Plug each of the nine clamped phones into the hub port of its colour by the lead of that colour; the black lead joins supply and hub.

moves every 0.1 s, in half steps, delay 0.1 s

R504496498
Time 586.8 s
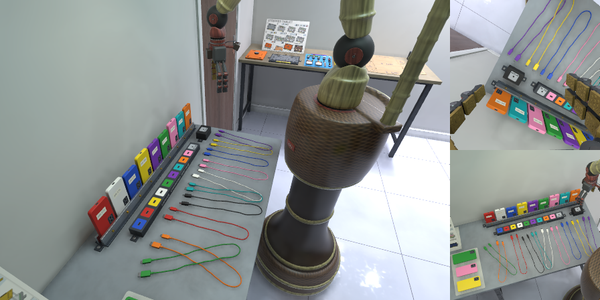C538 R493614515500600500527500404132e562469490

B499499496
B495495485
B489489469
B483484454
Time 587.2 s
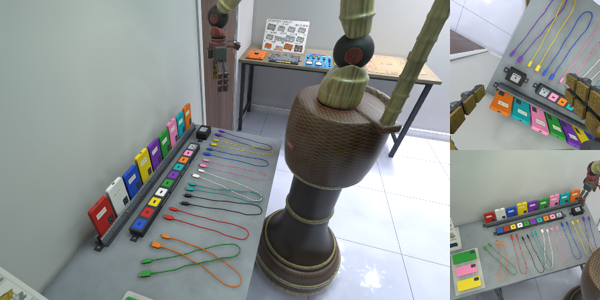C538 R495614519500600500524500403132e563469492

B478480441
B475477431
B473475424
B471475422
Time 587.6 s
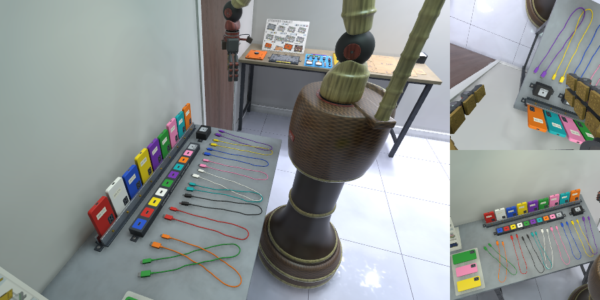C538 R512613551500600500507500400132e573469509

B471475423
B473476428
B477479436
B481483448
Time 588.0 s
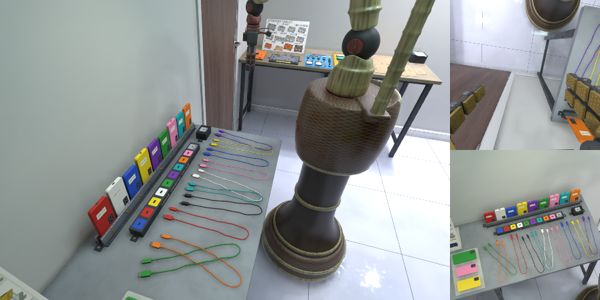C538 R539613584500600500486500401132e590469531

B487487462
B492492477
hold
hold
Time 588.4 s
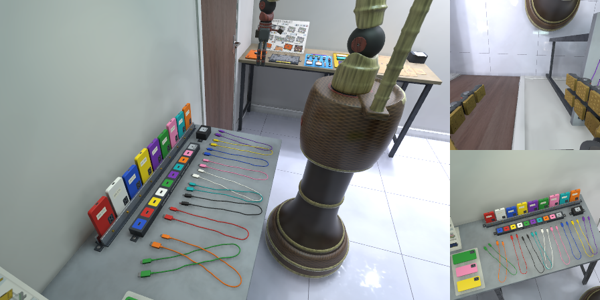C538 R553614597500600500477500403132e601469541

hold
hold
hold
R498498486500500500460
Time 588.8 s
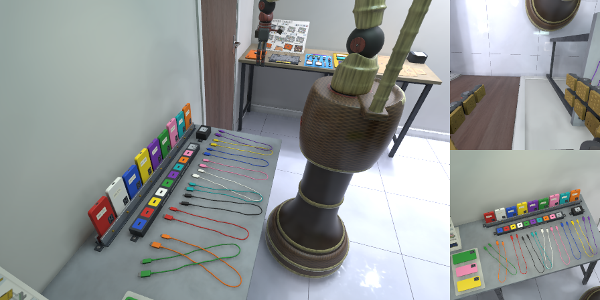C538 R553614596500600500477500403132e601469541

R486498467500500500460
R472500438501500502460
R461502417
R452504397
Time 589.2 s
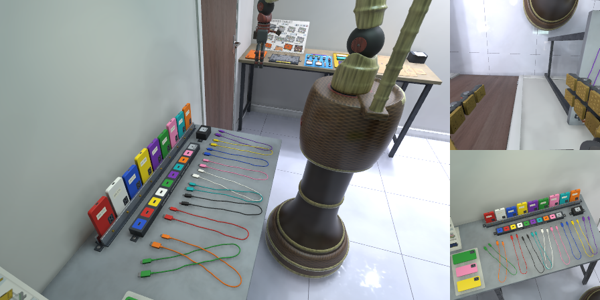C538 R549614589500600500477500403131e600469538

R446504388499502503460
R445504384500502504460
R444504383500502504460
R444504383498502505460
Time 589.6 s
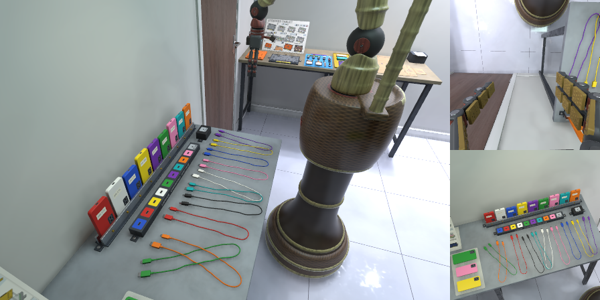C538 R537616567498600502476501403102e596468529

R444506383498502505460
R444506383498502505460
R444504383500502504460
R444504383498502505460
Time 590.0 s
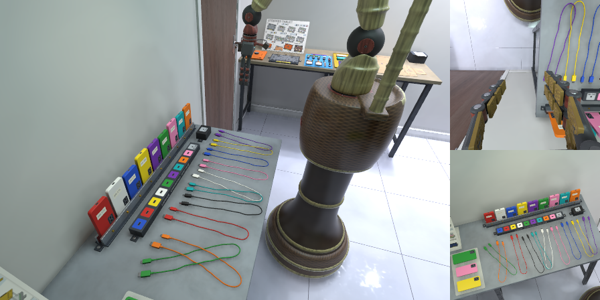C538 R525617544496600502474501403065e592468519

R442506383498502505462
R442506383498502505500
R443504385
R443504385498502505500
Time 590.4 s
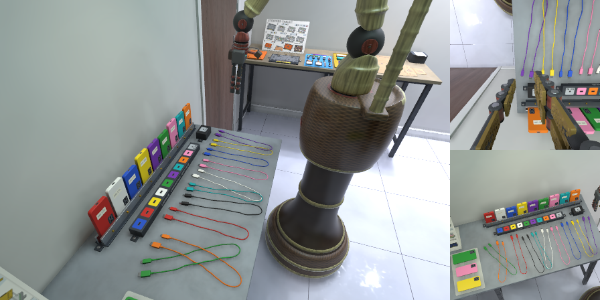C538 R513619520493600503473501404029e586469509

R443504385
R443504385500502504500
R443504385500502504500
R443506385
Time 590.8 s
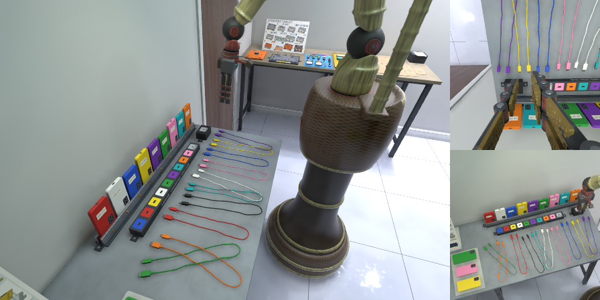C538 R501620497491600504471501404023e579473499

R444506387498500505500
R444504389
R446504393498502505500
R454504407
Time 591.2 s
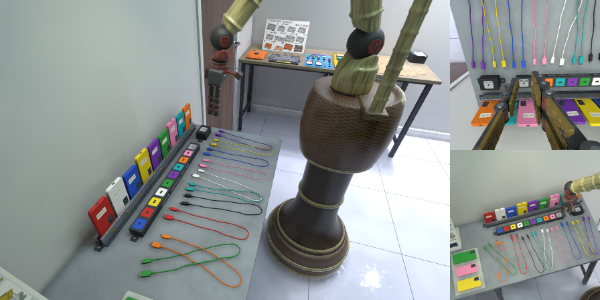C538 R489622474489599504471501404023e571479488

R464506424
R475506450
R486508471
R495506489
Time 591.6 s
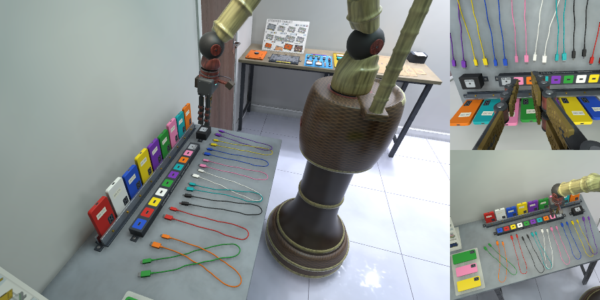C538 R482624460489599504470501405023e566484480

hold
hold
hold
hold
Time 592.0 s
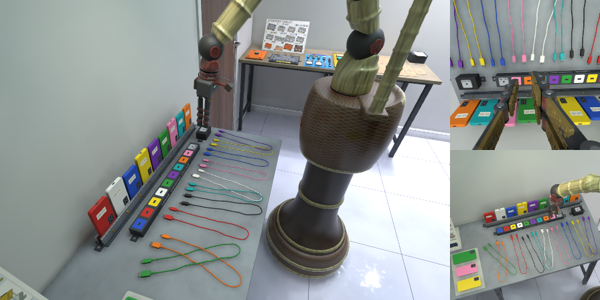C538 R481625459488599504470500405023e565485479

R502496504
R504494505
R504492505
hold
hold
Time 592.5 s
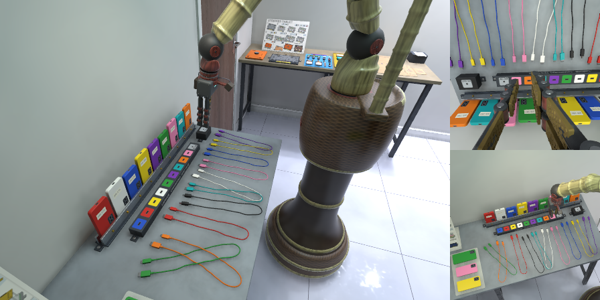C538 R481624459488599503470500405023e565485479

hold
hold
R503500501
R503510503e490520496
R503524503e490534496
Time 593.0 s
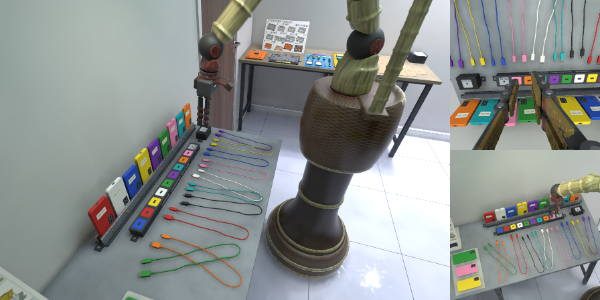C538 R481625459488599503470500405023e565485479

R505536502e490546496
R503544501e487550495
R503538501e490548496
R503536501e490546496
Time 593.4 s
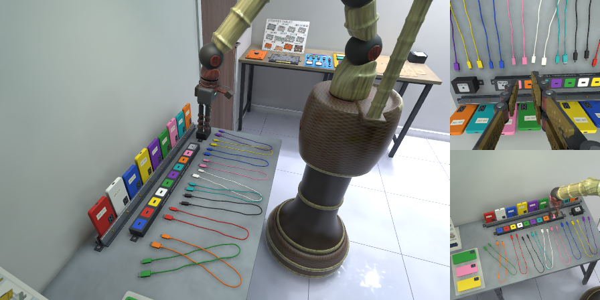C538 R481633459488599504470500405023e564492479

R503526501e495542498
R503532503e490544498
R503530503e492544497
R503534503e490546498
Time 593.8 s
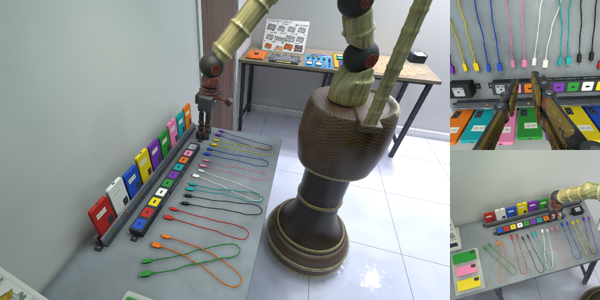C538 R481640459488599504470500405023e564499479

R503532501e492544497
R503530501e492544497
R503530501e492544497
R503534501e492546497
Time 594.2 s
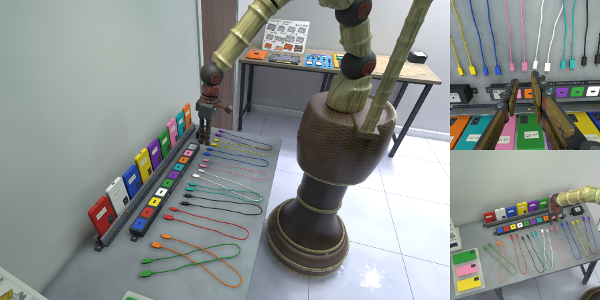C538 R481647459488599504470500405023e564506479

R503536501e490546496
R503532501e490544498
R503530501e490542498
R503528503e492540497
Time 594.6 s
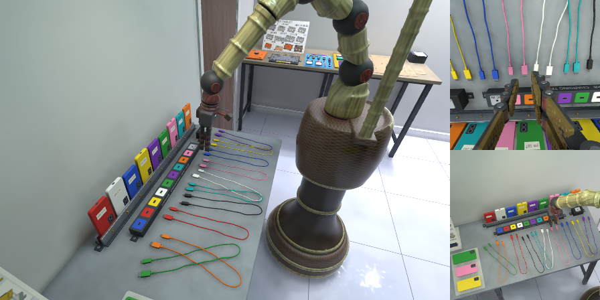C538 R481655459488599504470500405023e564514479

R503526503e492540497
R501526502e493540499
R503530501e492542497
R503530501e492542497
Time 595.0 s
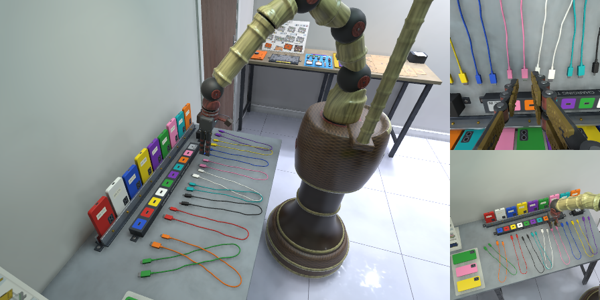C538 R481661459488599503470500405023e564520479

R503530501e492542497
R503528501e492542497
R503530501e492542497
R503526501e495540498
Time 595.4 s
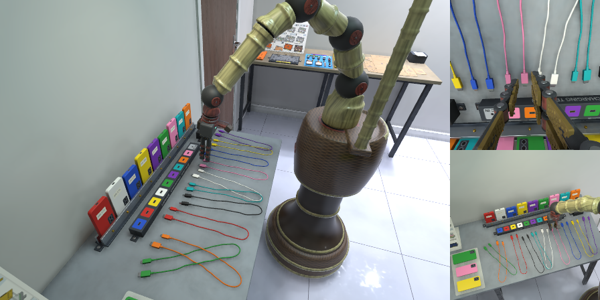C538 R481668459488599504470500405023e564527479

R503516501e497534499
R503504501
hold
hold
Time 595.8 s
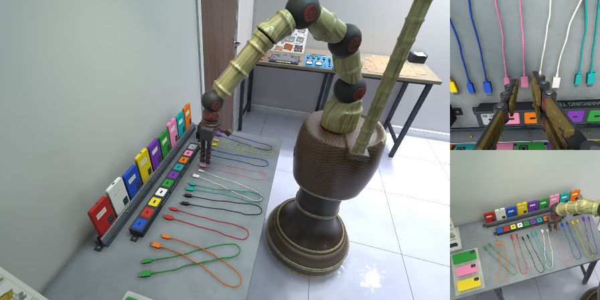C538 R481671459488599504470500405023e565532479

hold
hold
R498508505
R494518507500502500500
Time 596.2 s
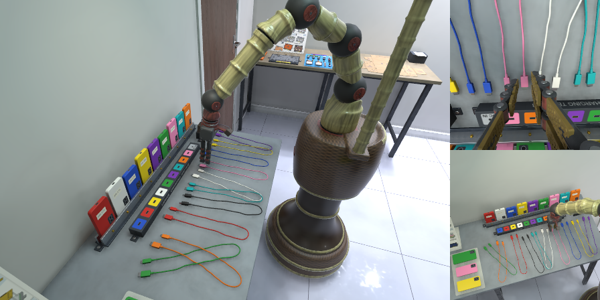C538 R481671459488599503470500405023e565532479

R494530507
R497530503500502500500
R503520503
hold
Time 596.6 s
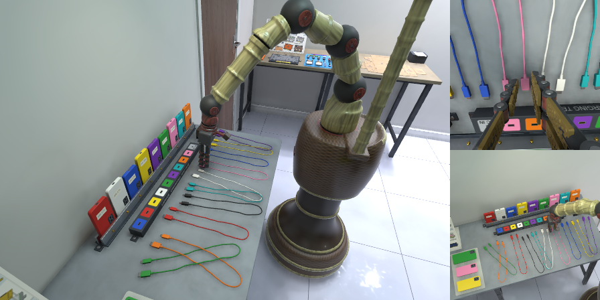C538 R480678460489599504469500405023e562536479

R503494501
R503496501
hold
hold
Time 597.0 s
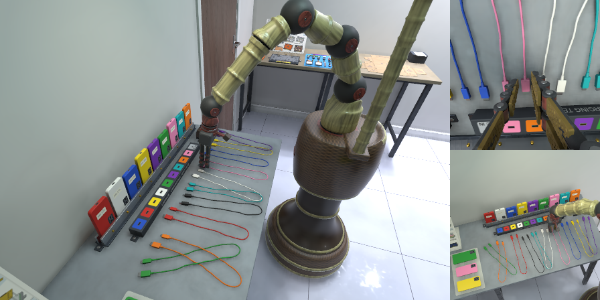C538 R480678460488599504469500405023e561536478

hold
R503500501
R503506501
R503510501
R503508501
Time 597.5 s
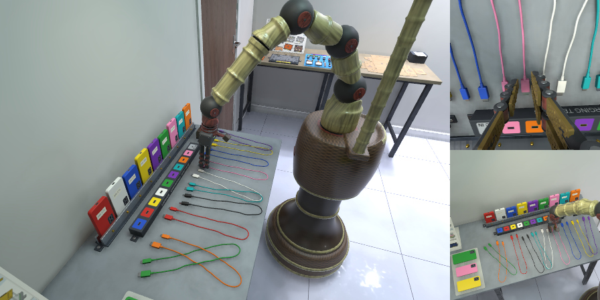C538 R480679460489599504469500405023e561537478

R503506501
R503506503
R503508503
R501508502
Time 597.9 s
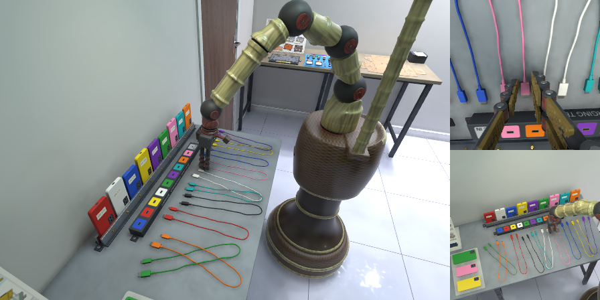C538 R480681460489599504469500405023e560538478

R501508502
R503496501
hold
hold
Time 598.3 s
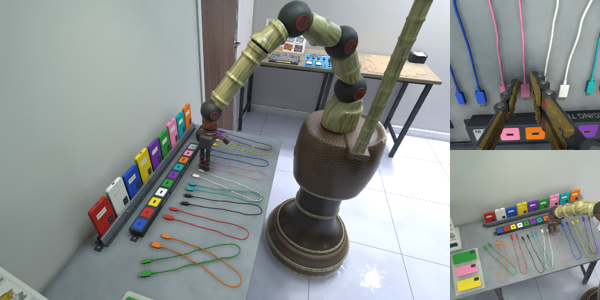C538 R480682460489599503469500405023e559539478

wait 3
R503498501
R503500501
hold
R503502501500500500477
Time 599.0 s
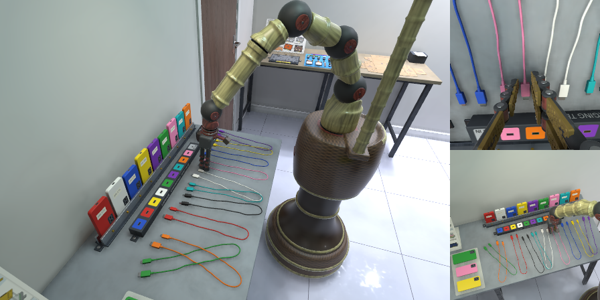C538 R480682460488599504469500405023e560538478

hold
hold
hold
hold
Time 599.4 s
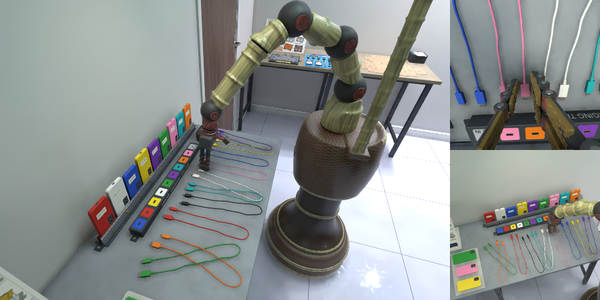C538 R480682460489599503469500405022e559539478

hold
hold
hold
hold
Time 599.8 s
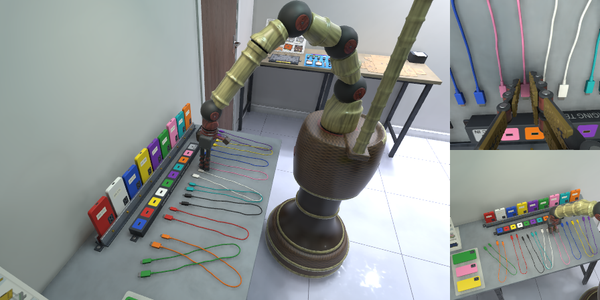C538 R480682460488599503469500405016e559539478

hold
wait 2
R502486506
R499470509502498499500
R496450510510488498500
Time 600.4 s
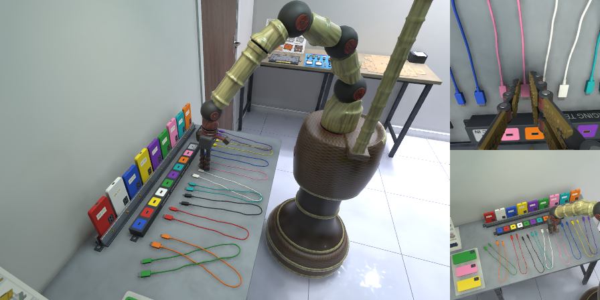C538 R480682460489599504469500405016e560538478

R497442508521476493500
R497448503535458490500
R496460500544446486500
R497470499549438482500
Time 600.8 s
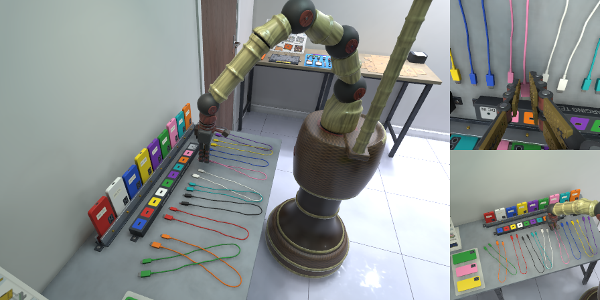C538 R479672461491599514485513402016e562536476

R499470498551438481500
R500472500551438481500
R503474501551438483500
R503476501551436481500
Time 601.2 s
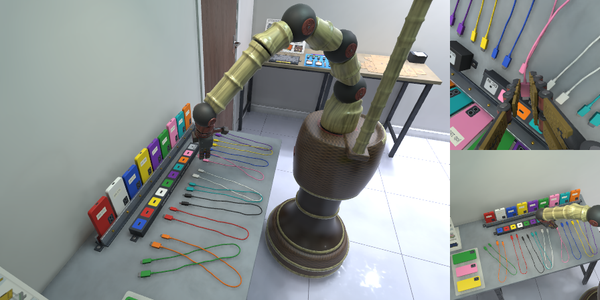C538 R478667461492590543528543414016e561540466

R504476500552438480500
R504478500552438480500
R504480500553438482500
R505480502551440483500
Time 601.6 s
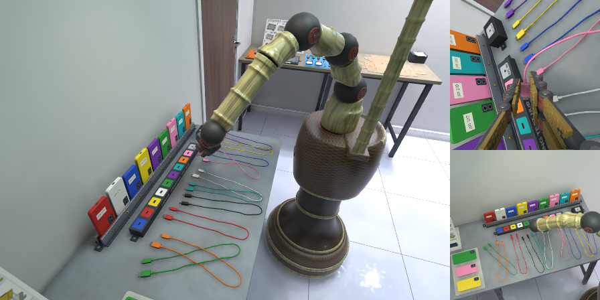C538 R478663461479573565565560454016e562544456

R506478504551440483500
R505478507551440483500
R504480509554440484500
R502480510553440486500
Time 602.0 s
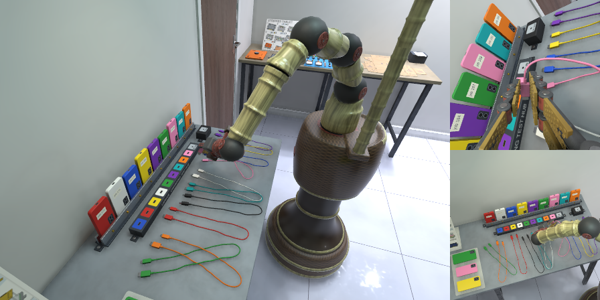C538 R479659461457551574582557507016e566545450

R501480513554440488500
R498482516552438489500
R493486520553438491500
R487496525552438493500
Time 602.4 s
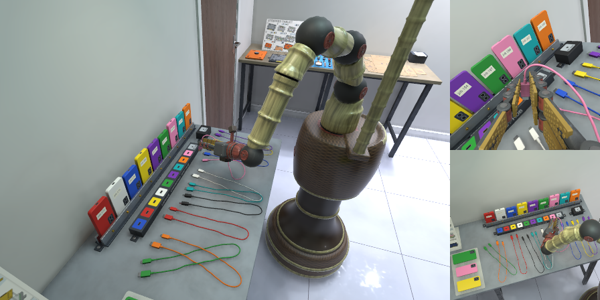C538 R478656463431530566572537559016e570545450

R481508527550440496500
R472524531545446498500
R464536533534454499500
R453542533520472500500
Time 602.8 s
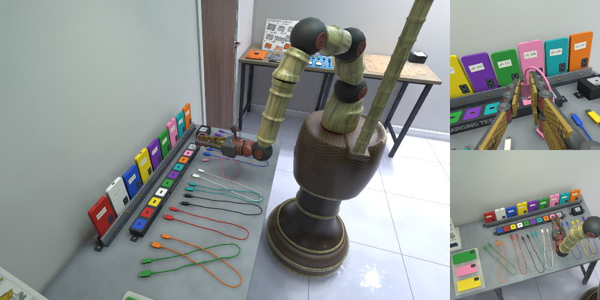C538 R474658468410515540542508591016e565548457

R445536530
R451524523
R465512515
R484502509
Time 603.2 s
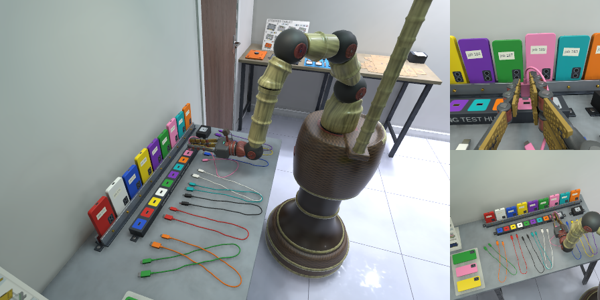C538 R464666474405512530530499595016e556557464

hold
hold
R501496502500500500500
R501496502
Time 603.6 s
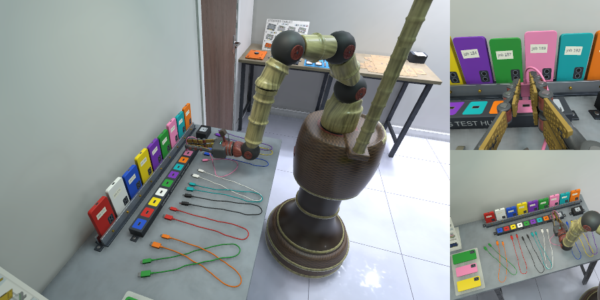C538 R462667475405512530530500595016e555558465

R503500501
R505506502
R505512502
R505512502
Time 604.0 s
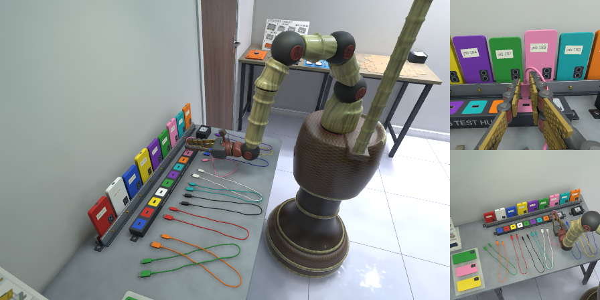C538 R462667475405512530530500595016e554558465

R503510501499500498500
R503510501
R503510503
R505516502500500500500
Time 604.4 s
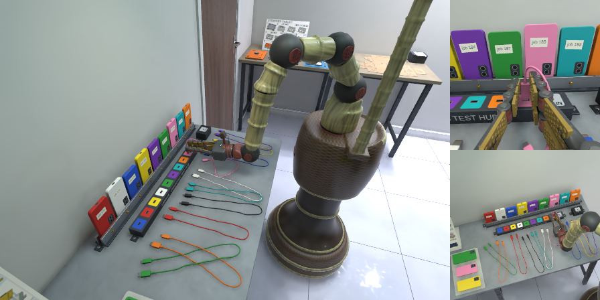C538 R462670475405512530530500595016e553560465

R505522502
R507524501
R505528502
R507526501
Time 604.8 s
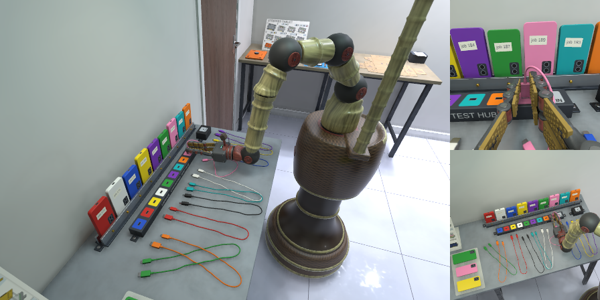C538 R463672475405511530530500595016e552564464

R505528502
hold
hold
R503512503
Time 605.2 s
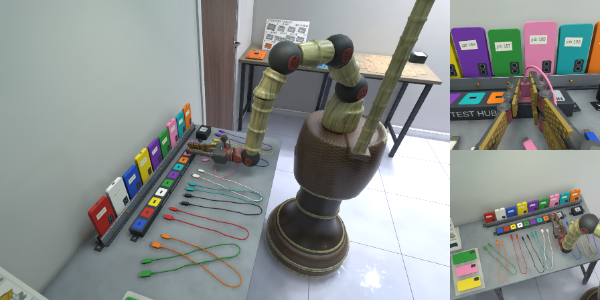C538 R463672474405508531531499595016e551566463

R503502503
R503496503
R503494503498500496511
R503494501499500498500
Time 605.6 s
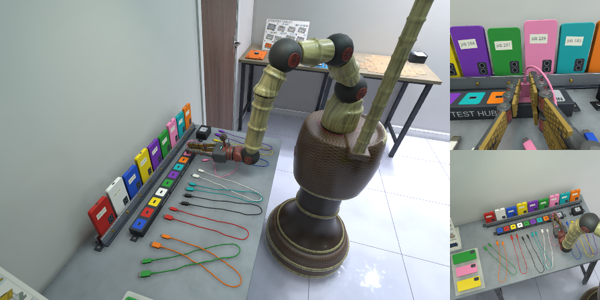C538 R462672475405512530530499595016e552563464

hold
hold
hold
hold
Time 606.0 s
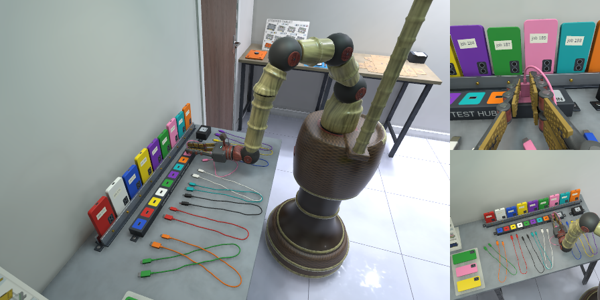C538 R462672475406512530531499595018e553562464

R503496503
hold
hold
hold
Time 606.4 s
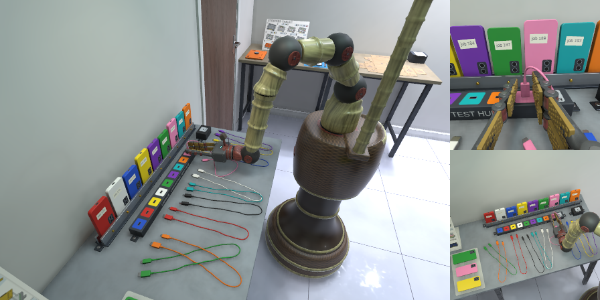C538 R463672475406512530530499595027e553562464

R516492497500500500496
R534486492
R555472486498502501500
R564462482496510500500
R552458485484532498500
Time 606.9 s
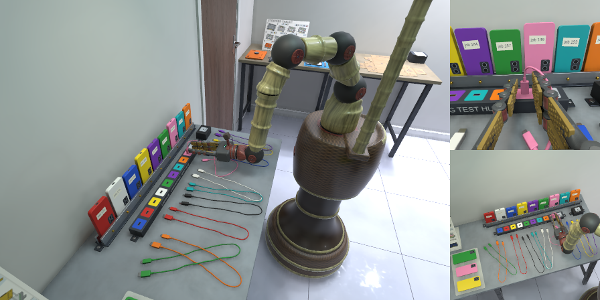C538 R468670473406513530531500595023e556559462

R533464486473556498500
R516468487464568498500
R512474488460572497500
R508472492456570499500
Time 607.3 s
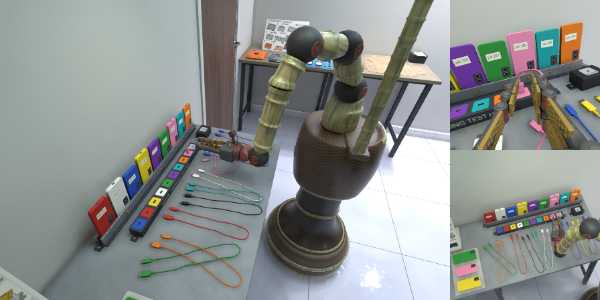C538 R476663470419520555558513580023e564552453

R508472494452568501500
R509474496451566501500
R509476496450564504500
R510480498448564507500
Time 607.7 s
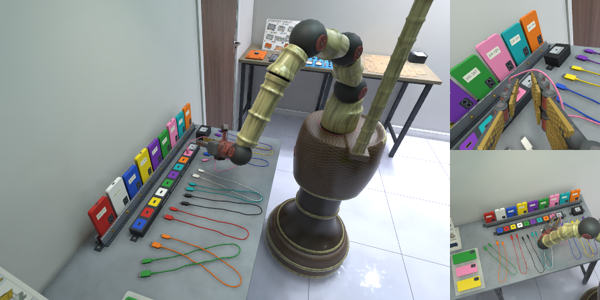C538 R477658468450541576586532538023e565546452

R511482500447562509500
R510490504446562510500
R510498504446560512500
R507506506445560514500
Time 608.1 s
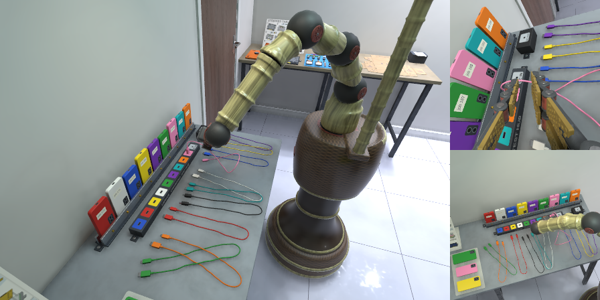C538 R479656468480567572590542486023e563541458

R508510508446558516500
R506510508444558517500
R507512510445558519500
R505514511445556519500
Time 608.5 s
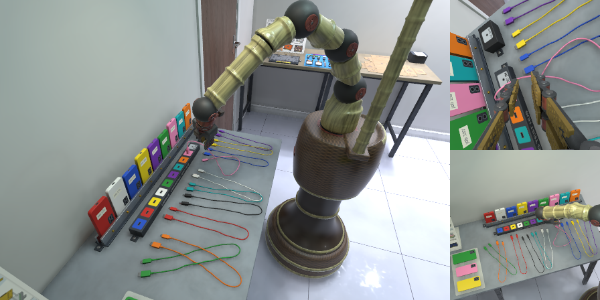C538 R480658469496588547569537438023e563536469

R507518512446556521500
R507520510446556521500
R510526509449552519500
R510538509465536515500
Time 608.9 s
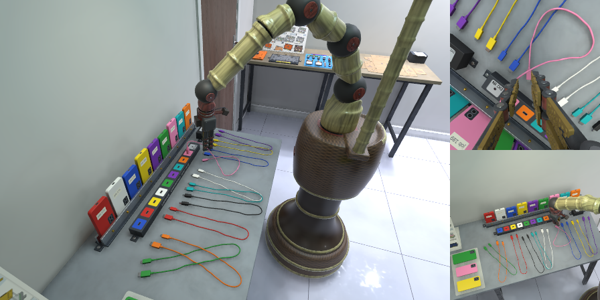C538 R481663470494599514535515407023e566530482

R511550506480520509500
R510548502491508504500
R508536503
R505516502
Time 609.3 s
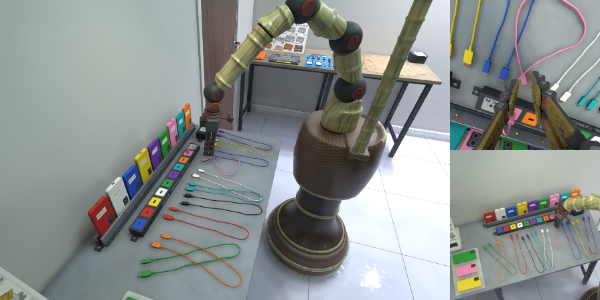C538 R483672471488599498517500401023e566530487

hold
hold
R503496503
hold
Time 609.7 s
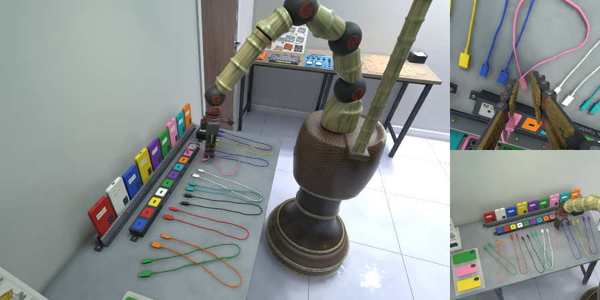C538 R483674471488599498517500401023e565531487

R494500500501496497500
R479504496501488493500
R466508491502480490500
R461510490503476488500
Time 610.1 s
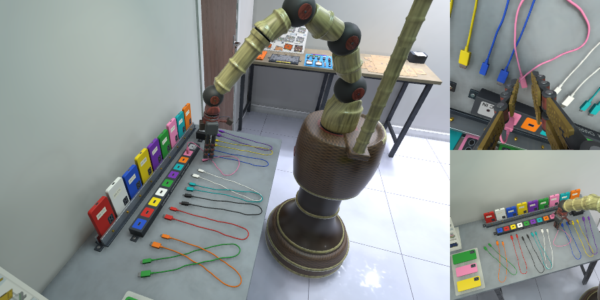C538 R481675471490600498520500402023e563533486

R468514492502480490500
R479522496502486495500
R490526498501492497500
R500522500
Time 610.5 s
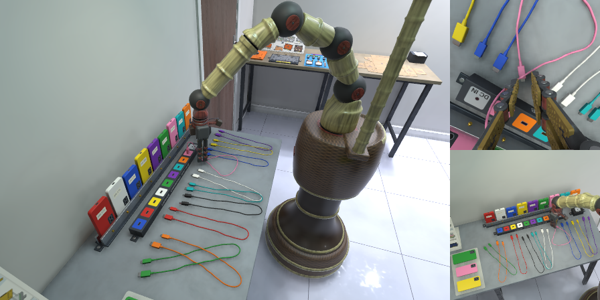C538 R474679469498600499533500406023e555541485

R508514503
R522514510
R533512516
R539510520
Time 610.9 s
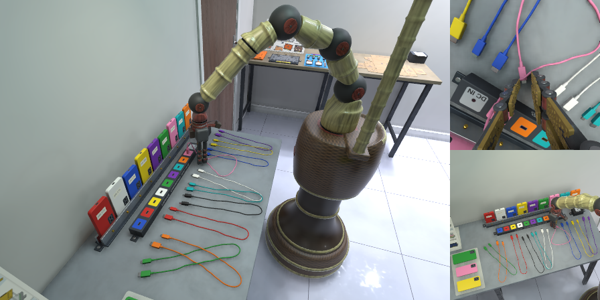C538 R474681470498600500535500406023e554542484

R541508520
R540506518
R535506511
hold
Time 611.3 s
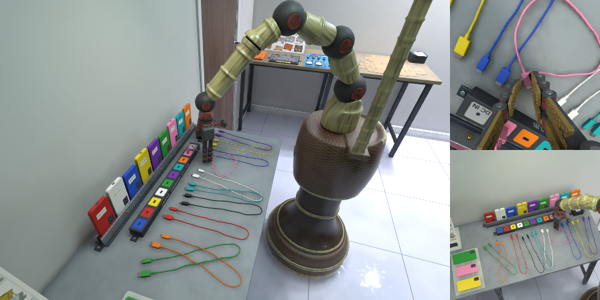C538 R480682473497600499535500406023e557539486

R515506505
hold
hold
R523506514
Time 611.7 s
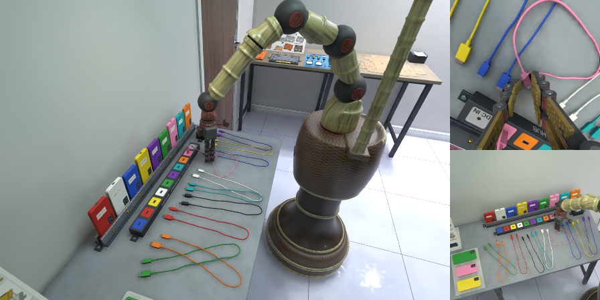C538 R482682473497600499535500406023e558538486

R537506526
R544506533
R544508533
R537510521
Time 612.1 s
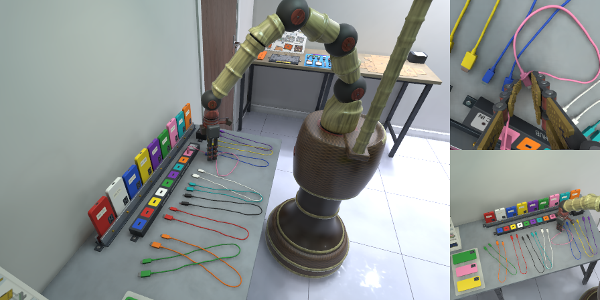C538 R486681476496600499535500406022e560536488

hold
R526514506
hold
hold
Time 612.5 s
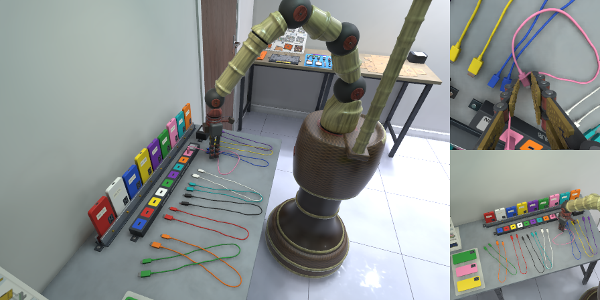C538 R487681478495600499536501407022e562534489

R530514515
R537514521
R543514525
R547516524
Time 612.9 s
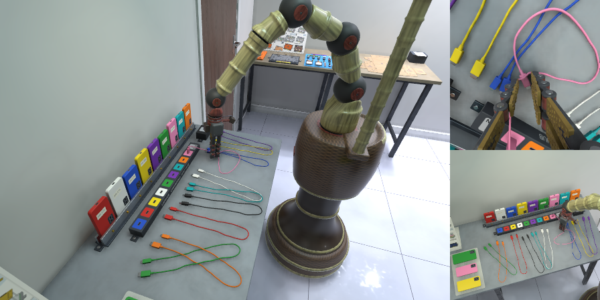C538 R488680480495600499536501407023e563533490

R541516520
hold
hold
hold
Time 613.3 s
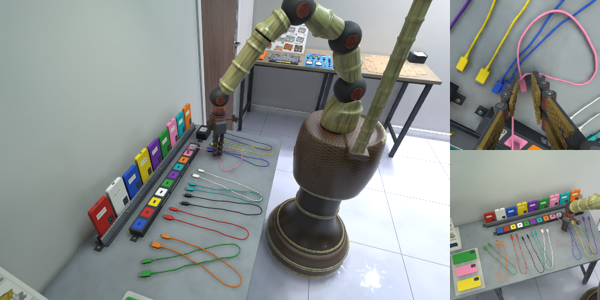C538 R491680482494600499536502407023e565532491

R524516511498494496500
R521514513496486502500
R518514516493482505500
R515514515493482505500
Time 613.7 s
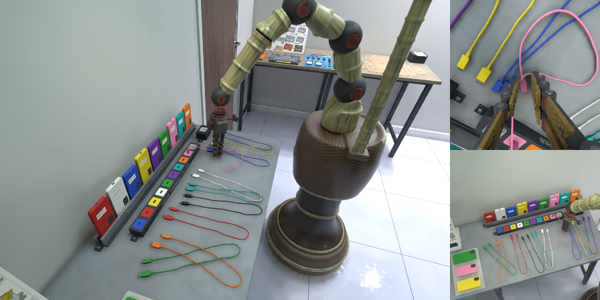C538 R491680483491600498541502409023e565531492

hold
R516514506498496496490
R516514502500500494490
R517514504500502494490
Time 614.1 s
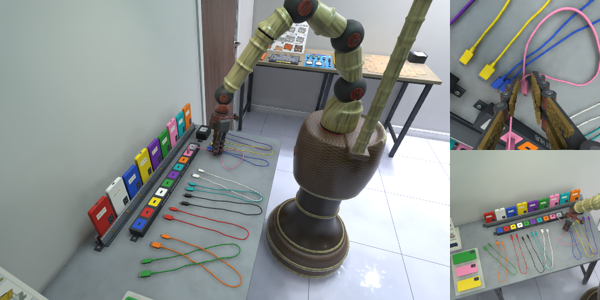C538 R491681484487599494550501413022e566531494

hold
R515514505500502496490
R517510504500502496492
R519512503500502494493
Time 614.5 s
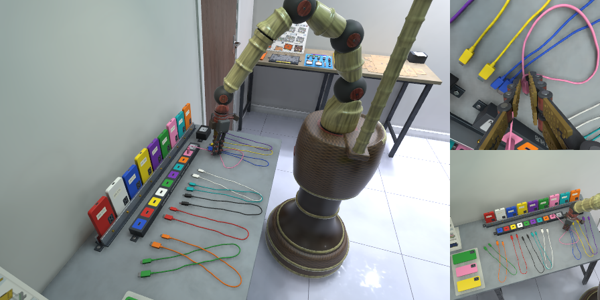C538 R491681484487599494550501413013e566531494

R519512503500502494493
R517514504500502494494
Re479508496
hold
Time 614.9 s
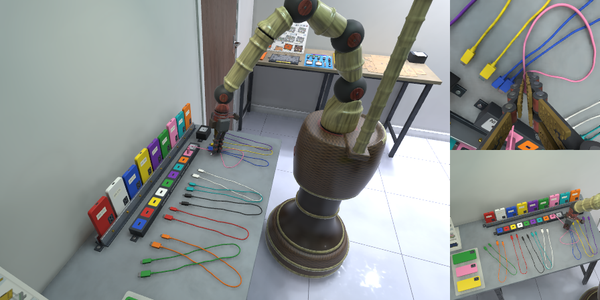C538 R491680484487599494549501413003e566531494

hold
hold
hold
hold
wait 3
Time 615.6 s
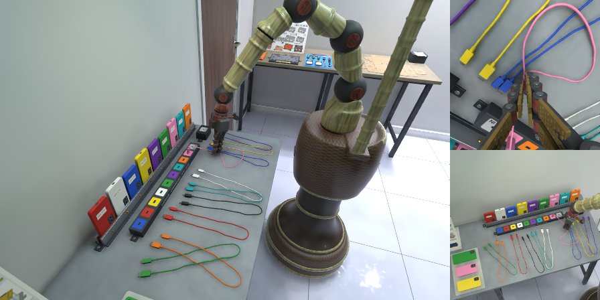C538 R491680484488599494549501413003e566531494

hold
hold
hold
hold
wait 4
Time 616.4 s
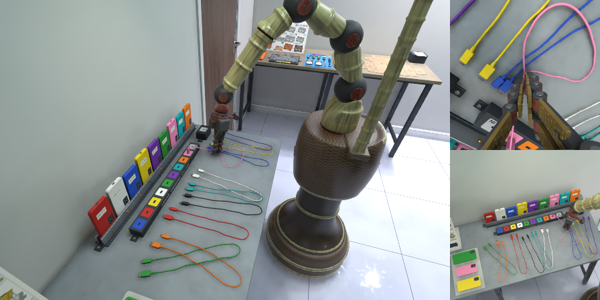C538 R491680484487599494549501413003e566531494

hold
hold
R517516504
hold
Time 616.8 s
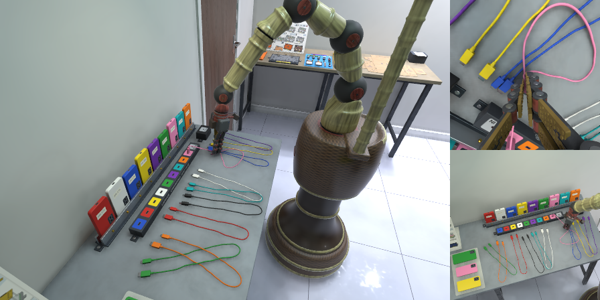C538 R491680484487599494549501413003e566531494

hold
hold
hold
hold
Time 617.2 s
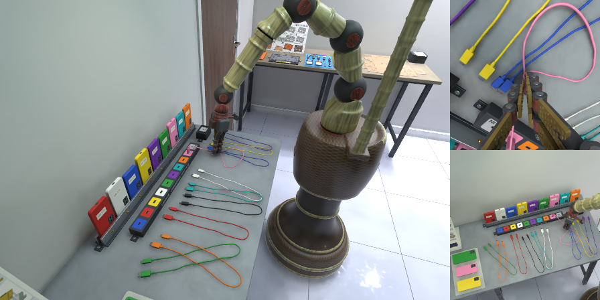C538 R491680484487599494549501413003e566530494

hold
hold
hold
hold
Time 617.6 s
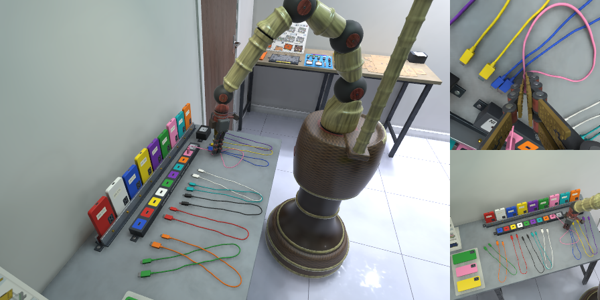C538 R491680484487599494549501413003e566530494

hold
hold
hold
hold
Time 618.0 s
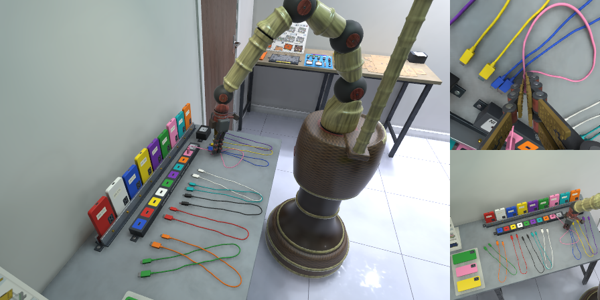C538 R491680484487599494549501413003e566530494

hold
hold
hold
hold
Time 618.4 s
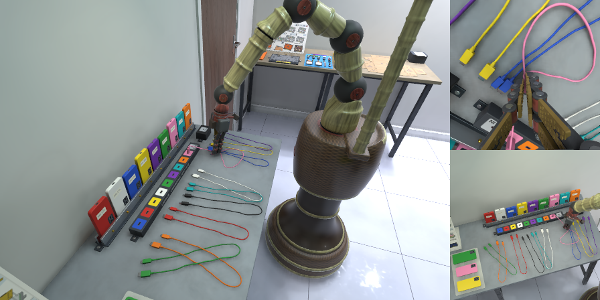C538 R491680484487599494549501413003e566530494

hold
hold
hold
hold
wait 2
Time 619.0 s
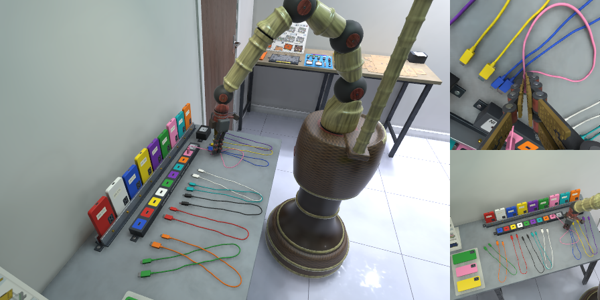C538 R491680484487599494549501413003e566530494

hold
R510506502500500496520
R503498503
R503496503
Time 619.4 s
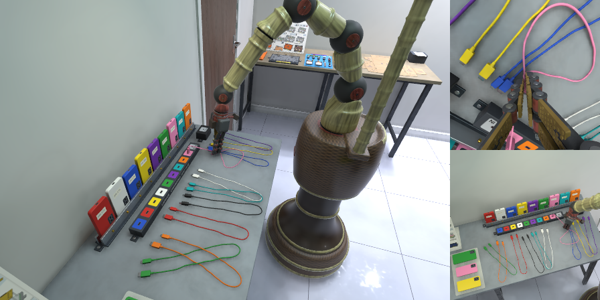C538 R491680484488599493549500413003e566530494

R505494502501502497500
R509482501
R504466500
R501456502
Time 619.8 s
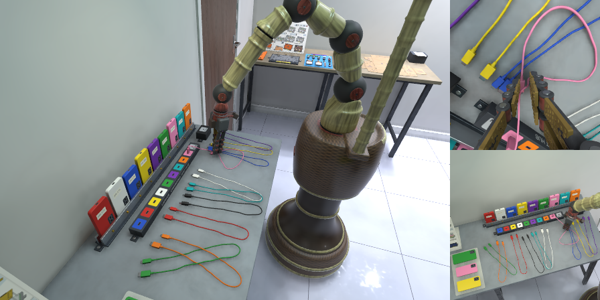C538 R491678484489599494549500413022e566530494

R501456502
R503472501
hold
R503498501
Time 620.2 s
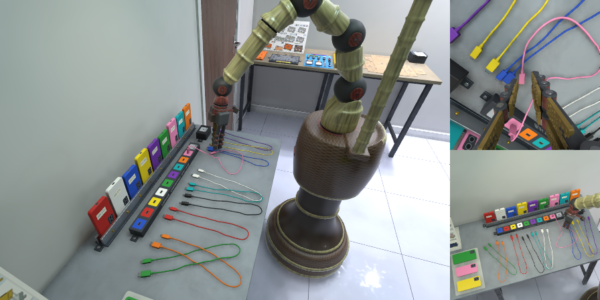C538 R491672484489599494549500413023e570526495

hold
hold
R499482498500500500521
R495468493503498501500
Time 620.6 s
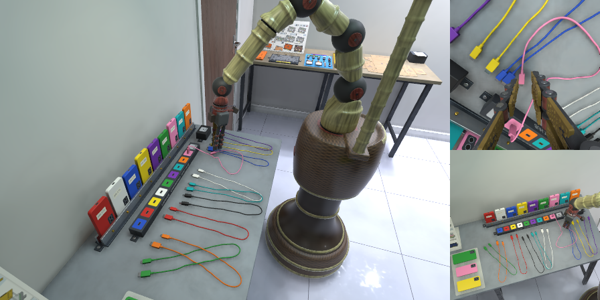C538 R491672484490599494549500413023e570526495

R488452488510490502500
R489450483522478501500
R489454483538464503500
R493466483551454507500
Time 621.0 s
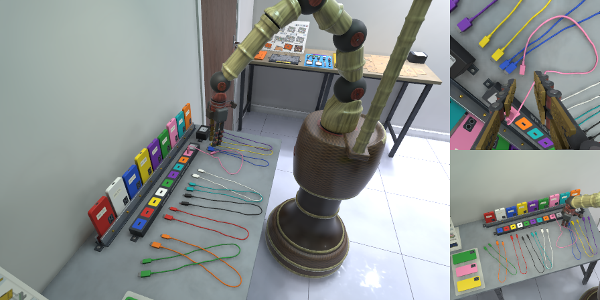C538 R488663482489599503557509419037e573524492

R496474486557448506500
R496476486560446507500
R498478490560446507500
R498482490558446508500
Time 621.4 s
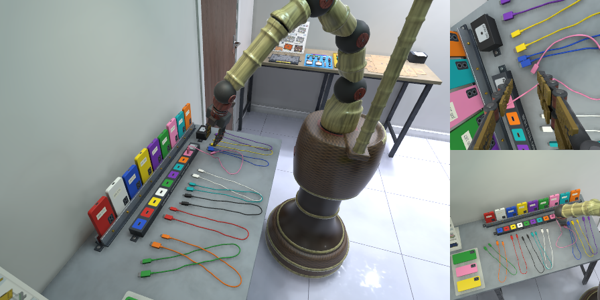C538 R487658478478591535580537453044e575524481

R498482490558446508500
R498484490560446507500
R498488490560446507500
R496490491560446507500
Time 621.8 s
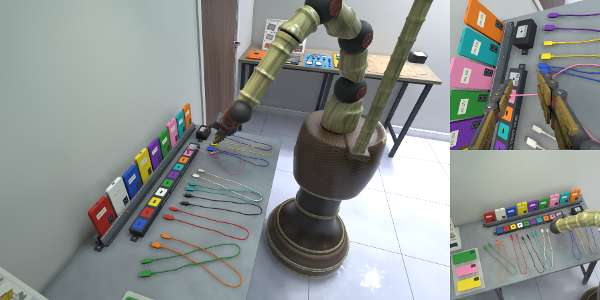C538 R486655476457571556586550503044e578527471

R492494492560446507500
R492498490560446507500
R491506493557446506500
R489510494557444506500e472550475
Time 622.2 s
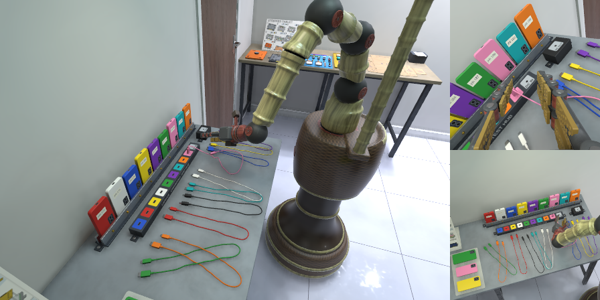C538 R484655474432544559574542553044e578533463

R490518498559444506500
R488524498558446508500
R486532497555450507500
R479536496548456506500
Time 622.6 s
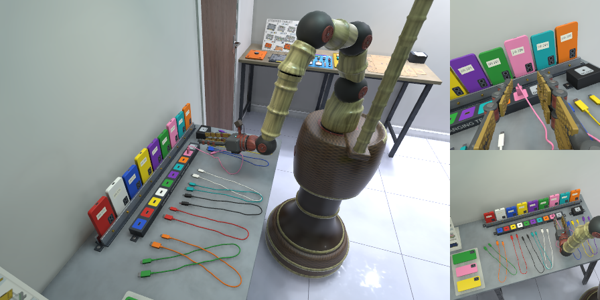C538 R480658472412521542546516588044e572543460

R464542498530472505500
R455546502
R458536504503496501500
R473524507
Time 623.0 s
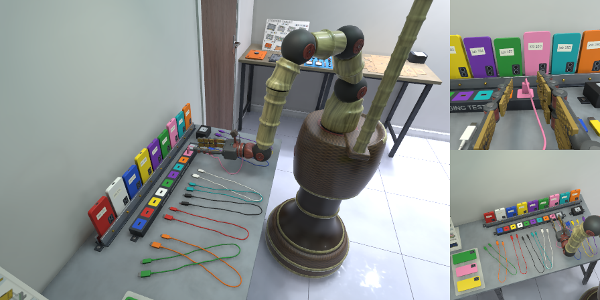C538 R472667471405512530530500595044e562556462

R489508509
hold
hold
hold
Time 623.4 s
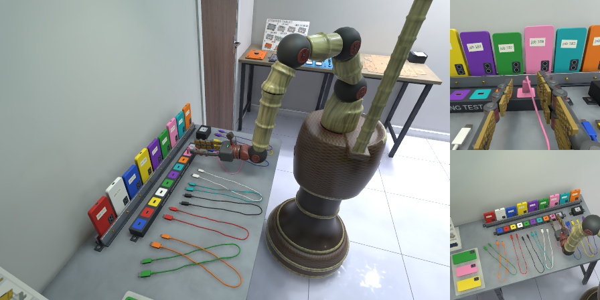C538 R470669472405512529530500596044e559560463

hold
R474504511
R451510517
R457510516
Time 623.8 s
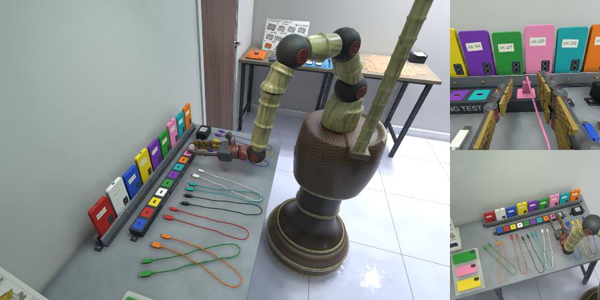C538 R466670473405512529530500595044e558560464

hold
hold
R504492500500500500460
R503496501500500500460
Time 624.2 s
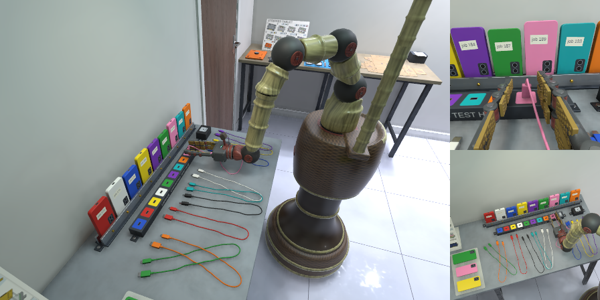C538 R463671474405512529530500596044e556563466

R501496502500500500460
hold
R502496504500500500460
R503496503
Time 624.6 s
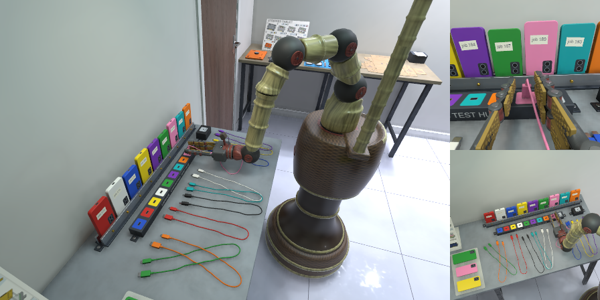C538 R462671475405512529530500596030e556563466

hold
hold
hold
hold
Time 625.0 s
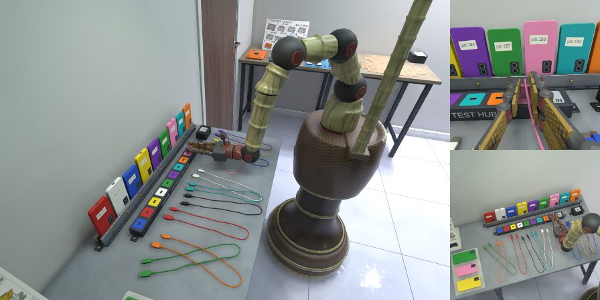C538 R463671475405512529530500595016e556562466

hold
hold
R503504501
R503512503
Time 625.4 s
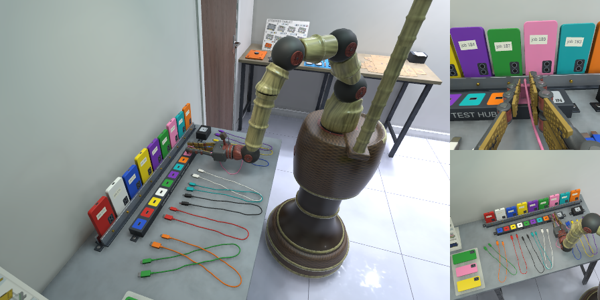C538 R462672475405512529530500595016e556562466

R505518502
R505524502
R505528502
R506532504
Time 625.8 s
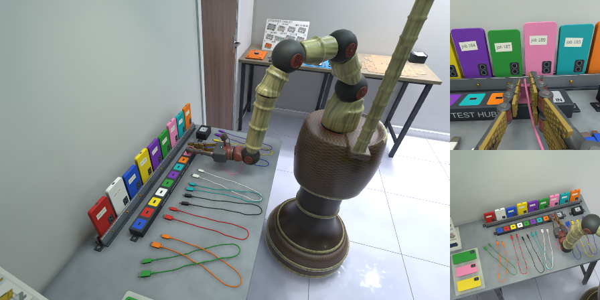C538 R463672475405509530530500595016e555565465

R506532504
hold
R508530503
hold
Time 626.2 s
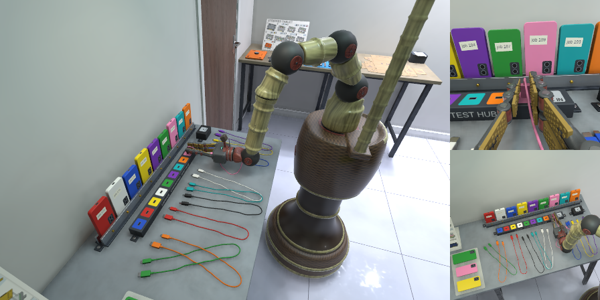C538 R462672475405508530530500595016e554567465

hold
R506514504
R505502502
R503496503497500493500
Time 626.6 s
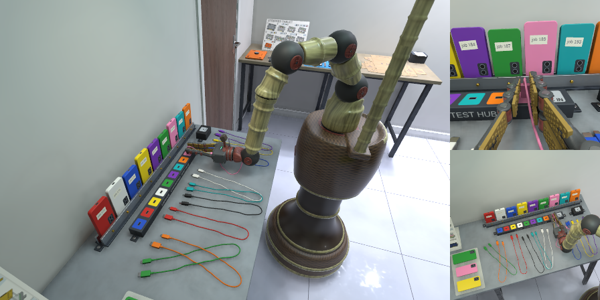C538 R462672475405510530530500595016e554566465

R503490501
hold
R504488500
hold
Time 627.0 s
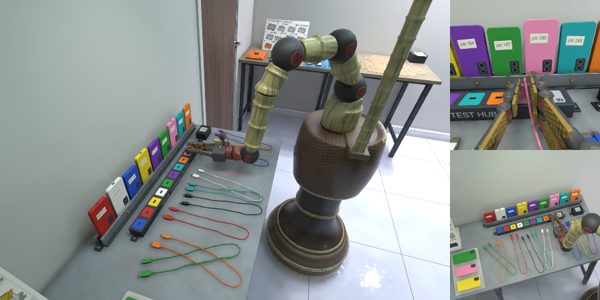C538 R462672475405513530530500595016e555563466

hold
R503490501499500503511
R503492501
hold
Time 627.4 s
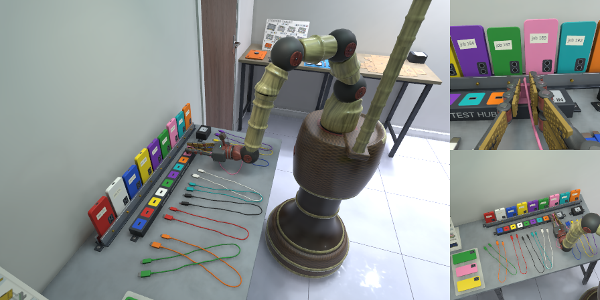C538 R462672475405513530530500595016e556563466

R503492501500500500500
hold
hold
hold
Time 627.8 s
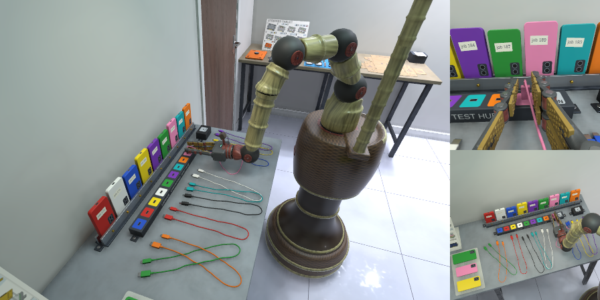C538 R462671475405512530530500595026e556562466

hold
R501498502
hold
hold
R516492497500500500491
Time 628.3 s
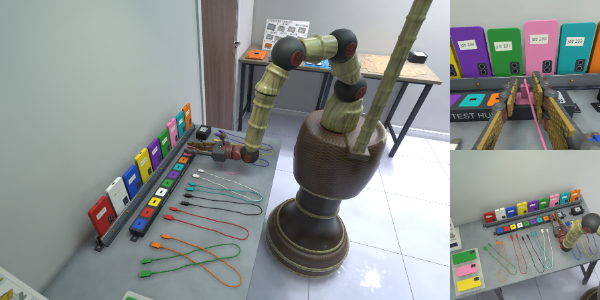C538 R462672475405513530530500595027e556563466

R534486492
R557472485496502502500
R566460481492508501500
R555452481473526498500
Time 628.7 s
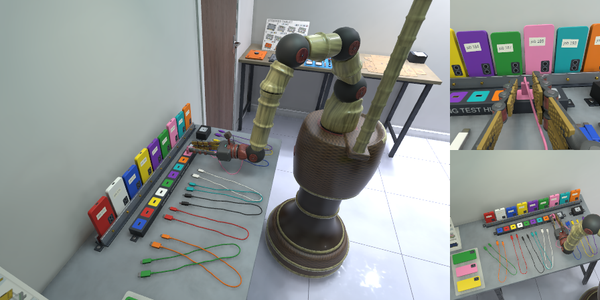C538 R469668472406513530531501595027e559560464

R538454486455544497500
R522458491442556496500
R520464496438558498500
R519468503438558498500
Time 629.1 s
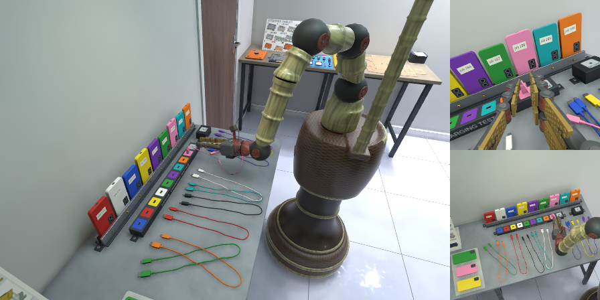C538 R476660470418527550557527578018e569548458

R520474511438558496500
R520478516438558496500
R519480518438558496500
R518486523439558495500
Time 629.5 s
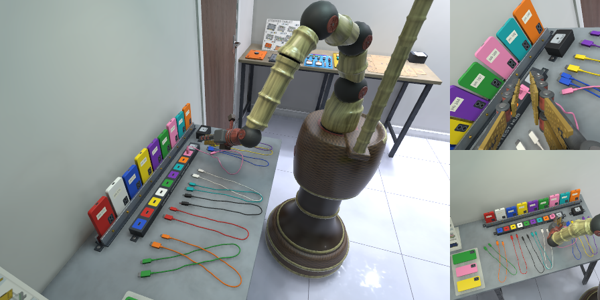C538 R480656472441552562580551533018e574537461

R516486522439558495500
R515490524439558495500
R515492526438558496500
R517496530438558496500
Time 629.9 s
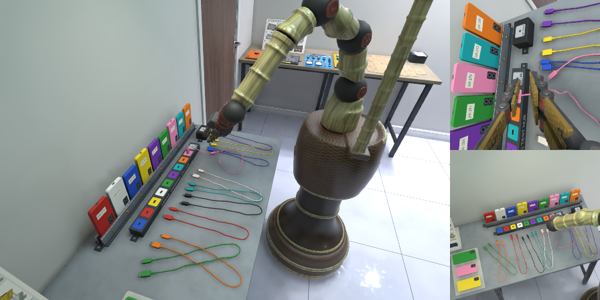C538 R483654476466578553583551479018e575528470

R519500529438558496500
R519510529439558495500
R515516526440556497500
R513526525440556497500
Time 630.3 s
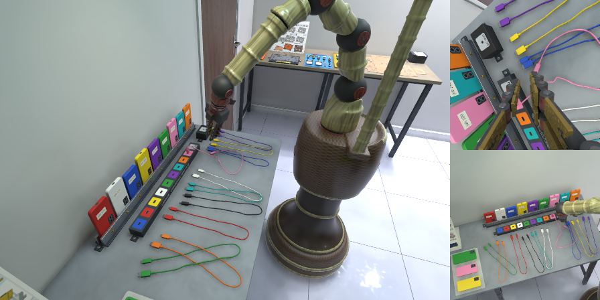C538 R487656481484595526566530431018e576522482

R511534521443552498500
R507548517458538498500
R504556509476522499500
R502552504
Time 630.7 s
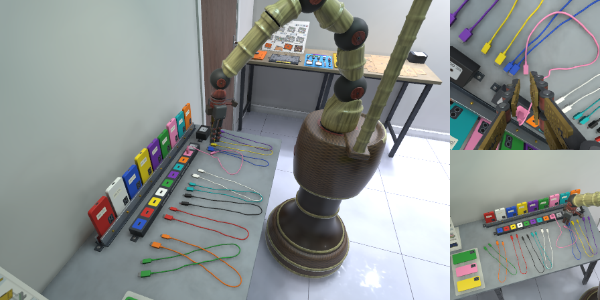C538 R488664485489599497541502409018e573523493

R501536502
R503516501
hold
hold
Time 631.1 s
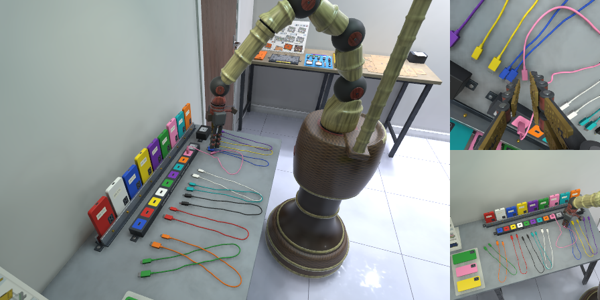C538 R488671485489599496539500408018e569527494

hold
hold
R487510495503500492500
R474524489506500484500
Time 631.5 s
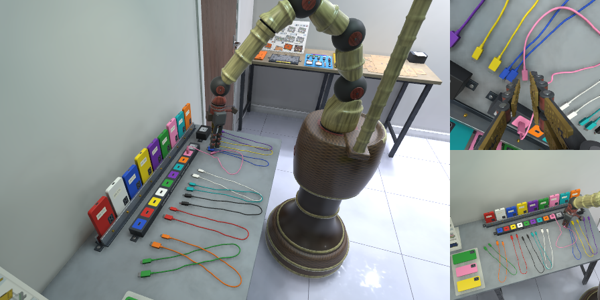C538 R488671485489599496539500408018e569527494

R474540489506500484500
R487544495504500490500
R502536499
R508524503
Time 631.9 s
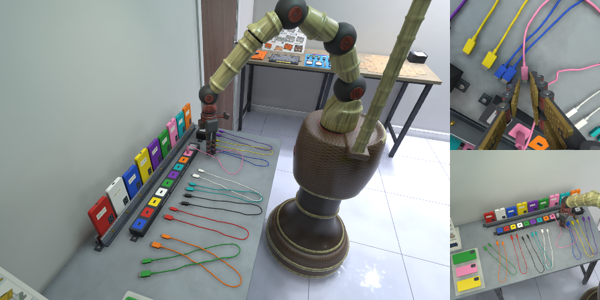C538 R483680483499600500539500408018e559535492

R519512509
R533506516
R541498520
R543498519
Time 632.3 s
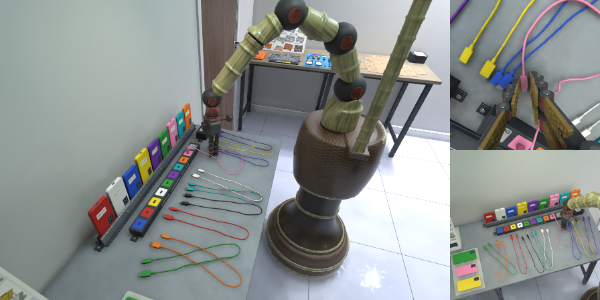C538 R488683485498600499539500408018e559536492

R527498512
R511498506
hold
R503498501
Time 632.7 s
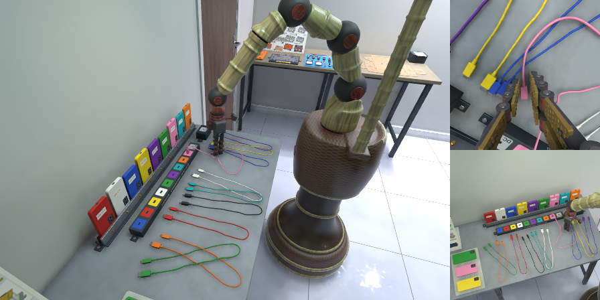C538 R492683487498600499539500408018e562534493

hold
R501498502497500508500
R500496504492502516500
R498496505493502518500
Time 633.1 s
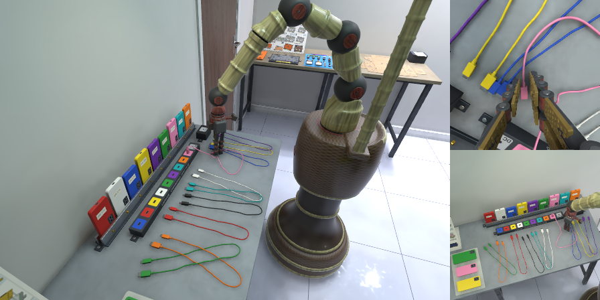C538 R492683487496600498539500408018e562533494

R497500503497502512500
hold
R498502501
R498502501500500500482
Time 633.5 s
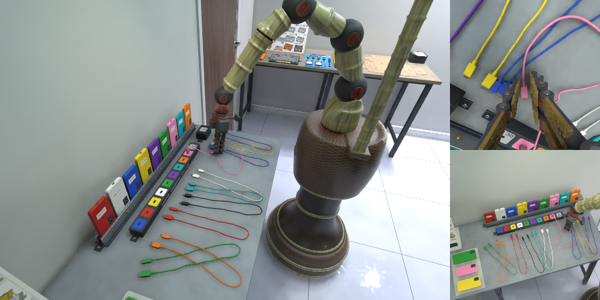C538 R492682487489599495538500407018e565532495

hold
hold
hold
hold
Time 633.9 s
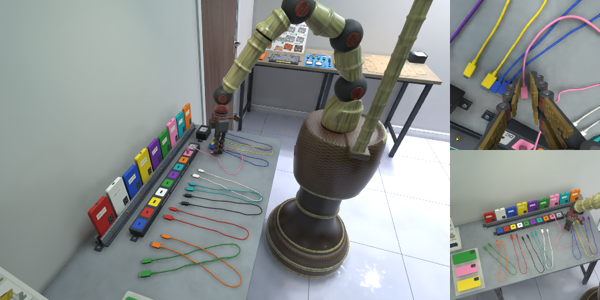C538 R492682487490599495538499407015e564532495

hold
hold
hold
hold
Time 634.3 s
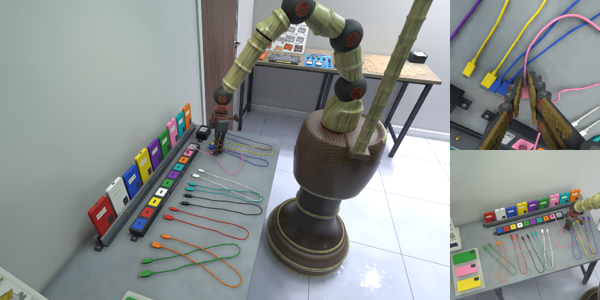C538 R492682487490599495538500407012e564532495

hold
R506486504
R510468504
R520436502
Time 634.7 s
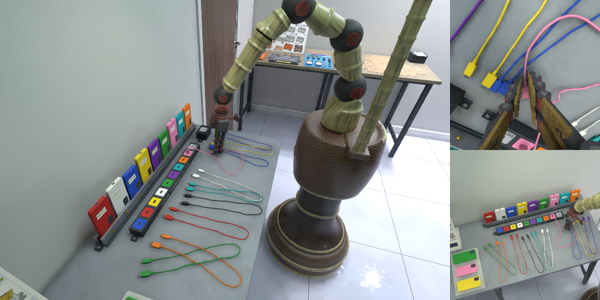C538 R492681487489599495538500407012e565531495

R530410500
R539392494506494500500
R545388488513486501500
R546396474529474501500
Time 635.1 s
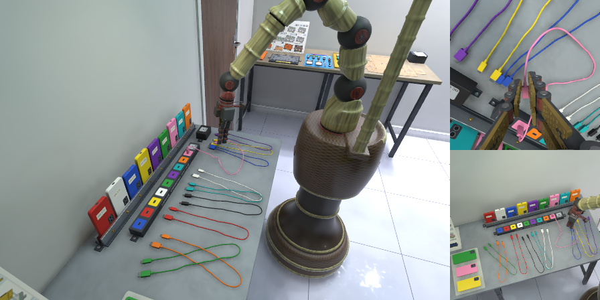C538 R498664487488599498540503408012e577521495

R544410466541462500500
R535424459552454500500
R522430460555450501500
R498436468557448502500
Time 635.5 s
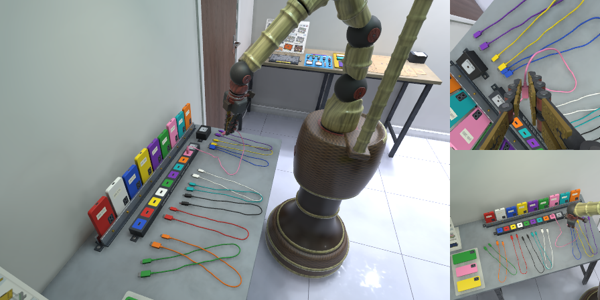C538 R506647479485596522562527426012e592512488

R473444481557448502500
R453456492558448504500
R445466499558446504500
R443474504558446504500
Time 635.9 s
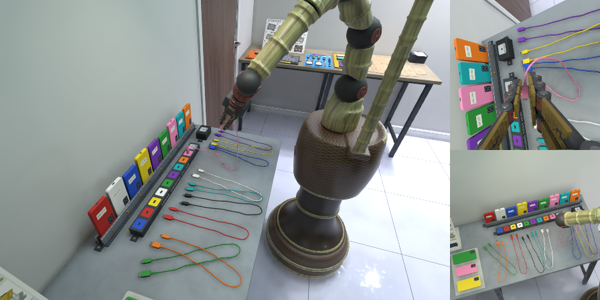C538 R500637476471582550581549468012e593513479

R445478508558446504500
R444482511556444505500
R442484511556444505500
R441486514559446506500
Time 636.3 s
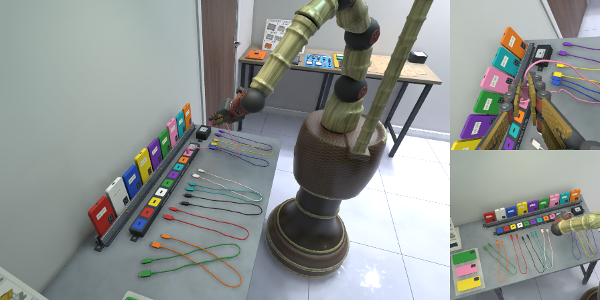C538 R488634477448559562583552520012e589518472

R440486517559446506500
R436488518558446504500
R433488522555446503500
R429490523556446505500
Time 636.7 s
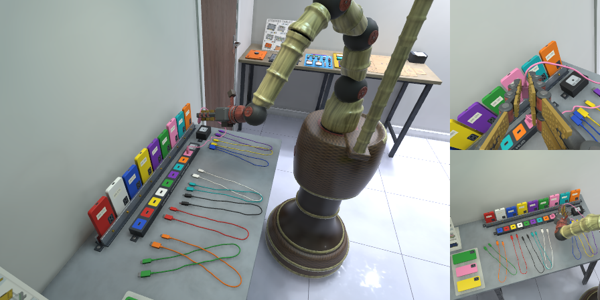C538 R475632481425534557567536565012e584524471

R426492525554448503500
R419498525551450502500
R414500528545456503500
R416506527528472504500
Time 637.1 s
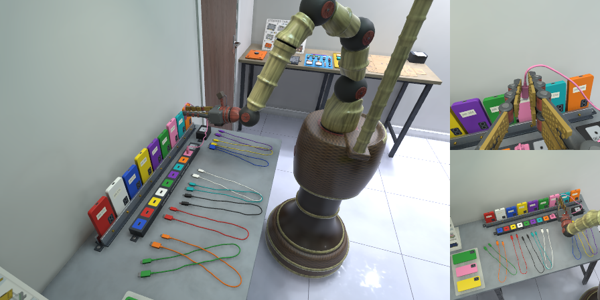C538 R460631485408515537539508592012e576530477

R424512526512488502500
R442510518
R463506511
R485500506
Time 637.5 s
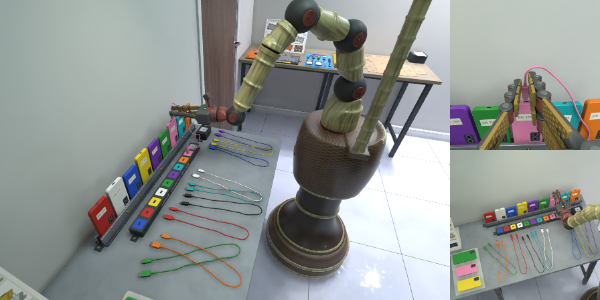C538 R445633490405512530531500595012e566536482

R498498505
R502496504
hold
hold
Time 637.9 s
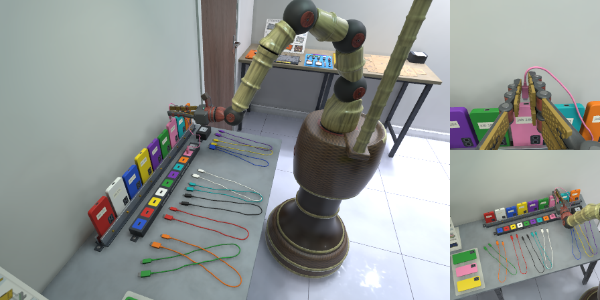C538 R444634490405512530531500595012e565537483

hold
hold
R503500501
R502504504499500498500
R502508504
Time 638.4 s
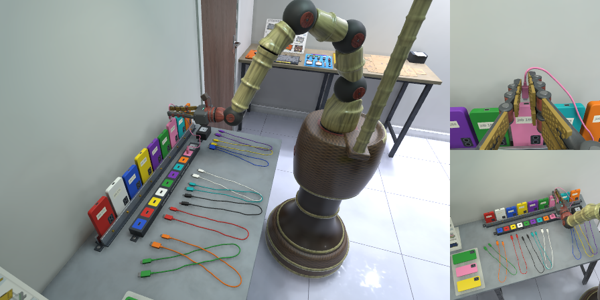C538 R444634490405512530531500595012e565538483

R502506504
R503506501
R504506500
R504508500
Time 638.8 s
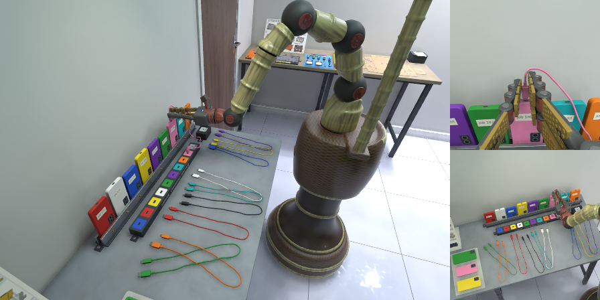C538 R444636491406513530531500595012e564539483

R505514502
R505520502
R505526502
R505528502
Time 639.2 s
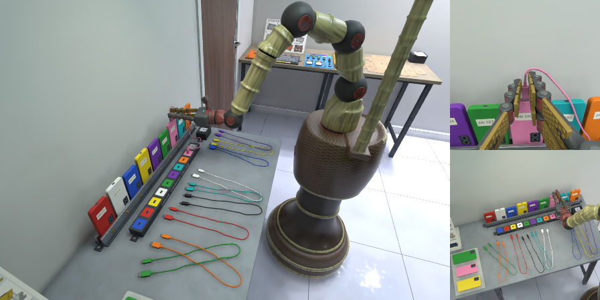C538 R444637491405510531531500595012e563540482

R504530500
hold
hold
R503510503
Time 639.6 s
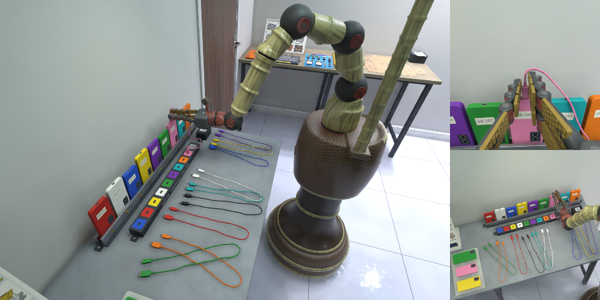C538 R444638491405510531531500595012e562542482

R503500503
R503496503
R503494501499500498511
hold
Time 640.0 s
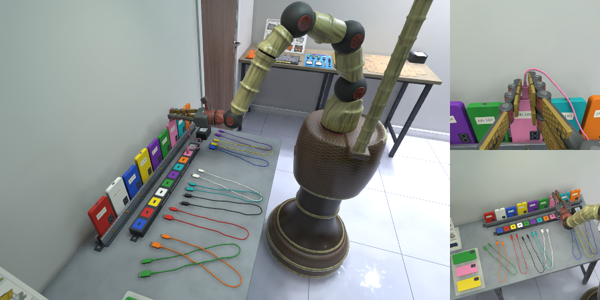C538 R444638491406513531531500595012e563540482

R504494500
hold
hold
hold
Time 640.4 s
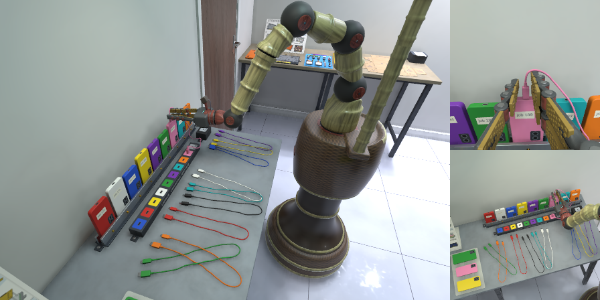C538 R444637490406512531531500595023e563540482

hold
hold
R517492499
R536488493
R563480484498502501500
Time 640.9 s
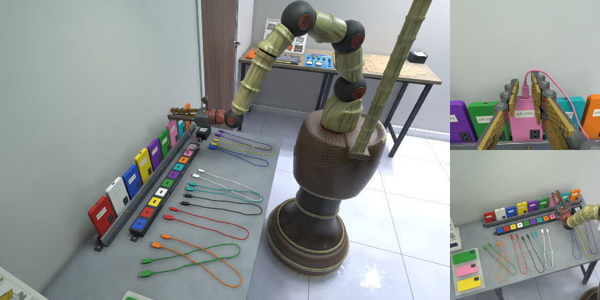C538 R446637490406513530531500595023e564539482

R578478474493506503500
R575488456474522506500
R557506439457536507500
R534518425446546510500
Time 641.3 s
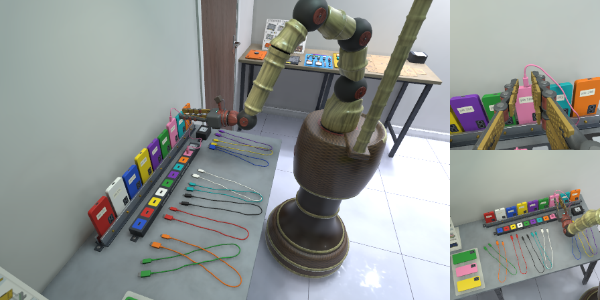C538 R460635483408514537539511591023e571534478

R521522426442550511500
R514520431438552513500
R515516437439550515500
R514512440439550515500
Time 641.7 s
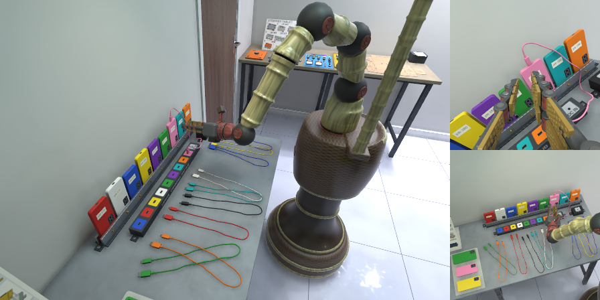C538 R463639469423526558563548561023e572538463

R513512443439550515500
R512510445439552515500
R511512448439552515500
R509510450439552515500
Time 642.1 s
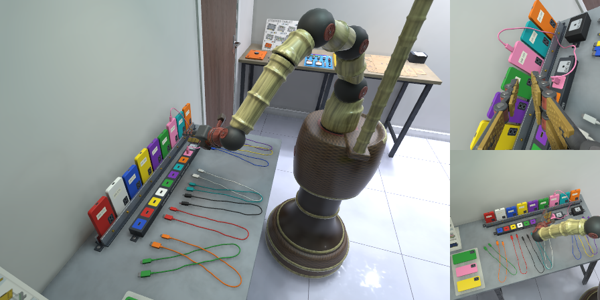C538 R465643457442545568569571512023e571541455

R510510452439552515500
R513510453440552512500
R511510454440552512500
R511510454441554510500
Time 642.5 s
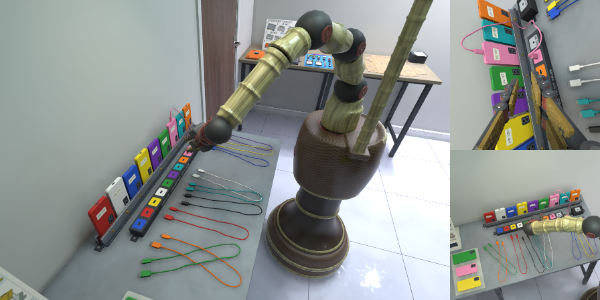C538 R467646446460568562556571458023e569541453

R511512454441556510500
R512512451442556507500
R513514453441554505500
R514520451442554503500
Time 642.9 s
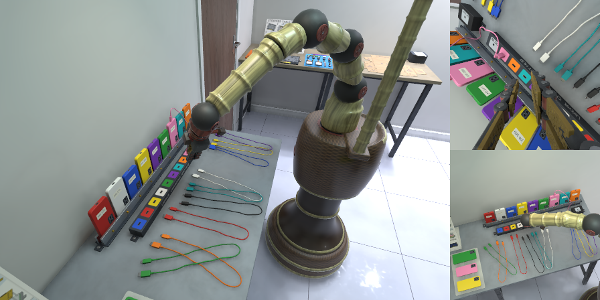C538 R469649436476587543527548417023e566541456

R515528453444554500500
R513546460445552497500
R511560469449548498500
R509570485464534498500
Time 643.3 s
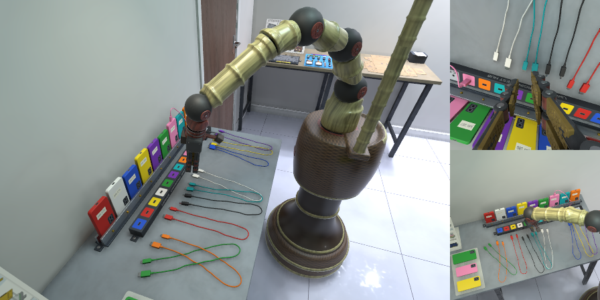C538 R471656426486598514492513401023e564540460

R507570495480518498500
R505558502
R503540503496502500500
R502516504
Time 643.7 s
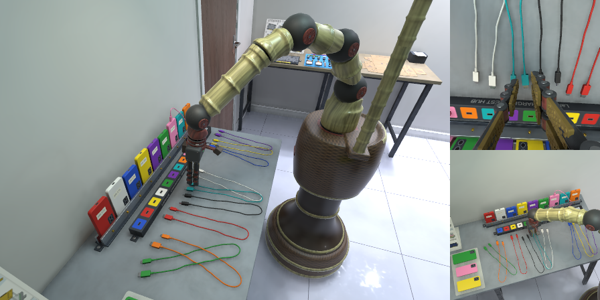C538 R471670424488599503480500402023e561545462

hold
hold
hold
hold
R507510497499498492497
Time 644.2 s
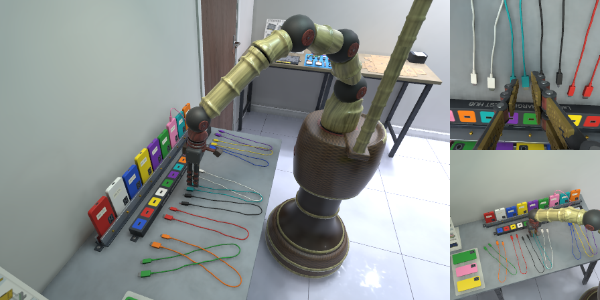C538 R471671424488599502480500402023e560546462

R512524493497496484500
R511540495497496484500
R508544499498496490500
R505536502
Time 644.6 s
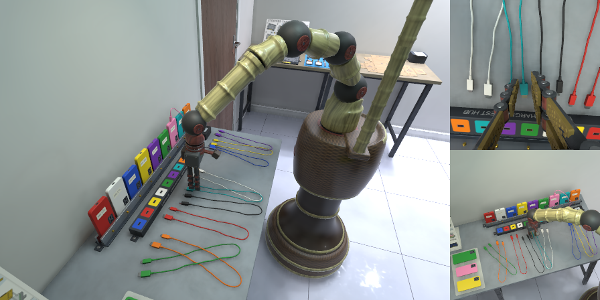C538 R472676423496600501482500402022e556551461

R505526502
R503512501
R503504501500500500504
R502498506
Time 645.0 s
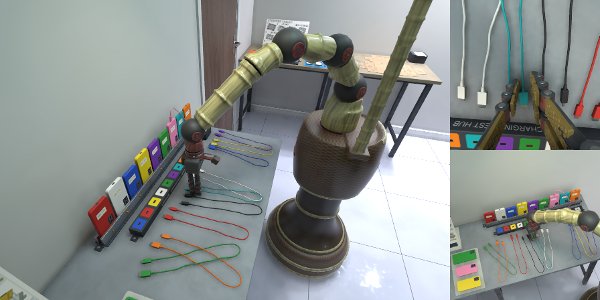C538 R473683423498600500483500401020e554555461

R501498508
R494498511
R484498509
R479498507
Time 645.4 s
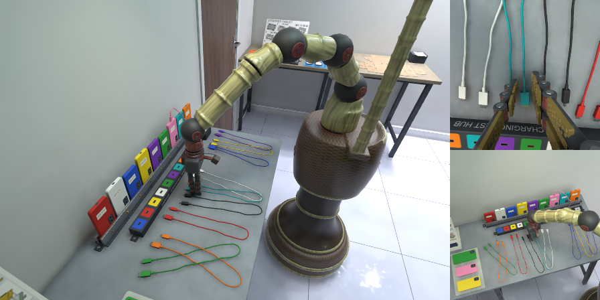C538 R472682424498600500483500401024e553555461

R480498504
R489498505
hold
R501498502
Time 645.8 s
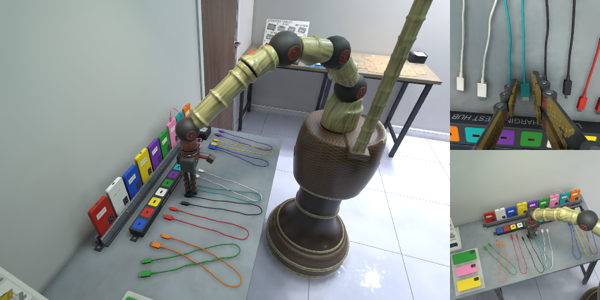C538 R468682425499600500483500401024e551557462

hold
hold
hold
R507498501503500512500
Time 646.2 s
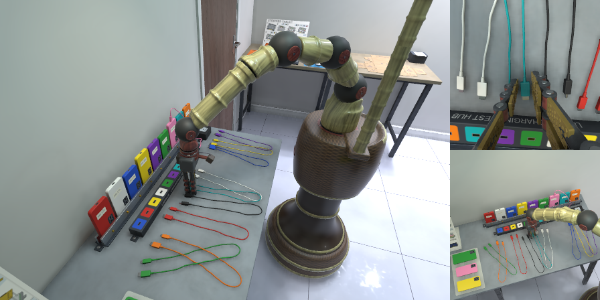C538 R468682425499600500483500401024e551557462

R513496499505502522500
R514498498504500520500
R511502500501500508500
hold
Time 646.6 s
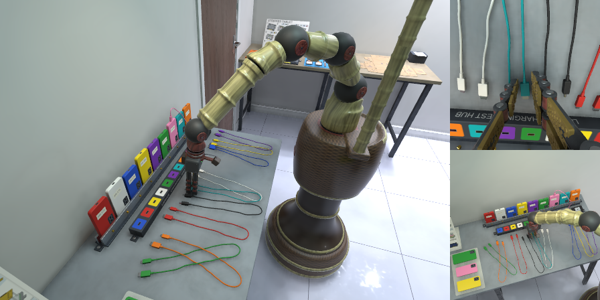C538 R469682425488599502483500402024e556553461

hold
hold
R505502502500500500476
hold
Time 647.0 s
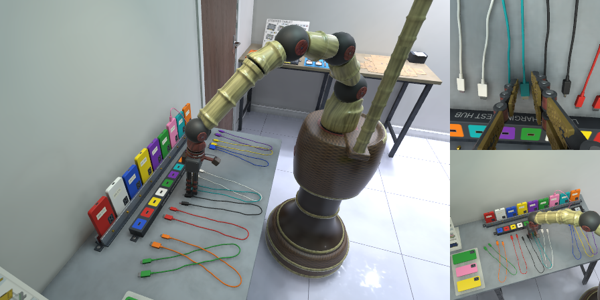C538 R469682425488599502483500402024e556553461

hold
hold
hold
hold
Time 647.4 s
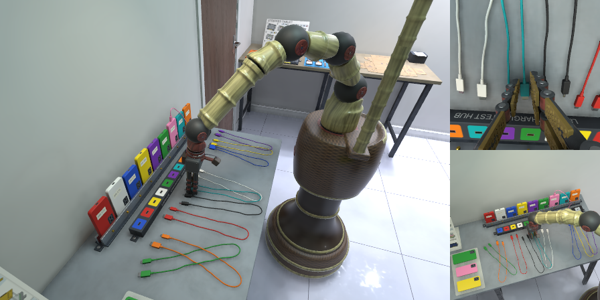C538 R469682424488599501482499402017e556553461

hold
hold
hold
hold
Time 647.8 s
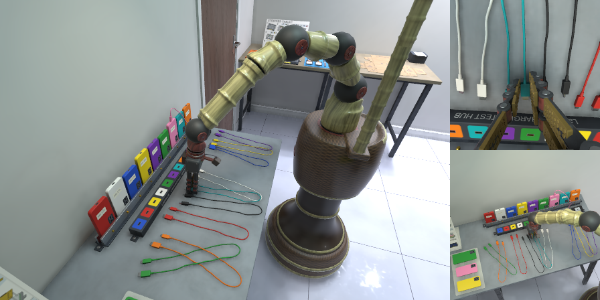C538 R469682424488599501482499402016e556553461

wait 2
R510488502502500499500
R518470501
R526436495
R538410493
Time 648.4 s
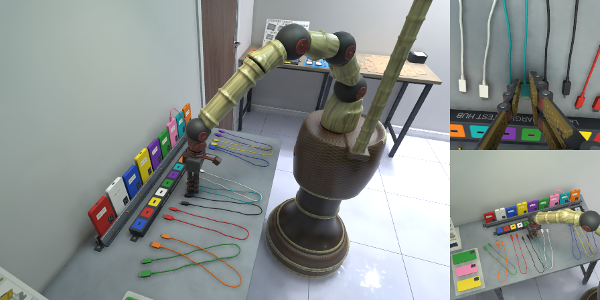C538 R470681425488599502482500402016e557551461

R546392491504494500500
R553386493511488500500
R557388491523476497500
R561396490533466495500
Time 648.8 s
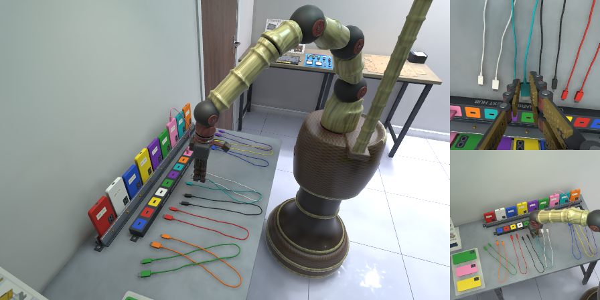C538 R479661423487599504486502401016e567538463

R563406489541456494500
R564414492545452494500
R568420495547450493500
R570426496546448491500
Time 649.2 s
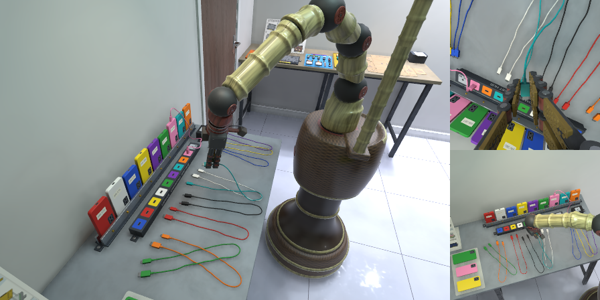C538 R491643420486596525514527405016e578530458

R570430496548448491500
R571436498550448490500
R572442502552448489500
R570446505551446487500
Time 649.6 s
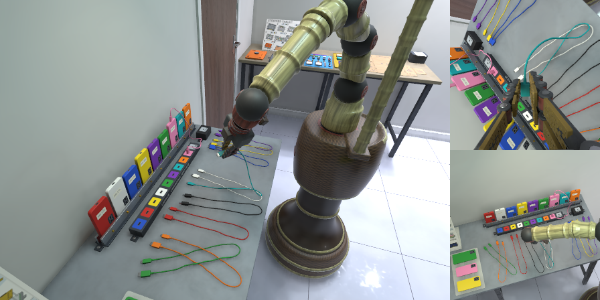C538 R504629419478585548547552429016e588525453

R550458520551446487500
R523474534551448487500
R484504539551448487500
R455528537551448487500
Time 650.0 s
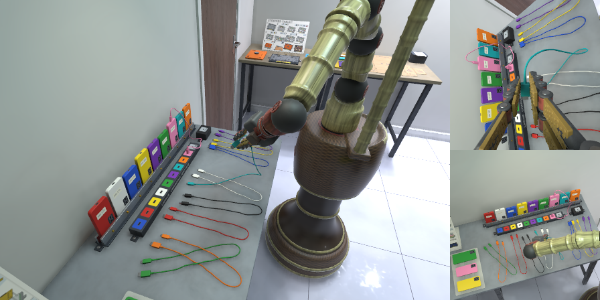C538 R514621423463568564571565472016e597522450

R440544532554448488500
R436548529553448491500
R439546530553448491500
R437546531551448492500
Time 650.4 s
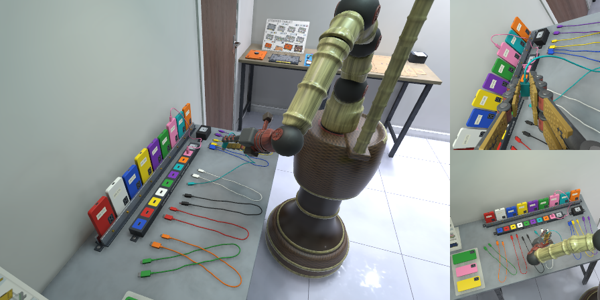C538 R503629429445548568578558522016e593529445

R436548534551450492500
R432550535549450492500
R428552535547452493500
R425556538548452495500
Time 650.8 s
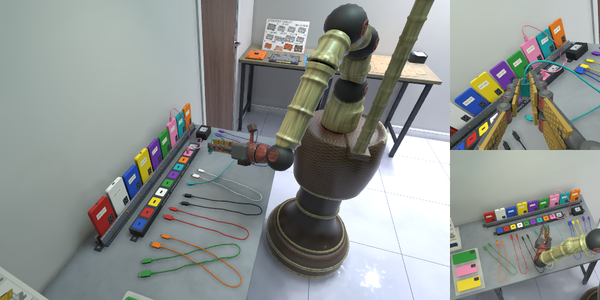C538 R489639435425529560566538565016e586537443

R423558539544454497500
R423564539540456498500
R424572536534464499500
R428580535525472498500
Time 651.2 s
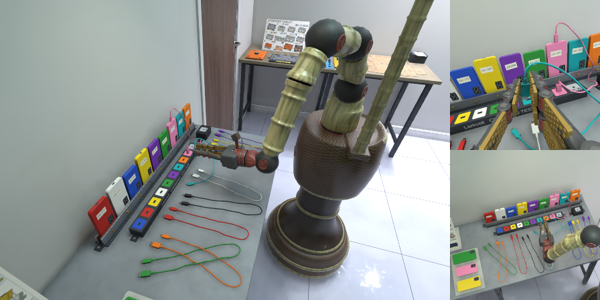C538 R474651442410516541543511590016e574547447

R432570529514484498500
R438552524
R452530516
R469514513
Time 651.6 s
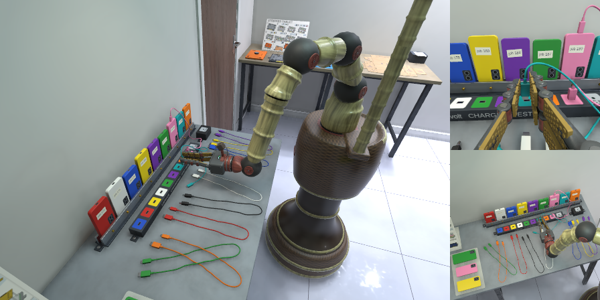C538 R459665448406513531531499595016e561561450

R484502509
R496498506498500501500
hold
hold
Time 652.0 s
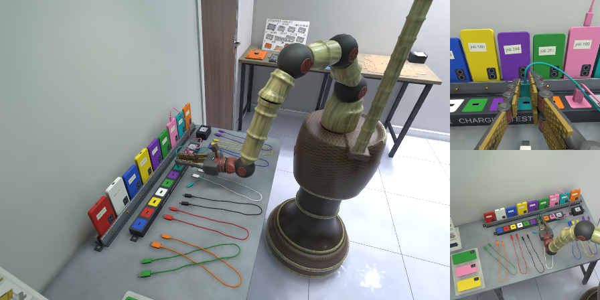C538 R455668450406513531531499595016e558564452

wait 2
R501500502500500500500
R502504504
R502506504
R502506504
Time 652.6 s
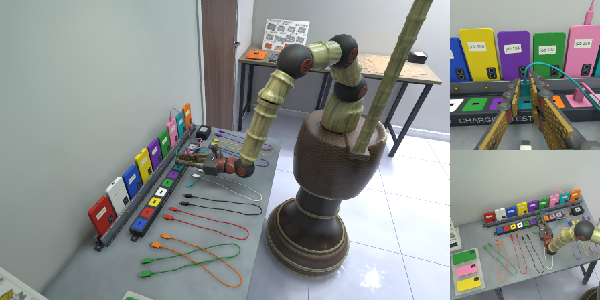C538 R455669450406513531531499595016e558565452

R503506501
R505510502
R505512502
R505520502
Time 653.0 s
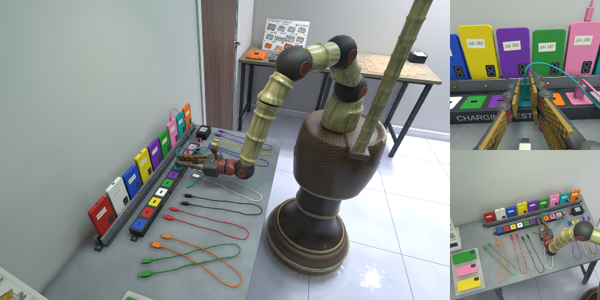C538 R455670450406512531531500595016e557566451

R504522500
R506528500
R506530500500498494500
R506532500
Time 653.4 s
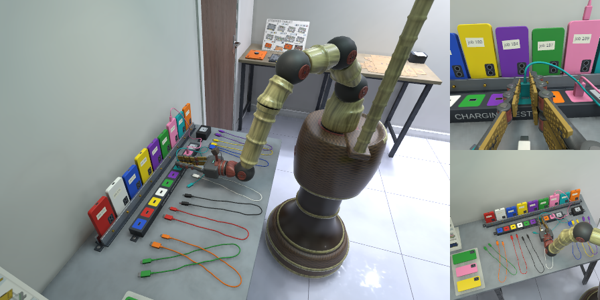C538 R455672450406510531532500595016e556569451

hold
R505526502
hold
hold
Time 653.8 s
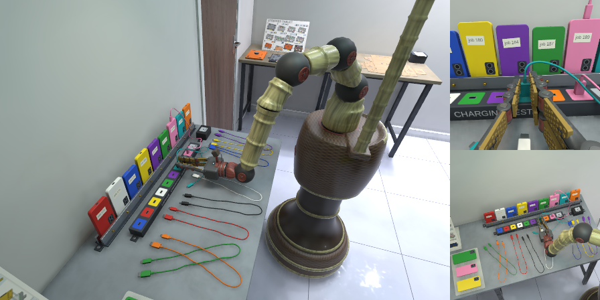C538 R455673450405509531531499595016e556571450

R505512502
R503500501
R503496501
R503494501498500496511
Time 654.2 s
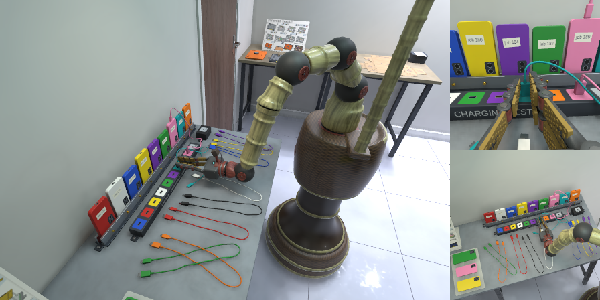C538 R455672450406511531531499595016e556569451

hold
hold
hold
hold
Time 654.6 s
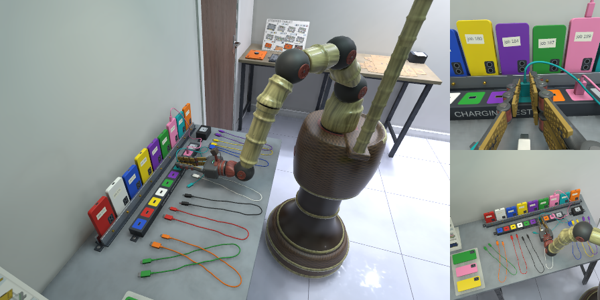C538 R455672450406513531531499595018e557568451

Re491498495
hold
hold
hold
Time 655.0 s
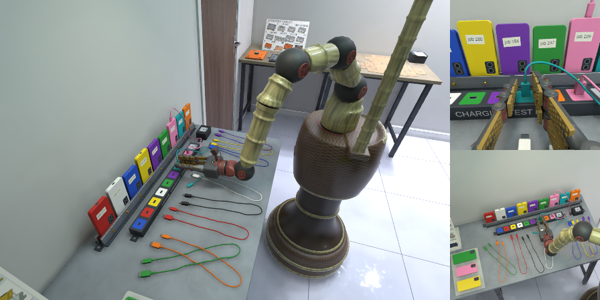C538 R455672450406513531531499595027e557567451

R518492497500500500496
R534486492
R555470481496502500500
R561458474490508498500
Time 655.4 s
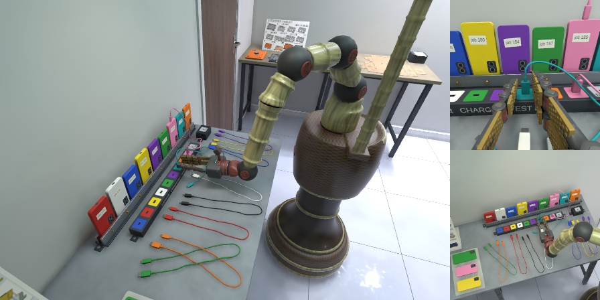C538 R459671449406513531531499595025e558566450

R549452473472526495500
R529458477452544490500
R515462479440554486500
R509466481437556485500
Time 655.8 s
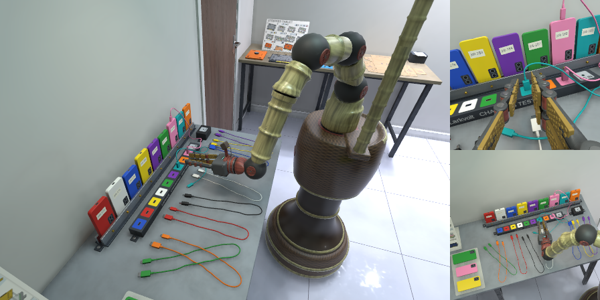C538 R467663444414526544549518585023e567555446

R508466484437558485500
R506468484435558486500
R506472484435556486500
R508478484435556486500
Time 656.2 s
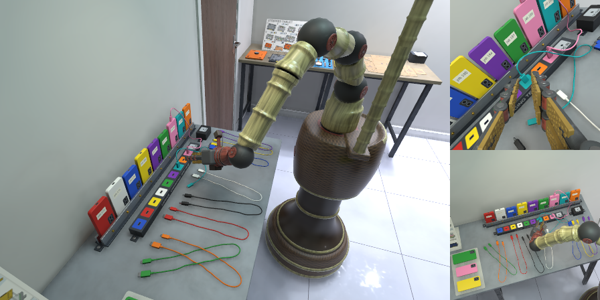C538 R469657440438555556579541546023e570545447

R506490484437556485500
R503500486437556485500
R501510491437556485500
R498512496435556486500
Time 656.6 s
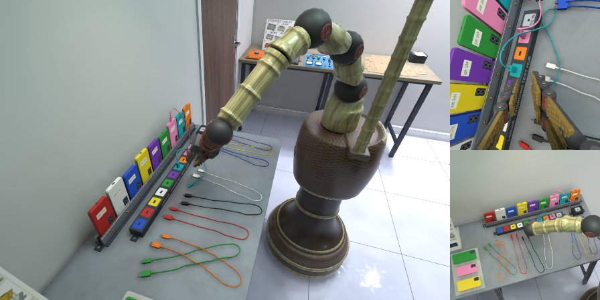C538 R470657437464582545590542495023e567540453

R500518500435556486500
R498520501435554486500
R500526500437554485500
R497530499441550488500
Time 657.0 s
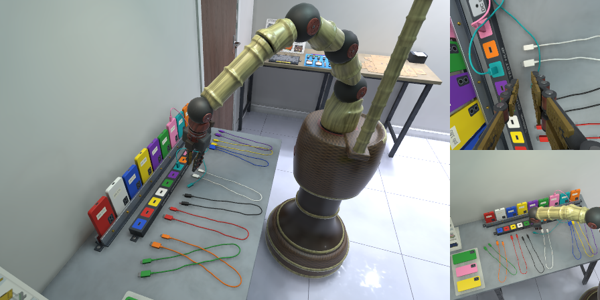C538 R469661436485598516582521447023e562538463

R498542496458538492500
R501550491474522496500
R504548490488510497500
R502534490
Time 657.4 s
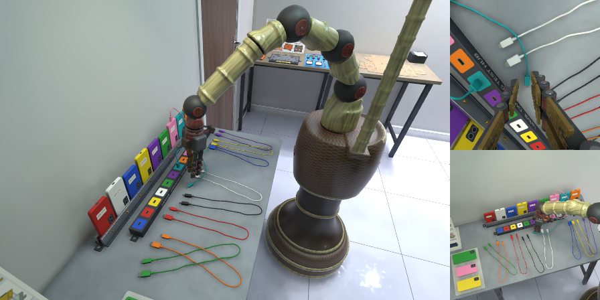C538 R469671435491599493568501427023e557541470

R501514497
hold
hold
hold
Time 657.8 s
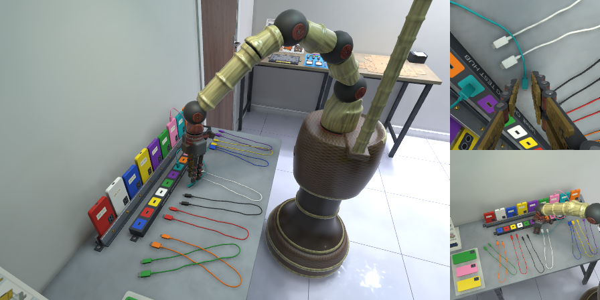C538 R469674434491599492567500426023e555543470

hold
R499508498500504500500
R498518496500508500500
R499528498
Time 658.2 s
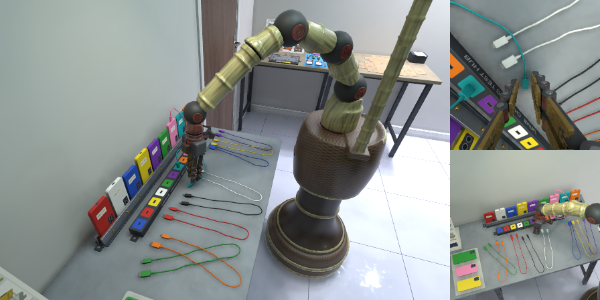C538 R469676434491599492566500425023e555544470

R500528500501504502500
R503526501
R504518500
R503508501
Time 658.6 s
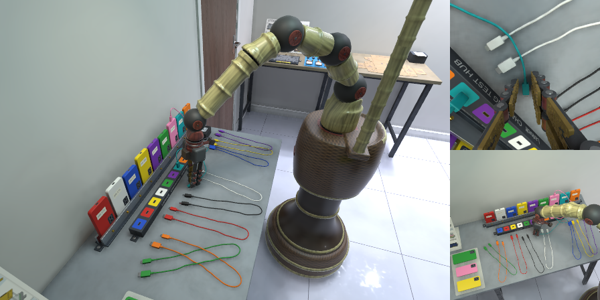C538 R468682433491599493564500423023e553548468

hold
R503504503
hold
R503504503500500500477
hold
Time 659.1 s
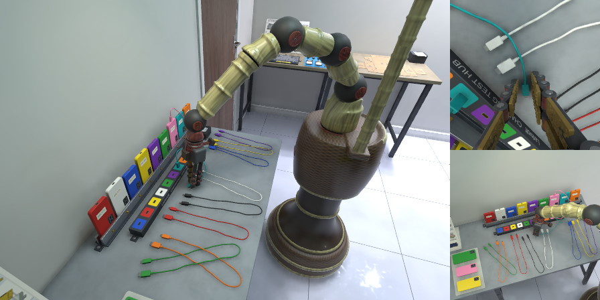C538 R468682433491599492564500423023e553548468

hold
hold
hold
hold
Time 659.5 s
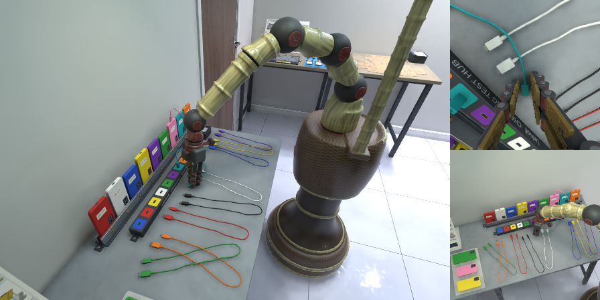C538 R468682433491599492564500423018e552549468

R502502504
hold
hold
hold
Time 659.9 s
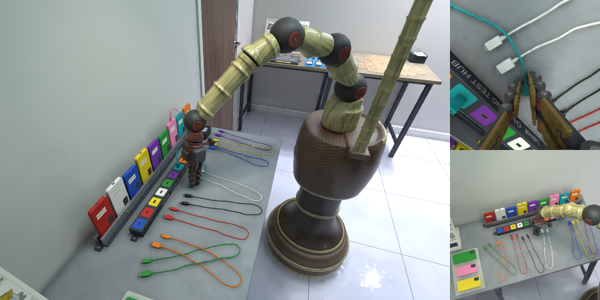C538 R468682433491599492564500423012e552549468

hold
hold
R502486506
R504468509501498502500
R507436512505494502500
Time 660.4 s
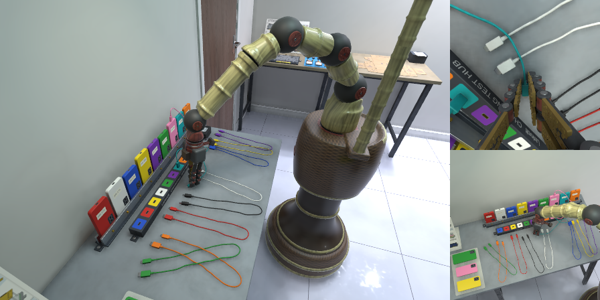C538 R468681434491599493564500423012e553548468

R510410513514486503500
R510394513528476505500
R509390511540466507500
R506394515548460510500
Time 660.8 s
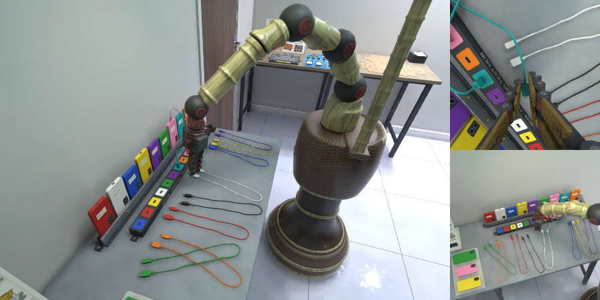C538 R470664436488599503573511432012e559540468

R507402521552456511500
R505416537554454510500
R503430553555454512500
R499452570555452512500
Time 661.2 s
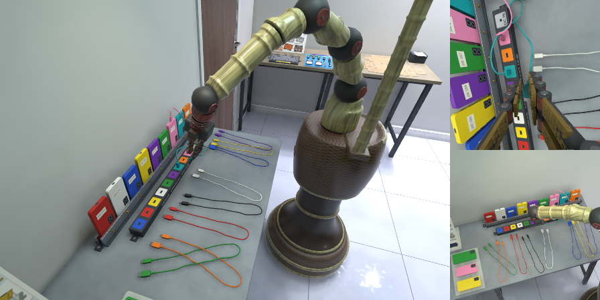C538 R471647441476592532587534465011e568532464

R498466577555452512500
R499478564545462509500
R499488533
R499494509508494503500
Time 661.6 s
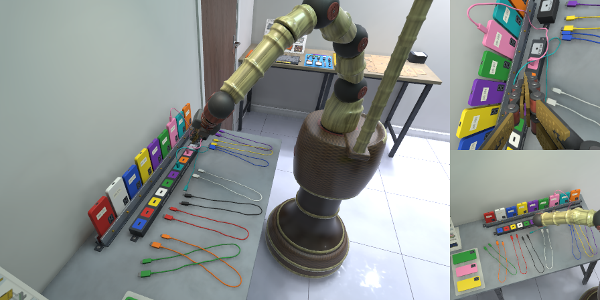C538 R470641454459577549589545504000e574529463

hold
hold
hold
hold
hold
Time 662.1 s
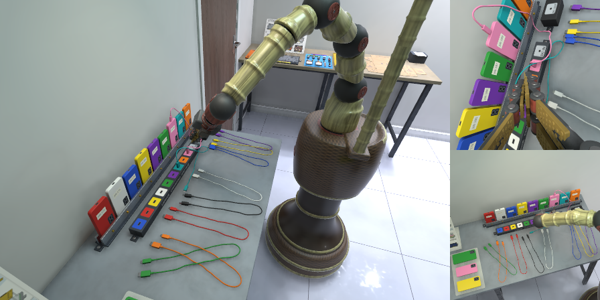C538 R470641454458576550589546505000e574529463

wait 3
R501502491495500498523
R497508477491500495500
R492516460482502488500
R488526446471504484500
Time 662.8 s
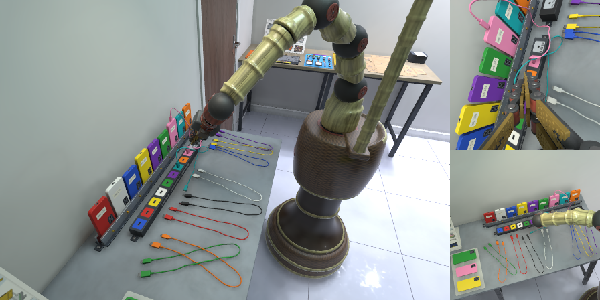C538 R469643451460578547590544503000e573529463

R482530438460506478500
R481534434453506472500
R482540438448506470500
R484552446448506470500
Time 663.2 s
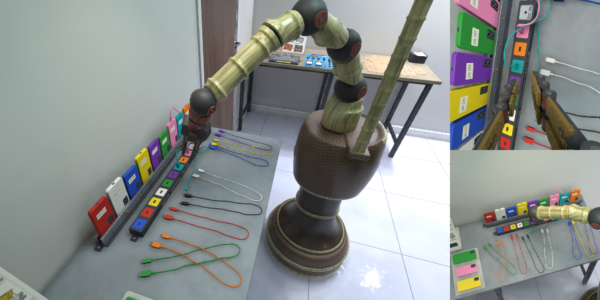C538 R465650438476594525596527490023e566534463

R489566463449506472500
R491576478454504474500
R497578493466504482500
R502570499478502490500
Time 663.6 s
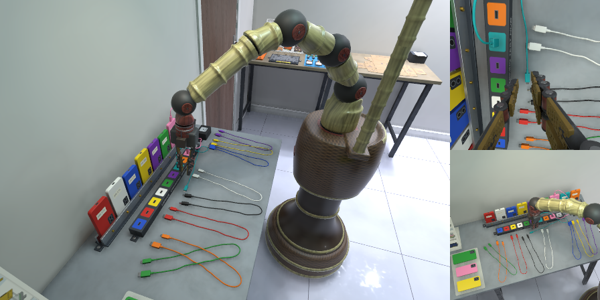C538 R462664431495600495598504481023e554543467

R505550502
R503530503496500500500
R503512503
R503506503
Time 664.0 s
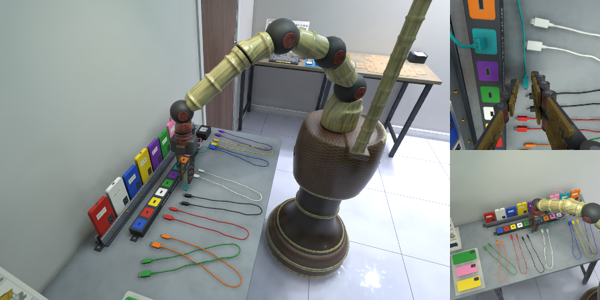C538 R462674431498599488598500480023e549550469

hold
R503496501
hold
hold
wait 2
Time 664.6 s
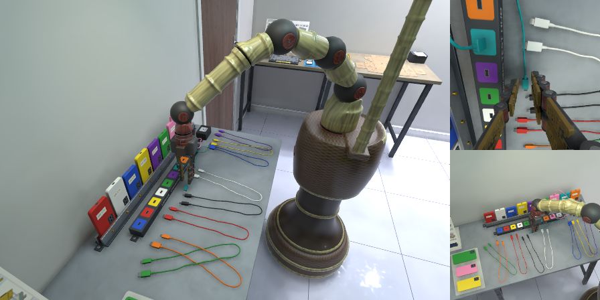C538 R462675431498599488598500480023e549550469

R503496501
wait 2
R503504497500502500500
R502516495
R502526495500502500500
R499530498
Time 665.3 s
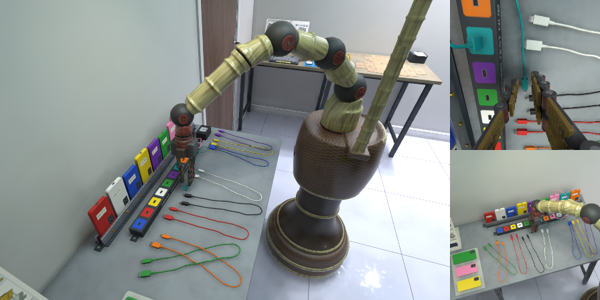C538 R462677430498599488598500479023e548551469

R503526501
R503520503
R503508501
R503504501501500502477
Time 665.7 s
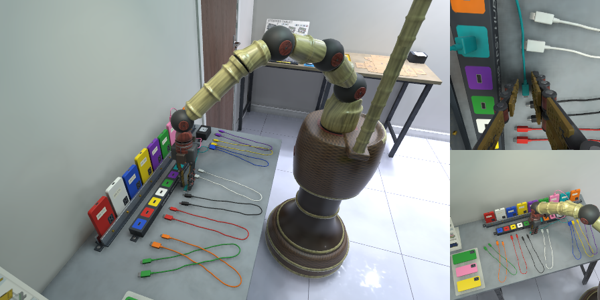C538 R462682430498599488598500479023e547555468

hold
hold
hold
R503504501498500501500
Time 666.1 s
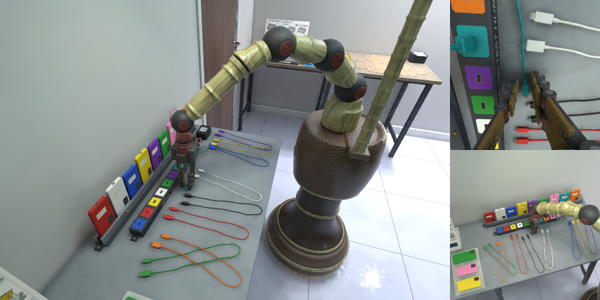C538 R462682430498599489598500479021e547555467

hold
hold
hold
hold
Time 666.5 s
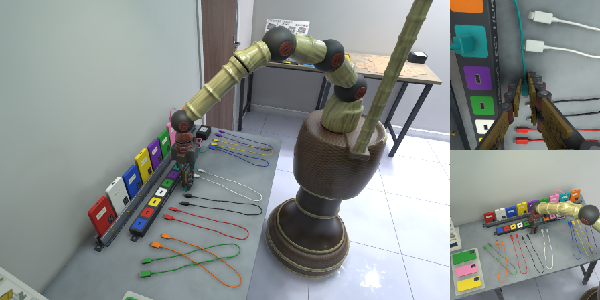C538 R462682430498599488598499478012e546556468

hold
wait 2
R500486506
R502466510
R505434513504496505500
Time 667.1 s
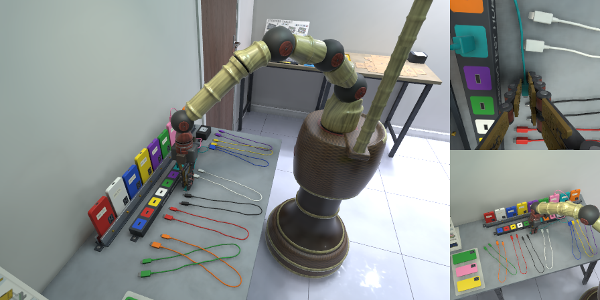C538 R462682430498599489598500478012e547555468

R511406515512490508500
R513388514526482515500
R513382516536474519500
R513386521542468523500
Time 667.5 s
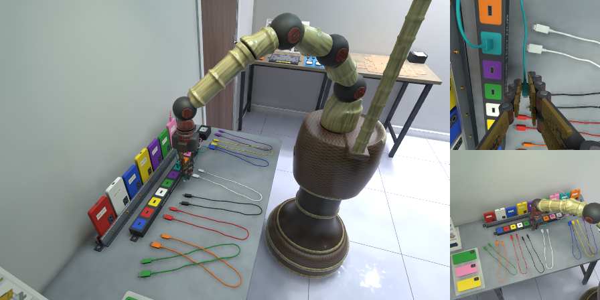C538 R463667433492600496599507485012e554544468

R510396533545466524500
R510416554548464527500
R508436575551464528500
R507458588551462528500
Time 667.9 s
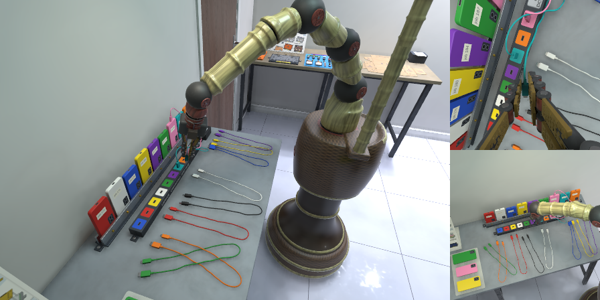C538 R465647439474594521596524513012e567531466

R505470594552462530500
R503476594552462530500
R505478594552462530500
R504478596552462530500
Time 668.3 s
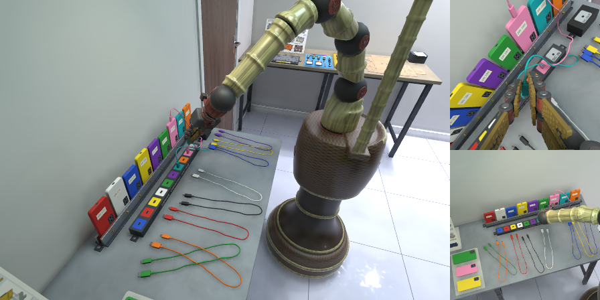C538 R466640457449576541583531546012e576525468

R505480600552462530500
R504478602552462530500
R503478605549462529500
R500478608547464528500
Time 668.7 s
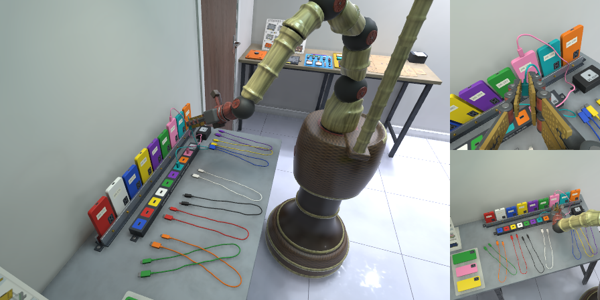C538 R466637477425548546561524576012e582525475

R495480613544466527500
R476488608539470525500
R454498597533474521500
R438510570521484513500
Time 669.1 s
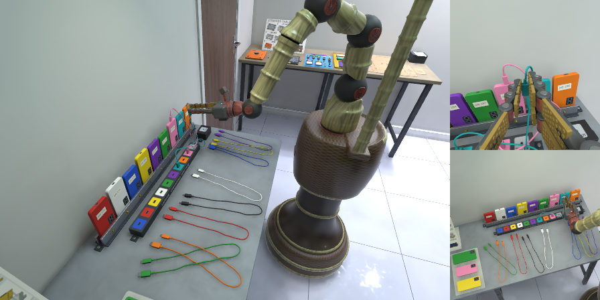C538 R465633498409520536538507592012e580530486

R434516543509492507500
R447512523
R464508513
R485500506
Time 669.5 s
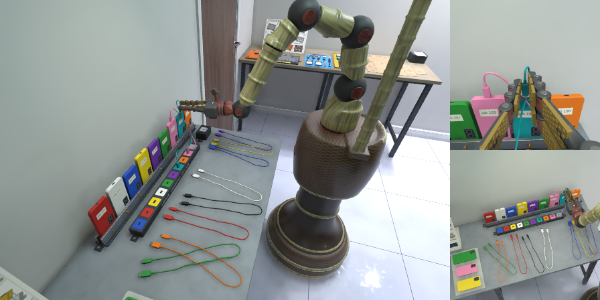C538 R452637509405512530530500595012e570538493

hold
R502496504
hold
hold
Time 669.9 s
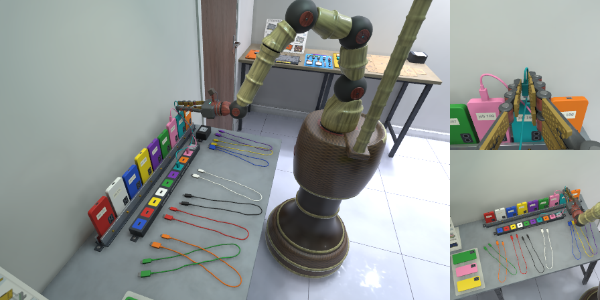C538 R450637509405512530530500595012e569539494

hold
hold
hold
R503498503509500496500
R504500505518502490500
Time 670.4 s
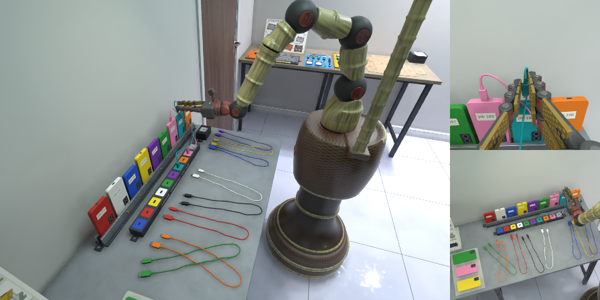C538 R450637509405512530530499595012e569539494

R503500507526502489500
R504498509527500491500
R504500509523500493500
R506498508519500494500
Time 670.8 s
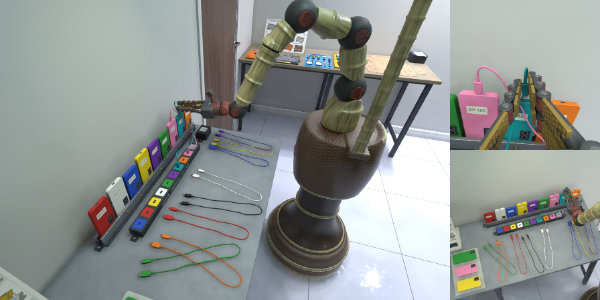C538 R450638511407513533530481593012e568539493

R504498505512500497500
hold
hold
hold
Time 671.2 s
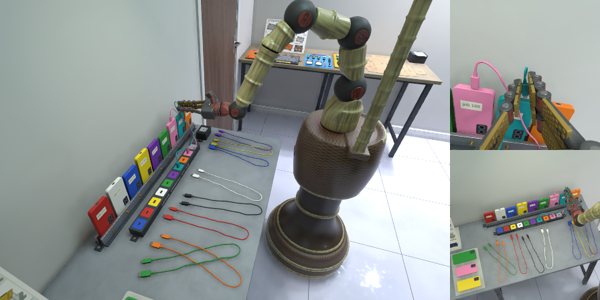C538 R450638511407513534530474592012e568539493

hold
R503498501496500502500
R503500501490500502500
R501500497484500504500
R499498492481500506500
R498496486481500506500
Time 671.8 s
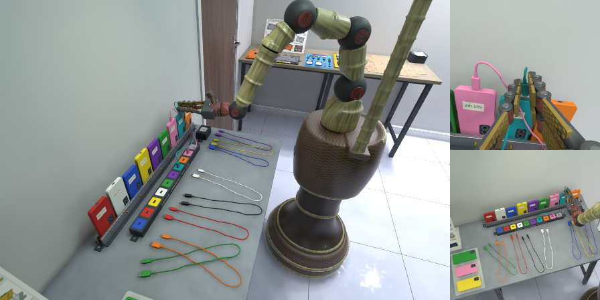C538 R450639511407514533530480593012e568539493

R497496484481500506500
R499496487483500505500
R499496492487500505500
R501496497491500504500
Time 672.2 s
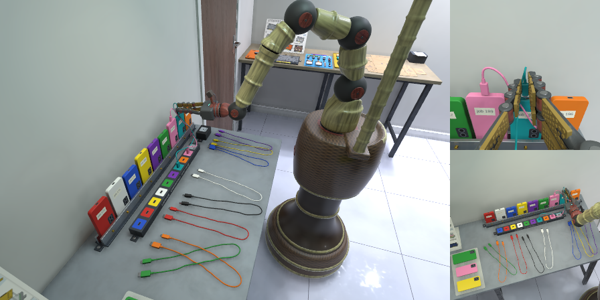C538 R449639508406514532531493595012e568540492

R503496503493500503500
R507494510
R506494515
R506494515
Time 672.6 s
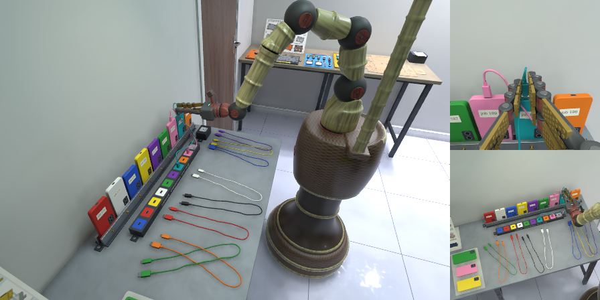C538 R449639508406513531531499595012e568540493

R505494511498500501500
hold
hold
hold
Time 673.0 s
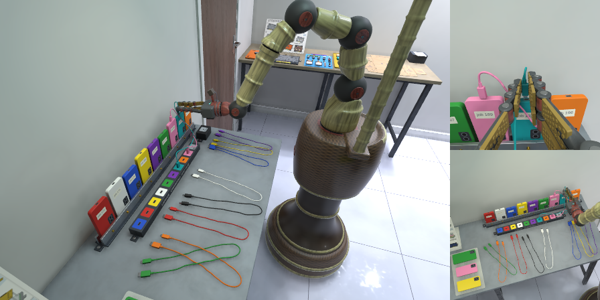C538 R450639510406514531531500595012e569539494

R503494503
R503494503501500497500
R503496503
R503500503
R503504501
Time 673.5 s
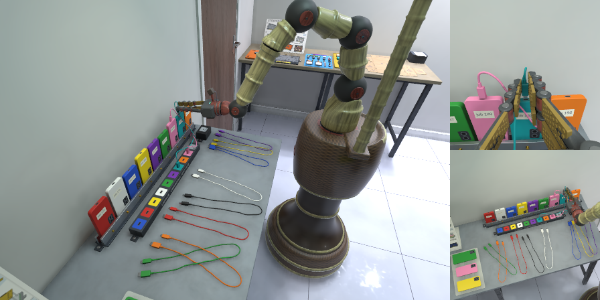C538 R450638510406515531531499595012e569538494

R501504502
R501502502
R499500503
R501500502
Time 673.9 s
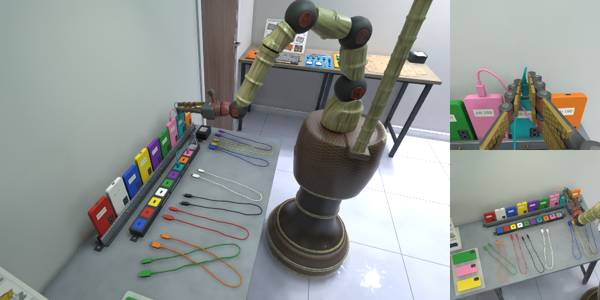C538 R450639510406514531531499595012e568539494

R504500500
R504500498
R502500499
R501498502
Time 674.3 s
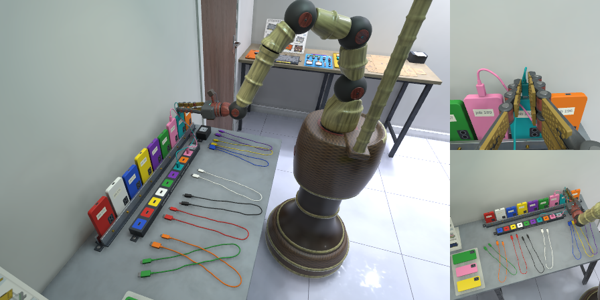C538 R450640510406514531531499595012e568540494

R502498506
hold
R502500504
R503504501
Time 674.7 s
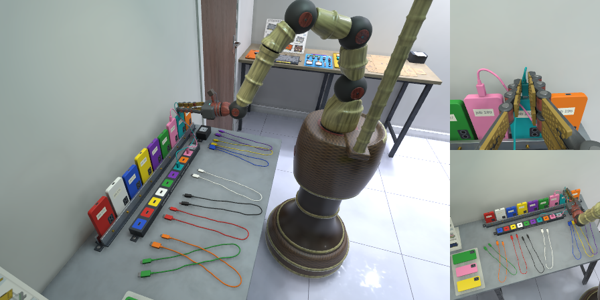C538 R450640510406514530531499595012e568539494

R503508501
R503510501
hold
hold
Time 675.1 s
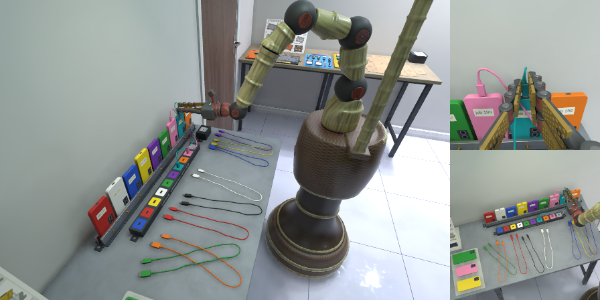C538 R450640510406513531531499595012e568540494

R503512503
R505516502
R506520504
R506524504
R505526502
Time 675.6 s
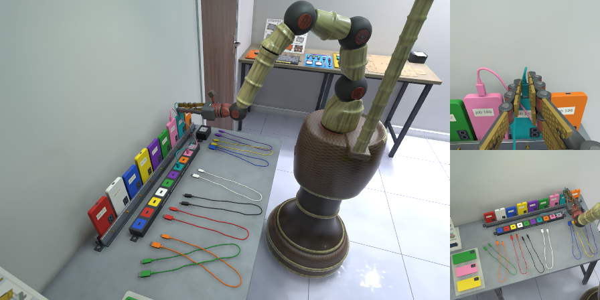C538 R450640510406512531531499595012e567541494

R505528502
R505528502
hold
hold
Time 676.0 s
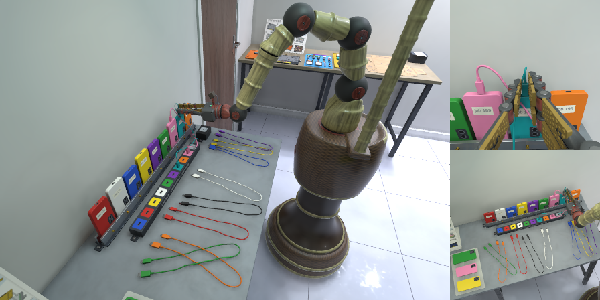C538 R450641510406512531531499595012e566542493

R504510500
R503500501
R502496499
R502494499497500499511
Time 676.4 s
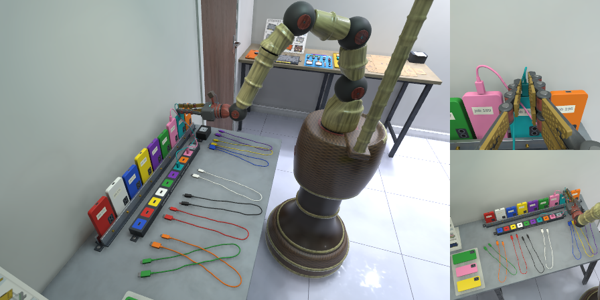C538 R450641510406514531531499595012e567541493

hold
hold
R504494498500498500500
hold
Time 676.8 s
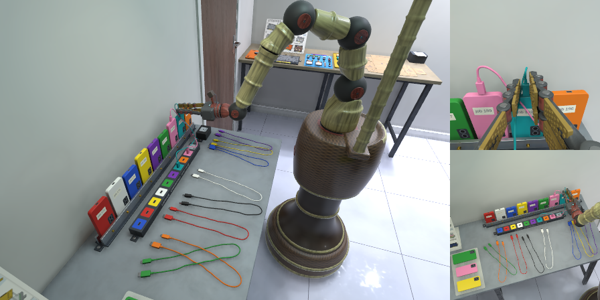C538 R450641510406514531531499595020e568540493

hold
R503496503
hold
hold
hold
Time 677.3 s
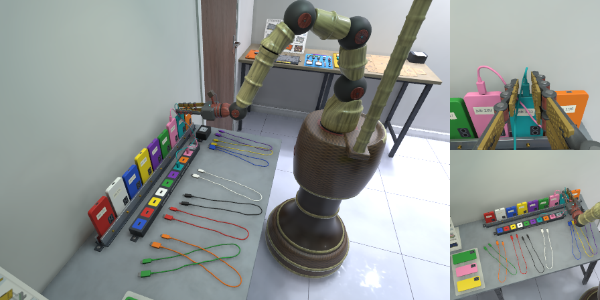C538 R450641510406515531531499595023e568540494

R516492497500500500504
R536488492
R560482483496504502500
R578480478492512501500
R571486477476530506500
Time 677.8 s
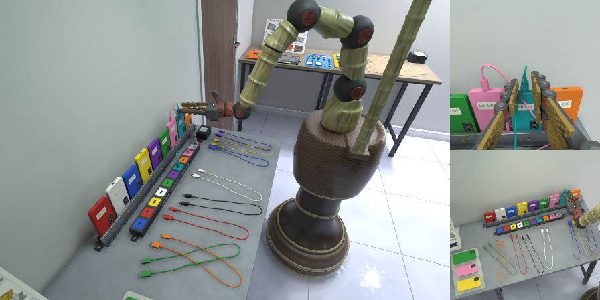C538 R456640508406515531531500595025e572537492

R557496480463550509500
R543508484451562512500
R536510487447566514500
R534510492445566514500
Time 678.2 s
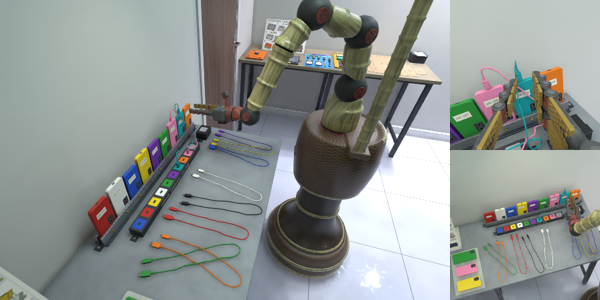C538 R468639504417519553556522580027e576535482

R531506496446566516500
R530508498446564516500
R527508497447564518500
R525506498446562521500
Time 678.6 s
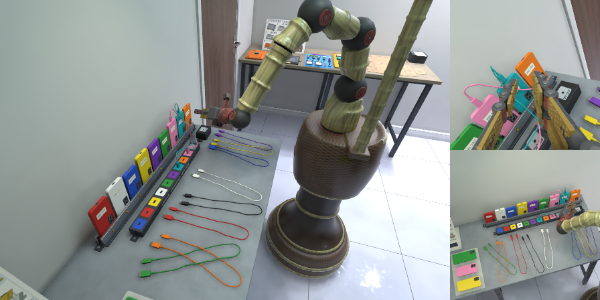C538 R474641502443536574578552535027e575534475

R525506498446562521500
R527506502446562521500
R527504502446564521500
R525504503445564523500
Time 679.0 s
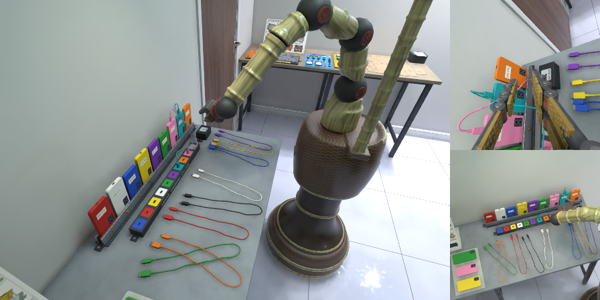C538 R479643502469557576573566480027e573532476

R526504504445562523500
R528506505447562523500
R531506506447562523500
R531508506447562523500
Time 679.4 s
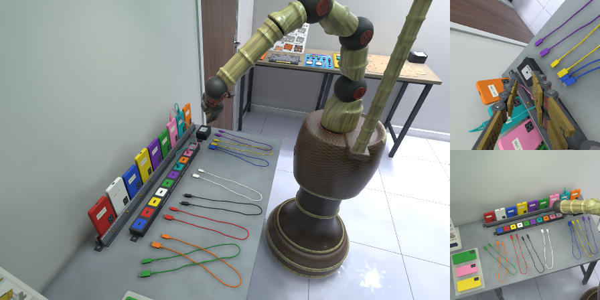C538 R484645502488579560542558431027e575528483

R534508508447562523500
R536510509448560520500
R538512508449558519500
R537512506455550517500
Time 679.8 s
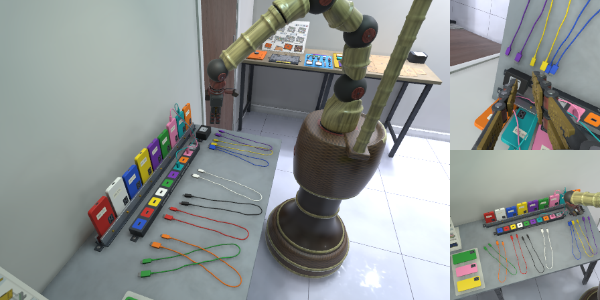C538 R490647503493595531499531405027e581522493

R535510505462542514500
R528508504473530509500
R519504503483518505500
R512502502490508502500
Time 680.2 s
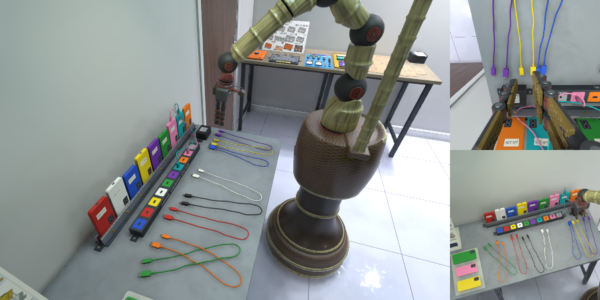C538 R497650504489599508468504405027e589519500

hold
hold
hold
hold
hold
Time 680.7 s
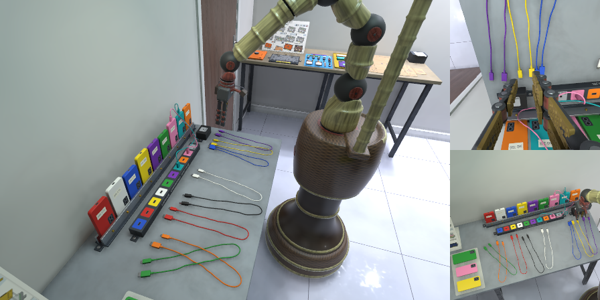C538 R498651504489599504465500406027e590518501

R503498503
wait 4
B501506500
B502517500
B503531500
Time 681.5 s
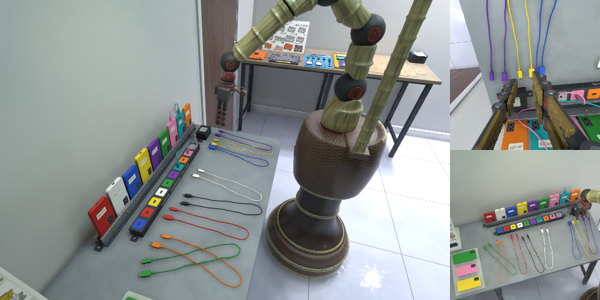C538 R498651503488599504465500406027e589519500

B503542500
R501498491 B504552500
B506559500
B506564500
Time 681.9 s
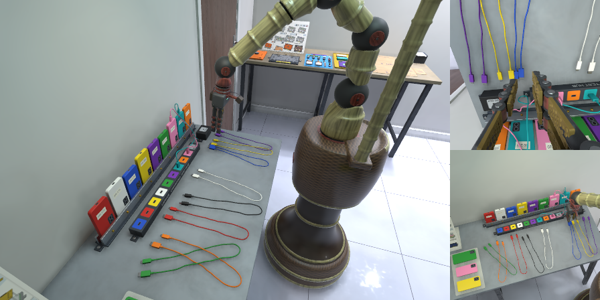C538 R492651486489599504465500406027e585519485

B506566500
B506566499
B506562499
B505555500
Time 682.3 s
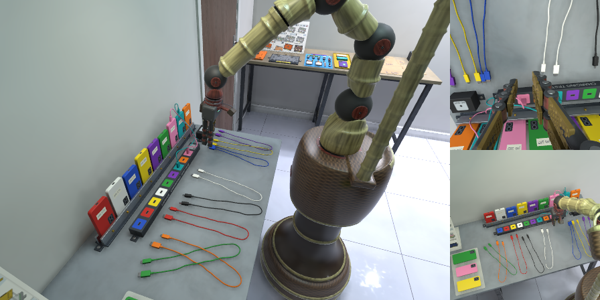C538 R484651461489599504465500407027e576519461

B504546500
B503536500
B502523500
B501510500
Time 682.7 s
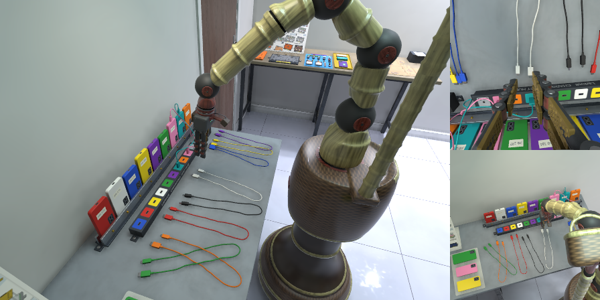C538 R478651444489599504464500407027e571518442

hold
hold
hold
hold
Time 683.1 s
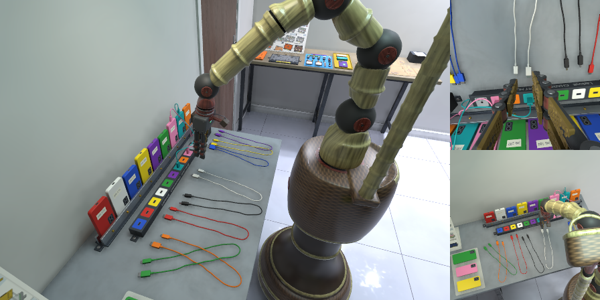C538 R478651444489599504464500407027e570518440

R498512496
R496528500
R492556501
R487572501
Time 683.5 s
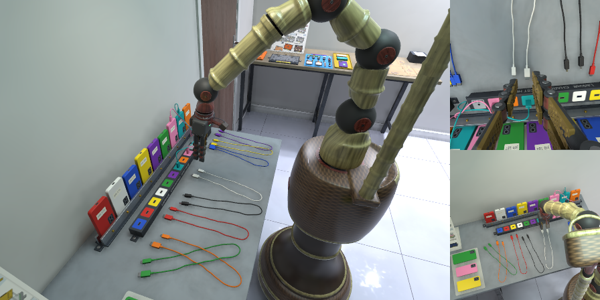C538 R477655443489599504465500407027e567520440

R487580499
R486572497
R490554498
R496534500
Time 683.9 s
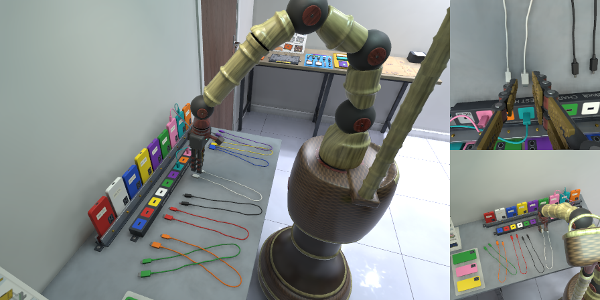C538 R474671443489599504464500407027e557528440

R501514502
hold
hold
hold
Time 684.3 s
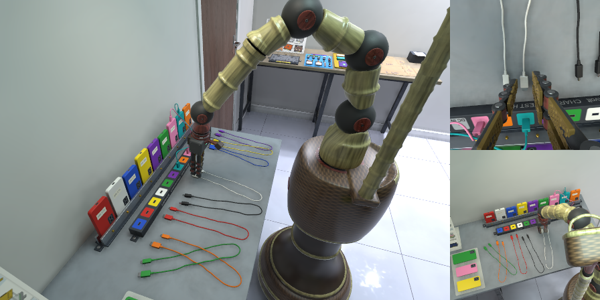C538 R473674443489599504464500407027e555530439

hold
hold
R501496502
R500496500
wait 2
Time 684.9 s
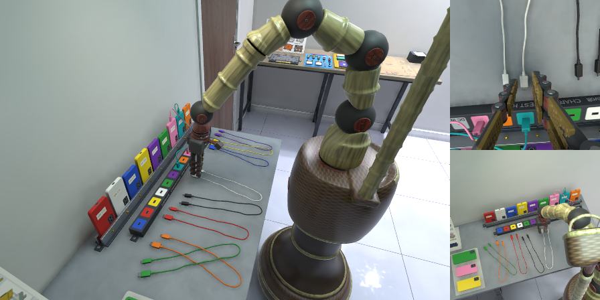C538 R473674442489599504464500407027e554530440

hold
R503506501
R504516500500502500500
R504528498
R502530499
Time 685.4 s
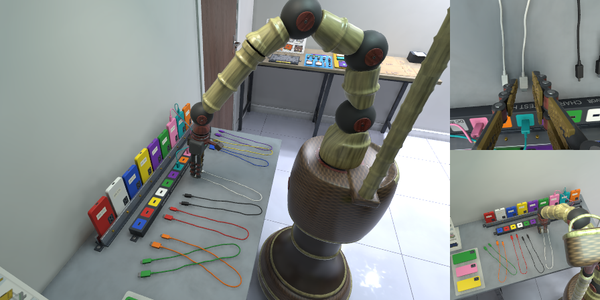C538 R473676442489599504464500407027e553531439

R503526501
R503518501
R503508501
hold
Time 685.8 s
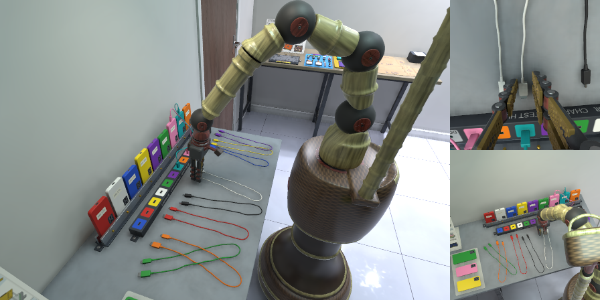C538 R473682442489599504464500407027e551534439

R503502503500500500473
hold
hold
hold
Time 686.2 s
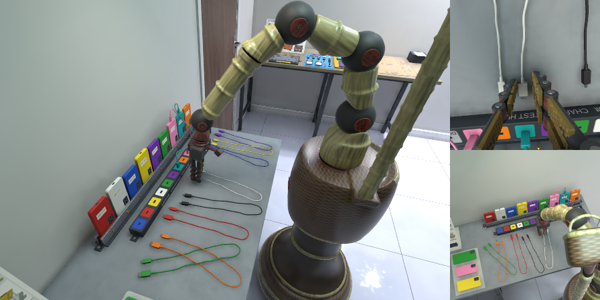C538 R473682442489599504464500407027e550535439

hold
hold
R505502502
hold
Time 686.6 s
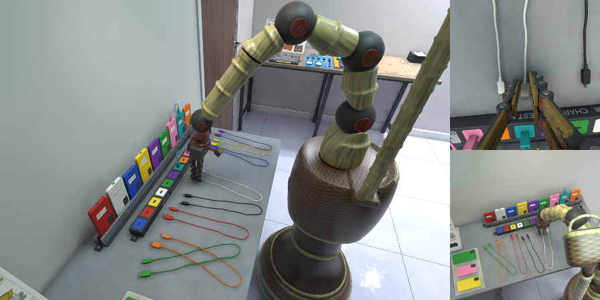C538 R473682442489599504464500407017e550535439

hold
hold
hold
hold
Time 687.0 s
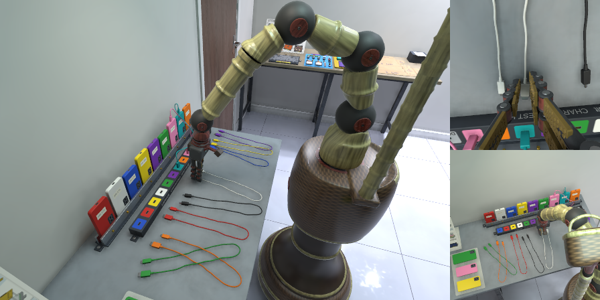C538 R473682442489599504464500407016e550535439

R504486500
R504468498502498499500
R500442496509486496500
R499428492515472489500
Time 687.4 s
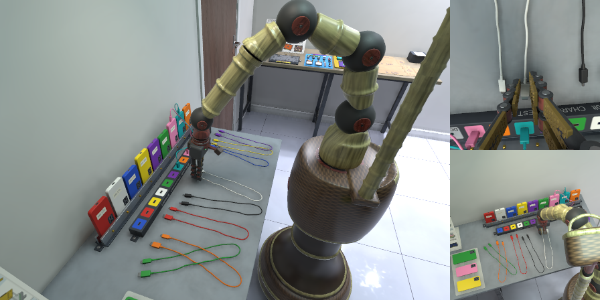C538 R473679442489599505465501406016e552533439

R497428488526454480500
R496436486535442474500
R495444487540434472500
R496448486540434472500
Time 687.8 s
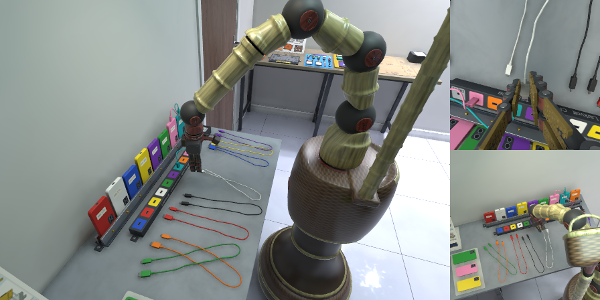C538 R472666439498598521498521402016e553529434

R496452484542432471500
R497456482543432473500
R492462475544432475500
R490470472545434477500
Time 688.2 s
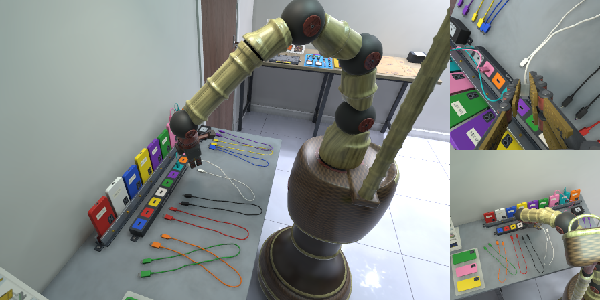C538 R471657436500588548547543423016e551530424

R489478468546434476500
R488484466547434478500
R487490464548434480500
R487494464547432482500
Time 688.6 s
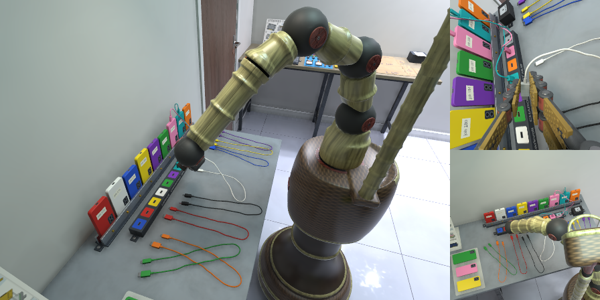C538 R468653429485570570581550468016e550534412

R488498466548432484500
R488498466548432486500
R486500467549434488500
R486500467548434491500
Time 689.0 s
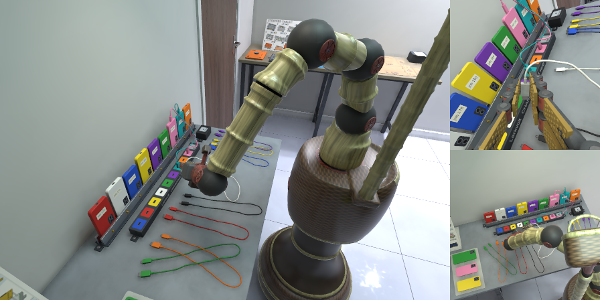C538 R465653421457548577588541524016e552539403

R484500468547432493500
R482500467547430498500
R477504466546432500500
R473512466544432501500
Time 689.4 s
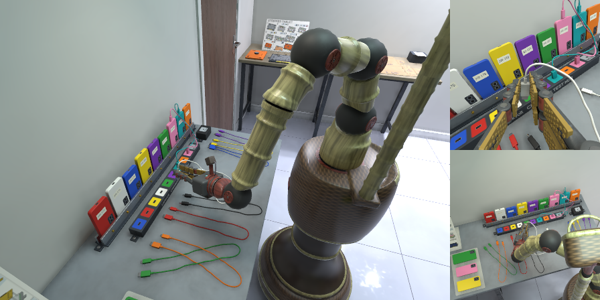C538 R460654414426526561566521572016e554543399

R463532479538438503500
R456552494530448505500
R448558511517470504500
R445550519507488501500
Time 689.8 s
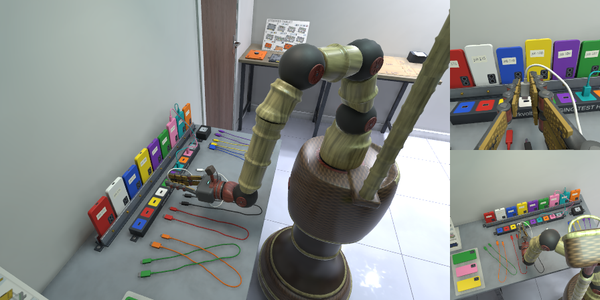C538 R452661410406513533533500594016e549552402

R451530518500498500500
R467516514
R485502511
R497498508
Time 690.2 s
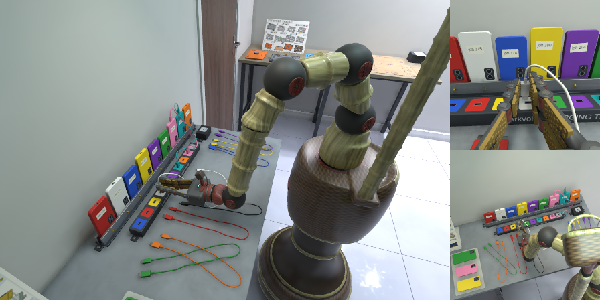C538 R443668413406512531531499595016e541560405

hold
hold
hold
R504502505
R505506507502500499500
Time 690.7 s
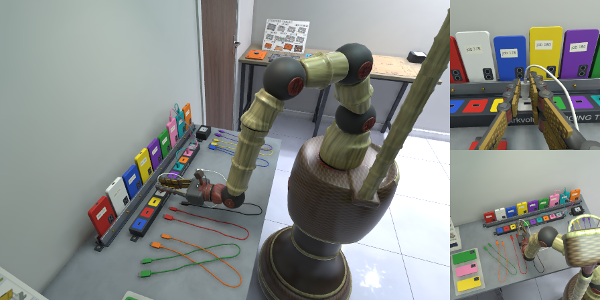C538 R443668413406512531531499595016e540561406

R505508507
R504504505
R503506503
R505508502
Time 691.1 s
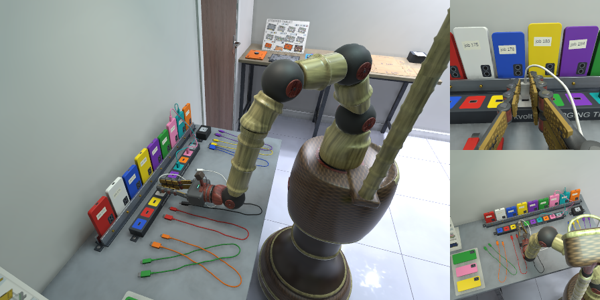C538 R443670414406513531531498595016e540562406

R505512502
R505516502
R505522502
R505526502
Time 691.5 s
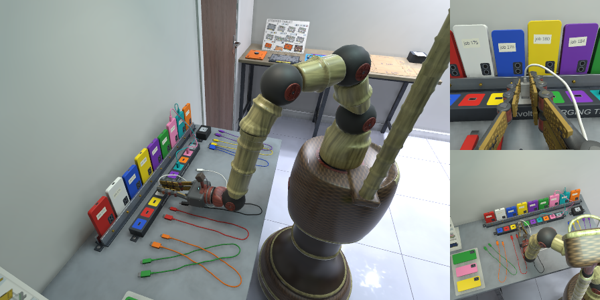C538 R443672414406511531531499595016e539564405

R507524501
R505528502
R506528504
hold
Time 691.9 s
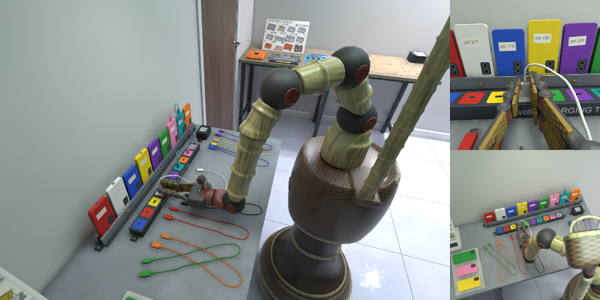C538 R444673414405508531531499595016e538568405

hold
R503514503
R503502501
R503496501
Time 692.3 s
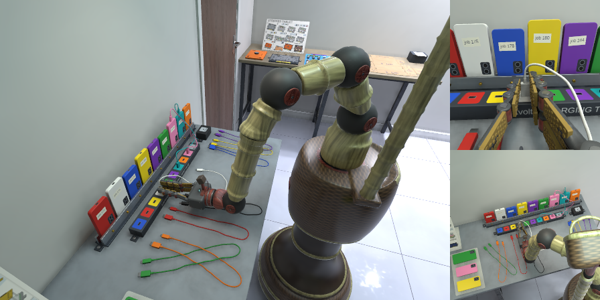C538 R443673414406509531531499595016e538568405

R503496501498498494511
hold
hold
hold
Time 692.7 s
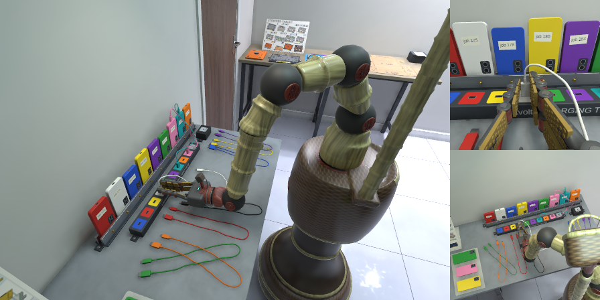C538 R443672414406512531531499595016e539564405

hold
R503492501
hold
hold
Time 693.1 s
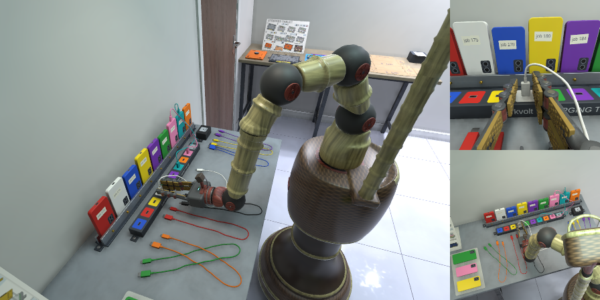C538 R443672414406513530531499595027e539564405

hold
R516492497500500500496
R536486492500502500500
R558470484498506501500
R569452479496512500500
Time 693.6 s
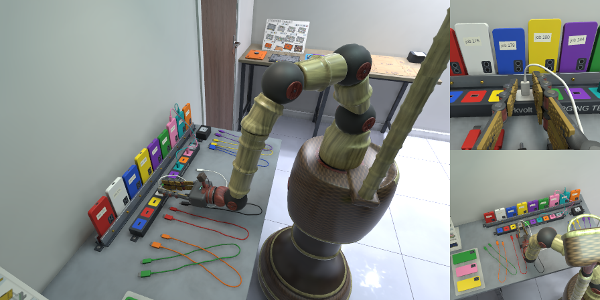C538 R446671413406513531531499595026e541562404

R563436484488536497500
R549432497477560492500
R536446513468574492500
R531466532462576492500
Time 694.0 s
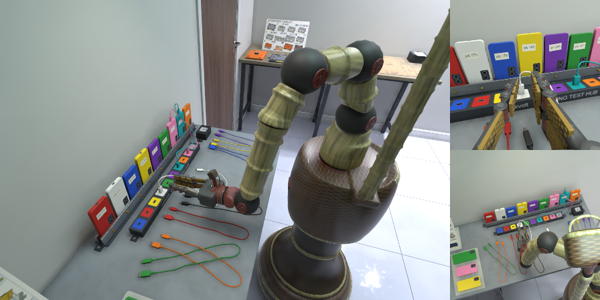C538 R458661410415518549551505586023e551551397

R526482546458576494500
R521486550457576496500
R519490551454574500500
R517490549453574502500
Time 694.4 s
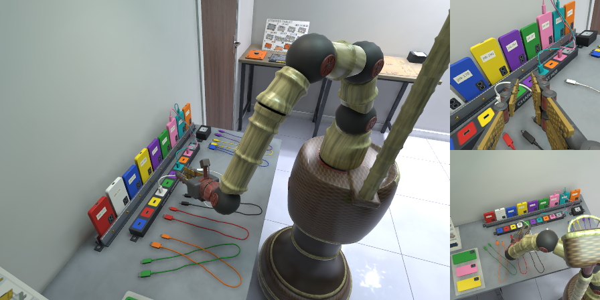C538 R463656417449539577586521546023e551544397

R515490550451572508500
R515490552450572510500
R518490553450570515500
R518488553449568517500
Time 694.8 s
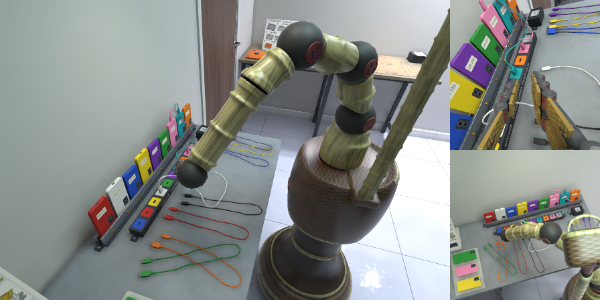C538 R466655427486563576595531492023e546539407

R521490554449568519500
R521490556450566521500
R525494559452566525500
R525496559453564528500
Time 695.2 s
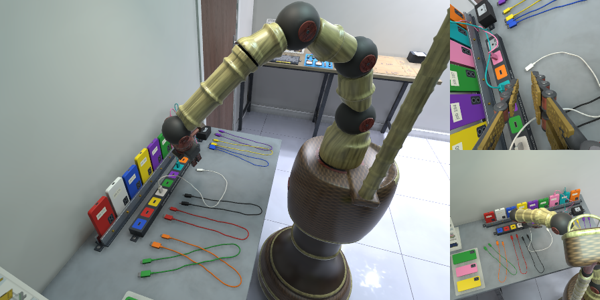C538 R470654438506586551574531440023e548531422

R527506560454564530500
R529516557455564532500
R525538548458562533500
R519556535463556531500
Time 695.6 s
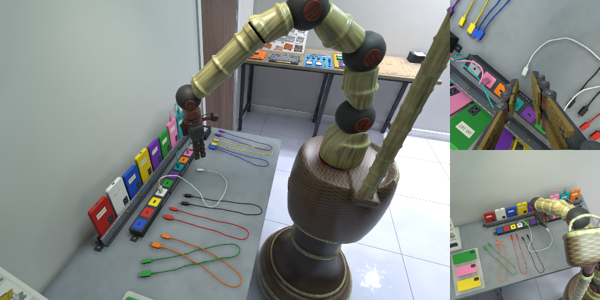C538 R475656449502598518533517407023e557524438

R513568521474542522500
R506568508486524513500
R504558500493510505500
R504542500
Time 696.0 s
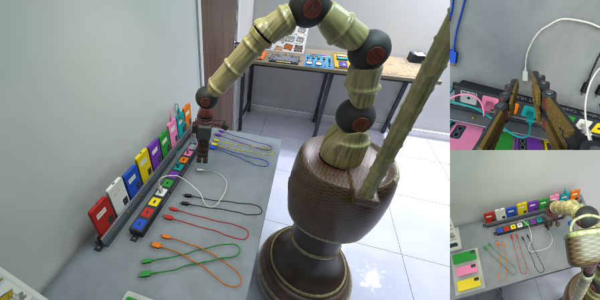C538 R477668454489599501501501400023e559525446

R503516501
R504504500
hold
hold
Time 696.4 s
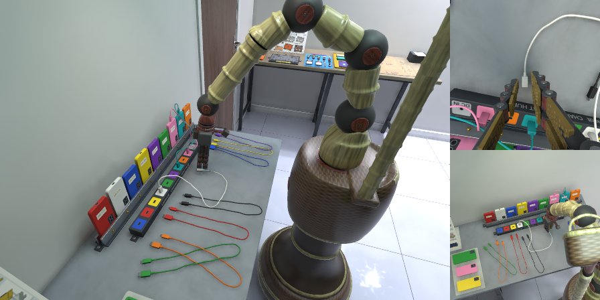C538 R477674454488599500500500400023e556528446

hold
R504506500500506500500
R507516501500510500500
R507528501500510500500
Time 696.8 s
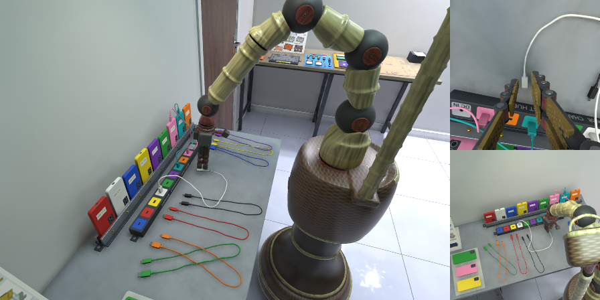C538 R478675454488599500498500400023e556528446

R504530500
R503526501
R503518501
R503510501
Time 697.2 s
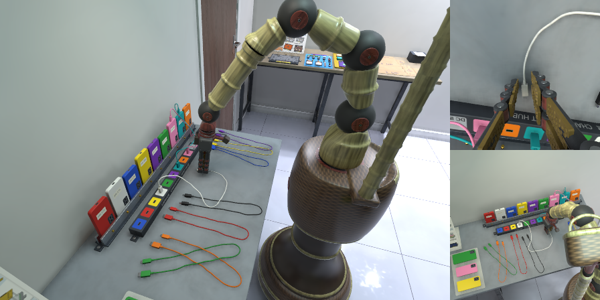C538 R478682454488599501494500400023e553531446

R503504501
hold
hold
R503504501501500502477
hold
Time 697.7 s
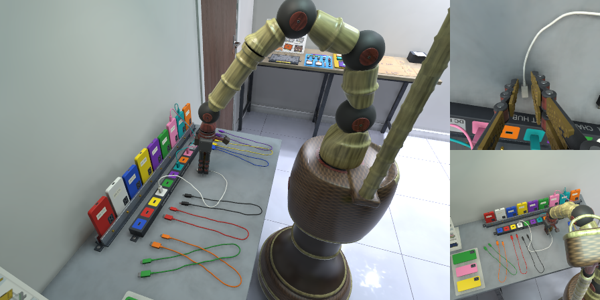C538 R478682454488599500495500400023e552532446

hold
hold
hold
hold
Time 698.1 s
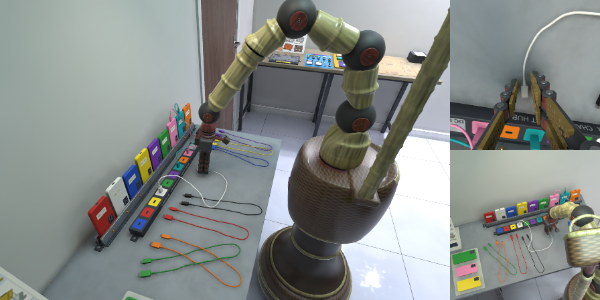C538 R478682454488599500495499400021e552532446

hold
hold
hold
hold
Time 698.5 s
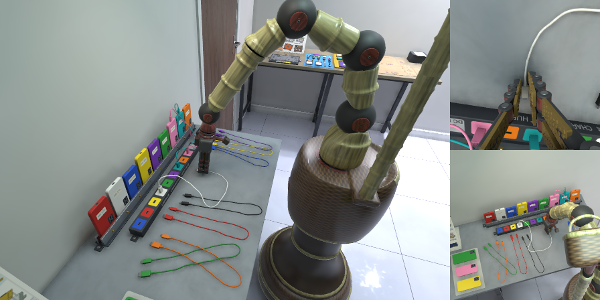C538 R478682453488599500495499400012e552532446

hold
hold
R506488500
R511470495
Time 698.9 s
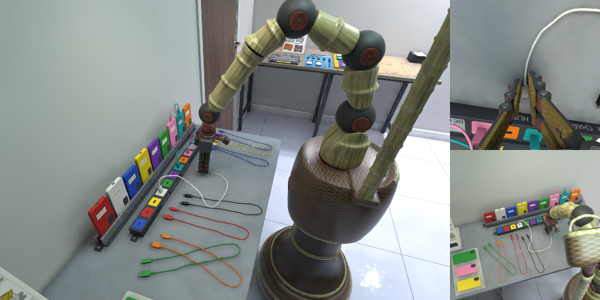C538 R478682453487599500495500400012e552532446

R515436485
R521410478
R525388472504496498500
R525382468507488495500
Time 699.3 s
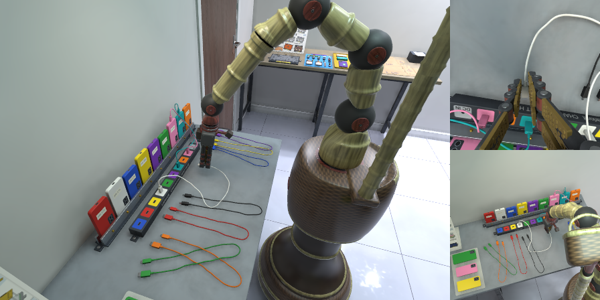C538 R481670450487599501495500400012e560525444

R522380465512472493500
R517384463519460490500
R512390460525450487500
R506396458528446488500
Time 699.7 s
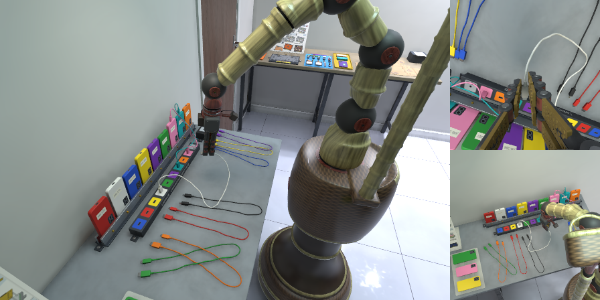C538 R485647443490599509515511402012e574515439

R503400455529444488500
R498404455532442489500
R493408453535442490500
R491414452537440489500
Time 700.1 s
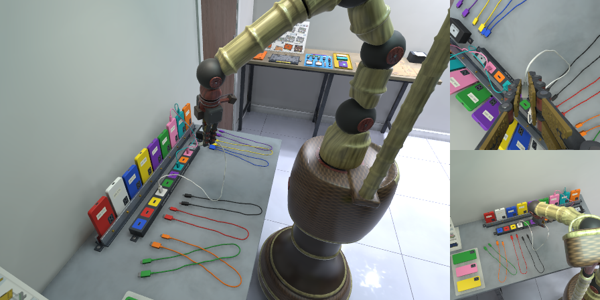C538 R485628434491596527553527420012e581510433

R487420449539440490500
R483422449540440492500
R477432447540442492500
R468438444541442494500
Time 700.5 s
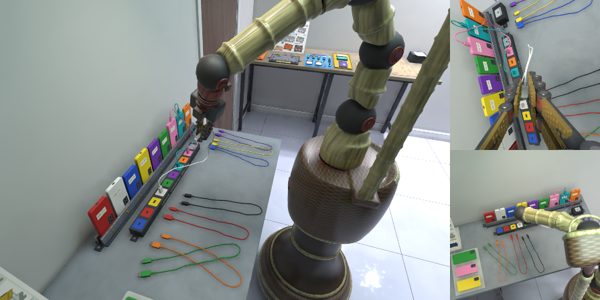C538 R482612423482587546581540457012e583509427

R458454442543442495500
R449468441544442497500
R441488442545442498500
R436504447544444501500
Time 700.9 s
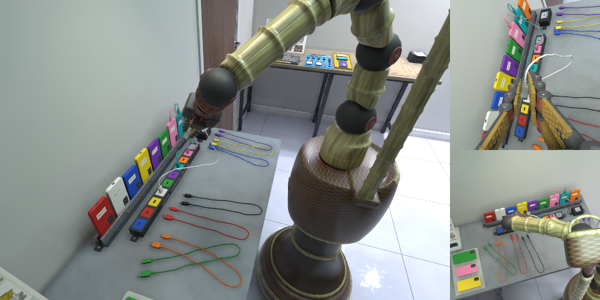C538 R472604411464572559591542504012e581510419

R434522452545444503500
R434534456545444505500
R434546461546446507500
R431550464545446509500
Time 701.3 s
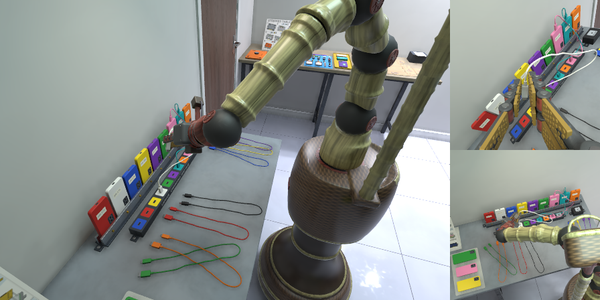C538 R458609401441552561580533549012e574516410

R429552465543448510500
R428554468543450510500
R420556471540452512500
R415558473539454514500
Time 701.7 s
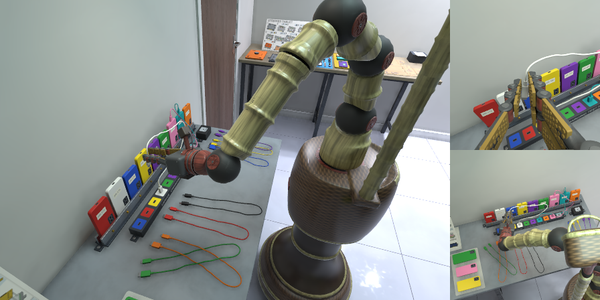C538 R443619394419530550556517581012e565526404

R408558482534460514500
R407556491529466512500
R413544504516478508500
R426532514
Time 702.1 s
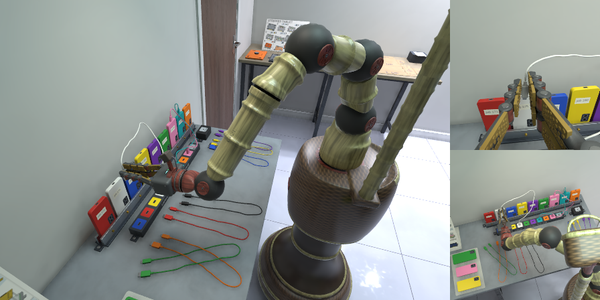C538 R424631390407514533533500594012e551541401

R446518516501496502500
R465510515
R485502511
hold
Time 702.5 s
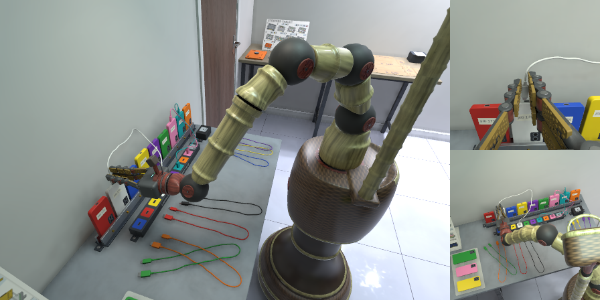C538 R413635392405512530530499595012e543548403

hold
hold
hold
R501496502498500490500
R502496504495500483500
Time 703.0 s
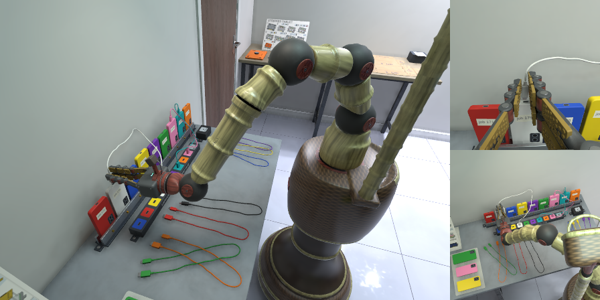C538 R413636393406513530531500595012e543549403

R502496504494500485500
R503502503
R503504501
R502504499
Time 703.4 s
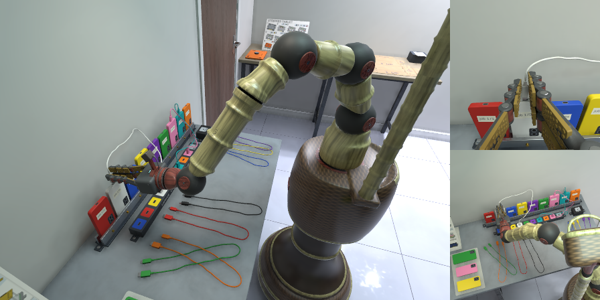C538 R413636393407521530530500595012e544545404

R501502502
hold
R503500503
R507500501
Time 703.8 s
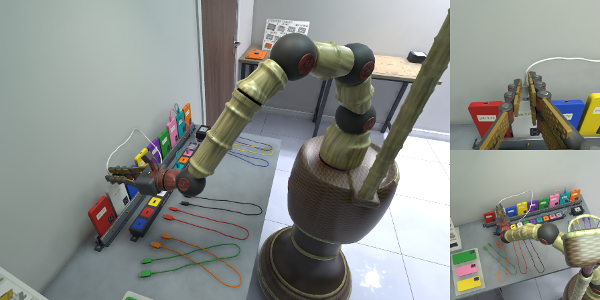C538 R413637393407521530530500595012e543546404

hold
R503502503
R503508503
R506512504
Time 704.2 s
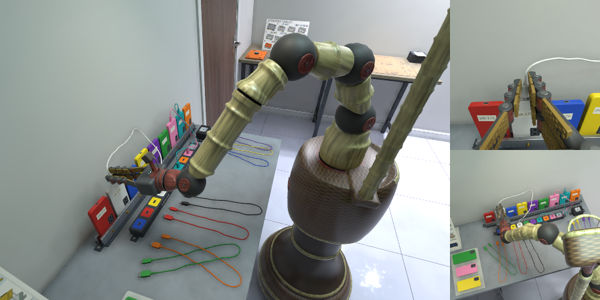C538 R413637393407521530530500595012e543546404

R506518504
R506524504
R506530504
R506534504
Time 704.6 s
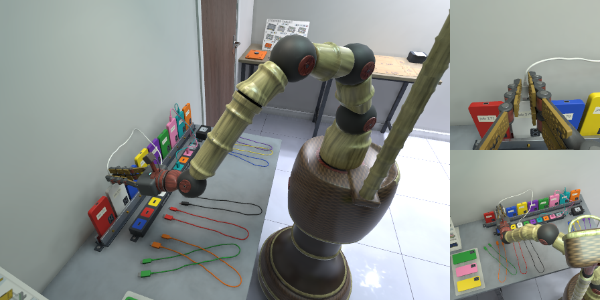C538 R413637393406519530530501595012e543547403

R506536504
hold
hold
R506526504
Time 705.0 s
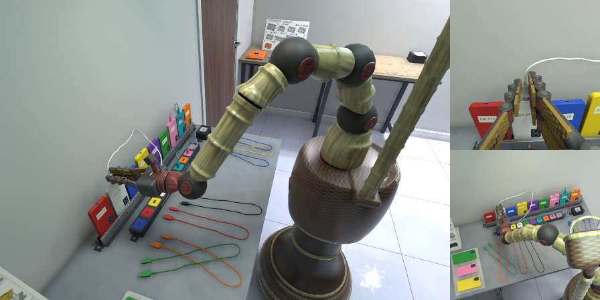C538 R413637392406517530531501595012e542549403

R504516505
R503504503501500491500
R503494503
R503486503
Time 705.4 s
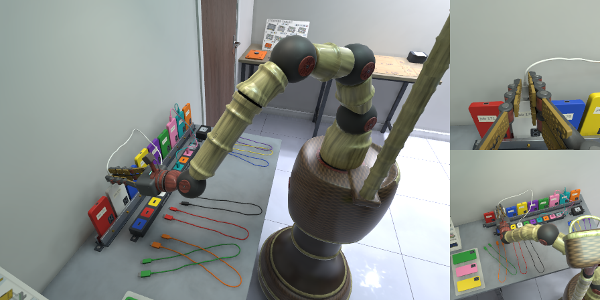C538 R413637392407520530531500595012e543547403

R505482502
R505482502
hold
hold
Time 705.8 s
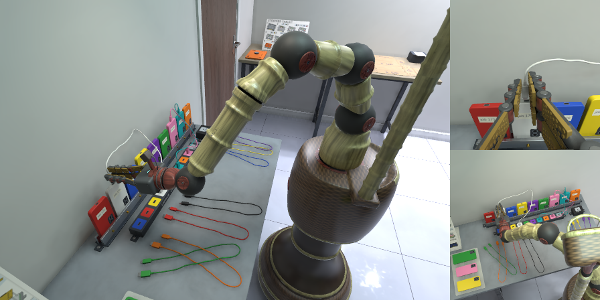C538 R413635392407522530531499595012e544545404

hold
R503498503502500504500
R505500502503500507500
R505504502
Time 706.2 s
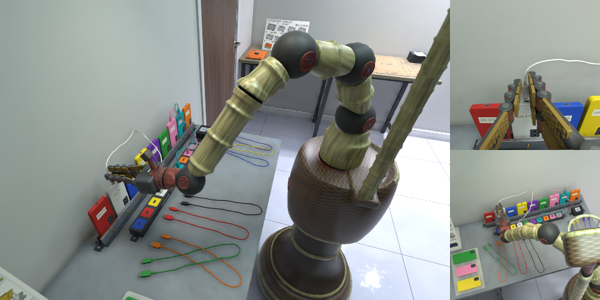C538 R413635393407521530531499595012e544545404

R503504503
R502504504
R502504504
R500500504
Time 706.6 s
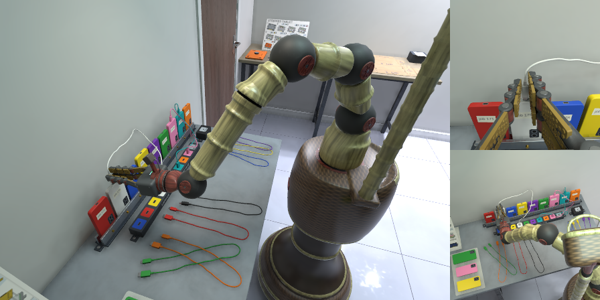C538 R413636393406518530531499595012e543547403

R499500503
R503498501
R508498499
R506498498
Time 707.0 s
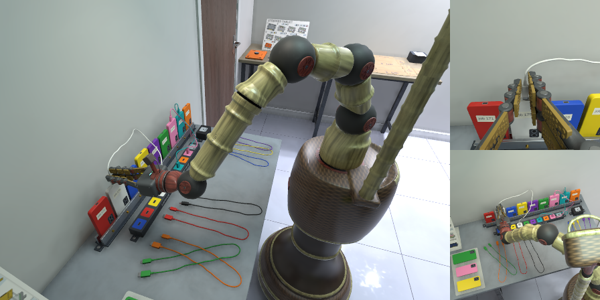C538 R413637393406518530531499595012e543548403

R504498498
R503498503
R504498505
hold
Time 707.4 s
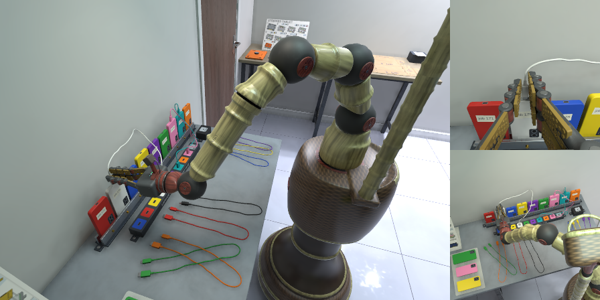C538 R413637393406518531531499595012e543548403

R503500503
R503504501
R504508500
hold
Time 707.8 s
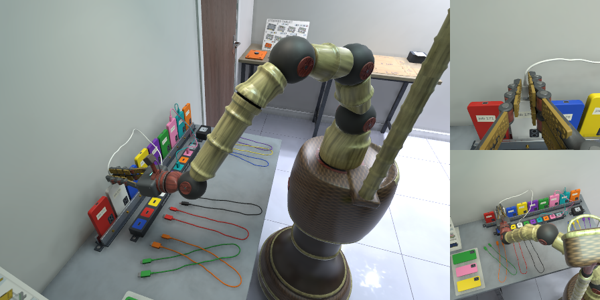C538 R413637393406518530531499595012e543548403

hold
hold
R505510502
R505514502
R506520504
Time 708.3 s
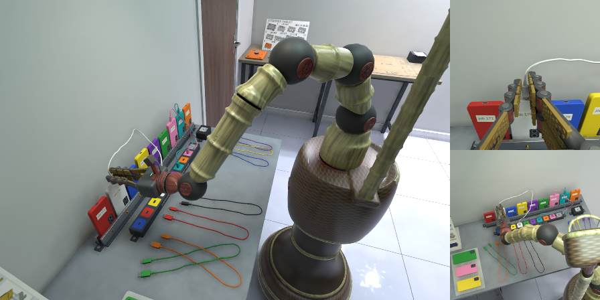C538 R413637393406517531531499595012e542548403

R506524504498500496500
R505526502
R505526502
hold
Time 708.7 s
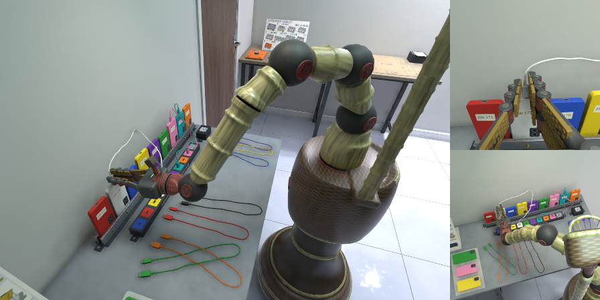C538 R413638393406516531531500595012e542550403

hold
R503510503
R503500503
R503496501
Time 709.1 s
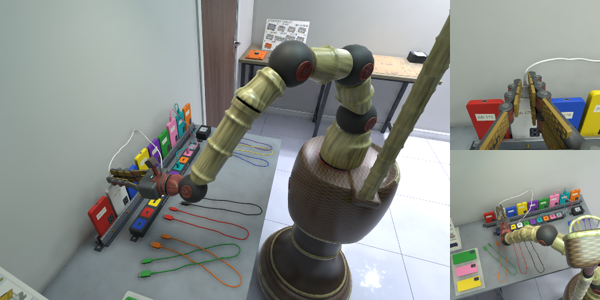C538 R413638393406516531531500595012e542550402

R503494501499500498511
hold
hold
hold
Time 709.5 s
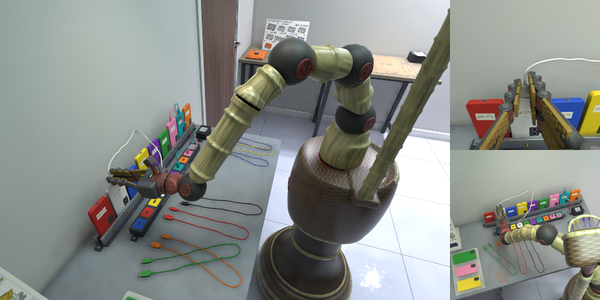C538 R413638393407518531531499595012e542549403

hold
hold
R503494503
hold
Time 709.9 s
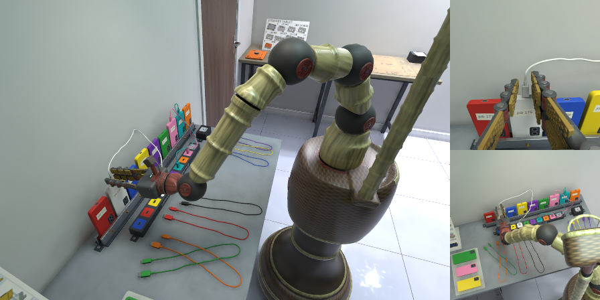C538 R413638393407518531531499595023e542548403

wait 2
R516492497500500500504
R534486492
R560480483497502499500
R578480478491506499500
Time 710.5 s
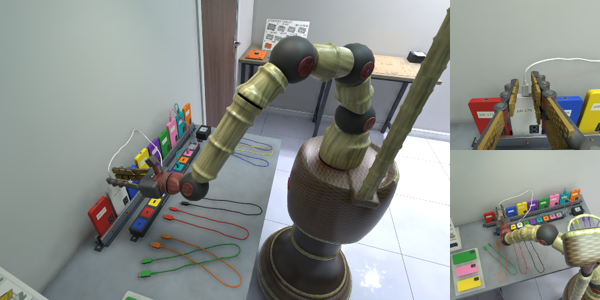C538 R416637392406518531531499595023e544547403

R576488479471522499500
R564502486451538501500
R547514489438548502500
R541520494435552501500
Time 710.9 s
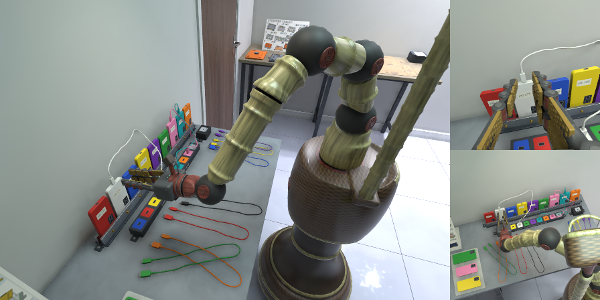C538 R430636388411524539543516589027e552541399

R536518498436554503500
R533518501437554505500
R531518502438556507500
R529516501440556506500
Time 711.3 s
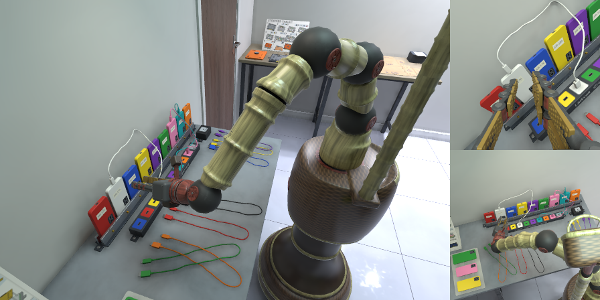C538 R437640387427542553568550554027e553541395

R529514501440556508500
R527514502442558507500
R526514504443560509500
R526514504445560508500
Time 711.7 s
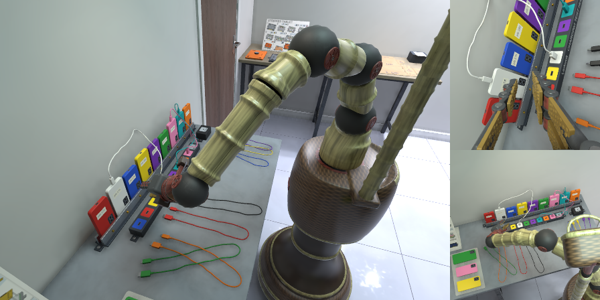C538 R442644386446562557575566500027e552540395

R528516505447560507500
R526514504447562507500
R526516506449564508500
R525520507450564506500
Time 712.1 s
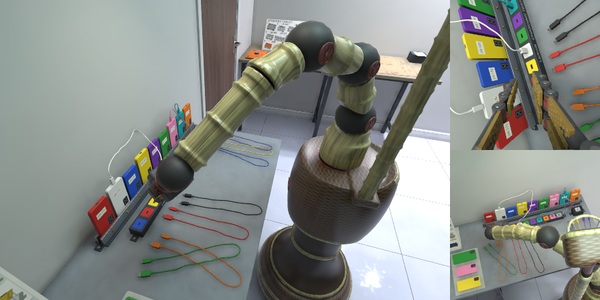C538 R447648387464579549560560446027e550538399

R525524507452564505500
R523526508452564505500
R520530507452566505500
R519536509453566502500
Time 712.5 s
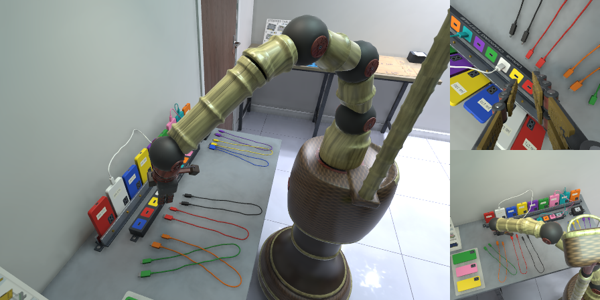C538 R451653388479592533524537410027e549537406

R515544509454564500500
R510550509458560498500
R505556507470542500500
R504562505483524501500
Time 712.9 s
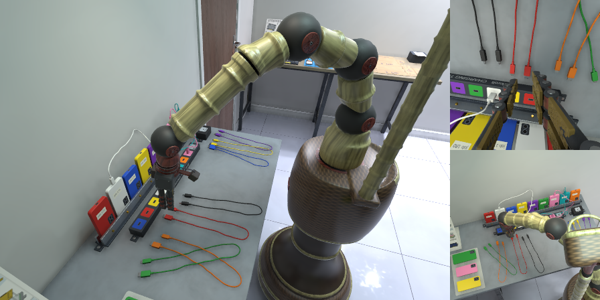C538 R454662389487599510480507402027e546537413

R504554500
R504536498
R503516501500500500500
R503502503
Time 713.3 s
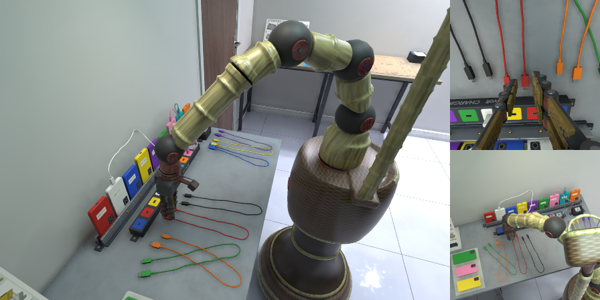C538 R454673389488599504469500405027e543542414

hold
hold
hold
R501506502
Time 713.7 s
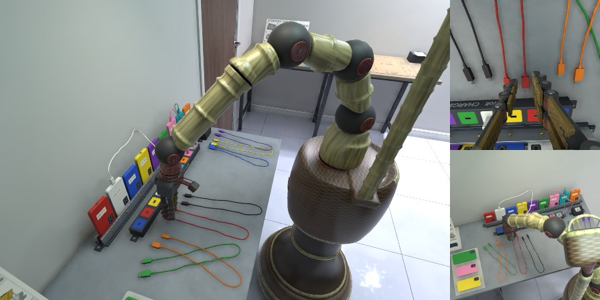C538 R454674389488599504469500405027e542542414

R501516502
R501528502
R501530502
R503526501
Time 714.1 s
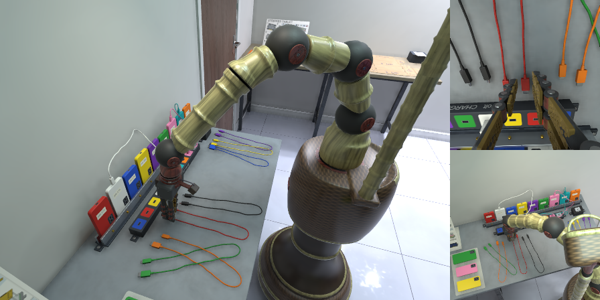C538 R454678389488599504469500405027e541544413

R501516502
R503508501
hold
R503504503
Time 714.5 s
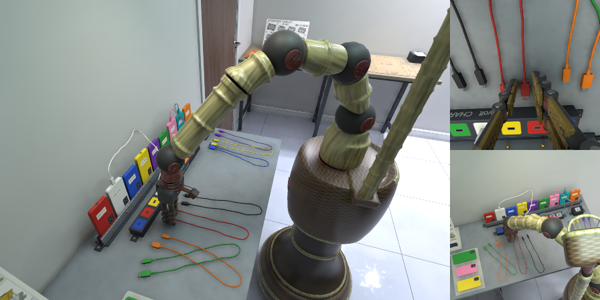C538 R454682389488599504469500405027e539547413

R503504503500500500473
hold
hold
hold
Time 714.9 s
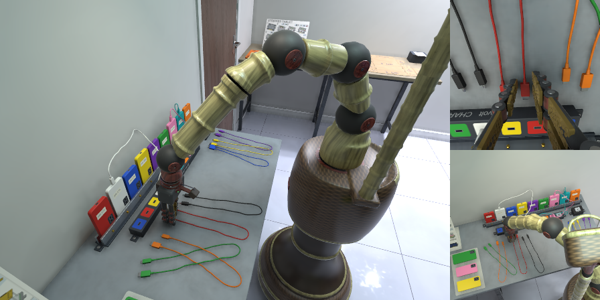C538 R454682389488599503469499405026e539547413

hold
hold
hold
hold
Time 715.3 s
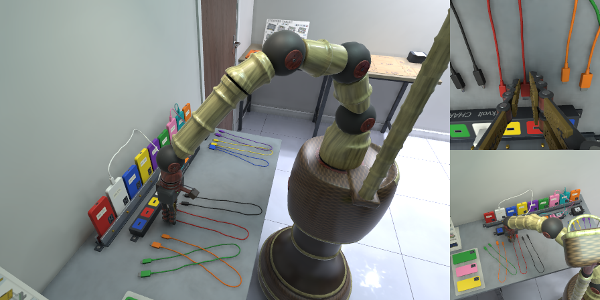C538 R453682389488599503469499405016e539547413

hold
hold
R503486503
R501470502504498498500
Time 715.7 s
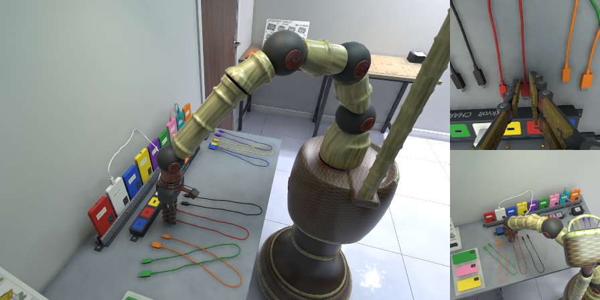C538 R454682389488599503469499405016e539547413

R497450497510488498500
R496444495520474496500
R498450494532456493500
R500462494541444489500
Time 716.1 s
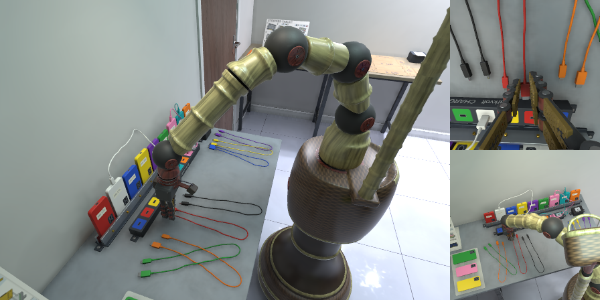C538 R453675389489599509477506403016e541544412

R501470493547438487500
R499472492548436486500
R500474496550436485500
R503476497550436485500
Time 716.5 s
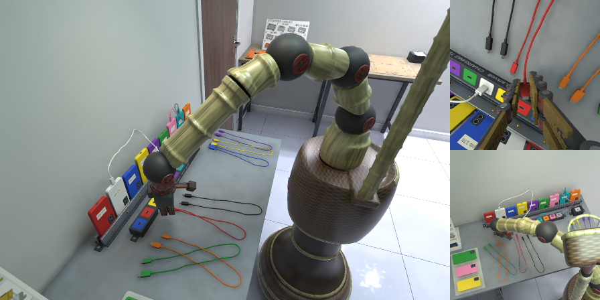C538 R452669387489594533519535408016e540547402

R503478497550438485500
R505478496550438485500
R505480496550438485500
R506480498552438485500
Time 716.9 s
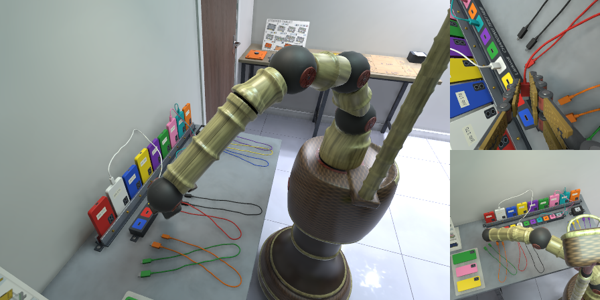C538 R452665386479580557558557442016e542550393

R504480498552438485500
R504480498553440486500
R506480500553440486500
R507480501554442488500
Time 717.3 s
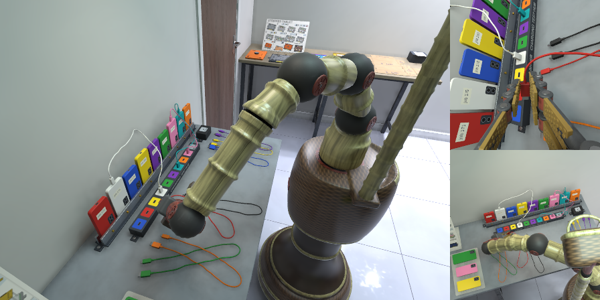C538 R452661385459560569579561494016e546552386

R503480503554442488500
R502480504554442490500
R500480504555442492500
R495482504556442494500
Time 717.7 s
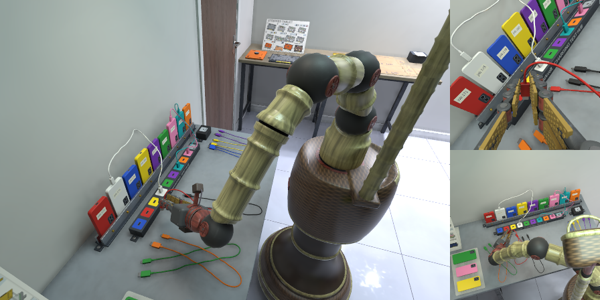C538 R453658385435539565575546547016e551551384

R489492505557442496500
R482506508553442497500
R472526512548448499500
R462538512538458502500
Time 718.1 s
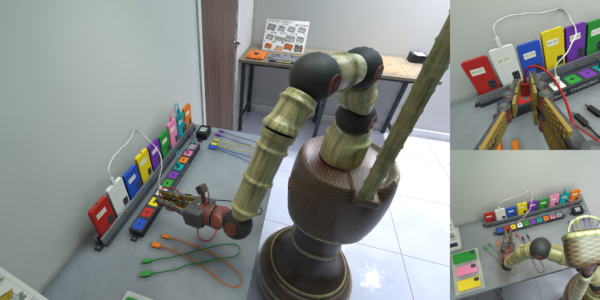C538 R450657386414520546549516586016e552552387

R450544515522474501500
R443542515509490501500
R452528514
R466514512
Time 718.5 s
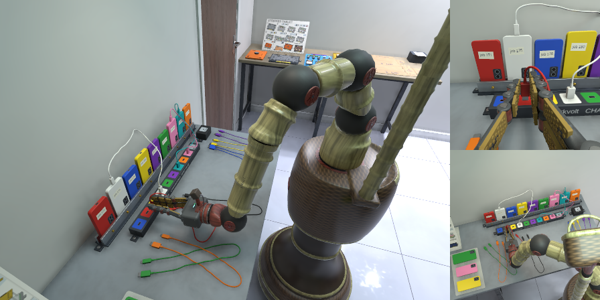C538 R441666388406513531531499595016e543561391

R484502509
hold
hold
hold
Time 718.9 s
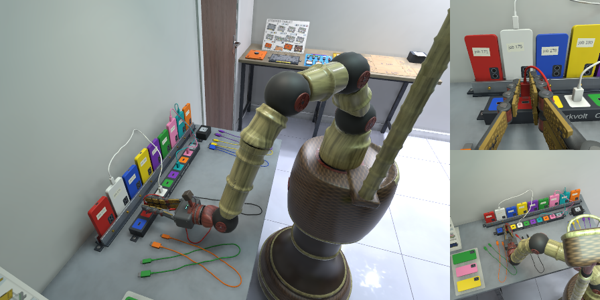C538 R436668390406513531531500595016e540564392

hold
R501500502
R500502500499500498500
R500504500
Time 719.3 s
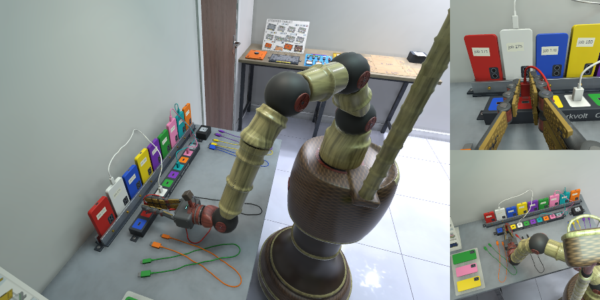C538 R436668390406513531531500595016e540565392

R501504502
R503506503
R503508503
R504512500
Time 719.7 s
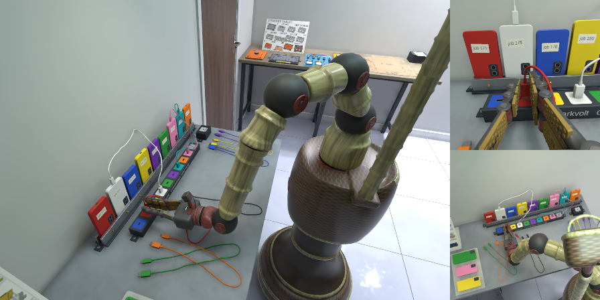C538 R436670389406514531531500595016e540566392

R504516500
R505520502
R505524502
R505526502
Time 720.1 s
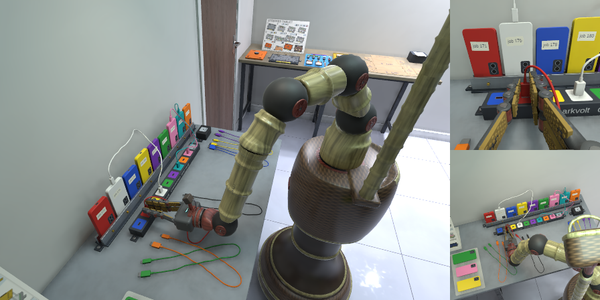C538 R436672389406512531531500595016e539568391

R505526502
R505526502
hold
hold
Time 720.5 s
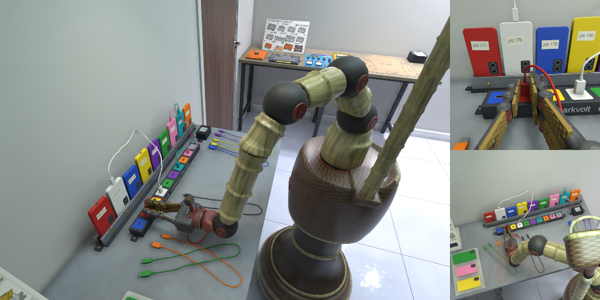C538 R436672389406510531532500595016e538571390

R503512503
R503500503
R503496503
R503494501498498496511
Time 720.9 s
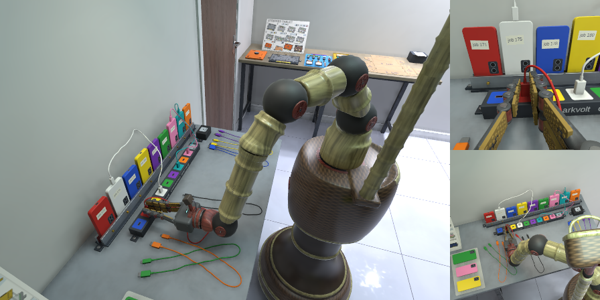C538 R436672389406513531532499595016e539569391

hold
hold
R504494500
Re503510501
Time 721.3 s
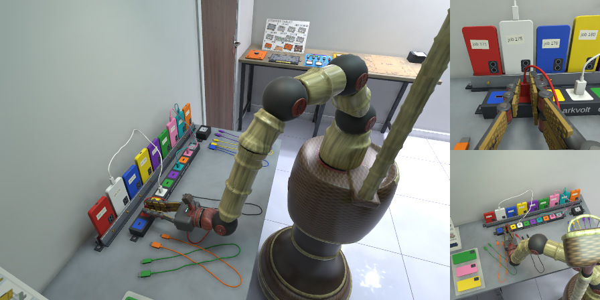C538 R436672389406514531531499595016e539568391

hold
hold
hold
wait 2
R516492497500500500496
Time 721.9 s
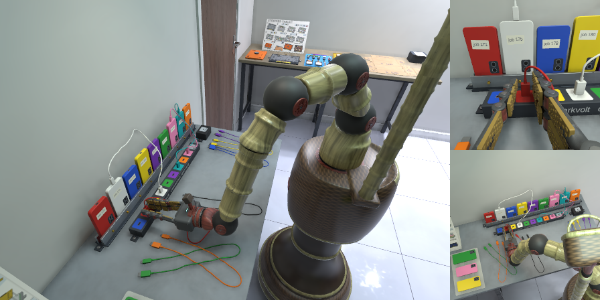C538 R436672389406514531531499595027e540567392

R533486495
R555472492498502501500
R564460492492510501500
R553460493477528501500
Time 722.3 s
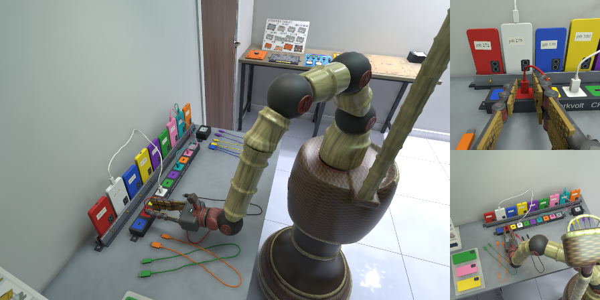C538 R441670388406514531531500595027e543564390

R531468496460548502500
R516474496450560504500
R509478496446562505500
R508476499444562506500
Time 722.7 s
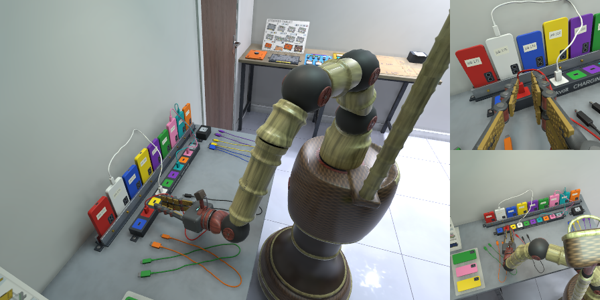C538 R449664387417522550555521581023e549558385

R508476503445560508500
R508476503446560510500
R507478506446560512500
R506478504445560514500
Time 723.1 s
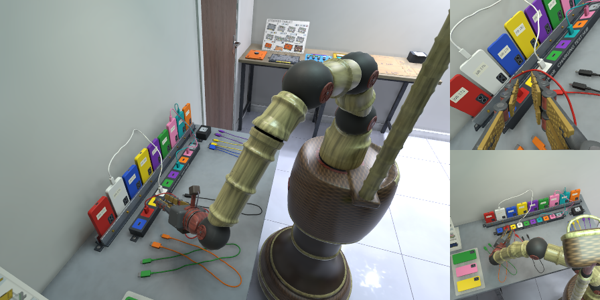C538 R450660387440541569578549539023e548555384

R507480506448560515500
R506480508448560515500
R509484511448560515500
R508486514449560517500
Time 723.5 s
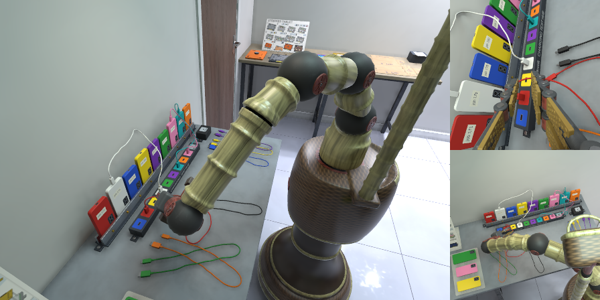C538 R451657387464562570577562485023e545551388

R511490515451560517500
R509494516451560517500
R509498516451562517500
R509502516451562517500
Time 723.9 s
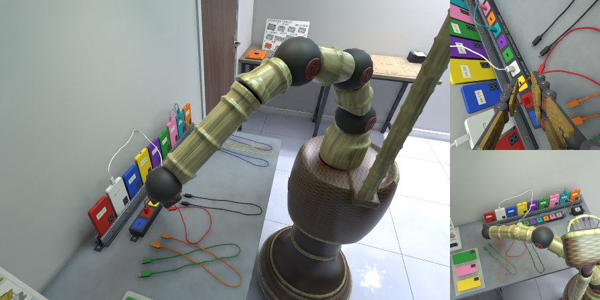C538 R453655390482581556553556436023e544545397

R509506516451562517500
R510508518452562516500
R510510518452562516500
R509514516452560514500
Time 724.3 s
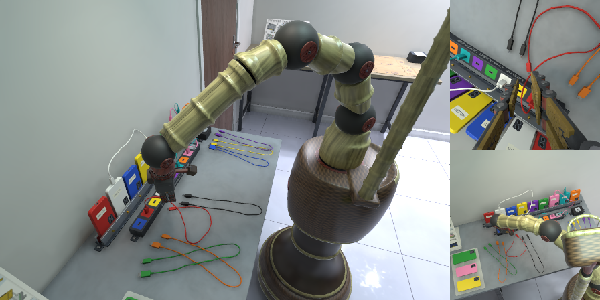C538 R454657393491594532511533406023e545539408

R509520516455556512500
R512532519467540510500
R515544520483522505500
R512544519492508501500
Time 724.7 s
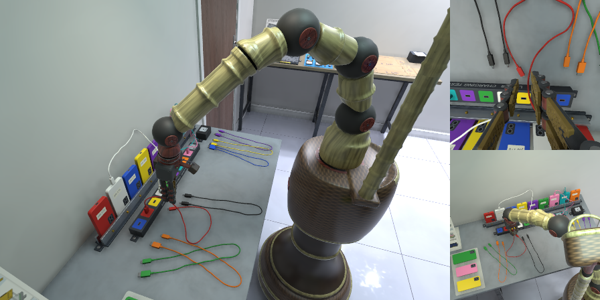C538 R455662396489599507473503404023e547535418

R510532513
R506514508500500500500
hold
hold
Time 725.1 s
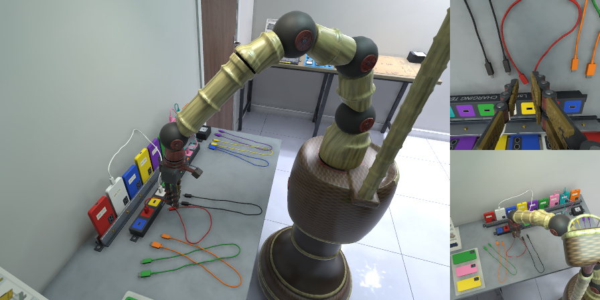C538 R457669398489599504469500405023e546537419

hold
hold
R509496507500486500500
R515494511500470500500
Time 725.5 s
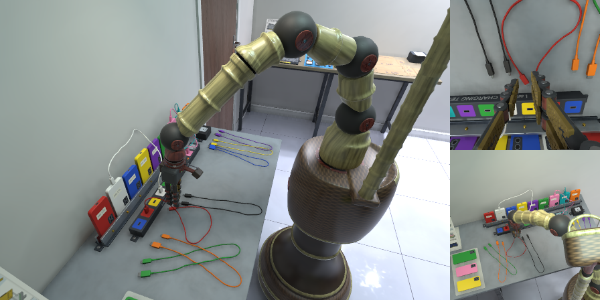C538 R457669398489599504469500405023e546537419

R523498519500454500500
R523506519498446501500
R520524517500446500500
R509532511500454500500
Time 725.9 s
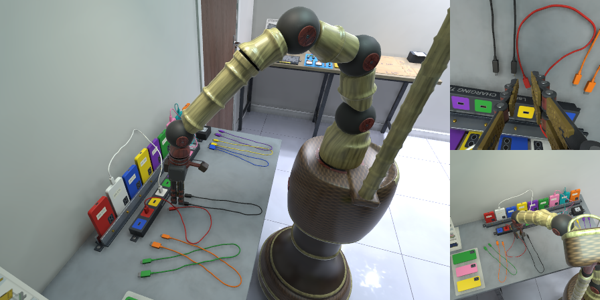C538 R460670401488599500497500400023e548535422

R498534505500472500500
R487526499
R481514497
R479504496
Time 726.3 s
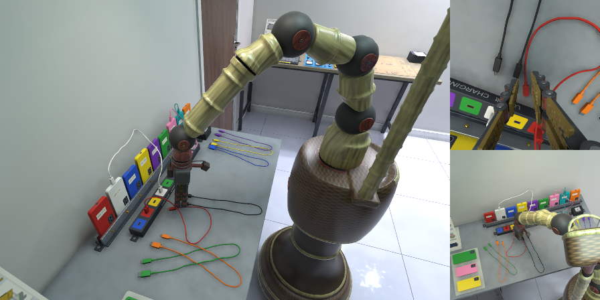C538 R460677402488599498519500402023e545539422

R486498497
hold
hold
hold
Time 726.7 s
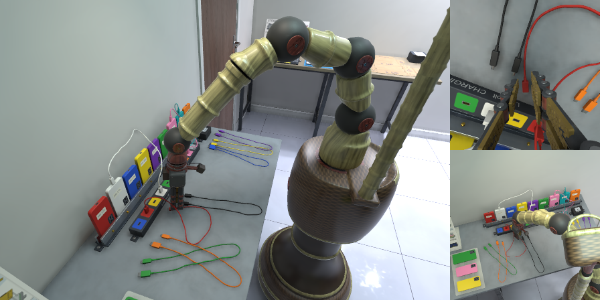C538 R456678401488599498518500402023e543541422

hold
R500502500
R498508501
R500514500
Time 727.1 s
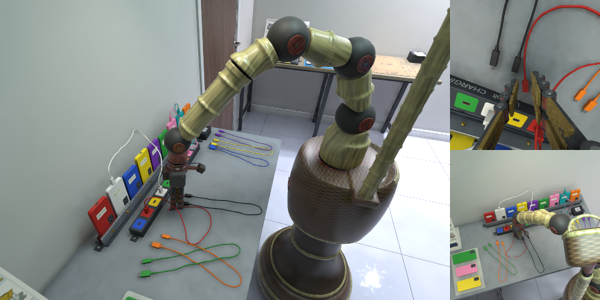C538 R456678401488599498518500402023e543541422

R501516502
R503514501
R503508501
R503504501
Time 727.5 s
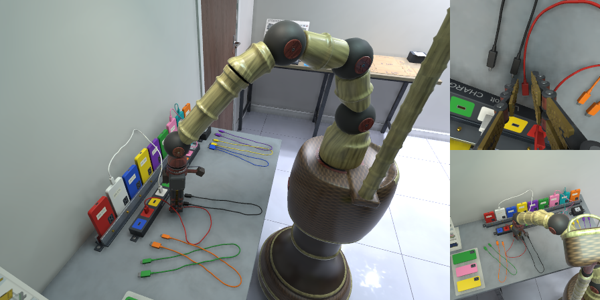C538 R456682401488599498518500402023e541543421

hold
R503504501500500500477
hold
hold
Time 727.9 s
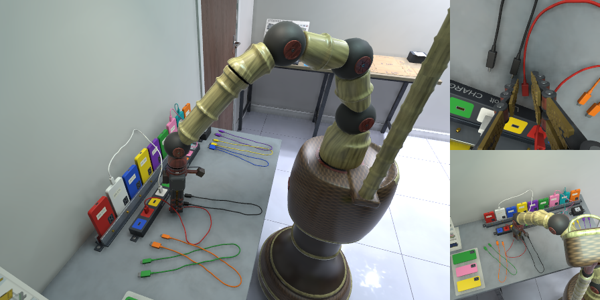C538 R456682401488599498519500402023e541543421

hold
hold
hold
hold
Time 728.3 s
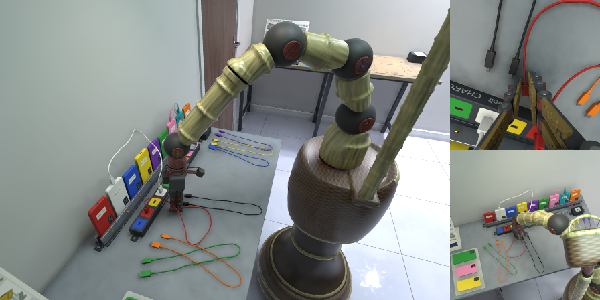C538 R456682401488599497518499402012e541544421

hold
hold
hold
R509486505
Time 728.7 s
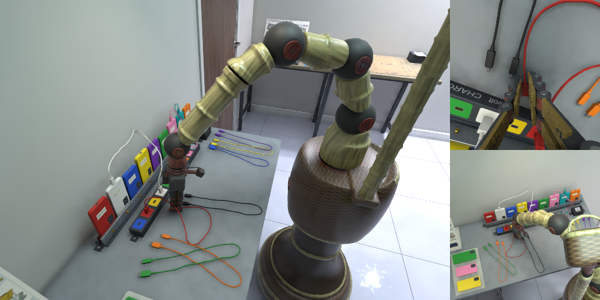C538 R456682401488599497518500402012e541544421

R514468503
R523438499
R533412495e545458503
R538392488504494500500
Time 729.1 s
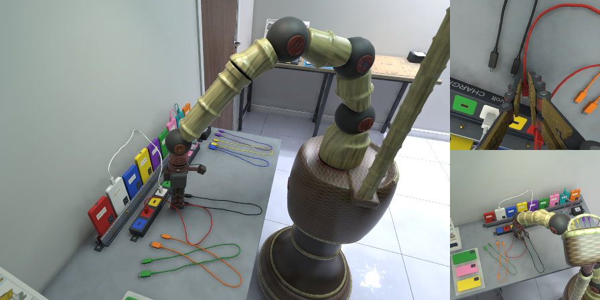C538 R458677401488599498518500402012e544539422

R539386479511486500500
R534392468521470498500
R530404457530454498500
R527420450538444497500
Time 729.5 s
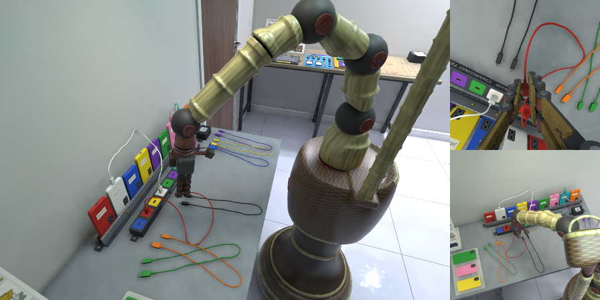C538 R465656397487599503528507404012e557528421

R522426445541442500500
R520438444543440499500
R516442439543440499500
R507450440545440498500
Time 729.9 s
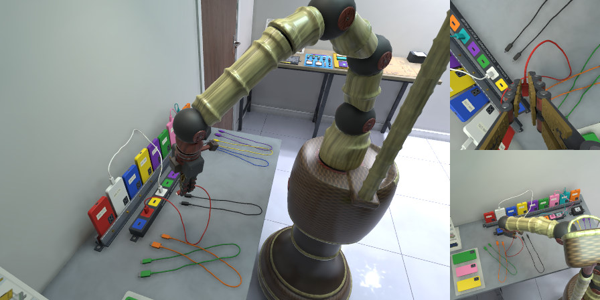C538 R469642386482595524562530428012e564524412

R493452442548440499500
R476460449548442501500
R462466455549442503500
R451478466549442503500
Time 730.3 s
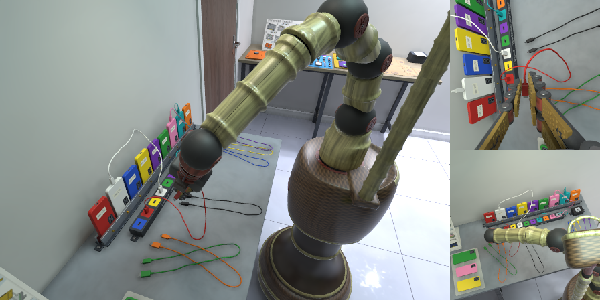C538 R468633374469585544584546471012e565527400

R446484475551442502500
R439490484552444504500
R437494490552444506500
R433500496553446508500
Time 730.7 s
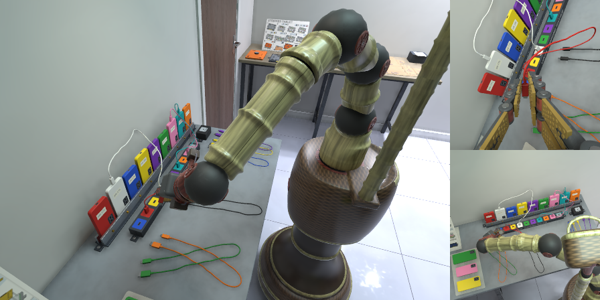C538 R457629368449567554585547522012e562533392

R433502500553446508500
R429506502554448510500
R426508505555450512500
R419510508553452512500
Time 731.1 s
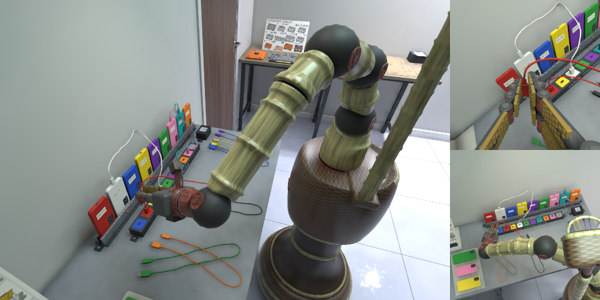C538 R443630367427544552567533566012e559539388

R416512512551454513500
R409514515547458515500
R408518519540464513500
R412520522525476509500
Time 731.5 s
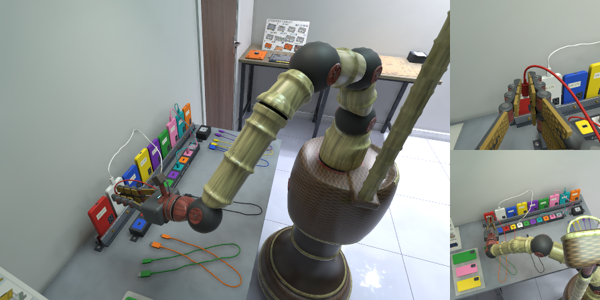C538 R425632368410520539541509591012e551548389

R425520523
R446514521
R466510517
R484502513
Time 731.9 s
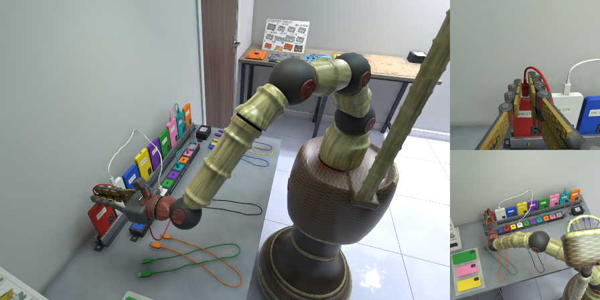C538 R409637371406513531531499595012e542557392

hold
hold
hold
hold
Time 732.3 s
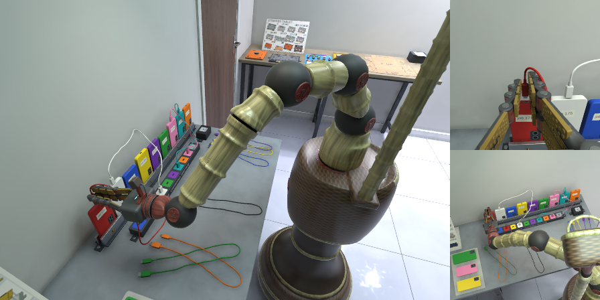C538 R407637373406513531531500595012e540558393

hold
hold
hold
hold
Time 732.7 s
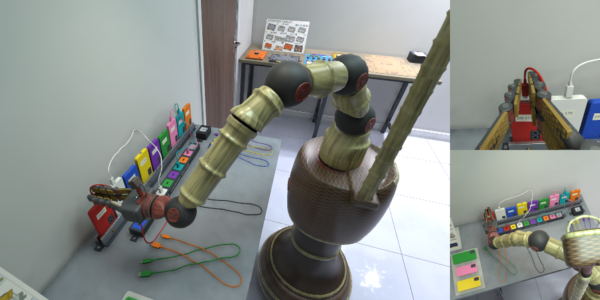C538 R407638373406513531531500595012e540558393

hold
R503496501
R503500501
R503504501
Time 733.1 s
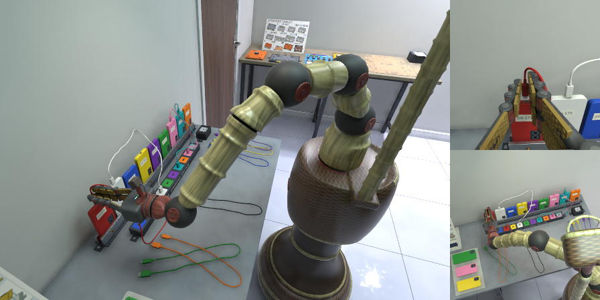C538 R407638373406513531531500595012e540558393

R503506503
R503504503
R503504503
R503506503
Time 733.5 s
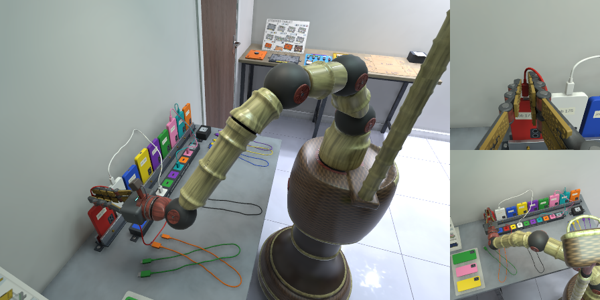C538 R407639373406513531531500595012e540559392

R503510503
R505514502
R505520502
R505526502500500496500
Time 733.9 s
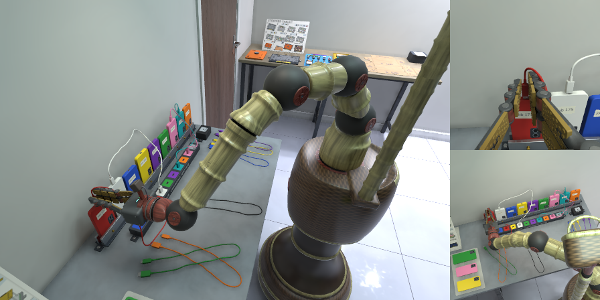C538 R407640373406511531531500595012e539561392

R505530502
R505522502
R505524502
hold
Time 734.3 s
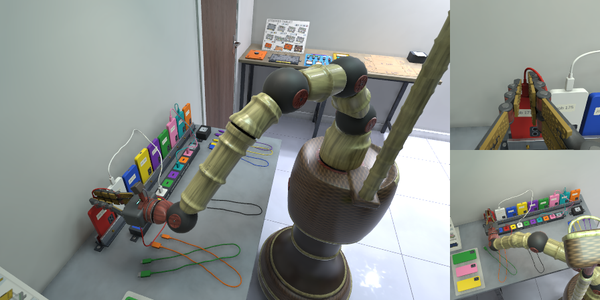C538 R407641373406511531531500595012e538563391

hold
hold
hold
R503510503
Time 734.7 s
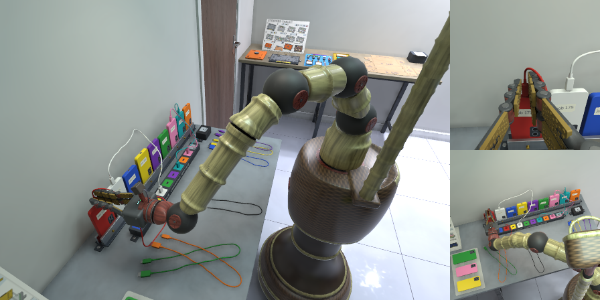C538 R407641373406510531531500595012e538563391

R503500501
R503496501
R503494501499498498511
hold
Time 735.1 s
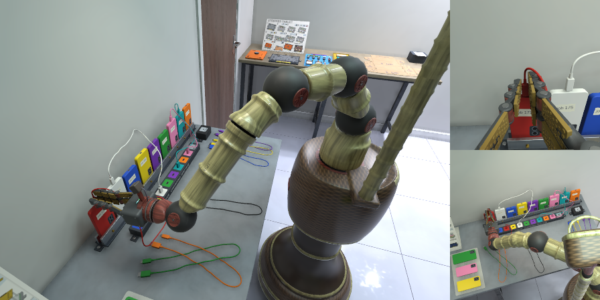C538 R407641373406513531532499595012e539561392

hold
hold
hold
hold
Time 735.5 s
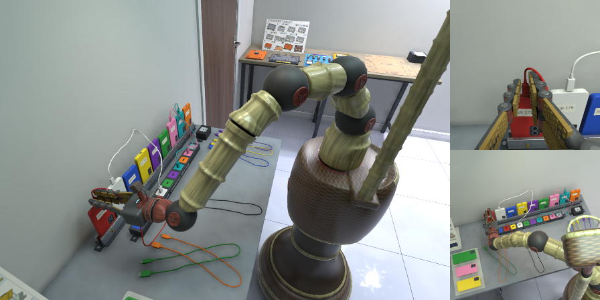C538 R407641373406513531531499595017e539561392

hold
hold
hold
hold
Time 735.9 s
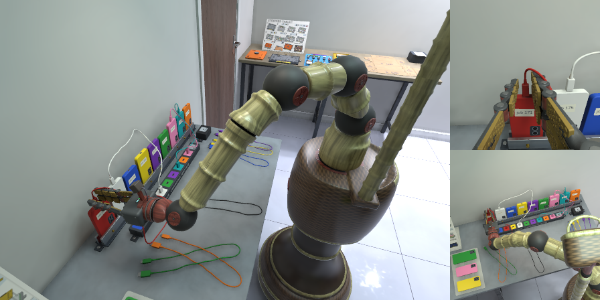C538 R407641373406513530531499595023e539560392

hold
R519492499500500500497
R536486493
R564480482497502499500
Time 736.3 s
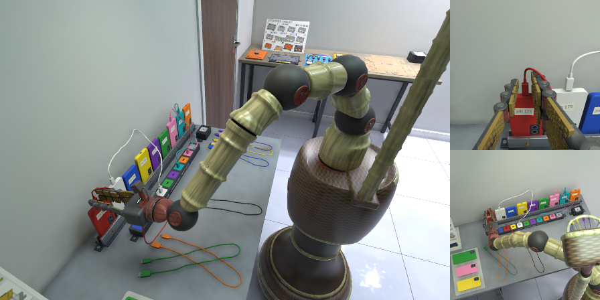C538 R409641373406513530531499595023e540560392

R584478482495506498500
R592488513487518495500
R588498554476530490500
R574508584467538488500
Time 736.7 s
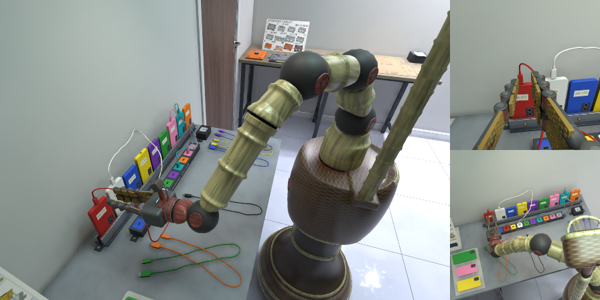C538 R425638372408517536537504593023e548552390

R565510596463544490500
R559510599460548488500
R555510594460550488500
R553506590458552492500
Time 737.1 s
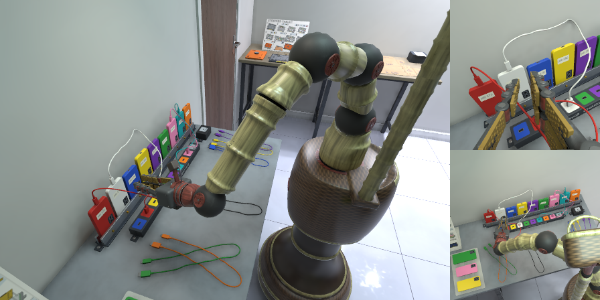C538 R438641390423535554563523575020e553544395

R551506591456554494500
R551504589455558497500
R548506588455558497500
R547508586456558499500
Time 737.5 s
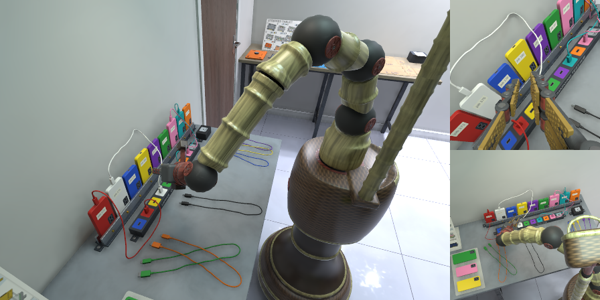C538 R448642407446555564584538538020e554537402

R547506586455560502500
R547504586456562503500
R547504586457562507500
R547506586460562508500
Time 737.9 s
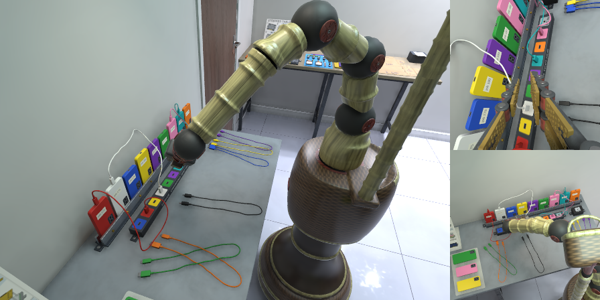C538 R457644424471574561589544490020e555531412

R547506586460562508500
R547506586461562510500
R549506586463562511500
R550506587466562512500
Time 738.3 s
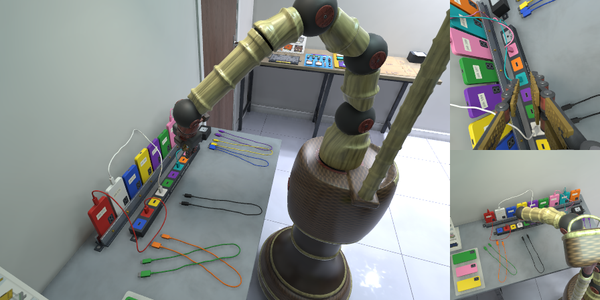C538 R466647441488587547571541443020e558525425

R552506587467562514500
R551508589469562515500
R553508590469562515500
R557510593471562514500
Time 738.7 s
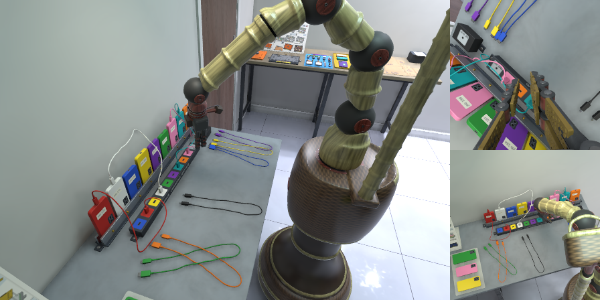C538 R476649458495595529535529411020e563521437

R557510595474560515500
R560512596476556515500
R558514597478554514500
R556534591479552513500
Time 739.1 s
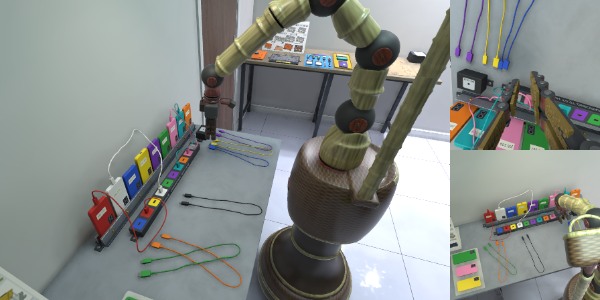C538 R488652477494599513493512401020e571518449

R548558577483546511500
R533574547490530507500
R516574522495516504500
R505560502
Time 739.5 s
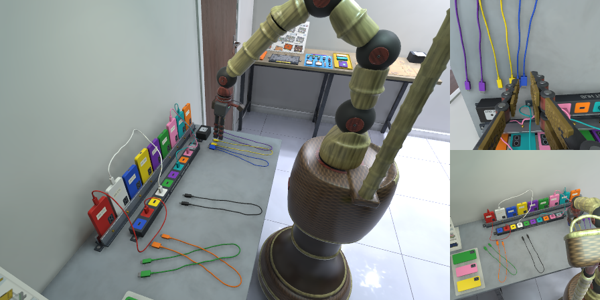C538 R496663491489599504466500406020e573520458

R504540498
R503518497
hold
hold
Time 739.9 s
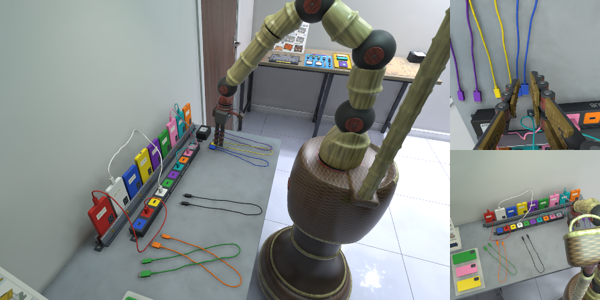C538 R496671491488599504465500406020e568524460

hold
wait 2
R513500495499502498492
R529506486498506496500
R551514472497512493500
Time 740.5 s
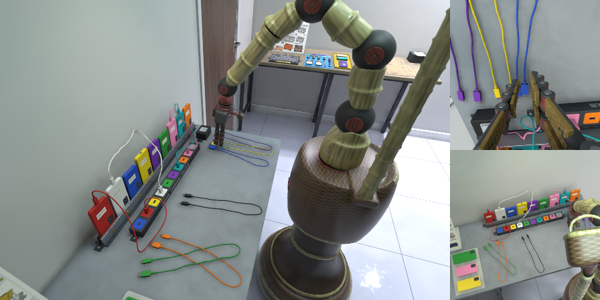C538 R496671490489599504464500407020e568524460

R564520462495516489500
R570524460495516487500
R563522465495514487500
R547516473494512492500
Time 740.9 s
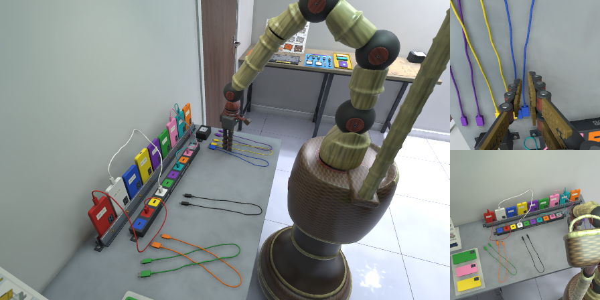C538 R508676484496600502456500410012e570524458

R532508482
R518502492499502498500
hold
hold
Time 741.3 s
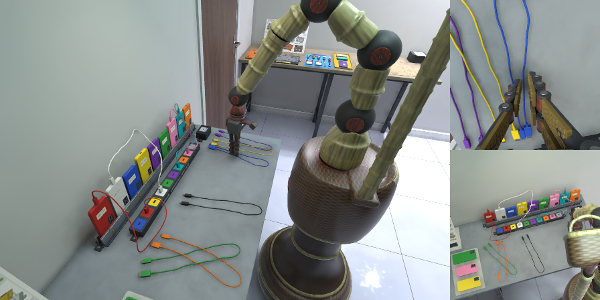C538 R515678479499600500451500413012e571523457

R500498500
hold
hold
R503510501
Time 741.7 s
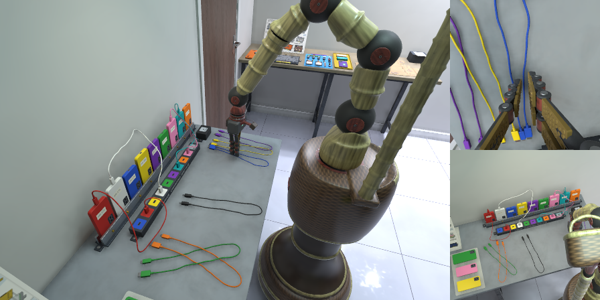C538 R515678479500600500451500413012e571524457

R503522501
R504524500
R501514502500500500488
R501504502
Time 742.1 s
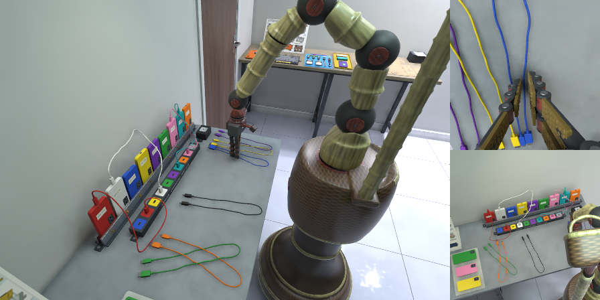C538 R515682479500600500451500413012e568526458

R503502501
hold
hold
hold
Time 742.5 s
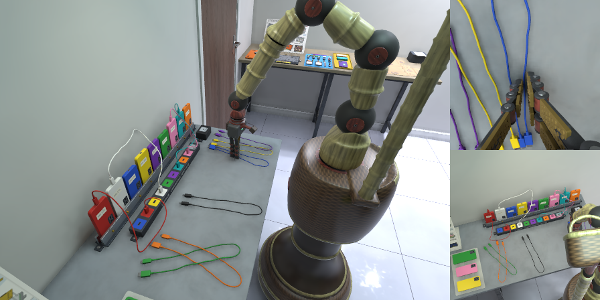C538 R515683479500600500451500413003e568526459

hold
hold
hold
R503496492500504500500
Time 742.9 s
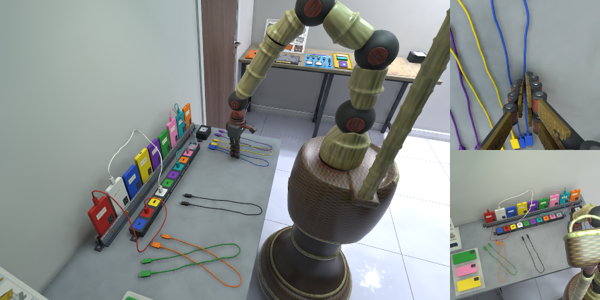C538 R515683479500600500451500413003e568526459

R503494481500506500500
R502492462500512500500
R501488445500520500500
R500490433500528500500
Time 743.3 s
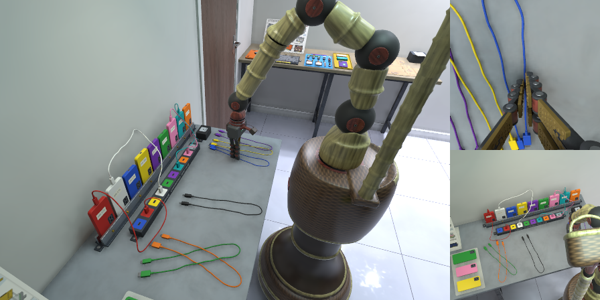C538 R515683476500600500447501415002e568526457

R501496430498530501500
R501502436498526501500
R500504448498520501500
R500502463498514501500
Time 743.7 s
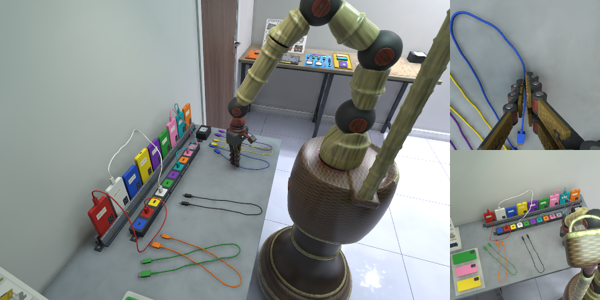C538 R514682462500600501432501427002e568525450

R501502476498508501513
R502500488
R503498497
hold
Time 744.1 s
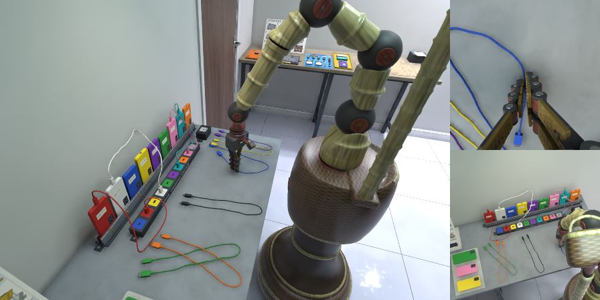C538 R514683456500600501427501431002e568525447

hold
hold
hold
hold
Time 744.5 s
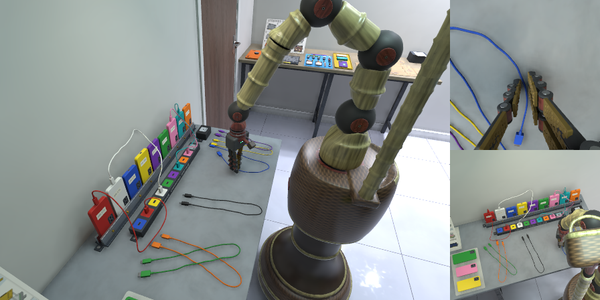C538 R514683456500600500428500431015e568525447

R503486501500502500512
R498470505
R484458524503508503500
R469458546506516504500
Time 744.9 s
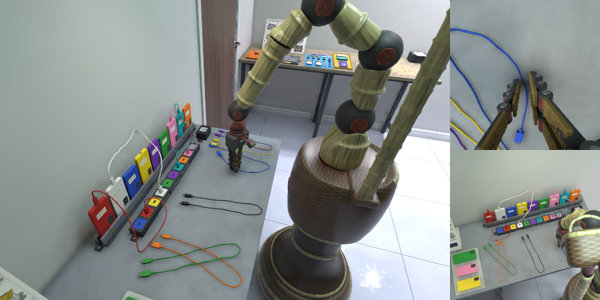C538 R514681456500600500427500432016e570523447

R453472568509526507500
R444490578510532509500
R448500576509528507500
R456500564509522507500
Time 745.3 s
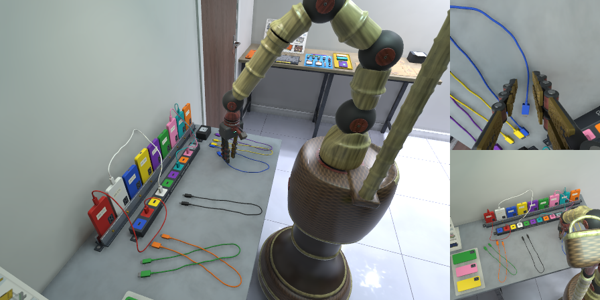C538 R505675468497600506417500444027e569523450

R469498546506514504500
R480496530503508503500
R492496516
hold
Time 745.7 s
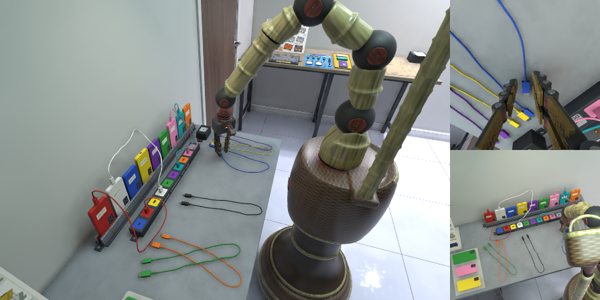C538 R498676478495599510411500454027e565525454

R503498501503500501500
hold
hold
hold
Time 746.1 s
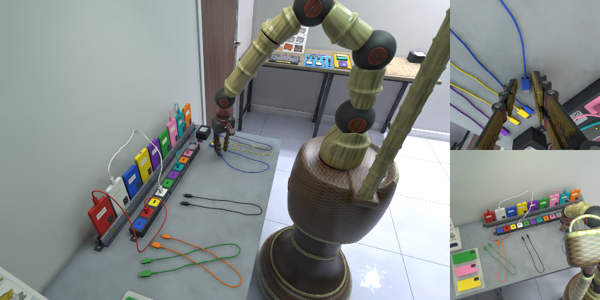C538 R498676479495599511411500454027e565526454

R501506502
R500514504500498500500
R500522504
R501524502
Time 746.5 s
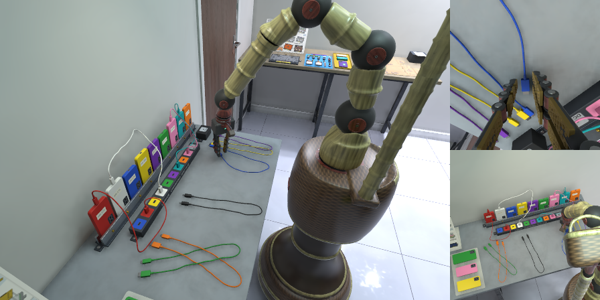C538 R497678479495599511411501454027e564527454

R503522501
R504516500
R503508501
hold
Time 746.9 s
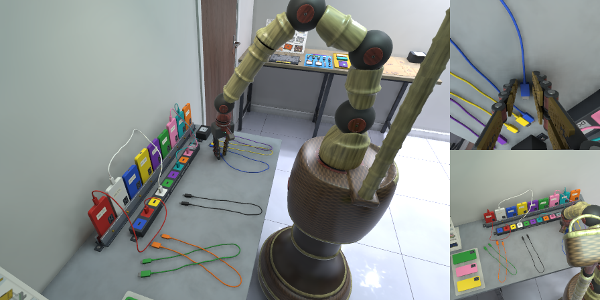C538 R497682480494599511412500453027e561529455

R503504501
hold
R503504501500500500500
R504502500500500500473
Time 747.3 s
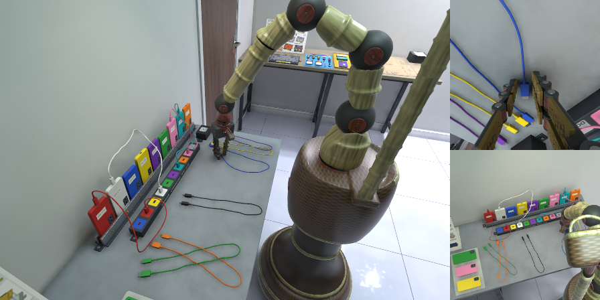C538 R497682480494599511412500453027e561529455

hold
hold
hold
hold
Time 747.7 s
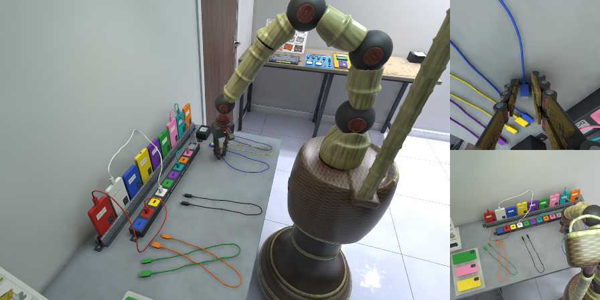C538 R497682479494599511411499453021e561529455

R505502502
hold
hold
hold
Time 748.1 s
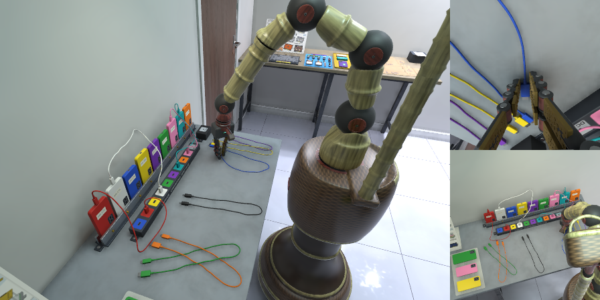C538 R497682479494599511412499453016e561529455

hold
R505486496
R506468489
R503438477
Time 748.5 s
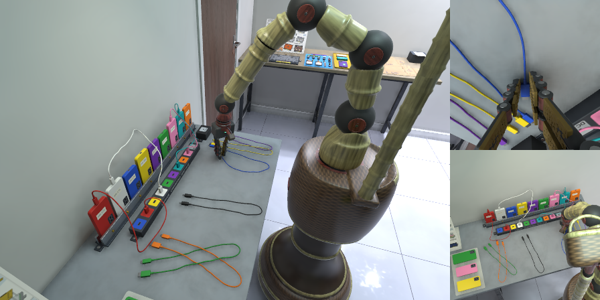C538 R497681479494599511412500453016e561529455

R505414465500498500500
R500396454501492497500
R497390442504482494500
R492400434510466487500
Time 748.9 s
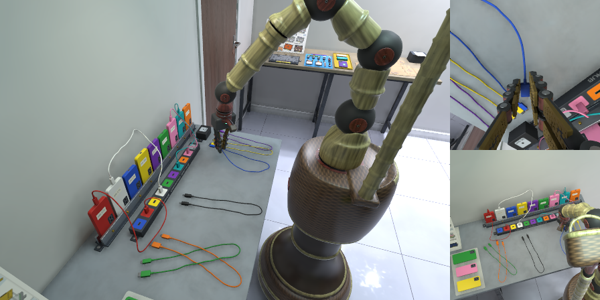C538 R497664471494599512413501450016e571521450

R489414427514450481500
R483432423517440478500
R479444420519436477500
R478458418520434476500
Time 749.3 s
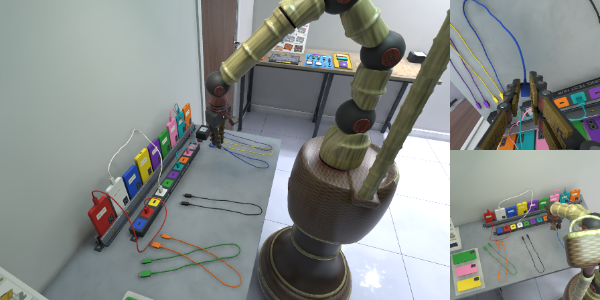C538 R494648456501598521436517425016e576515441

R480468417520432476500
R479476420520432476500
R477482421523432477500
R478488422525432477500
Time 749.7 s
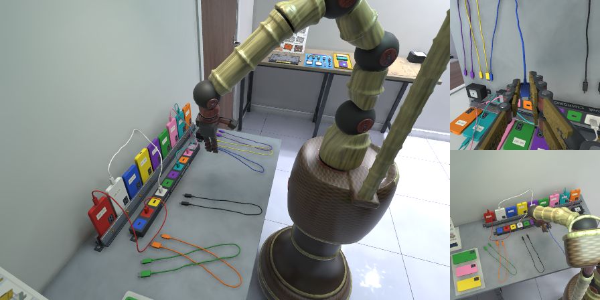C538 R489643440503593537481537409016e571516432

R480492422527432476500
R482494425527432478500
R482494427527434478500
R482492427530434479500
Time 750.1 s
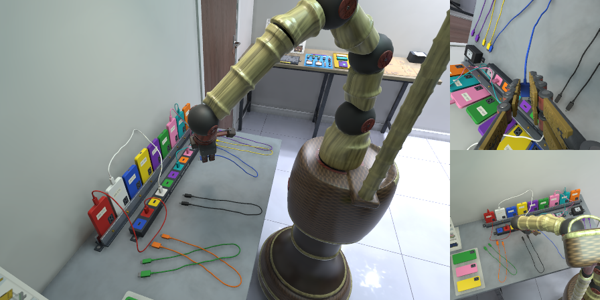C538 R484642424496584554531553421016e566520420

R482492427532434478500
R482494427535434479500
R482492427537434480500
R483494429538436482500
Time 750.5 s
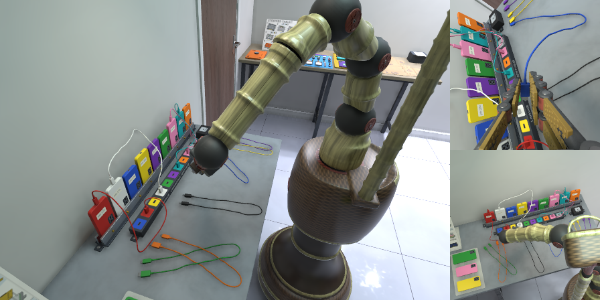C538 R480641409481572567569559457016e564525407

R483494429538436482500
R481494430541438483500
R479496429541438485500
R474500428543438488500
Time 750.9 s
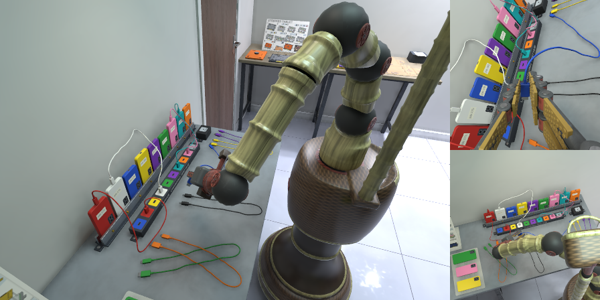C538 R476640394458556572584553508016e564529396

R470502430544440490500
R464508435545442494500
R453512440546442496500
R441524453547444498500
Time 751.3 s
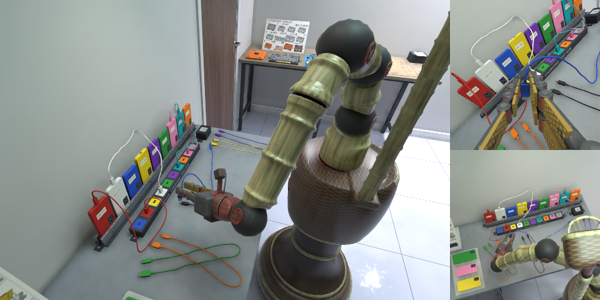C538 R469641380433538564575537556016e565536387

R431534464545446498500
R422546481544448501500
R417554494541450504500
R418570506533458506500
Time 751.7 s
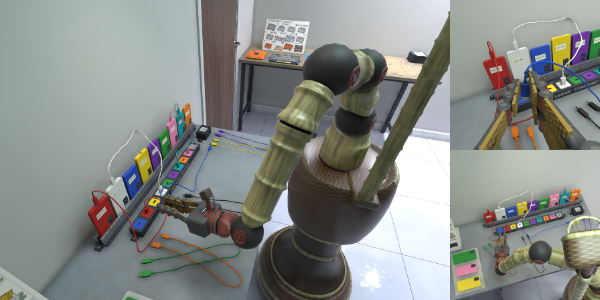C538 R454649372414521546549513586016e558546382

R424578515526468506500
R431570521515480505500
R438552524
R452530520
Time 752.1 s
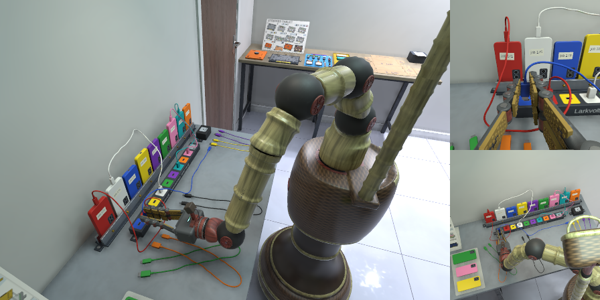C538 R438664374406512531531499595016e545562383

R467514518
R483502511
hold
hold
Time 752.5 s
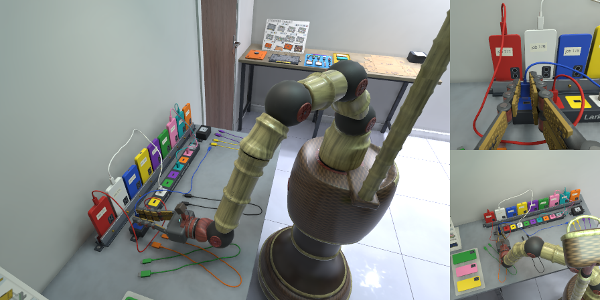C538 R432668377405512530530499595016e540567385

hold
hold
R500500504499500498500
R500504504
R502506504
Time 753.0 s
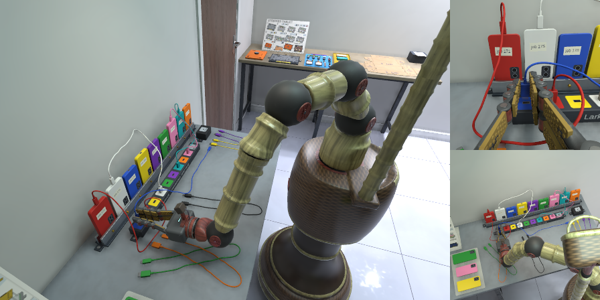C538 R432668377406513530531499595016e540567386

R503506503
R503506501
R503508503
R505512502
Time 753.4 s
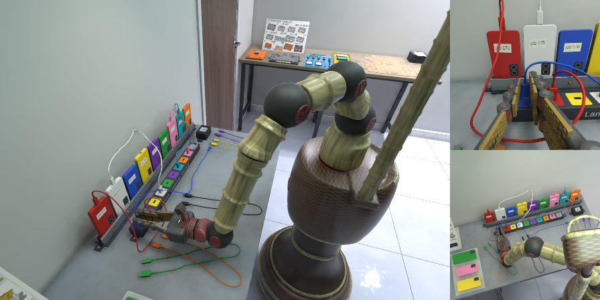C538 R432670377406513530531499595016e539569385

R505518502
R505524502
R505524502
R505524502
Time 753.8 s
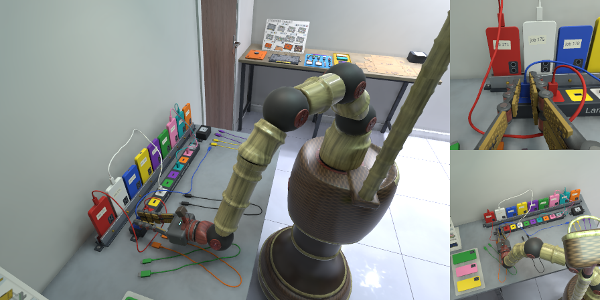C538 R432672377405512530531500595016e539571385

R505526502
R505526502500500494500
hold
hold
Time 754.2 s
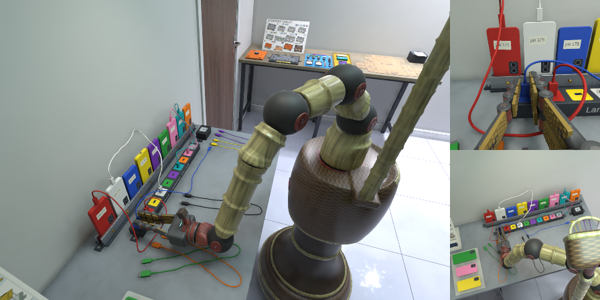C538 R432672377405510531531499595016e538574384

R503512503
R503500503
R503496501
R503494501498500496511
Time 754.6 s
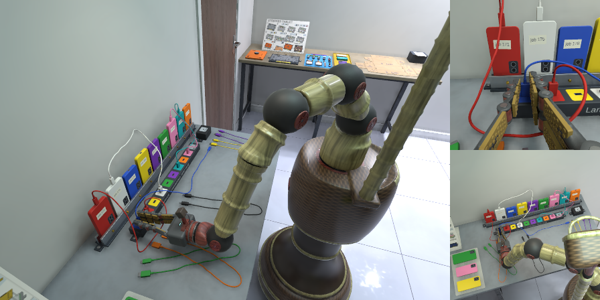C538 R432672377406512531531499595016e538573384

hold
hold
Re504506505
hold
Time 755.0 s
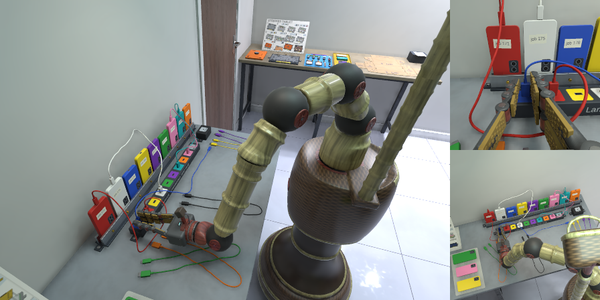C538 R432672377406513531531499595022e539571384

hold
hold
hold
hold
R516492497500500500496
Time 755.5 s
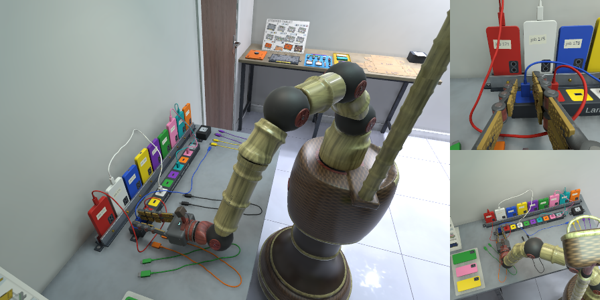C538 R432672377406513531531499595027e539571385

R536484492
R560466483498502501500
R573450482492506501500
R573434498477520503500
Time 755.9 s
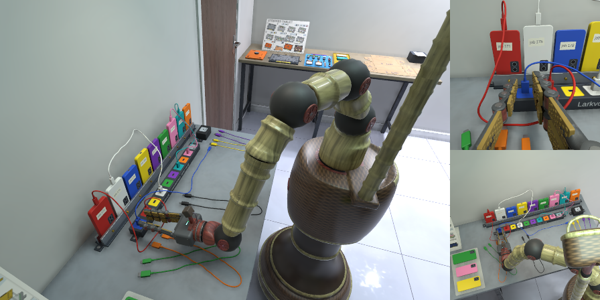C538 R440668375406513531531500595026e543567383

R562430524462536503500
R545446555453548507500
R533472577449552508500
R527490589449556513500
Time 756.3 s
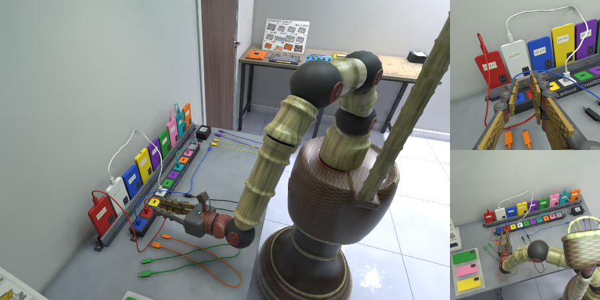C538 R451657380415521548552524582023e552555383

R523492586448556515500
R523492581448558520500
R523492579448560522500
R521492576449562524500
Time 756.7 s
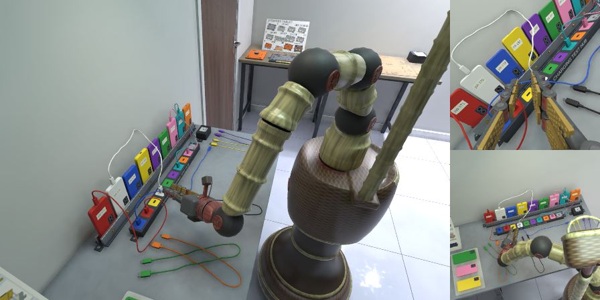C538 R456657397434533568572555543023e552550388

R518492575452562525500
R518494575453562528500
R518492573456564529500
R518492573459564530500
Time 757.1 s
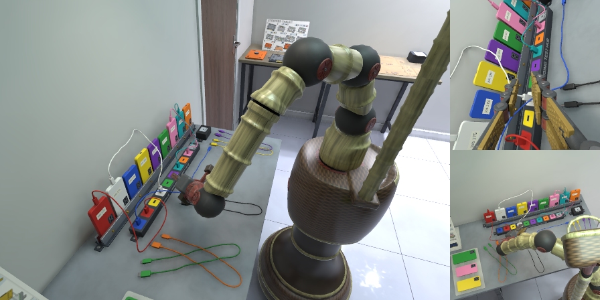C538 R460656411458547577567574491023e550546395

R517492571461564532500
R519492570462566533500
R519492570464566533500
R519492570466566534500
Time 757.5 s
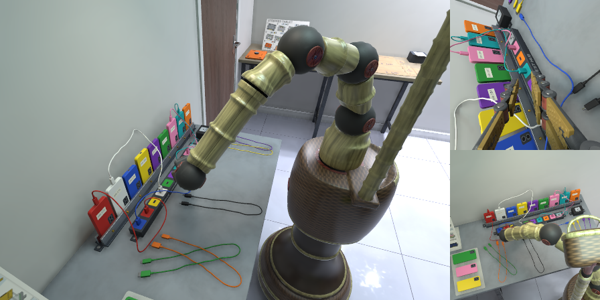C538 R463655425481562576535577446023e547542405

R519492570468568533500
R519492570471568534500
R520494572473568533500
R520494574475570532500
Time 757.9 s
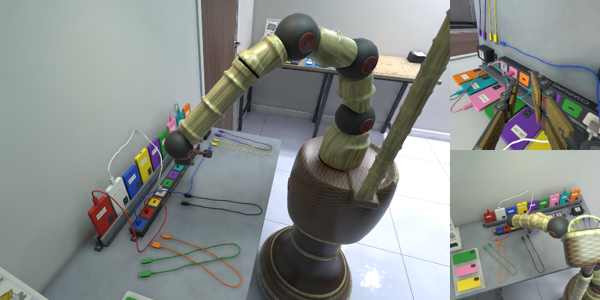C538 R466654439498575566486566426023e547538416

R522494573475570532500
R523494575476570532500
R526494576478570531500
R524494577478572531500
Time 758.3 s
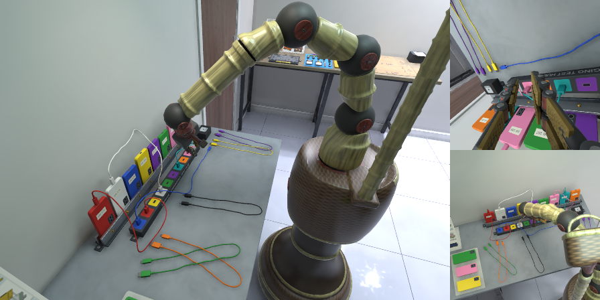C538 R470654454509586550438545435023e549534429

R523494579480572530500
R524494583481570527500
R528496586481570527500
R530498587482570525500
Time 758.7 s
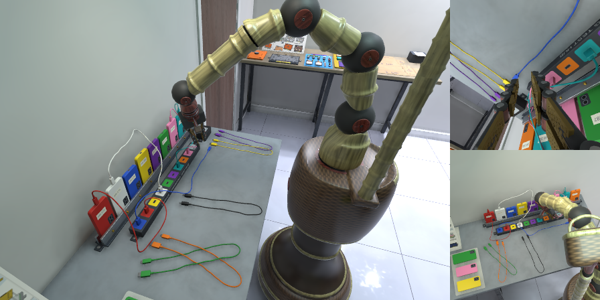C538 R475654470511594532407522470023e553530441

R531508589482568525500
R526534576483564522500
R521562561486560519500
R512578534490542513500
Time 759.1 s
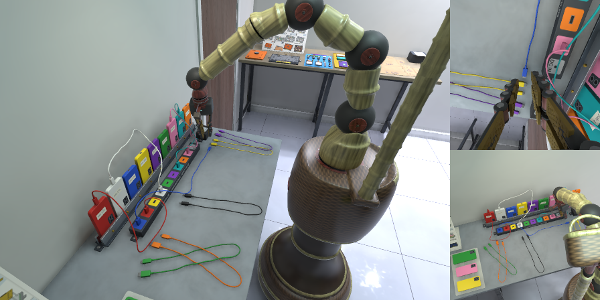C538 R480658486507599516401504515023e559528453

R505576513495524509500
R503558501
R504538498
R504516498
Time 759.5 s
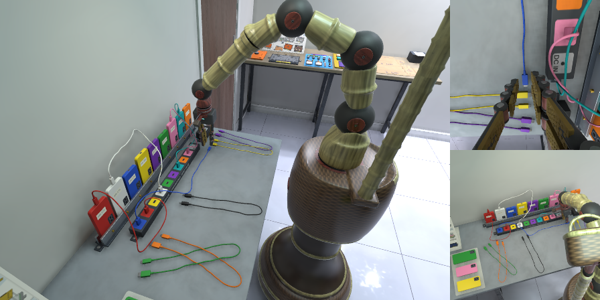C538 R481673490504599511405500531023e555534458

R504504498
hold
hold
R501506502
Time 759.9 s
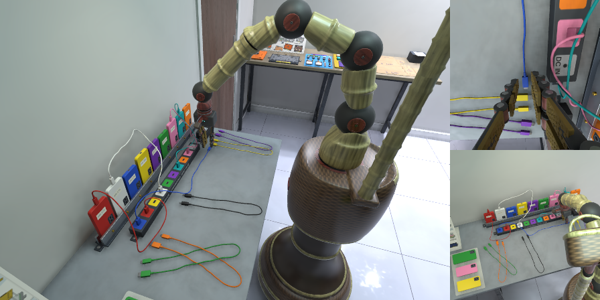C538 R481674489504599512405500530023e554535458

R501518502500498500500
R503528501
R502530499
R502526499
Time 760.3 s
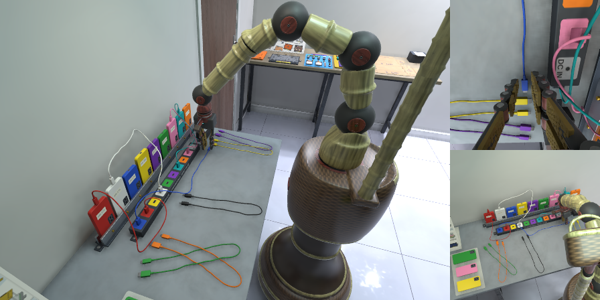C538 R481679490504599512404500529023e552537459

R503520501
R503510501
hold
hold
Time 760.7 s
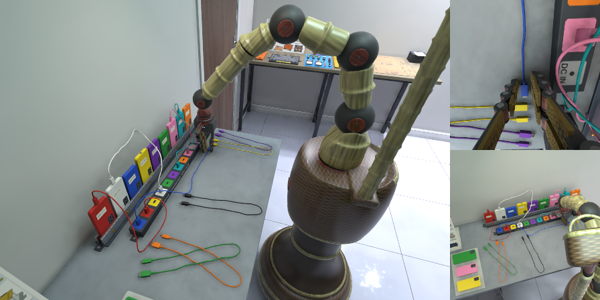C538 R481682489503599512404500529023e550539460

R503504501500500500477
hold
hold
hold
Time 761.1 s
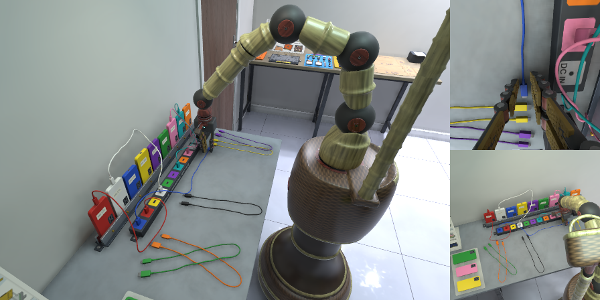C538 R481682490503599512404499529022e550540460

hold
hold
hold
hold
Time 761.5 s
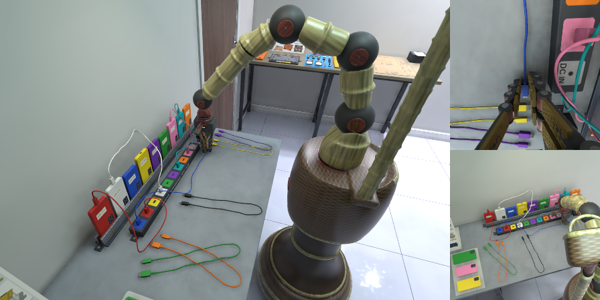C538 R481682490503599512404499530012e550540460

hold
hold
hold
hold
R507486495
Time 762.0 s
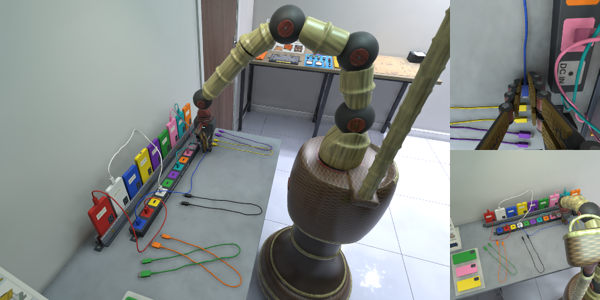C538 R481682490503599512404499530012e550540460

R508468488
R503434481
R504410472499498498500
R500392465503490497500
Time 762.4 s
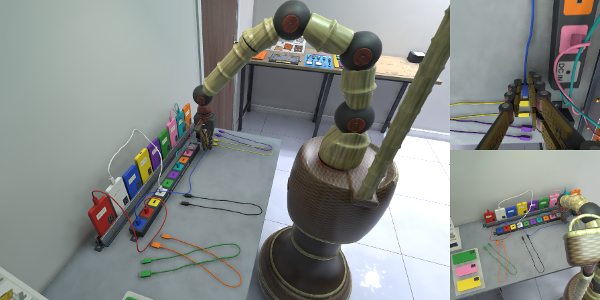C538 R481674487503599512404499529012e553536458

R499390457506480493500
R494398450511462489500
R493414447515444483500
R489430444519432479500
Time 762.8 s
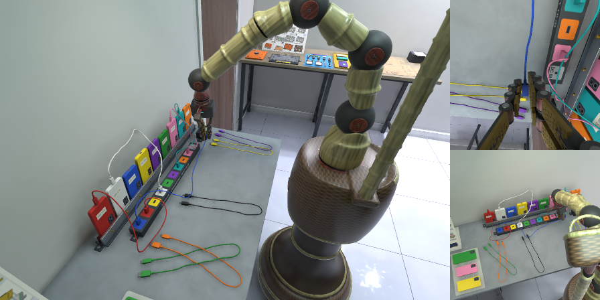C538 R481654478505598518401503511012e561526451

R488440440521430478500
R486448441521430478500
R488456440520428476500
R486464441520428474500
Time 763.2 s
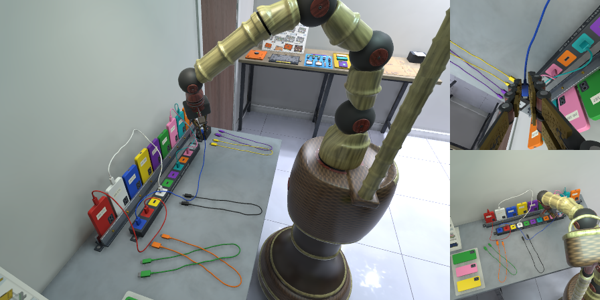C538 R477643466507593535409520465012e562523441

R486472441521430474500
R486476441524430475500
R485480439526430474500
R486482441527430471500
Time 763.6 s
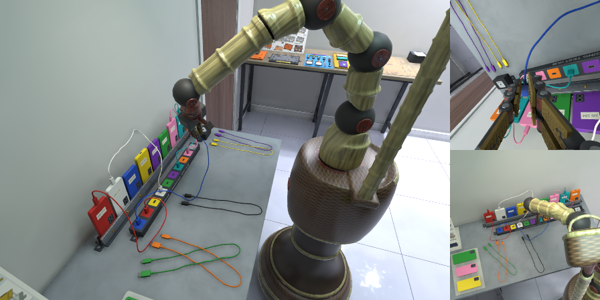C538 R474638453501585552441543431012e561523432

R487486443527432471500
R487486445529432470500
R487488445529432470500
R487486445532434469500
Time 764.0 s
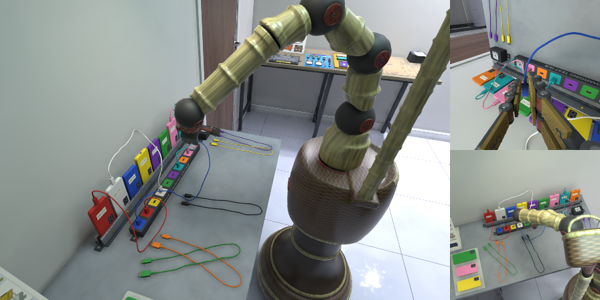C538 R470635441490574566489565425012e561524423

R487486445532436469500
R487486445535436470500
R488488446538436471500
R488488446540436470500
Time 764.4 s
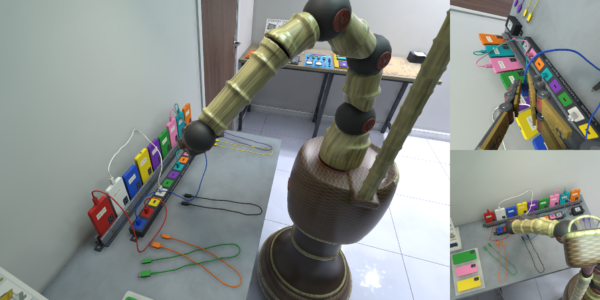C538 R467633430473562574535578448012e562526415

R486486445542438471500
R484486446543440473500
R482488447545442472500
R478488448547442473500
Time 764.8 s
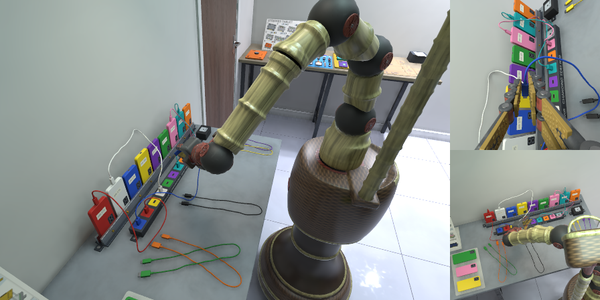C538 R464631418452547574564576493012e563527408

R475488450549442477500
R467492453550444479500
R458494457552446480500
R446498471553448482500
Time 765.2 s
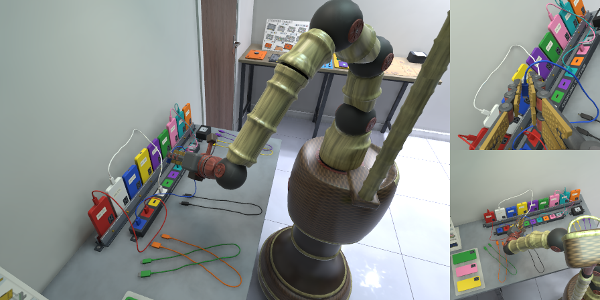C538 R457630408431533565569558543012e564529404

R437504483554448484500
R429508502555450487500
R423514513554450490500
R417520524552454493500
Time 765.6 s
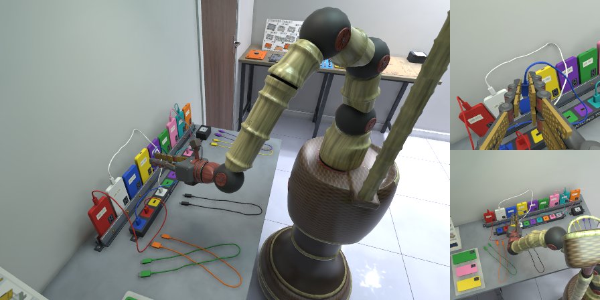C538 R444631405415520548552525582012e559533404

R414522528546460496500
R417522529530474498500
R427518527
R444512521
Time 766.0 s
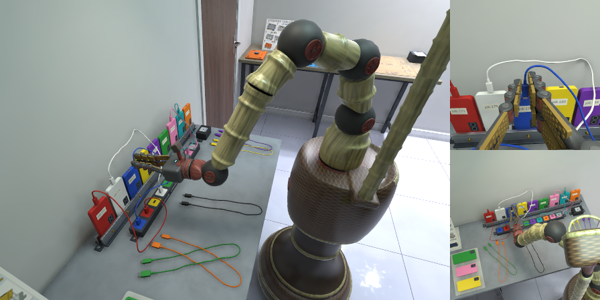C538 R426636410406512531531500595012e548540410

R463506516
R483500511
R497496508500500500500
hold
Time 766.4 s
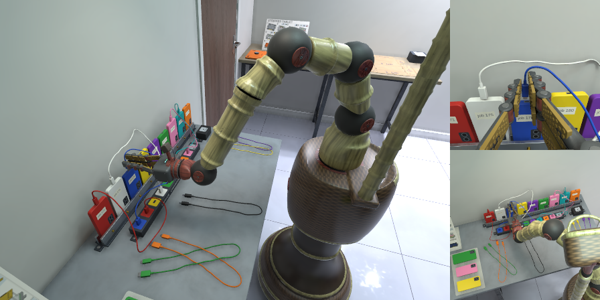C538 R419639412406512531531500595012e543545412

hold
hold
R502500504500500504500
R502504504500500506500
R503508503
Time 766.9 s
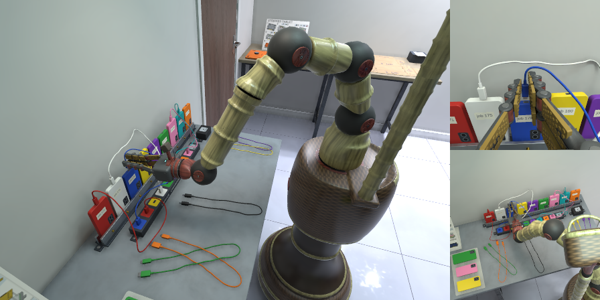C538 R419638412406512531531500595012e543545412

R503504503501500502500
R503504503
R503506503
R505512502
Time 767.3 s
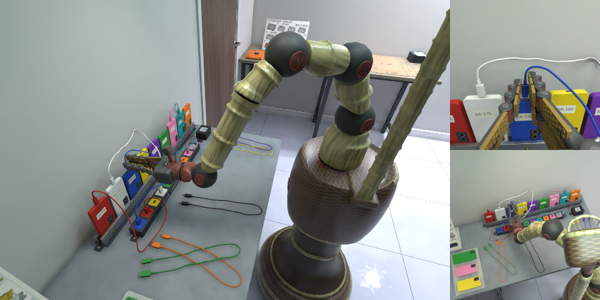C538 R419640412405510531531500595012e541547412

R505516502
R505520502
R505524502
R505528502
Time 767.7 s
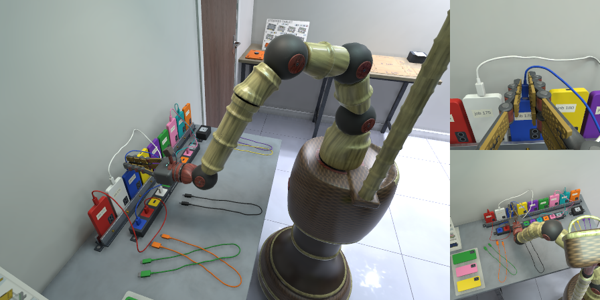C538 R420641412405508531531500595012e540549411

R505530502
R505530502
hold
hold
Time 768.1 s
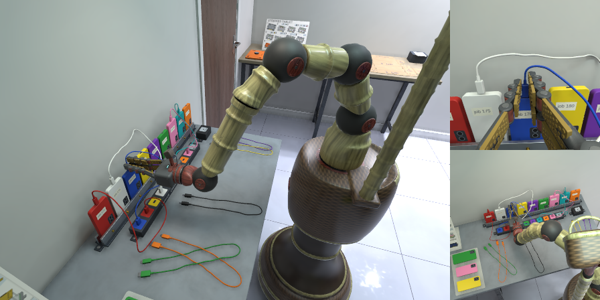C538 R420642412405506531531500595012e539551411

R503510503
R503500503
R503496501
R503494501498500496511
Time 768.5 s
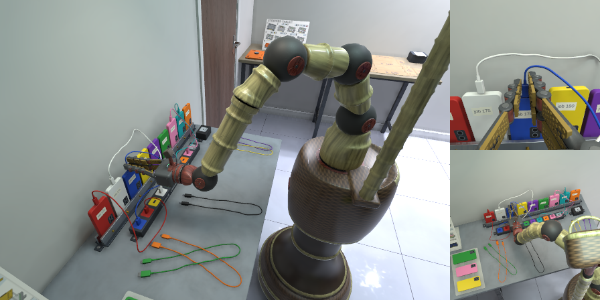C538 R419642412405508531531499595012e540550411

hold
hold
hold
hold
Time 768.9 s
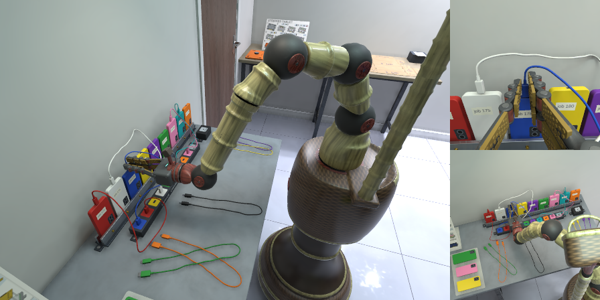C538 R419642412406510531532499595012e541548411

hold
R503494503
hold
hold
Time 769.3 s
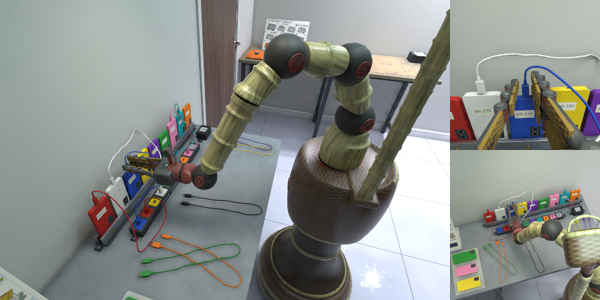C538 R419642412406510531531499595023e541548411

hold
R518492497501500502493
R537488491
R566482481498502501500
R587480481495506498500
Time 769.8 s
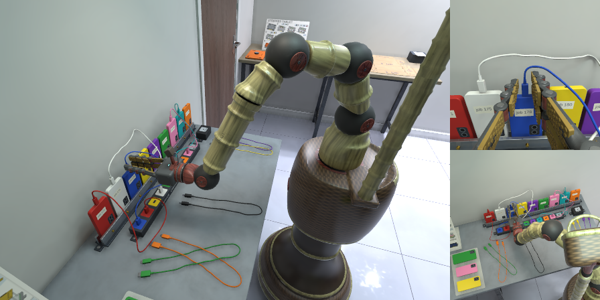C538 R422641411405509531531499595023e543547411

R601486503489520494500
R607498533483534490500
R602506557477546486500
R595508566474550485500
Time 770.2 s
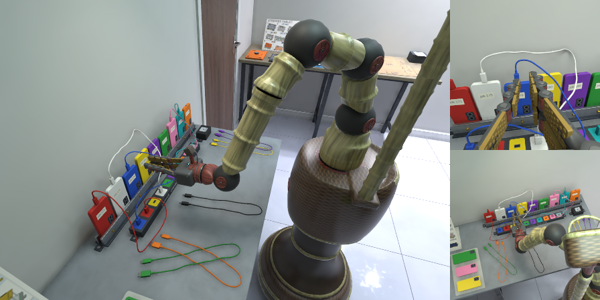C538 R441639411410515541542504591016e553539407

R590508569470554486500
R587508567469556487500
R584506566465558489500
R580504566464560491500
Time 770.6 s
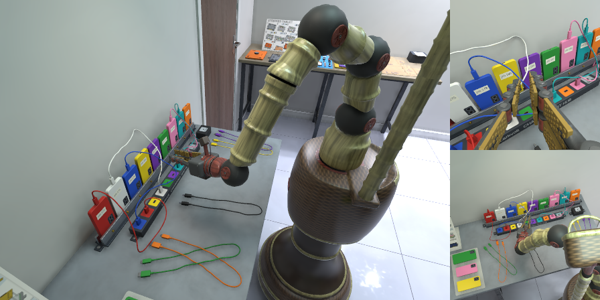C538 R460641424431533564571515569016e559531408

R580506566462562492500
R577506565463562494500
R577504565462564497500
R576504566461564501500
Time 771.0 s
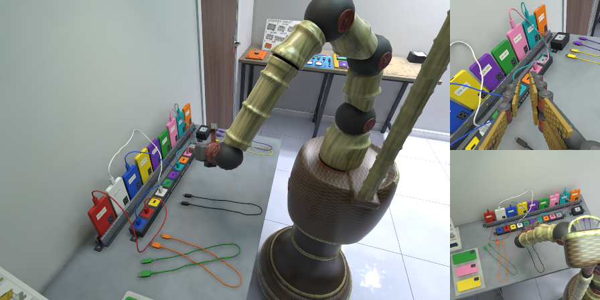C538 R475643436461554575592524531016e563525413

R576504566461564506500
R576504566460564508500
R576504566461566510500
R576504568463566511500
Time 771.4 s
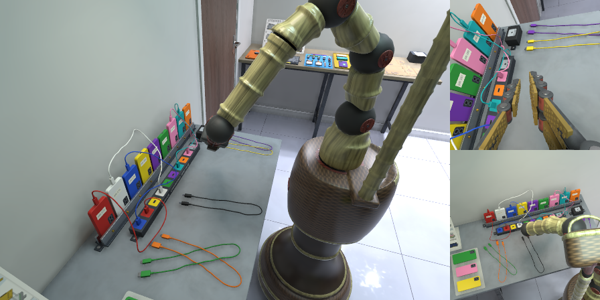C538 R490645449490573568594529483016e567519424

R576506568467564514500
R578506567468564516500
R580506566469564520500
R580504566472564521500
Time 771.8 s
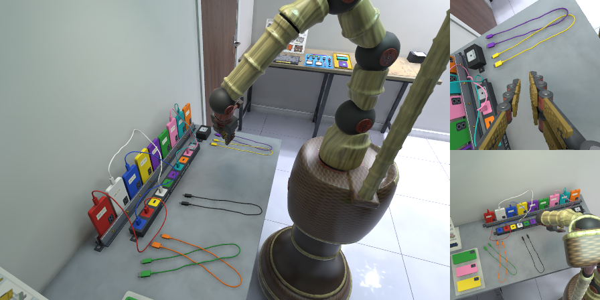C538 R505646462508587548573528438016e575513436

R581506568474564522500
R583506569476564521500
R586508570479564522500
R588508569481562523500
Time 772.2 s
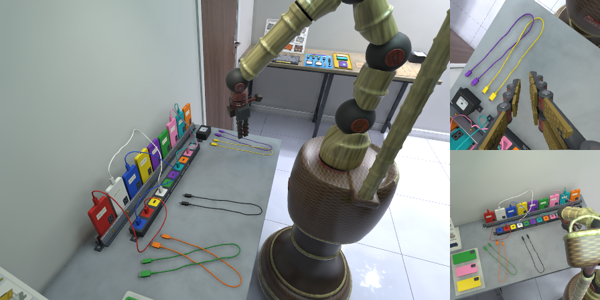C538 R521648475511596526534521408016e588509444

R590510569486560523500
R590510570488560523500
R593512571490558522500
R593520571491556519500
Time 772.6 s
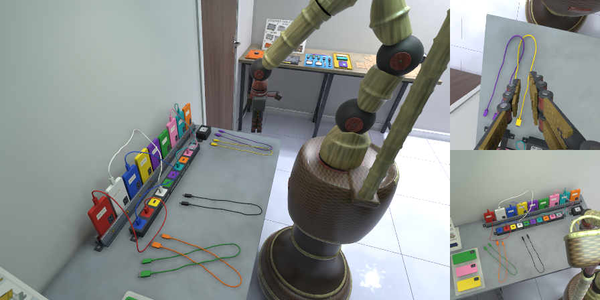C538 R539651489502599511489511401016e602507447

R581548559494550518500
R563574545495544515500
R536588524499530509500
R517582510500516504500
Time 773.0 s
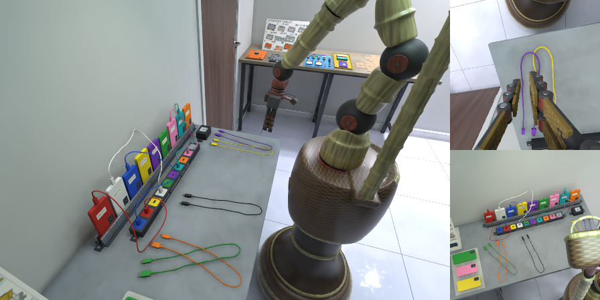C538 R555660501491599506454501411016e605508452

R504564498
R501540497502502499500
R501518497
hold
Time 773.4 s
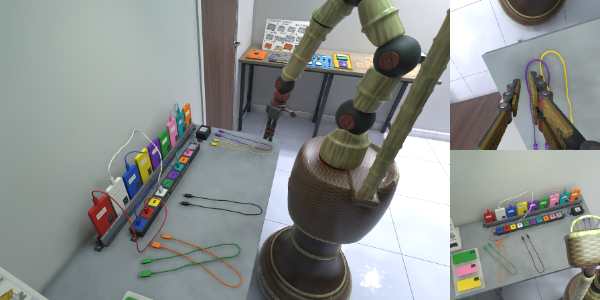C538 R557673503489599506447500415016e598514460

hold
hold
hold
hold
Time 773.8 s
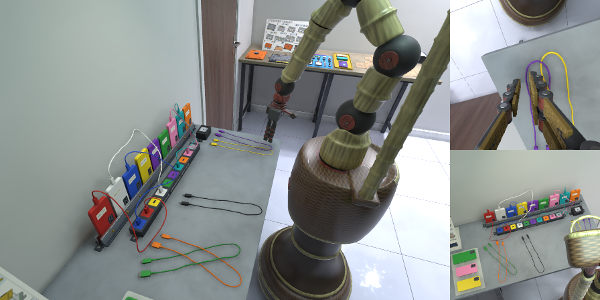C538 R557674502490599507447500415016e597514461

hold
R501498497
hold
R501498497
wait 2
R500504500496504495500
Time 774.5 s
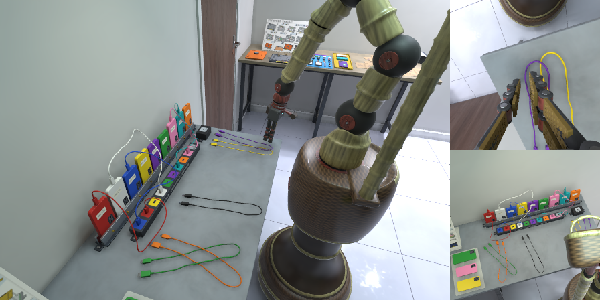C538 R557674502490599507447500415016e597514461

R499508498493510490500
R497512499493514488500
R499512498493514488500
R500518500494512492500
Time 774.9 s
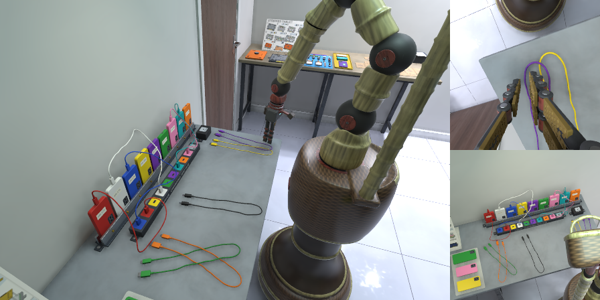C538 R557676502496600503443500418016e593515464

R502526499496508495500
R502528499
R502522499
R501512497500500500500
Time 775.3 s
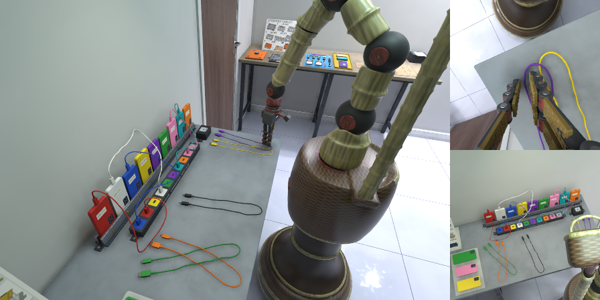C538 R556681502500600500438500422016e588518469

R501504497
R502502499500500500492
R502502499500500500492
R502502499500500500492
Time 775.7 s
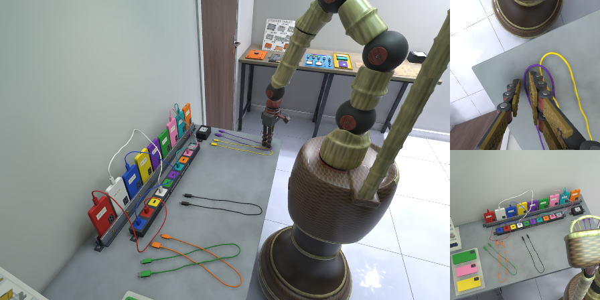C538 R556683502500600500438500422016e587519470

hold
R504502498500500500489
hold
hold
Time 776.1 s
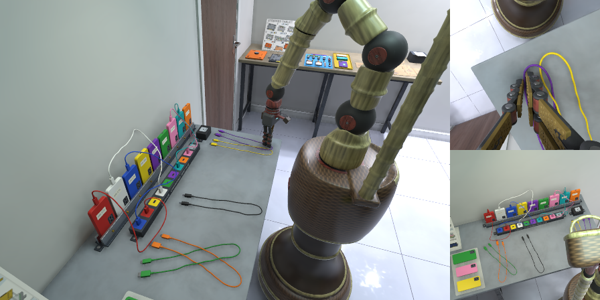C538 R556683502500600500438500422003e587520470

hold
hold
hold
hold
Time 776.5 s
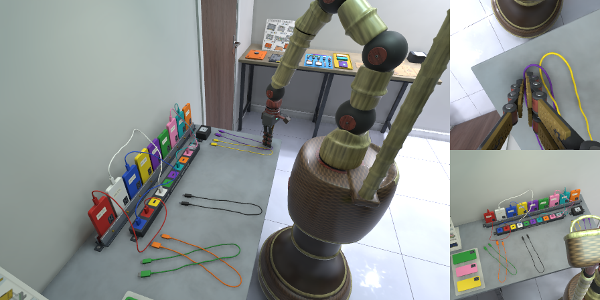C538 R556683502500600500438500422003e587519470

hold
R495484498
R488468497
R472440496
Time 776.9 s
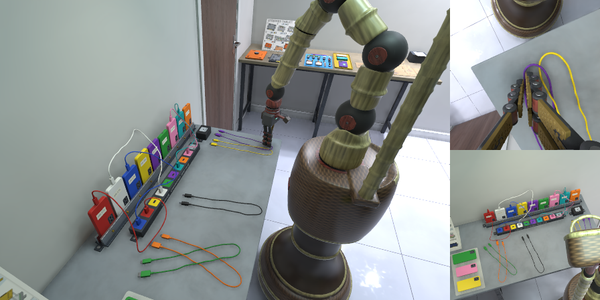C538 R555682502500600500438500422003e587519470

R462418492
R451394492
R446384490
R446378490
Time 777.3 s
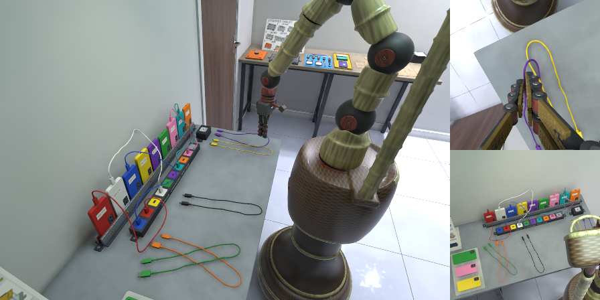C538 R547665501500600501438501422003e593512461

R449376491
R453374492
R456372493
R460370493
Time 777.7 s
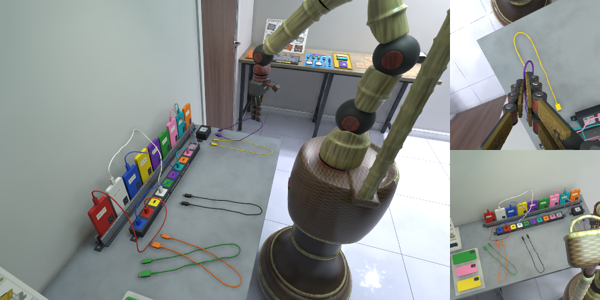C538 R537641499500600501438501422003e601506451

R464370491
R470370485
R474368479
R481370471
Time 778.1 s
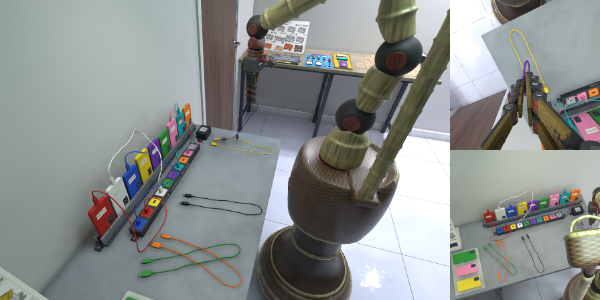C538 R530615497500600501438500422003e608502445

R488372462
R496380454
R500390448
R504406448
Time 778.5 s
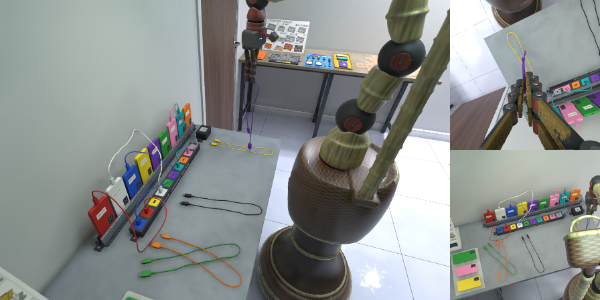C538 R528591489500600501438501422003e616500440

R507420454
R508436462
R506450469
R506464478
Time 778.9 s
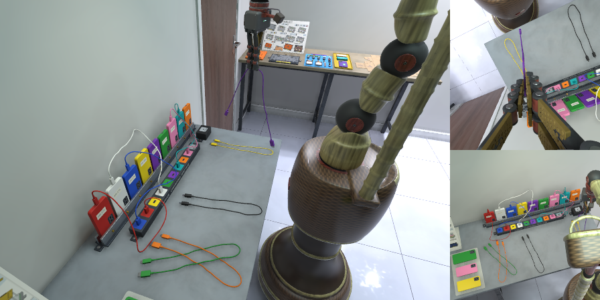C538 R528576480500600501438500422003e623499437

R505474485
hold
hold
hold
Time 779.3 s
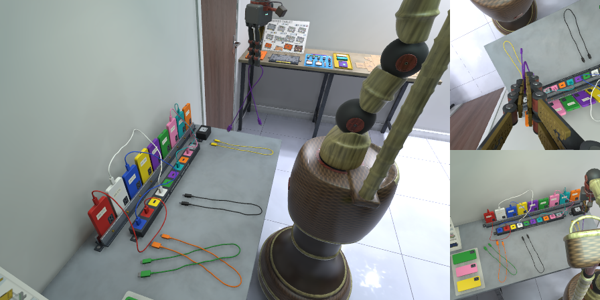C538 R529572477500600500438500422003e625499436

hold
hold
hold
R505496502
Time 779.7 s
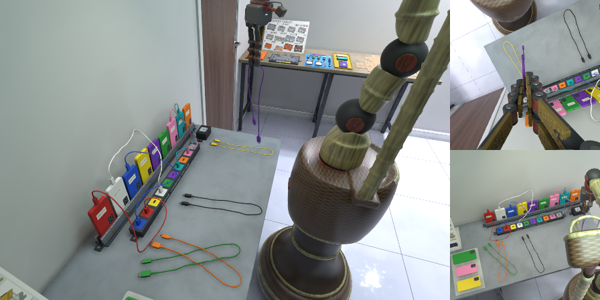C538 R529572477500600500438500422003e625499436

hold
hold
hold
R503498501
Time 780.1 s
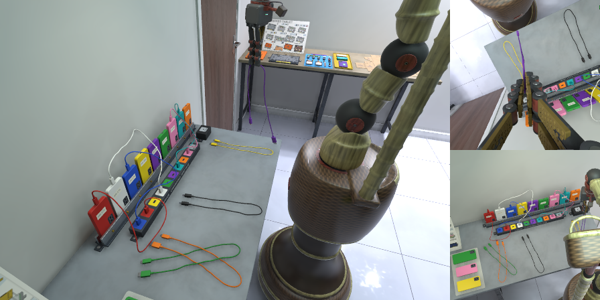C538 R529572477500600500438500422003e625499436

hold
hold
hold
hold
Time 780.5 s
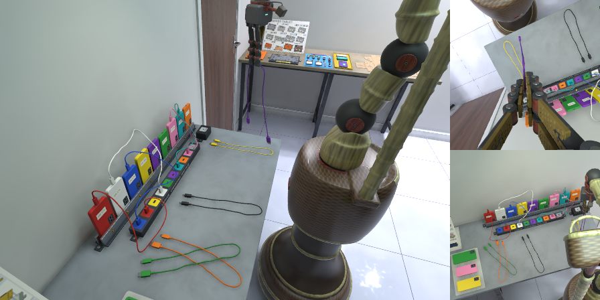C538 R529572477500600500438500422003e625499436

hold
hold
hold
hold
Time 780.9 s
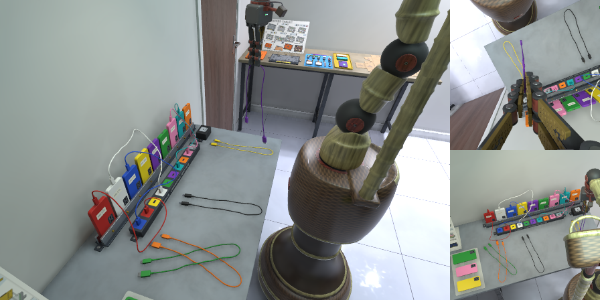C538 R529572477500600500438500422003e625499436

hold
hold
hold
hold
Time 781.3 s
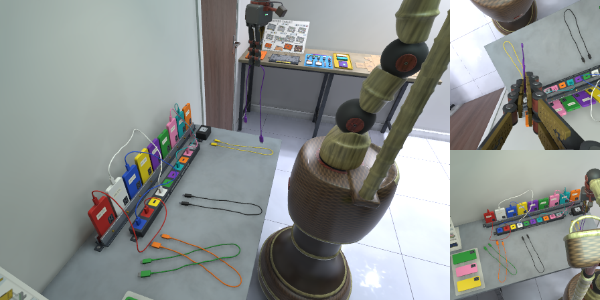C538 R529572477500600500438500422003e625499436

hold
hold
hold
hold
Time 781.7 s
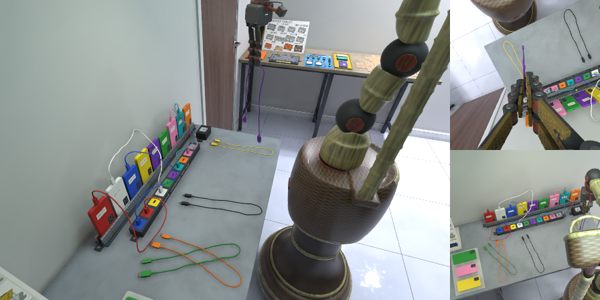C538 R529572477500600500438500422003e625499436

hold
hold
hold
hold
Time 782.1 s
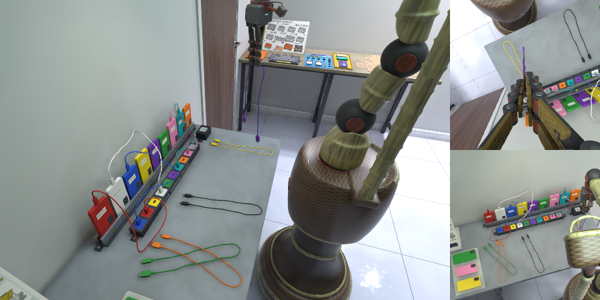C538 R529572477500600500438500422003e625499436

hold
hold
hold
hold
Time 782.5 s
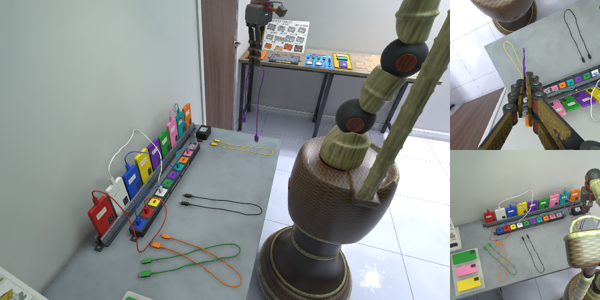C538 R529572477500600500438500422003e625499436

hold
hold
hold
hold
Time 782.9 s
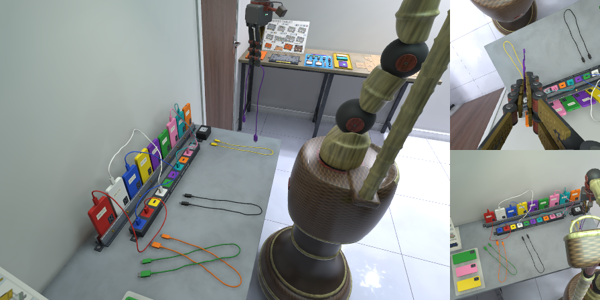C538 R529572477500600500438500422003e625499436

hold
hold
hold
hold
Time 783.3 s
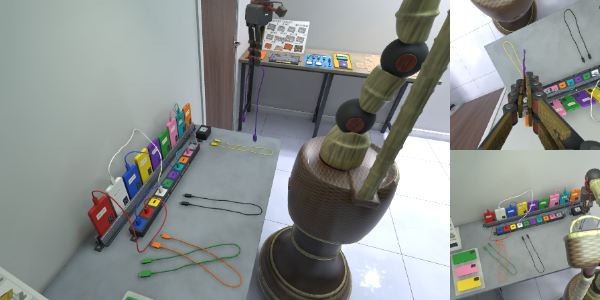C538 R529572477500600500438500422003e625499436

hold
hold
hold
hold
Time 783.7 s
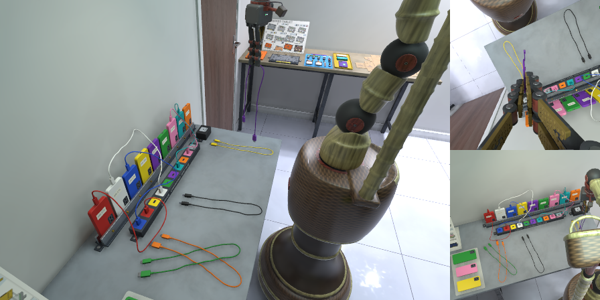C538 R529572477500600500438500422003e625499436

hold
R490498491
R474500480
R450502463500502500500
R429502450500504500500
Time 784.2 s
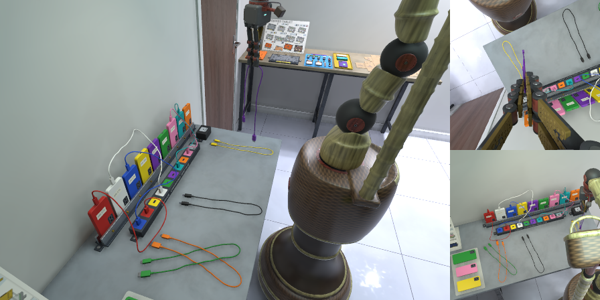C538 R527573475500600500438500422003e623499437

R409502434500510500500
R400504427499516503500
R396504422499522503500
R398504424499526503500
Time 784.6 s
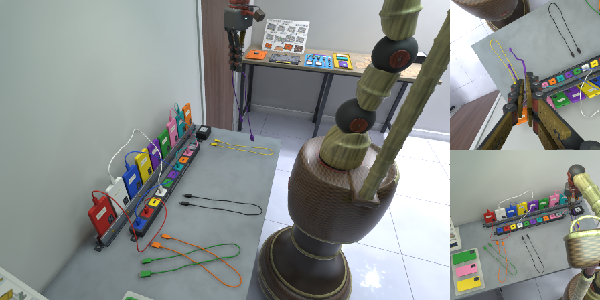C538 R509574464501600501433502426003e610499441

R398504424499532503500
R399508425497534503500
R404524427497534503500
R421546436499532503500
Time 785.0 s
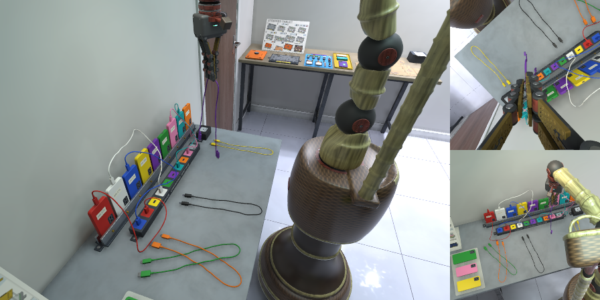C538 R488575448501600501419501441003e592501441

R467580464499524503500
R516602497499514503500
R557610526
R575604538
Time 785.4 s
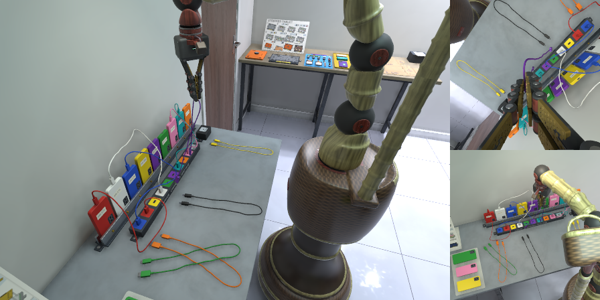C538 R478590439501600501410501456003e582505439

R578602541
R577602539
R577600539
R580596540
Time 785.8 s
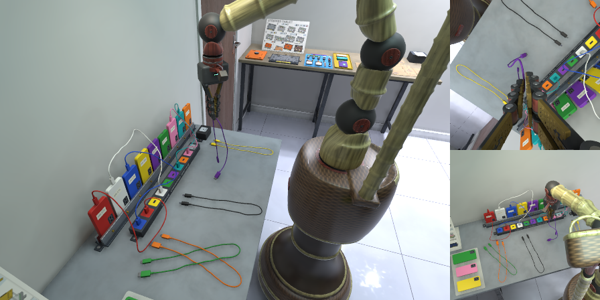C538 R493612447500600500410500456003e590504441

R582594541
R585594542
R585594542
R583592543
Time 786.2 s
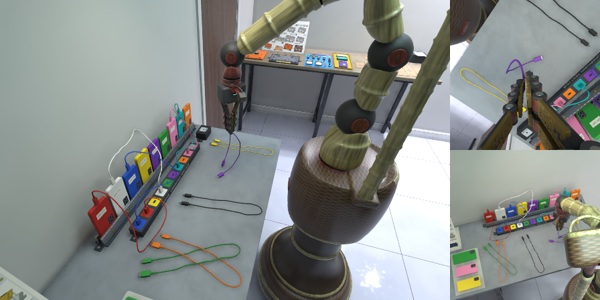C538 R509632455500600500410500456003e595505443

R583594543
R582594541
R584594540
R584592540
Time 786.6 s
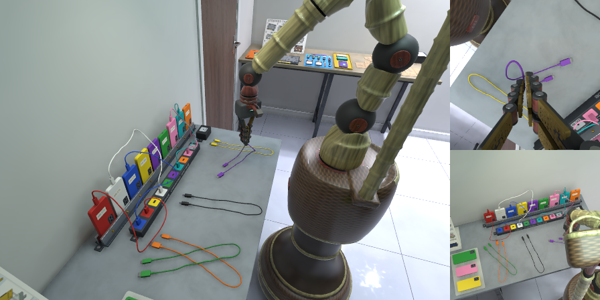C538 R525652463500600500410500456003e595507445

R582592541
R578588541
R568578537
R556564531
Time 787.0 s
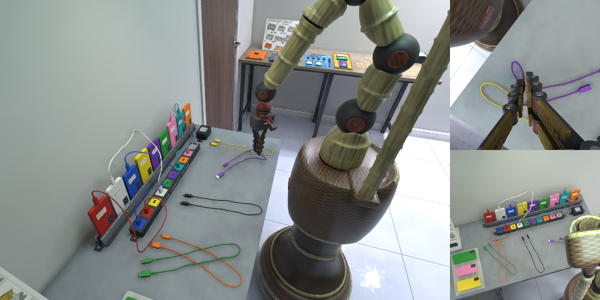C538 R541671470500600500410500456003e590512450

R542544522
R528526514
R514512507
R505502502500500500500
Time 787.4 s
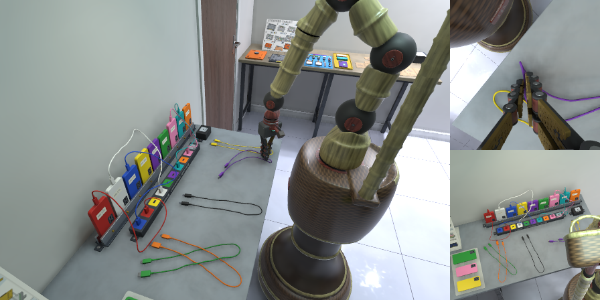C538 R550681475500600500410500456003e586516456

hold
hold
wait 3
R500498500
hold
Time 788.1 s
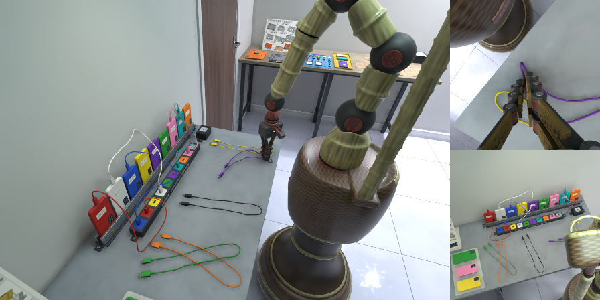C538 R551682475500600500410500456003e586517456

hold
hold
R503498501500500500511
hold
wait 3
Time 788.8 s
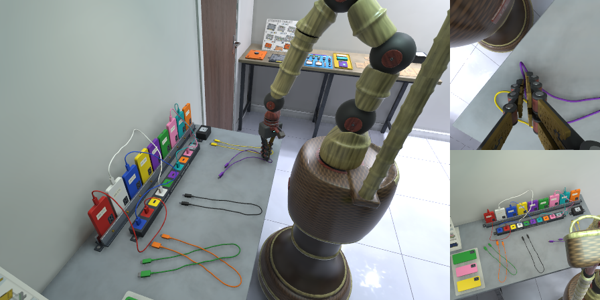C538 R551682475500600500410500456004e586517456

hold
hold
hold
R502492499
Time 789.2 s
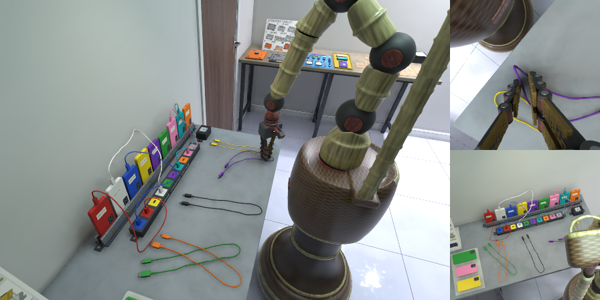C538 R551682475500600500410500456014e586517456

R502484499
R502470499
R501458502
R501460502
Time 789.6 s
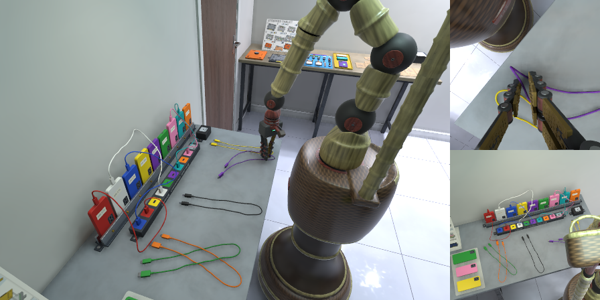C538 R551679475500600500410500456014e588515455

R502478499
R502492499
hold
hold
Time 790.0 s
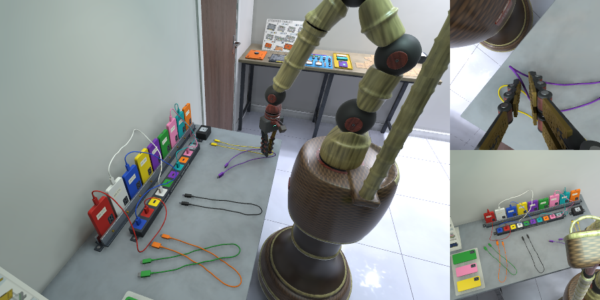C538 R551674475500600500410500456014e592513453

hold
R503482501500500500513
R503464501500498500500
R500436500501484502500
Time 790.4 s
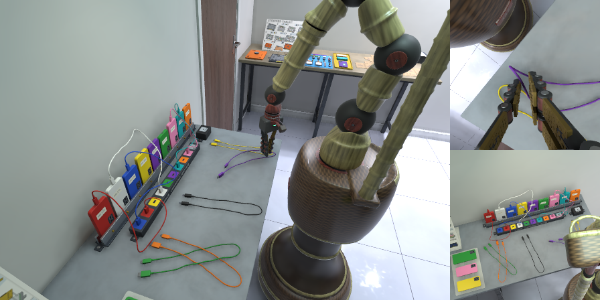C538 R551674475500600500410500456014e593512452

R497420497501466502500
R477414488503448503500
R457424475503438501500
R435450464503430501500
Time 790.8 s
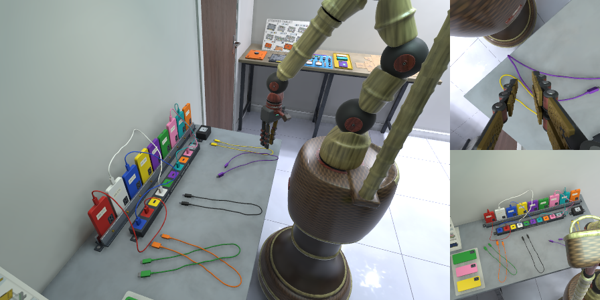C538 R549660474499600501421500439027e605507445

R423478461502428504500
R419494458500426504500
R423498456500424504500
R426498458500422506500
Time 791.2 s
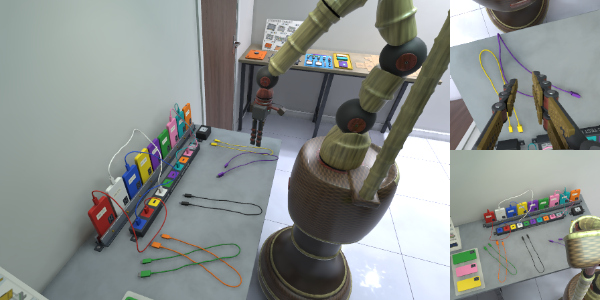C538 R535653467496600502459501409027e603506444

R426498459499424507500
R425498460499424507500
R422498459498424505500
R419502458496426506500
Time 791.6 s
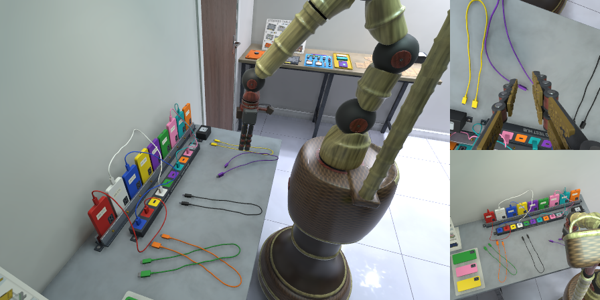C538 R520653459493600500510501401027e594508444

R421512457496428506500
R432538463496432506500
R450564473496438506500
R475580487497454503500
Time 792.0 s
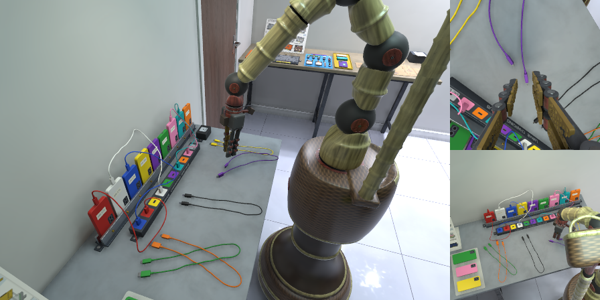C538 R504656450492600494556500417027e581512445

R492578497497470503500
R502560499499486503500
R504540500
R503518501
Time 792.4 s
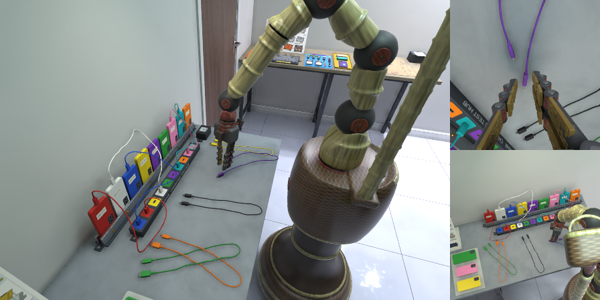C538 R500672449493599491574499433027e568519446

hold
hold
hold
hold
R498500496503508497500
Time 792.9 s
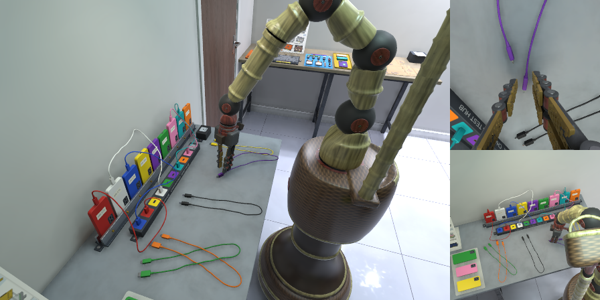C538 R500674449492599491574500433027e566521446

R494504492508516492500
R490508487511520489500
R491508489511520489500
R494512492508516492500
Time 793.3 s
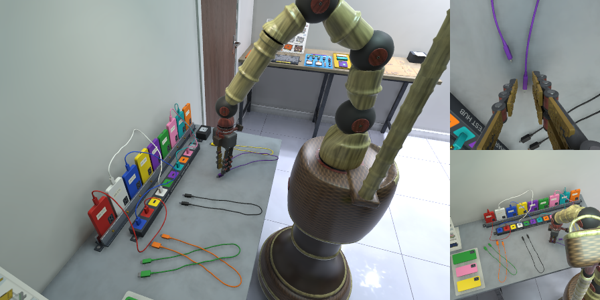C538 R499676447496600496568500427027e563522444

R498518496505510496500
R502522499
R503516501
R508506494
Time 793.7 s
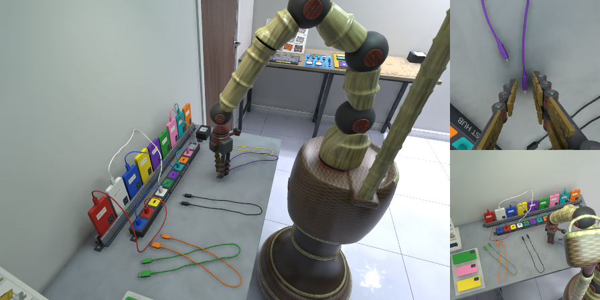C538 R497679446500600500562500422027e558525443

R512498488
R512492486
R511490491
R508490494
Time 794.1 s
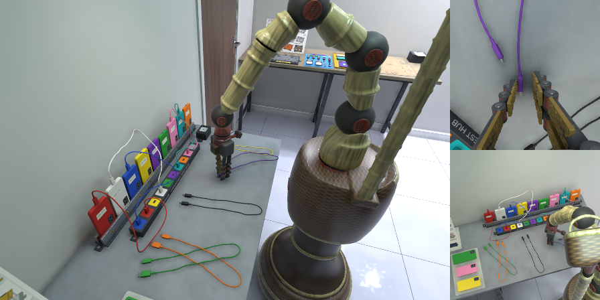C538 R499680444500600500562500422027e558525442

R508490494
R508492492
R510494492
R510498492
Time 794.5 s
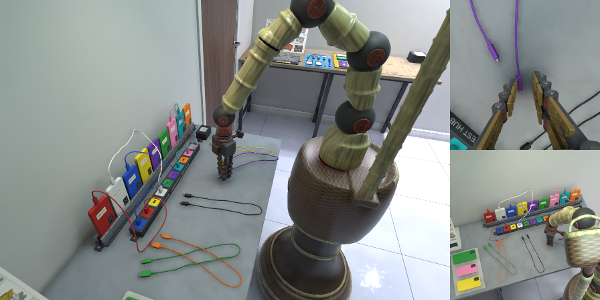C538 R500679442500600500562500422027e560524441

R510502492
R510504493
R508504494
R507502497
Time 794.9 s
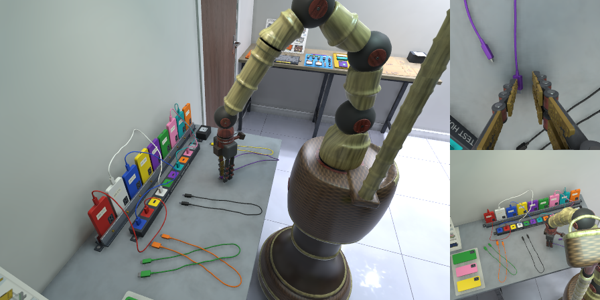C538 R502680440500600500562500422027e560524440

R504498500
R499488507
R494476516498500501500
R499472524491500510500
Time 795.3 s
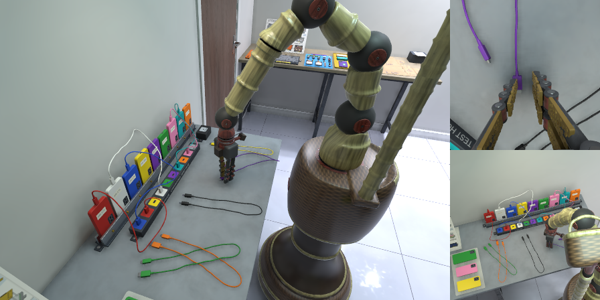C538 R502680440500600500562500422027e561524440

R509474527484500520500
R511482521487500516500
R507490510
hold
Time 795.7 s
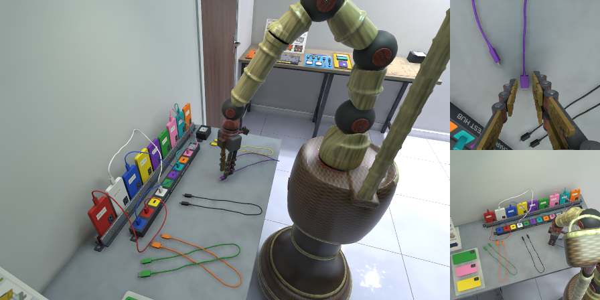C538 R503675444491599492562500422027e568520444

R500500500
hold
hold
hold
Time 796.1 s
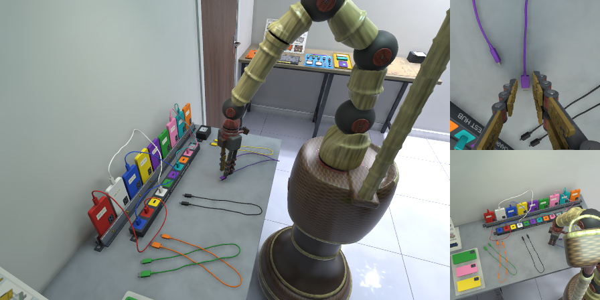C538 R502676444491599492562500422027e567520444

R503494503
R503494503
hold
hold
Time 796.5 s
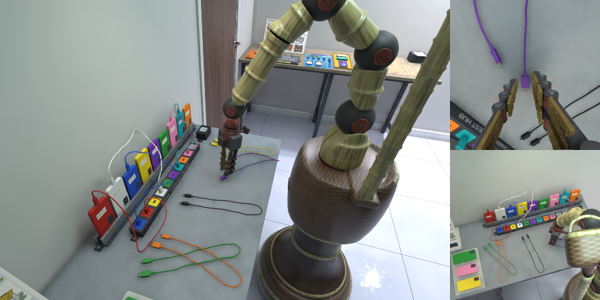C538 R503675445491599492562500422027e568520444

hold
R505506502500502500500
R508516503
R508524503
R503526503
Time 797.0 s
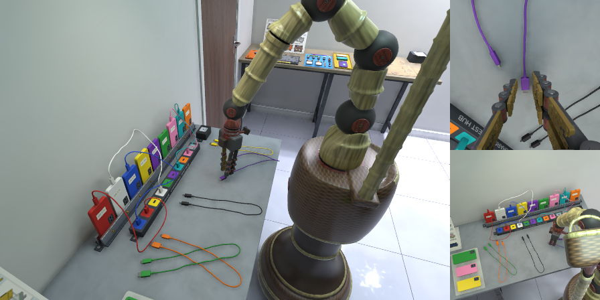C538 R503677445491599493562500421027e567521444

R503522501
R503518501
R503508501
R503502501
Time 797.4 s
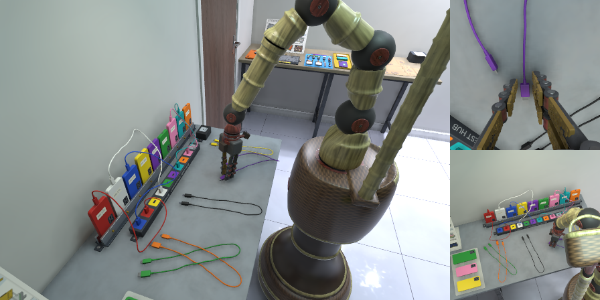C538 R503682445491599493562500421027e564524445

hold
R503502501501502502473
hold
hold
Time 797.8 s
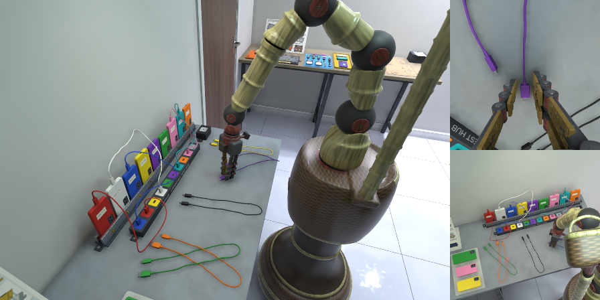C538 R503682445491599493561500421027e563524445

hold
hold
hold
hold
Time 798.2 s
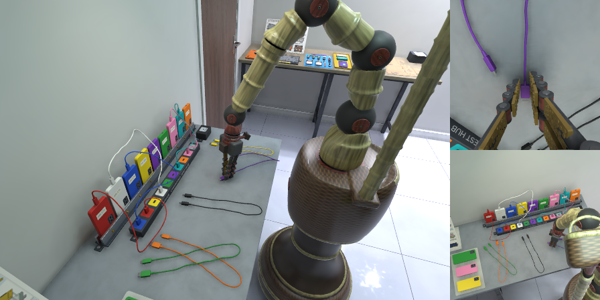C538 R504682445491599493561500421016e563524445

hold
hold
hold
R499484503
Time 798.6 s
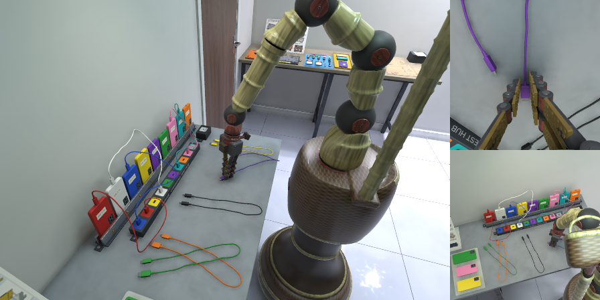C538 R504682445491599493561500421016e563524445

R500466500501498502500
R500440496510490502500
R503422492520482502500
R504418490535470505500
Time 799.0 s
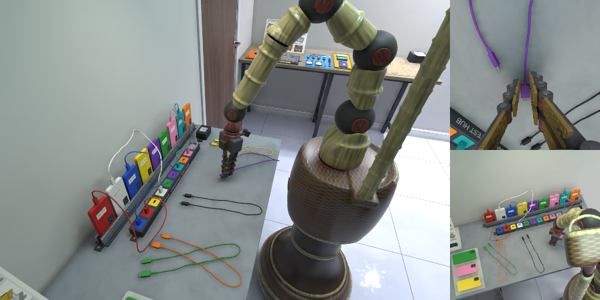C538 R503677445490599494563502422016e568520444

R502422488544460507500
R497430488551452509500
R489434489557450511500
R477446488559448512500
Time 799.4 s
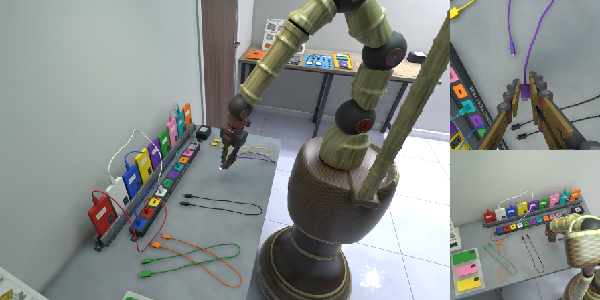C538 R503662442484597519580524444016e580513436

R466456486559448512500
R457472486559446512500
R453486485559446512500
R451494486559446512500
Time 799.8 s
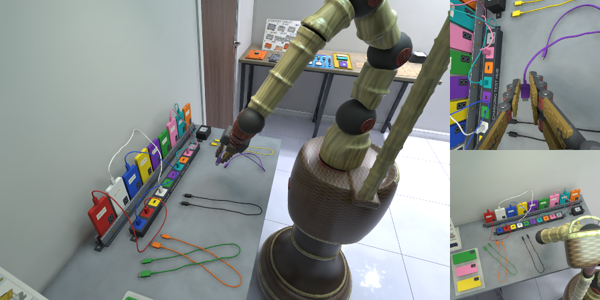C538 R497653439465581547589544490016e584516428

R450498489557446513500
R450500491557446513500
R450500491559446512500
R449500491559446512500
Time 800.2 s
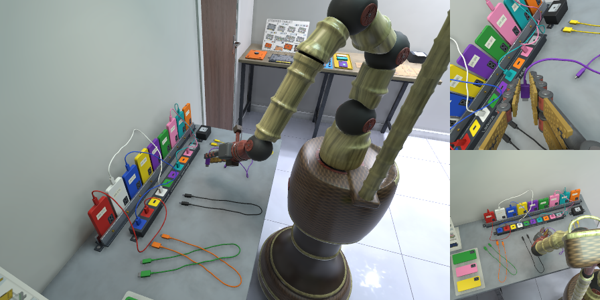C538 R486653437441556557580544540016e578525421

R447502492559446512500
R441504494557446513500
R437508494557448511500
R434528502550454509500
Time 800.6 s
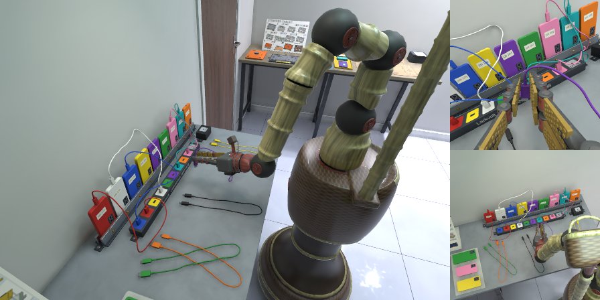C538 R474653435417529548555524580016e569537418

R432548509541462509500
R433556517526476506500
R438550522
R450532521
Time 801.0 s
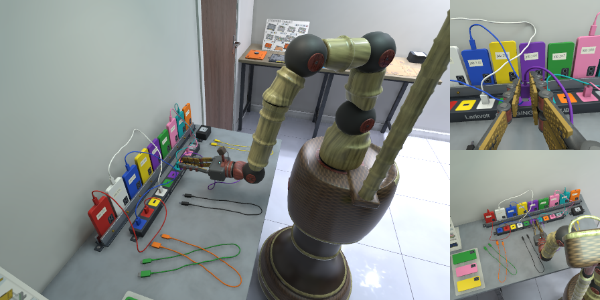C538 R460661435406512531531501595016e554553422

R468520518
R486508513
hold
R500496504
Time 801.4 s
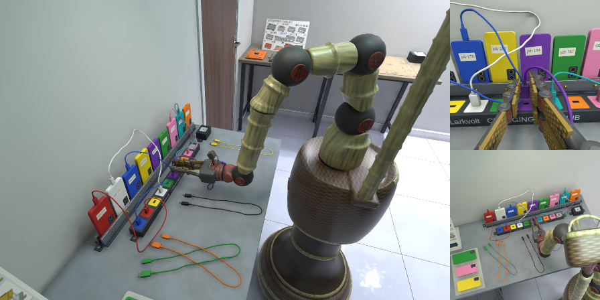C538 R452667438405512530530500595016e549559424

R502496504
hold
hold
hold
R501498502
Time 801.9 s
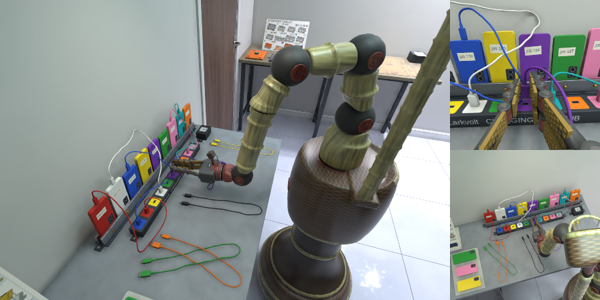C538 R452667438406512530531500595016e548559424

R500498500
hold
hold
hold
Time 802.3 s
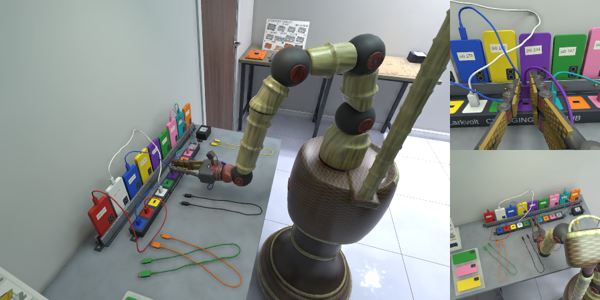C538 R451667438406512531531500595016e548559424

R501500502
R498504501499500498500
R498506501
R501504502
R503508503
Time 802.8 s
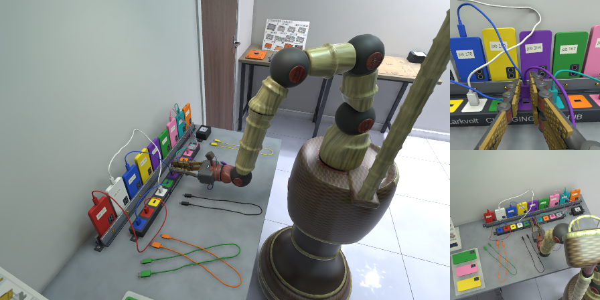C538 R451668438406513531531500595016e548560424

R505510502
R504512500
R504518500
R504526500
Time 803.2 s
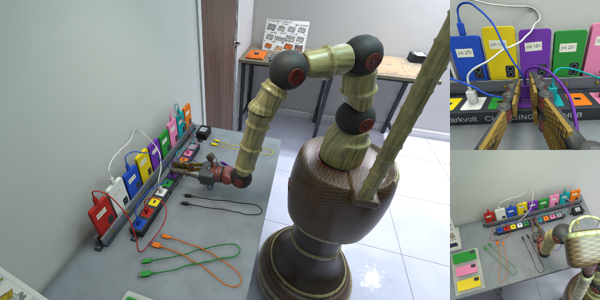C538 R451669438406511531531500595016e547562424

R504532500
R504528500
R507526501
R505528502
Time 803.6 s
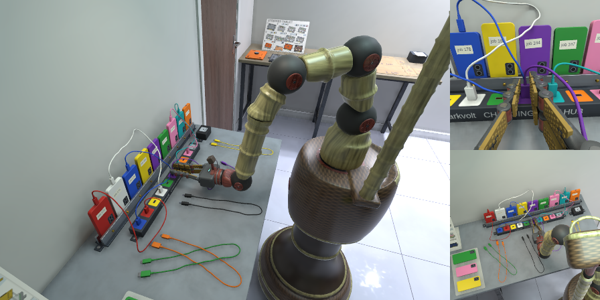C538 R451672438405509531531500595016e545565423

hold
R505526502
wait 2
R505512502
R503500503
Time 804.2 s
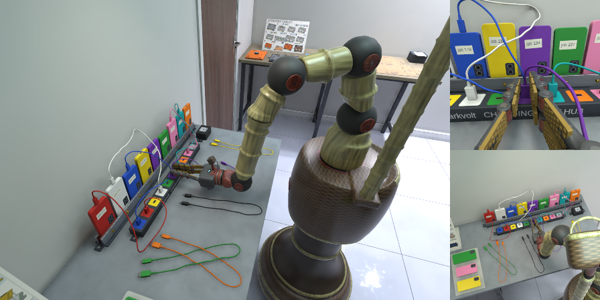C538 R451672438405509531531500595016e545566423

R503496501
R504494500498498496511
hold
hold
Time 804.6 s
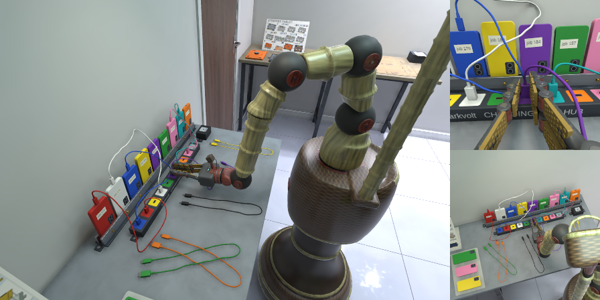C538 R451671438406513531531500595016e546563423

hold
hold
hold
hold
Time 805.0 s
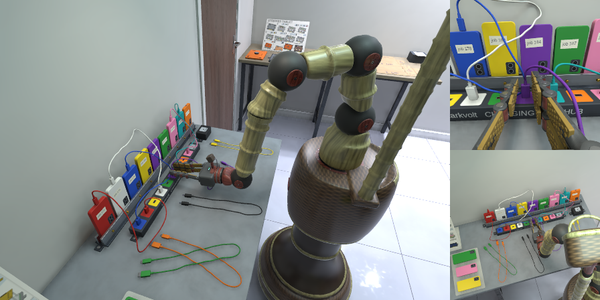C538 R451671438405513530530500595027e546562423

hold
R514492498500500500496
R534486492
R557472485498502501500
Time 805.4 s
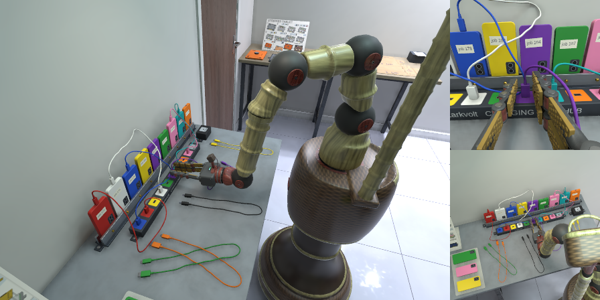C538 R453671438406513530530500595027e547562423

R570458481493506499500
R567442485476520490500
R559434495460536482500
R551444509448546479500
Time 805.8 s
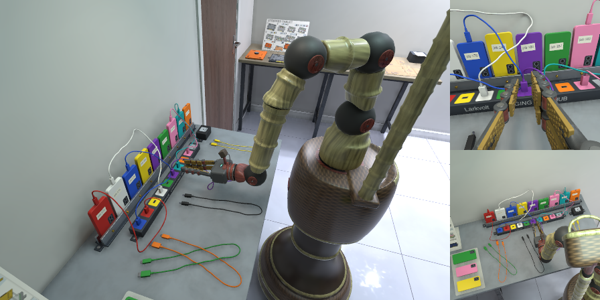C538 R465662434409520536538508592023e556552420

R551464522443550478500
R546480533441550477500
R543484534440550475500
R542488537442552475500
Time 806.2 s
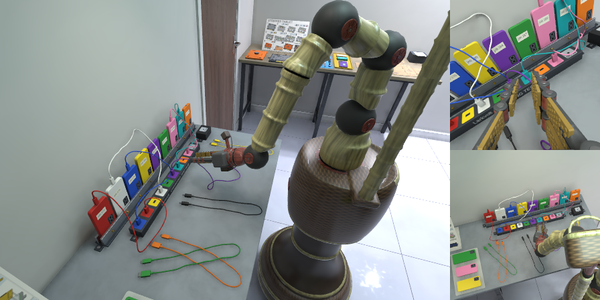C538 R475656438429549550568531566023e570532421

R541488535442552475500
R539490536440550475500
R539490536441550477500
R537490536446546479500
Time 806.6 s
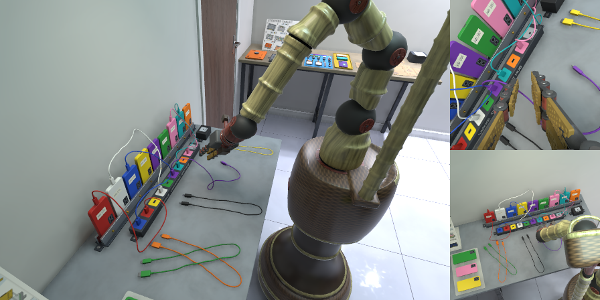C538 R483655445456579543590537524023e576519429

R534494534450542480500
R532494534455540480500
R533494538455540480500
R539494540453540481500
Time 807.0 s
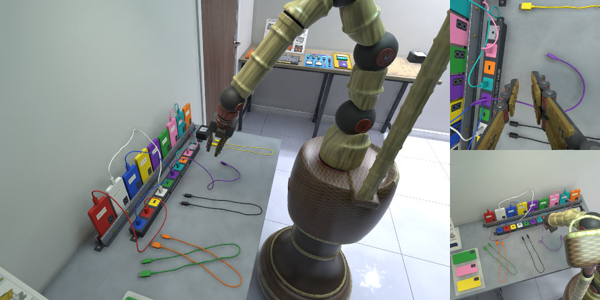C538 R490654452477594524595526486023e576510437

R545496546451540482500
R554500551451540482500
R553510549461530486500
R548524543477518492500
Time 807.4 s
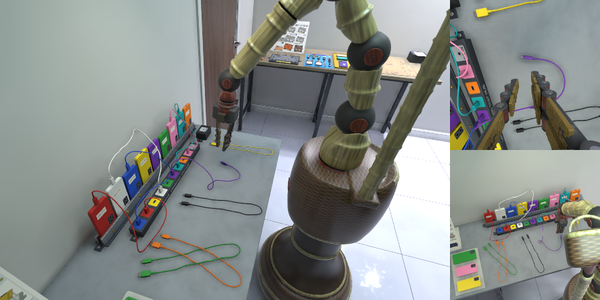C538 R500654461492600495589505455023e575508447

R535532526
R518530512499504498500
R505518502
hold
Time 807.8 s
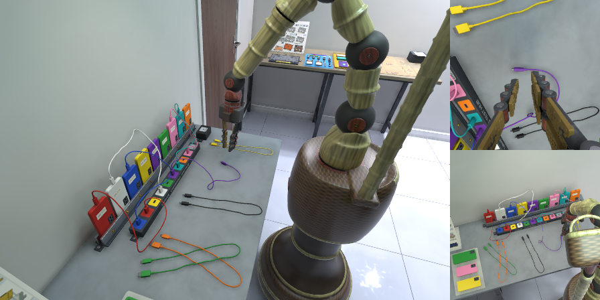C538 R505660465494599489587500450023e573510453

hold
hold
R503500501500508500500
R500504500500522500500
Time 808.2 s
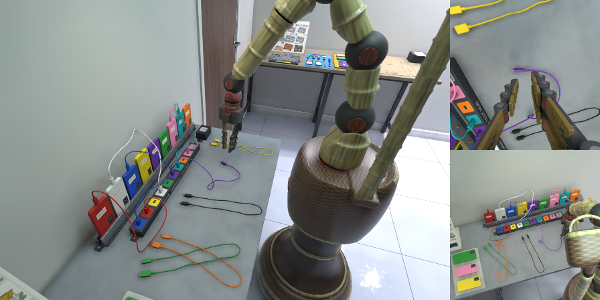C538 R505661465494599489587500450023e573511453

R502508499500540500500
R502508499500556500500
R504510498500570500500
R502510499501578502500
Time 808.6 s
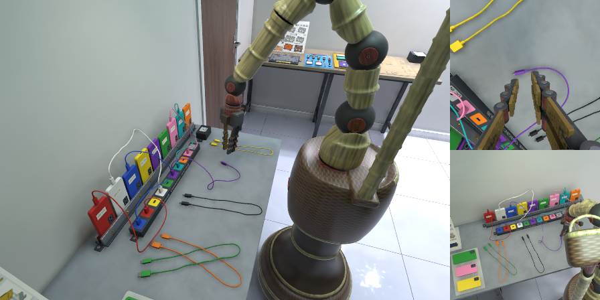C538 R505663465491599492567500426023e572511453

R502510499500584500500
R502510499500584500500
R499510498500584500500
R499510498500584500500
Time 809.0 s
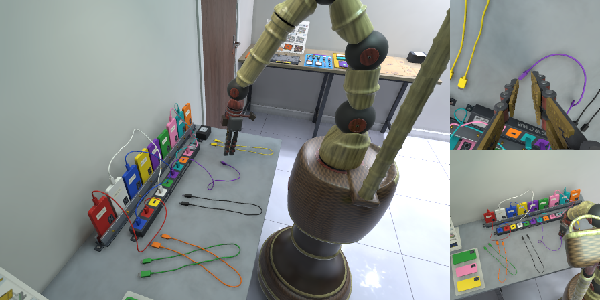C538 R505665465488599498516500401023e572511451

R501510497500584500500
R501512497500580500500
R501516497500566500500
R499522498500550500500
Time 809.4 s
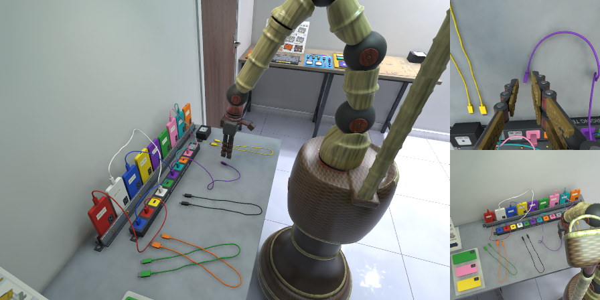C538 R505668464489599505461500408023e569512449

R500526500500528500500
R500526500
R500516500
R503504501501500502500
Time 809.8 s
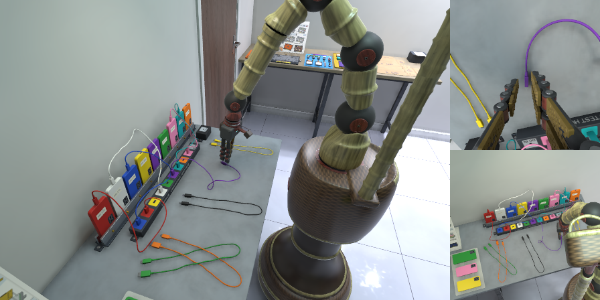C538 R504674464490599507446500416023e564515449

hold
hold
hold
R492506506493504490500
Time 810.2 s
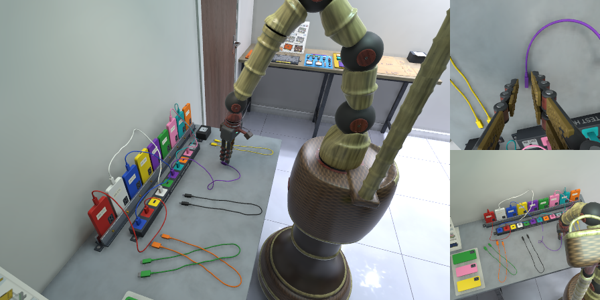C538 R504674464490599507446500416023e564515449

R482514510488508481500
R481522510489506483500
R492524506492504490500
R503520501
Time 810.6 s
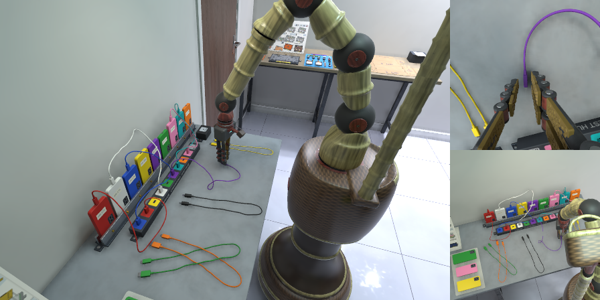C538 R501678465500600501443501418023e557519452

R505514502
R508506508
R509500511
R510494513
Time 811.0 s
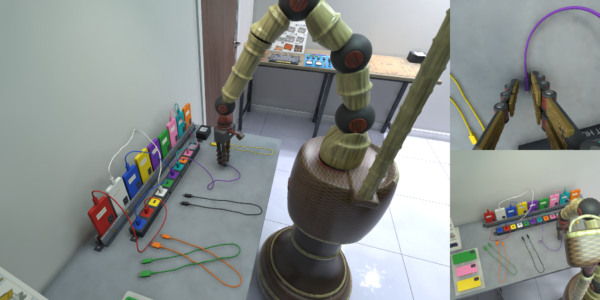C538 R502681466500600500443500418023e554522454

R507492510
R506492508
R507492506
R508494508
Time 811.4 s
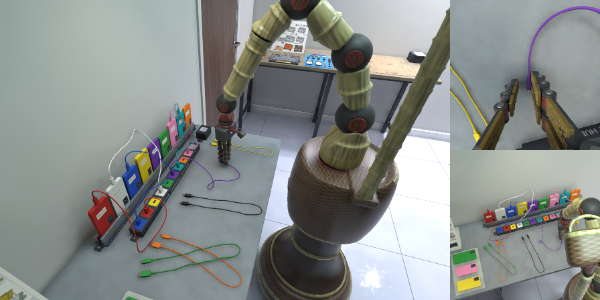C538 R503680468500600500443500418023e555521455

R508494508
R508498510
R508500510
R508504510
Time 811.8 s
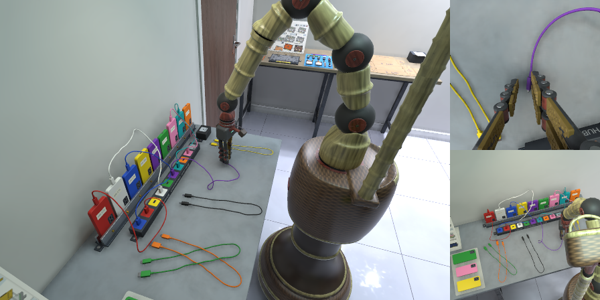C538 R504680469500600500443500418023e556521455

R505504507
R504502505
R501498502
R501486497
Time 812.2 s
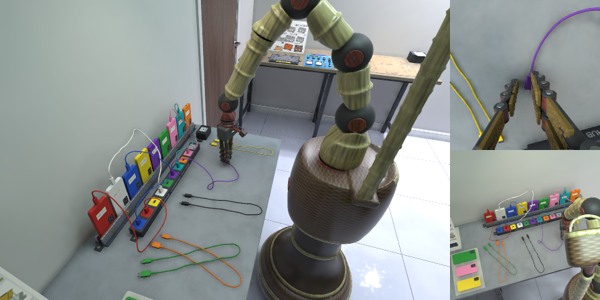C538 R504681470500600500443500418023e556521456

R499476492503500503500
R506472482509500511500
R512474477513500521500
R514482481510500518500
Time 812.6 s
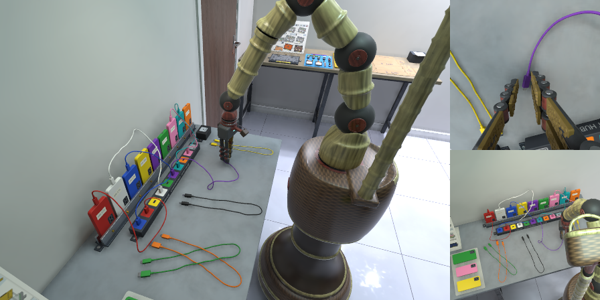C538 R505677468496600504442501418023e559519454

hold
hold
hold
hold
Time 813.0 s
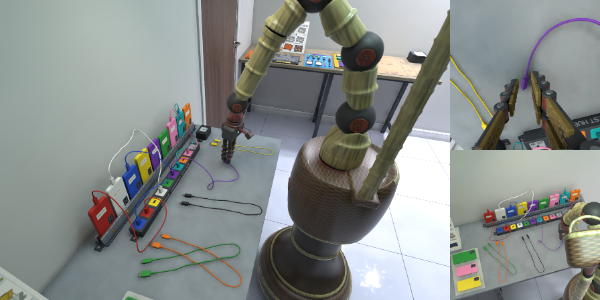C538 R505676466490599507443500418023e563516451

hold
hold
hold
hold
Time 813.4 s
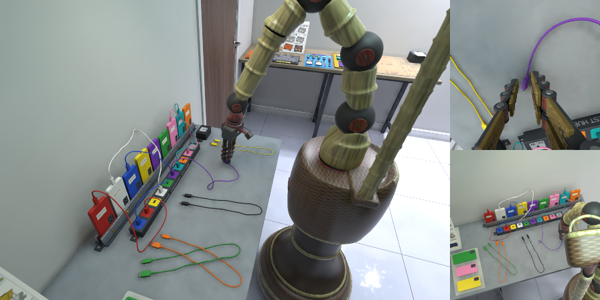C538 R506675466490599507443500418023e564516451

hold
hold
hold
hold
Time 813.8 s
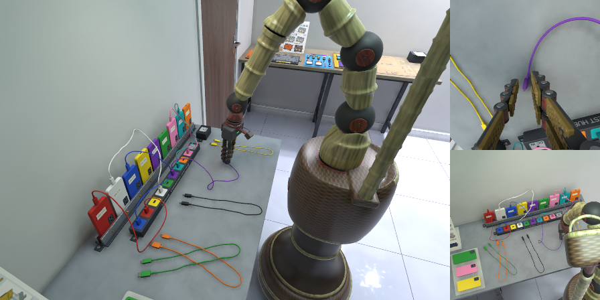C538 R505676466490599507443500418023e563516451

hold
R500502500500510500500
R500506500500520500500
R500508500500526500500
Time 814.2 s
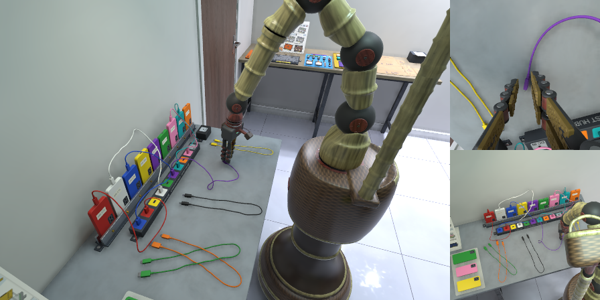C538 R505676466490599507439500421023e563516451

R500508500500526500500e478510499
R500516500500522500500e474514500
R501522502500514500500e470520502
R503524501500506500500e475522502
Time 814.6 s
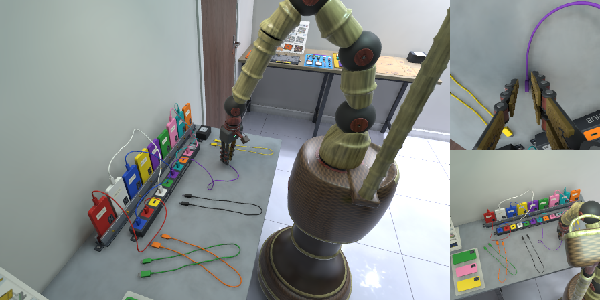C538 R505679466492599509427500432023e560518450

R503514501e481516501
R504508500e486512502
R503502503e490508502
Re490508502
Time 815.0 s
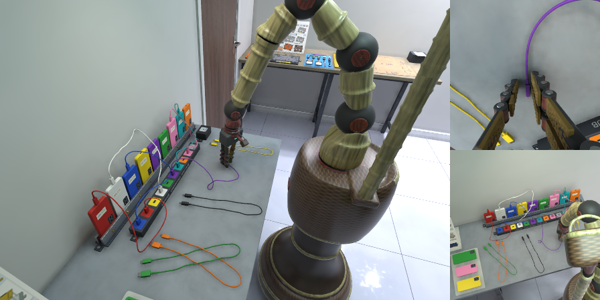C538 R505682466492599509426500433023e557520451

hold
R503502501502500499477
hold
hold
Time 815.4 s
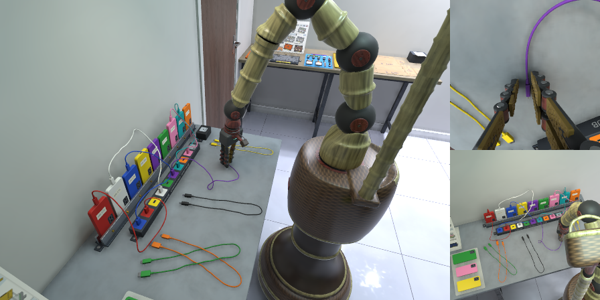C538 R505682466492599509426500433023e557520451

hold
R505502502500500500500
R506502504
hold
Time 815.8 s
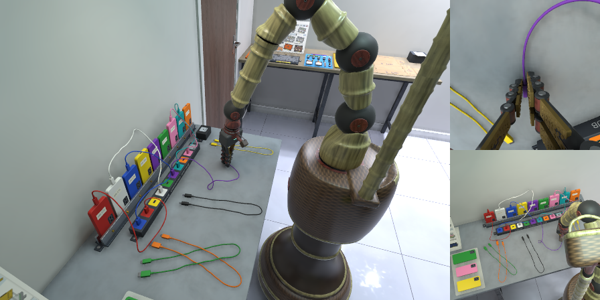C538 R504682465492599509426500433008e557520451

hold
hold
hold
hold
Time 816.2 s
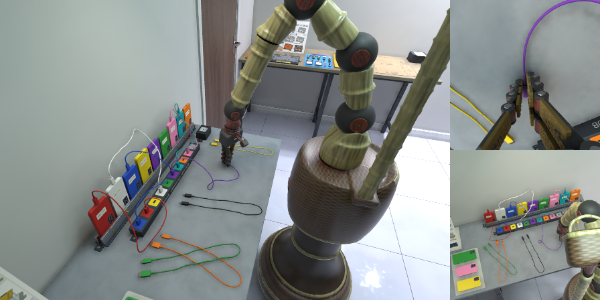C538 R505682466492599509426500433007e557520451

hold
R505484502
R503466503
R501434502
R502410499
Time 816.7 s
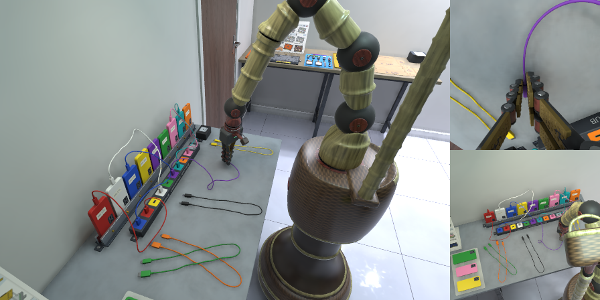C538 R505679466492599509426500433006e559519450

R499384498
R501374497
R500368494
R500370489
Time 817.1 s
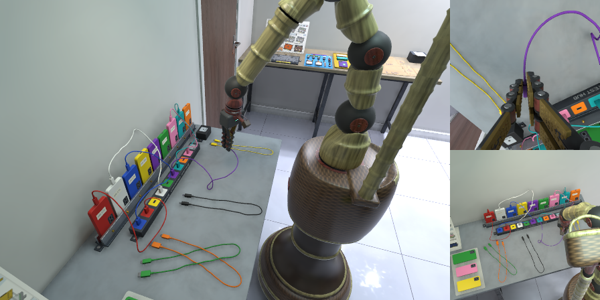C538 R505656465491599509426500433006e575509447

R501372482
R501376478
R502390480
R502410484
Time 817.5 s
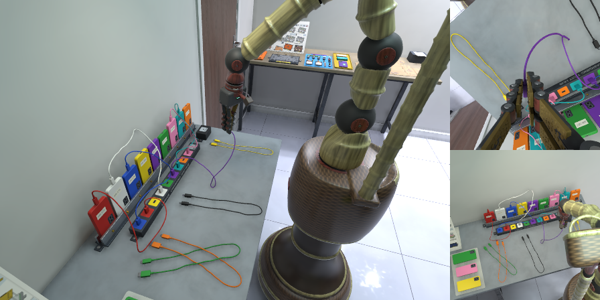C538 R505632461491599509426500433006e593501443

R502436488
R501456493
R501478497
hold
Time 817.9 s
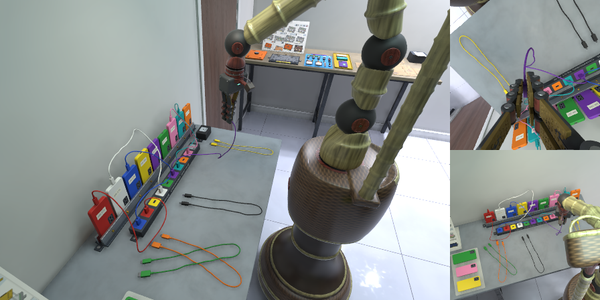C538 R505620459492599509426500433006e600499442

hold
hold
hold
hold
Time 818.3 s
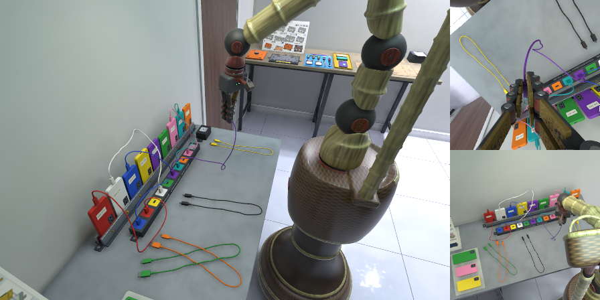C538 R505620459492599509426500433006e601499442

hold
hold
hold
hold
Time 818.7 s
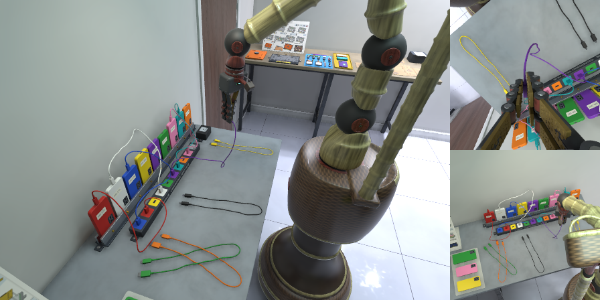C538 R505620459492599509426500433006e601499442

hold
hold
hold
hold
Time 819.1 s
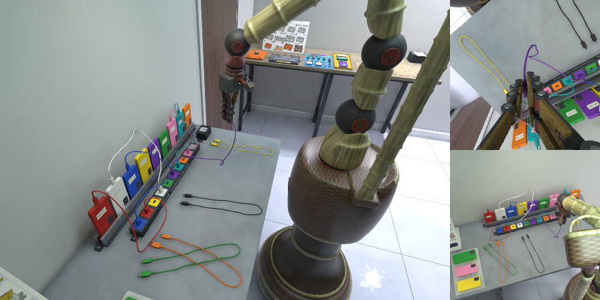C538 R505620459492599509426500433006e601499442

hold
hold
hold
hold
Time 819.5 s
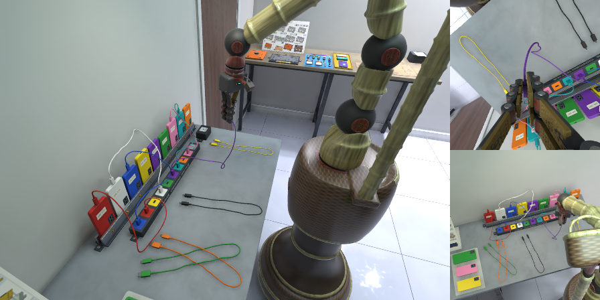C538 R505620459492599509426500433006e601499442

hold
hold
hold
hold
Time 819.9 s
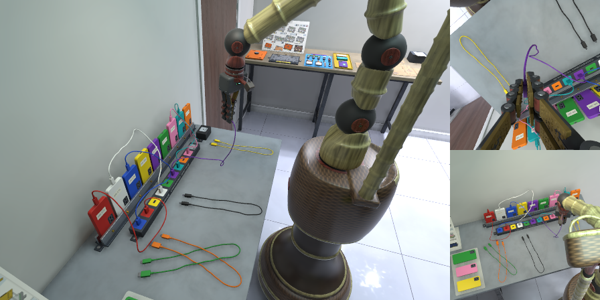C538 R505620459492599509426500433006e601499442

hold
hold
hold
hold
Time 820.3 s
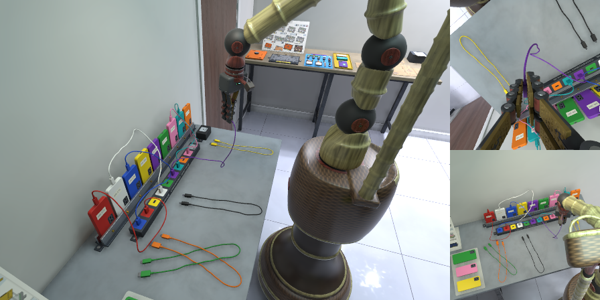C538 R505620459492599509426500433006e601499442

hold
hold
R505512507497500503500
R505530513492500508500
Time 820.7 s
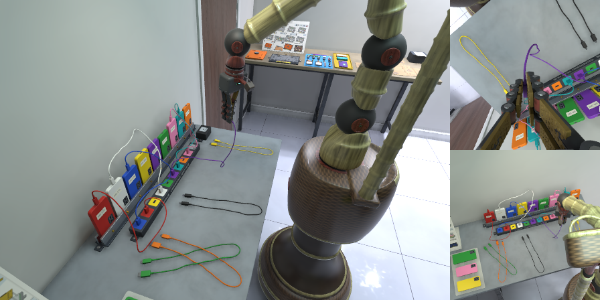C538 R505620459492599509426500433006e601499442

R509560522485500515500
R510580528478500525500
R512586529473500529500
R512576529474500531500
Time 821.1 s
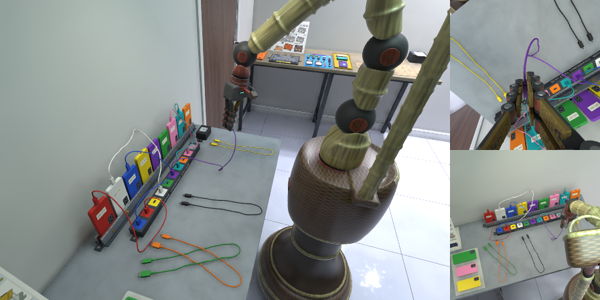C538 R506634463480598497427483434006e599500444

R512570528476500530500
R512570528476502530500
R512572528474502531500
R512572528472500531500
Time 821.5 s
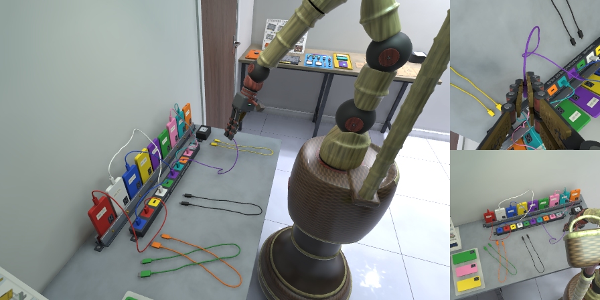C538 R508649468461590480432458439006e595505450

R515582531471500534500
R522596536467502540500
R529600538469502539500
R532590534473502533500
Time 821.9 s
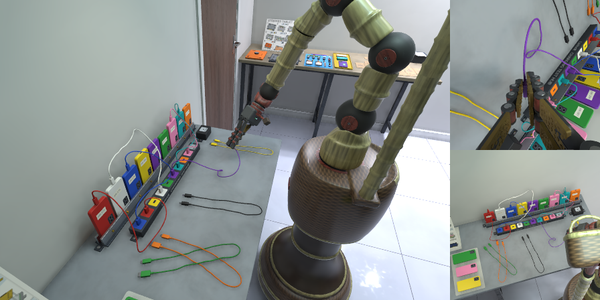C538 R511667474442572462446431452006e587520465

R528566525483502522500
R521546515490502513510
R511524506496500506508
hold
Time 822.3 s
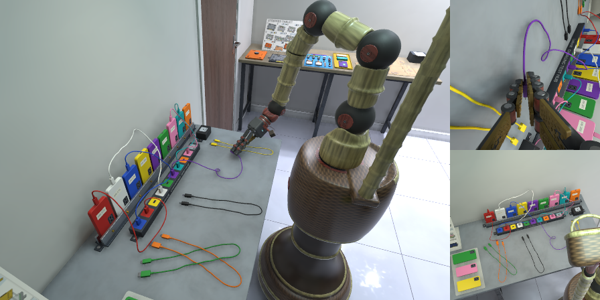C538 R516680480432558455457419461006e582539484

hold
hold
hold
hold
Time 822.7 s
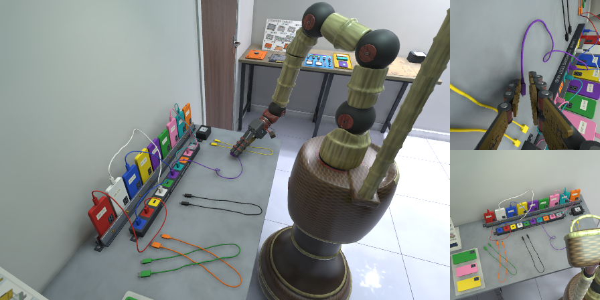C538 R516680480432558455457419461015e582541486

R510492504
R523482512500500500508
R523474514515500483500
R515474509539500458500
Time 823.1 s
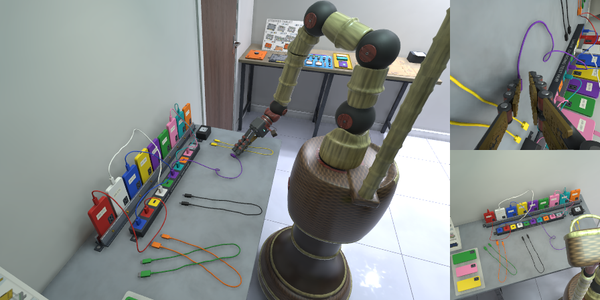C538 R519679481432558455456419461015e584540486

R498476496551500446500
R487478484546500450500e504428390
R480480483539500458500
R477478486535500464500
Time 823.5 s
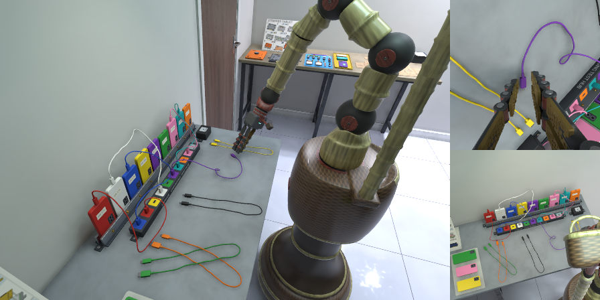C538 R518675480457588477434453441023e586523467

R486484488527500471500
R495494493519500479500
R507500495515500483500
R508496494513500486500
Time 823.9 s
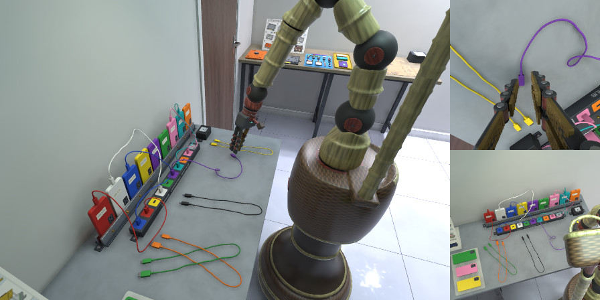C538 R515673478475597494428477435023e578514460

R508496492513500486500
R506498493513500484500
R504500494515500483500e460498487
R503500497515500485500
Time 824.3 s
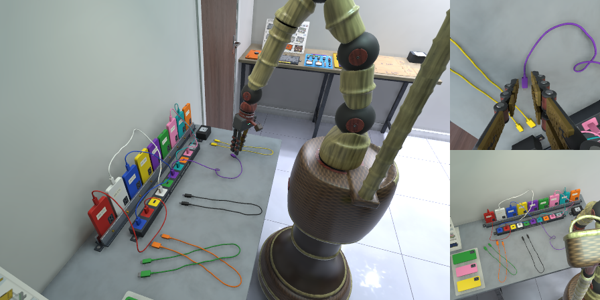C538 R516673477486599503426491433023e571511458

R504498498511500491500
hold
hold
hold
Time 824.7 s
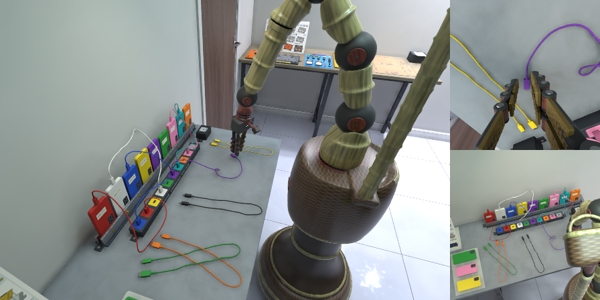C538 R517673476491599509426500433023e567511456

R501496502
R498500501500502500500
R493512503500506500500
R492524506500508500500
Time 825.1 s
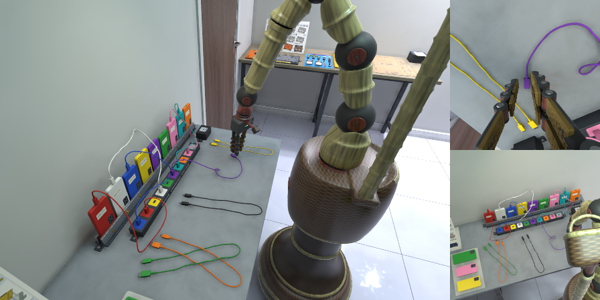C538 R516673476492599509425500434023e567511456

R492534506500506500500
R497534503500504500500
R503530501
R503518501
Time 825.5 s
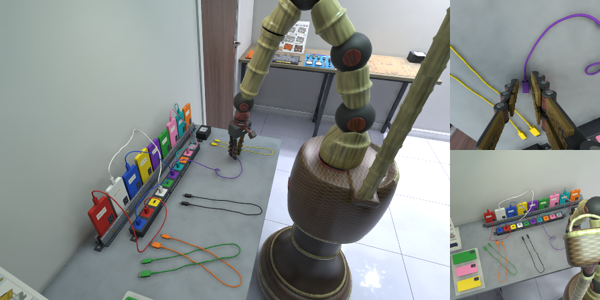C538 R514680477492599509423500437023e560515458

R503510501
hold
hold
R503502501500500500477
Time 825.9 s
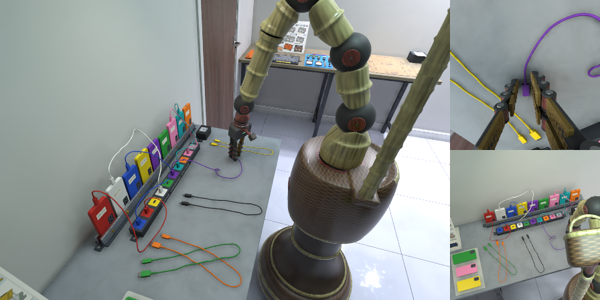C538 R515682477492599509423500437022e558517458

hold
R503502501502500499500
hold
hold
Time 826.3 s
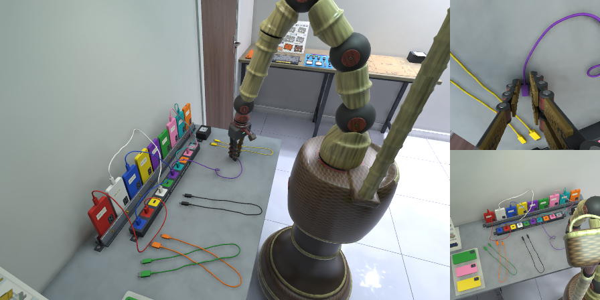C538 R514682477492599509423499437014e558517458

hold
hold
hold
hold
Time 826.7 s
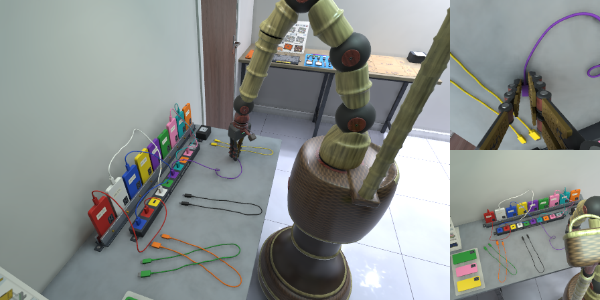C538 R514682477492599509423500437012e558517458

hold
R504484500
R504466498502498499500
R500438494503488497500
R500418489508476492500
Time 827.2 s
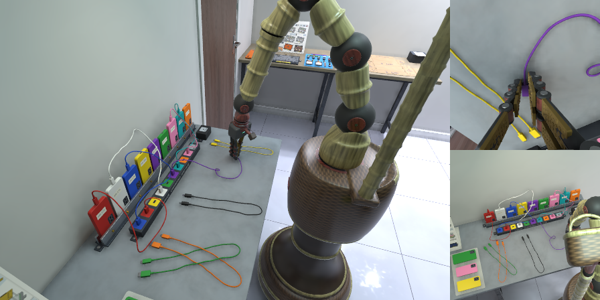C538 R514680477492599510423500436012e560515457

R496406486513458486500
R496404486520442481500
R494408485525434477500
R492416486527432476500
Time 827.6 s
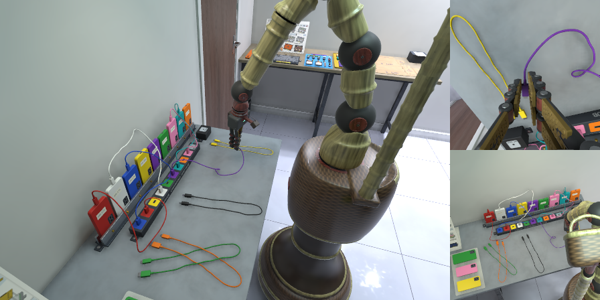C538 R514663474497598517443512419012e572507450

R482424484529430475500
R473434481529430475500
R460446478530430474500
R451460477533430475500
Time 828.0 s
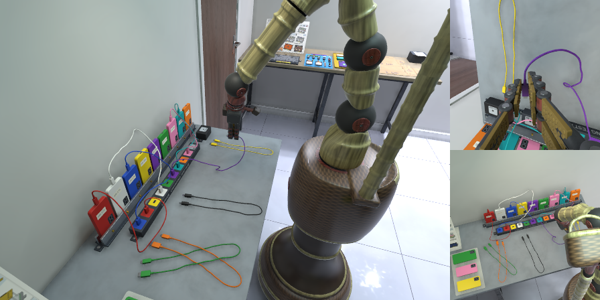C538 R510648471501594535489535407012e578504442

R445472478534430477500
R444480476534430477500
R444484476536432478500
R447486477539432479500
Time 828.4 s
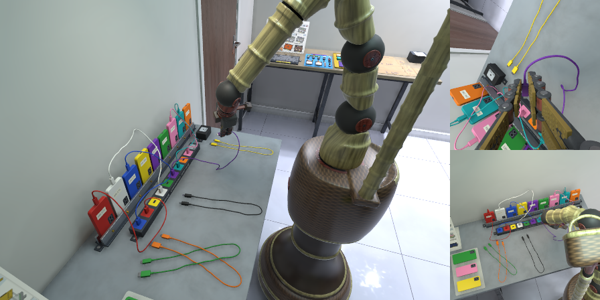C538 R499642466494583555539552424012e573506435

R448486479541434478500
R448484479542434480500
R446484479542434482500
R448486479543434484500
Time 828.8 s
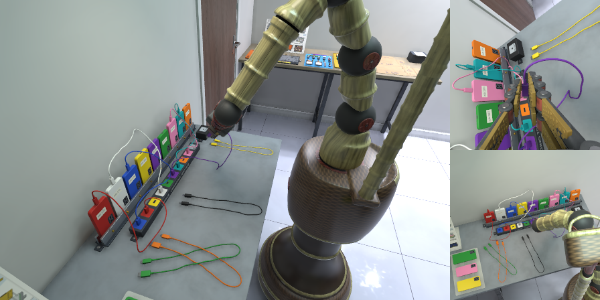C538 R488639461477568570574558467012e567510428

R448486481546436485500
R447484481547436487500
R443486483547436489500
R443486483548438491500
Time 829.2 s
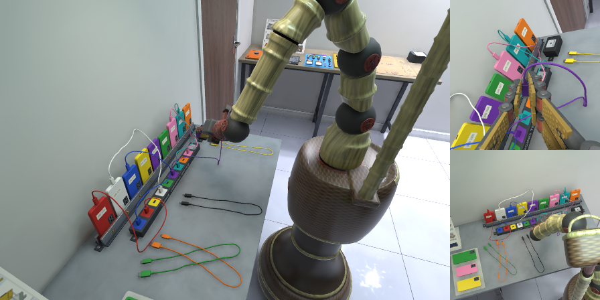C538 R476637457452549572584551521012e563513423

R441484484549440492500
R437482483550440494500
R430482484549440499500
R425486486548442501500
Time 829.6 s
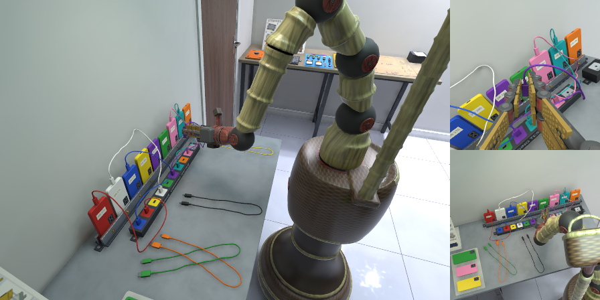C538 R463634453426530560567530568012e557518423

R415494495545446503500
R411502505538452503500
R415512519525468503500
R426516525
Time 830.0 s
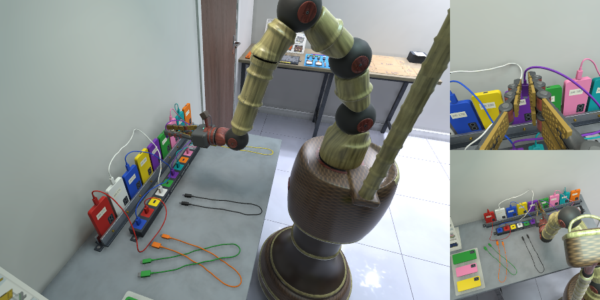C538 R446633451408515536537504593012e547525430

R446514521
R465508515
R486502513
hold
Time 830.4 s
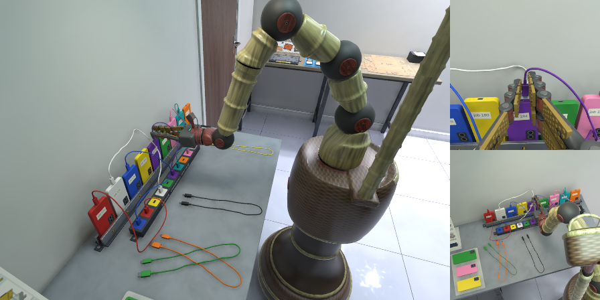C538 R433636453406512530531500595012e540531435

hold
hold
hold
R503500501
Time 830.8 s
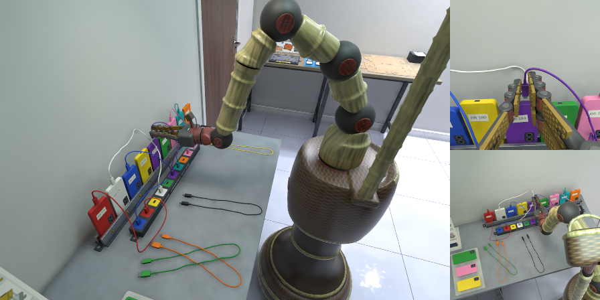C538 R433636455406513531531500595012e540531435

R503504501499498498500
R503506501
R502504499
R501500493
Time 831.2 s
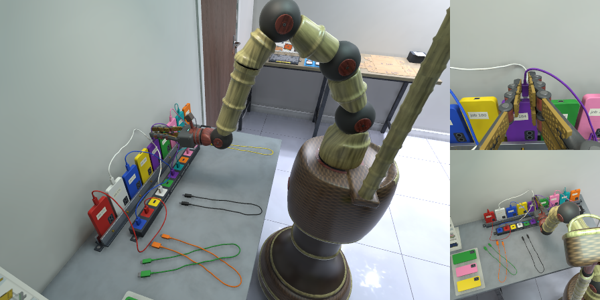C538 R433638454406514530530500595012e539532436

R498498486
R496496480
R494496476
R495496478
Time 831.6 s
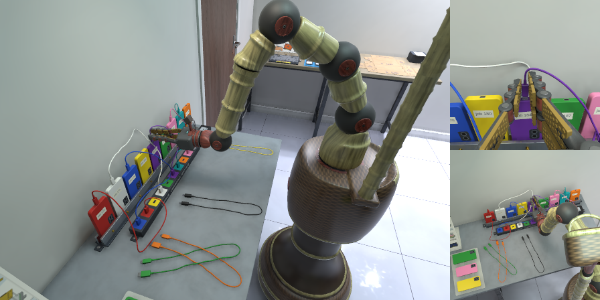C538 R432638451406514530530500595012e539533434

R496496480
R500496489
hold
R505494511
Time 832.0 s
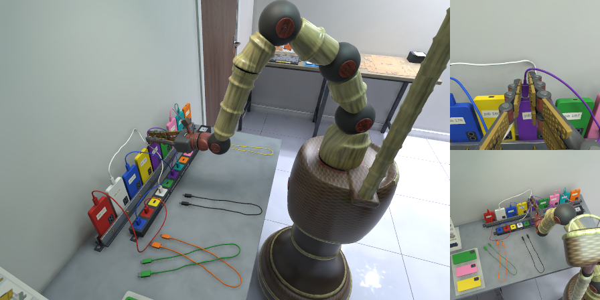C538 R431638448406514530530500595012e538533431

R509492520
R510492524
R509492520
R505492511
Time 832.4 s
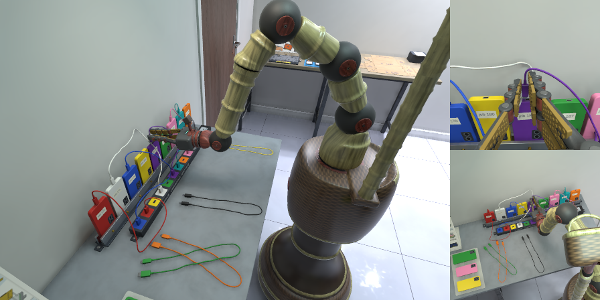C538 R432638451406514530530500595012e539532433

hold
hold
hold
hold
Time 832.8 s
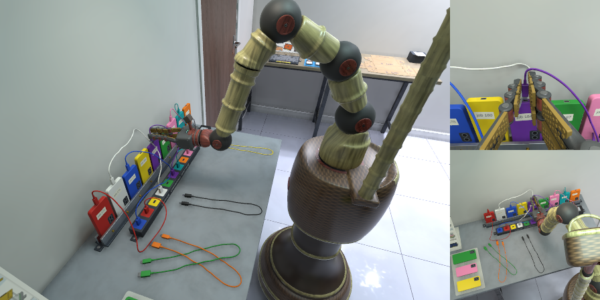C538 R432637452406514530530500595012e539532434

R503490501501502502500
R502484499
R499486492501500502500
R499492487
R497500484
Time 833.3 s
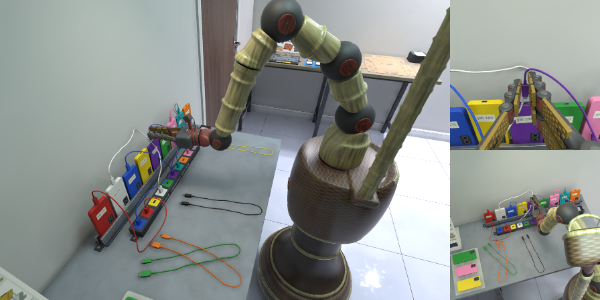C538 R432636451406513531531500595012e540531433

R497504484
R499508492
R502510499
R505506513
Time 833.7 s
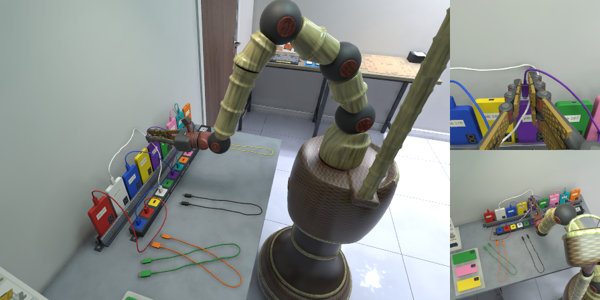C538 R431637448406512531531500595012e539533431

R509500522
R513496531
R516496537
R514496539
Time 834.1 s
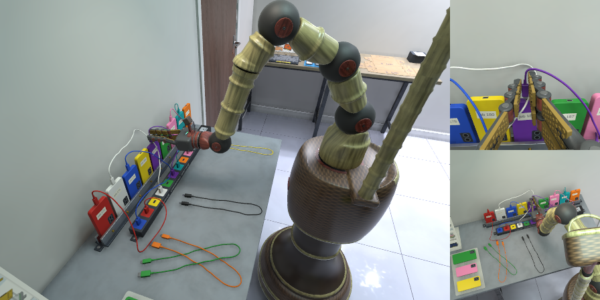C538 R432638451406512530531500595012e538533433

R514496539
R512496534
R510498528
R508500518
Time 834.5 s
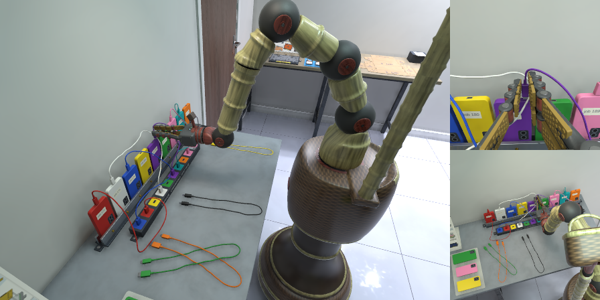C538 R434638458405513530530500595012e539532438

R504500509
R503496501
R500490494
R494488476
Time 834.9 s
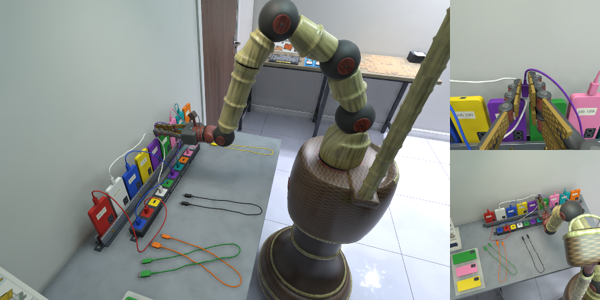C538 R435638461406512530531500595012e539533439

R491486463
R490490456
R491494463
R495496478
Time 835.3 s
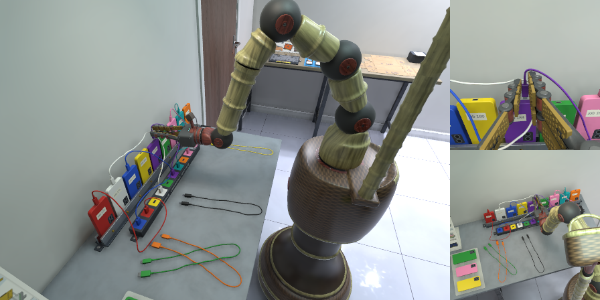C538 R433637454406512531531500595012e540532435

hold
hold
hold
hold
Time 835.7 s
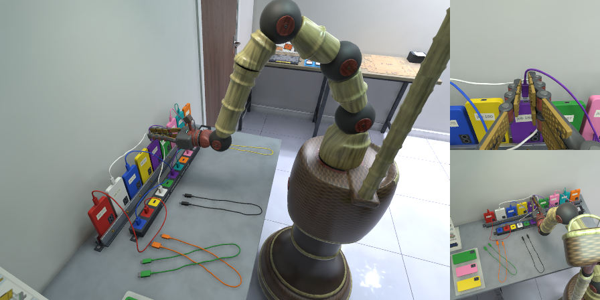C538 R432637451406512530531500595012e539532433

R503500501501500502500
R503502503502500504500
R503504503
R503502503
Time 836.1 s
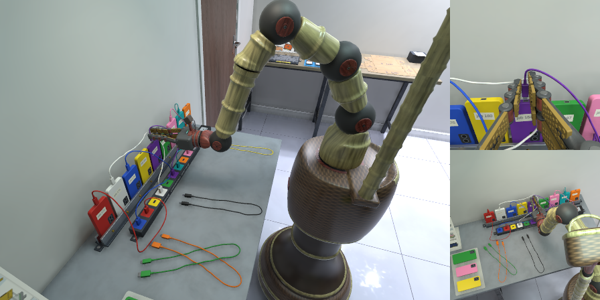C538 R432637451405512530531499595012e539533433

R503504501
R504506500
R505510502
R505514502
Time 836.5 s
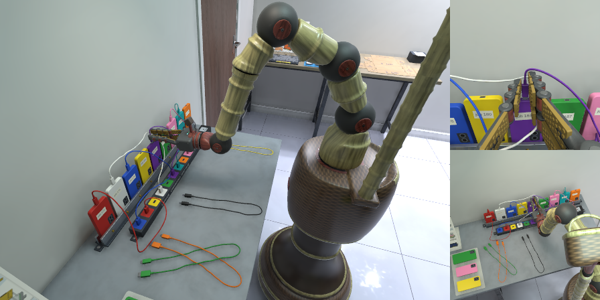C538 R432639452405510530531499595012e537535433

R505520502
R507522501
R507524501
R507524501
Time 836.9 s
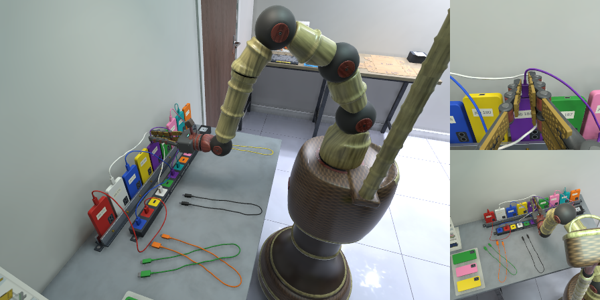C538 R432640451405509530531500595012e536537433

hold
hold
R503510503
R503500501
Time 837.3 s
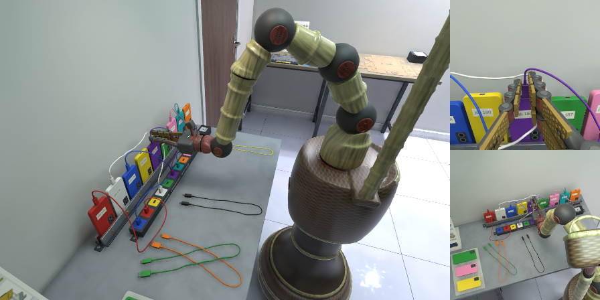C538 R432640451405507531531499595012e535538433

R503496501
R503494501498500496511
hold
hold
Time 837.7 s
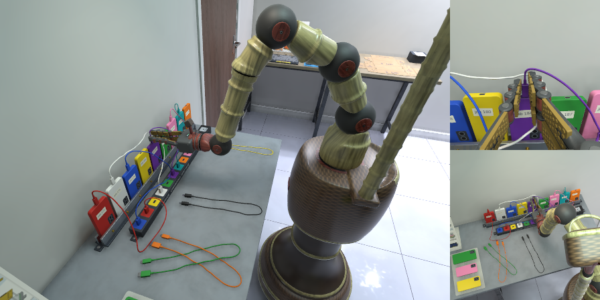C538 R432640451405511531531499595012e537536433

hold
hold
hold
hold
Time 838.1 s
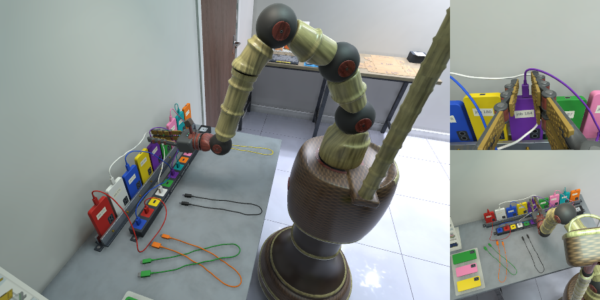C538 R432640451405511531531499595023e537535433

hold
R518492497500500500504
R536488492
R562482482498502501500
R579480482496508500500
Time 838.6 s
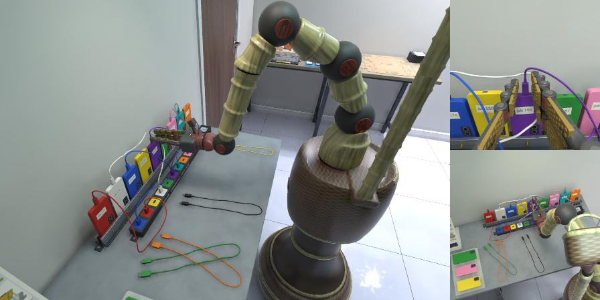C538 R436639450405511531531499595023e539534432

R584490497487528499500
R577502518476550499500
R562514534469562498500
R549514544464566498500
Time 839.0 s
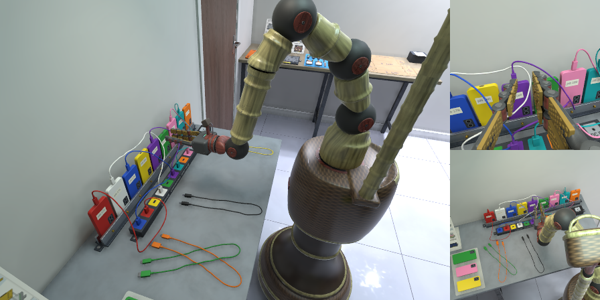C538 R452638450414516549551509586027e545529425

R543514551461568499500
R541512550458570503500
R537512547457568505500
R534512544457568507500
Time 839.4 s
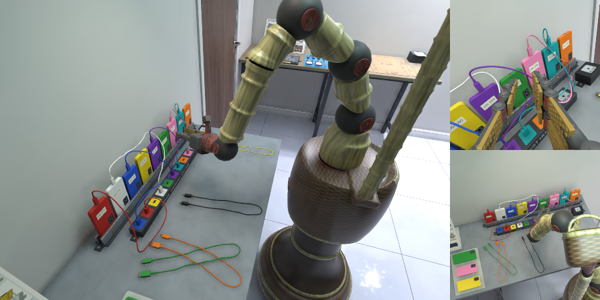C538 R460641459443533576582528549027e548526420

R532510545456568508500
R532508545455566511500
R533508547453566513500
R534508549455566517500
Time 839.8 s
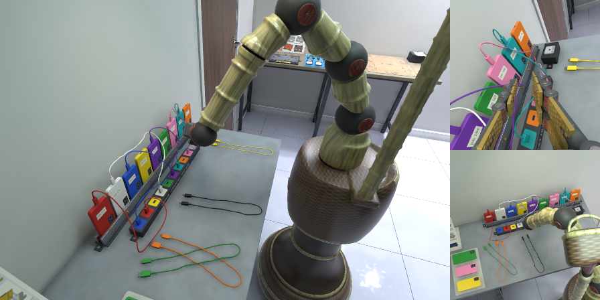C538 R466644468477554581591542498027e547524424

R533508547456564519500
R534510549457564520500
R534508551457564522500
R535508552458562524500
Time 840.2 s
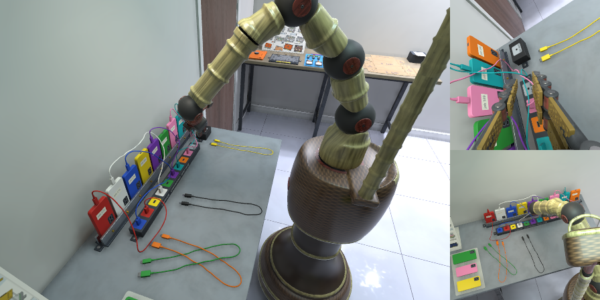C538 R473647477501576565572544447027e548522434

R540508553461562525500
R541510552462562527500
R542512554462562529500
R545514555463560531500
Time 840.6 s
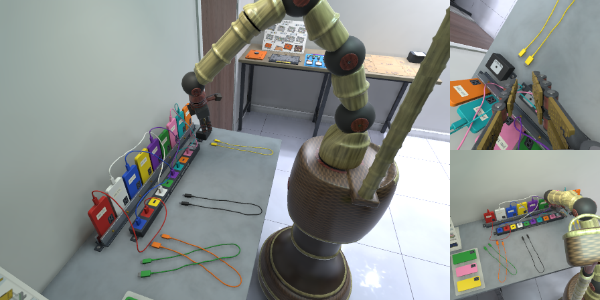C538 R480649488508592539533535412027e553518447

R545524555465560530500
R546534552467560529500
R538554543469558530500
R528568531473552529500
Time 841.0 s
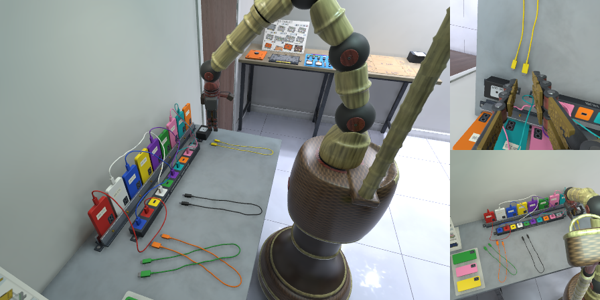C538 R489655498499599514488514402027e560515459

R518576516483536520500
R509572505491520510500
R503556497
R501538497
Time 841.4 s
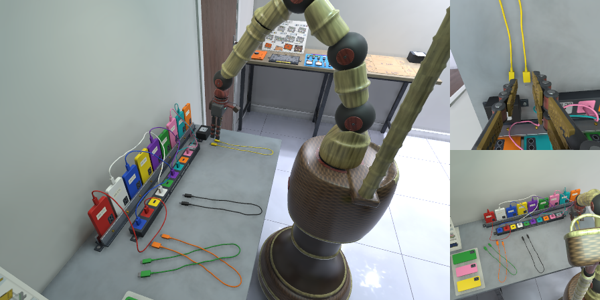C538 R492670502489599505465500407027e559519468

R501516497
R504504498
R504496498498500501500
hold
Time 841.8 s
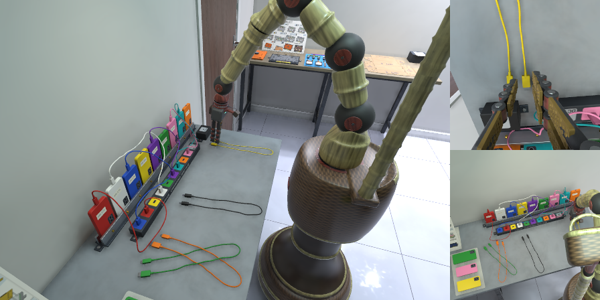C538 R492674501489599505465501406027e556522470

hold
hold
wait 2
R501498497
Re487498501
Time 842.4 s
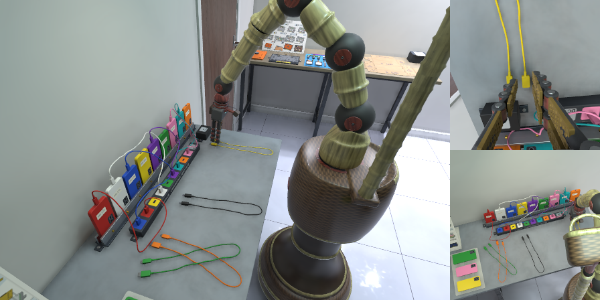C538 R492674501489599504465500406027e556522470

R501498497
hold
hold
hold
R503506497501498502500
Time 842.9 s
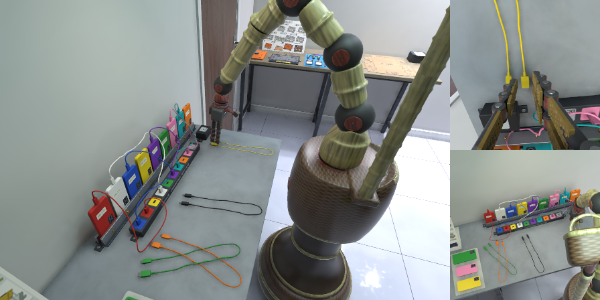C538 R492674501489599504465500406027e556522470

R502516495501494502500
R502528495
R501530497
R502528499
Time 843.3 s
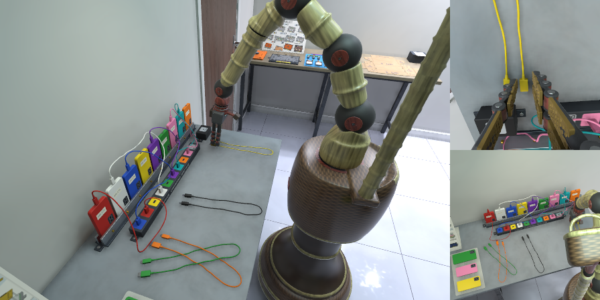C538 R492679500488599504467500406027e554523470

R502518499
R502508499
R504502498
R504502498500500500473
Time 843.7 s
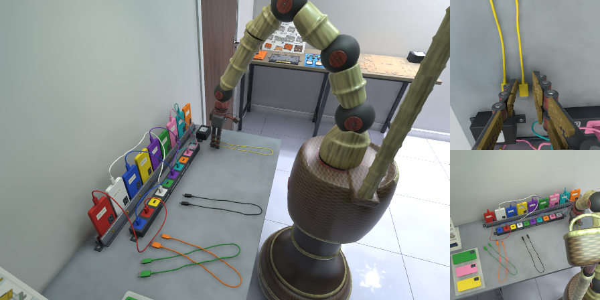C538 R491682500488599504467500406027e552526472

hold
hold
hold
hold
hold
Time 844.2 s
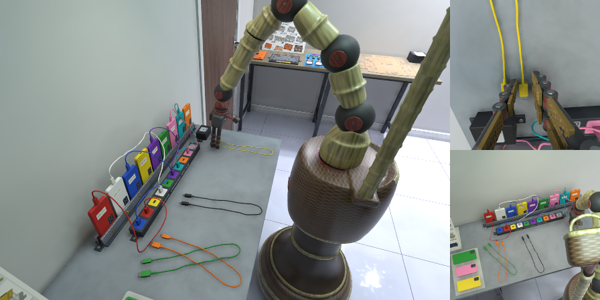C538 R491682500488599504467499406024e552526472

hold
hold
hold
hold
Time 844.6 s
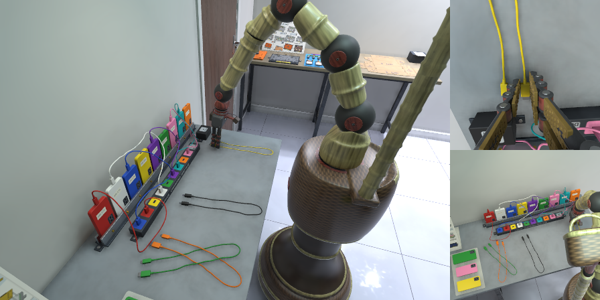C538 R491682500488599504467499406016e552526472

hold
hold
R503486497
R501468491501498497500
R495438483504490494500
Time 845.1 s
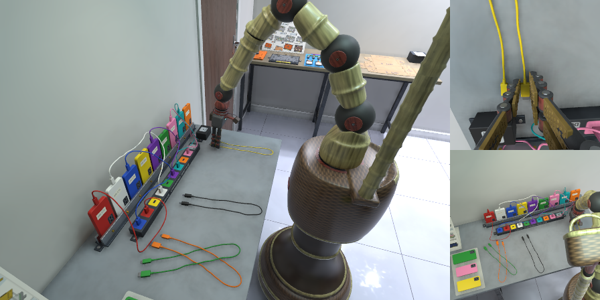C538 R492682500488599504467500406016e552526471

R491414473506480489500
R488400466512466482500
R486398461516454476500
R480410448520444470500
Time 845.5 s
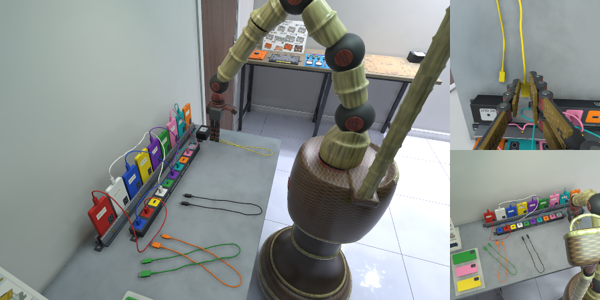C538 R490667495494600507480506402016e557519464

R475426435522440469500
R471454421524438468500
R466476414526438469500
R467492412529438470500
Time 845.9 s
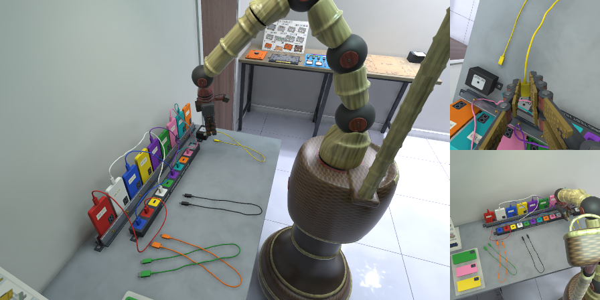C538 R485653483509597522522520405016e556516452

R470496413531438472500
R473498416533436475500
R475498419534436477500
R476500421535436479500
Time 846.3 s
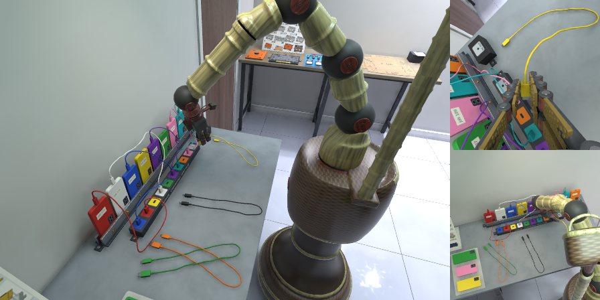C538 R478652465513587548564529429016e548521436

R476500421537436480500
R477500421539436484500
R478500422538436486500
R481500423539434490500
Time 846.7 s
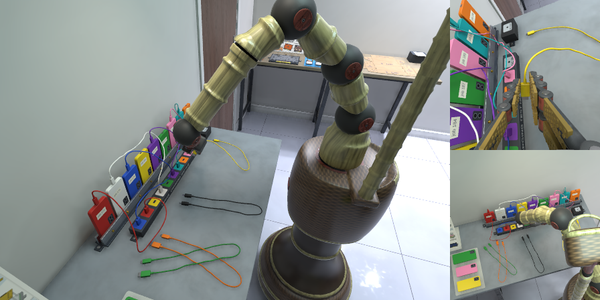C538 R472652449498571571591530473016e544527419

R480500426538434493500
R479500424539434494500
R479500424538436497500
R479500424538436502500
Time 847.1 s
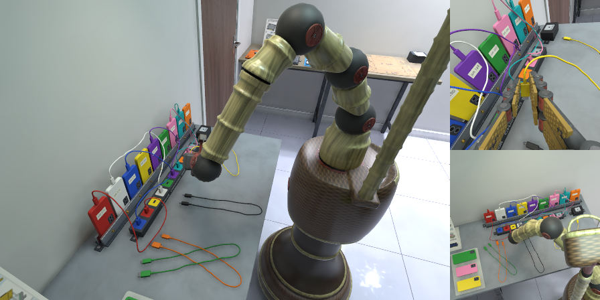C538 R467653433467551580594525524016e546532405

R477500425535434505500
R476500423533434506500
R473500420531436506500
R469500416530438509500
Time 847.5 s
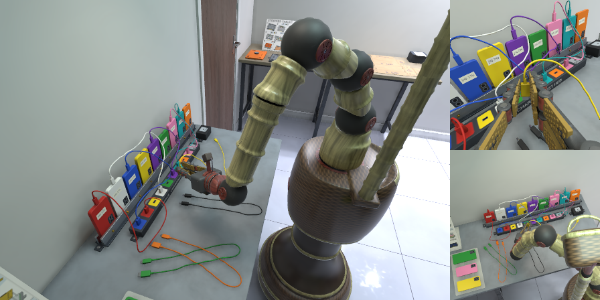C538 R462653417432531567573514567016e548537395

R465508417526442511500
R456532436521450509500
R445552462514460507500
R437560494507476506500
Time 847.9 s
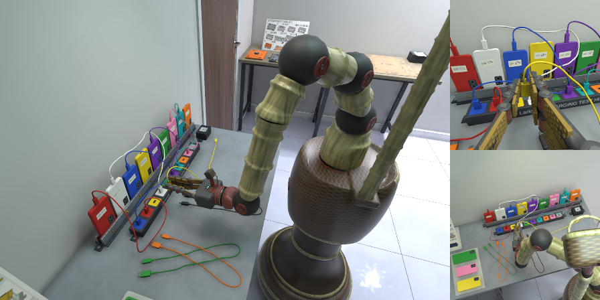C538 R454656400410516540541502591016e545546391

R439550515
R450530521
R467514520
R484502513
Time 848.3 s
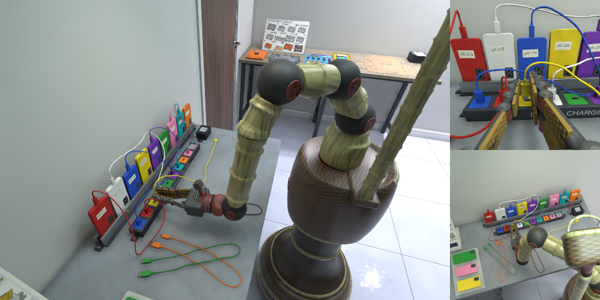C538 R442667400405512530530500595016e535558393

hold
hold
hold
hold
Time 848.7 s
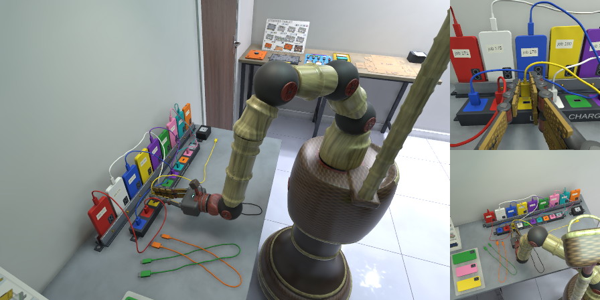C538 R440668401406513530531500595016e533559395

hold
R502496504
R502494506
hold
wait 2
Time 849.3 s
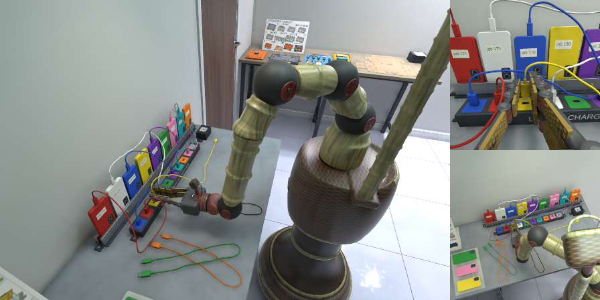C538 R440668402406513531531500595016e533559395

R501500502502500499500
R500504500501500497500
R500506500
R503506501
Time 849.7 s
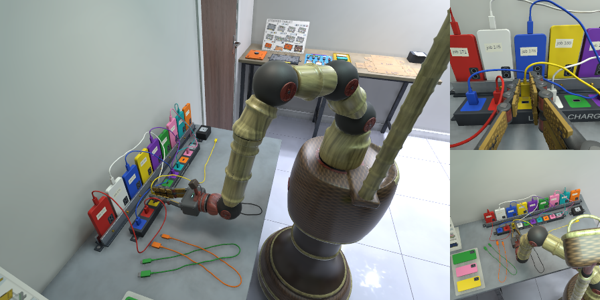C538 R439669402406513531531499595016e533559395

R503508503
R505510502
R504512500
R504516500
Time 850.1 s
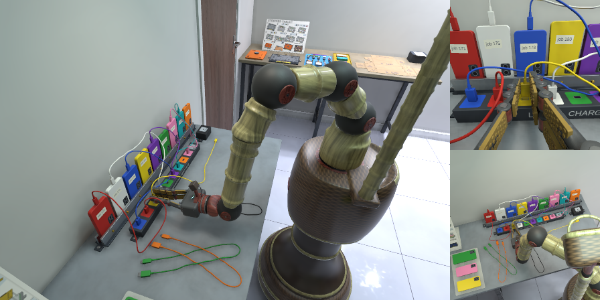C538 R440671402406513531531499595016e532561395

R505520502
R505524502
R506526504
R506526504
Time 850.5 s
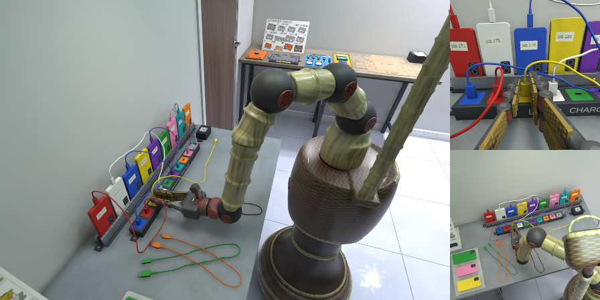C538 R440672402406511531531499595016e531564394

hold
Re481508491
Re484506492
hold
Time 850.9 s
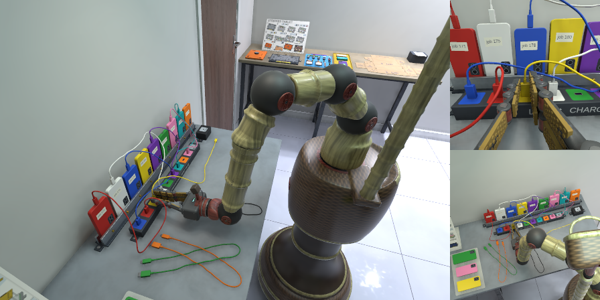C538 R440672401405510531531499595016e530565393

hold
hold
R503512503
R503500503
R503496501
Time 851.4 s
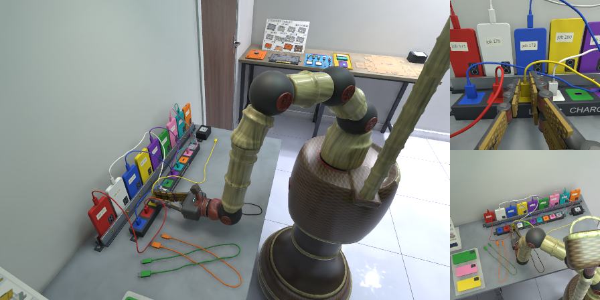C538 R440672401406510531531499595016e530565393

R503494501498500496511
hold
hold
hold
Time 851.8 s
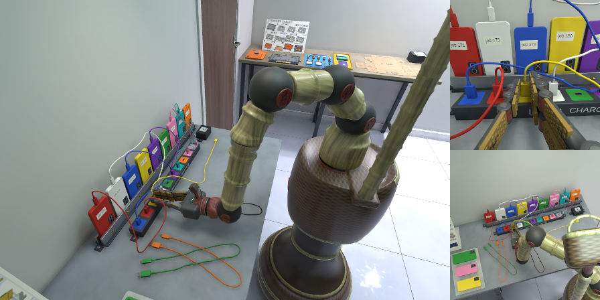C538 R440672402406513531531499595016e531562393

hold
R503494503
hold
hold
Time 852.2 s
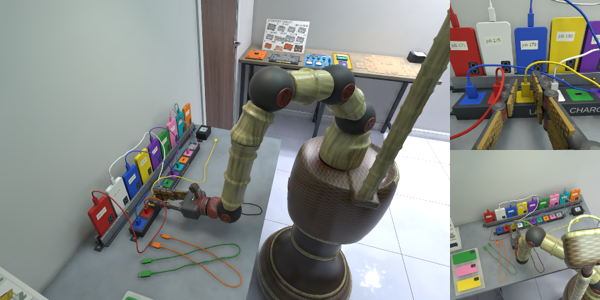C538 R440672401406513531531499595027e531562393

hold
R516492497500500500496
R534486492
R558470482498502501500
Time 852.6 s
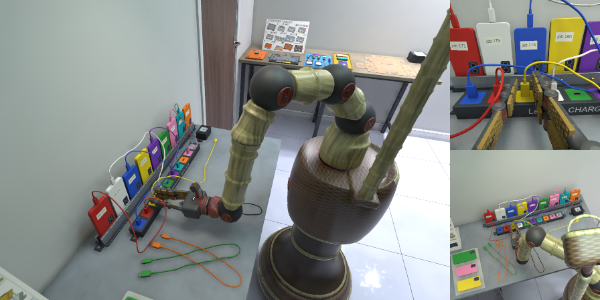C538 R441671401406514531531499595027e531561393

R572454480494506500500
R571436494482522503500
R562428517470538506500
R545446546460550508500
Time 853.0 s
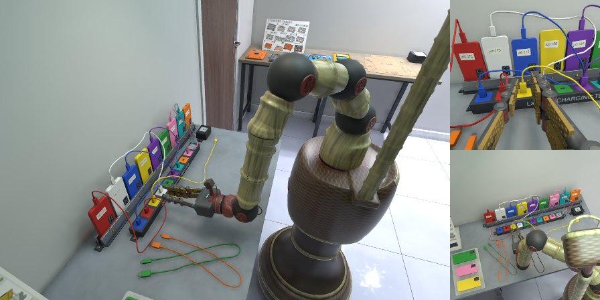C538 R454662399409515538539507592023e540553389

R536472570456554510500
R528490582455558512500
R523492581454560515500
R522492578456560519500
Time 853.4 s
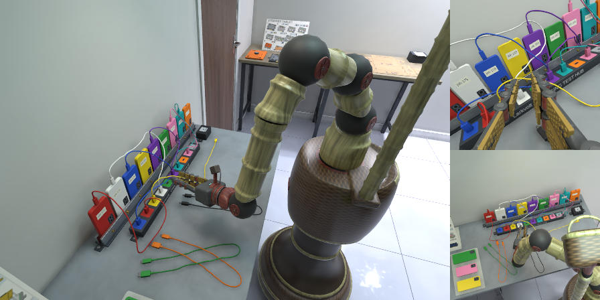C538 R461657412426524563567535566023e546544390

R523492575457562520500
R522494573456562525500
R519492570457562527500
R517492571460562528500
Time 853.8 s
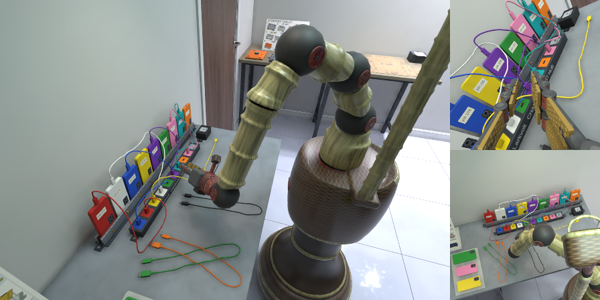C538 R465656426451536579577560520023e544540396

R518492568462564529500
R518494568463564531500
R517492567464564533500
R518492568466564534500
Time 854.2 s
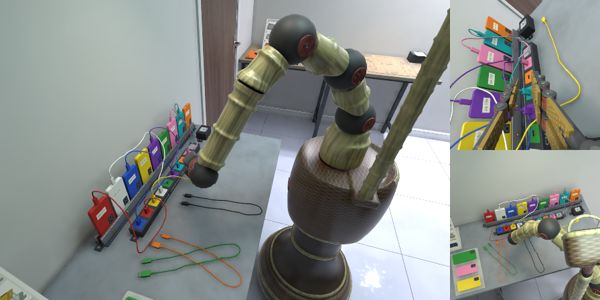C538 R469656440478551583561574471023e542537405

R520492568469564535500
R520494568471564534500
R519492566472564536500
R520492568474564535500
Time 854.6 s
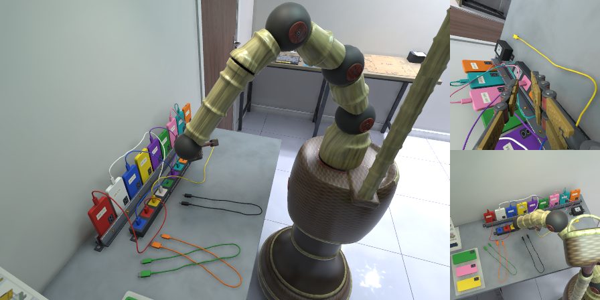C538 R472655453500566575521574436023e541533417

R521494569475566534500
R521492571477566533500
R521494571478566535500
R523492571478566535500
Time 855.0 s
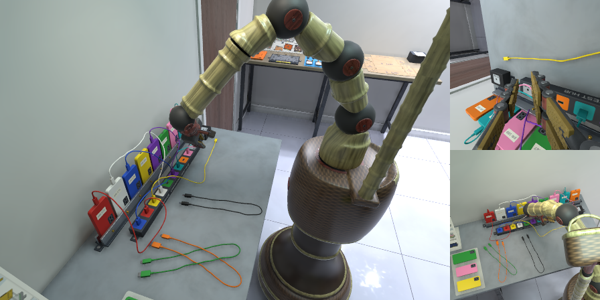C538 R476654467514579560471561426023e543528431

R524494572480566535500
R525494574482568534500
R526496576484568533500
R526494578483566531500
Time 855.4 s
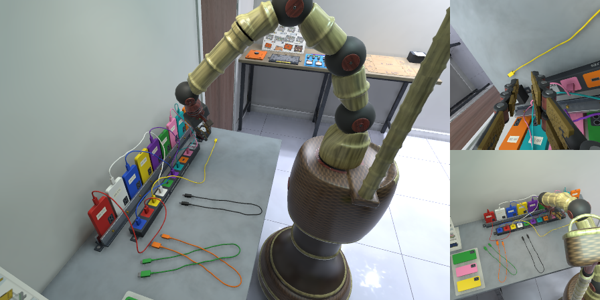C538 R480654481517590541427539444023e548524444

R530496581483566531500
R531500584483566531500
R531510584484564529500
R528536571486560528500
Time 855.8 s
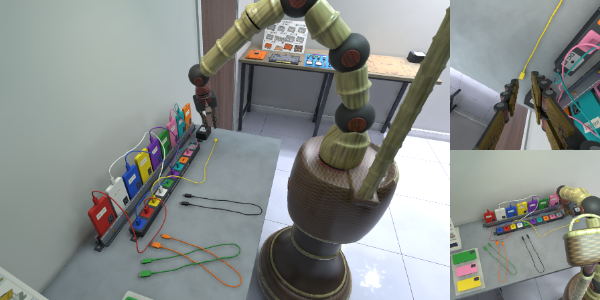C538 R486654497511597523403515481023e555520457

R521562554489554524500
R514578529492538516500
R504574509495522509500
R501558497
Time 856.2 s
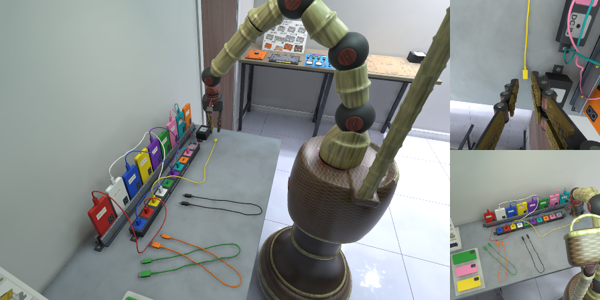C538 R490667507503599512401501513023e556523467

R503538497501502502500
R504516498
hold
hold
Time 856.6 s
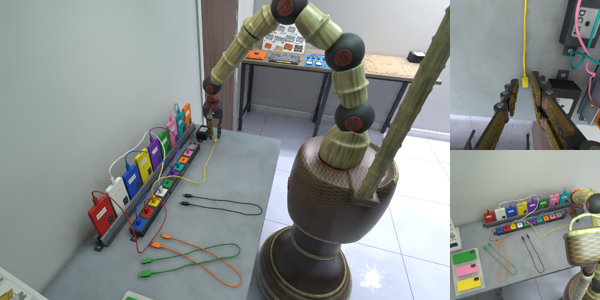C538 R489674507502599512401500516023e552527469

hold
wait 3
R501498497
R502498495
hold
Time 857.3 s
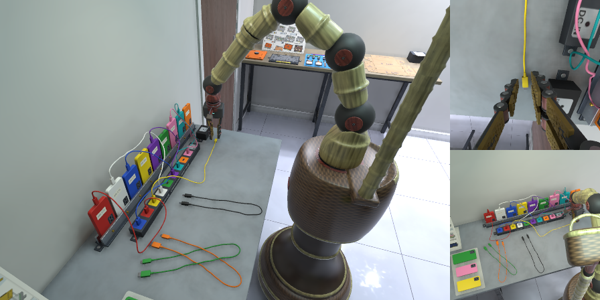C538 R489674507502599512401500515023e552527469

R502496499
hold
hold
R502506499
R502518499500498500500
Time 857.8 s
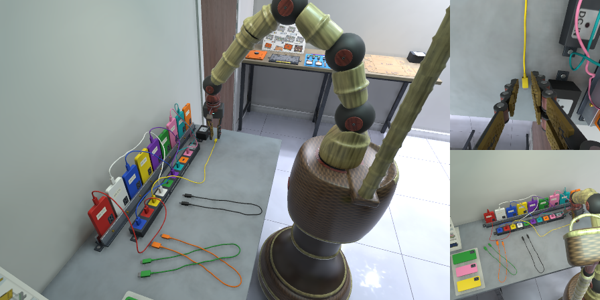C538 R489674507502599512401500515023e552527469

R503528501
R503530501
R503526501
R502518499
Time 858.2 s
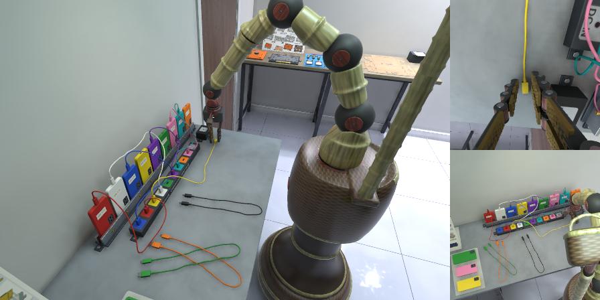C538 R489680507502599512401501514023e549530470

R502510499
R502504499
hold
hold
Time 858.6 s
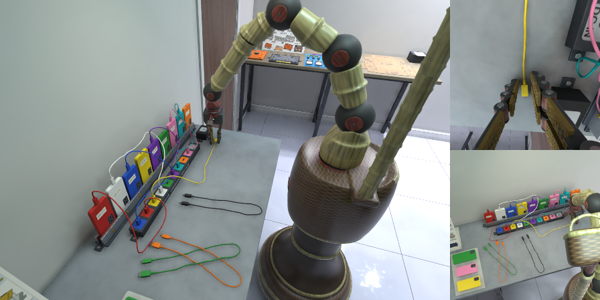C538 R489682507502599512401500514023e548532471

hold
R504502498500500500477
hold
hold
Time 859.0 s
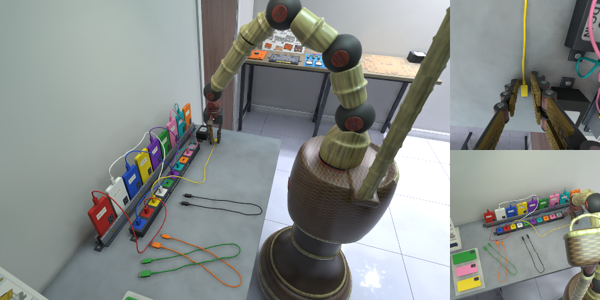C538 R489682507501599512401499514022e548532471

hold
hold
hold
hold
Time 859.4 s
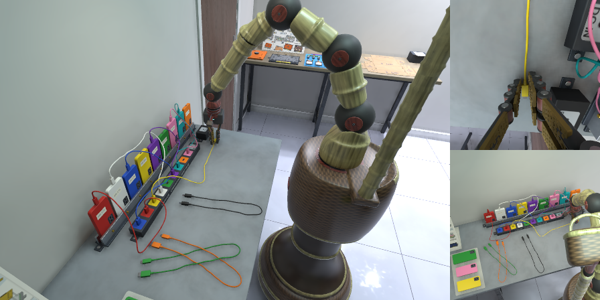C538 R489682507501599512401499514012e548532471

hold
hold
hold
hold
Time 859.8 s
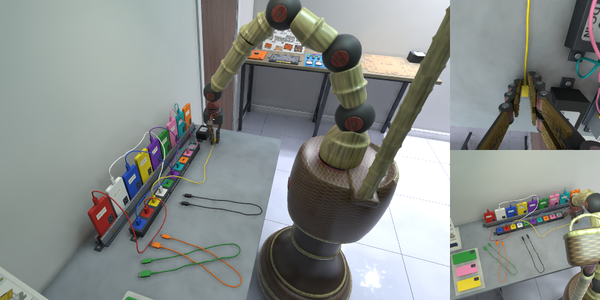C538 R489682507501599512401499514012e548532471

hold
R502486495
R502466490501498497500
R498438486505488496500
R496418480507474491500
R493406477513456486500
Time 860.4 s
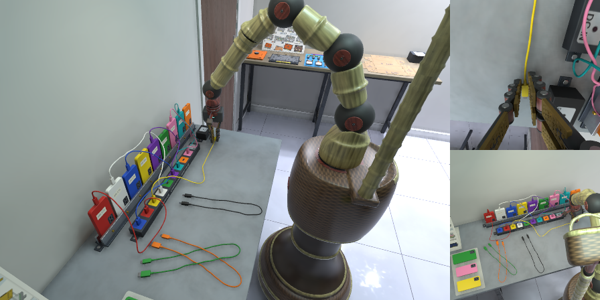C538 R489677505502599513401501511012e551529468

R492406475517442480500
R494410474520432476500
R491416473521430474500
R489426470521428474500
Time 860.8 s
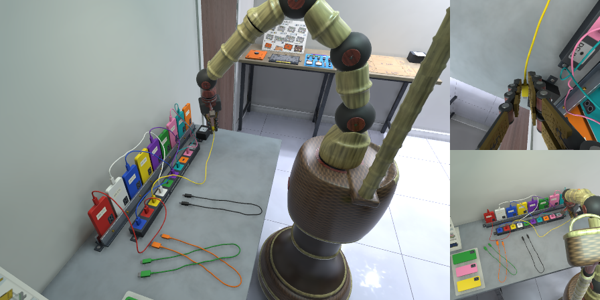C538 R487659500507596526404513475012e556521459

R484436463522428471500
R479448455522428471500
R472460449524430470500
R470472445526430469500
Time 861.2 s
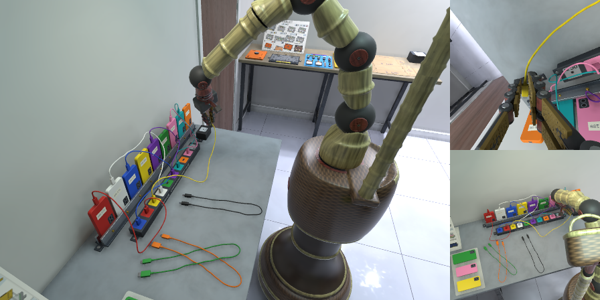C538 R484646493507589544432537437012e559517449

R468480444526430469500
R470484443528430469500
R470486445528430469500
R471486447530432468500
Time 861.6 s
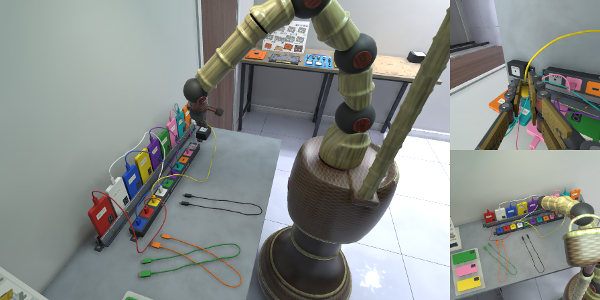C538 R477642482500579562478560423012e556518439

R474486448532432467500
R474486448534432468500
R474486448534434468500
R472486449537436469500
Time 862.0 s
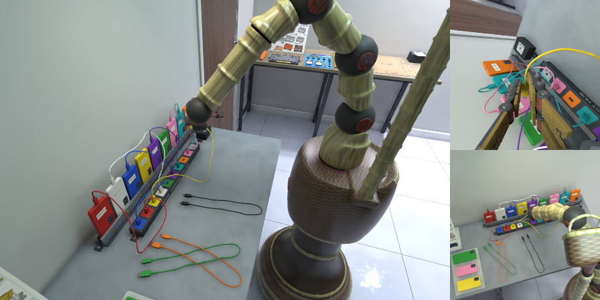C538 R471639471484565574528575440012e555520430

R472486449540436470500
R471486447542436471500
R471486447544438471500
R472486449545438472500
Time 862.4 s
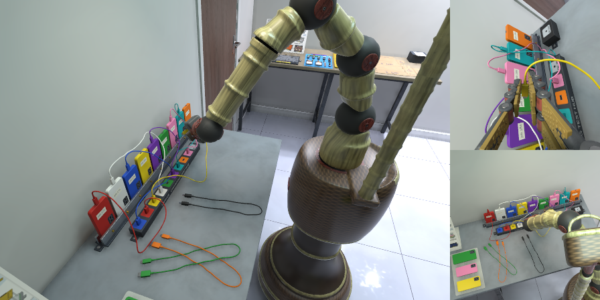C538 R464637460462550578563575483012e555521423

R470486450546440474500
R469482448549440477500
R469482446552442478500
R467482442551442481500
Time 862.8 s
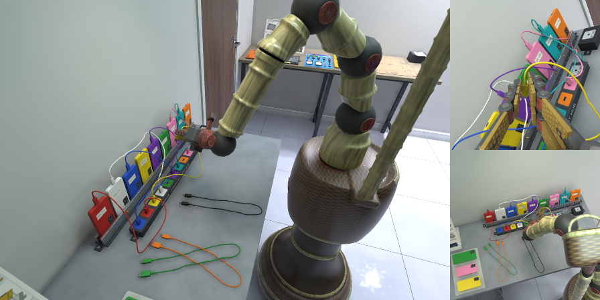C538 R458634449439535571573559535012e556523419

R464482441551444483500
R459482439553446486500
R451482440552448489500
R436488451549450492500
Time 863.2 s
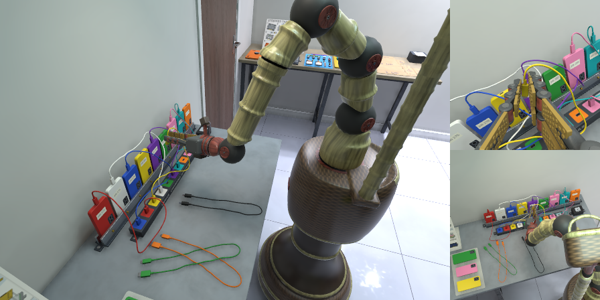C538 R450632436418522553557529577012e555525417

R421496468543456495500
R418508491530470498500
R422514511
R442514518
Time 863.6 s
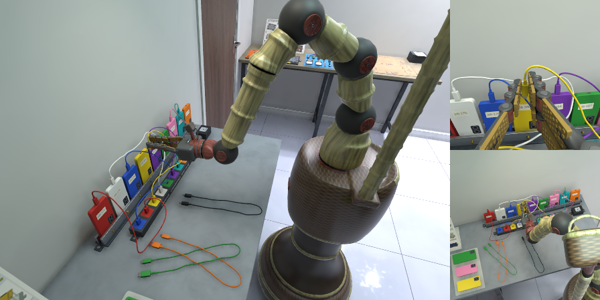C538 R435631429406513532532500595012e548530420

R463506516
R485500511
R497496508
R502496504500500500500
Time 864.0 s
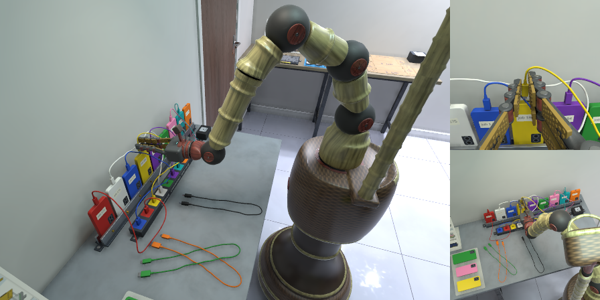C538 R426634431406512531531499595012e542534422

R502496504
hold
hold
hold
hold
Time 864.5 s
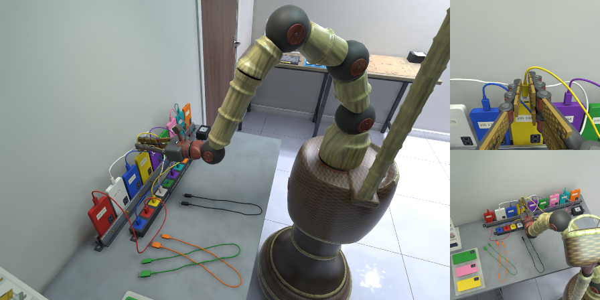C538 R426634431406512531531499595012e542535422

R502500504
R502504504499500498500
R502506504
R503504503
R503506503
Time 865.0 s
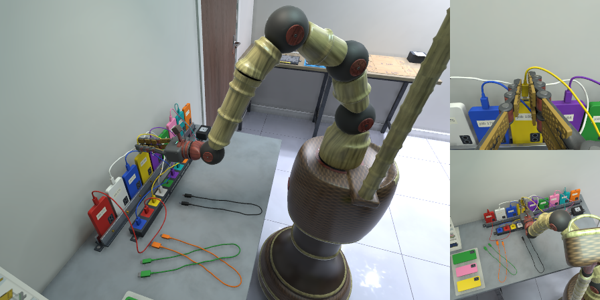C538 R425636432406513531531499595012e542535422

R503508503
R503510501
R505514502
R505520502
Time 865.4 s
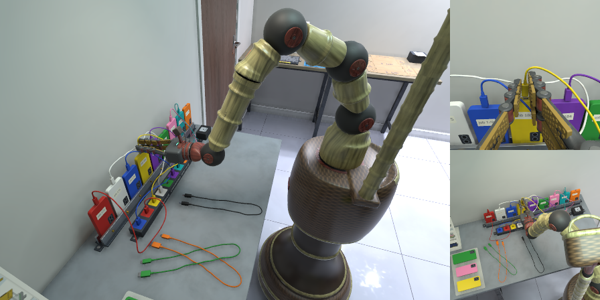C538 R426637432406512531531500595012e540536422

R505526502
R505530502
R505534502
hold
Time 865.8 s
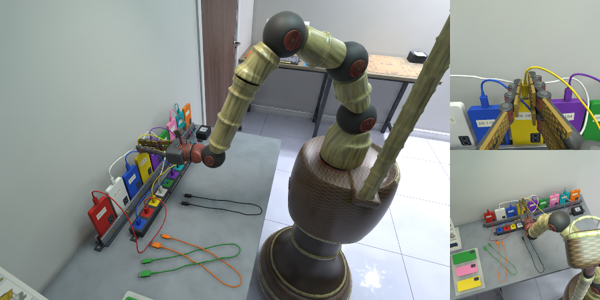C538 R426637432405509531531500595012e539538421

hold
R505524502
R505514502
R505502502
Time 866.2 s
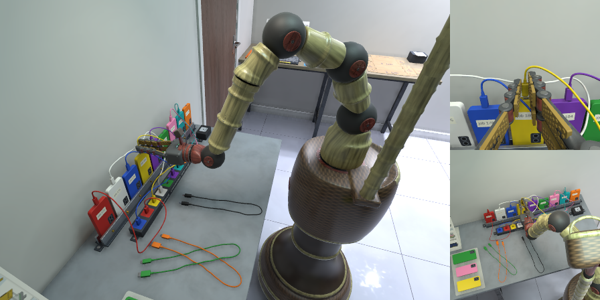C538 R425637432405510531531500595012e539539421

R504490500
R504484500
R506480500
R507482501
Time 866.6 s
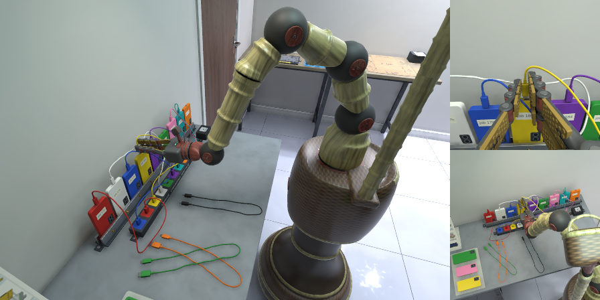C538 R425636431406514531531499595012e541536422

hold
hold
hold
hold
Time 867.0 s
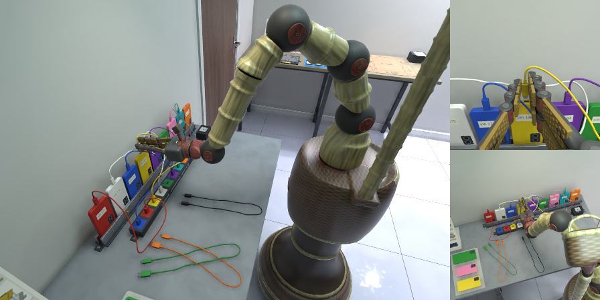C538 R426635431406513531531499595012e542534422

hold
R503496503
R504494505
hold
R503496503
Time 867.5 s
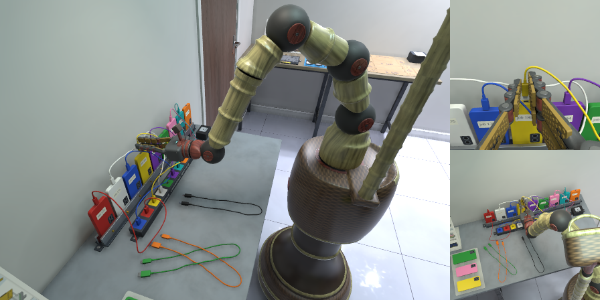C538 R426634432406513531531499595012e542534422

hold
hold
R503500501
R501504502499500498500
R501508502
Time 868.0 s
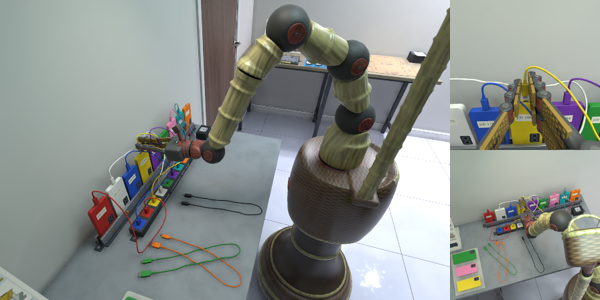C538 R426635432406513531531499595012e542534422

R501506502
R503506503
R503502503
R502502504
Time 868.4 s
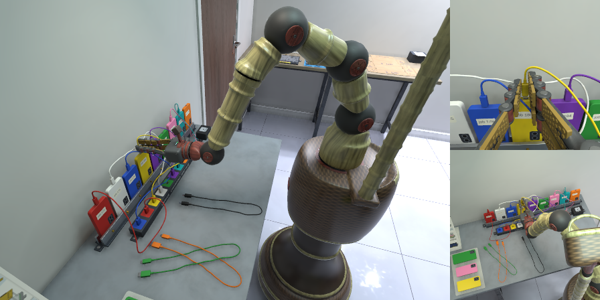C538 R425637432406514531531499595012e541535422

R500502504
R505502502
R508500499
Re486504493
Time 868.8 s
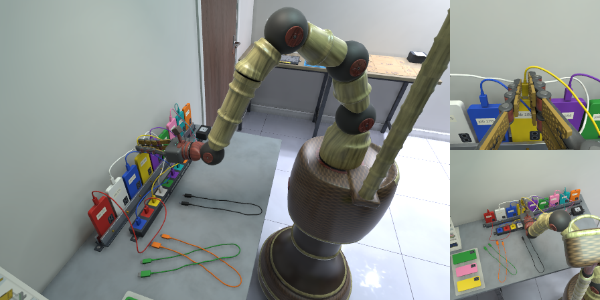C538 R425637432406514531531499595012e541536422

R504500498
R503500503
R504500505
hold
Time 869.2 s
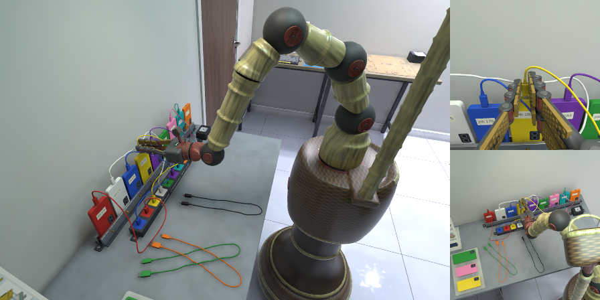C538 R425637432406514531531499595012e540536422

R503502503
R504506500
R504510500
hold
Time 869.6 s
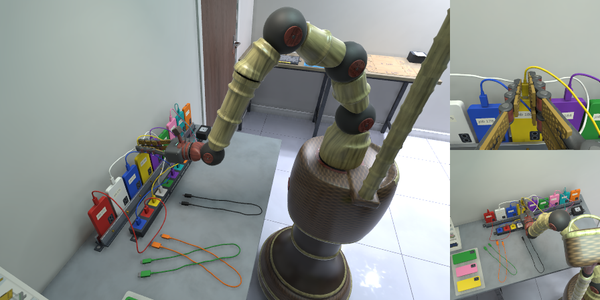C538 R425637432406513531531499595012e540536422

R505510502
hold
hold
R503506503500500496500
R503502503
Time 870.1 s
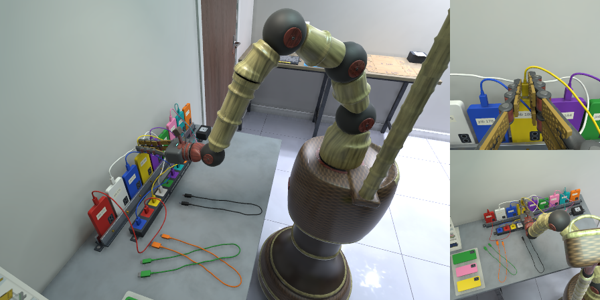C538 R426637432406513531531499595012e540537422

R503496503
R503490503
R503484503
R503478503
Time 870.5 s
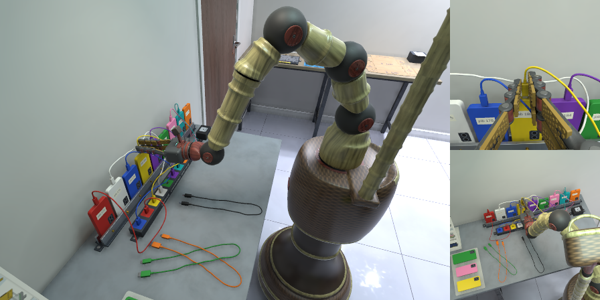C538 R425637432406515531531499595012e541535422

hold
hold
R503498501
hold
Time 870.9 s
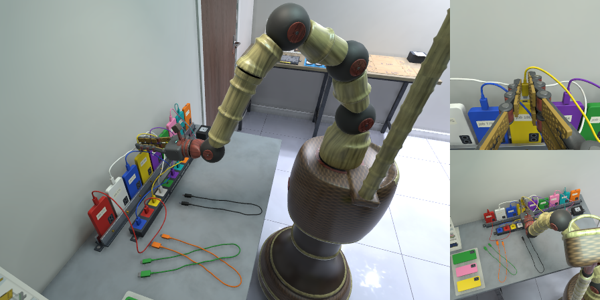C538 R426635432406514531531499595012e542534422

hold
R503500501
R503504501
R503506501
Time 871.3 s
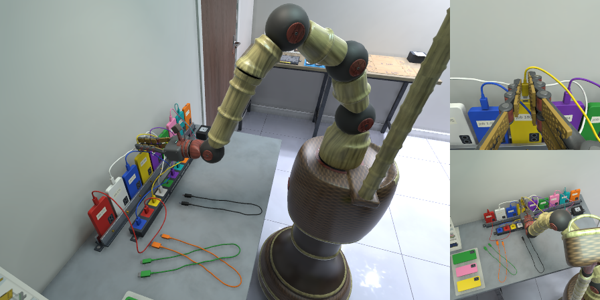C538 R425635432406515531531499595012e542534422

R503504501
R503504501
R503504501
R499502503
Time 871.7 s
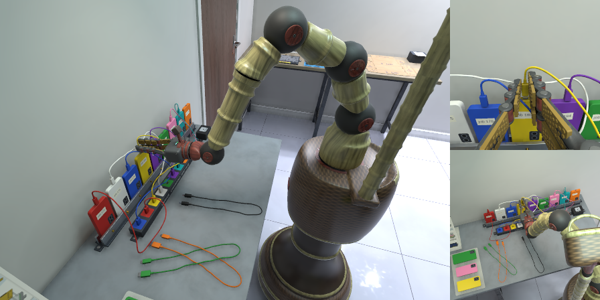C538 R425637432406514531531499595012e541535422

R497502503
R503500501
R508500499
R506500498
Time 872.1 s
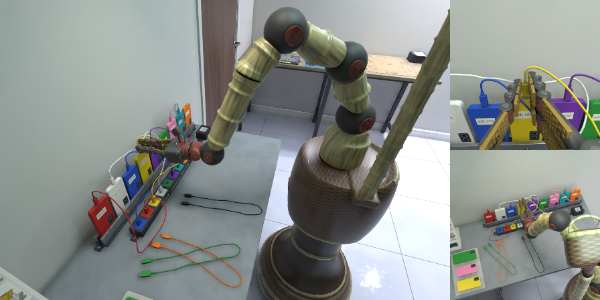C538 R425637432406514531531499595012e540536422

R504500498
R503500501
R504500505
hold
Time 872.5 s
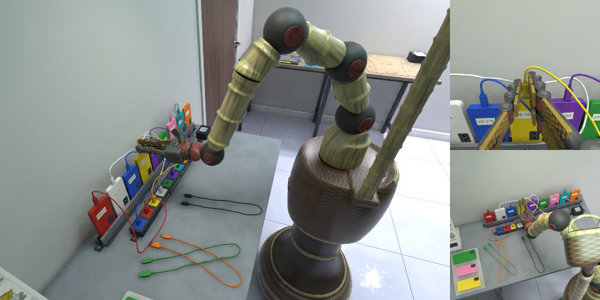C538 R425637432406514531531499595012e540536422

R503502501
R503506501
R504510500
hold
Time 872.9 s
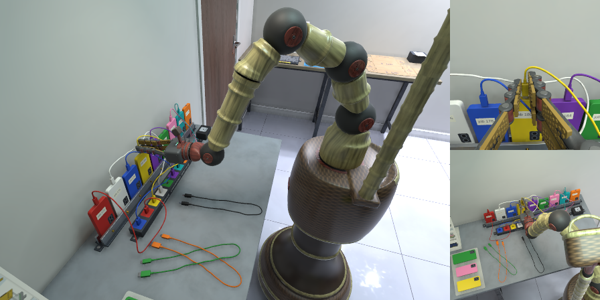C538 R425637432406513531531499595012e540536422

hold
R503506501
R503502501
R503496503
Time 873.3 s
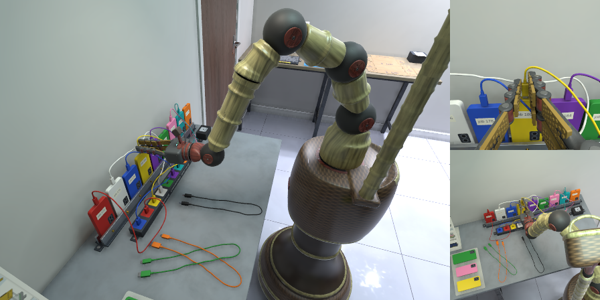C538 R425637432406513531531499595012e540537421

R503488503
R503484503
R503478503
hold
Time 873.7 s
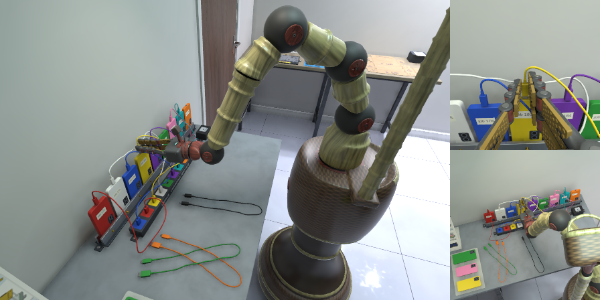C538 R425636432406515531531499595012e541535422

hold
R503498501
hold
hold
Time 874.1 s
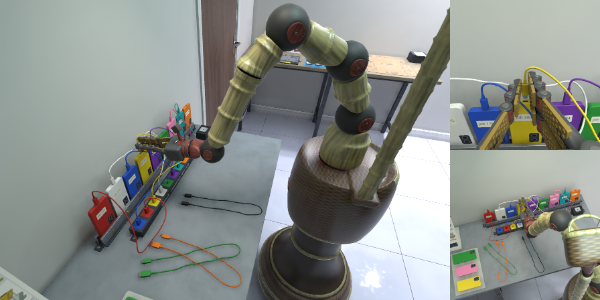C538 R425635432406515531531499595012e542534422

R503498503
R503502503
R503506503
R503506501
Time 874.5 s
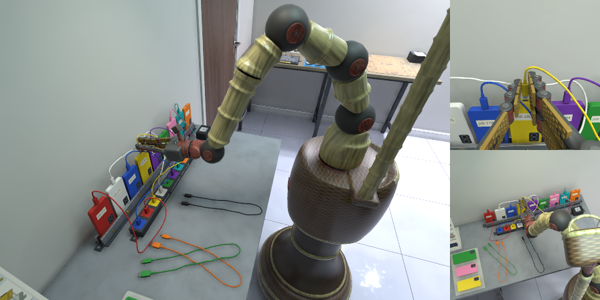C538 R425636432406515531531499595012e542534422

R503504501
R503504501
R503504501
R503506501
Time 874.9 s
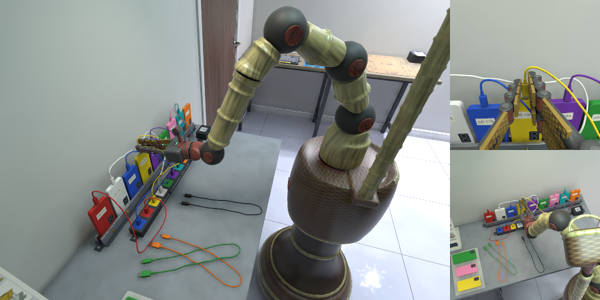C538 R425637432406514531531499595012e541535422

hold
hold
hold
R503508503
R505512502
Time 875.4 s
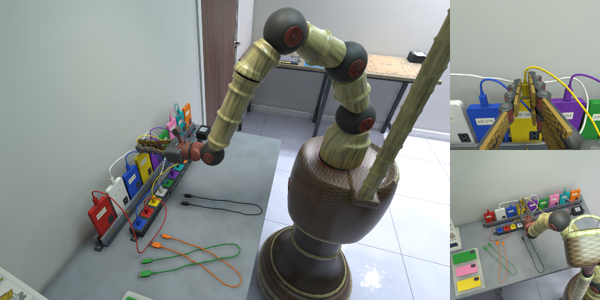C538 R425637432406514531531499595012e540536422

R505516502
R505520502
R505522502
R506526504
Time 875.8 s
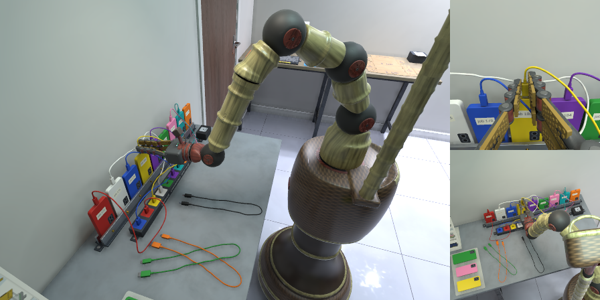C538 R426638432406512531531499595012e539537422

R508528503
R508528503500500494500
R508524503
hold
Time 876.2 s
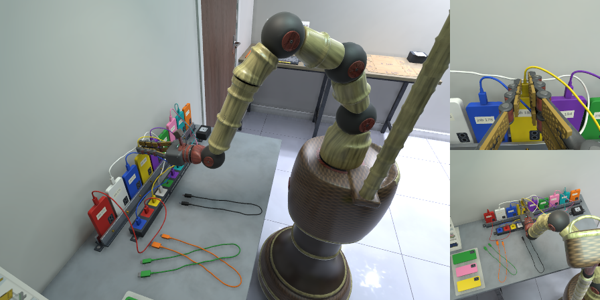C538 R426639432406511531531499595012e538539421

hold
R505512502
R503500503
R503496503
R505494502498500496511
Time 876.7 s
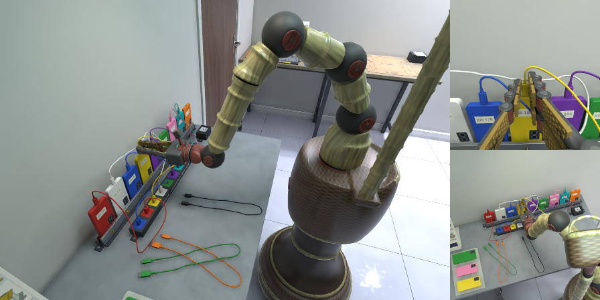C538 R425638432406513531531498595012e539538421

R505494502
hold
hold
hold
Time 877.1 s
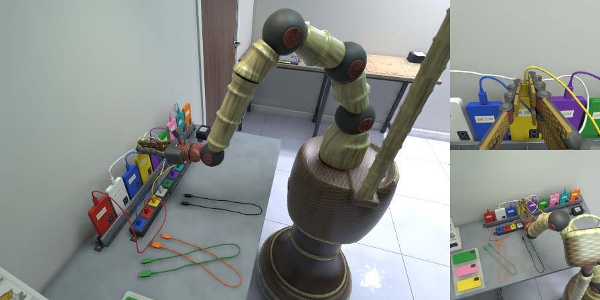C538 R425638432406514531531498595012e540536422

hold
hold
hold
hold
R518492497500500500504
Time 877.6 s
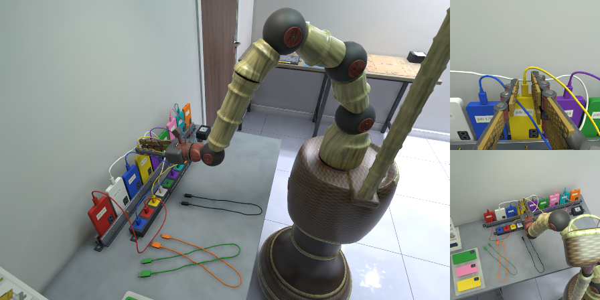C538 R426638432406515531531498595023e540536422

R536486492
R564480482498502501500
R582480472493506503500
R573492446479520507500
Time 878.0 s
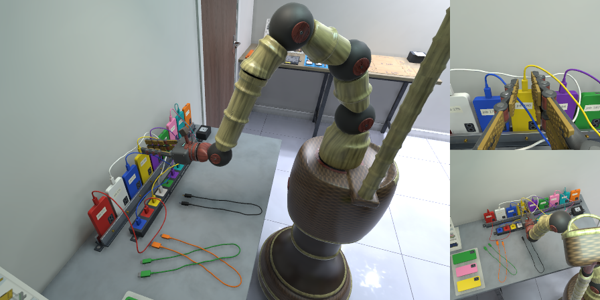C538 R434636429406515532532499595023e544533420

R550508418465532510500
R524520399453542513500
R513522397447546514500
R507516404443548513500
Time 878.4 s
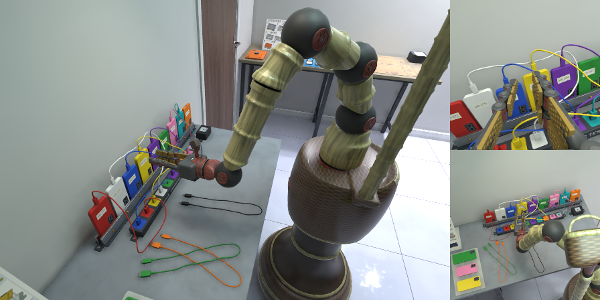C538 R443638413414518548551525582027e549534406

R508514412443548513500
R506512417443548513500
R507514419441548514500
R505512420441548514500
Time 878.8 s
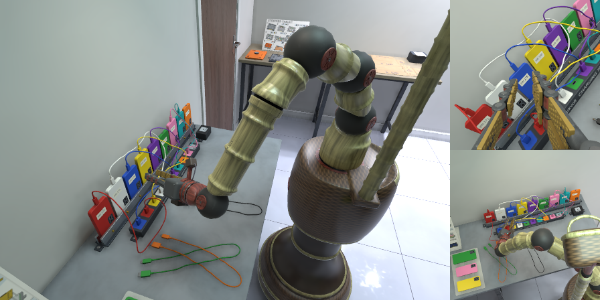C538 R443642394431533565569557545027e549540392

R505512424440546512500
R504510427440546512500
R505508429437548511500
R505508430438548509500
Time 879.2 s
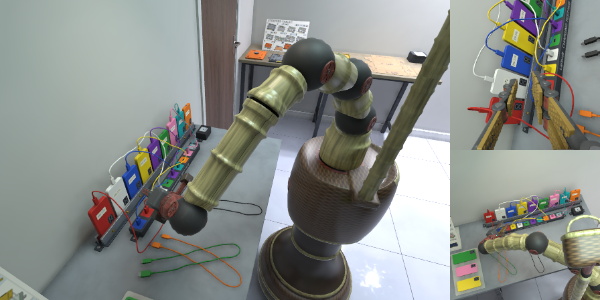C538 R444645378449554567569572494027e547544385

R505508430438548507500
R504510431440548506500
R504512431439548504500
R505512429437546500500
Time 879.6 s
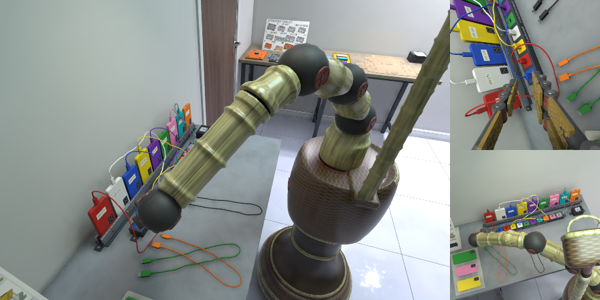C538 R444647363466578553555562444027e544546384

R506514426438546498500
R507518423440544497500
R508530427443544494500
R507552439446540490500
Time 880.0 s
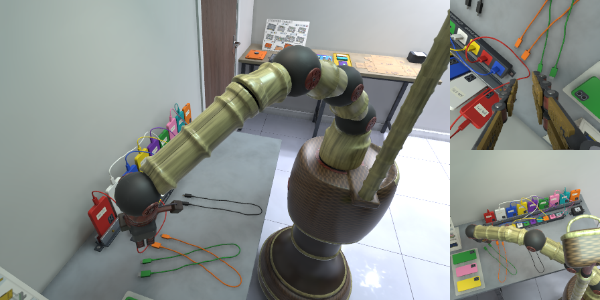C538 R445652347479594526531531410027e541548386

R504574457450534491500
R503584481465524493500
R504580498479512496500
R504560505
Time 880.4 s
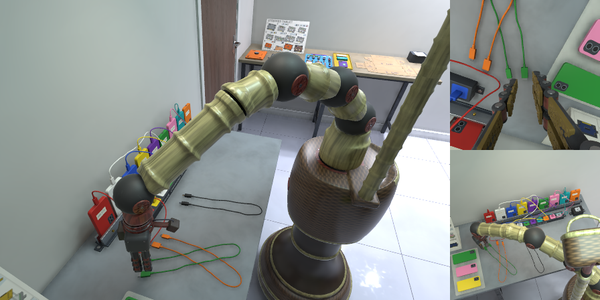C538 R445666339488599501512502401027e536552389

R505542507
R504518505
hold
hold
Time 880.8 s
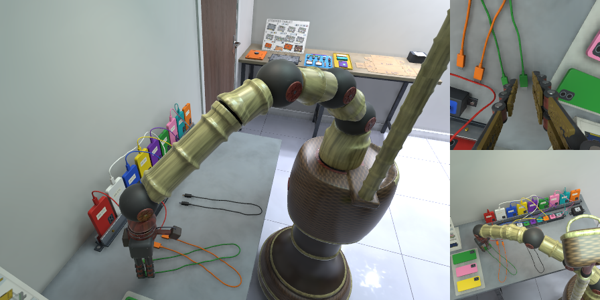C538 R445674339488599499511500401027e534556389

hold
hold
R504506505
R507516506500498500500
R507528506
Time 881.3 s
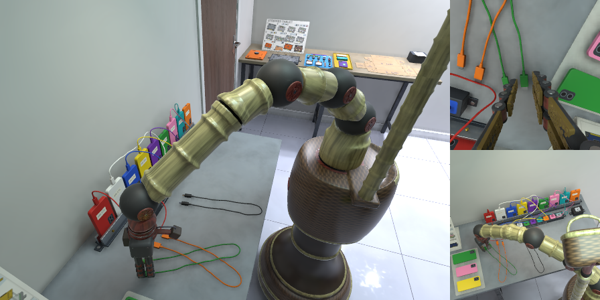C538 R445675339488599499511500401027e534556389

R504530505
R503526503
R503518503
R503506501
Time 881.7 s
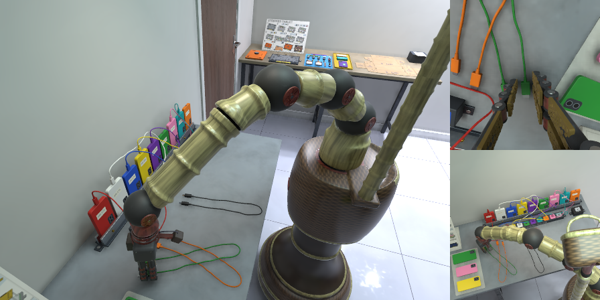C538 R446681340488599499512500401027e533559388

R503502501
hold
hold
R503502503
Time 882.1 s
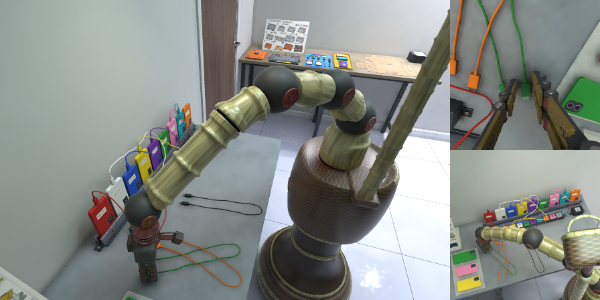C538 R446682340488599498512500401027e532560388

R503502503501500502473
hold
hold
hold
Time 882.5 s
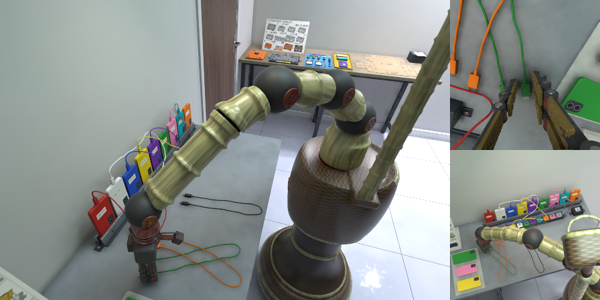C538 R446682340488599498512500401027e532560388

hold
hold
hold
hold
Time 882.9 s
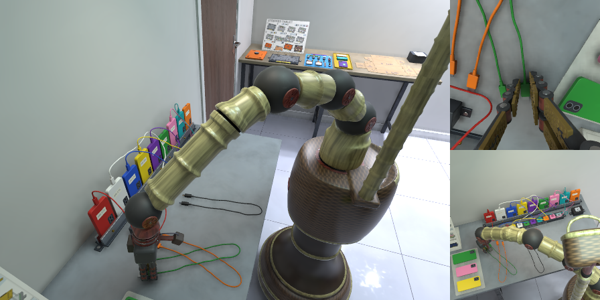C538 R446682340488599498512500401016e533560388

hold
hold
hold
hold
R504486509
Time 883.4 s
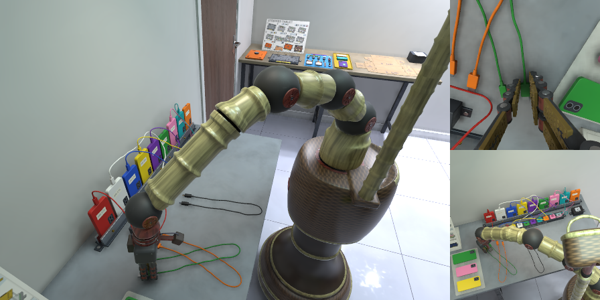C538 R446682340488599498512500401016e533560388

R505466513502498499500
R507434517511492500500
R510410518522486500500
R512400519539476499500
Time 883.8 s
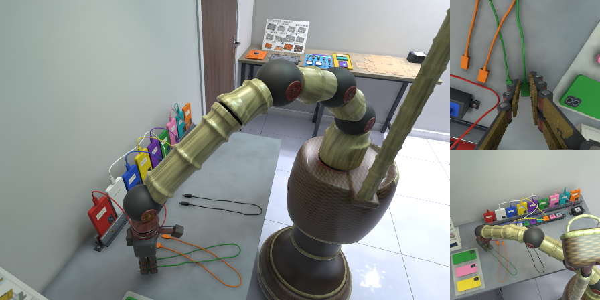C538 R446674342488599502516504401016e534556389

R512402519551466498500
R512412528561460496500
R513428540565458494500
R516454558566456492500
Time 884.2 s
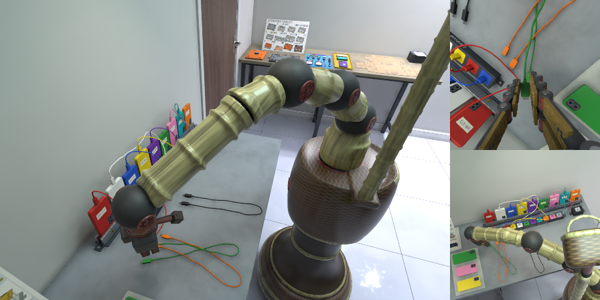C538 R448657347486594532538535415016e538554383

R517478571566454492500
R519494577565452490500
R521500576564450488500
R520500574564450486500
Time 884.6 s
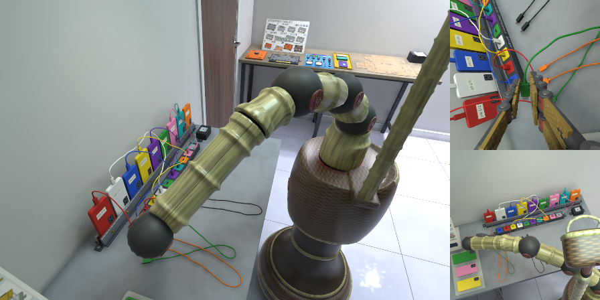C538 R451653360476574563563561453016e541556377

R521502576564450486500
R519500577563448484500
R520502578560448483500
R521500580560446483500
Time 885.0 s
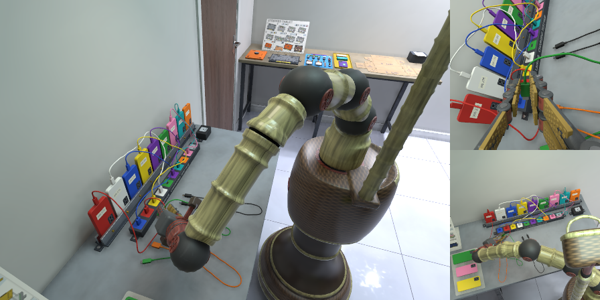C538 R455654375457547577578562506016e546555376

R522500582558446484500
R522500584556444483500
R522500588554444484500
R523500595550444485500
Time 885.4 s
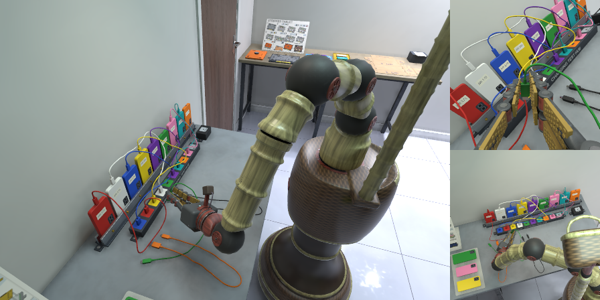C538 R459655391432524570572541556016e549551379

R523500601548446486500
R521500606544446486500
R513510607538448486500
R489540587527460491500
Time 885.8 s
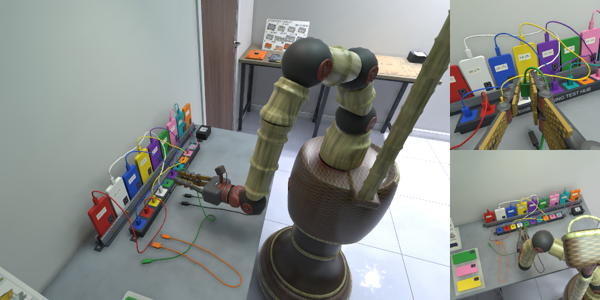C538 R463655411412513545546511588016e548546392

R461566562517474495500
R437564535510486498500
R432540524
R444514517
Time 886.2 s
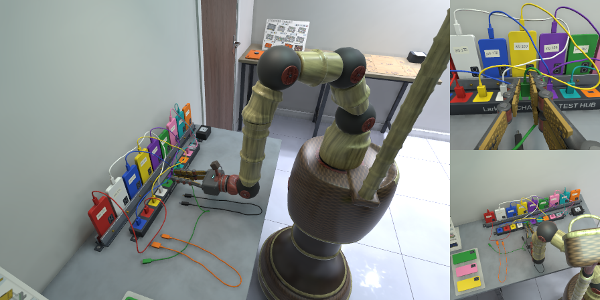C538 R454667423406512531531499595016e536554407

R464500513
R483494507
hold
hold
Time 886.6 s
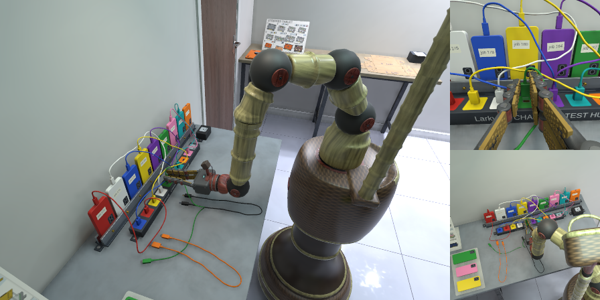C538 R448668425406513531531499595016e532557410

hold
hold
R501496502
hold
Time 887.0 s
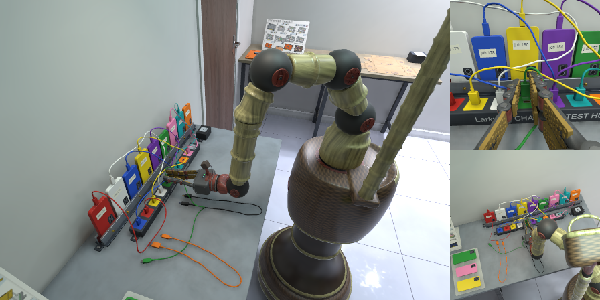C538 R447668425406513531531499595016e532557410

R501496502
R500496500
hold
hold
hold
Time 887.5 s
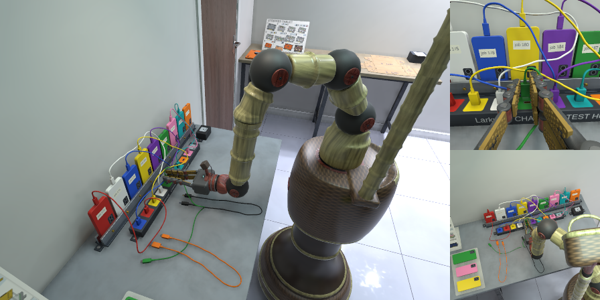C538 R447668425406513531531499595016e532557410

R502498506
R502500506499500498500
R502502506
R503502503
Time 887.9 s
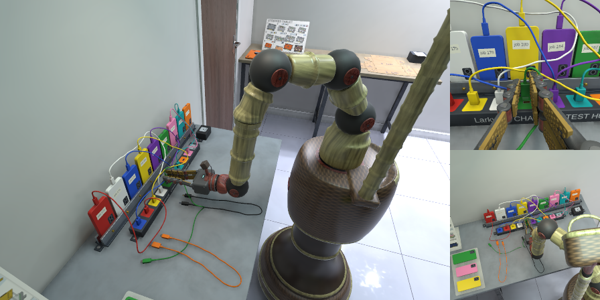C538 R447669426406513531531499595016e532557411

R503506503
R503510501
R503514501
R504518500
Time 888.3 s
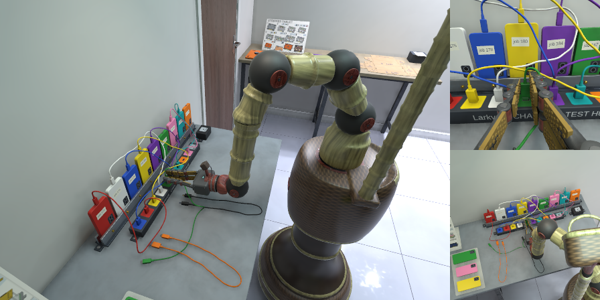C538 R447670426406513531531499595016e531558411

R505526502
R505532502
R504528500
R504526500
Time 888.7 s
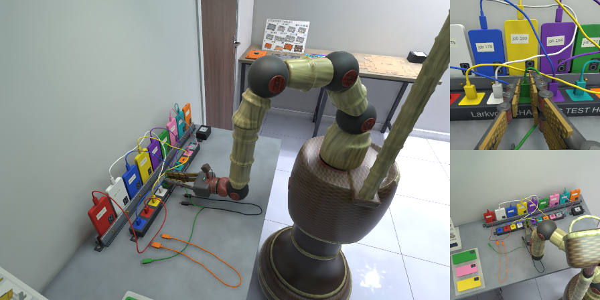C538 R447672426406511531531499595016e530562410

R505526502
R505526502
hold
hold
R503512503
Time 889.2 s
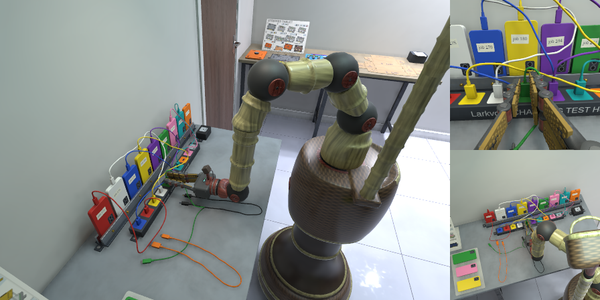C538 R447672426405509531531499595016e529564410

R501500502
R501496502
R503494501498498496511
hold
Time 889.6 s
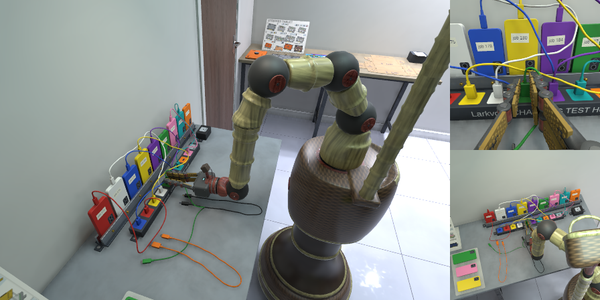C538 R447672426406513531531499595016e530561410

hold
R503494501
Re481496491
Re481496491
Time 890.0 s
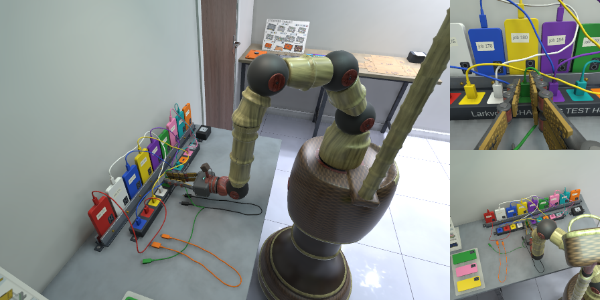C538 R447672426406513530530499595016e531560411

hold
hold
Re489500494
Re489502494
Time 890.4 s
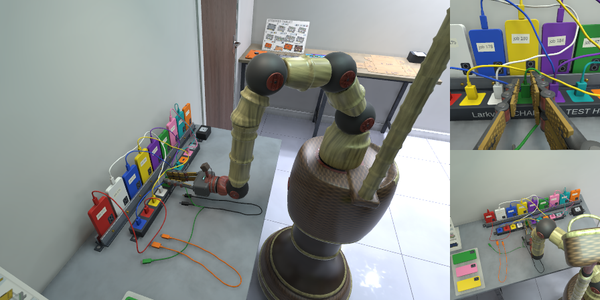C538 R447672426406513530530499595023e530559410

hold
R503498503
hold
hold
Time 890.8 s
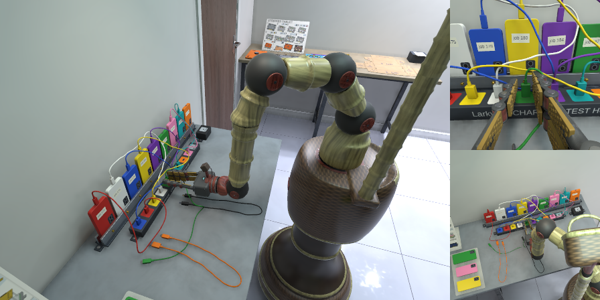C538 R447672426406513530530499595027e529559410

hold
R516492497
R534486492500502500500
R555470486498504501500
R564458482494512500500
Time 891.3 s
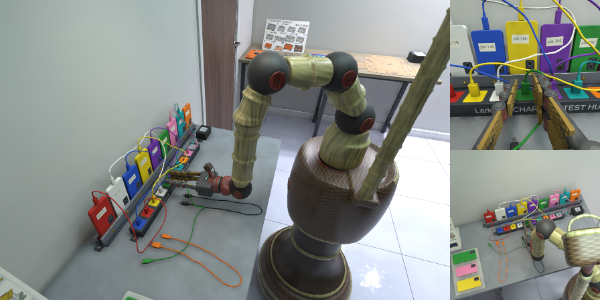C538 R451671425406514531531499595026e531558409

R553448482483534505500
R534452483471558508500
R517460484463572509500
R511466489457574512500
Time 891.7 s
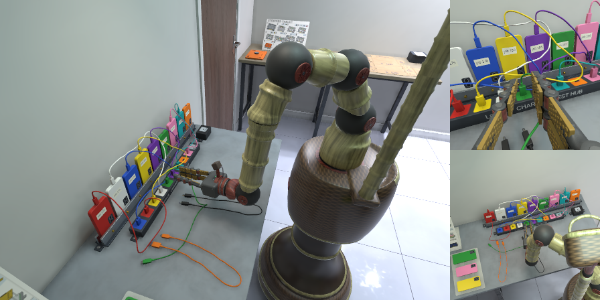C538 R460662421416517552554513583027e540550399

R511472495455572512500
R512474502454570515500
R512474508453568518500
R514478512451568518500
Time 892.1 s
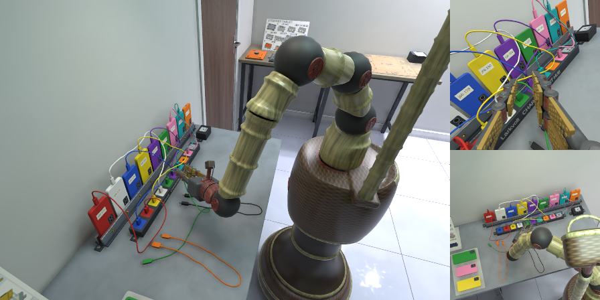C538 R462657420447531579583539540027e544545393

R513480514450566521500
R513484516448566522500
R512486519449564524500
R513486521450564525500
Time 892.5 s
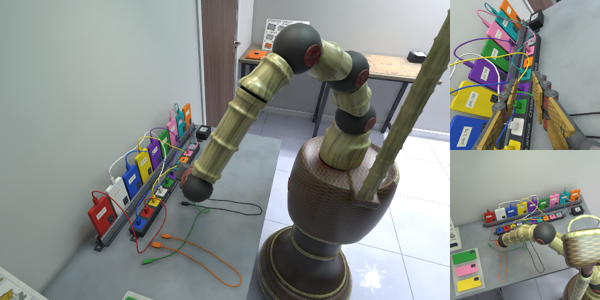C538 R465654422478553582581556485027e543540398

R515488524451564527500
R515488524449562528500
R515490526449560528500
R518490527449560528500
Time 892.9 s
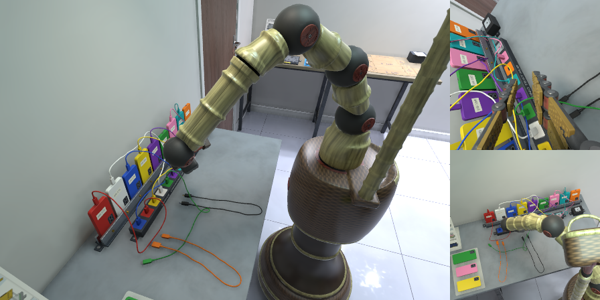C538 R468652427498577564553555436027e544532410

R521492528449560528500
R521492530450560530500
R524492531452558529500
R526492530453556527500
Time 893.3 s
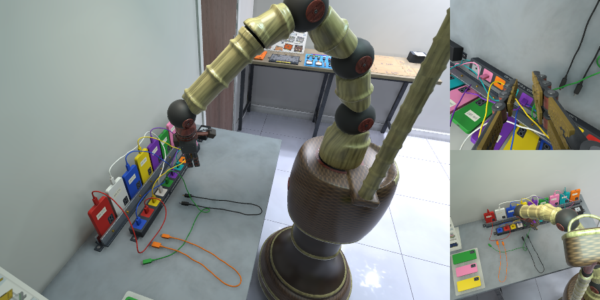C538 R471651432500594534509534406027e551523424

R525494529458548524500
R524496527465540521500
R519496520476528515500
R514498513484518509500
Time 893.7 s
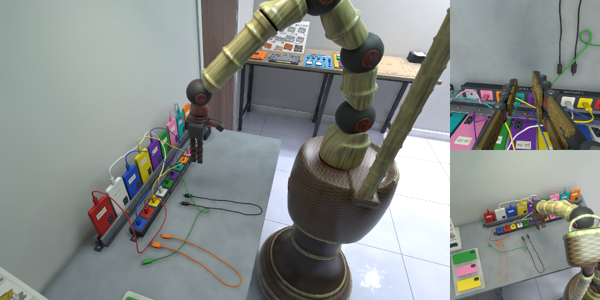C538 R476651437491599509475506403027e562515435

R508498508491508504500
hold
hold
R503496501
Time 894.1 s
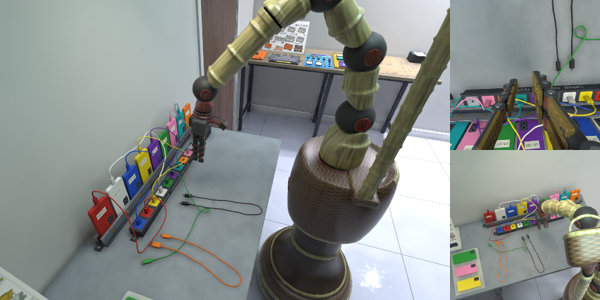C538 R477651439488599504469500405027e565514438

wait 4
R504496500
hold
hold
hold
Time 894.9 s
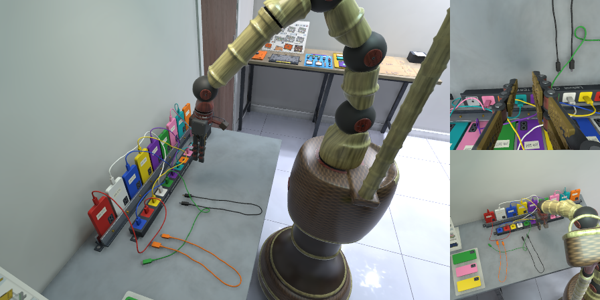C538 R477651438489599504470500405027e565513438

hold
B500505500
B501514500
R502498499 B502525500
B502536500
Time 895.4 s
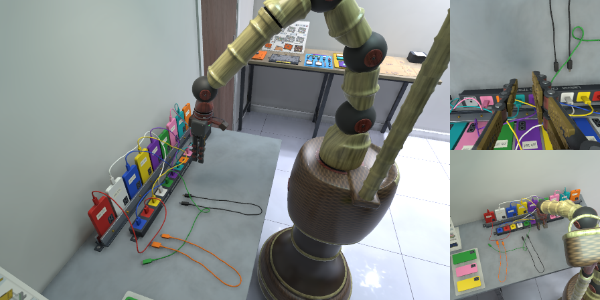C538 R477651436488599503470500405027e564513436

B503545500
B503553500
B504559500
B504564499
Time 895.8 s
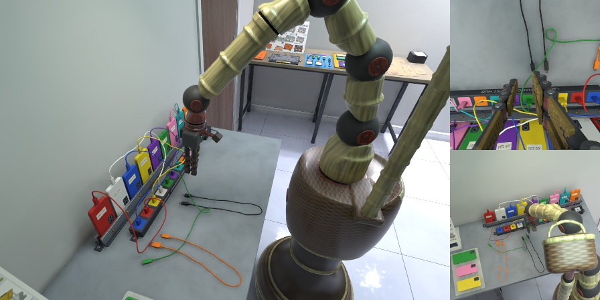C538 R471651418489599503470500405027e559514420

B505566499
B504568500
B504568500
B504565500
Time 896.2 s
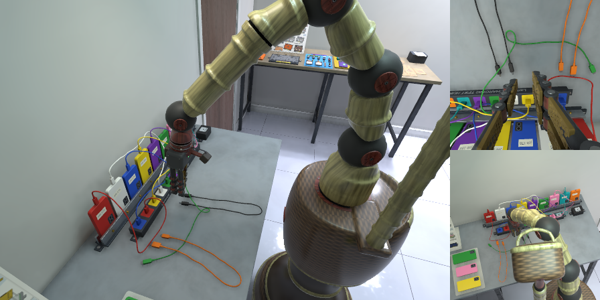C538 R463651392489599504469500405027e552514395

B504561500
B503555500
B503548500
B503539500
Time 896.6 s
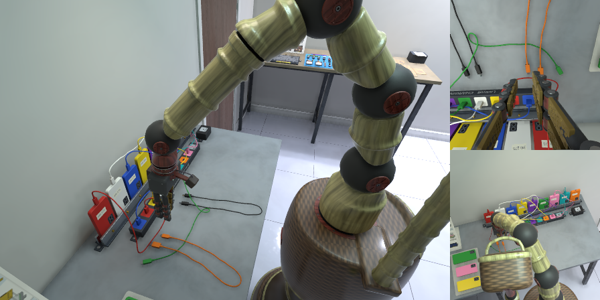C538 R456651369489599504469500405027e545513371

B502530500
B501519499
hold
hold
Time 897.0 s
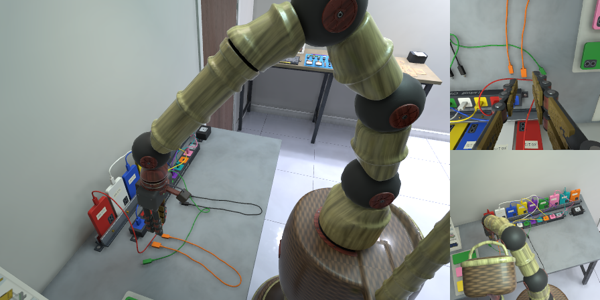C538 R453651359489599504469500405027e541513359

hold
hold
hold
R496518500
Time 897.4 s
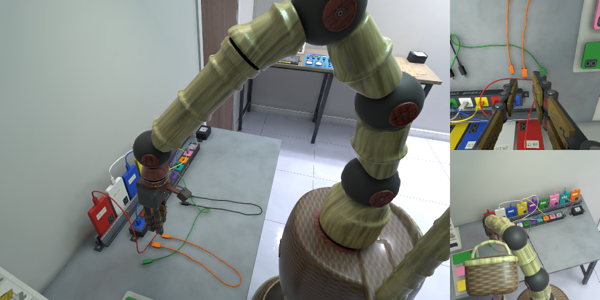C538 R453651360489599504469500405027e541513359

R492542506
R485574511
R481586510
R485578506
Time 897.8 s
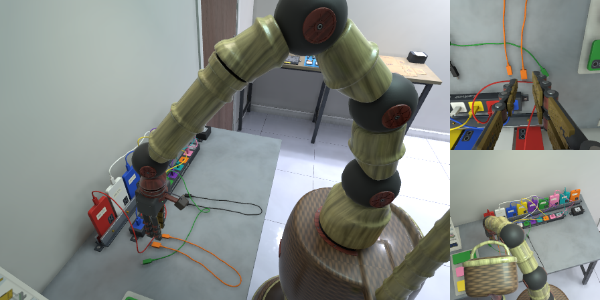C538 R451661360489599504469500405027e535518359

R489552505
R497522503
hold
hold
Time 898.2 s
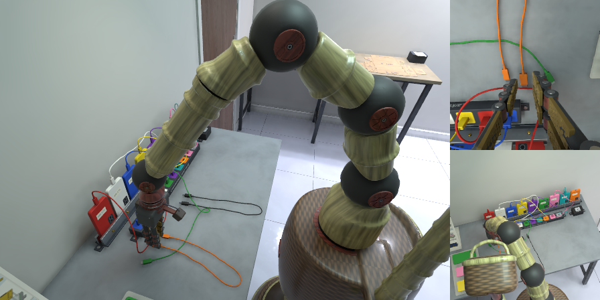C538 R448671361489599504469500405027e526524359

R503496501
hold
hold
R503510501500494500500
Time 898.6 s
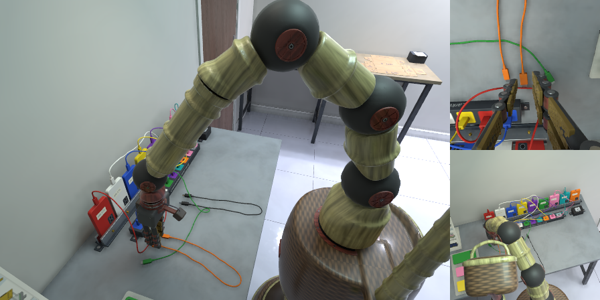C538 R448671361489599504469500405027e526524359

R505524502500490500500
R508538503500492500500
R505542502
R505538502
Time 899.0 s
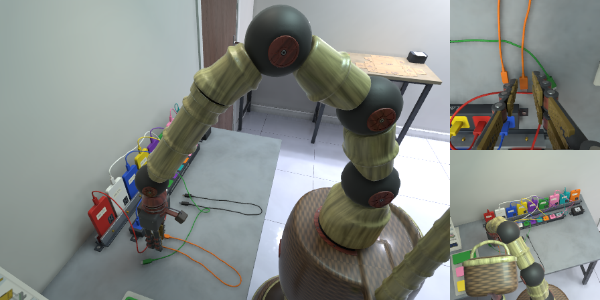C538 R449677361489599503474500403027e524527359

R503528501
R503514501
hold
hold
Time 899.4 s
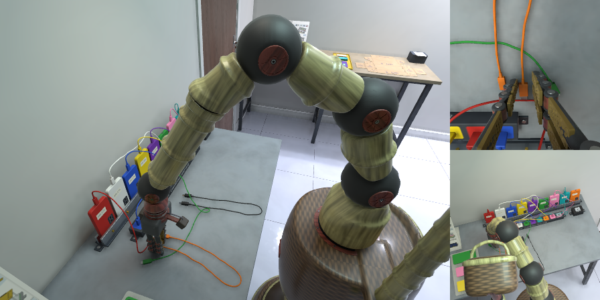C538 R449682361488599503474500403027e521530359

hold
R503504503500500500473
hold
hold
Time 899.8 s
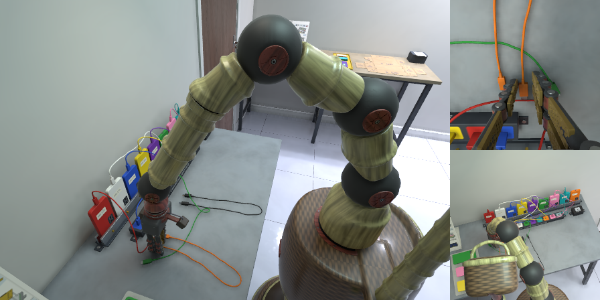C538 R449682361488599503474499403027e521530359

hold
hold
R506502504
hold
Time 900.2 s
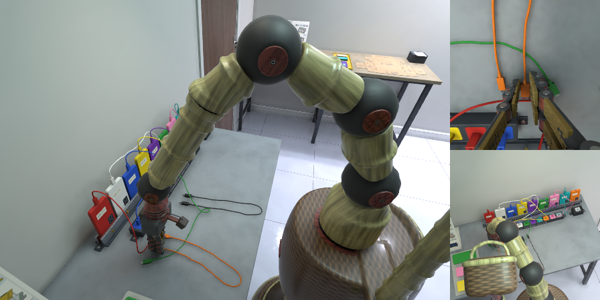C538 R448682361488599502474499404016e520530359

hold
hold
hold
R512488502
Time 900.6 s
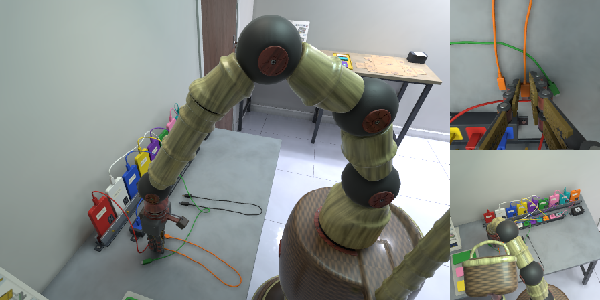C538 R448682361488599502474499404016e521530359

R518470501
R527442502499504498500
R533418506493512494500
R535408522484528487500
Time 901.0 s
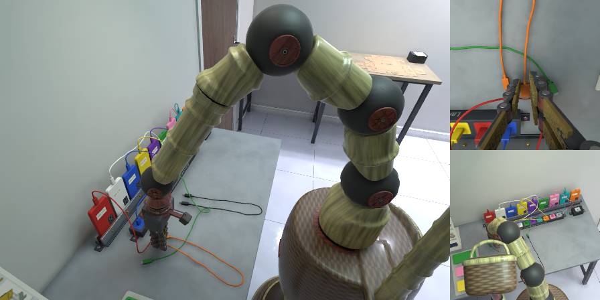C538 R452675361489599503472499404016e525526359

R532408539473542481500
R528418551467552477500
R526428556462556477500
R525446565461560480500
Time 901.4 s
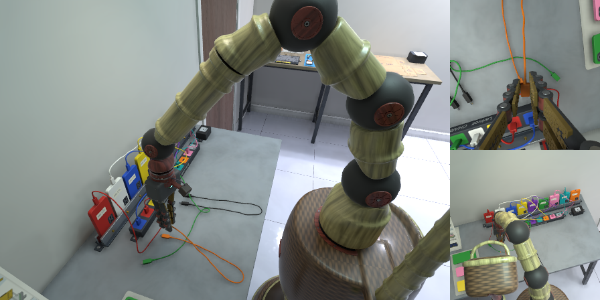C538 R458658369499599486445488417016e534518366

R524462572457560481500
R521480580456560484500
R517490582455560486500
R517498582457562490500
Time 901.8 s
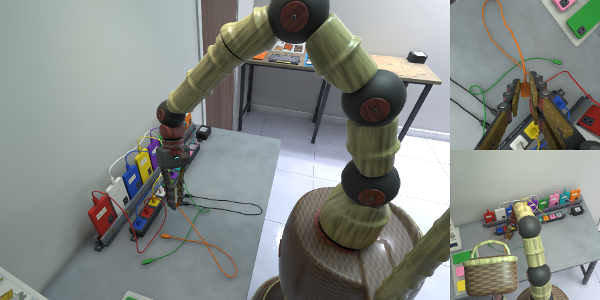C538 R462652383499591458415477452016e536519380

R520500578458562492500
R521500576457564496500
R522498573457564501500
R522500569458564503500
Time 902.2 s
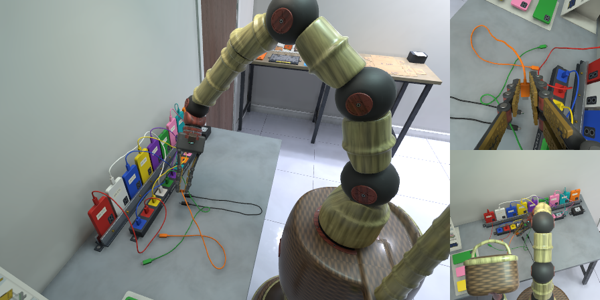C538 R466653399479575437404473501016e538524398

R522500567460564504500
R521502565462564507500
R523500564463566511500
R523500564467566514500
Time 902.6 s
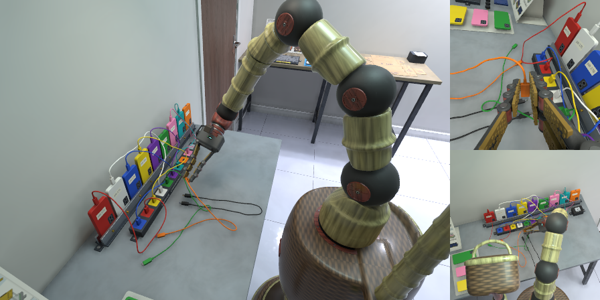C538 R470653413447554435416477549016e545528411

R522498562469568515500
R519500561472568516500
R519500561474568515500
R518500564477568518500
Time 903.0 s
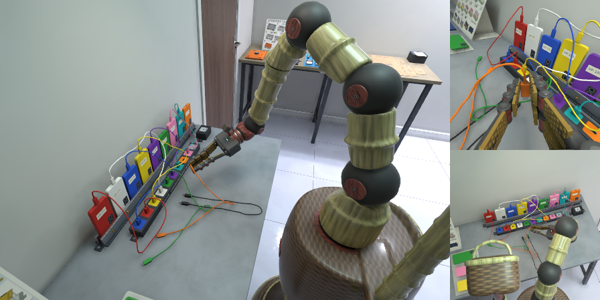C538 R475653426416535458451484586016e554533420

R517498567480568519500
R517500571484568518500
R513502573487566516500
R501516574490564517500
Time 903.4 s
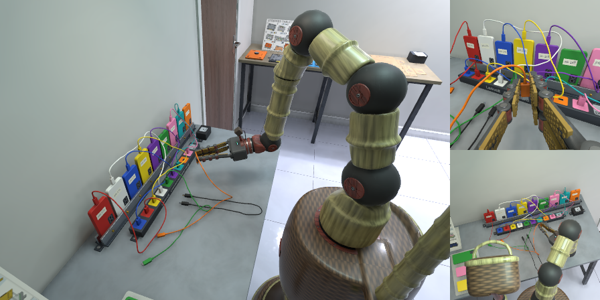C538 R478654441402520498497494600016e557538423

R486532569493558514500
R469546556497538508500
R462548540500518504500
R467538525501506502500
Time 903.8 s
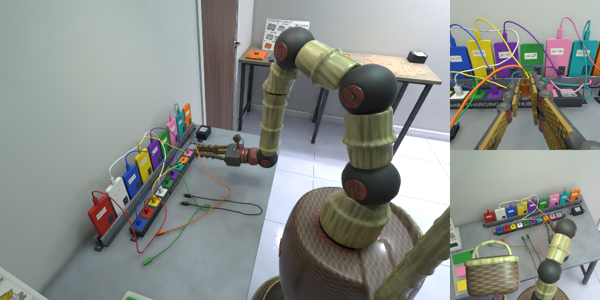C538 R475661455405513530530499595016e549547424

R478524514
R488508503
hold
hold
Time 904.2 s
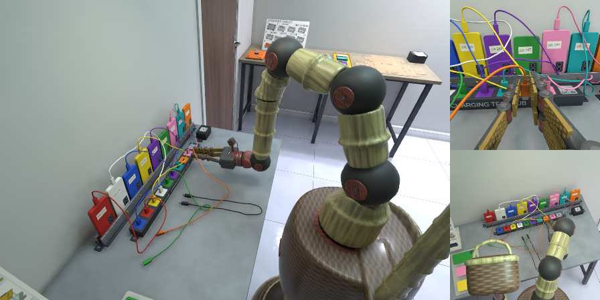C538 R471666458406512531531499595016e544554427

hold
hold
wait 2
R500496494
hold
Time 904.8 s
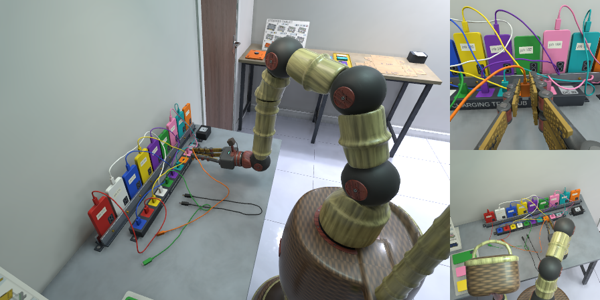C538 R471666458406512531531499595016e544554426

hold
hold
R476504506
R454510515
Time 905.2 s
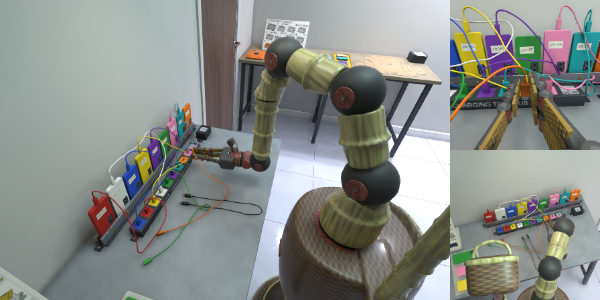C538 R471666457406512531531499595016e543554426

R441510519
R448502515
R468496507
hold
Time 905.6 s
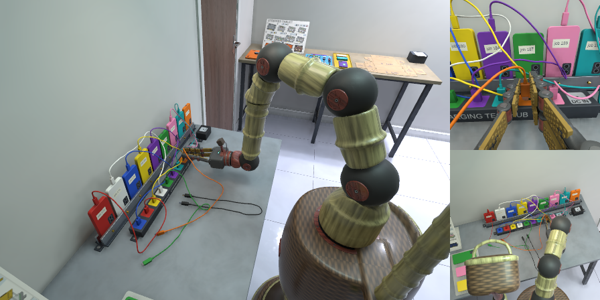C538 R460669461406512531531499595016e538557425

hold
hold
hold
hold
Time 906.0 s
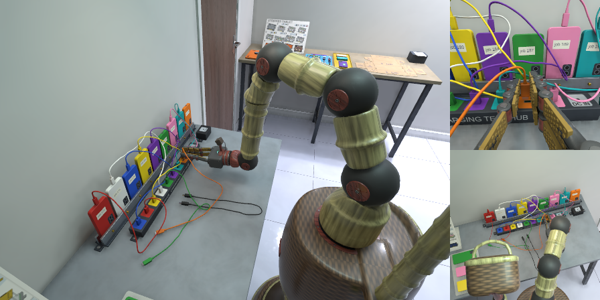C538 R460668461406512531531499595016e537557425

hold
hold
R501500497
R502504499499500498500
R499504503
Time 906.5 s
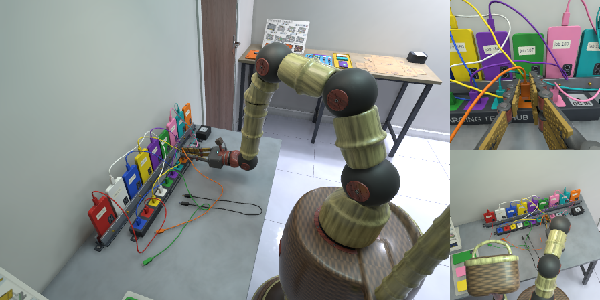C538 R459669461406512531531499595016e537557425

R498498505
R499498503
hold
R502502499
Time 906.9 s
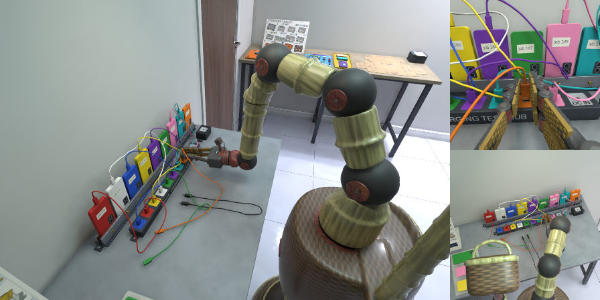C538 R459670462406513531531499595016e537558426

R501506497
R503512497
R505518496
R504526494
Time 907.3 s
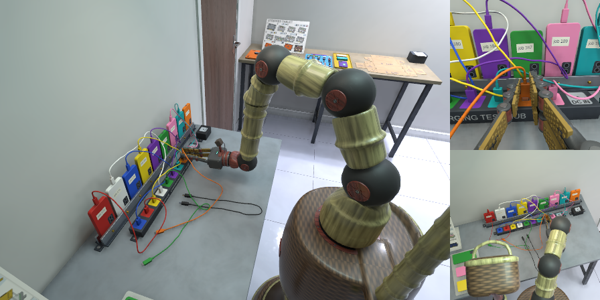C538 R459671463406512531531499595016e536560426

R504528494
R503532492
R503530492
R503526492e489512511
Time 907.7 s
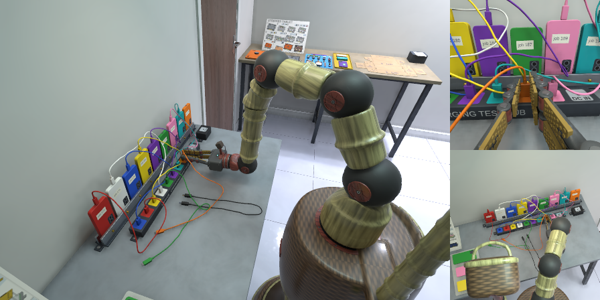C538 R459672463405510531531498595016e536563428

Re492508506
R504526494
hold
hold
R502512495
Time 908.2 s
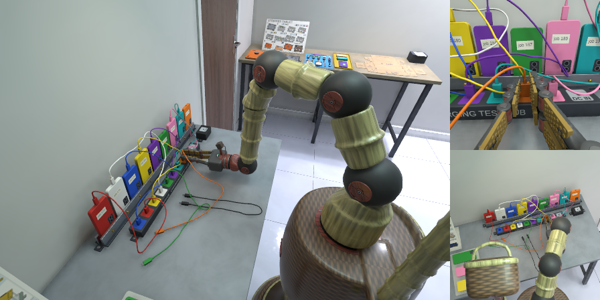C538 R459672462405509531531498595016e535564428

R500500496
R500496496
R503494497497500497511
hold
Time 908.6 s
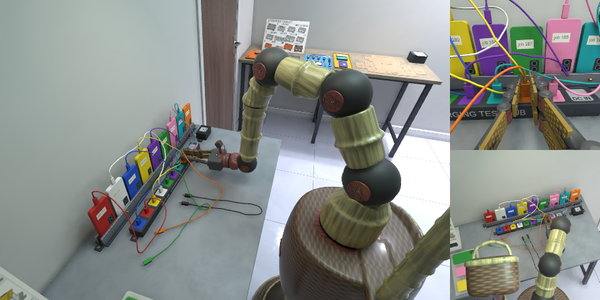C538 R459672463406512531531498595016e535561427

hold
hold
R501494497
hold
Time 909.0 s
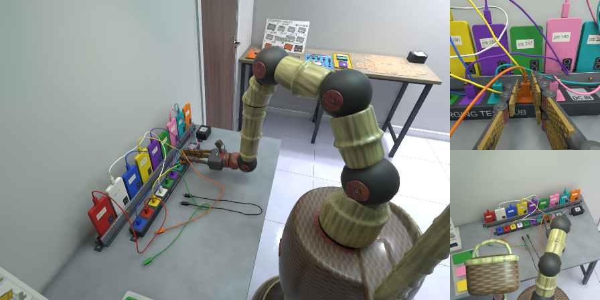C538 R459672462406513531531499595026e536560427

hold
hold
R517492493500500500496
R534486488
R558468482502496499500
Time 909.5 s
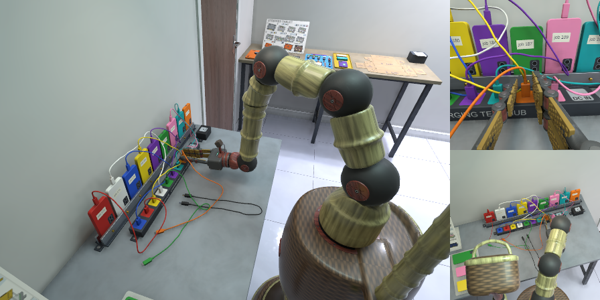C538 R460672462406513531531499595027e536560427

R569450478506490498500
R563428474514470492500
R546422470522448486500
R523436458531436485500
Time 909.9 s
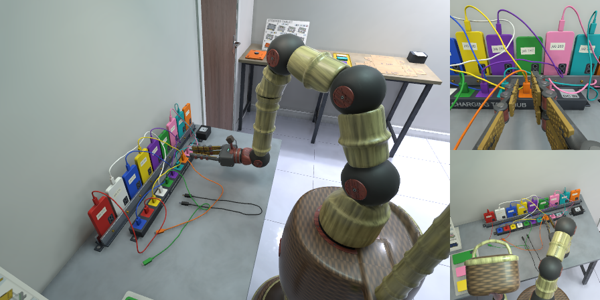C538 R472663458404515524523495597023e547550428

R508462442534430483500
R495482431537428484500
R492488434540428487500
R491494432543430488500
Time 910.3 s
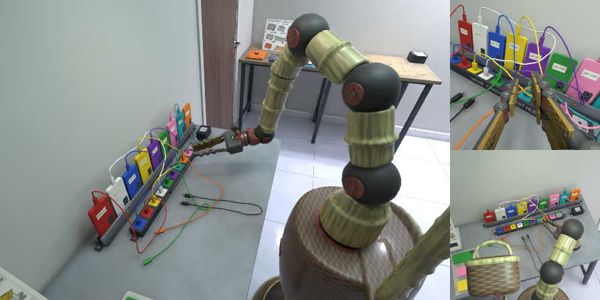C538 R474654448404525484478473594023e557539427

R491492437544430490500
R487490438547430493500
R488492440546428496500
R488492440547430498500
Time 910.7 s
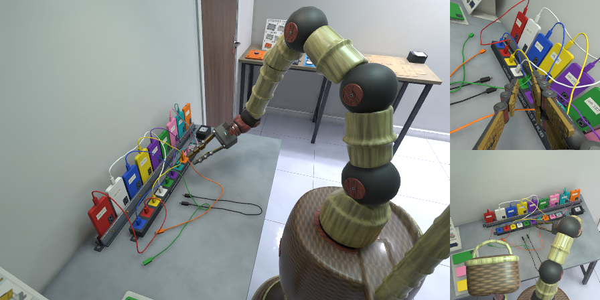C538 R472654436422541452437452562023e553535423

R488492440548430499500
R487492438549430503500
R487492438548430506500
R489492437546432507500
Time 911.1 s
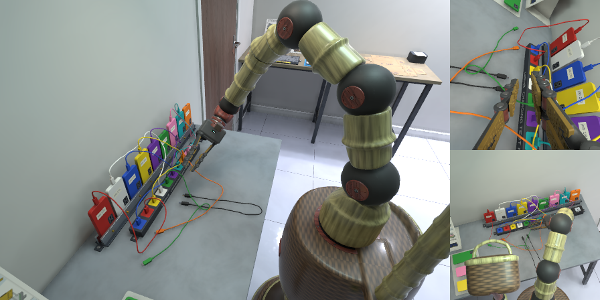C538 R469653424450560438420441507023e546531415

R487490438547434508500
R488492436546434511500
R489492433546432511500
R491494432544432512500
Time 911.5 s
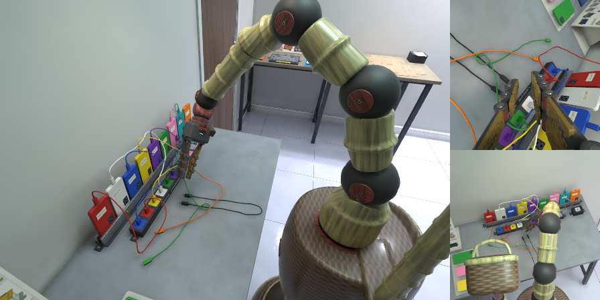C538 R466652412475578443432444452023e541525402

R490492430545432514500
R493496427543434514500
R492496425542434517500
R495508426539434516500
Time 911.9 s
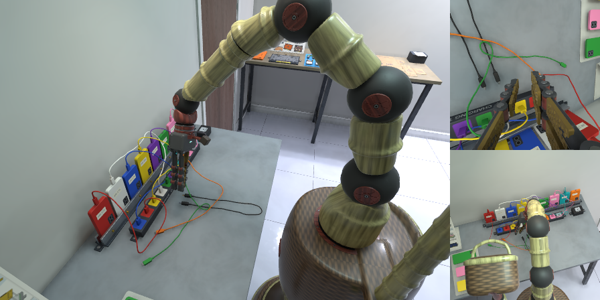C538 R463651398491592462470461413023e541520387

R495524431539434516500
R497548447537436517500
R498568464535442516500
R502578484524460511500
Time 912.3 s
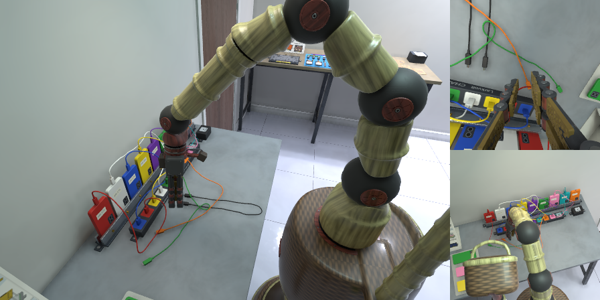C538 R461657384492599486517487402023e541517374

R503574497512478508500
R503558503503492503500
R506540504
R503518501
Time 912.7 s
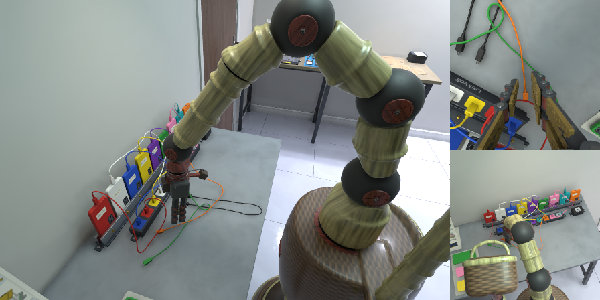C538 R461672382489599496536500407023e535523371

R504504500
hold
hold
hold
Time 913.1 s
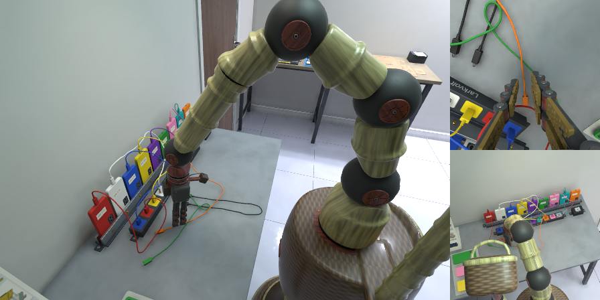C538 R461674382489599496536500407023e534524371

hold
hold
R502498506
hold
R504498505
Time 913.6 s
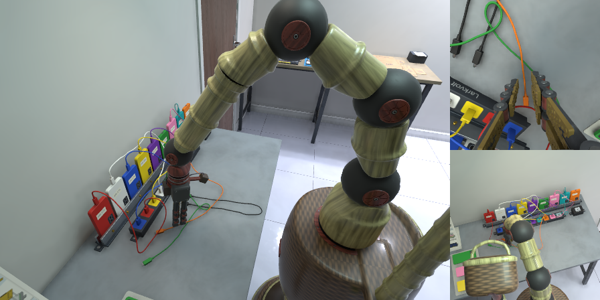C538 R461674382489599496536500407023e534524372

hold
R503496501
hold
R500502500
R497516499500498500500
R490526496500496500500
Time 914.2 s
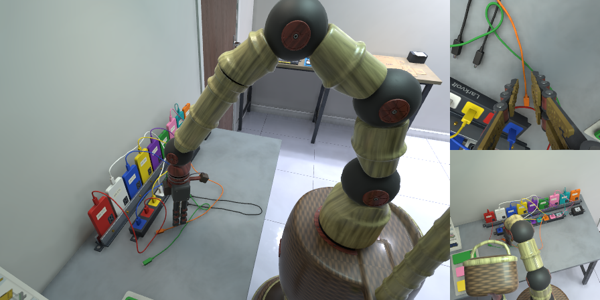C538 R461675382489599496536500407023e534524372

R479526491
R471518488
R466512486
R463506485
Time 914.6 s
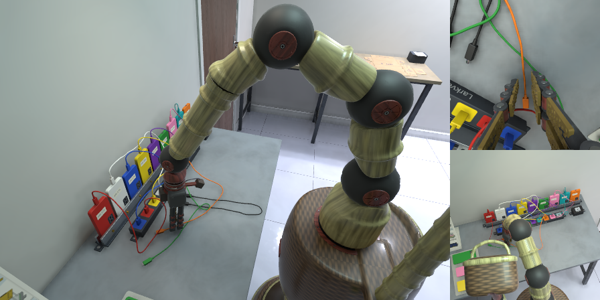C538 R457680381489599496538500407023e528528372

R466502486
R476502489
R485502495
R496504500
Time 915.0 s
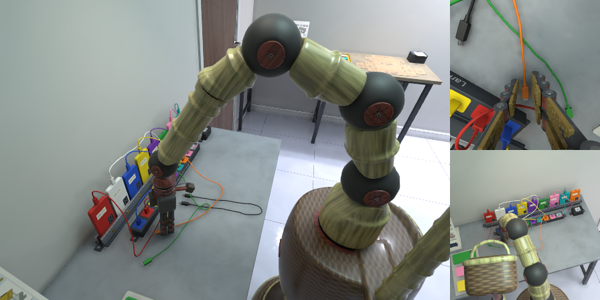C538 R450682378489599496538500407023e523532370

R501502502
R501504502
hold
R501504502501500502477
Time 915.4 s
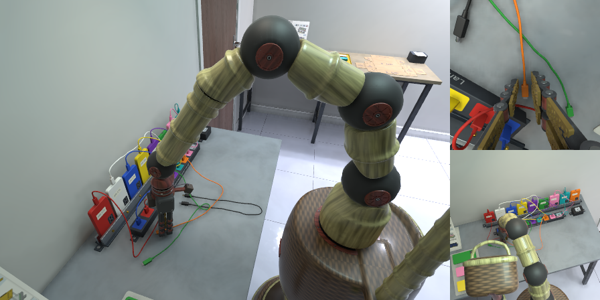C538 R450682377489599495538500407023e523532370

hold
hold
hold
hold
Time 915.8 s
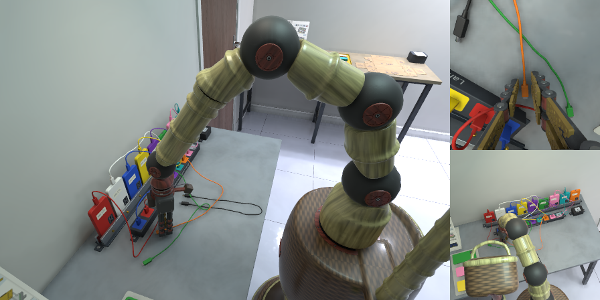C538 R450682377490599495538499407021e522532370

hold
R502502504
hold
hold
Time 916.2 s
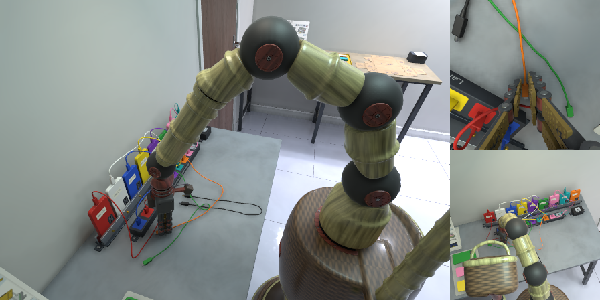C538 R449682377489599495538500407012e522532370

hold
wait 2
R515494509
R530484515
R553460523
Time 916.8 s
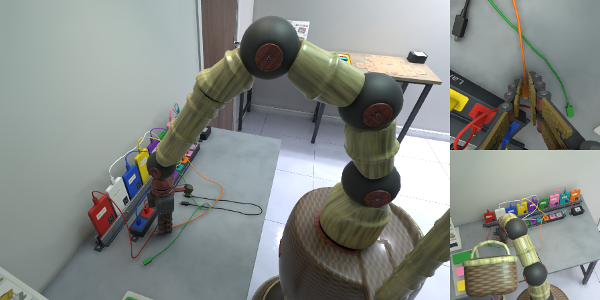C538 R450682378489599496538500407012e523532370

R569436530500502500500
R573412539497506499500
R570400547493516499500
R559394553488532497500
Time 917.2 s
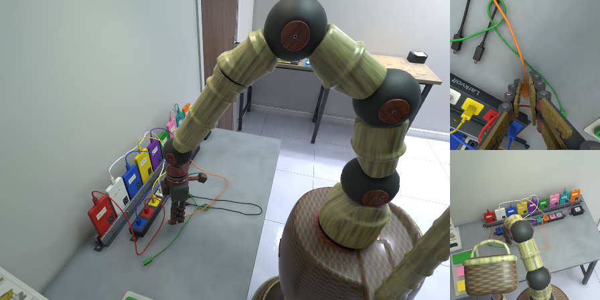C538 R462672383488599495536500407012e536522372

R552398556481546495500
R540406564476556495500
R533420573474560496500
R521440587472564496500
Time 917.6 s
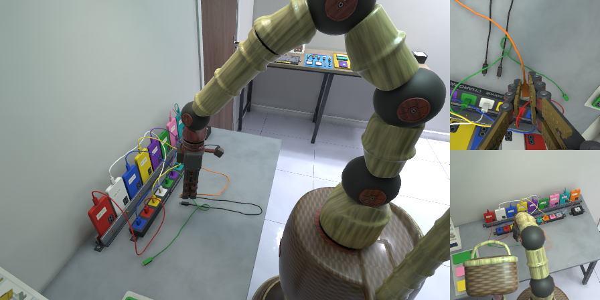C538 R473652394486598487509488401012e553512375

R513458597470566495500
R504474602468568496500
R502482601469568498500
R502486597468568501500
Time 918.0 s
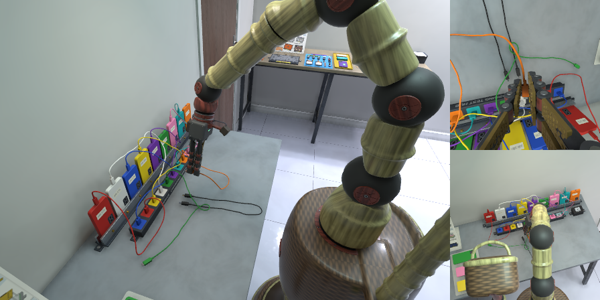C538 R475643412480595474465469412012e557512384

R500484593468568501500
R501484591466568501500
R501486589464566502500
R502488588462566503500
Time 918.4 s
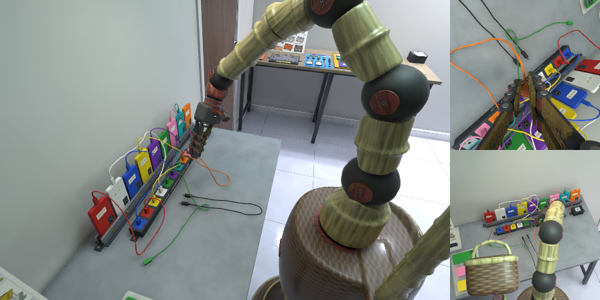C538 R475640432465587466431451447012e557515396

R502488588460566504500
R502486586461566506500
R501486584460564508500
R501486584459564511500
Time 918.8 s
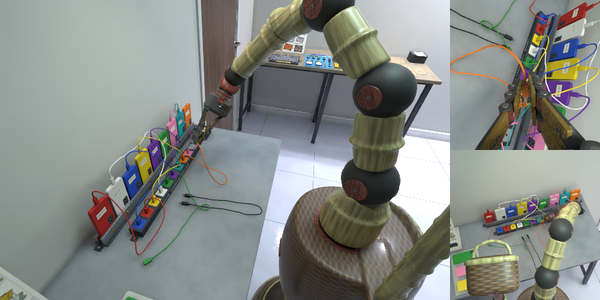C538 R476638450446576463419442498012e559520408

R502486586459564511500
R502488586458562513500
R502486586457560516500
R500488587458558518500
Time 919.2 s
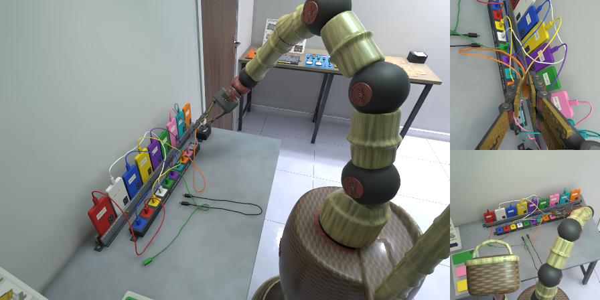C538 R476636468426561471434443548012e563524418

R500486587458558520500
R499486590459556522500
R499486591458556524500
R498486594462552527500
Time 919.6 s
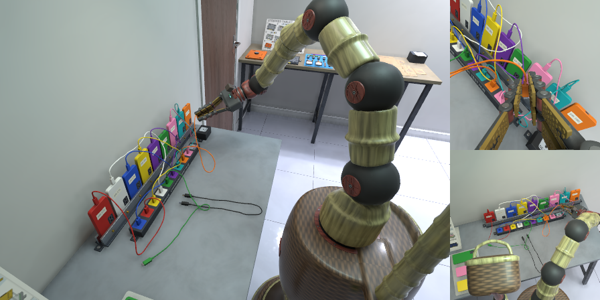C538 R476634486411543488467457584012e566530426

R497488597462550529500
R493486601464548528500
R485488604467546529500
R463496598472540527500
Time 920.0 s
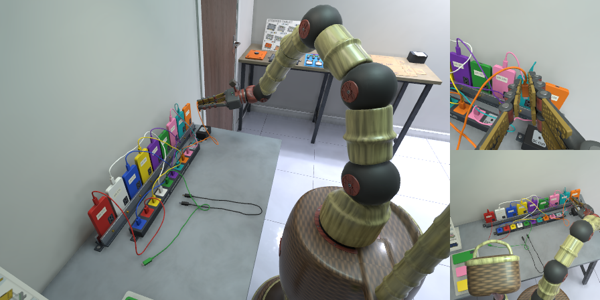C538 R476632507404525510505480598012e566537433

R441506586476534525500
R425514564485522517500
R426516542
R443512524501504502500
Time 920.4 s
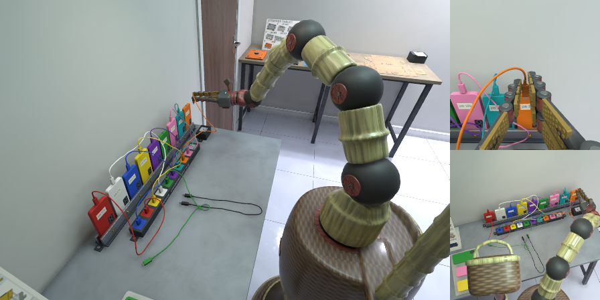C538 R466633526405512529529500596012e559547440

R463506511
R481500501
hold
hold
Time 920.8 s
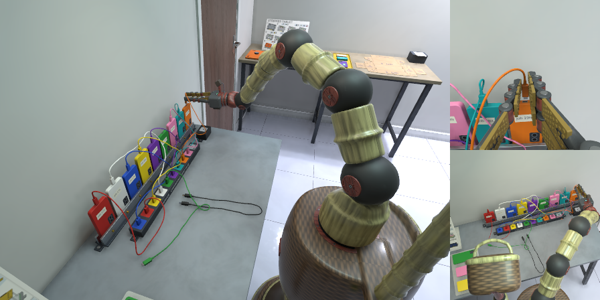C538 R457636530405511530531500595012e554553442

hold
hold
hold
R500496494
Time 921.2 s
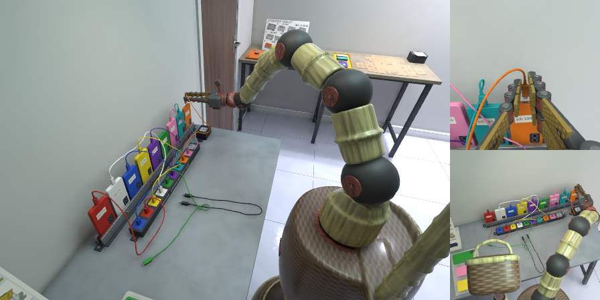C538 R457636530405512530531500595012e554553442

R501494491
hold
hold
hold
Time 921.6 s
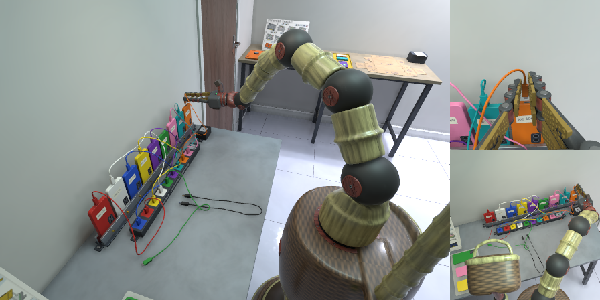C538 R457636529405512530531500595012e554552441

hold
hold
hold
R502498499499500498500
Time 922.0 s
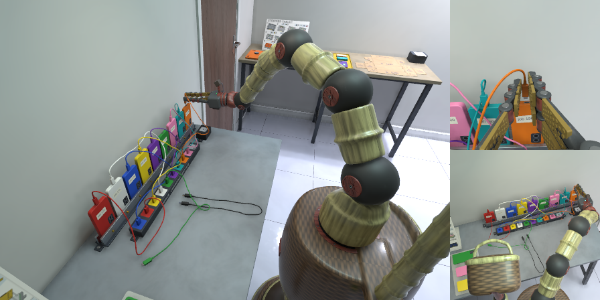C538 R457636529405512530530500595012e554552442

R503502501
hold
R501500497
hold
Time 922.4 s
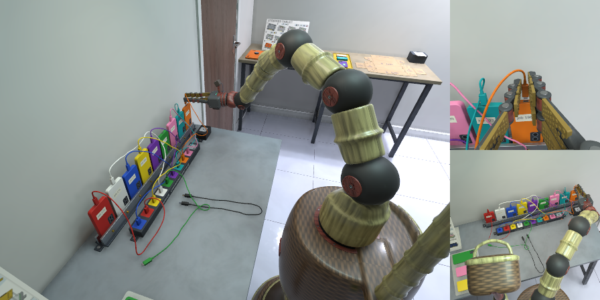C538 R457637530406513530530500595012e554553442

hold
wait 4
R504494498
hold
hold
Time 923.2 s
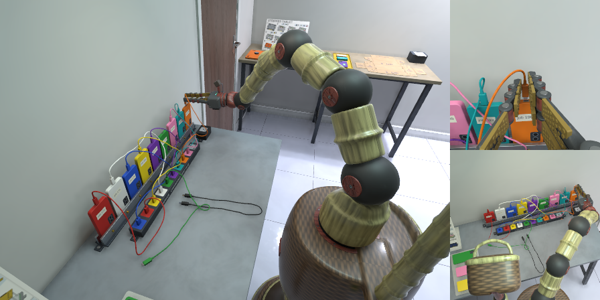C538 R457637530406513530530500595012e554553442

hold
R501500497
R501502497
R501504497
R503502497
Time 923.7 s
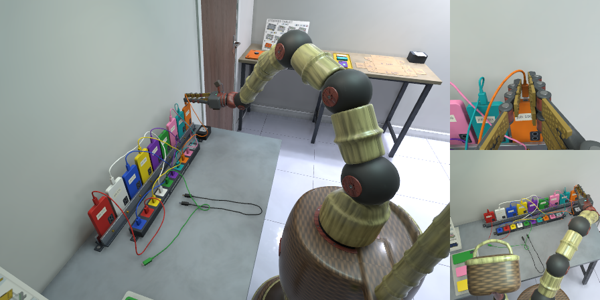C538 R457637530406513530530500595012e554553442

R503504497
R503508497
R503510497
R503514497
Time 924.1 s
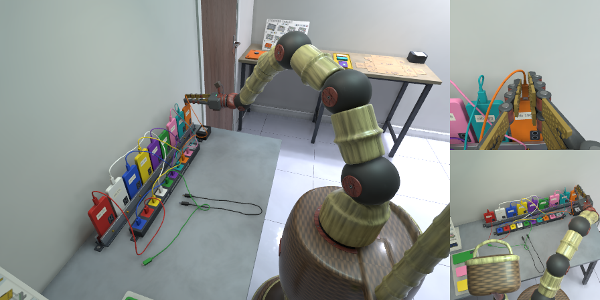C538 R457638530405512530530500595012e553554443

R505518496
R505522496
R505526496
R504526494
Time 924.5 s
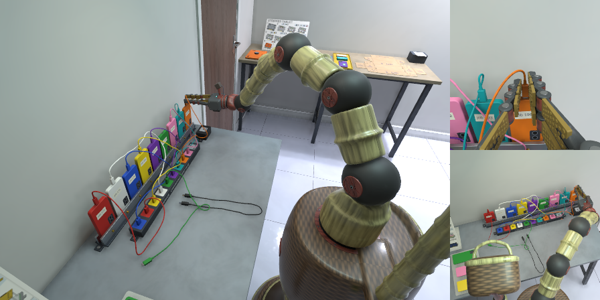C538 R457639530405510530530499595012e553556443

R504522494
hold
hold
R503510497
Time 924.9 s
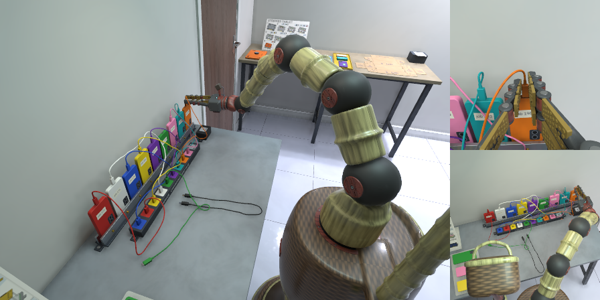C538 R457640530405509530530499595012e553557444

R503498497
R503494497
R503492497498500496511
hold
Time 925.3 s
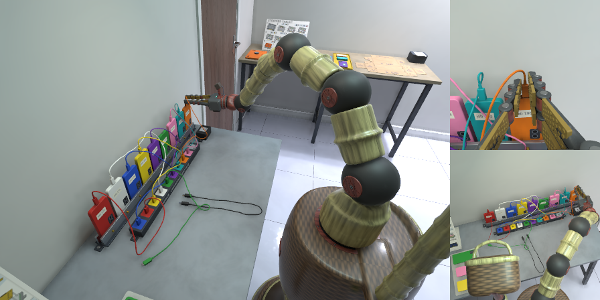C538 R457639530405512530530500595012e553555443

hold
hold
hold
hold
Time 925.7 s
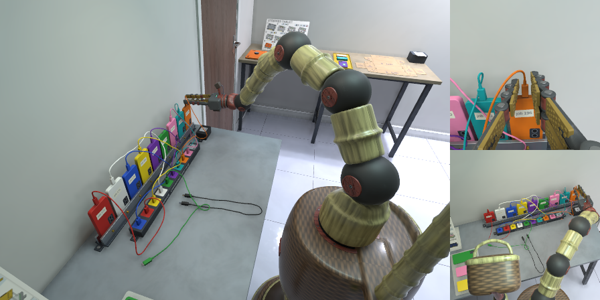C538 R457639530405513530530500595023e553554443

hold
hold
R517492493
R536486487
R565480479
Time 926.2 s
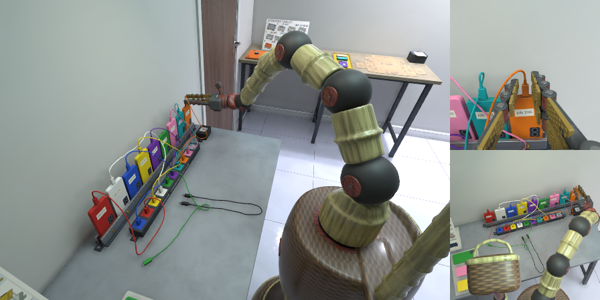C538 R459639529406513530530500595023e554554443

R579480467503496497500
R566490435511484489500
R536498405521472483500
R505508383527464478500
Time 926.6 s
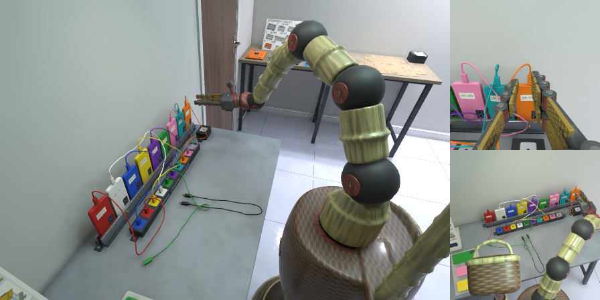C538 R472636520405516525524494597023e562546439

R489510381529460477500
R483510383534456477500
R485508387536452478500
R484506390537450480500
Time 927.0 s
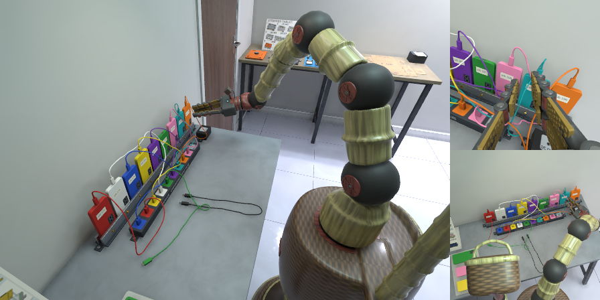C538 R470639497404528504496471596023e562539433

R485506391539448479500
R484508394540446481500
R484506396542444482500
R483506399541444485500
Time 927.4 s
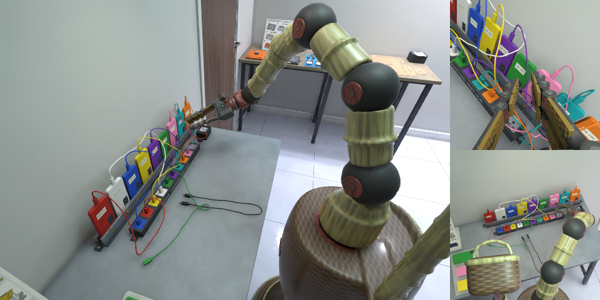C538 R467641476412543481460451577023e560534427

R483504399543442488500
R483506399544440490500
R485506402544438490500
R483506403543438493500
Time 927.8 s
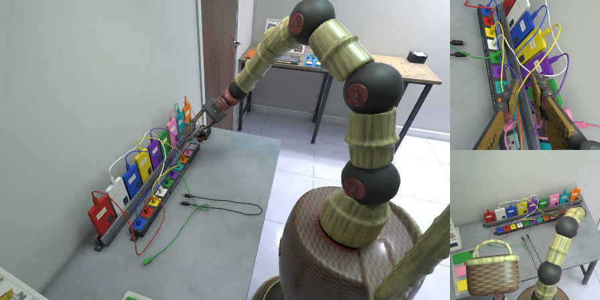C538 R463643457427558465432438538023e555530419

R483502403542438496500
R483504403540438498500
R486504404539438499500
R486504404539438499500
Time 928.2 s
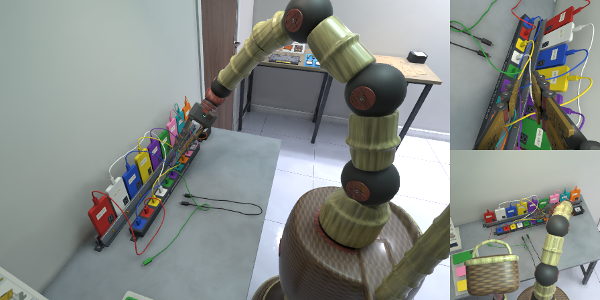C538 R459644438446572456424436488023e550526410

R485504402538436502500
R485504402536436504500
R487508401535436505500
R486506400535436505500
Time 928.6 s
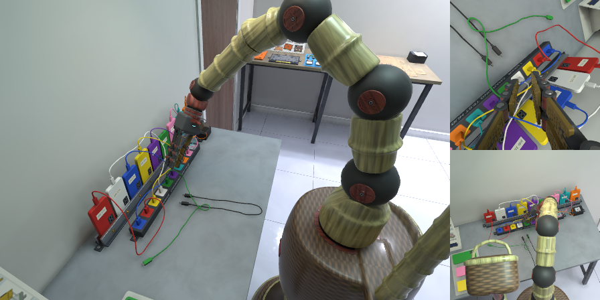C538 R455646419465583457441445441023e545523399

R485506398532436504500
R485506398532436504500
R485506398531436506500
R486506395529436507500
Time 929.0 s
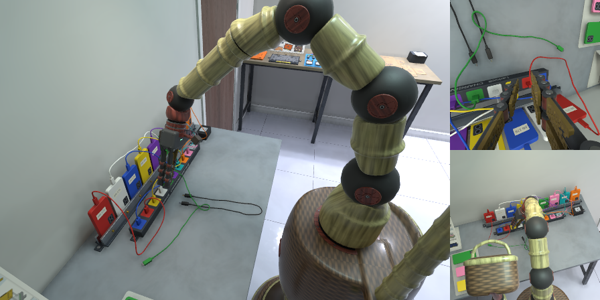C538 R452648398480592466476462411023e541521387

R487508393527438508500
R487508393525438507500
R488510390525440507500
R488512388523442508500
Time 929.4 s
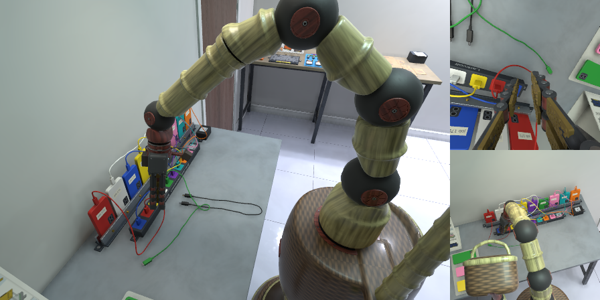C538 R448650377489597478519480404023e538520374

R489520387522444506500
R490544404520448507500
R493570427516456506500
R498584460510470504500
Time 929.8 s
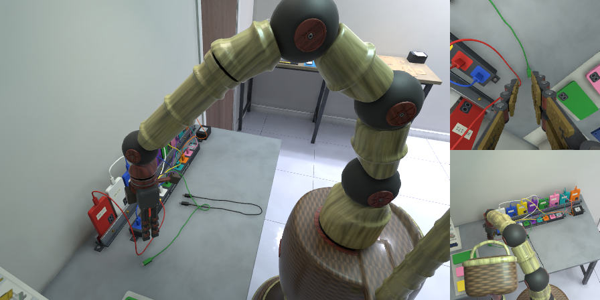C538 R445658355491599490555497416023e534521362

R501578487505484502500
R505562502501494502500
R504540505
R503516503
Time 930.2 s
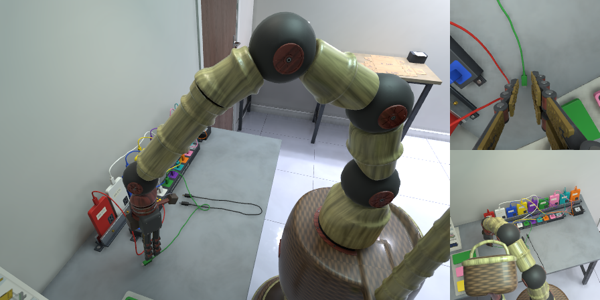C538 R445673352491599493564500423023e526529358

Re476502499
R501496502
hold
hold
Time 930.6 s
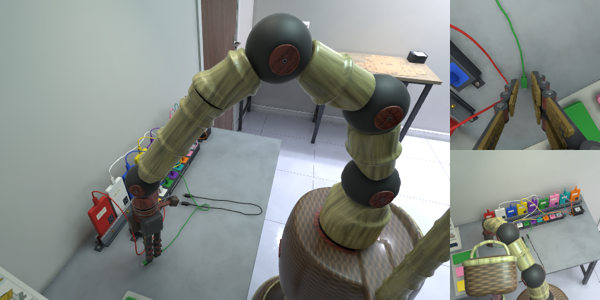C538 R445674352490599493564500423023e524529358

hold
hold
R504496505
hold
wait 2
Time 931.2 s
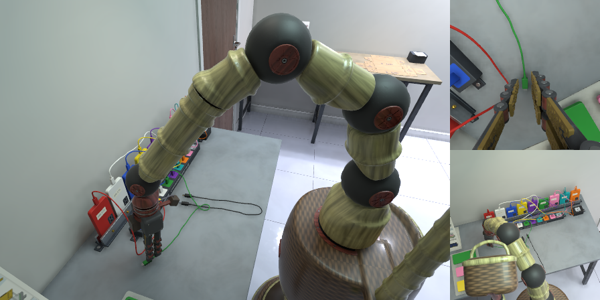C538 R445674352490599493563500423023e524529359

R500508500
R498518501500502500500
R500528500
R500530500
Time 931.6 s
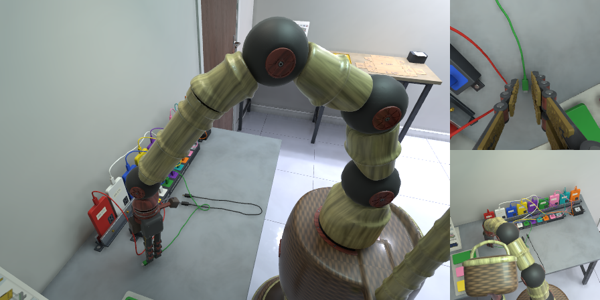C538 R445677352491599493563500422023e523531358

R503528501
R503518501
R503508503
R503502501
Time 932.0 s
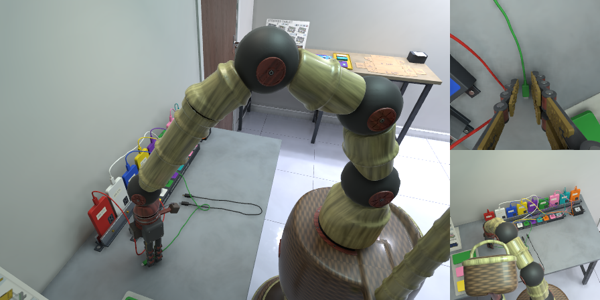C538 R444682352491599493563500422023e520534358

R503504501500500500477
hold
hold
hold
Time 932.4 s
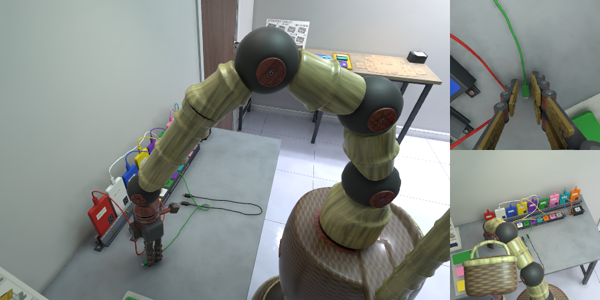C538 R444682352491599493563500422023e520534358

hold
hold
hold
hold
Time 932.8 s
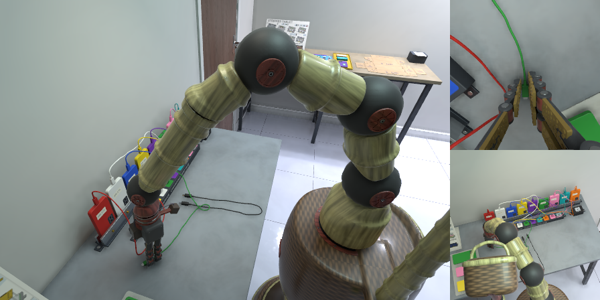C538 R445682352491599492563500422012e520534358

hold
R502500504
hold
hold
R505486507
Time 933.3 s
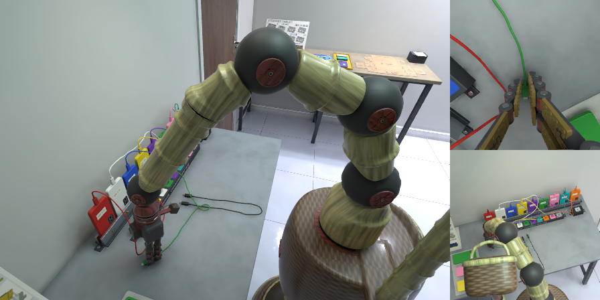C538 R444682352491599492563500422012e520534358

R511466511499502503500
R518436516496510500500
R526414520490522496500
R528400525481540491500
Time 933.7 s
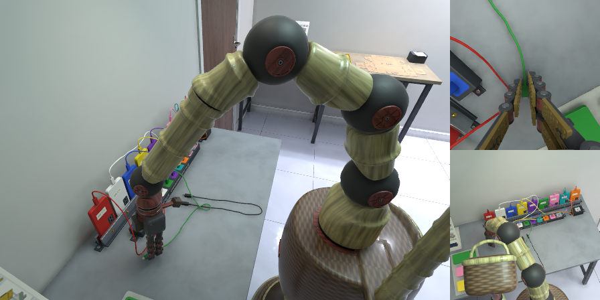C538 R447675354490599491559499419012e524530359

R530396529474552489500
R528400531469560487500
R527406534466564486500
R525420548465566484500
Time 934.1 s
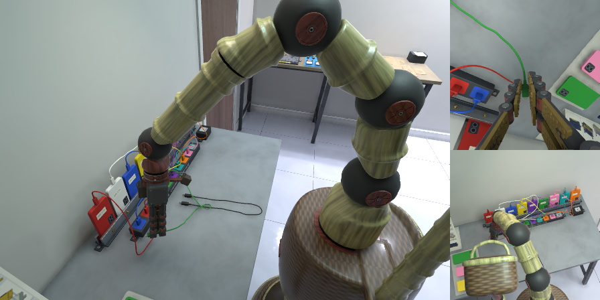C538 R452655360491597477527480406012e536520365

R520434563465568484500
R515454576464568487500
R513472583462568488500
R511482587460568488500
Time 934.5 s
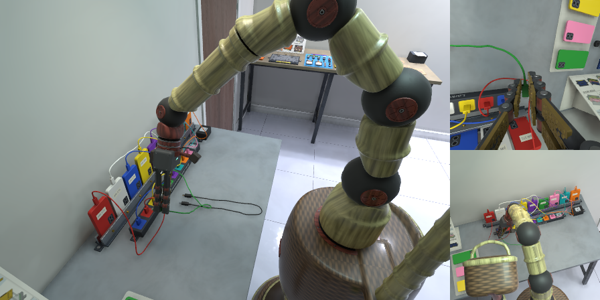C538 R456644372484590459480457412012e544515374

R510486585460568488500
R509488583460568488500
R510490580459568491500
R512488580458568492500
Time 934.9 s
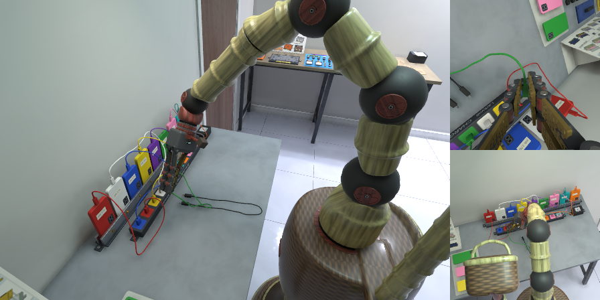C538 R457641389468578446441439447012e547517385

R511490578456566494500
R510488576456566494500
R510490576455566497500
R510488576456566499500
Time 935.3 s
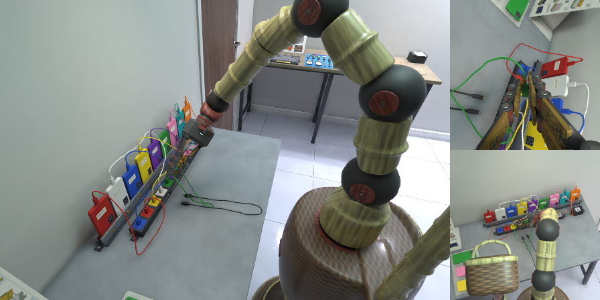C538 R459640405445563445425433499012e551519395

R511490573454564500500
R510488574453562502500
R510488574454564504500
R508488575455564506500
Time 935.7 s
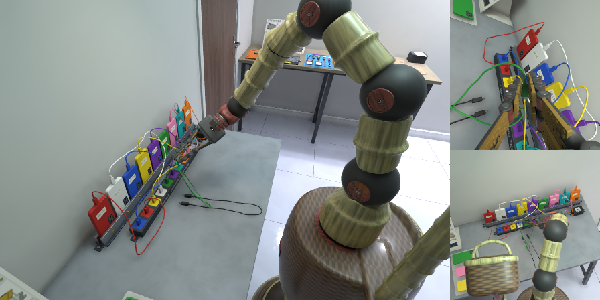C538 R461638421422546457438441552012e555522402

R510488574456562510500
R508488577455560512500
R508486581456560514500
R505486585457560516500
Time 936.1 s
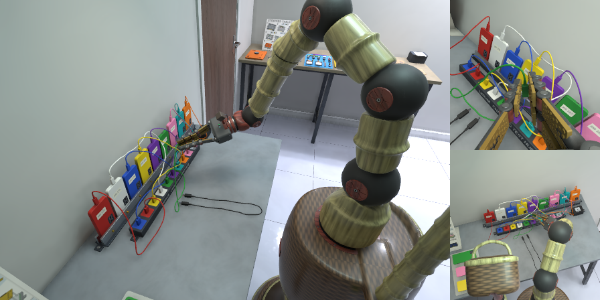C538 R463636437406530483472461588012e558524407

R500486587460558519500
R485492589463556520500
R466498588467552518500
R436508579474542515500
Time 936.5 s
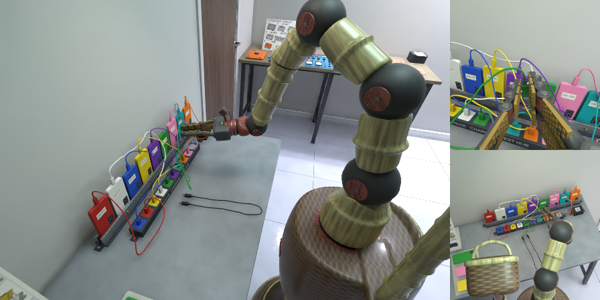C538 R462635456402517514512487598012e557528409

R415514566481530512500
R408512550490516508500
R419506534
R439498519
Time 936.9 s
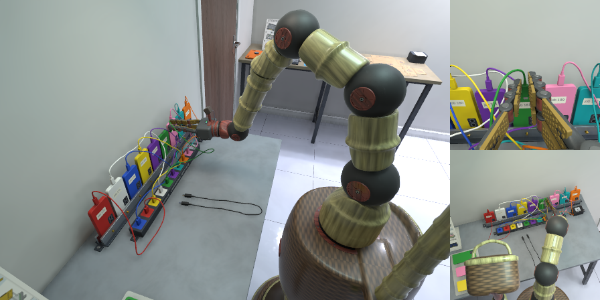C538 R446638470405512530530500595012e546536412

R459496506
R478494499502500499500
hold
hold
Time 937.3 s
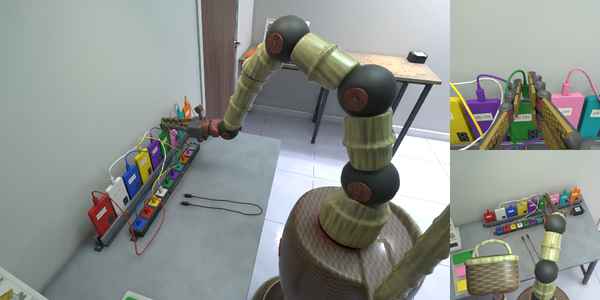C538 R439638472405512530531500595012e541539413

hold
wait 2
R500496496
R500496494
R499496492
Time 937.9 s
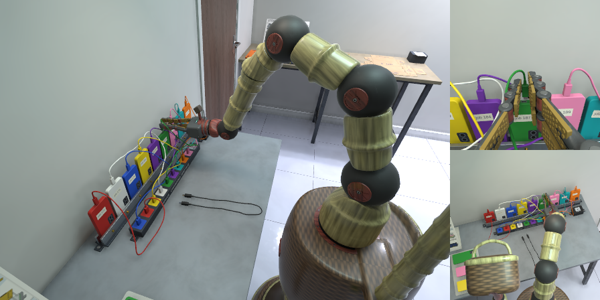C538 R439638472405512530530500595012e541539413

hold
hold
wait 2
R502500499499500498500
R501504502
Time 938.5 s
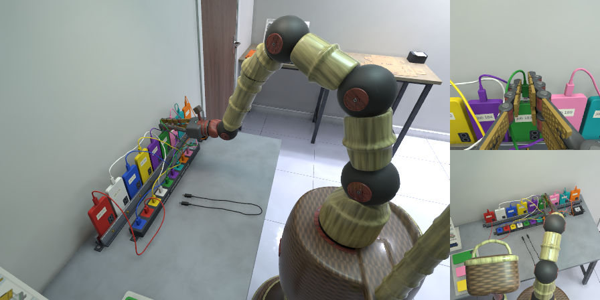C538 R439638471405512530530500595012e540539413

R501502508
R504500514
R505496517
R505496517
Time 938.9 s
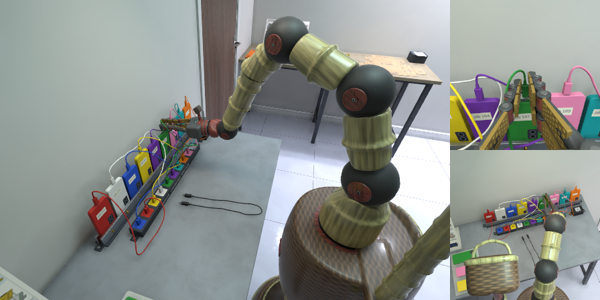C538 R439639473405513530530500595012e540540414

R504496514
R503496507
R503496492
R501494478
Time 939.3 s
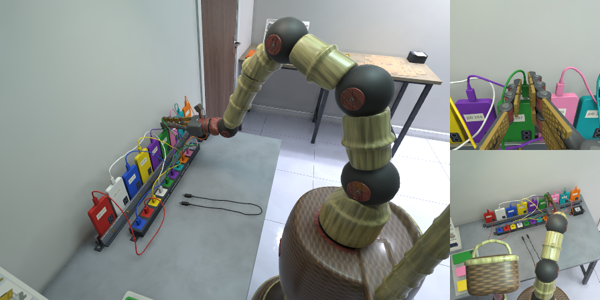C538 R439639476405513530530500595012e541540416

R498492468
R495490472
R497492482
hold
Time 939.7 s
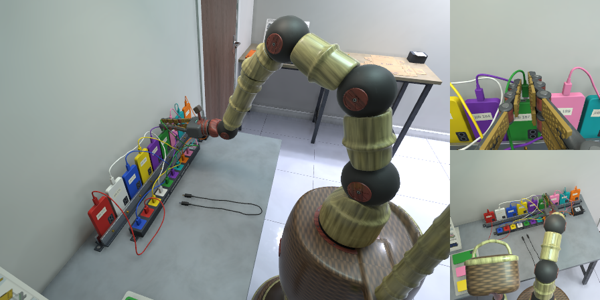C538 R439638472406513530531500595012e540539413

R501498497
hold
Re488496507
hold
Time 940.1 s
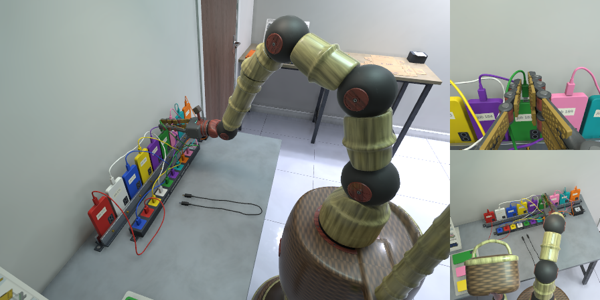C538 R438639471406513530530500595012e540539413

hold
hold
R503498497
R503502497
R503504497
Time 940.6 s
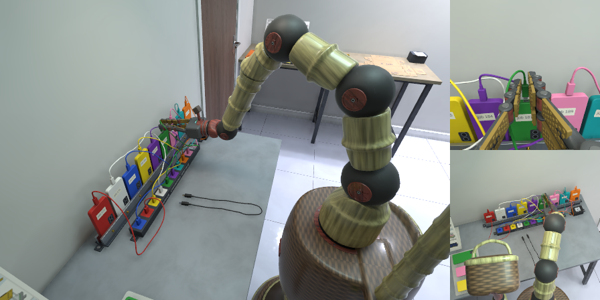C538 R438639471406513530530500595012e540539413

R502504499
R502504499
R503508497
R503510497
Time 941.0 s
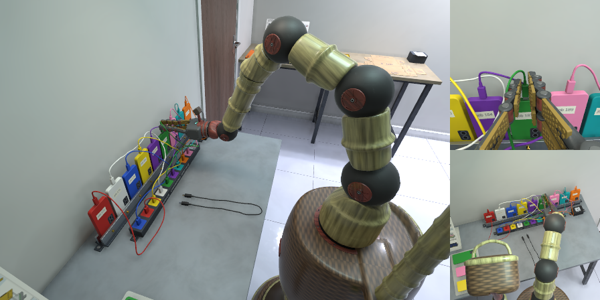C538 R438640471405512530530500595012e539540414

R503514497
R502518495
R502522495
R504524494
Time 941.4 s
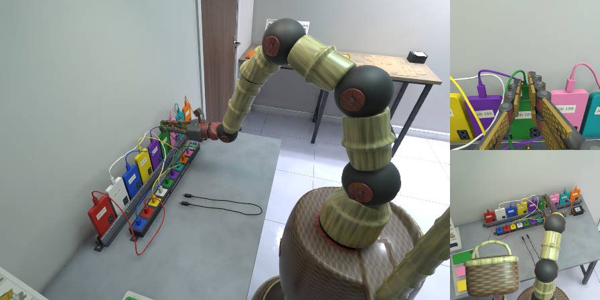C538 R439641471405511530530500595012e539541415

R504522494
hold
hold
R502510495
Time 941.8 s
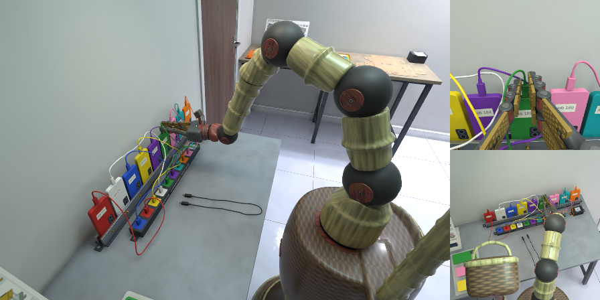C538 R439642471405510530530499595012e538543415

R501500497
R501496497
R503494497498500496511
hold
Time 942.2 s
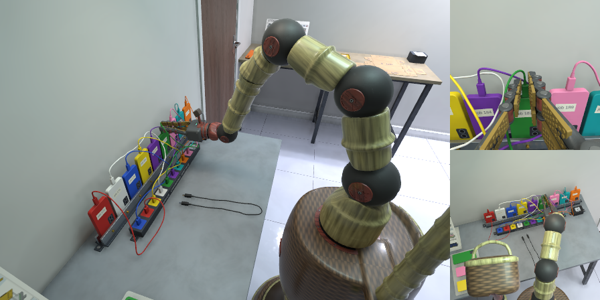C538 R438641471405512530530500595012e539541414

hold
hold
hold
hold
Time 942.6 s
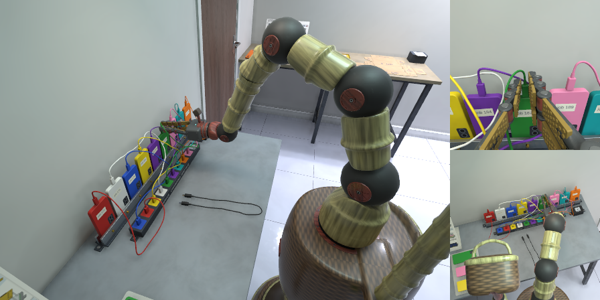C538 R438641471406513530530499595015e539540414

hold
hold
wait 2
R517490493
R534486488
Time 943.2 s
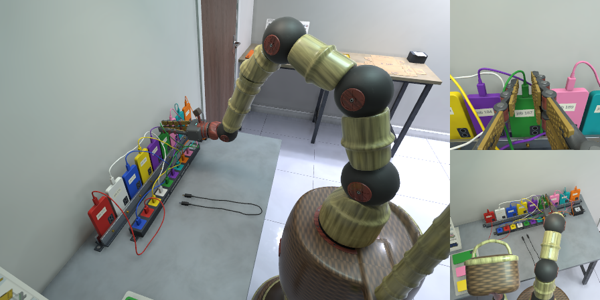C538 R439641471406513530530500595023e539540414

R562480478502496499500
R579480471505490496500
R578490463516470487500
R560504453530450479500
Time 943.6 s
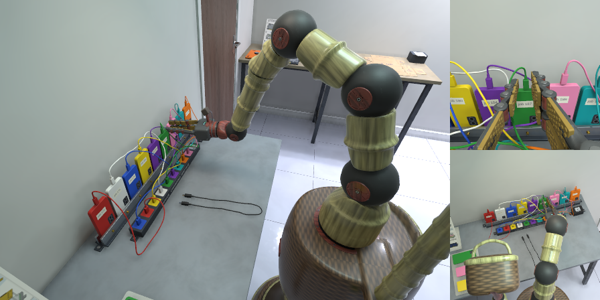C538 R449639467405514528528498596023e546535413

R542514450538438473500
R527516450540434472500
R520514450543432473500
R518512451546432474500
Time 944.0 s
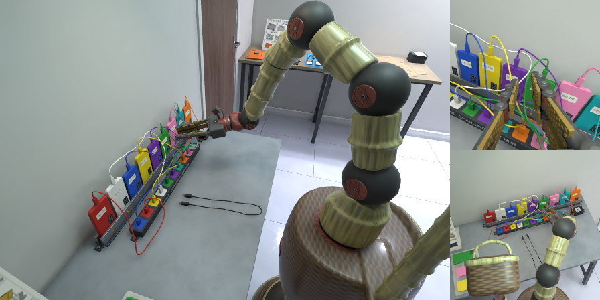C538 R458641458404527496489474596023e554531416

R517510452548432475500
R515510453549432477500
R513510453551432481500
R512510456551432483500
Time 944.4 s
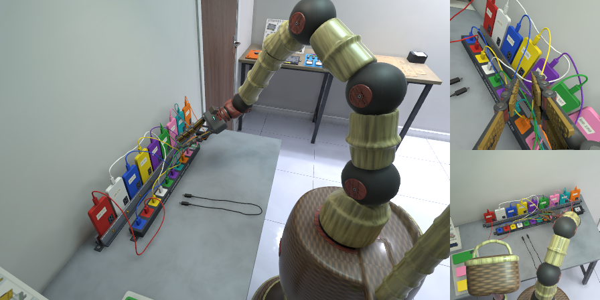C538 R461644448419549467444453568023e554529416

R511508454552432485500
R511508454550432485500
R510508452551432487500
R510510452552432489500
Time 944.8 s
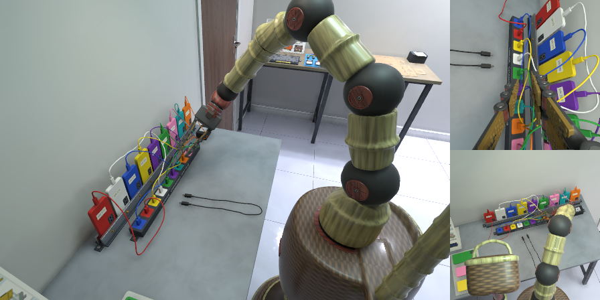C538 R463646440444571456418446517023e550525411

R511510450551432492500
R513510449549434492500
R514512446550434494500
R515516444548432495500
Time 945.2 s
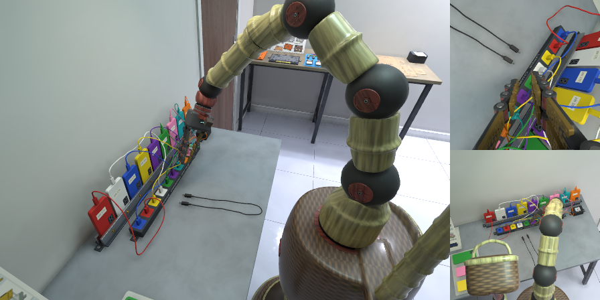C538 R465649430469588464420455460023e547521401

R515526444548432495500
R516536450546432496500
R513550458544434497500
R511562469540440498500
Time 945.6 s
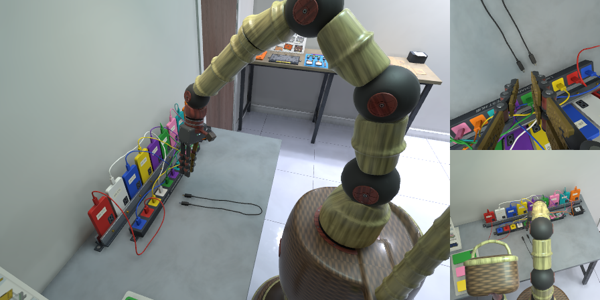C538 R468655419485598485449479416023e545518389

R506570482530456498500
R503570492517474499500
R504556498
R503538501
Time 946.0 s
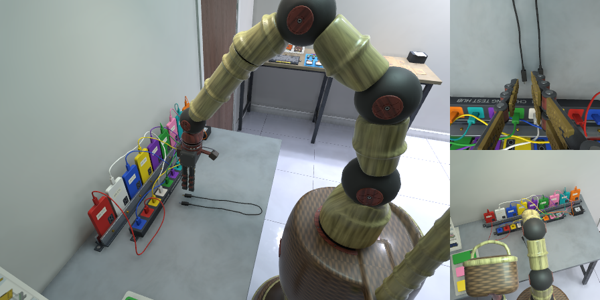C538 R469669415489599502479500402023e540522384

R503516501
R504504500
hold
hold
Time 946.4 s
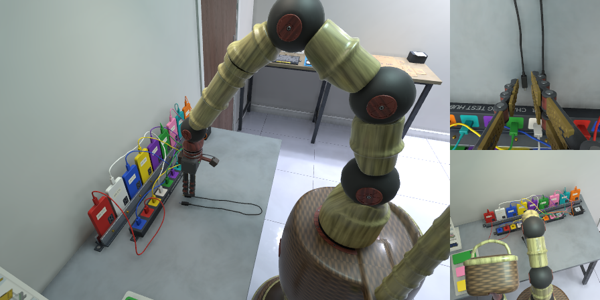C538 R469674415488599503480500402023e537524385

hold
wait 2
R501498502
R503498503
hold
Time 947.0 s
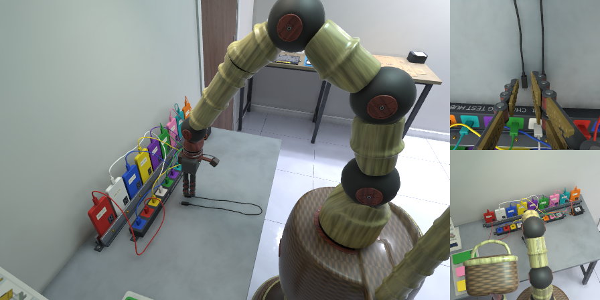C538 R469674415488599502480500402023e537524386

hold
hold
R503506501500496500500
R503518501500494500500
R504528500
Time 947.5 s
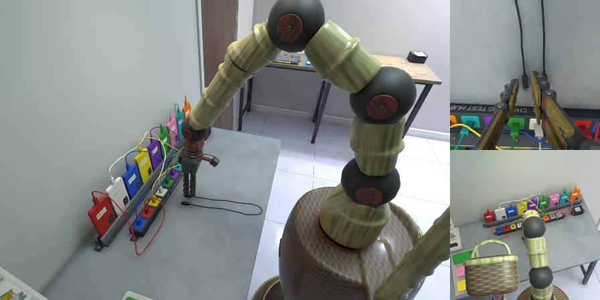C538 R469675416488599502480500402023e537524386

R503530501501498502500
R503526501
R502520499
R504510498
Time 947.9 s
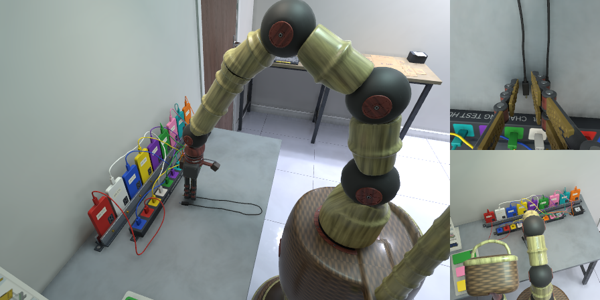C538 R469681416488599502483500402023e534528388

R504504498
R504504498500500500477
hold
hold
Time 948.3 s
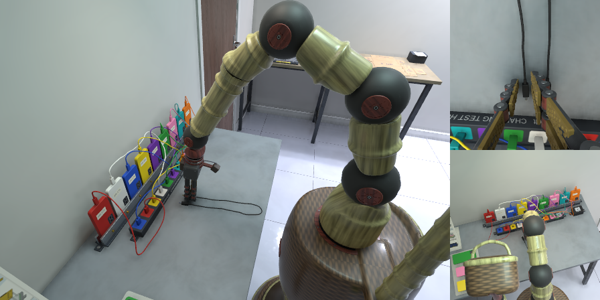C538 R469682416488599502483500402023e533529388

hold
hold
hold
R503502503
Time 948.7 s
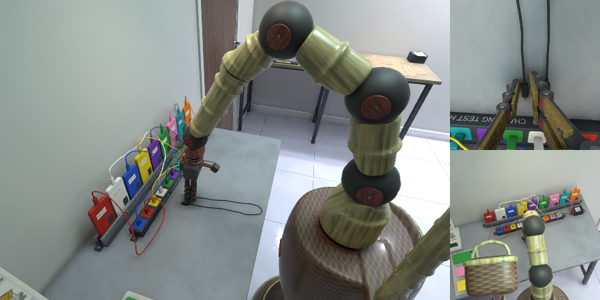C538 R469682415488599502483500402014e533529388

hold
hold
hold
hold
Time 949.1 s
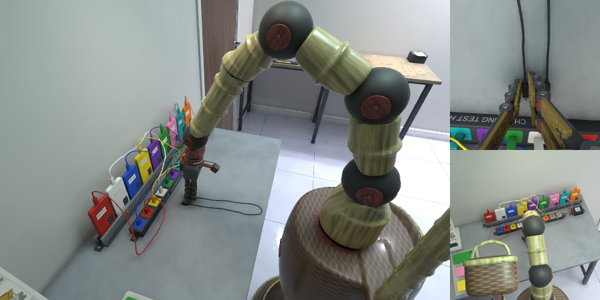C538 R469682415488599502483500402011e533529388

hold
R505486507
R507468512500502500500
R509438520496510500500
R511416526488524498500
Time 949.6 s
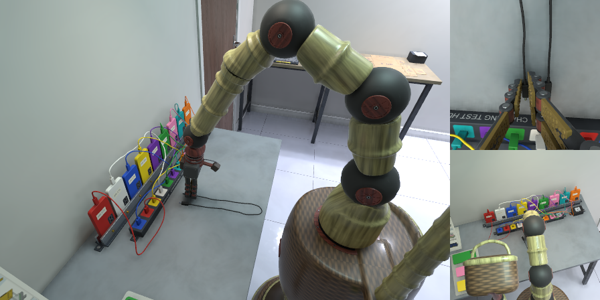C538 R469680417488599502482500402011e535527388

R510402533479540496500
R510402539472554495500
R512414549465564495500
R519430559464568496500
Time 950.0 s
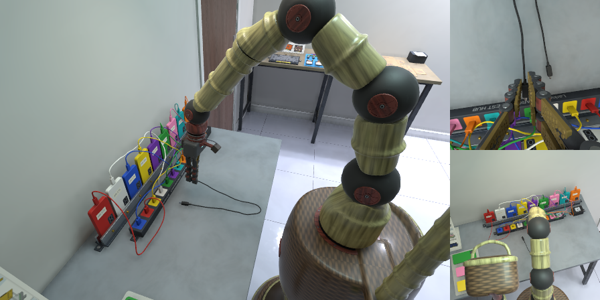C538 R471663423489599493459489410011e543520390

R523452571460568497500
R524470579461568499500
R527488580459568500500
R527494580460570502500
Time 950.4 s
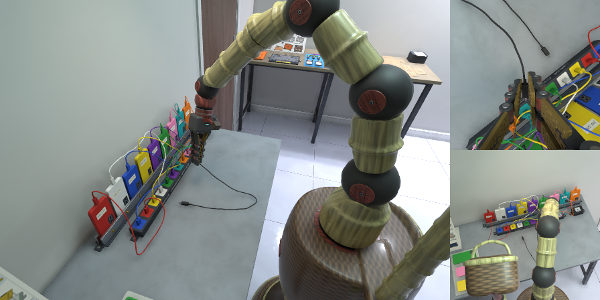C538 R476653436482595473423470444011e548520400

R527498575458570504500
R528498573459570506500
R528498571460568508500
R530498570458566509500
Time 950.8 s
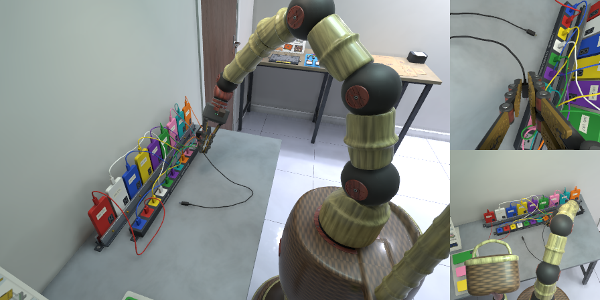C538 R481652452463584460409458496011e553526415

R530500570457566512500
R528500571459568515500
R527500569459568517500
R529498568461566521500
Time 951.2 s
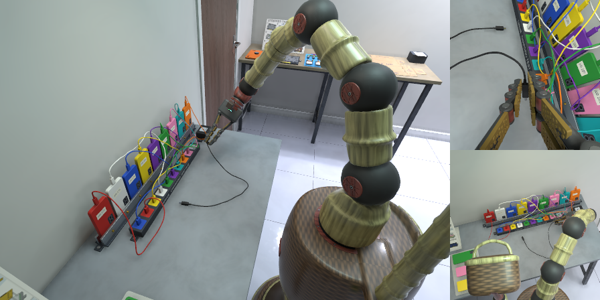C538 R487653467438568460423459549011e561532427

R529500568460564523500
R530500570461564525500
R528500573464564528500
R527500575467562529500
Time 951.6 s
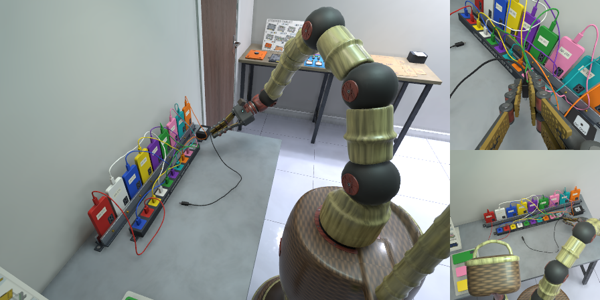C538 R492653481414547477460469587011e570538435

R529500579469560530500
R526504582470558532500
R515512587475556532500
R501524589480548530500
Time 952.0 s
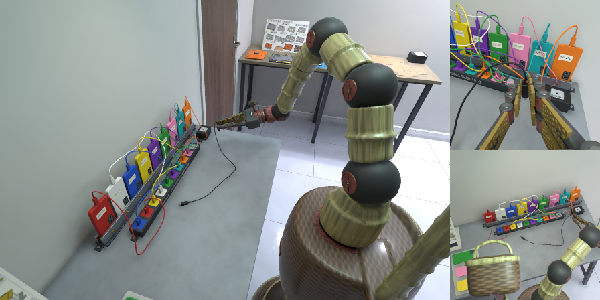C538 R498654498404525508505487599011e575546441

R480534576489534520500
R468538559495518509500
R468532537
R476520521
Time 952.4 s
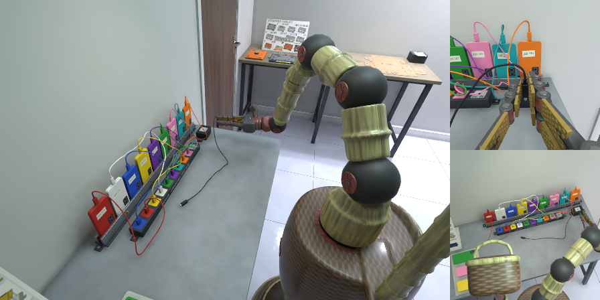C538 R496661514405513529530500595011e572558448

R485508506
Re488508514
hold
hold
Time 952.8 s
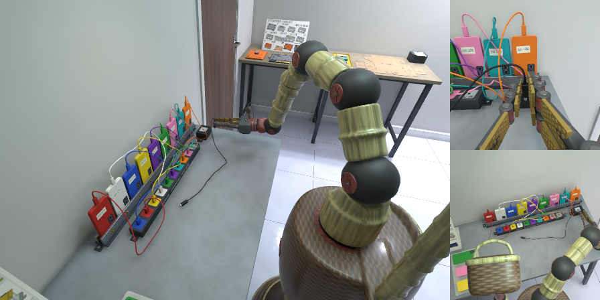C538 R493664518406513530531500595011e570562450

hold
hold
R501496497501500502500
R502496495
R502496495
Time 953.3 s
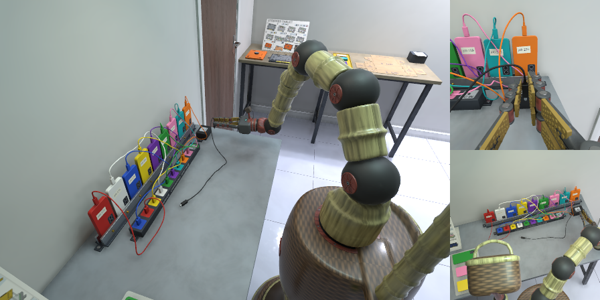C538 R493664518405512530530500595011e570562450

hold
hold
hold
R486498502
R468500507
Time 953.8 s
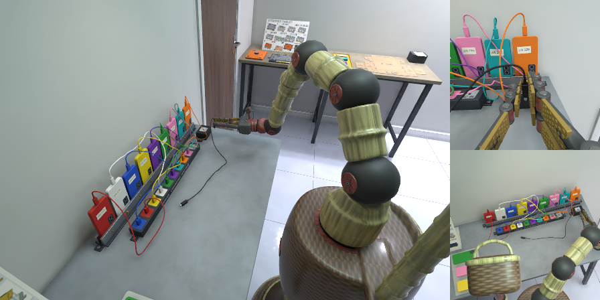C538 R493664517405512530530500595011e570562450

R445504513
R435504516
R443502515
R462498512
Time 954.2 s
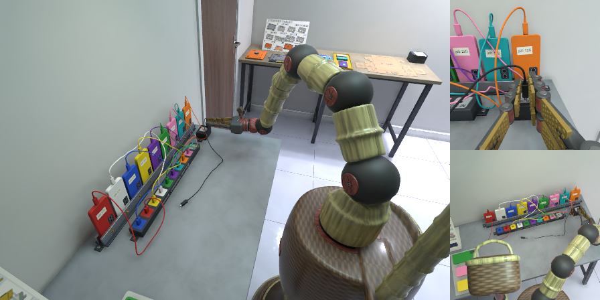C538 R481666521405512530530500595011e564565451

R484496504
hold
hold
R501496497
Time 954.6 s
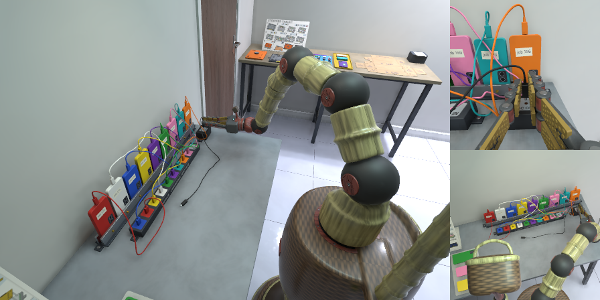C538 R478666522405512530530500595011e561567451

hold
R499500498499500498500
R501504497
R501506497499500498500
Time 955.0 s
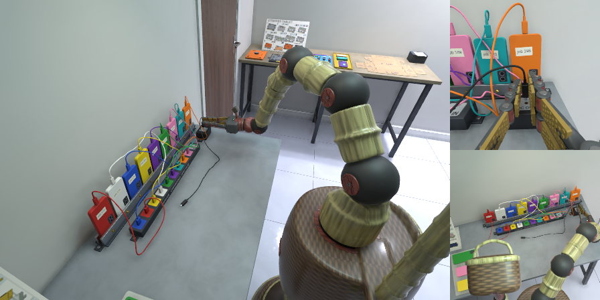C538 R478666522406513530530500595011e561567451

hold
R501502497
R503504497
R503510497
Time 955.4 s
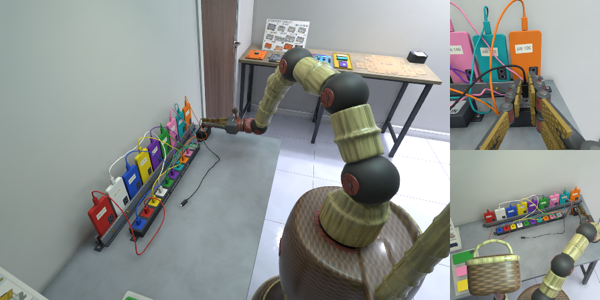C538 R478668522406514530531500595011e560568451

R502514495
R504516494
R504522494
R503526492
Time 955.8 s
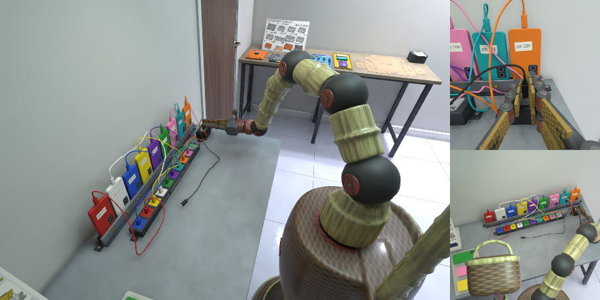C538 R478669522405512530530499595011e560570452

R503524492
R503524492
hold
hold
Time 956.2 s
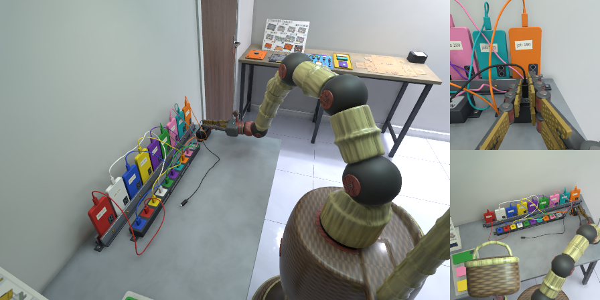C538 R478670522405511530530498595011e560572453

R502512495
R500500496
R500496496
R500494496498500496511
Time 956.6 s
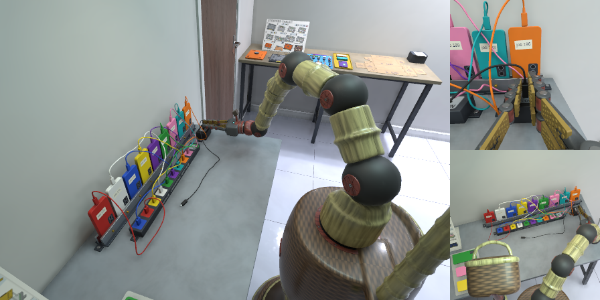C538 R478670522405513530530499595011e560571452

R502494495499500498500
hold
hold
hold
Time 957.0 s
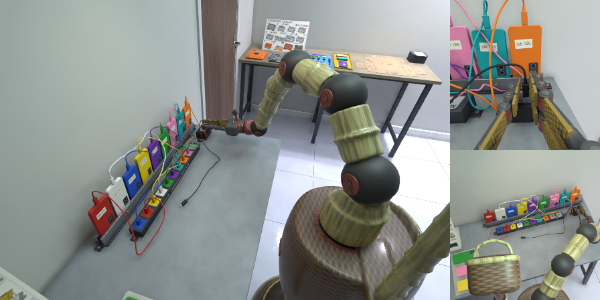C538 R478670522406514530530500595019e560570452

hold
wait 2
R517492493
R534484488
R559468481502498499500
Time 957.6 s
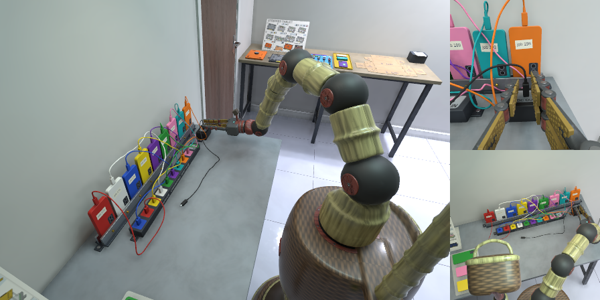C538 R480670521406514530530500595022e561569451

R572454474507492495500
R563442458519478488500
R540442440533464480500
R511456424542454476500
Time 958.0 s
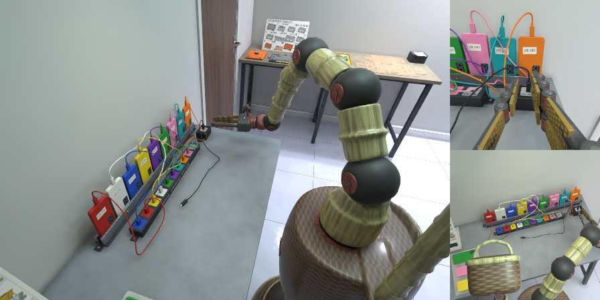C538 R492661515404517523521490597022e569560449

R493476416546448476500
R481490415549444477500
R478494418552442478500
R480492422553440482500
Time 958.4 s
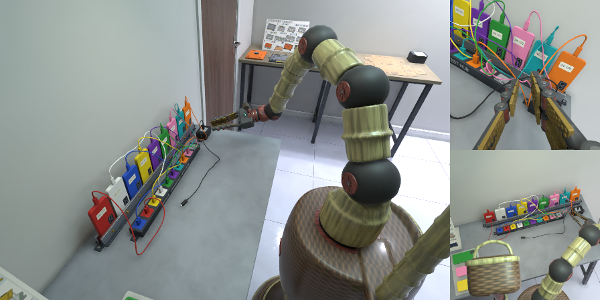C538 R490657499405530497484459590022e571550444

R482490425554440484500
R480490428554438488500
R480492428554438490500
R481494430553436493500
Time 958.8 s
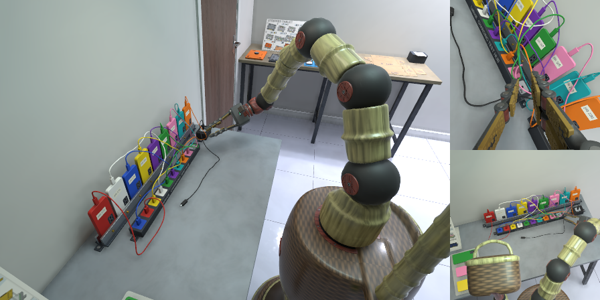C538 R486656485415546474448435555022e567545439

R480492432552436493500
R480492432550434496500
R480492432549434499500
R482492432548432501500
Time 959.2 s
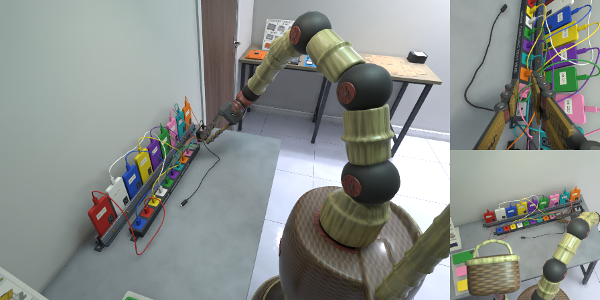C538 R482655471432561459432427502022e560540433

R483492433546432502500
R483492433545432503500
R482492432545432505500
R483494429544430506500
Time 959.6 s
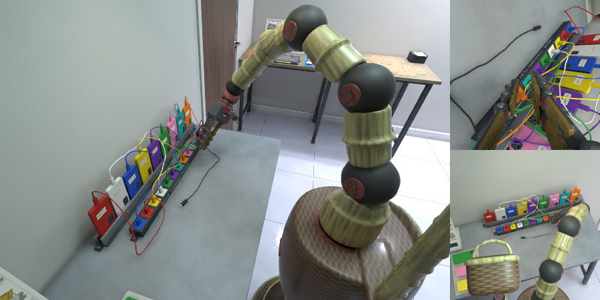C538 R478655458453575454445434449022e554535424

R483494429542430506500
R483494429540430507500
R482492427538430508500
R482492425535428507500
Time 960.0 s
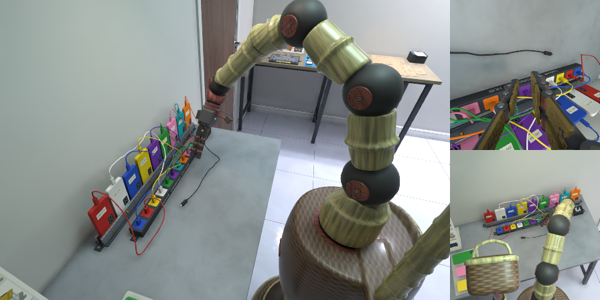C538 R474654444471586459483453413022e548529412

R483494423535428507500
R482496421534428508500
R482496416532430508500
R483498414531430506500
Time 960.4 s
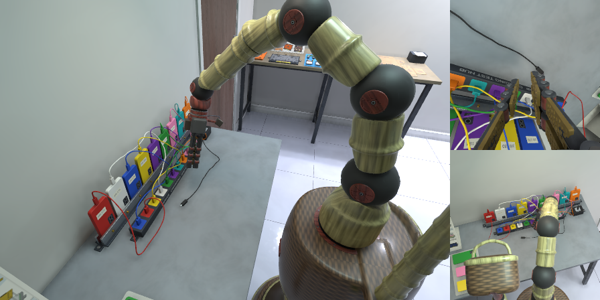C538 R469654429485594470531476408022e545525399

R483508414531430506500
R485534424528434505500
R488560440523440503500
R494576466516458502500
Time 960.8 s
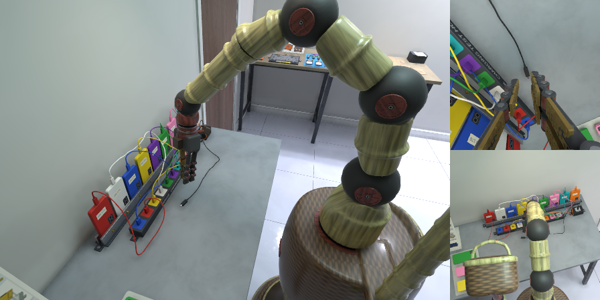C538 R466659413492599486571496430022e543522387

R499574487510476502500
R503558501503490503500
R503538503
R503516501
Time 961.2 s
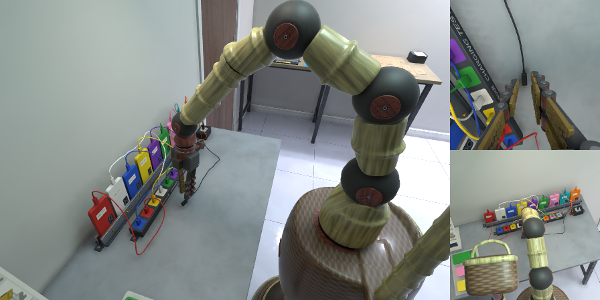C538 R465673410493599490582500442022e536528386

hold
hold
hold
hold
R503498501
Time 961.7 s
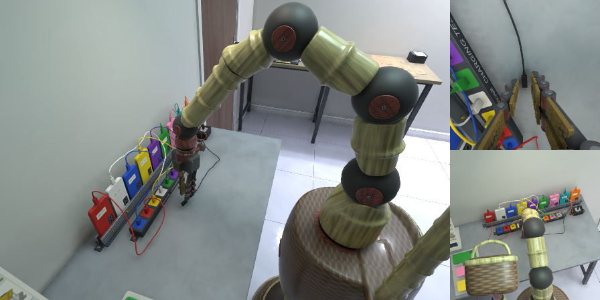C538 R465674410493599490581500442022e535529386

hold
R503498503
R503498503
hold
R503498501
hold
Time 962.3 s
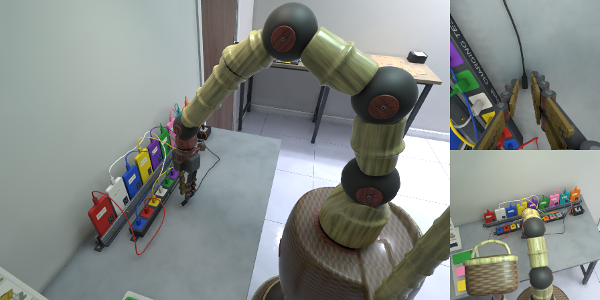C538 R465674411493599490581500442022e535529387

hold
R502506499
R500516500
R500528500
R500530500500498500500
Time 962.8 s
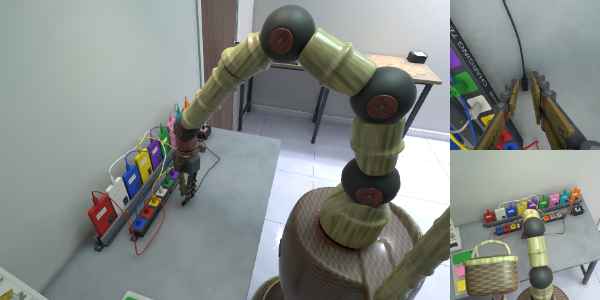C538 R465677411493599490581500442022e534530387

R502528499
R502518499
R502508499
R502504499
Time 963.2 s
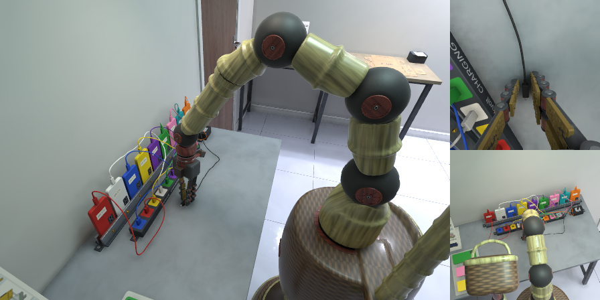C538 R465682411493599490582500443022e531534389

hold
hold
R504504498500500500478
hold
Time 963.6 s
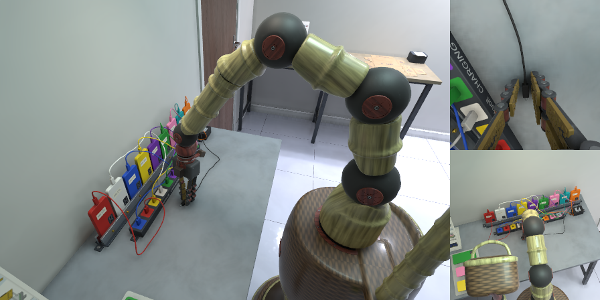C538 R465682411493599490582500443022e531534389

hold
hold
R503504501499500503500
hold
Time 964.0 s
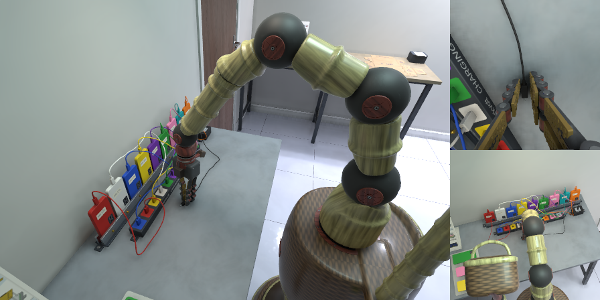C538 R465682411494599490582499442014e531534388

R501502502
hold
hold
hold
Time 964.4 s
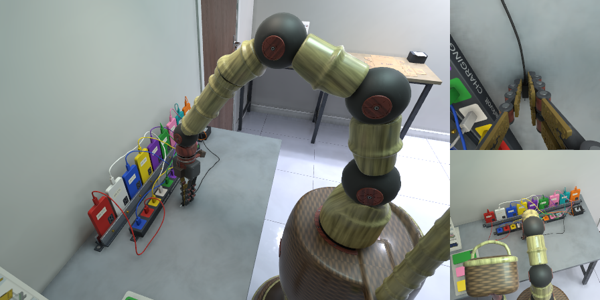C538 R465682411493599490582500442011e531534389

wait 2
R503486503
R506468508498502501500
R512442512493514499500
R515424515487528495500
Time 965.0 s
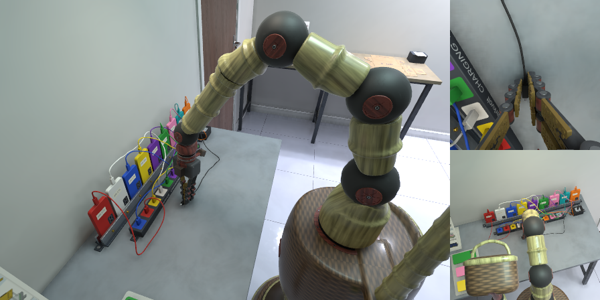C538 R465680411493599490582500442011e532532388

R518416516477548492500
R516422517469562489500
R515428520464570487500
R516436522463572485500
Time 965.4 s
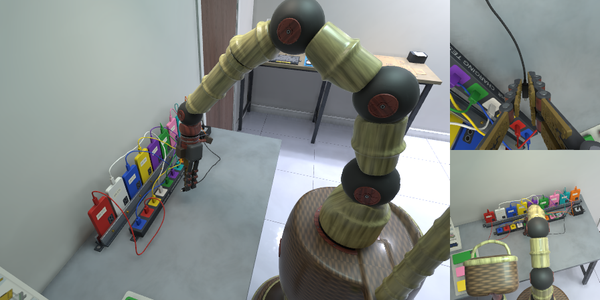C538 R468665415492597479561488422011e540526391

R518444527461572486500
R520452533461572486500
R523462540460572487500
R523472545459572485500
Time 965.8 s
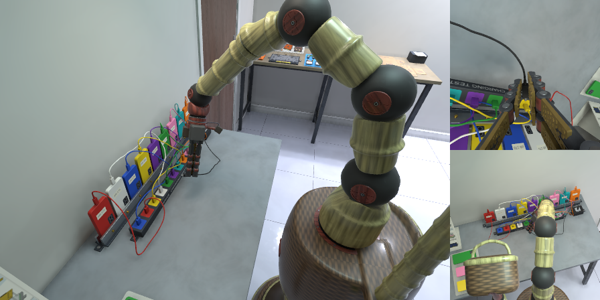C538 R471654420485590459515461409011e545524398

R525484548459572485500
R525492548457570486500
R527498547455570486500
R527500547456568488500
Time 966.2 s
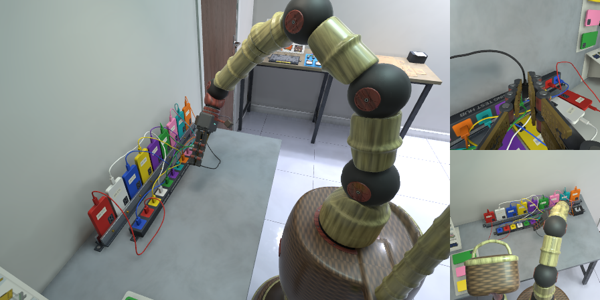C538 R476650430469578446468438429011e549527408

R526500546456568488500
R526498546454568489500
R527498543452568490500
R527498543451566492500
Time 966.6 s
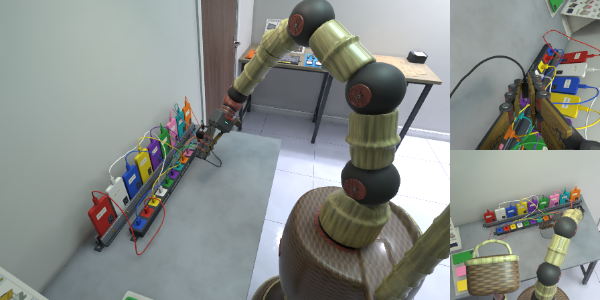C538 R481651440448563443438426475011e556531418

R525498544450566495500
R525500544449566498500
R527500543447564498500
R527500543448564500500
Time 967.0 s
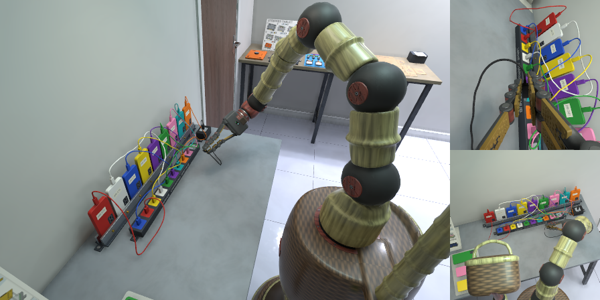C538 R486651449425547453436429531011e563534425

R526498546450564504500
R526498546448564507500
R527498547447562509500
R524500551449562513500
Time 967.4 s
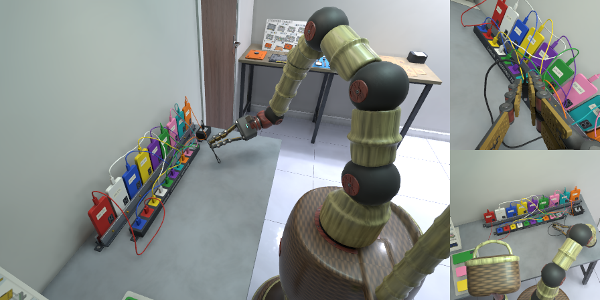C538 R491651459408531476463449577011e570537429

R517506556451560517500
R508514560451560518500
R485528556454558519500
R465542550460552519500
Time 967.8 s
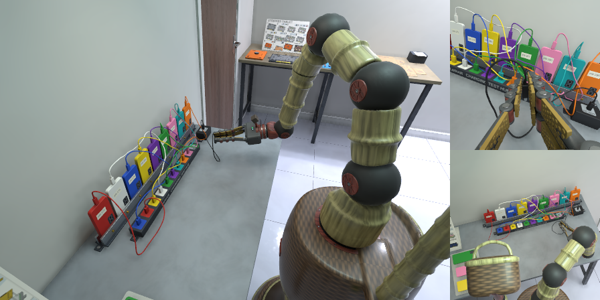C538 R495653470402518508504480598011e572542433

R452550540477534512500
R449548533492516506500
R458534524
R471524514
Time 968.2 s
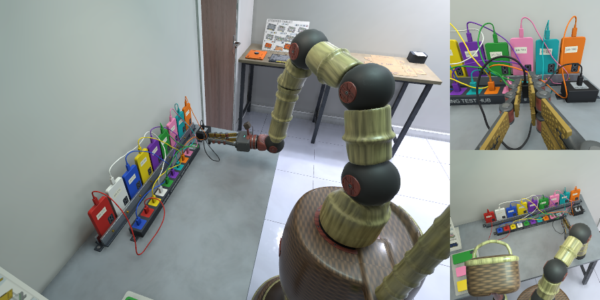C538 R487663480405512530530500595011e562553437

R485508506
hold
R501494497500500500500
R500496496
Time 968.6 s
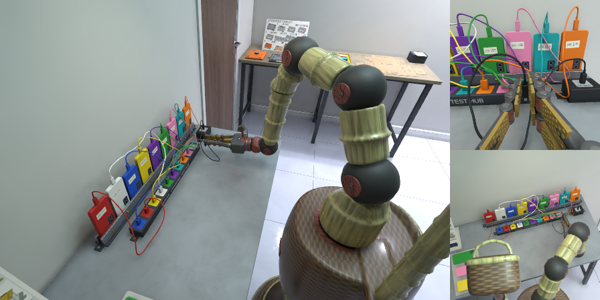C538 R483666483405512530530500595011e558557438

hold
hold
hold
R486502502
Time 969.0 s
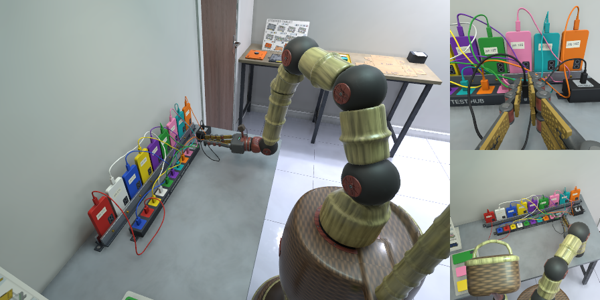C538 R483666482405512530530500595011e558557438

R467506505
R442508511
R431506516
R437500516
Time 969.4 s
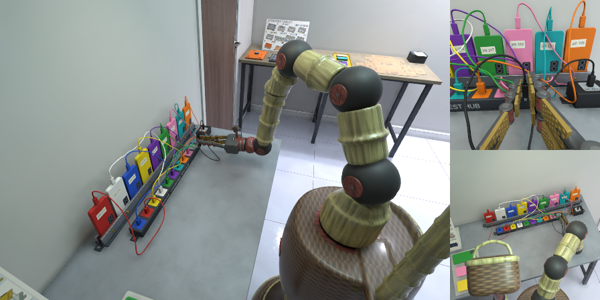C538 R474668485405512530530500595011e554559438

R459498511
R482494503
hold
R501496497
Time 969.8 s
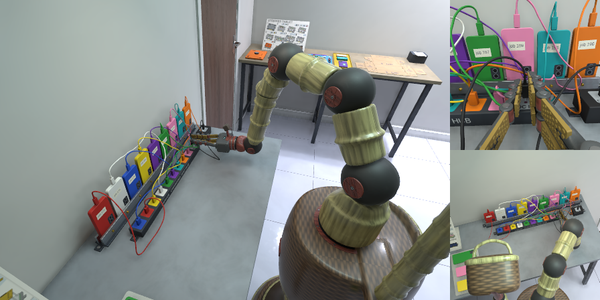C538 R467668487405512530530500595011e549561437

hold
hold
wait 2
R502494495
Re487500510
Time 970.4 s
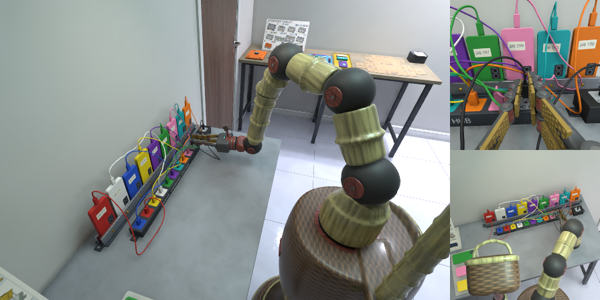C538 R467669487405512530530500595011e548561437

hold
hold
hold
R501496497
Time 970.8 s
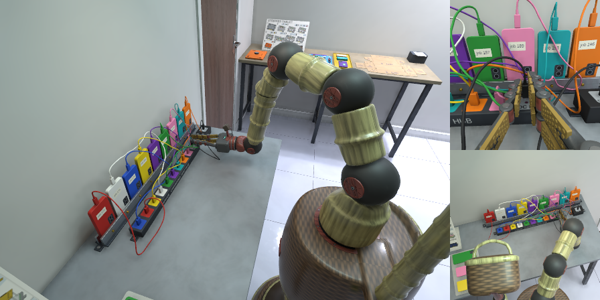C538 R467668487405512530530500595011e548560438

hold
R501500497499500498500
hold
R497500499
hold
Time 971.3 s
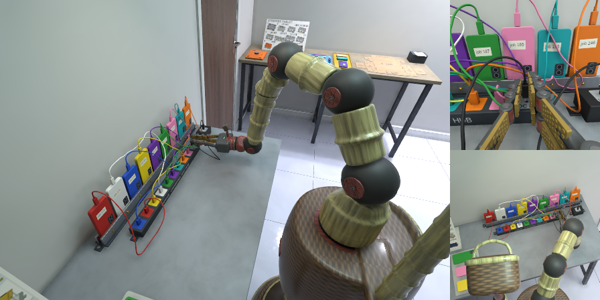C538 R467669487406513530530500595011e548560438

hold
R501500497
R503504497
R503510497
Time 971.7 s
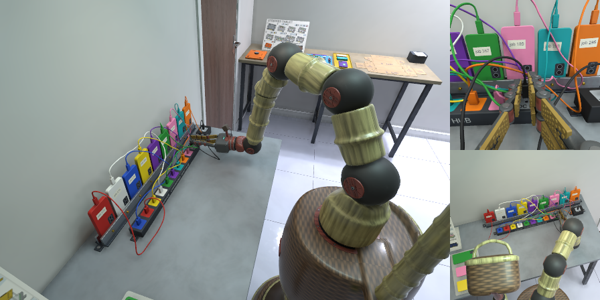C538 R466670487406513530530500595011e548561438

R503514497
R503520497
R500522494
R500522494
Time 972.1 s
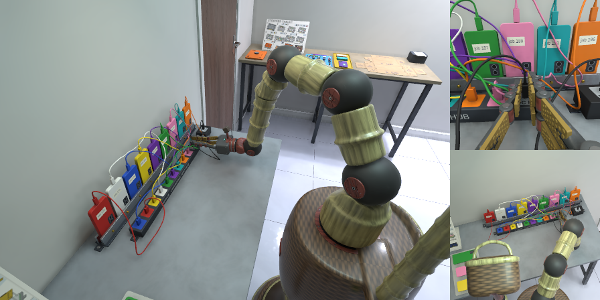C538 R467671487405512530530500595011e547563439

R501522493
R501524493
R501524493498500494500
hold
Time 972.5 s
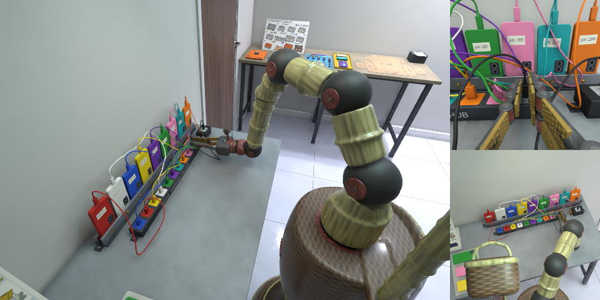C538 R467672487405510530530499595011e547565440

hold
R500510494
R500498494
R500494494
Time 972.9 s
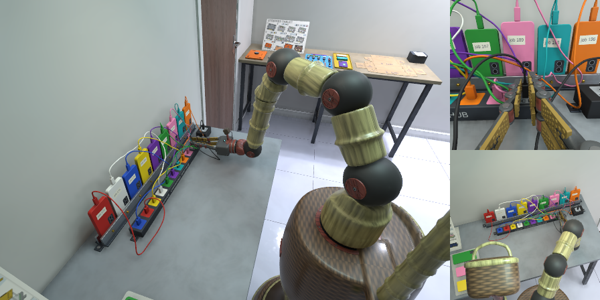C538 R467672487405511530530499595011e547565440

R500492494497500497511
hold
hold
hold
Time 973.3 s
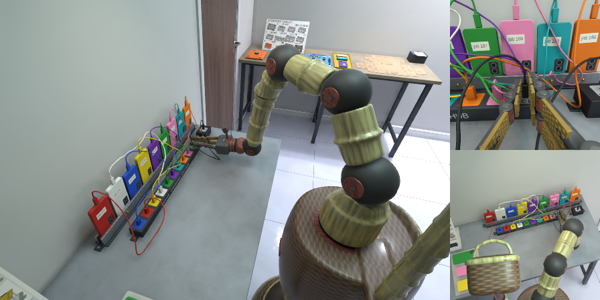C538 R466672487406514531531500595011e547562438

hold
hold
hold
hold
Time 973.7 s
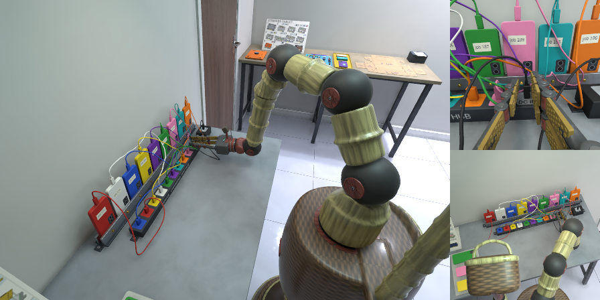C538 R466671486406514530531500595022e547562438

hold
hold
R515494494
R532490489
R557484480
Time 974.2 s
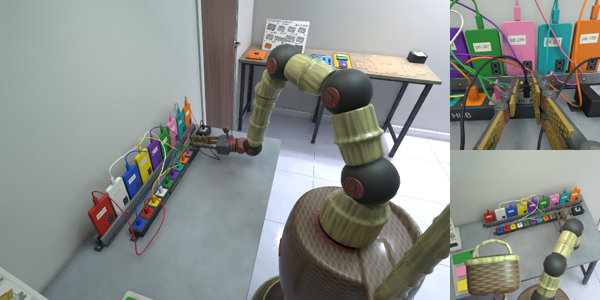C538 R468671486406514530530500595022e548562438

R577476476
R592466472
R598458470
R586454472
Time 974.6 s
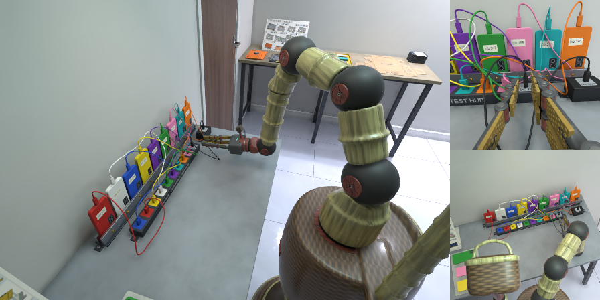C538 R483667481406514531531500595022e557556438

R571458477
R548468484
R532478489
R515488494
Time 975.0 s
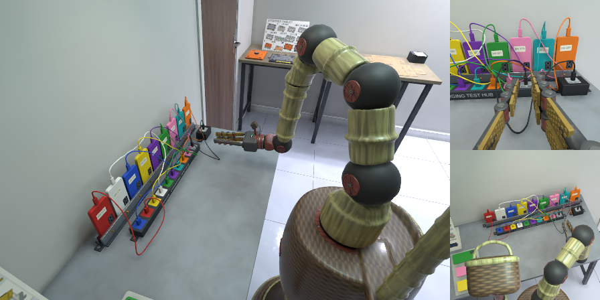C538 R496660477406514531531500595022e567548436

hold
R501496497
Re495504513
hold
hold
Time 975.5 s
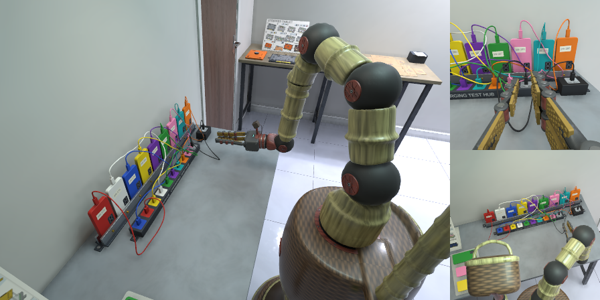C538 R497659477406514530530500595022e569547436

hold
hold
hold
hold
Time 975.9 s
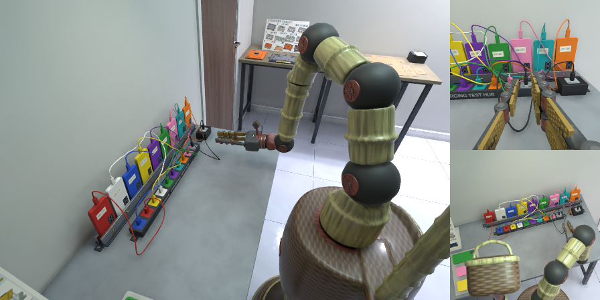C538 R497659477406514530530500595022e569547436

hold
hold
hold
hold
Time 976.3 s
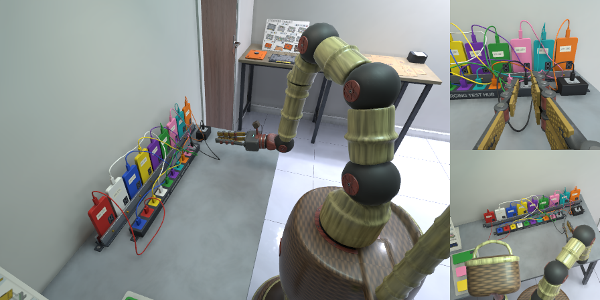C538 R497659477406514530530500595022e569547436

done
